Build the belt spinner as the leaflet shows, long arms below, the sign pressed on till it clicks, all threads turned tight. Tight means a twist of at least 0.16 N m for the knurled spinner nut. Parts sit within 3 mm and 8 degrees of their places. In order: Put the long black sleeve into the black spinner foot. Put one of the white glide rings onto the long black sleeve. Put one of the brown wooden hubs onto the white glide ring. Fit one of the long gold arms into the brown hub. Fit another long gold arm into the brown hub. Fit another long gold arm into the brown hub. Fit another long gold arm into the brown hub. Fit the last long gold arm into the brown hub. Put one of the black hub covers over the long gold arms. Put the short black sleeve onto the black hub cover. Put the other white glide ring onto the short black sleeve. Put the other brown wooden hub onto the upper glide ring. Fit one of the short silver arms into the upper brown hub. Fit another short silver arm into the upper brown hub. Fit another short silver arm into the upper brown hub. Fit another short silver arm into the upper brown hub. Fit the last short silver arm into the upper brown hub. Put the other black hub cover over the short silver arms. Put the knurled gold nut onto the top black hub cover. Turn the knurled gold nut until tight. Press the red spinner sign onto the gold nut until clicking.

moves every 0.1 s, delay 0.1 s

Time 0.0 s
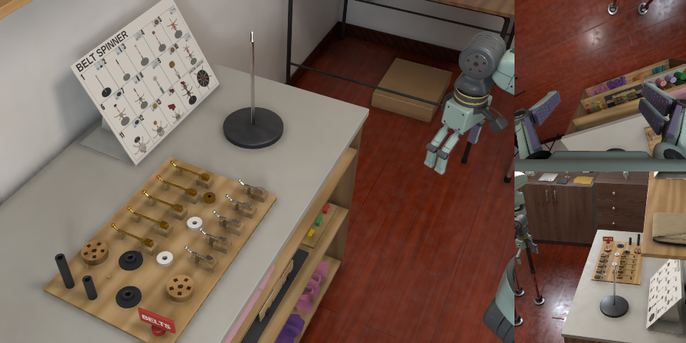C543 R603710494500600500424500434120e672668439

hold
R500497500
R500491500e500491500
R500484500e500483500
R500482500e500481500
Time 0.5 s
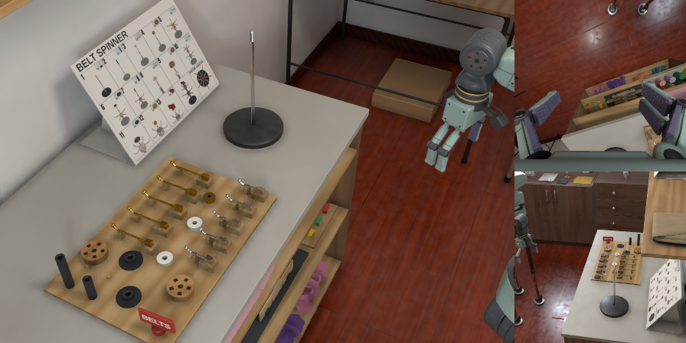C543 R603706494500600500424500434120e672664439

R500488500e500487500
hold
hold
hold
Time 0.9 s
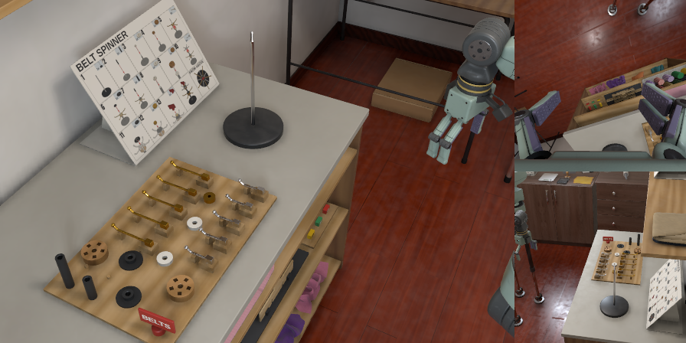C543 R603704494500600500424500434120e672661439

hold
hold
B504499500
B511496499
B520493499
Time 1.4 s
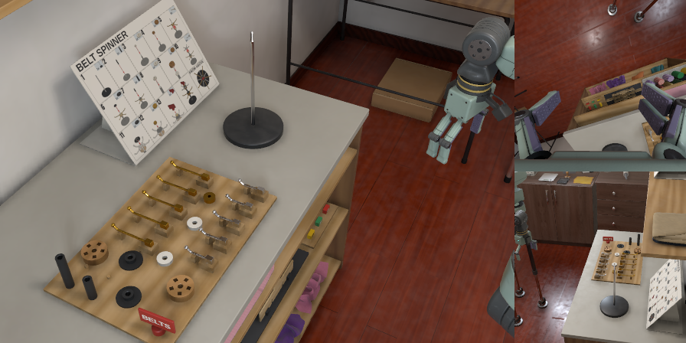C543 R602703495500600500424500435120e672661440

B530489498
B539486498
B547483497
B553481496
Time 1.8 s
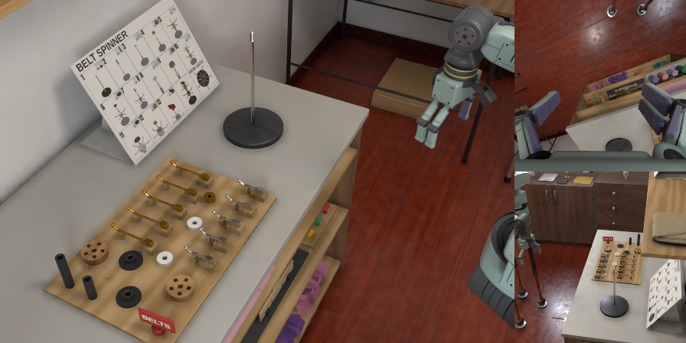C543 R598703509500600500424500435120e668661451

B558479496
B562478496
B565477496
B565477496
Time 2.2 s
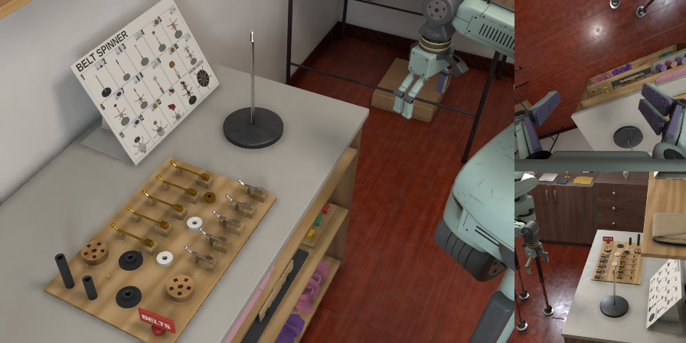C543 R590704535500600500423500436120e660661475

B566476496
B563477496
B562478496
B557480496
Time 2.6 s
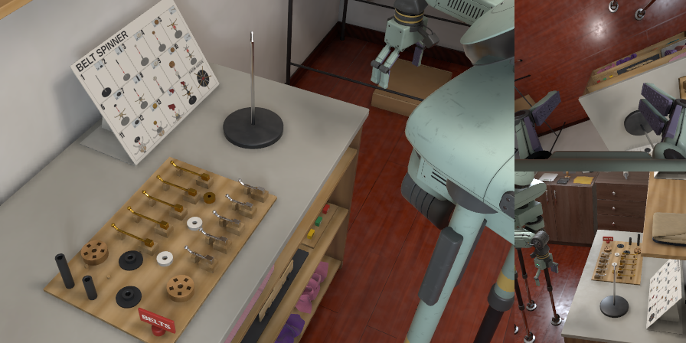C543 R582704563500600500423500437120e650661503

B552481497
B546483497
B538486497
B530490498
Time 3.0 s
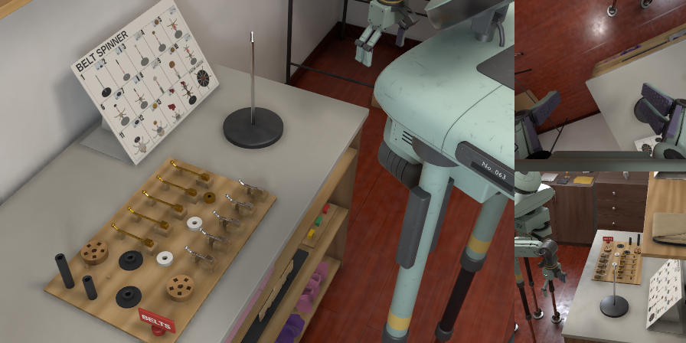C543 R576704585500600500422500438120e643661525

B520493499
B512496499
hold
hold
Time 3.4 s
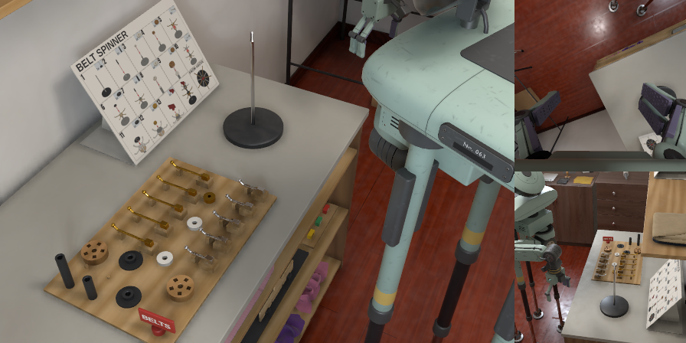C543 R573704593500600500422500438120e640661535

hold
hold
hold
R494501494
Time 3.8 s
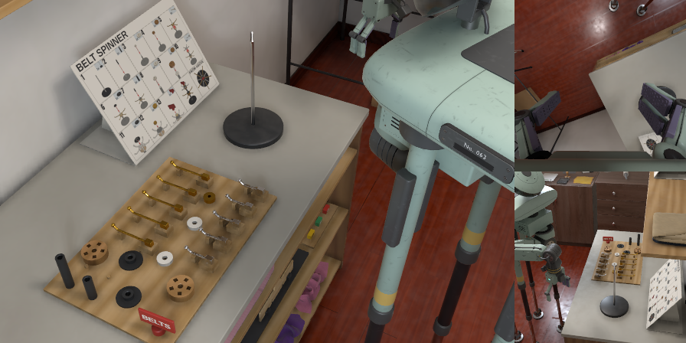C543 R574704592500600500422500438120e640661534

R486502486
R473503476e497494501
R462504466501500501500e494491502
R455506458502500502500e493503511
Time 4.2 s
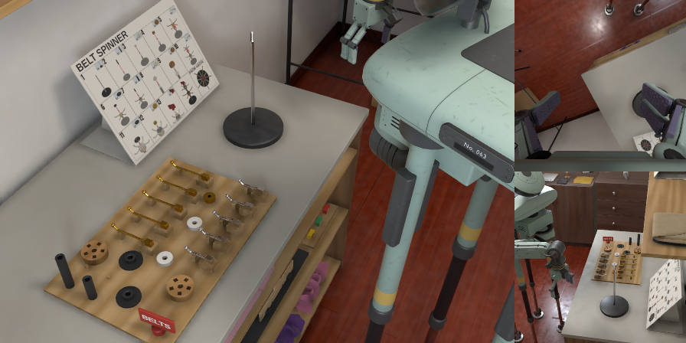C543 R565704585500600501422500438120e640660535

R452507456502501502460e490507517
R451507456502500503460
R450506454503500503460e480503524
R451506454503500504460e474508531
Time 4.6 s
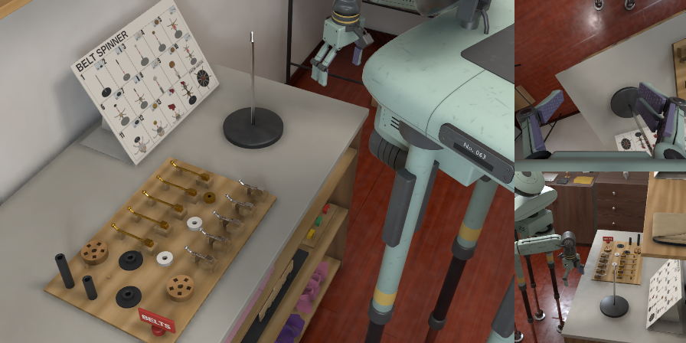C543 R545707566497600505421501438109e635659540

R451506456504500504460e467507534
R450507455504500504460e458500534
R449506454504500505460e448501535
R450506455504500505467e439504536
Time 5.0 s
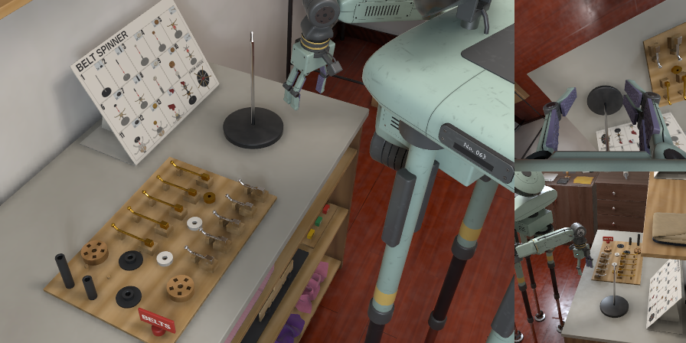C543 R525710546492599512421501439074e620660553

R450507455504500504500e429502532
R450507455504500504500e421501526
R449506454504500504500e416500518
R450505455504500505500e413502509
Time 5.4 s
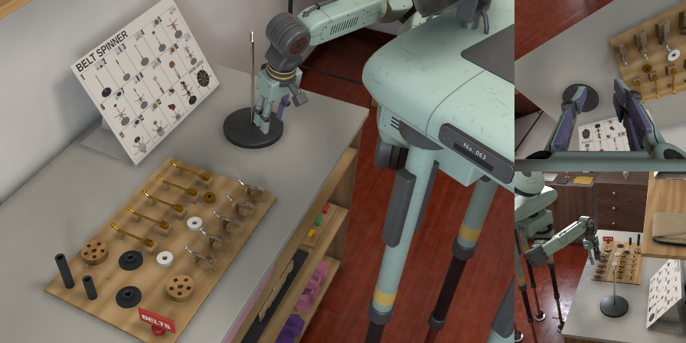C543 R504713527487597518421501439045e590660566

R451506456504499505500e415501498
R450506455504499504500e413505490
R450506455505500504500e419499480
R449506455505500504500e425493470
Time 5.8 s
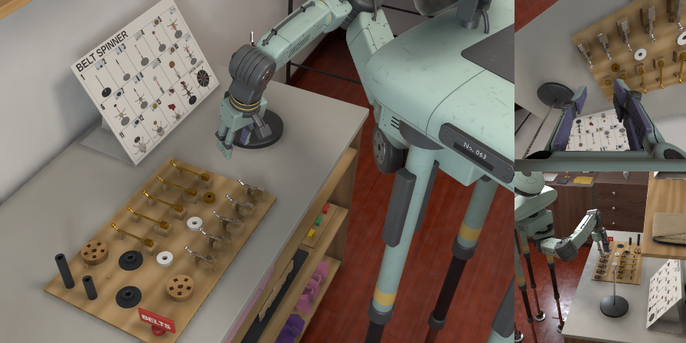C543 R483715507482595524421501439045e553660566

R450506455505500505500e429504467
R450506455504500505500e433509462
R450507455504500504500e441504457
R449506455505500504500e448499451
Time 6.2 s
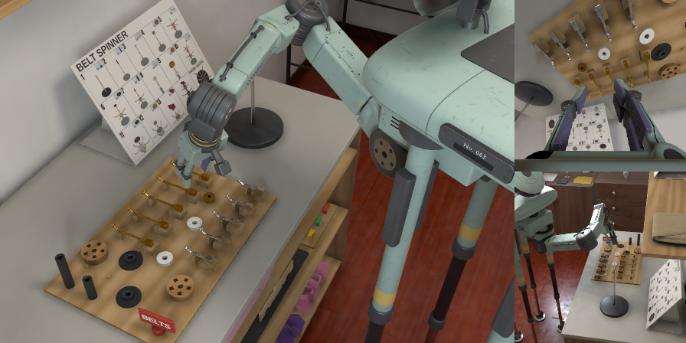C543 R462718488477592531421501439045e522661551

R450506455505499505500e454501449
R450506456505499505500e459504447
R450506456504500505500e463507445
R450506456504500505500e468509443
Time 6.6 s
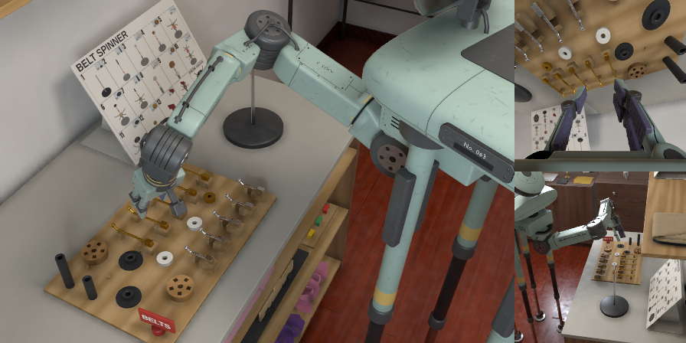C543 R441721468472588538421501439045e502661528

R451506457505499505500e472511441
R450506456505499505500e476514437
R451506458505499504500e482516437
R458506464504499504500e487517443
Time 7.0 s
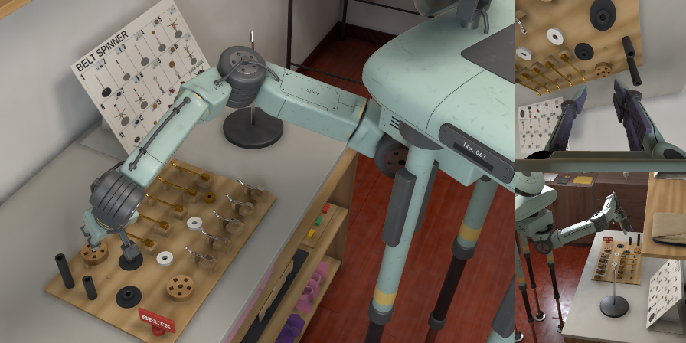C543 R418724447467583545421501439045e488668495

R465504470503499504500e492514450
R475503480502499503500
R485501489
R492501496501500502500
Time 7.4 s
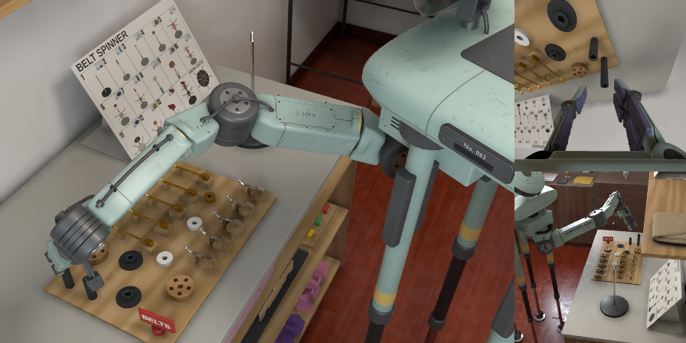C543 R408725437464581547421501439045e486672480

hold
hold
hold
R500500501
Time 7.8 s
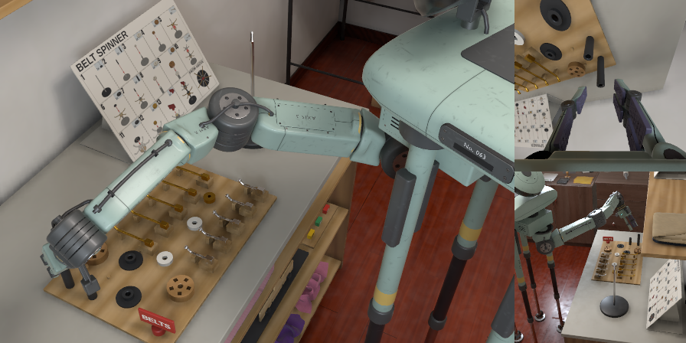C543 R407725436463580548421500439045e486673477

hold
hold
R497506504
R494514508
R490524513
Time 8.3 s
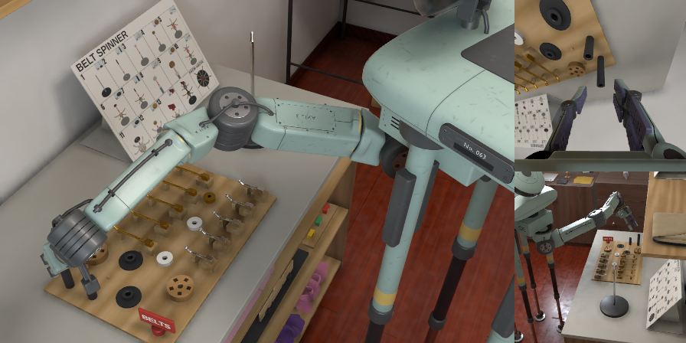C543 R406726437463580548421500439045e486674478

R487529515
R488528516e497513506
R490523514500499500500e498509506
R491519512e498509505
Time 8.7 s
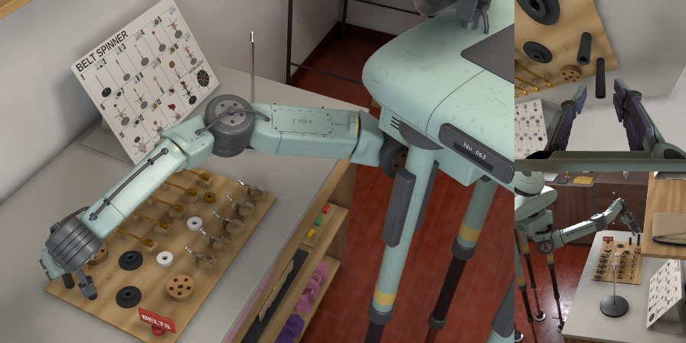C543 R401737443463580548421500439045e484680480

R492519511e497510502
R494515508
R496508505
R498503502
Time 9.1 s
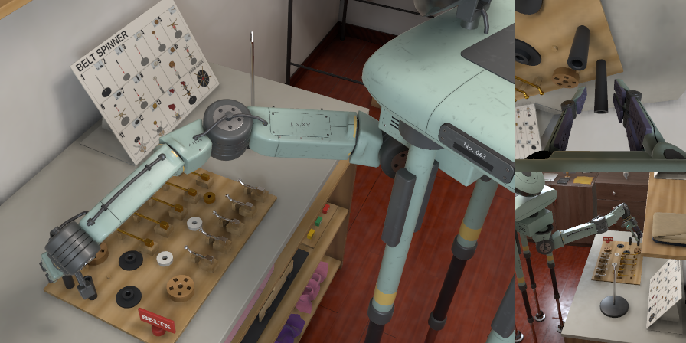C543 R398745447463580548421500439045e484684482

R499501501500500500469
R500500500
hold
hold
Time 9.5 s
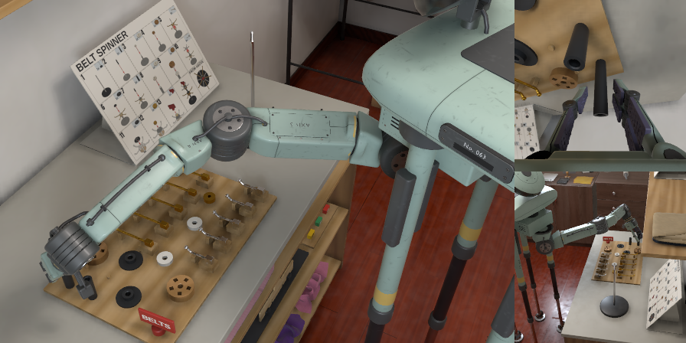C543 R397746448463580547421500438039e483684482

hold
hold
hold
hold
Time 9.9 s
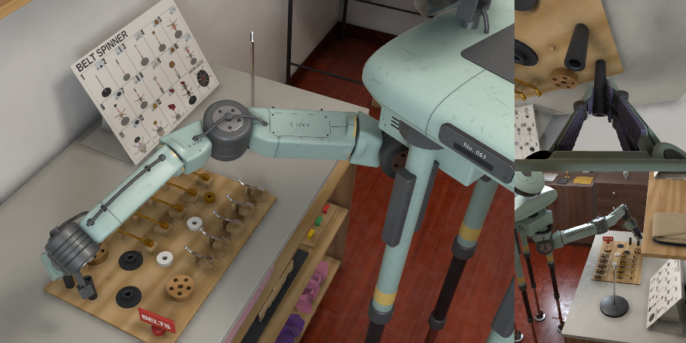C543 R397746448463580547421500438018e483684482

hold
hold
R500492500
R500484501
R503476503
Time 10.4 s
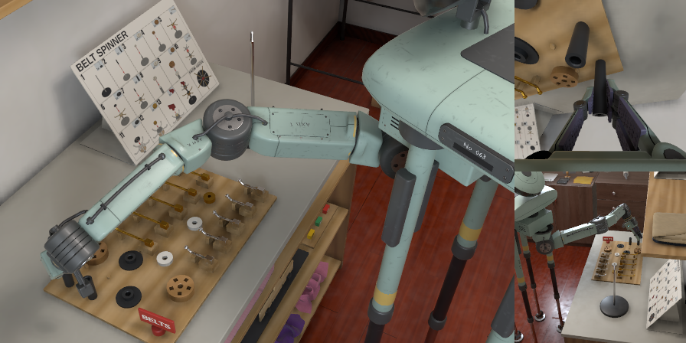C543 R397743448463580548421500438018e484684482

R508471509499501499500
R519466522498501498500e507472533
R529466535497502498500e512468550
R537470544497502497500e517470558
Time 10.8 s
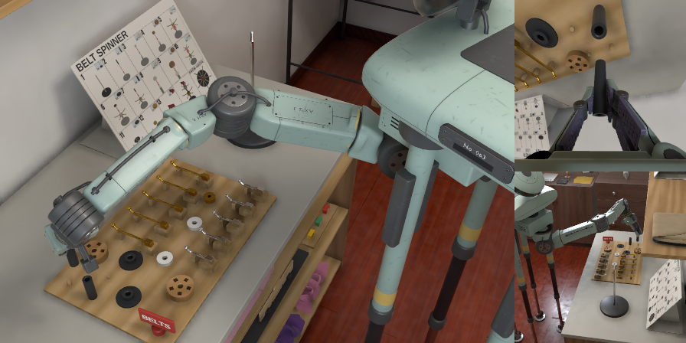C543 R403731454464581546421499439018e485676490

R540473548496502496500e523474561
R541476548496503496500e527477557
R542476550497503496500e532478555
R542476550497503496500e536480552
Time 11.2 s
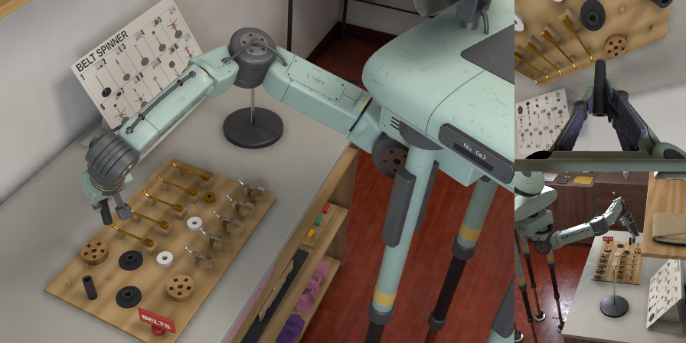C543 R420719475468585543419499441018e494664516

R542477549496503496500e536492551
R542476549496503496500e538501551
R541476550496502497500e541500547
R541476549497502497500e545495541
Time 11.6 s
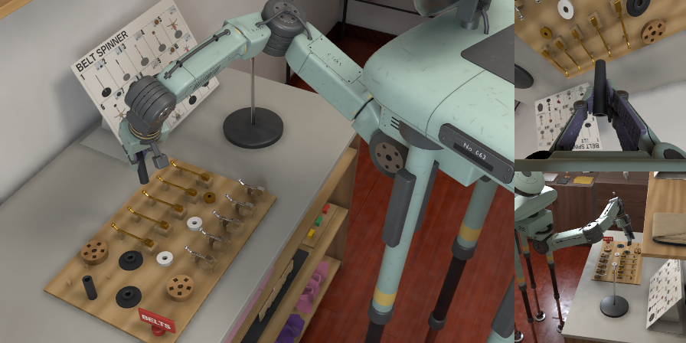C543 R439708498473589538417499444018e514659543

R542475550497503496500e549494537
R542476549496503496500e550496532
R541477548496502497500e551499529
R541477548496502497500e552500525
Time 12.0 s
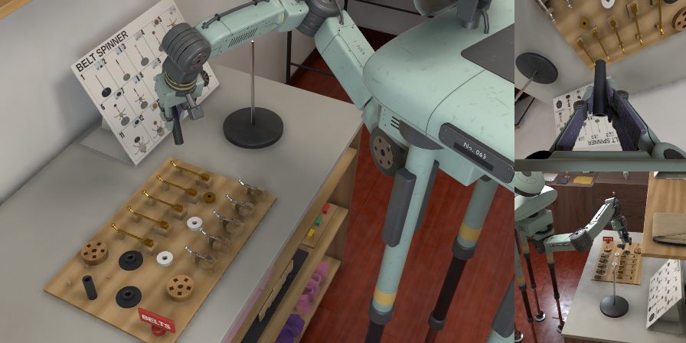C543 R454698516477591534416499446018e530658555

R541477549496502497500e556495519
R541477549496503497500e554497514
R542476549496503497500e551502512
R542476550496502497500e547506510
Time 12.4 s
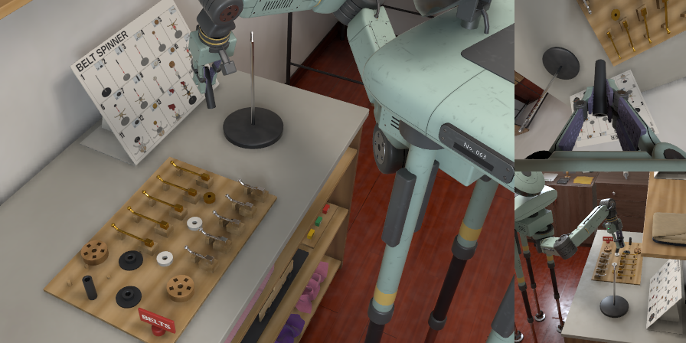C543 R472688537482594530414499449018e554657564

R540477549497502497500e543506507
R541477549496502497500e543499501
R541477548496502497500e542495497
R535480541497502498500e538487491
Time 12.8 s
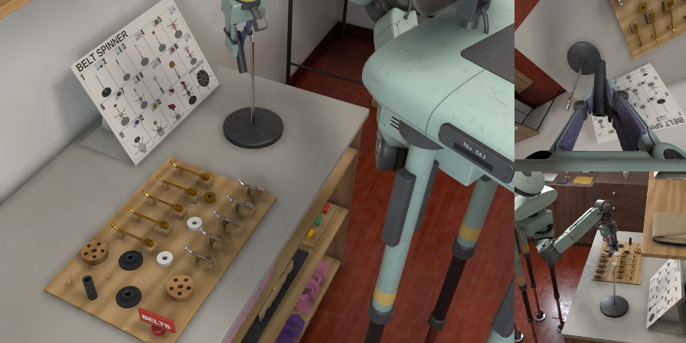C543 R489678558486596524413499451018e574659567

R528484534498502498500e529488491
R519489522e516495495
R512493514499501499500e508499498
R505497507
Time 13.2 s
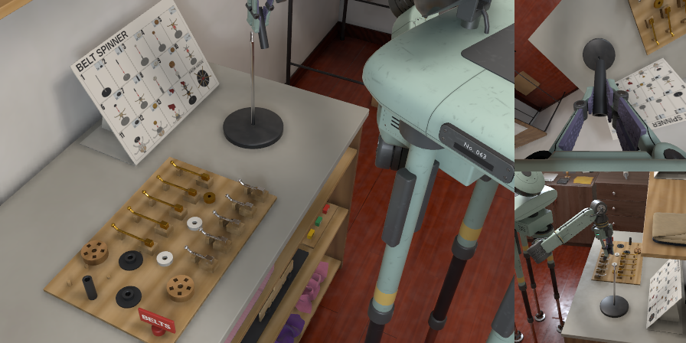C543 R500672571488597522412500453018e586655565

hold
hold
hold
hold
hold
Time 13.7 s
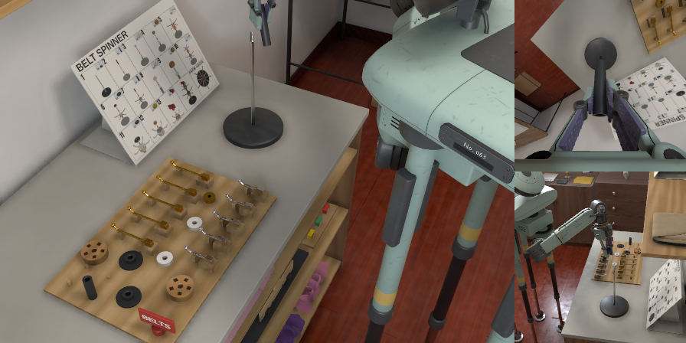C543 R500672572489597521412500453018e587655565

hold
R498499504504500502500
R496497508508500504500
R493495514514500507500
R490493519519500510500
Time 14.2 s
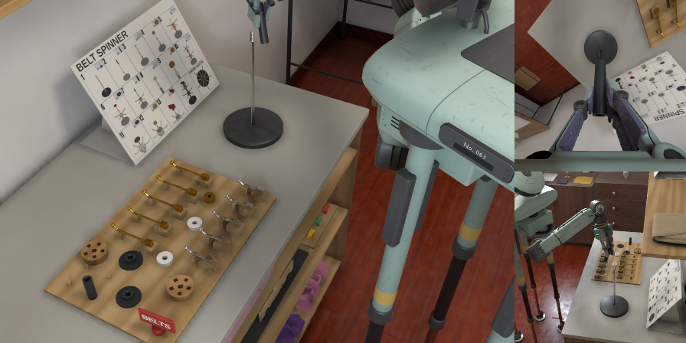C543 R499671574485595529411500453018e588655564

R490493519520500510500
R491494517517500509500
R493498511512500507500e510502498
R497502506507500504500
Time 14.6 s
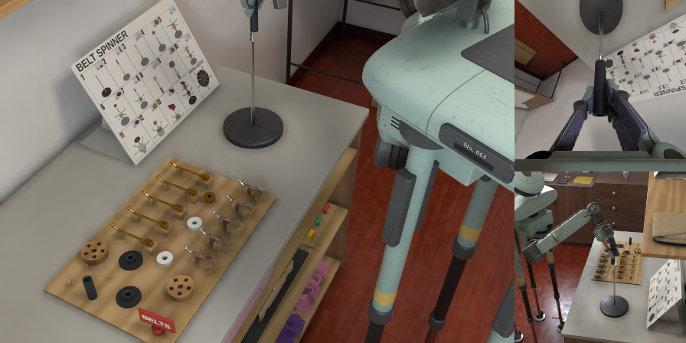C543 R495669582472580553411500454018e593656564

R499505502
R500507501
R500507500
R500506500
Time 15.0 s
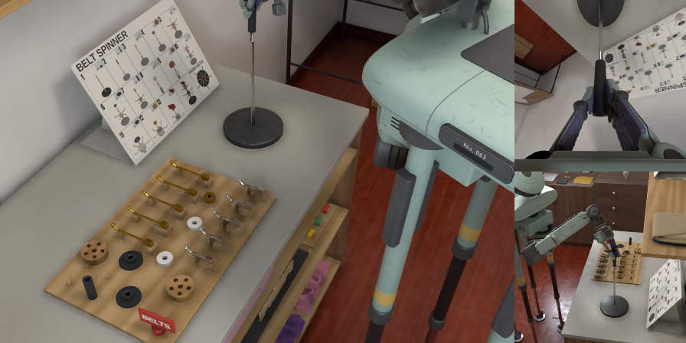C543 R494671583471578555411500454018e595658564

R500504500
hold
hold
hold
R500505500
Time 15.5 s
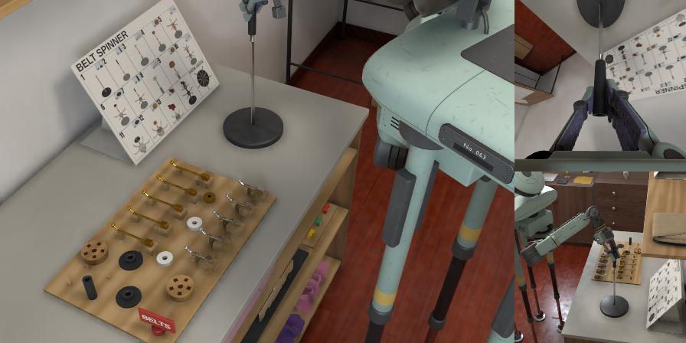C543 R494672583471578555411500454018e595658564

R500511500
R500516500
R500518500
R500522500e505508502
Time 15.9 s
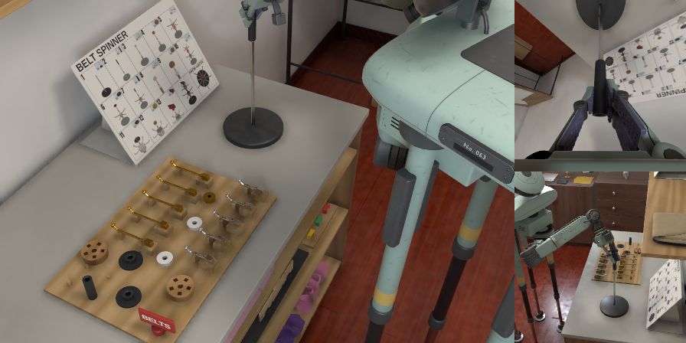C543 R494677583471578555411500454018e595660565

R500528500e506510503
R500531500e505513504
R501534500e505515504
R501535500e505516504
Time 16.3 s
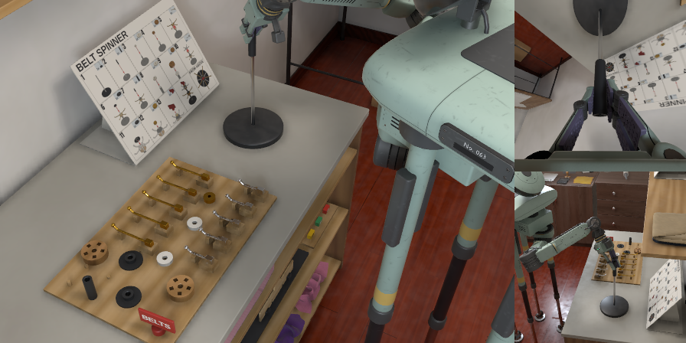C543 R494689583471578555411500453018e597665566

R501535500e504515504
R501536500e504516504
R501535500e504515503
R501536500e503516503
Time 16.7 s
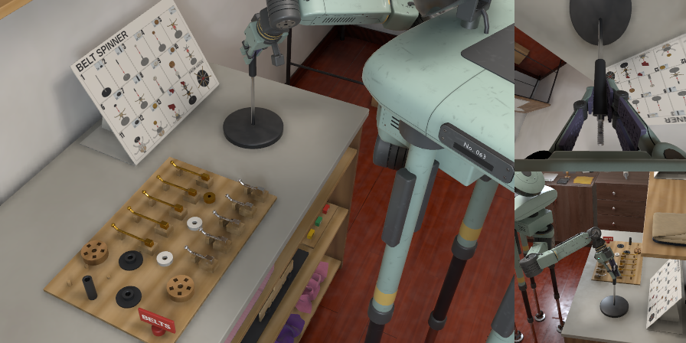C543 R494704583471578555411500453018e599672568

R501535500e502515503
R501535500
R501535500
R501535500
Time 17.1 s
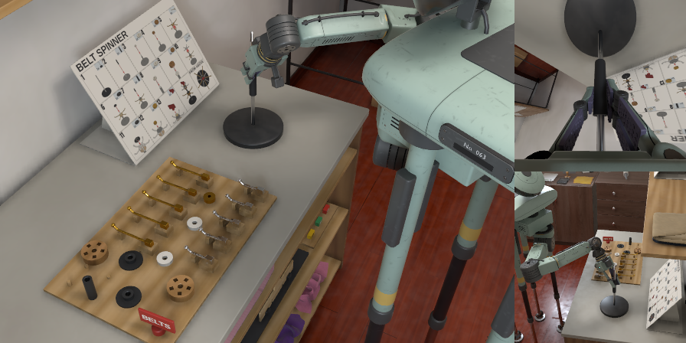C543 R494720583470578555412500453018e600679569

R501535500e499514502
R501535500
R501534500
R501528500
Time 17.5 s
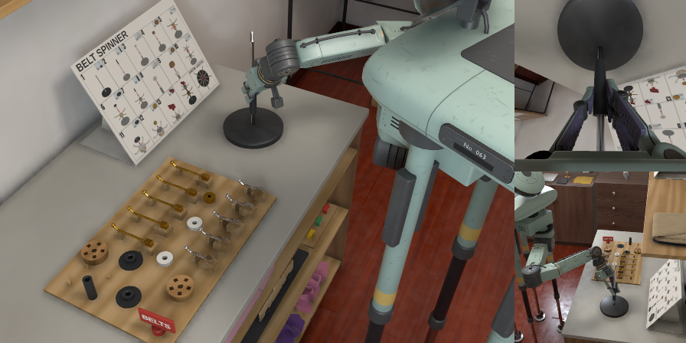C543 R494736583470578555412499453018e600688571

R501521500
R501514500500500499500e500505501
R501509500e498499500
Re498498500
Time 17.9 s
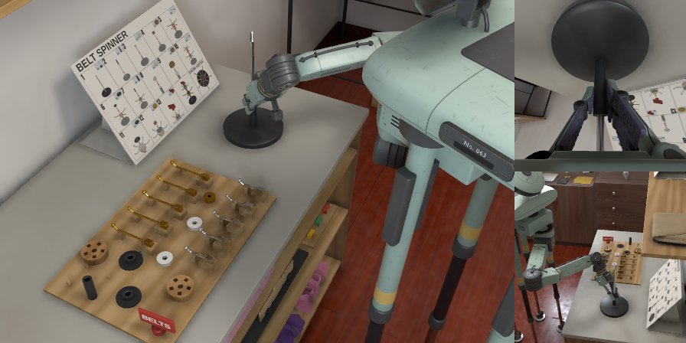C543 R494743583470578555412499453018e600692571

R501502501
hold
hold
R501501501500500499522
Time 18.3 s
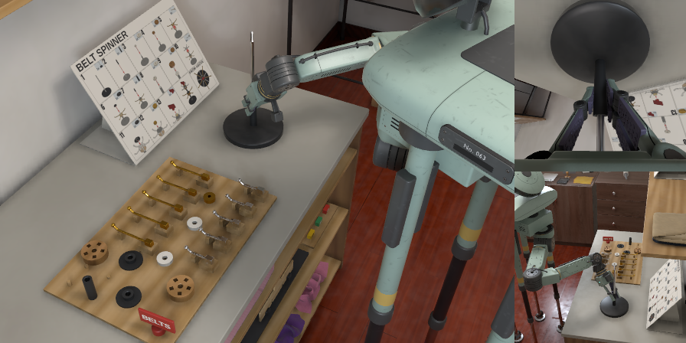C543 R494744583470578555412499453018e600692571

hold
hold
R500499500
hold
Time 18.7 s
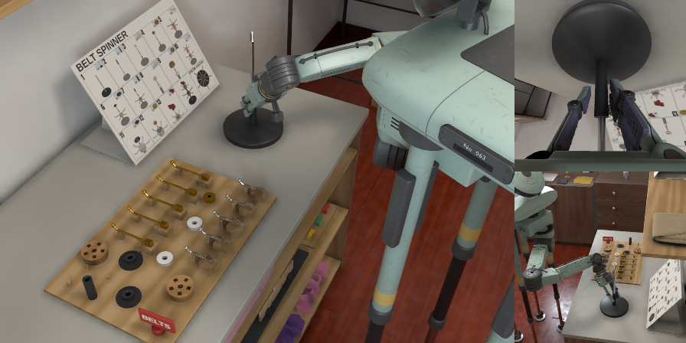C543 R495744583471578555412500453036e600692571

hold
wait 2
R502493496
R505486490
R507480484
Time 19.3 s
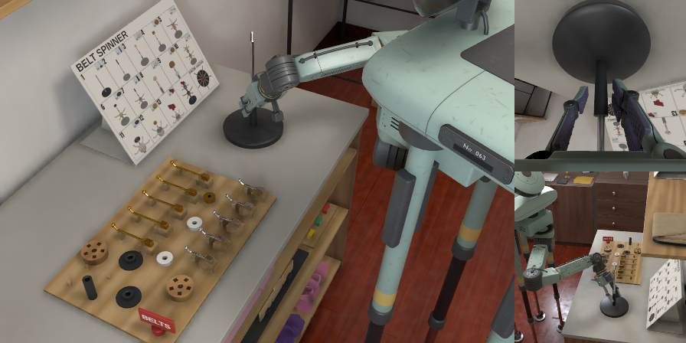C543 R495743582471578555412500453040e600691571

R507477478499500500508
R500482466496499498500e489487503
R491491454492498496500e472487507
R482500445490496494500e456491510
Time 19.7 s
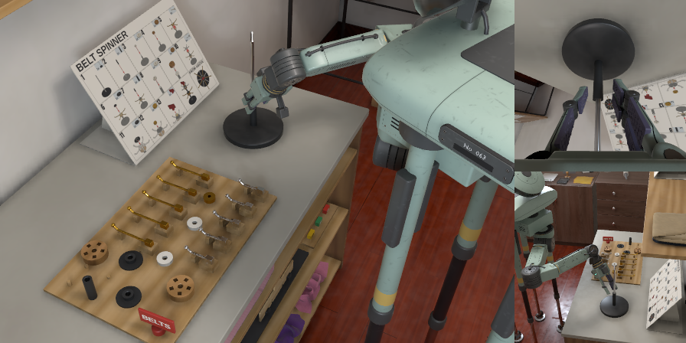C543 R497734572471579553412500452044e600686571

R477505440489495493500e445496510
R474505438488495493500e438498507
R474506439488496493500e437501503
R473506440488496492500e437503500
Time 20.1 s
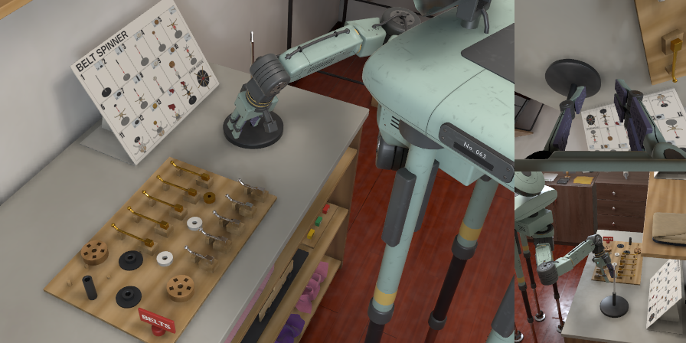C543 R488735547476589539415500447048e578684574

R472506439488495492500e435503494
R472507439488495492500e436505489
R473508441488495493500e441508485
R472510442488495493500
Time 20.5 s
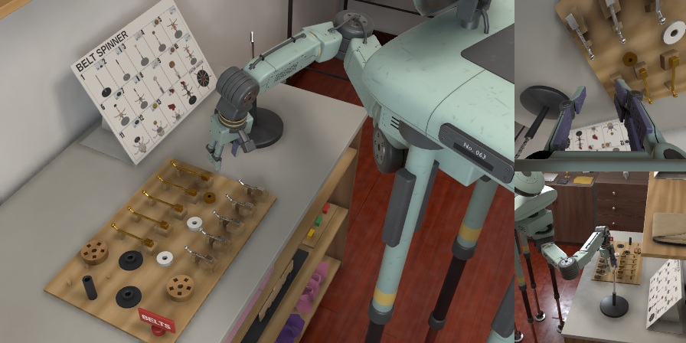C543 R477737521485597522419501442048e550685572

R472512444489496492500
R475515453491497493500
R479515465492498495500
R485513477494499497500e480511488
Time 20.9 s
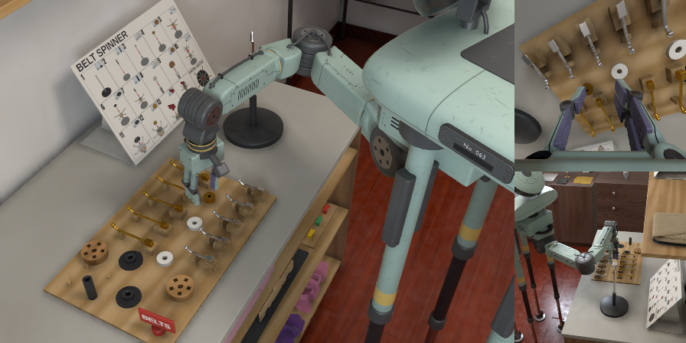C543 R466743498496600506422501437048e527690562

R490509487496499498500e489506493
R496504495e497501498
R499501499e500501500
hold
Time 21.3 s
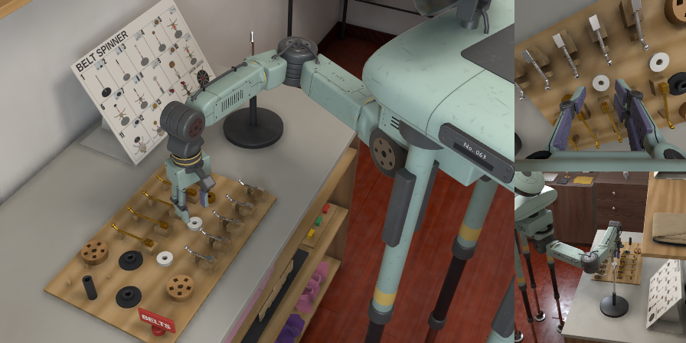C543 R461747491500600500423500436048e521693558

hold
hold
hold
hold
R499508500
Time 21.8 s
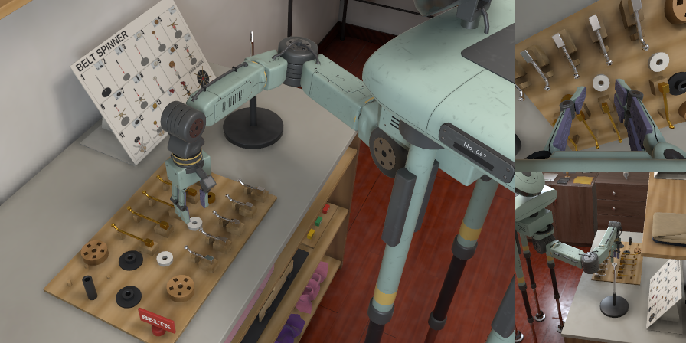C543 R461747491500600500423500436048e521694559

R499517499
R500522499
R500522499
R500518500
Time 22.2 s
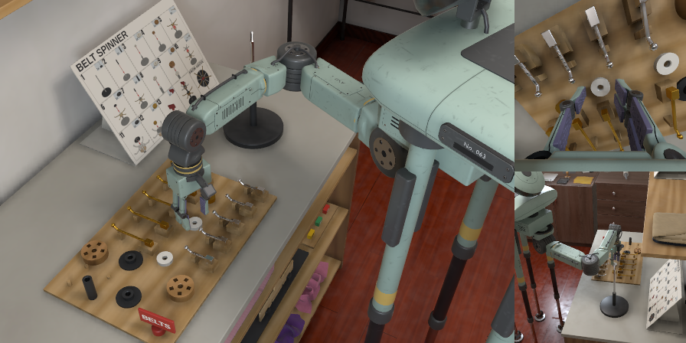C543 R461754491500600500423500436048e521697558

R500512500
hold
R500501500500500500486
hold
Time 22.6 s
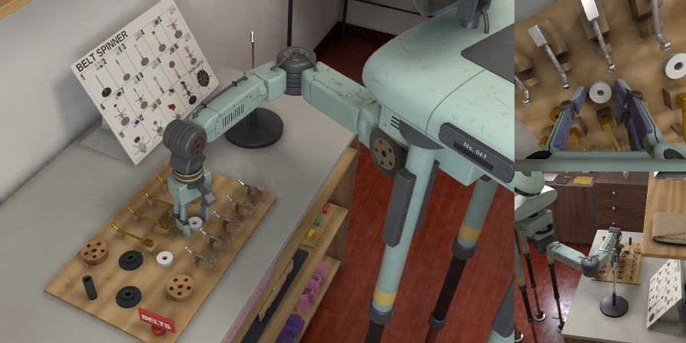C543 R461758491500600500423500436048e521700558

hold
hold
hold
R500500500500500500497
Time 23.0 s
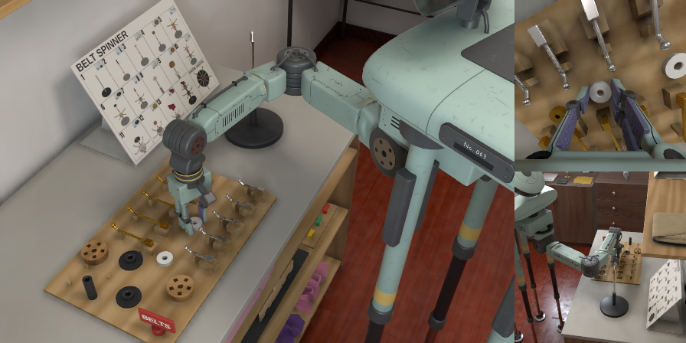C543 R461758491500600500423500436035e521700558

hold
hold
R500500500500500500496
R500500500500500500509
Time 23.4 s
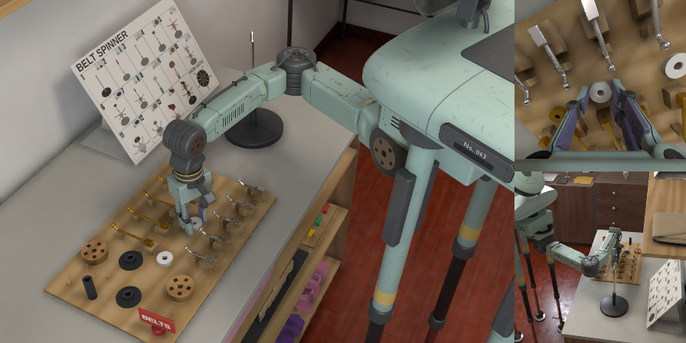C543 R461758491500600500423500436034e521700558

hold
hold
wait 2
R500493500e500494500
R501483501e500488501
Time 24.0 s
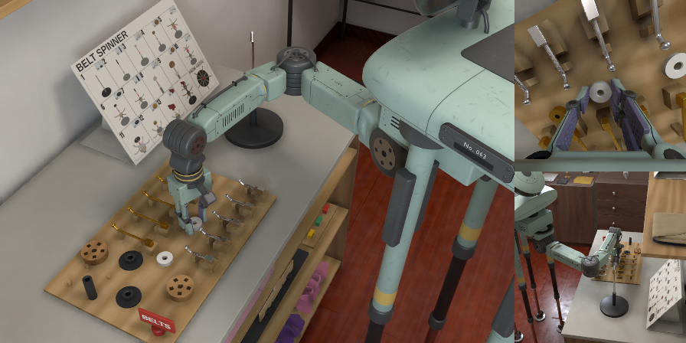C543 R461758491500600500423500436034e521700558

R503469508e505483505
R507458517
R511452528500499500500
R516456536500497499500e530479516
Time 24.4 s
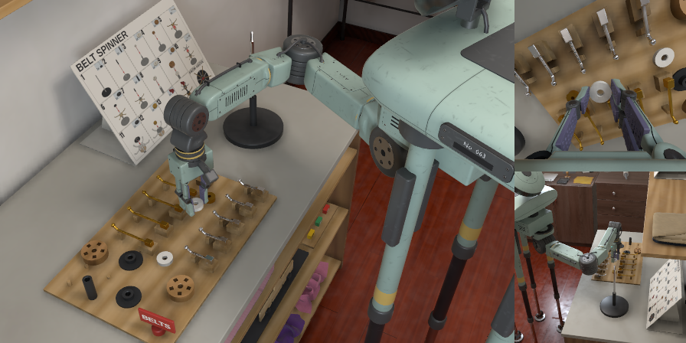C543 R463743496499600500423499436035e524693560

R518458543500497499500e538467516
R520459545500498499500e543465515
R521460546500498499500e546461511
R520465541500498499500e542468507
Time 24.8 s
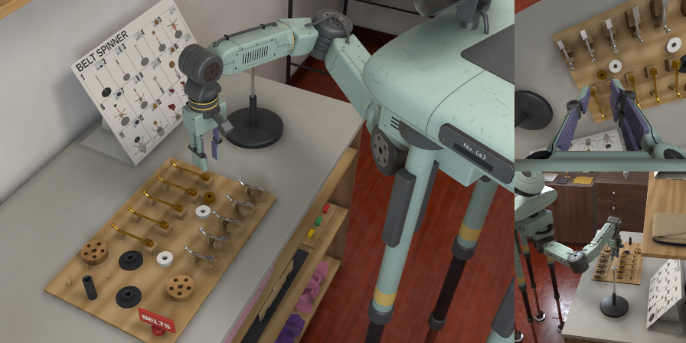C543 R471725514500600500426499433033e539681567

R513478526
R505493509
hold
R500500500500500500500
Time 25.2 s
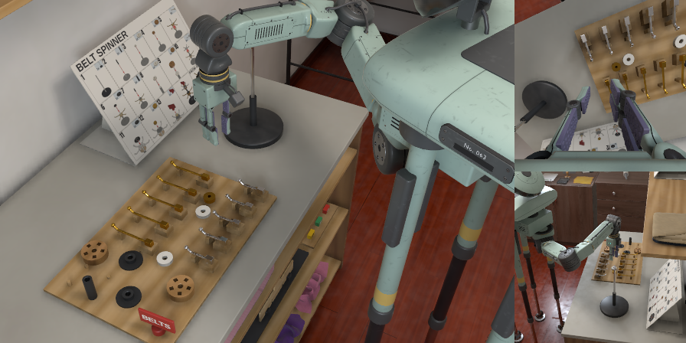C543 R475717523500600500427500432033e551673569

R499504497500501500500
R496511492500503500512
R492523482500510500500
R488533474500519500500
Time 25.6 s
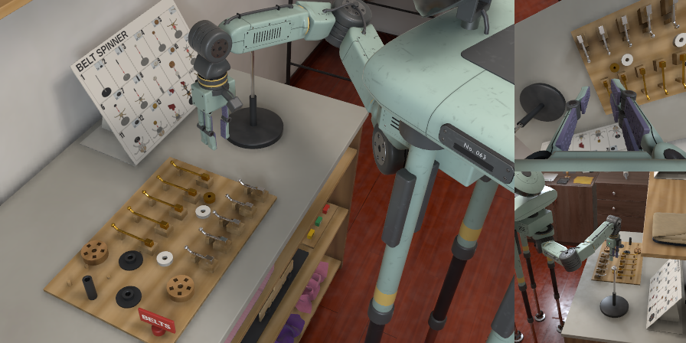C543 R474722519500600499422500437041e548675569

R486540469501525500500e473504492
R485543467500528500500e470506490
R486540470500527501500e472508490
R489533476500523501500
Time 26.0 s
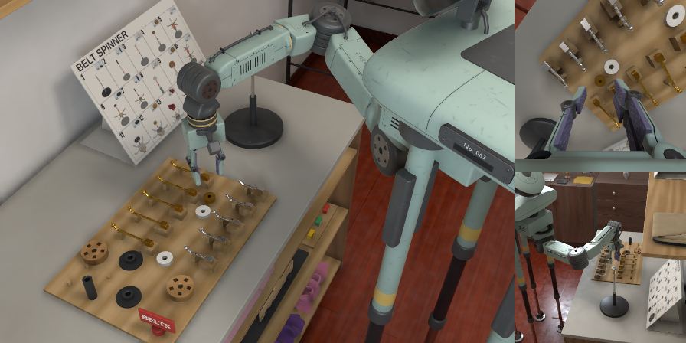C543 R468738507501600500406501466045e539677566

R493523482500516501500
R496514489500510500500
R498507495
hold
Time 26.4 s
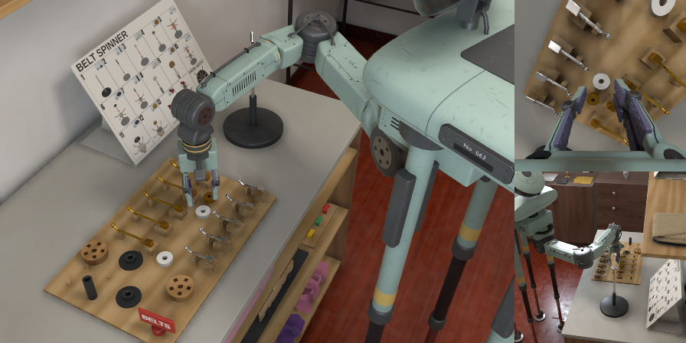C543 R466747501501600501401501487045e531680563

R500500500
hold
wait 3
R500507499499501501500
R500516498
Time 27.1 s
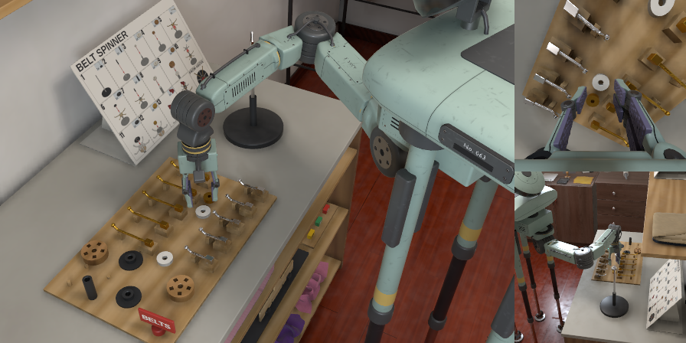C543 R465747500500600500401500487045e530680563

R500521499
R499522499e497509500
R499517500e497506499
R500511500e499504500
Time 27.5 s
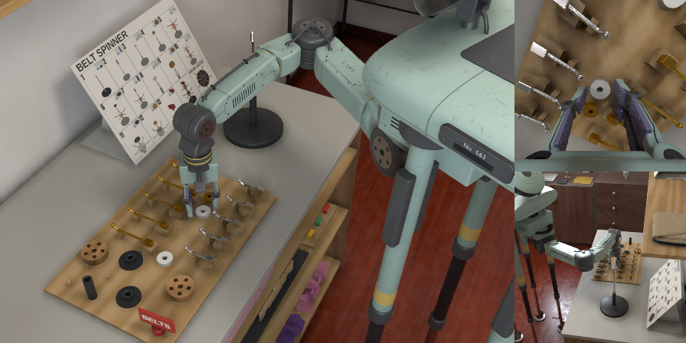C543 R465756500500600500401500488045e530684563

R500505500
R500502500500500500488
hold
hold
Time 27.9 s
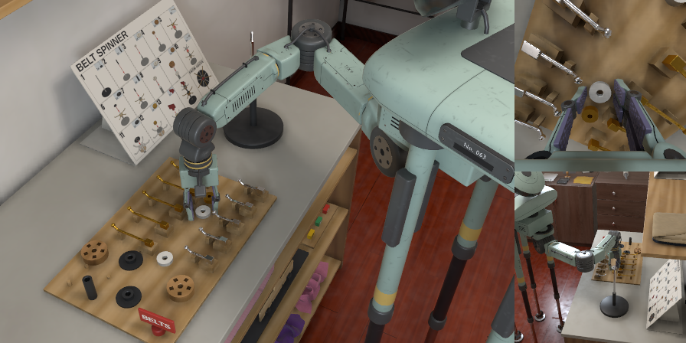C543 R465758500500600500401500488043e529686563

hold
hold
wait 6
R500500500500500500497
hold
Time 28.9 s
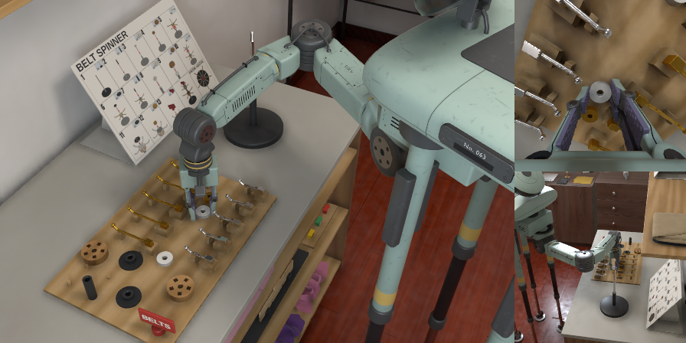C543 R465758500500600500401500488034e529685563

hold
hold
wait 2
R500494500
R500488500
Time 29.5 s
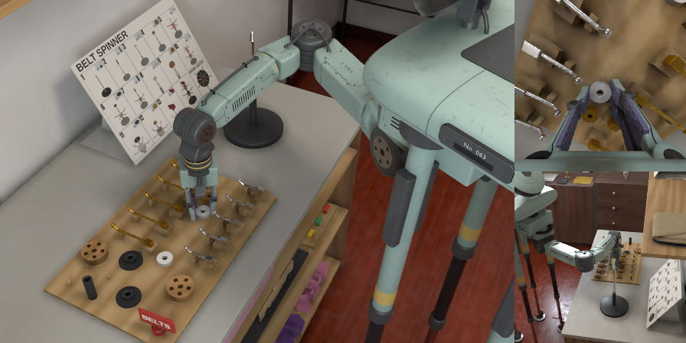C543 R465758500500600500401500488033e529685563

R500486500
R500489500
R500493500
hold
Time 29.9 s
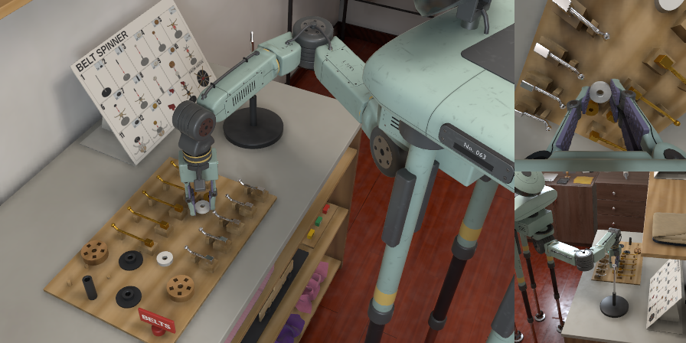C543 R465753500500600500401500488033e530683563

hold
hold
R502494503
R504485507500499500500
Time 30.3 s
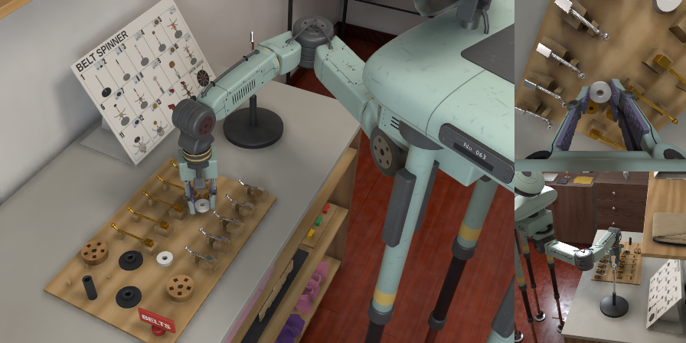C543 R465752500500600500401500488033e530683563

R507470513500498500500e516484505
R510458518499497500500e522480506
R513450523499496500500e528479507
R514448527499495500500e529480506
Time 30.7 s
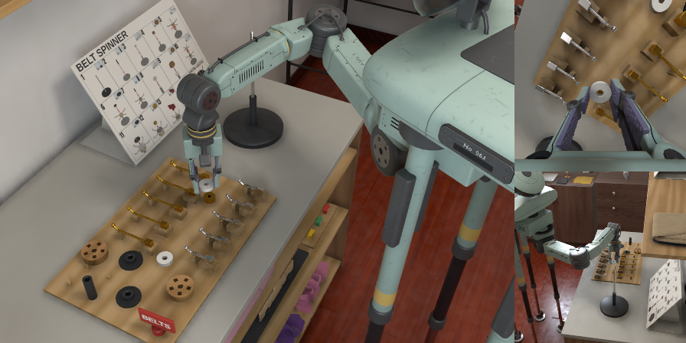C543 R469738506499600499401499485033e536677565

R515449532499496499500e531483506
R516452537499497499500e531486505
R516458541500497499500e532489505
R517460546500497499500e532490504
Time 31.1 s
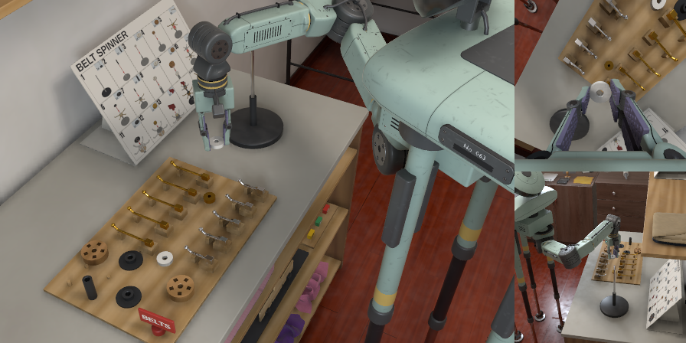C543 R475716521500600498402499479033e550670568

R517463548
R518465550
R517466549
R517465549501501500500
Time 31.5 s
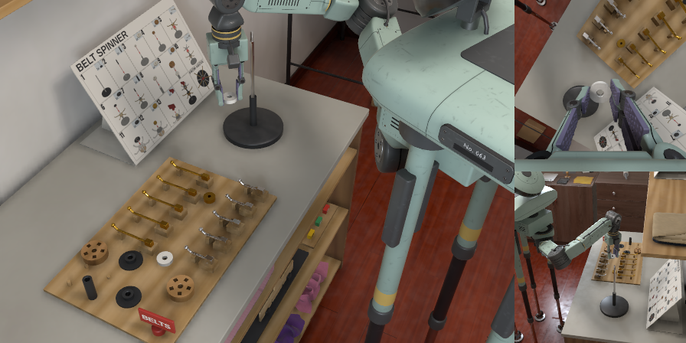C543 R483700541500600497403499477033e563667570

R517464549501503500500e523476492
R517464550502504500500e522471489
R516466550502504500500e514478491
R515472548502504500500e507488494
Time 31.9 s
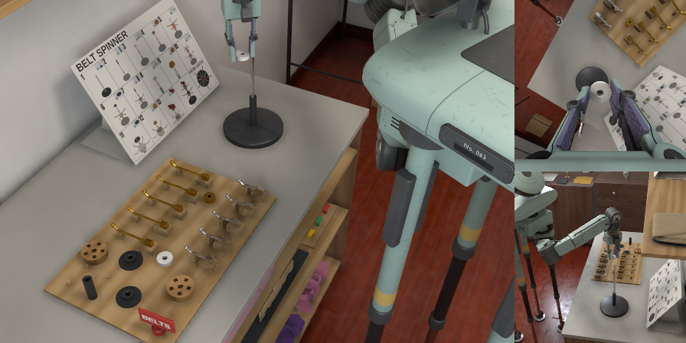C543 R491683565499600498402499482033e574658567

R513483544502505500500e504495497
R510494538501505500500e502500500
R506502527
R503506516501502499500
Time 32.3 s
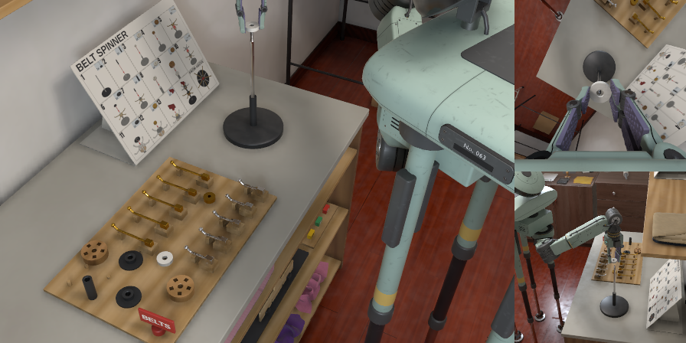C543 R495678580499600499401499487033e575656566

R501504507
hold
hold
hold
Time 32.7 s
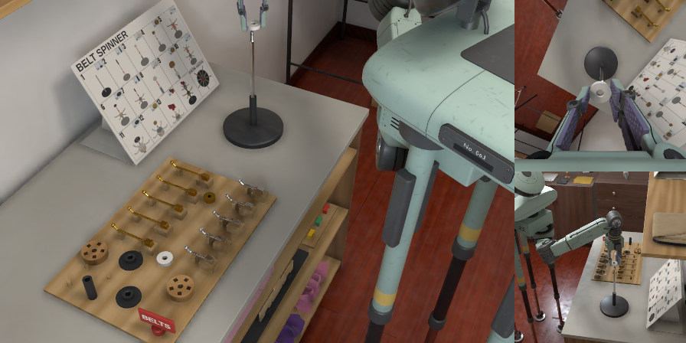C543 R495680583500600500401500489033e575657567

hold
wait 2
R499503500
R498507499500499500500
R498508499
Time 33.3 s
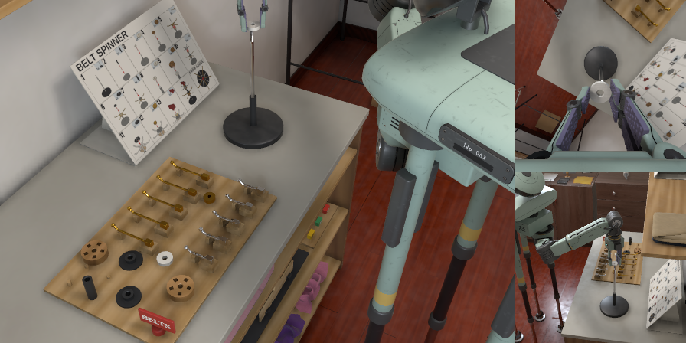C543 R495681583500600500401500488033e575657567

R499507499
R500506500
R500506500
hold
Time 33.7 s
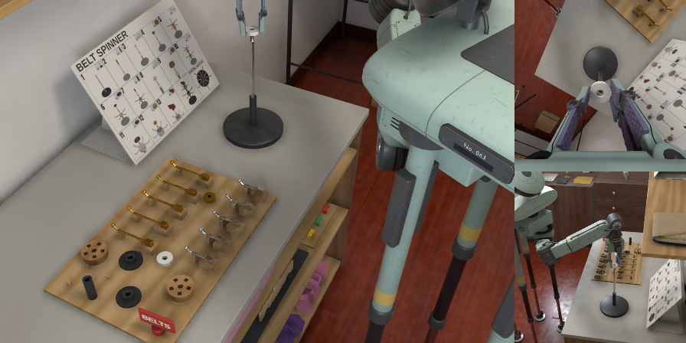C543 R494684583500600500401500488033e575659567

hold
hold
R500506500
R500512500499500500500
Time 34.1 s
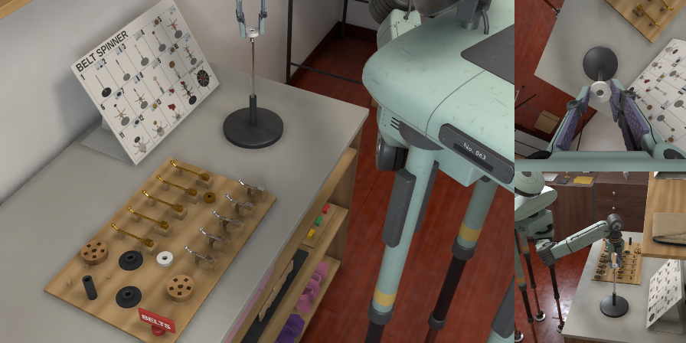C543 R494684583500600500401500488033e576660568

R500515500
R500516500500500500500
R500515500502500500500e507504501
R500513499505500501500
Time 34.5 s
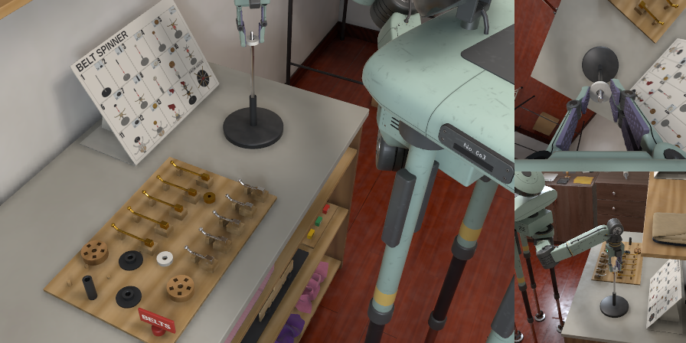C543 R494692583500600500401500488033e577663569

R501514498513500502500
R501516498520500502500
R500516497524500502500
R501517497524500503500
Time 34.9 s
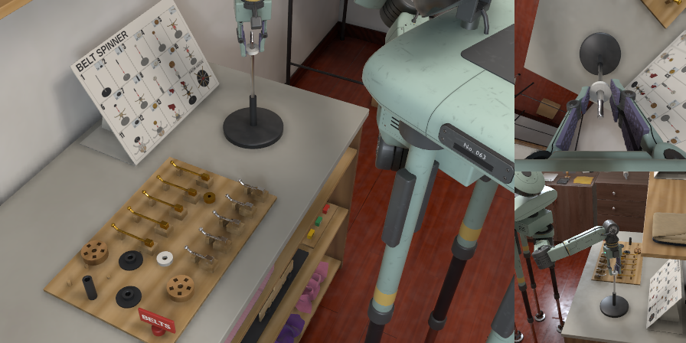C543 R494697582497598522401500488033e582663568

R501519497523500503500e512492494
R501518498521500502500e507491495
R500517498516500502500e502494497
R500517499510500501500
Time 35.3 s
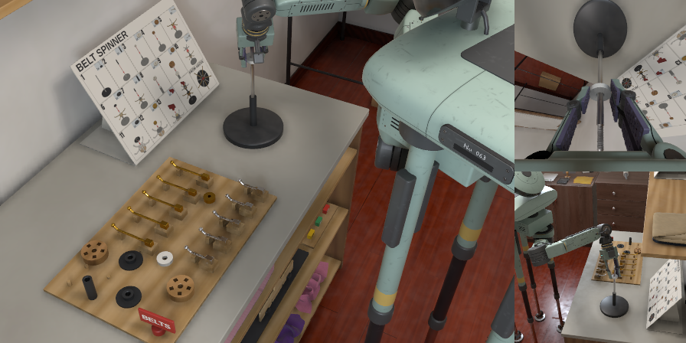C543 R495705581493585553401500487033e587659566

R500523499504501500500
R500529500501501500500
R500533500e498514506
R500533500e498512505
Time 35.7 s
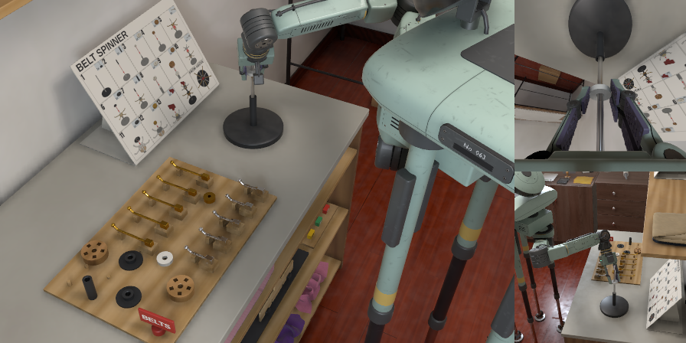C543 R495715580493581559401500488033e586661567

R500532500e498512505
R500531500e498512505
R500525499e498513505
R500518499e498508503
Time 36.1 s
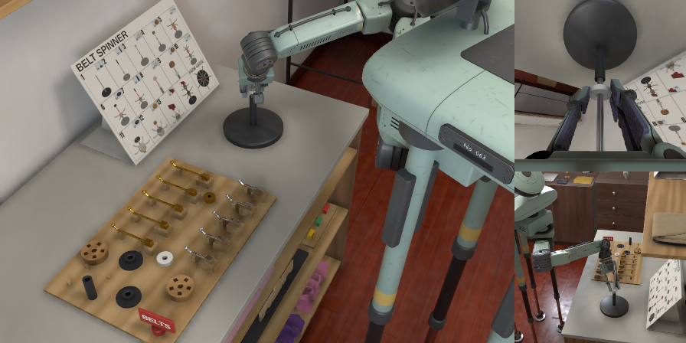C543 R495729580493581558401500488033e585667569

R500511500e499505502
R500507500
R501504500
hold
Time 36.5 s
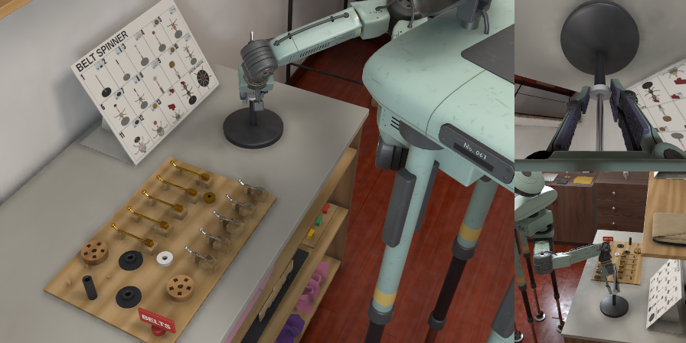C543 R494733580493581559401500488033e584669571

hold
hold
R500502500499500500518
hold
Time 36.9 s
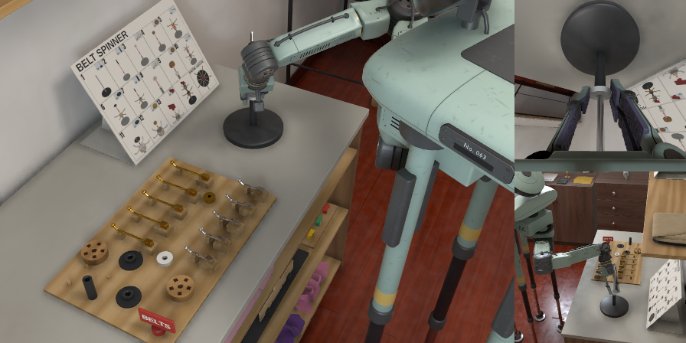C543 R495733580493581559401500488033e585670571

hold
R500499500
hold
hold
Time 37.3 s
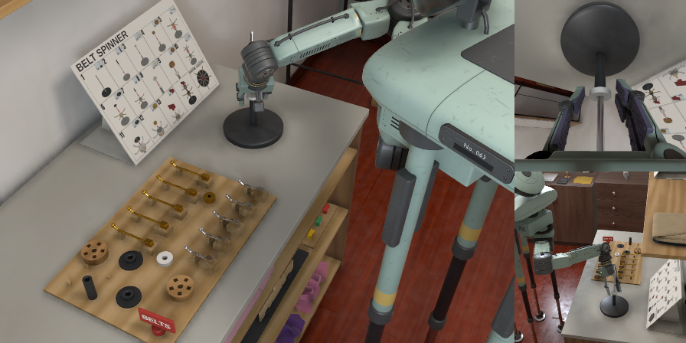C543 R495734580493581558401500488051e585670571

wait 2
R501493495
R501486489
R501479485
R499478480
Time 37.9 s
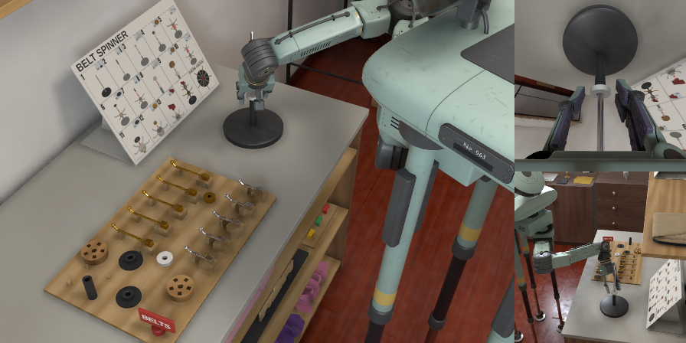C543 R495731578492581558401499488051e585669570

R489484472498499499500e481488498
R476494463495498499518e466492500
R465502455493498499500e453499502
R460507451492497499500e444505500
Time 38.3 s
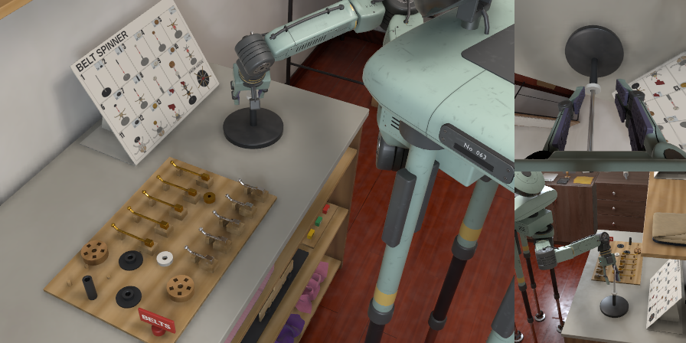C543 R490724566492583555401500486052e577664569

R456510449491497498500e440507497
R456511449491497498500e441508493
R457511450491497499500e444511490
R457511450491497499500e445513486
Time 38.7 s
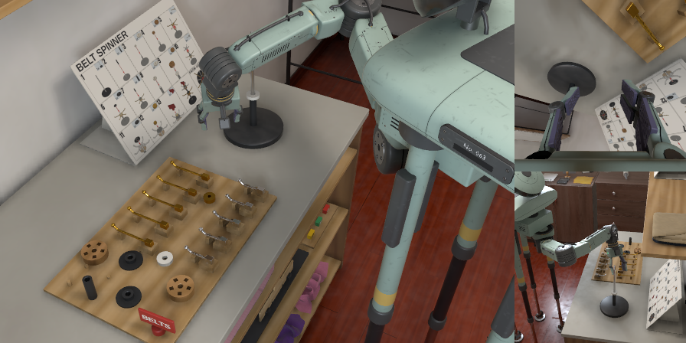C543 R470728542493590543402501482069e546668566

R456511449491497499500e446514482
R456511451491497499500e450513479
R456511451491497499500e452514476
R456510449491496499500e453515472
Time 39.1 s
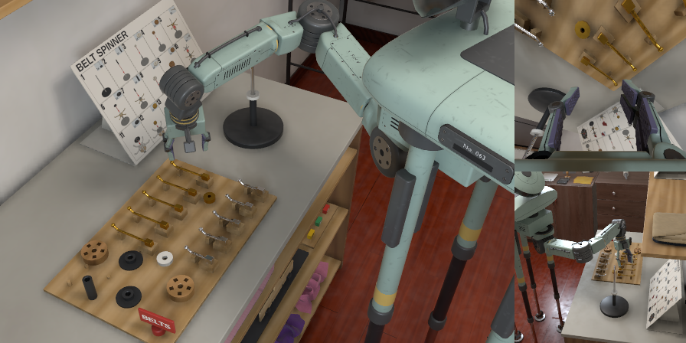C543 R454732523494594532402501479069e528672560

R457511450491496499500e457516470
R456511450491497499500e458516466
R455512450491497499500e459517462
R456512452492497499500e463516459
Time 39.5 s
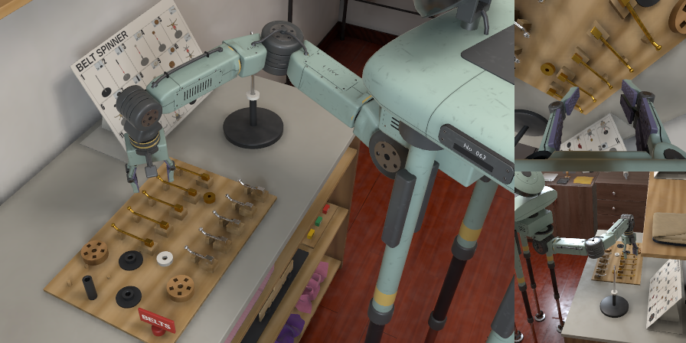C543 R435737501496598519403501474069e508679545

R457512452492497499500e466514455
R458513453492497499500e469514452
R463512460493497499500
R470511468494498500500
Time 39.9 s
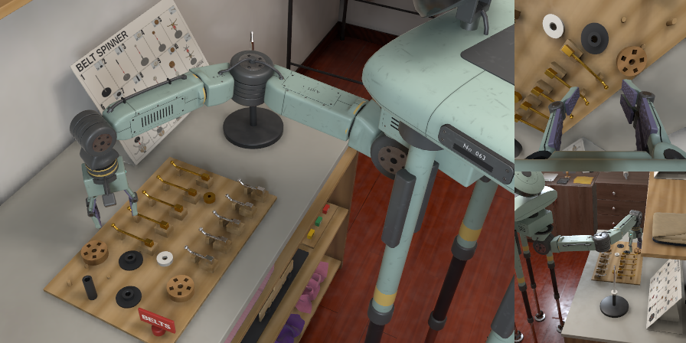C543 R417742479499600507405501470069e493685525

R478507478496498501500
R486504488497499501500
R493501496
R498501500
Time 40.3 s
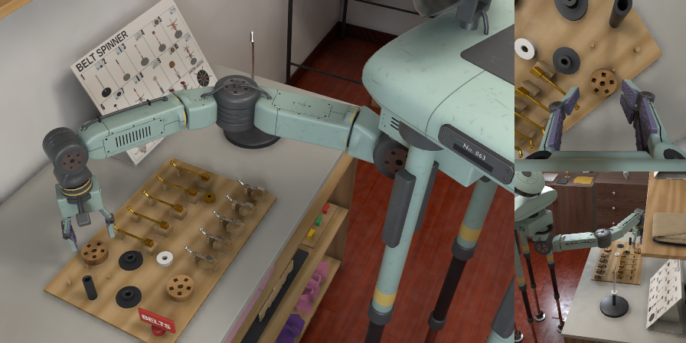C543 R407746468500600500405500468069e487690510

hold
hold
hold
hold
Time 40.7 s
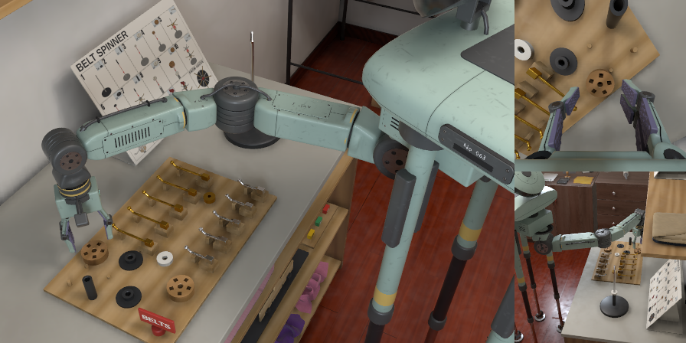C543 R407746468500600500405500468069e487690511

hold
R500508500
R500516500
R500522500
R500522500e500507501
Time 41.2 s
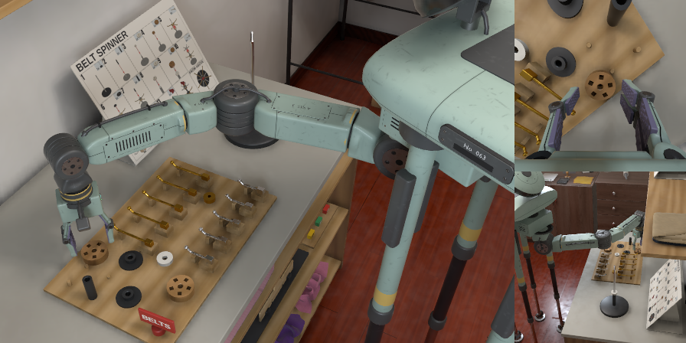C543 R407751468500600500405500468069e487692511

R501517500e499505501
R500510500
R500505499
R500503500500500500485
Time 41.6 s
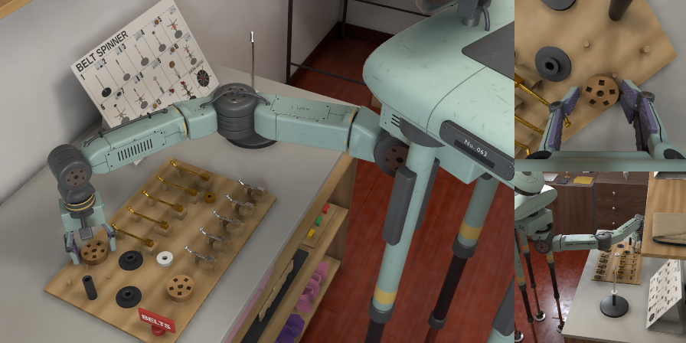C543 R407757468500600500405500468069e487694511

hold
hold
hold
hold
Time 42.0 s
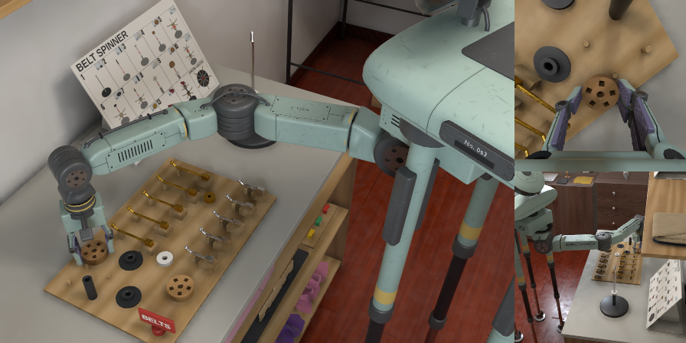C543 R407757468500600500405500468057e487695511

hold
R500491500
R502481502
R509467510500498500500
R517457521500497500500
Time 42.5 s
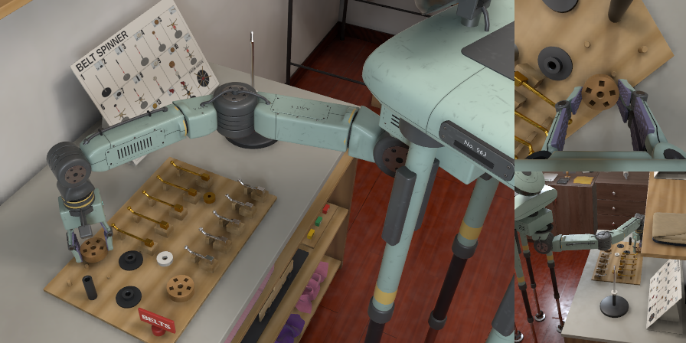C543 R407753468500600500405500468057e487693512

R525455532500496500500e518476539
R532458539500495499500e526476546
R535463543500495499500e528480545
R537465546500494499500e533482545
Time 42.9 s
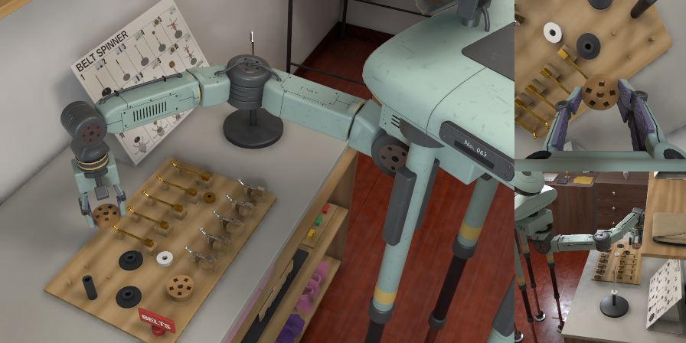C543 R417736480499600500407499462057e494684528

R538467547500494499500
R538468546500494499500
R538468546500494499500e539482534
R537468546500493499500e543474530
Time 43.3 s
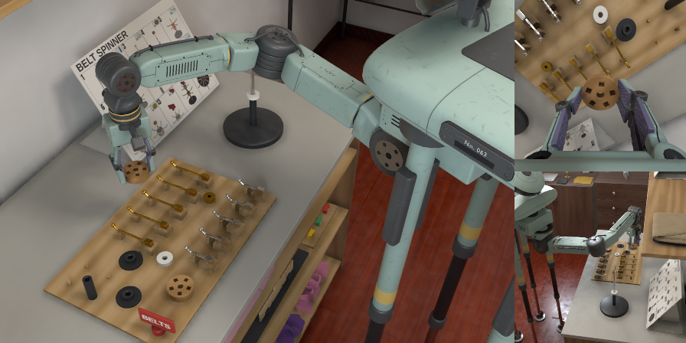C543 R433721500499600500411499454057e509678546

R538468547500493499500e543475526
R538469546500494499500e542483523
R537470545500495499500e541489520
R538468547500495499500e542490518
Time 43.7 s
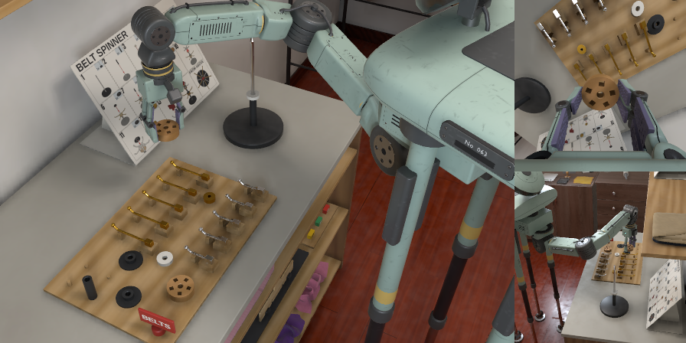C543 R449708520499600500416499446057e528669559

R539466547500495499500e544484514
R538467545501496499500e545477508
R537467546501497500500e544479505
R537468545501498500500e539487504
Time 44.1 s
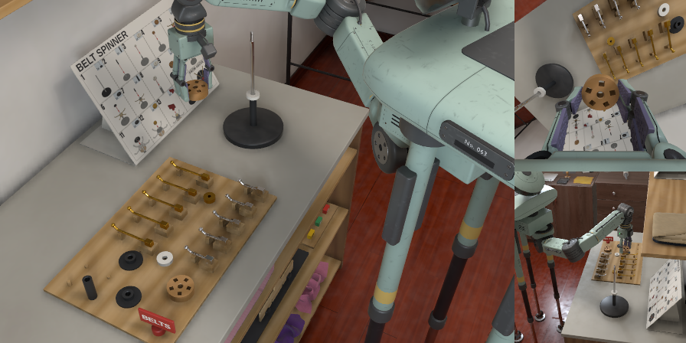C543 R465694539499600500420499441057e547662565

R538469546501499500500e536492504
R537471546e533493502
R536476549501500500500e531495501
R536483551e533488497
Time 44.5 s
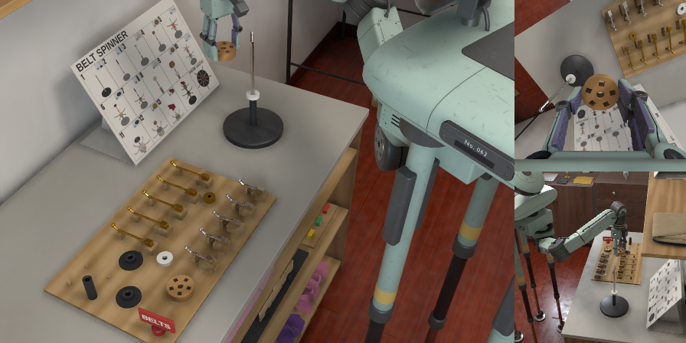C543 R480681559498600501421499439057e563658567

R529494545500501499500e526491497
R521503538e515500500
R512509526499500498500e507506502
R506509516
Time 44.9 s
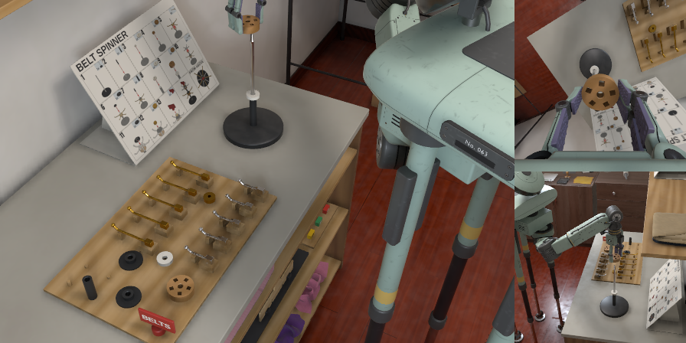C543 R494677580499600500420499439057e574656567

R502505507
hold
hold
hold
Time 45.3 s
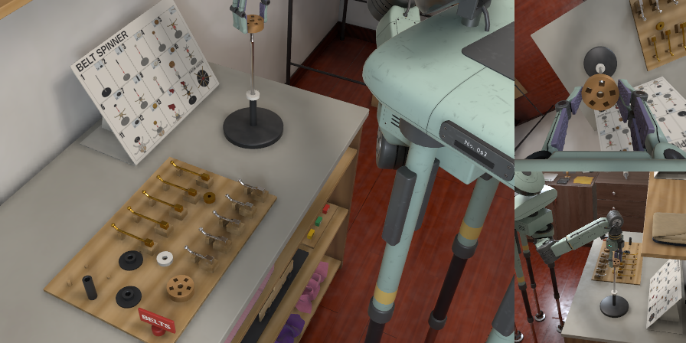C543 R494679583500600500421500439057e575657567

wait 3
R500503500
R500506500
R500508500
R500508500
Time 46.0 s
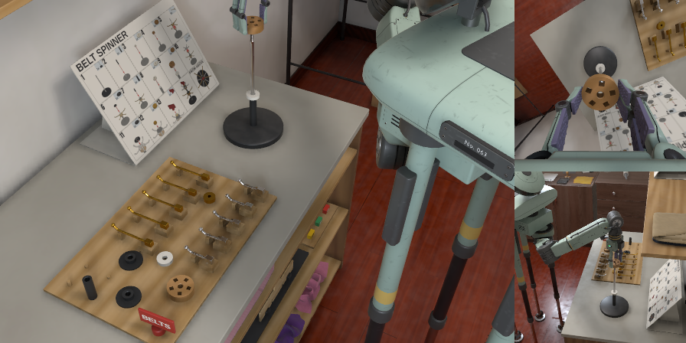C543 R494681583500600500421500439057e575658567

R500507500
R500505500
hold
hold
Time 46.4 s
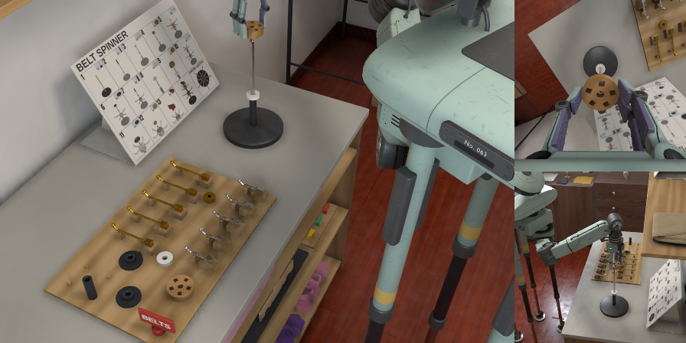C543 R494684583500600500421500439057e575659568

hold
R500506500
R500512500
R500516500
R500517500
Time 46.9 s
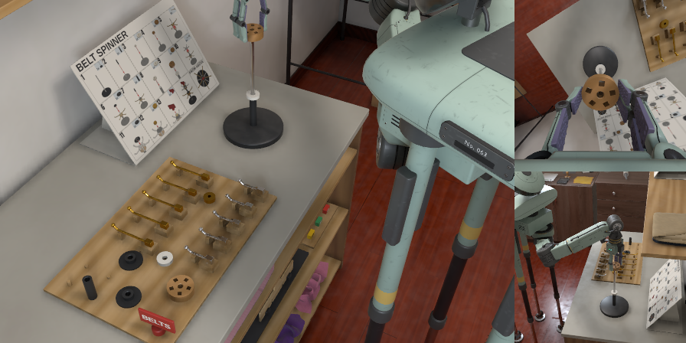C543 R494687583500600500421500439057e576662569

R501515500502500502500e510504501
R501514500505500504500e516504500
R501514499512501508500
R502517499517501512500
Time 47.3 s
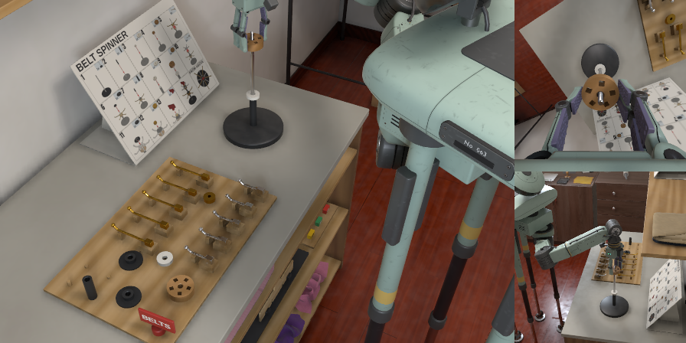C543 R494693583497600504421500439057e580664569

R502518499519500515500
R502518499520500515500
R502517499519500514500e535513494
R502517499517500512500
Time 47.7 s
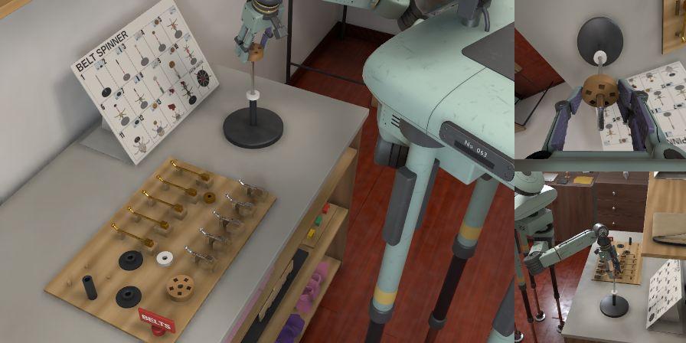C543 R495700582477592530420500440057e595670569

R501518499511500509500
R501521499506500505500
R501526500
R501531500
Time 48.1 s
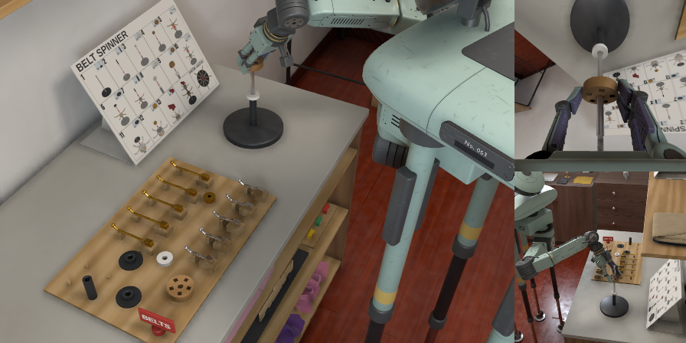C543 R495708581464581547420500439057e605676567

R501534501e502515502
R501534501e502512501
R500531500
R500525500
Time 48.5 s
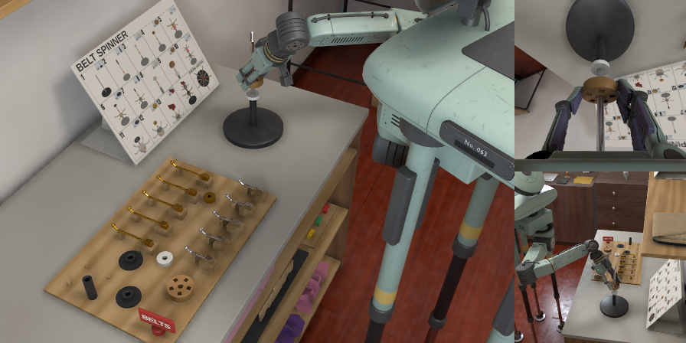C543 R495722581464580547420500439057e606682568

R500516500
R501510500
hold
hold
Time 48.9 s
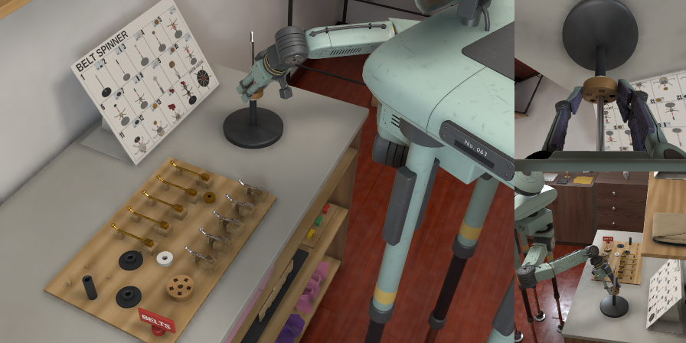C543 R495729581464581547420500440057e606686569

R500502500
hold
R500502500500500499516
hold
hold
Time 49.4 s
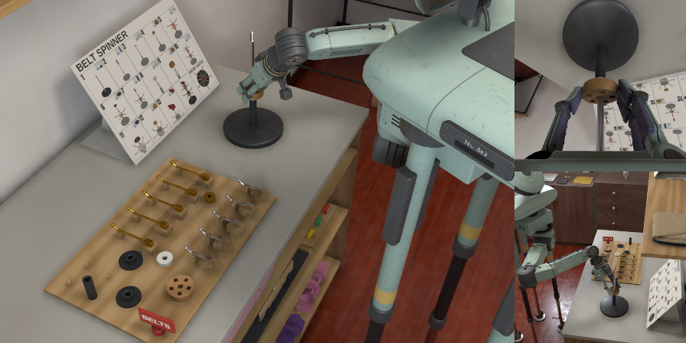C543 R495730581465581547420500439060e606686569

hold
hold
hold
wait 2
R503495497
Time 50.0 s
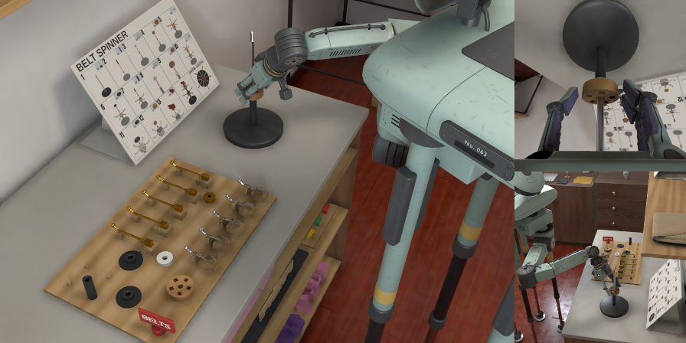C543 R495730581465581547420500440073e606686569

R505488493
R509478488e508488496
R512470484e510483494
R514463483e511481493
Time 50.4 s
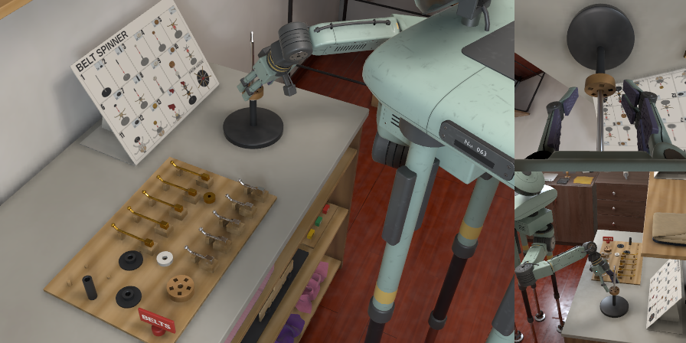C543 R498723577464581547420500439073e607684568

R514458483e509479492
R512461486e508481493
R509468489e505484494
R507477493e504490496
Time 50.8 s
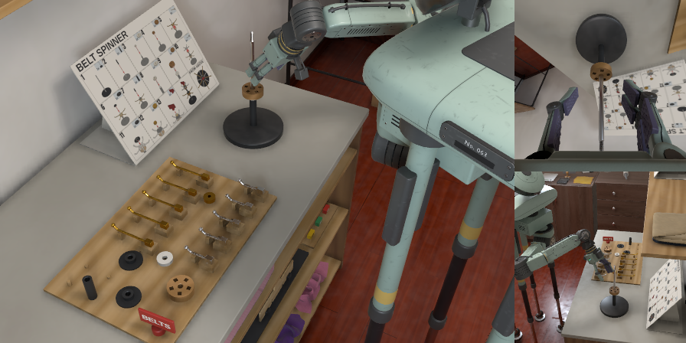C543 R504706571464581547420500439073e611675564

R504487496e502494498
R501494498e501496499
hold
R500500500
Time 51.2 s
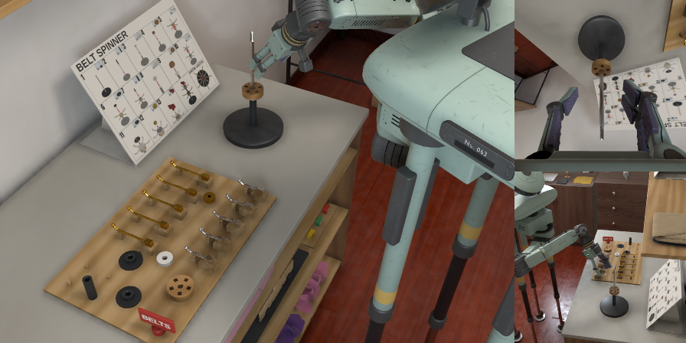C543 R506701569465581547420500440073e612672563

hold
B499500500
B493498500
B486497500
B484496500
hold
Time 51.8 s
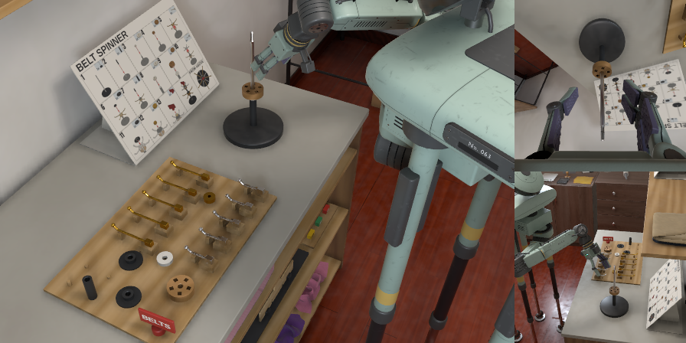C543 R508701567465581547420500440073e615672561

hold
hold
hold
hold
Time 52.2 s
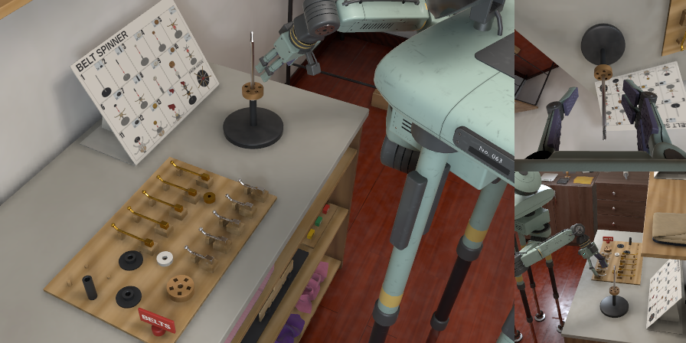C543 R510701566465581547420500440073e617672560

hold
R499501500
R494504496500498500500
R488509492499494499500
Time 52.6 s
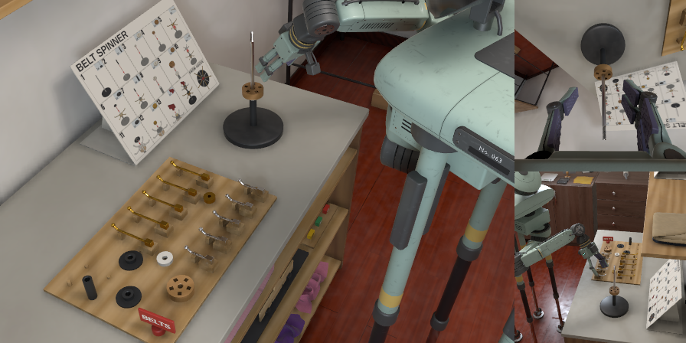C543 R510701566465581547420500440073e616672560

R480515487498483498500
R475519484496472497460
R474519483496464495460e490528510
R477517484497461494460e489526509
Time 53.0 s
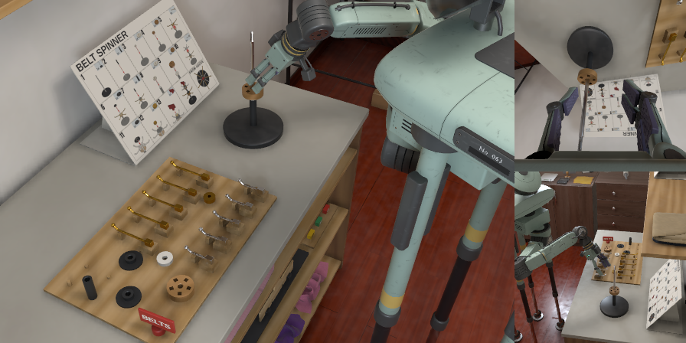C543 R502707561457583535437500422073e612678563

R479516485497460494460e483524509
R480515486498460493460e477520510
R480514486499459493500e471518511
R481515486501458493500e465514511
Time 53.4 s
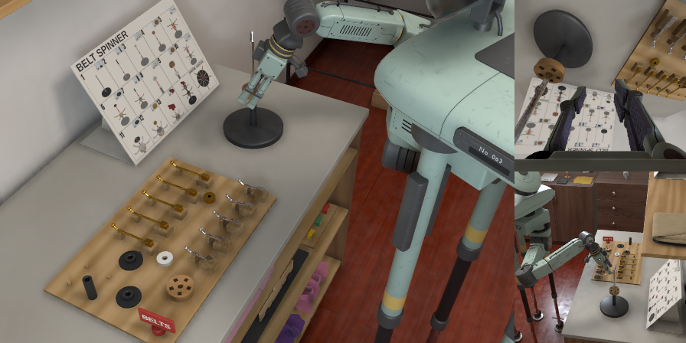C543 R493714554454589505490500401043e605688567

R481515487502458493500e462509509
R482516487503460493500e459507508
R482515487504460494500e457505506
R481514487505460495500e455500504
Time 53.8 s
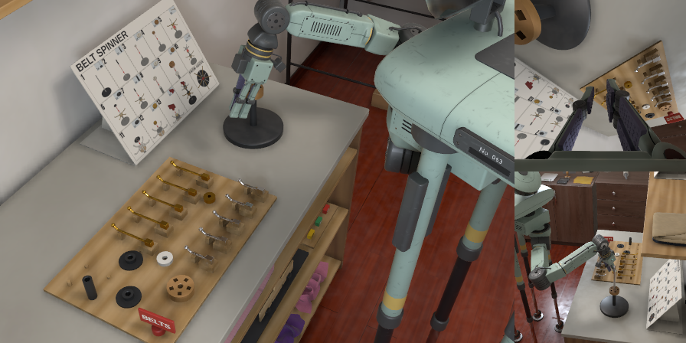C543 R485721548469593482549500413020e588693571

R482516487506460495500
R481515488506459496500
R482514488506460498500
R482514488507460499500
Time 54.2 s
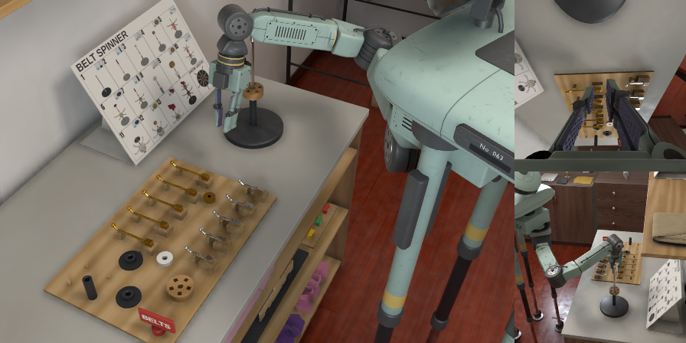C543 R476727543489597476590499457020e568694572

R481515488508459499500
R481515488508459500500
R481514489507459502500e472482492
R482514489507460503500e480476493
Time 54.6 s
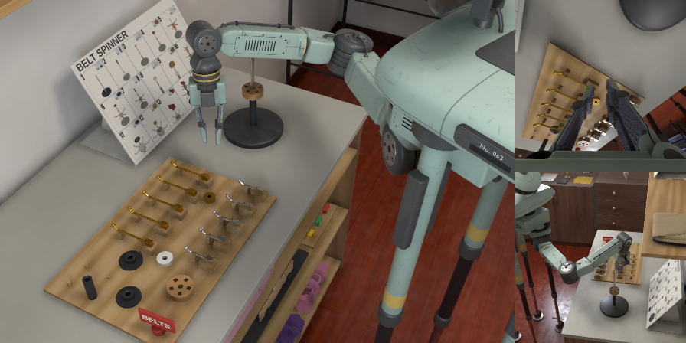C543 R468734537503599484599499516020e552695568

R482513490506461504500e479487492
R481513490505462504500
R484511491504466505500
R487509492503473504500
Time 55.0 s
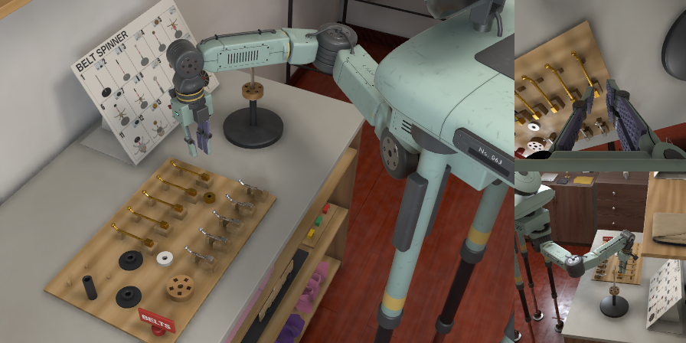C543 R459740532504600497569499573020e541690564

R491506495502481503500
R494505496501488502500
R498502498501495501500
hold
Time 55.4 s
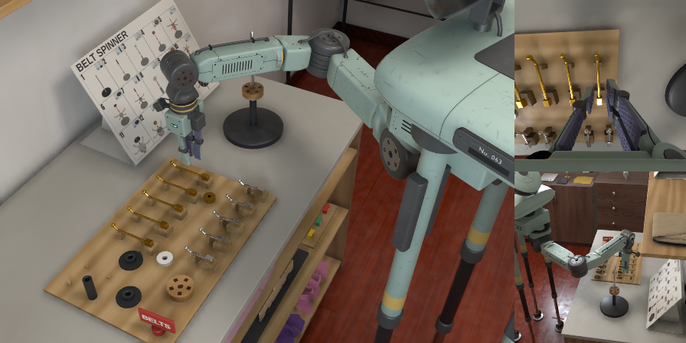C543 R456743530501600500549500587020e539691564

hold
hold
hold
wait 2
R500508500e502502501
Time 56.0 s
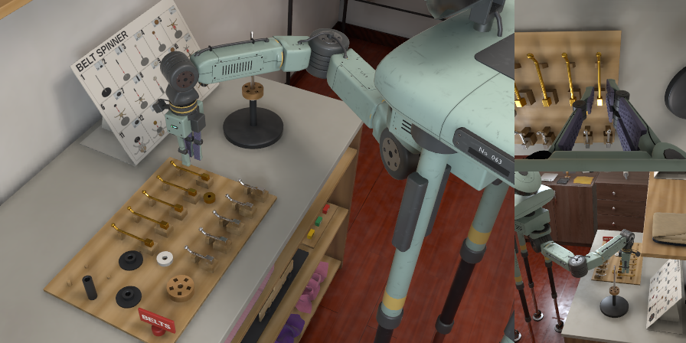C543 R456743530501600500548499588020e539691563

R499516500499499501500e502504501
R499521500e501509501
R500521500500500500500
R500517499
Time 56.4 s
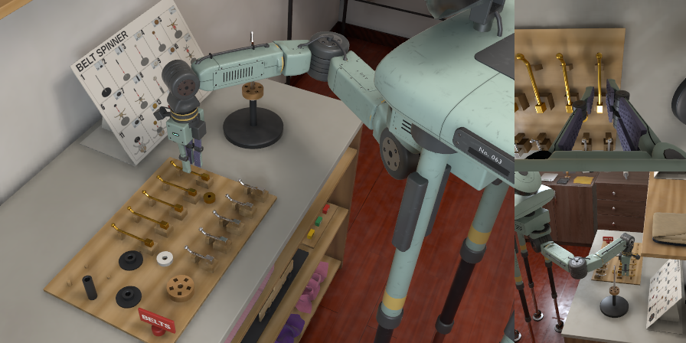C543 R456749530500600500547500588020e540694564

R500512499
R500505500
R500501500500500500480
hold
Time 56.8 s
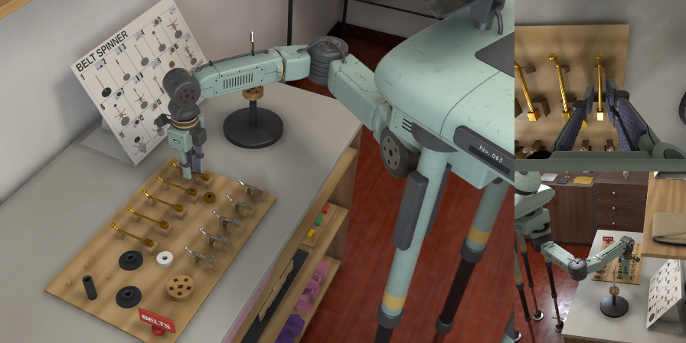C543 R456753530500600500548500588020e540696564

hold
hold
hold
hold
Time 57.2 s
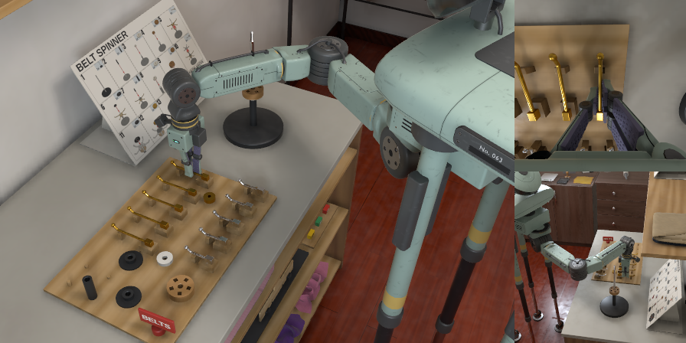C543 R456754530500600500548500588005e540696564

R500500500
hold
hold
hold
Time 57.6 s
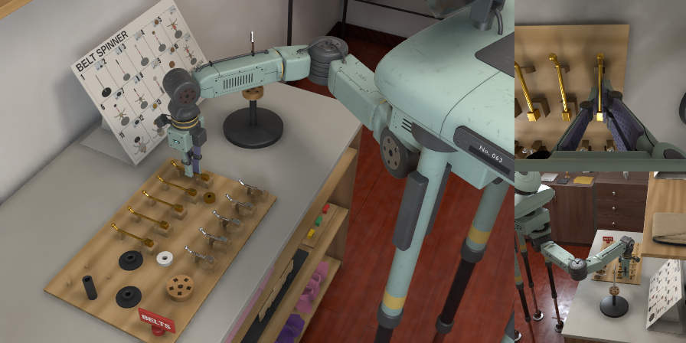C543 R456754530500600500548500588005e540696564

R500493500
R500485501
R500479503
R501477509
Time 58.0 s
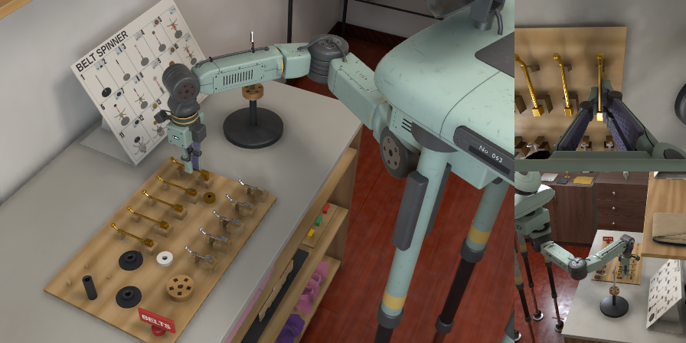C543 R456750530500600500548500588004e540695564

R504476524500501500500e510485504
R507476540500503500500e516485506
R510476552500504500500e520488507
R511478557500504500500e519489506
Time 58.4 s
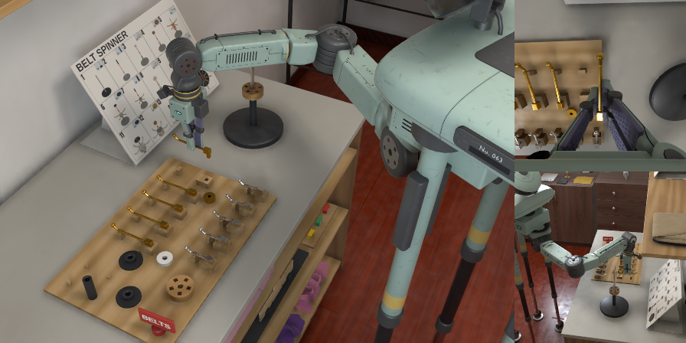C543 R458739543500600500550500587004e544690565

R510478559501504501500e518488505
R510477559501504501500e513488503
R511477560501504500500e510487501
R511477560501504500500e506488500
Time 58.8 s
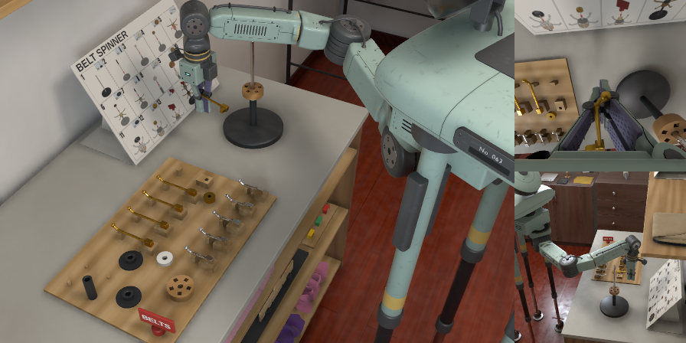C543 R462729568499600500555501583000e551685568

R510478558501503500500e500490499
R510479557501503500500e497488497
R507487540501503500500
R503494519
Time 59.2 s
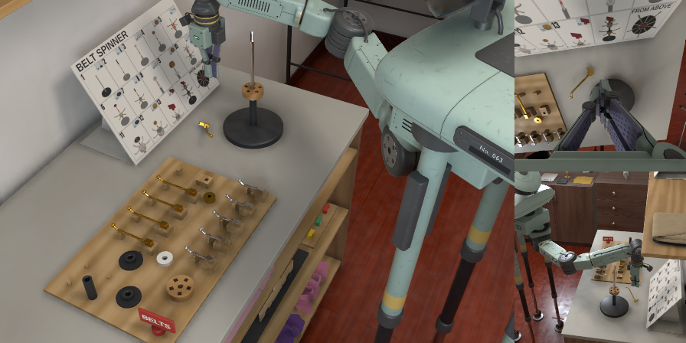C543 R467720592499600500559501580000e551680567

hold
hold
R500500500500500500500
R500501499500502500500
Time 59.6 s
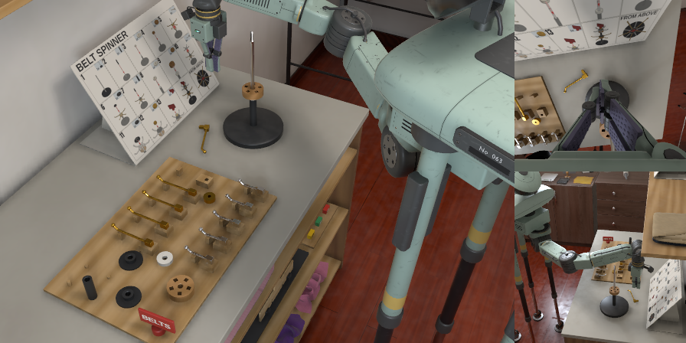C543 R467719595499600501560500580000e551679567

R499503494500506500500
R498505491500514500500
R496506489500525500500
R495506489500533500520e499501500
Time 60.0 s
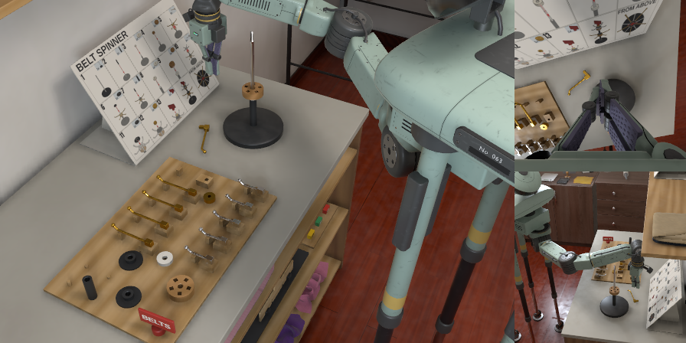C543 R466721592499600501571500570000e551680567

R495506489500539500500e498501500
R496505490500541500500e498501500
R496505490500542500500e498501500
R496505491500542500500e499498499
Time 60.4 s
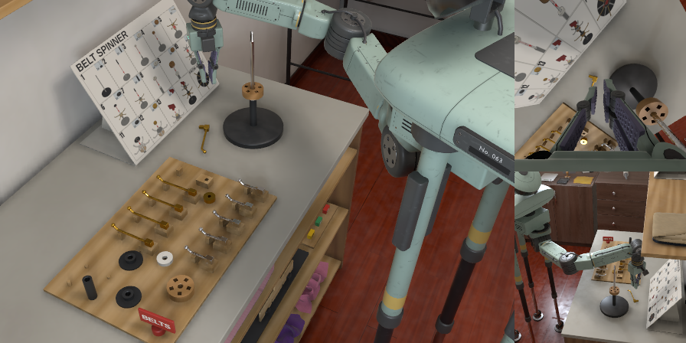C543 R464723588500600501598500520015e551681567

R496504491500542500500
R497504491500542500500
R497504492500541500500
R497505492500542500500e498501500
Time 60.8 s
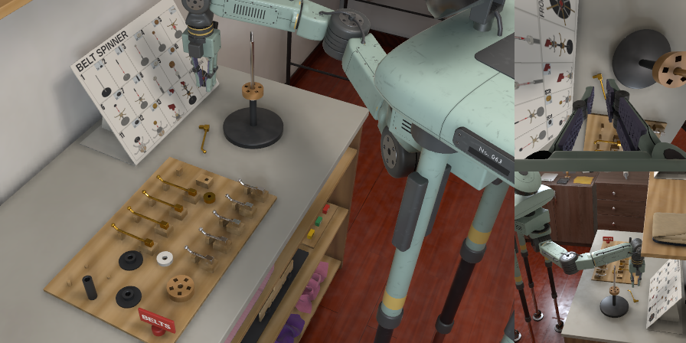C543 R463725584500600501592500460020e550681567

R497505491500542500500e499498499
R497506491500542500500e499498499
R497505491500542500500
R498504491500542500500
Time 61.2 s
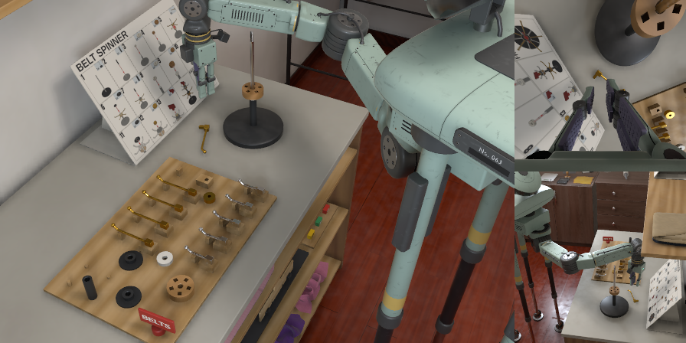C543 R461728580501600501544500410020e549681566

R499505491499542500500
R499506492499542500500e501499500
R499506492500542500500
R500505492500542500500
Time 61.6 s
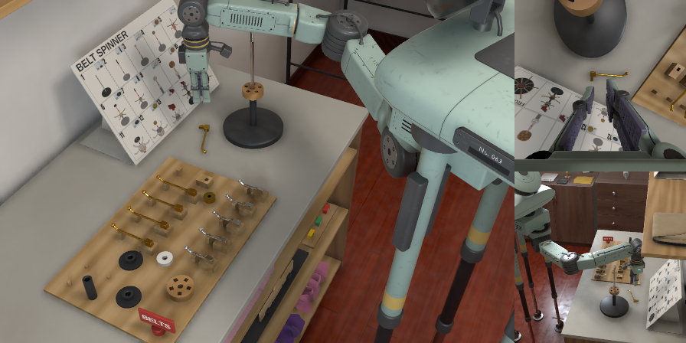C543 R461730576501600500492500400020e549681566

R501505491500542501500
R502505492500541501500e505500502
R502506492500541500500e504497501
R501506492500541500500e503499501
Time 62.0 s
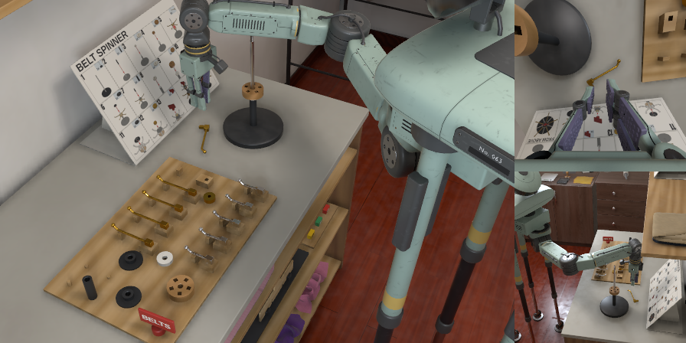C543 R462732572500600500430500428020e551681567

R501506492500542500500e503501501
R502505493500538500500e503500501
R502504494500532500500e502498500
R501503495500524500500
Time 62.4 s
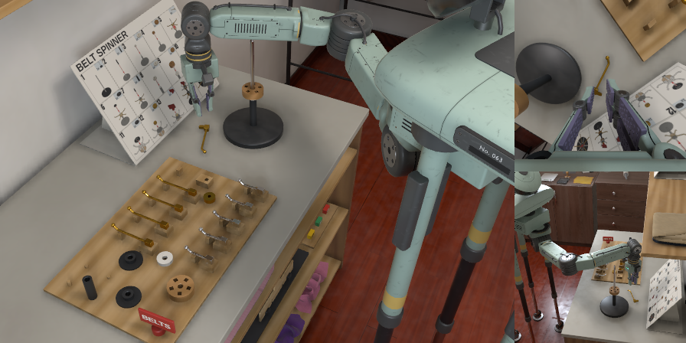C543 R462734569500600500403500476020e552681567

R500502497500517500500
R500501499500509500500
R500501500500503500500
R500500500
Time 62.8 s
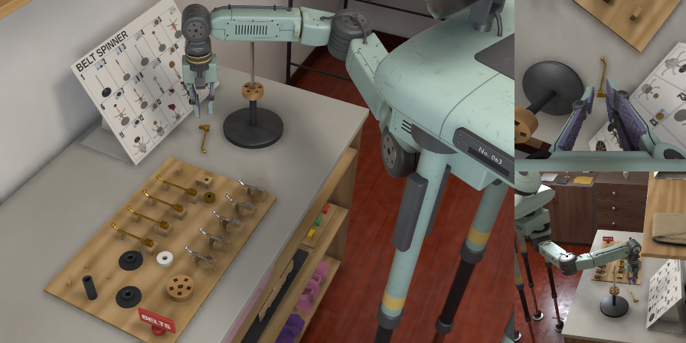C543 R462735568500600500400500492020e552681567

hold
hold
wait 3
Re501492499
Re502479497
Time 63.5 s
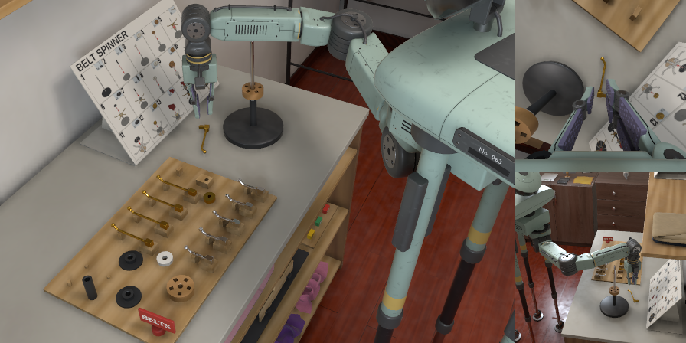C543 R462735568500600500400500492020e552680567

Re501466493
R500500499e500462490
Re498464488
Re497467487
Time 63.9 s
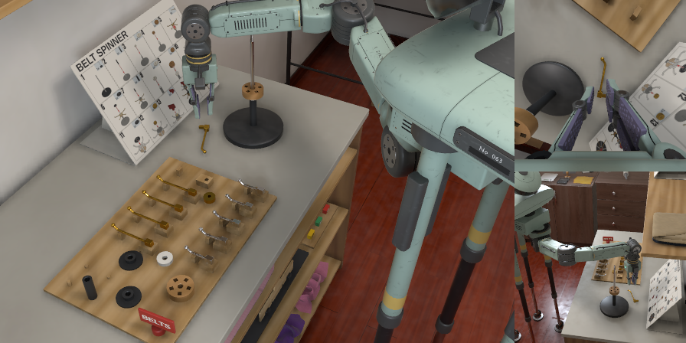C543 R462735568500600500400500492020e552669565

Re495469486
Re494470484
Re493473484
Re495483489
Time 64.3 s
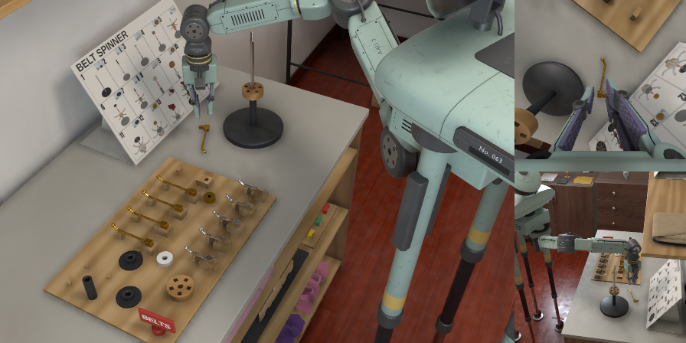C543 R462735568500600500400500492020e550655559

hold
hold
R500501501500501500500
R499508500500503500500e501508505
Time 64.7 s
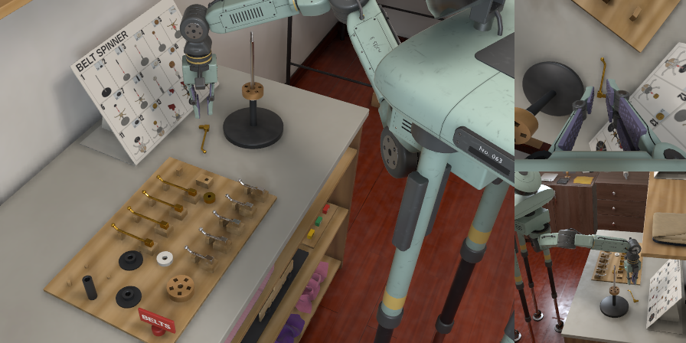C543 R462735568500600500400500492020e549651556

R498517498500506500500e500517509
R497528497500510500500e499527513
R496534497500511500500e499532514
R497533497500508500500e499530512
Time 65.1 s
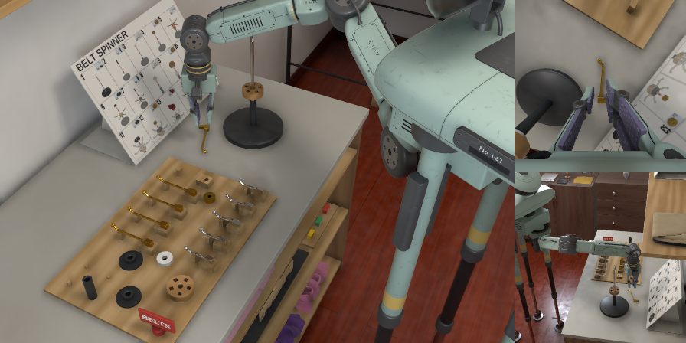C543 R461744568500600500400500503020e548658559

R499530498500504500500
R500525499
R500522500
R500517500
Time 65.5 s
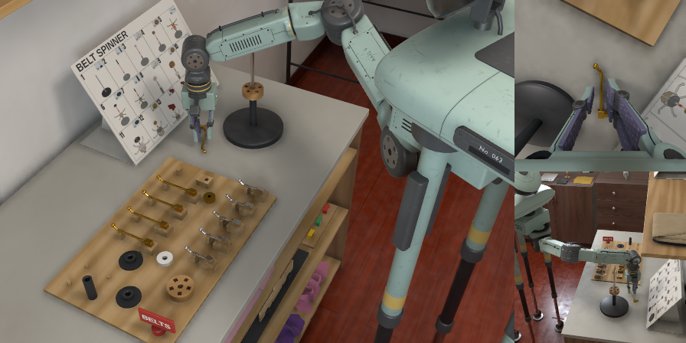C543 R461756567500600500400500508020e547668563

R500511500
R500505500
R500502500500500501480
hold
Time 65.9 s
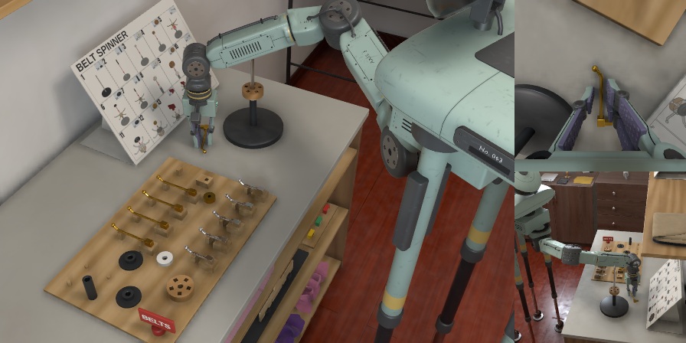C543 R461760567500600500400500508020e547671563

hold
hold
hold
hold
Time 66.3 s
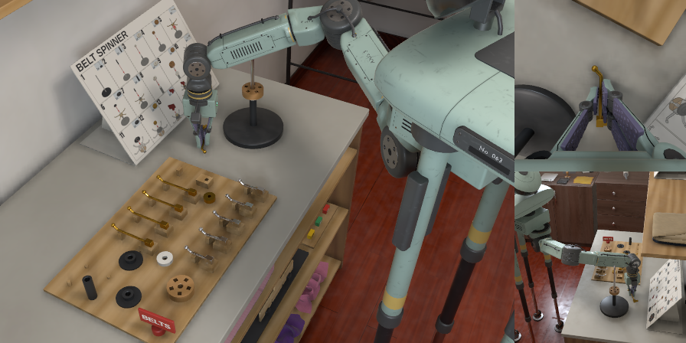C543 R461760567500600500400500508005e547671564

hold
hold
hold
hold
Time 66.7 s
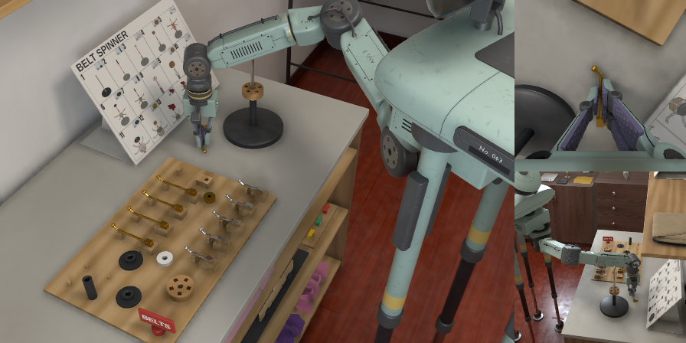C543 R461760567500600500400500508005e547671564

R500493500
R500486500
R500479499e501486496
R501474497e503485496
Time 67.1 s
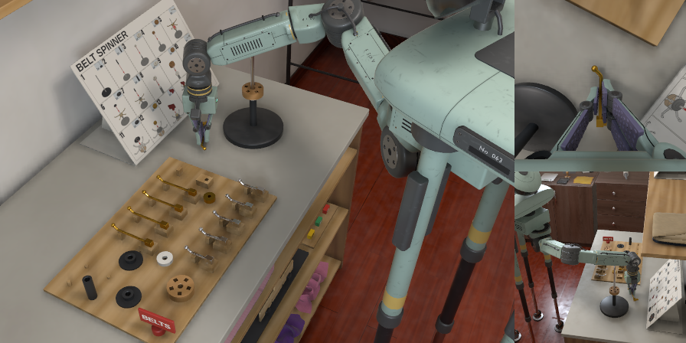C543 R461756567499600500400499508005e548670564

R506466490500500499500e511492501
R511461485e518498505
R513463486e518499505
R512469489e516503505
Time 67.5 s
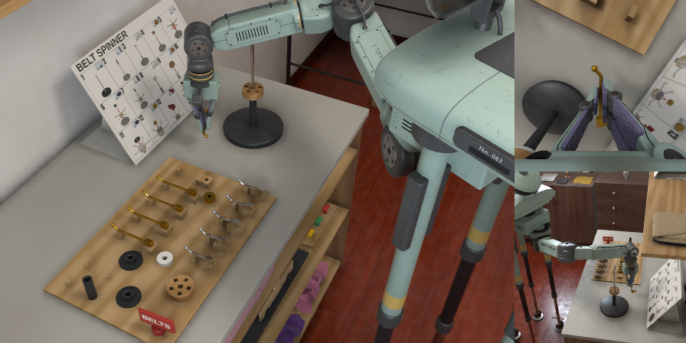C543 R464742562500600500400500508005e552666564

R509478492e511501503
R506487495e506499501
Re502498500
hold
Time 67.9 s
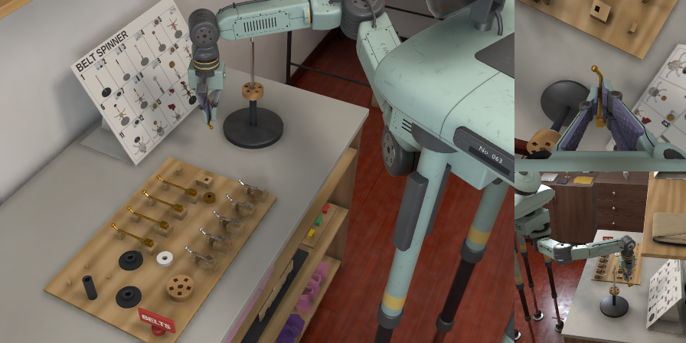C543 R468733559500600500400500508005e557665565

hold
hold
hold
B493503500
B481507500
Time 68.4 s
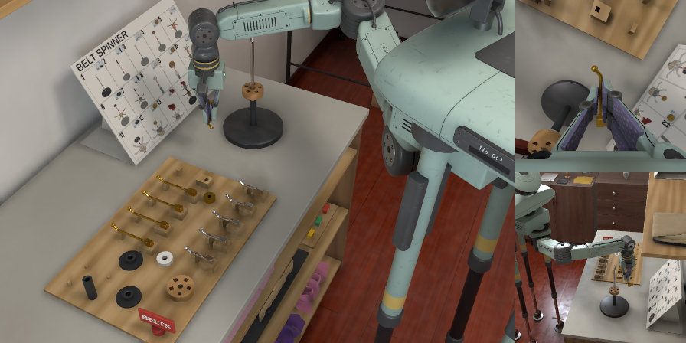C543 R467733560500600500400500508005e557665565

R500498498 B467512500
B455516500
B447520500
B443521500
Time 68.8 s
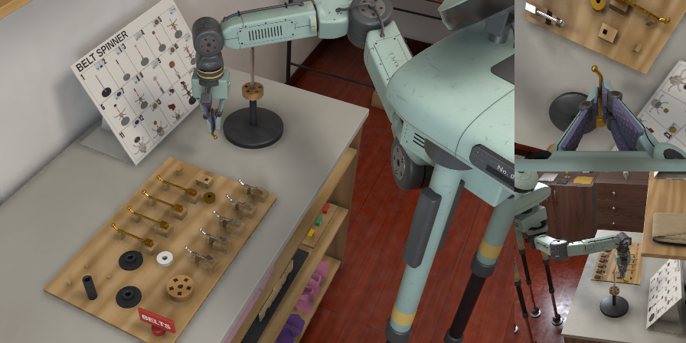C543 R472733544500600500400500508005e563665546

B443521500
B447520500
B453518500
B463514500
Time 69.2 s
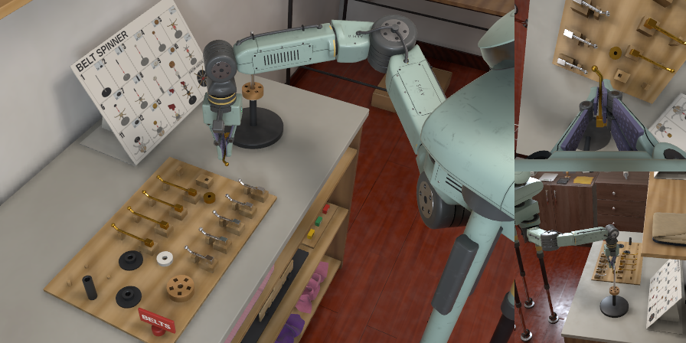C543 R480733522500600500400500508005e569665528

B474509500
B489504500
hold
hold
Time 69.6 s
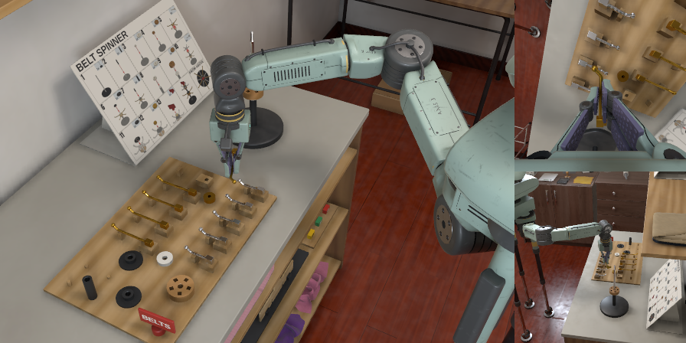C543 R484733510500600500400500508005e573665516

hold
hold
hold
hold
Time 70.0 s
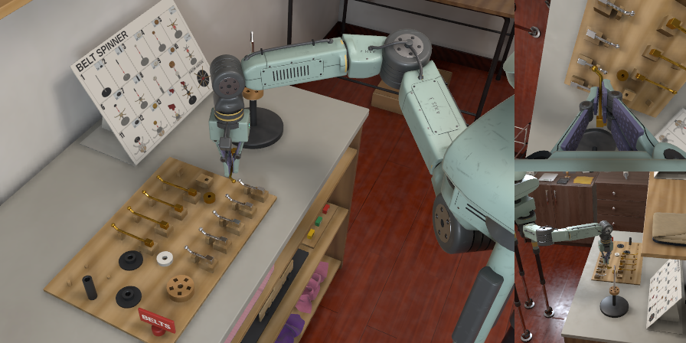C543 R483733511500600500400500508005e573665516

R504498507500499499500
R509496517500496497500
R517493529500488490500
R523491538501479482500e484497495
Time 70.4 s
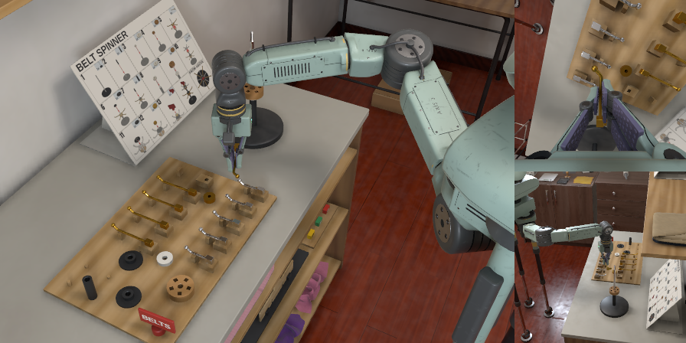C543 R486732515504600500400504503005e574666516

R525489540503472476500e475494491
R524488539506468474500e472492489
R523488536510467474500e478490489
R523487537513466474500e486486489
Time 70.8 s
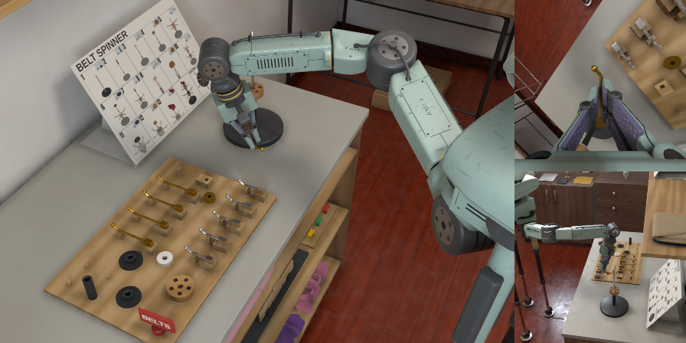C543 R496727532534593513414537465005e566664513

R522487538516466476500e497483491
R521487538519467479500e507480494
R522488539521466481500e518481498
R520489539523467483500e531494507
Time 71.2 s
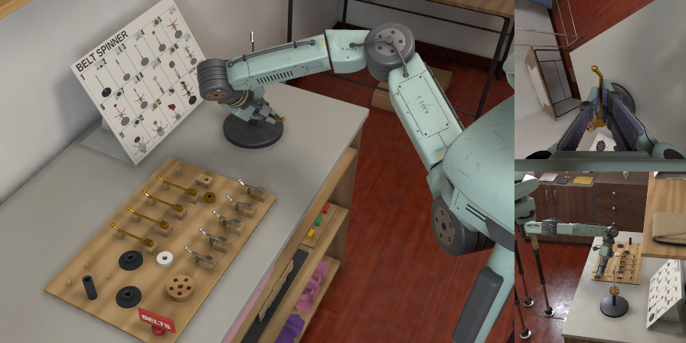C543 R505722549545570555455571446005e564657510

R518492539524467487500e542510515
R516494539525468490500e552518518
R515495538527468493500e559524517
R513496537527468496500e562526513
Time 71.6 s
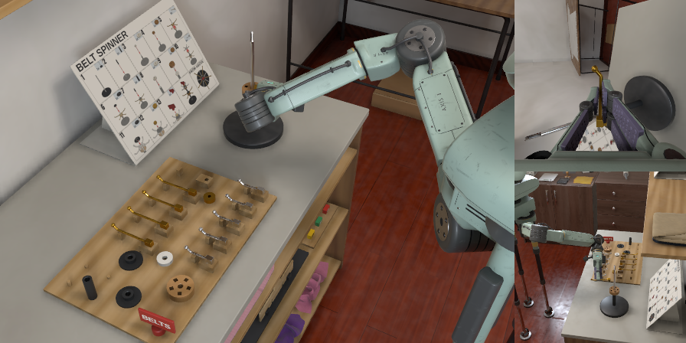C543 R513718568514532594495595469005e587662517

R509499532524472499500e556526508
R505501526519477501500e543518502
R503502518513483502500e527509499
R502501511508489501500e516505499
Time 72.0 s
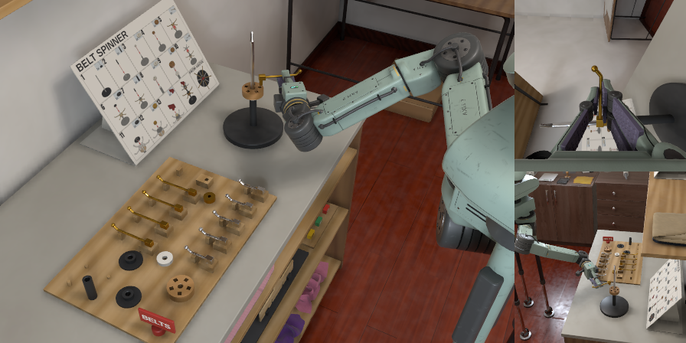C543 R516718579484505599501600495005e603669519

R501501505504495501500e507503500
hold
hold
hold
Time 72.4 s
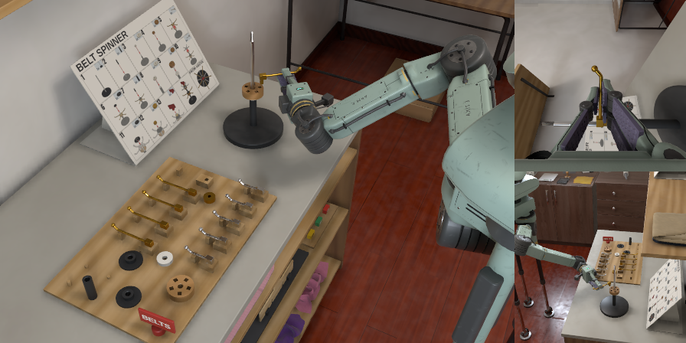C543 R516718580477500597500600500005e607670519

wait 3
R499502505
R497505510
R497508510
R498510508
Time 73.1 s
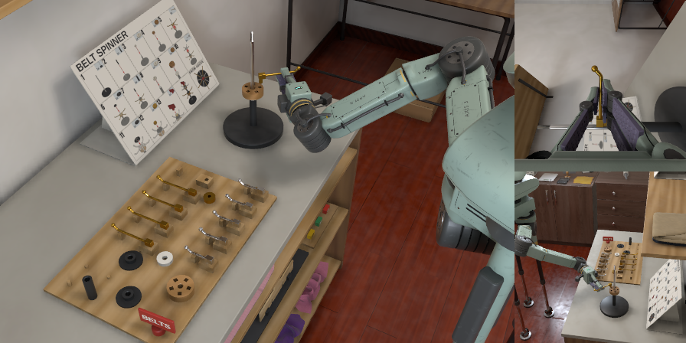C543 R515720583477500597500600500005e607672519

R499511504
R500510501
R500508500
R500506500
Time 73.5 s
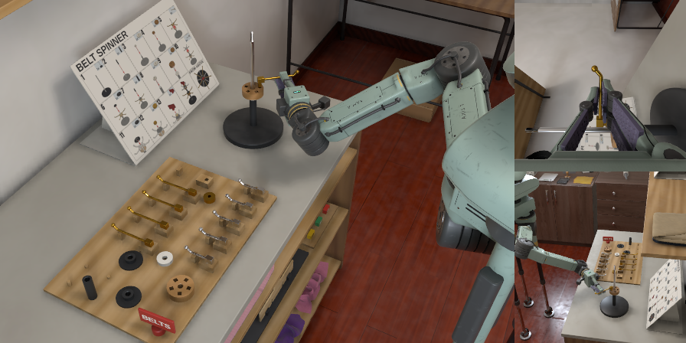C543 R515724584477500597500600500005e605675520

R500504500
hold
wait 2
R500503500
R500505500
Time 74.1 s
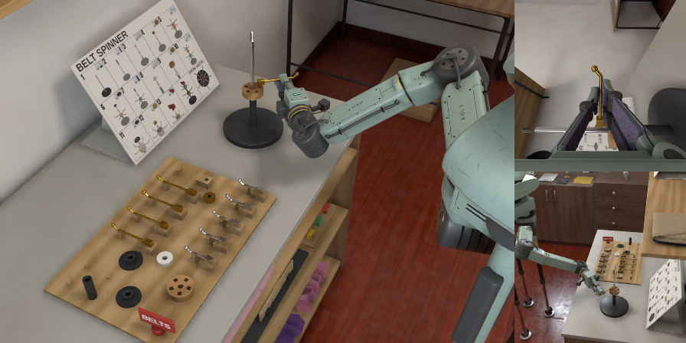C543 R515726584477500597500600500005e605677521

R500507500
R500505500e497499500
R500503500e497499500
hold
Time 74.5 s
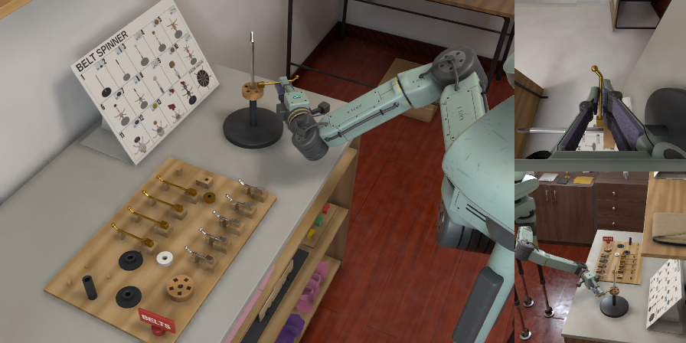C543 R515728585477500597500600500005e604678521

hold
hold
R500501500500500499514
hold
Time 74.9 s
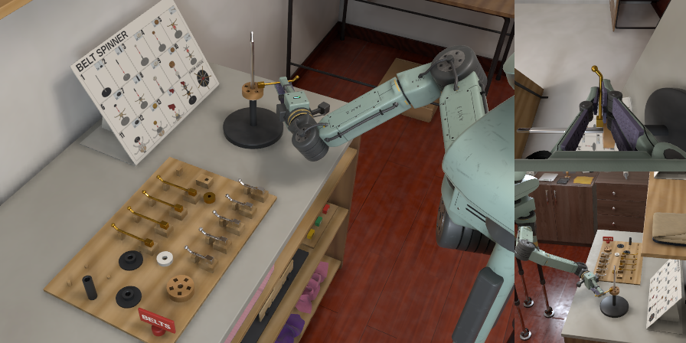C543 R515728585477500597500600500005e604678521

hold
hold
hold
hold
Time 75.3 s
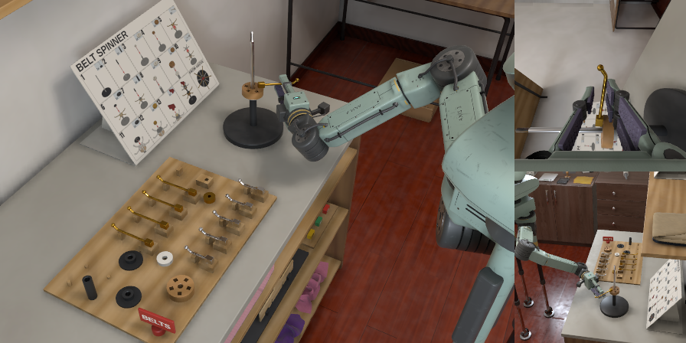C543 R515728585477500597501600500020e604678521

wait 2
R502499492
R503499484
R505499475499500500500
R504499467497501500500e502496499
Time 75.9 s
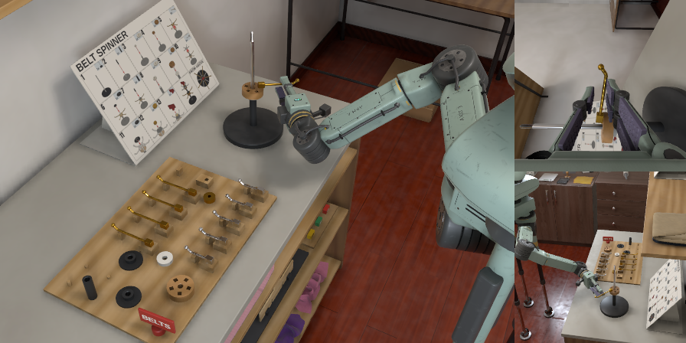C543 R516728580477500597501600500020e606677521

R496498457488504498500e495491499
R485496448478508496500e484489500
R476494446470511496500e474491501
R469493444464512496500e463495501
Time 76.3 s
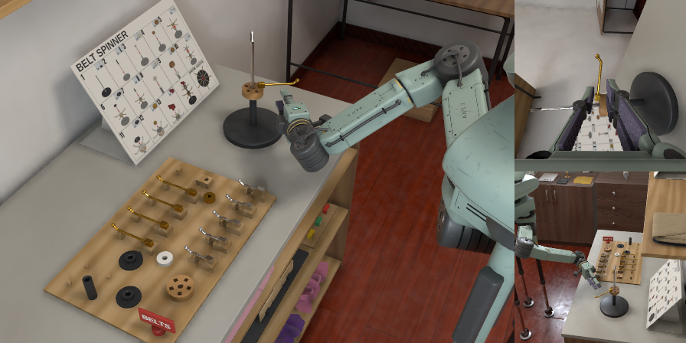C543 R513727561485523596503597477020e600673520

R467492443462513497500e459502502
R467492441461513499500e456498499
R468493441461512501500e458488494
R467491441461512503500e461486492
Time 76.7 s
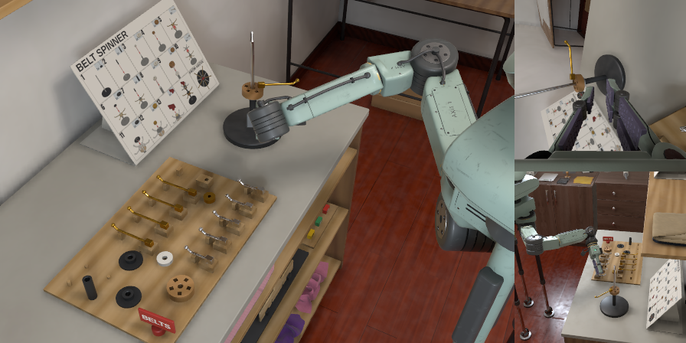C543 R502724540500565576499576435020e587673520

R466490441461513504500e466493493
R467490443463512506500e471498494
R471491450468511507500e479507497
R476492459473509506500e485512499
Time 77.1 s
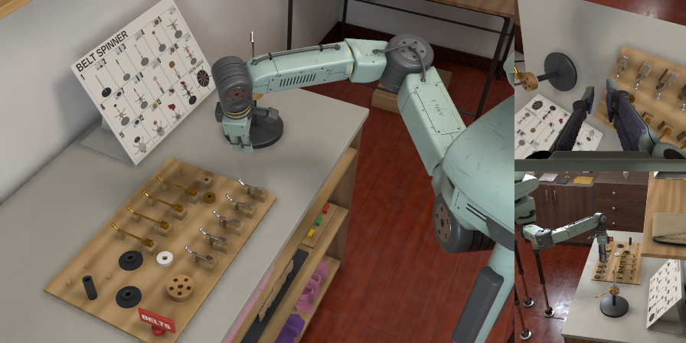C543 R489720515506595531483531407020e573669517

R483495473481506505500
R490497484488504504500
R495498492
hold
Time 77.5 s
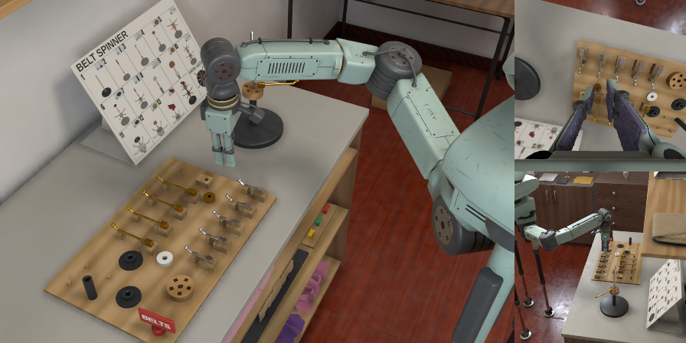C543 R481717502501600502472502404020e568673517

hold
hold
hold
B501499500
B508497500
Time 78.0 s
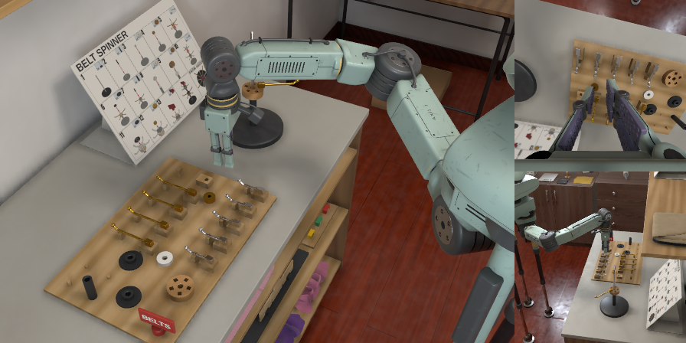C543 R481717502500600500472500404020e568674517

B519493500
B533488500
B544484500
B552481500
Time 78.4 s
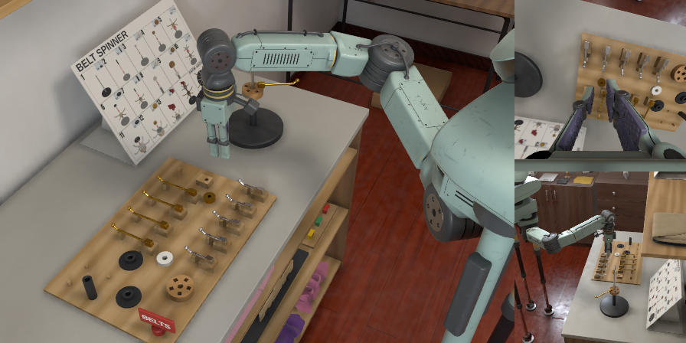C543 R478717512500600501472500404020e566674525

B556480500
B558479500
B555480500
B547483500
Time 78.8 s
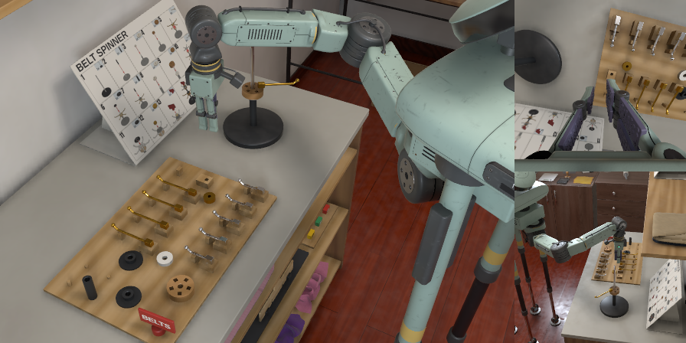C543 R469717536500600500472500404020e558674548

B537486500
B524491500
B511496500
hold
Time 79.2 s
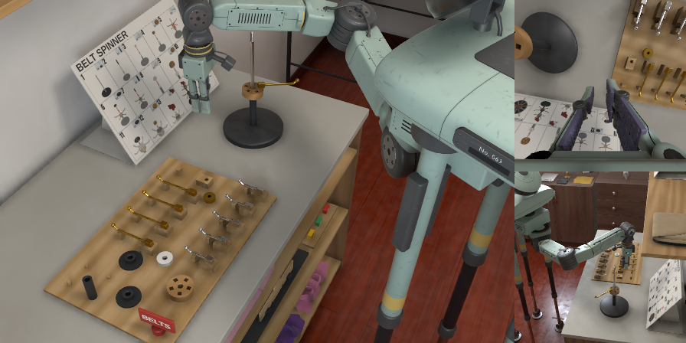C543 R465717551500600500472500404020e552674565

hold
hold
hold
hold
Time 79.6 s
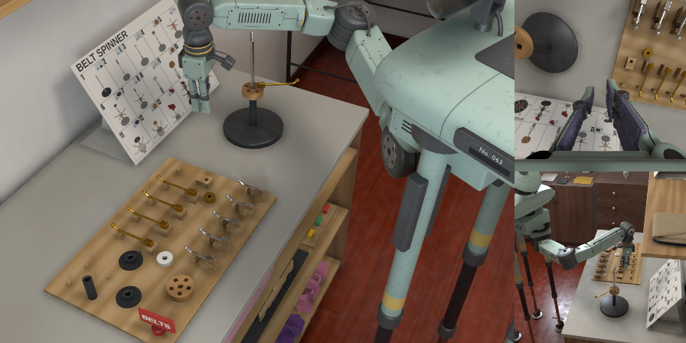C543 R465717550500600500472500404020e552674565

hold
R498504495500497500500
R495508490500492500500
R492511485500482500500
R492512484500472500500
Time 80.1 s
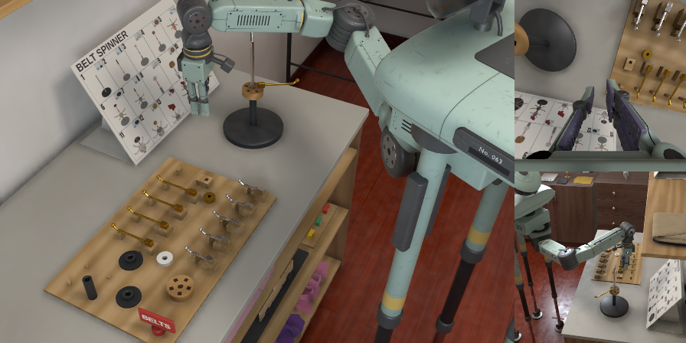C543 R464719548500600500477500403020e551675566

R492512484500464500500e489508498
R492512484500461500500e490507498
R493511484500460500500e490509498
R493511485500459500500e490510498
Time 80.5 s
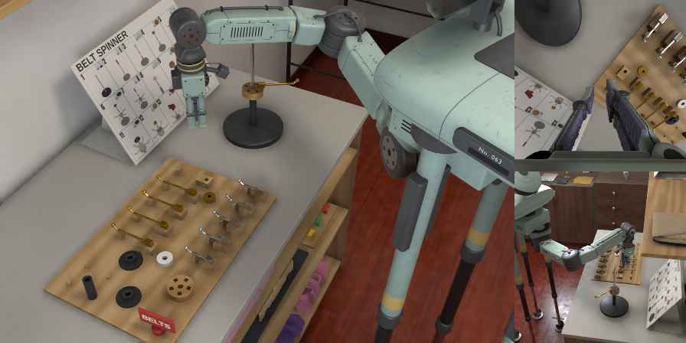C543 R460724542500600500525500403020e546678565

R493510486500460500500e491510498
R493510486500460500500e489509497
R493511486500460500500e490509497
R493511485500459500500e491507497
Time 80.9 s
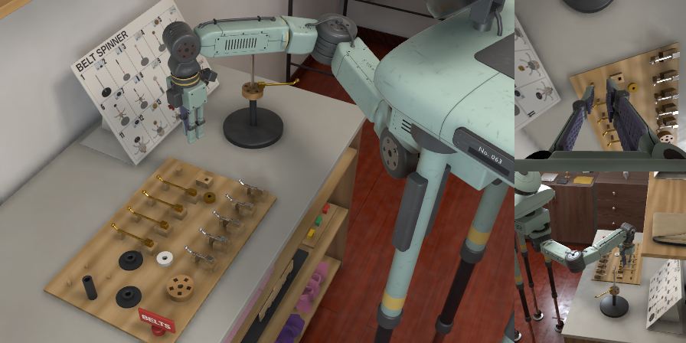C543 R457729535500600500575500434020e542683564

R493511485500459500500e491509497
R493511485500460500500e489510496
R493511486500460500500e490508496
R493510486500460500500e491506496
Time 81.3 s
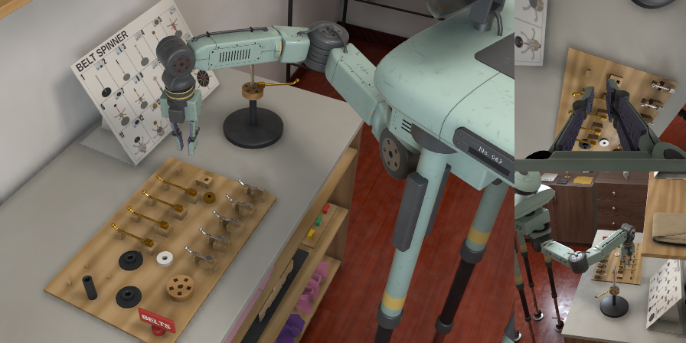C543 R455733529500600501599500489020e537687562

R493510486500461500500e491508496
R493511485500459500500e490506495
R494510487500460500500e490506495
R494509487500462500500e491506495
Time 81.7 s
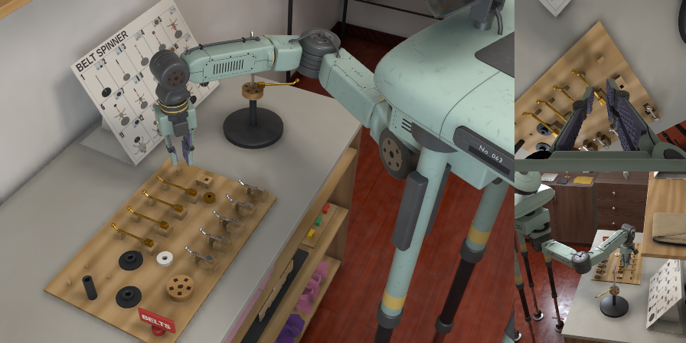C543 R452738523500600501588500547020e533689560

R494508489499468500500e493505496
R495507491499474500500e495503497
R497504494500482500500e495502497
R499503496500489500500
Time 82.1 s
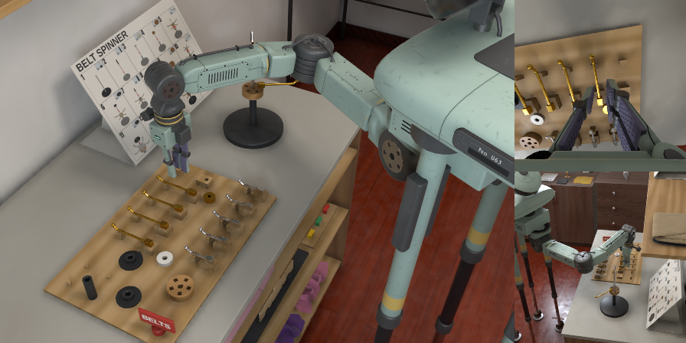C543 R449742518500600500556500583020e529691558

R500502498500495500500
hold
R500500500
hold
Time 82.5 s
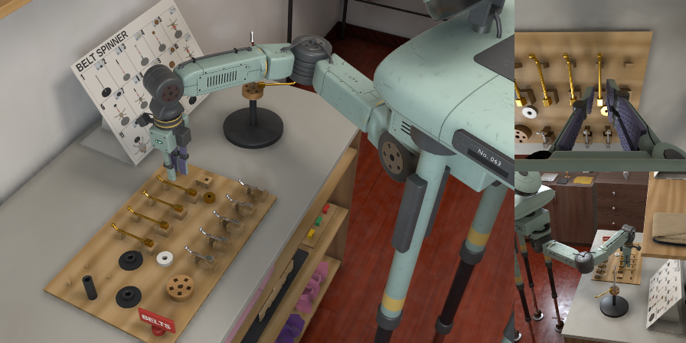C543 R449742517500600500547500588020e529692557

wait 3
R500508500
R500516499
R500522499
R500521500
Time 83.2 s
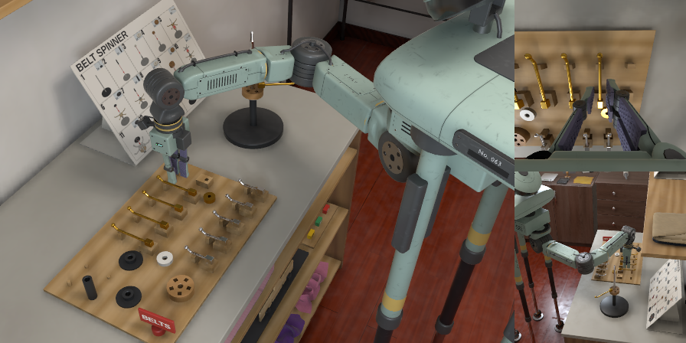C543 R449746516500600500547500588020e529694558

R500518500
R500511501
R500506500
R500501500500499500480
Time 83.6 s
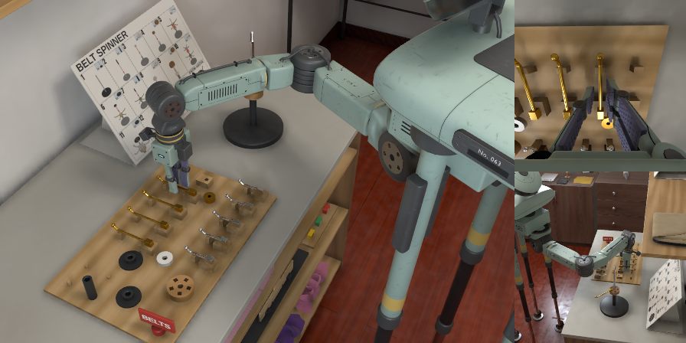C543 R449753517500600500547500588020e529698558

Re500496500
hold
R500500500
hold
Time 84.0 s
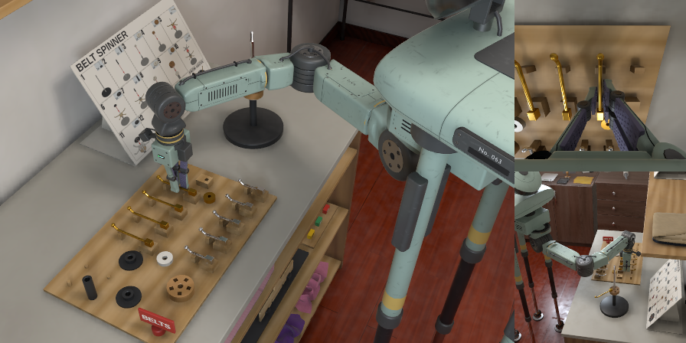C543 R449753517500600500547500588006e529697558

hold
hold
hold
hold
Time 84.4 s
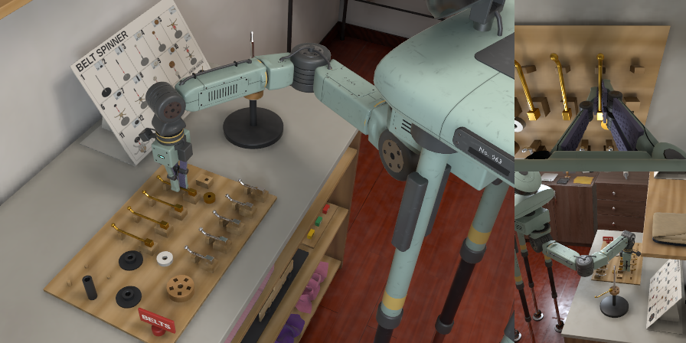C543 R449753516500600500547500588005e529697558

hold
R500494500
R500486500
R500479503
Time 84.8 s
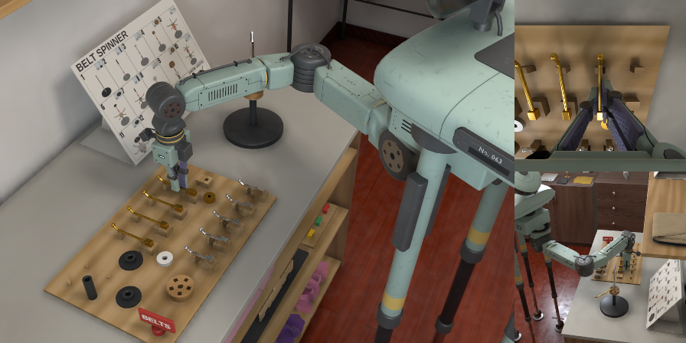C543 R449753517500600500547500588005e529697558

R502477508500501500500
R506477524500502500500
R509478540500502500500e520487511
R512479553500503501500e528487514
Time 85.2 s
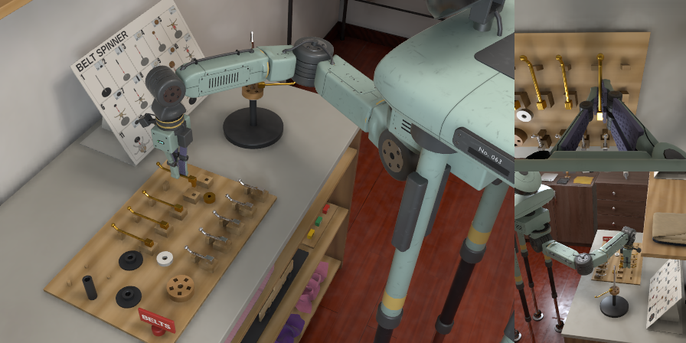C543 R450743521500600501548499588005e531693559

R513480558500503501500e528490513
R514480559500503500500e524491510
R514481559501504500500e521490508
R514480560501504500500e518489506
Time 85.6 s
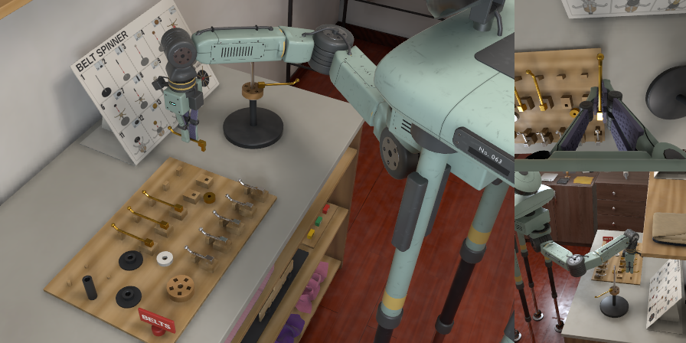C543 R455734545499600500551501586005e542689565

R514480561501503500500e517490505
R514481559501503500500e512490503
R514480561501504500500e509488501
R513481560501504500500e504488499
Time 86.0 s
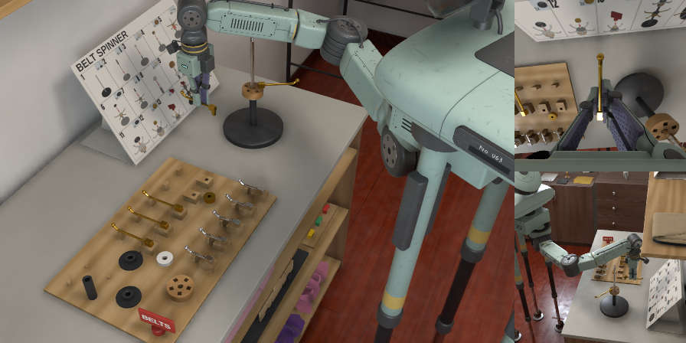C543 R461726571499600500556500583005e549684567

R513482558501503501500e499488499
R511484550501503501500e498488497
R509487540
R506491528501502500500
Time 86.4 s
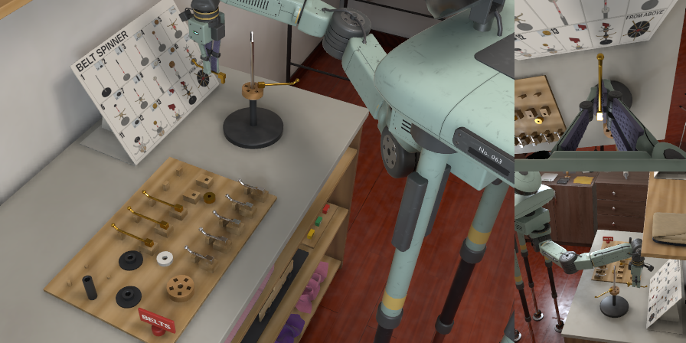C543 R467718597498600500561501580005e549678566

R503495516
R501498507
hold
hold
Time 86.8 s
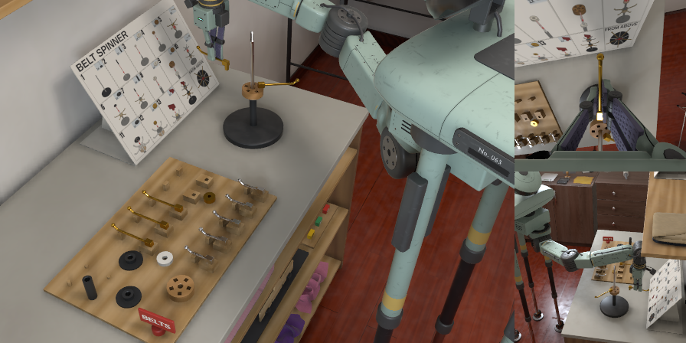C543 R468716603498600501561500579005e548678565

hold
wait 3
R505500493500496500500
R511501485500492500500
R519502476500488500500
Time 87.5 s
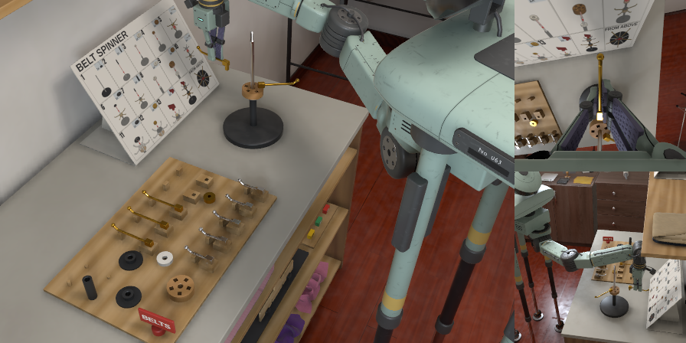C543 R469716601498600501558500581005e552678567

R524503470499485499500e534505509
R522504472499486499500e531498506
R516505480499490499500e523492502
R508509489499494500500e513496501
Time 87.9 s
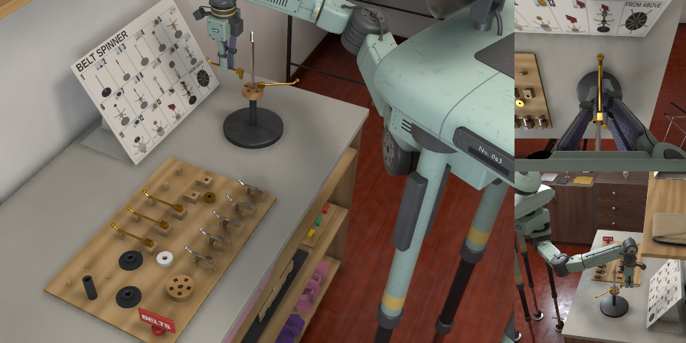C543 R478717590499600501542499591005e565678569

R502511497499498500500
R500510500
R500508500
hold
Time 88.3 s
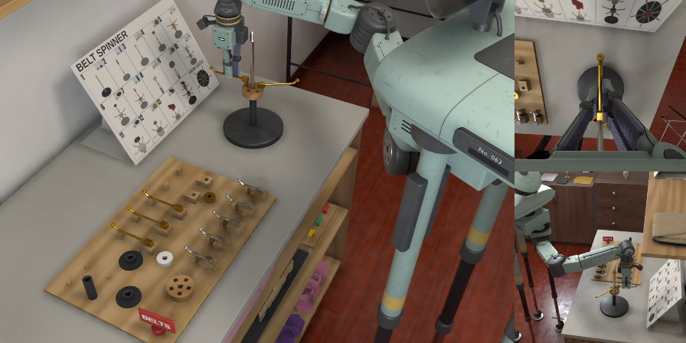C543 R479721589499600500539500592005e566679570

hold
hold
R500503500
R500506500
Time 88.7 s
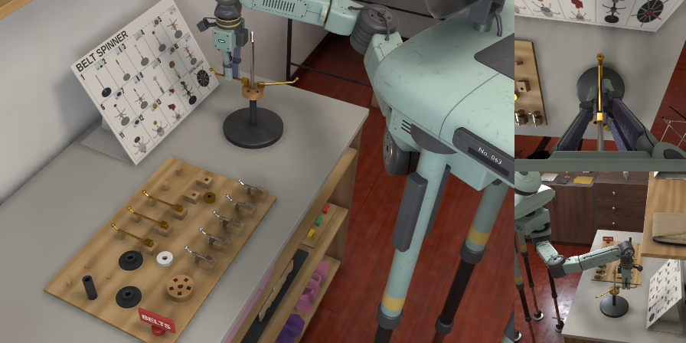C543 R479722589499600500539500592005e567680570

R500507500
R501506500
hold
hold
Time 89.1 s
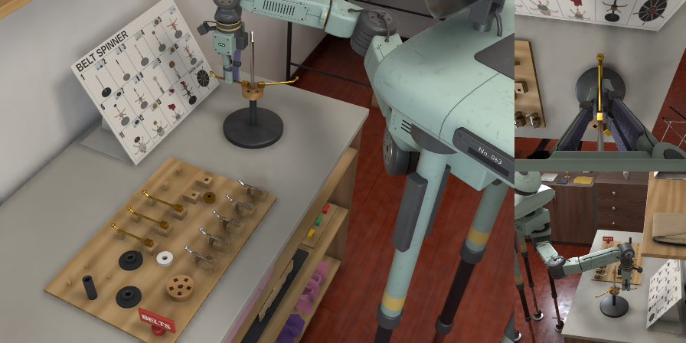C543 R479725589499600501539500592005e567681570

R500500500
hold
R500500500500500500516
hold
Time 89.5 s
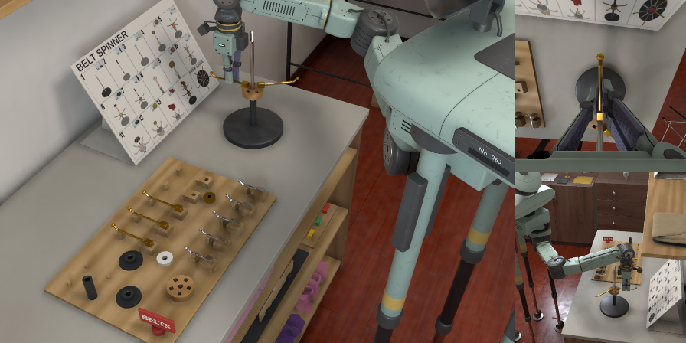C543 R479725589499600500539500592005e567681570

hold
hold
hold
hold
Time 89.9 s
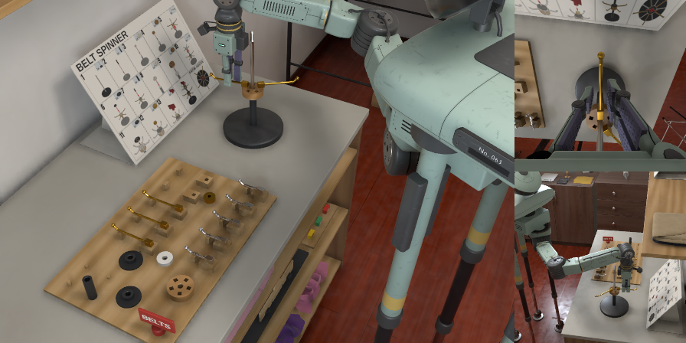C543 R480725589499600501539500592022e567681570

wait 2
R500492500
R499484499
R493480494500500499500
R484481486500500498497e481486495
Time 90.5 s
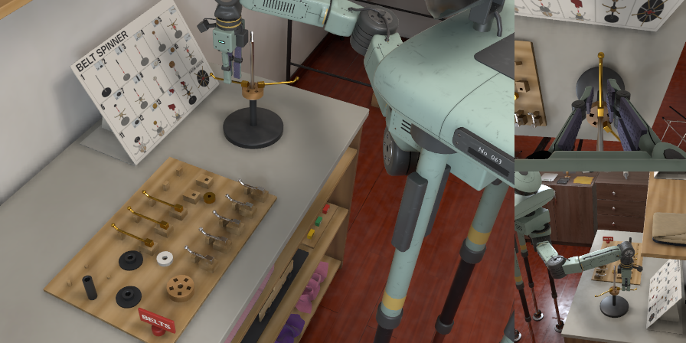C543 R479722589499600500539500592022e567680570

R472486472499500498500e471487493
R464493459499500498497e465491491
R465503451499500498500e466498491
R469511445499501499500e471504493
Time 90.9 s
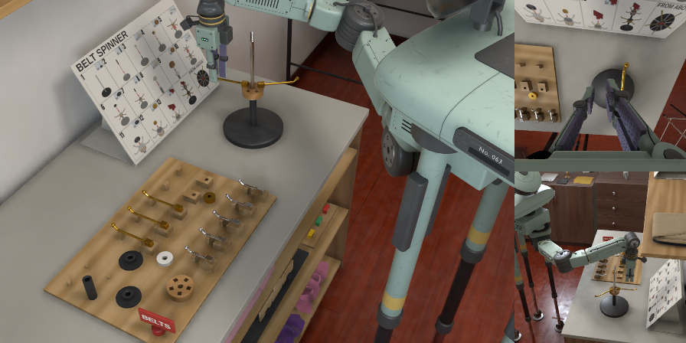C543 R469716577501600499539500592019e555675567

R475517442500502500500e476506494
R480521443500502501500e480508495
R483523443500503501500e482510495
R483525441500503501500e478510493
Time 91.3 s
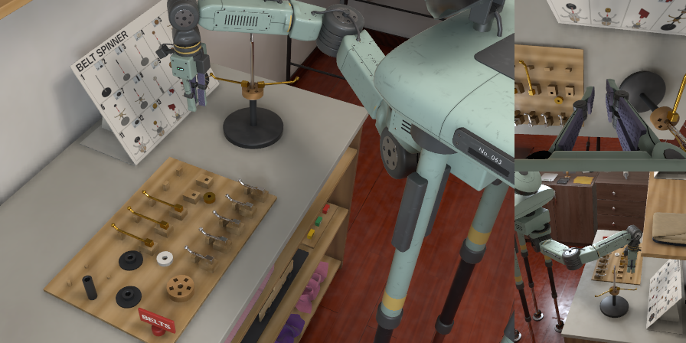C543 R457723550502600499541500591019e542678563

R483524442500502501500e476510491
R481523443500502501500e473509488
R480522444500502501500e468509484
R480521445500502501500e468509482
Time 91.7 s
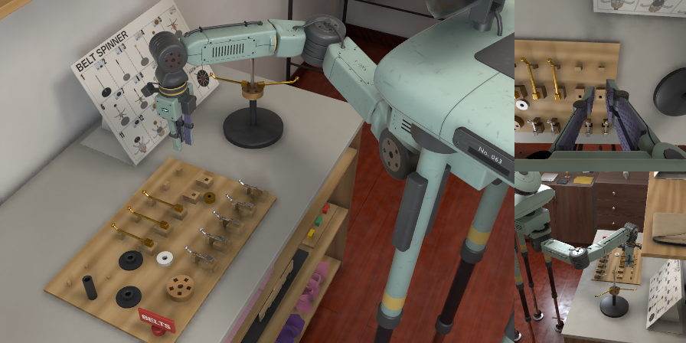C543 R451732528501600500544499590019e534681560

R483518454500502501500e474509484
R486515461499502501500e476507484
R490510474
R495507485
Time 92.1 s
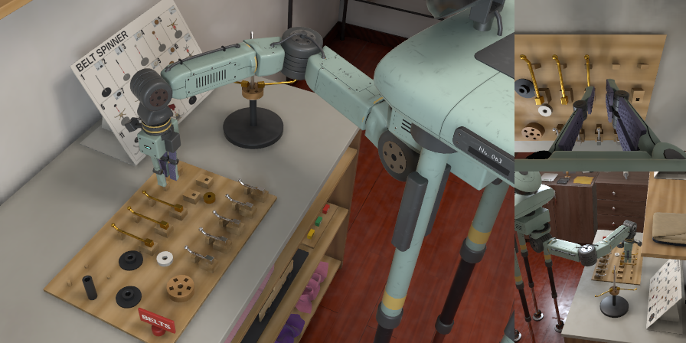C543 R443741506500600500547500588019e520685551

R498503493
R499501498500500500500
hold
hold
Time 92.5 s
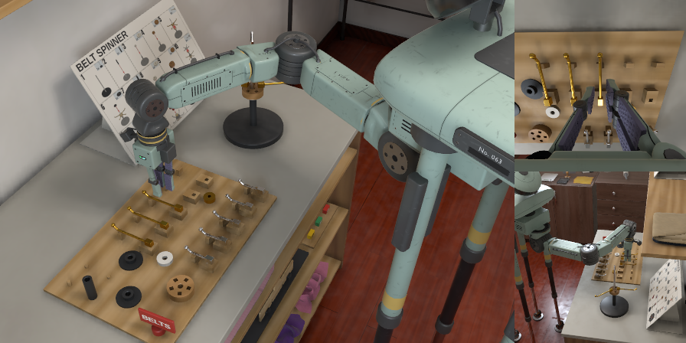C543 R442742503500600500548500588019e519686550

hold
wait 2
R500508500
R500516500
R500522500500499500500
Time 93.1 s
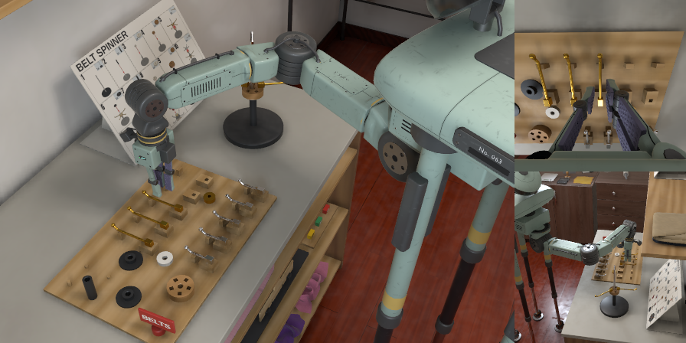C543 R442743503500600500547500588019e519686550

R500522500
R501518500
R500511500e500502500
R500505500
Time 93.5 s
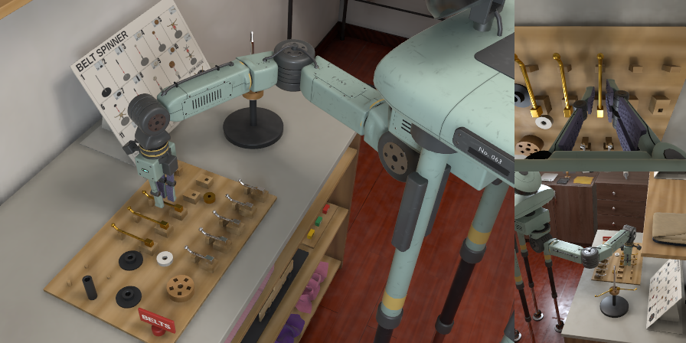C543 R442752503500600500547500588019e519691550

R500501500500500500481
hold
R500500500
hold
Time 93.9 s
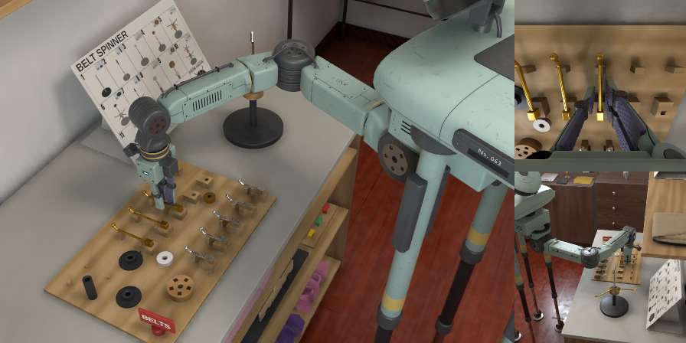C543 R442753503500600500547500588014e519691550

hold
hold
hold
hold
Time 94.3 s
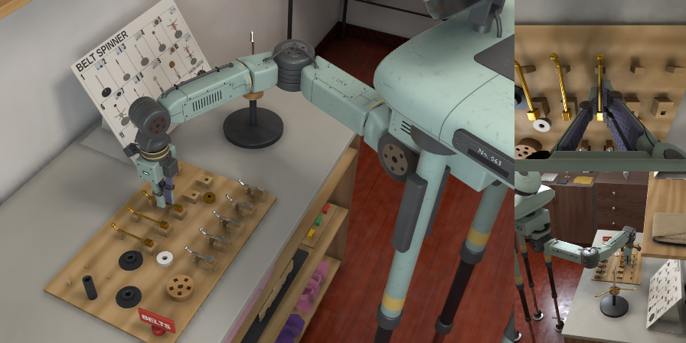C543 R442753503500600500547500588005e519691550

hold
hold
R500493500
R500485500500501500500
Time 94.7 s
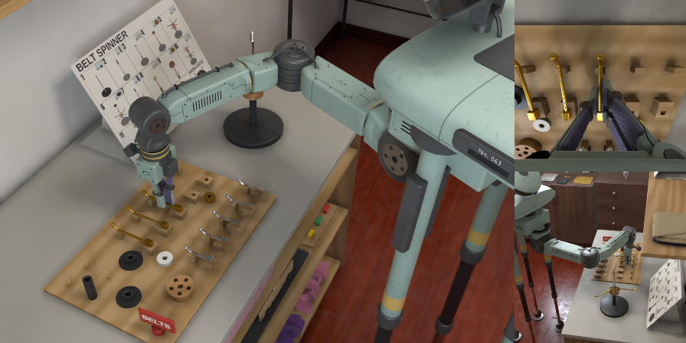C543 R442753503500600500547500588004e519691550

R502479501500503500500
R505479503500507500500
R512482508500517500500e513488509
R518485514500528500500e519488513
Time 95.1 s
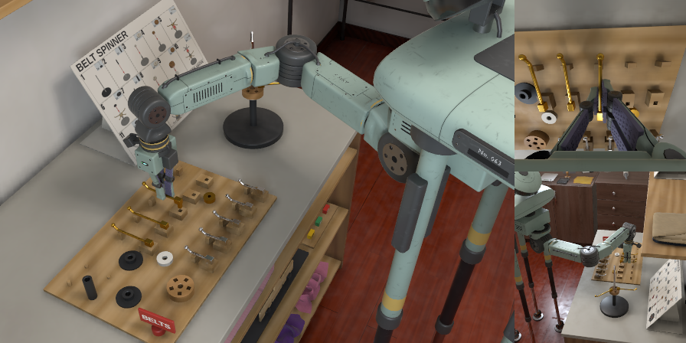C543 R443746504500600500551500586004e520688551

R524486517500536500500e523489515
R527487519500540500500e527489516
R528488520500542500500e529490516
R528489520500543499500e529489514
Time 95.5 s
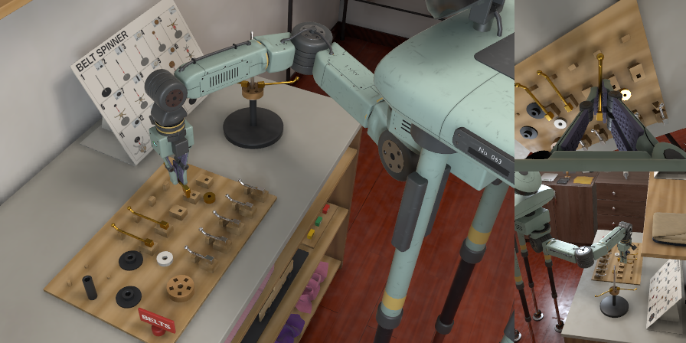C543 R452740511499600501585500552004e530683557

R528489520500543499500e530489513
R528489519500542499500e530488511
R528489519500542500500e532488510
R527489520500542500500e531488508
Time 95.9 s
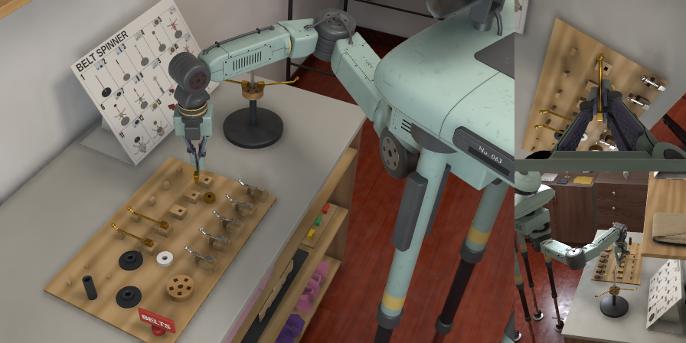C543 R464735519500600501600500491004e543678563

R528489520500542499500e532487507
R528489519500541499500e532486505
R528489520500542499500e534484503
R527489520499542499500e534484501
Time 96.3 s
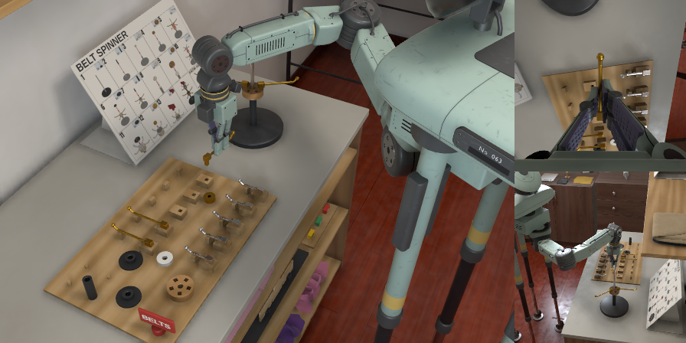C543 R476730528500600501576501435004e557672567

R528488520500543500500
R528488520500543500500
R528489519500542499500e534485496
R527490519500541499500e532494498
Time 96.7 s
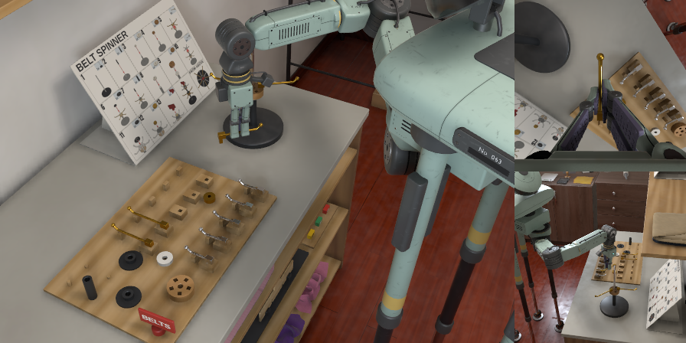C543 R488725536500600500522500403004e573666567

R528489520500542499500e532501499
R528489520499543500500e534497496
R527490519499541499500e533488491
R526490518500540499500e530496493
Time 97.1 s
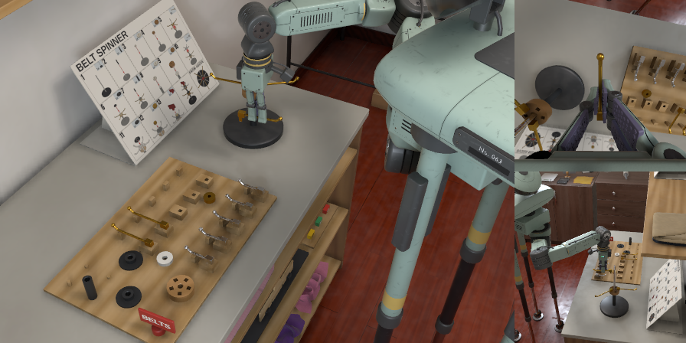C543 R500721545501600499462500408004e587664566

R524491517500535499500e525505496
R519493514500529500500e521503496
R513495509500520500500
R508497505500512499500
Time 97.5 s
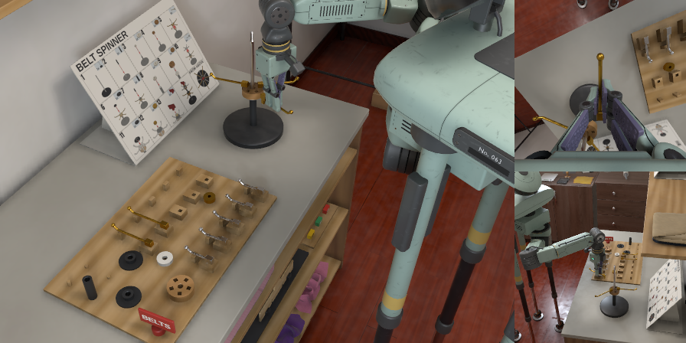C543 R510717552500600498421499439004e599664563

R503499503500505499500
hold
hold
hold
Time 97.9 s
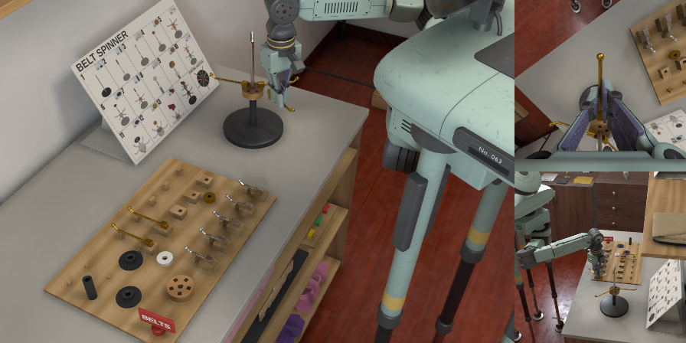C543 R512716554501600498415500448004e601663563

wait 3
R496500507
R492501515
R486502525
R482503531e481504506
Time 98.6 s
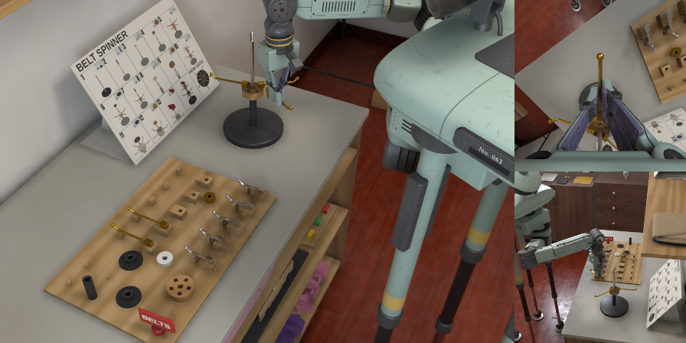C543 R510716557501600498415500448004e599663563

R483504528e484501504
R489505520e489503503
R494507510e495505503
R498510503e499505502
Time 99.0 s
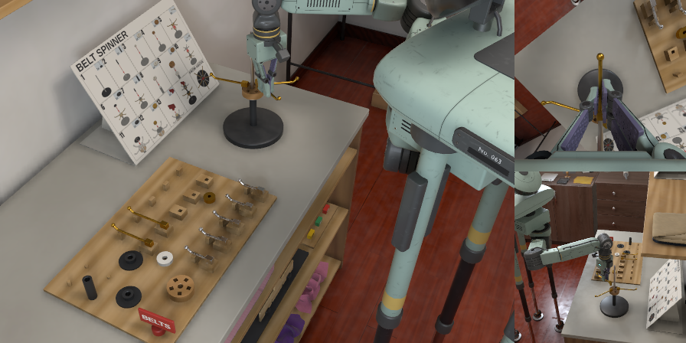C543 R504718568501600498415500448004e593665565

R500510500
R500508500
R500504500
hold
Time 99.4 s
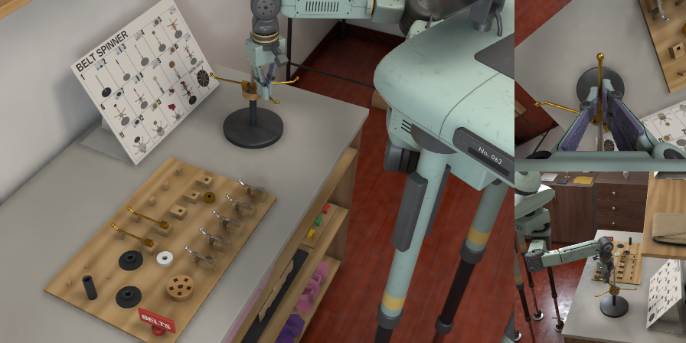C543 R503722569501600498415500448004e592667566

hold
R500502500
R500505500
R500507500
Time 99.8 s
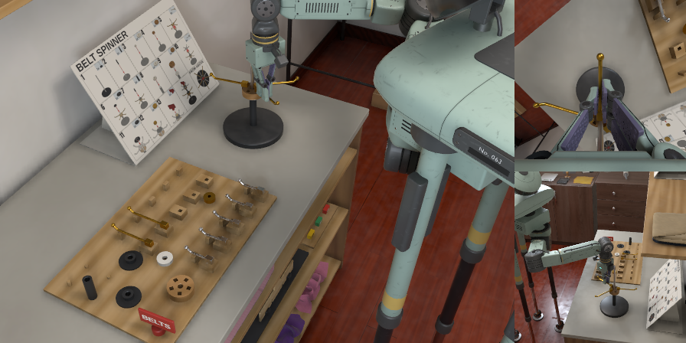C543 R503723569501600498415500448004e592668566

R500506500
R500503500
R500501500
hold
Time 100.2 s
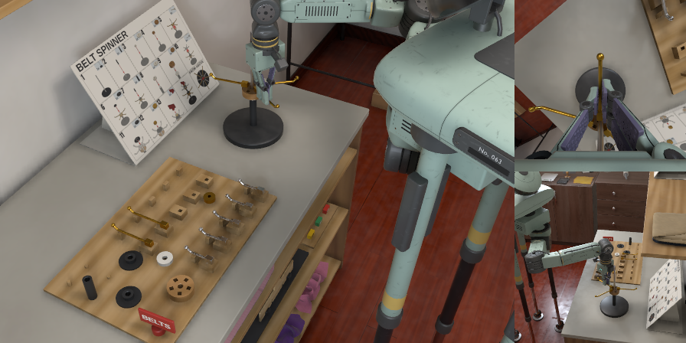C543 R503725569501600498415500448004e593669567

hold
R500500500500500500516
hold
hold
hold
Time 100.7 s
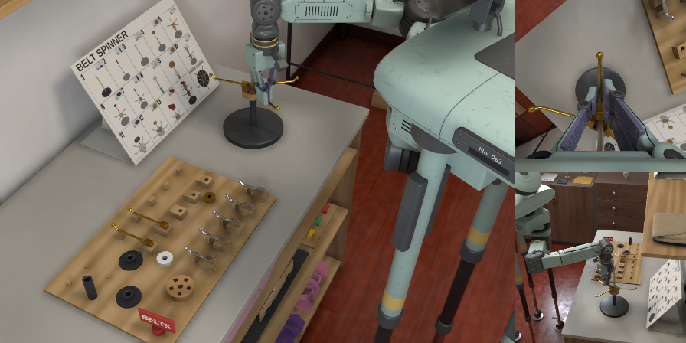C543 R503725569501600498415500448017e593669567

hold
hold
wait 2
R500492500
R500485499500499500500
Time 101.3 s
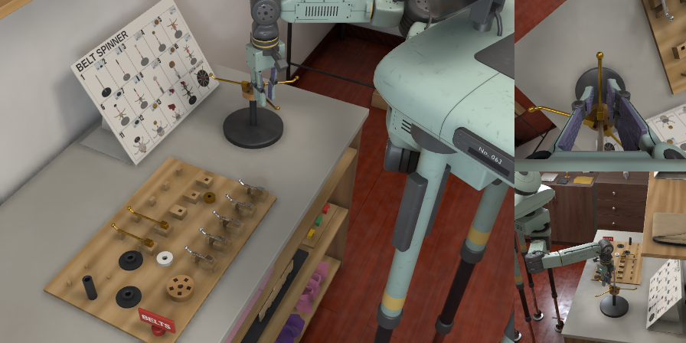C543 R503725569501600498415500448022e593669567

R498481494500494500500
R496483488501487500500e495491498
R491486479501476501500e491495500
R487490471501467501497e487502503
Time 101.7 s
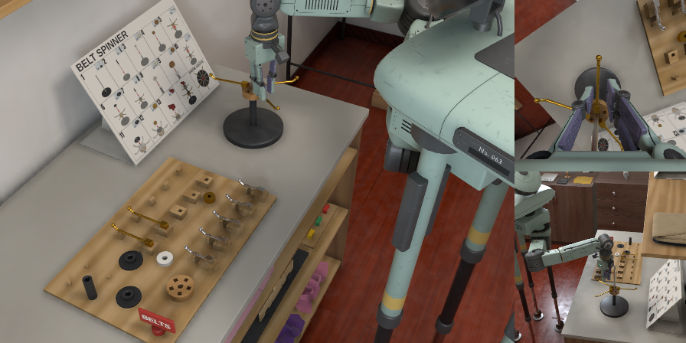C543 R502718566501600499420500440022e592666566

R484496467501461501497e482505504
R482500467501460501497e479506504
R480502466500459501500e475509505
R479504467500460501500e472511505
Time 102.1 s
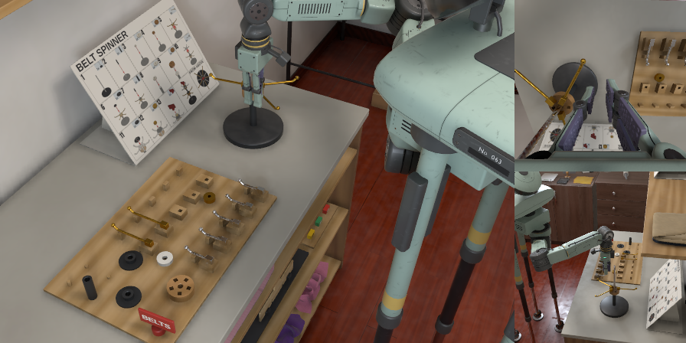C543 R495716551499600501470501405019e582668568

R476507469500460500500e468511504
R474509470500459500500e465513503
R472511470499458500500e462514501
R471513471499459500500e462514499
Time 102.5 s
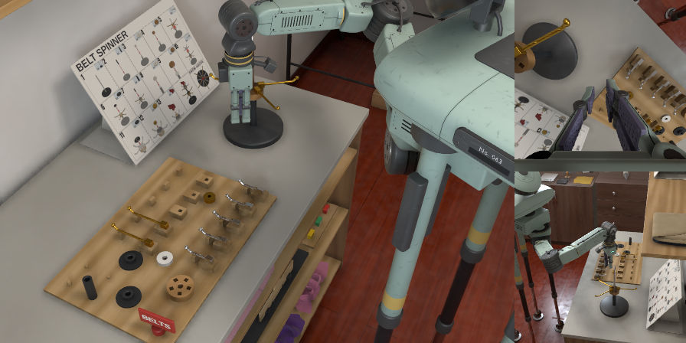C543 R486718539499600500522501402019e571672569

R469514472500459500500e459513496
R468515473500459500500e460512494
R468515473500460500500e461512492
R469515473500460501500e460513489
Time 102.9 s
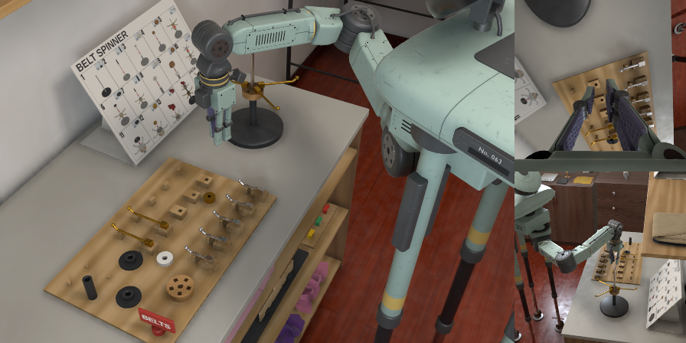C543 R473724527500600499574499433019e553677567

R469515472501459501500e461513487
R469515472501458501500e462512485
R471514472500460500500e464509483
R471513471500459500500e466509482
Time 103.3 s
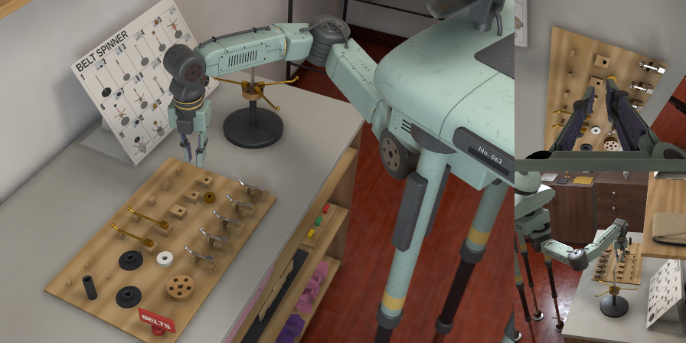C543 R460731515500600500599500487019e536683561

R471513472500459501500e468509481
R471514471500458501500e469507479
R471514471500459501500e469508477
R472512472500461501500e472508477
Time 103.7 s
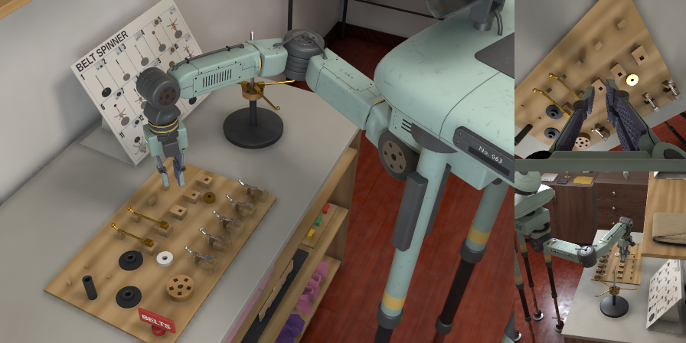C543 R447736502501600500589499546019e522686552

R476510476500466501500e478506480
R481509481500473501500e481505482
R487506488500482501500e488502488
R492504493500489501500
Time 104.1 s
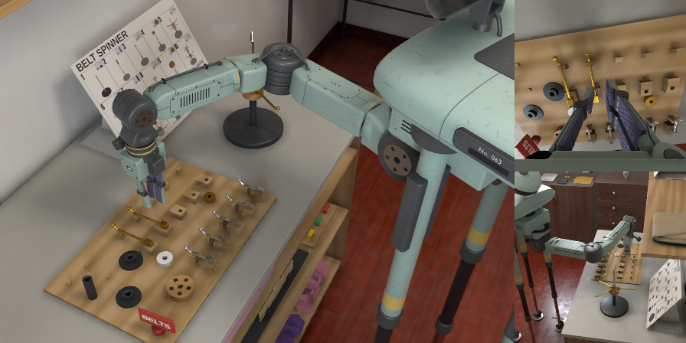C543 R436742491501600500552499585019e510689541

R496501497500495501500
R499500499500498500500
R500500500
hold
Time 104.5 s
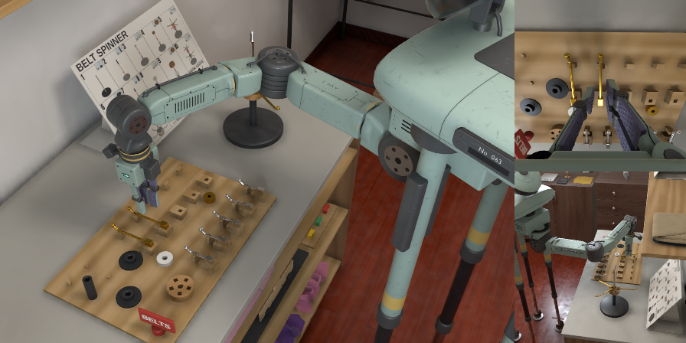C543 R435742490500600500546500589019e509689541

hold
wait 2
R500508501
R500516501500501500500
R500522500
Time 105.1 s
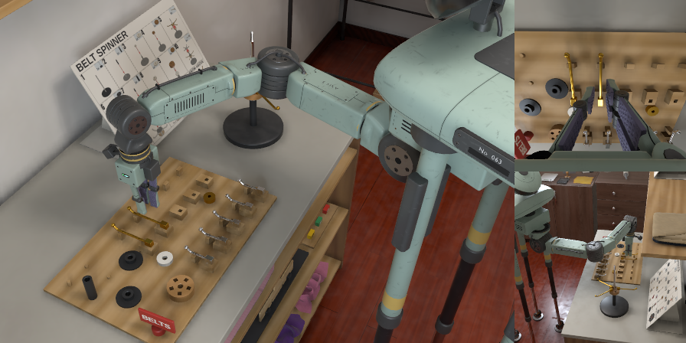C543 R435744490500600501546499589019e509691541

R500522500
R500517500
R501512500
hold
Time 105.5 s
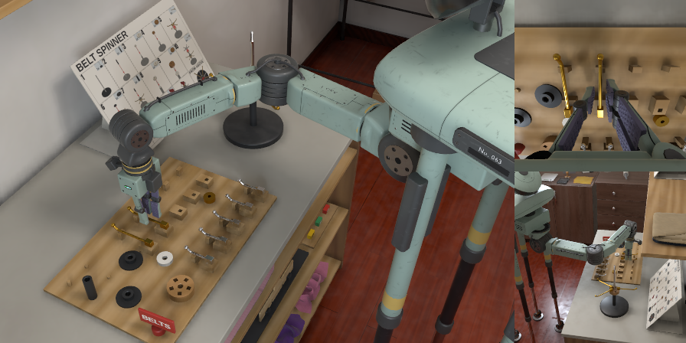C543 R435752490500600500547500588019e509695541

R500501500500500500481
hold
hold
hold
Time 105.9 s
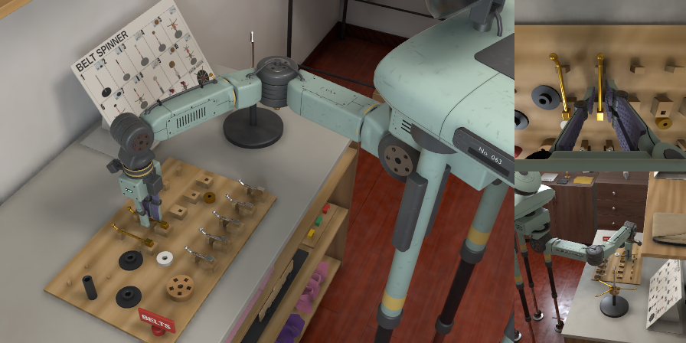C543 R435753490500600500547499588015e509696541

hold
hold
hold
hold
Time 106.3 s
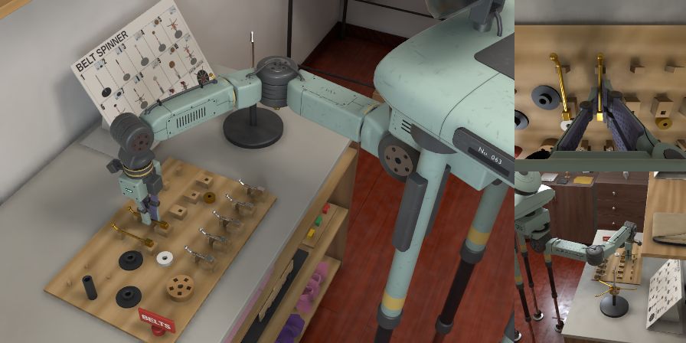C543 R435753490500600500547499588005e509696541

hold
hold
R500493500
R500485501
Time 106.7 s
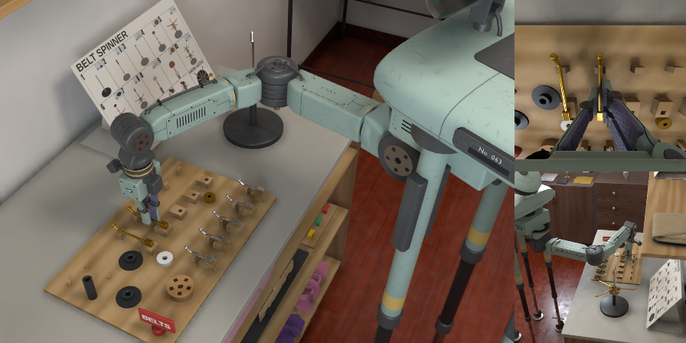C543 R435753490500600500547499588004e509696541

R501478503500501500500
R503476508500502500500e504484504
R509473523499506500500e514483514
R515472540499509500500e524487523
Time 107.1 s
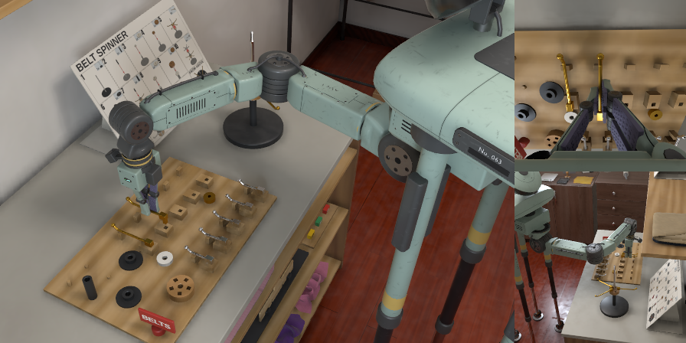C543 R435745491500600500548500588004e510691542

R519475551499512499500e531489527
R520478554500513499500e532489525
R521479557500514499500e532490523
R520480557500514499500e534490521
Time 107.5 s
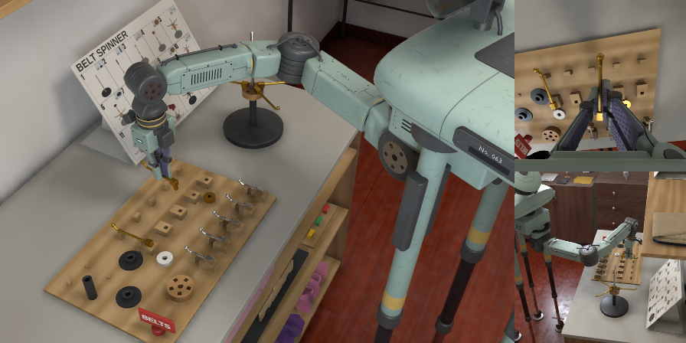C543 R444733514500600499564500577004e526685555

R520481556500513499500
R520480558500513499500
R520479558500514499500e529485512
R520479558500514499500e531476509
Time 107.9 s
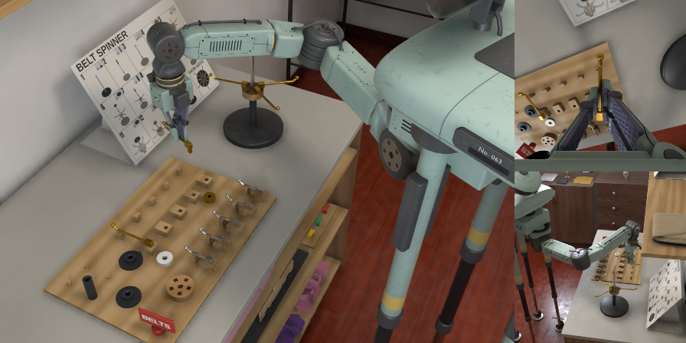C543 R451726536501600499576500565004e536683561

R521480556500513500500e527479507
R522481557500514500500e524486506
R524483556500514500500e522492506
R526485556500514500500e522492505
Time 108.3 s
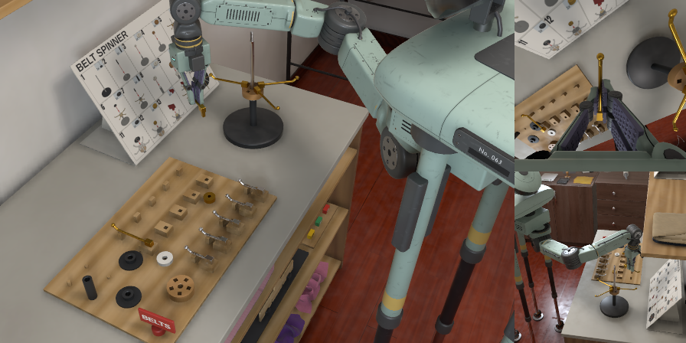C543 R460717561501600498588500548004e548675564

R529488556501515500500
R531491555501516500500
R533494554501516500500e521497504
R536498552502515500500e522498504
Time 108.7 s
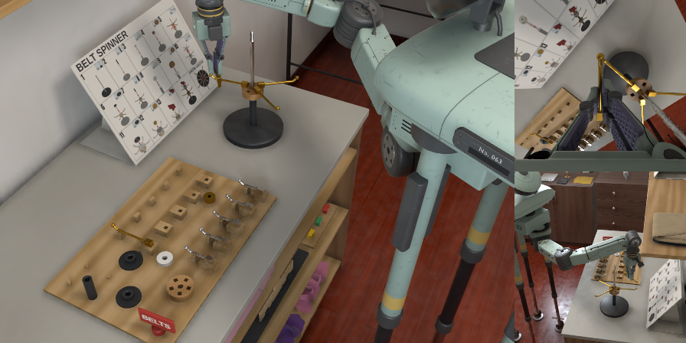C543 R472712585500600498596501527004e557673567

R538502549502515500500e523500504
R538507546502515500500e523502503
R535509539502513499500
R529510529502510499500
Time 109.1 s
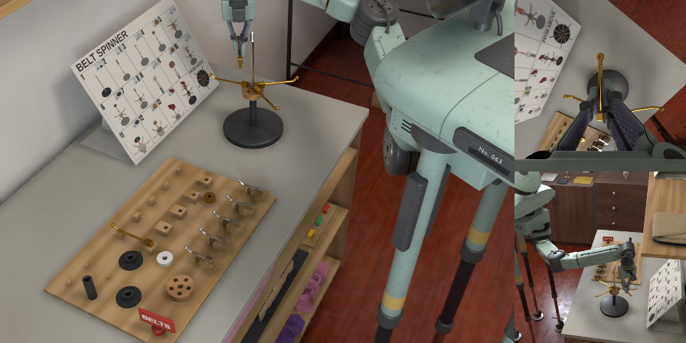C543 R489713608500600500600500502004e569673569

R520508519502507500500
R512506511501504500500
R505502504501502500500
hold
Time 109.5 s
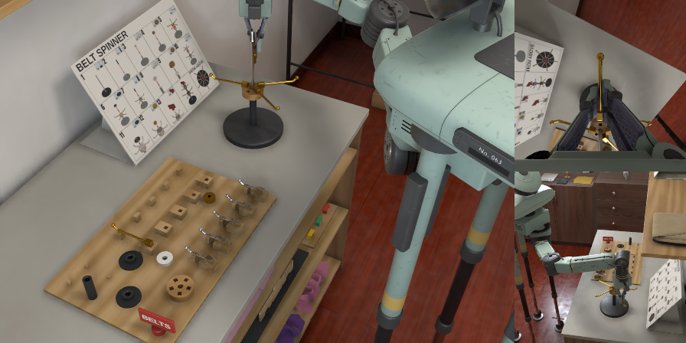C543 R497716616500600501600500493004e572675569

hold
hold
hold
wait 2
R499501492
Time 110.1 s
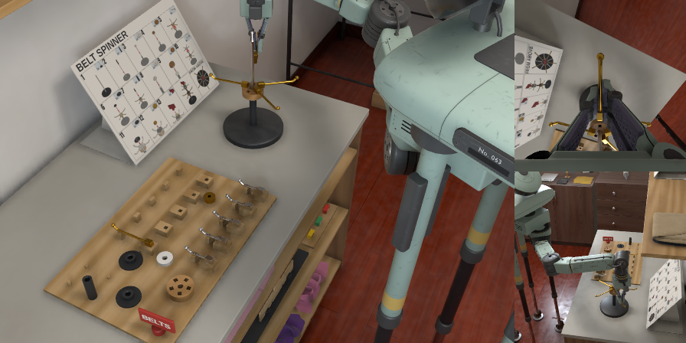C543 R497716616500600502600500493004e573675569

R498501483
R497502471499499500500e512498500
R496503464e512498500
R497504467e511500500
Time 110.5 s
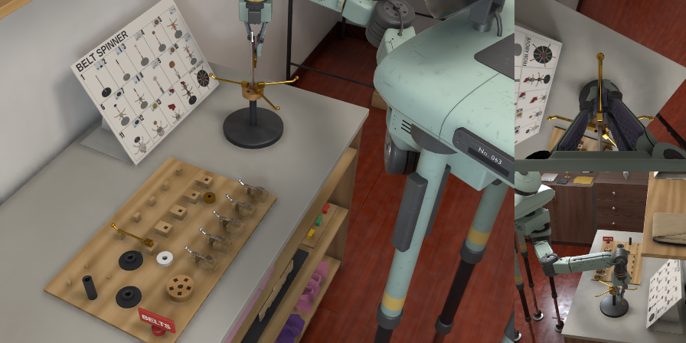C543 R496717607500600502600500493004e577675570

R498506476
R499508488
R499510496
R500510500
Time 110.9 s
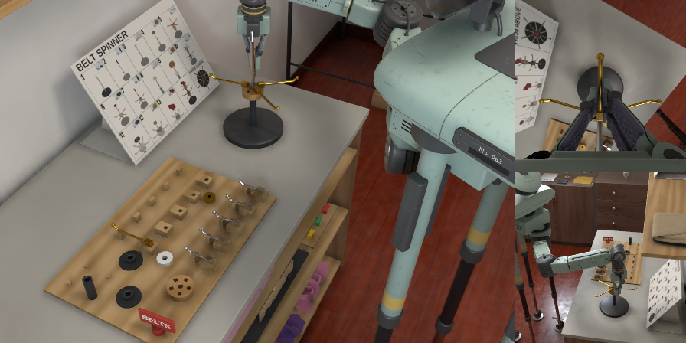C543 R495719598500600502600500493004e580676570

R500508500
R500504500
hold
hold
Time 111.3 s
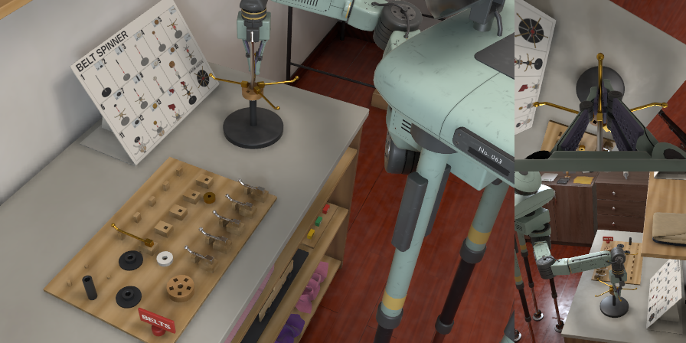C543 R495722598500600501600500493004e580678570

R500503500
R500506500
R500507500
R500506500
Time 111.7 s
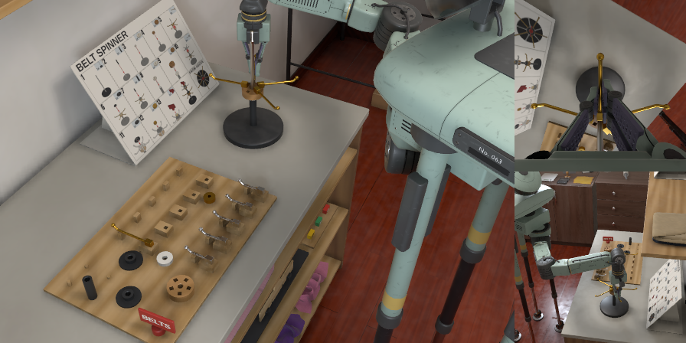C543 R495724598500600501600500494004e580679570

hold
hold
hold
R500500500500500500516
hold
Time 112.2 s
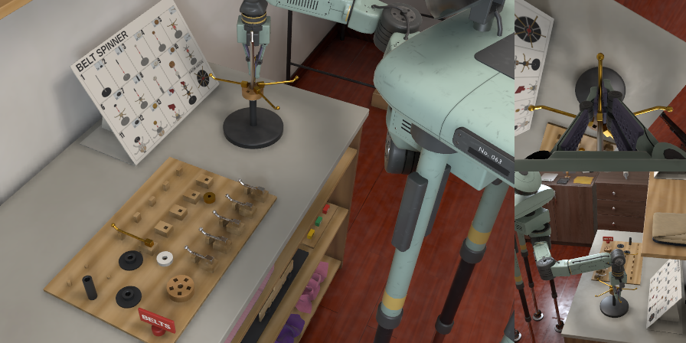C543 R495725598500600501600500493004e580679570

hold
hold
hold
hold
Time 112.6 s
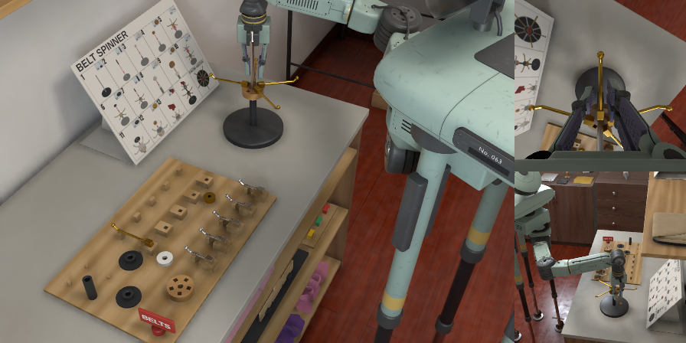C543 R495725598500600501600500493022e580679570

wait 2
R500493500
R499485501499499500500
R493481502498495500500e489489498
R486481503497489500497
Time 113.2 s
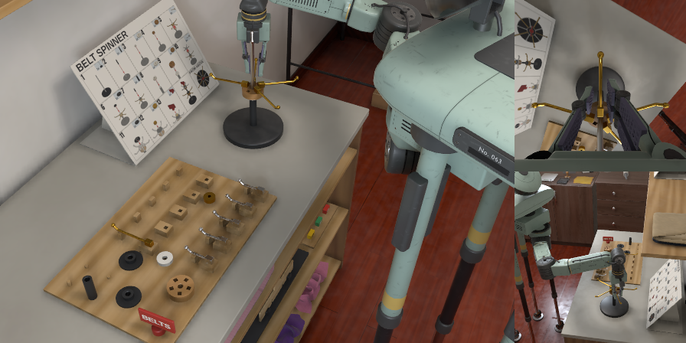C543 R495722599500600501600500494022e580678570

R472481497495480499500
R460484488493473499500e450493495
R455492471494473499500e456487491
R458499456497477499500e466488491
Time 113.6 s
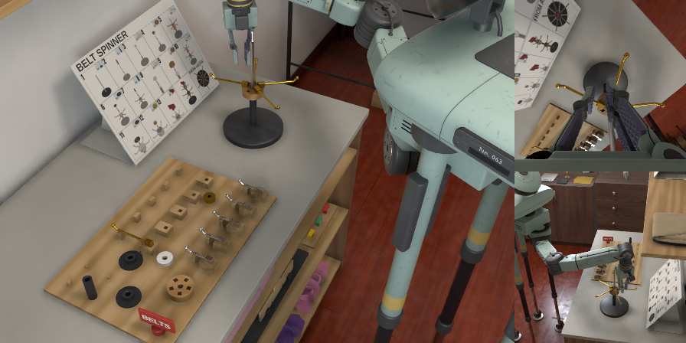C543 R485714597501600493598500520019e565674569

R465505447500482500500e477498495
R470508444501486501500e483502497
R473510443501489501500e484502496
R475511443501490501500e482504496
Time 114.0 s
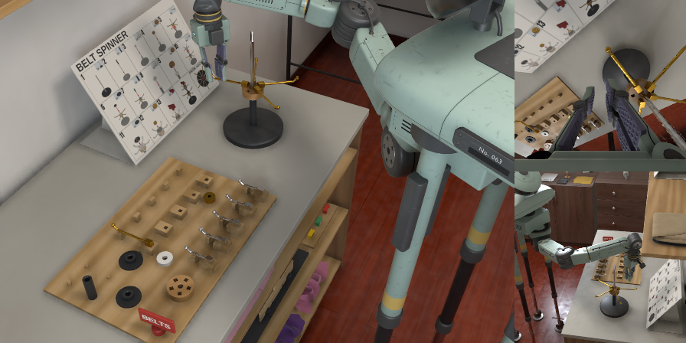C543 R469716576504600492588500548019e554672566

R476512442501491501500e481505495
R476513442501491501500e478503493
R477514442501491501500e474504491
R476514442501491501500e472505489
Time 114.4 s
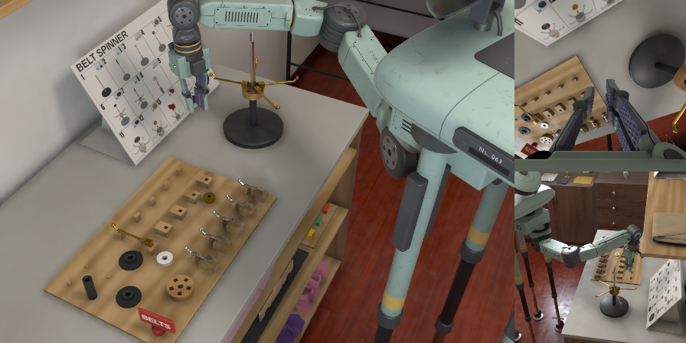C543 R459721550504600495580499560019e545673563

R477515443501491502500e470505487
R476516442500490502500e468505484
R476516444500490501500e465508481
R475517443501490501500e462509477
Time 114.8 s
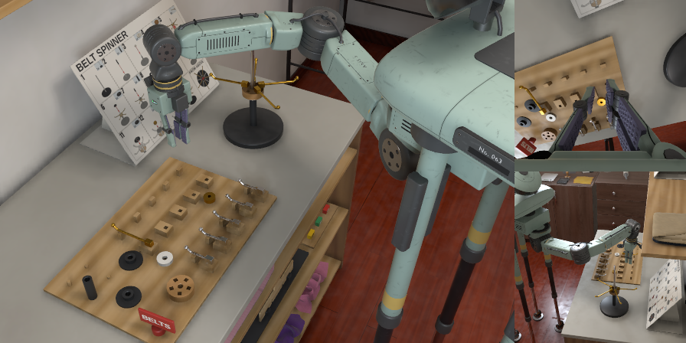C543 R449727526503600498571500570019e532675557

R474517443501489501500e463508474
R475518443500489502500e463507471
R475518443500489502500e465508469
R477516447500490502500e467510468
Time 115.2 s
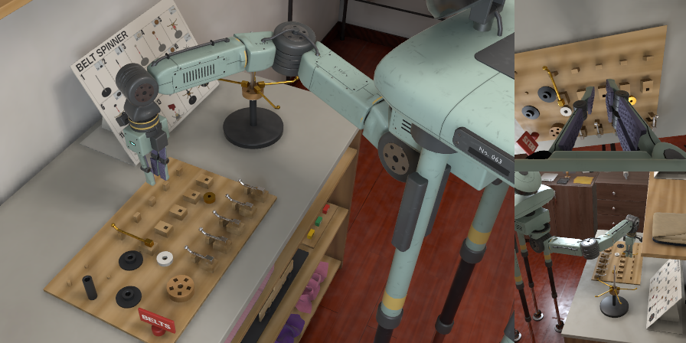C543 R438735501502600499559500581019e515679546

R480514455500491501500e473508470
R484511463500493501500
R489507474500496501500
R493505484500497501500
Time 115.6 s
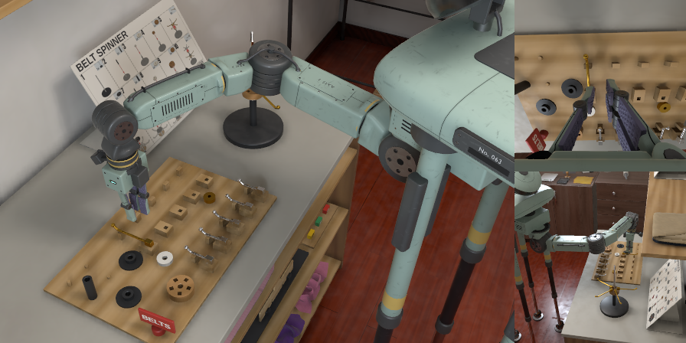C543 R429741479501600500547500588019e502683530

R497502494
R499501499500500501500
hold
hold
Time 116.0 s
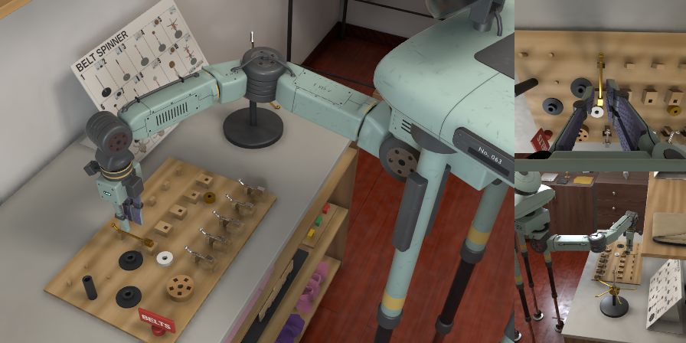C543 R428742476500600500546500589019e501683529

hold
hold
hold
R500508500
R501516500500501500500
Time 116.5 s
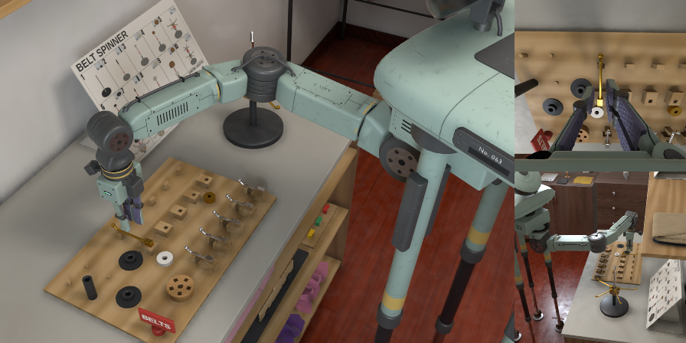C543 R428742477500600500546500589019e501683529

R501522500
R500521501e500507501
R500518500
R500511500
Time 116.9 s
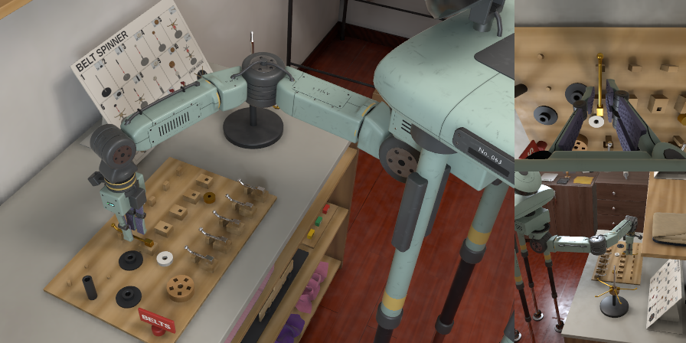C543 R428751477500600500547500589019e501687530

R500505500
R500501500500500500481
R500500500
hold
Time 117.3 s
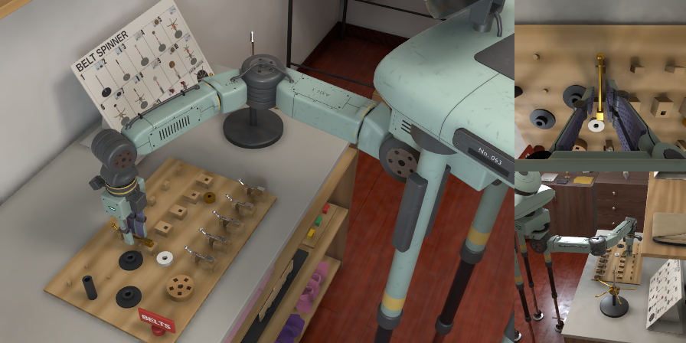C543 R428753477500600500546500589017e501688530

hold
hold
hold
hold
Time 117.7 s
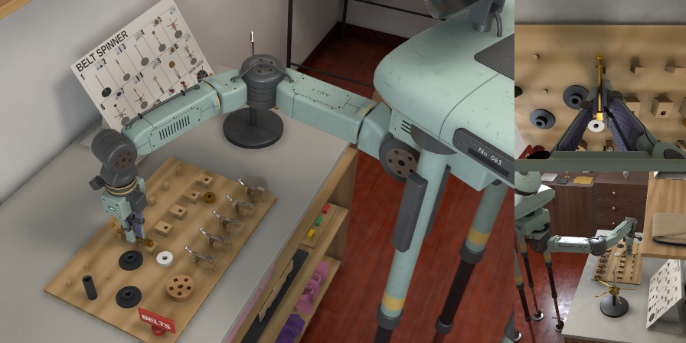C543 R428753477500600500546500589005e501688530

hold
hold
hold
R500492500
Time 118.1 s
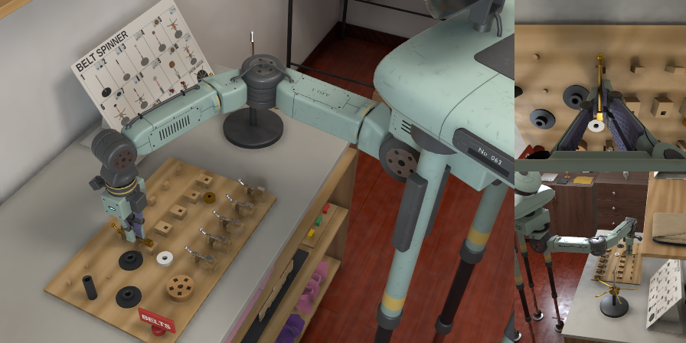C543 R428753477500600500546500589004e501688530

R500485500500501500500
R501480502500503500500
R503480504500507500500
R507483510500517500500e508487509
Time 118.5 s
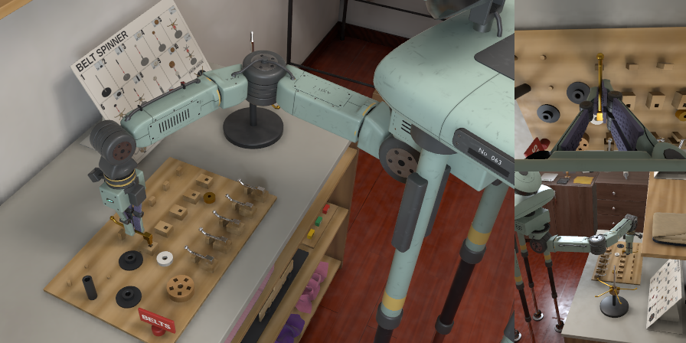C543 R428747477500600500549500587004e501686530

R511486516500528500500e511489514
R514489520500535500500e515490518
R516490522500540499500e518488519
R517490524500543499500
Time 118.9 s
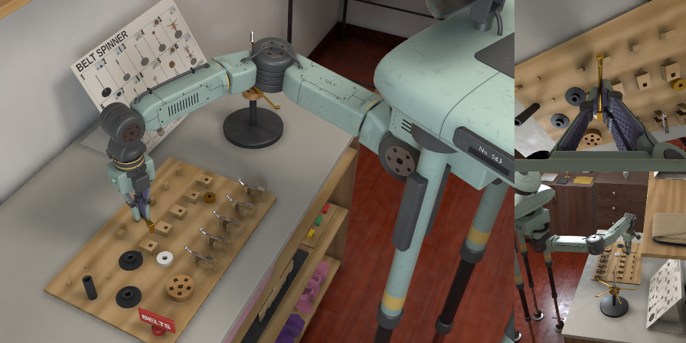C543 R433741484499600500581500558004e506681536

R517490523500542499500
R516491523500542500500e519489517
R517491523500542500500e520487516
R517492523500542499500e521487515
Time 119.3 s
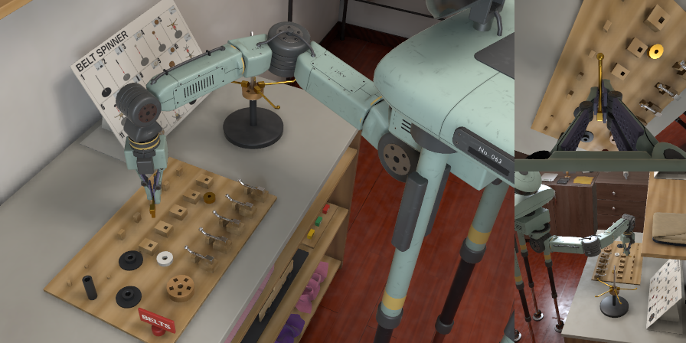C543 R440737494499600500600501499004e514677544

R516491524500543499500e521488514
R516491523500542499500e521489513
R517491523500542500500e522487512
R517491523500542500500e522487511
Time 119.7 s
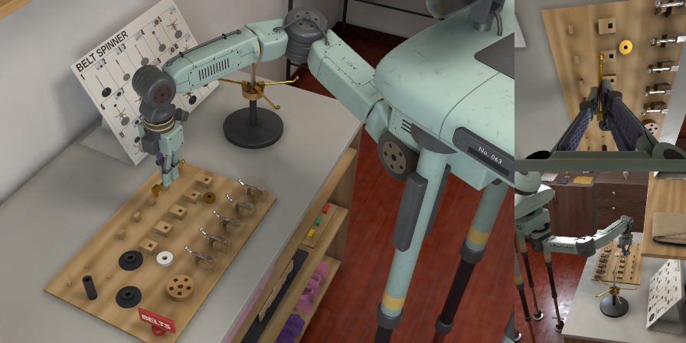C543 R447733505500600500580500440004e524671551

R516491524500542499500e522485509
R517491524500543499500e523487509
R516491523500542499500e521500512
R517491523500542500500e522502512
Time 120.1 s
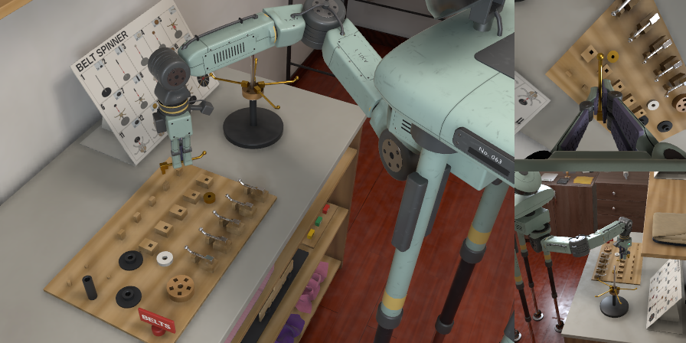C543 R455730515501600500529500404004e534665555

R517492523500542499500e523495509
R516491523500542499500e520500509
R516491523500542499500e521503510
R517492524500543500500e524496508
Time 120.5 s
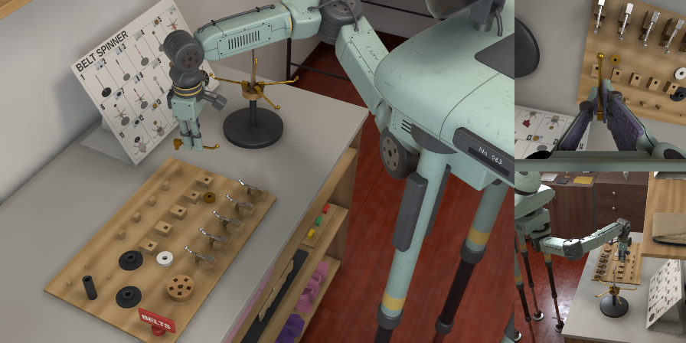C543 R462726525501600500468500405004e543666560

R517491524500543500500e525493506
R517491524500543500500e522501507
R517492524500543499500
R516492523500542499500
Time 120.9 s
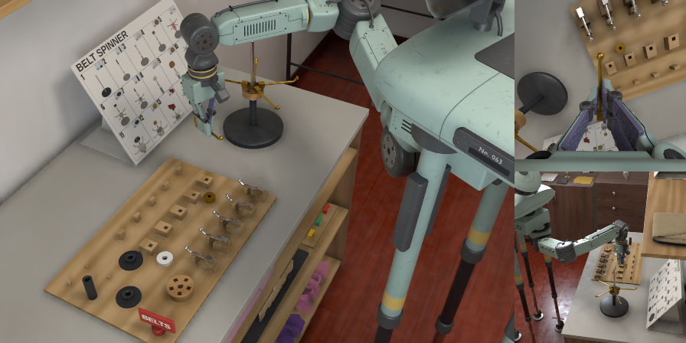C543 R469722535500600499418500443004e553665563

R516491523500542500500e521496503
R516491523500541500500e522503505
R516492523500541500500e521499503
R514493519500535500500e518492499
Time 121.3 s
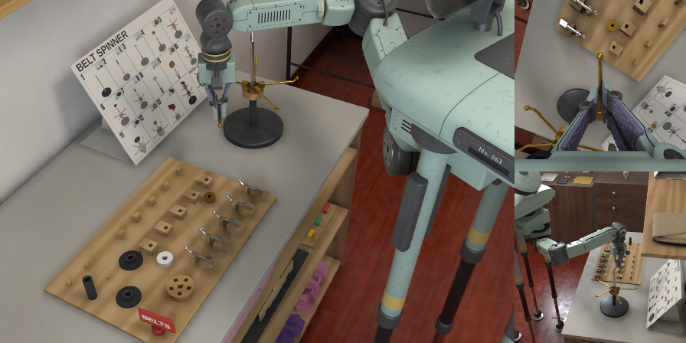C543 R476718545500600498400500501004e563664565

R512494516500530500500
R508496511500520500500
R504497507500512500500e505503502
R502499503
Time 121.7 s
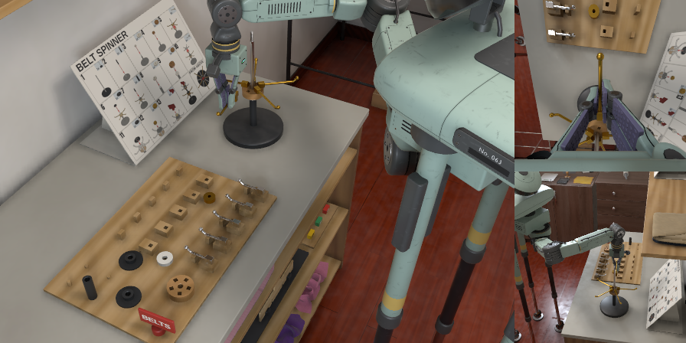C543 R480716551499600499408500539004e570662565

R500500500500502500500
hold
R500500500
hold
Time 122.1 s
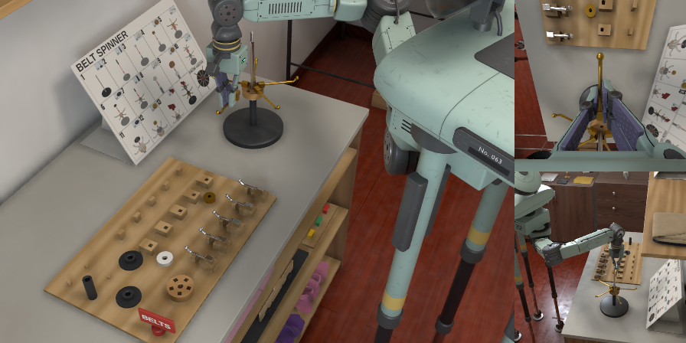C543 R480716552499600499409500542004e570663566

R500500500
hold
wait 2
R502500508500503500500
R505501518500506500500
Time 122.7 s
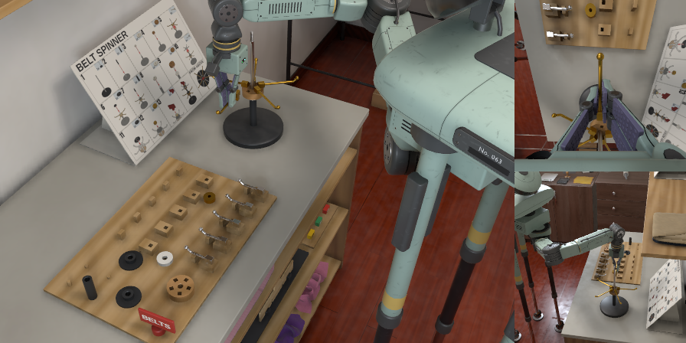C543 R480716552499600499409500542004e570663566

R508502530499511500500
R509503537499514500500
R508504534500513500500
R506506524501509500500
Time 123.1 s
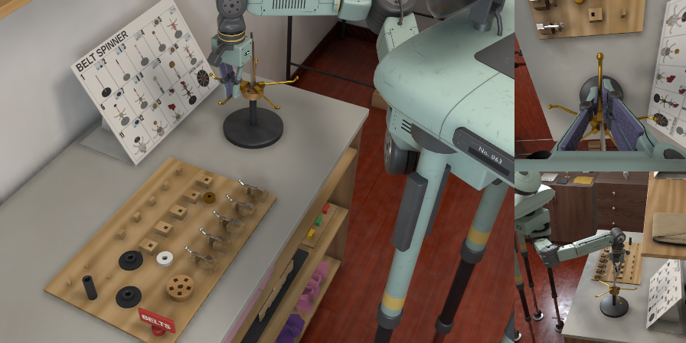C543 R483717563499600497416500555004e574665567

R503508513501505500500e504500500
R501510504
R500510500
R500509499
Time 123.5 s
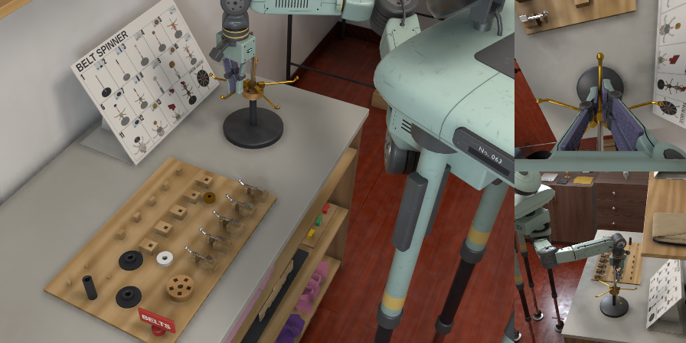C543 R484721570499600498421500562004e576666567

hold
R500501500
hold
hold
R500503500
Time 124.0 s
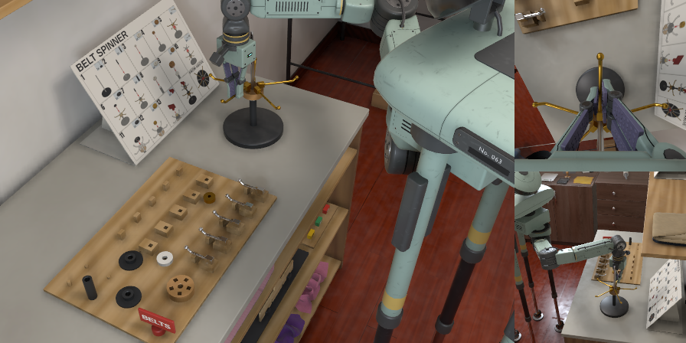C543 R485722570498600498421500562004e576667567

R500505500
R500506500
R500506500
hold
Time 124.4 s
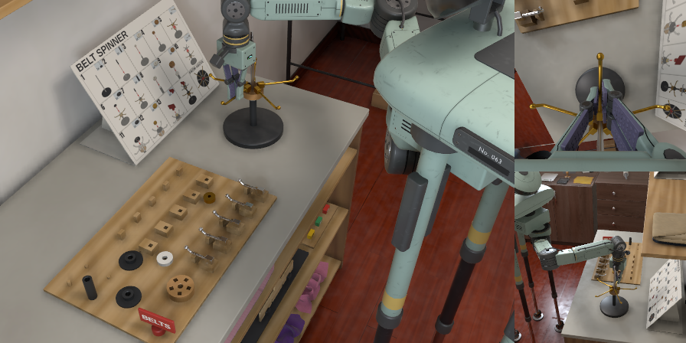C543 R485724570498600498421500562004e576668568

hold
hold
R500500500500500500516
hold
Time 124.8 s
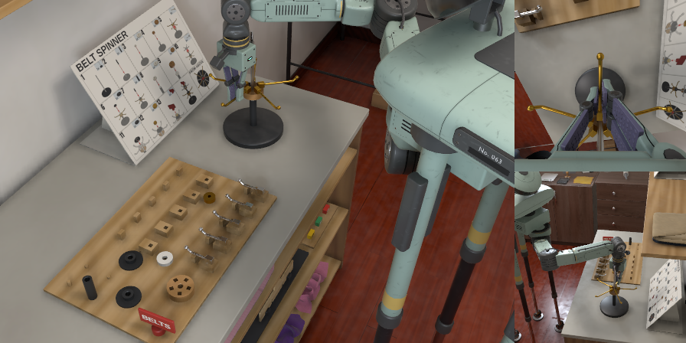C543 R485725570498600498421500562004e576668568

hold
hold
hold
hold
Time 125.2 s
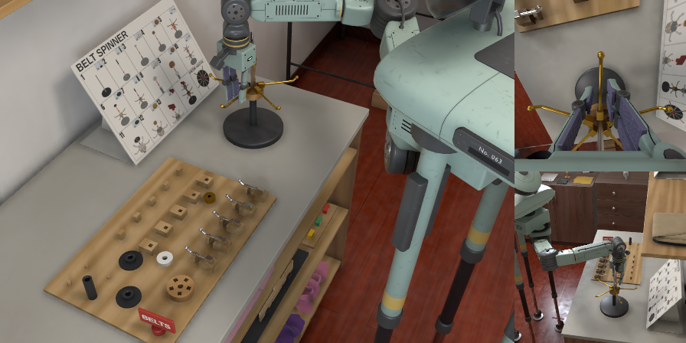C543 R485725570498600498421500562022e576668568

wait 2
R500492500
R499483498500499500500
R494475492500495500500
R487471484500489500540e485486495
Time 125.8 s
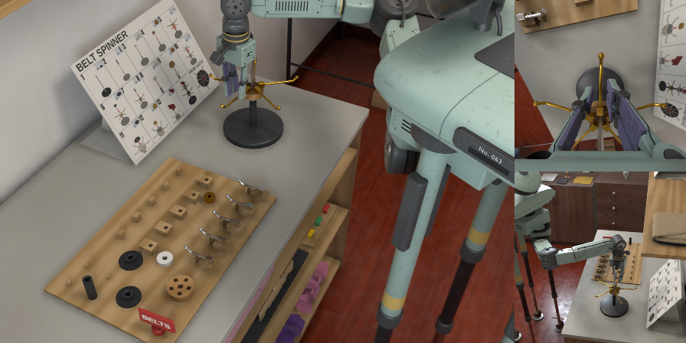C543 R484720569498600498420500561022e576667567

R476476469500478500540e473488494
R467484456500469500540e462494494
R463494449500465500535e456501494
R463501446500463500500e454505493
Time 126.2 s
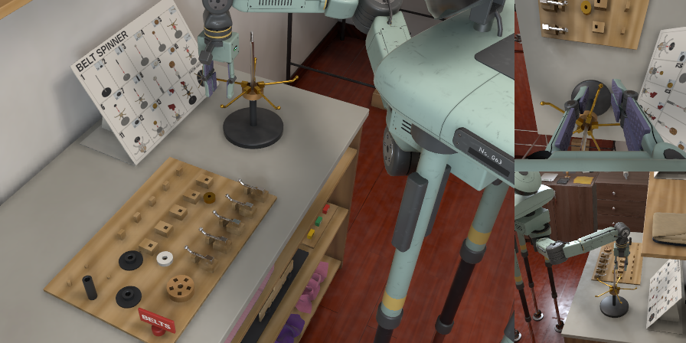C543 R473711554499600498404500529042e565663565

R466509446500463500500e456509492
R468515446501462500500e457511490
R472520446501463500500e459514489
R473523445500463501500e459516487
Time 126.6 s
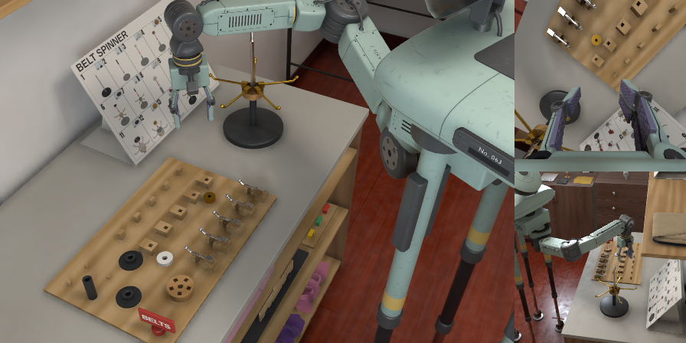C543 R458717528501600499406501467065e541667560

R474526446500463501500e460516485
R476527447500464501500e460517482
R476526447500464501500e461517479
R475527445500463500500e458518473
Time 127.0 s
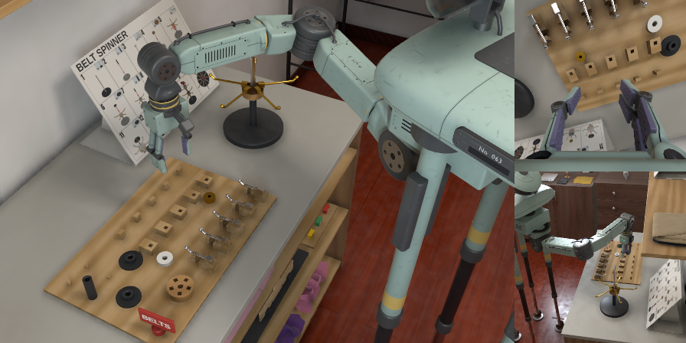C543 R449727507501600500432500427065e528672554

R474525447500464501500e460516470
R474524447499464501500e463516468
R474524447499464501500e464515464
R474523449500465501500
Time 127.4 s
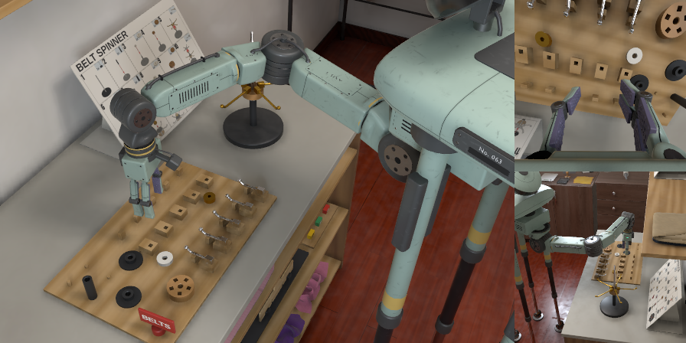C543 R438738484501600500479500402065e511680541

R477520455500469501500
R481516464500475501500
R488511476500483501500
R493507485499489501500
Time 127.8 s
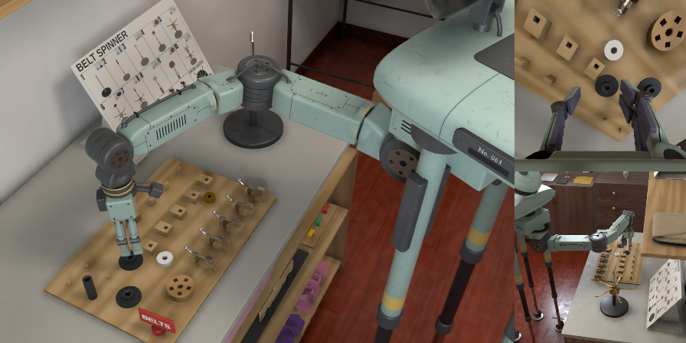C543 R429746466501600501521500402065e499686525

R497503494
R499500499500499501500
hold
hold
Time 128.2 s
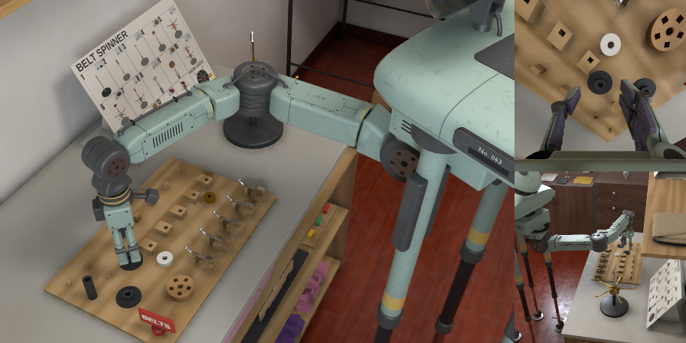C543 R428747464500600500528500404065e497687522

hold
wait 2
R499508501e500500500
R499516501
R500522500
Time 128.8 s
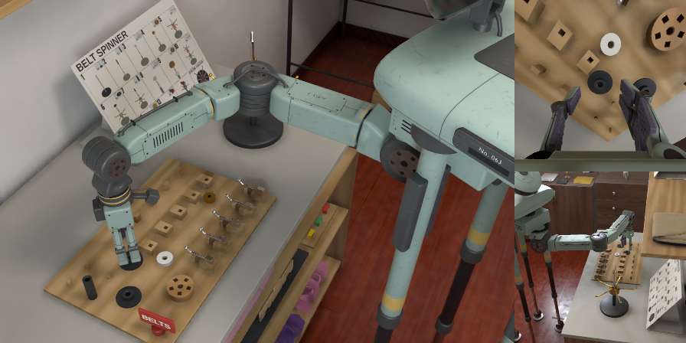C543 R428749464500600500528500404065e497688522

R500523500
R500518500
R500511500
R500505500
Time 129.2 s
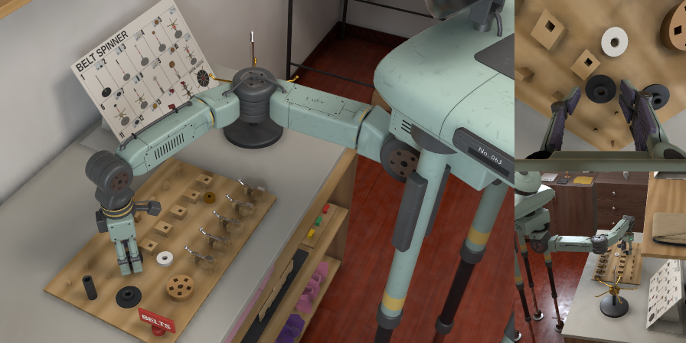C543 R428757464500600500528500404065e496692522

R500502500500500500483
hold
hold
hold
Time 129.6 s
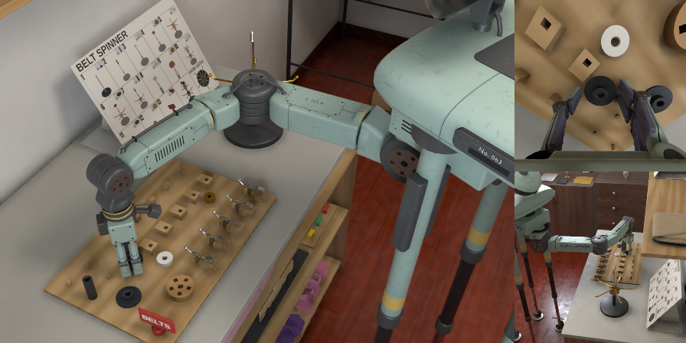C543 R428758464500600500528500404059e496693522

hold
hold
hold
hold
R500493501
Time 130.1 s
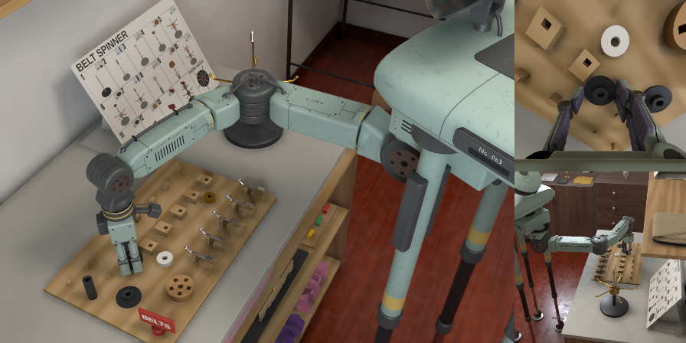C543 R428758464500600500528500404052e496693522

R501483502
R506468510500501500500e507480510
R511459521500503500500
R517455533500504500500
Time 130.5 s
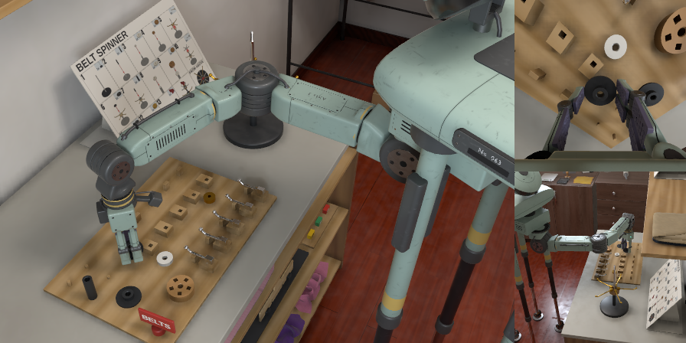C543 R429749467499600500526500404052e498689524

R522458541500504500500
R525462545500505499500e530481535
R526464548500505499500e533481534
R526467549500505499500e536482532
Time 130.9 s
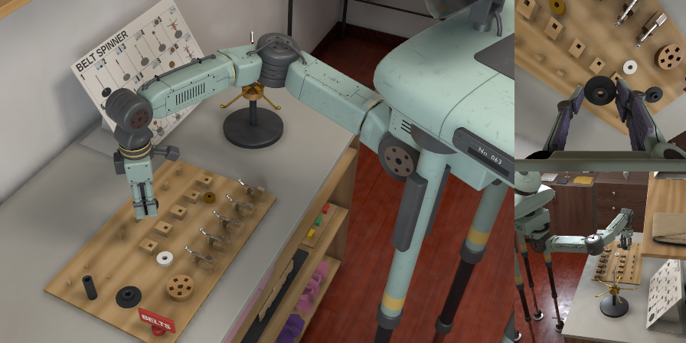C543 R438731485499600500520500402052e508680538

R527469550500505499500e537484529
R526468549500505500500e537485526
R527467550500505500500e538487524
R527467551500506500500e539487521
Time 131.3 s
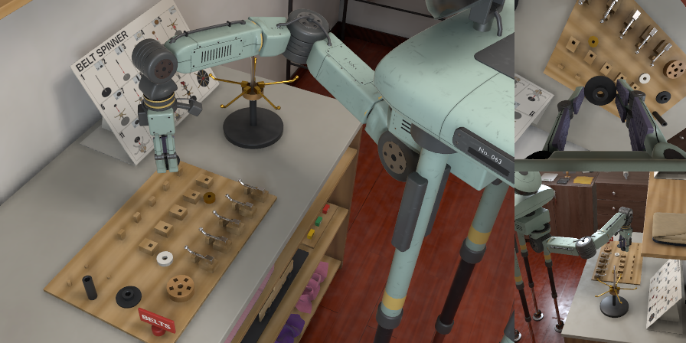C543 R451715508498600500512500401052e528671554

R527467551500506499500e538487517
R527468549500506499500e536488514
R527467549500506500500e535488512
R527467549501507500500e534487509
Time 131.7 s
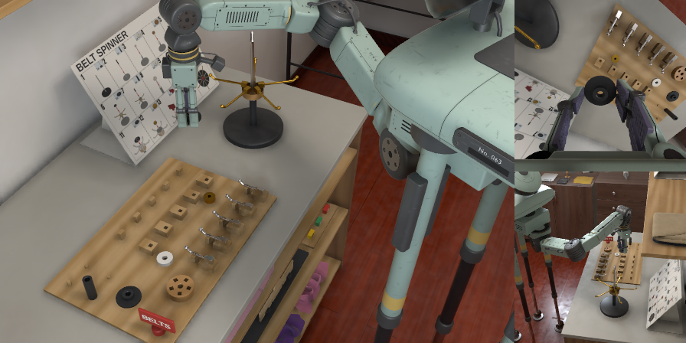C543 R462701530498600499503499400052e545666561

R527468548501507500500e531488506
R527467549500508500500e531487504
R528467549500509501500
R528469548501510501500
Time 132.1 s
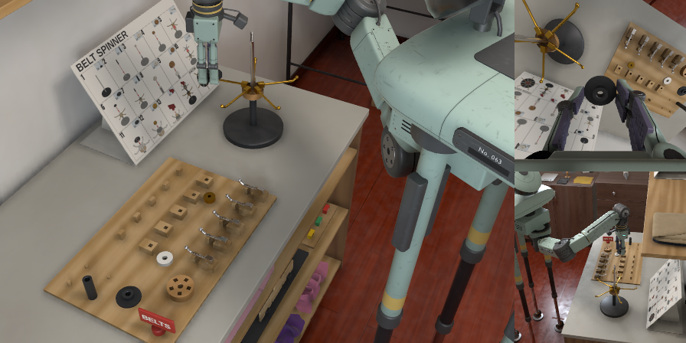C543 R472689548497600499492499400052e555662563

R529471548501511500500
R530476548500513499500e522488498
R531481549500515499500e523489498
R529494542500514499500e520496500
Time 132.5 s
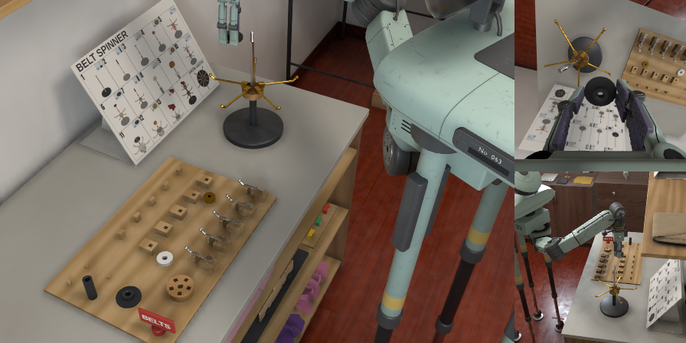C543 R485677569497600500475499403052e566658563

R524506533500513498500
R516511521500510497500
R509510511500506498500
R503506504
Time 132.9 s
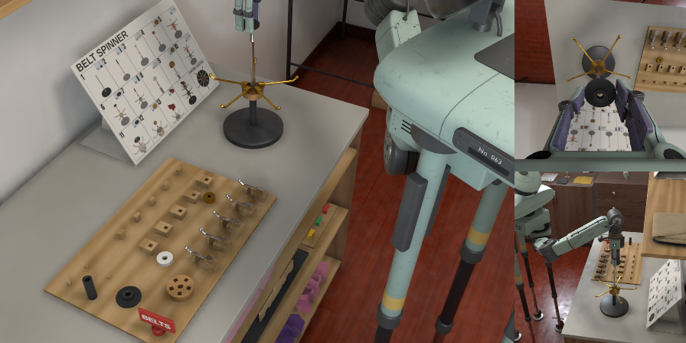C543 R494679582499600500458499409050e573659564

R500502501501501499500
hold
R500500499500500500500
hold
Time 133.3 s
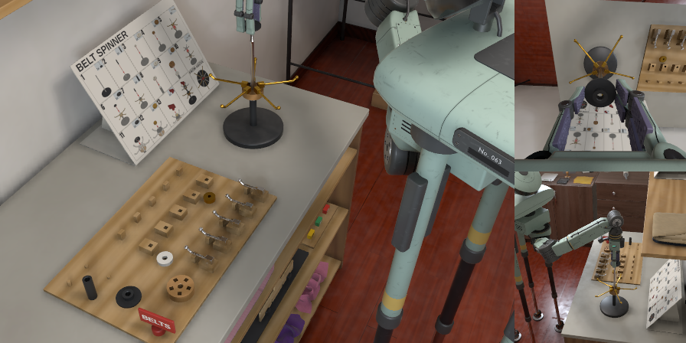C543 R494680582500600500457501410050e573659564

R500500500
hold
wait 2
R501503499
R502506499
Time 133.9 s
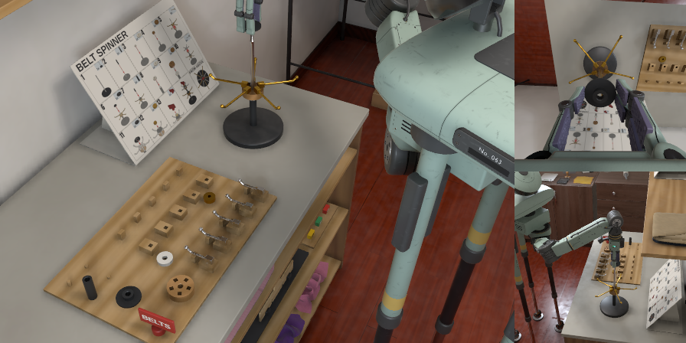C543 R494680582500600500457500409050e573659564

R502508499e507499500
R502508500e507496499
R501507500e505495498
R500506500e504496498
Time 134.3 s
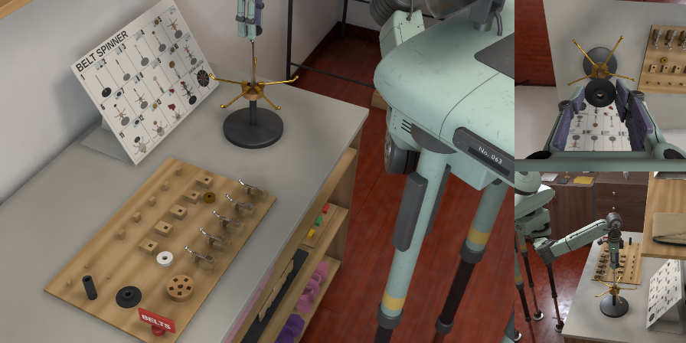C543 R495683582500600500457500409050e575659564

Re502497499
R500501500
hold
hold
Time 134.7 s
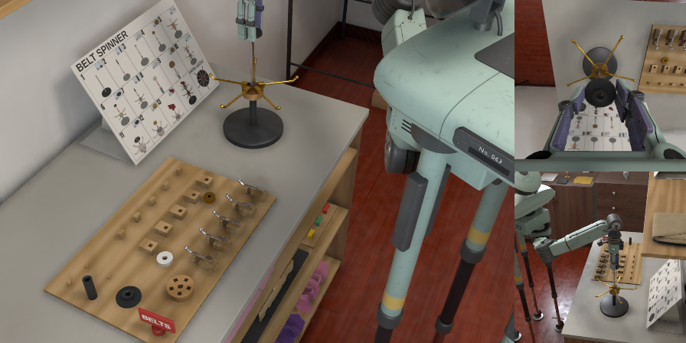C543 R495684582500600500458500409050e577658564

R500505500
R500511500
R500516500
R500518500
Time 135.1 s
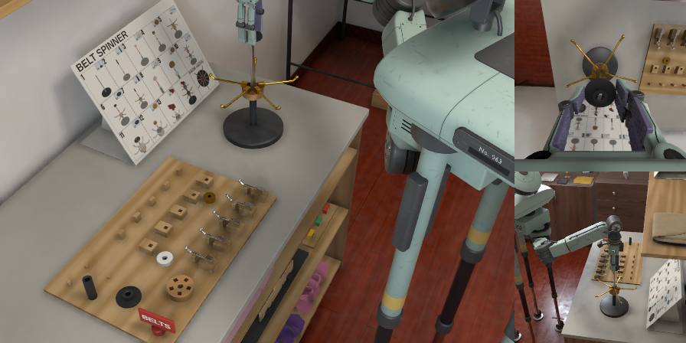C543 R495688582500600500458500409050e577659564

R501516500501500502500
R501515500503500506500
R501515499506500513500e533513502
R502516499509500519500e547519500
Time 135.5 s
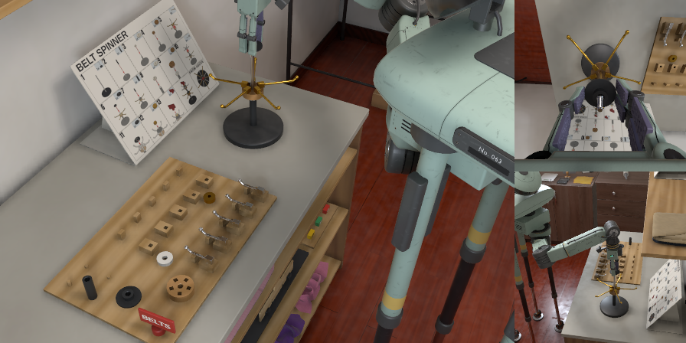C543 R495695582494600503458500409050e581663566

R503518499510500522500
R503519499510500523500
R502519499510500522500
R502518499509499519500
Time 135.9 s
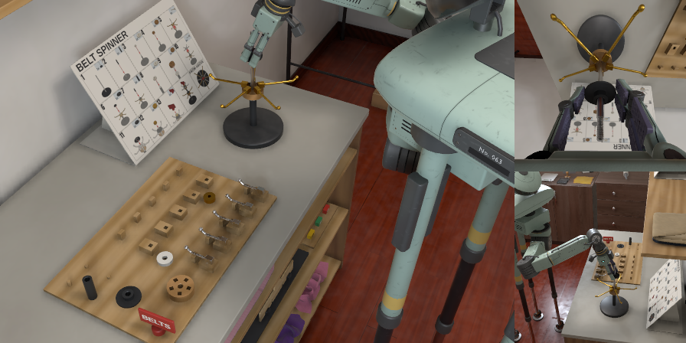C543 R497702581462591519457500410051e602675566

R501519499506499513500e527531493
R500521499502499507500e516522495
R500527499e509518497
R500530499
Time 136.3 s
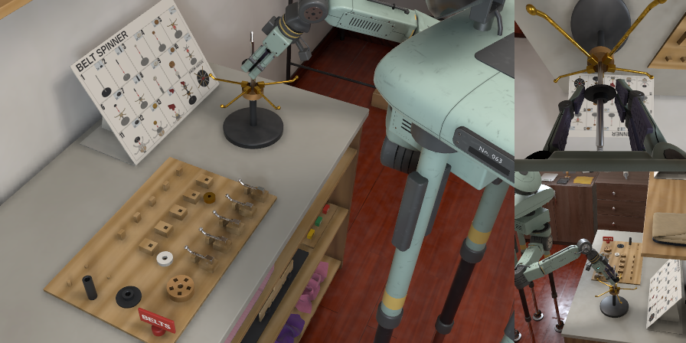C543 R497711581447581525458500409050e615688563

R500529500500500500500
R500523500
R501516500
R500510500
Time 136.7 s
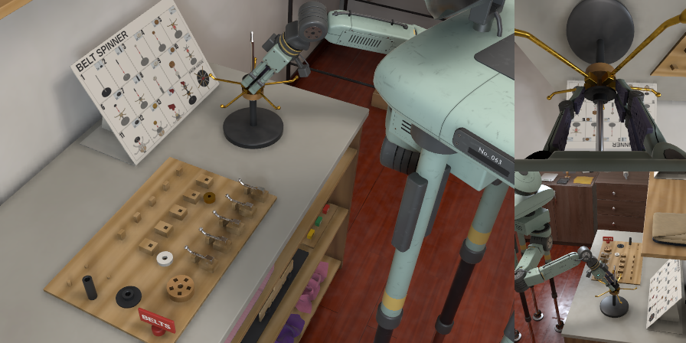C543 R497722581446581525458500409050e617696562

hold
hold
hold
R500501500500500500519
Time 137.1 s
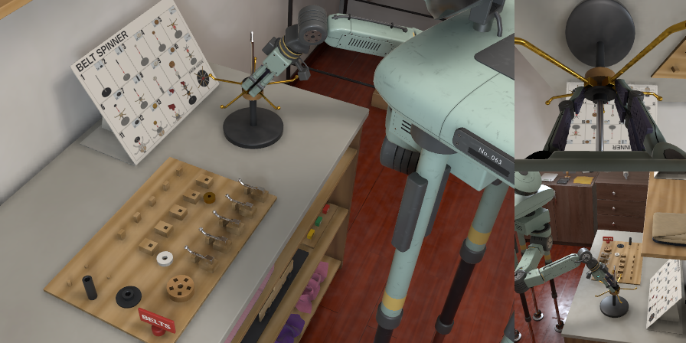C543 R497723581446581525458500409050e617697562

hold
hold
R500500499
hold
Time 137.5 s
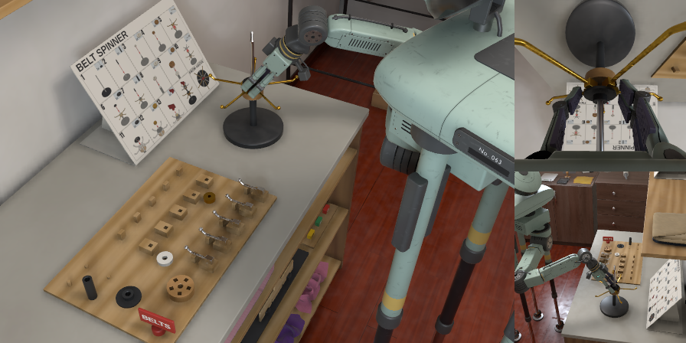C543 R497724581446581525458500409066e617698562

hold
hold
hold
R505493498
R510485496
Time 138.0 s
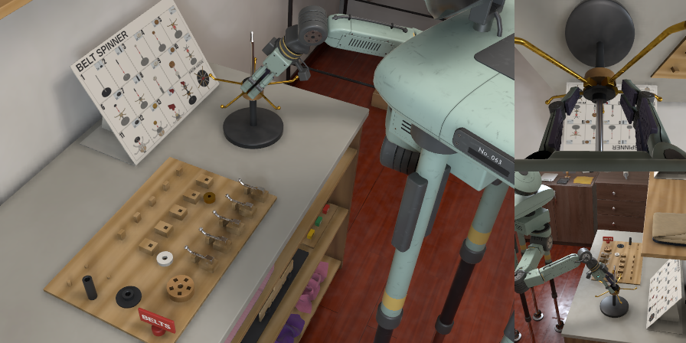C543 R497723581446581525458500409069e617697562

R514479493e510487495
R513478489
R506483475
R495491461499500499476
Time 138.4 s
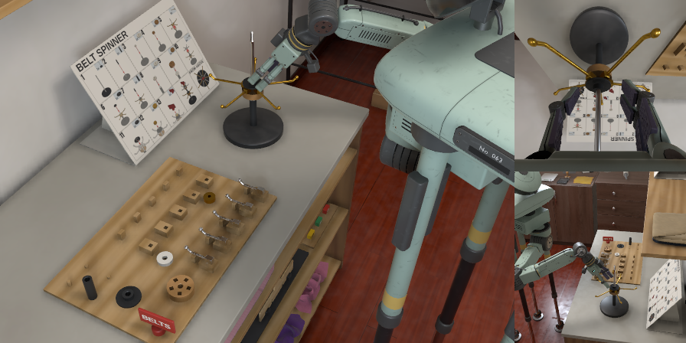C543 R502715577446581525458500409069e621693560

R485498448499499499500e484483508
R478504441500498499500e473479512
R473507437500498499500
R471508439499498500500
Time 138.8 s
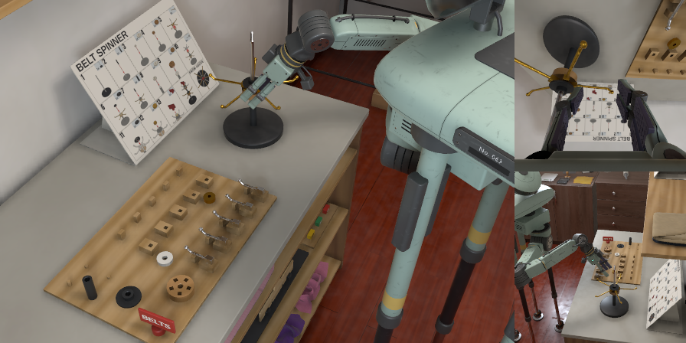C543 R496714554447581524459501409052e615686563

R469510441499497500500e444483515
R467510441499496500500e436480511
R465510441500496500500e428481507
R465510443500496500500e426485502
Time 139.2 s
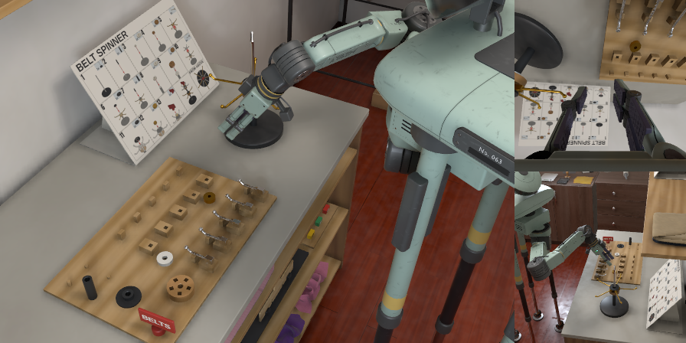C543 R482718528446582522463500407045e591678569

R464510445500495500500e426487495
R463510445499495501500e426492488
R462511443499495501500e426494482
R462511443500494501500e429497476
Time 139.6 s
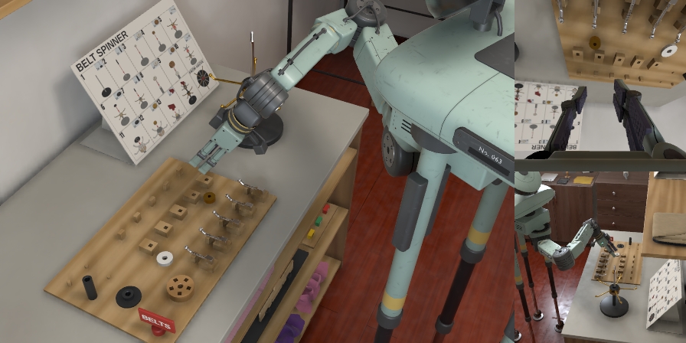C543 R467723504445581518469500405045e558672567

R462511443500494501500e432500470
R463511445500495501500e438503467
R463511445499495501500e442506462
R463513445499495501500e448507460
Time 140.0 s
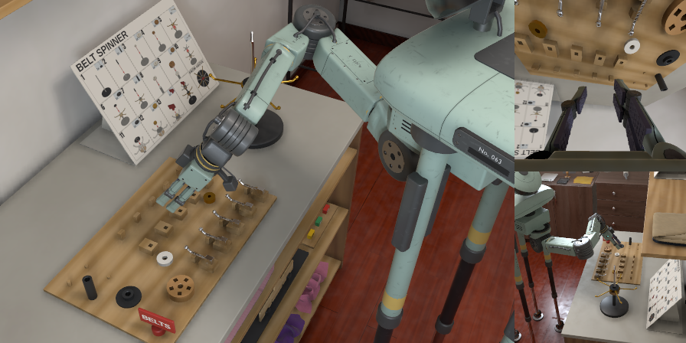C543 R451728479443581515476501403045e528671554

R462515445500496501500e451510458
R461517446500497501500e455512455
R459519449500497501500e460514453
R459522455e467517456
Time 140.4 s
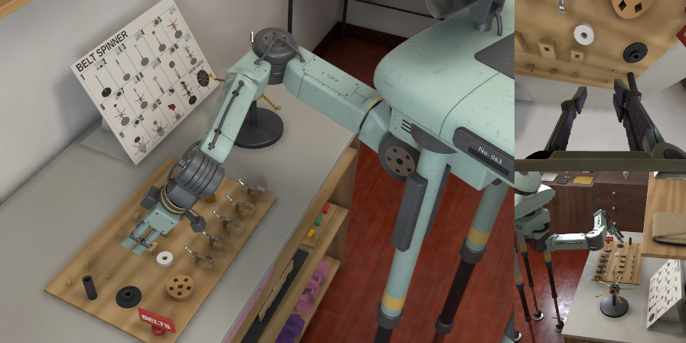C543 R435734456442580512481501402045e507675534

R462522464e474519461
R468520473499499501500e482517470
R476516483
R485510492
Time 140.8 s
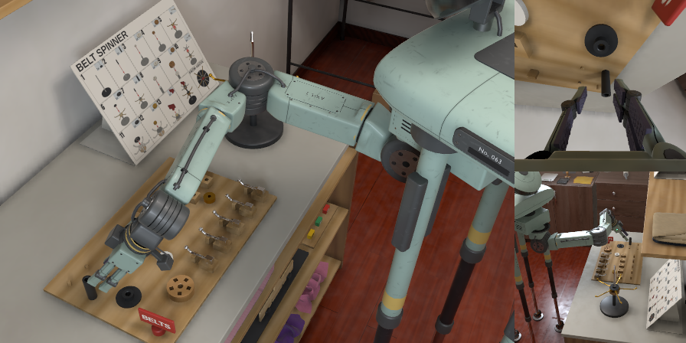C543 R421743440441580511482500402045e495682516

R492505498
hold
hold
hold
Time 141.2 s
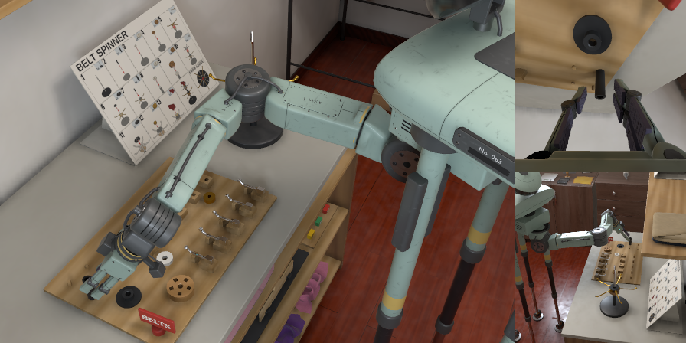C543 R418745439441580510482500402045e493684513

R500500500
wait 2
R495506501
R490513502
R487518503
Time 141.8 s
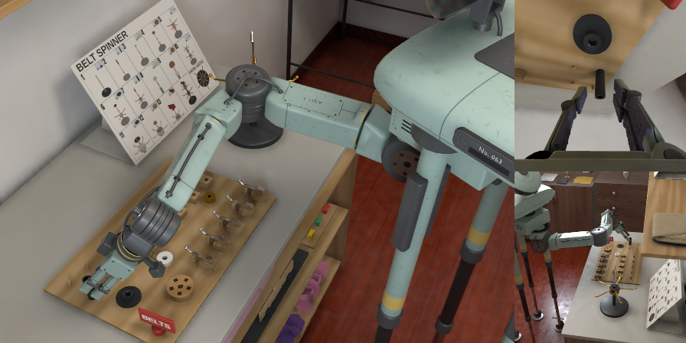C543 R417746439441580510483500402045e493685513

R487518503e497507494
R490514502e498506496
R493509501e499505498
hold
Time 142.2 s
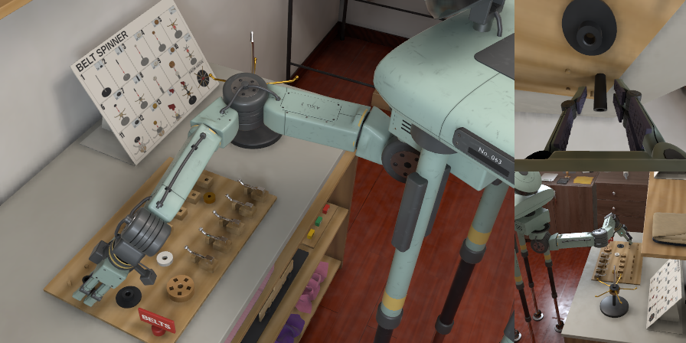C543 R412753440441580511482500402045e492689511

R499501501500500500469
hold
hold
hold
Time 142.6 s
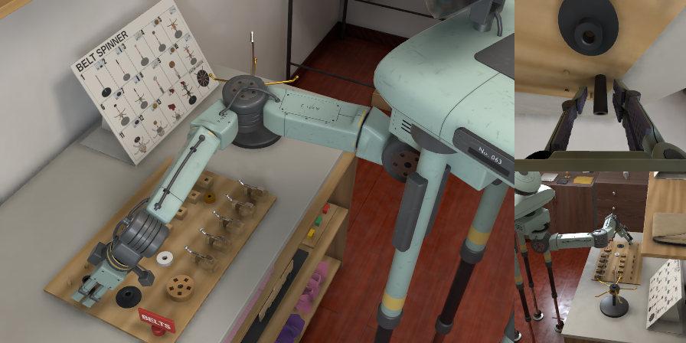C543 R411754440441580510482500402040e492689511

hold
hold
hold
hold
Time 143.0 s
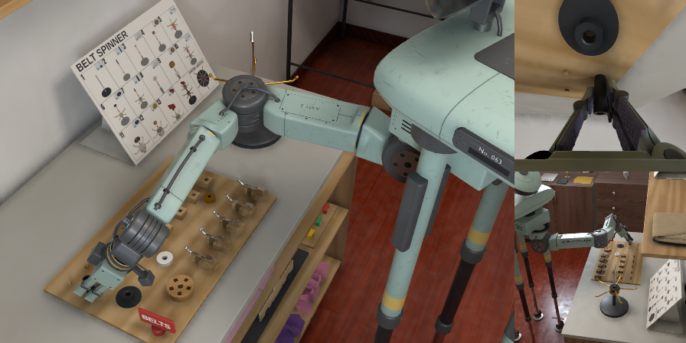C543 R411754440441580510482500402018e492689511

hold
hold
R500492499
R500484500
R502476503500501500500
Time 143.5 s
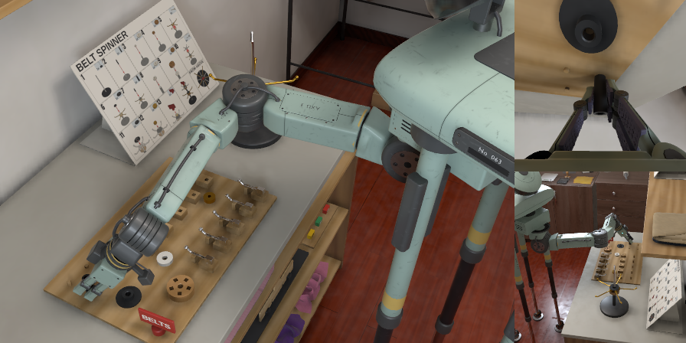C543 R411751440441580510483500402018e492689511

R506472508500502500500e504482506
R515468522500505498500e510478518
R525468536499508496500e516479529
R531469546499511496500e522478536
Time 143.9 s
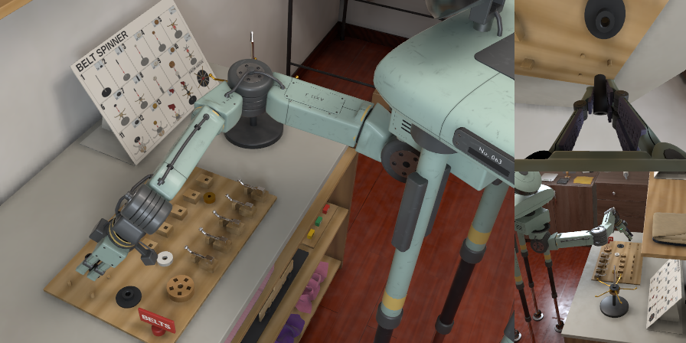C543 R416739447443581513478500403018e494682515

R534472550499512495500e525481537
R535475551499512495500e527484536
R536476552499513495500e530484535
R535478551498513495500e532486533
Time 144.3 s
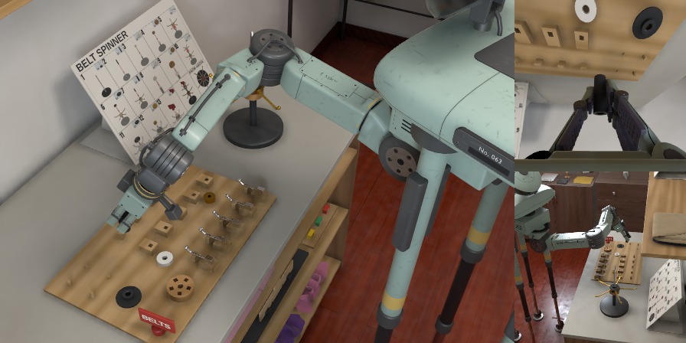C543 R430727468450584520462499408018e505674532

R535477551498512495500e535487532
R536476552498512495500e538488532
R536476552498513495500e540489530
R535476551498513495500e541491527
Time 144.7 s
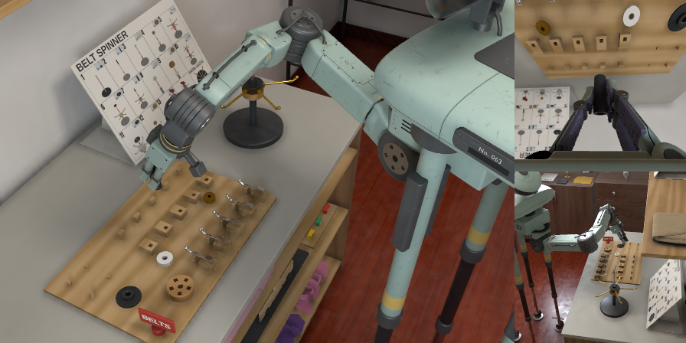C543 R445717490459588525446499416018e520668546

R535476551497512495500e543492525
R536476552497512496500e545494523
R536476553497513496500e546494520
R536476552497513496500e545496516
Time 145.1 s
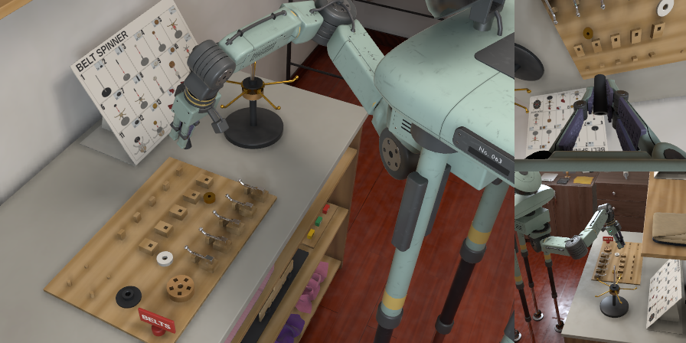C543 R460707511469591528432499427018e538665558

R536475552497513496500e546496514
R536476551497512496500e545498512
R535477551497512497500e541498508
R536477553496513497500e545493504
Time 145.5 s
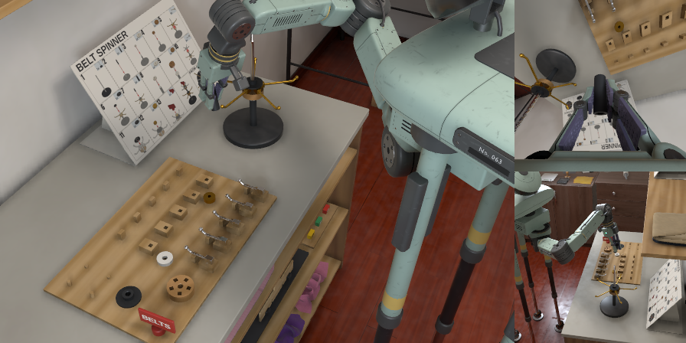C543 R475696533479594528420500440018e558664564

R535477551496512497500e546484498
R535476551496512497500e542485496
R534477549497512498500e534492497
R529481542497511498500e525497498
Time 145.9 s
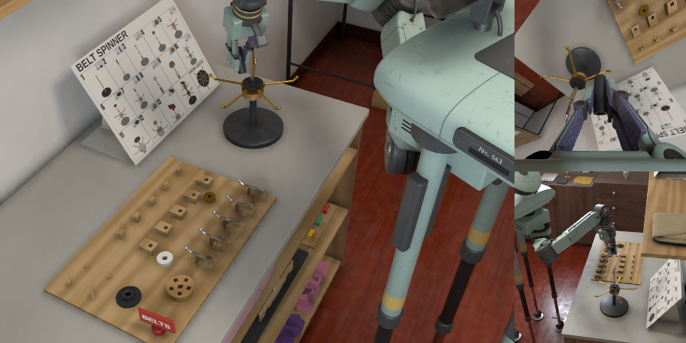C543 R490686555487596525411499455018e577659565

R524485534498508498500
R516489523499505499500
R510493514499504499500
R504497507
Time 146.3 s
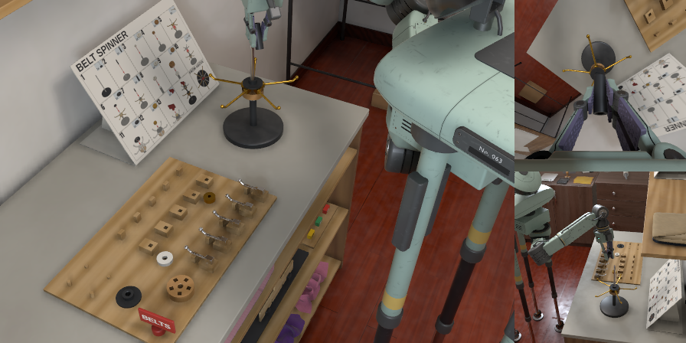C543 R498680568491597523406499465018e585659564

hold
hold
hold
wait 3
R498498506505500502500
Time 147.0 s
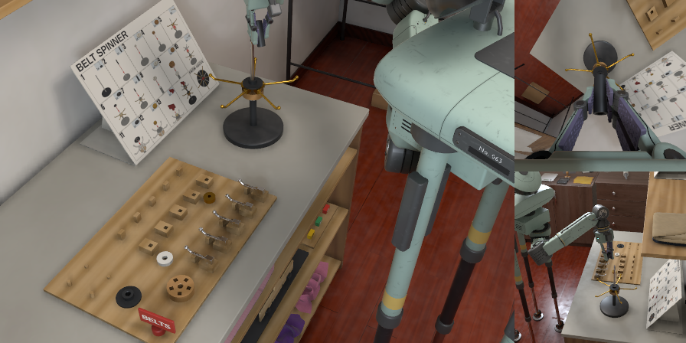C543 R499680569492597523406500466018e585659564

R495496514512500504500
R493493522519500507500
R491492527523500508500e513495495
R491493524520500507500e512496496
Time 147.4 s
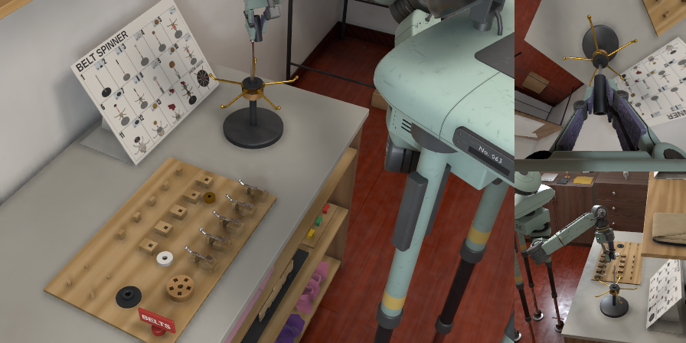C543 R497678575487592537406500466018e588658563

R494497516514499505500e509499498
R497503509507499503500
R499507504
R500508500
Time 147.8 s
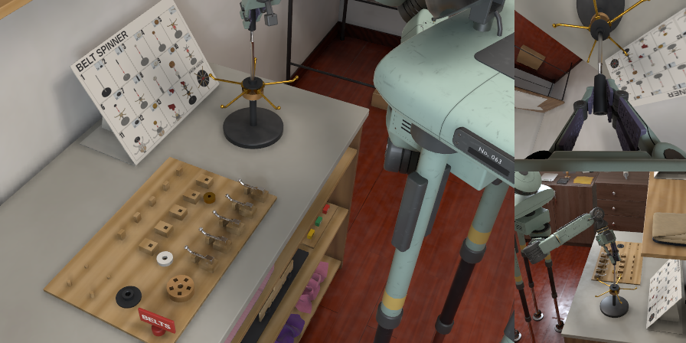C543 R494678583479580556406500466018e591658563

R500508499
R500505500
hold
hold
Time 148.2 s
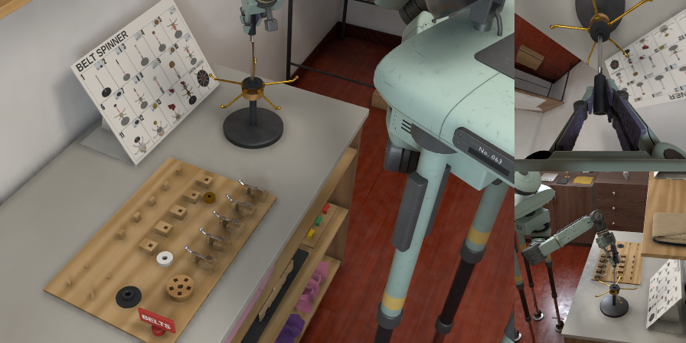C543 R494680582479580556406500466018e592659563

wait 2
R500506500
R500512500
R500516500
R500518500
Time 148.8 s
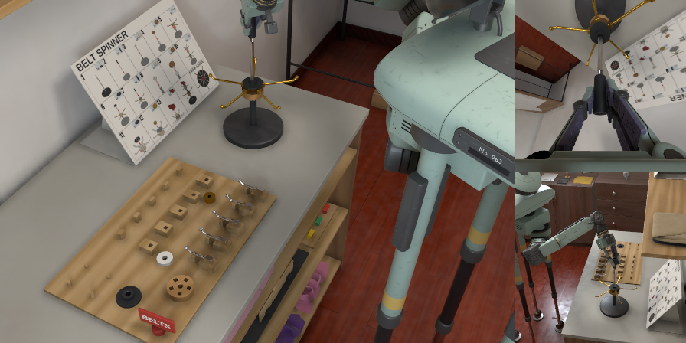C543 R494684582479580556406500466018e592661564

R500522500e503507502
R500527500e504508502
R500532500
R500535500
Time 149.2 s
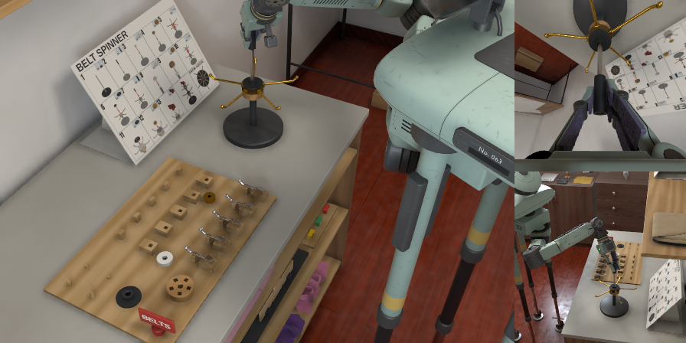C543 R494692582479580556406500466018e593663565

R500536500
R501534500e503513503
R500527500
R500521499
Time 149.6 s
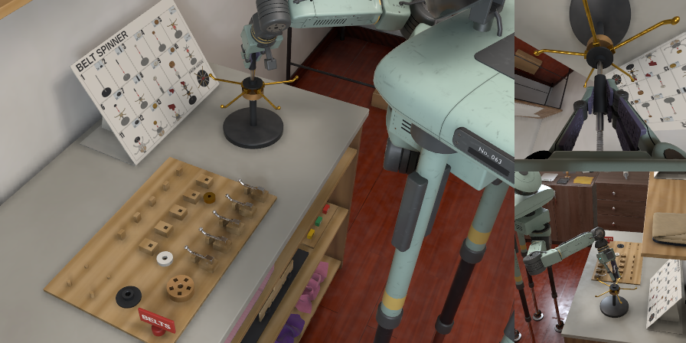C543 R494707583479580556406500466018e594670567

R500514500500500500500
R500509500
R500504500
hold
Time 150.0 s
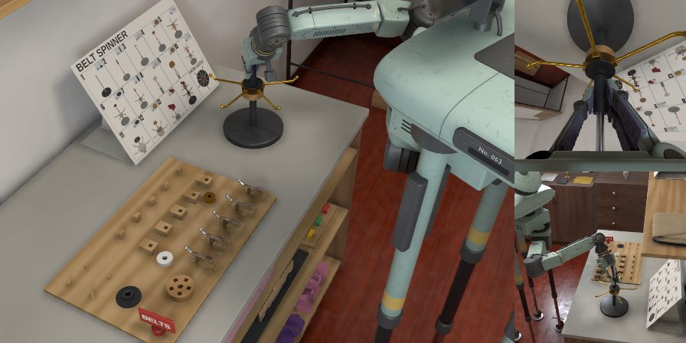C543 R494714583479580556406500466018e595674567

hold
R500501500500500500522
hold
hold
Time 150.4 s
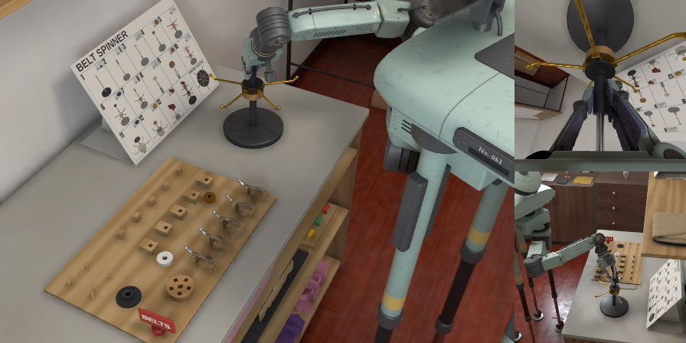C543 R494714583479580556406500466021e595674568

hold
hold
hold
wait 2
R502494495
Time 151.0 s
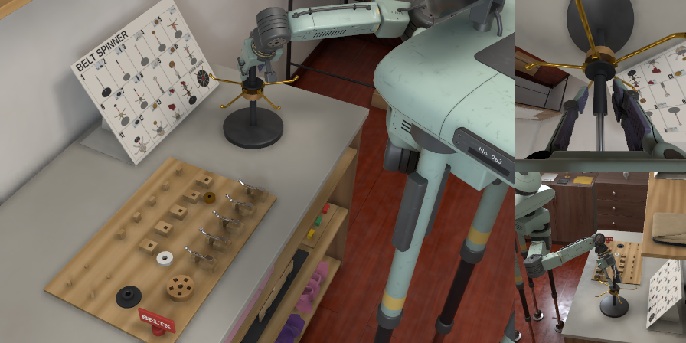C543 R494714583479580556406500466040e595674568

R503487490
R504480486
R504480484e500486496
R500488476498499499500
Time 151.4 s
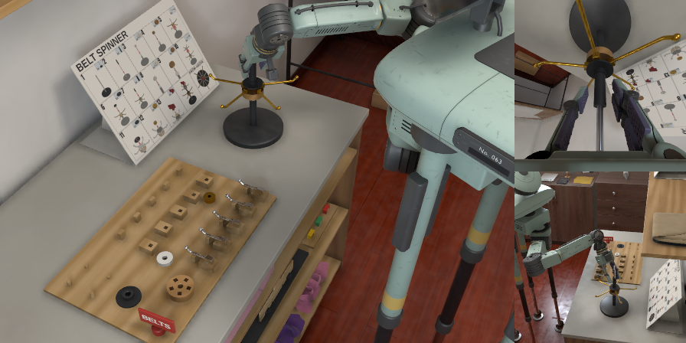C543 R496708578479580556406500466040e595670566

R494498467496497498508
R486509456494495497500
R480516448492494497500e466499505
R477520444491493496500e460500504
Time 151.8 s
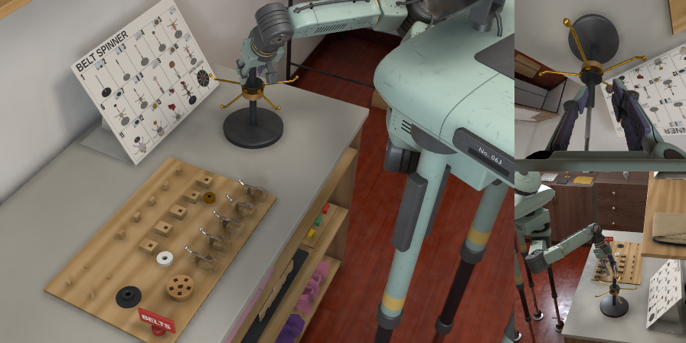C543 R493708565479583551408500462040e589669567

R476522444491493496500e456503503
R475522445491493496500e453506501
R474522444491492496500e450507498
R473522445492492496500e449508495
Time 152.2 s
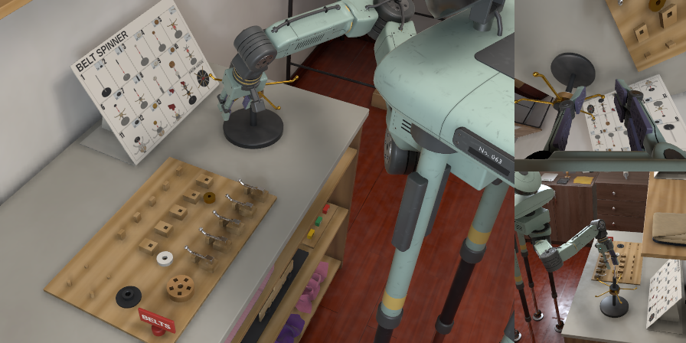C543 R483717541480590539412500453048e570669568

R473521446492492495500e448509492
R473521446492492495500e448511489
R473521446492492495500e449512485
R473521445492492495500e450514482
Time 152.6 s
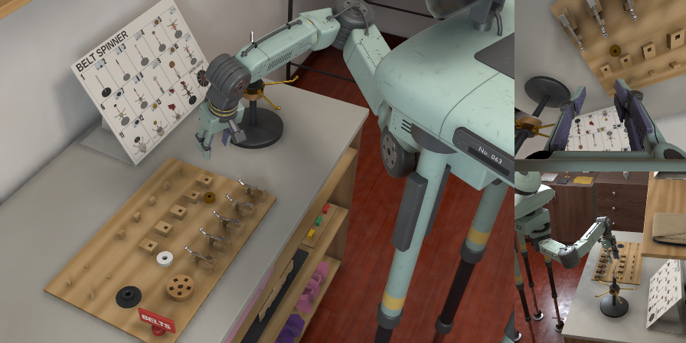C543 R472726517483595526418501443048e548673564

R473521446492492495500e451515478
R473521447492492495500e453516475
R473521447492492495500e455517472
R474521447493493494500e457518469
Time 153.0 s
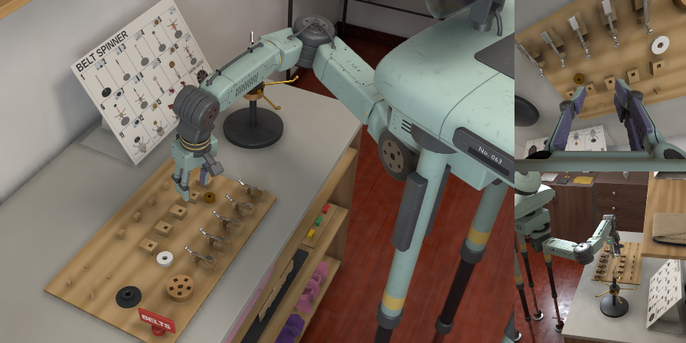C543 R460735493489599513425501433048e526679554

R475520448493493494500e460519467
R478517455494493495500e468516470
R482514464495495497500e475512473
R488510476497497498500
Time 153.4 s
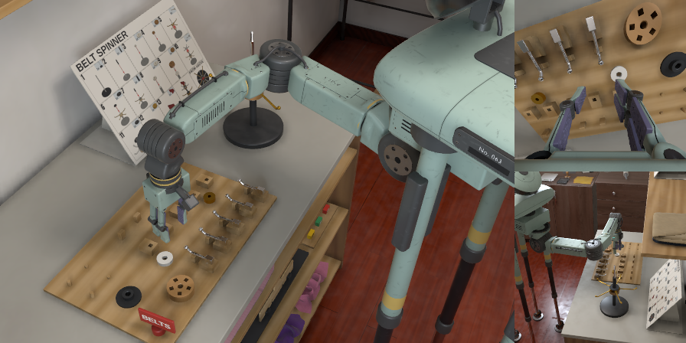C543 R450744472498600503433501426048e509686540

R492505486498498499500
R496501494
hold
hold
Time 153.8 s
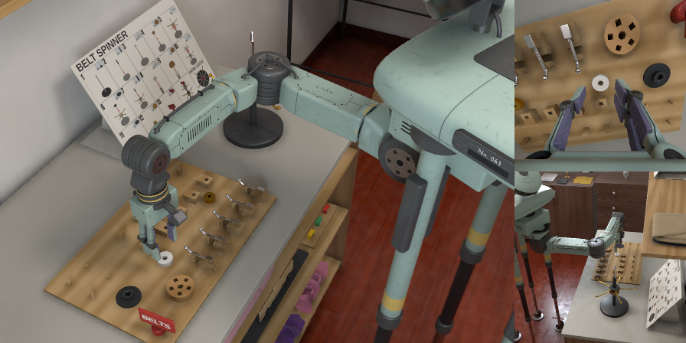C543 R447746464500600500435500424048e504689534

hold
hold
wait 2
R500508500
R500517500
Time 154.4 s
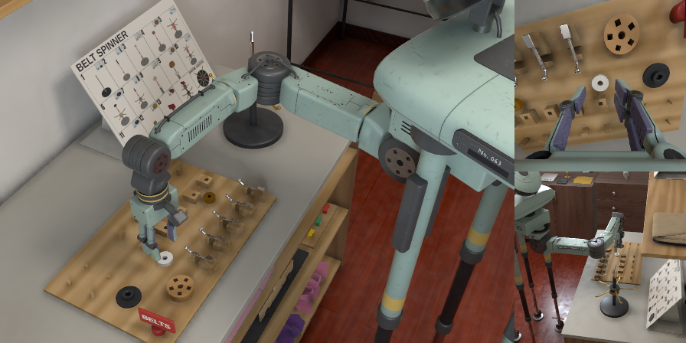C543 R447747464500600500435500424048e504689534

R500523500
R500522500
R500518500e500507501
R500511500e500502500
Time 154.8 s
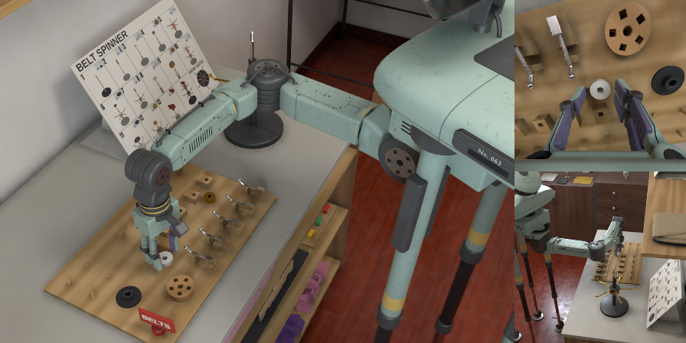C543 R447756464500600500435500424048e504694534

hold
R500502500500500500483
R500500500
hold
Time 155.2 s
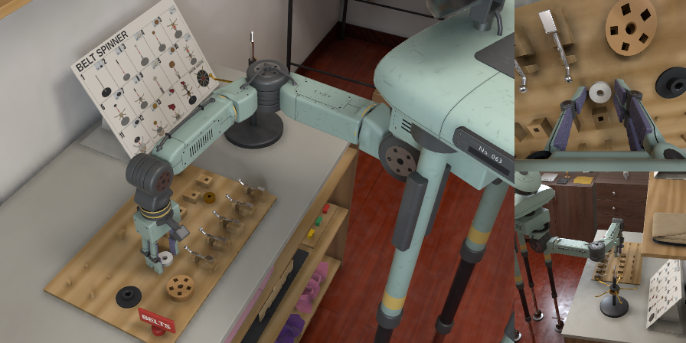C543 R447758464500600500435500424044e504694534

hold
hold
hold
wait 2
R500492500
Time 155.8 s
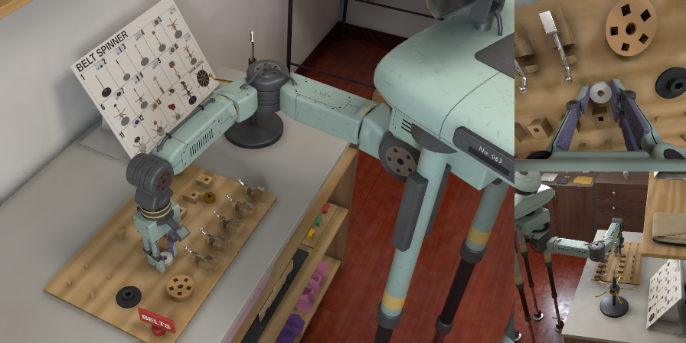C543 R447758464500600500435500424034e504694534

R501481502
R506466512500499500500
R512456524e517476519
R518455535500499500500
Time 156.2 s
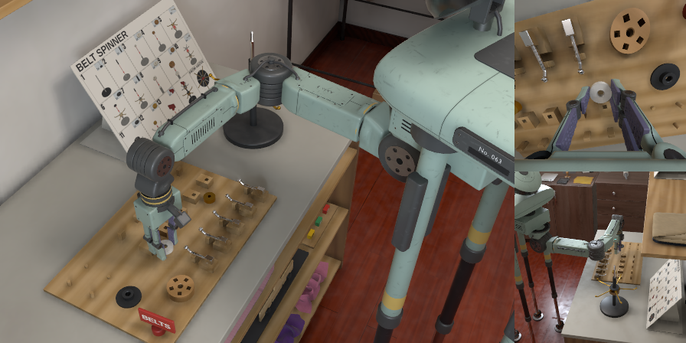C543 R448747468500600500436500423034e505691536

R523457542500498500500
R525461547
R527462550500498499500e541483531
R527464551500498499500e543482528
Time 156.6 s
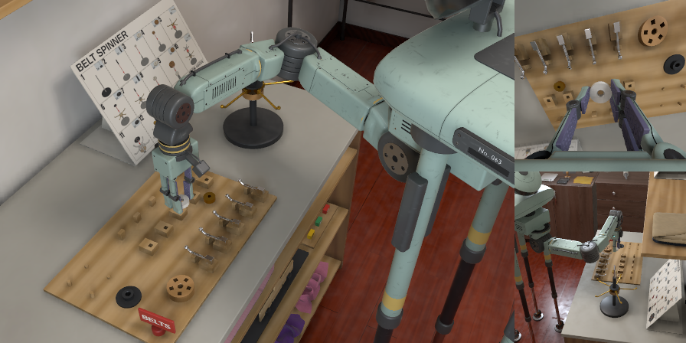C543 R459727489499600500438499422034e523681552

R527465551501498499500e546472523
R527465552501498499500e549472520
R527464551500498499500e548476516
R526465550500498499500e548475511
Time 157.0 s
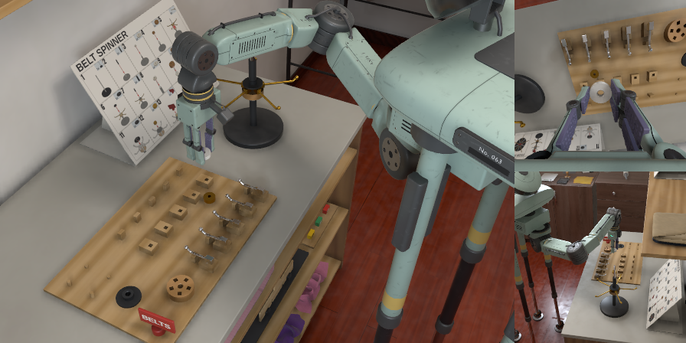C543 R471712510499600500440499420034e543671562

R526464551e547477508
R527464551501499500500e542487507
R526464551e537492505
R525465551e533492503
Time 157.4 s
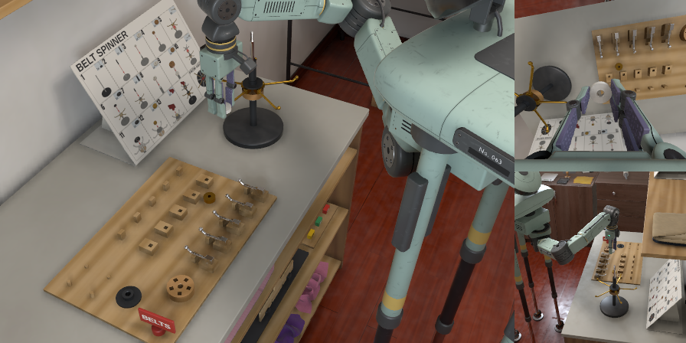C543 R480699530499600500442499419034e558664564

R524465551501501500500e533482497
R524465553501503500500e533477493
R523467555501503500500e526483494
R519474558501503500500e515492497
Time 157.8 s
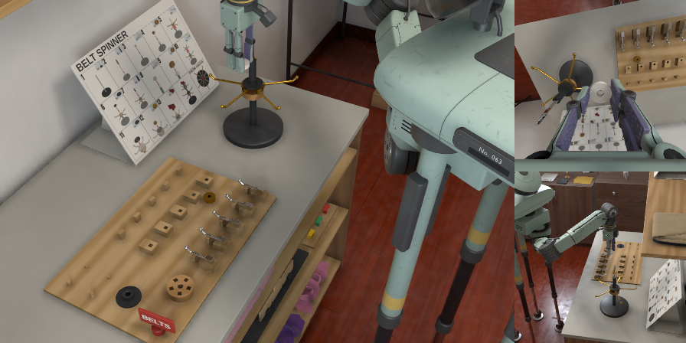C543 R491684552498600501440499420034e573658564

R514482560501503500500e507497499
R507493554500503499500e498501500
R501502544500502499500e492502501
R498507532500502499500
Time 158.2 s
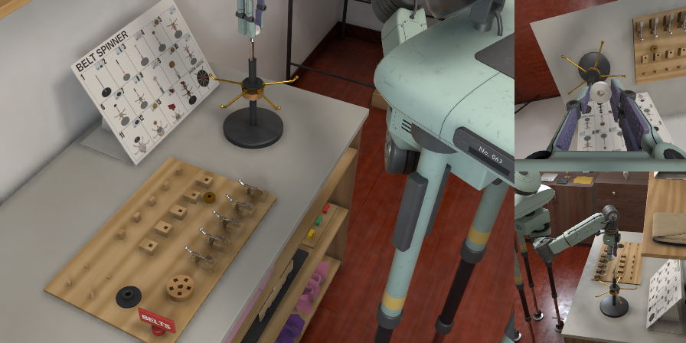C543 R495677575499600500436499423034e577656563

R497507519
R498505509501500499500
hold
hold
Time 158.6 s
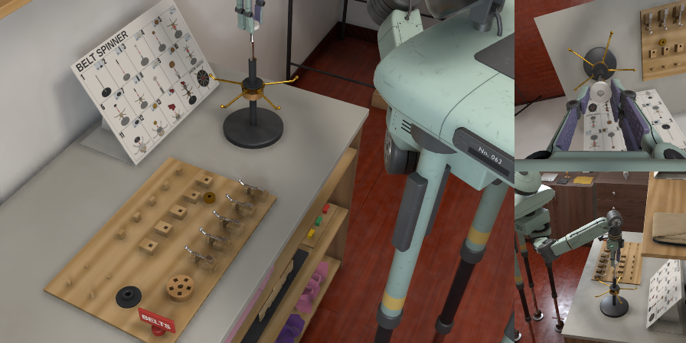C543 R495679582500600500436500423034e574658564

hold
hold
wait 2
R499503500
R500506501
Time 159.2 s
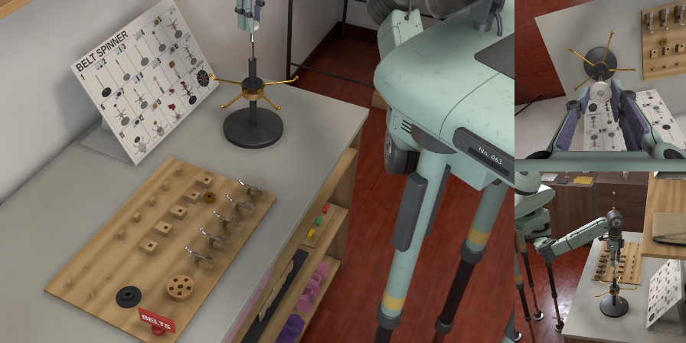C543 R495680582500600500436500423034e574658564

R500508501
R500508501
R500507500
R500506500
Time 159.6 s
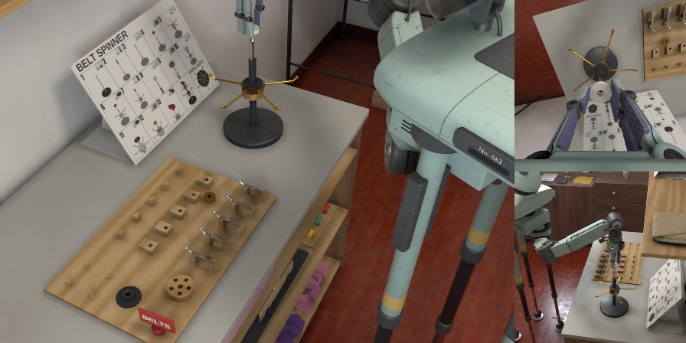C543 R495683583500600500436500423034e574659565

hold
hold
hold
R500505500
R500511500
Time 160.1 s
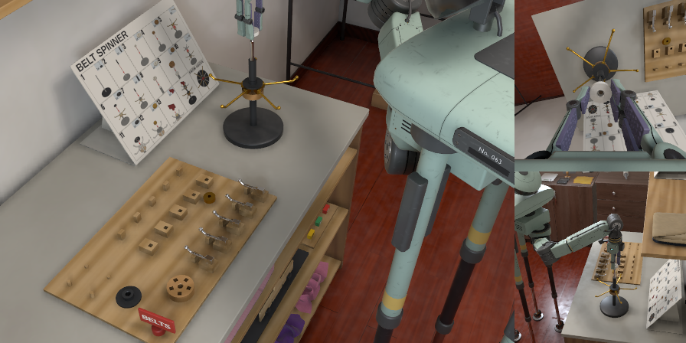C543 R495684583500600500436500423034e575660565

R500516500e506505502
R500518500e507500500
R500520499e508498499
R500524500e508503501
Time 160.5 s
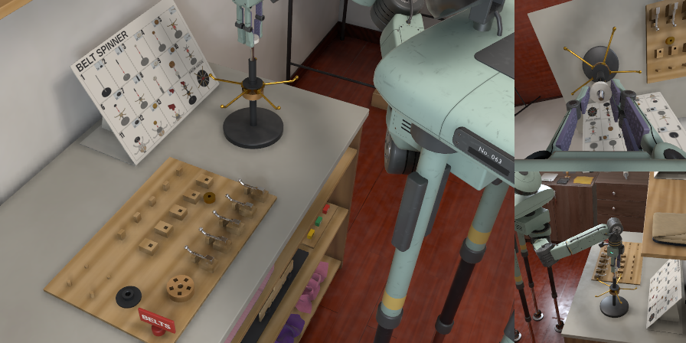C543 R494690583500600500436500423034e577662566

R500525500e506510504
R500523500499500500500e504511504
R500517500
R500510500
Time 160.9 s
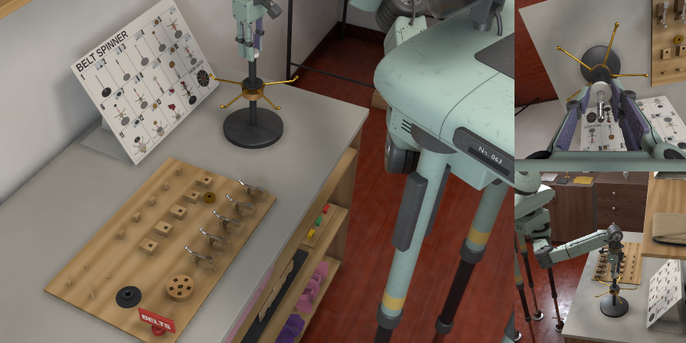C543 R495700583500600500436500423034e580665567

hold
hold
hold
R500501500500500500517
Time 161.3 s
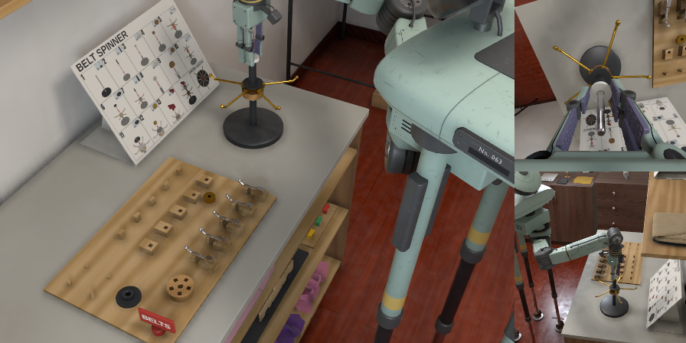C543 R494703582500600500436500423034e580666567

hold
hold
hold
hold
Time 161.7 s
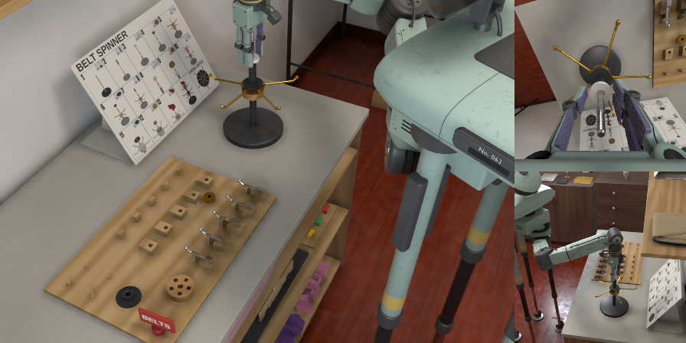C543 R494703582500600500436500423051e580666567

hold
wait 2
R500493500
R501486500
R503485496500501500500
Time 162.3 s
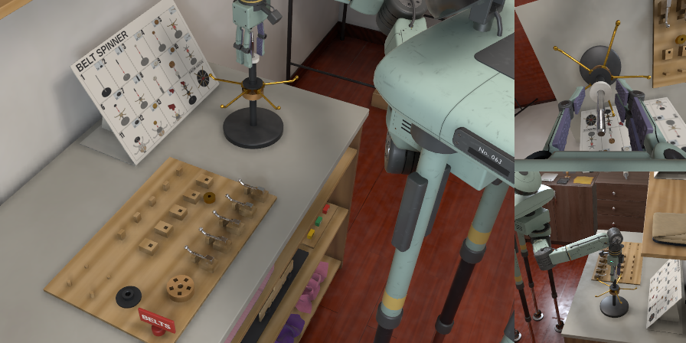C543 R495702583500600500436500423051e580666567

R507489489500502500500
R516495476500504500500e520493496
R523499462500505500518e530494495
R525503450500506500500e531496494
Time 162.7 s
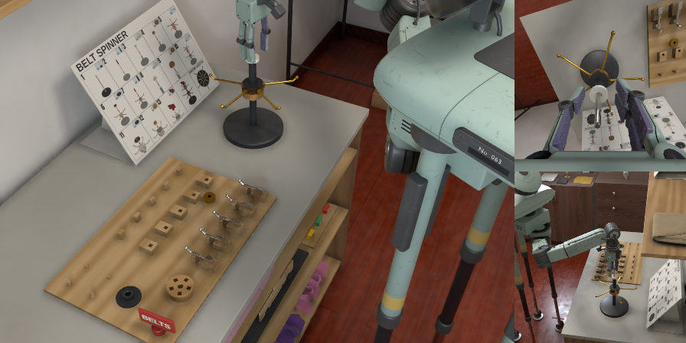C543 R498698577500600500433500425051e584663566

R521508443500506500500e526497494
R513512440500505500500e515497496
R504515437499504500500e503495498
R493518438e487494500
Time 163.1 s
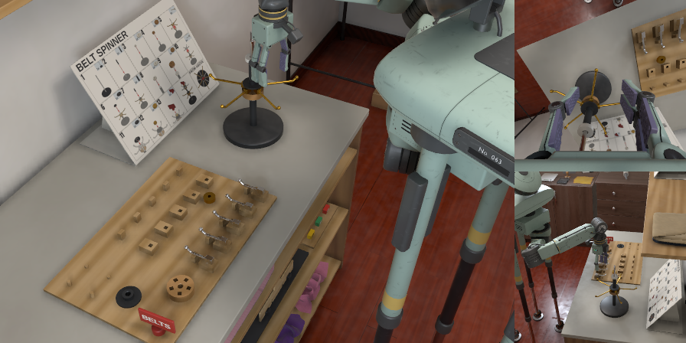C543 R507700555499600502427501431069e594661564

R484520441e473493502
R477522444499499500500e460500505
R473522445499497500500e448510508
R469523445499497500500e442510505
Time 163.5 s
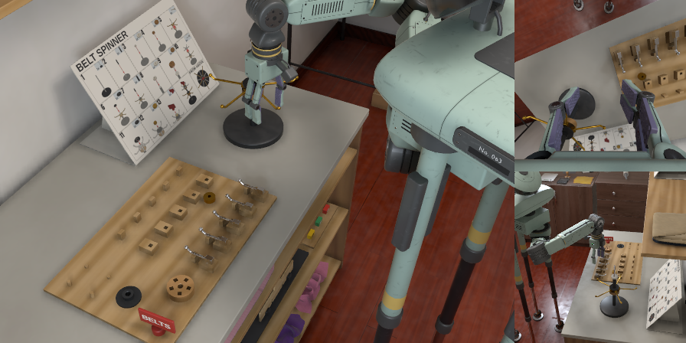C543 R502709530500600501426501432069e584659564

R468522448499497500500e440505498
R468522449499497500500e437515497
R467522449499497501500e436517492
R469522448499497501500e440508484
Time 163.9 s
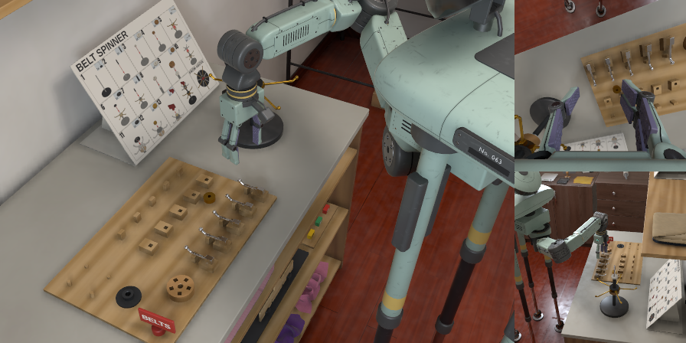C543 R489718507501600501430501429069e558663564

R470522446e442502477
R472522447499498501500e445503473
R472523446499498501500
R473523446500498501500
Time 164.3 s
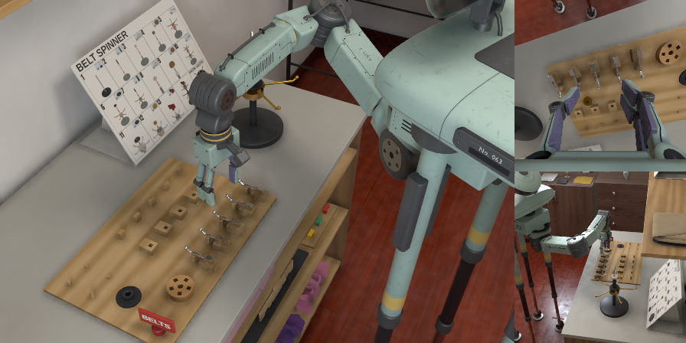C543 R476728484501600501432501427069e533665554

R474523444500498501500
R475523445499498501500e455510459
R476523449e461512460
R478521456499499501500e468511463
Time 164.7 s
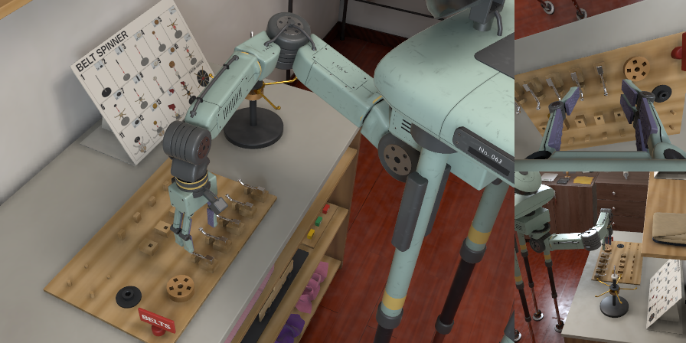C543 R466738461501600501434501425069e511669538

R482517464
R487511477500499501500
R492507486
R496504493499499501500
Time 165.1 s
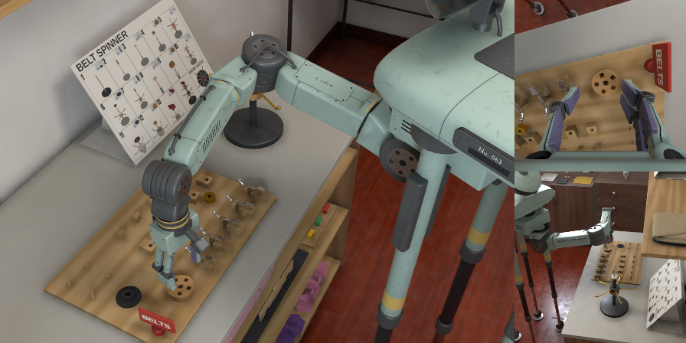C543 R459745445501600501435501424069e500674524

hold
hold
R500499501500500500500
hold
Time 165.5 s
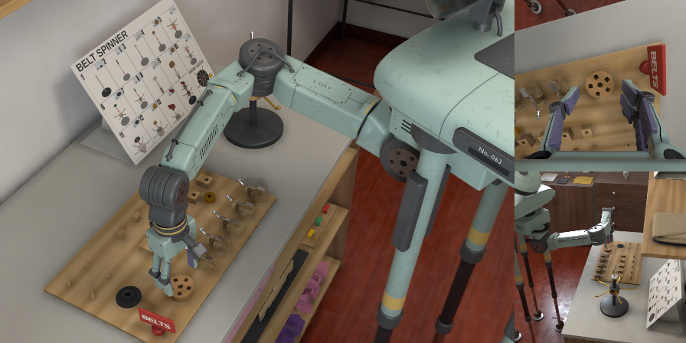C543 R458746444500600500436500424069e499675523

hold
hold
R500508500
R500516500
R500522500
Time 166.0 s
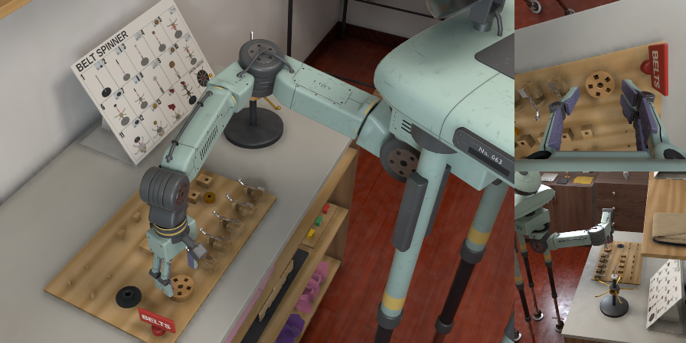C543 R458748444500600500436500424069e499675523

R500522500
R500517500e498507499
R500512500e499502499
hold
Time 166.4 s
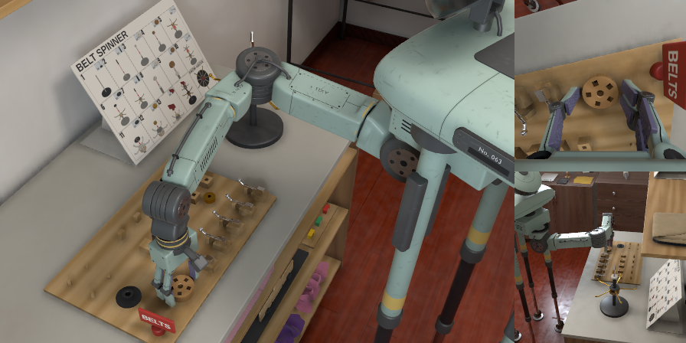C543 R458756444500600500436500424069e498680523

R500501500500500500485
hold
hold
hold
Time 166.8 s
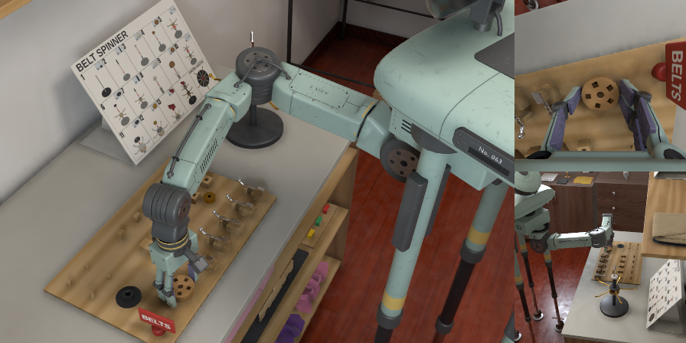C543 R458757444500600500436500424060e498680523

hold
hold
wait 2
R500492500
R501481503
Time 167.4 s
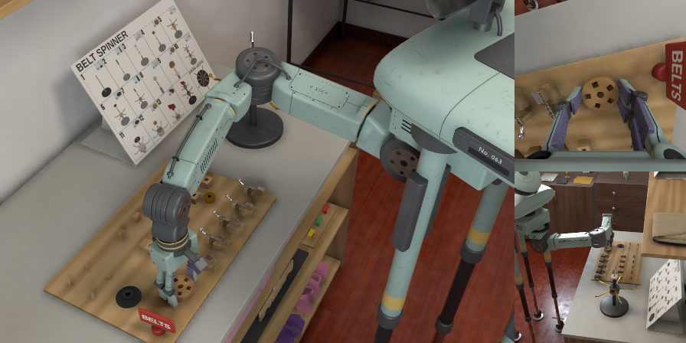C543 R458757444500600500436500424057e498680523

R504468513
R508459526500499500500e519478522
R511457539e528475531
R515458548500499500500e535479537
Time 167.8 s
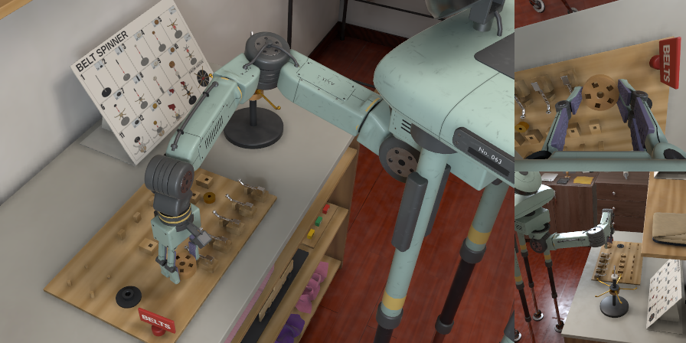C543 R460742451500600500436500423057e503674528

R517463552500499500500e539483537
R517466555501499500500e542486536
R517467556501499499500e544488533
R518468557500498499500e546491531
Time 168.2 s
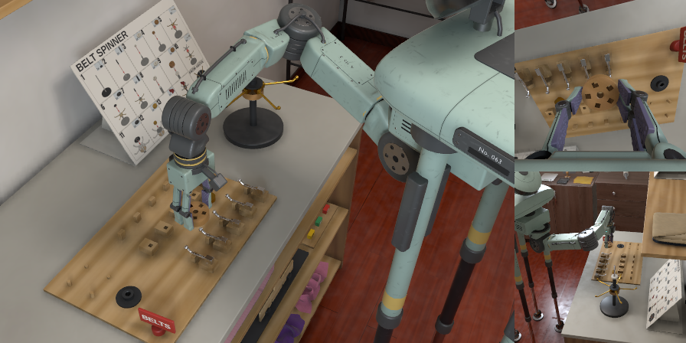C543 R467726474499600500437499422057e519666544

R518469556e546492527
R517468557501498500500
R517468556
R517468557501499499500
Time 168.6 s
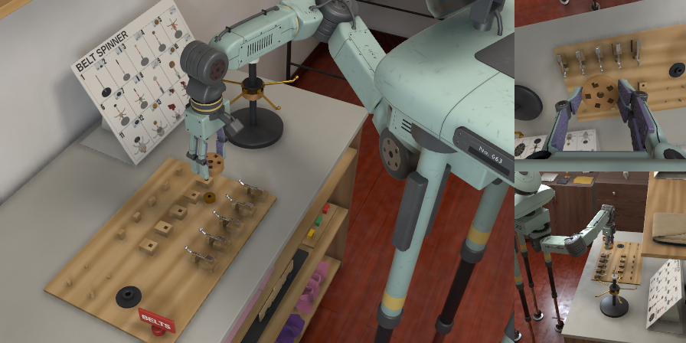C543 R474713498498600500440499420057e539663557

R517468557e540496512
R517468556501499500500e538496509
R517467555501500500500e535497507
R516468555e530496504
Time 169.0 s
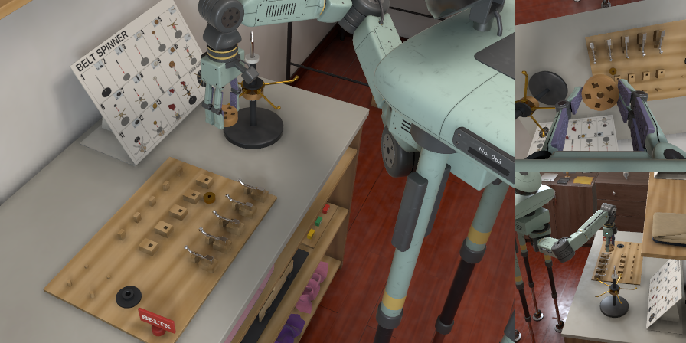C543 R481699522498600500440499420057e557662563

R516468556501501500500e527495502
R516467557501502500500e524494500
R516469558501503500500e520493499
R516472559501504500500e518491497
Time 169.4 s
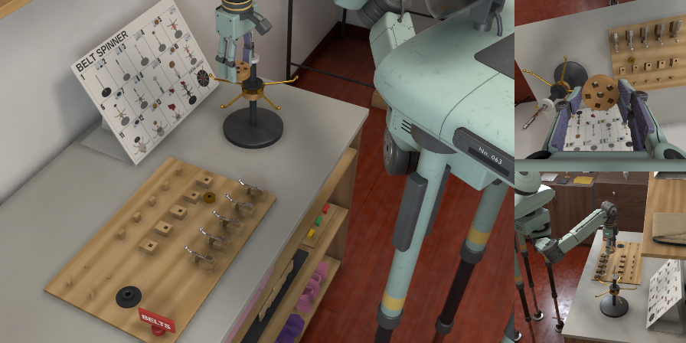C543 R488685546498600501439499421057e569660564

R515477560501504500500e518483493
R513484560501505500500e511486494
R510494555500505499500e503495498
R506505544500504498500
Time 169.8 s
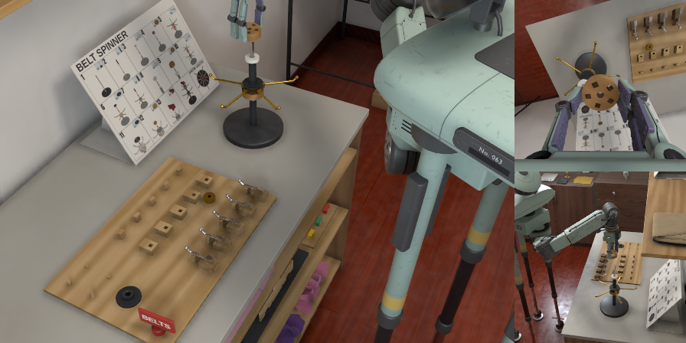C543 R494676571498600501434499425057e575655563

R502509530
R500508518500501499500
R500505508
hold
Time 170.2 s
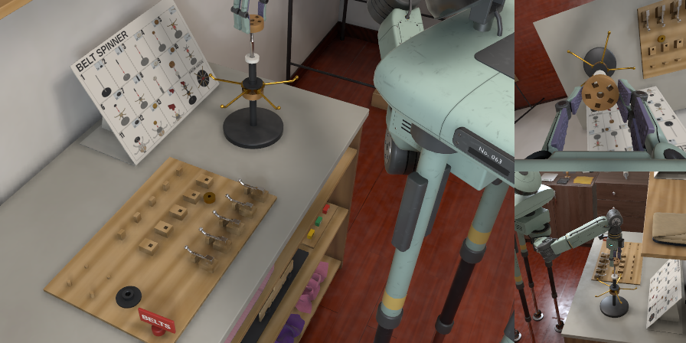C543 R495679582500600500432500427057e574657563

hold
hold
hold
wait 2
R499503500
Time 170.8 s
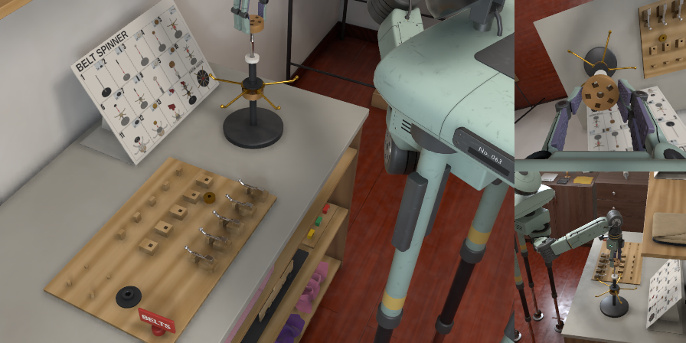C543 R495679582500600500432500427057e574657564

R499506500
R499508500
R500508500
R500507500
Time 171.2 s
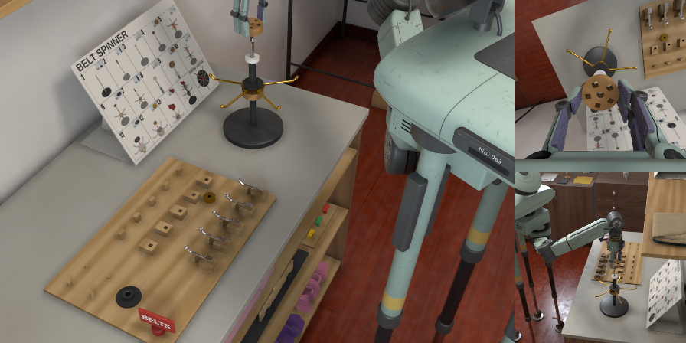C543 R494682582500600500432500427057e574658564

R500505500
R500503500
hold
hold
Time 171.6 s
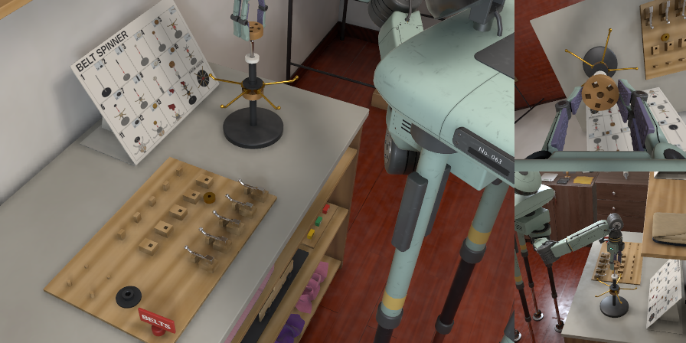C543 R494684582500600500432500427057e575659565

hold
R500504500
R500510500
R500514500e506503501
R500516500e506505502
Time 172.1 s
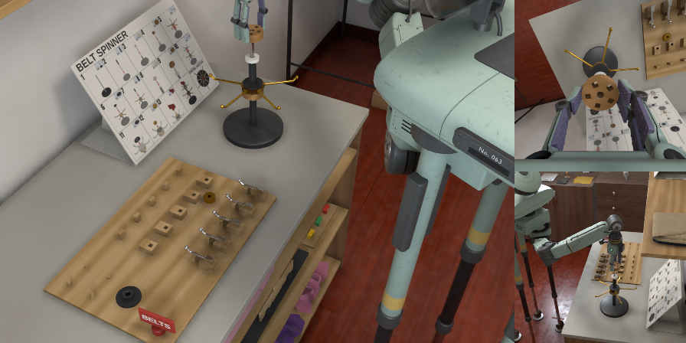C543 R494686582500600500432500427057e575661565

R500518500
R500522500
R500522500
R500520500
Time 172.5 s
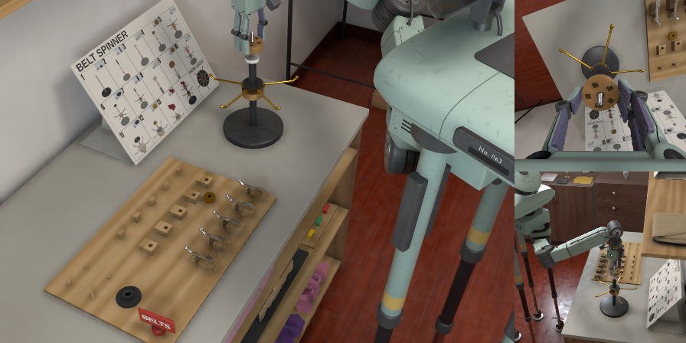C543 R494695582500600500432500427057e577664566

R500514500
R500509500
hold
R500501500
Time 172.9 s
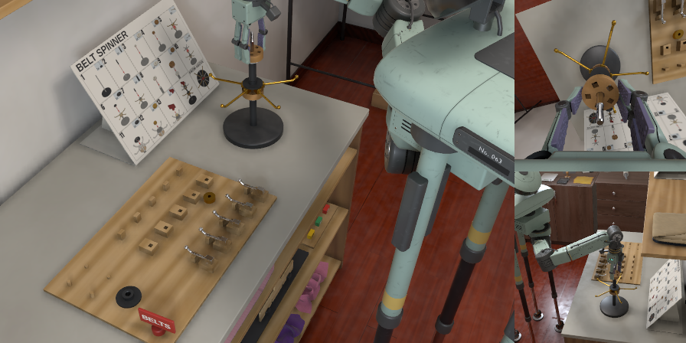C543 R494700582500600500432500427057e579668568

hold
hold
R500501500500501500516
hold
hold
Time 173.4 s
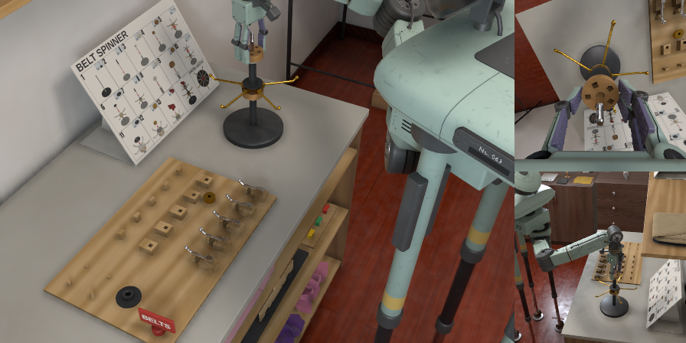C543 R494700582500600500431500428061e579668568

hold
hold
hold
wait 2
R500493500
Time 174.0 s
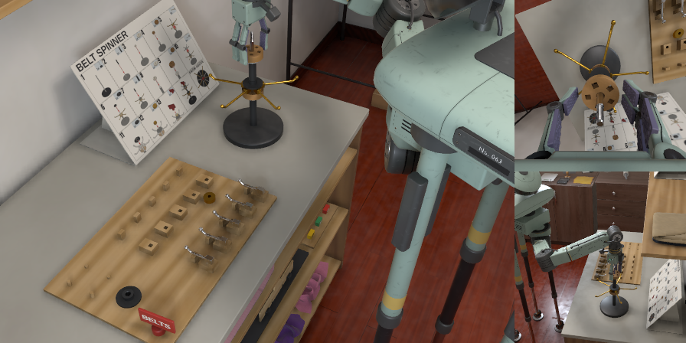C543 R494700582500600500431500428073e579668568

R501485499500499500500e499490497
R505482495500494500500e503488496
R511483490500487500460e510487495
R517487482500476500460e518490495
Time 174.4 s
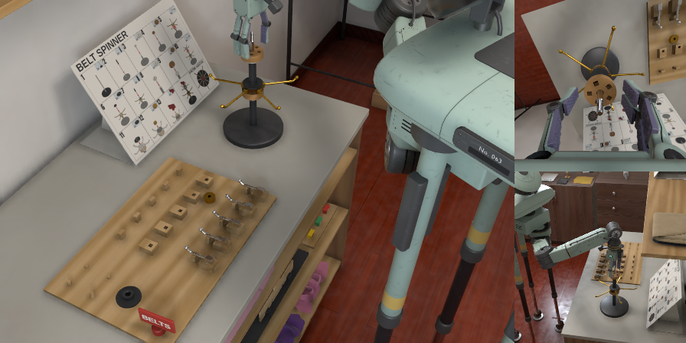C543 R497694580500600500438500421072e580664566

R522491475500466500460e525488493
R522497470500460500460e525495495
R520501469499459499460e520503498
R514508470499458499462e516501498
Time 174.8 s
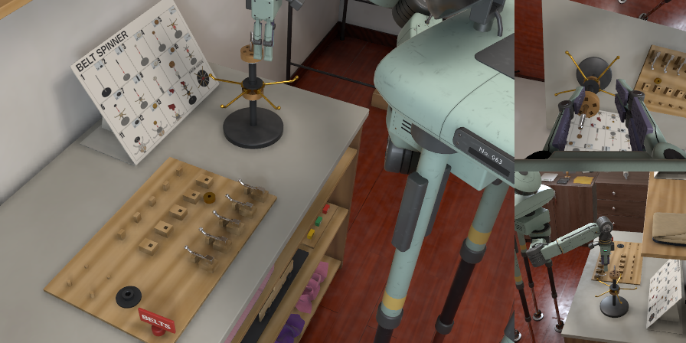C543 R504692570500600501480501402046e588661564

R509513470499458499500e511505500
R503517471500459499500e504508502
R498521473499459500500e501506502
R494524474499459500500e495511505
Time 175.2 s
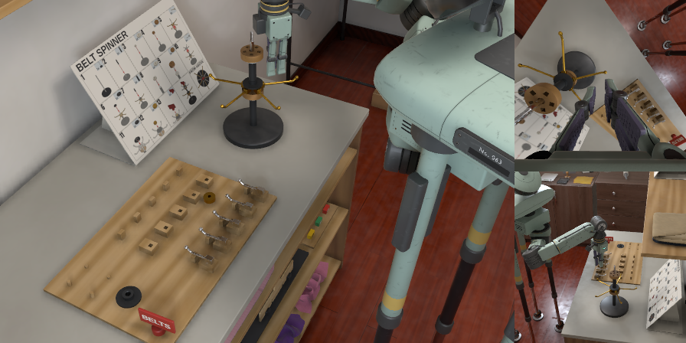C543 R508698558500600501541501409013e593663564

R491526473499459500500e492510505
R489529473500459500500e489507504
R488529473500458500500e486514507
R488529474499459500500e481521509
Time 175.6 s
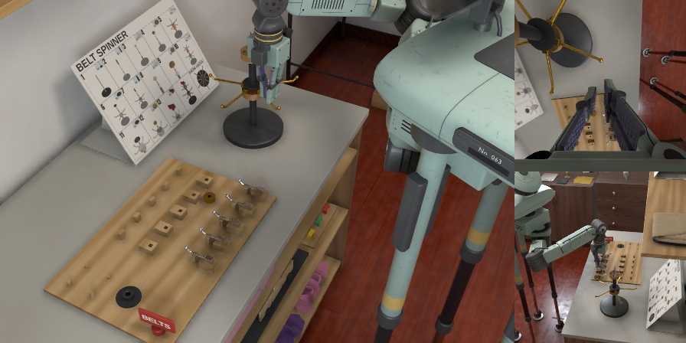C543 R504709546500600501586500449013e590666566

R488530474499458500500e480525509
R489529475500459500500e480525508
R490528473500458501500e479524506
R491527474500459500500e480522505
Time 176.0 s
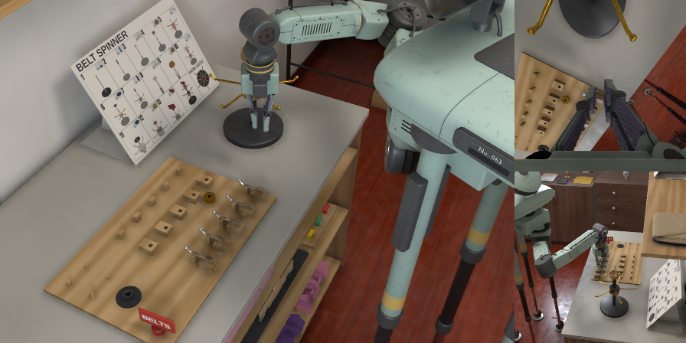C543 R499722535500600501600500508013e582676570

R491528474499459500500e480522504
R491528474499459500500e477522502
R492526475500461500500e478519501
R493523478500466500500e480518500
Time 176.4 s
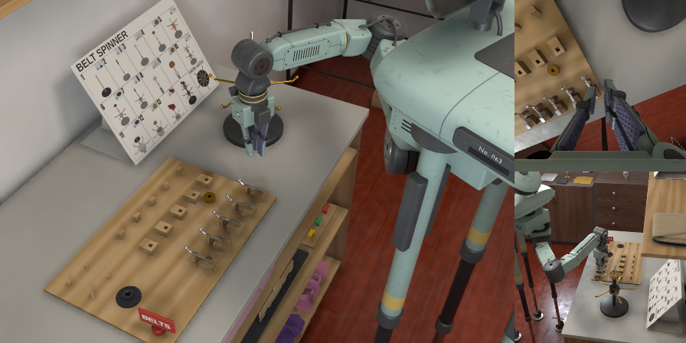C543 R495735523500600500572499569013e570687571

R494518483500473501500e485513499
R495513489500481501500e490507499
R497508493500488500500
R499503496499495500500
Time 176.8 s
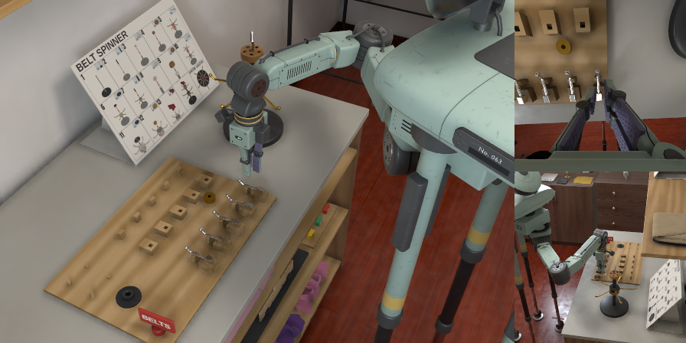C543 R493741517500600500548500588013e565691571

hold
R500500500500500500500
hold
hold
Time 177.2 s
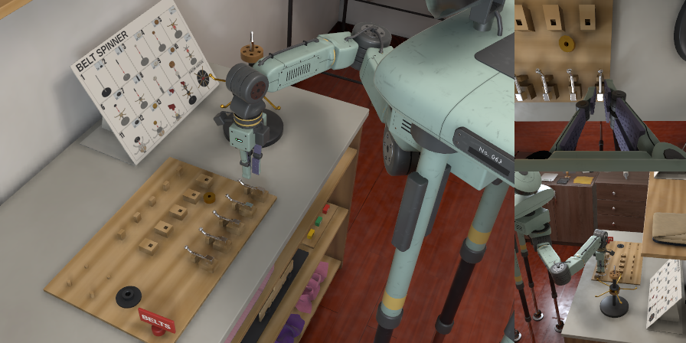C543 R493741517500600500547500588013e564692571

hold
hold
R500508501
R500516501
R500522500
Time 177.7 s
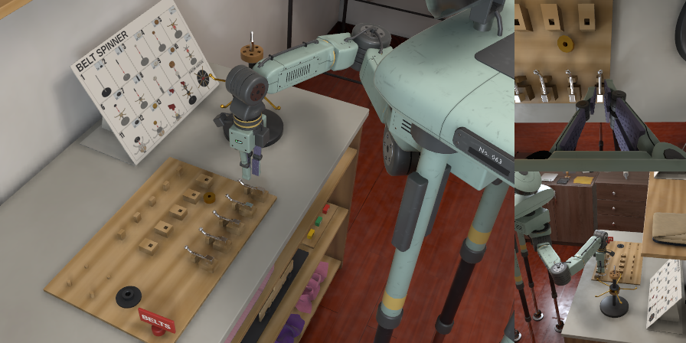C543 R493744517500600500547500588013e564692571

R499522499
R500518499
R500511500
R500505500
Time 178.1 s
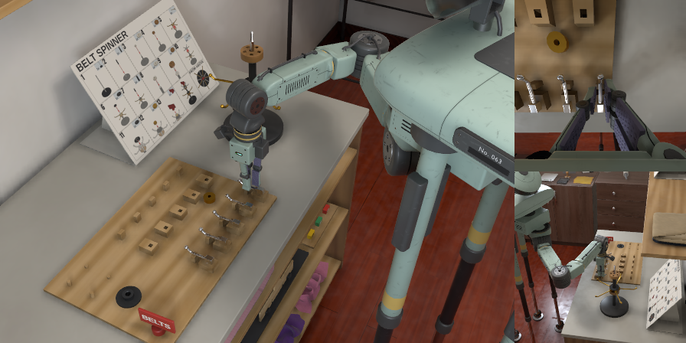C543 R493752517500600500547500588013e565697571

R500502500500500500487
hold
hold
hold
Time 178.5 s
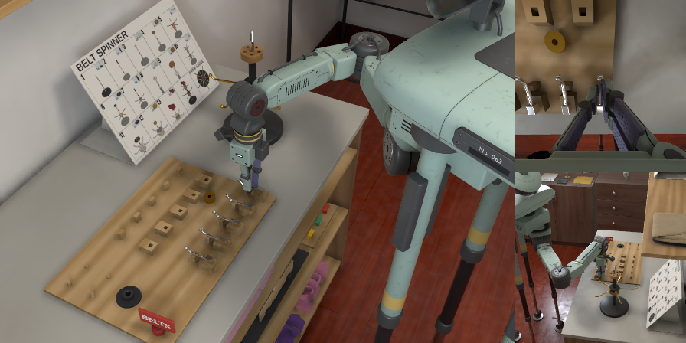C543 R493753517500600500547500588006e565698571

hold
hold
hold
hold
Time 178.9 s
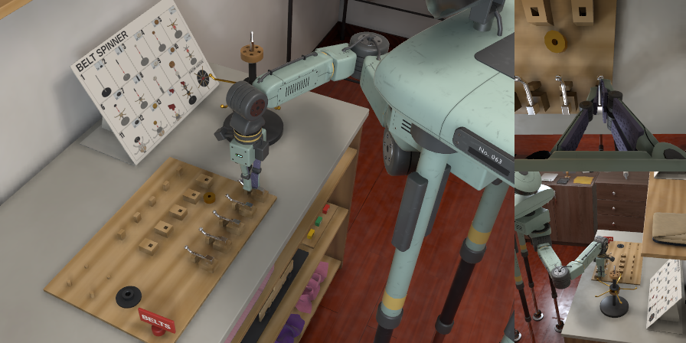C543 R493753517500600500547500588005e565698571

hold
hold
R500492500
R500483501
R499473503
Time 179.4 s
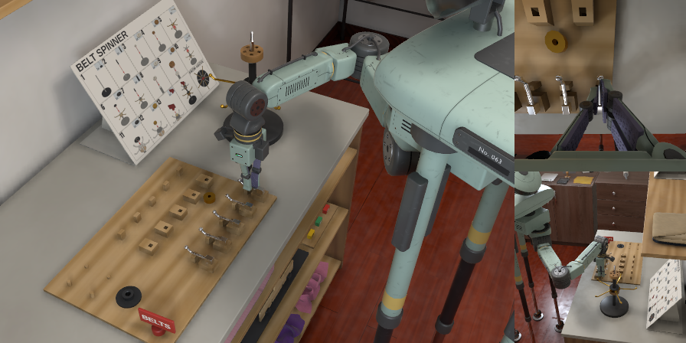C543 R493752517500600500547500588005e565697571

R498467507500502500500e501481500
R493459520500506500500e504476500
R489454535500509500500e511464499
R485455545500512501500e513460497
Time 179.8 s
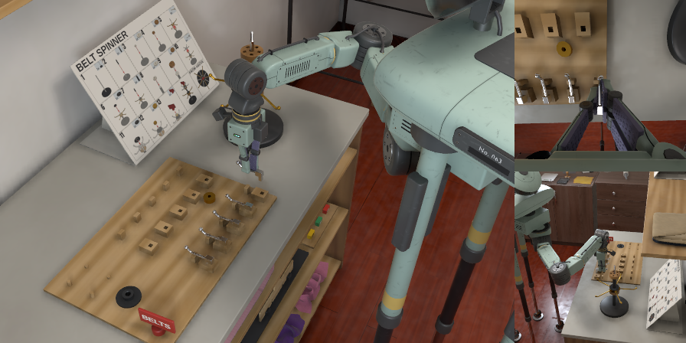C543 R491738521500600500550500586005e565690571

R483458550501514501500e508467496
R481462552501514501500e500478496
R481464553501515500500e496482496
R481465555501515501500e492482495
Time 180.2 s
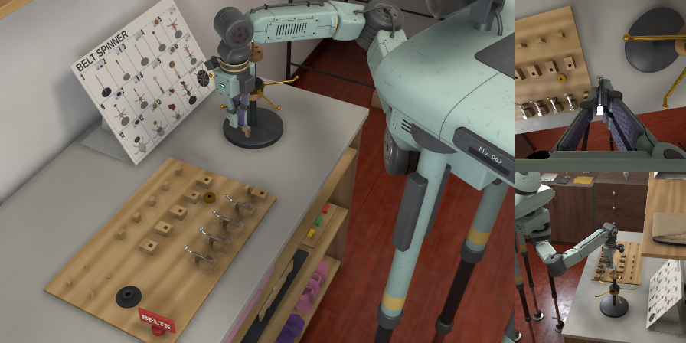C543 R484719541499600500566501575005e569676569

R481466556502515501500e488482494
R484467559502515500500e485482493
R487470559502514500500e484483492
R493471562502514501500
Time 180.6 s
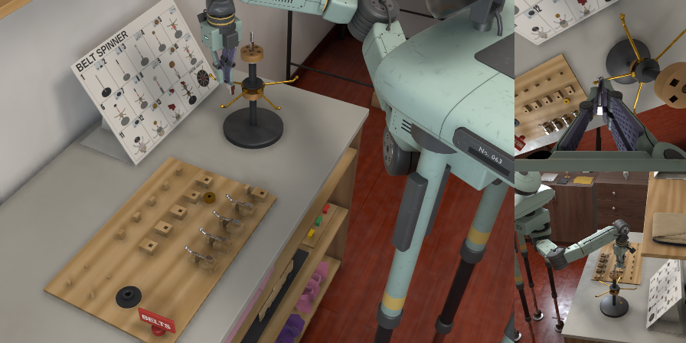C543 R476704565499600501581500559005e563669567

R500473563502514501500
R508476563502512500500
R515480561502511500500e488488493
R519485552502508500500e492490494
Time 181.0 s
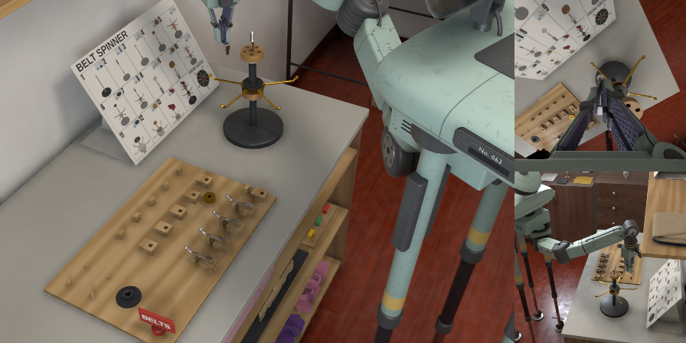C543 R476691595499600501591501540005e555662563

R521489542502506500500e495493496
R516494528502504499500
R511497517
R505499508
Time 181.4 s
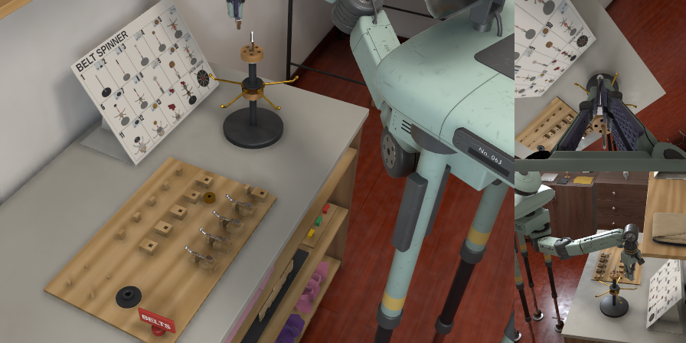C543 R483687610498600503594501533005e553660561

hold
hold
hold
hold
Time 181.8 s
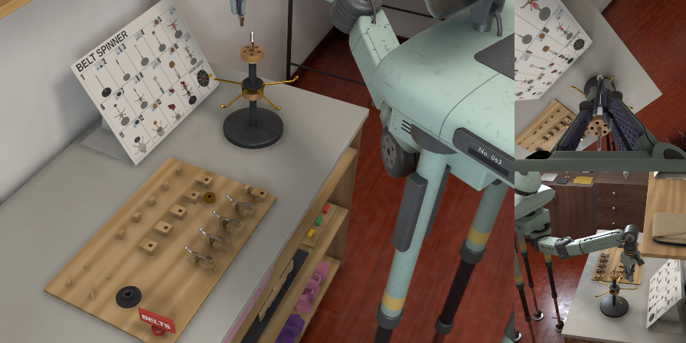C543 R484686612499600504595500533005e553660561

hold
hold
R501501491500497500500
R502502481500493500500
R503502470499488500500
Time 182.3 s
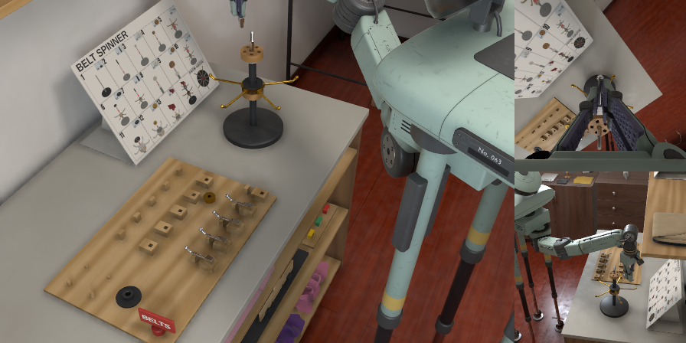C543 R485687609499600504594499535005e555660562

R504502463499484500500e527502506
R504504466499486500500e523501505
R503505475499490500500
R501508487498494500500
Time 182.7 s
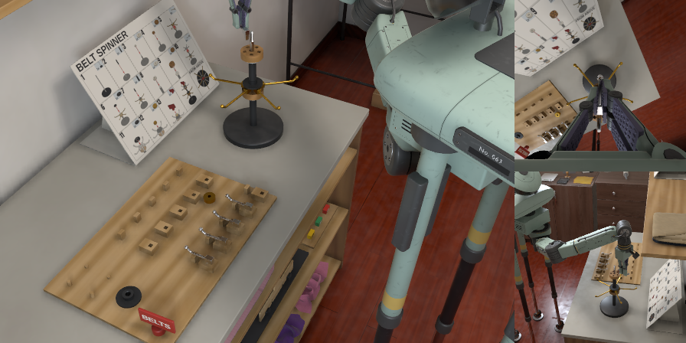C543 R486688596498600504585499553005e565661565

R500511495
R500511499
R500508500
hold
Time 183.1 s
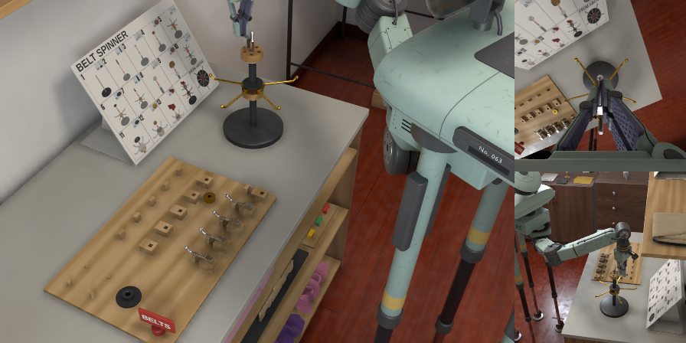C543 R487692593498600502583500556005e568664566

hold
hold
R500503500
R500506500
R500507501
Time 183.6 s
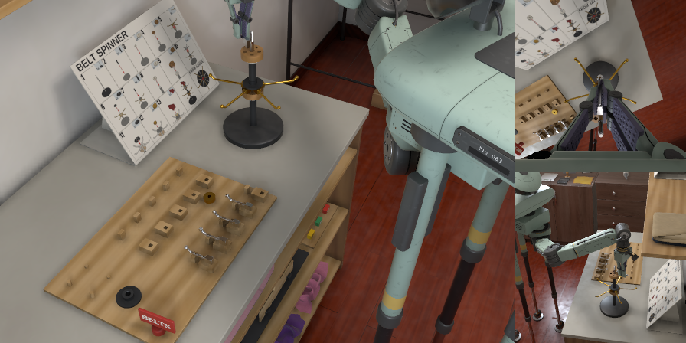C543 R487694593498600502583500556005e568665566

R500505501
R500503500
hold
hold
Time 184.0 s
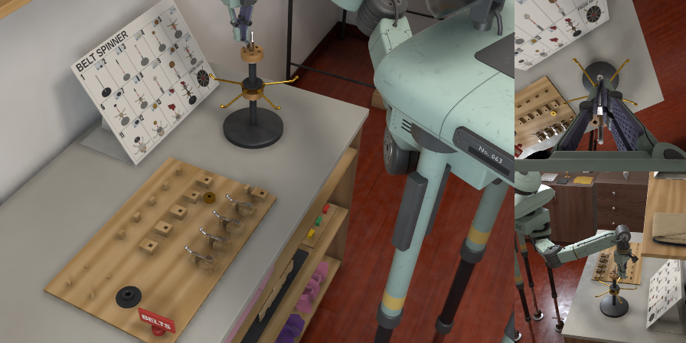C543 R487695593498600502583500556005e568666567

hold
R500500500501500500516
hold
hold
hold
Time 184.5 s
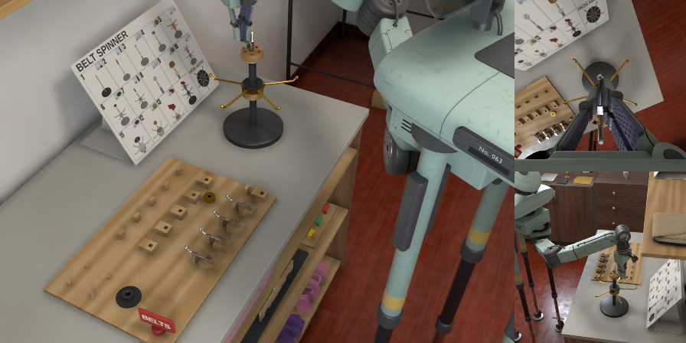C543 R487695593498600503583500556009e569666567

hold
hold
hold
hold
R500492500
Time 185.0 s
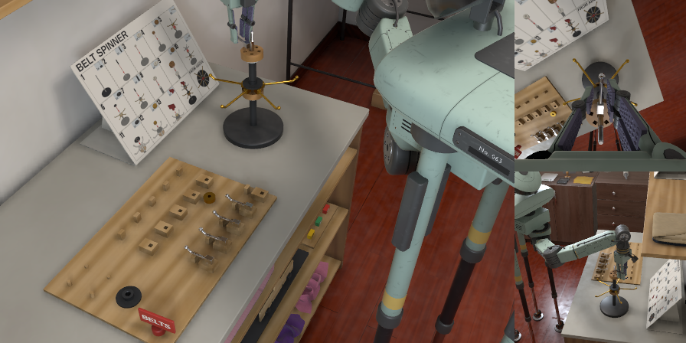C543 R487695593498600503583500556022e569666567

R499484499e495489496
R493478495500498500500e490485493
R486479489499495500490
R477491476499491500500
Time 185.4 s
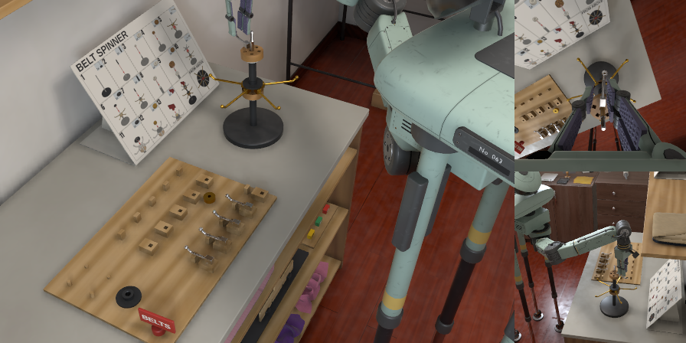C543 R485689592498600503582500558022e567662565

R472507462500488499500
R479522451500488499500e494508502
R490529447499489500500
R500533445499491500500
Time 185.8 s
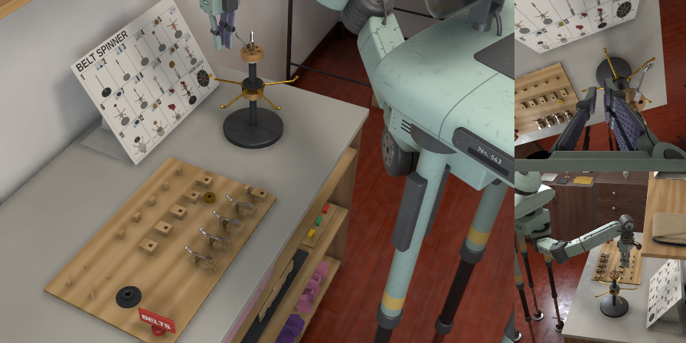C543 R475695572499600502570499572012e561664565

R505535446499493500500e511516507
R509537446499494500500e511514506
R511536447499495500500e507514505
R511536446499495499500e502516505
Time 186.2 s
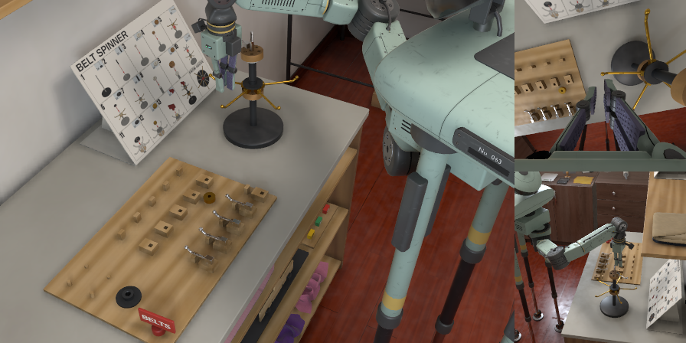C543 R478708552499600502563499577012e564669567

R510537446498494499500e498516504
R508537446498494499500e491514502
R507537448499494500500e487515501
R507537447499494500500e483515500
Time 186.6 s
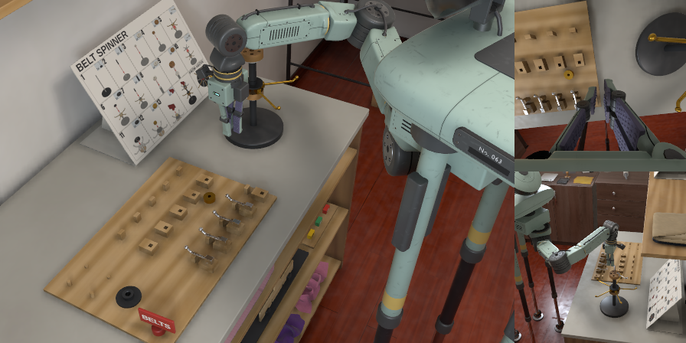C543 R482724529499600501556499583012e563675568

R507535450499494499500e478514498
R506530456499494499500e478511497
R505524465499496500500e482509497
R504516476499497500500e488507498
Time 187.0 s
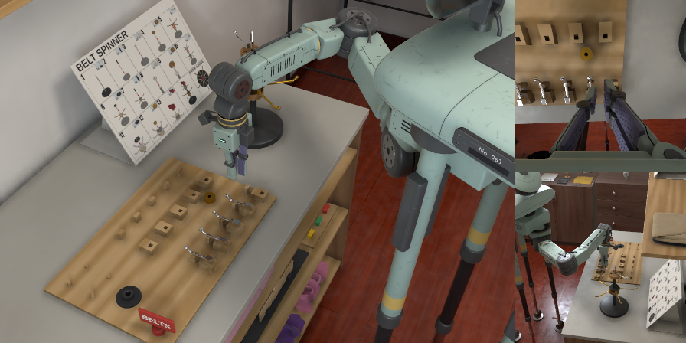C543 R485738509500600501549499587012e554680568

R502510485
R500504494
R500501498
hold
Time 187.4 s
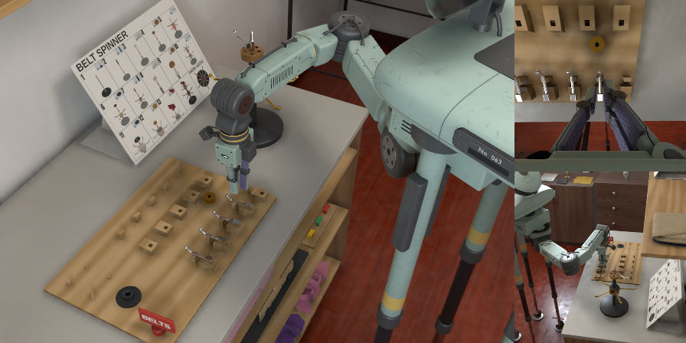C543 R486741503500600500547500588012e550682567

hold
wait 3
R500508500
R500516500
R500521500
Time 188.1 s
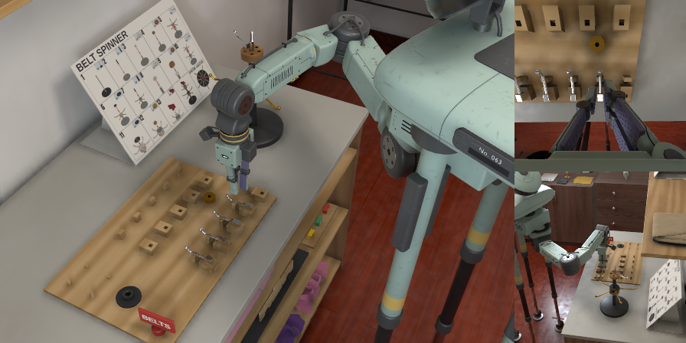C543 R486743503500600500547500588012e550683567

R500522501
R500518500
R500511500e501502501
R500505500
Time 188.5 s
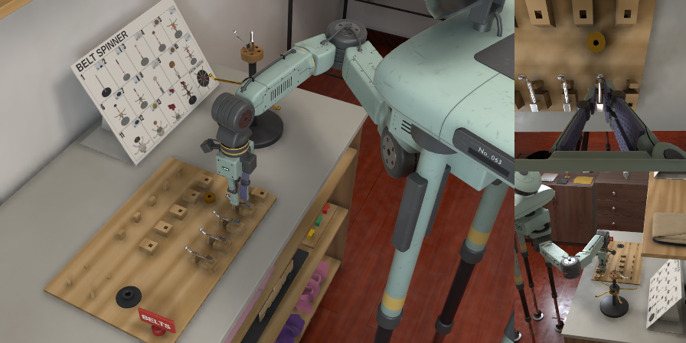C543 R486751504500600500547500588012e550688567

R500501500500500500488
R500500500
hold
hold
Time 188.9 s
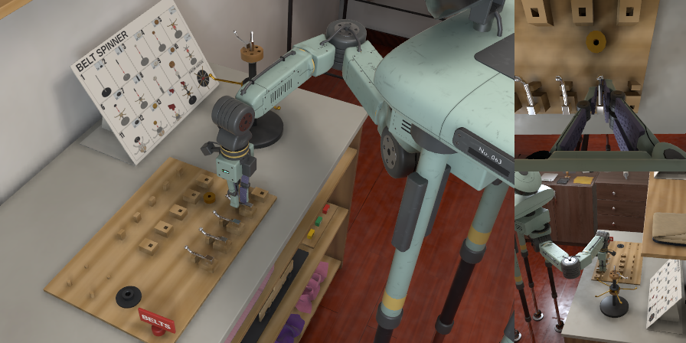C543 R486753503500600500547500588008e550688567

hold
hold
hold
hold
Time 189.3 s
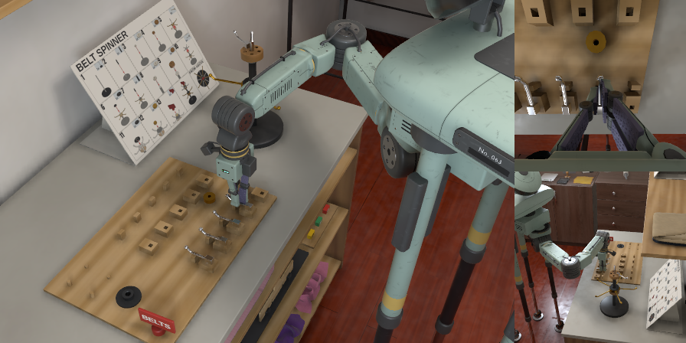C543 R486753503500600500547500588005e550688567

hold
hold
R500493500
R500484500
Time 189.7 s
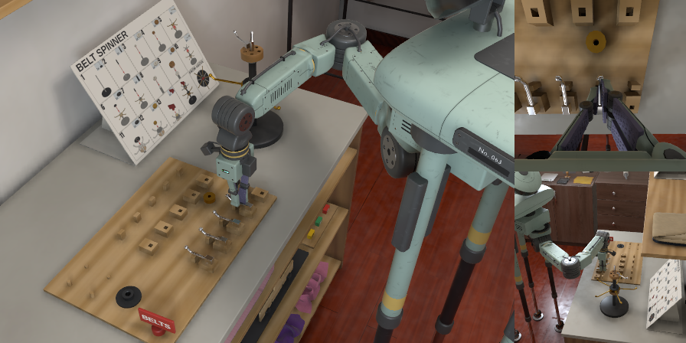C543 R486753503500600500547500588005e550688567

R500476501500503500500
R501473503500508500500
R503471508500518500500e509482500
R504473513500529500500e515479501
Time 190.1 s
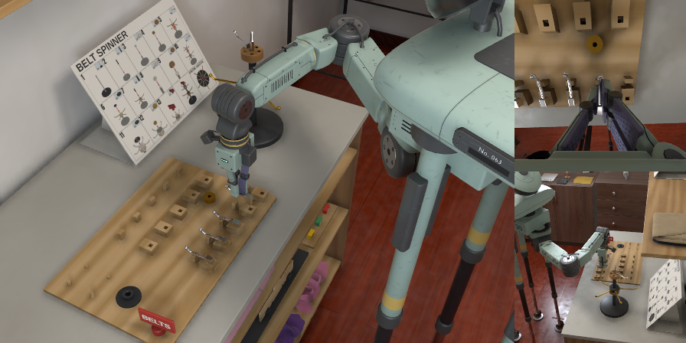C543 R486742504500600500555500584005e552682567

R505475516500537500500e518480501
R505477517501541500500e517480500
R505479518501541500500e518479499
R506480518500542500500e519479498
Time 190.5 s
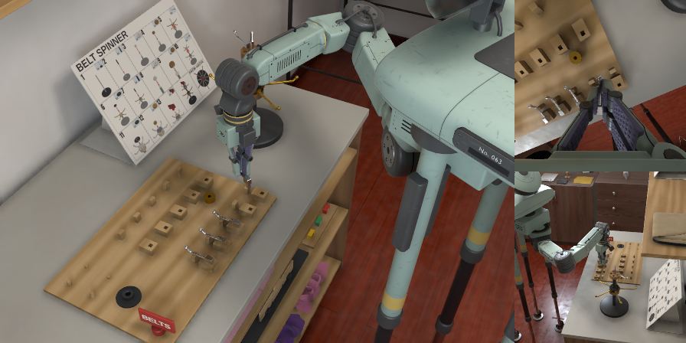C543 R488731511499600501591500542005e560673567

R506482517500541500500e518481497
R506481517500541500500e519479496
R506481518500542499500e518478495
R506480518500543499500e514488497
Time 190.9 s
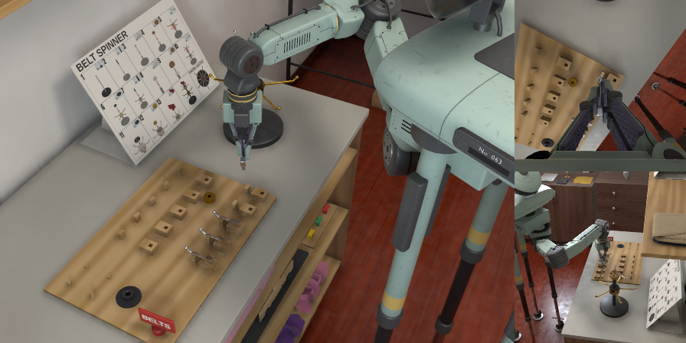C543 R490724518500600501600500490005e566666567

R505481517501542500500e511497499
R505481518501541500500e513491497
R506480517500541499500e513488496
R506480517500542499500e511494498
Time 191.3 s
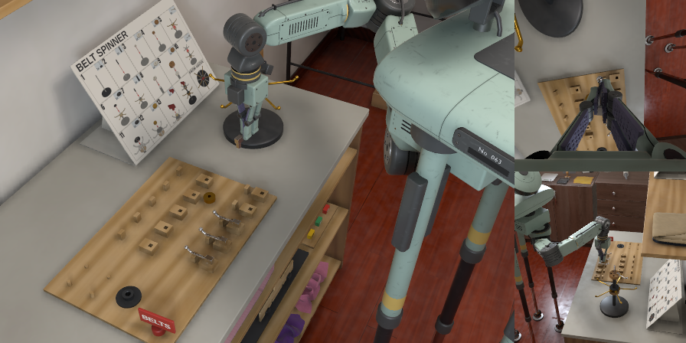C543 R493716526501600501575500434005e573662565

R506481517500541499500
R506481518500542499500e511493497
R506481517501541500500e509495498
R506481517501541500500e511489495
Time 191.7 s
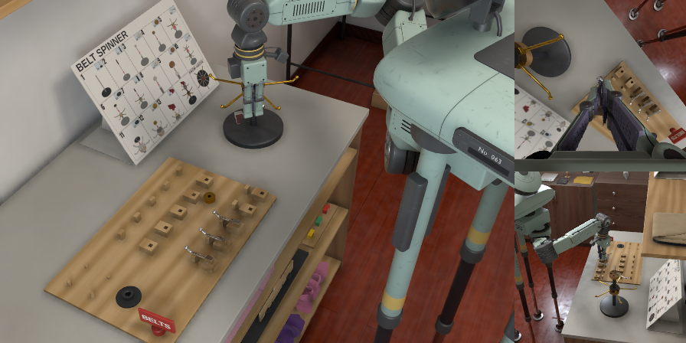C543 R495707533502600500522499402005e578658564

R505481517500542499500e509492496
R505481518500542499500e508495497
R506481518500542499500
R506481517500542500500e509493496
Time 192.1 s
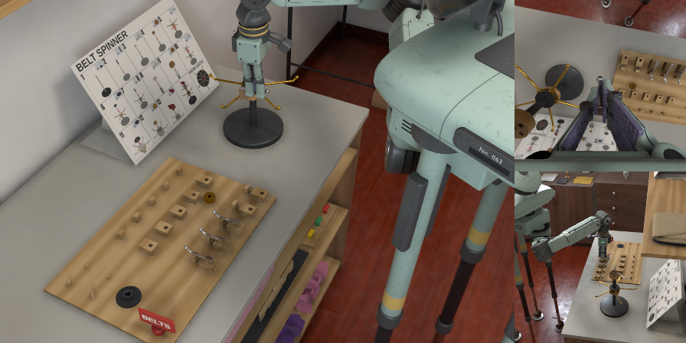C543 R498699541503600499461500408005e582656563

R506481517500541500500e509494496
R505482517499541500500e507496497
R505484515500535500500e504498498
R504487512500529500500
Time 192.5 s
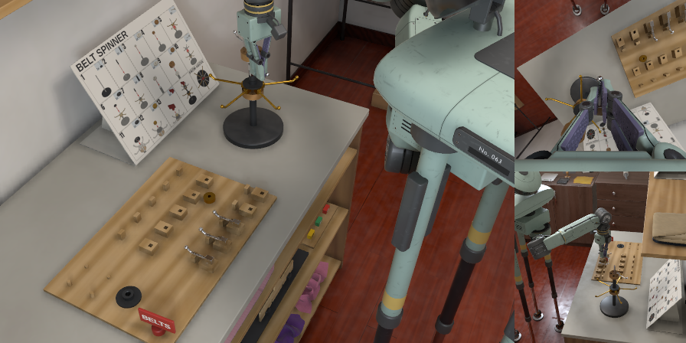C543 R500690549501600497412500453005e586653561

R502492508500519499500
R502495505500512499500
R501498502500505500500
hold
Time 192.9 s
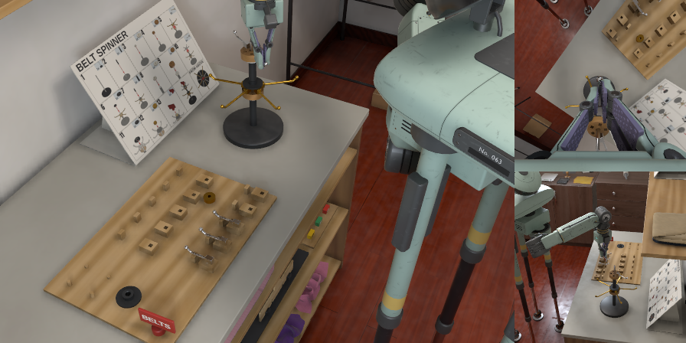C543 R501687552501600496403500476005e587651560

R500500500500500500500
hold
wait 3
R497500508500503500500
R493501517500507500500
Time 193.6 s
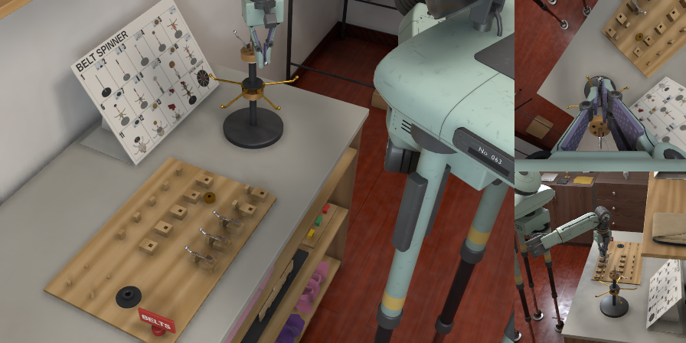C543 R501686552501600496403500477005e587650560

R488502528500511500500
R486503535501513500500e487499501
R488504531501511500500e489499501
R491505523501509501500e492501501
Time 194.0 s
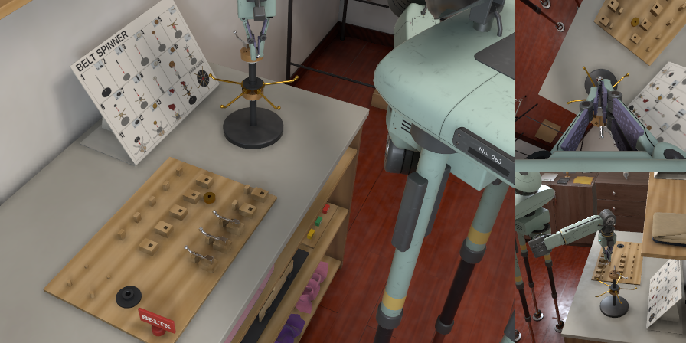C543 R497687563501600496400501491005e583651560

R495508512e497504502
R498511504e501504502
R500510500500500500500
R500508500
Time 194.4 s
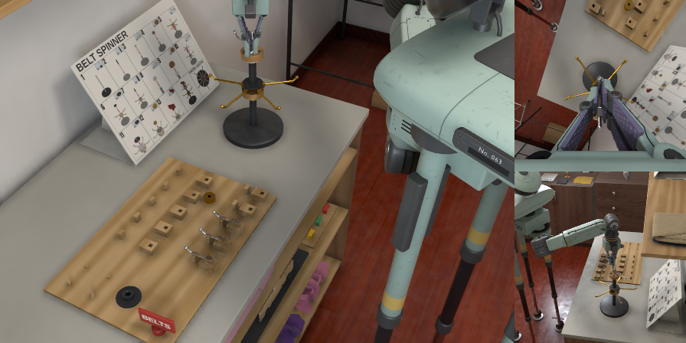C543 R494690569500600497400500499005e581652561

R500505500
R500502500
hold
hold
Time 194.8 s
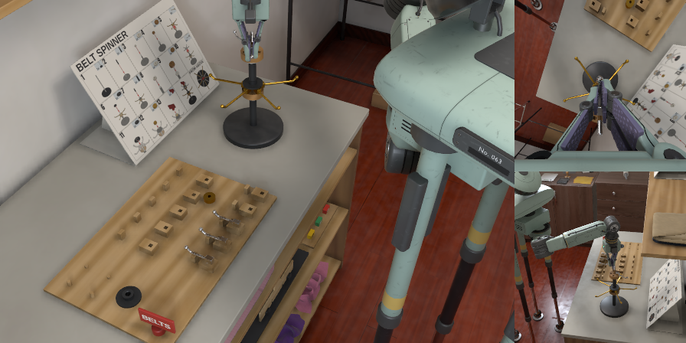C543 R494693569500600497400500500005e582653561

hold
hold
R500499499
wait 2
R499500499
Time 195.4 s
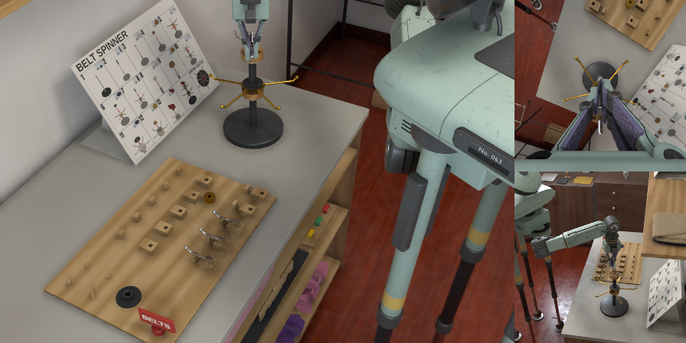C543 R494693569500600497400500500005e582653561

R499502499
R500505499
R500507499
R500506499
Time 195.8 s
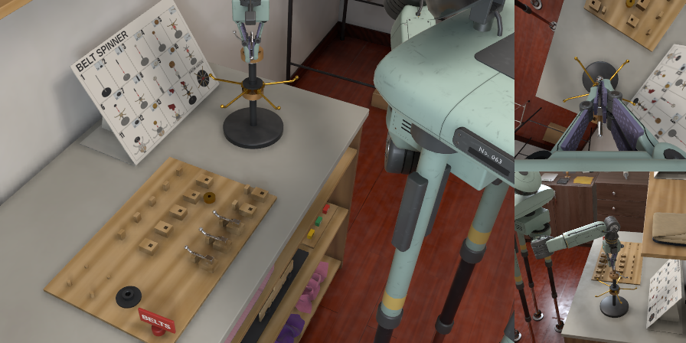C543 R494694569500600497400500500005e582653562

R499504499
hold
hold
hold
R500501499499500500516
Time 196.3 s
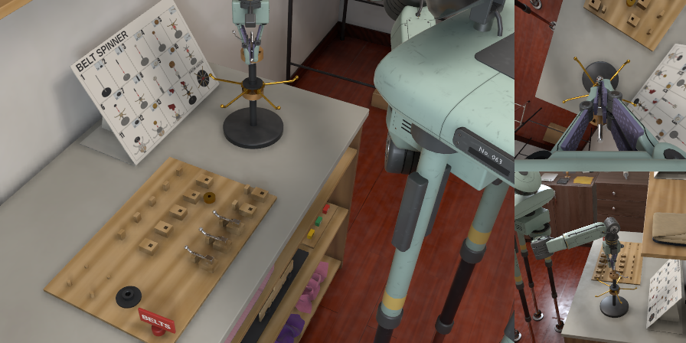C543 R494695569500600497400500500005e582654562

hold
hold
hold
hold
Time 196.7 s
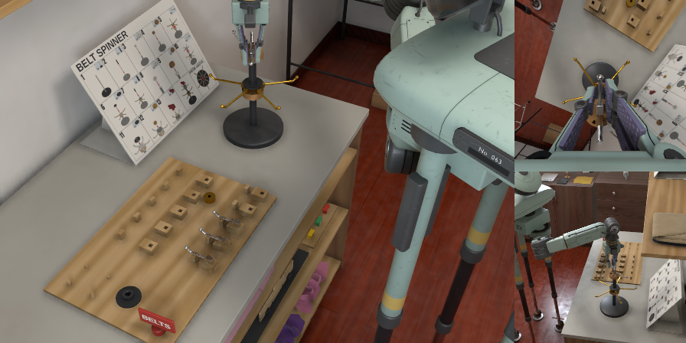C543 R494695569500600497400500500020e582654562

hold
hold
hold
R500492500
R500483499500498500500
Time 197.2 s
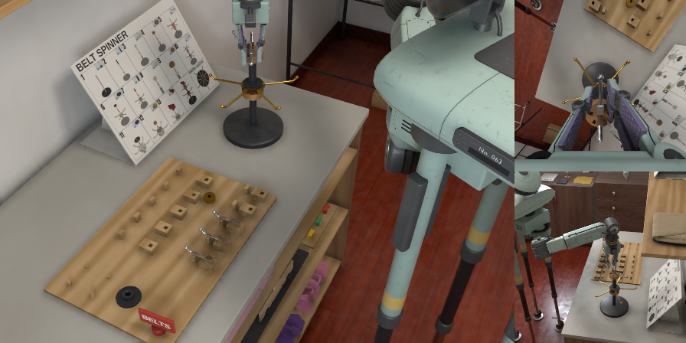C543 R494695569500600496400500500022e582654562

R500476494500492500500
R500476489501484500500
R500481480501473501500e496495498
R500489474501465500490e496500500
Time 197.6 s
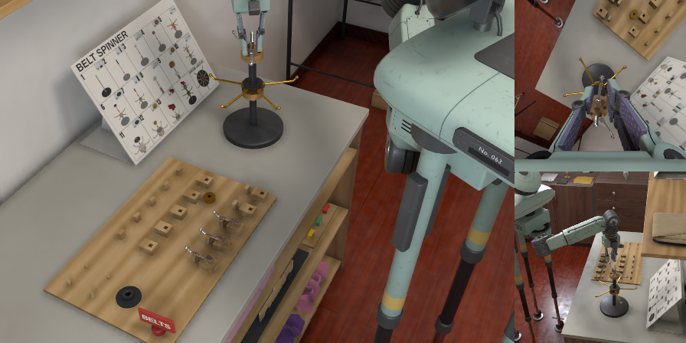C543 R494685565500600497401500483022e580652561

R500496471501460500500e494506504
R499502470500458500500e493511506
R498506470500456500500e491514507
R497510470500456500500e489517508
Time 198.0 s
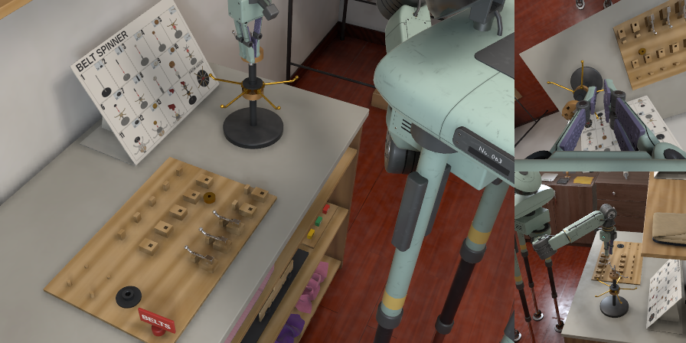C543 R494684553501600499428500430012e578653562

R496513471500457500500e487520509
R495517471500457500500e490511505
R494520473500458500500e492506502
R494522473499458500500e488512504
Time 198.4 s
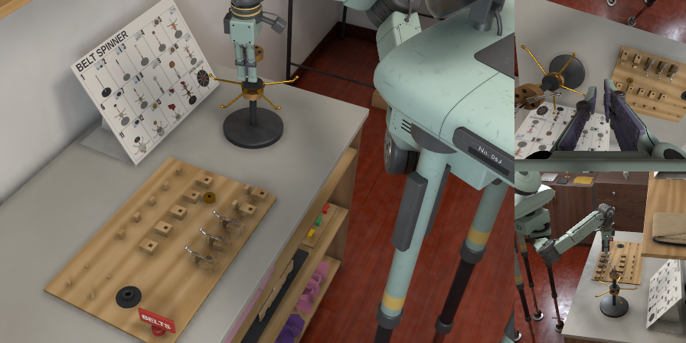C543 R493690540501600501484501401012e574660565

R493525473499456500500e489509503
R492527474499457500500e488508502
R492528473500457500500e484515504
R492528474500458501500e485510502
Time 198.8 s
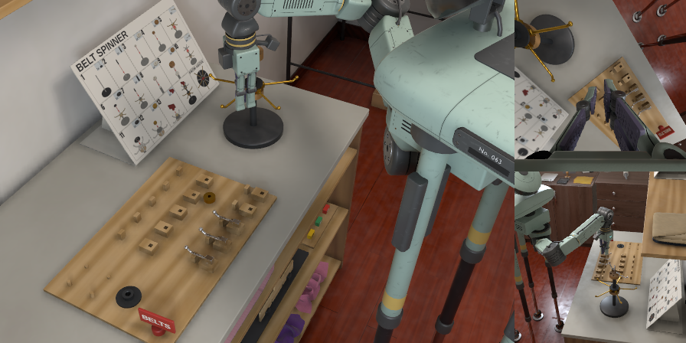C543 R489703527501600501554500416012e566665566

R492528475499458500500e485509501
R492528474499457500500e480517502
R492528474499458500500e477524503
R492527474500458501500e476524501
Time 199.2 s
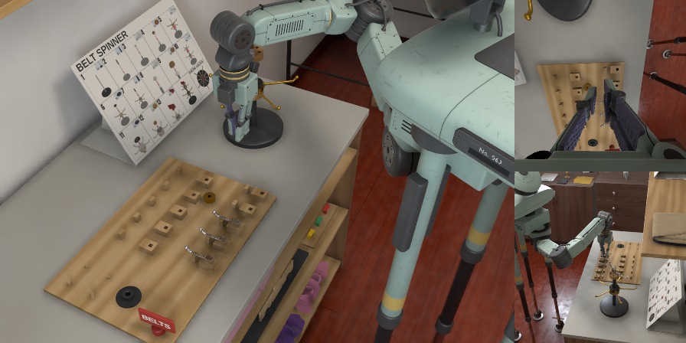C543 R486715516501600501593499464012e558672567

R492527474500457501500e476522499
R492527473500457500500
R492526473499457500500
R493525474499457500500e476523495
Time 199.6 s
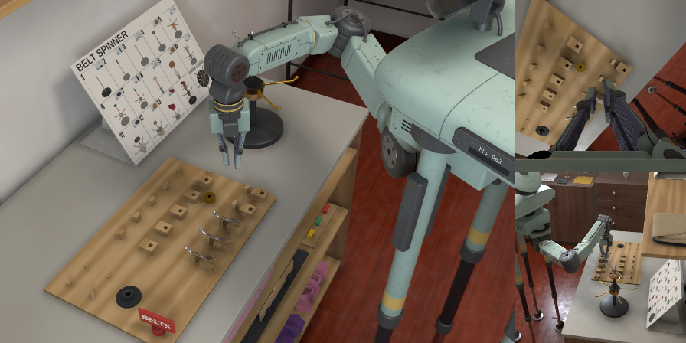C543 R483725506500600501598499519012e550679566

R493526473499457500500e476519493
R493525475500460500500e477517492
R494522478500464501500e482514493
R495518482500470501500
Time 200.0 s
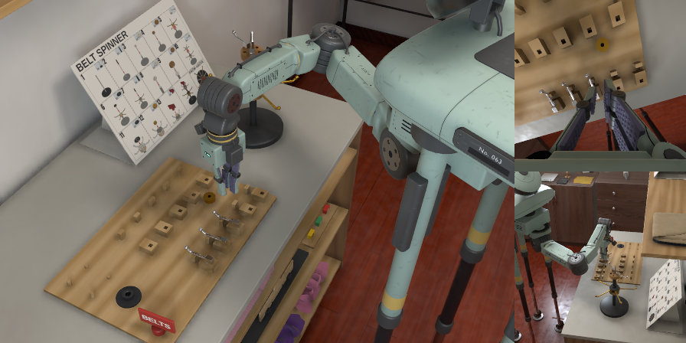C543 R480737495500600500569499572012e539688563

R496512488500480500500
R498508492499488500500
R499504496499494500500
hold
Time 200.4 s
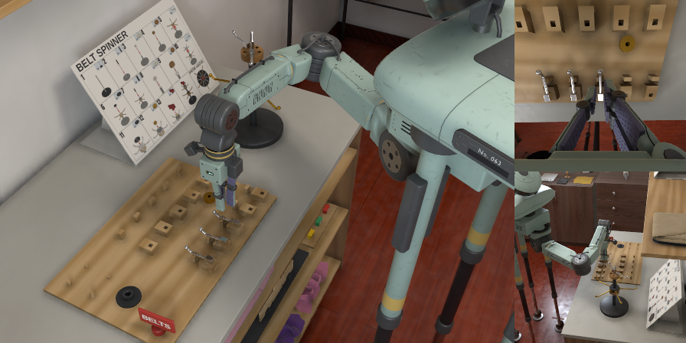C543 R479741490500600500547500588012e534692561

hold
hold
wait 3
R500507501
R500516501
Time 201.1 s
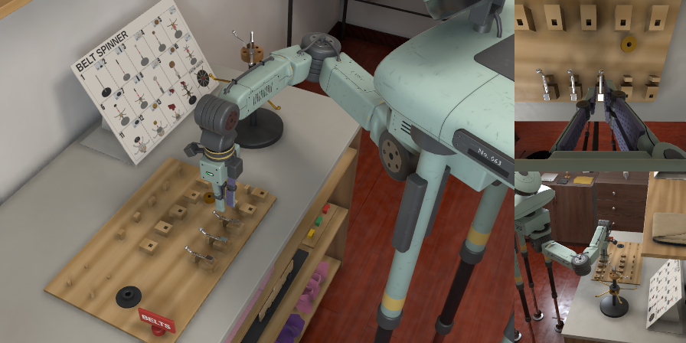C543 R479741490500600500546500589012e534692561

R501522501500501500500
R501522500
R500517500
R500512500
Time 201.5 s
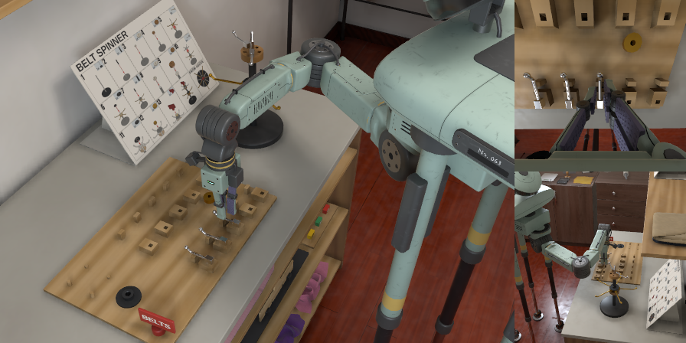C543 R479749490500600500547500588012e534697561

hold
R500501500500500500488
hold
hold
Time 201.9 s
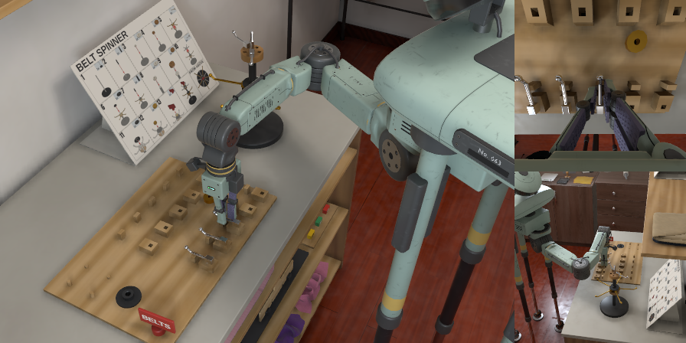C543 R479753490500600500547500588011e535699561

R500500500
hold
hold
hold
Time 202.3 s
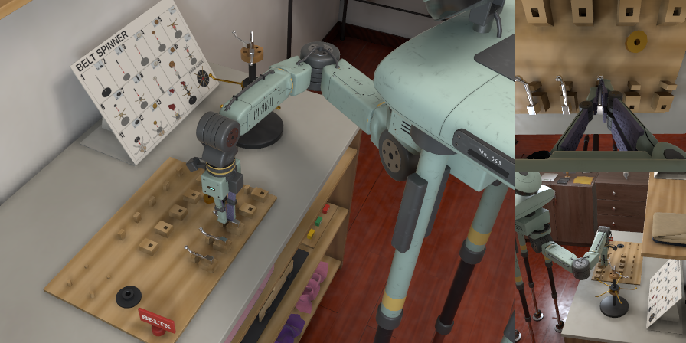C543 R479753490500600500547500588005e535699561

hold
hold
hold
R500493500e500493500
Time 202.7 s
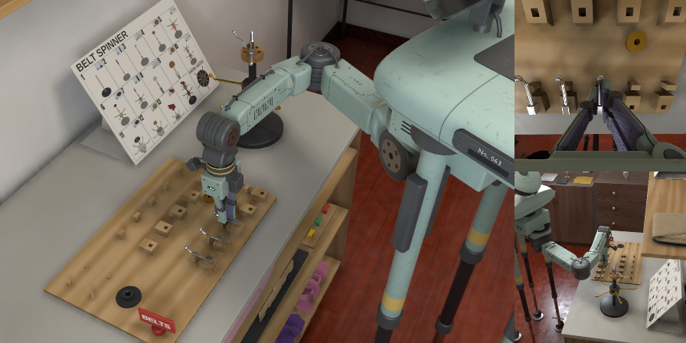C543 R479753490500600500547500588005e535699561

R500485500e500487501
R501477502500501500500e500487501
R503471507500503500500
R509464521500509500500
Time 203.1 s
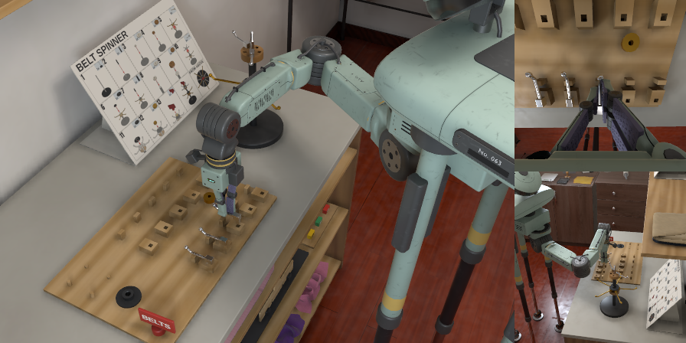C543 R479745491500600500548500588005e535695561

R517463535501515500500e536477515
R521464546501520501500e551464516
R524467550501522500500e557466514
R525470551500523500500e557478510
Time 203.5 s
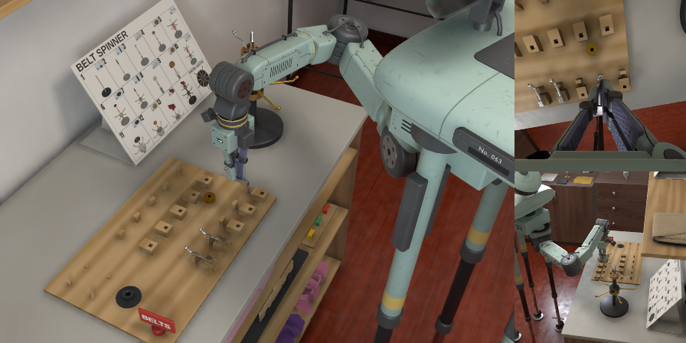C543 R486730507499600501567500574005e549684567

R525471553500523500500e561471504
R525472553501523500500e557469498
R525472552501523500500e550480496
R524473552501523500500e543489495
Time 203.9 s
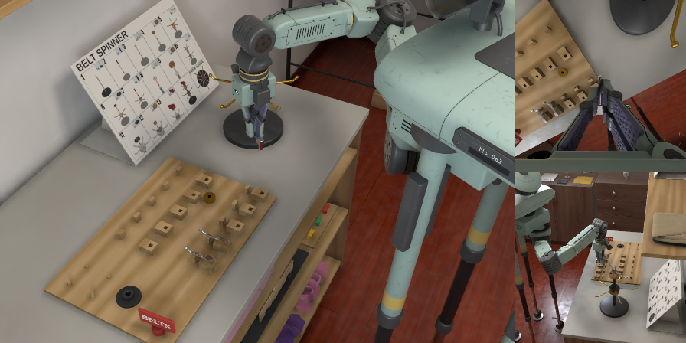C543 R497717529498600502588501547005e575673569

R524474554501523499500e538491494
R523473555501523499500e533489492
R520474555501523499500e526489492
R517475557501524500500e519489492
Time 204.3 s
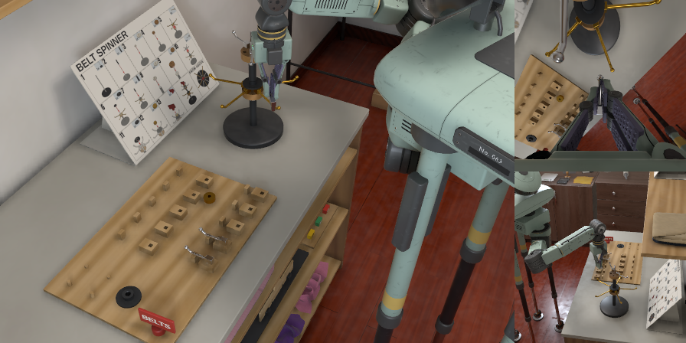C543 R507706552499600502599500514005e592668567

R515477559501524500500e512488493
R512478560501524499500
R508479560501524499500
R504480561501524500500e488488498
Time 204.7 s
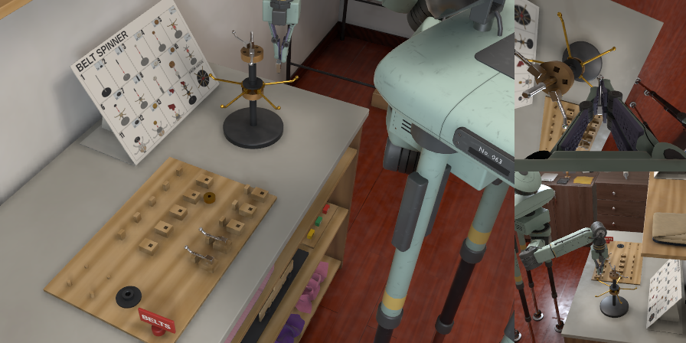C543 R513694581501600502597500474005e596663564

R502482559502523500500e481487499
R499485551502520499500e477490500
R497488543502517499500e475492501
R496493529502511500500e482495501
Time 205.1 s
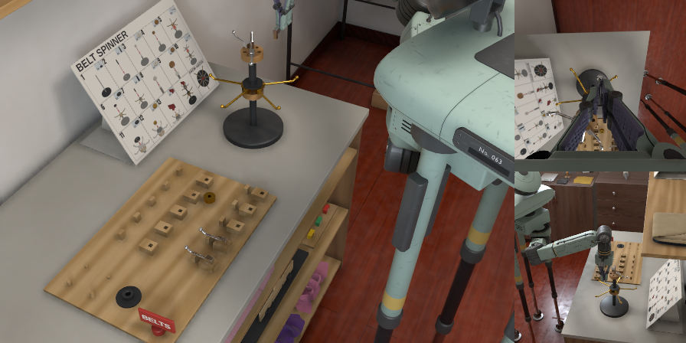C543 R513688601502600502586499449005e590659564

R497496517501506500500
R497498508
hold
R499501500501500500500
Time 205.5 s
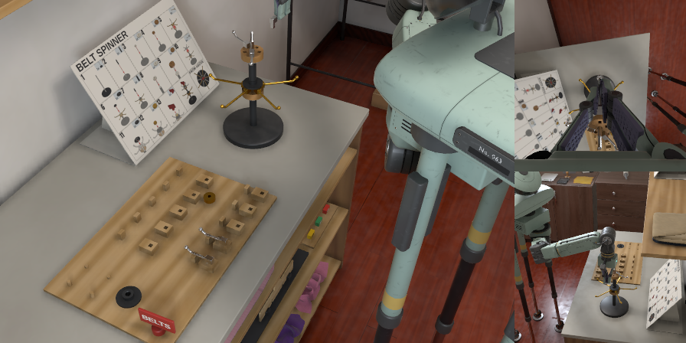C543 R512686608502600502581500442005e584658564

hold
hold
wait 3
R495500493
R489501485
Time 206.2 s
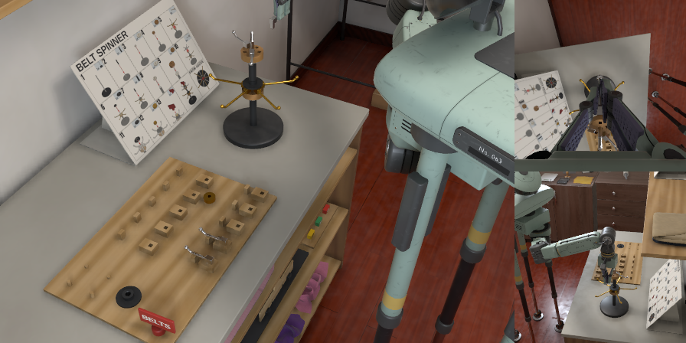C543 R512686608502600503581500442005e584658564

R483502476
R479503470e494497499
R481504474499501500500e494497499
R486505481e495500500
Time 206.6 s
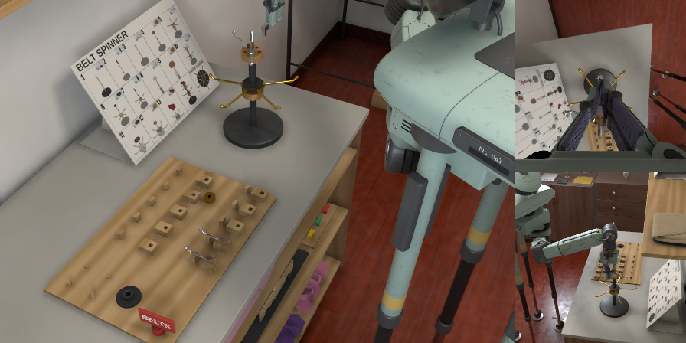C543 R506687598502600504581500442005e583658564

R493509490e499503502
R498511497
R500510500
R500507501
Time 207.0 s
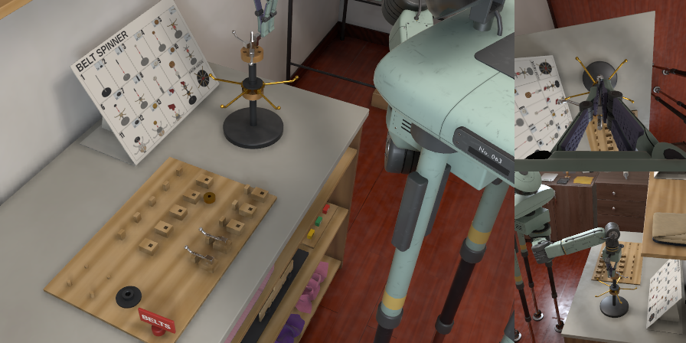C543 R502691593502600503581500441005e582658564

R500504500
hold
hold
R500500500
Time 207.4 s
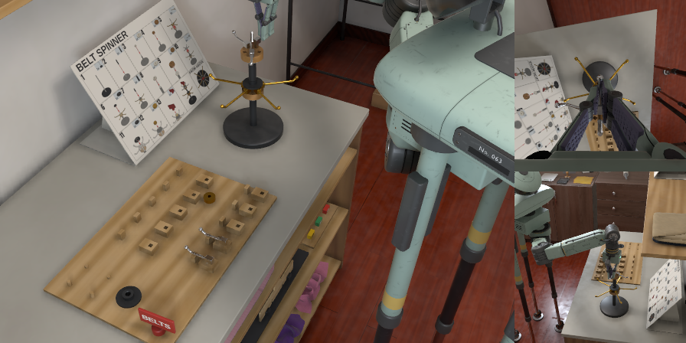C543 R502693593502600503581500441005e582659565

hold
R500503500
R500505500
R500506500
R500506500
hold
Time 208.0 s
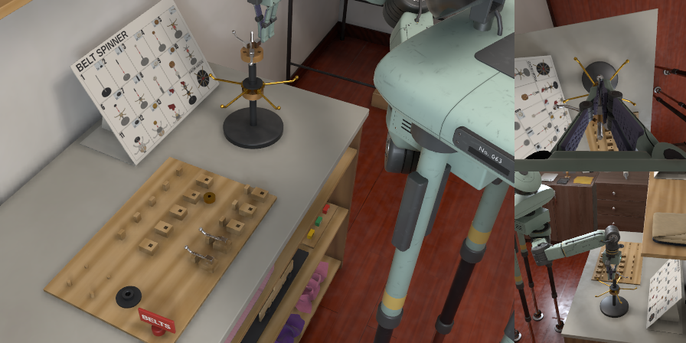C543 R502694593502600503581500441005e583660565

hold
R500500500
hold
R500500500500500500516
hold
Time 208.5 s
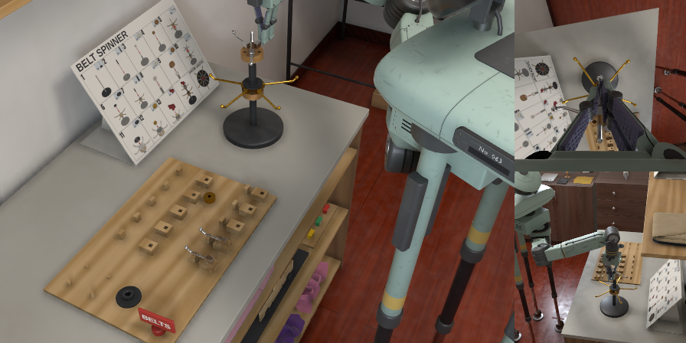C543 R502695593502600503581500441006e583661565

hold
hold
hold
hold
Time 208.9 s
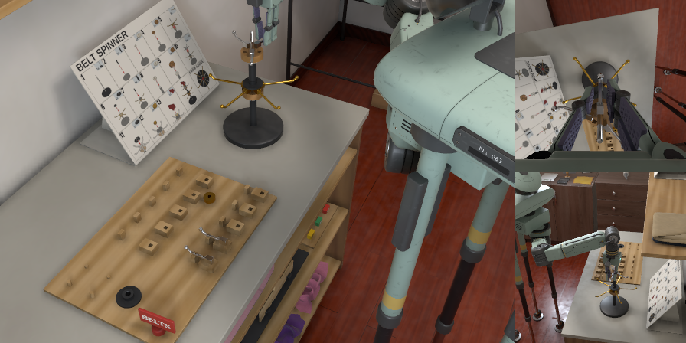C543 R502695593502600503581500441022e583661565

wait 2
R500492500
R501484499500499500500
R505478493501496500500e503488494
R511478484501492500490e512488493
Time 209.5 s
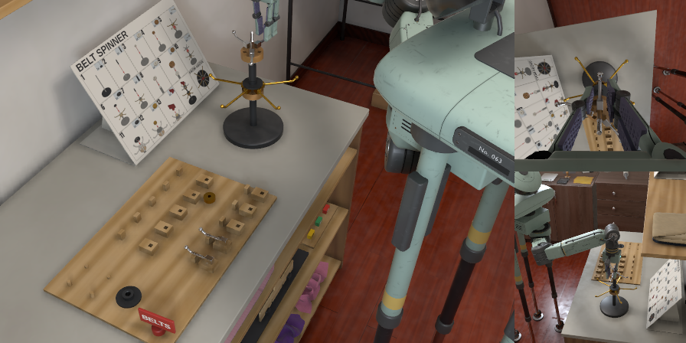C543 R503691593502600503581500442022e582660565

R518487468500484500500e524495495
R521499452499476500500e532503497
R514512444499473500500e526511500
R504520441499473499500e514514503
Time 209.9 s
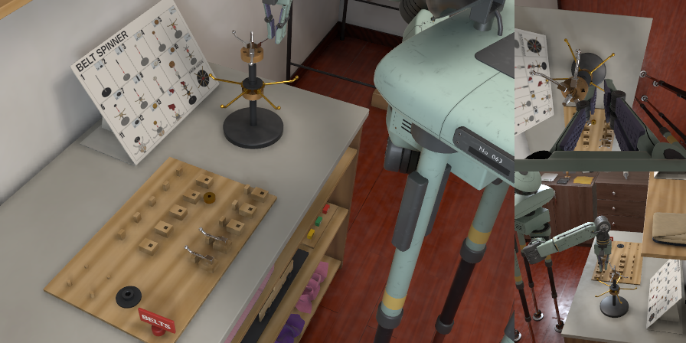C543 R510687577501600504594501465012e592657563

R492526441499474499500e499514506
R484528444499476500500e487513508
R479529446498478500500e478513509
R476530447498479500500e469511508
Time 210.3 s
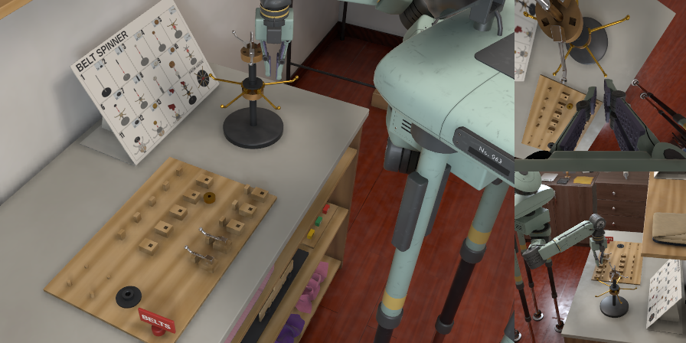C543 R505700550500600504600500506012e590664565

R473530448498480500500e464511508
R472531447498479500500e458510506
R473530449498480500500e456511504
R473531448499479500500e452511501
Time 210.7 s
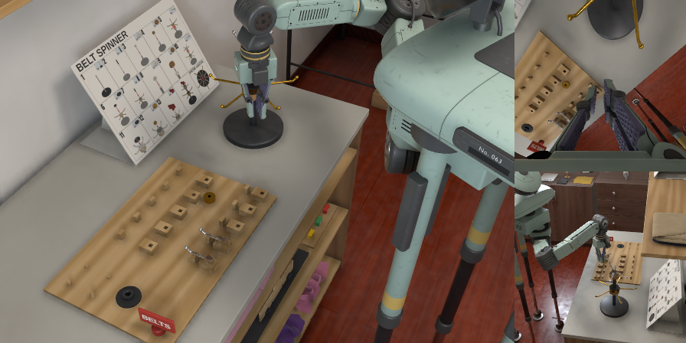C543 R496711530500600503595500532012e578666567

R474530448499479500500e450511498
R476529448499479500500e449512495
R477530447499479500500e447512491
R477530446499479500500e446514487
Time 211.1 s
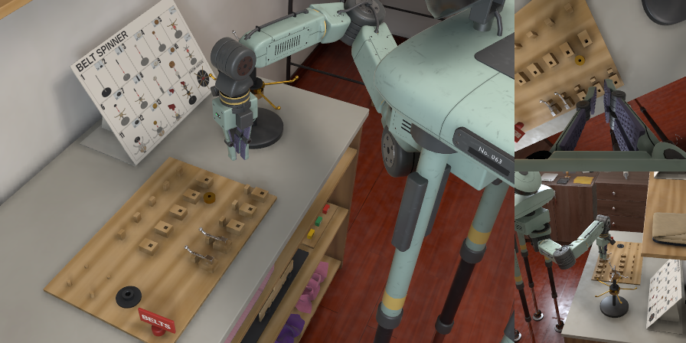C543 R485724508500600502580499560012e557671566

R477529448499479500500e448513483
R478528449499479500500e449513479
R481524457499482500500e458513480
R484520465499486501500e467511482
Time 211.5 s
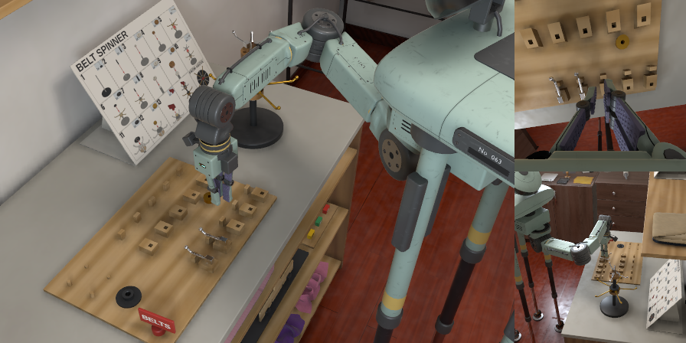C543 R476736486500600501558499581012e533676558

R489513476499491501500
R493508485499494500500
hold
R499501499
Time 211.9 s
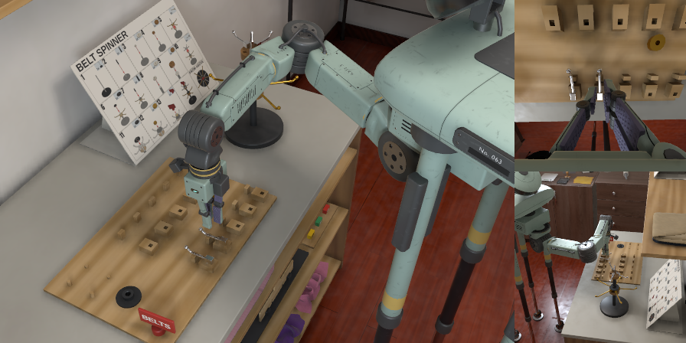C543 R472741477501600500547500588012e522680552

R500500500500500501500
hold
hold
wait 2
R500508500
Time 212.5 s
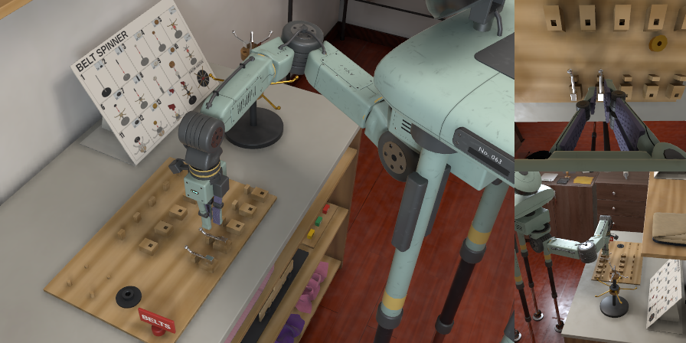C543 R472741477500600500547500588012e522680552

R499516501
R499521501
R500522500
R501518500
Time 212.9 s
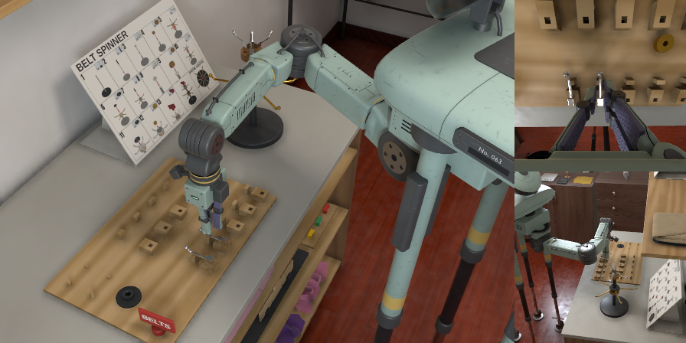C543 R472747477500600500547500588012e522683552

R500511500e499501499
R500505500e500499500
R500501500500499500488
R500500500
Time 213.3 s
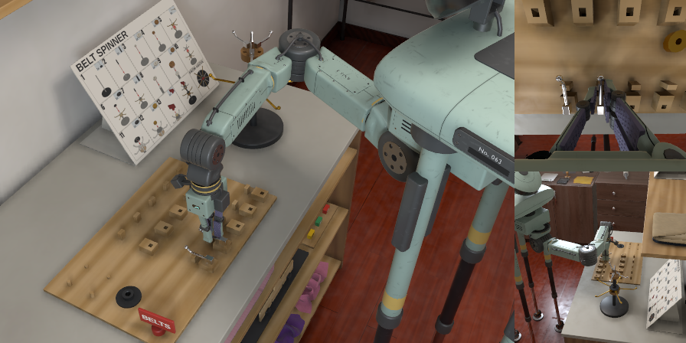C543 R472753477500600500547500588012e521685552

R499500500500500500500
hold
R500500500
hold
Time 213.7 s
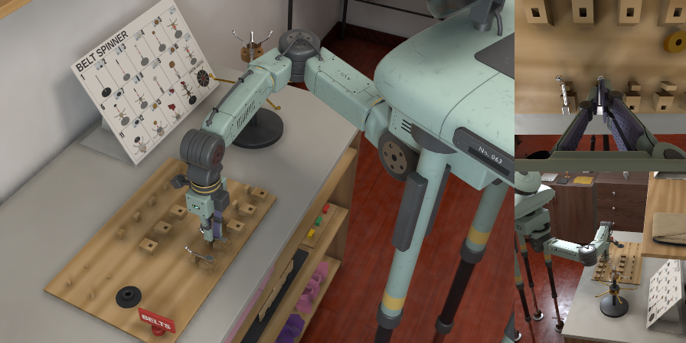C543 R472753477500600500547500588006e521686552

hold
hold
hold
hold
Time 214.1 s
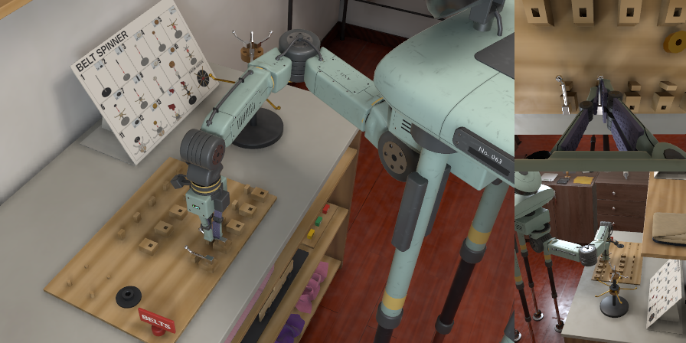C543 R472753477500600500547500588005e521686552

R500493500
R500485500
R500477502500503500500
R500475505500508500500
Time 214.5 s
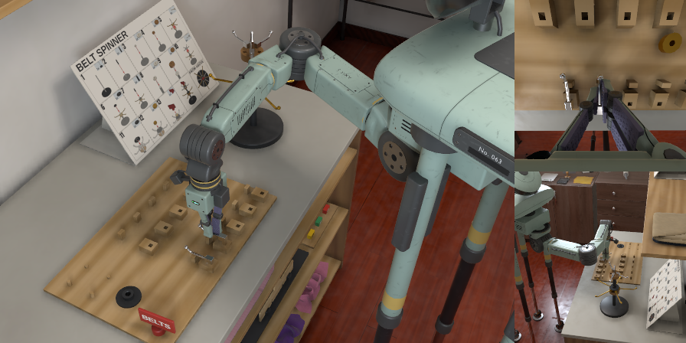C543 R472748477500600500547500588005e522684552

R499474511500518500500e509482503
R499477517500528500500e513481505
R499479522500536500500e516483507
R498482524500540500500e517484507
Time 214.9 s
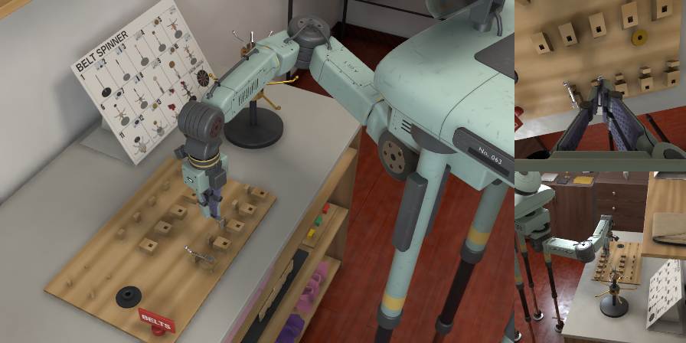C543 R471738482499600500572500569005e526678554

R498484525500541500500e518485507
R498485525500541500500e518485506
R499485525500541500500e517486505
R499485526501542499500e516483503
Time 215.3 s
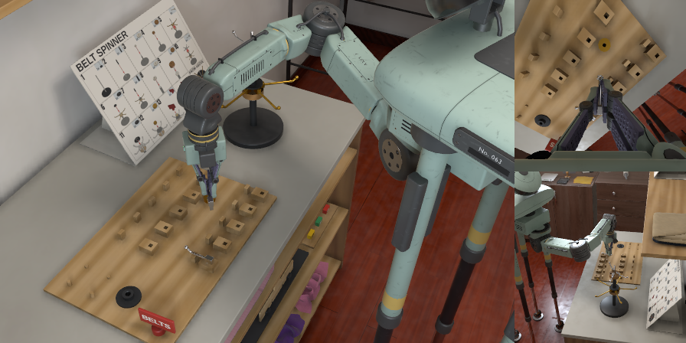C543 R471731493499600500599501515005e533671557

R499487525501541499500e515483502
R498487525501542500500e516484502
R498486526500542500500e513498505
R498486525500540500500e511502505
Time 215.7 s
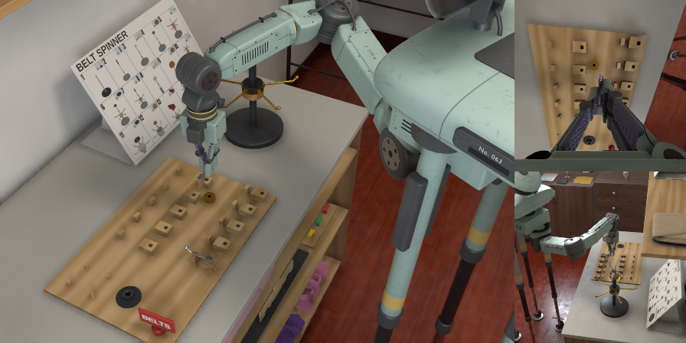C543 R470725504500600501589500454005e541664558

R498487525500541499500e512494503
R499486524501541499500e512490501
R499485525501542500500e509499503
R498486525501541500500
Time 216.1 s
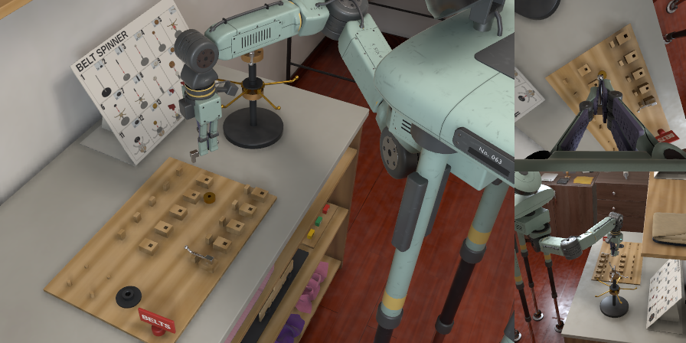C543 R469719515501600501546500411005e545663560

R498487525500540499500
R499485524500541500500
R499485525500541500500e508498502
R498486525500541500500e506499502
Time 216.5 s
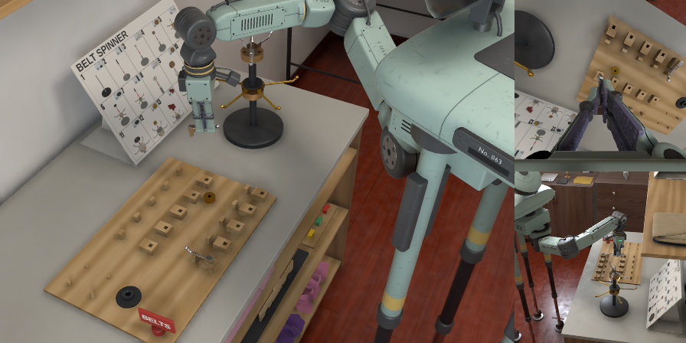C543 R468712526502600500487500401005e550661561

R498487525500541500500e507492499
R499486525501542500500e508486496
R499485525500541500500e505497500
R498486525500541500500e503501501
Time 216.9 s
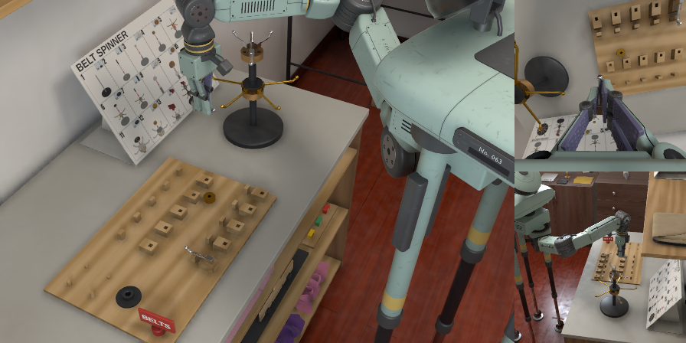C543 R467705537501600498427500431005e553658561

R498487526500542500500e504495499
R499486525500542500500e504488496
R499485524500542500500e502496499
R498487525500541500500
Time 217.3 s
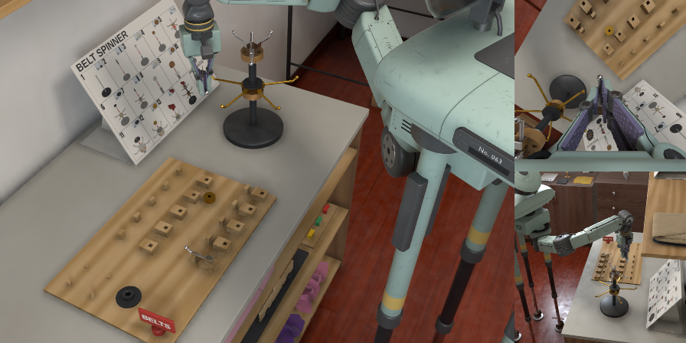C543 R467700547500600497402500480005e554656560

R498487525500541500500
R499486525500542500500
R499486525500542500500e498497498
R498487525500541500500e496501499
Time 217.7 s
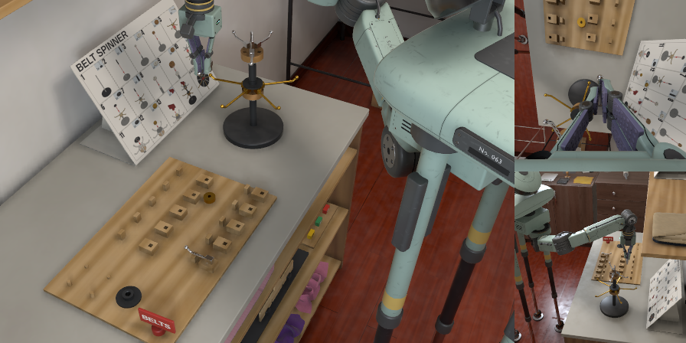C543 R466694558499600497409500541005e555654559

R498487525500540500500e496496497
R498487524500540500500e498491494
R499488520501534500500
R499491517501528500500
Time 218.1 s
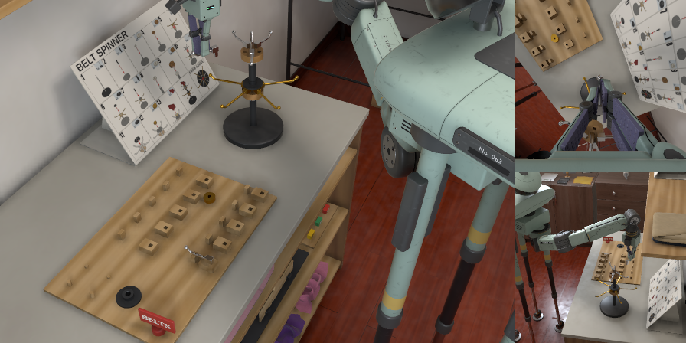C543 R465689568497600498447500584005e553653558

R499494511500518501500
R499496507500512501500
R500498504
hold
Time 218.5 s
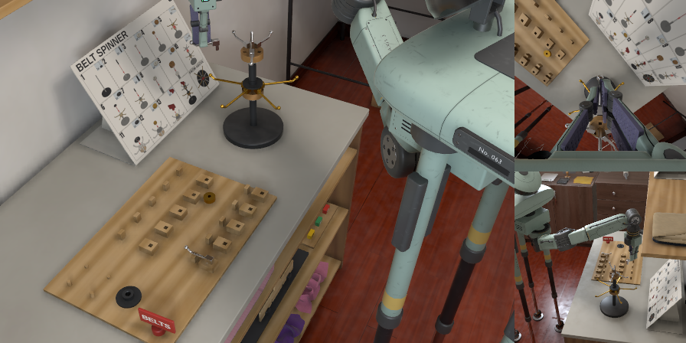C543 R465686573496600499469500595005e552651557

hold
hold
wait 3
R508501502500501499500
R517501505
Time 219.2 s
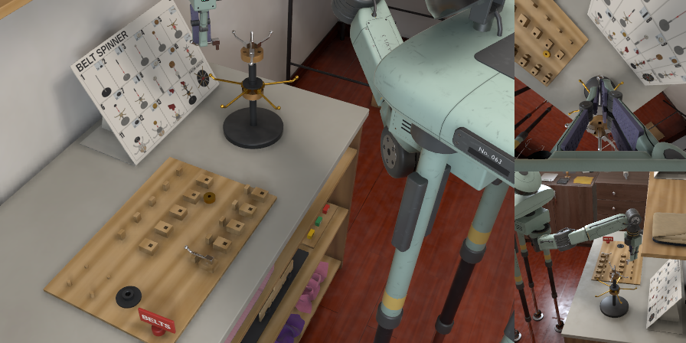C543 R465686573496600499469500595005e552651557

R528501508
R535503510e536497506
R531504509e532497504
R521505506
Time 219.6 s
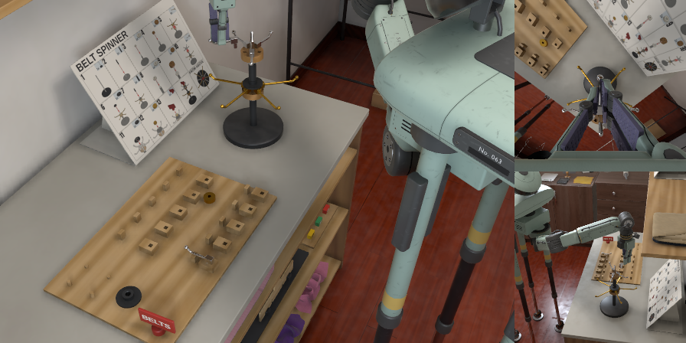C543 R477687577496600499470500595005e563650559

R511509503
R504511501
R500509501
R499507500
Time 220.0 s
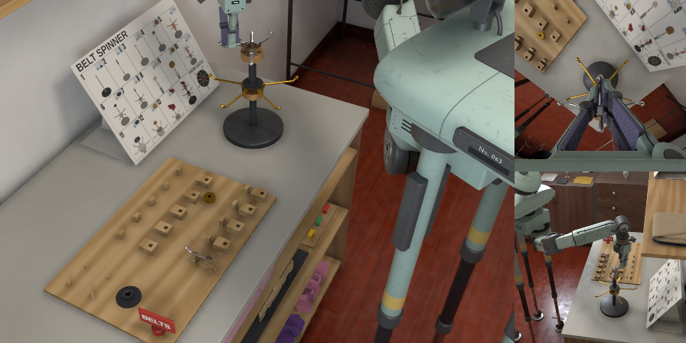C543 R482691578497600499470500595005e569651561

R500504500
R500502500
hold
hold
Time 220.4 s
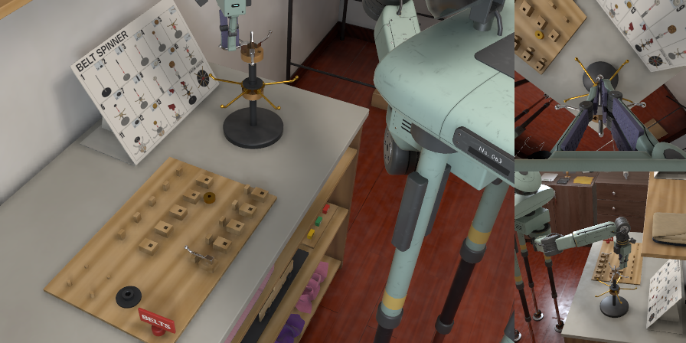C543 R481693578497600499470500595005e569652561

R500503500
R500505500
R500506500
R500506500
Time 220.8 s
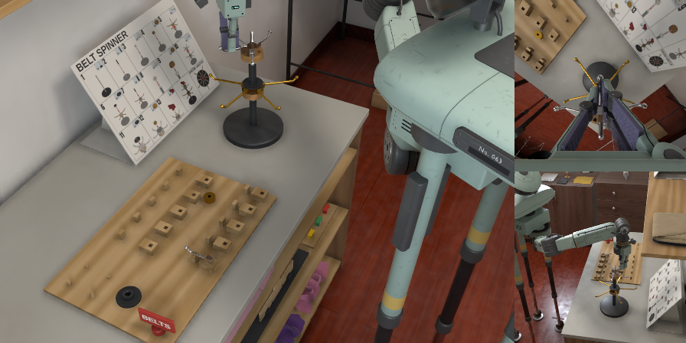C543 R481694578497600499470500595005e570653561

hold
hold
hold
R500500500500500500516
hold
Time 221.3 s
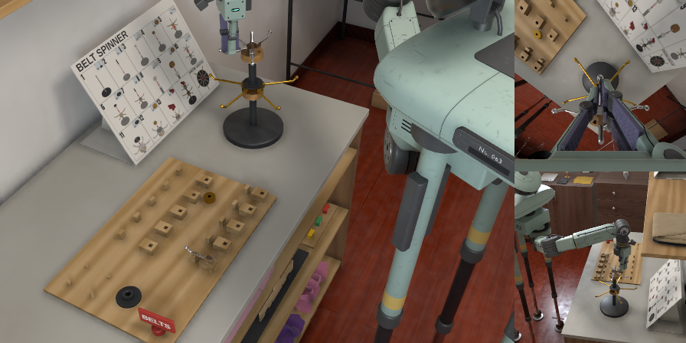C543 R481695578497600499470500595005e570654562

hold
hold
hold
hold
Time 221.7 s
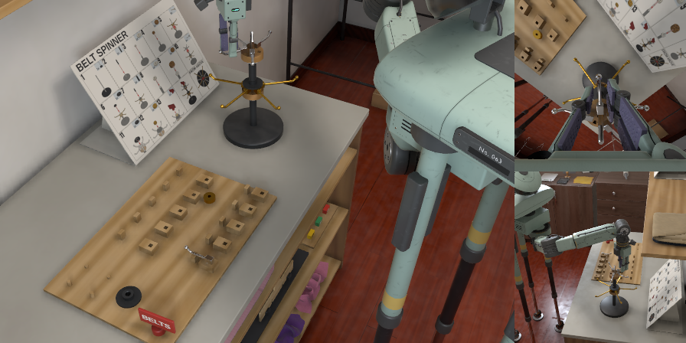C543 R481695578497600499470500595022e570654562

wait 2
R500491500
R500483499500499500500
R500477494500493500500
R499479489500485500500e498491494
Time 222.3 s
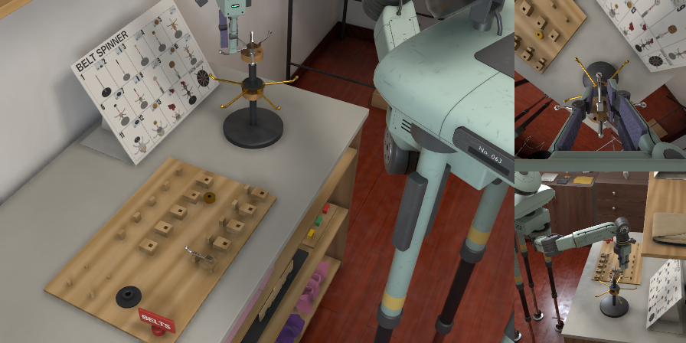C543 R481692578497600499469500595022e569652561

R499484481500474500500
R498491475500465500490
R498499471500459500500
R498504470500457500500e496508504
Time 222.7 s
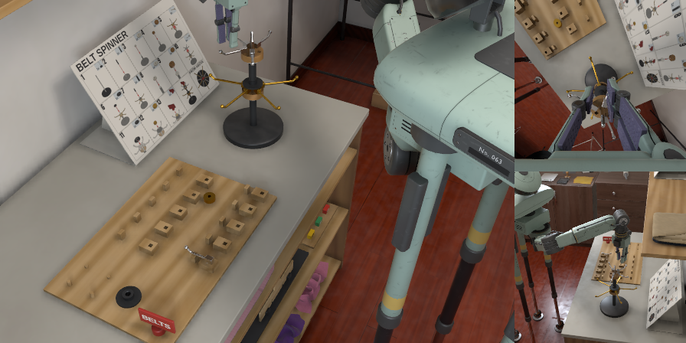C543 R481685569497600498432500574019e568652561

R497507469500456499500e495507503
R497508469500457500500
R497510470500457500500
R497511471500458500500
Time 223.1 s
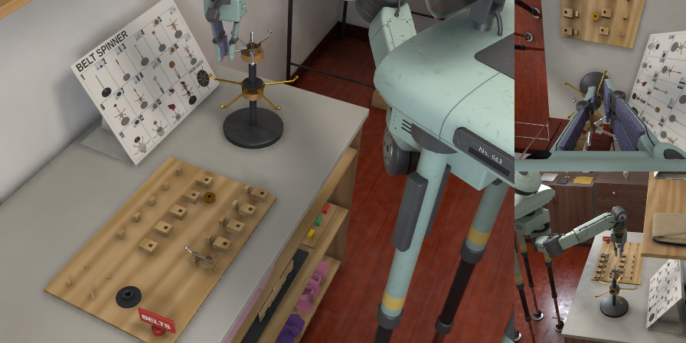C543 R480687557499600498403500525012e566655562

R496513469500457500500e488513504
R496514469500458499500
R495515468500456500500
R494516470500457500500e488508501
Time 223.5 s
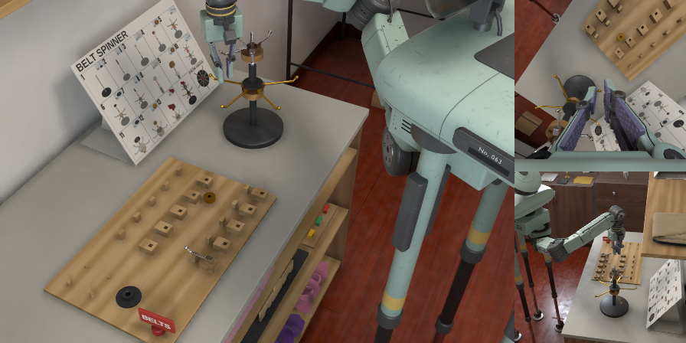C543 R479693544501600498407500463012e562661564

R495517470500458500500e490501498
R495518469500458500500e487506499
R494519469499458500500e484508499
R494519469499457500500e487503498
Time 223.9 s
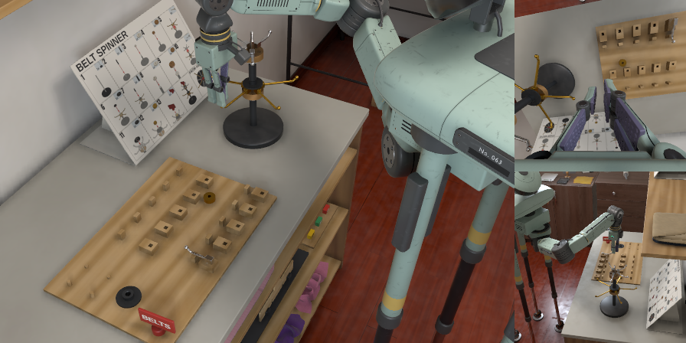C543 R477700531502600499447500415012e556664564

R494519469500458500500e484507498
R494519468500457501500e480513498
R493520469500457501500e480511497
R494520470500457500500e482502494
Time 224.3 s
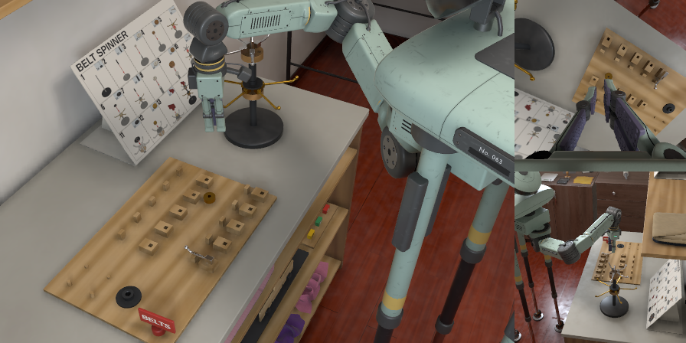C543 R474710516501600500516500401012e546669562

R494520469500457500500e481505494
R494519469499457500500e478513494
R494519469499457500500e476518494
R494519469499457501500e476519493
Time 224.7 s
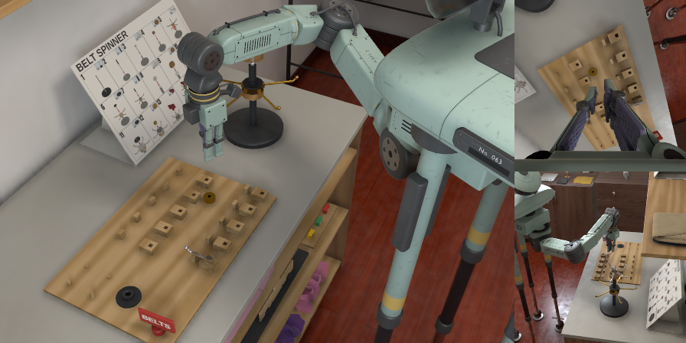C543 R471718502501600501572500431012e537673559

R494518469499458501500e476517491
R495519469500457500500e476517490
R495519469500457500500e476515488
R494518468499457500500e476517487
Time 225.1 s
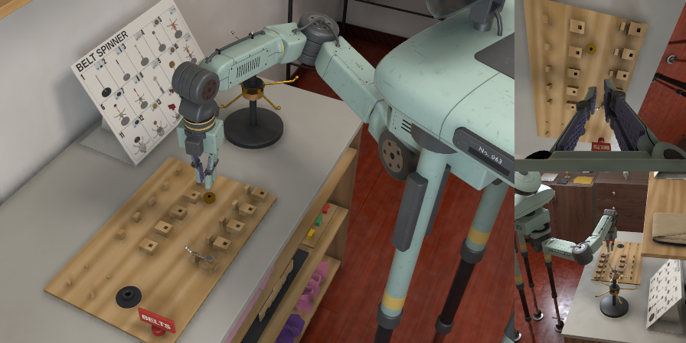C543 R469725491500600501598500479012e529678556

R494518469499457500500e477516486
R495519470499457500500e478515485
R495518470500458501500e479513484
R495517470500459501500e479512482
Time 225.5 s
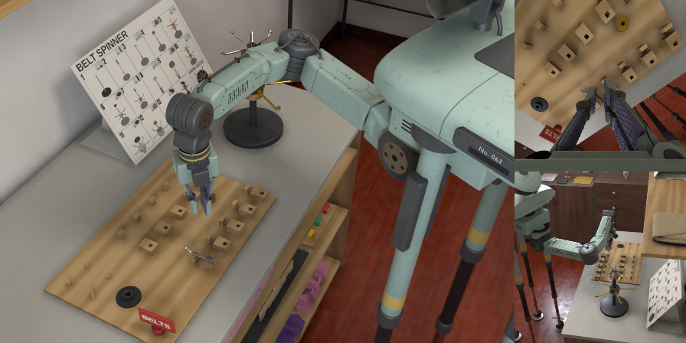C543 R467733477500600500591499542012e519685550

R495515474499464500500e483511485
R496512479499471500500e487509488
R497509485500479500500
R498506491500488500500
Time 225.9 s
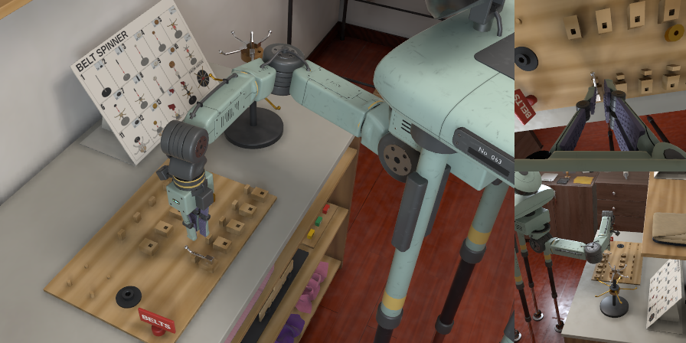C543 R465740465500600500553500585012e510690542

R499503496500494500500
hold
hold
hold
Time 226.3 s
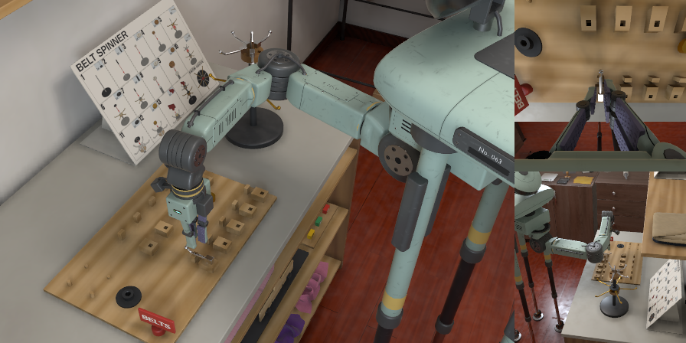C543 R465741463500600500546499589012e509691541

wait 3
R500507500
R500516500
R500522500
R500522500
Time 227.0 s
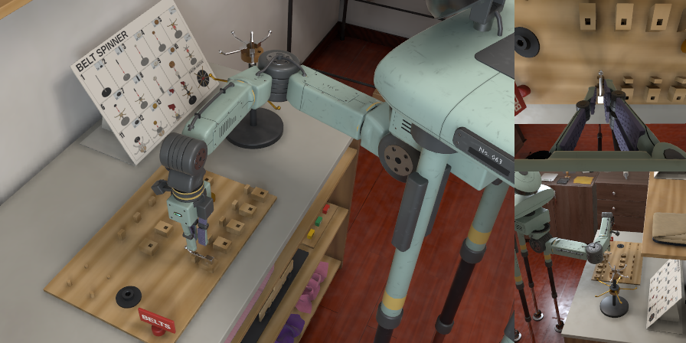C543 R465746463500600500546499589012e509694541

R501517500
R500511501e501503501
R500505500e500499503
R500502500499501500488
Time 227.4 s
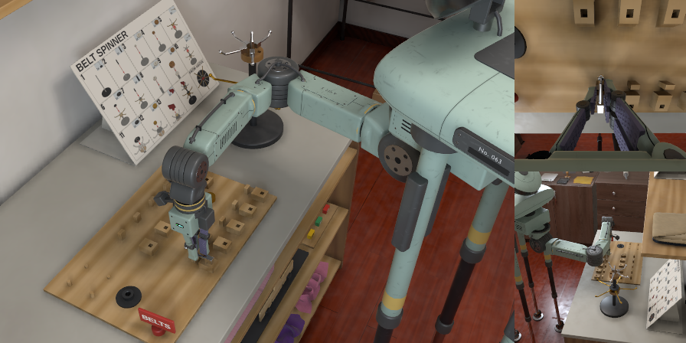C543 R465752464500600500546499589012e510696542

R500500500
R500500500500500500500
R500500500
hold
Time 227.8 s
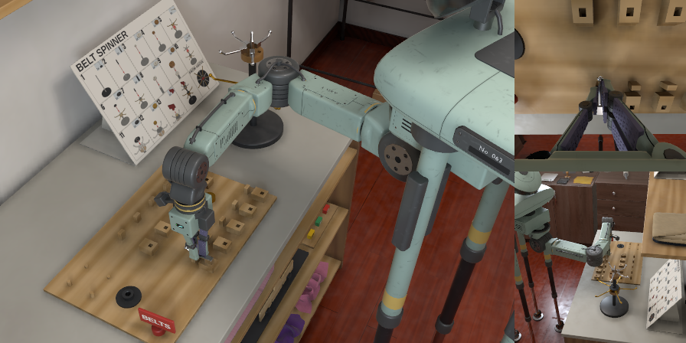C543 R465753464500600500547500588006e510696542

hold
hold
hold
hold
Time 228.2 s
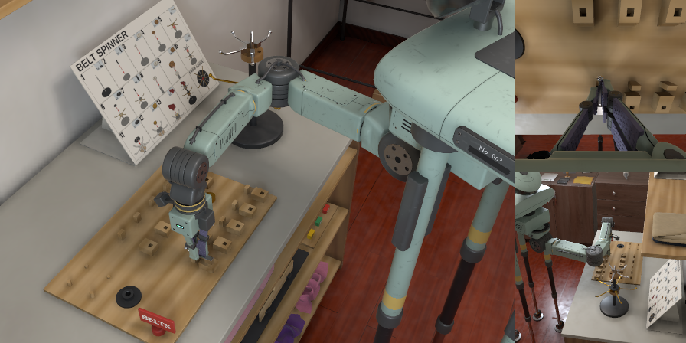C543 R465753464500600500547500588005e510696542

hold
R500493500
R500484500
R502477502500502500500
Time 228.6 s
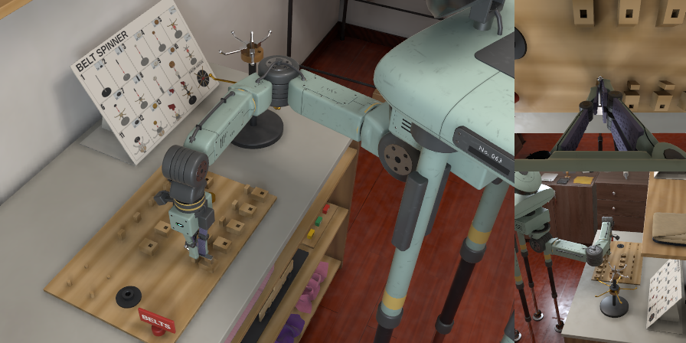C543 R465751464500600500547500588005e510696542

R504472508500506500500
R512468522500517500500e517481516
R520467536500528500500
R525469546501536500500
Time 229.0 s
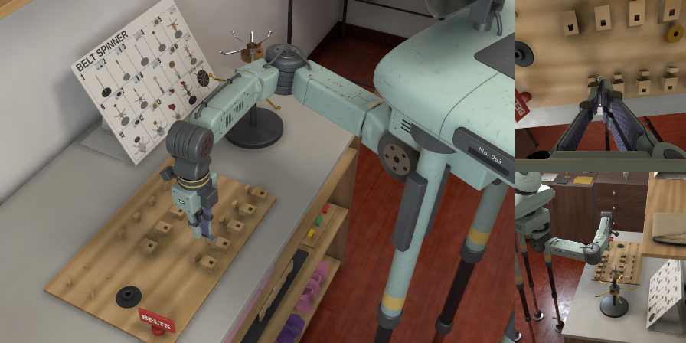C543 R468738470499600500561501579005e513690545

R528471551501540500500e548479533
R529474552501541499500e556465530
R529474552500541499500e560465525
R529474553500542499500e561474521
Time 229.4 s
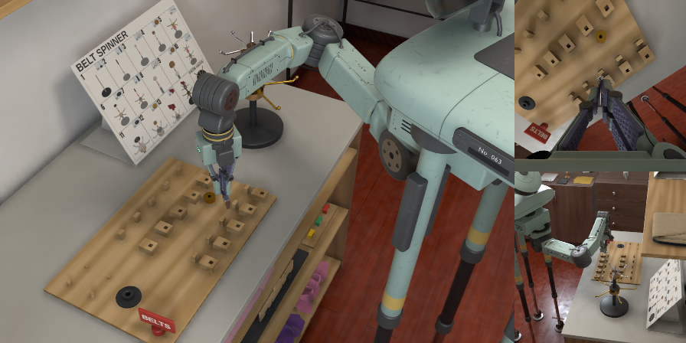C543 R480726491499600501595500532005e533680559

R529475552501542499500e558482516
R529474552501542499500e558483511
R529473553501542499500e560483507
R529474553500541499500e556484501
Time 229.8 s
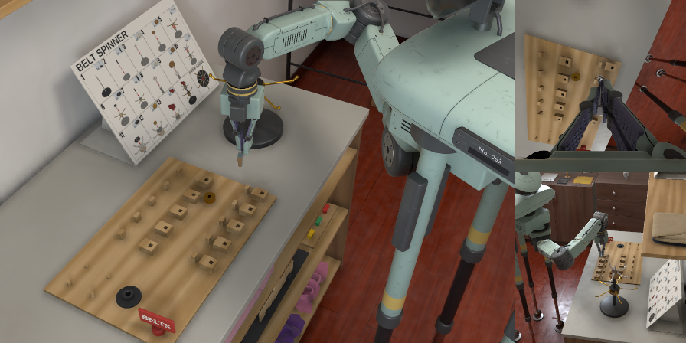C543 R492715513500600501596501472005e559671567

R529474553501542499500e557484498
R528474552501541499500e550483493
R528474553501541499500e547483490
R529475553500541499500e543485488
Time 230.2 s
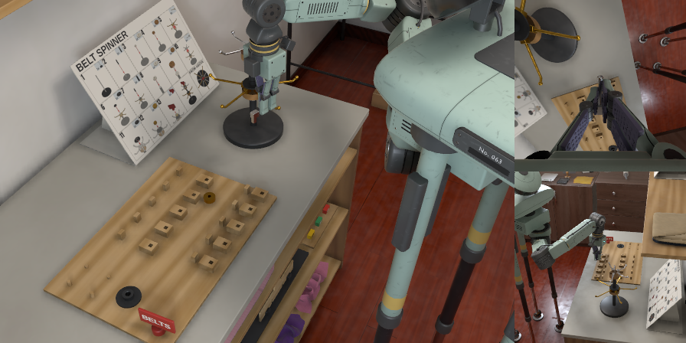C543 R505702539502600501556500417005e588663565

R529475552500541499500e538484486
R529475551501541499500e532483484
R527477548501538499500e525484485
R523480542501533499500e518486487
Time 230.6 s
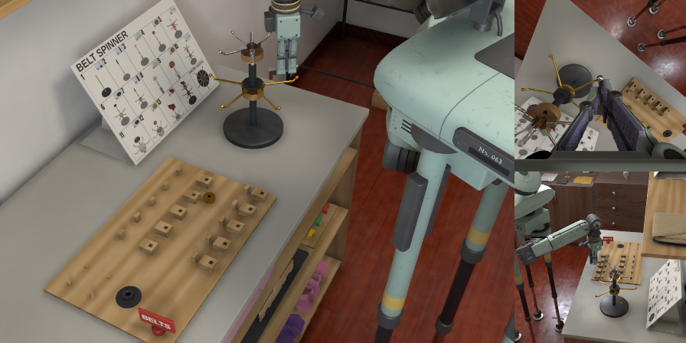C543 R516693558503600500506500400005e600658561

R519483535501527499500e510493493
R513489524501519499500e505499498
R508493515500512500500
hold
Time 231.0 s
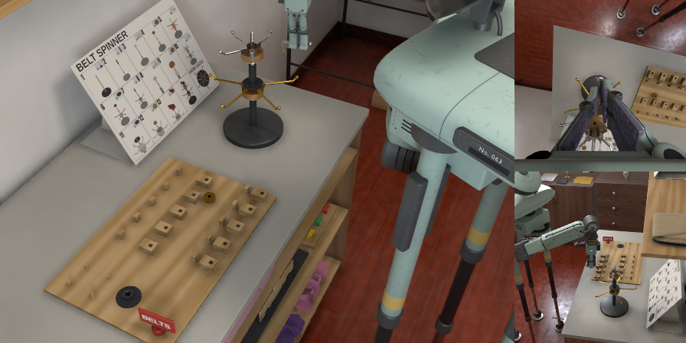C543 R524686572503600499469500405005e606655557

hold
hold
hold
R500500500500500500500
hold
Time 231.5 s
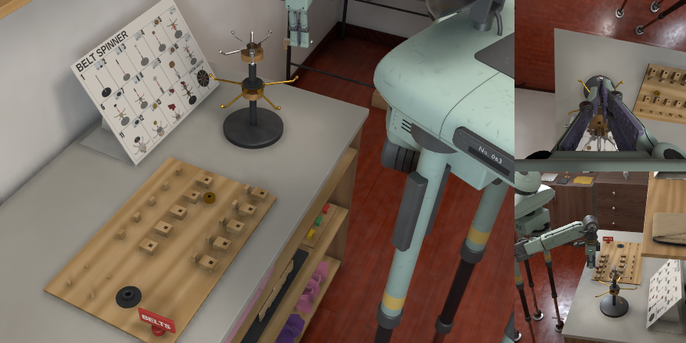C543 R524686572503600499468500405005e606655557

hold
R492501503
R483501507
R472502511
R466503513501499500500e467498508
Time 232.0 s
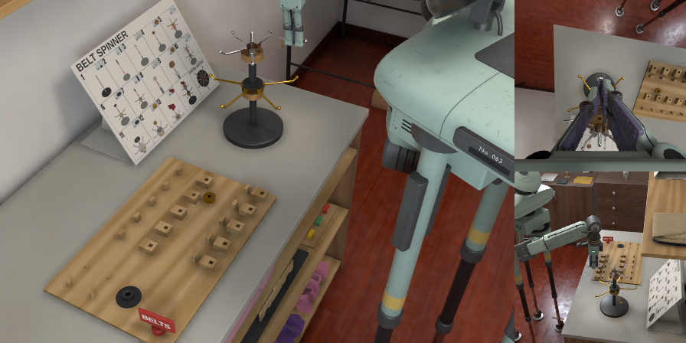C543 R519687574504600498468500405005e602655559

R470505511e471498506
R479506508e481501504
R489508504e492503503
R497510501
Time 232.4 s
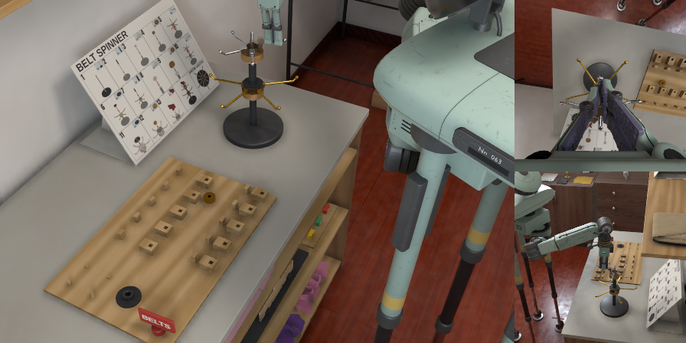C543 R507689578504600499469500405005e590655562

R500510500
R500508500
R500504500
hold
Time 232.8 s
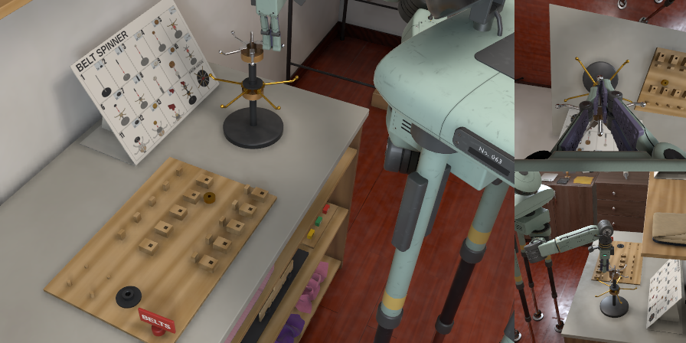C543 R507693578503600499469500405005e590656562

hold
R500503500
R500506500
R500507500
R500505500
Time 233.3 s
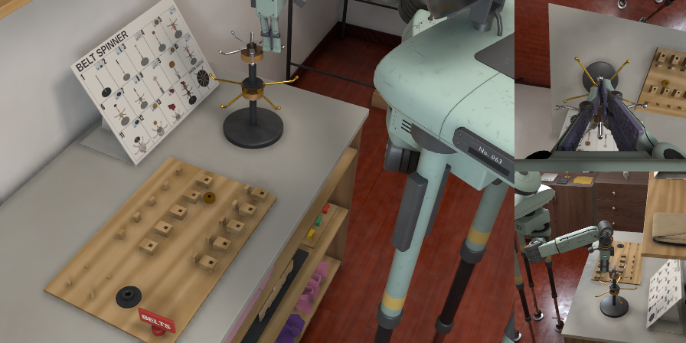C543 R507694578503600499469500405005e591657563

R500503500
hold
hold
R500500500499499500516
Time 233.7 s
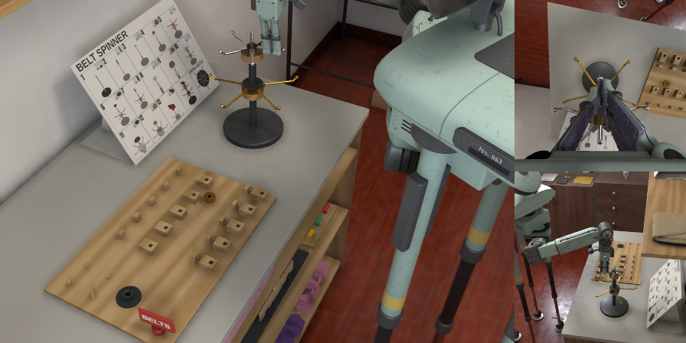C543 R507695578503600499469500405005e591658563

hold
R500500500500500500500
hold
hold
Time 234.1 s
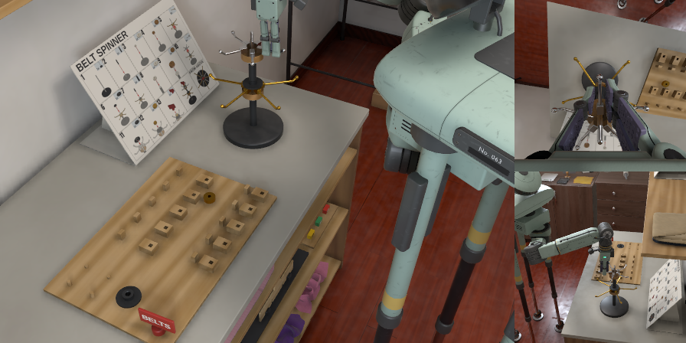C543 R507695578503600499470500405022e591658563

hold
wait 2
R500492500
R499483498
R496476490e493485494
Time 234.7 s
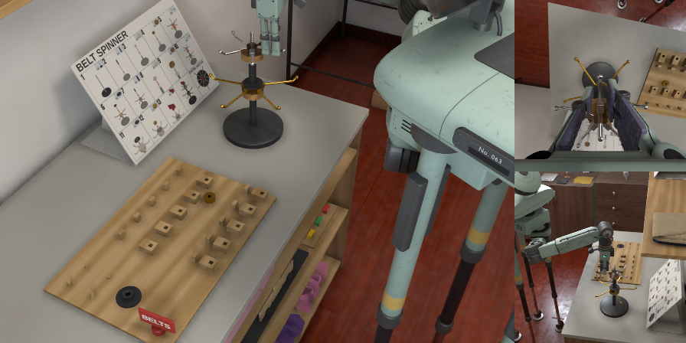C543 R507693578503600499470500405022e591658563

R491474480500500500516e491482493
R484480463e488484493
R478491449e484487495
R473500441500499500500e480490496
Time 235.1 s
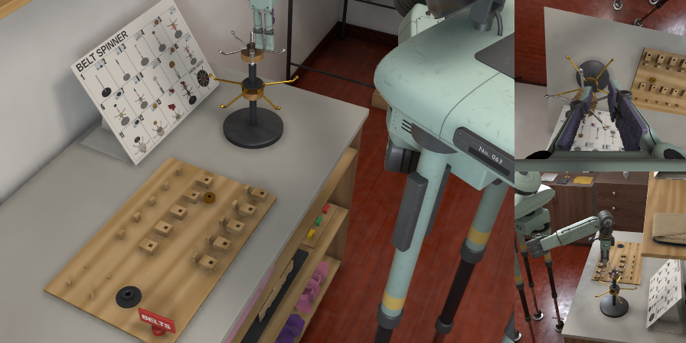C543 R502684566503600499470500405029e587651560

R472507441e473503504
R472513442500500501500e469508506
R470518443e465506503
R470521444e459512504
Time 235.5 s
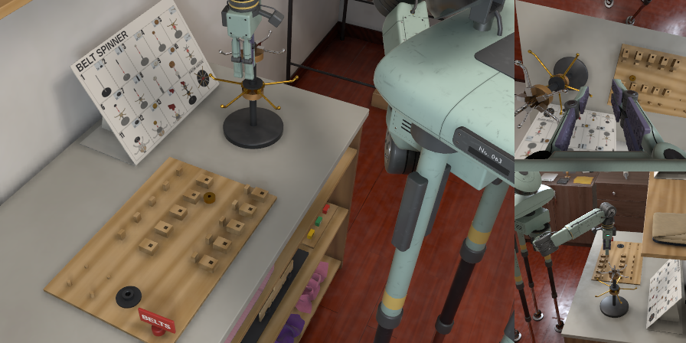C543 R491688542503600500470501405038e576650560

R469524445
R468527448499500501500
R469529450e453517496
R469530450e451520494
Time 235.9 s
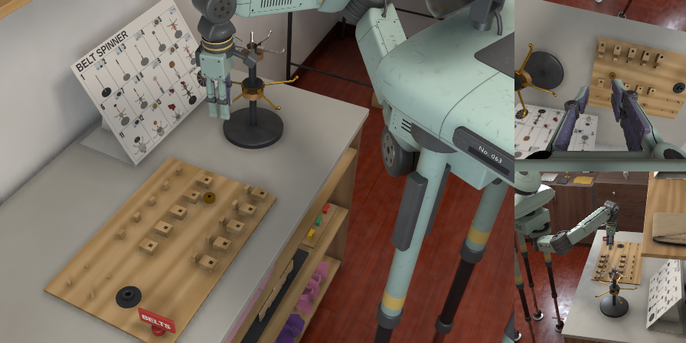C543 R478698518502600500470501405038e557654560

R469531451e452514488
R468532450e453509482
R468532451e454509478
R468531452500500502500e455511476
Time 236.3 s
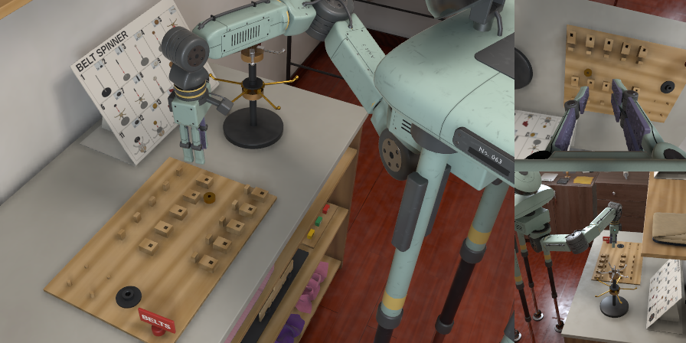C543 R465712497503600500470501405038e536660554

R469530451e456511473
R469530450e456512468
R468530450e457515464
R468530450e461515462
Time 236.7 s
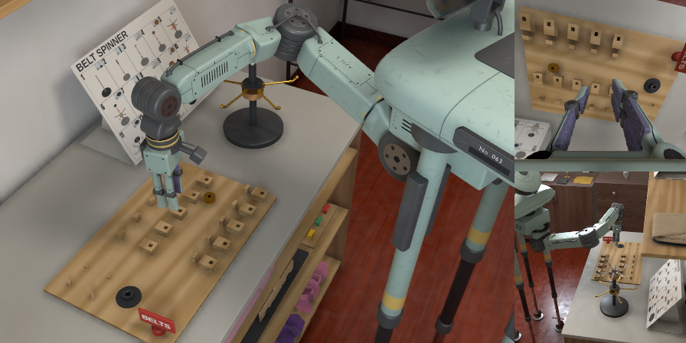C543 R452725475502600500470501405038e516664541

R468529451e463517459
R469528451e466517456
R469528451e470519455
R473525458500500502500e476517459
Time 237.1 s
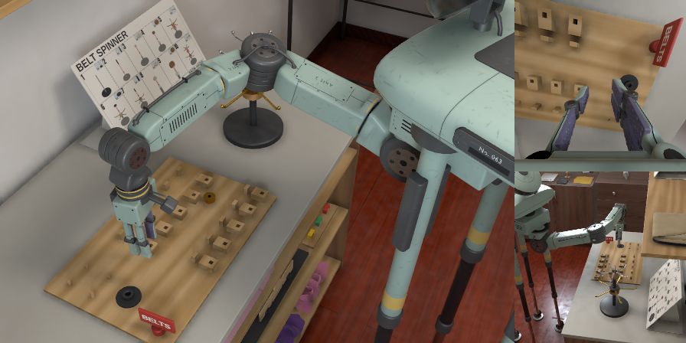C543 R439737453502600500470501405038e500672523

R478521466e483515466
R484514478e490510477
R489509487
R495503495
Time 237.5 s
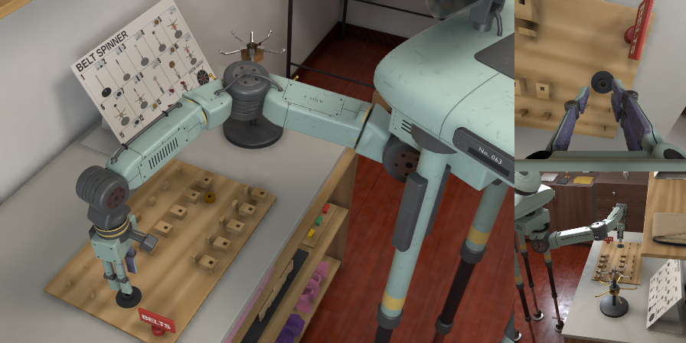C543 R431745440501600500470500405038e492678506

R499501499
hold
hold
hold
hold
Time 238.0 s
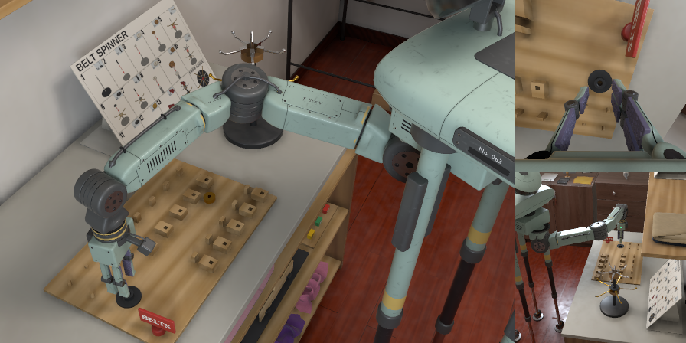C543 R430745439500600500470500405038e491679506

hold
R500508501
R500516501
R500522500
R500522500
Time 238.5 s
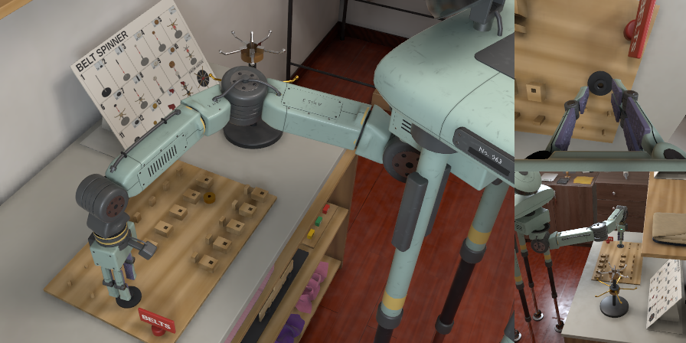C543 R430750440500600500470500405038e491681506

R500518500e499505499
R500512500e500502500
R500505500
R500501500500501500480
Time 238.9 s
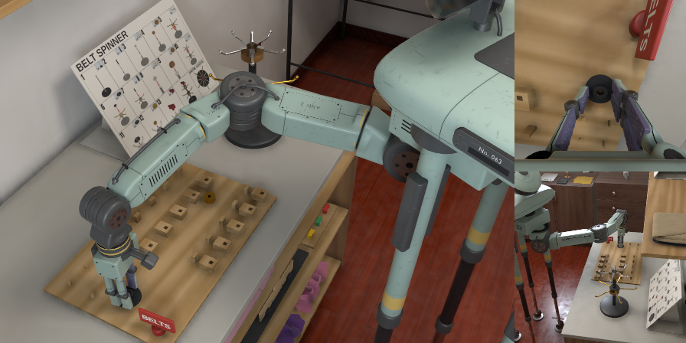C543 R431756440500600500470500405038e491684506

hold
R500500500500500500500
hold
hold
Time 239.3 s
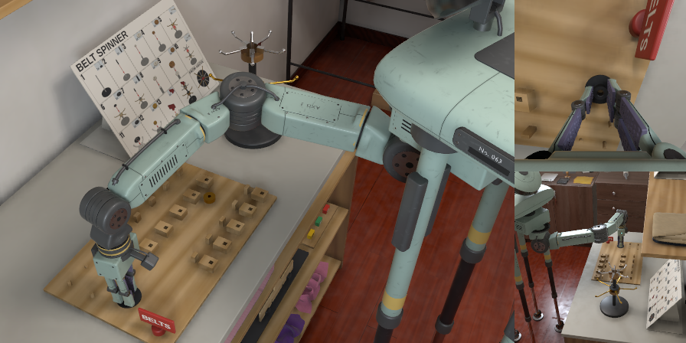C543 R430757440500600500470500405022e491684506

R500500500
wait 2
R500492500
R501482502
R506468512
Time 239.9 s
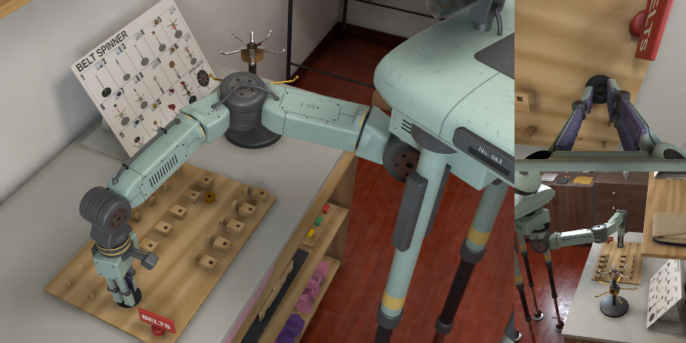C543 R430754440500600500470500405022e491682506

R511459525500499500500e513476525
R517456537e520473536
R521459545500498500500e525474541
R523464550e530478543
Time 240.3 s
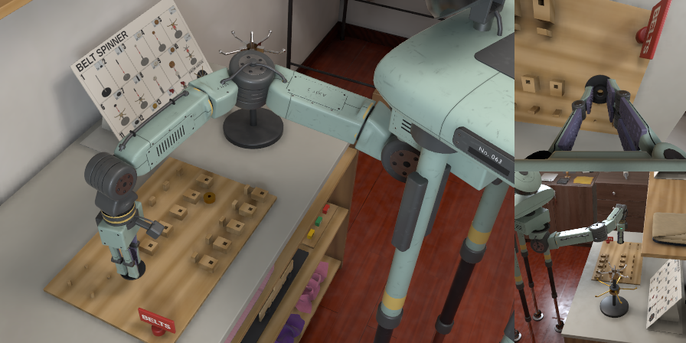C543 R436738451499600500471500404022e499672521

R524466553500498499500e533480542
R524469553500498499500e535482539
R524468555501498500500
R525469554501497500500
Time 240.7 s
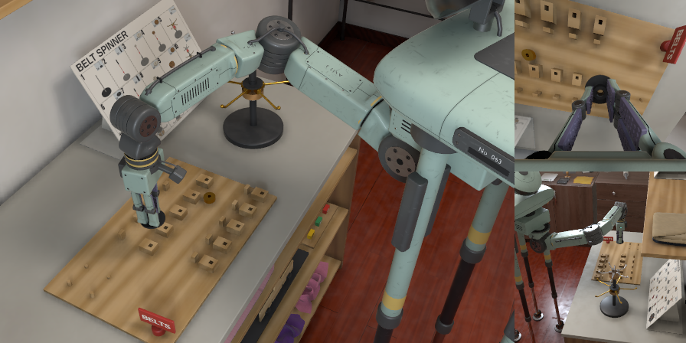C543 R444725471498600500473499404022e510666534

R525469555
R524471553500498499500e540489527
R524470553500498499500e541489524
R525469554500498500500e541491521
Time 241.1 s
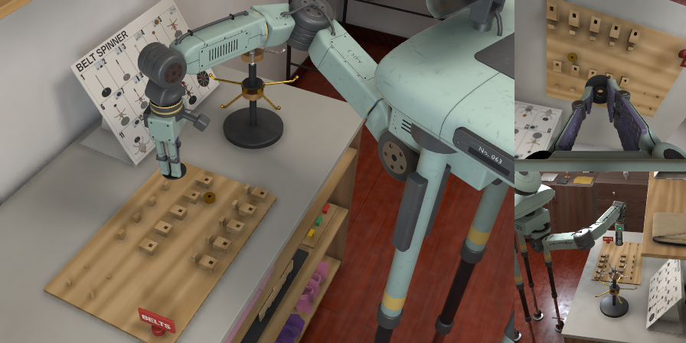C543 R454712494498600500476500403022e527661549

R524470553500498500500e540493518
R524470553e538494515
R524468554501499500500e537494512
R524468553e535494509
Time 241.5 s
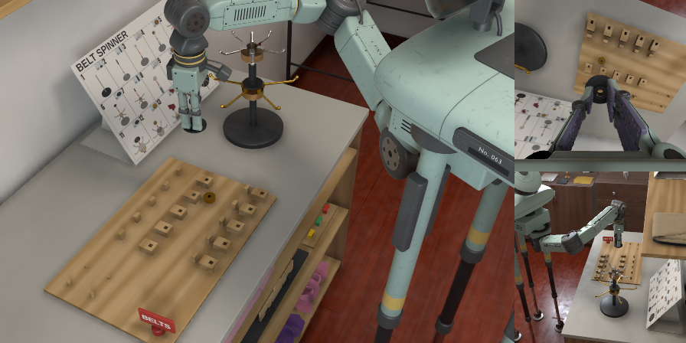C543 R465699517497600500479499402022e545658557

R524469552501500500500e532495507
R525470553501501500500e530495505
R525470554500502500500e528494503
R526473555500503500500
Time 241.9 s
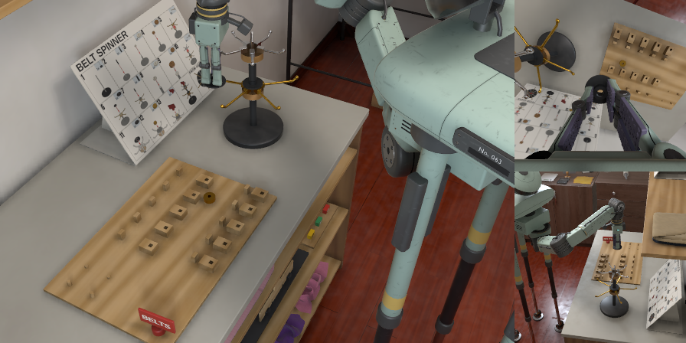C543 R475685539496600501479500402022e559655561

R526477555501503500500
R526484556501503499500e518500502
R525492556500504498500e516500501
R522502550500504498500e513502502
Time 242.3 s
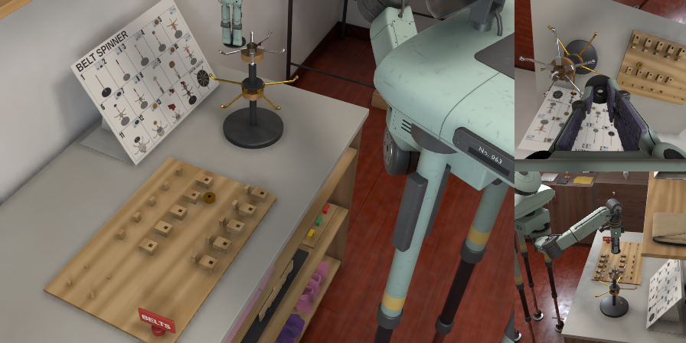C543 R486675563496600500475500403022e569655562

R518509540500504498500
R511510525
R506508516500502498500
R502504507
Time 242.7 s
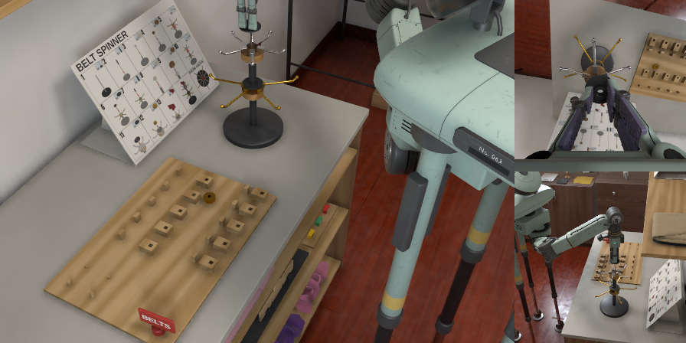C543 R494677581499600500470499405022e573657563

hold
hold
hold
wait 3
R500504500
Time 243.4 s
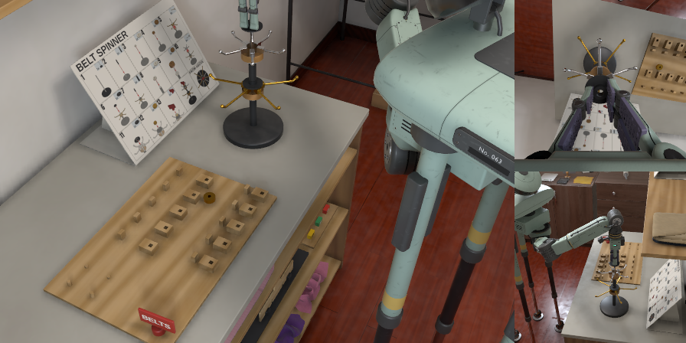C543 R494678582500600500469500405022e573657564

R500507500
R500508500
R500508500
R500507500
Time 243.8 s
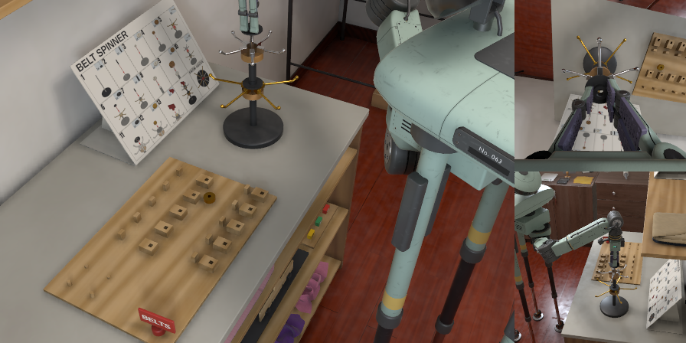C543 R494681582500600500469500405022e574659564

R500505500
R500503500
hold
hold
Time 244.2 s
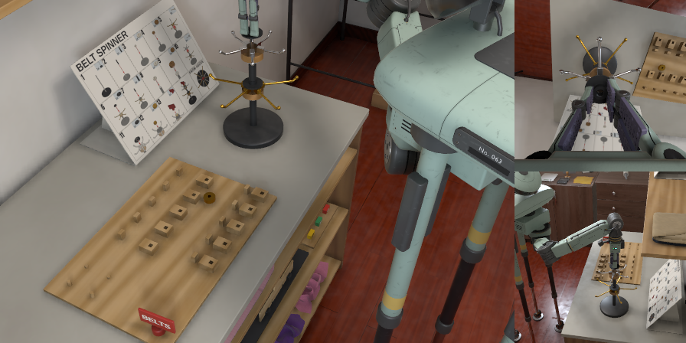C543 R494683582500600500469500405022e574660565

hold
R500506500
R500512500
R500516500e506506502
R501517500e506505502
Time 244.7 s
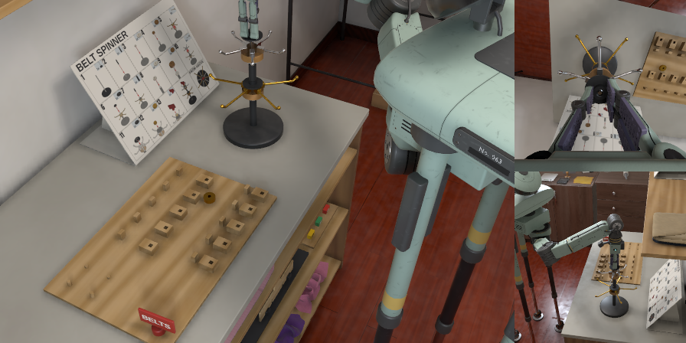C543 R494685582500600500469500405022e575661565

R500514500e506502501
R500510500e504499500
R500505500e503498499
hold
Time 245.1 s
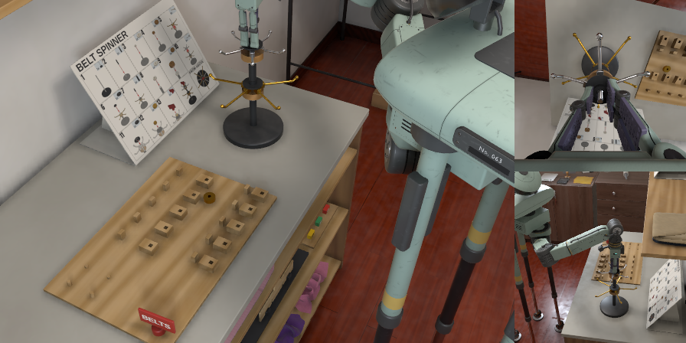C543 R494691582500600500469500405022e577662566

hold
hold
R500500500500500500517
hold
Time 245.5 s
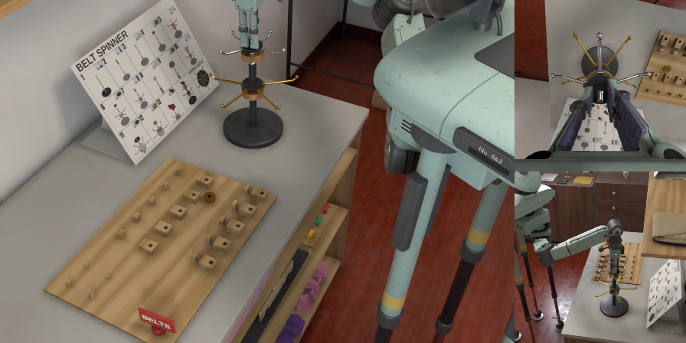C543 R494692582500600500469500405022e577662566

hold
hold
hold
hold
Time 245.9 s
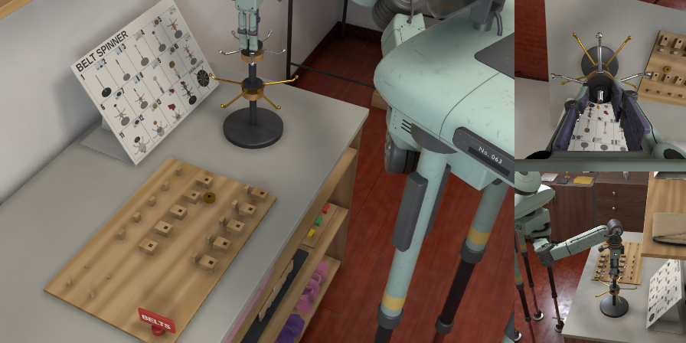C543 R494692582500600500469500405039e577662566

hold
hold
R500493500
R499486500500499500500
R493483499500497500500
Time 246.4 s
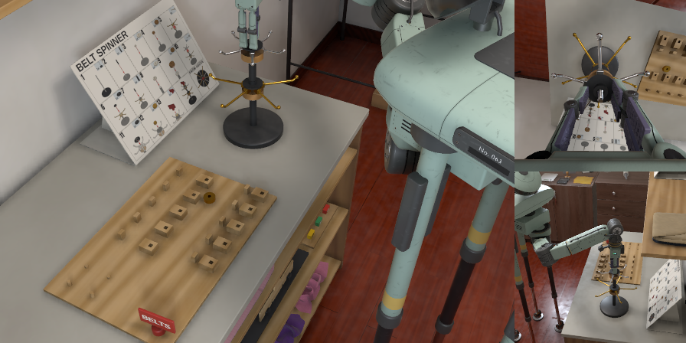C543 R494690583500600500469500405039e577662566

R482485499501494500503
R463488496501487501500
R449493490500480501500e451496492
R445503479500476501500e452500491
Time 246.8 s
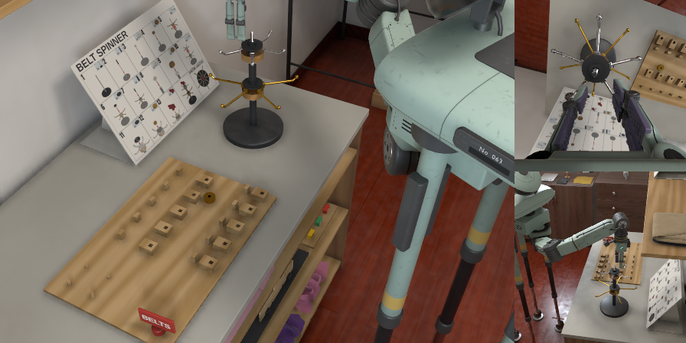C543 R484684581499600500483500401042e568659564

R451515468501476501500e462507494
R466528458501479501500e480513500
R480538450500483501500
R492542448500486500500
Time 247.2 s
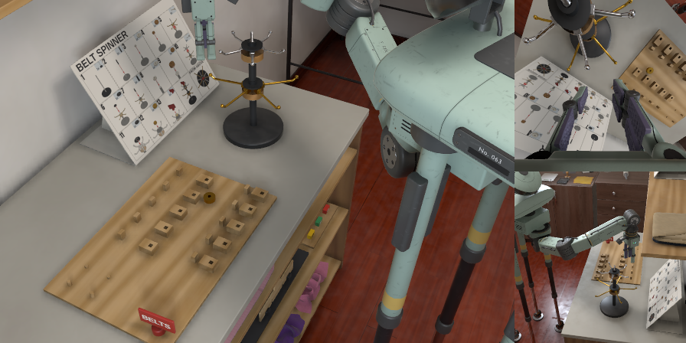C543 R466692566499600500516500401042e551661561

R498544448500487500500
R502546450499489500500e502521507
R504547451499489500500e500521506
R504548452499489500500e497523505
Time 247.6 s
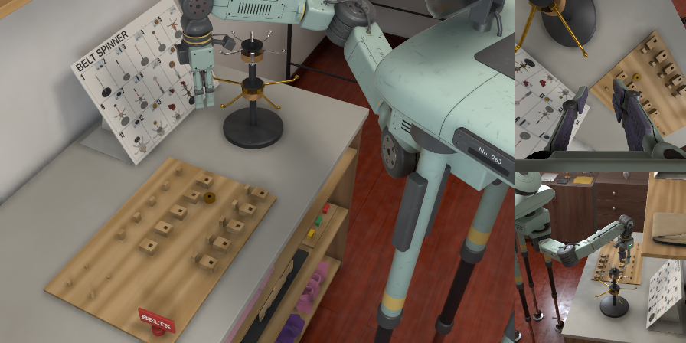C543 R465713542499600500536501407042e551672565

R504550452499488500500e492524503
R505550454500488499500e489523501
R505548456500489499500e486522499
R504542461499490500500e487519498
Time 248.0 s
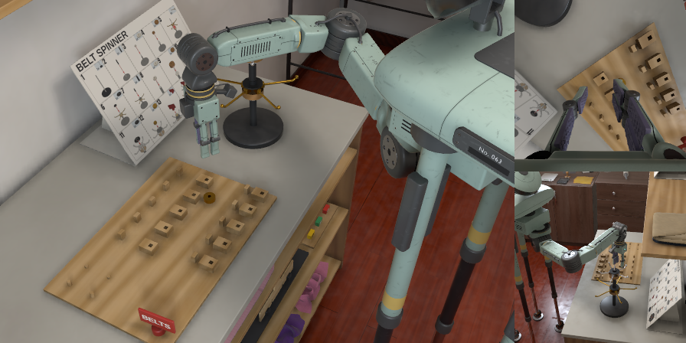C543 R467732524500600501550501413042e547680565

R503534467499491500500
R502522478499495500500
R502514486499497500500
R501507494
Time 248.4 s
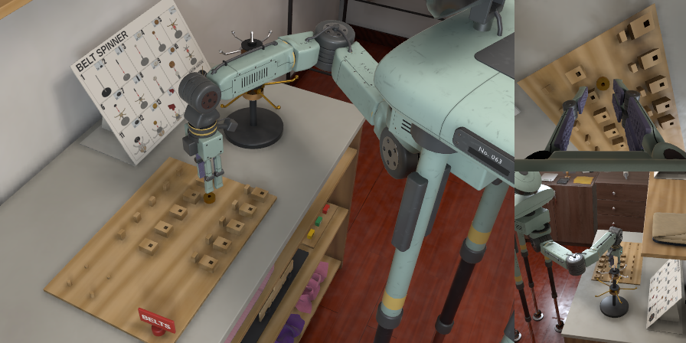C543 R468746511500600500559500419042e542687564

hold
R500500500500500500500
hold
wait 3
R500508500
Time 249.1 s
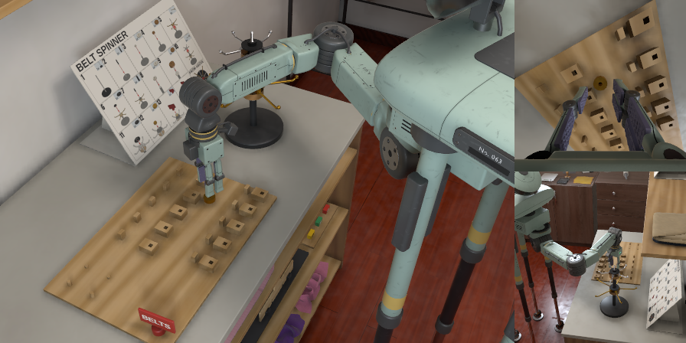C543 R468746511500600500559500419042e542688564

R500516500
R500522500
R500522500
R500518500e498506501
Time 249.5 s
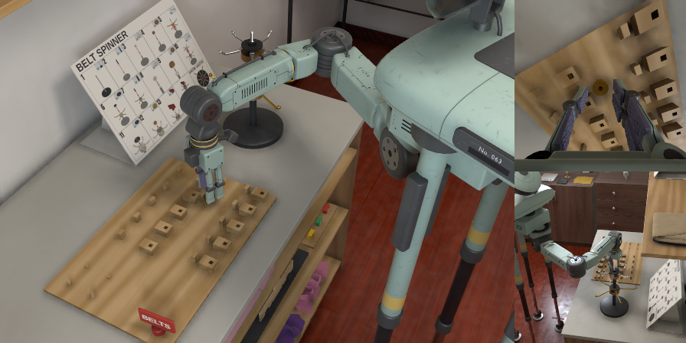C543 R468753511500600500559500419042e541691564

R500511500
R500505500
R500502500500500500477
hold
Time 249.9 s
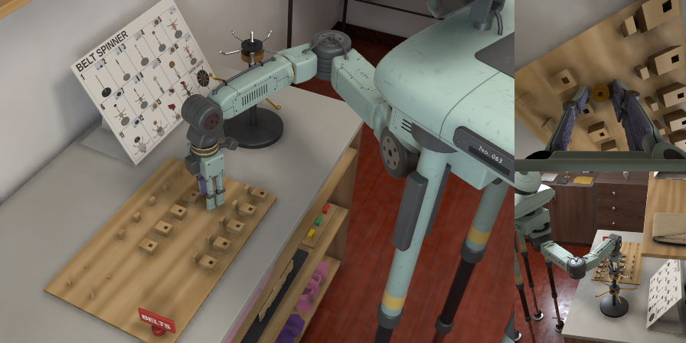C543 R468757511500600500559500419042e541693564

hold
hold
hold
hold
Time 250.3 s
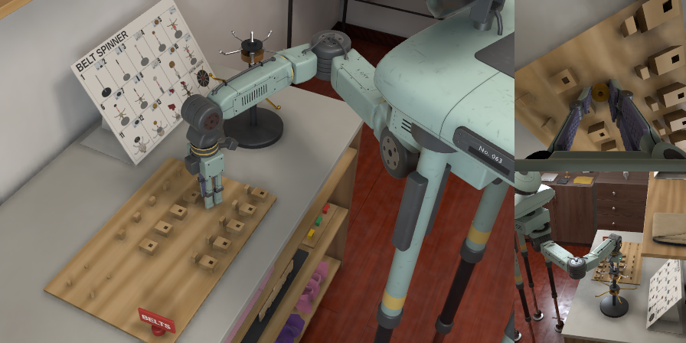C543 R468757511500600500559500419028e541693564

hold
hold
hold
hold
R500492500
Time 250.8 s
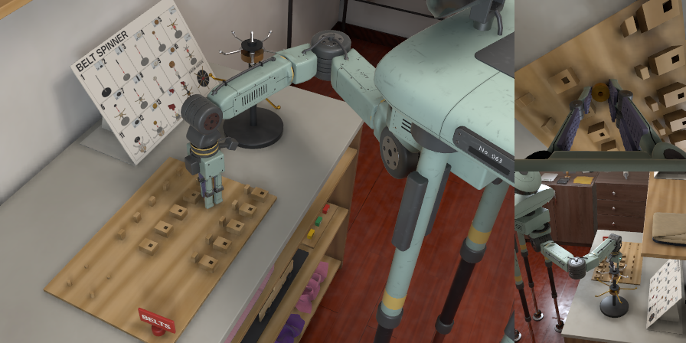C543 R468757511500600500559500419027e541693564

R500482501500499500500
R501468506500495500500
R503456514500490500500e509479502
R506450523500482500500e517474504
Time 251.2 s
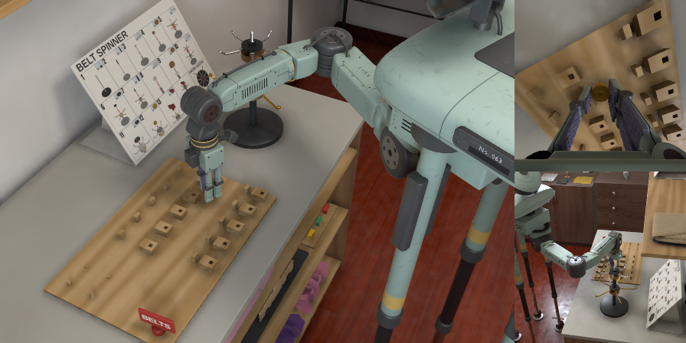C543 R469750512500600500562500421028e542690565

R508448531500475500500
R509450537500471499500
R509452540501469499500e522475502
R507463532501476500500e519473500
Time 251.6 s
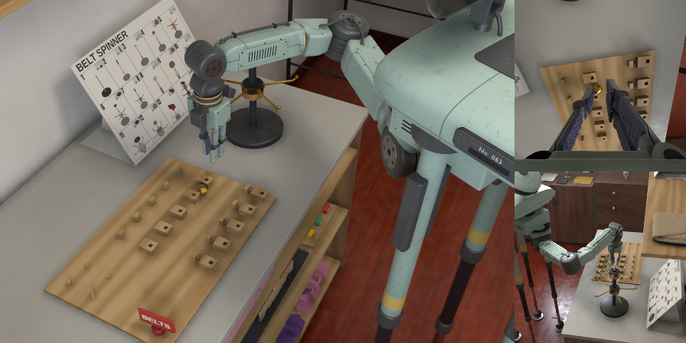C543 R471729524500600500584500445019e550681567

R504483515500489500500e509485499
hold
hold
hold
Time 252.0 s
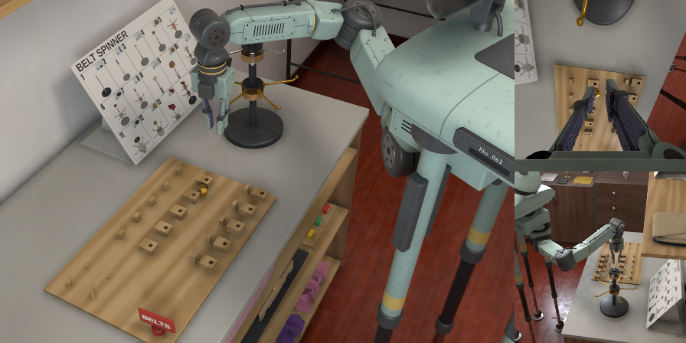C543 R473719532500600500594500465019e555674567

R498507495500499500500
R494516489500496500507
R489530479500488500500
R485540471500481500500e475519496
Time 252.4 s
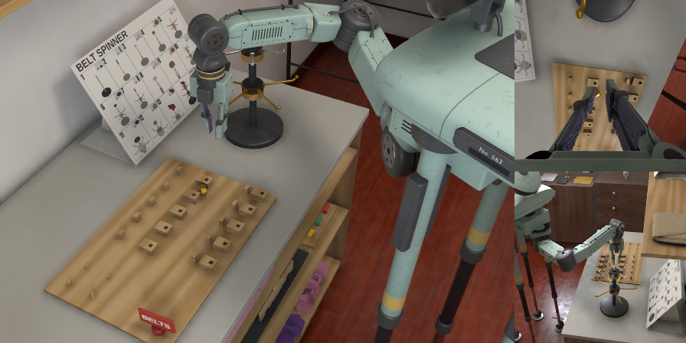C543 R472722530500600500595500467019e554676567

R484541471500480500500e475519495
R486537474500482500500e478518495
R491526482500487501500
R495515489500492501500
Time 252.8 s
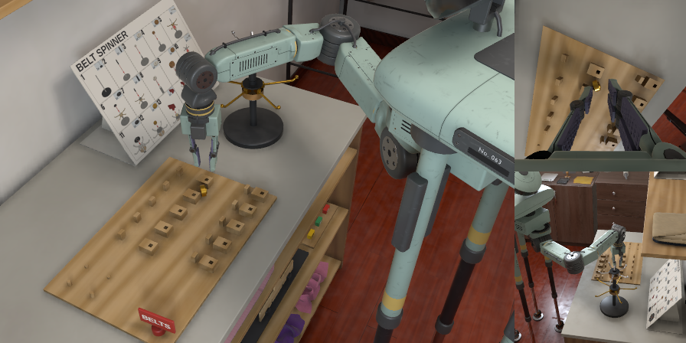C543 R466739519501600500600499494026e543684565

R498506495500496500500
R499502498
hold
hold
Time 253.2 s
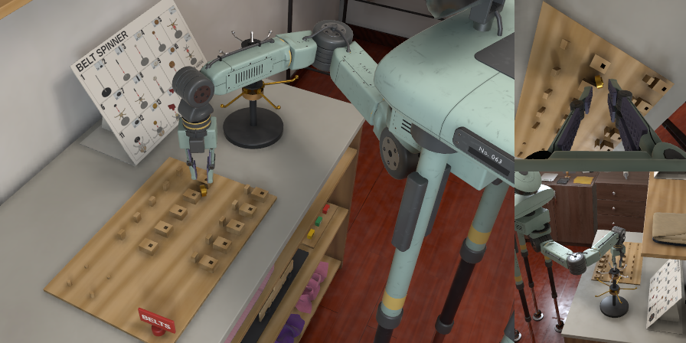C543 R465743516500600500600500502026e541686564

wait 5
R500500501
hold
hold
hold
R499503500500495501500
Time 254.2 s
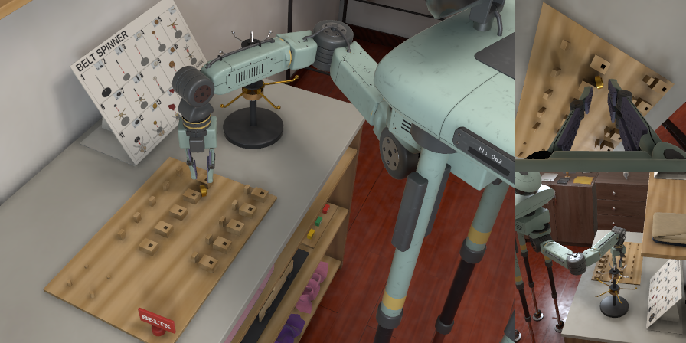C543 R465743516500600500600500502026e541686564

R499506500500490501500
R499509500500486500500
R499511500500485500500
R499515500500488500500
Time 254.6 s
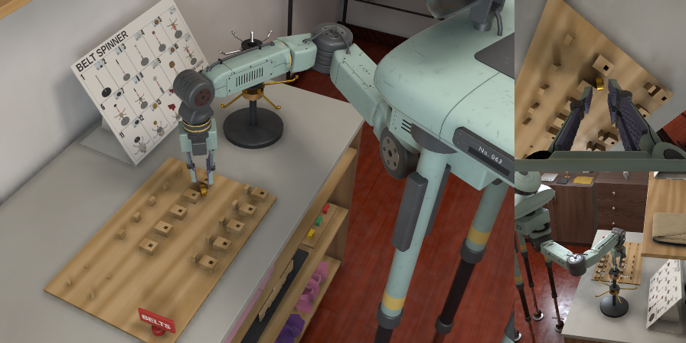C543 R464745516500600500598500518026e541688564

R500517500500494500500e500505500
R500514500
R500510500500499500500
hold
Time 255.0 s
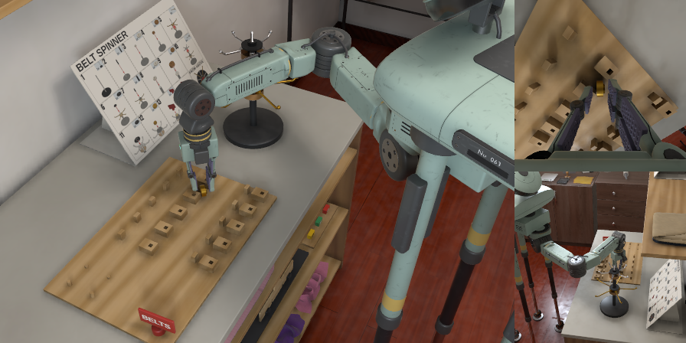C543 R464752516500600500597500526026e541691564

R500502500500500500482
hold
hold
hold
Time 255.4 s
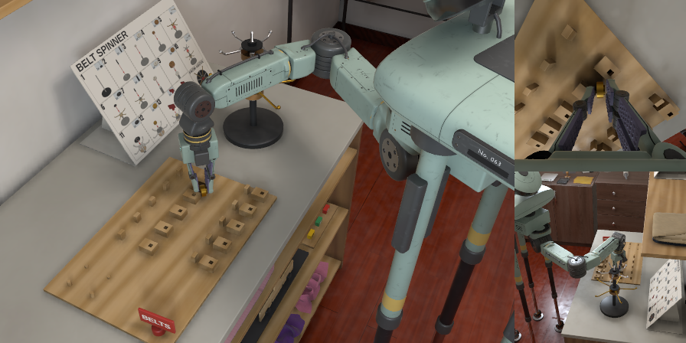C543 R464753516500600500597500526016e541692564

hold
hold
hold
hold
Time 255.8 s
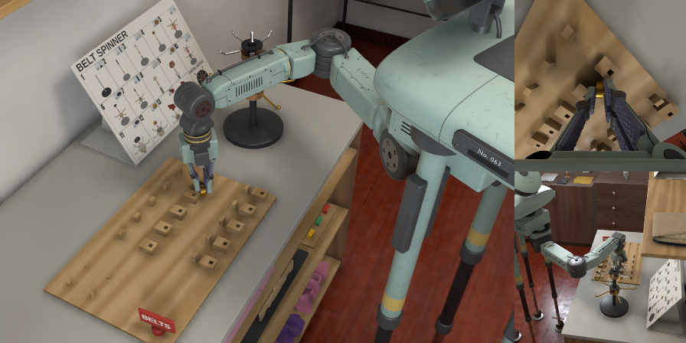C543 R464753516500600500597500526013e541692564

hold
hold
hold
R500493500
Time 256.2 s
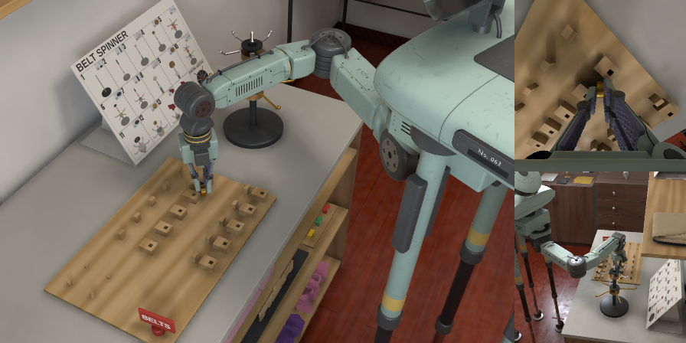C543 R464753516500600500597500526011e541692564

R500486500
R501484500499499503500
R504488499498497506500
R508494497496494513500
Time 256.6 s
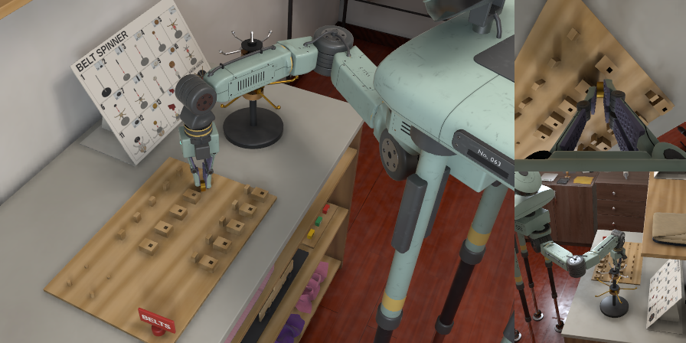C543 R465747516495600499596505528011e544690565

R510498495494491519500
R513499494491490522500e558529514
R513499493490489522500e560534509
R512502494490490521500e559538503
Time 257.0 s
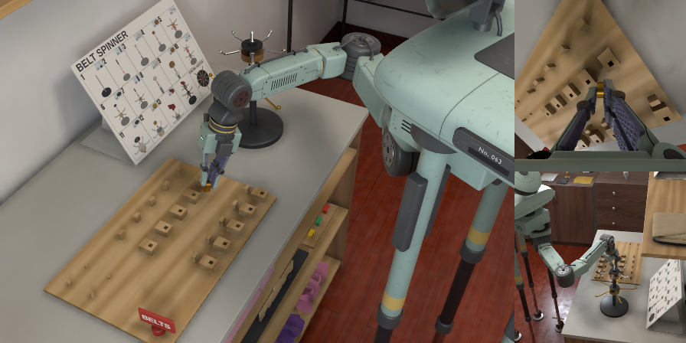C543 R470746513467593485585536538011e566701571

R511508495491492520500
R509510496491493518500
R509512496491493517500
R507511497492495513500
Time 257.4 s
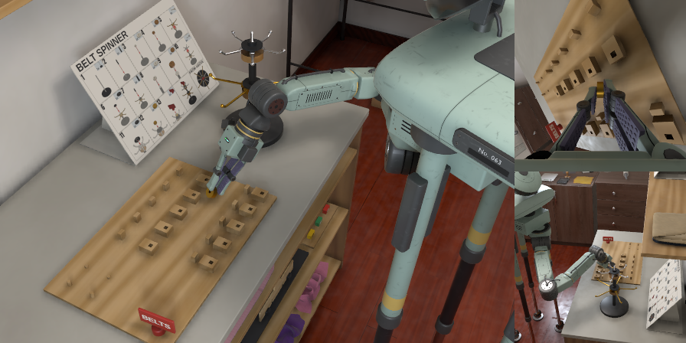C543 R474750512448580470569560541011e583716569

R506511497494496510500
R503509498497498505500
R501507500
hold
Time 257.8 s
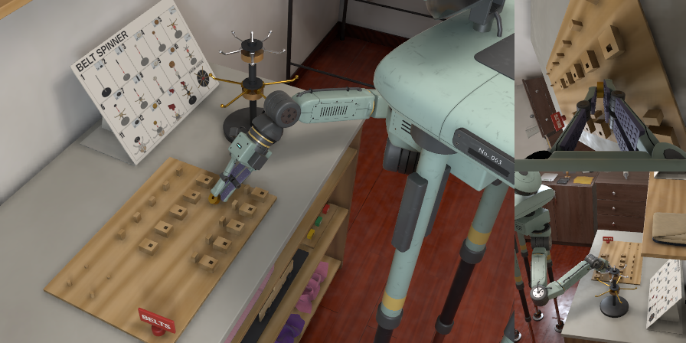C543 R476754511440570462559571539011e596729563

hold
R500500500
hold
R500500500499500500510
R500500500499500500507
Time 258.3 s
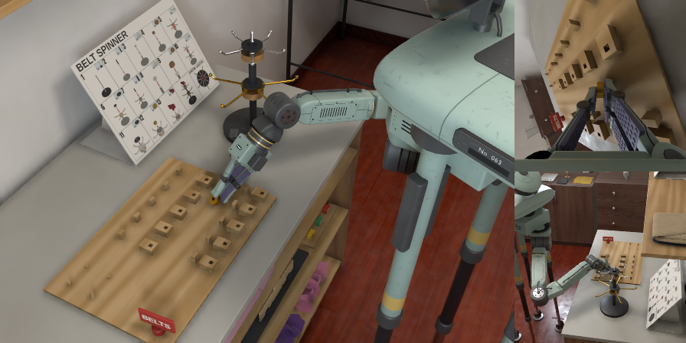C543 R476755511440571462559571539011e596729563

R500500500500500500500
hold
R501499500
R503496502
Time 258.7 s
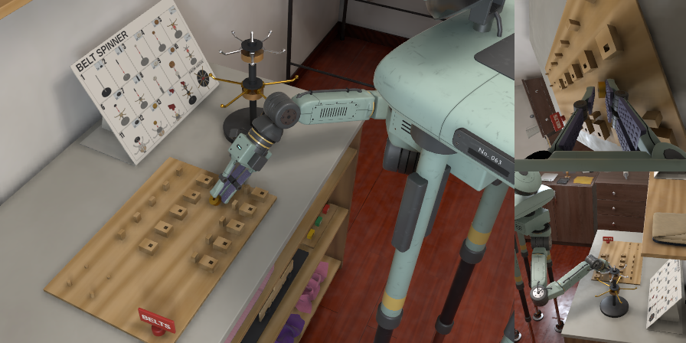C543 R476754511440570461559571538018e596729563

R505493504501500499500
R504493503503500495500
R501494500506500490524
R497495498510500483500
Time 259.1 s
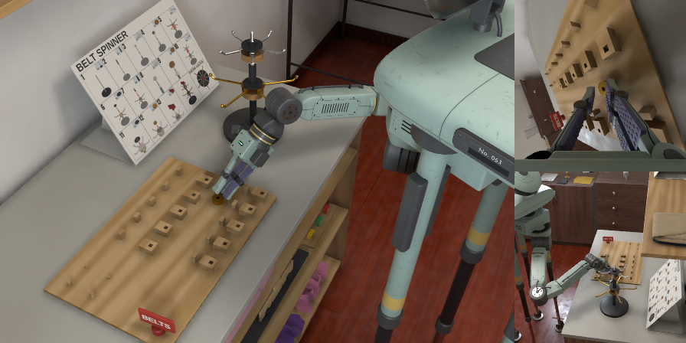C543 R477752512442573463561568540018e596726564

R495494497514500478500e437444520
R494493496516500476500e430438514
R495493496515500476500
R495492497514500477500
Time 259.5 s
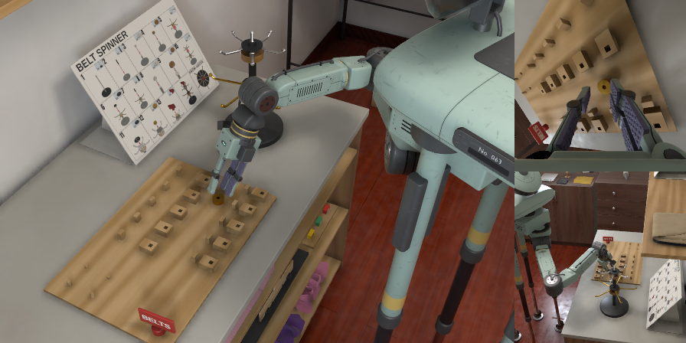C543 R476750511467592479577539550037e572705571

R495493497513500479500
R496495498510500484500
R498497499507500491500
R500498500503500496500
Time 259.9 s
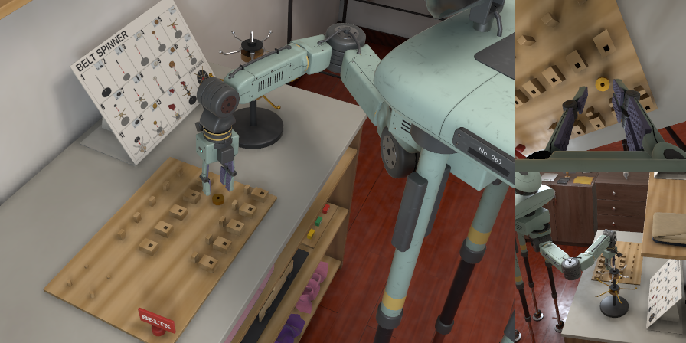C543 R473747509497600498584503554042e546688566

hold
hold
hold
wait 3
R500508500500495500500
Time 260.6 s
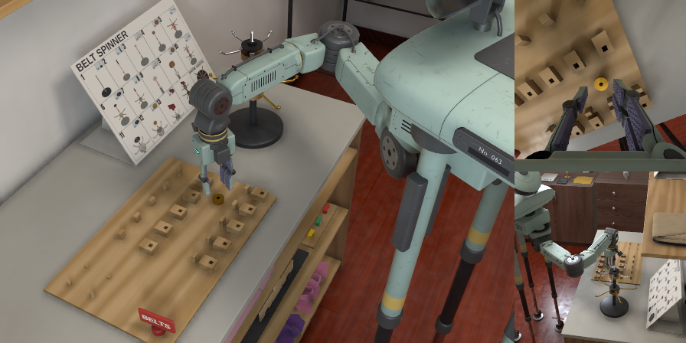C543 R474746509499600500584501554042e545688566

R500516500501491499500e498506500
R501522500501492499500e500507501
R500521500500496500500e501508501
R500518501
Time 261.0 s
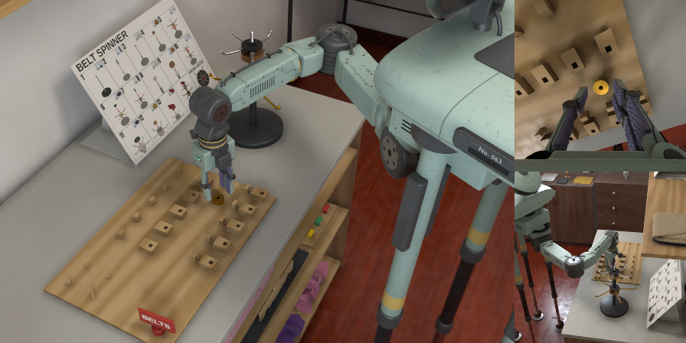C543 R474752509500600500579500562042e544690565

R500511501
R500506500
R500502500500499500477
hold
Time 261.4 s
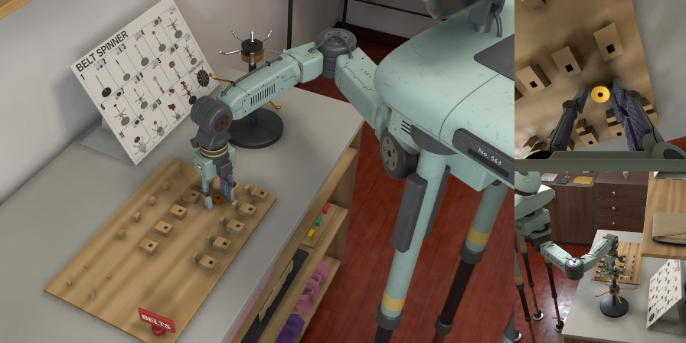C543 R474758510500600500578500563042e545693566

R500499500500500500500
hold
hold
hold
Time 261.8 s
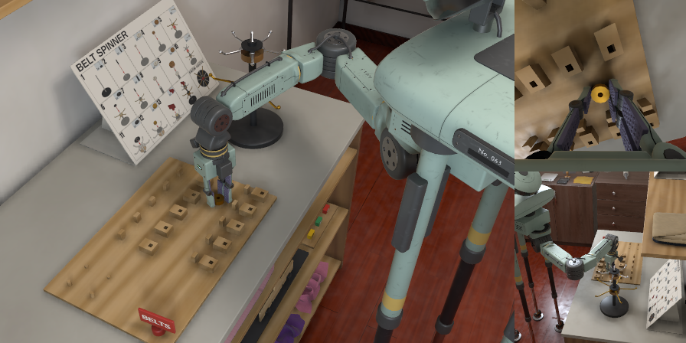C543 R474757510500600500578500563028e544693566

hold
hold
hold
hold
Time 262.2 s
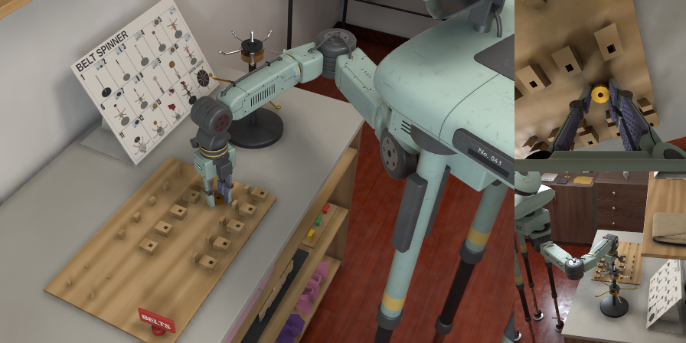C543 R474757510500600500578500563027e544693566

R500493500
R500483501
R501467506
R503455512500499500500e510477502
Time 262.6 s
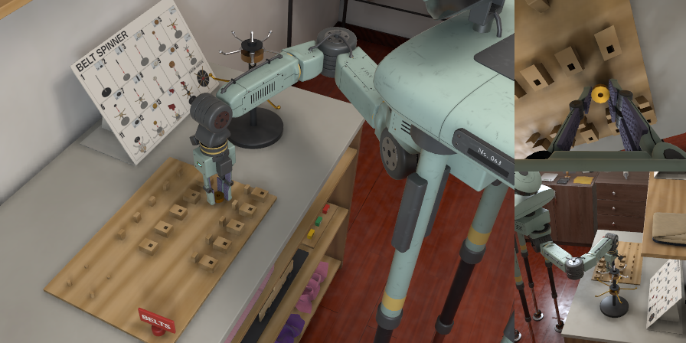C543 R474752510500600500578500563027e545690566

R504448521500497500500e516473503
R504446529500496500500e519475503
R505447535500496499500e519478502
R506449538500496499500e520476501
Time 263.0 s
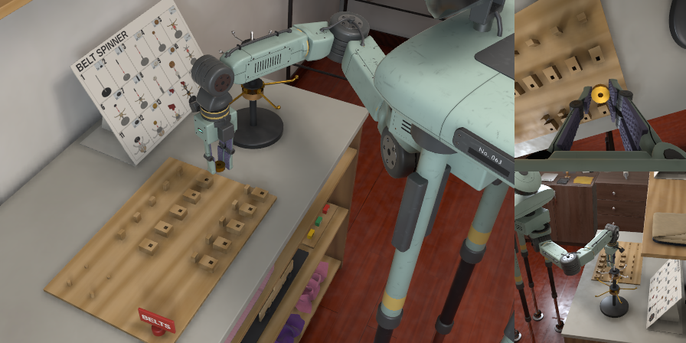C543 R475733518499600500575500566027e551681567

R506451538500496499500e521466497
R506451538500496500500e520466495
R506450538500496500500e516476496
R507451539500496500500e511482496
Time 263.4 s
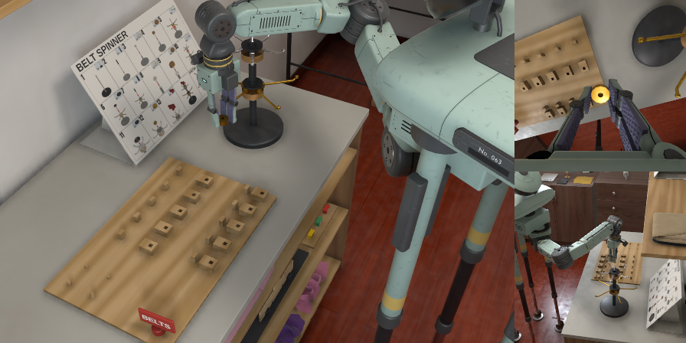C543 R478709536500600499571500571027e561667566

R508454540501497500500e510483496
R511454541501498500500e509483495
R513457542502499501500e510484495
R516461545502499501500e511486495
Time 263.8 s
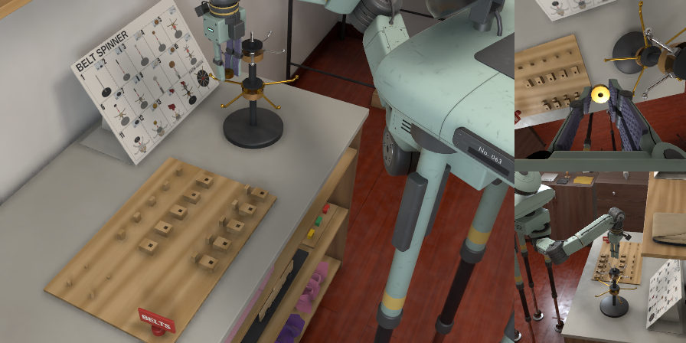C543 R482688554500600499568501574027e566660564

R519468548502499501500e512489496
R521476549e512493498
R520491542501498500500e511499501
R517504534500497499500e510503502
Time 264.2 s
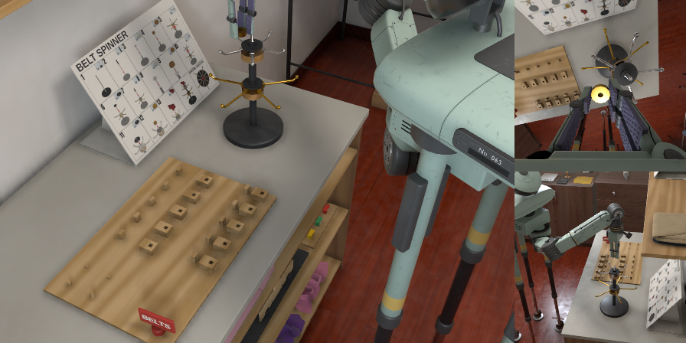C543 R490676574498600501567501575027e571657563

R512510523500497498500e507505502
R506509512e504504502
R502506504500499499500
hold
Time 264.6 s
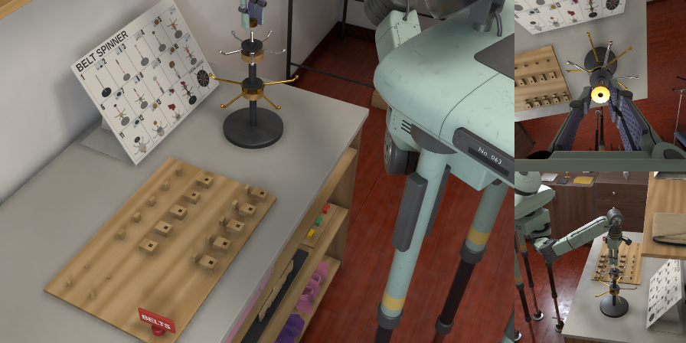C543 R494679582500600501564500577027e573659564

hold
R500500500
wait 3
R500503500
R500506499500500501500
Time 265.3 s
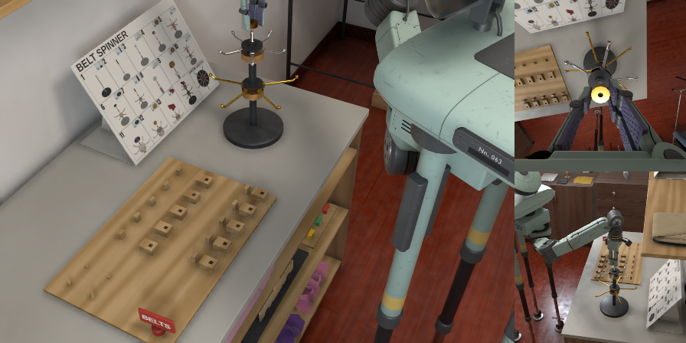C543 R494679583500600500564500577027e573659564

R500508500
R500507500
R500506500
R500505500
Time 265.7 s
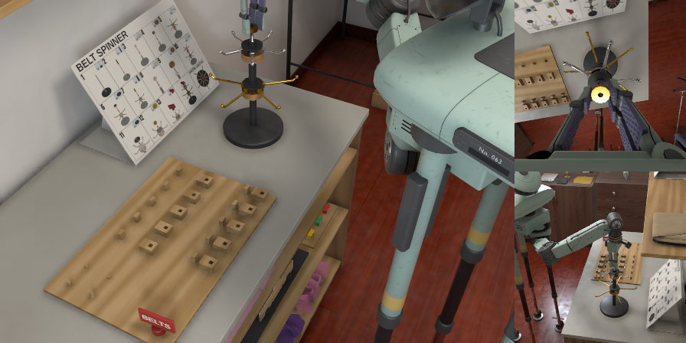C543 R494683582499600500564500577027e574661565

R500503500
hold
hold
R500504500
R500509500
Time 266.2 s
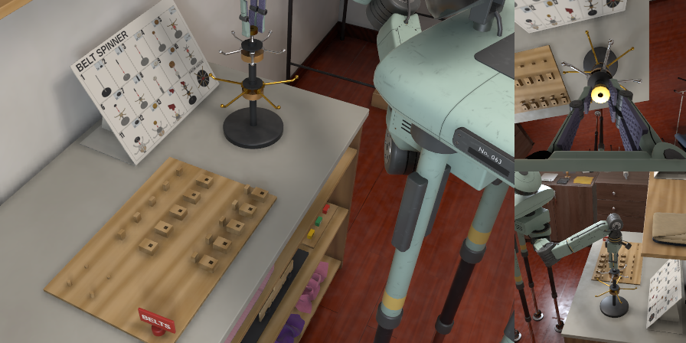C543 R494684582499600500564500577027e574662566

R500510500
R500507500
R500504500e503498499
Re502498499
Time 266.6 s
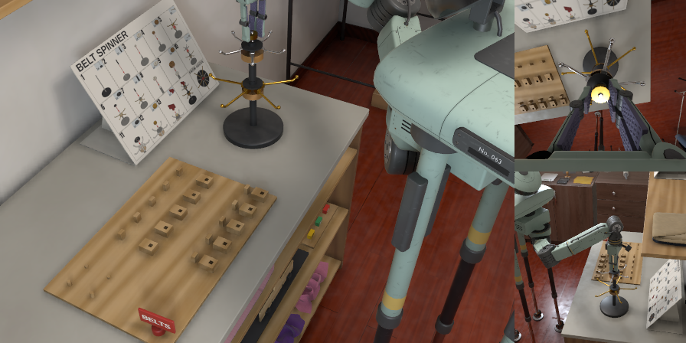C543 R494687583499600500564500577027e575663566

hold
hold
R500500500500512500500
R501500500500526500500
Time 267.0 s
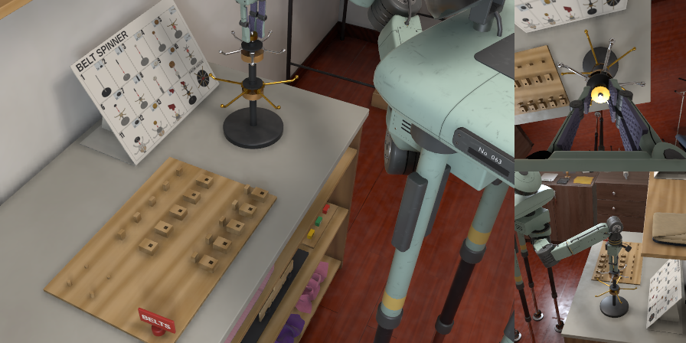C543 R494687583499600500565500576027e575663566

R501500500500540500500e505490496
R501500500500551500500
R501500500500557500500e504488495
R501500500500558500500e503486494
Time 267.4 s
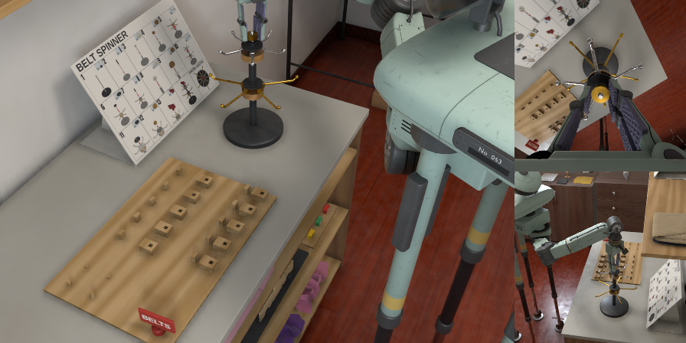C543 R494687583499600501594500533027e576660565

R501500500500558500500
R501500500500557500500e503486493
R501500500500557500500
R501500500500557500500e502486493
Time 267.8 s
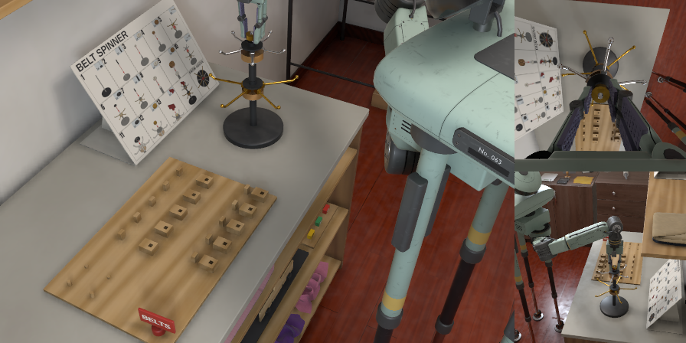C543 R494688583500600501587500451027e578655562

R501500499500557500500e501495498
R501500499500557500500
R501500499499557500500e500501500
R501500499500557500500
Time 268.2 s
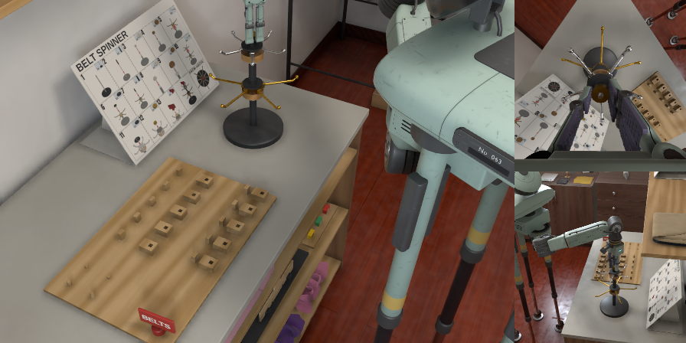C543 R495688583501600500509500400027e578651561

R501500499500557500500e500503502
R501500499499558500500
R501500499499557500500e500500500
R501500499500557500500e501501500
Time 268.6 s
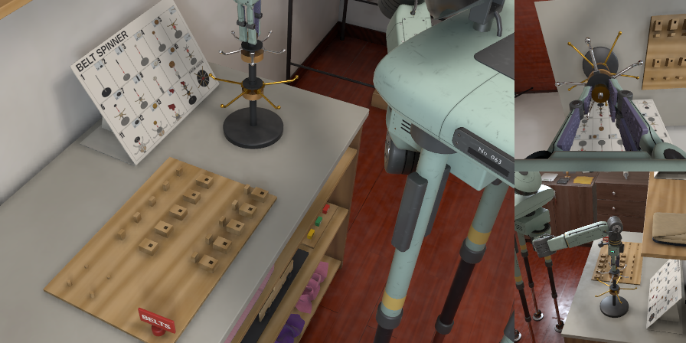C543 R495688582500600500439500420027e578652561

R500500499499557500500e500502501
R500500499499557500500e501502501
R500500499500557500500
R500500499500558500500e501501501
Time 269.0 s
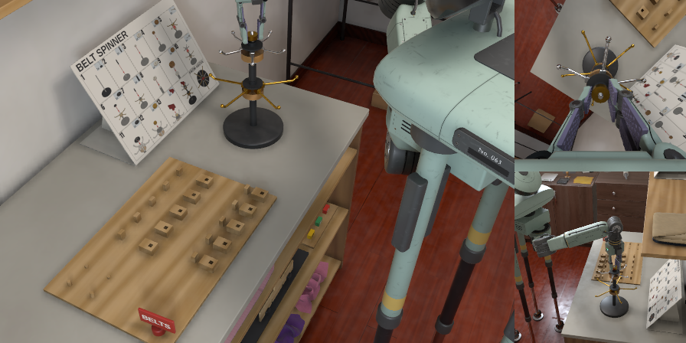C543 R494688582500600499400500503027e579651561

R500500499500558500500
R500500499500556500500e501504502
R500500500500546500500
R500500500499533500500
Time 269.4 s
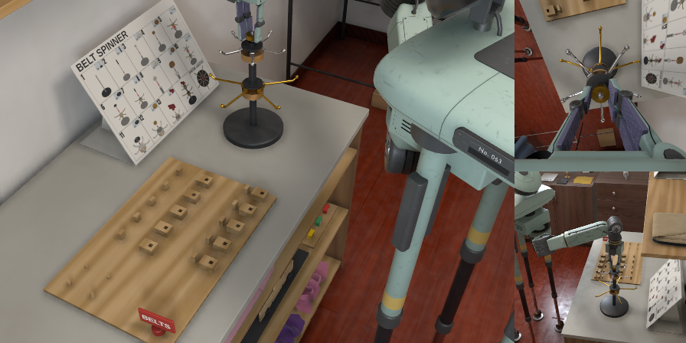C543 R494688582499600500428500569027e579652561

R501500499500518500500
hold
hold
hold
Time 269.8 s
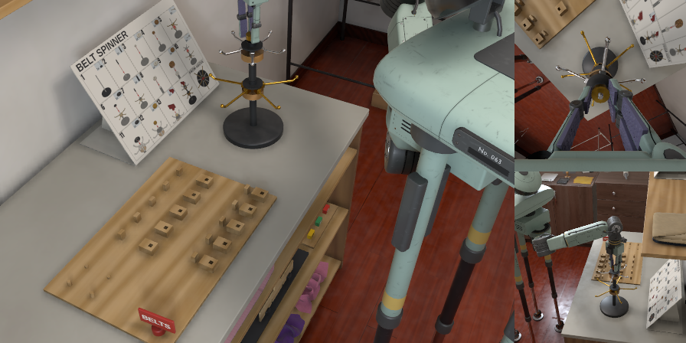C543 R494688582499600500453500588027e579651561

R501500499500500500510
hold
hold
R500500500500499500500
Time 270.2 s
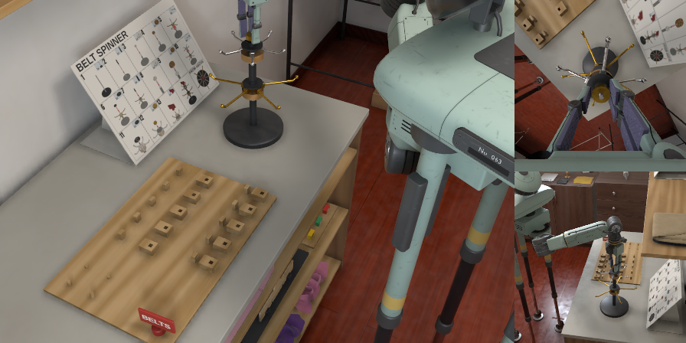C543 R494688582499600500453500588034e579651561

hold
hold
R500500500500493500500
R500500500500482500500
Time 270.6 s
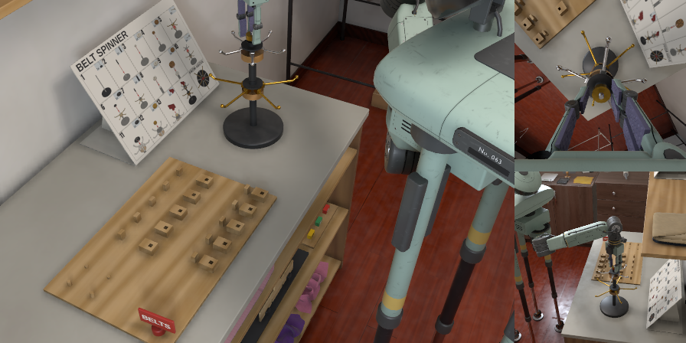C543 R494688582499600500452500588037e579651561

R500500500500468500500e498508504
R501500500500453500500
R501500500500444500500e497514507
R500500500500442500500
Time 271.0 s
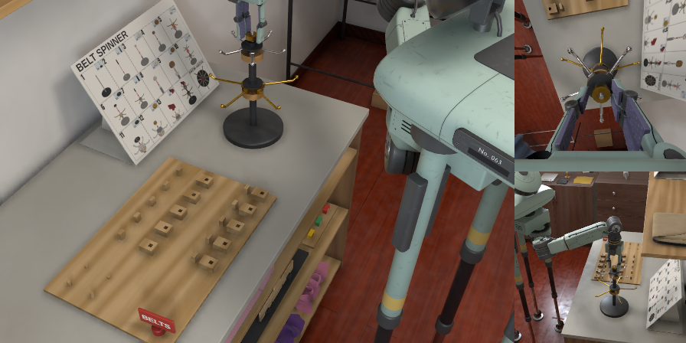C543 R495688582499600499413500549037e578655562

R500500500500442500500e495511505
R500500500500441500500
R501500501500442499500e496508503
R500500501500442500500e499499500
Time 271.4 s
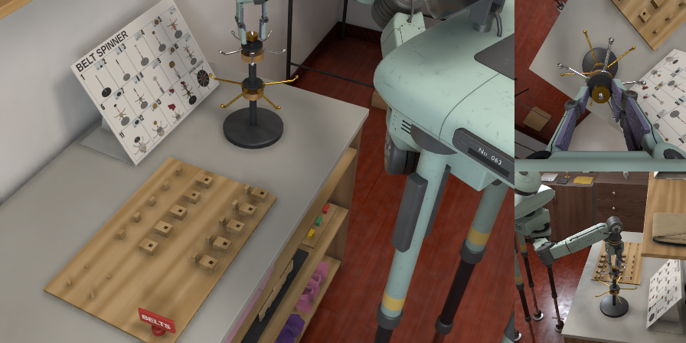C543 R495688582500600499406499467037e577661565

R500500501501441500500e500499500
R501500500501442500500e500500500
R500501500500442500500e500498499
R500500501500442500500
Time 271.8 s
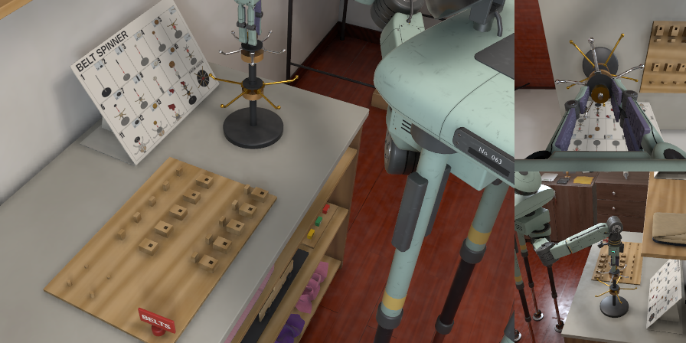C543 R495688582501600500464500407037e576661565

R500499501500442500500e500497499
R499500501500442500500e501496498
R499500500501441500500
R499500500501442500500e501499500
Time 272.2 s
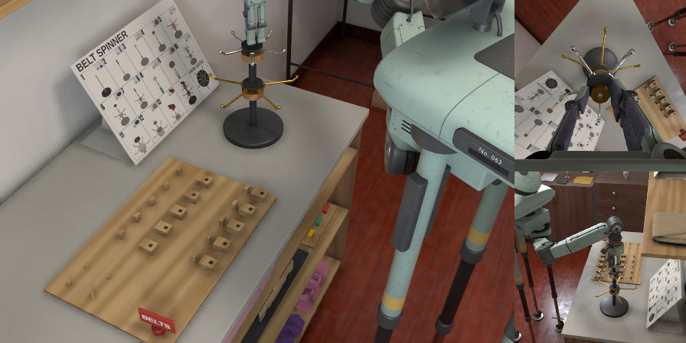C543 R495688583501600500547500412037e576660565

R499501500500442500500e501496499
R500500500500441500500e500502501
R500500500500441500500e501500500
R499500500500442500500e500500500
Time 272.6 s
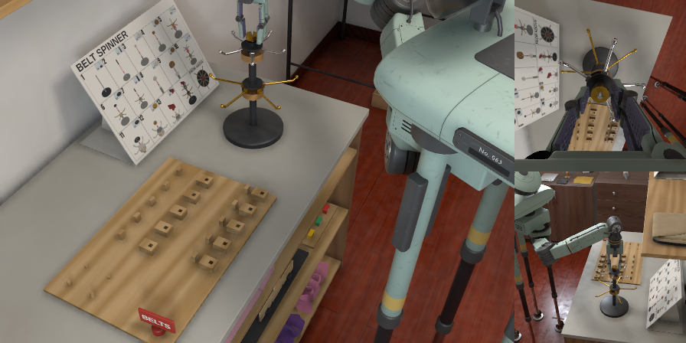C543 R494688583500600501598500479037e576661565

R500500499500443500500e499503501
R499500499500441500500e501499499
R500500500500448500500e501498499
R500499500500459500500
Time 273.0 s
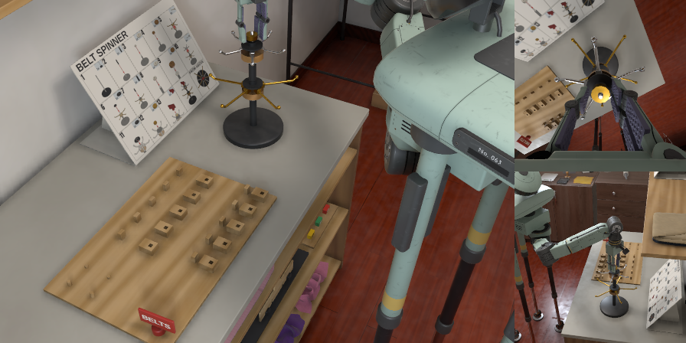C543 R494688582499600501581500559037e576661565

R500500500500474500482
R500501500500489500500
hold
hold
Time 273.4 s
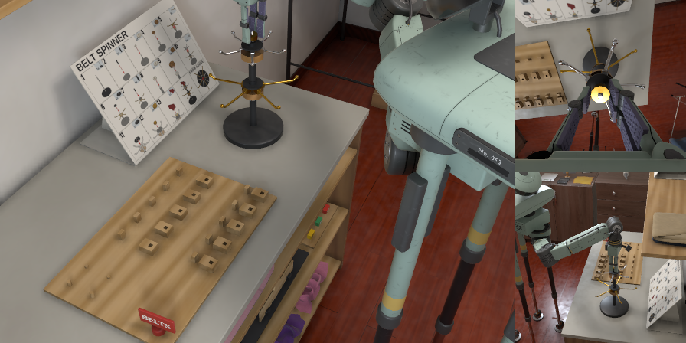C543 R494688582499600500559500581029e576663566

R500499500500500500500
hold
hold
hold
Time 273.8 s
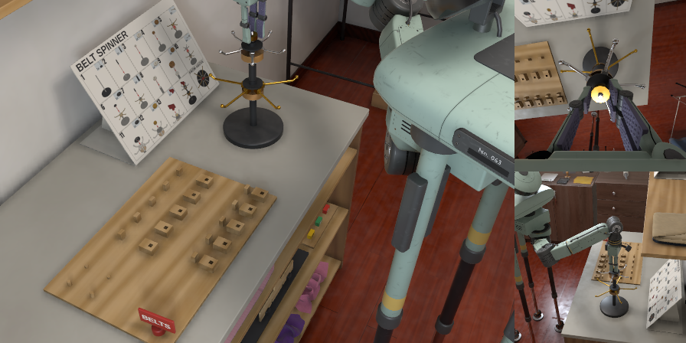C543 R494688582499600500558500581028e576663566

R500499500500506500500
R500499500500518500500e502494498
R500499500500532500500
R500500501500546500500e503488495
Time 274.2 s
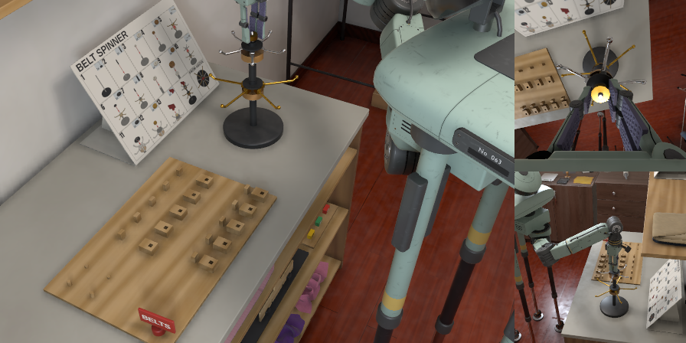C543 R494688582499600500572500569028e576662565

R500500501500554500500
R501500501500558500500e503486494
R501500501500558500500
R501500501500558500500e503485493
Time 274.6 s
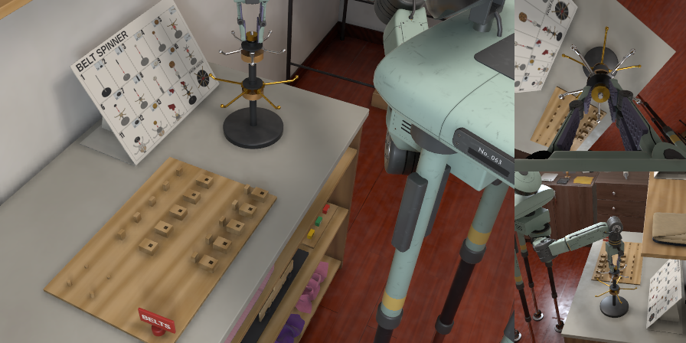C543 R494688582500600501600500497028e578657563

R501500501500557500500
R502500500500558499500
R502500500500558499500e500496498
R502500500500558500500
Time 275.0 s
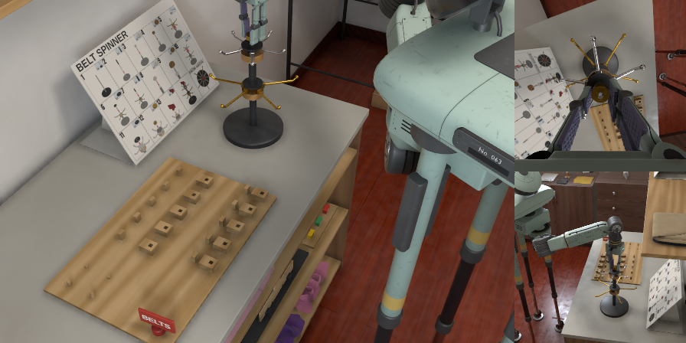C543 R494688583500600501565500424027e578652561

R502500500500558500500e500501500
R502500499500557499500e499502501
R502500499499557499500e499503502
R502500499499558500500
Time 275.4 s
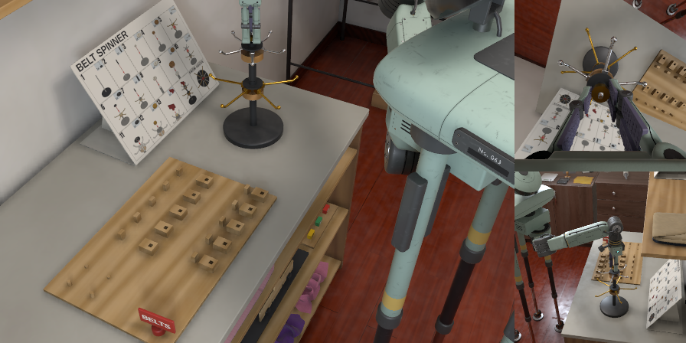C543 R494688583501600500486500401027e578652561

R502500499499558500500e499501501
R502500498499557500500
R501500498499557500500e500503502
R501500498499557500500
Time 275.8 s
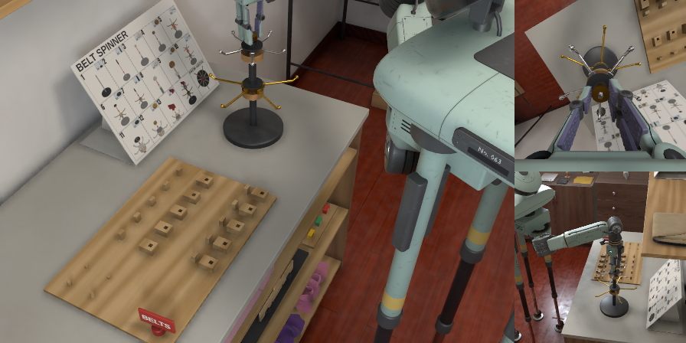C543 R494688583500600500416500446027e579651561

R501500498499557500500e501502501
R501500498499558500500
R500500498499556500500e500503501
R500500498500558500500
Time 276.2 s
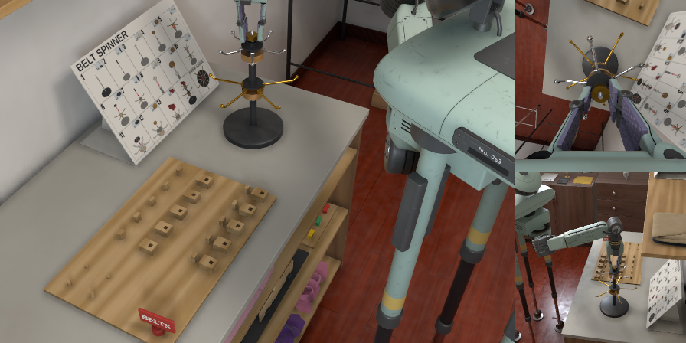C543 R494688582500600499404500528027e579651561

R500500498500551500500e500503502
R500500499499541500500e500506504
R500500499499525500500
R500499499500511500500
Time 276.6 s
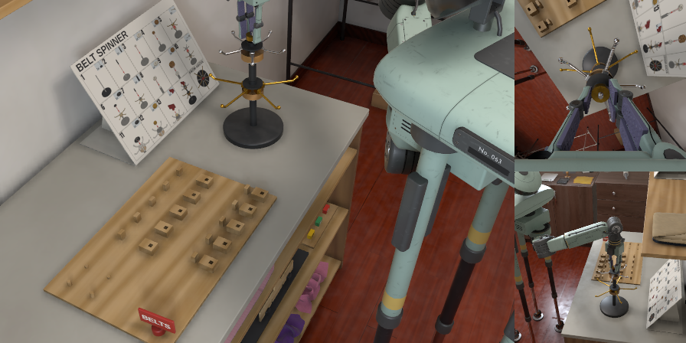C543 R494688582499600500442500582027e579653561

R500499499500503500500
hold
hold
R500499499500500500510
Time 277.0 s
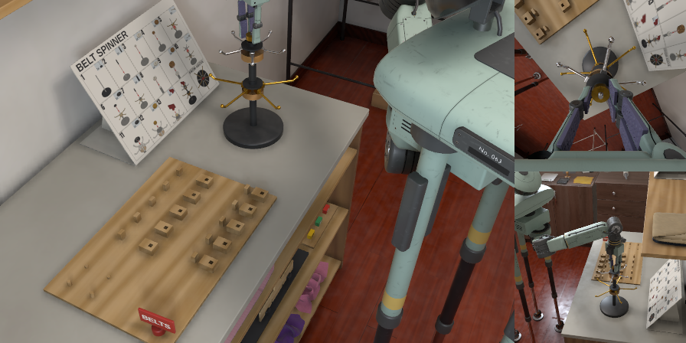C543 R494688582499600500447500585027e579652561

hold
hold
R500501500
R500501500500493500500
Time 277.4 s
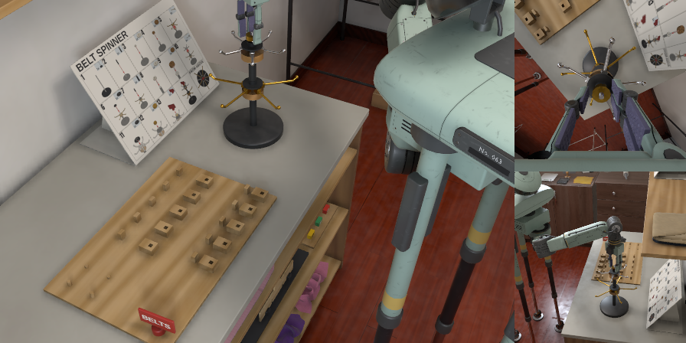C543 R494688582499600500447500585038e579652561

R500500500500482500500
R500500500500468500500
R500500500500454500500e497512505
R501501500500446500500
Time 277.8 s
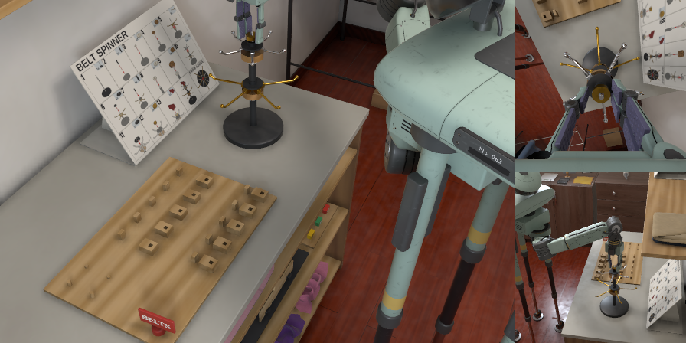C543 R495688582499600499416500554038e578656563

R500500500500443500500e496511505
R500500500500444500500
R501500500500442500500e494510505
R501500501500442500500e499500500
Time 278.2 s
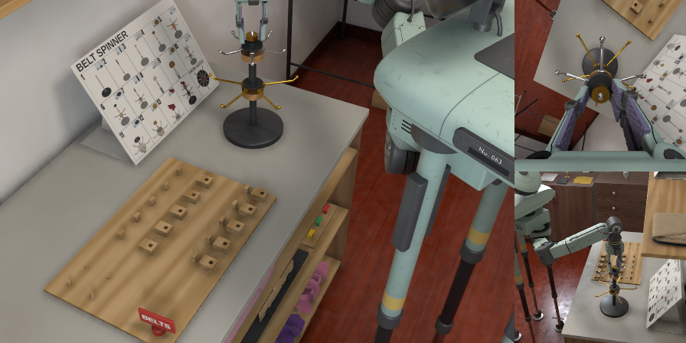C543 R495688582500600499401499483038e577660565

R500500501501442500500e499497499
R500500501501442500500e498501501
R500500500500443500500e500497499
R500500501500442499500
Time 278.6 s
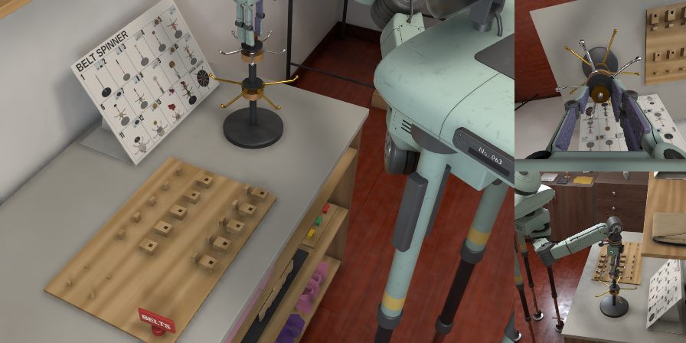C543 R495688582500600500449500414038e576661565

R500500501500444500500e498503501
R499500500500444500500e501498499
R500500500501443500500e501499500
R500500500501442500500e501499500
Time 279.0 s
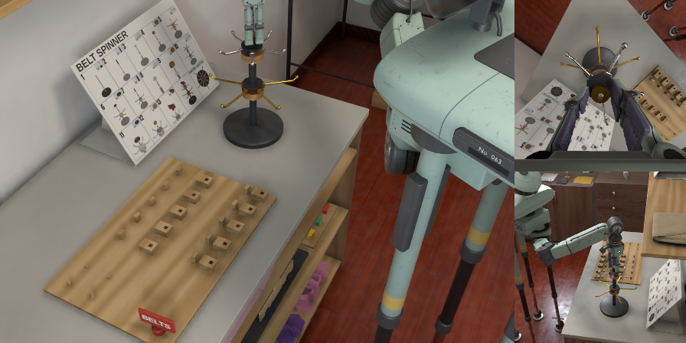C543 R495688583501600500530500405038e576661565

R500501501500443500500e501498499
R500500500500444500500
R499499500500443500500e500500500
R499500500500442500500e501496499
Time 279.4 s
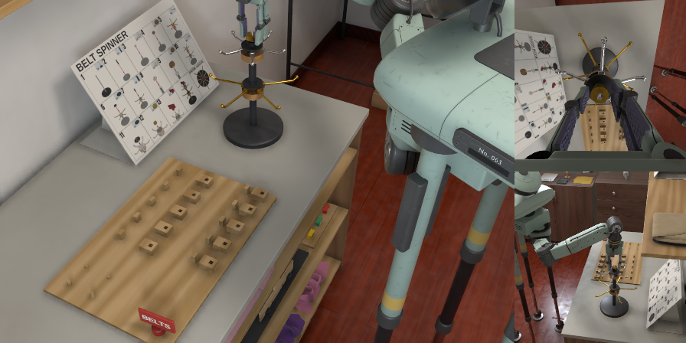C543 R494688583500600501595500469038e576661565

R500500500500442500500
R499500499500442500500e501500500
R499501499500442500500e500497499
R500499499500449500500
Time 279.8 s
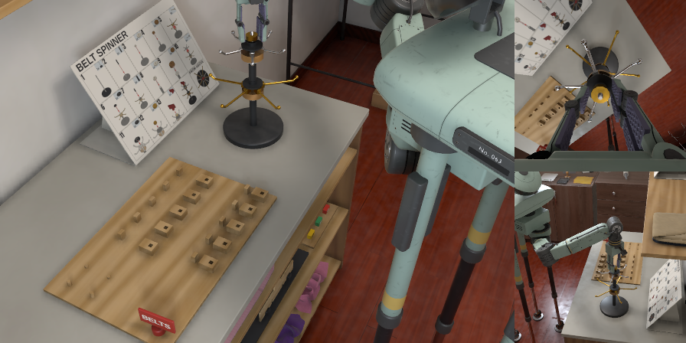C543 R494688583500600501591500541038e576661565

R500500500500460500500e499506502
R500501501500475500481
R500500500
R500499499500497500500
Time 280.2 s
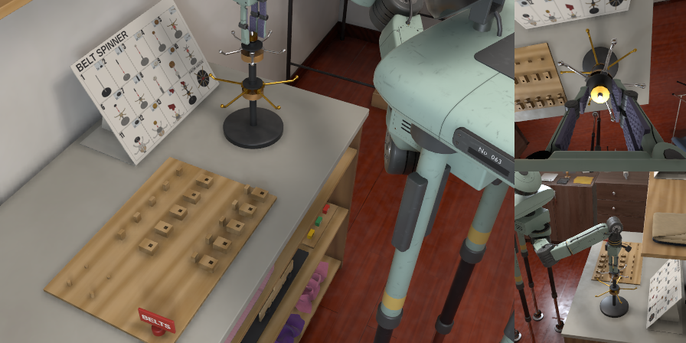C543 R494688582499600500559500581036e576663566

R500500500
hold
R500500500
hold
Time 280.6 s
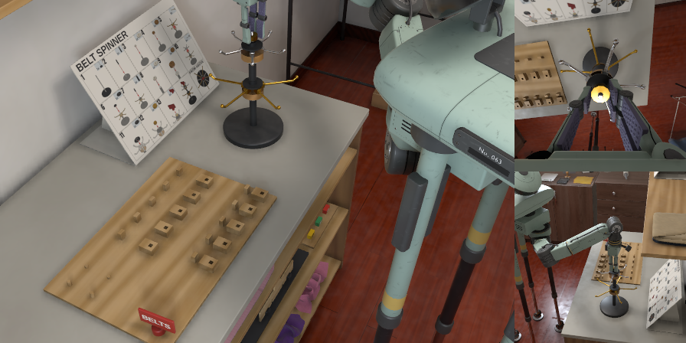C543 R494688582499600500558500581028e576663566

hold
R500500500500507500500
R500500500500518500500
R500500500500532500500e503492497
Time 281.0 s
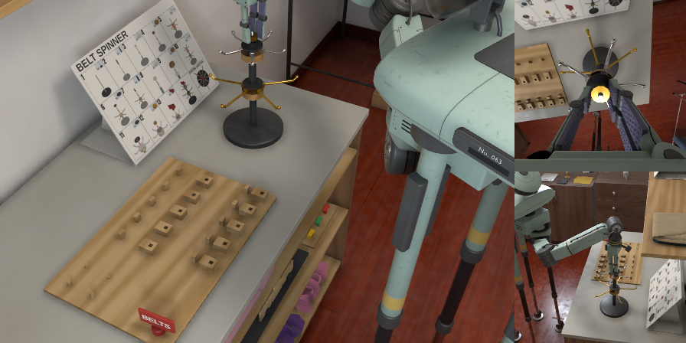C543 R494688582499600500568500574027e576663566

R500500500500546500500
R500500501500554500500e503488495
R501500501500556500500
R501500501500558500500e504485493
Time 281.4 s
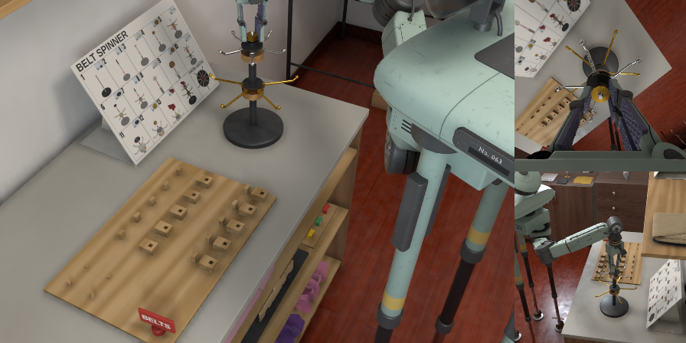C543 R494688583500600501600500509027e577658564

R501500501500559500500
R501500500500558500500e503485492
R501500500500557500500
R502500500500557500500e500495498
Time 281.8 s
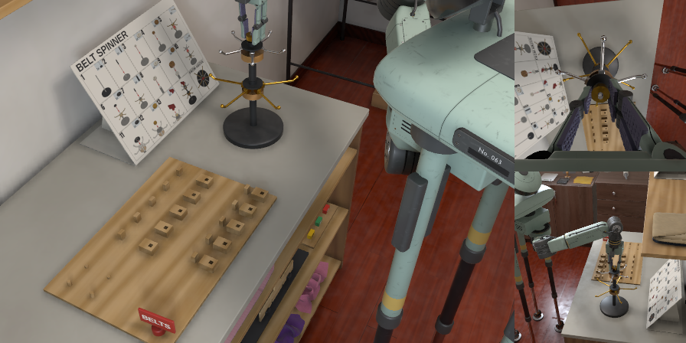C543 R494688583500600501579500438027e578653562

R502500500500557500500
R502500500500557500500e500501501
R502500499500558500500
R501500499499558500500e499503502
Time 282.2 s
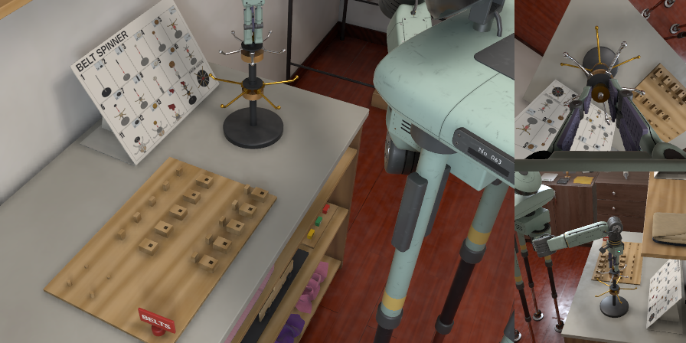C543 R494688583500600501506501400027e579652561

R501500499499557500500
R501500499499558499500e500501500
R501500499499559500500e499501501
R501500499499557500500e501502501
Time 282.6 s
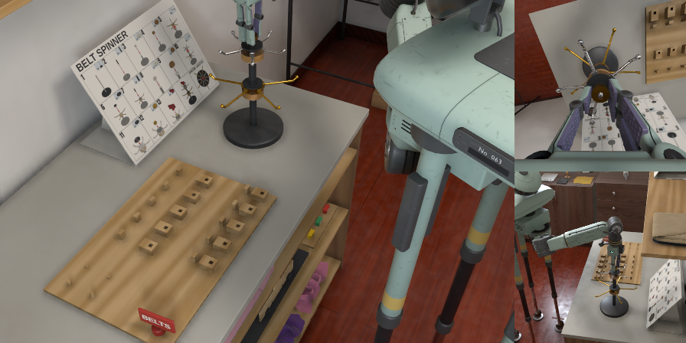C543 R494688582500600500428500430027e579652561

R501500499499556500500e501501501
R501500499499557500500
R500500499499558500500e501502501
R500500499500558500500
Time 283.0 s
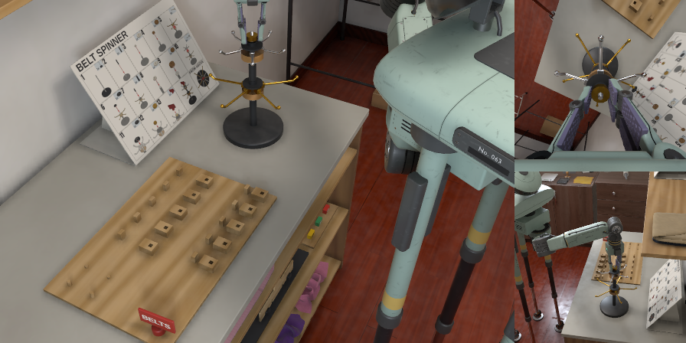C543 R494688582500600499401500517027e579652561

R500500499500558500500e501504502
R500500499499552500500
R500500499499540500500
R500500499500525500500
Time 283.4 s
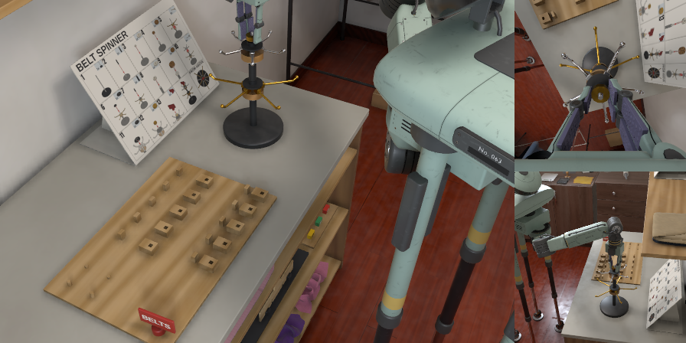C543 R494688582499600499434500575027e579652561

R500500499500512500500
hold
hold
R501500499500499500510
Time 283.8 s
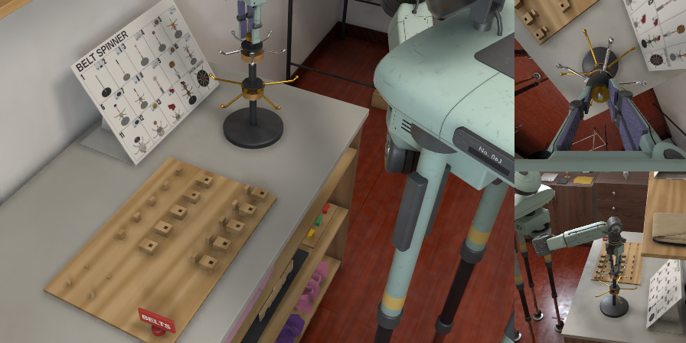C543 R494688582499600500447500585027e579651560

hold
hold
hold
R499500500500498500500
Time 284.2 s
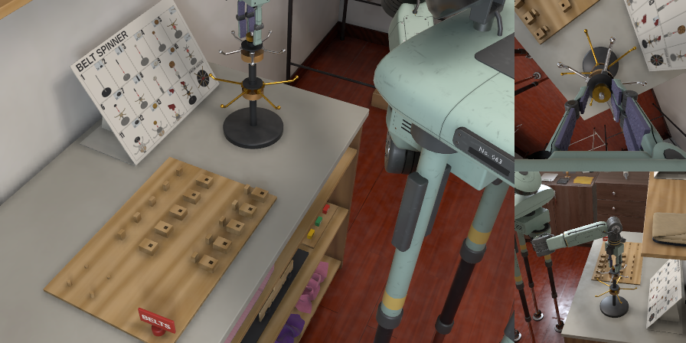C543 R494688582499600500447500585037e579651560

R500500500500488500500
R500500500500476500500e499505502
R500500500500460500500
R500500500500448500500e497512506
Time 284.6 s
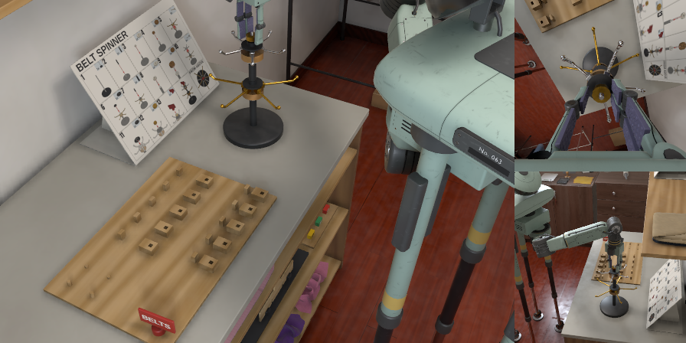C543 R494688582499600500428500569037e579652561

R501500500500443500500
R501500500500443500500e496512506
R500500500500442500500
R500500501500442500500
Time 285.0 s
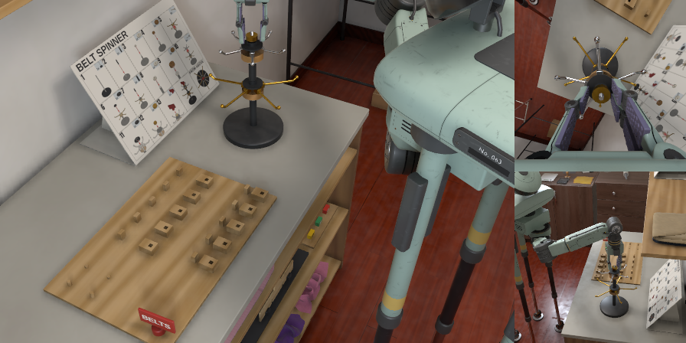C543 R495688582500600499400500494037e578657564

R500500501500442500500e496509504
R500501501501442500500e500497499
R501500500501443500500e500498499
R501500500500442500500e498502501
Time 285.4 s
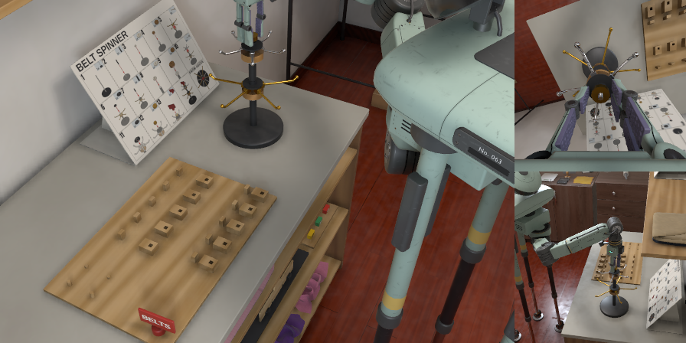C543 R495688582500600500440500420037e577661565

R500500501500443500500e498498500
R499500501500444500500e499499500
R499500500501443500500e499500500
R499500501501443500500e500498499
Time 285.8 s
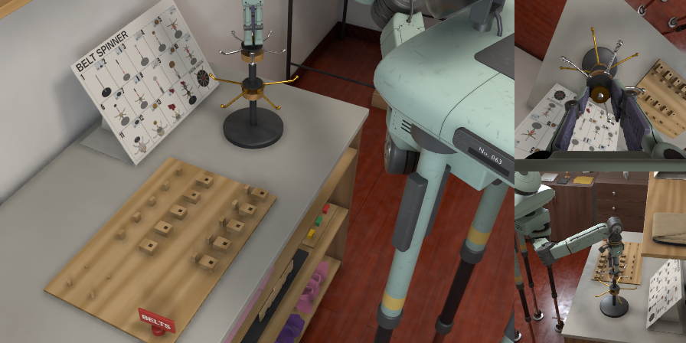C543 R495688582501600500520500402037e576661565

R500500501500443500500e499502501
R500500500500443500500e501499500
R499500500500442500500e501498499
R499500500500443500500e499503501
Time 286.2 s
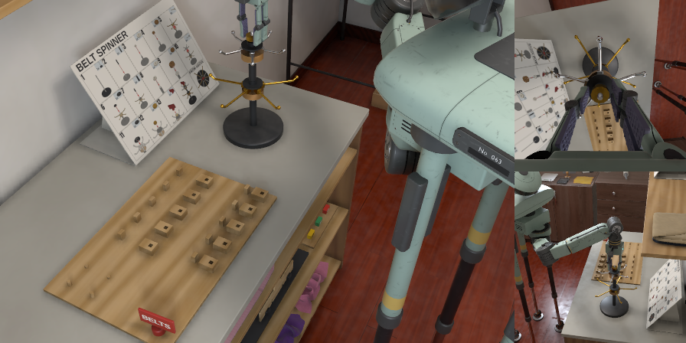C543 R495688583500600501586500450037e576661565

R499500499500442500500e501500500
R500500499500442500500e502498499
R500500499500442500500
R500500500500445500500e500503501
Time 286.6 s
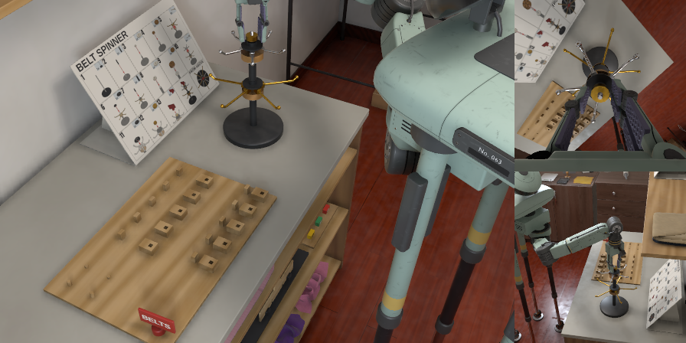C543 R494688582500600501590500543037e576662566

R499501500500455500500e503494498
R500499500501468500482
R500500500500482500500
R500501500500494500500
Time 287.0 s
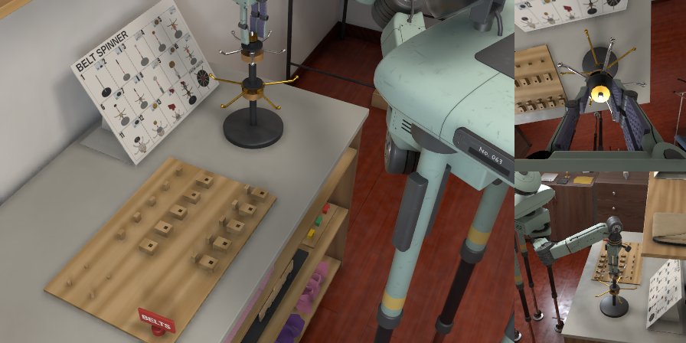C543 R494688582499600501560500580036e577661565

hold
R500500500500500500500
hold
hold
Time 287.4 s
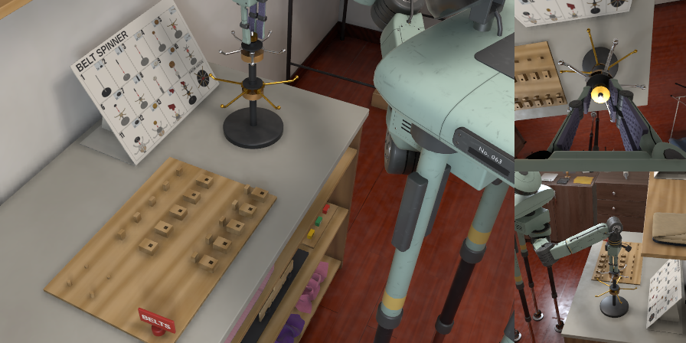C543 R494688582499600501558500581028e577661566

hold
R500500500500502500500
R500500500500512500500
R500500500500524500500e503493497
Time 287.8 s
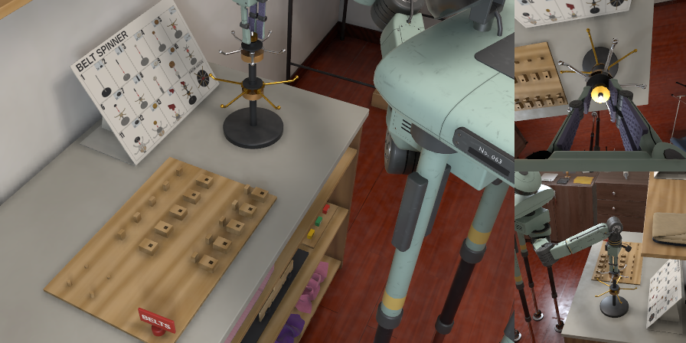C543 R494688582499600501561500579028e577661566

R500500500500539500500
R501500501500551500500e503487494
R501500501500556500500
R501500501500557500500e503485493
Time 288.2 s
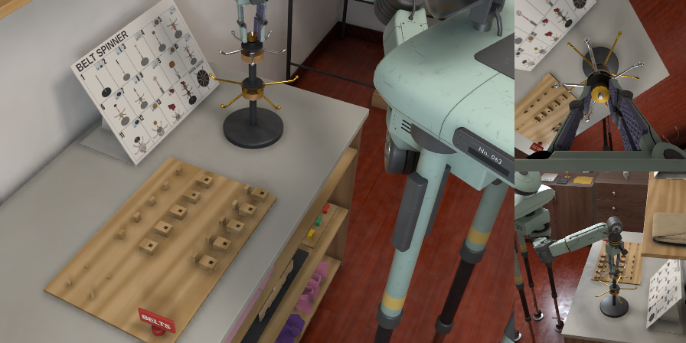C543 R494688582500600501596500529028e578658564

R501500501500557500500
R501500500500557500500
R501500500500558500500e500496498
R502500500500558500500
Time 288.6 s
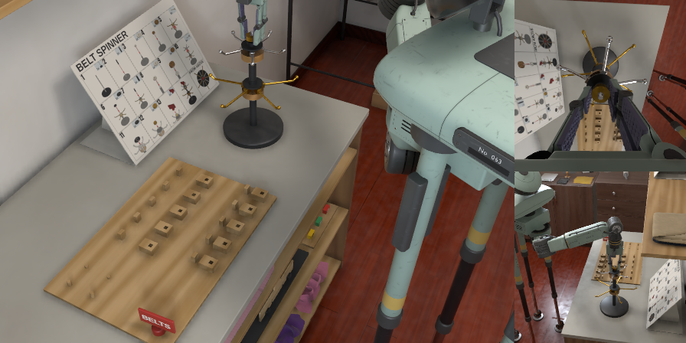C543 R494688583500600501585500448028e578653561

R502500500500558500500e500500500
R502500500500559500500
R502500499500557500500e501500500
R502500499500557499500
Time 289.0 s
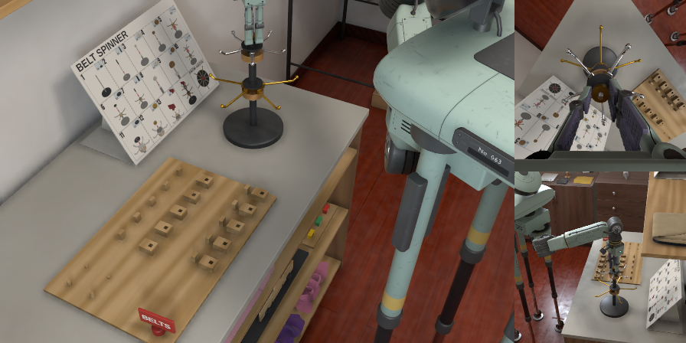C543 R494688583500600501517500401027e579652561

R502500499499558499500e500500500
R502500499499558500500e500502501
R501500498499558500500e499503502
R501500498499557500500e500502501
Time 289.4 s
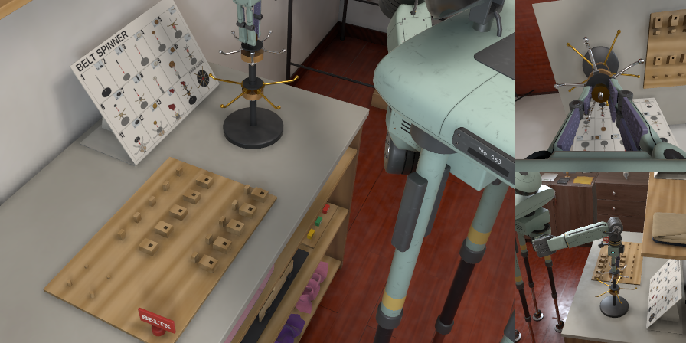C543 R494688583500600500429500430027e579652561

R501500498499557500500
R501500498499557500500e501501501
R501500498499558500500
R500500498499558500500e501504502
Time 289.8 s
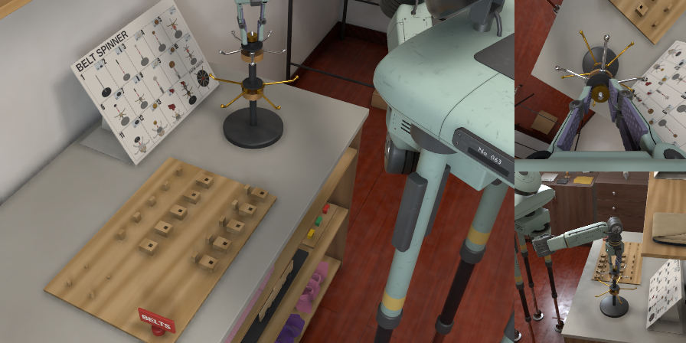C543 R494689582500600500400500496027e579651561

R500500499500558500500
R500500499500555500500e501504502
R500500499500546500500
R500500499500532500500
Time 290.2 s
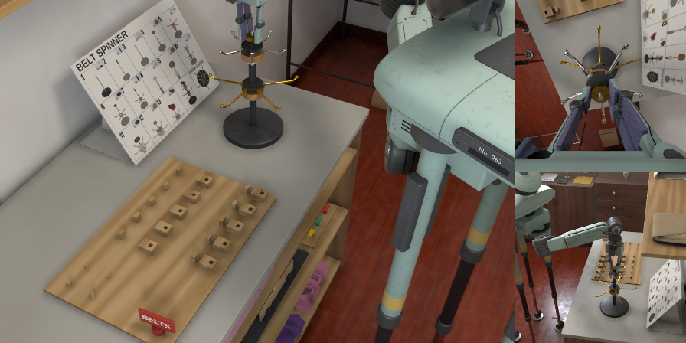C543 R494689582500600500429500571027e579652561

R500500499500517500500
R500500499500507500500
hold
hold
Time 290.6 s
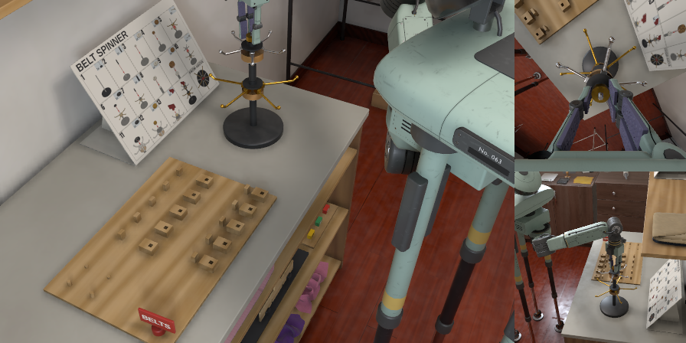C543 R494689582499600500447500585027e579651561

R500499499500499500510
hold
hold
hold
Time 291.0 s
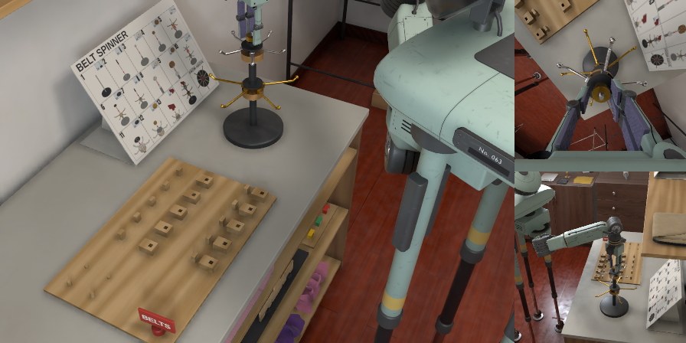C543 R494688582500600500447500585038e579651561

R500500500500498501500
R500500500500488500500
R500500500500475500500
R500501500500461500500e498510505
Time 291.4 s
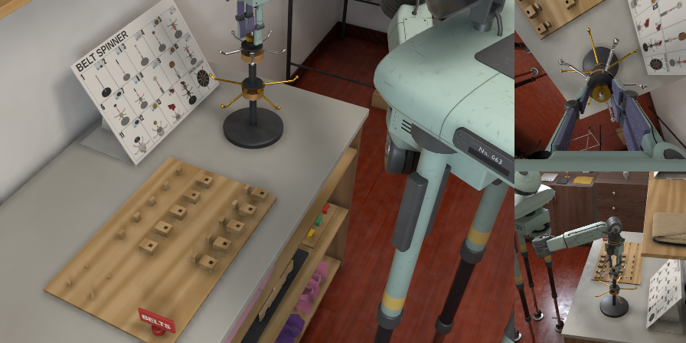C543 R494688582499600500437500578038e579652561

R501501500500449500500
R500500500500444500500e496513506
R500500500500443500500
R501500500500443500500e496511505
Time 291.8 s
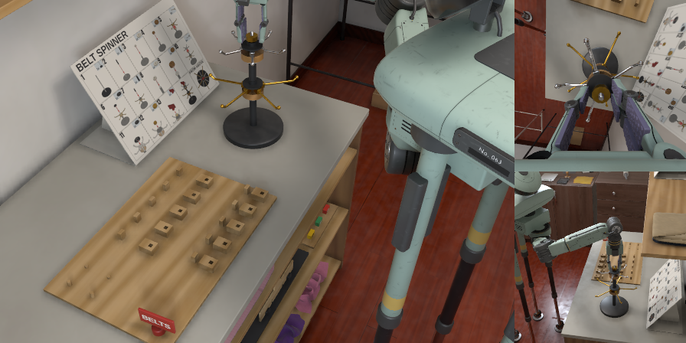C543 R494688582499600499401500515038e578657564

R501500501500442500500
R501500501501442499500e498502501
R500500501501442500500e500497499
R500500500500441500500
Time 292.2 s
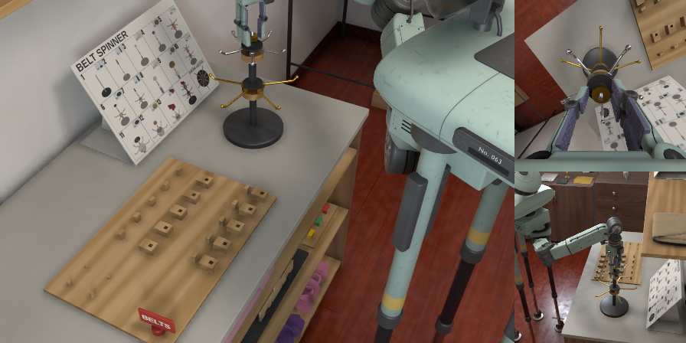C543 R495688582501600500424500435038e577661565

R500500501500443500500e499499500
R499501501500443500500e499497499
R500500500500443500500e500501500
R500500500500443500500e500498499
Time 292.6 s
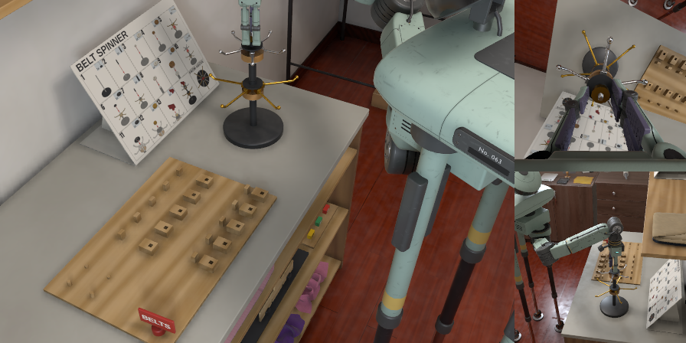C543 R495688582501600500498500400038e576661565

R500500501501442500500e500499500
R499500500501443500500e499503501
R499500500500442500500e500498499
R499500500500442500500e500499500
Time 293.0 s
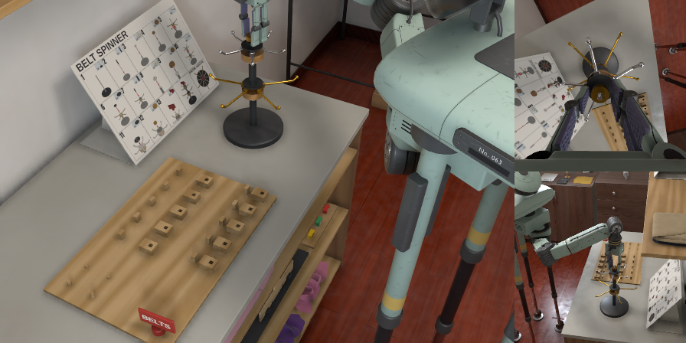C543 R494689583500600501574500432038e576661565

R500499500500442500500e500502501
R499500500500443500500e501499500
R499501500500442500500e501501500
R500500499500443500500e501501500
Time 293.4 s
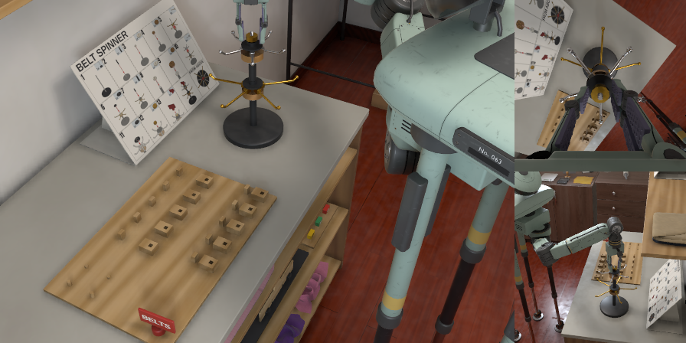C543 R494688583500600501598500522038e576661565

R500500499500445500500e502498499
R500500500500453500500
R500500500500467500481e499505502
R500500500500482500500
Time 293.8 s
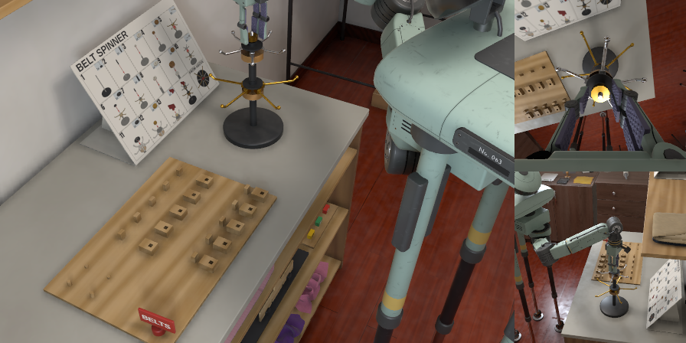C543 R494688582499600501566500575037e577661565

R500500500500494500500
hold
hold
hold
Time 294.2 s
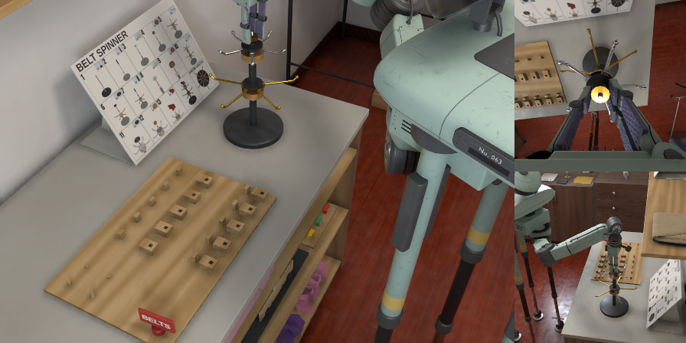C543 R494688582499600500558500581028e576662566

R500500500500503500500
R500500500500512500500
R500500500500524500500e502493497
R500500500500540500500
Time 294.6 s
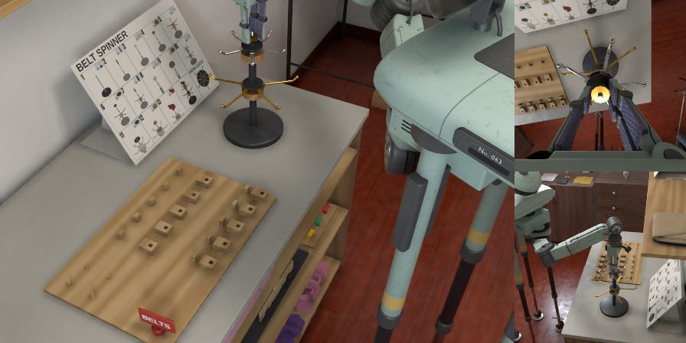C543 R494688582499600500567500574027e576662566

R500500500500552500500e503487495
R501500500500556500500
R501500500500558500500e503485493
R501500500500557500500
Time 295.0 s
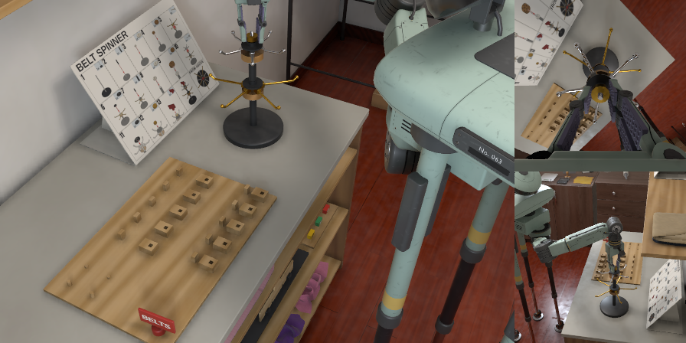C543 R494689583500600501600500508027e578657564

R501500500500557500500e502484492
R501500500500558500500
R501500500500557500500e500497499
R501500500499558500500e499503502
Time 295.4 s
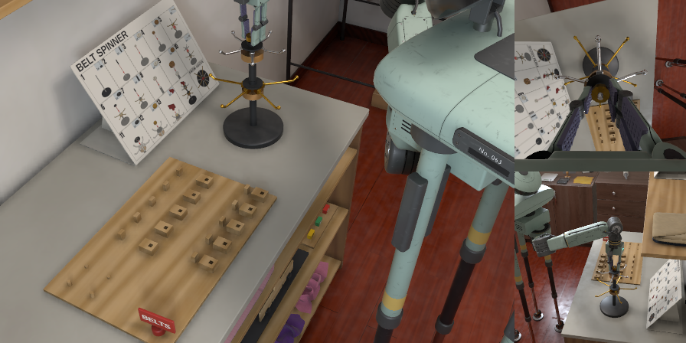C543 R494689583500600501572501431027e579651561

R501500500499558500500e499503502
R501500499500558500500
R501500499500558500500e500501500
R501500499500558500500
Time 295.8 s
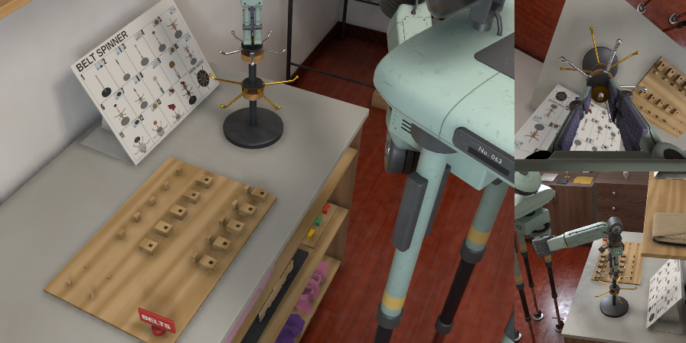C543 R495689582500600500495500400027e579652561

R501500499499557500500e500502501
R501500499499557500500
R501500499499557500500e500503502
R501500499499558500500
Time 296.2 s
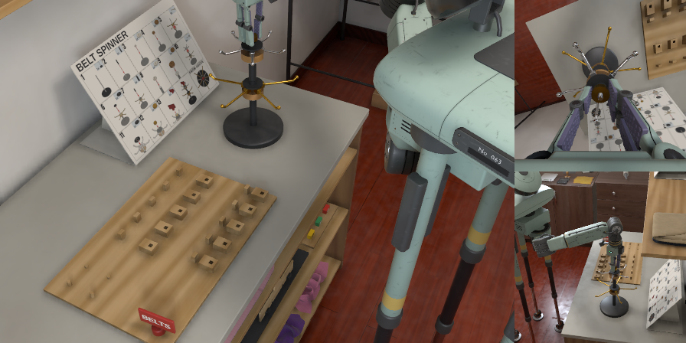C543 R495689582500600500422500437027e579652561

R500500499499558500500e500501501
R500500499499558500500e500500500
R500500499499557500500e500502501
R500500499500558500500e501502501
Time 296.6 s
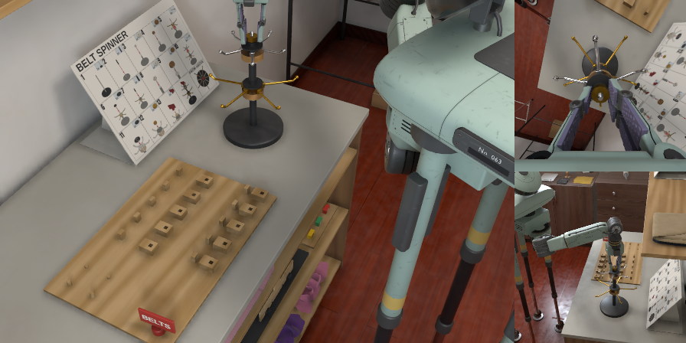C543 R494689582500600499404500528027e579652561

R500500499500555500500e501502501
R501500500499547500500e500504502
R501500500499534500500
R501500500500520500500
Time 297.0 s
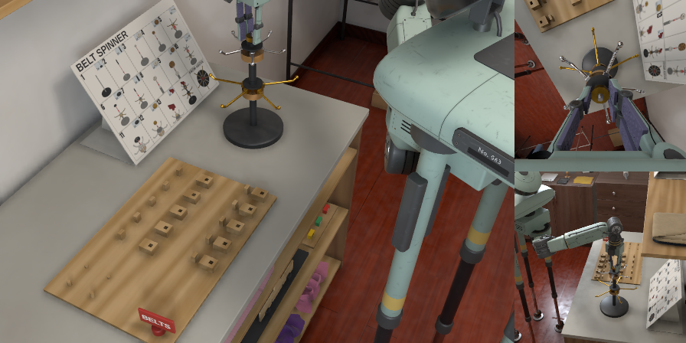C543 R494689582499600500437500577028e579653561

hold
hold
hold
R502500500500502500517
hold
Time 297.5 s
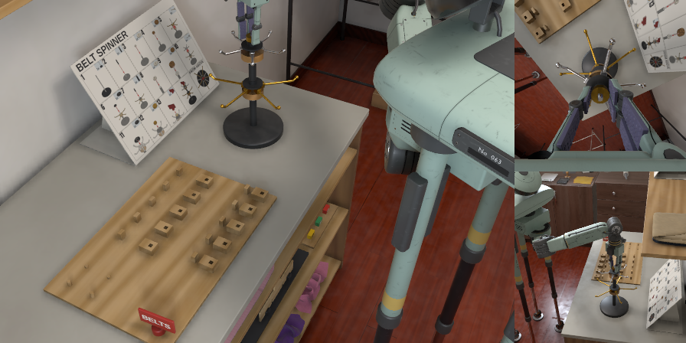C543 R494689582499600500445499584028e579653561

hold
hold
hold
hold
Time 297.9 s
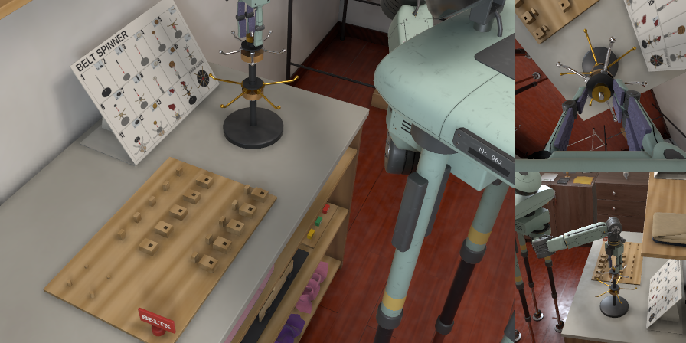C543 R494689582499600500447499585045e580653561

hold
hold
R500492500
R499483498
R495476491500496500500
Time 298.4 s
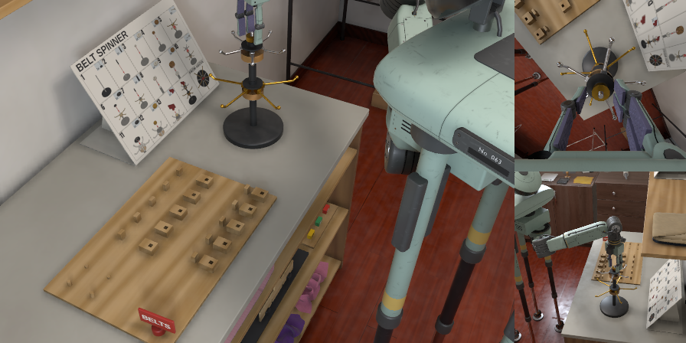C543 R494686582499600500447499585045e579652561

R490475482500491499477
R482483466500484499500
R476494451500478500500e482495497
R474505443500475500500e482498498
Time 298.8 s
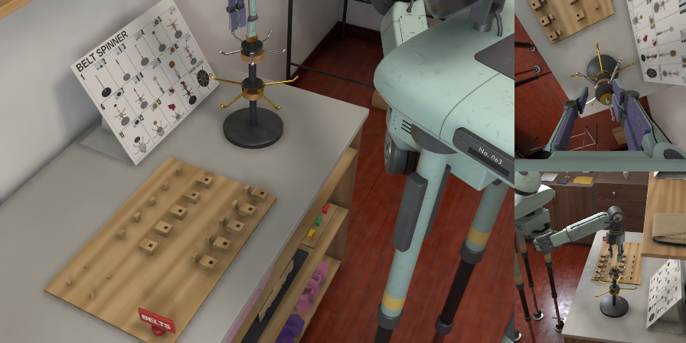C543 R489678571499600500433500574037e574649559

R475511442500475500500e479501499
R476515442500475500500e477505500
R477518441499475500500e475506500
R480521441499476500500
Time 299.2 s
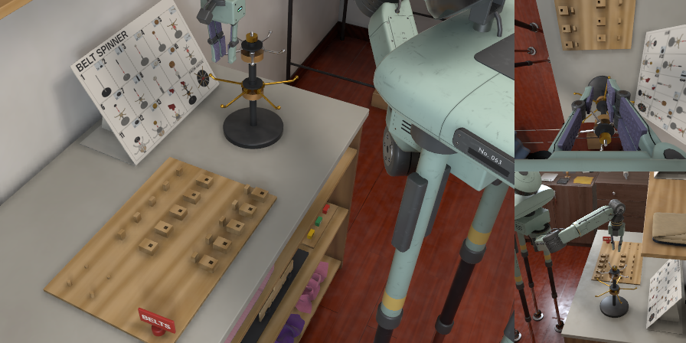C543 R479683546500600500410500544022e565649558

R483522443499478500500
R484523442500478500500
R485525441500478500500
R487525443499480500500e469507493
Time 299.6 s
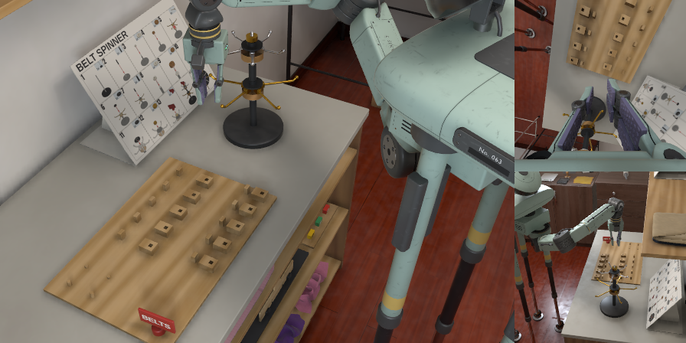C543 R471693521500600501401500512022e553652557

R487526442499479500500e466507490
R488526443499480501500e464509488
R488527443499480501500e462511485
R488526442499480500500e460511481
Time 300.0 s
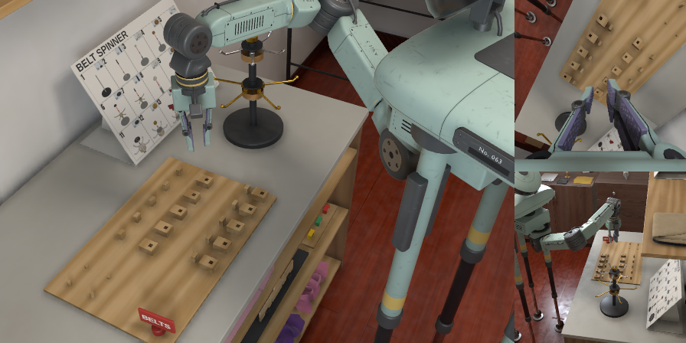C543 R466704496500600500402500481022e538656553

R487526442500479500500
R487527442500479500500
R487527442499479501500
R486526443499479501500e462514467
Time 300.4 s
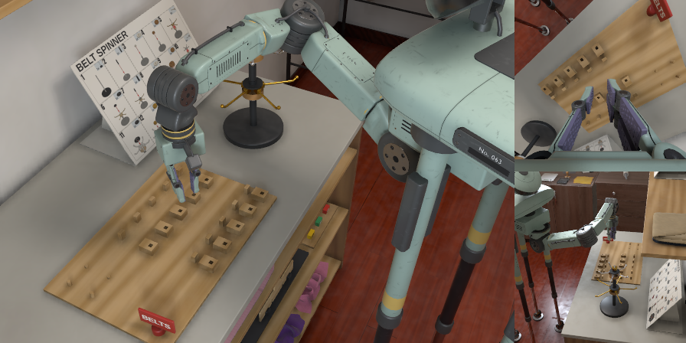C543 R461716471501600500412501452022e520661542

R486526444500479501500e464513463
R485527443500479500500e464516459
R485528445499479500500e468518459
R485529445499480501500
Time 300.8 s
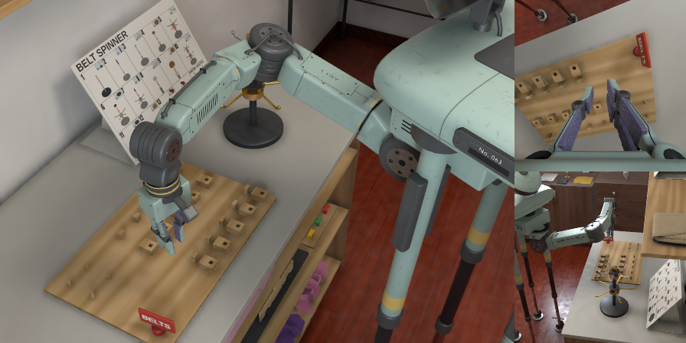C543 R456727446501600501432501427022e503667526

R486528448499481501500
R488525456500483501500
R490522465500487501500
R493515475499491501500
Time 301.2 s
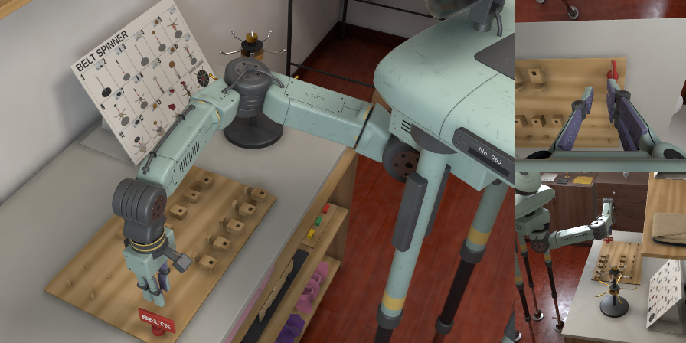C543 R450740424501600501456501410022e491678503

R495509486499495501500e496503487
R497504495
R499500499
hold
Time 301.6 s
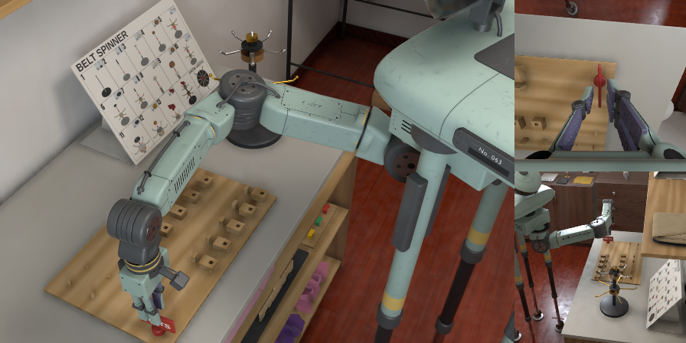C543 R449743420500600500460500408022e490678500

hold
hold
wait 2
R500508500
R500516501
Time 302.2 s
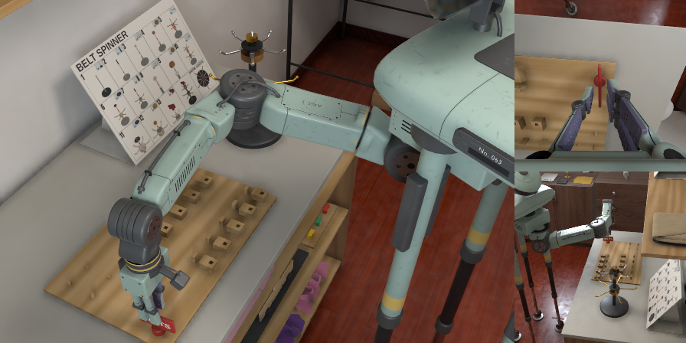C543 R449743420500600500460500408022e490679500

R500522501
R500522501
R501518500
R500511500
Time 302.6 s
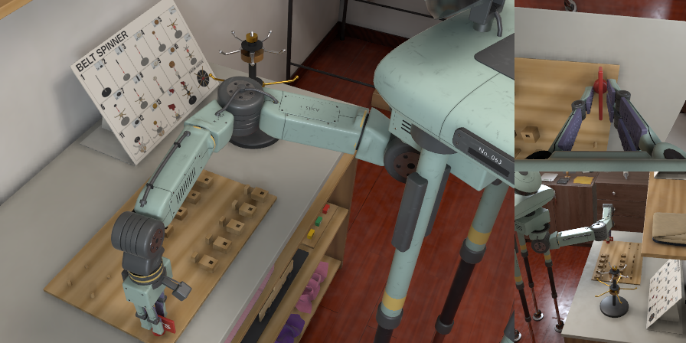C543 R449752420500600500460500408022e489684501

R500506500
R500502500500500500478
hold
hold
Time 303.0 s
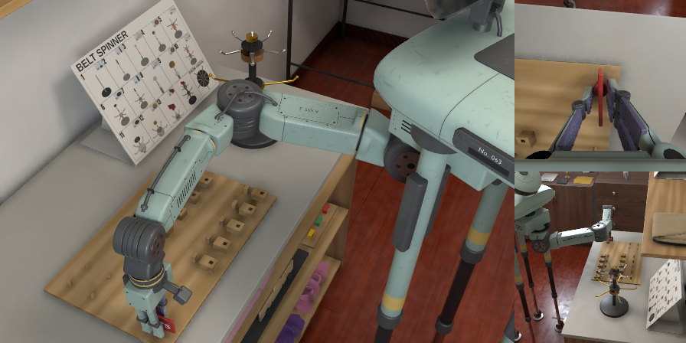C543 R449754420500600500460500408020e489685501

hold
hold
hold
hold
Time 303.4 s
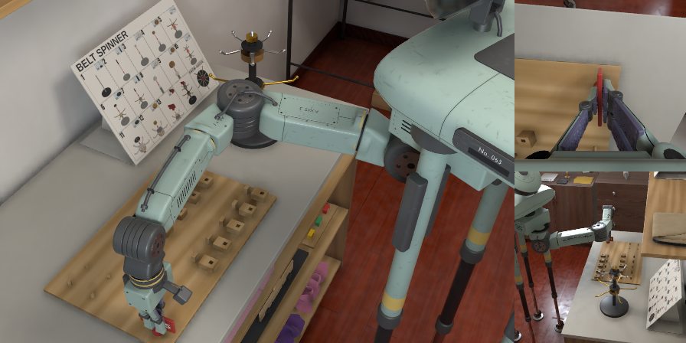C543 R449754420500600500460500408006e489685501

hold
hold
hold
R500491500e501492500
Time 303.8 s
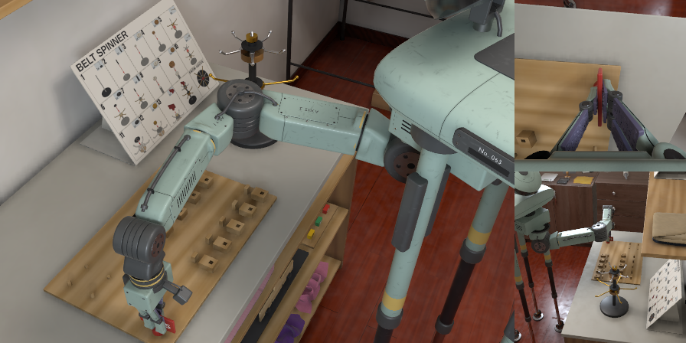C543 R449754420500600500460500408005e489685501

R501481503e502487502
R505469516e507482516
R509461532500501500500e513478531
R513460545500502499500e519478542
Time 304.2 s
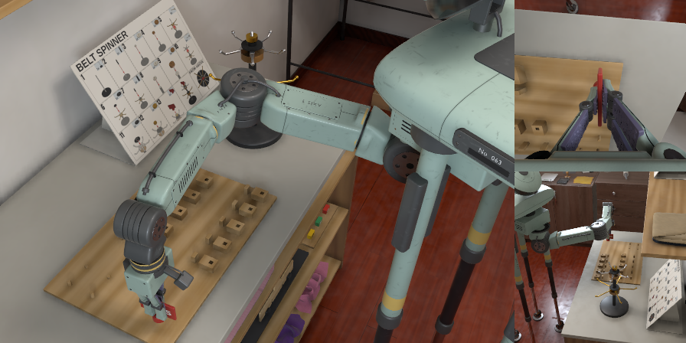C543 R450744425499600500460500408005e491680503

R516465553500502499500e524481547
R517468559500502499500e529483550
R517471559500502499500e532485547
R518471560501502499500
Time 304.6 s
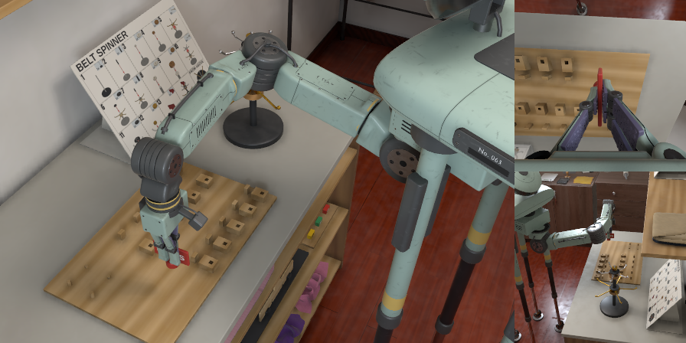C543 R457729447499600499457499410005e501671523

R518472560501502499500
R518472561500502499500
R518472560500502499500e542492536
R518471561501502499500e544490532
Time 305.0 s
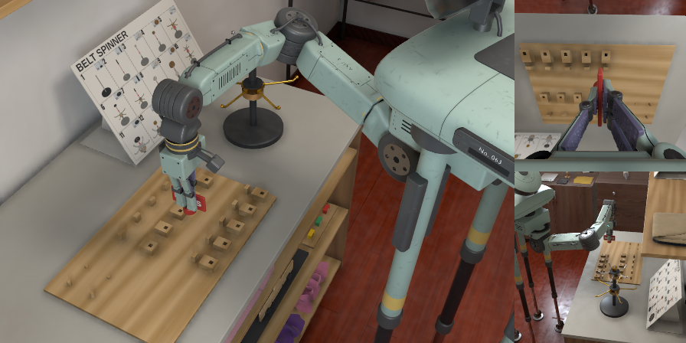C543 R464717473499600499454499411005e517667543

R518471560501502499500e544492528
R518472561500503499500e544495525
R517472561e543496521
R518472561501502499500
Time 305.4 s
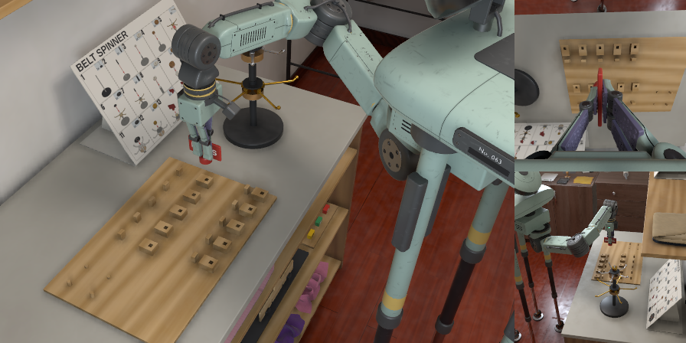C543 R471705499500600499451499413005e536664556

R517472560501502500500
R517472560500503500500
R517473560500503499500e538488506
R518474561501502499500e539480501
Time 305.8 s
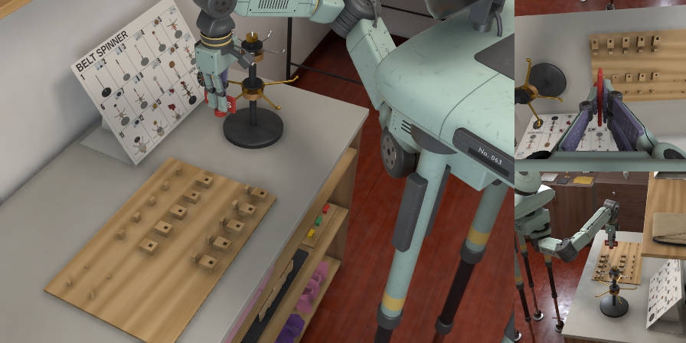C543 R479693524500600499448499415005e552664563

R518474561501502500500e533485500
R517477561501502500500e524494501
R518478564501503500500
R518482562501503500500e517495499
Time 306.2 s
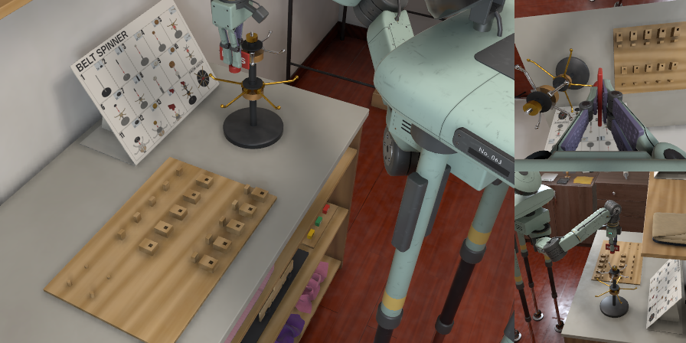C543 R486682551500600499445499416005e566658563

R517485562e516487495
R515489556501502500500e511488495
R512492546501502500500e505495498
R508496532
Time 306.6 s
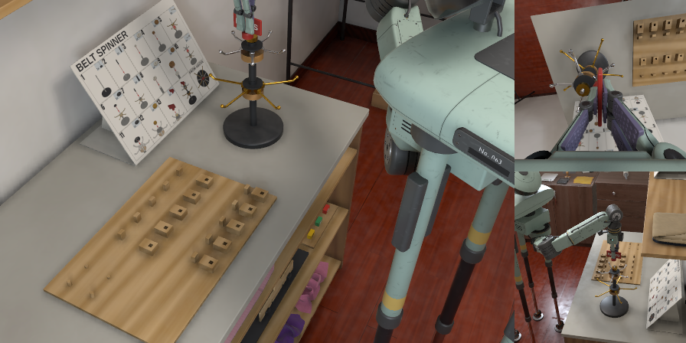C543 R493676575500600499443499418005e573655562

R504498519501501500500
R501500509
R500500503
hold
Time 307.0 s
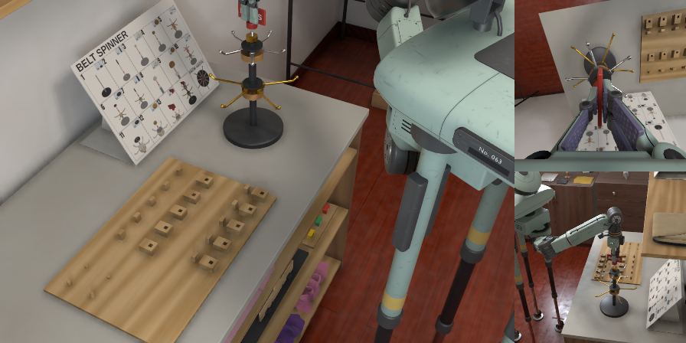C543 R494675582500600500442500419005e573655562

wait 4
R500503500
R500507500
R500508500
R500508500
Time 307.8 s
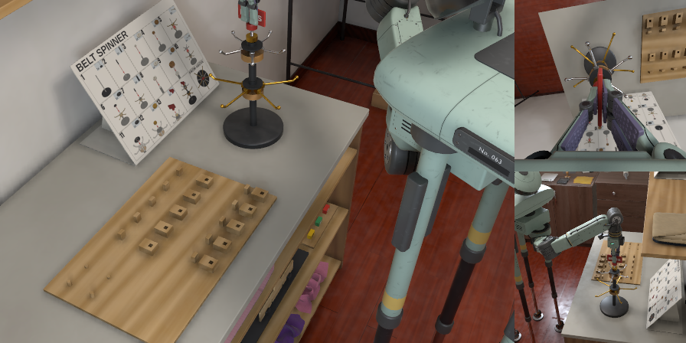C543 R494677582500600500442500419005e573655563

R500507500
R500506500
hold
hold
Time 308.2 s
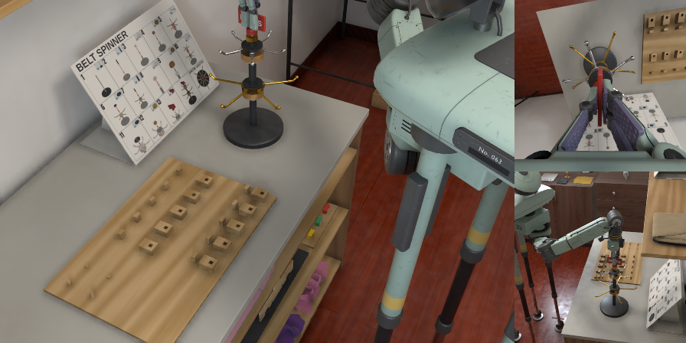C543 R494680582500600500442500419005e574657564

hold
R499502500
R499503500
R500503500
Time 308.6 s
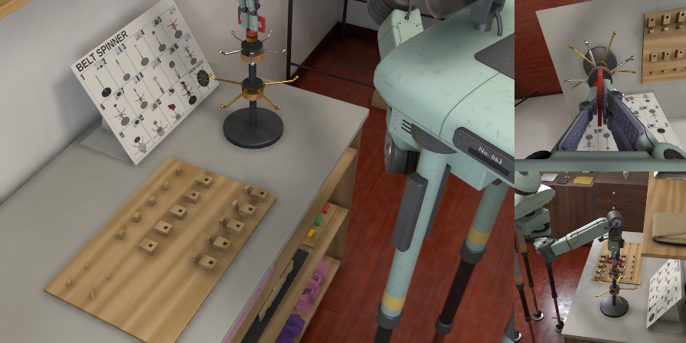C543 R494681582500600500442500419005e574658564

hold
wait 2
R500505500
R500509500
R500514500
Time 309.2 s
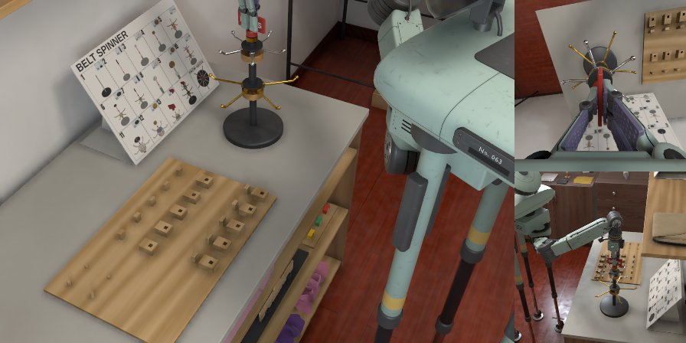C543 R494681582500600501442500419005e574658564

R500517500e505506502
R500517500
R500516500
R500513500
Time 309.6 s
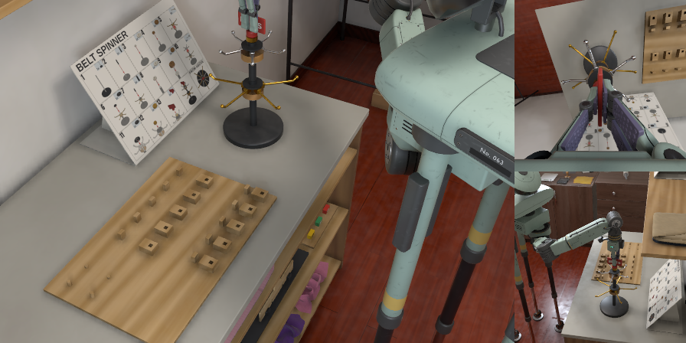C543 R494681582499600501441500419005e575658564

R500508500
R500505500
R500502500
hold
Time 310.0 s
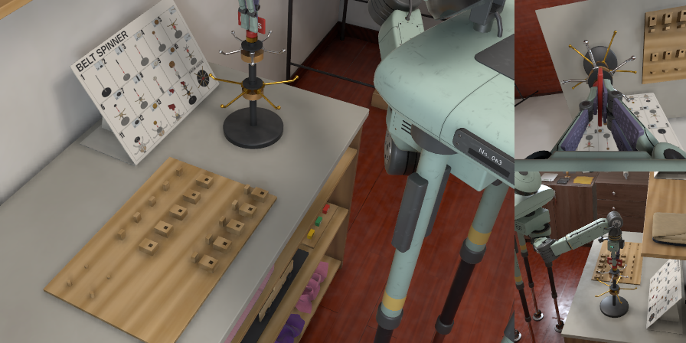C543 R494681582500600501442500419005e574658564

hold
R500500500
R500499500
R500498500
hold
hold
R500498500500500500530
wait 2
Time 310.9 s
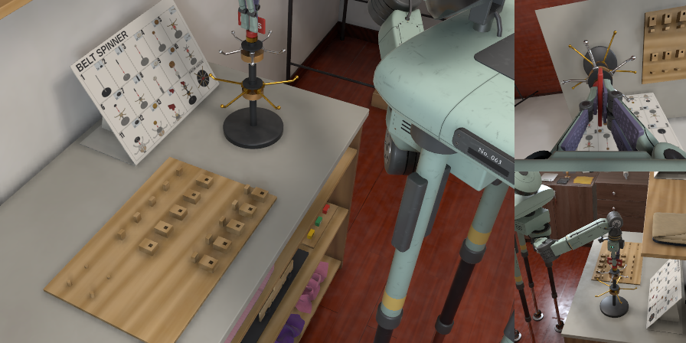C543 R494681582499600501441500419008e574658564

hold
R500501500
hold
hold
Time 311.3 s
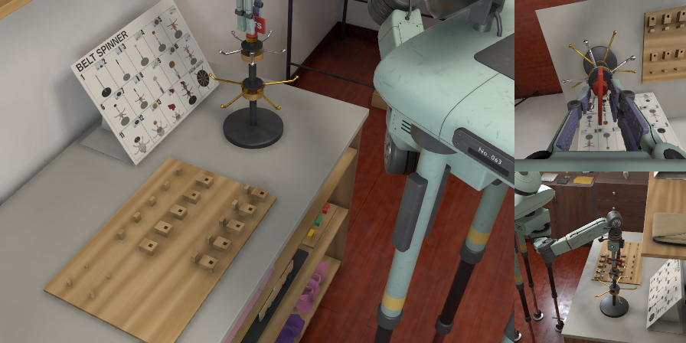C543 R494681582500600500442500419036e574658564

hold
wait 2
R507498495
R515496489
R525494482e526496498
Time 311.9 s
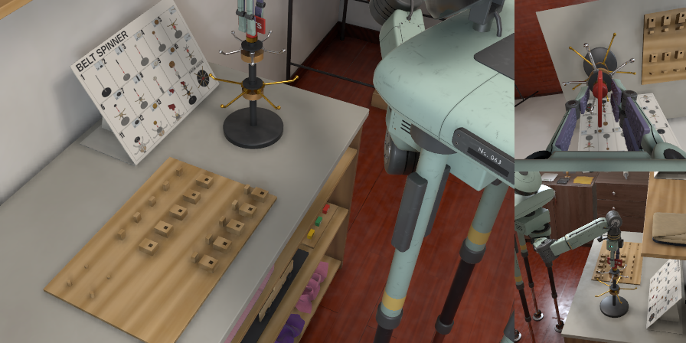C543 R496680581500600500441500419036e575658564

R531492476e532495496
R531492472e531496495
R525494469499500500540e525497495
R516497458499500499540e517496495
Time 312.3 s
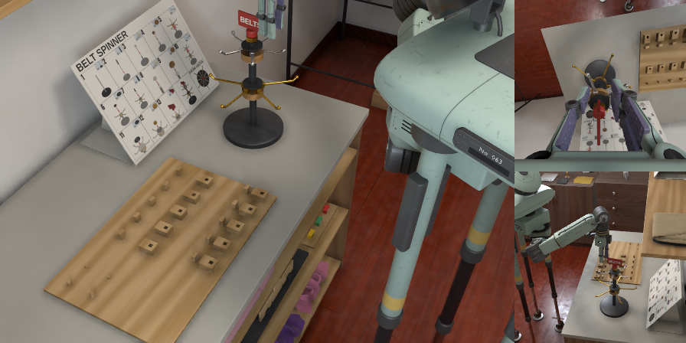C543 R509677571499600501441500419036e588656562

R509499447499500499540e511493494
R505500447499500500540e507492494
R504501453499500500540
R503501468499500499540
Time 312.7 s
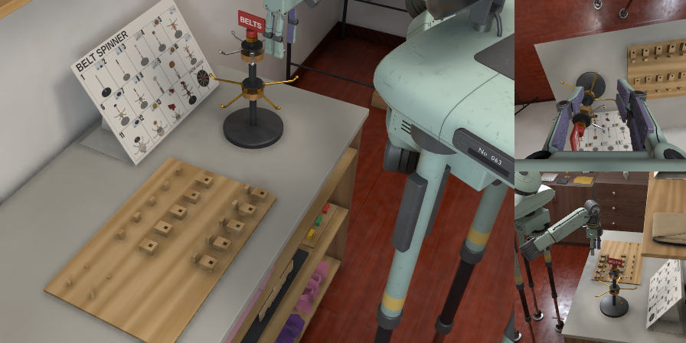C543 R513677550499600501441500419059e594654560

R501501480499499499540
R500500491499499500540
R500500497499500500539
hold
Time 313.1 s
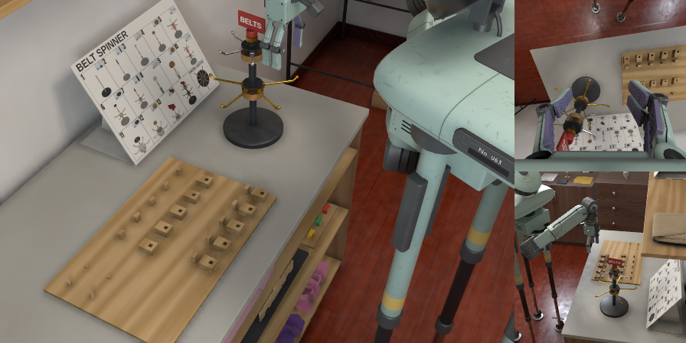C543 R514677543500600501442501419094e594652559

hold
hold
hold
hold
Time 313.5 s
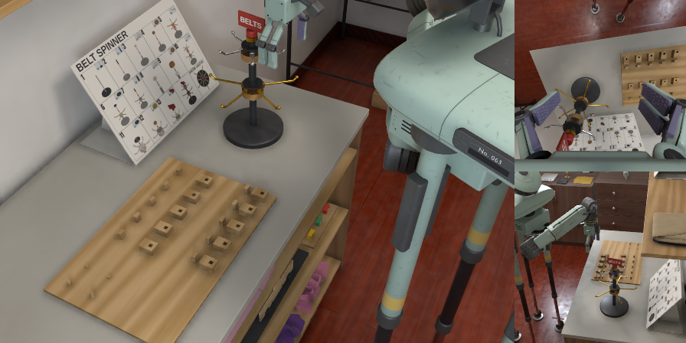C543 R514677543500600500442500419120e594652559

hold
hold
hold
hold
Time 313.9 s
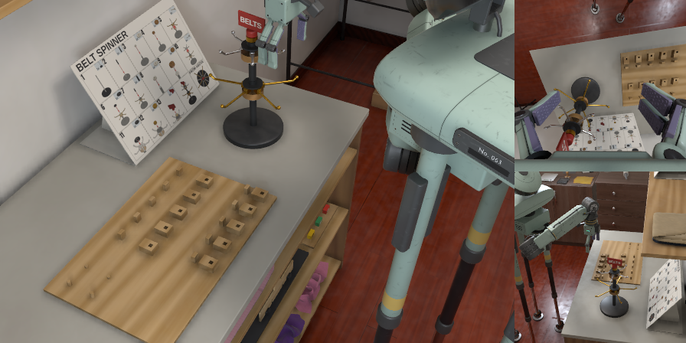C543 R514677543500600500442500419120e594652559

hold
hold
hold
hold
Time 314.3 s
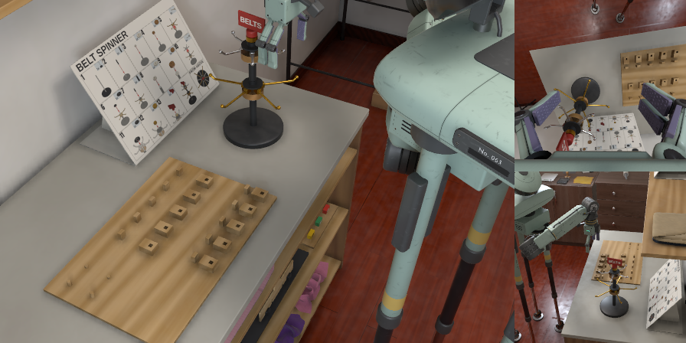C543 R514677543500600500442500419120e594652559

done
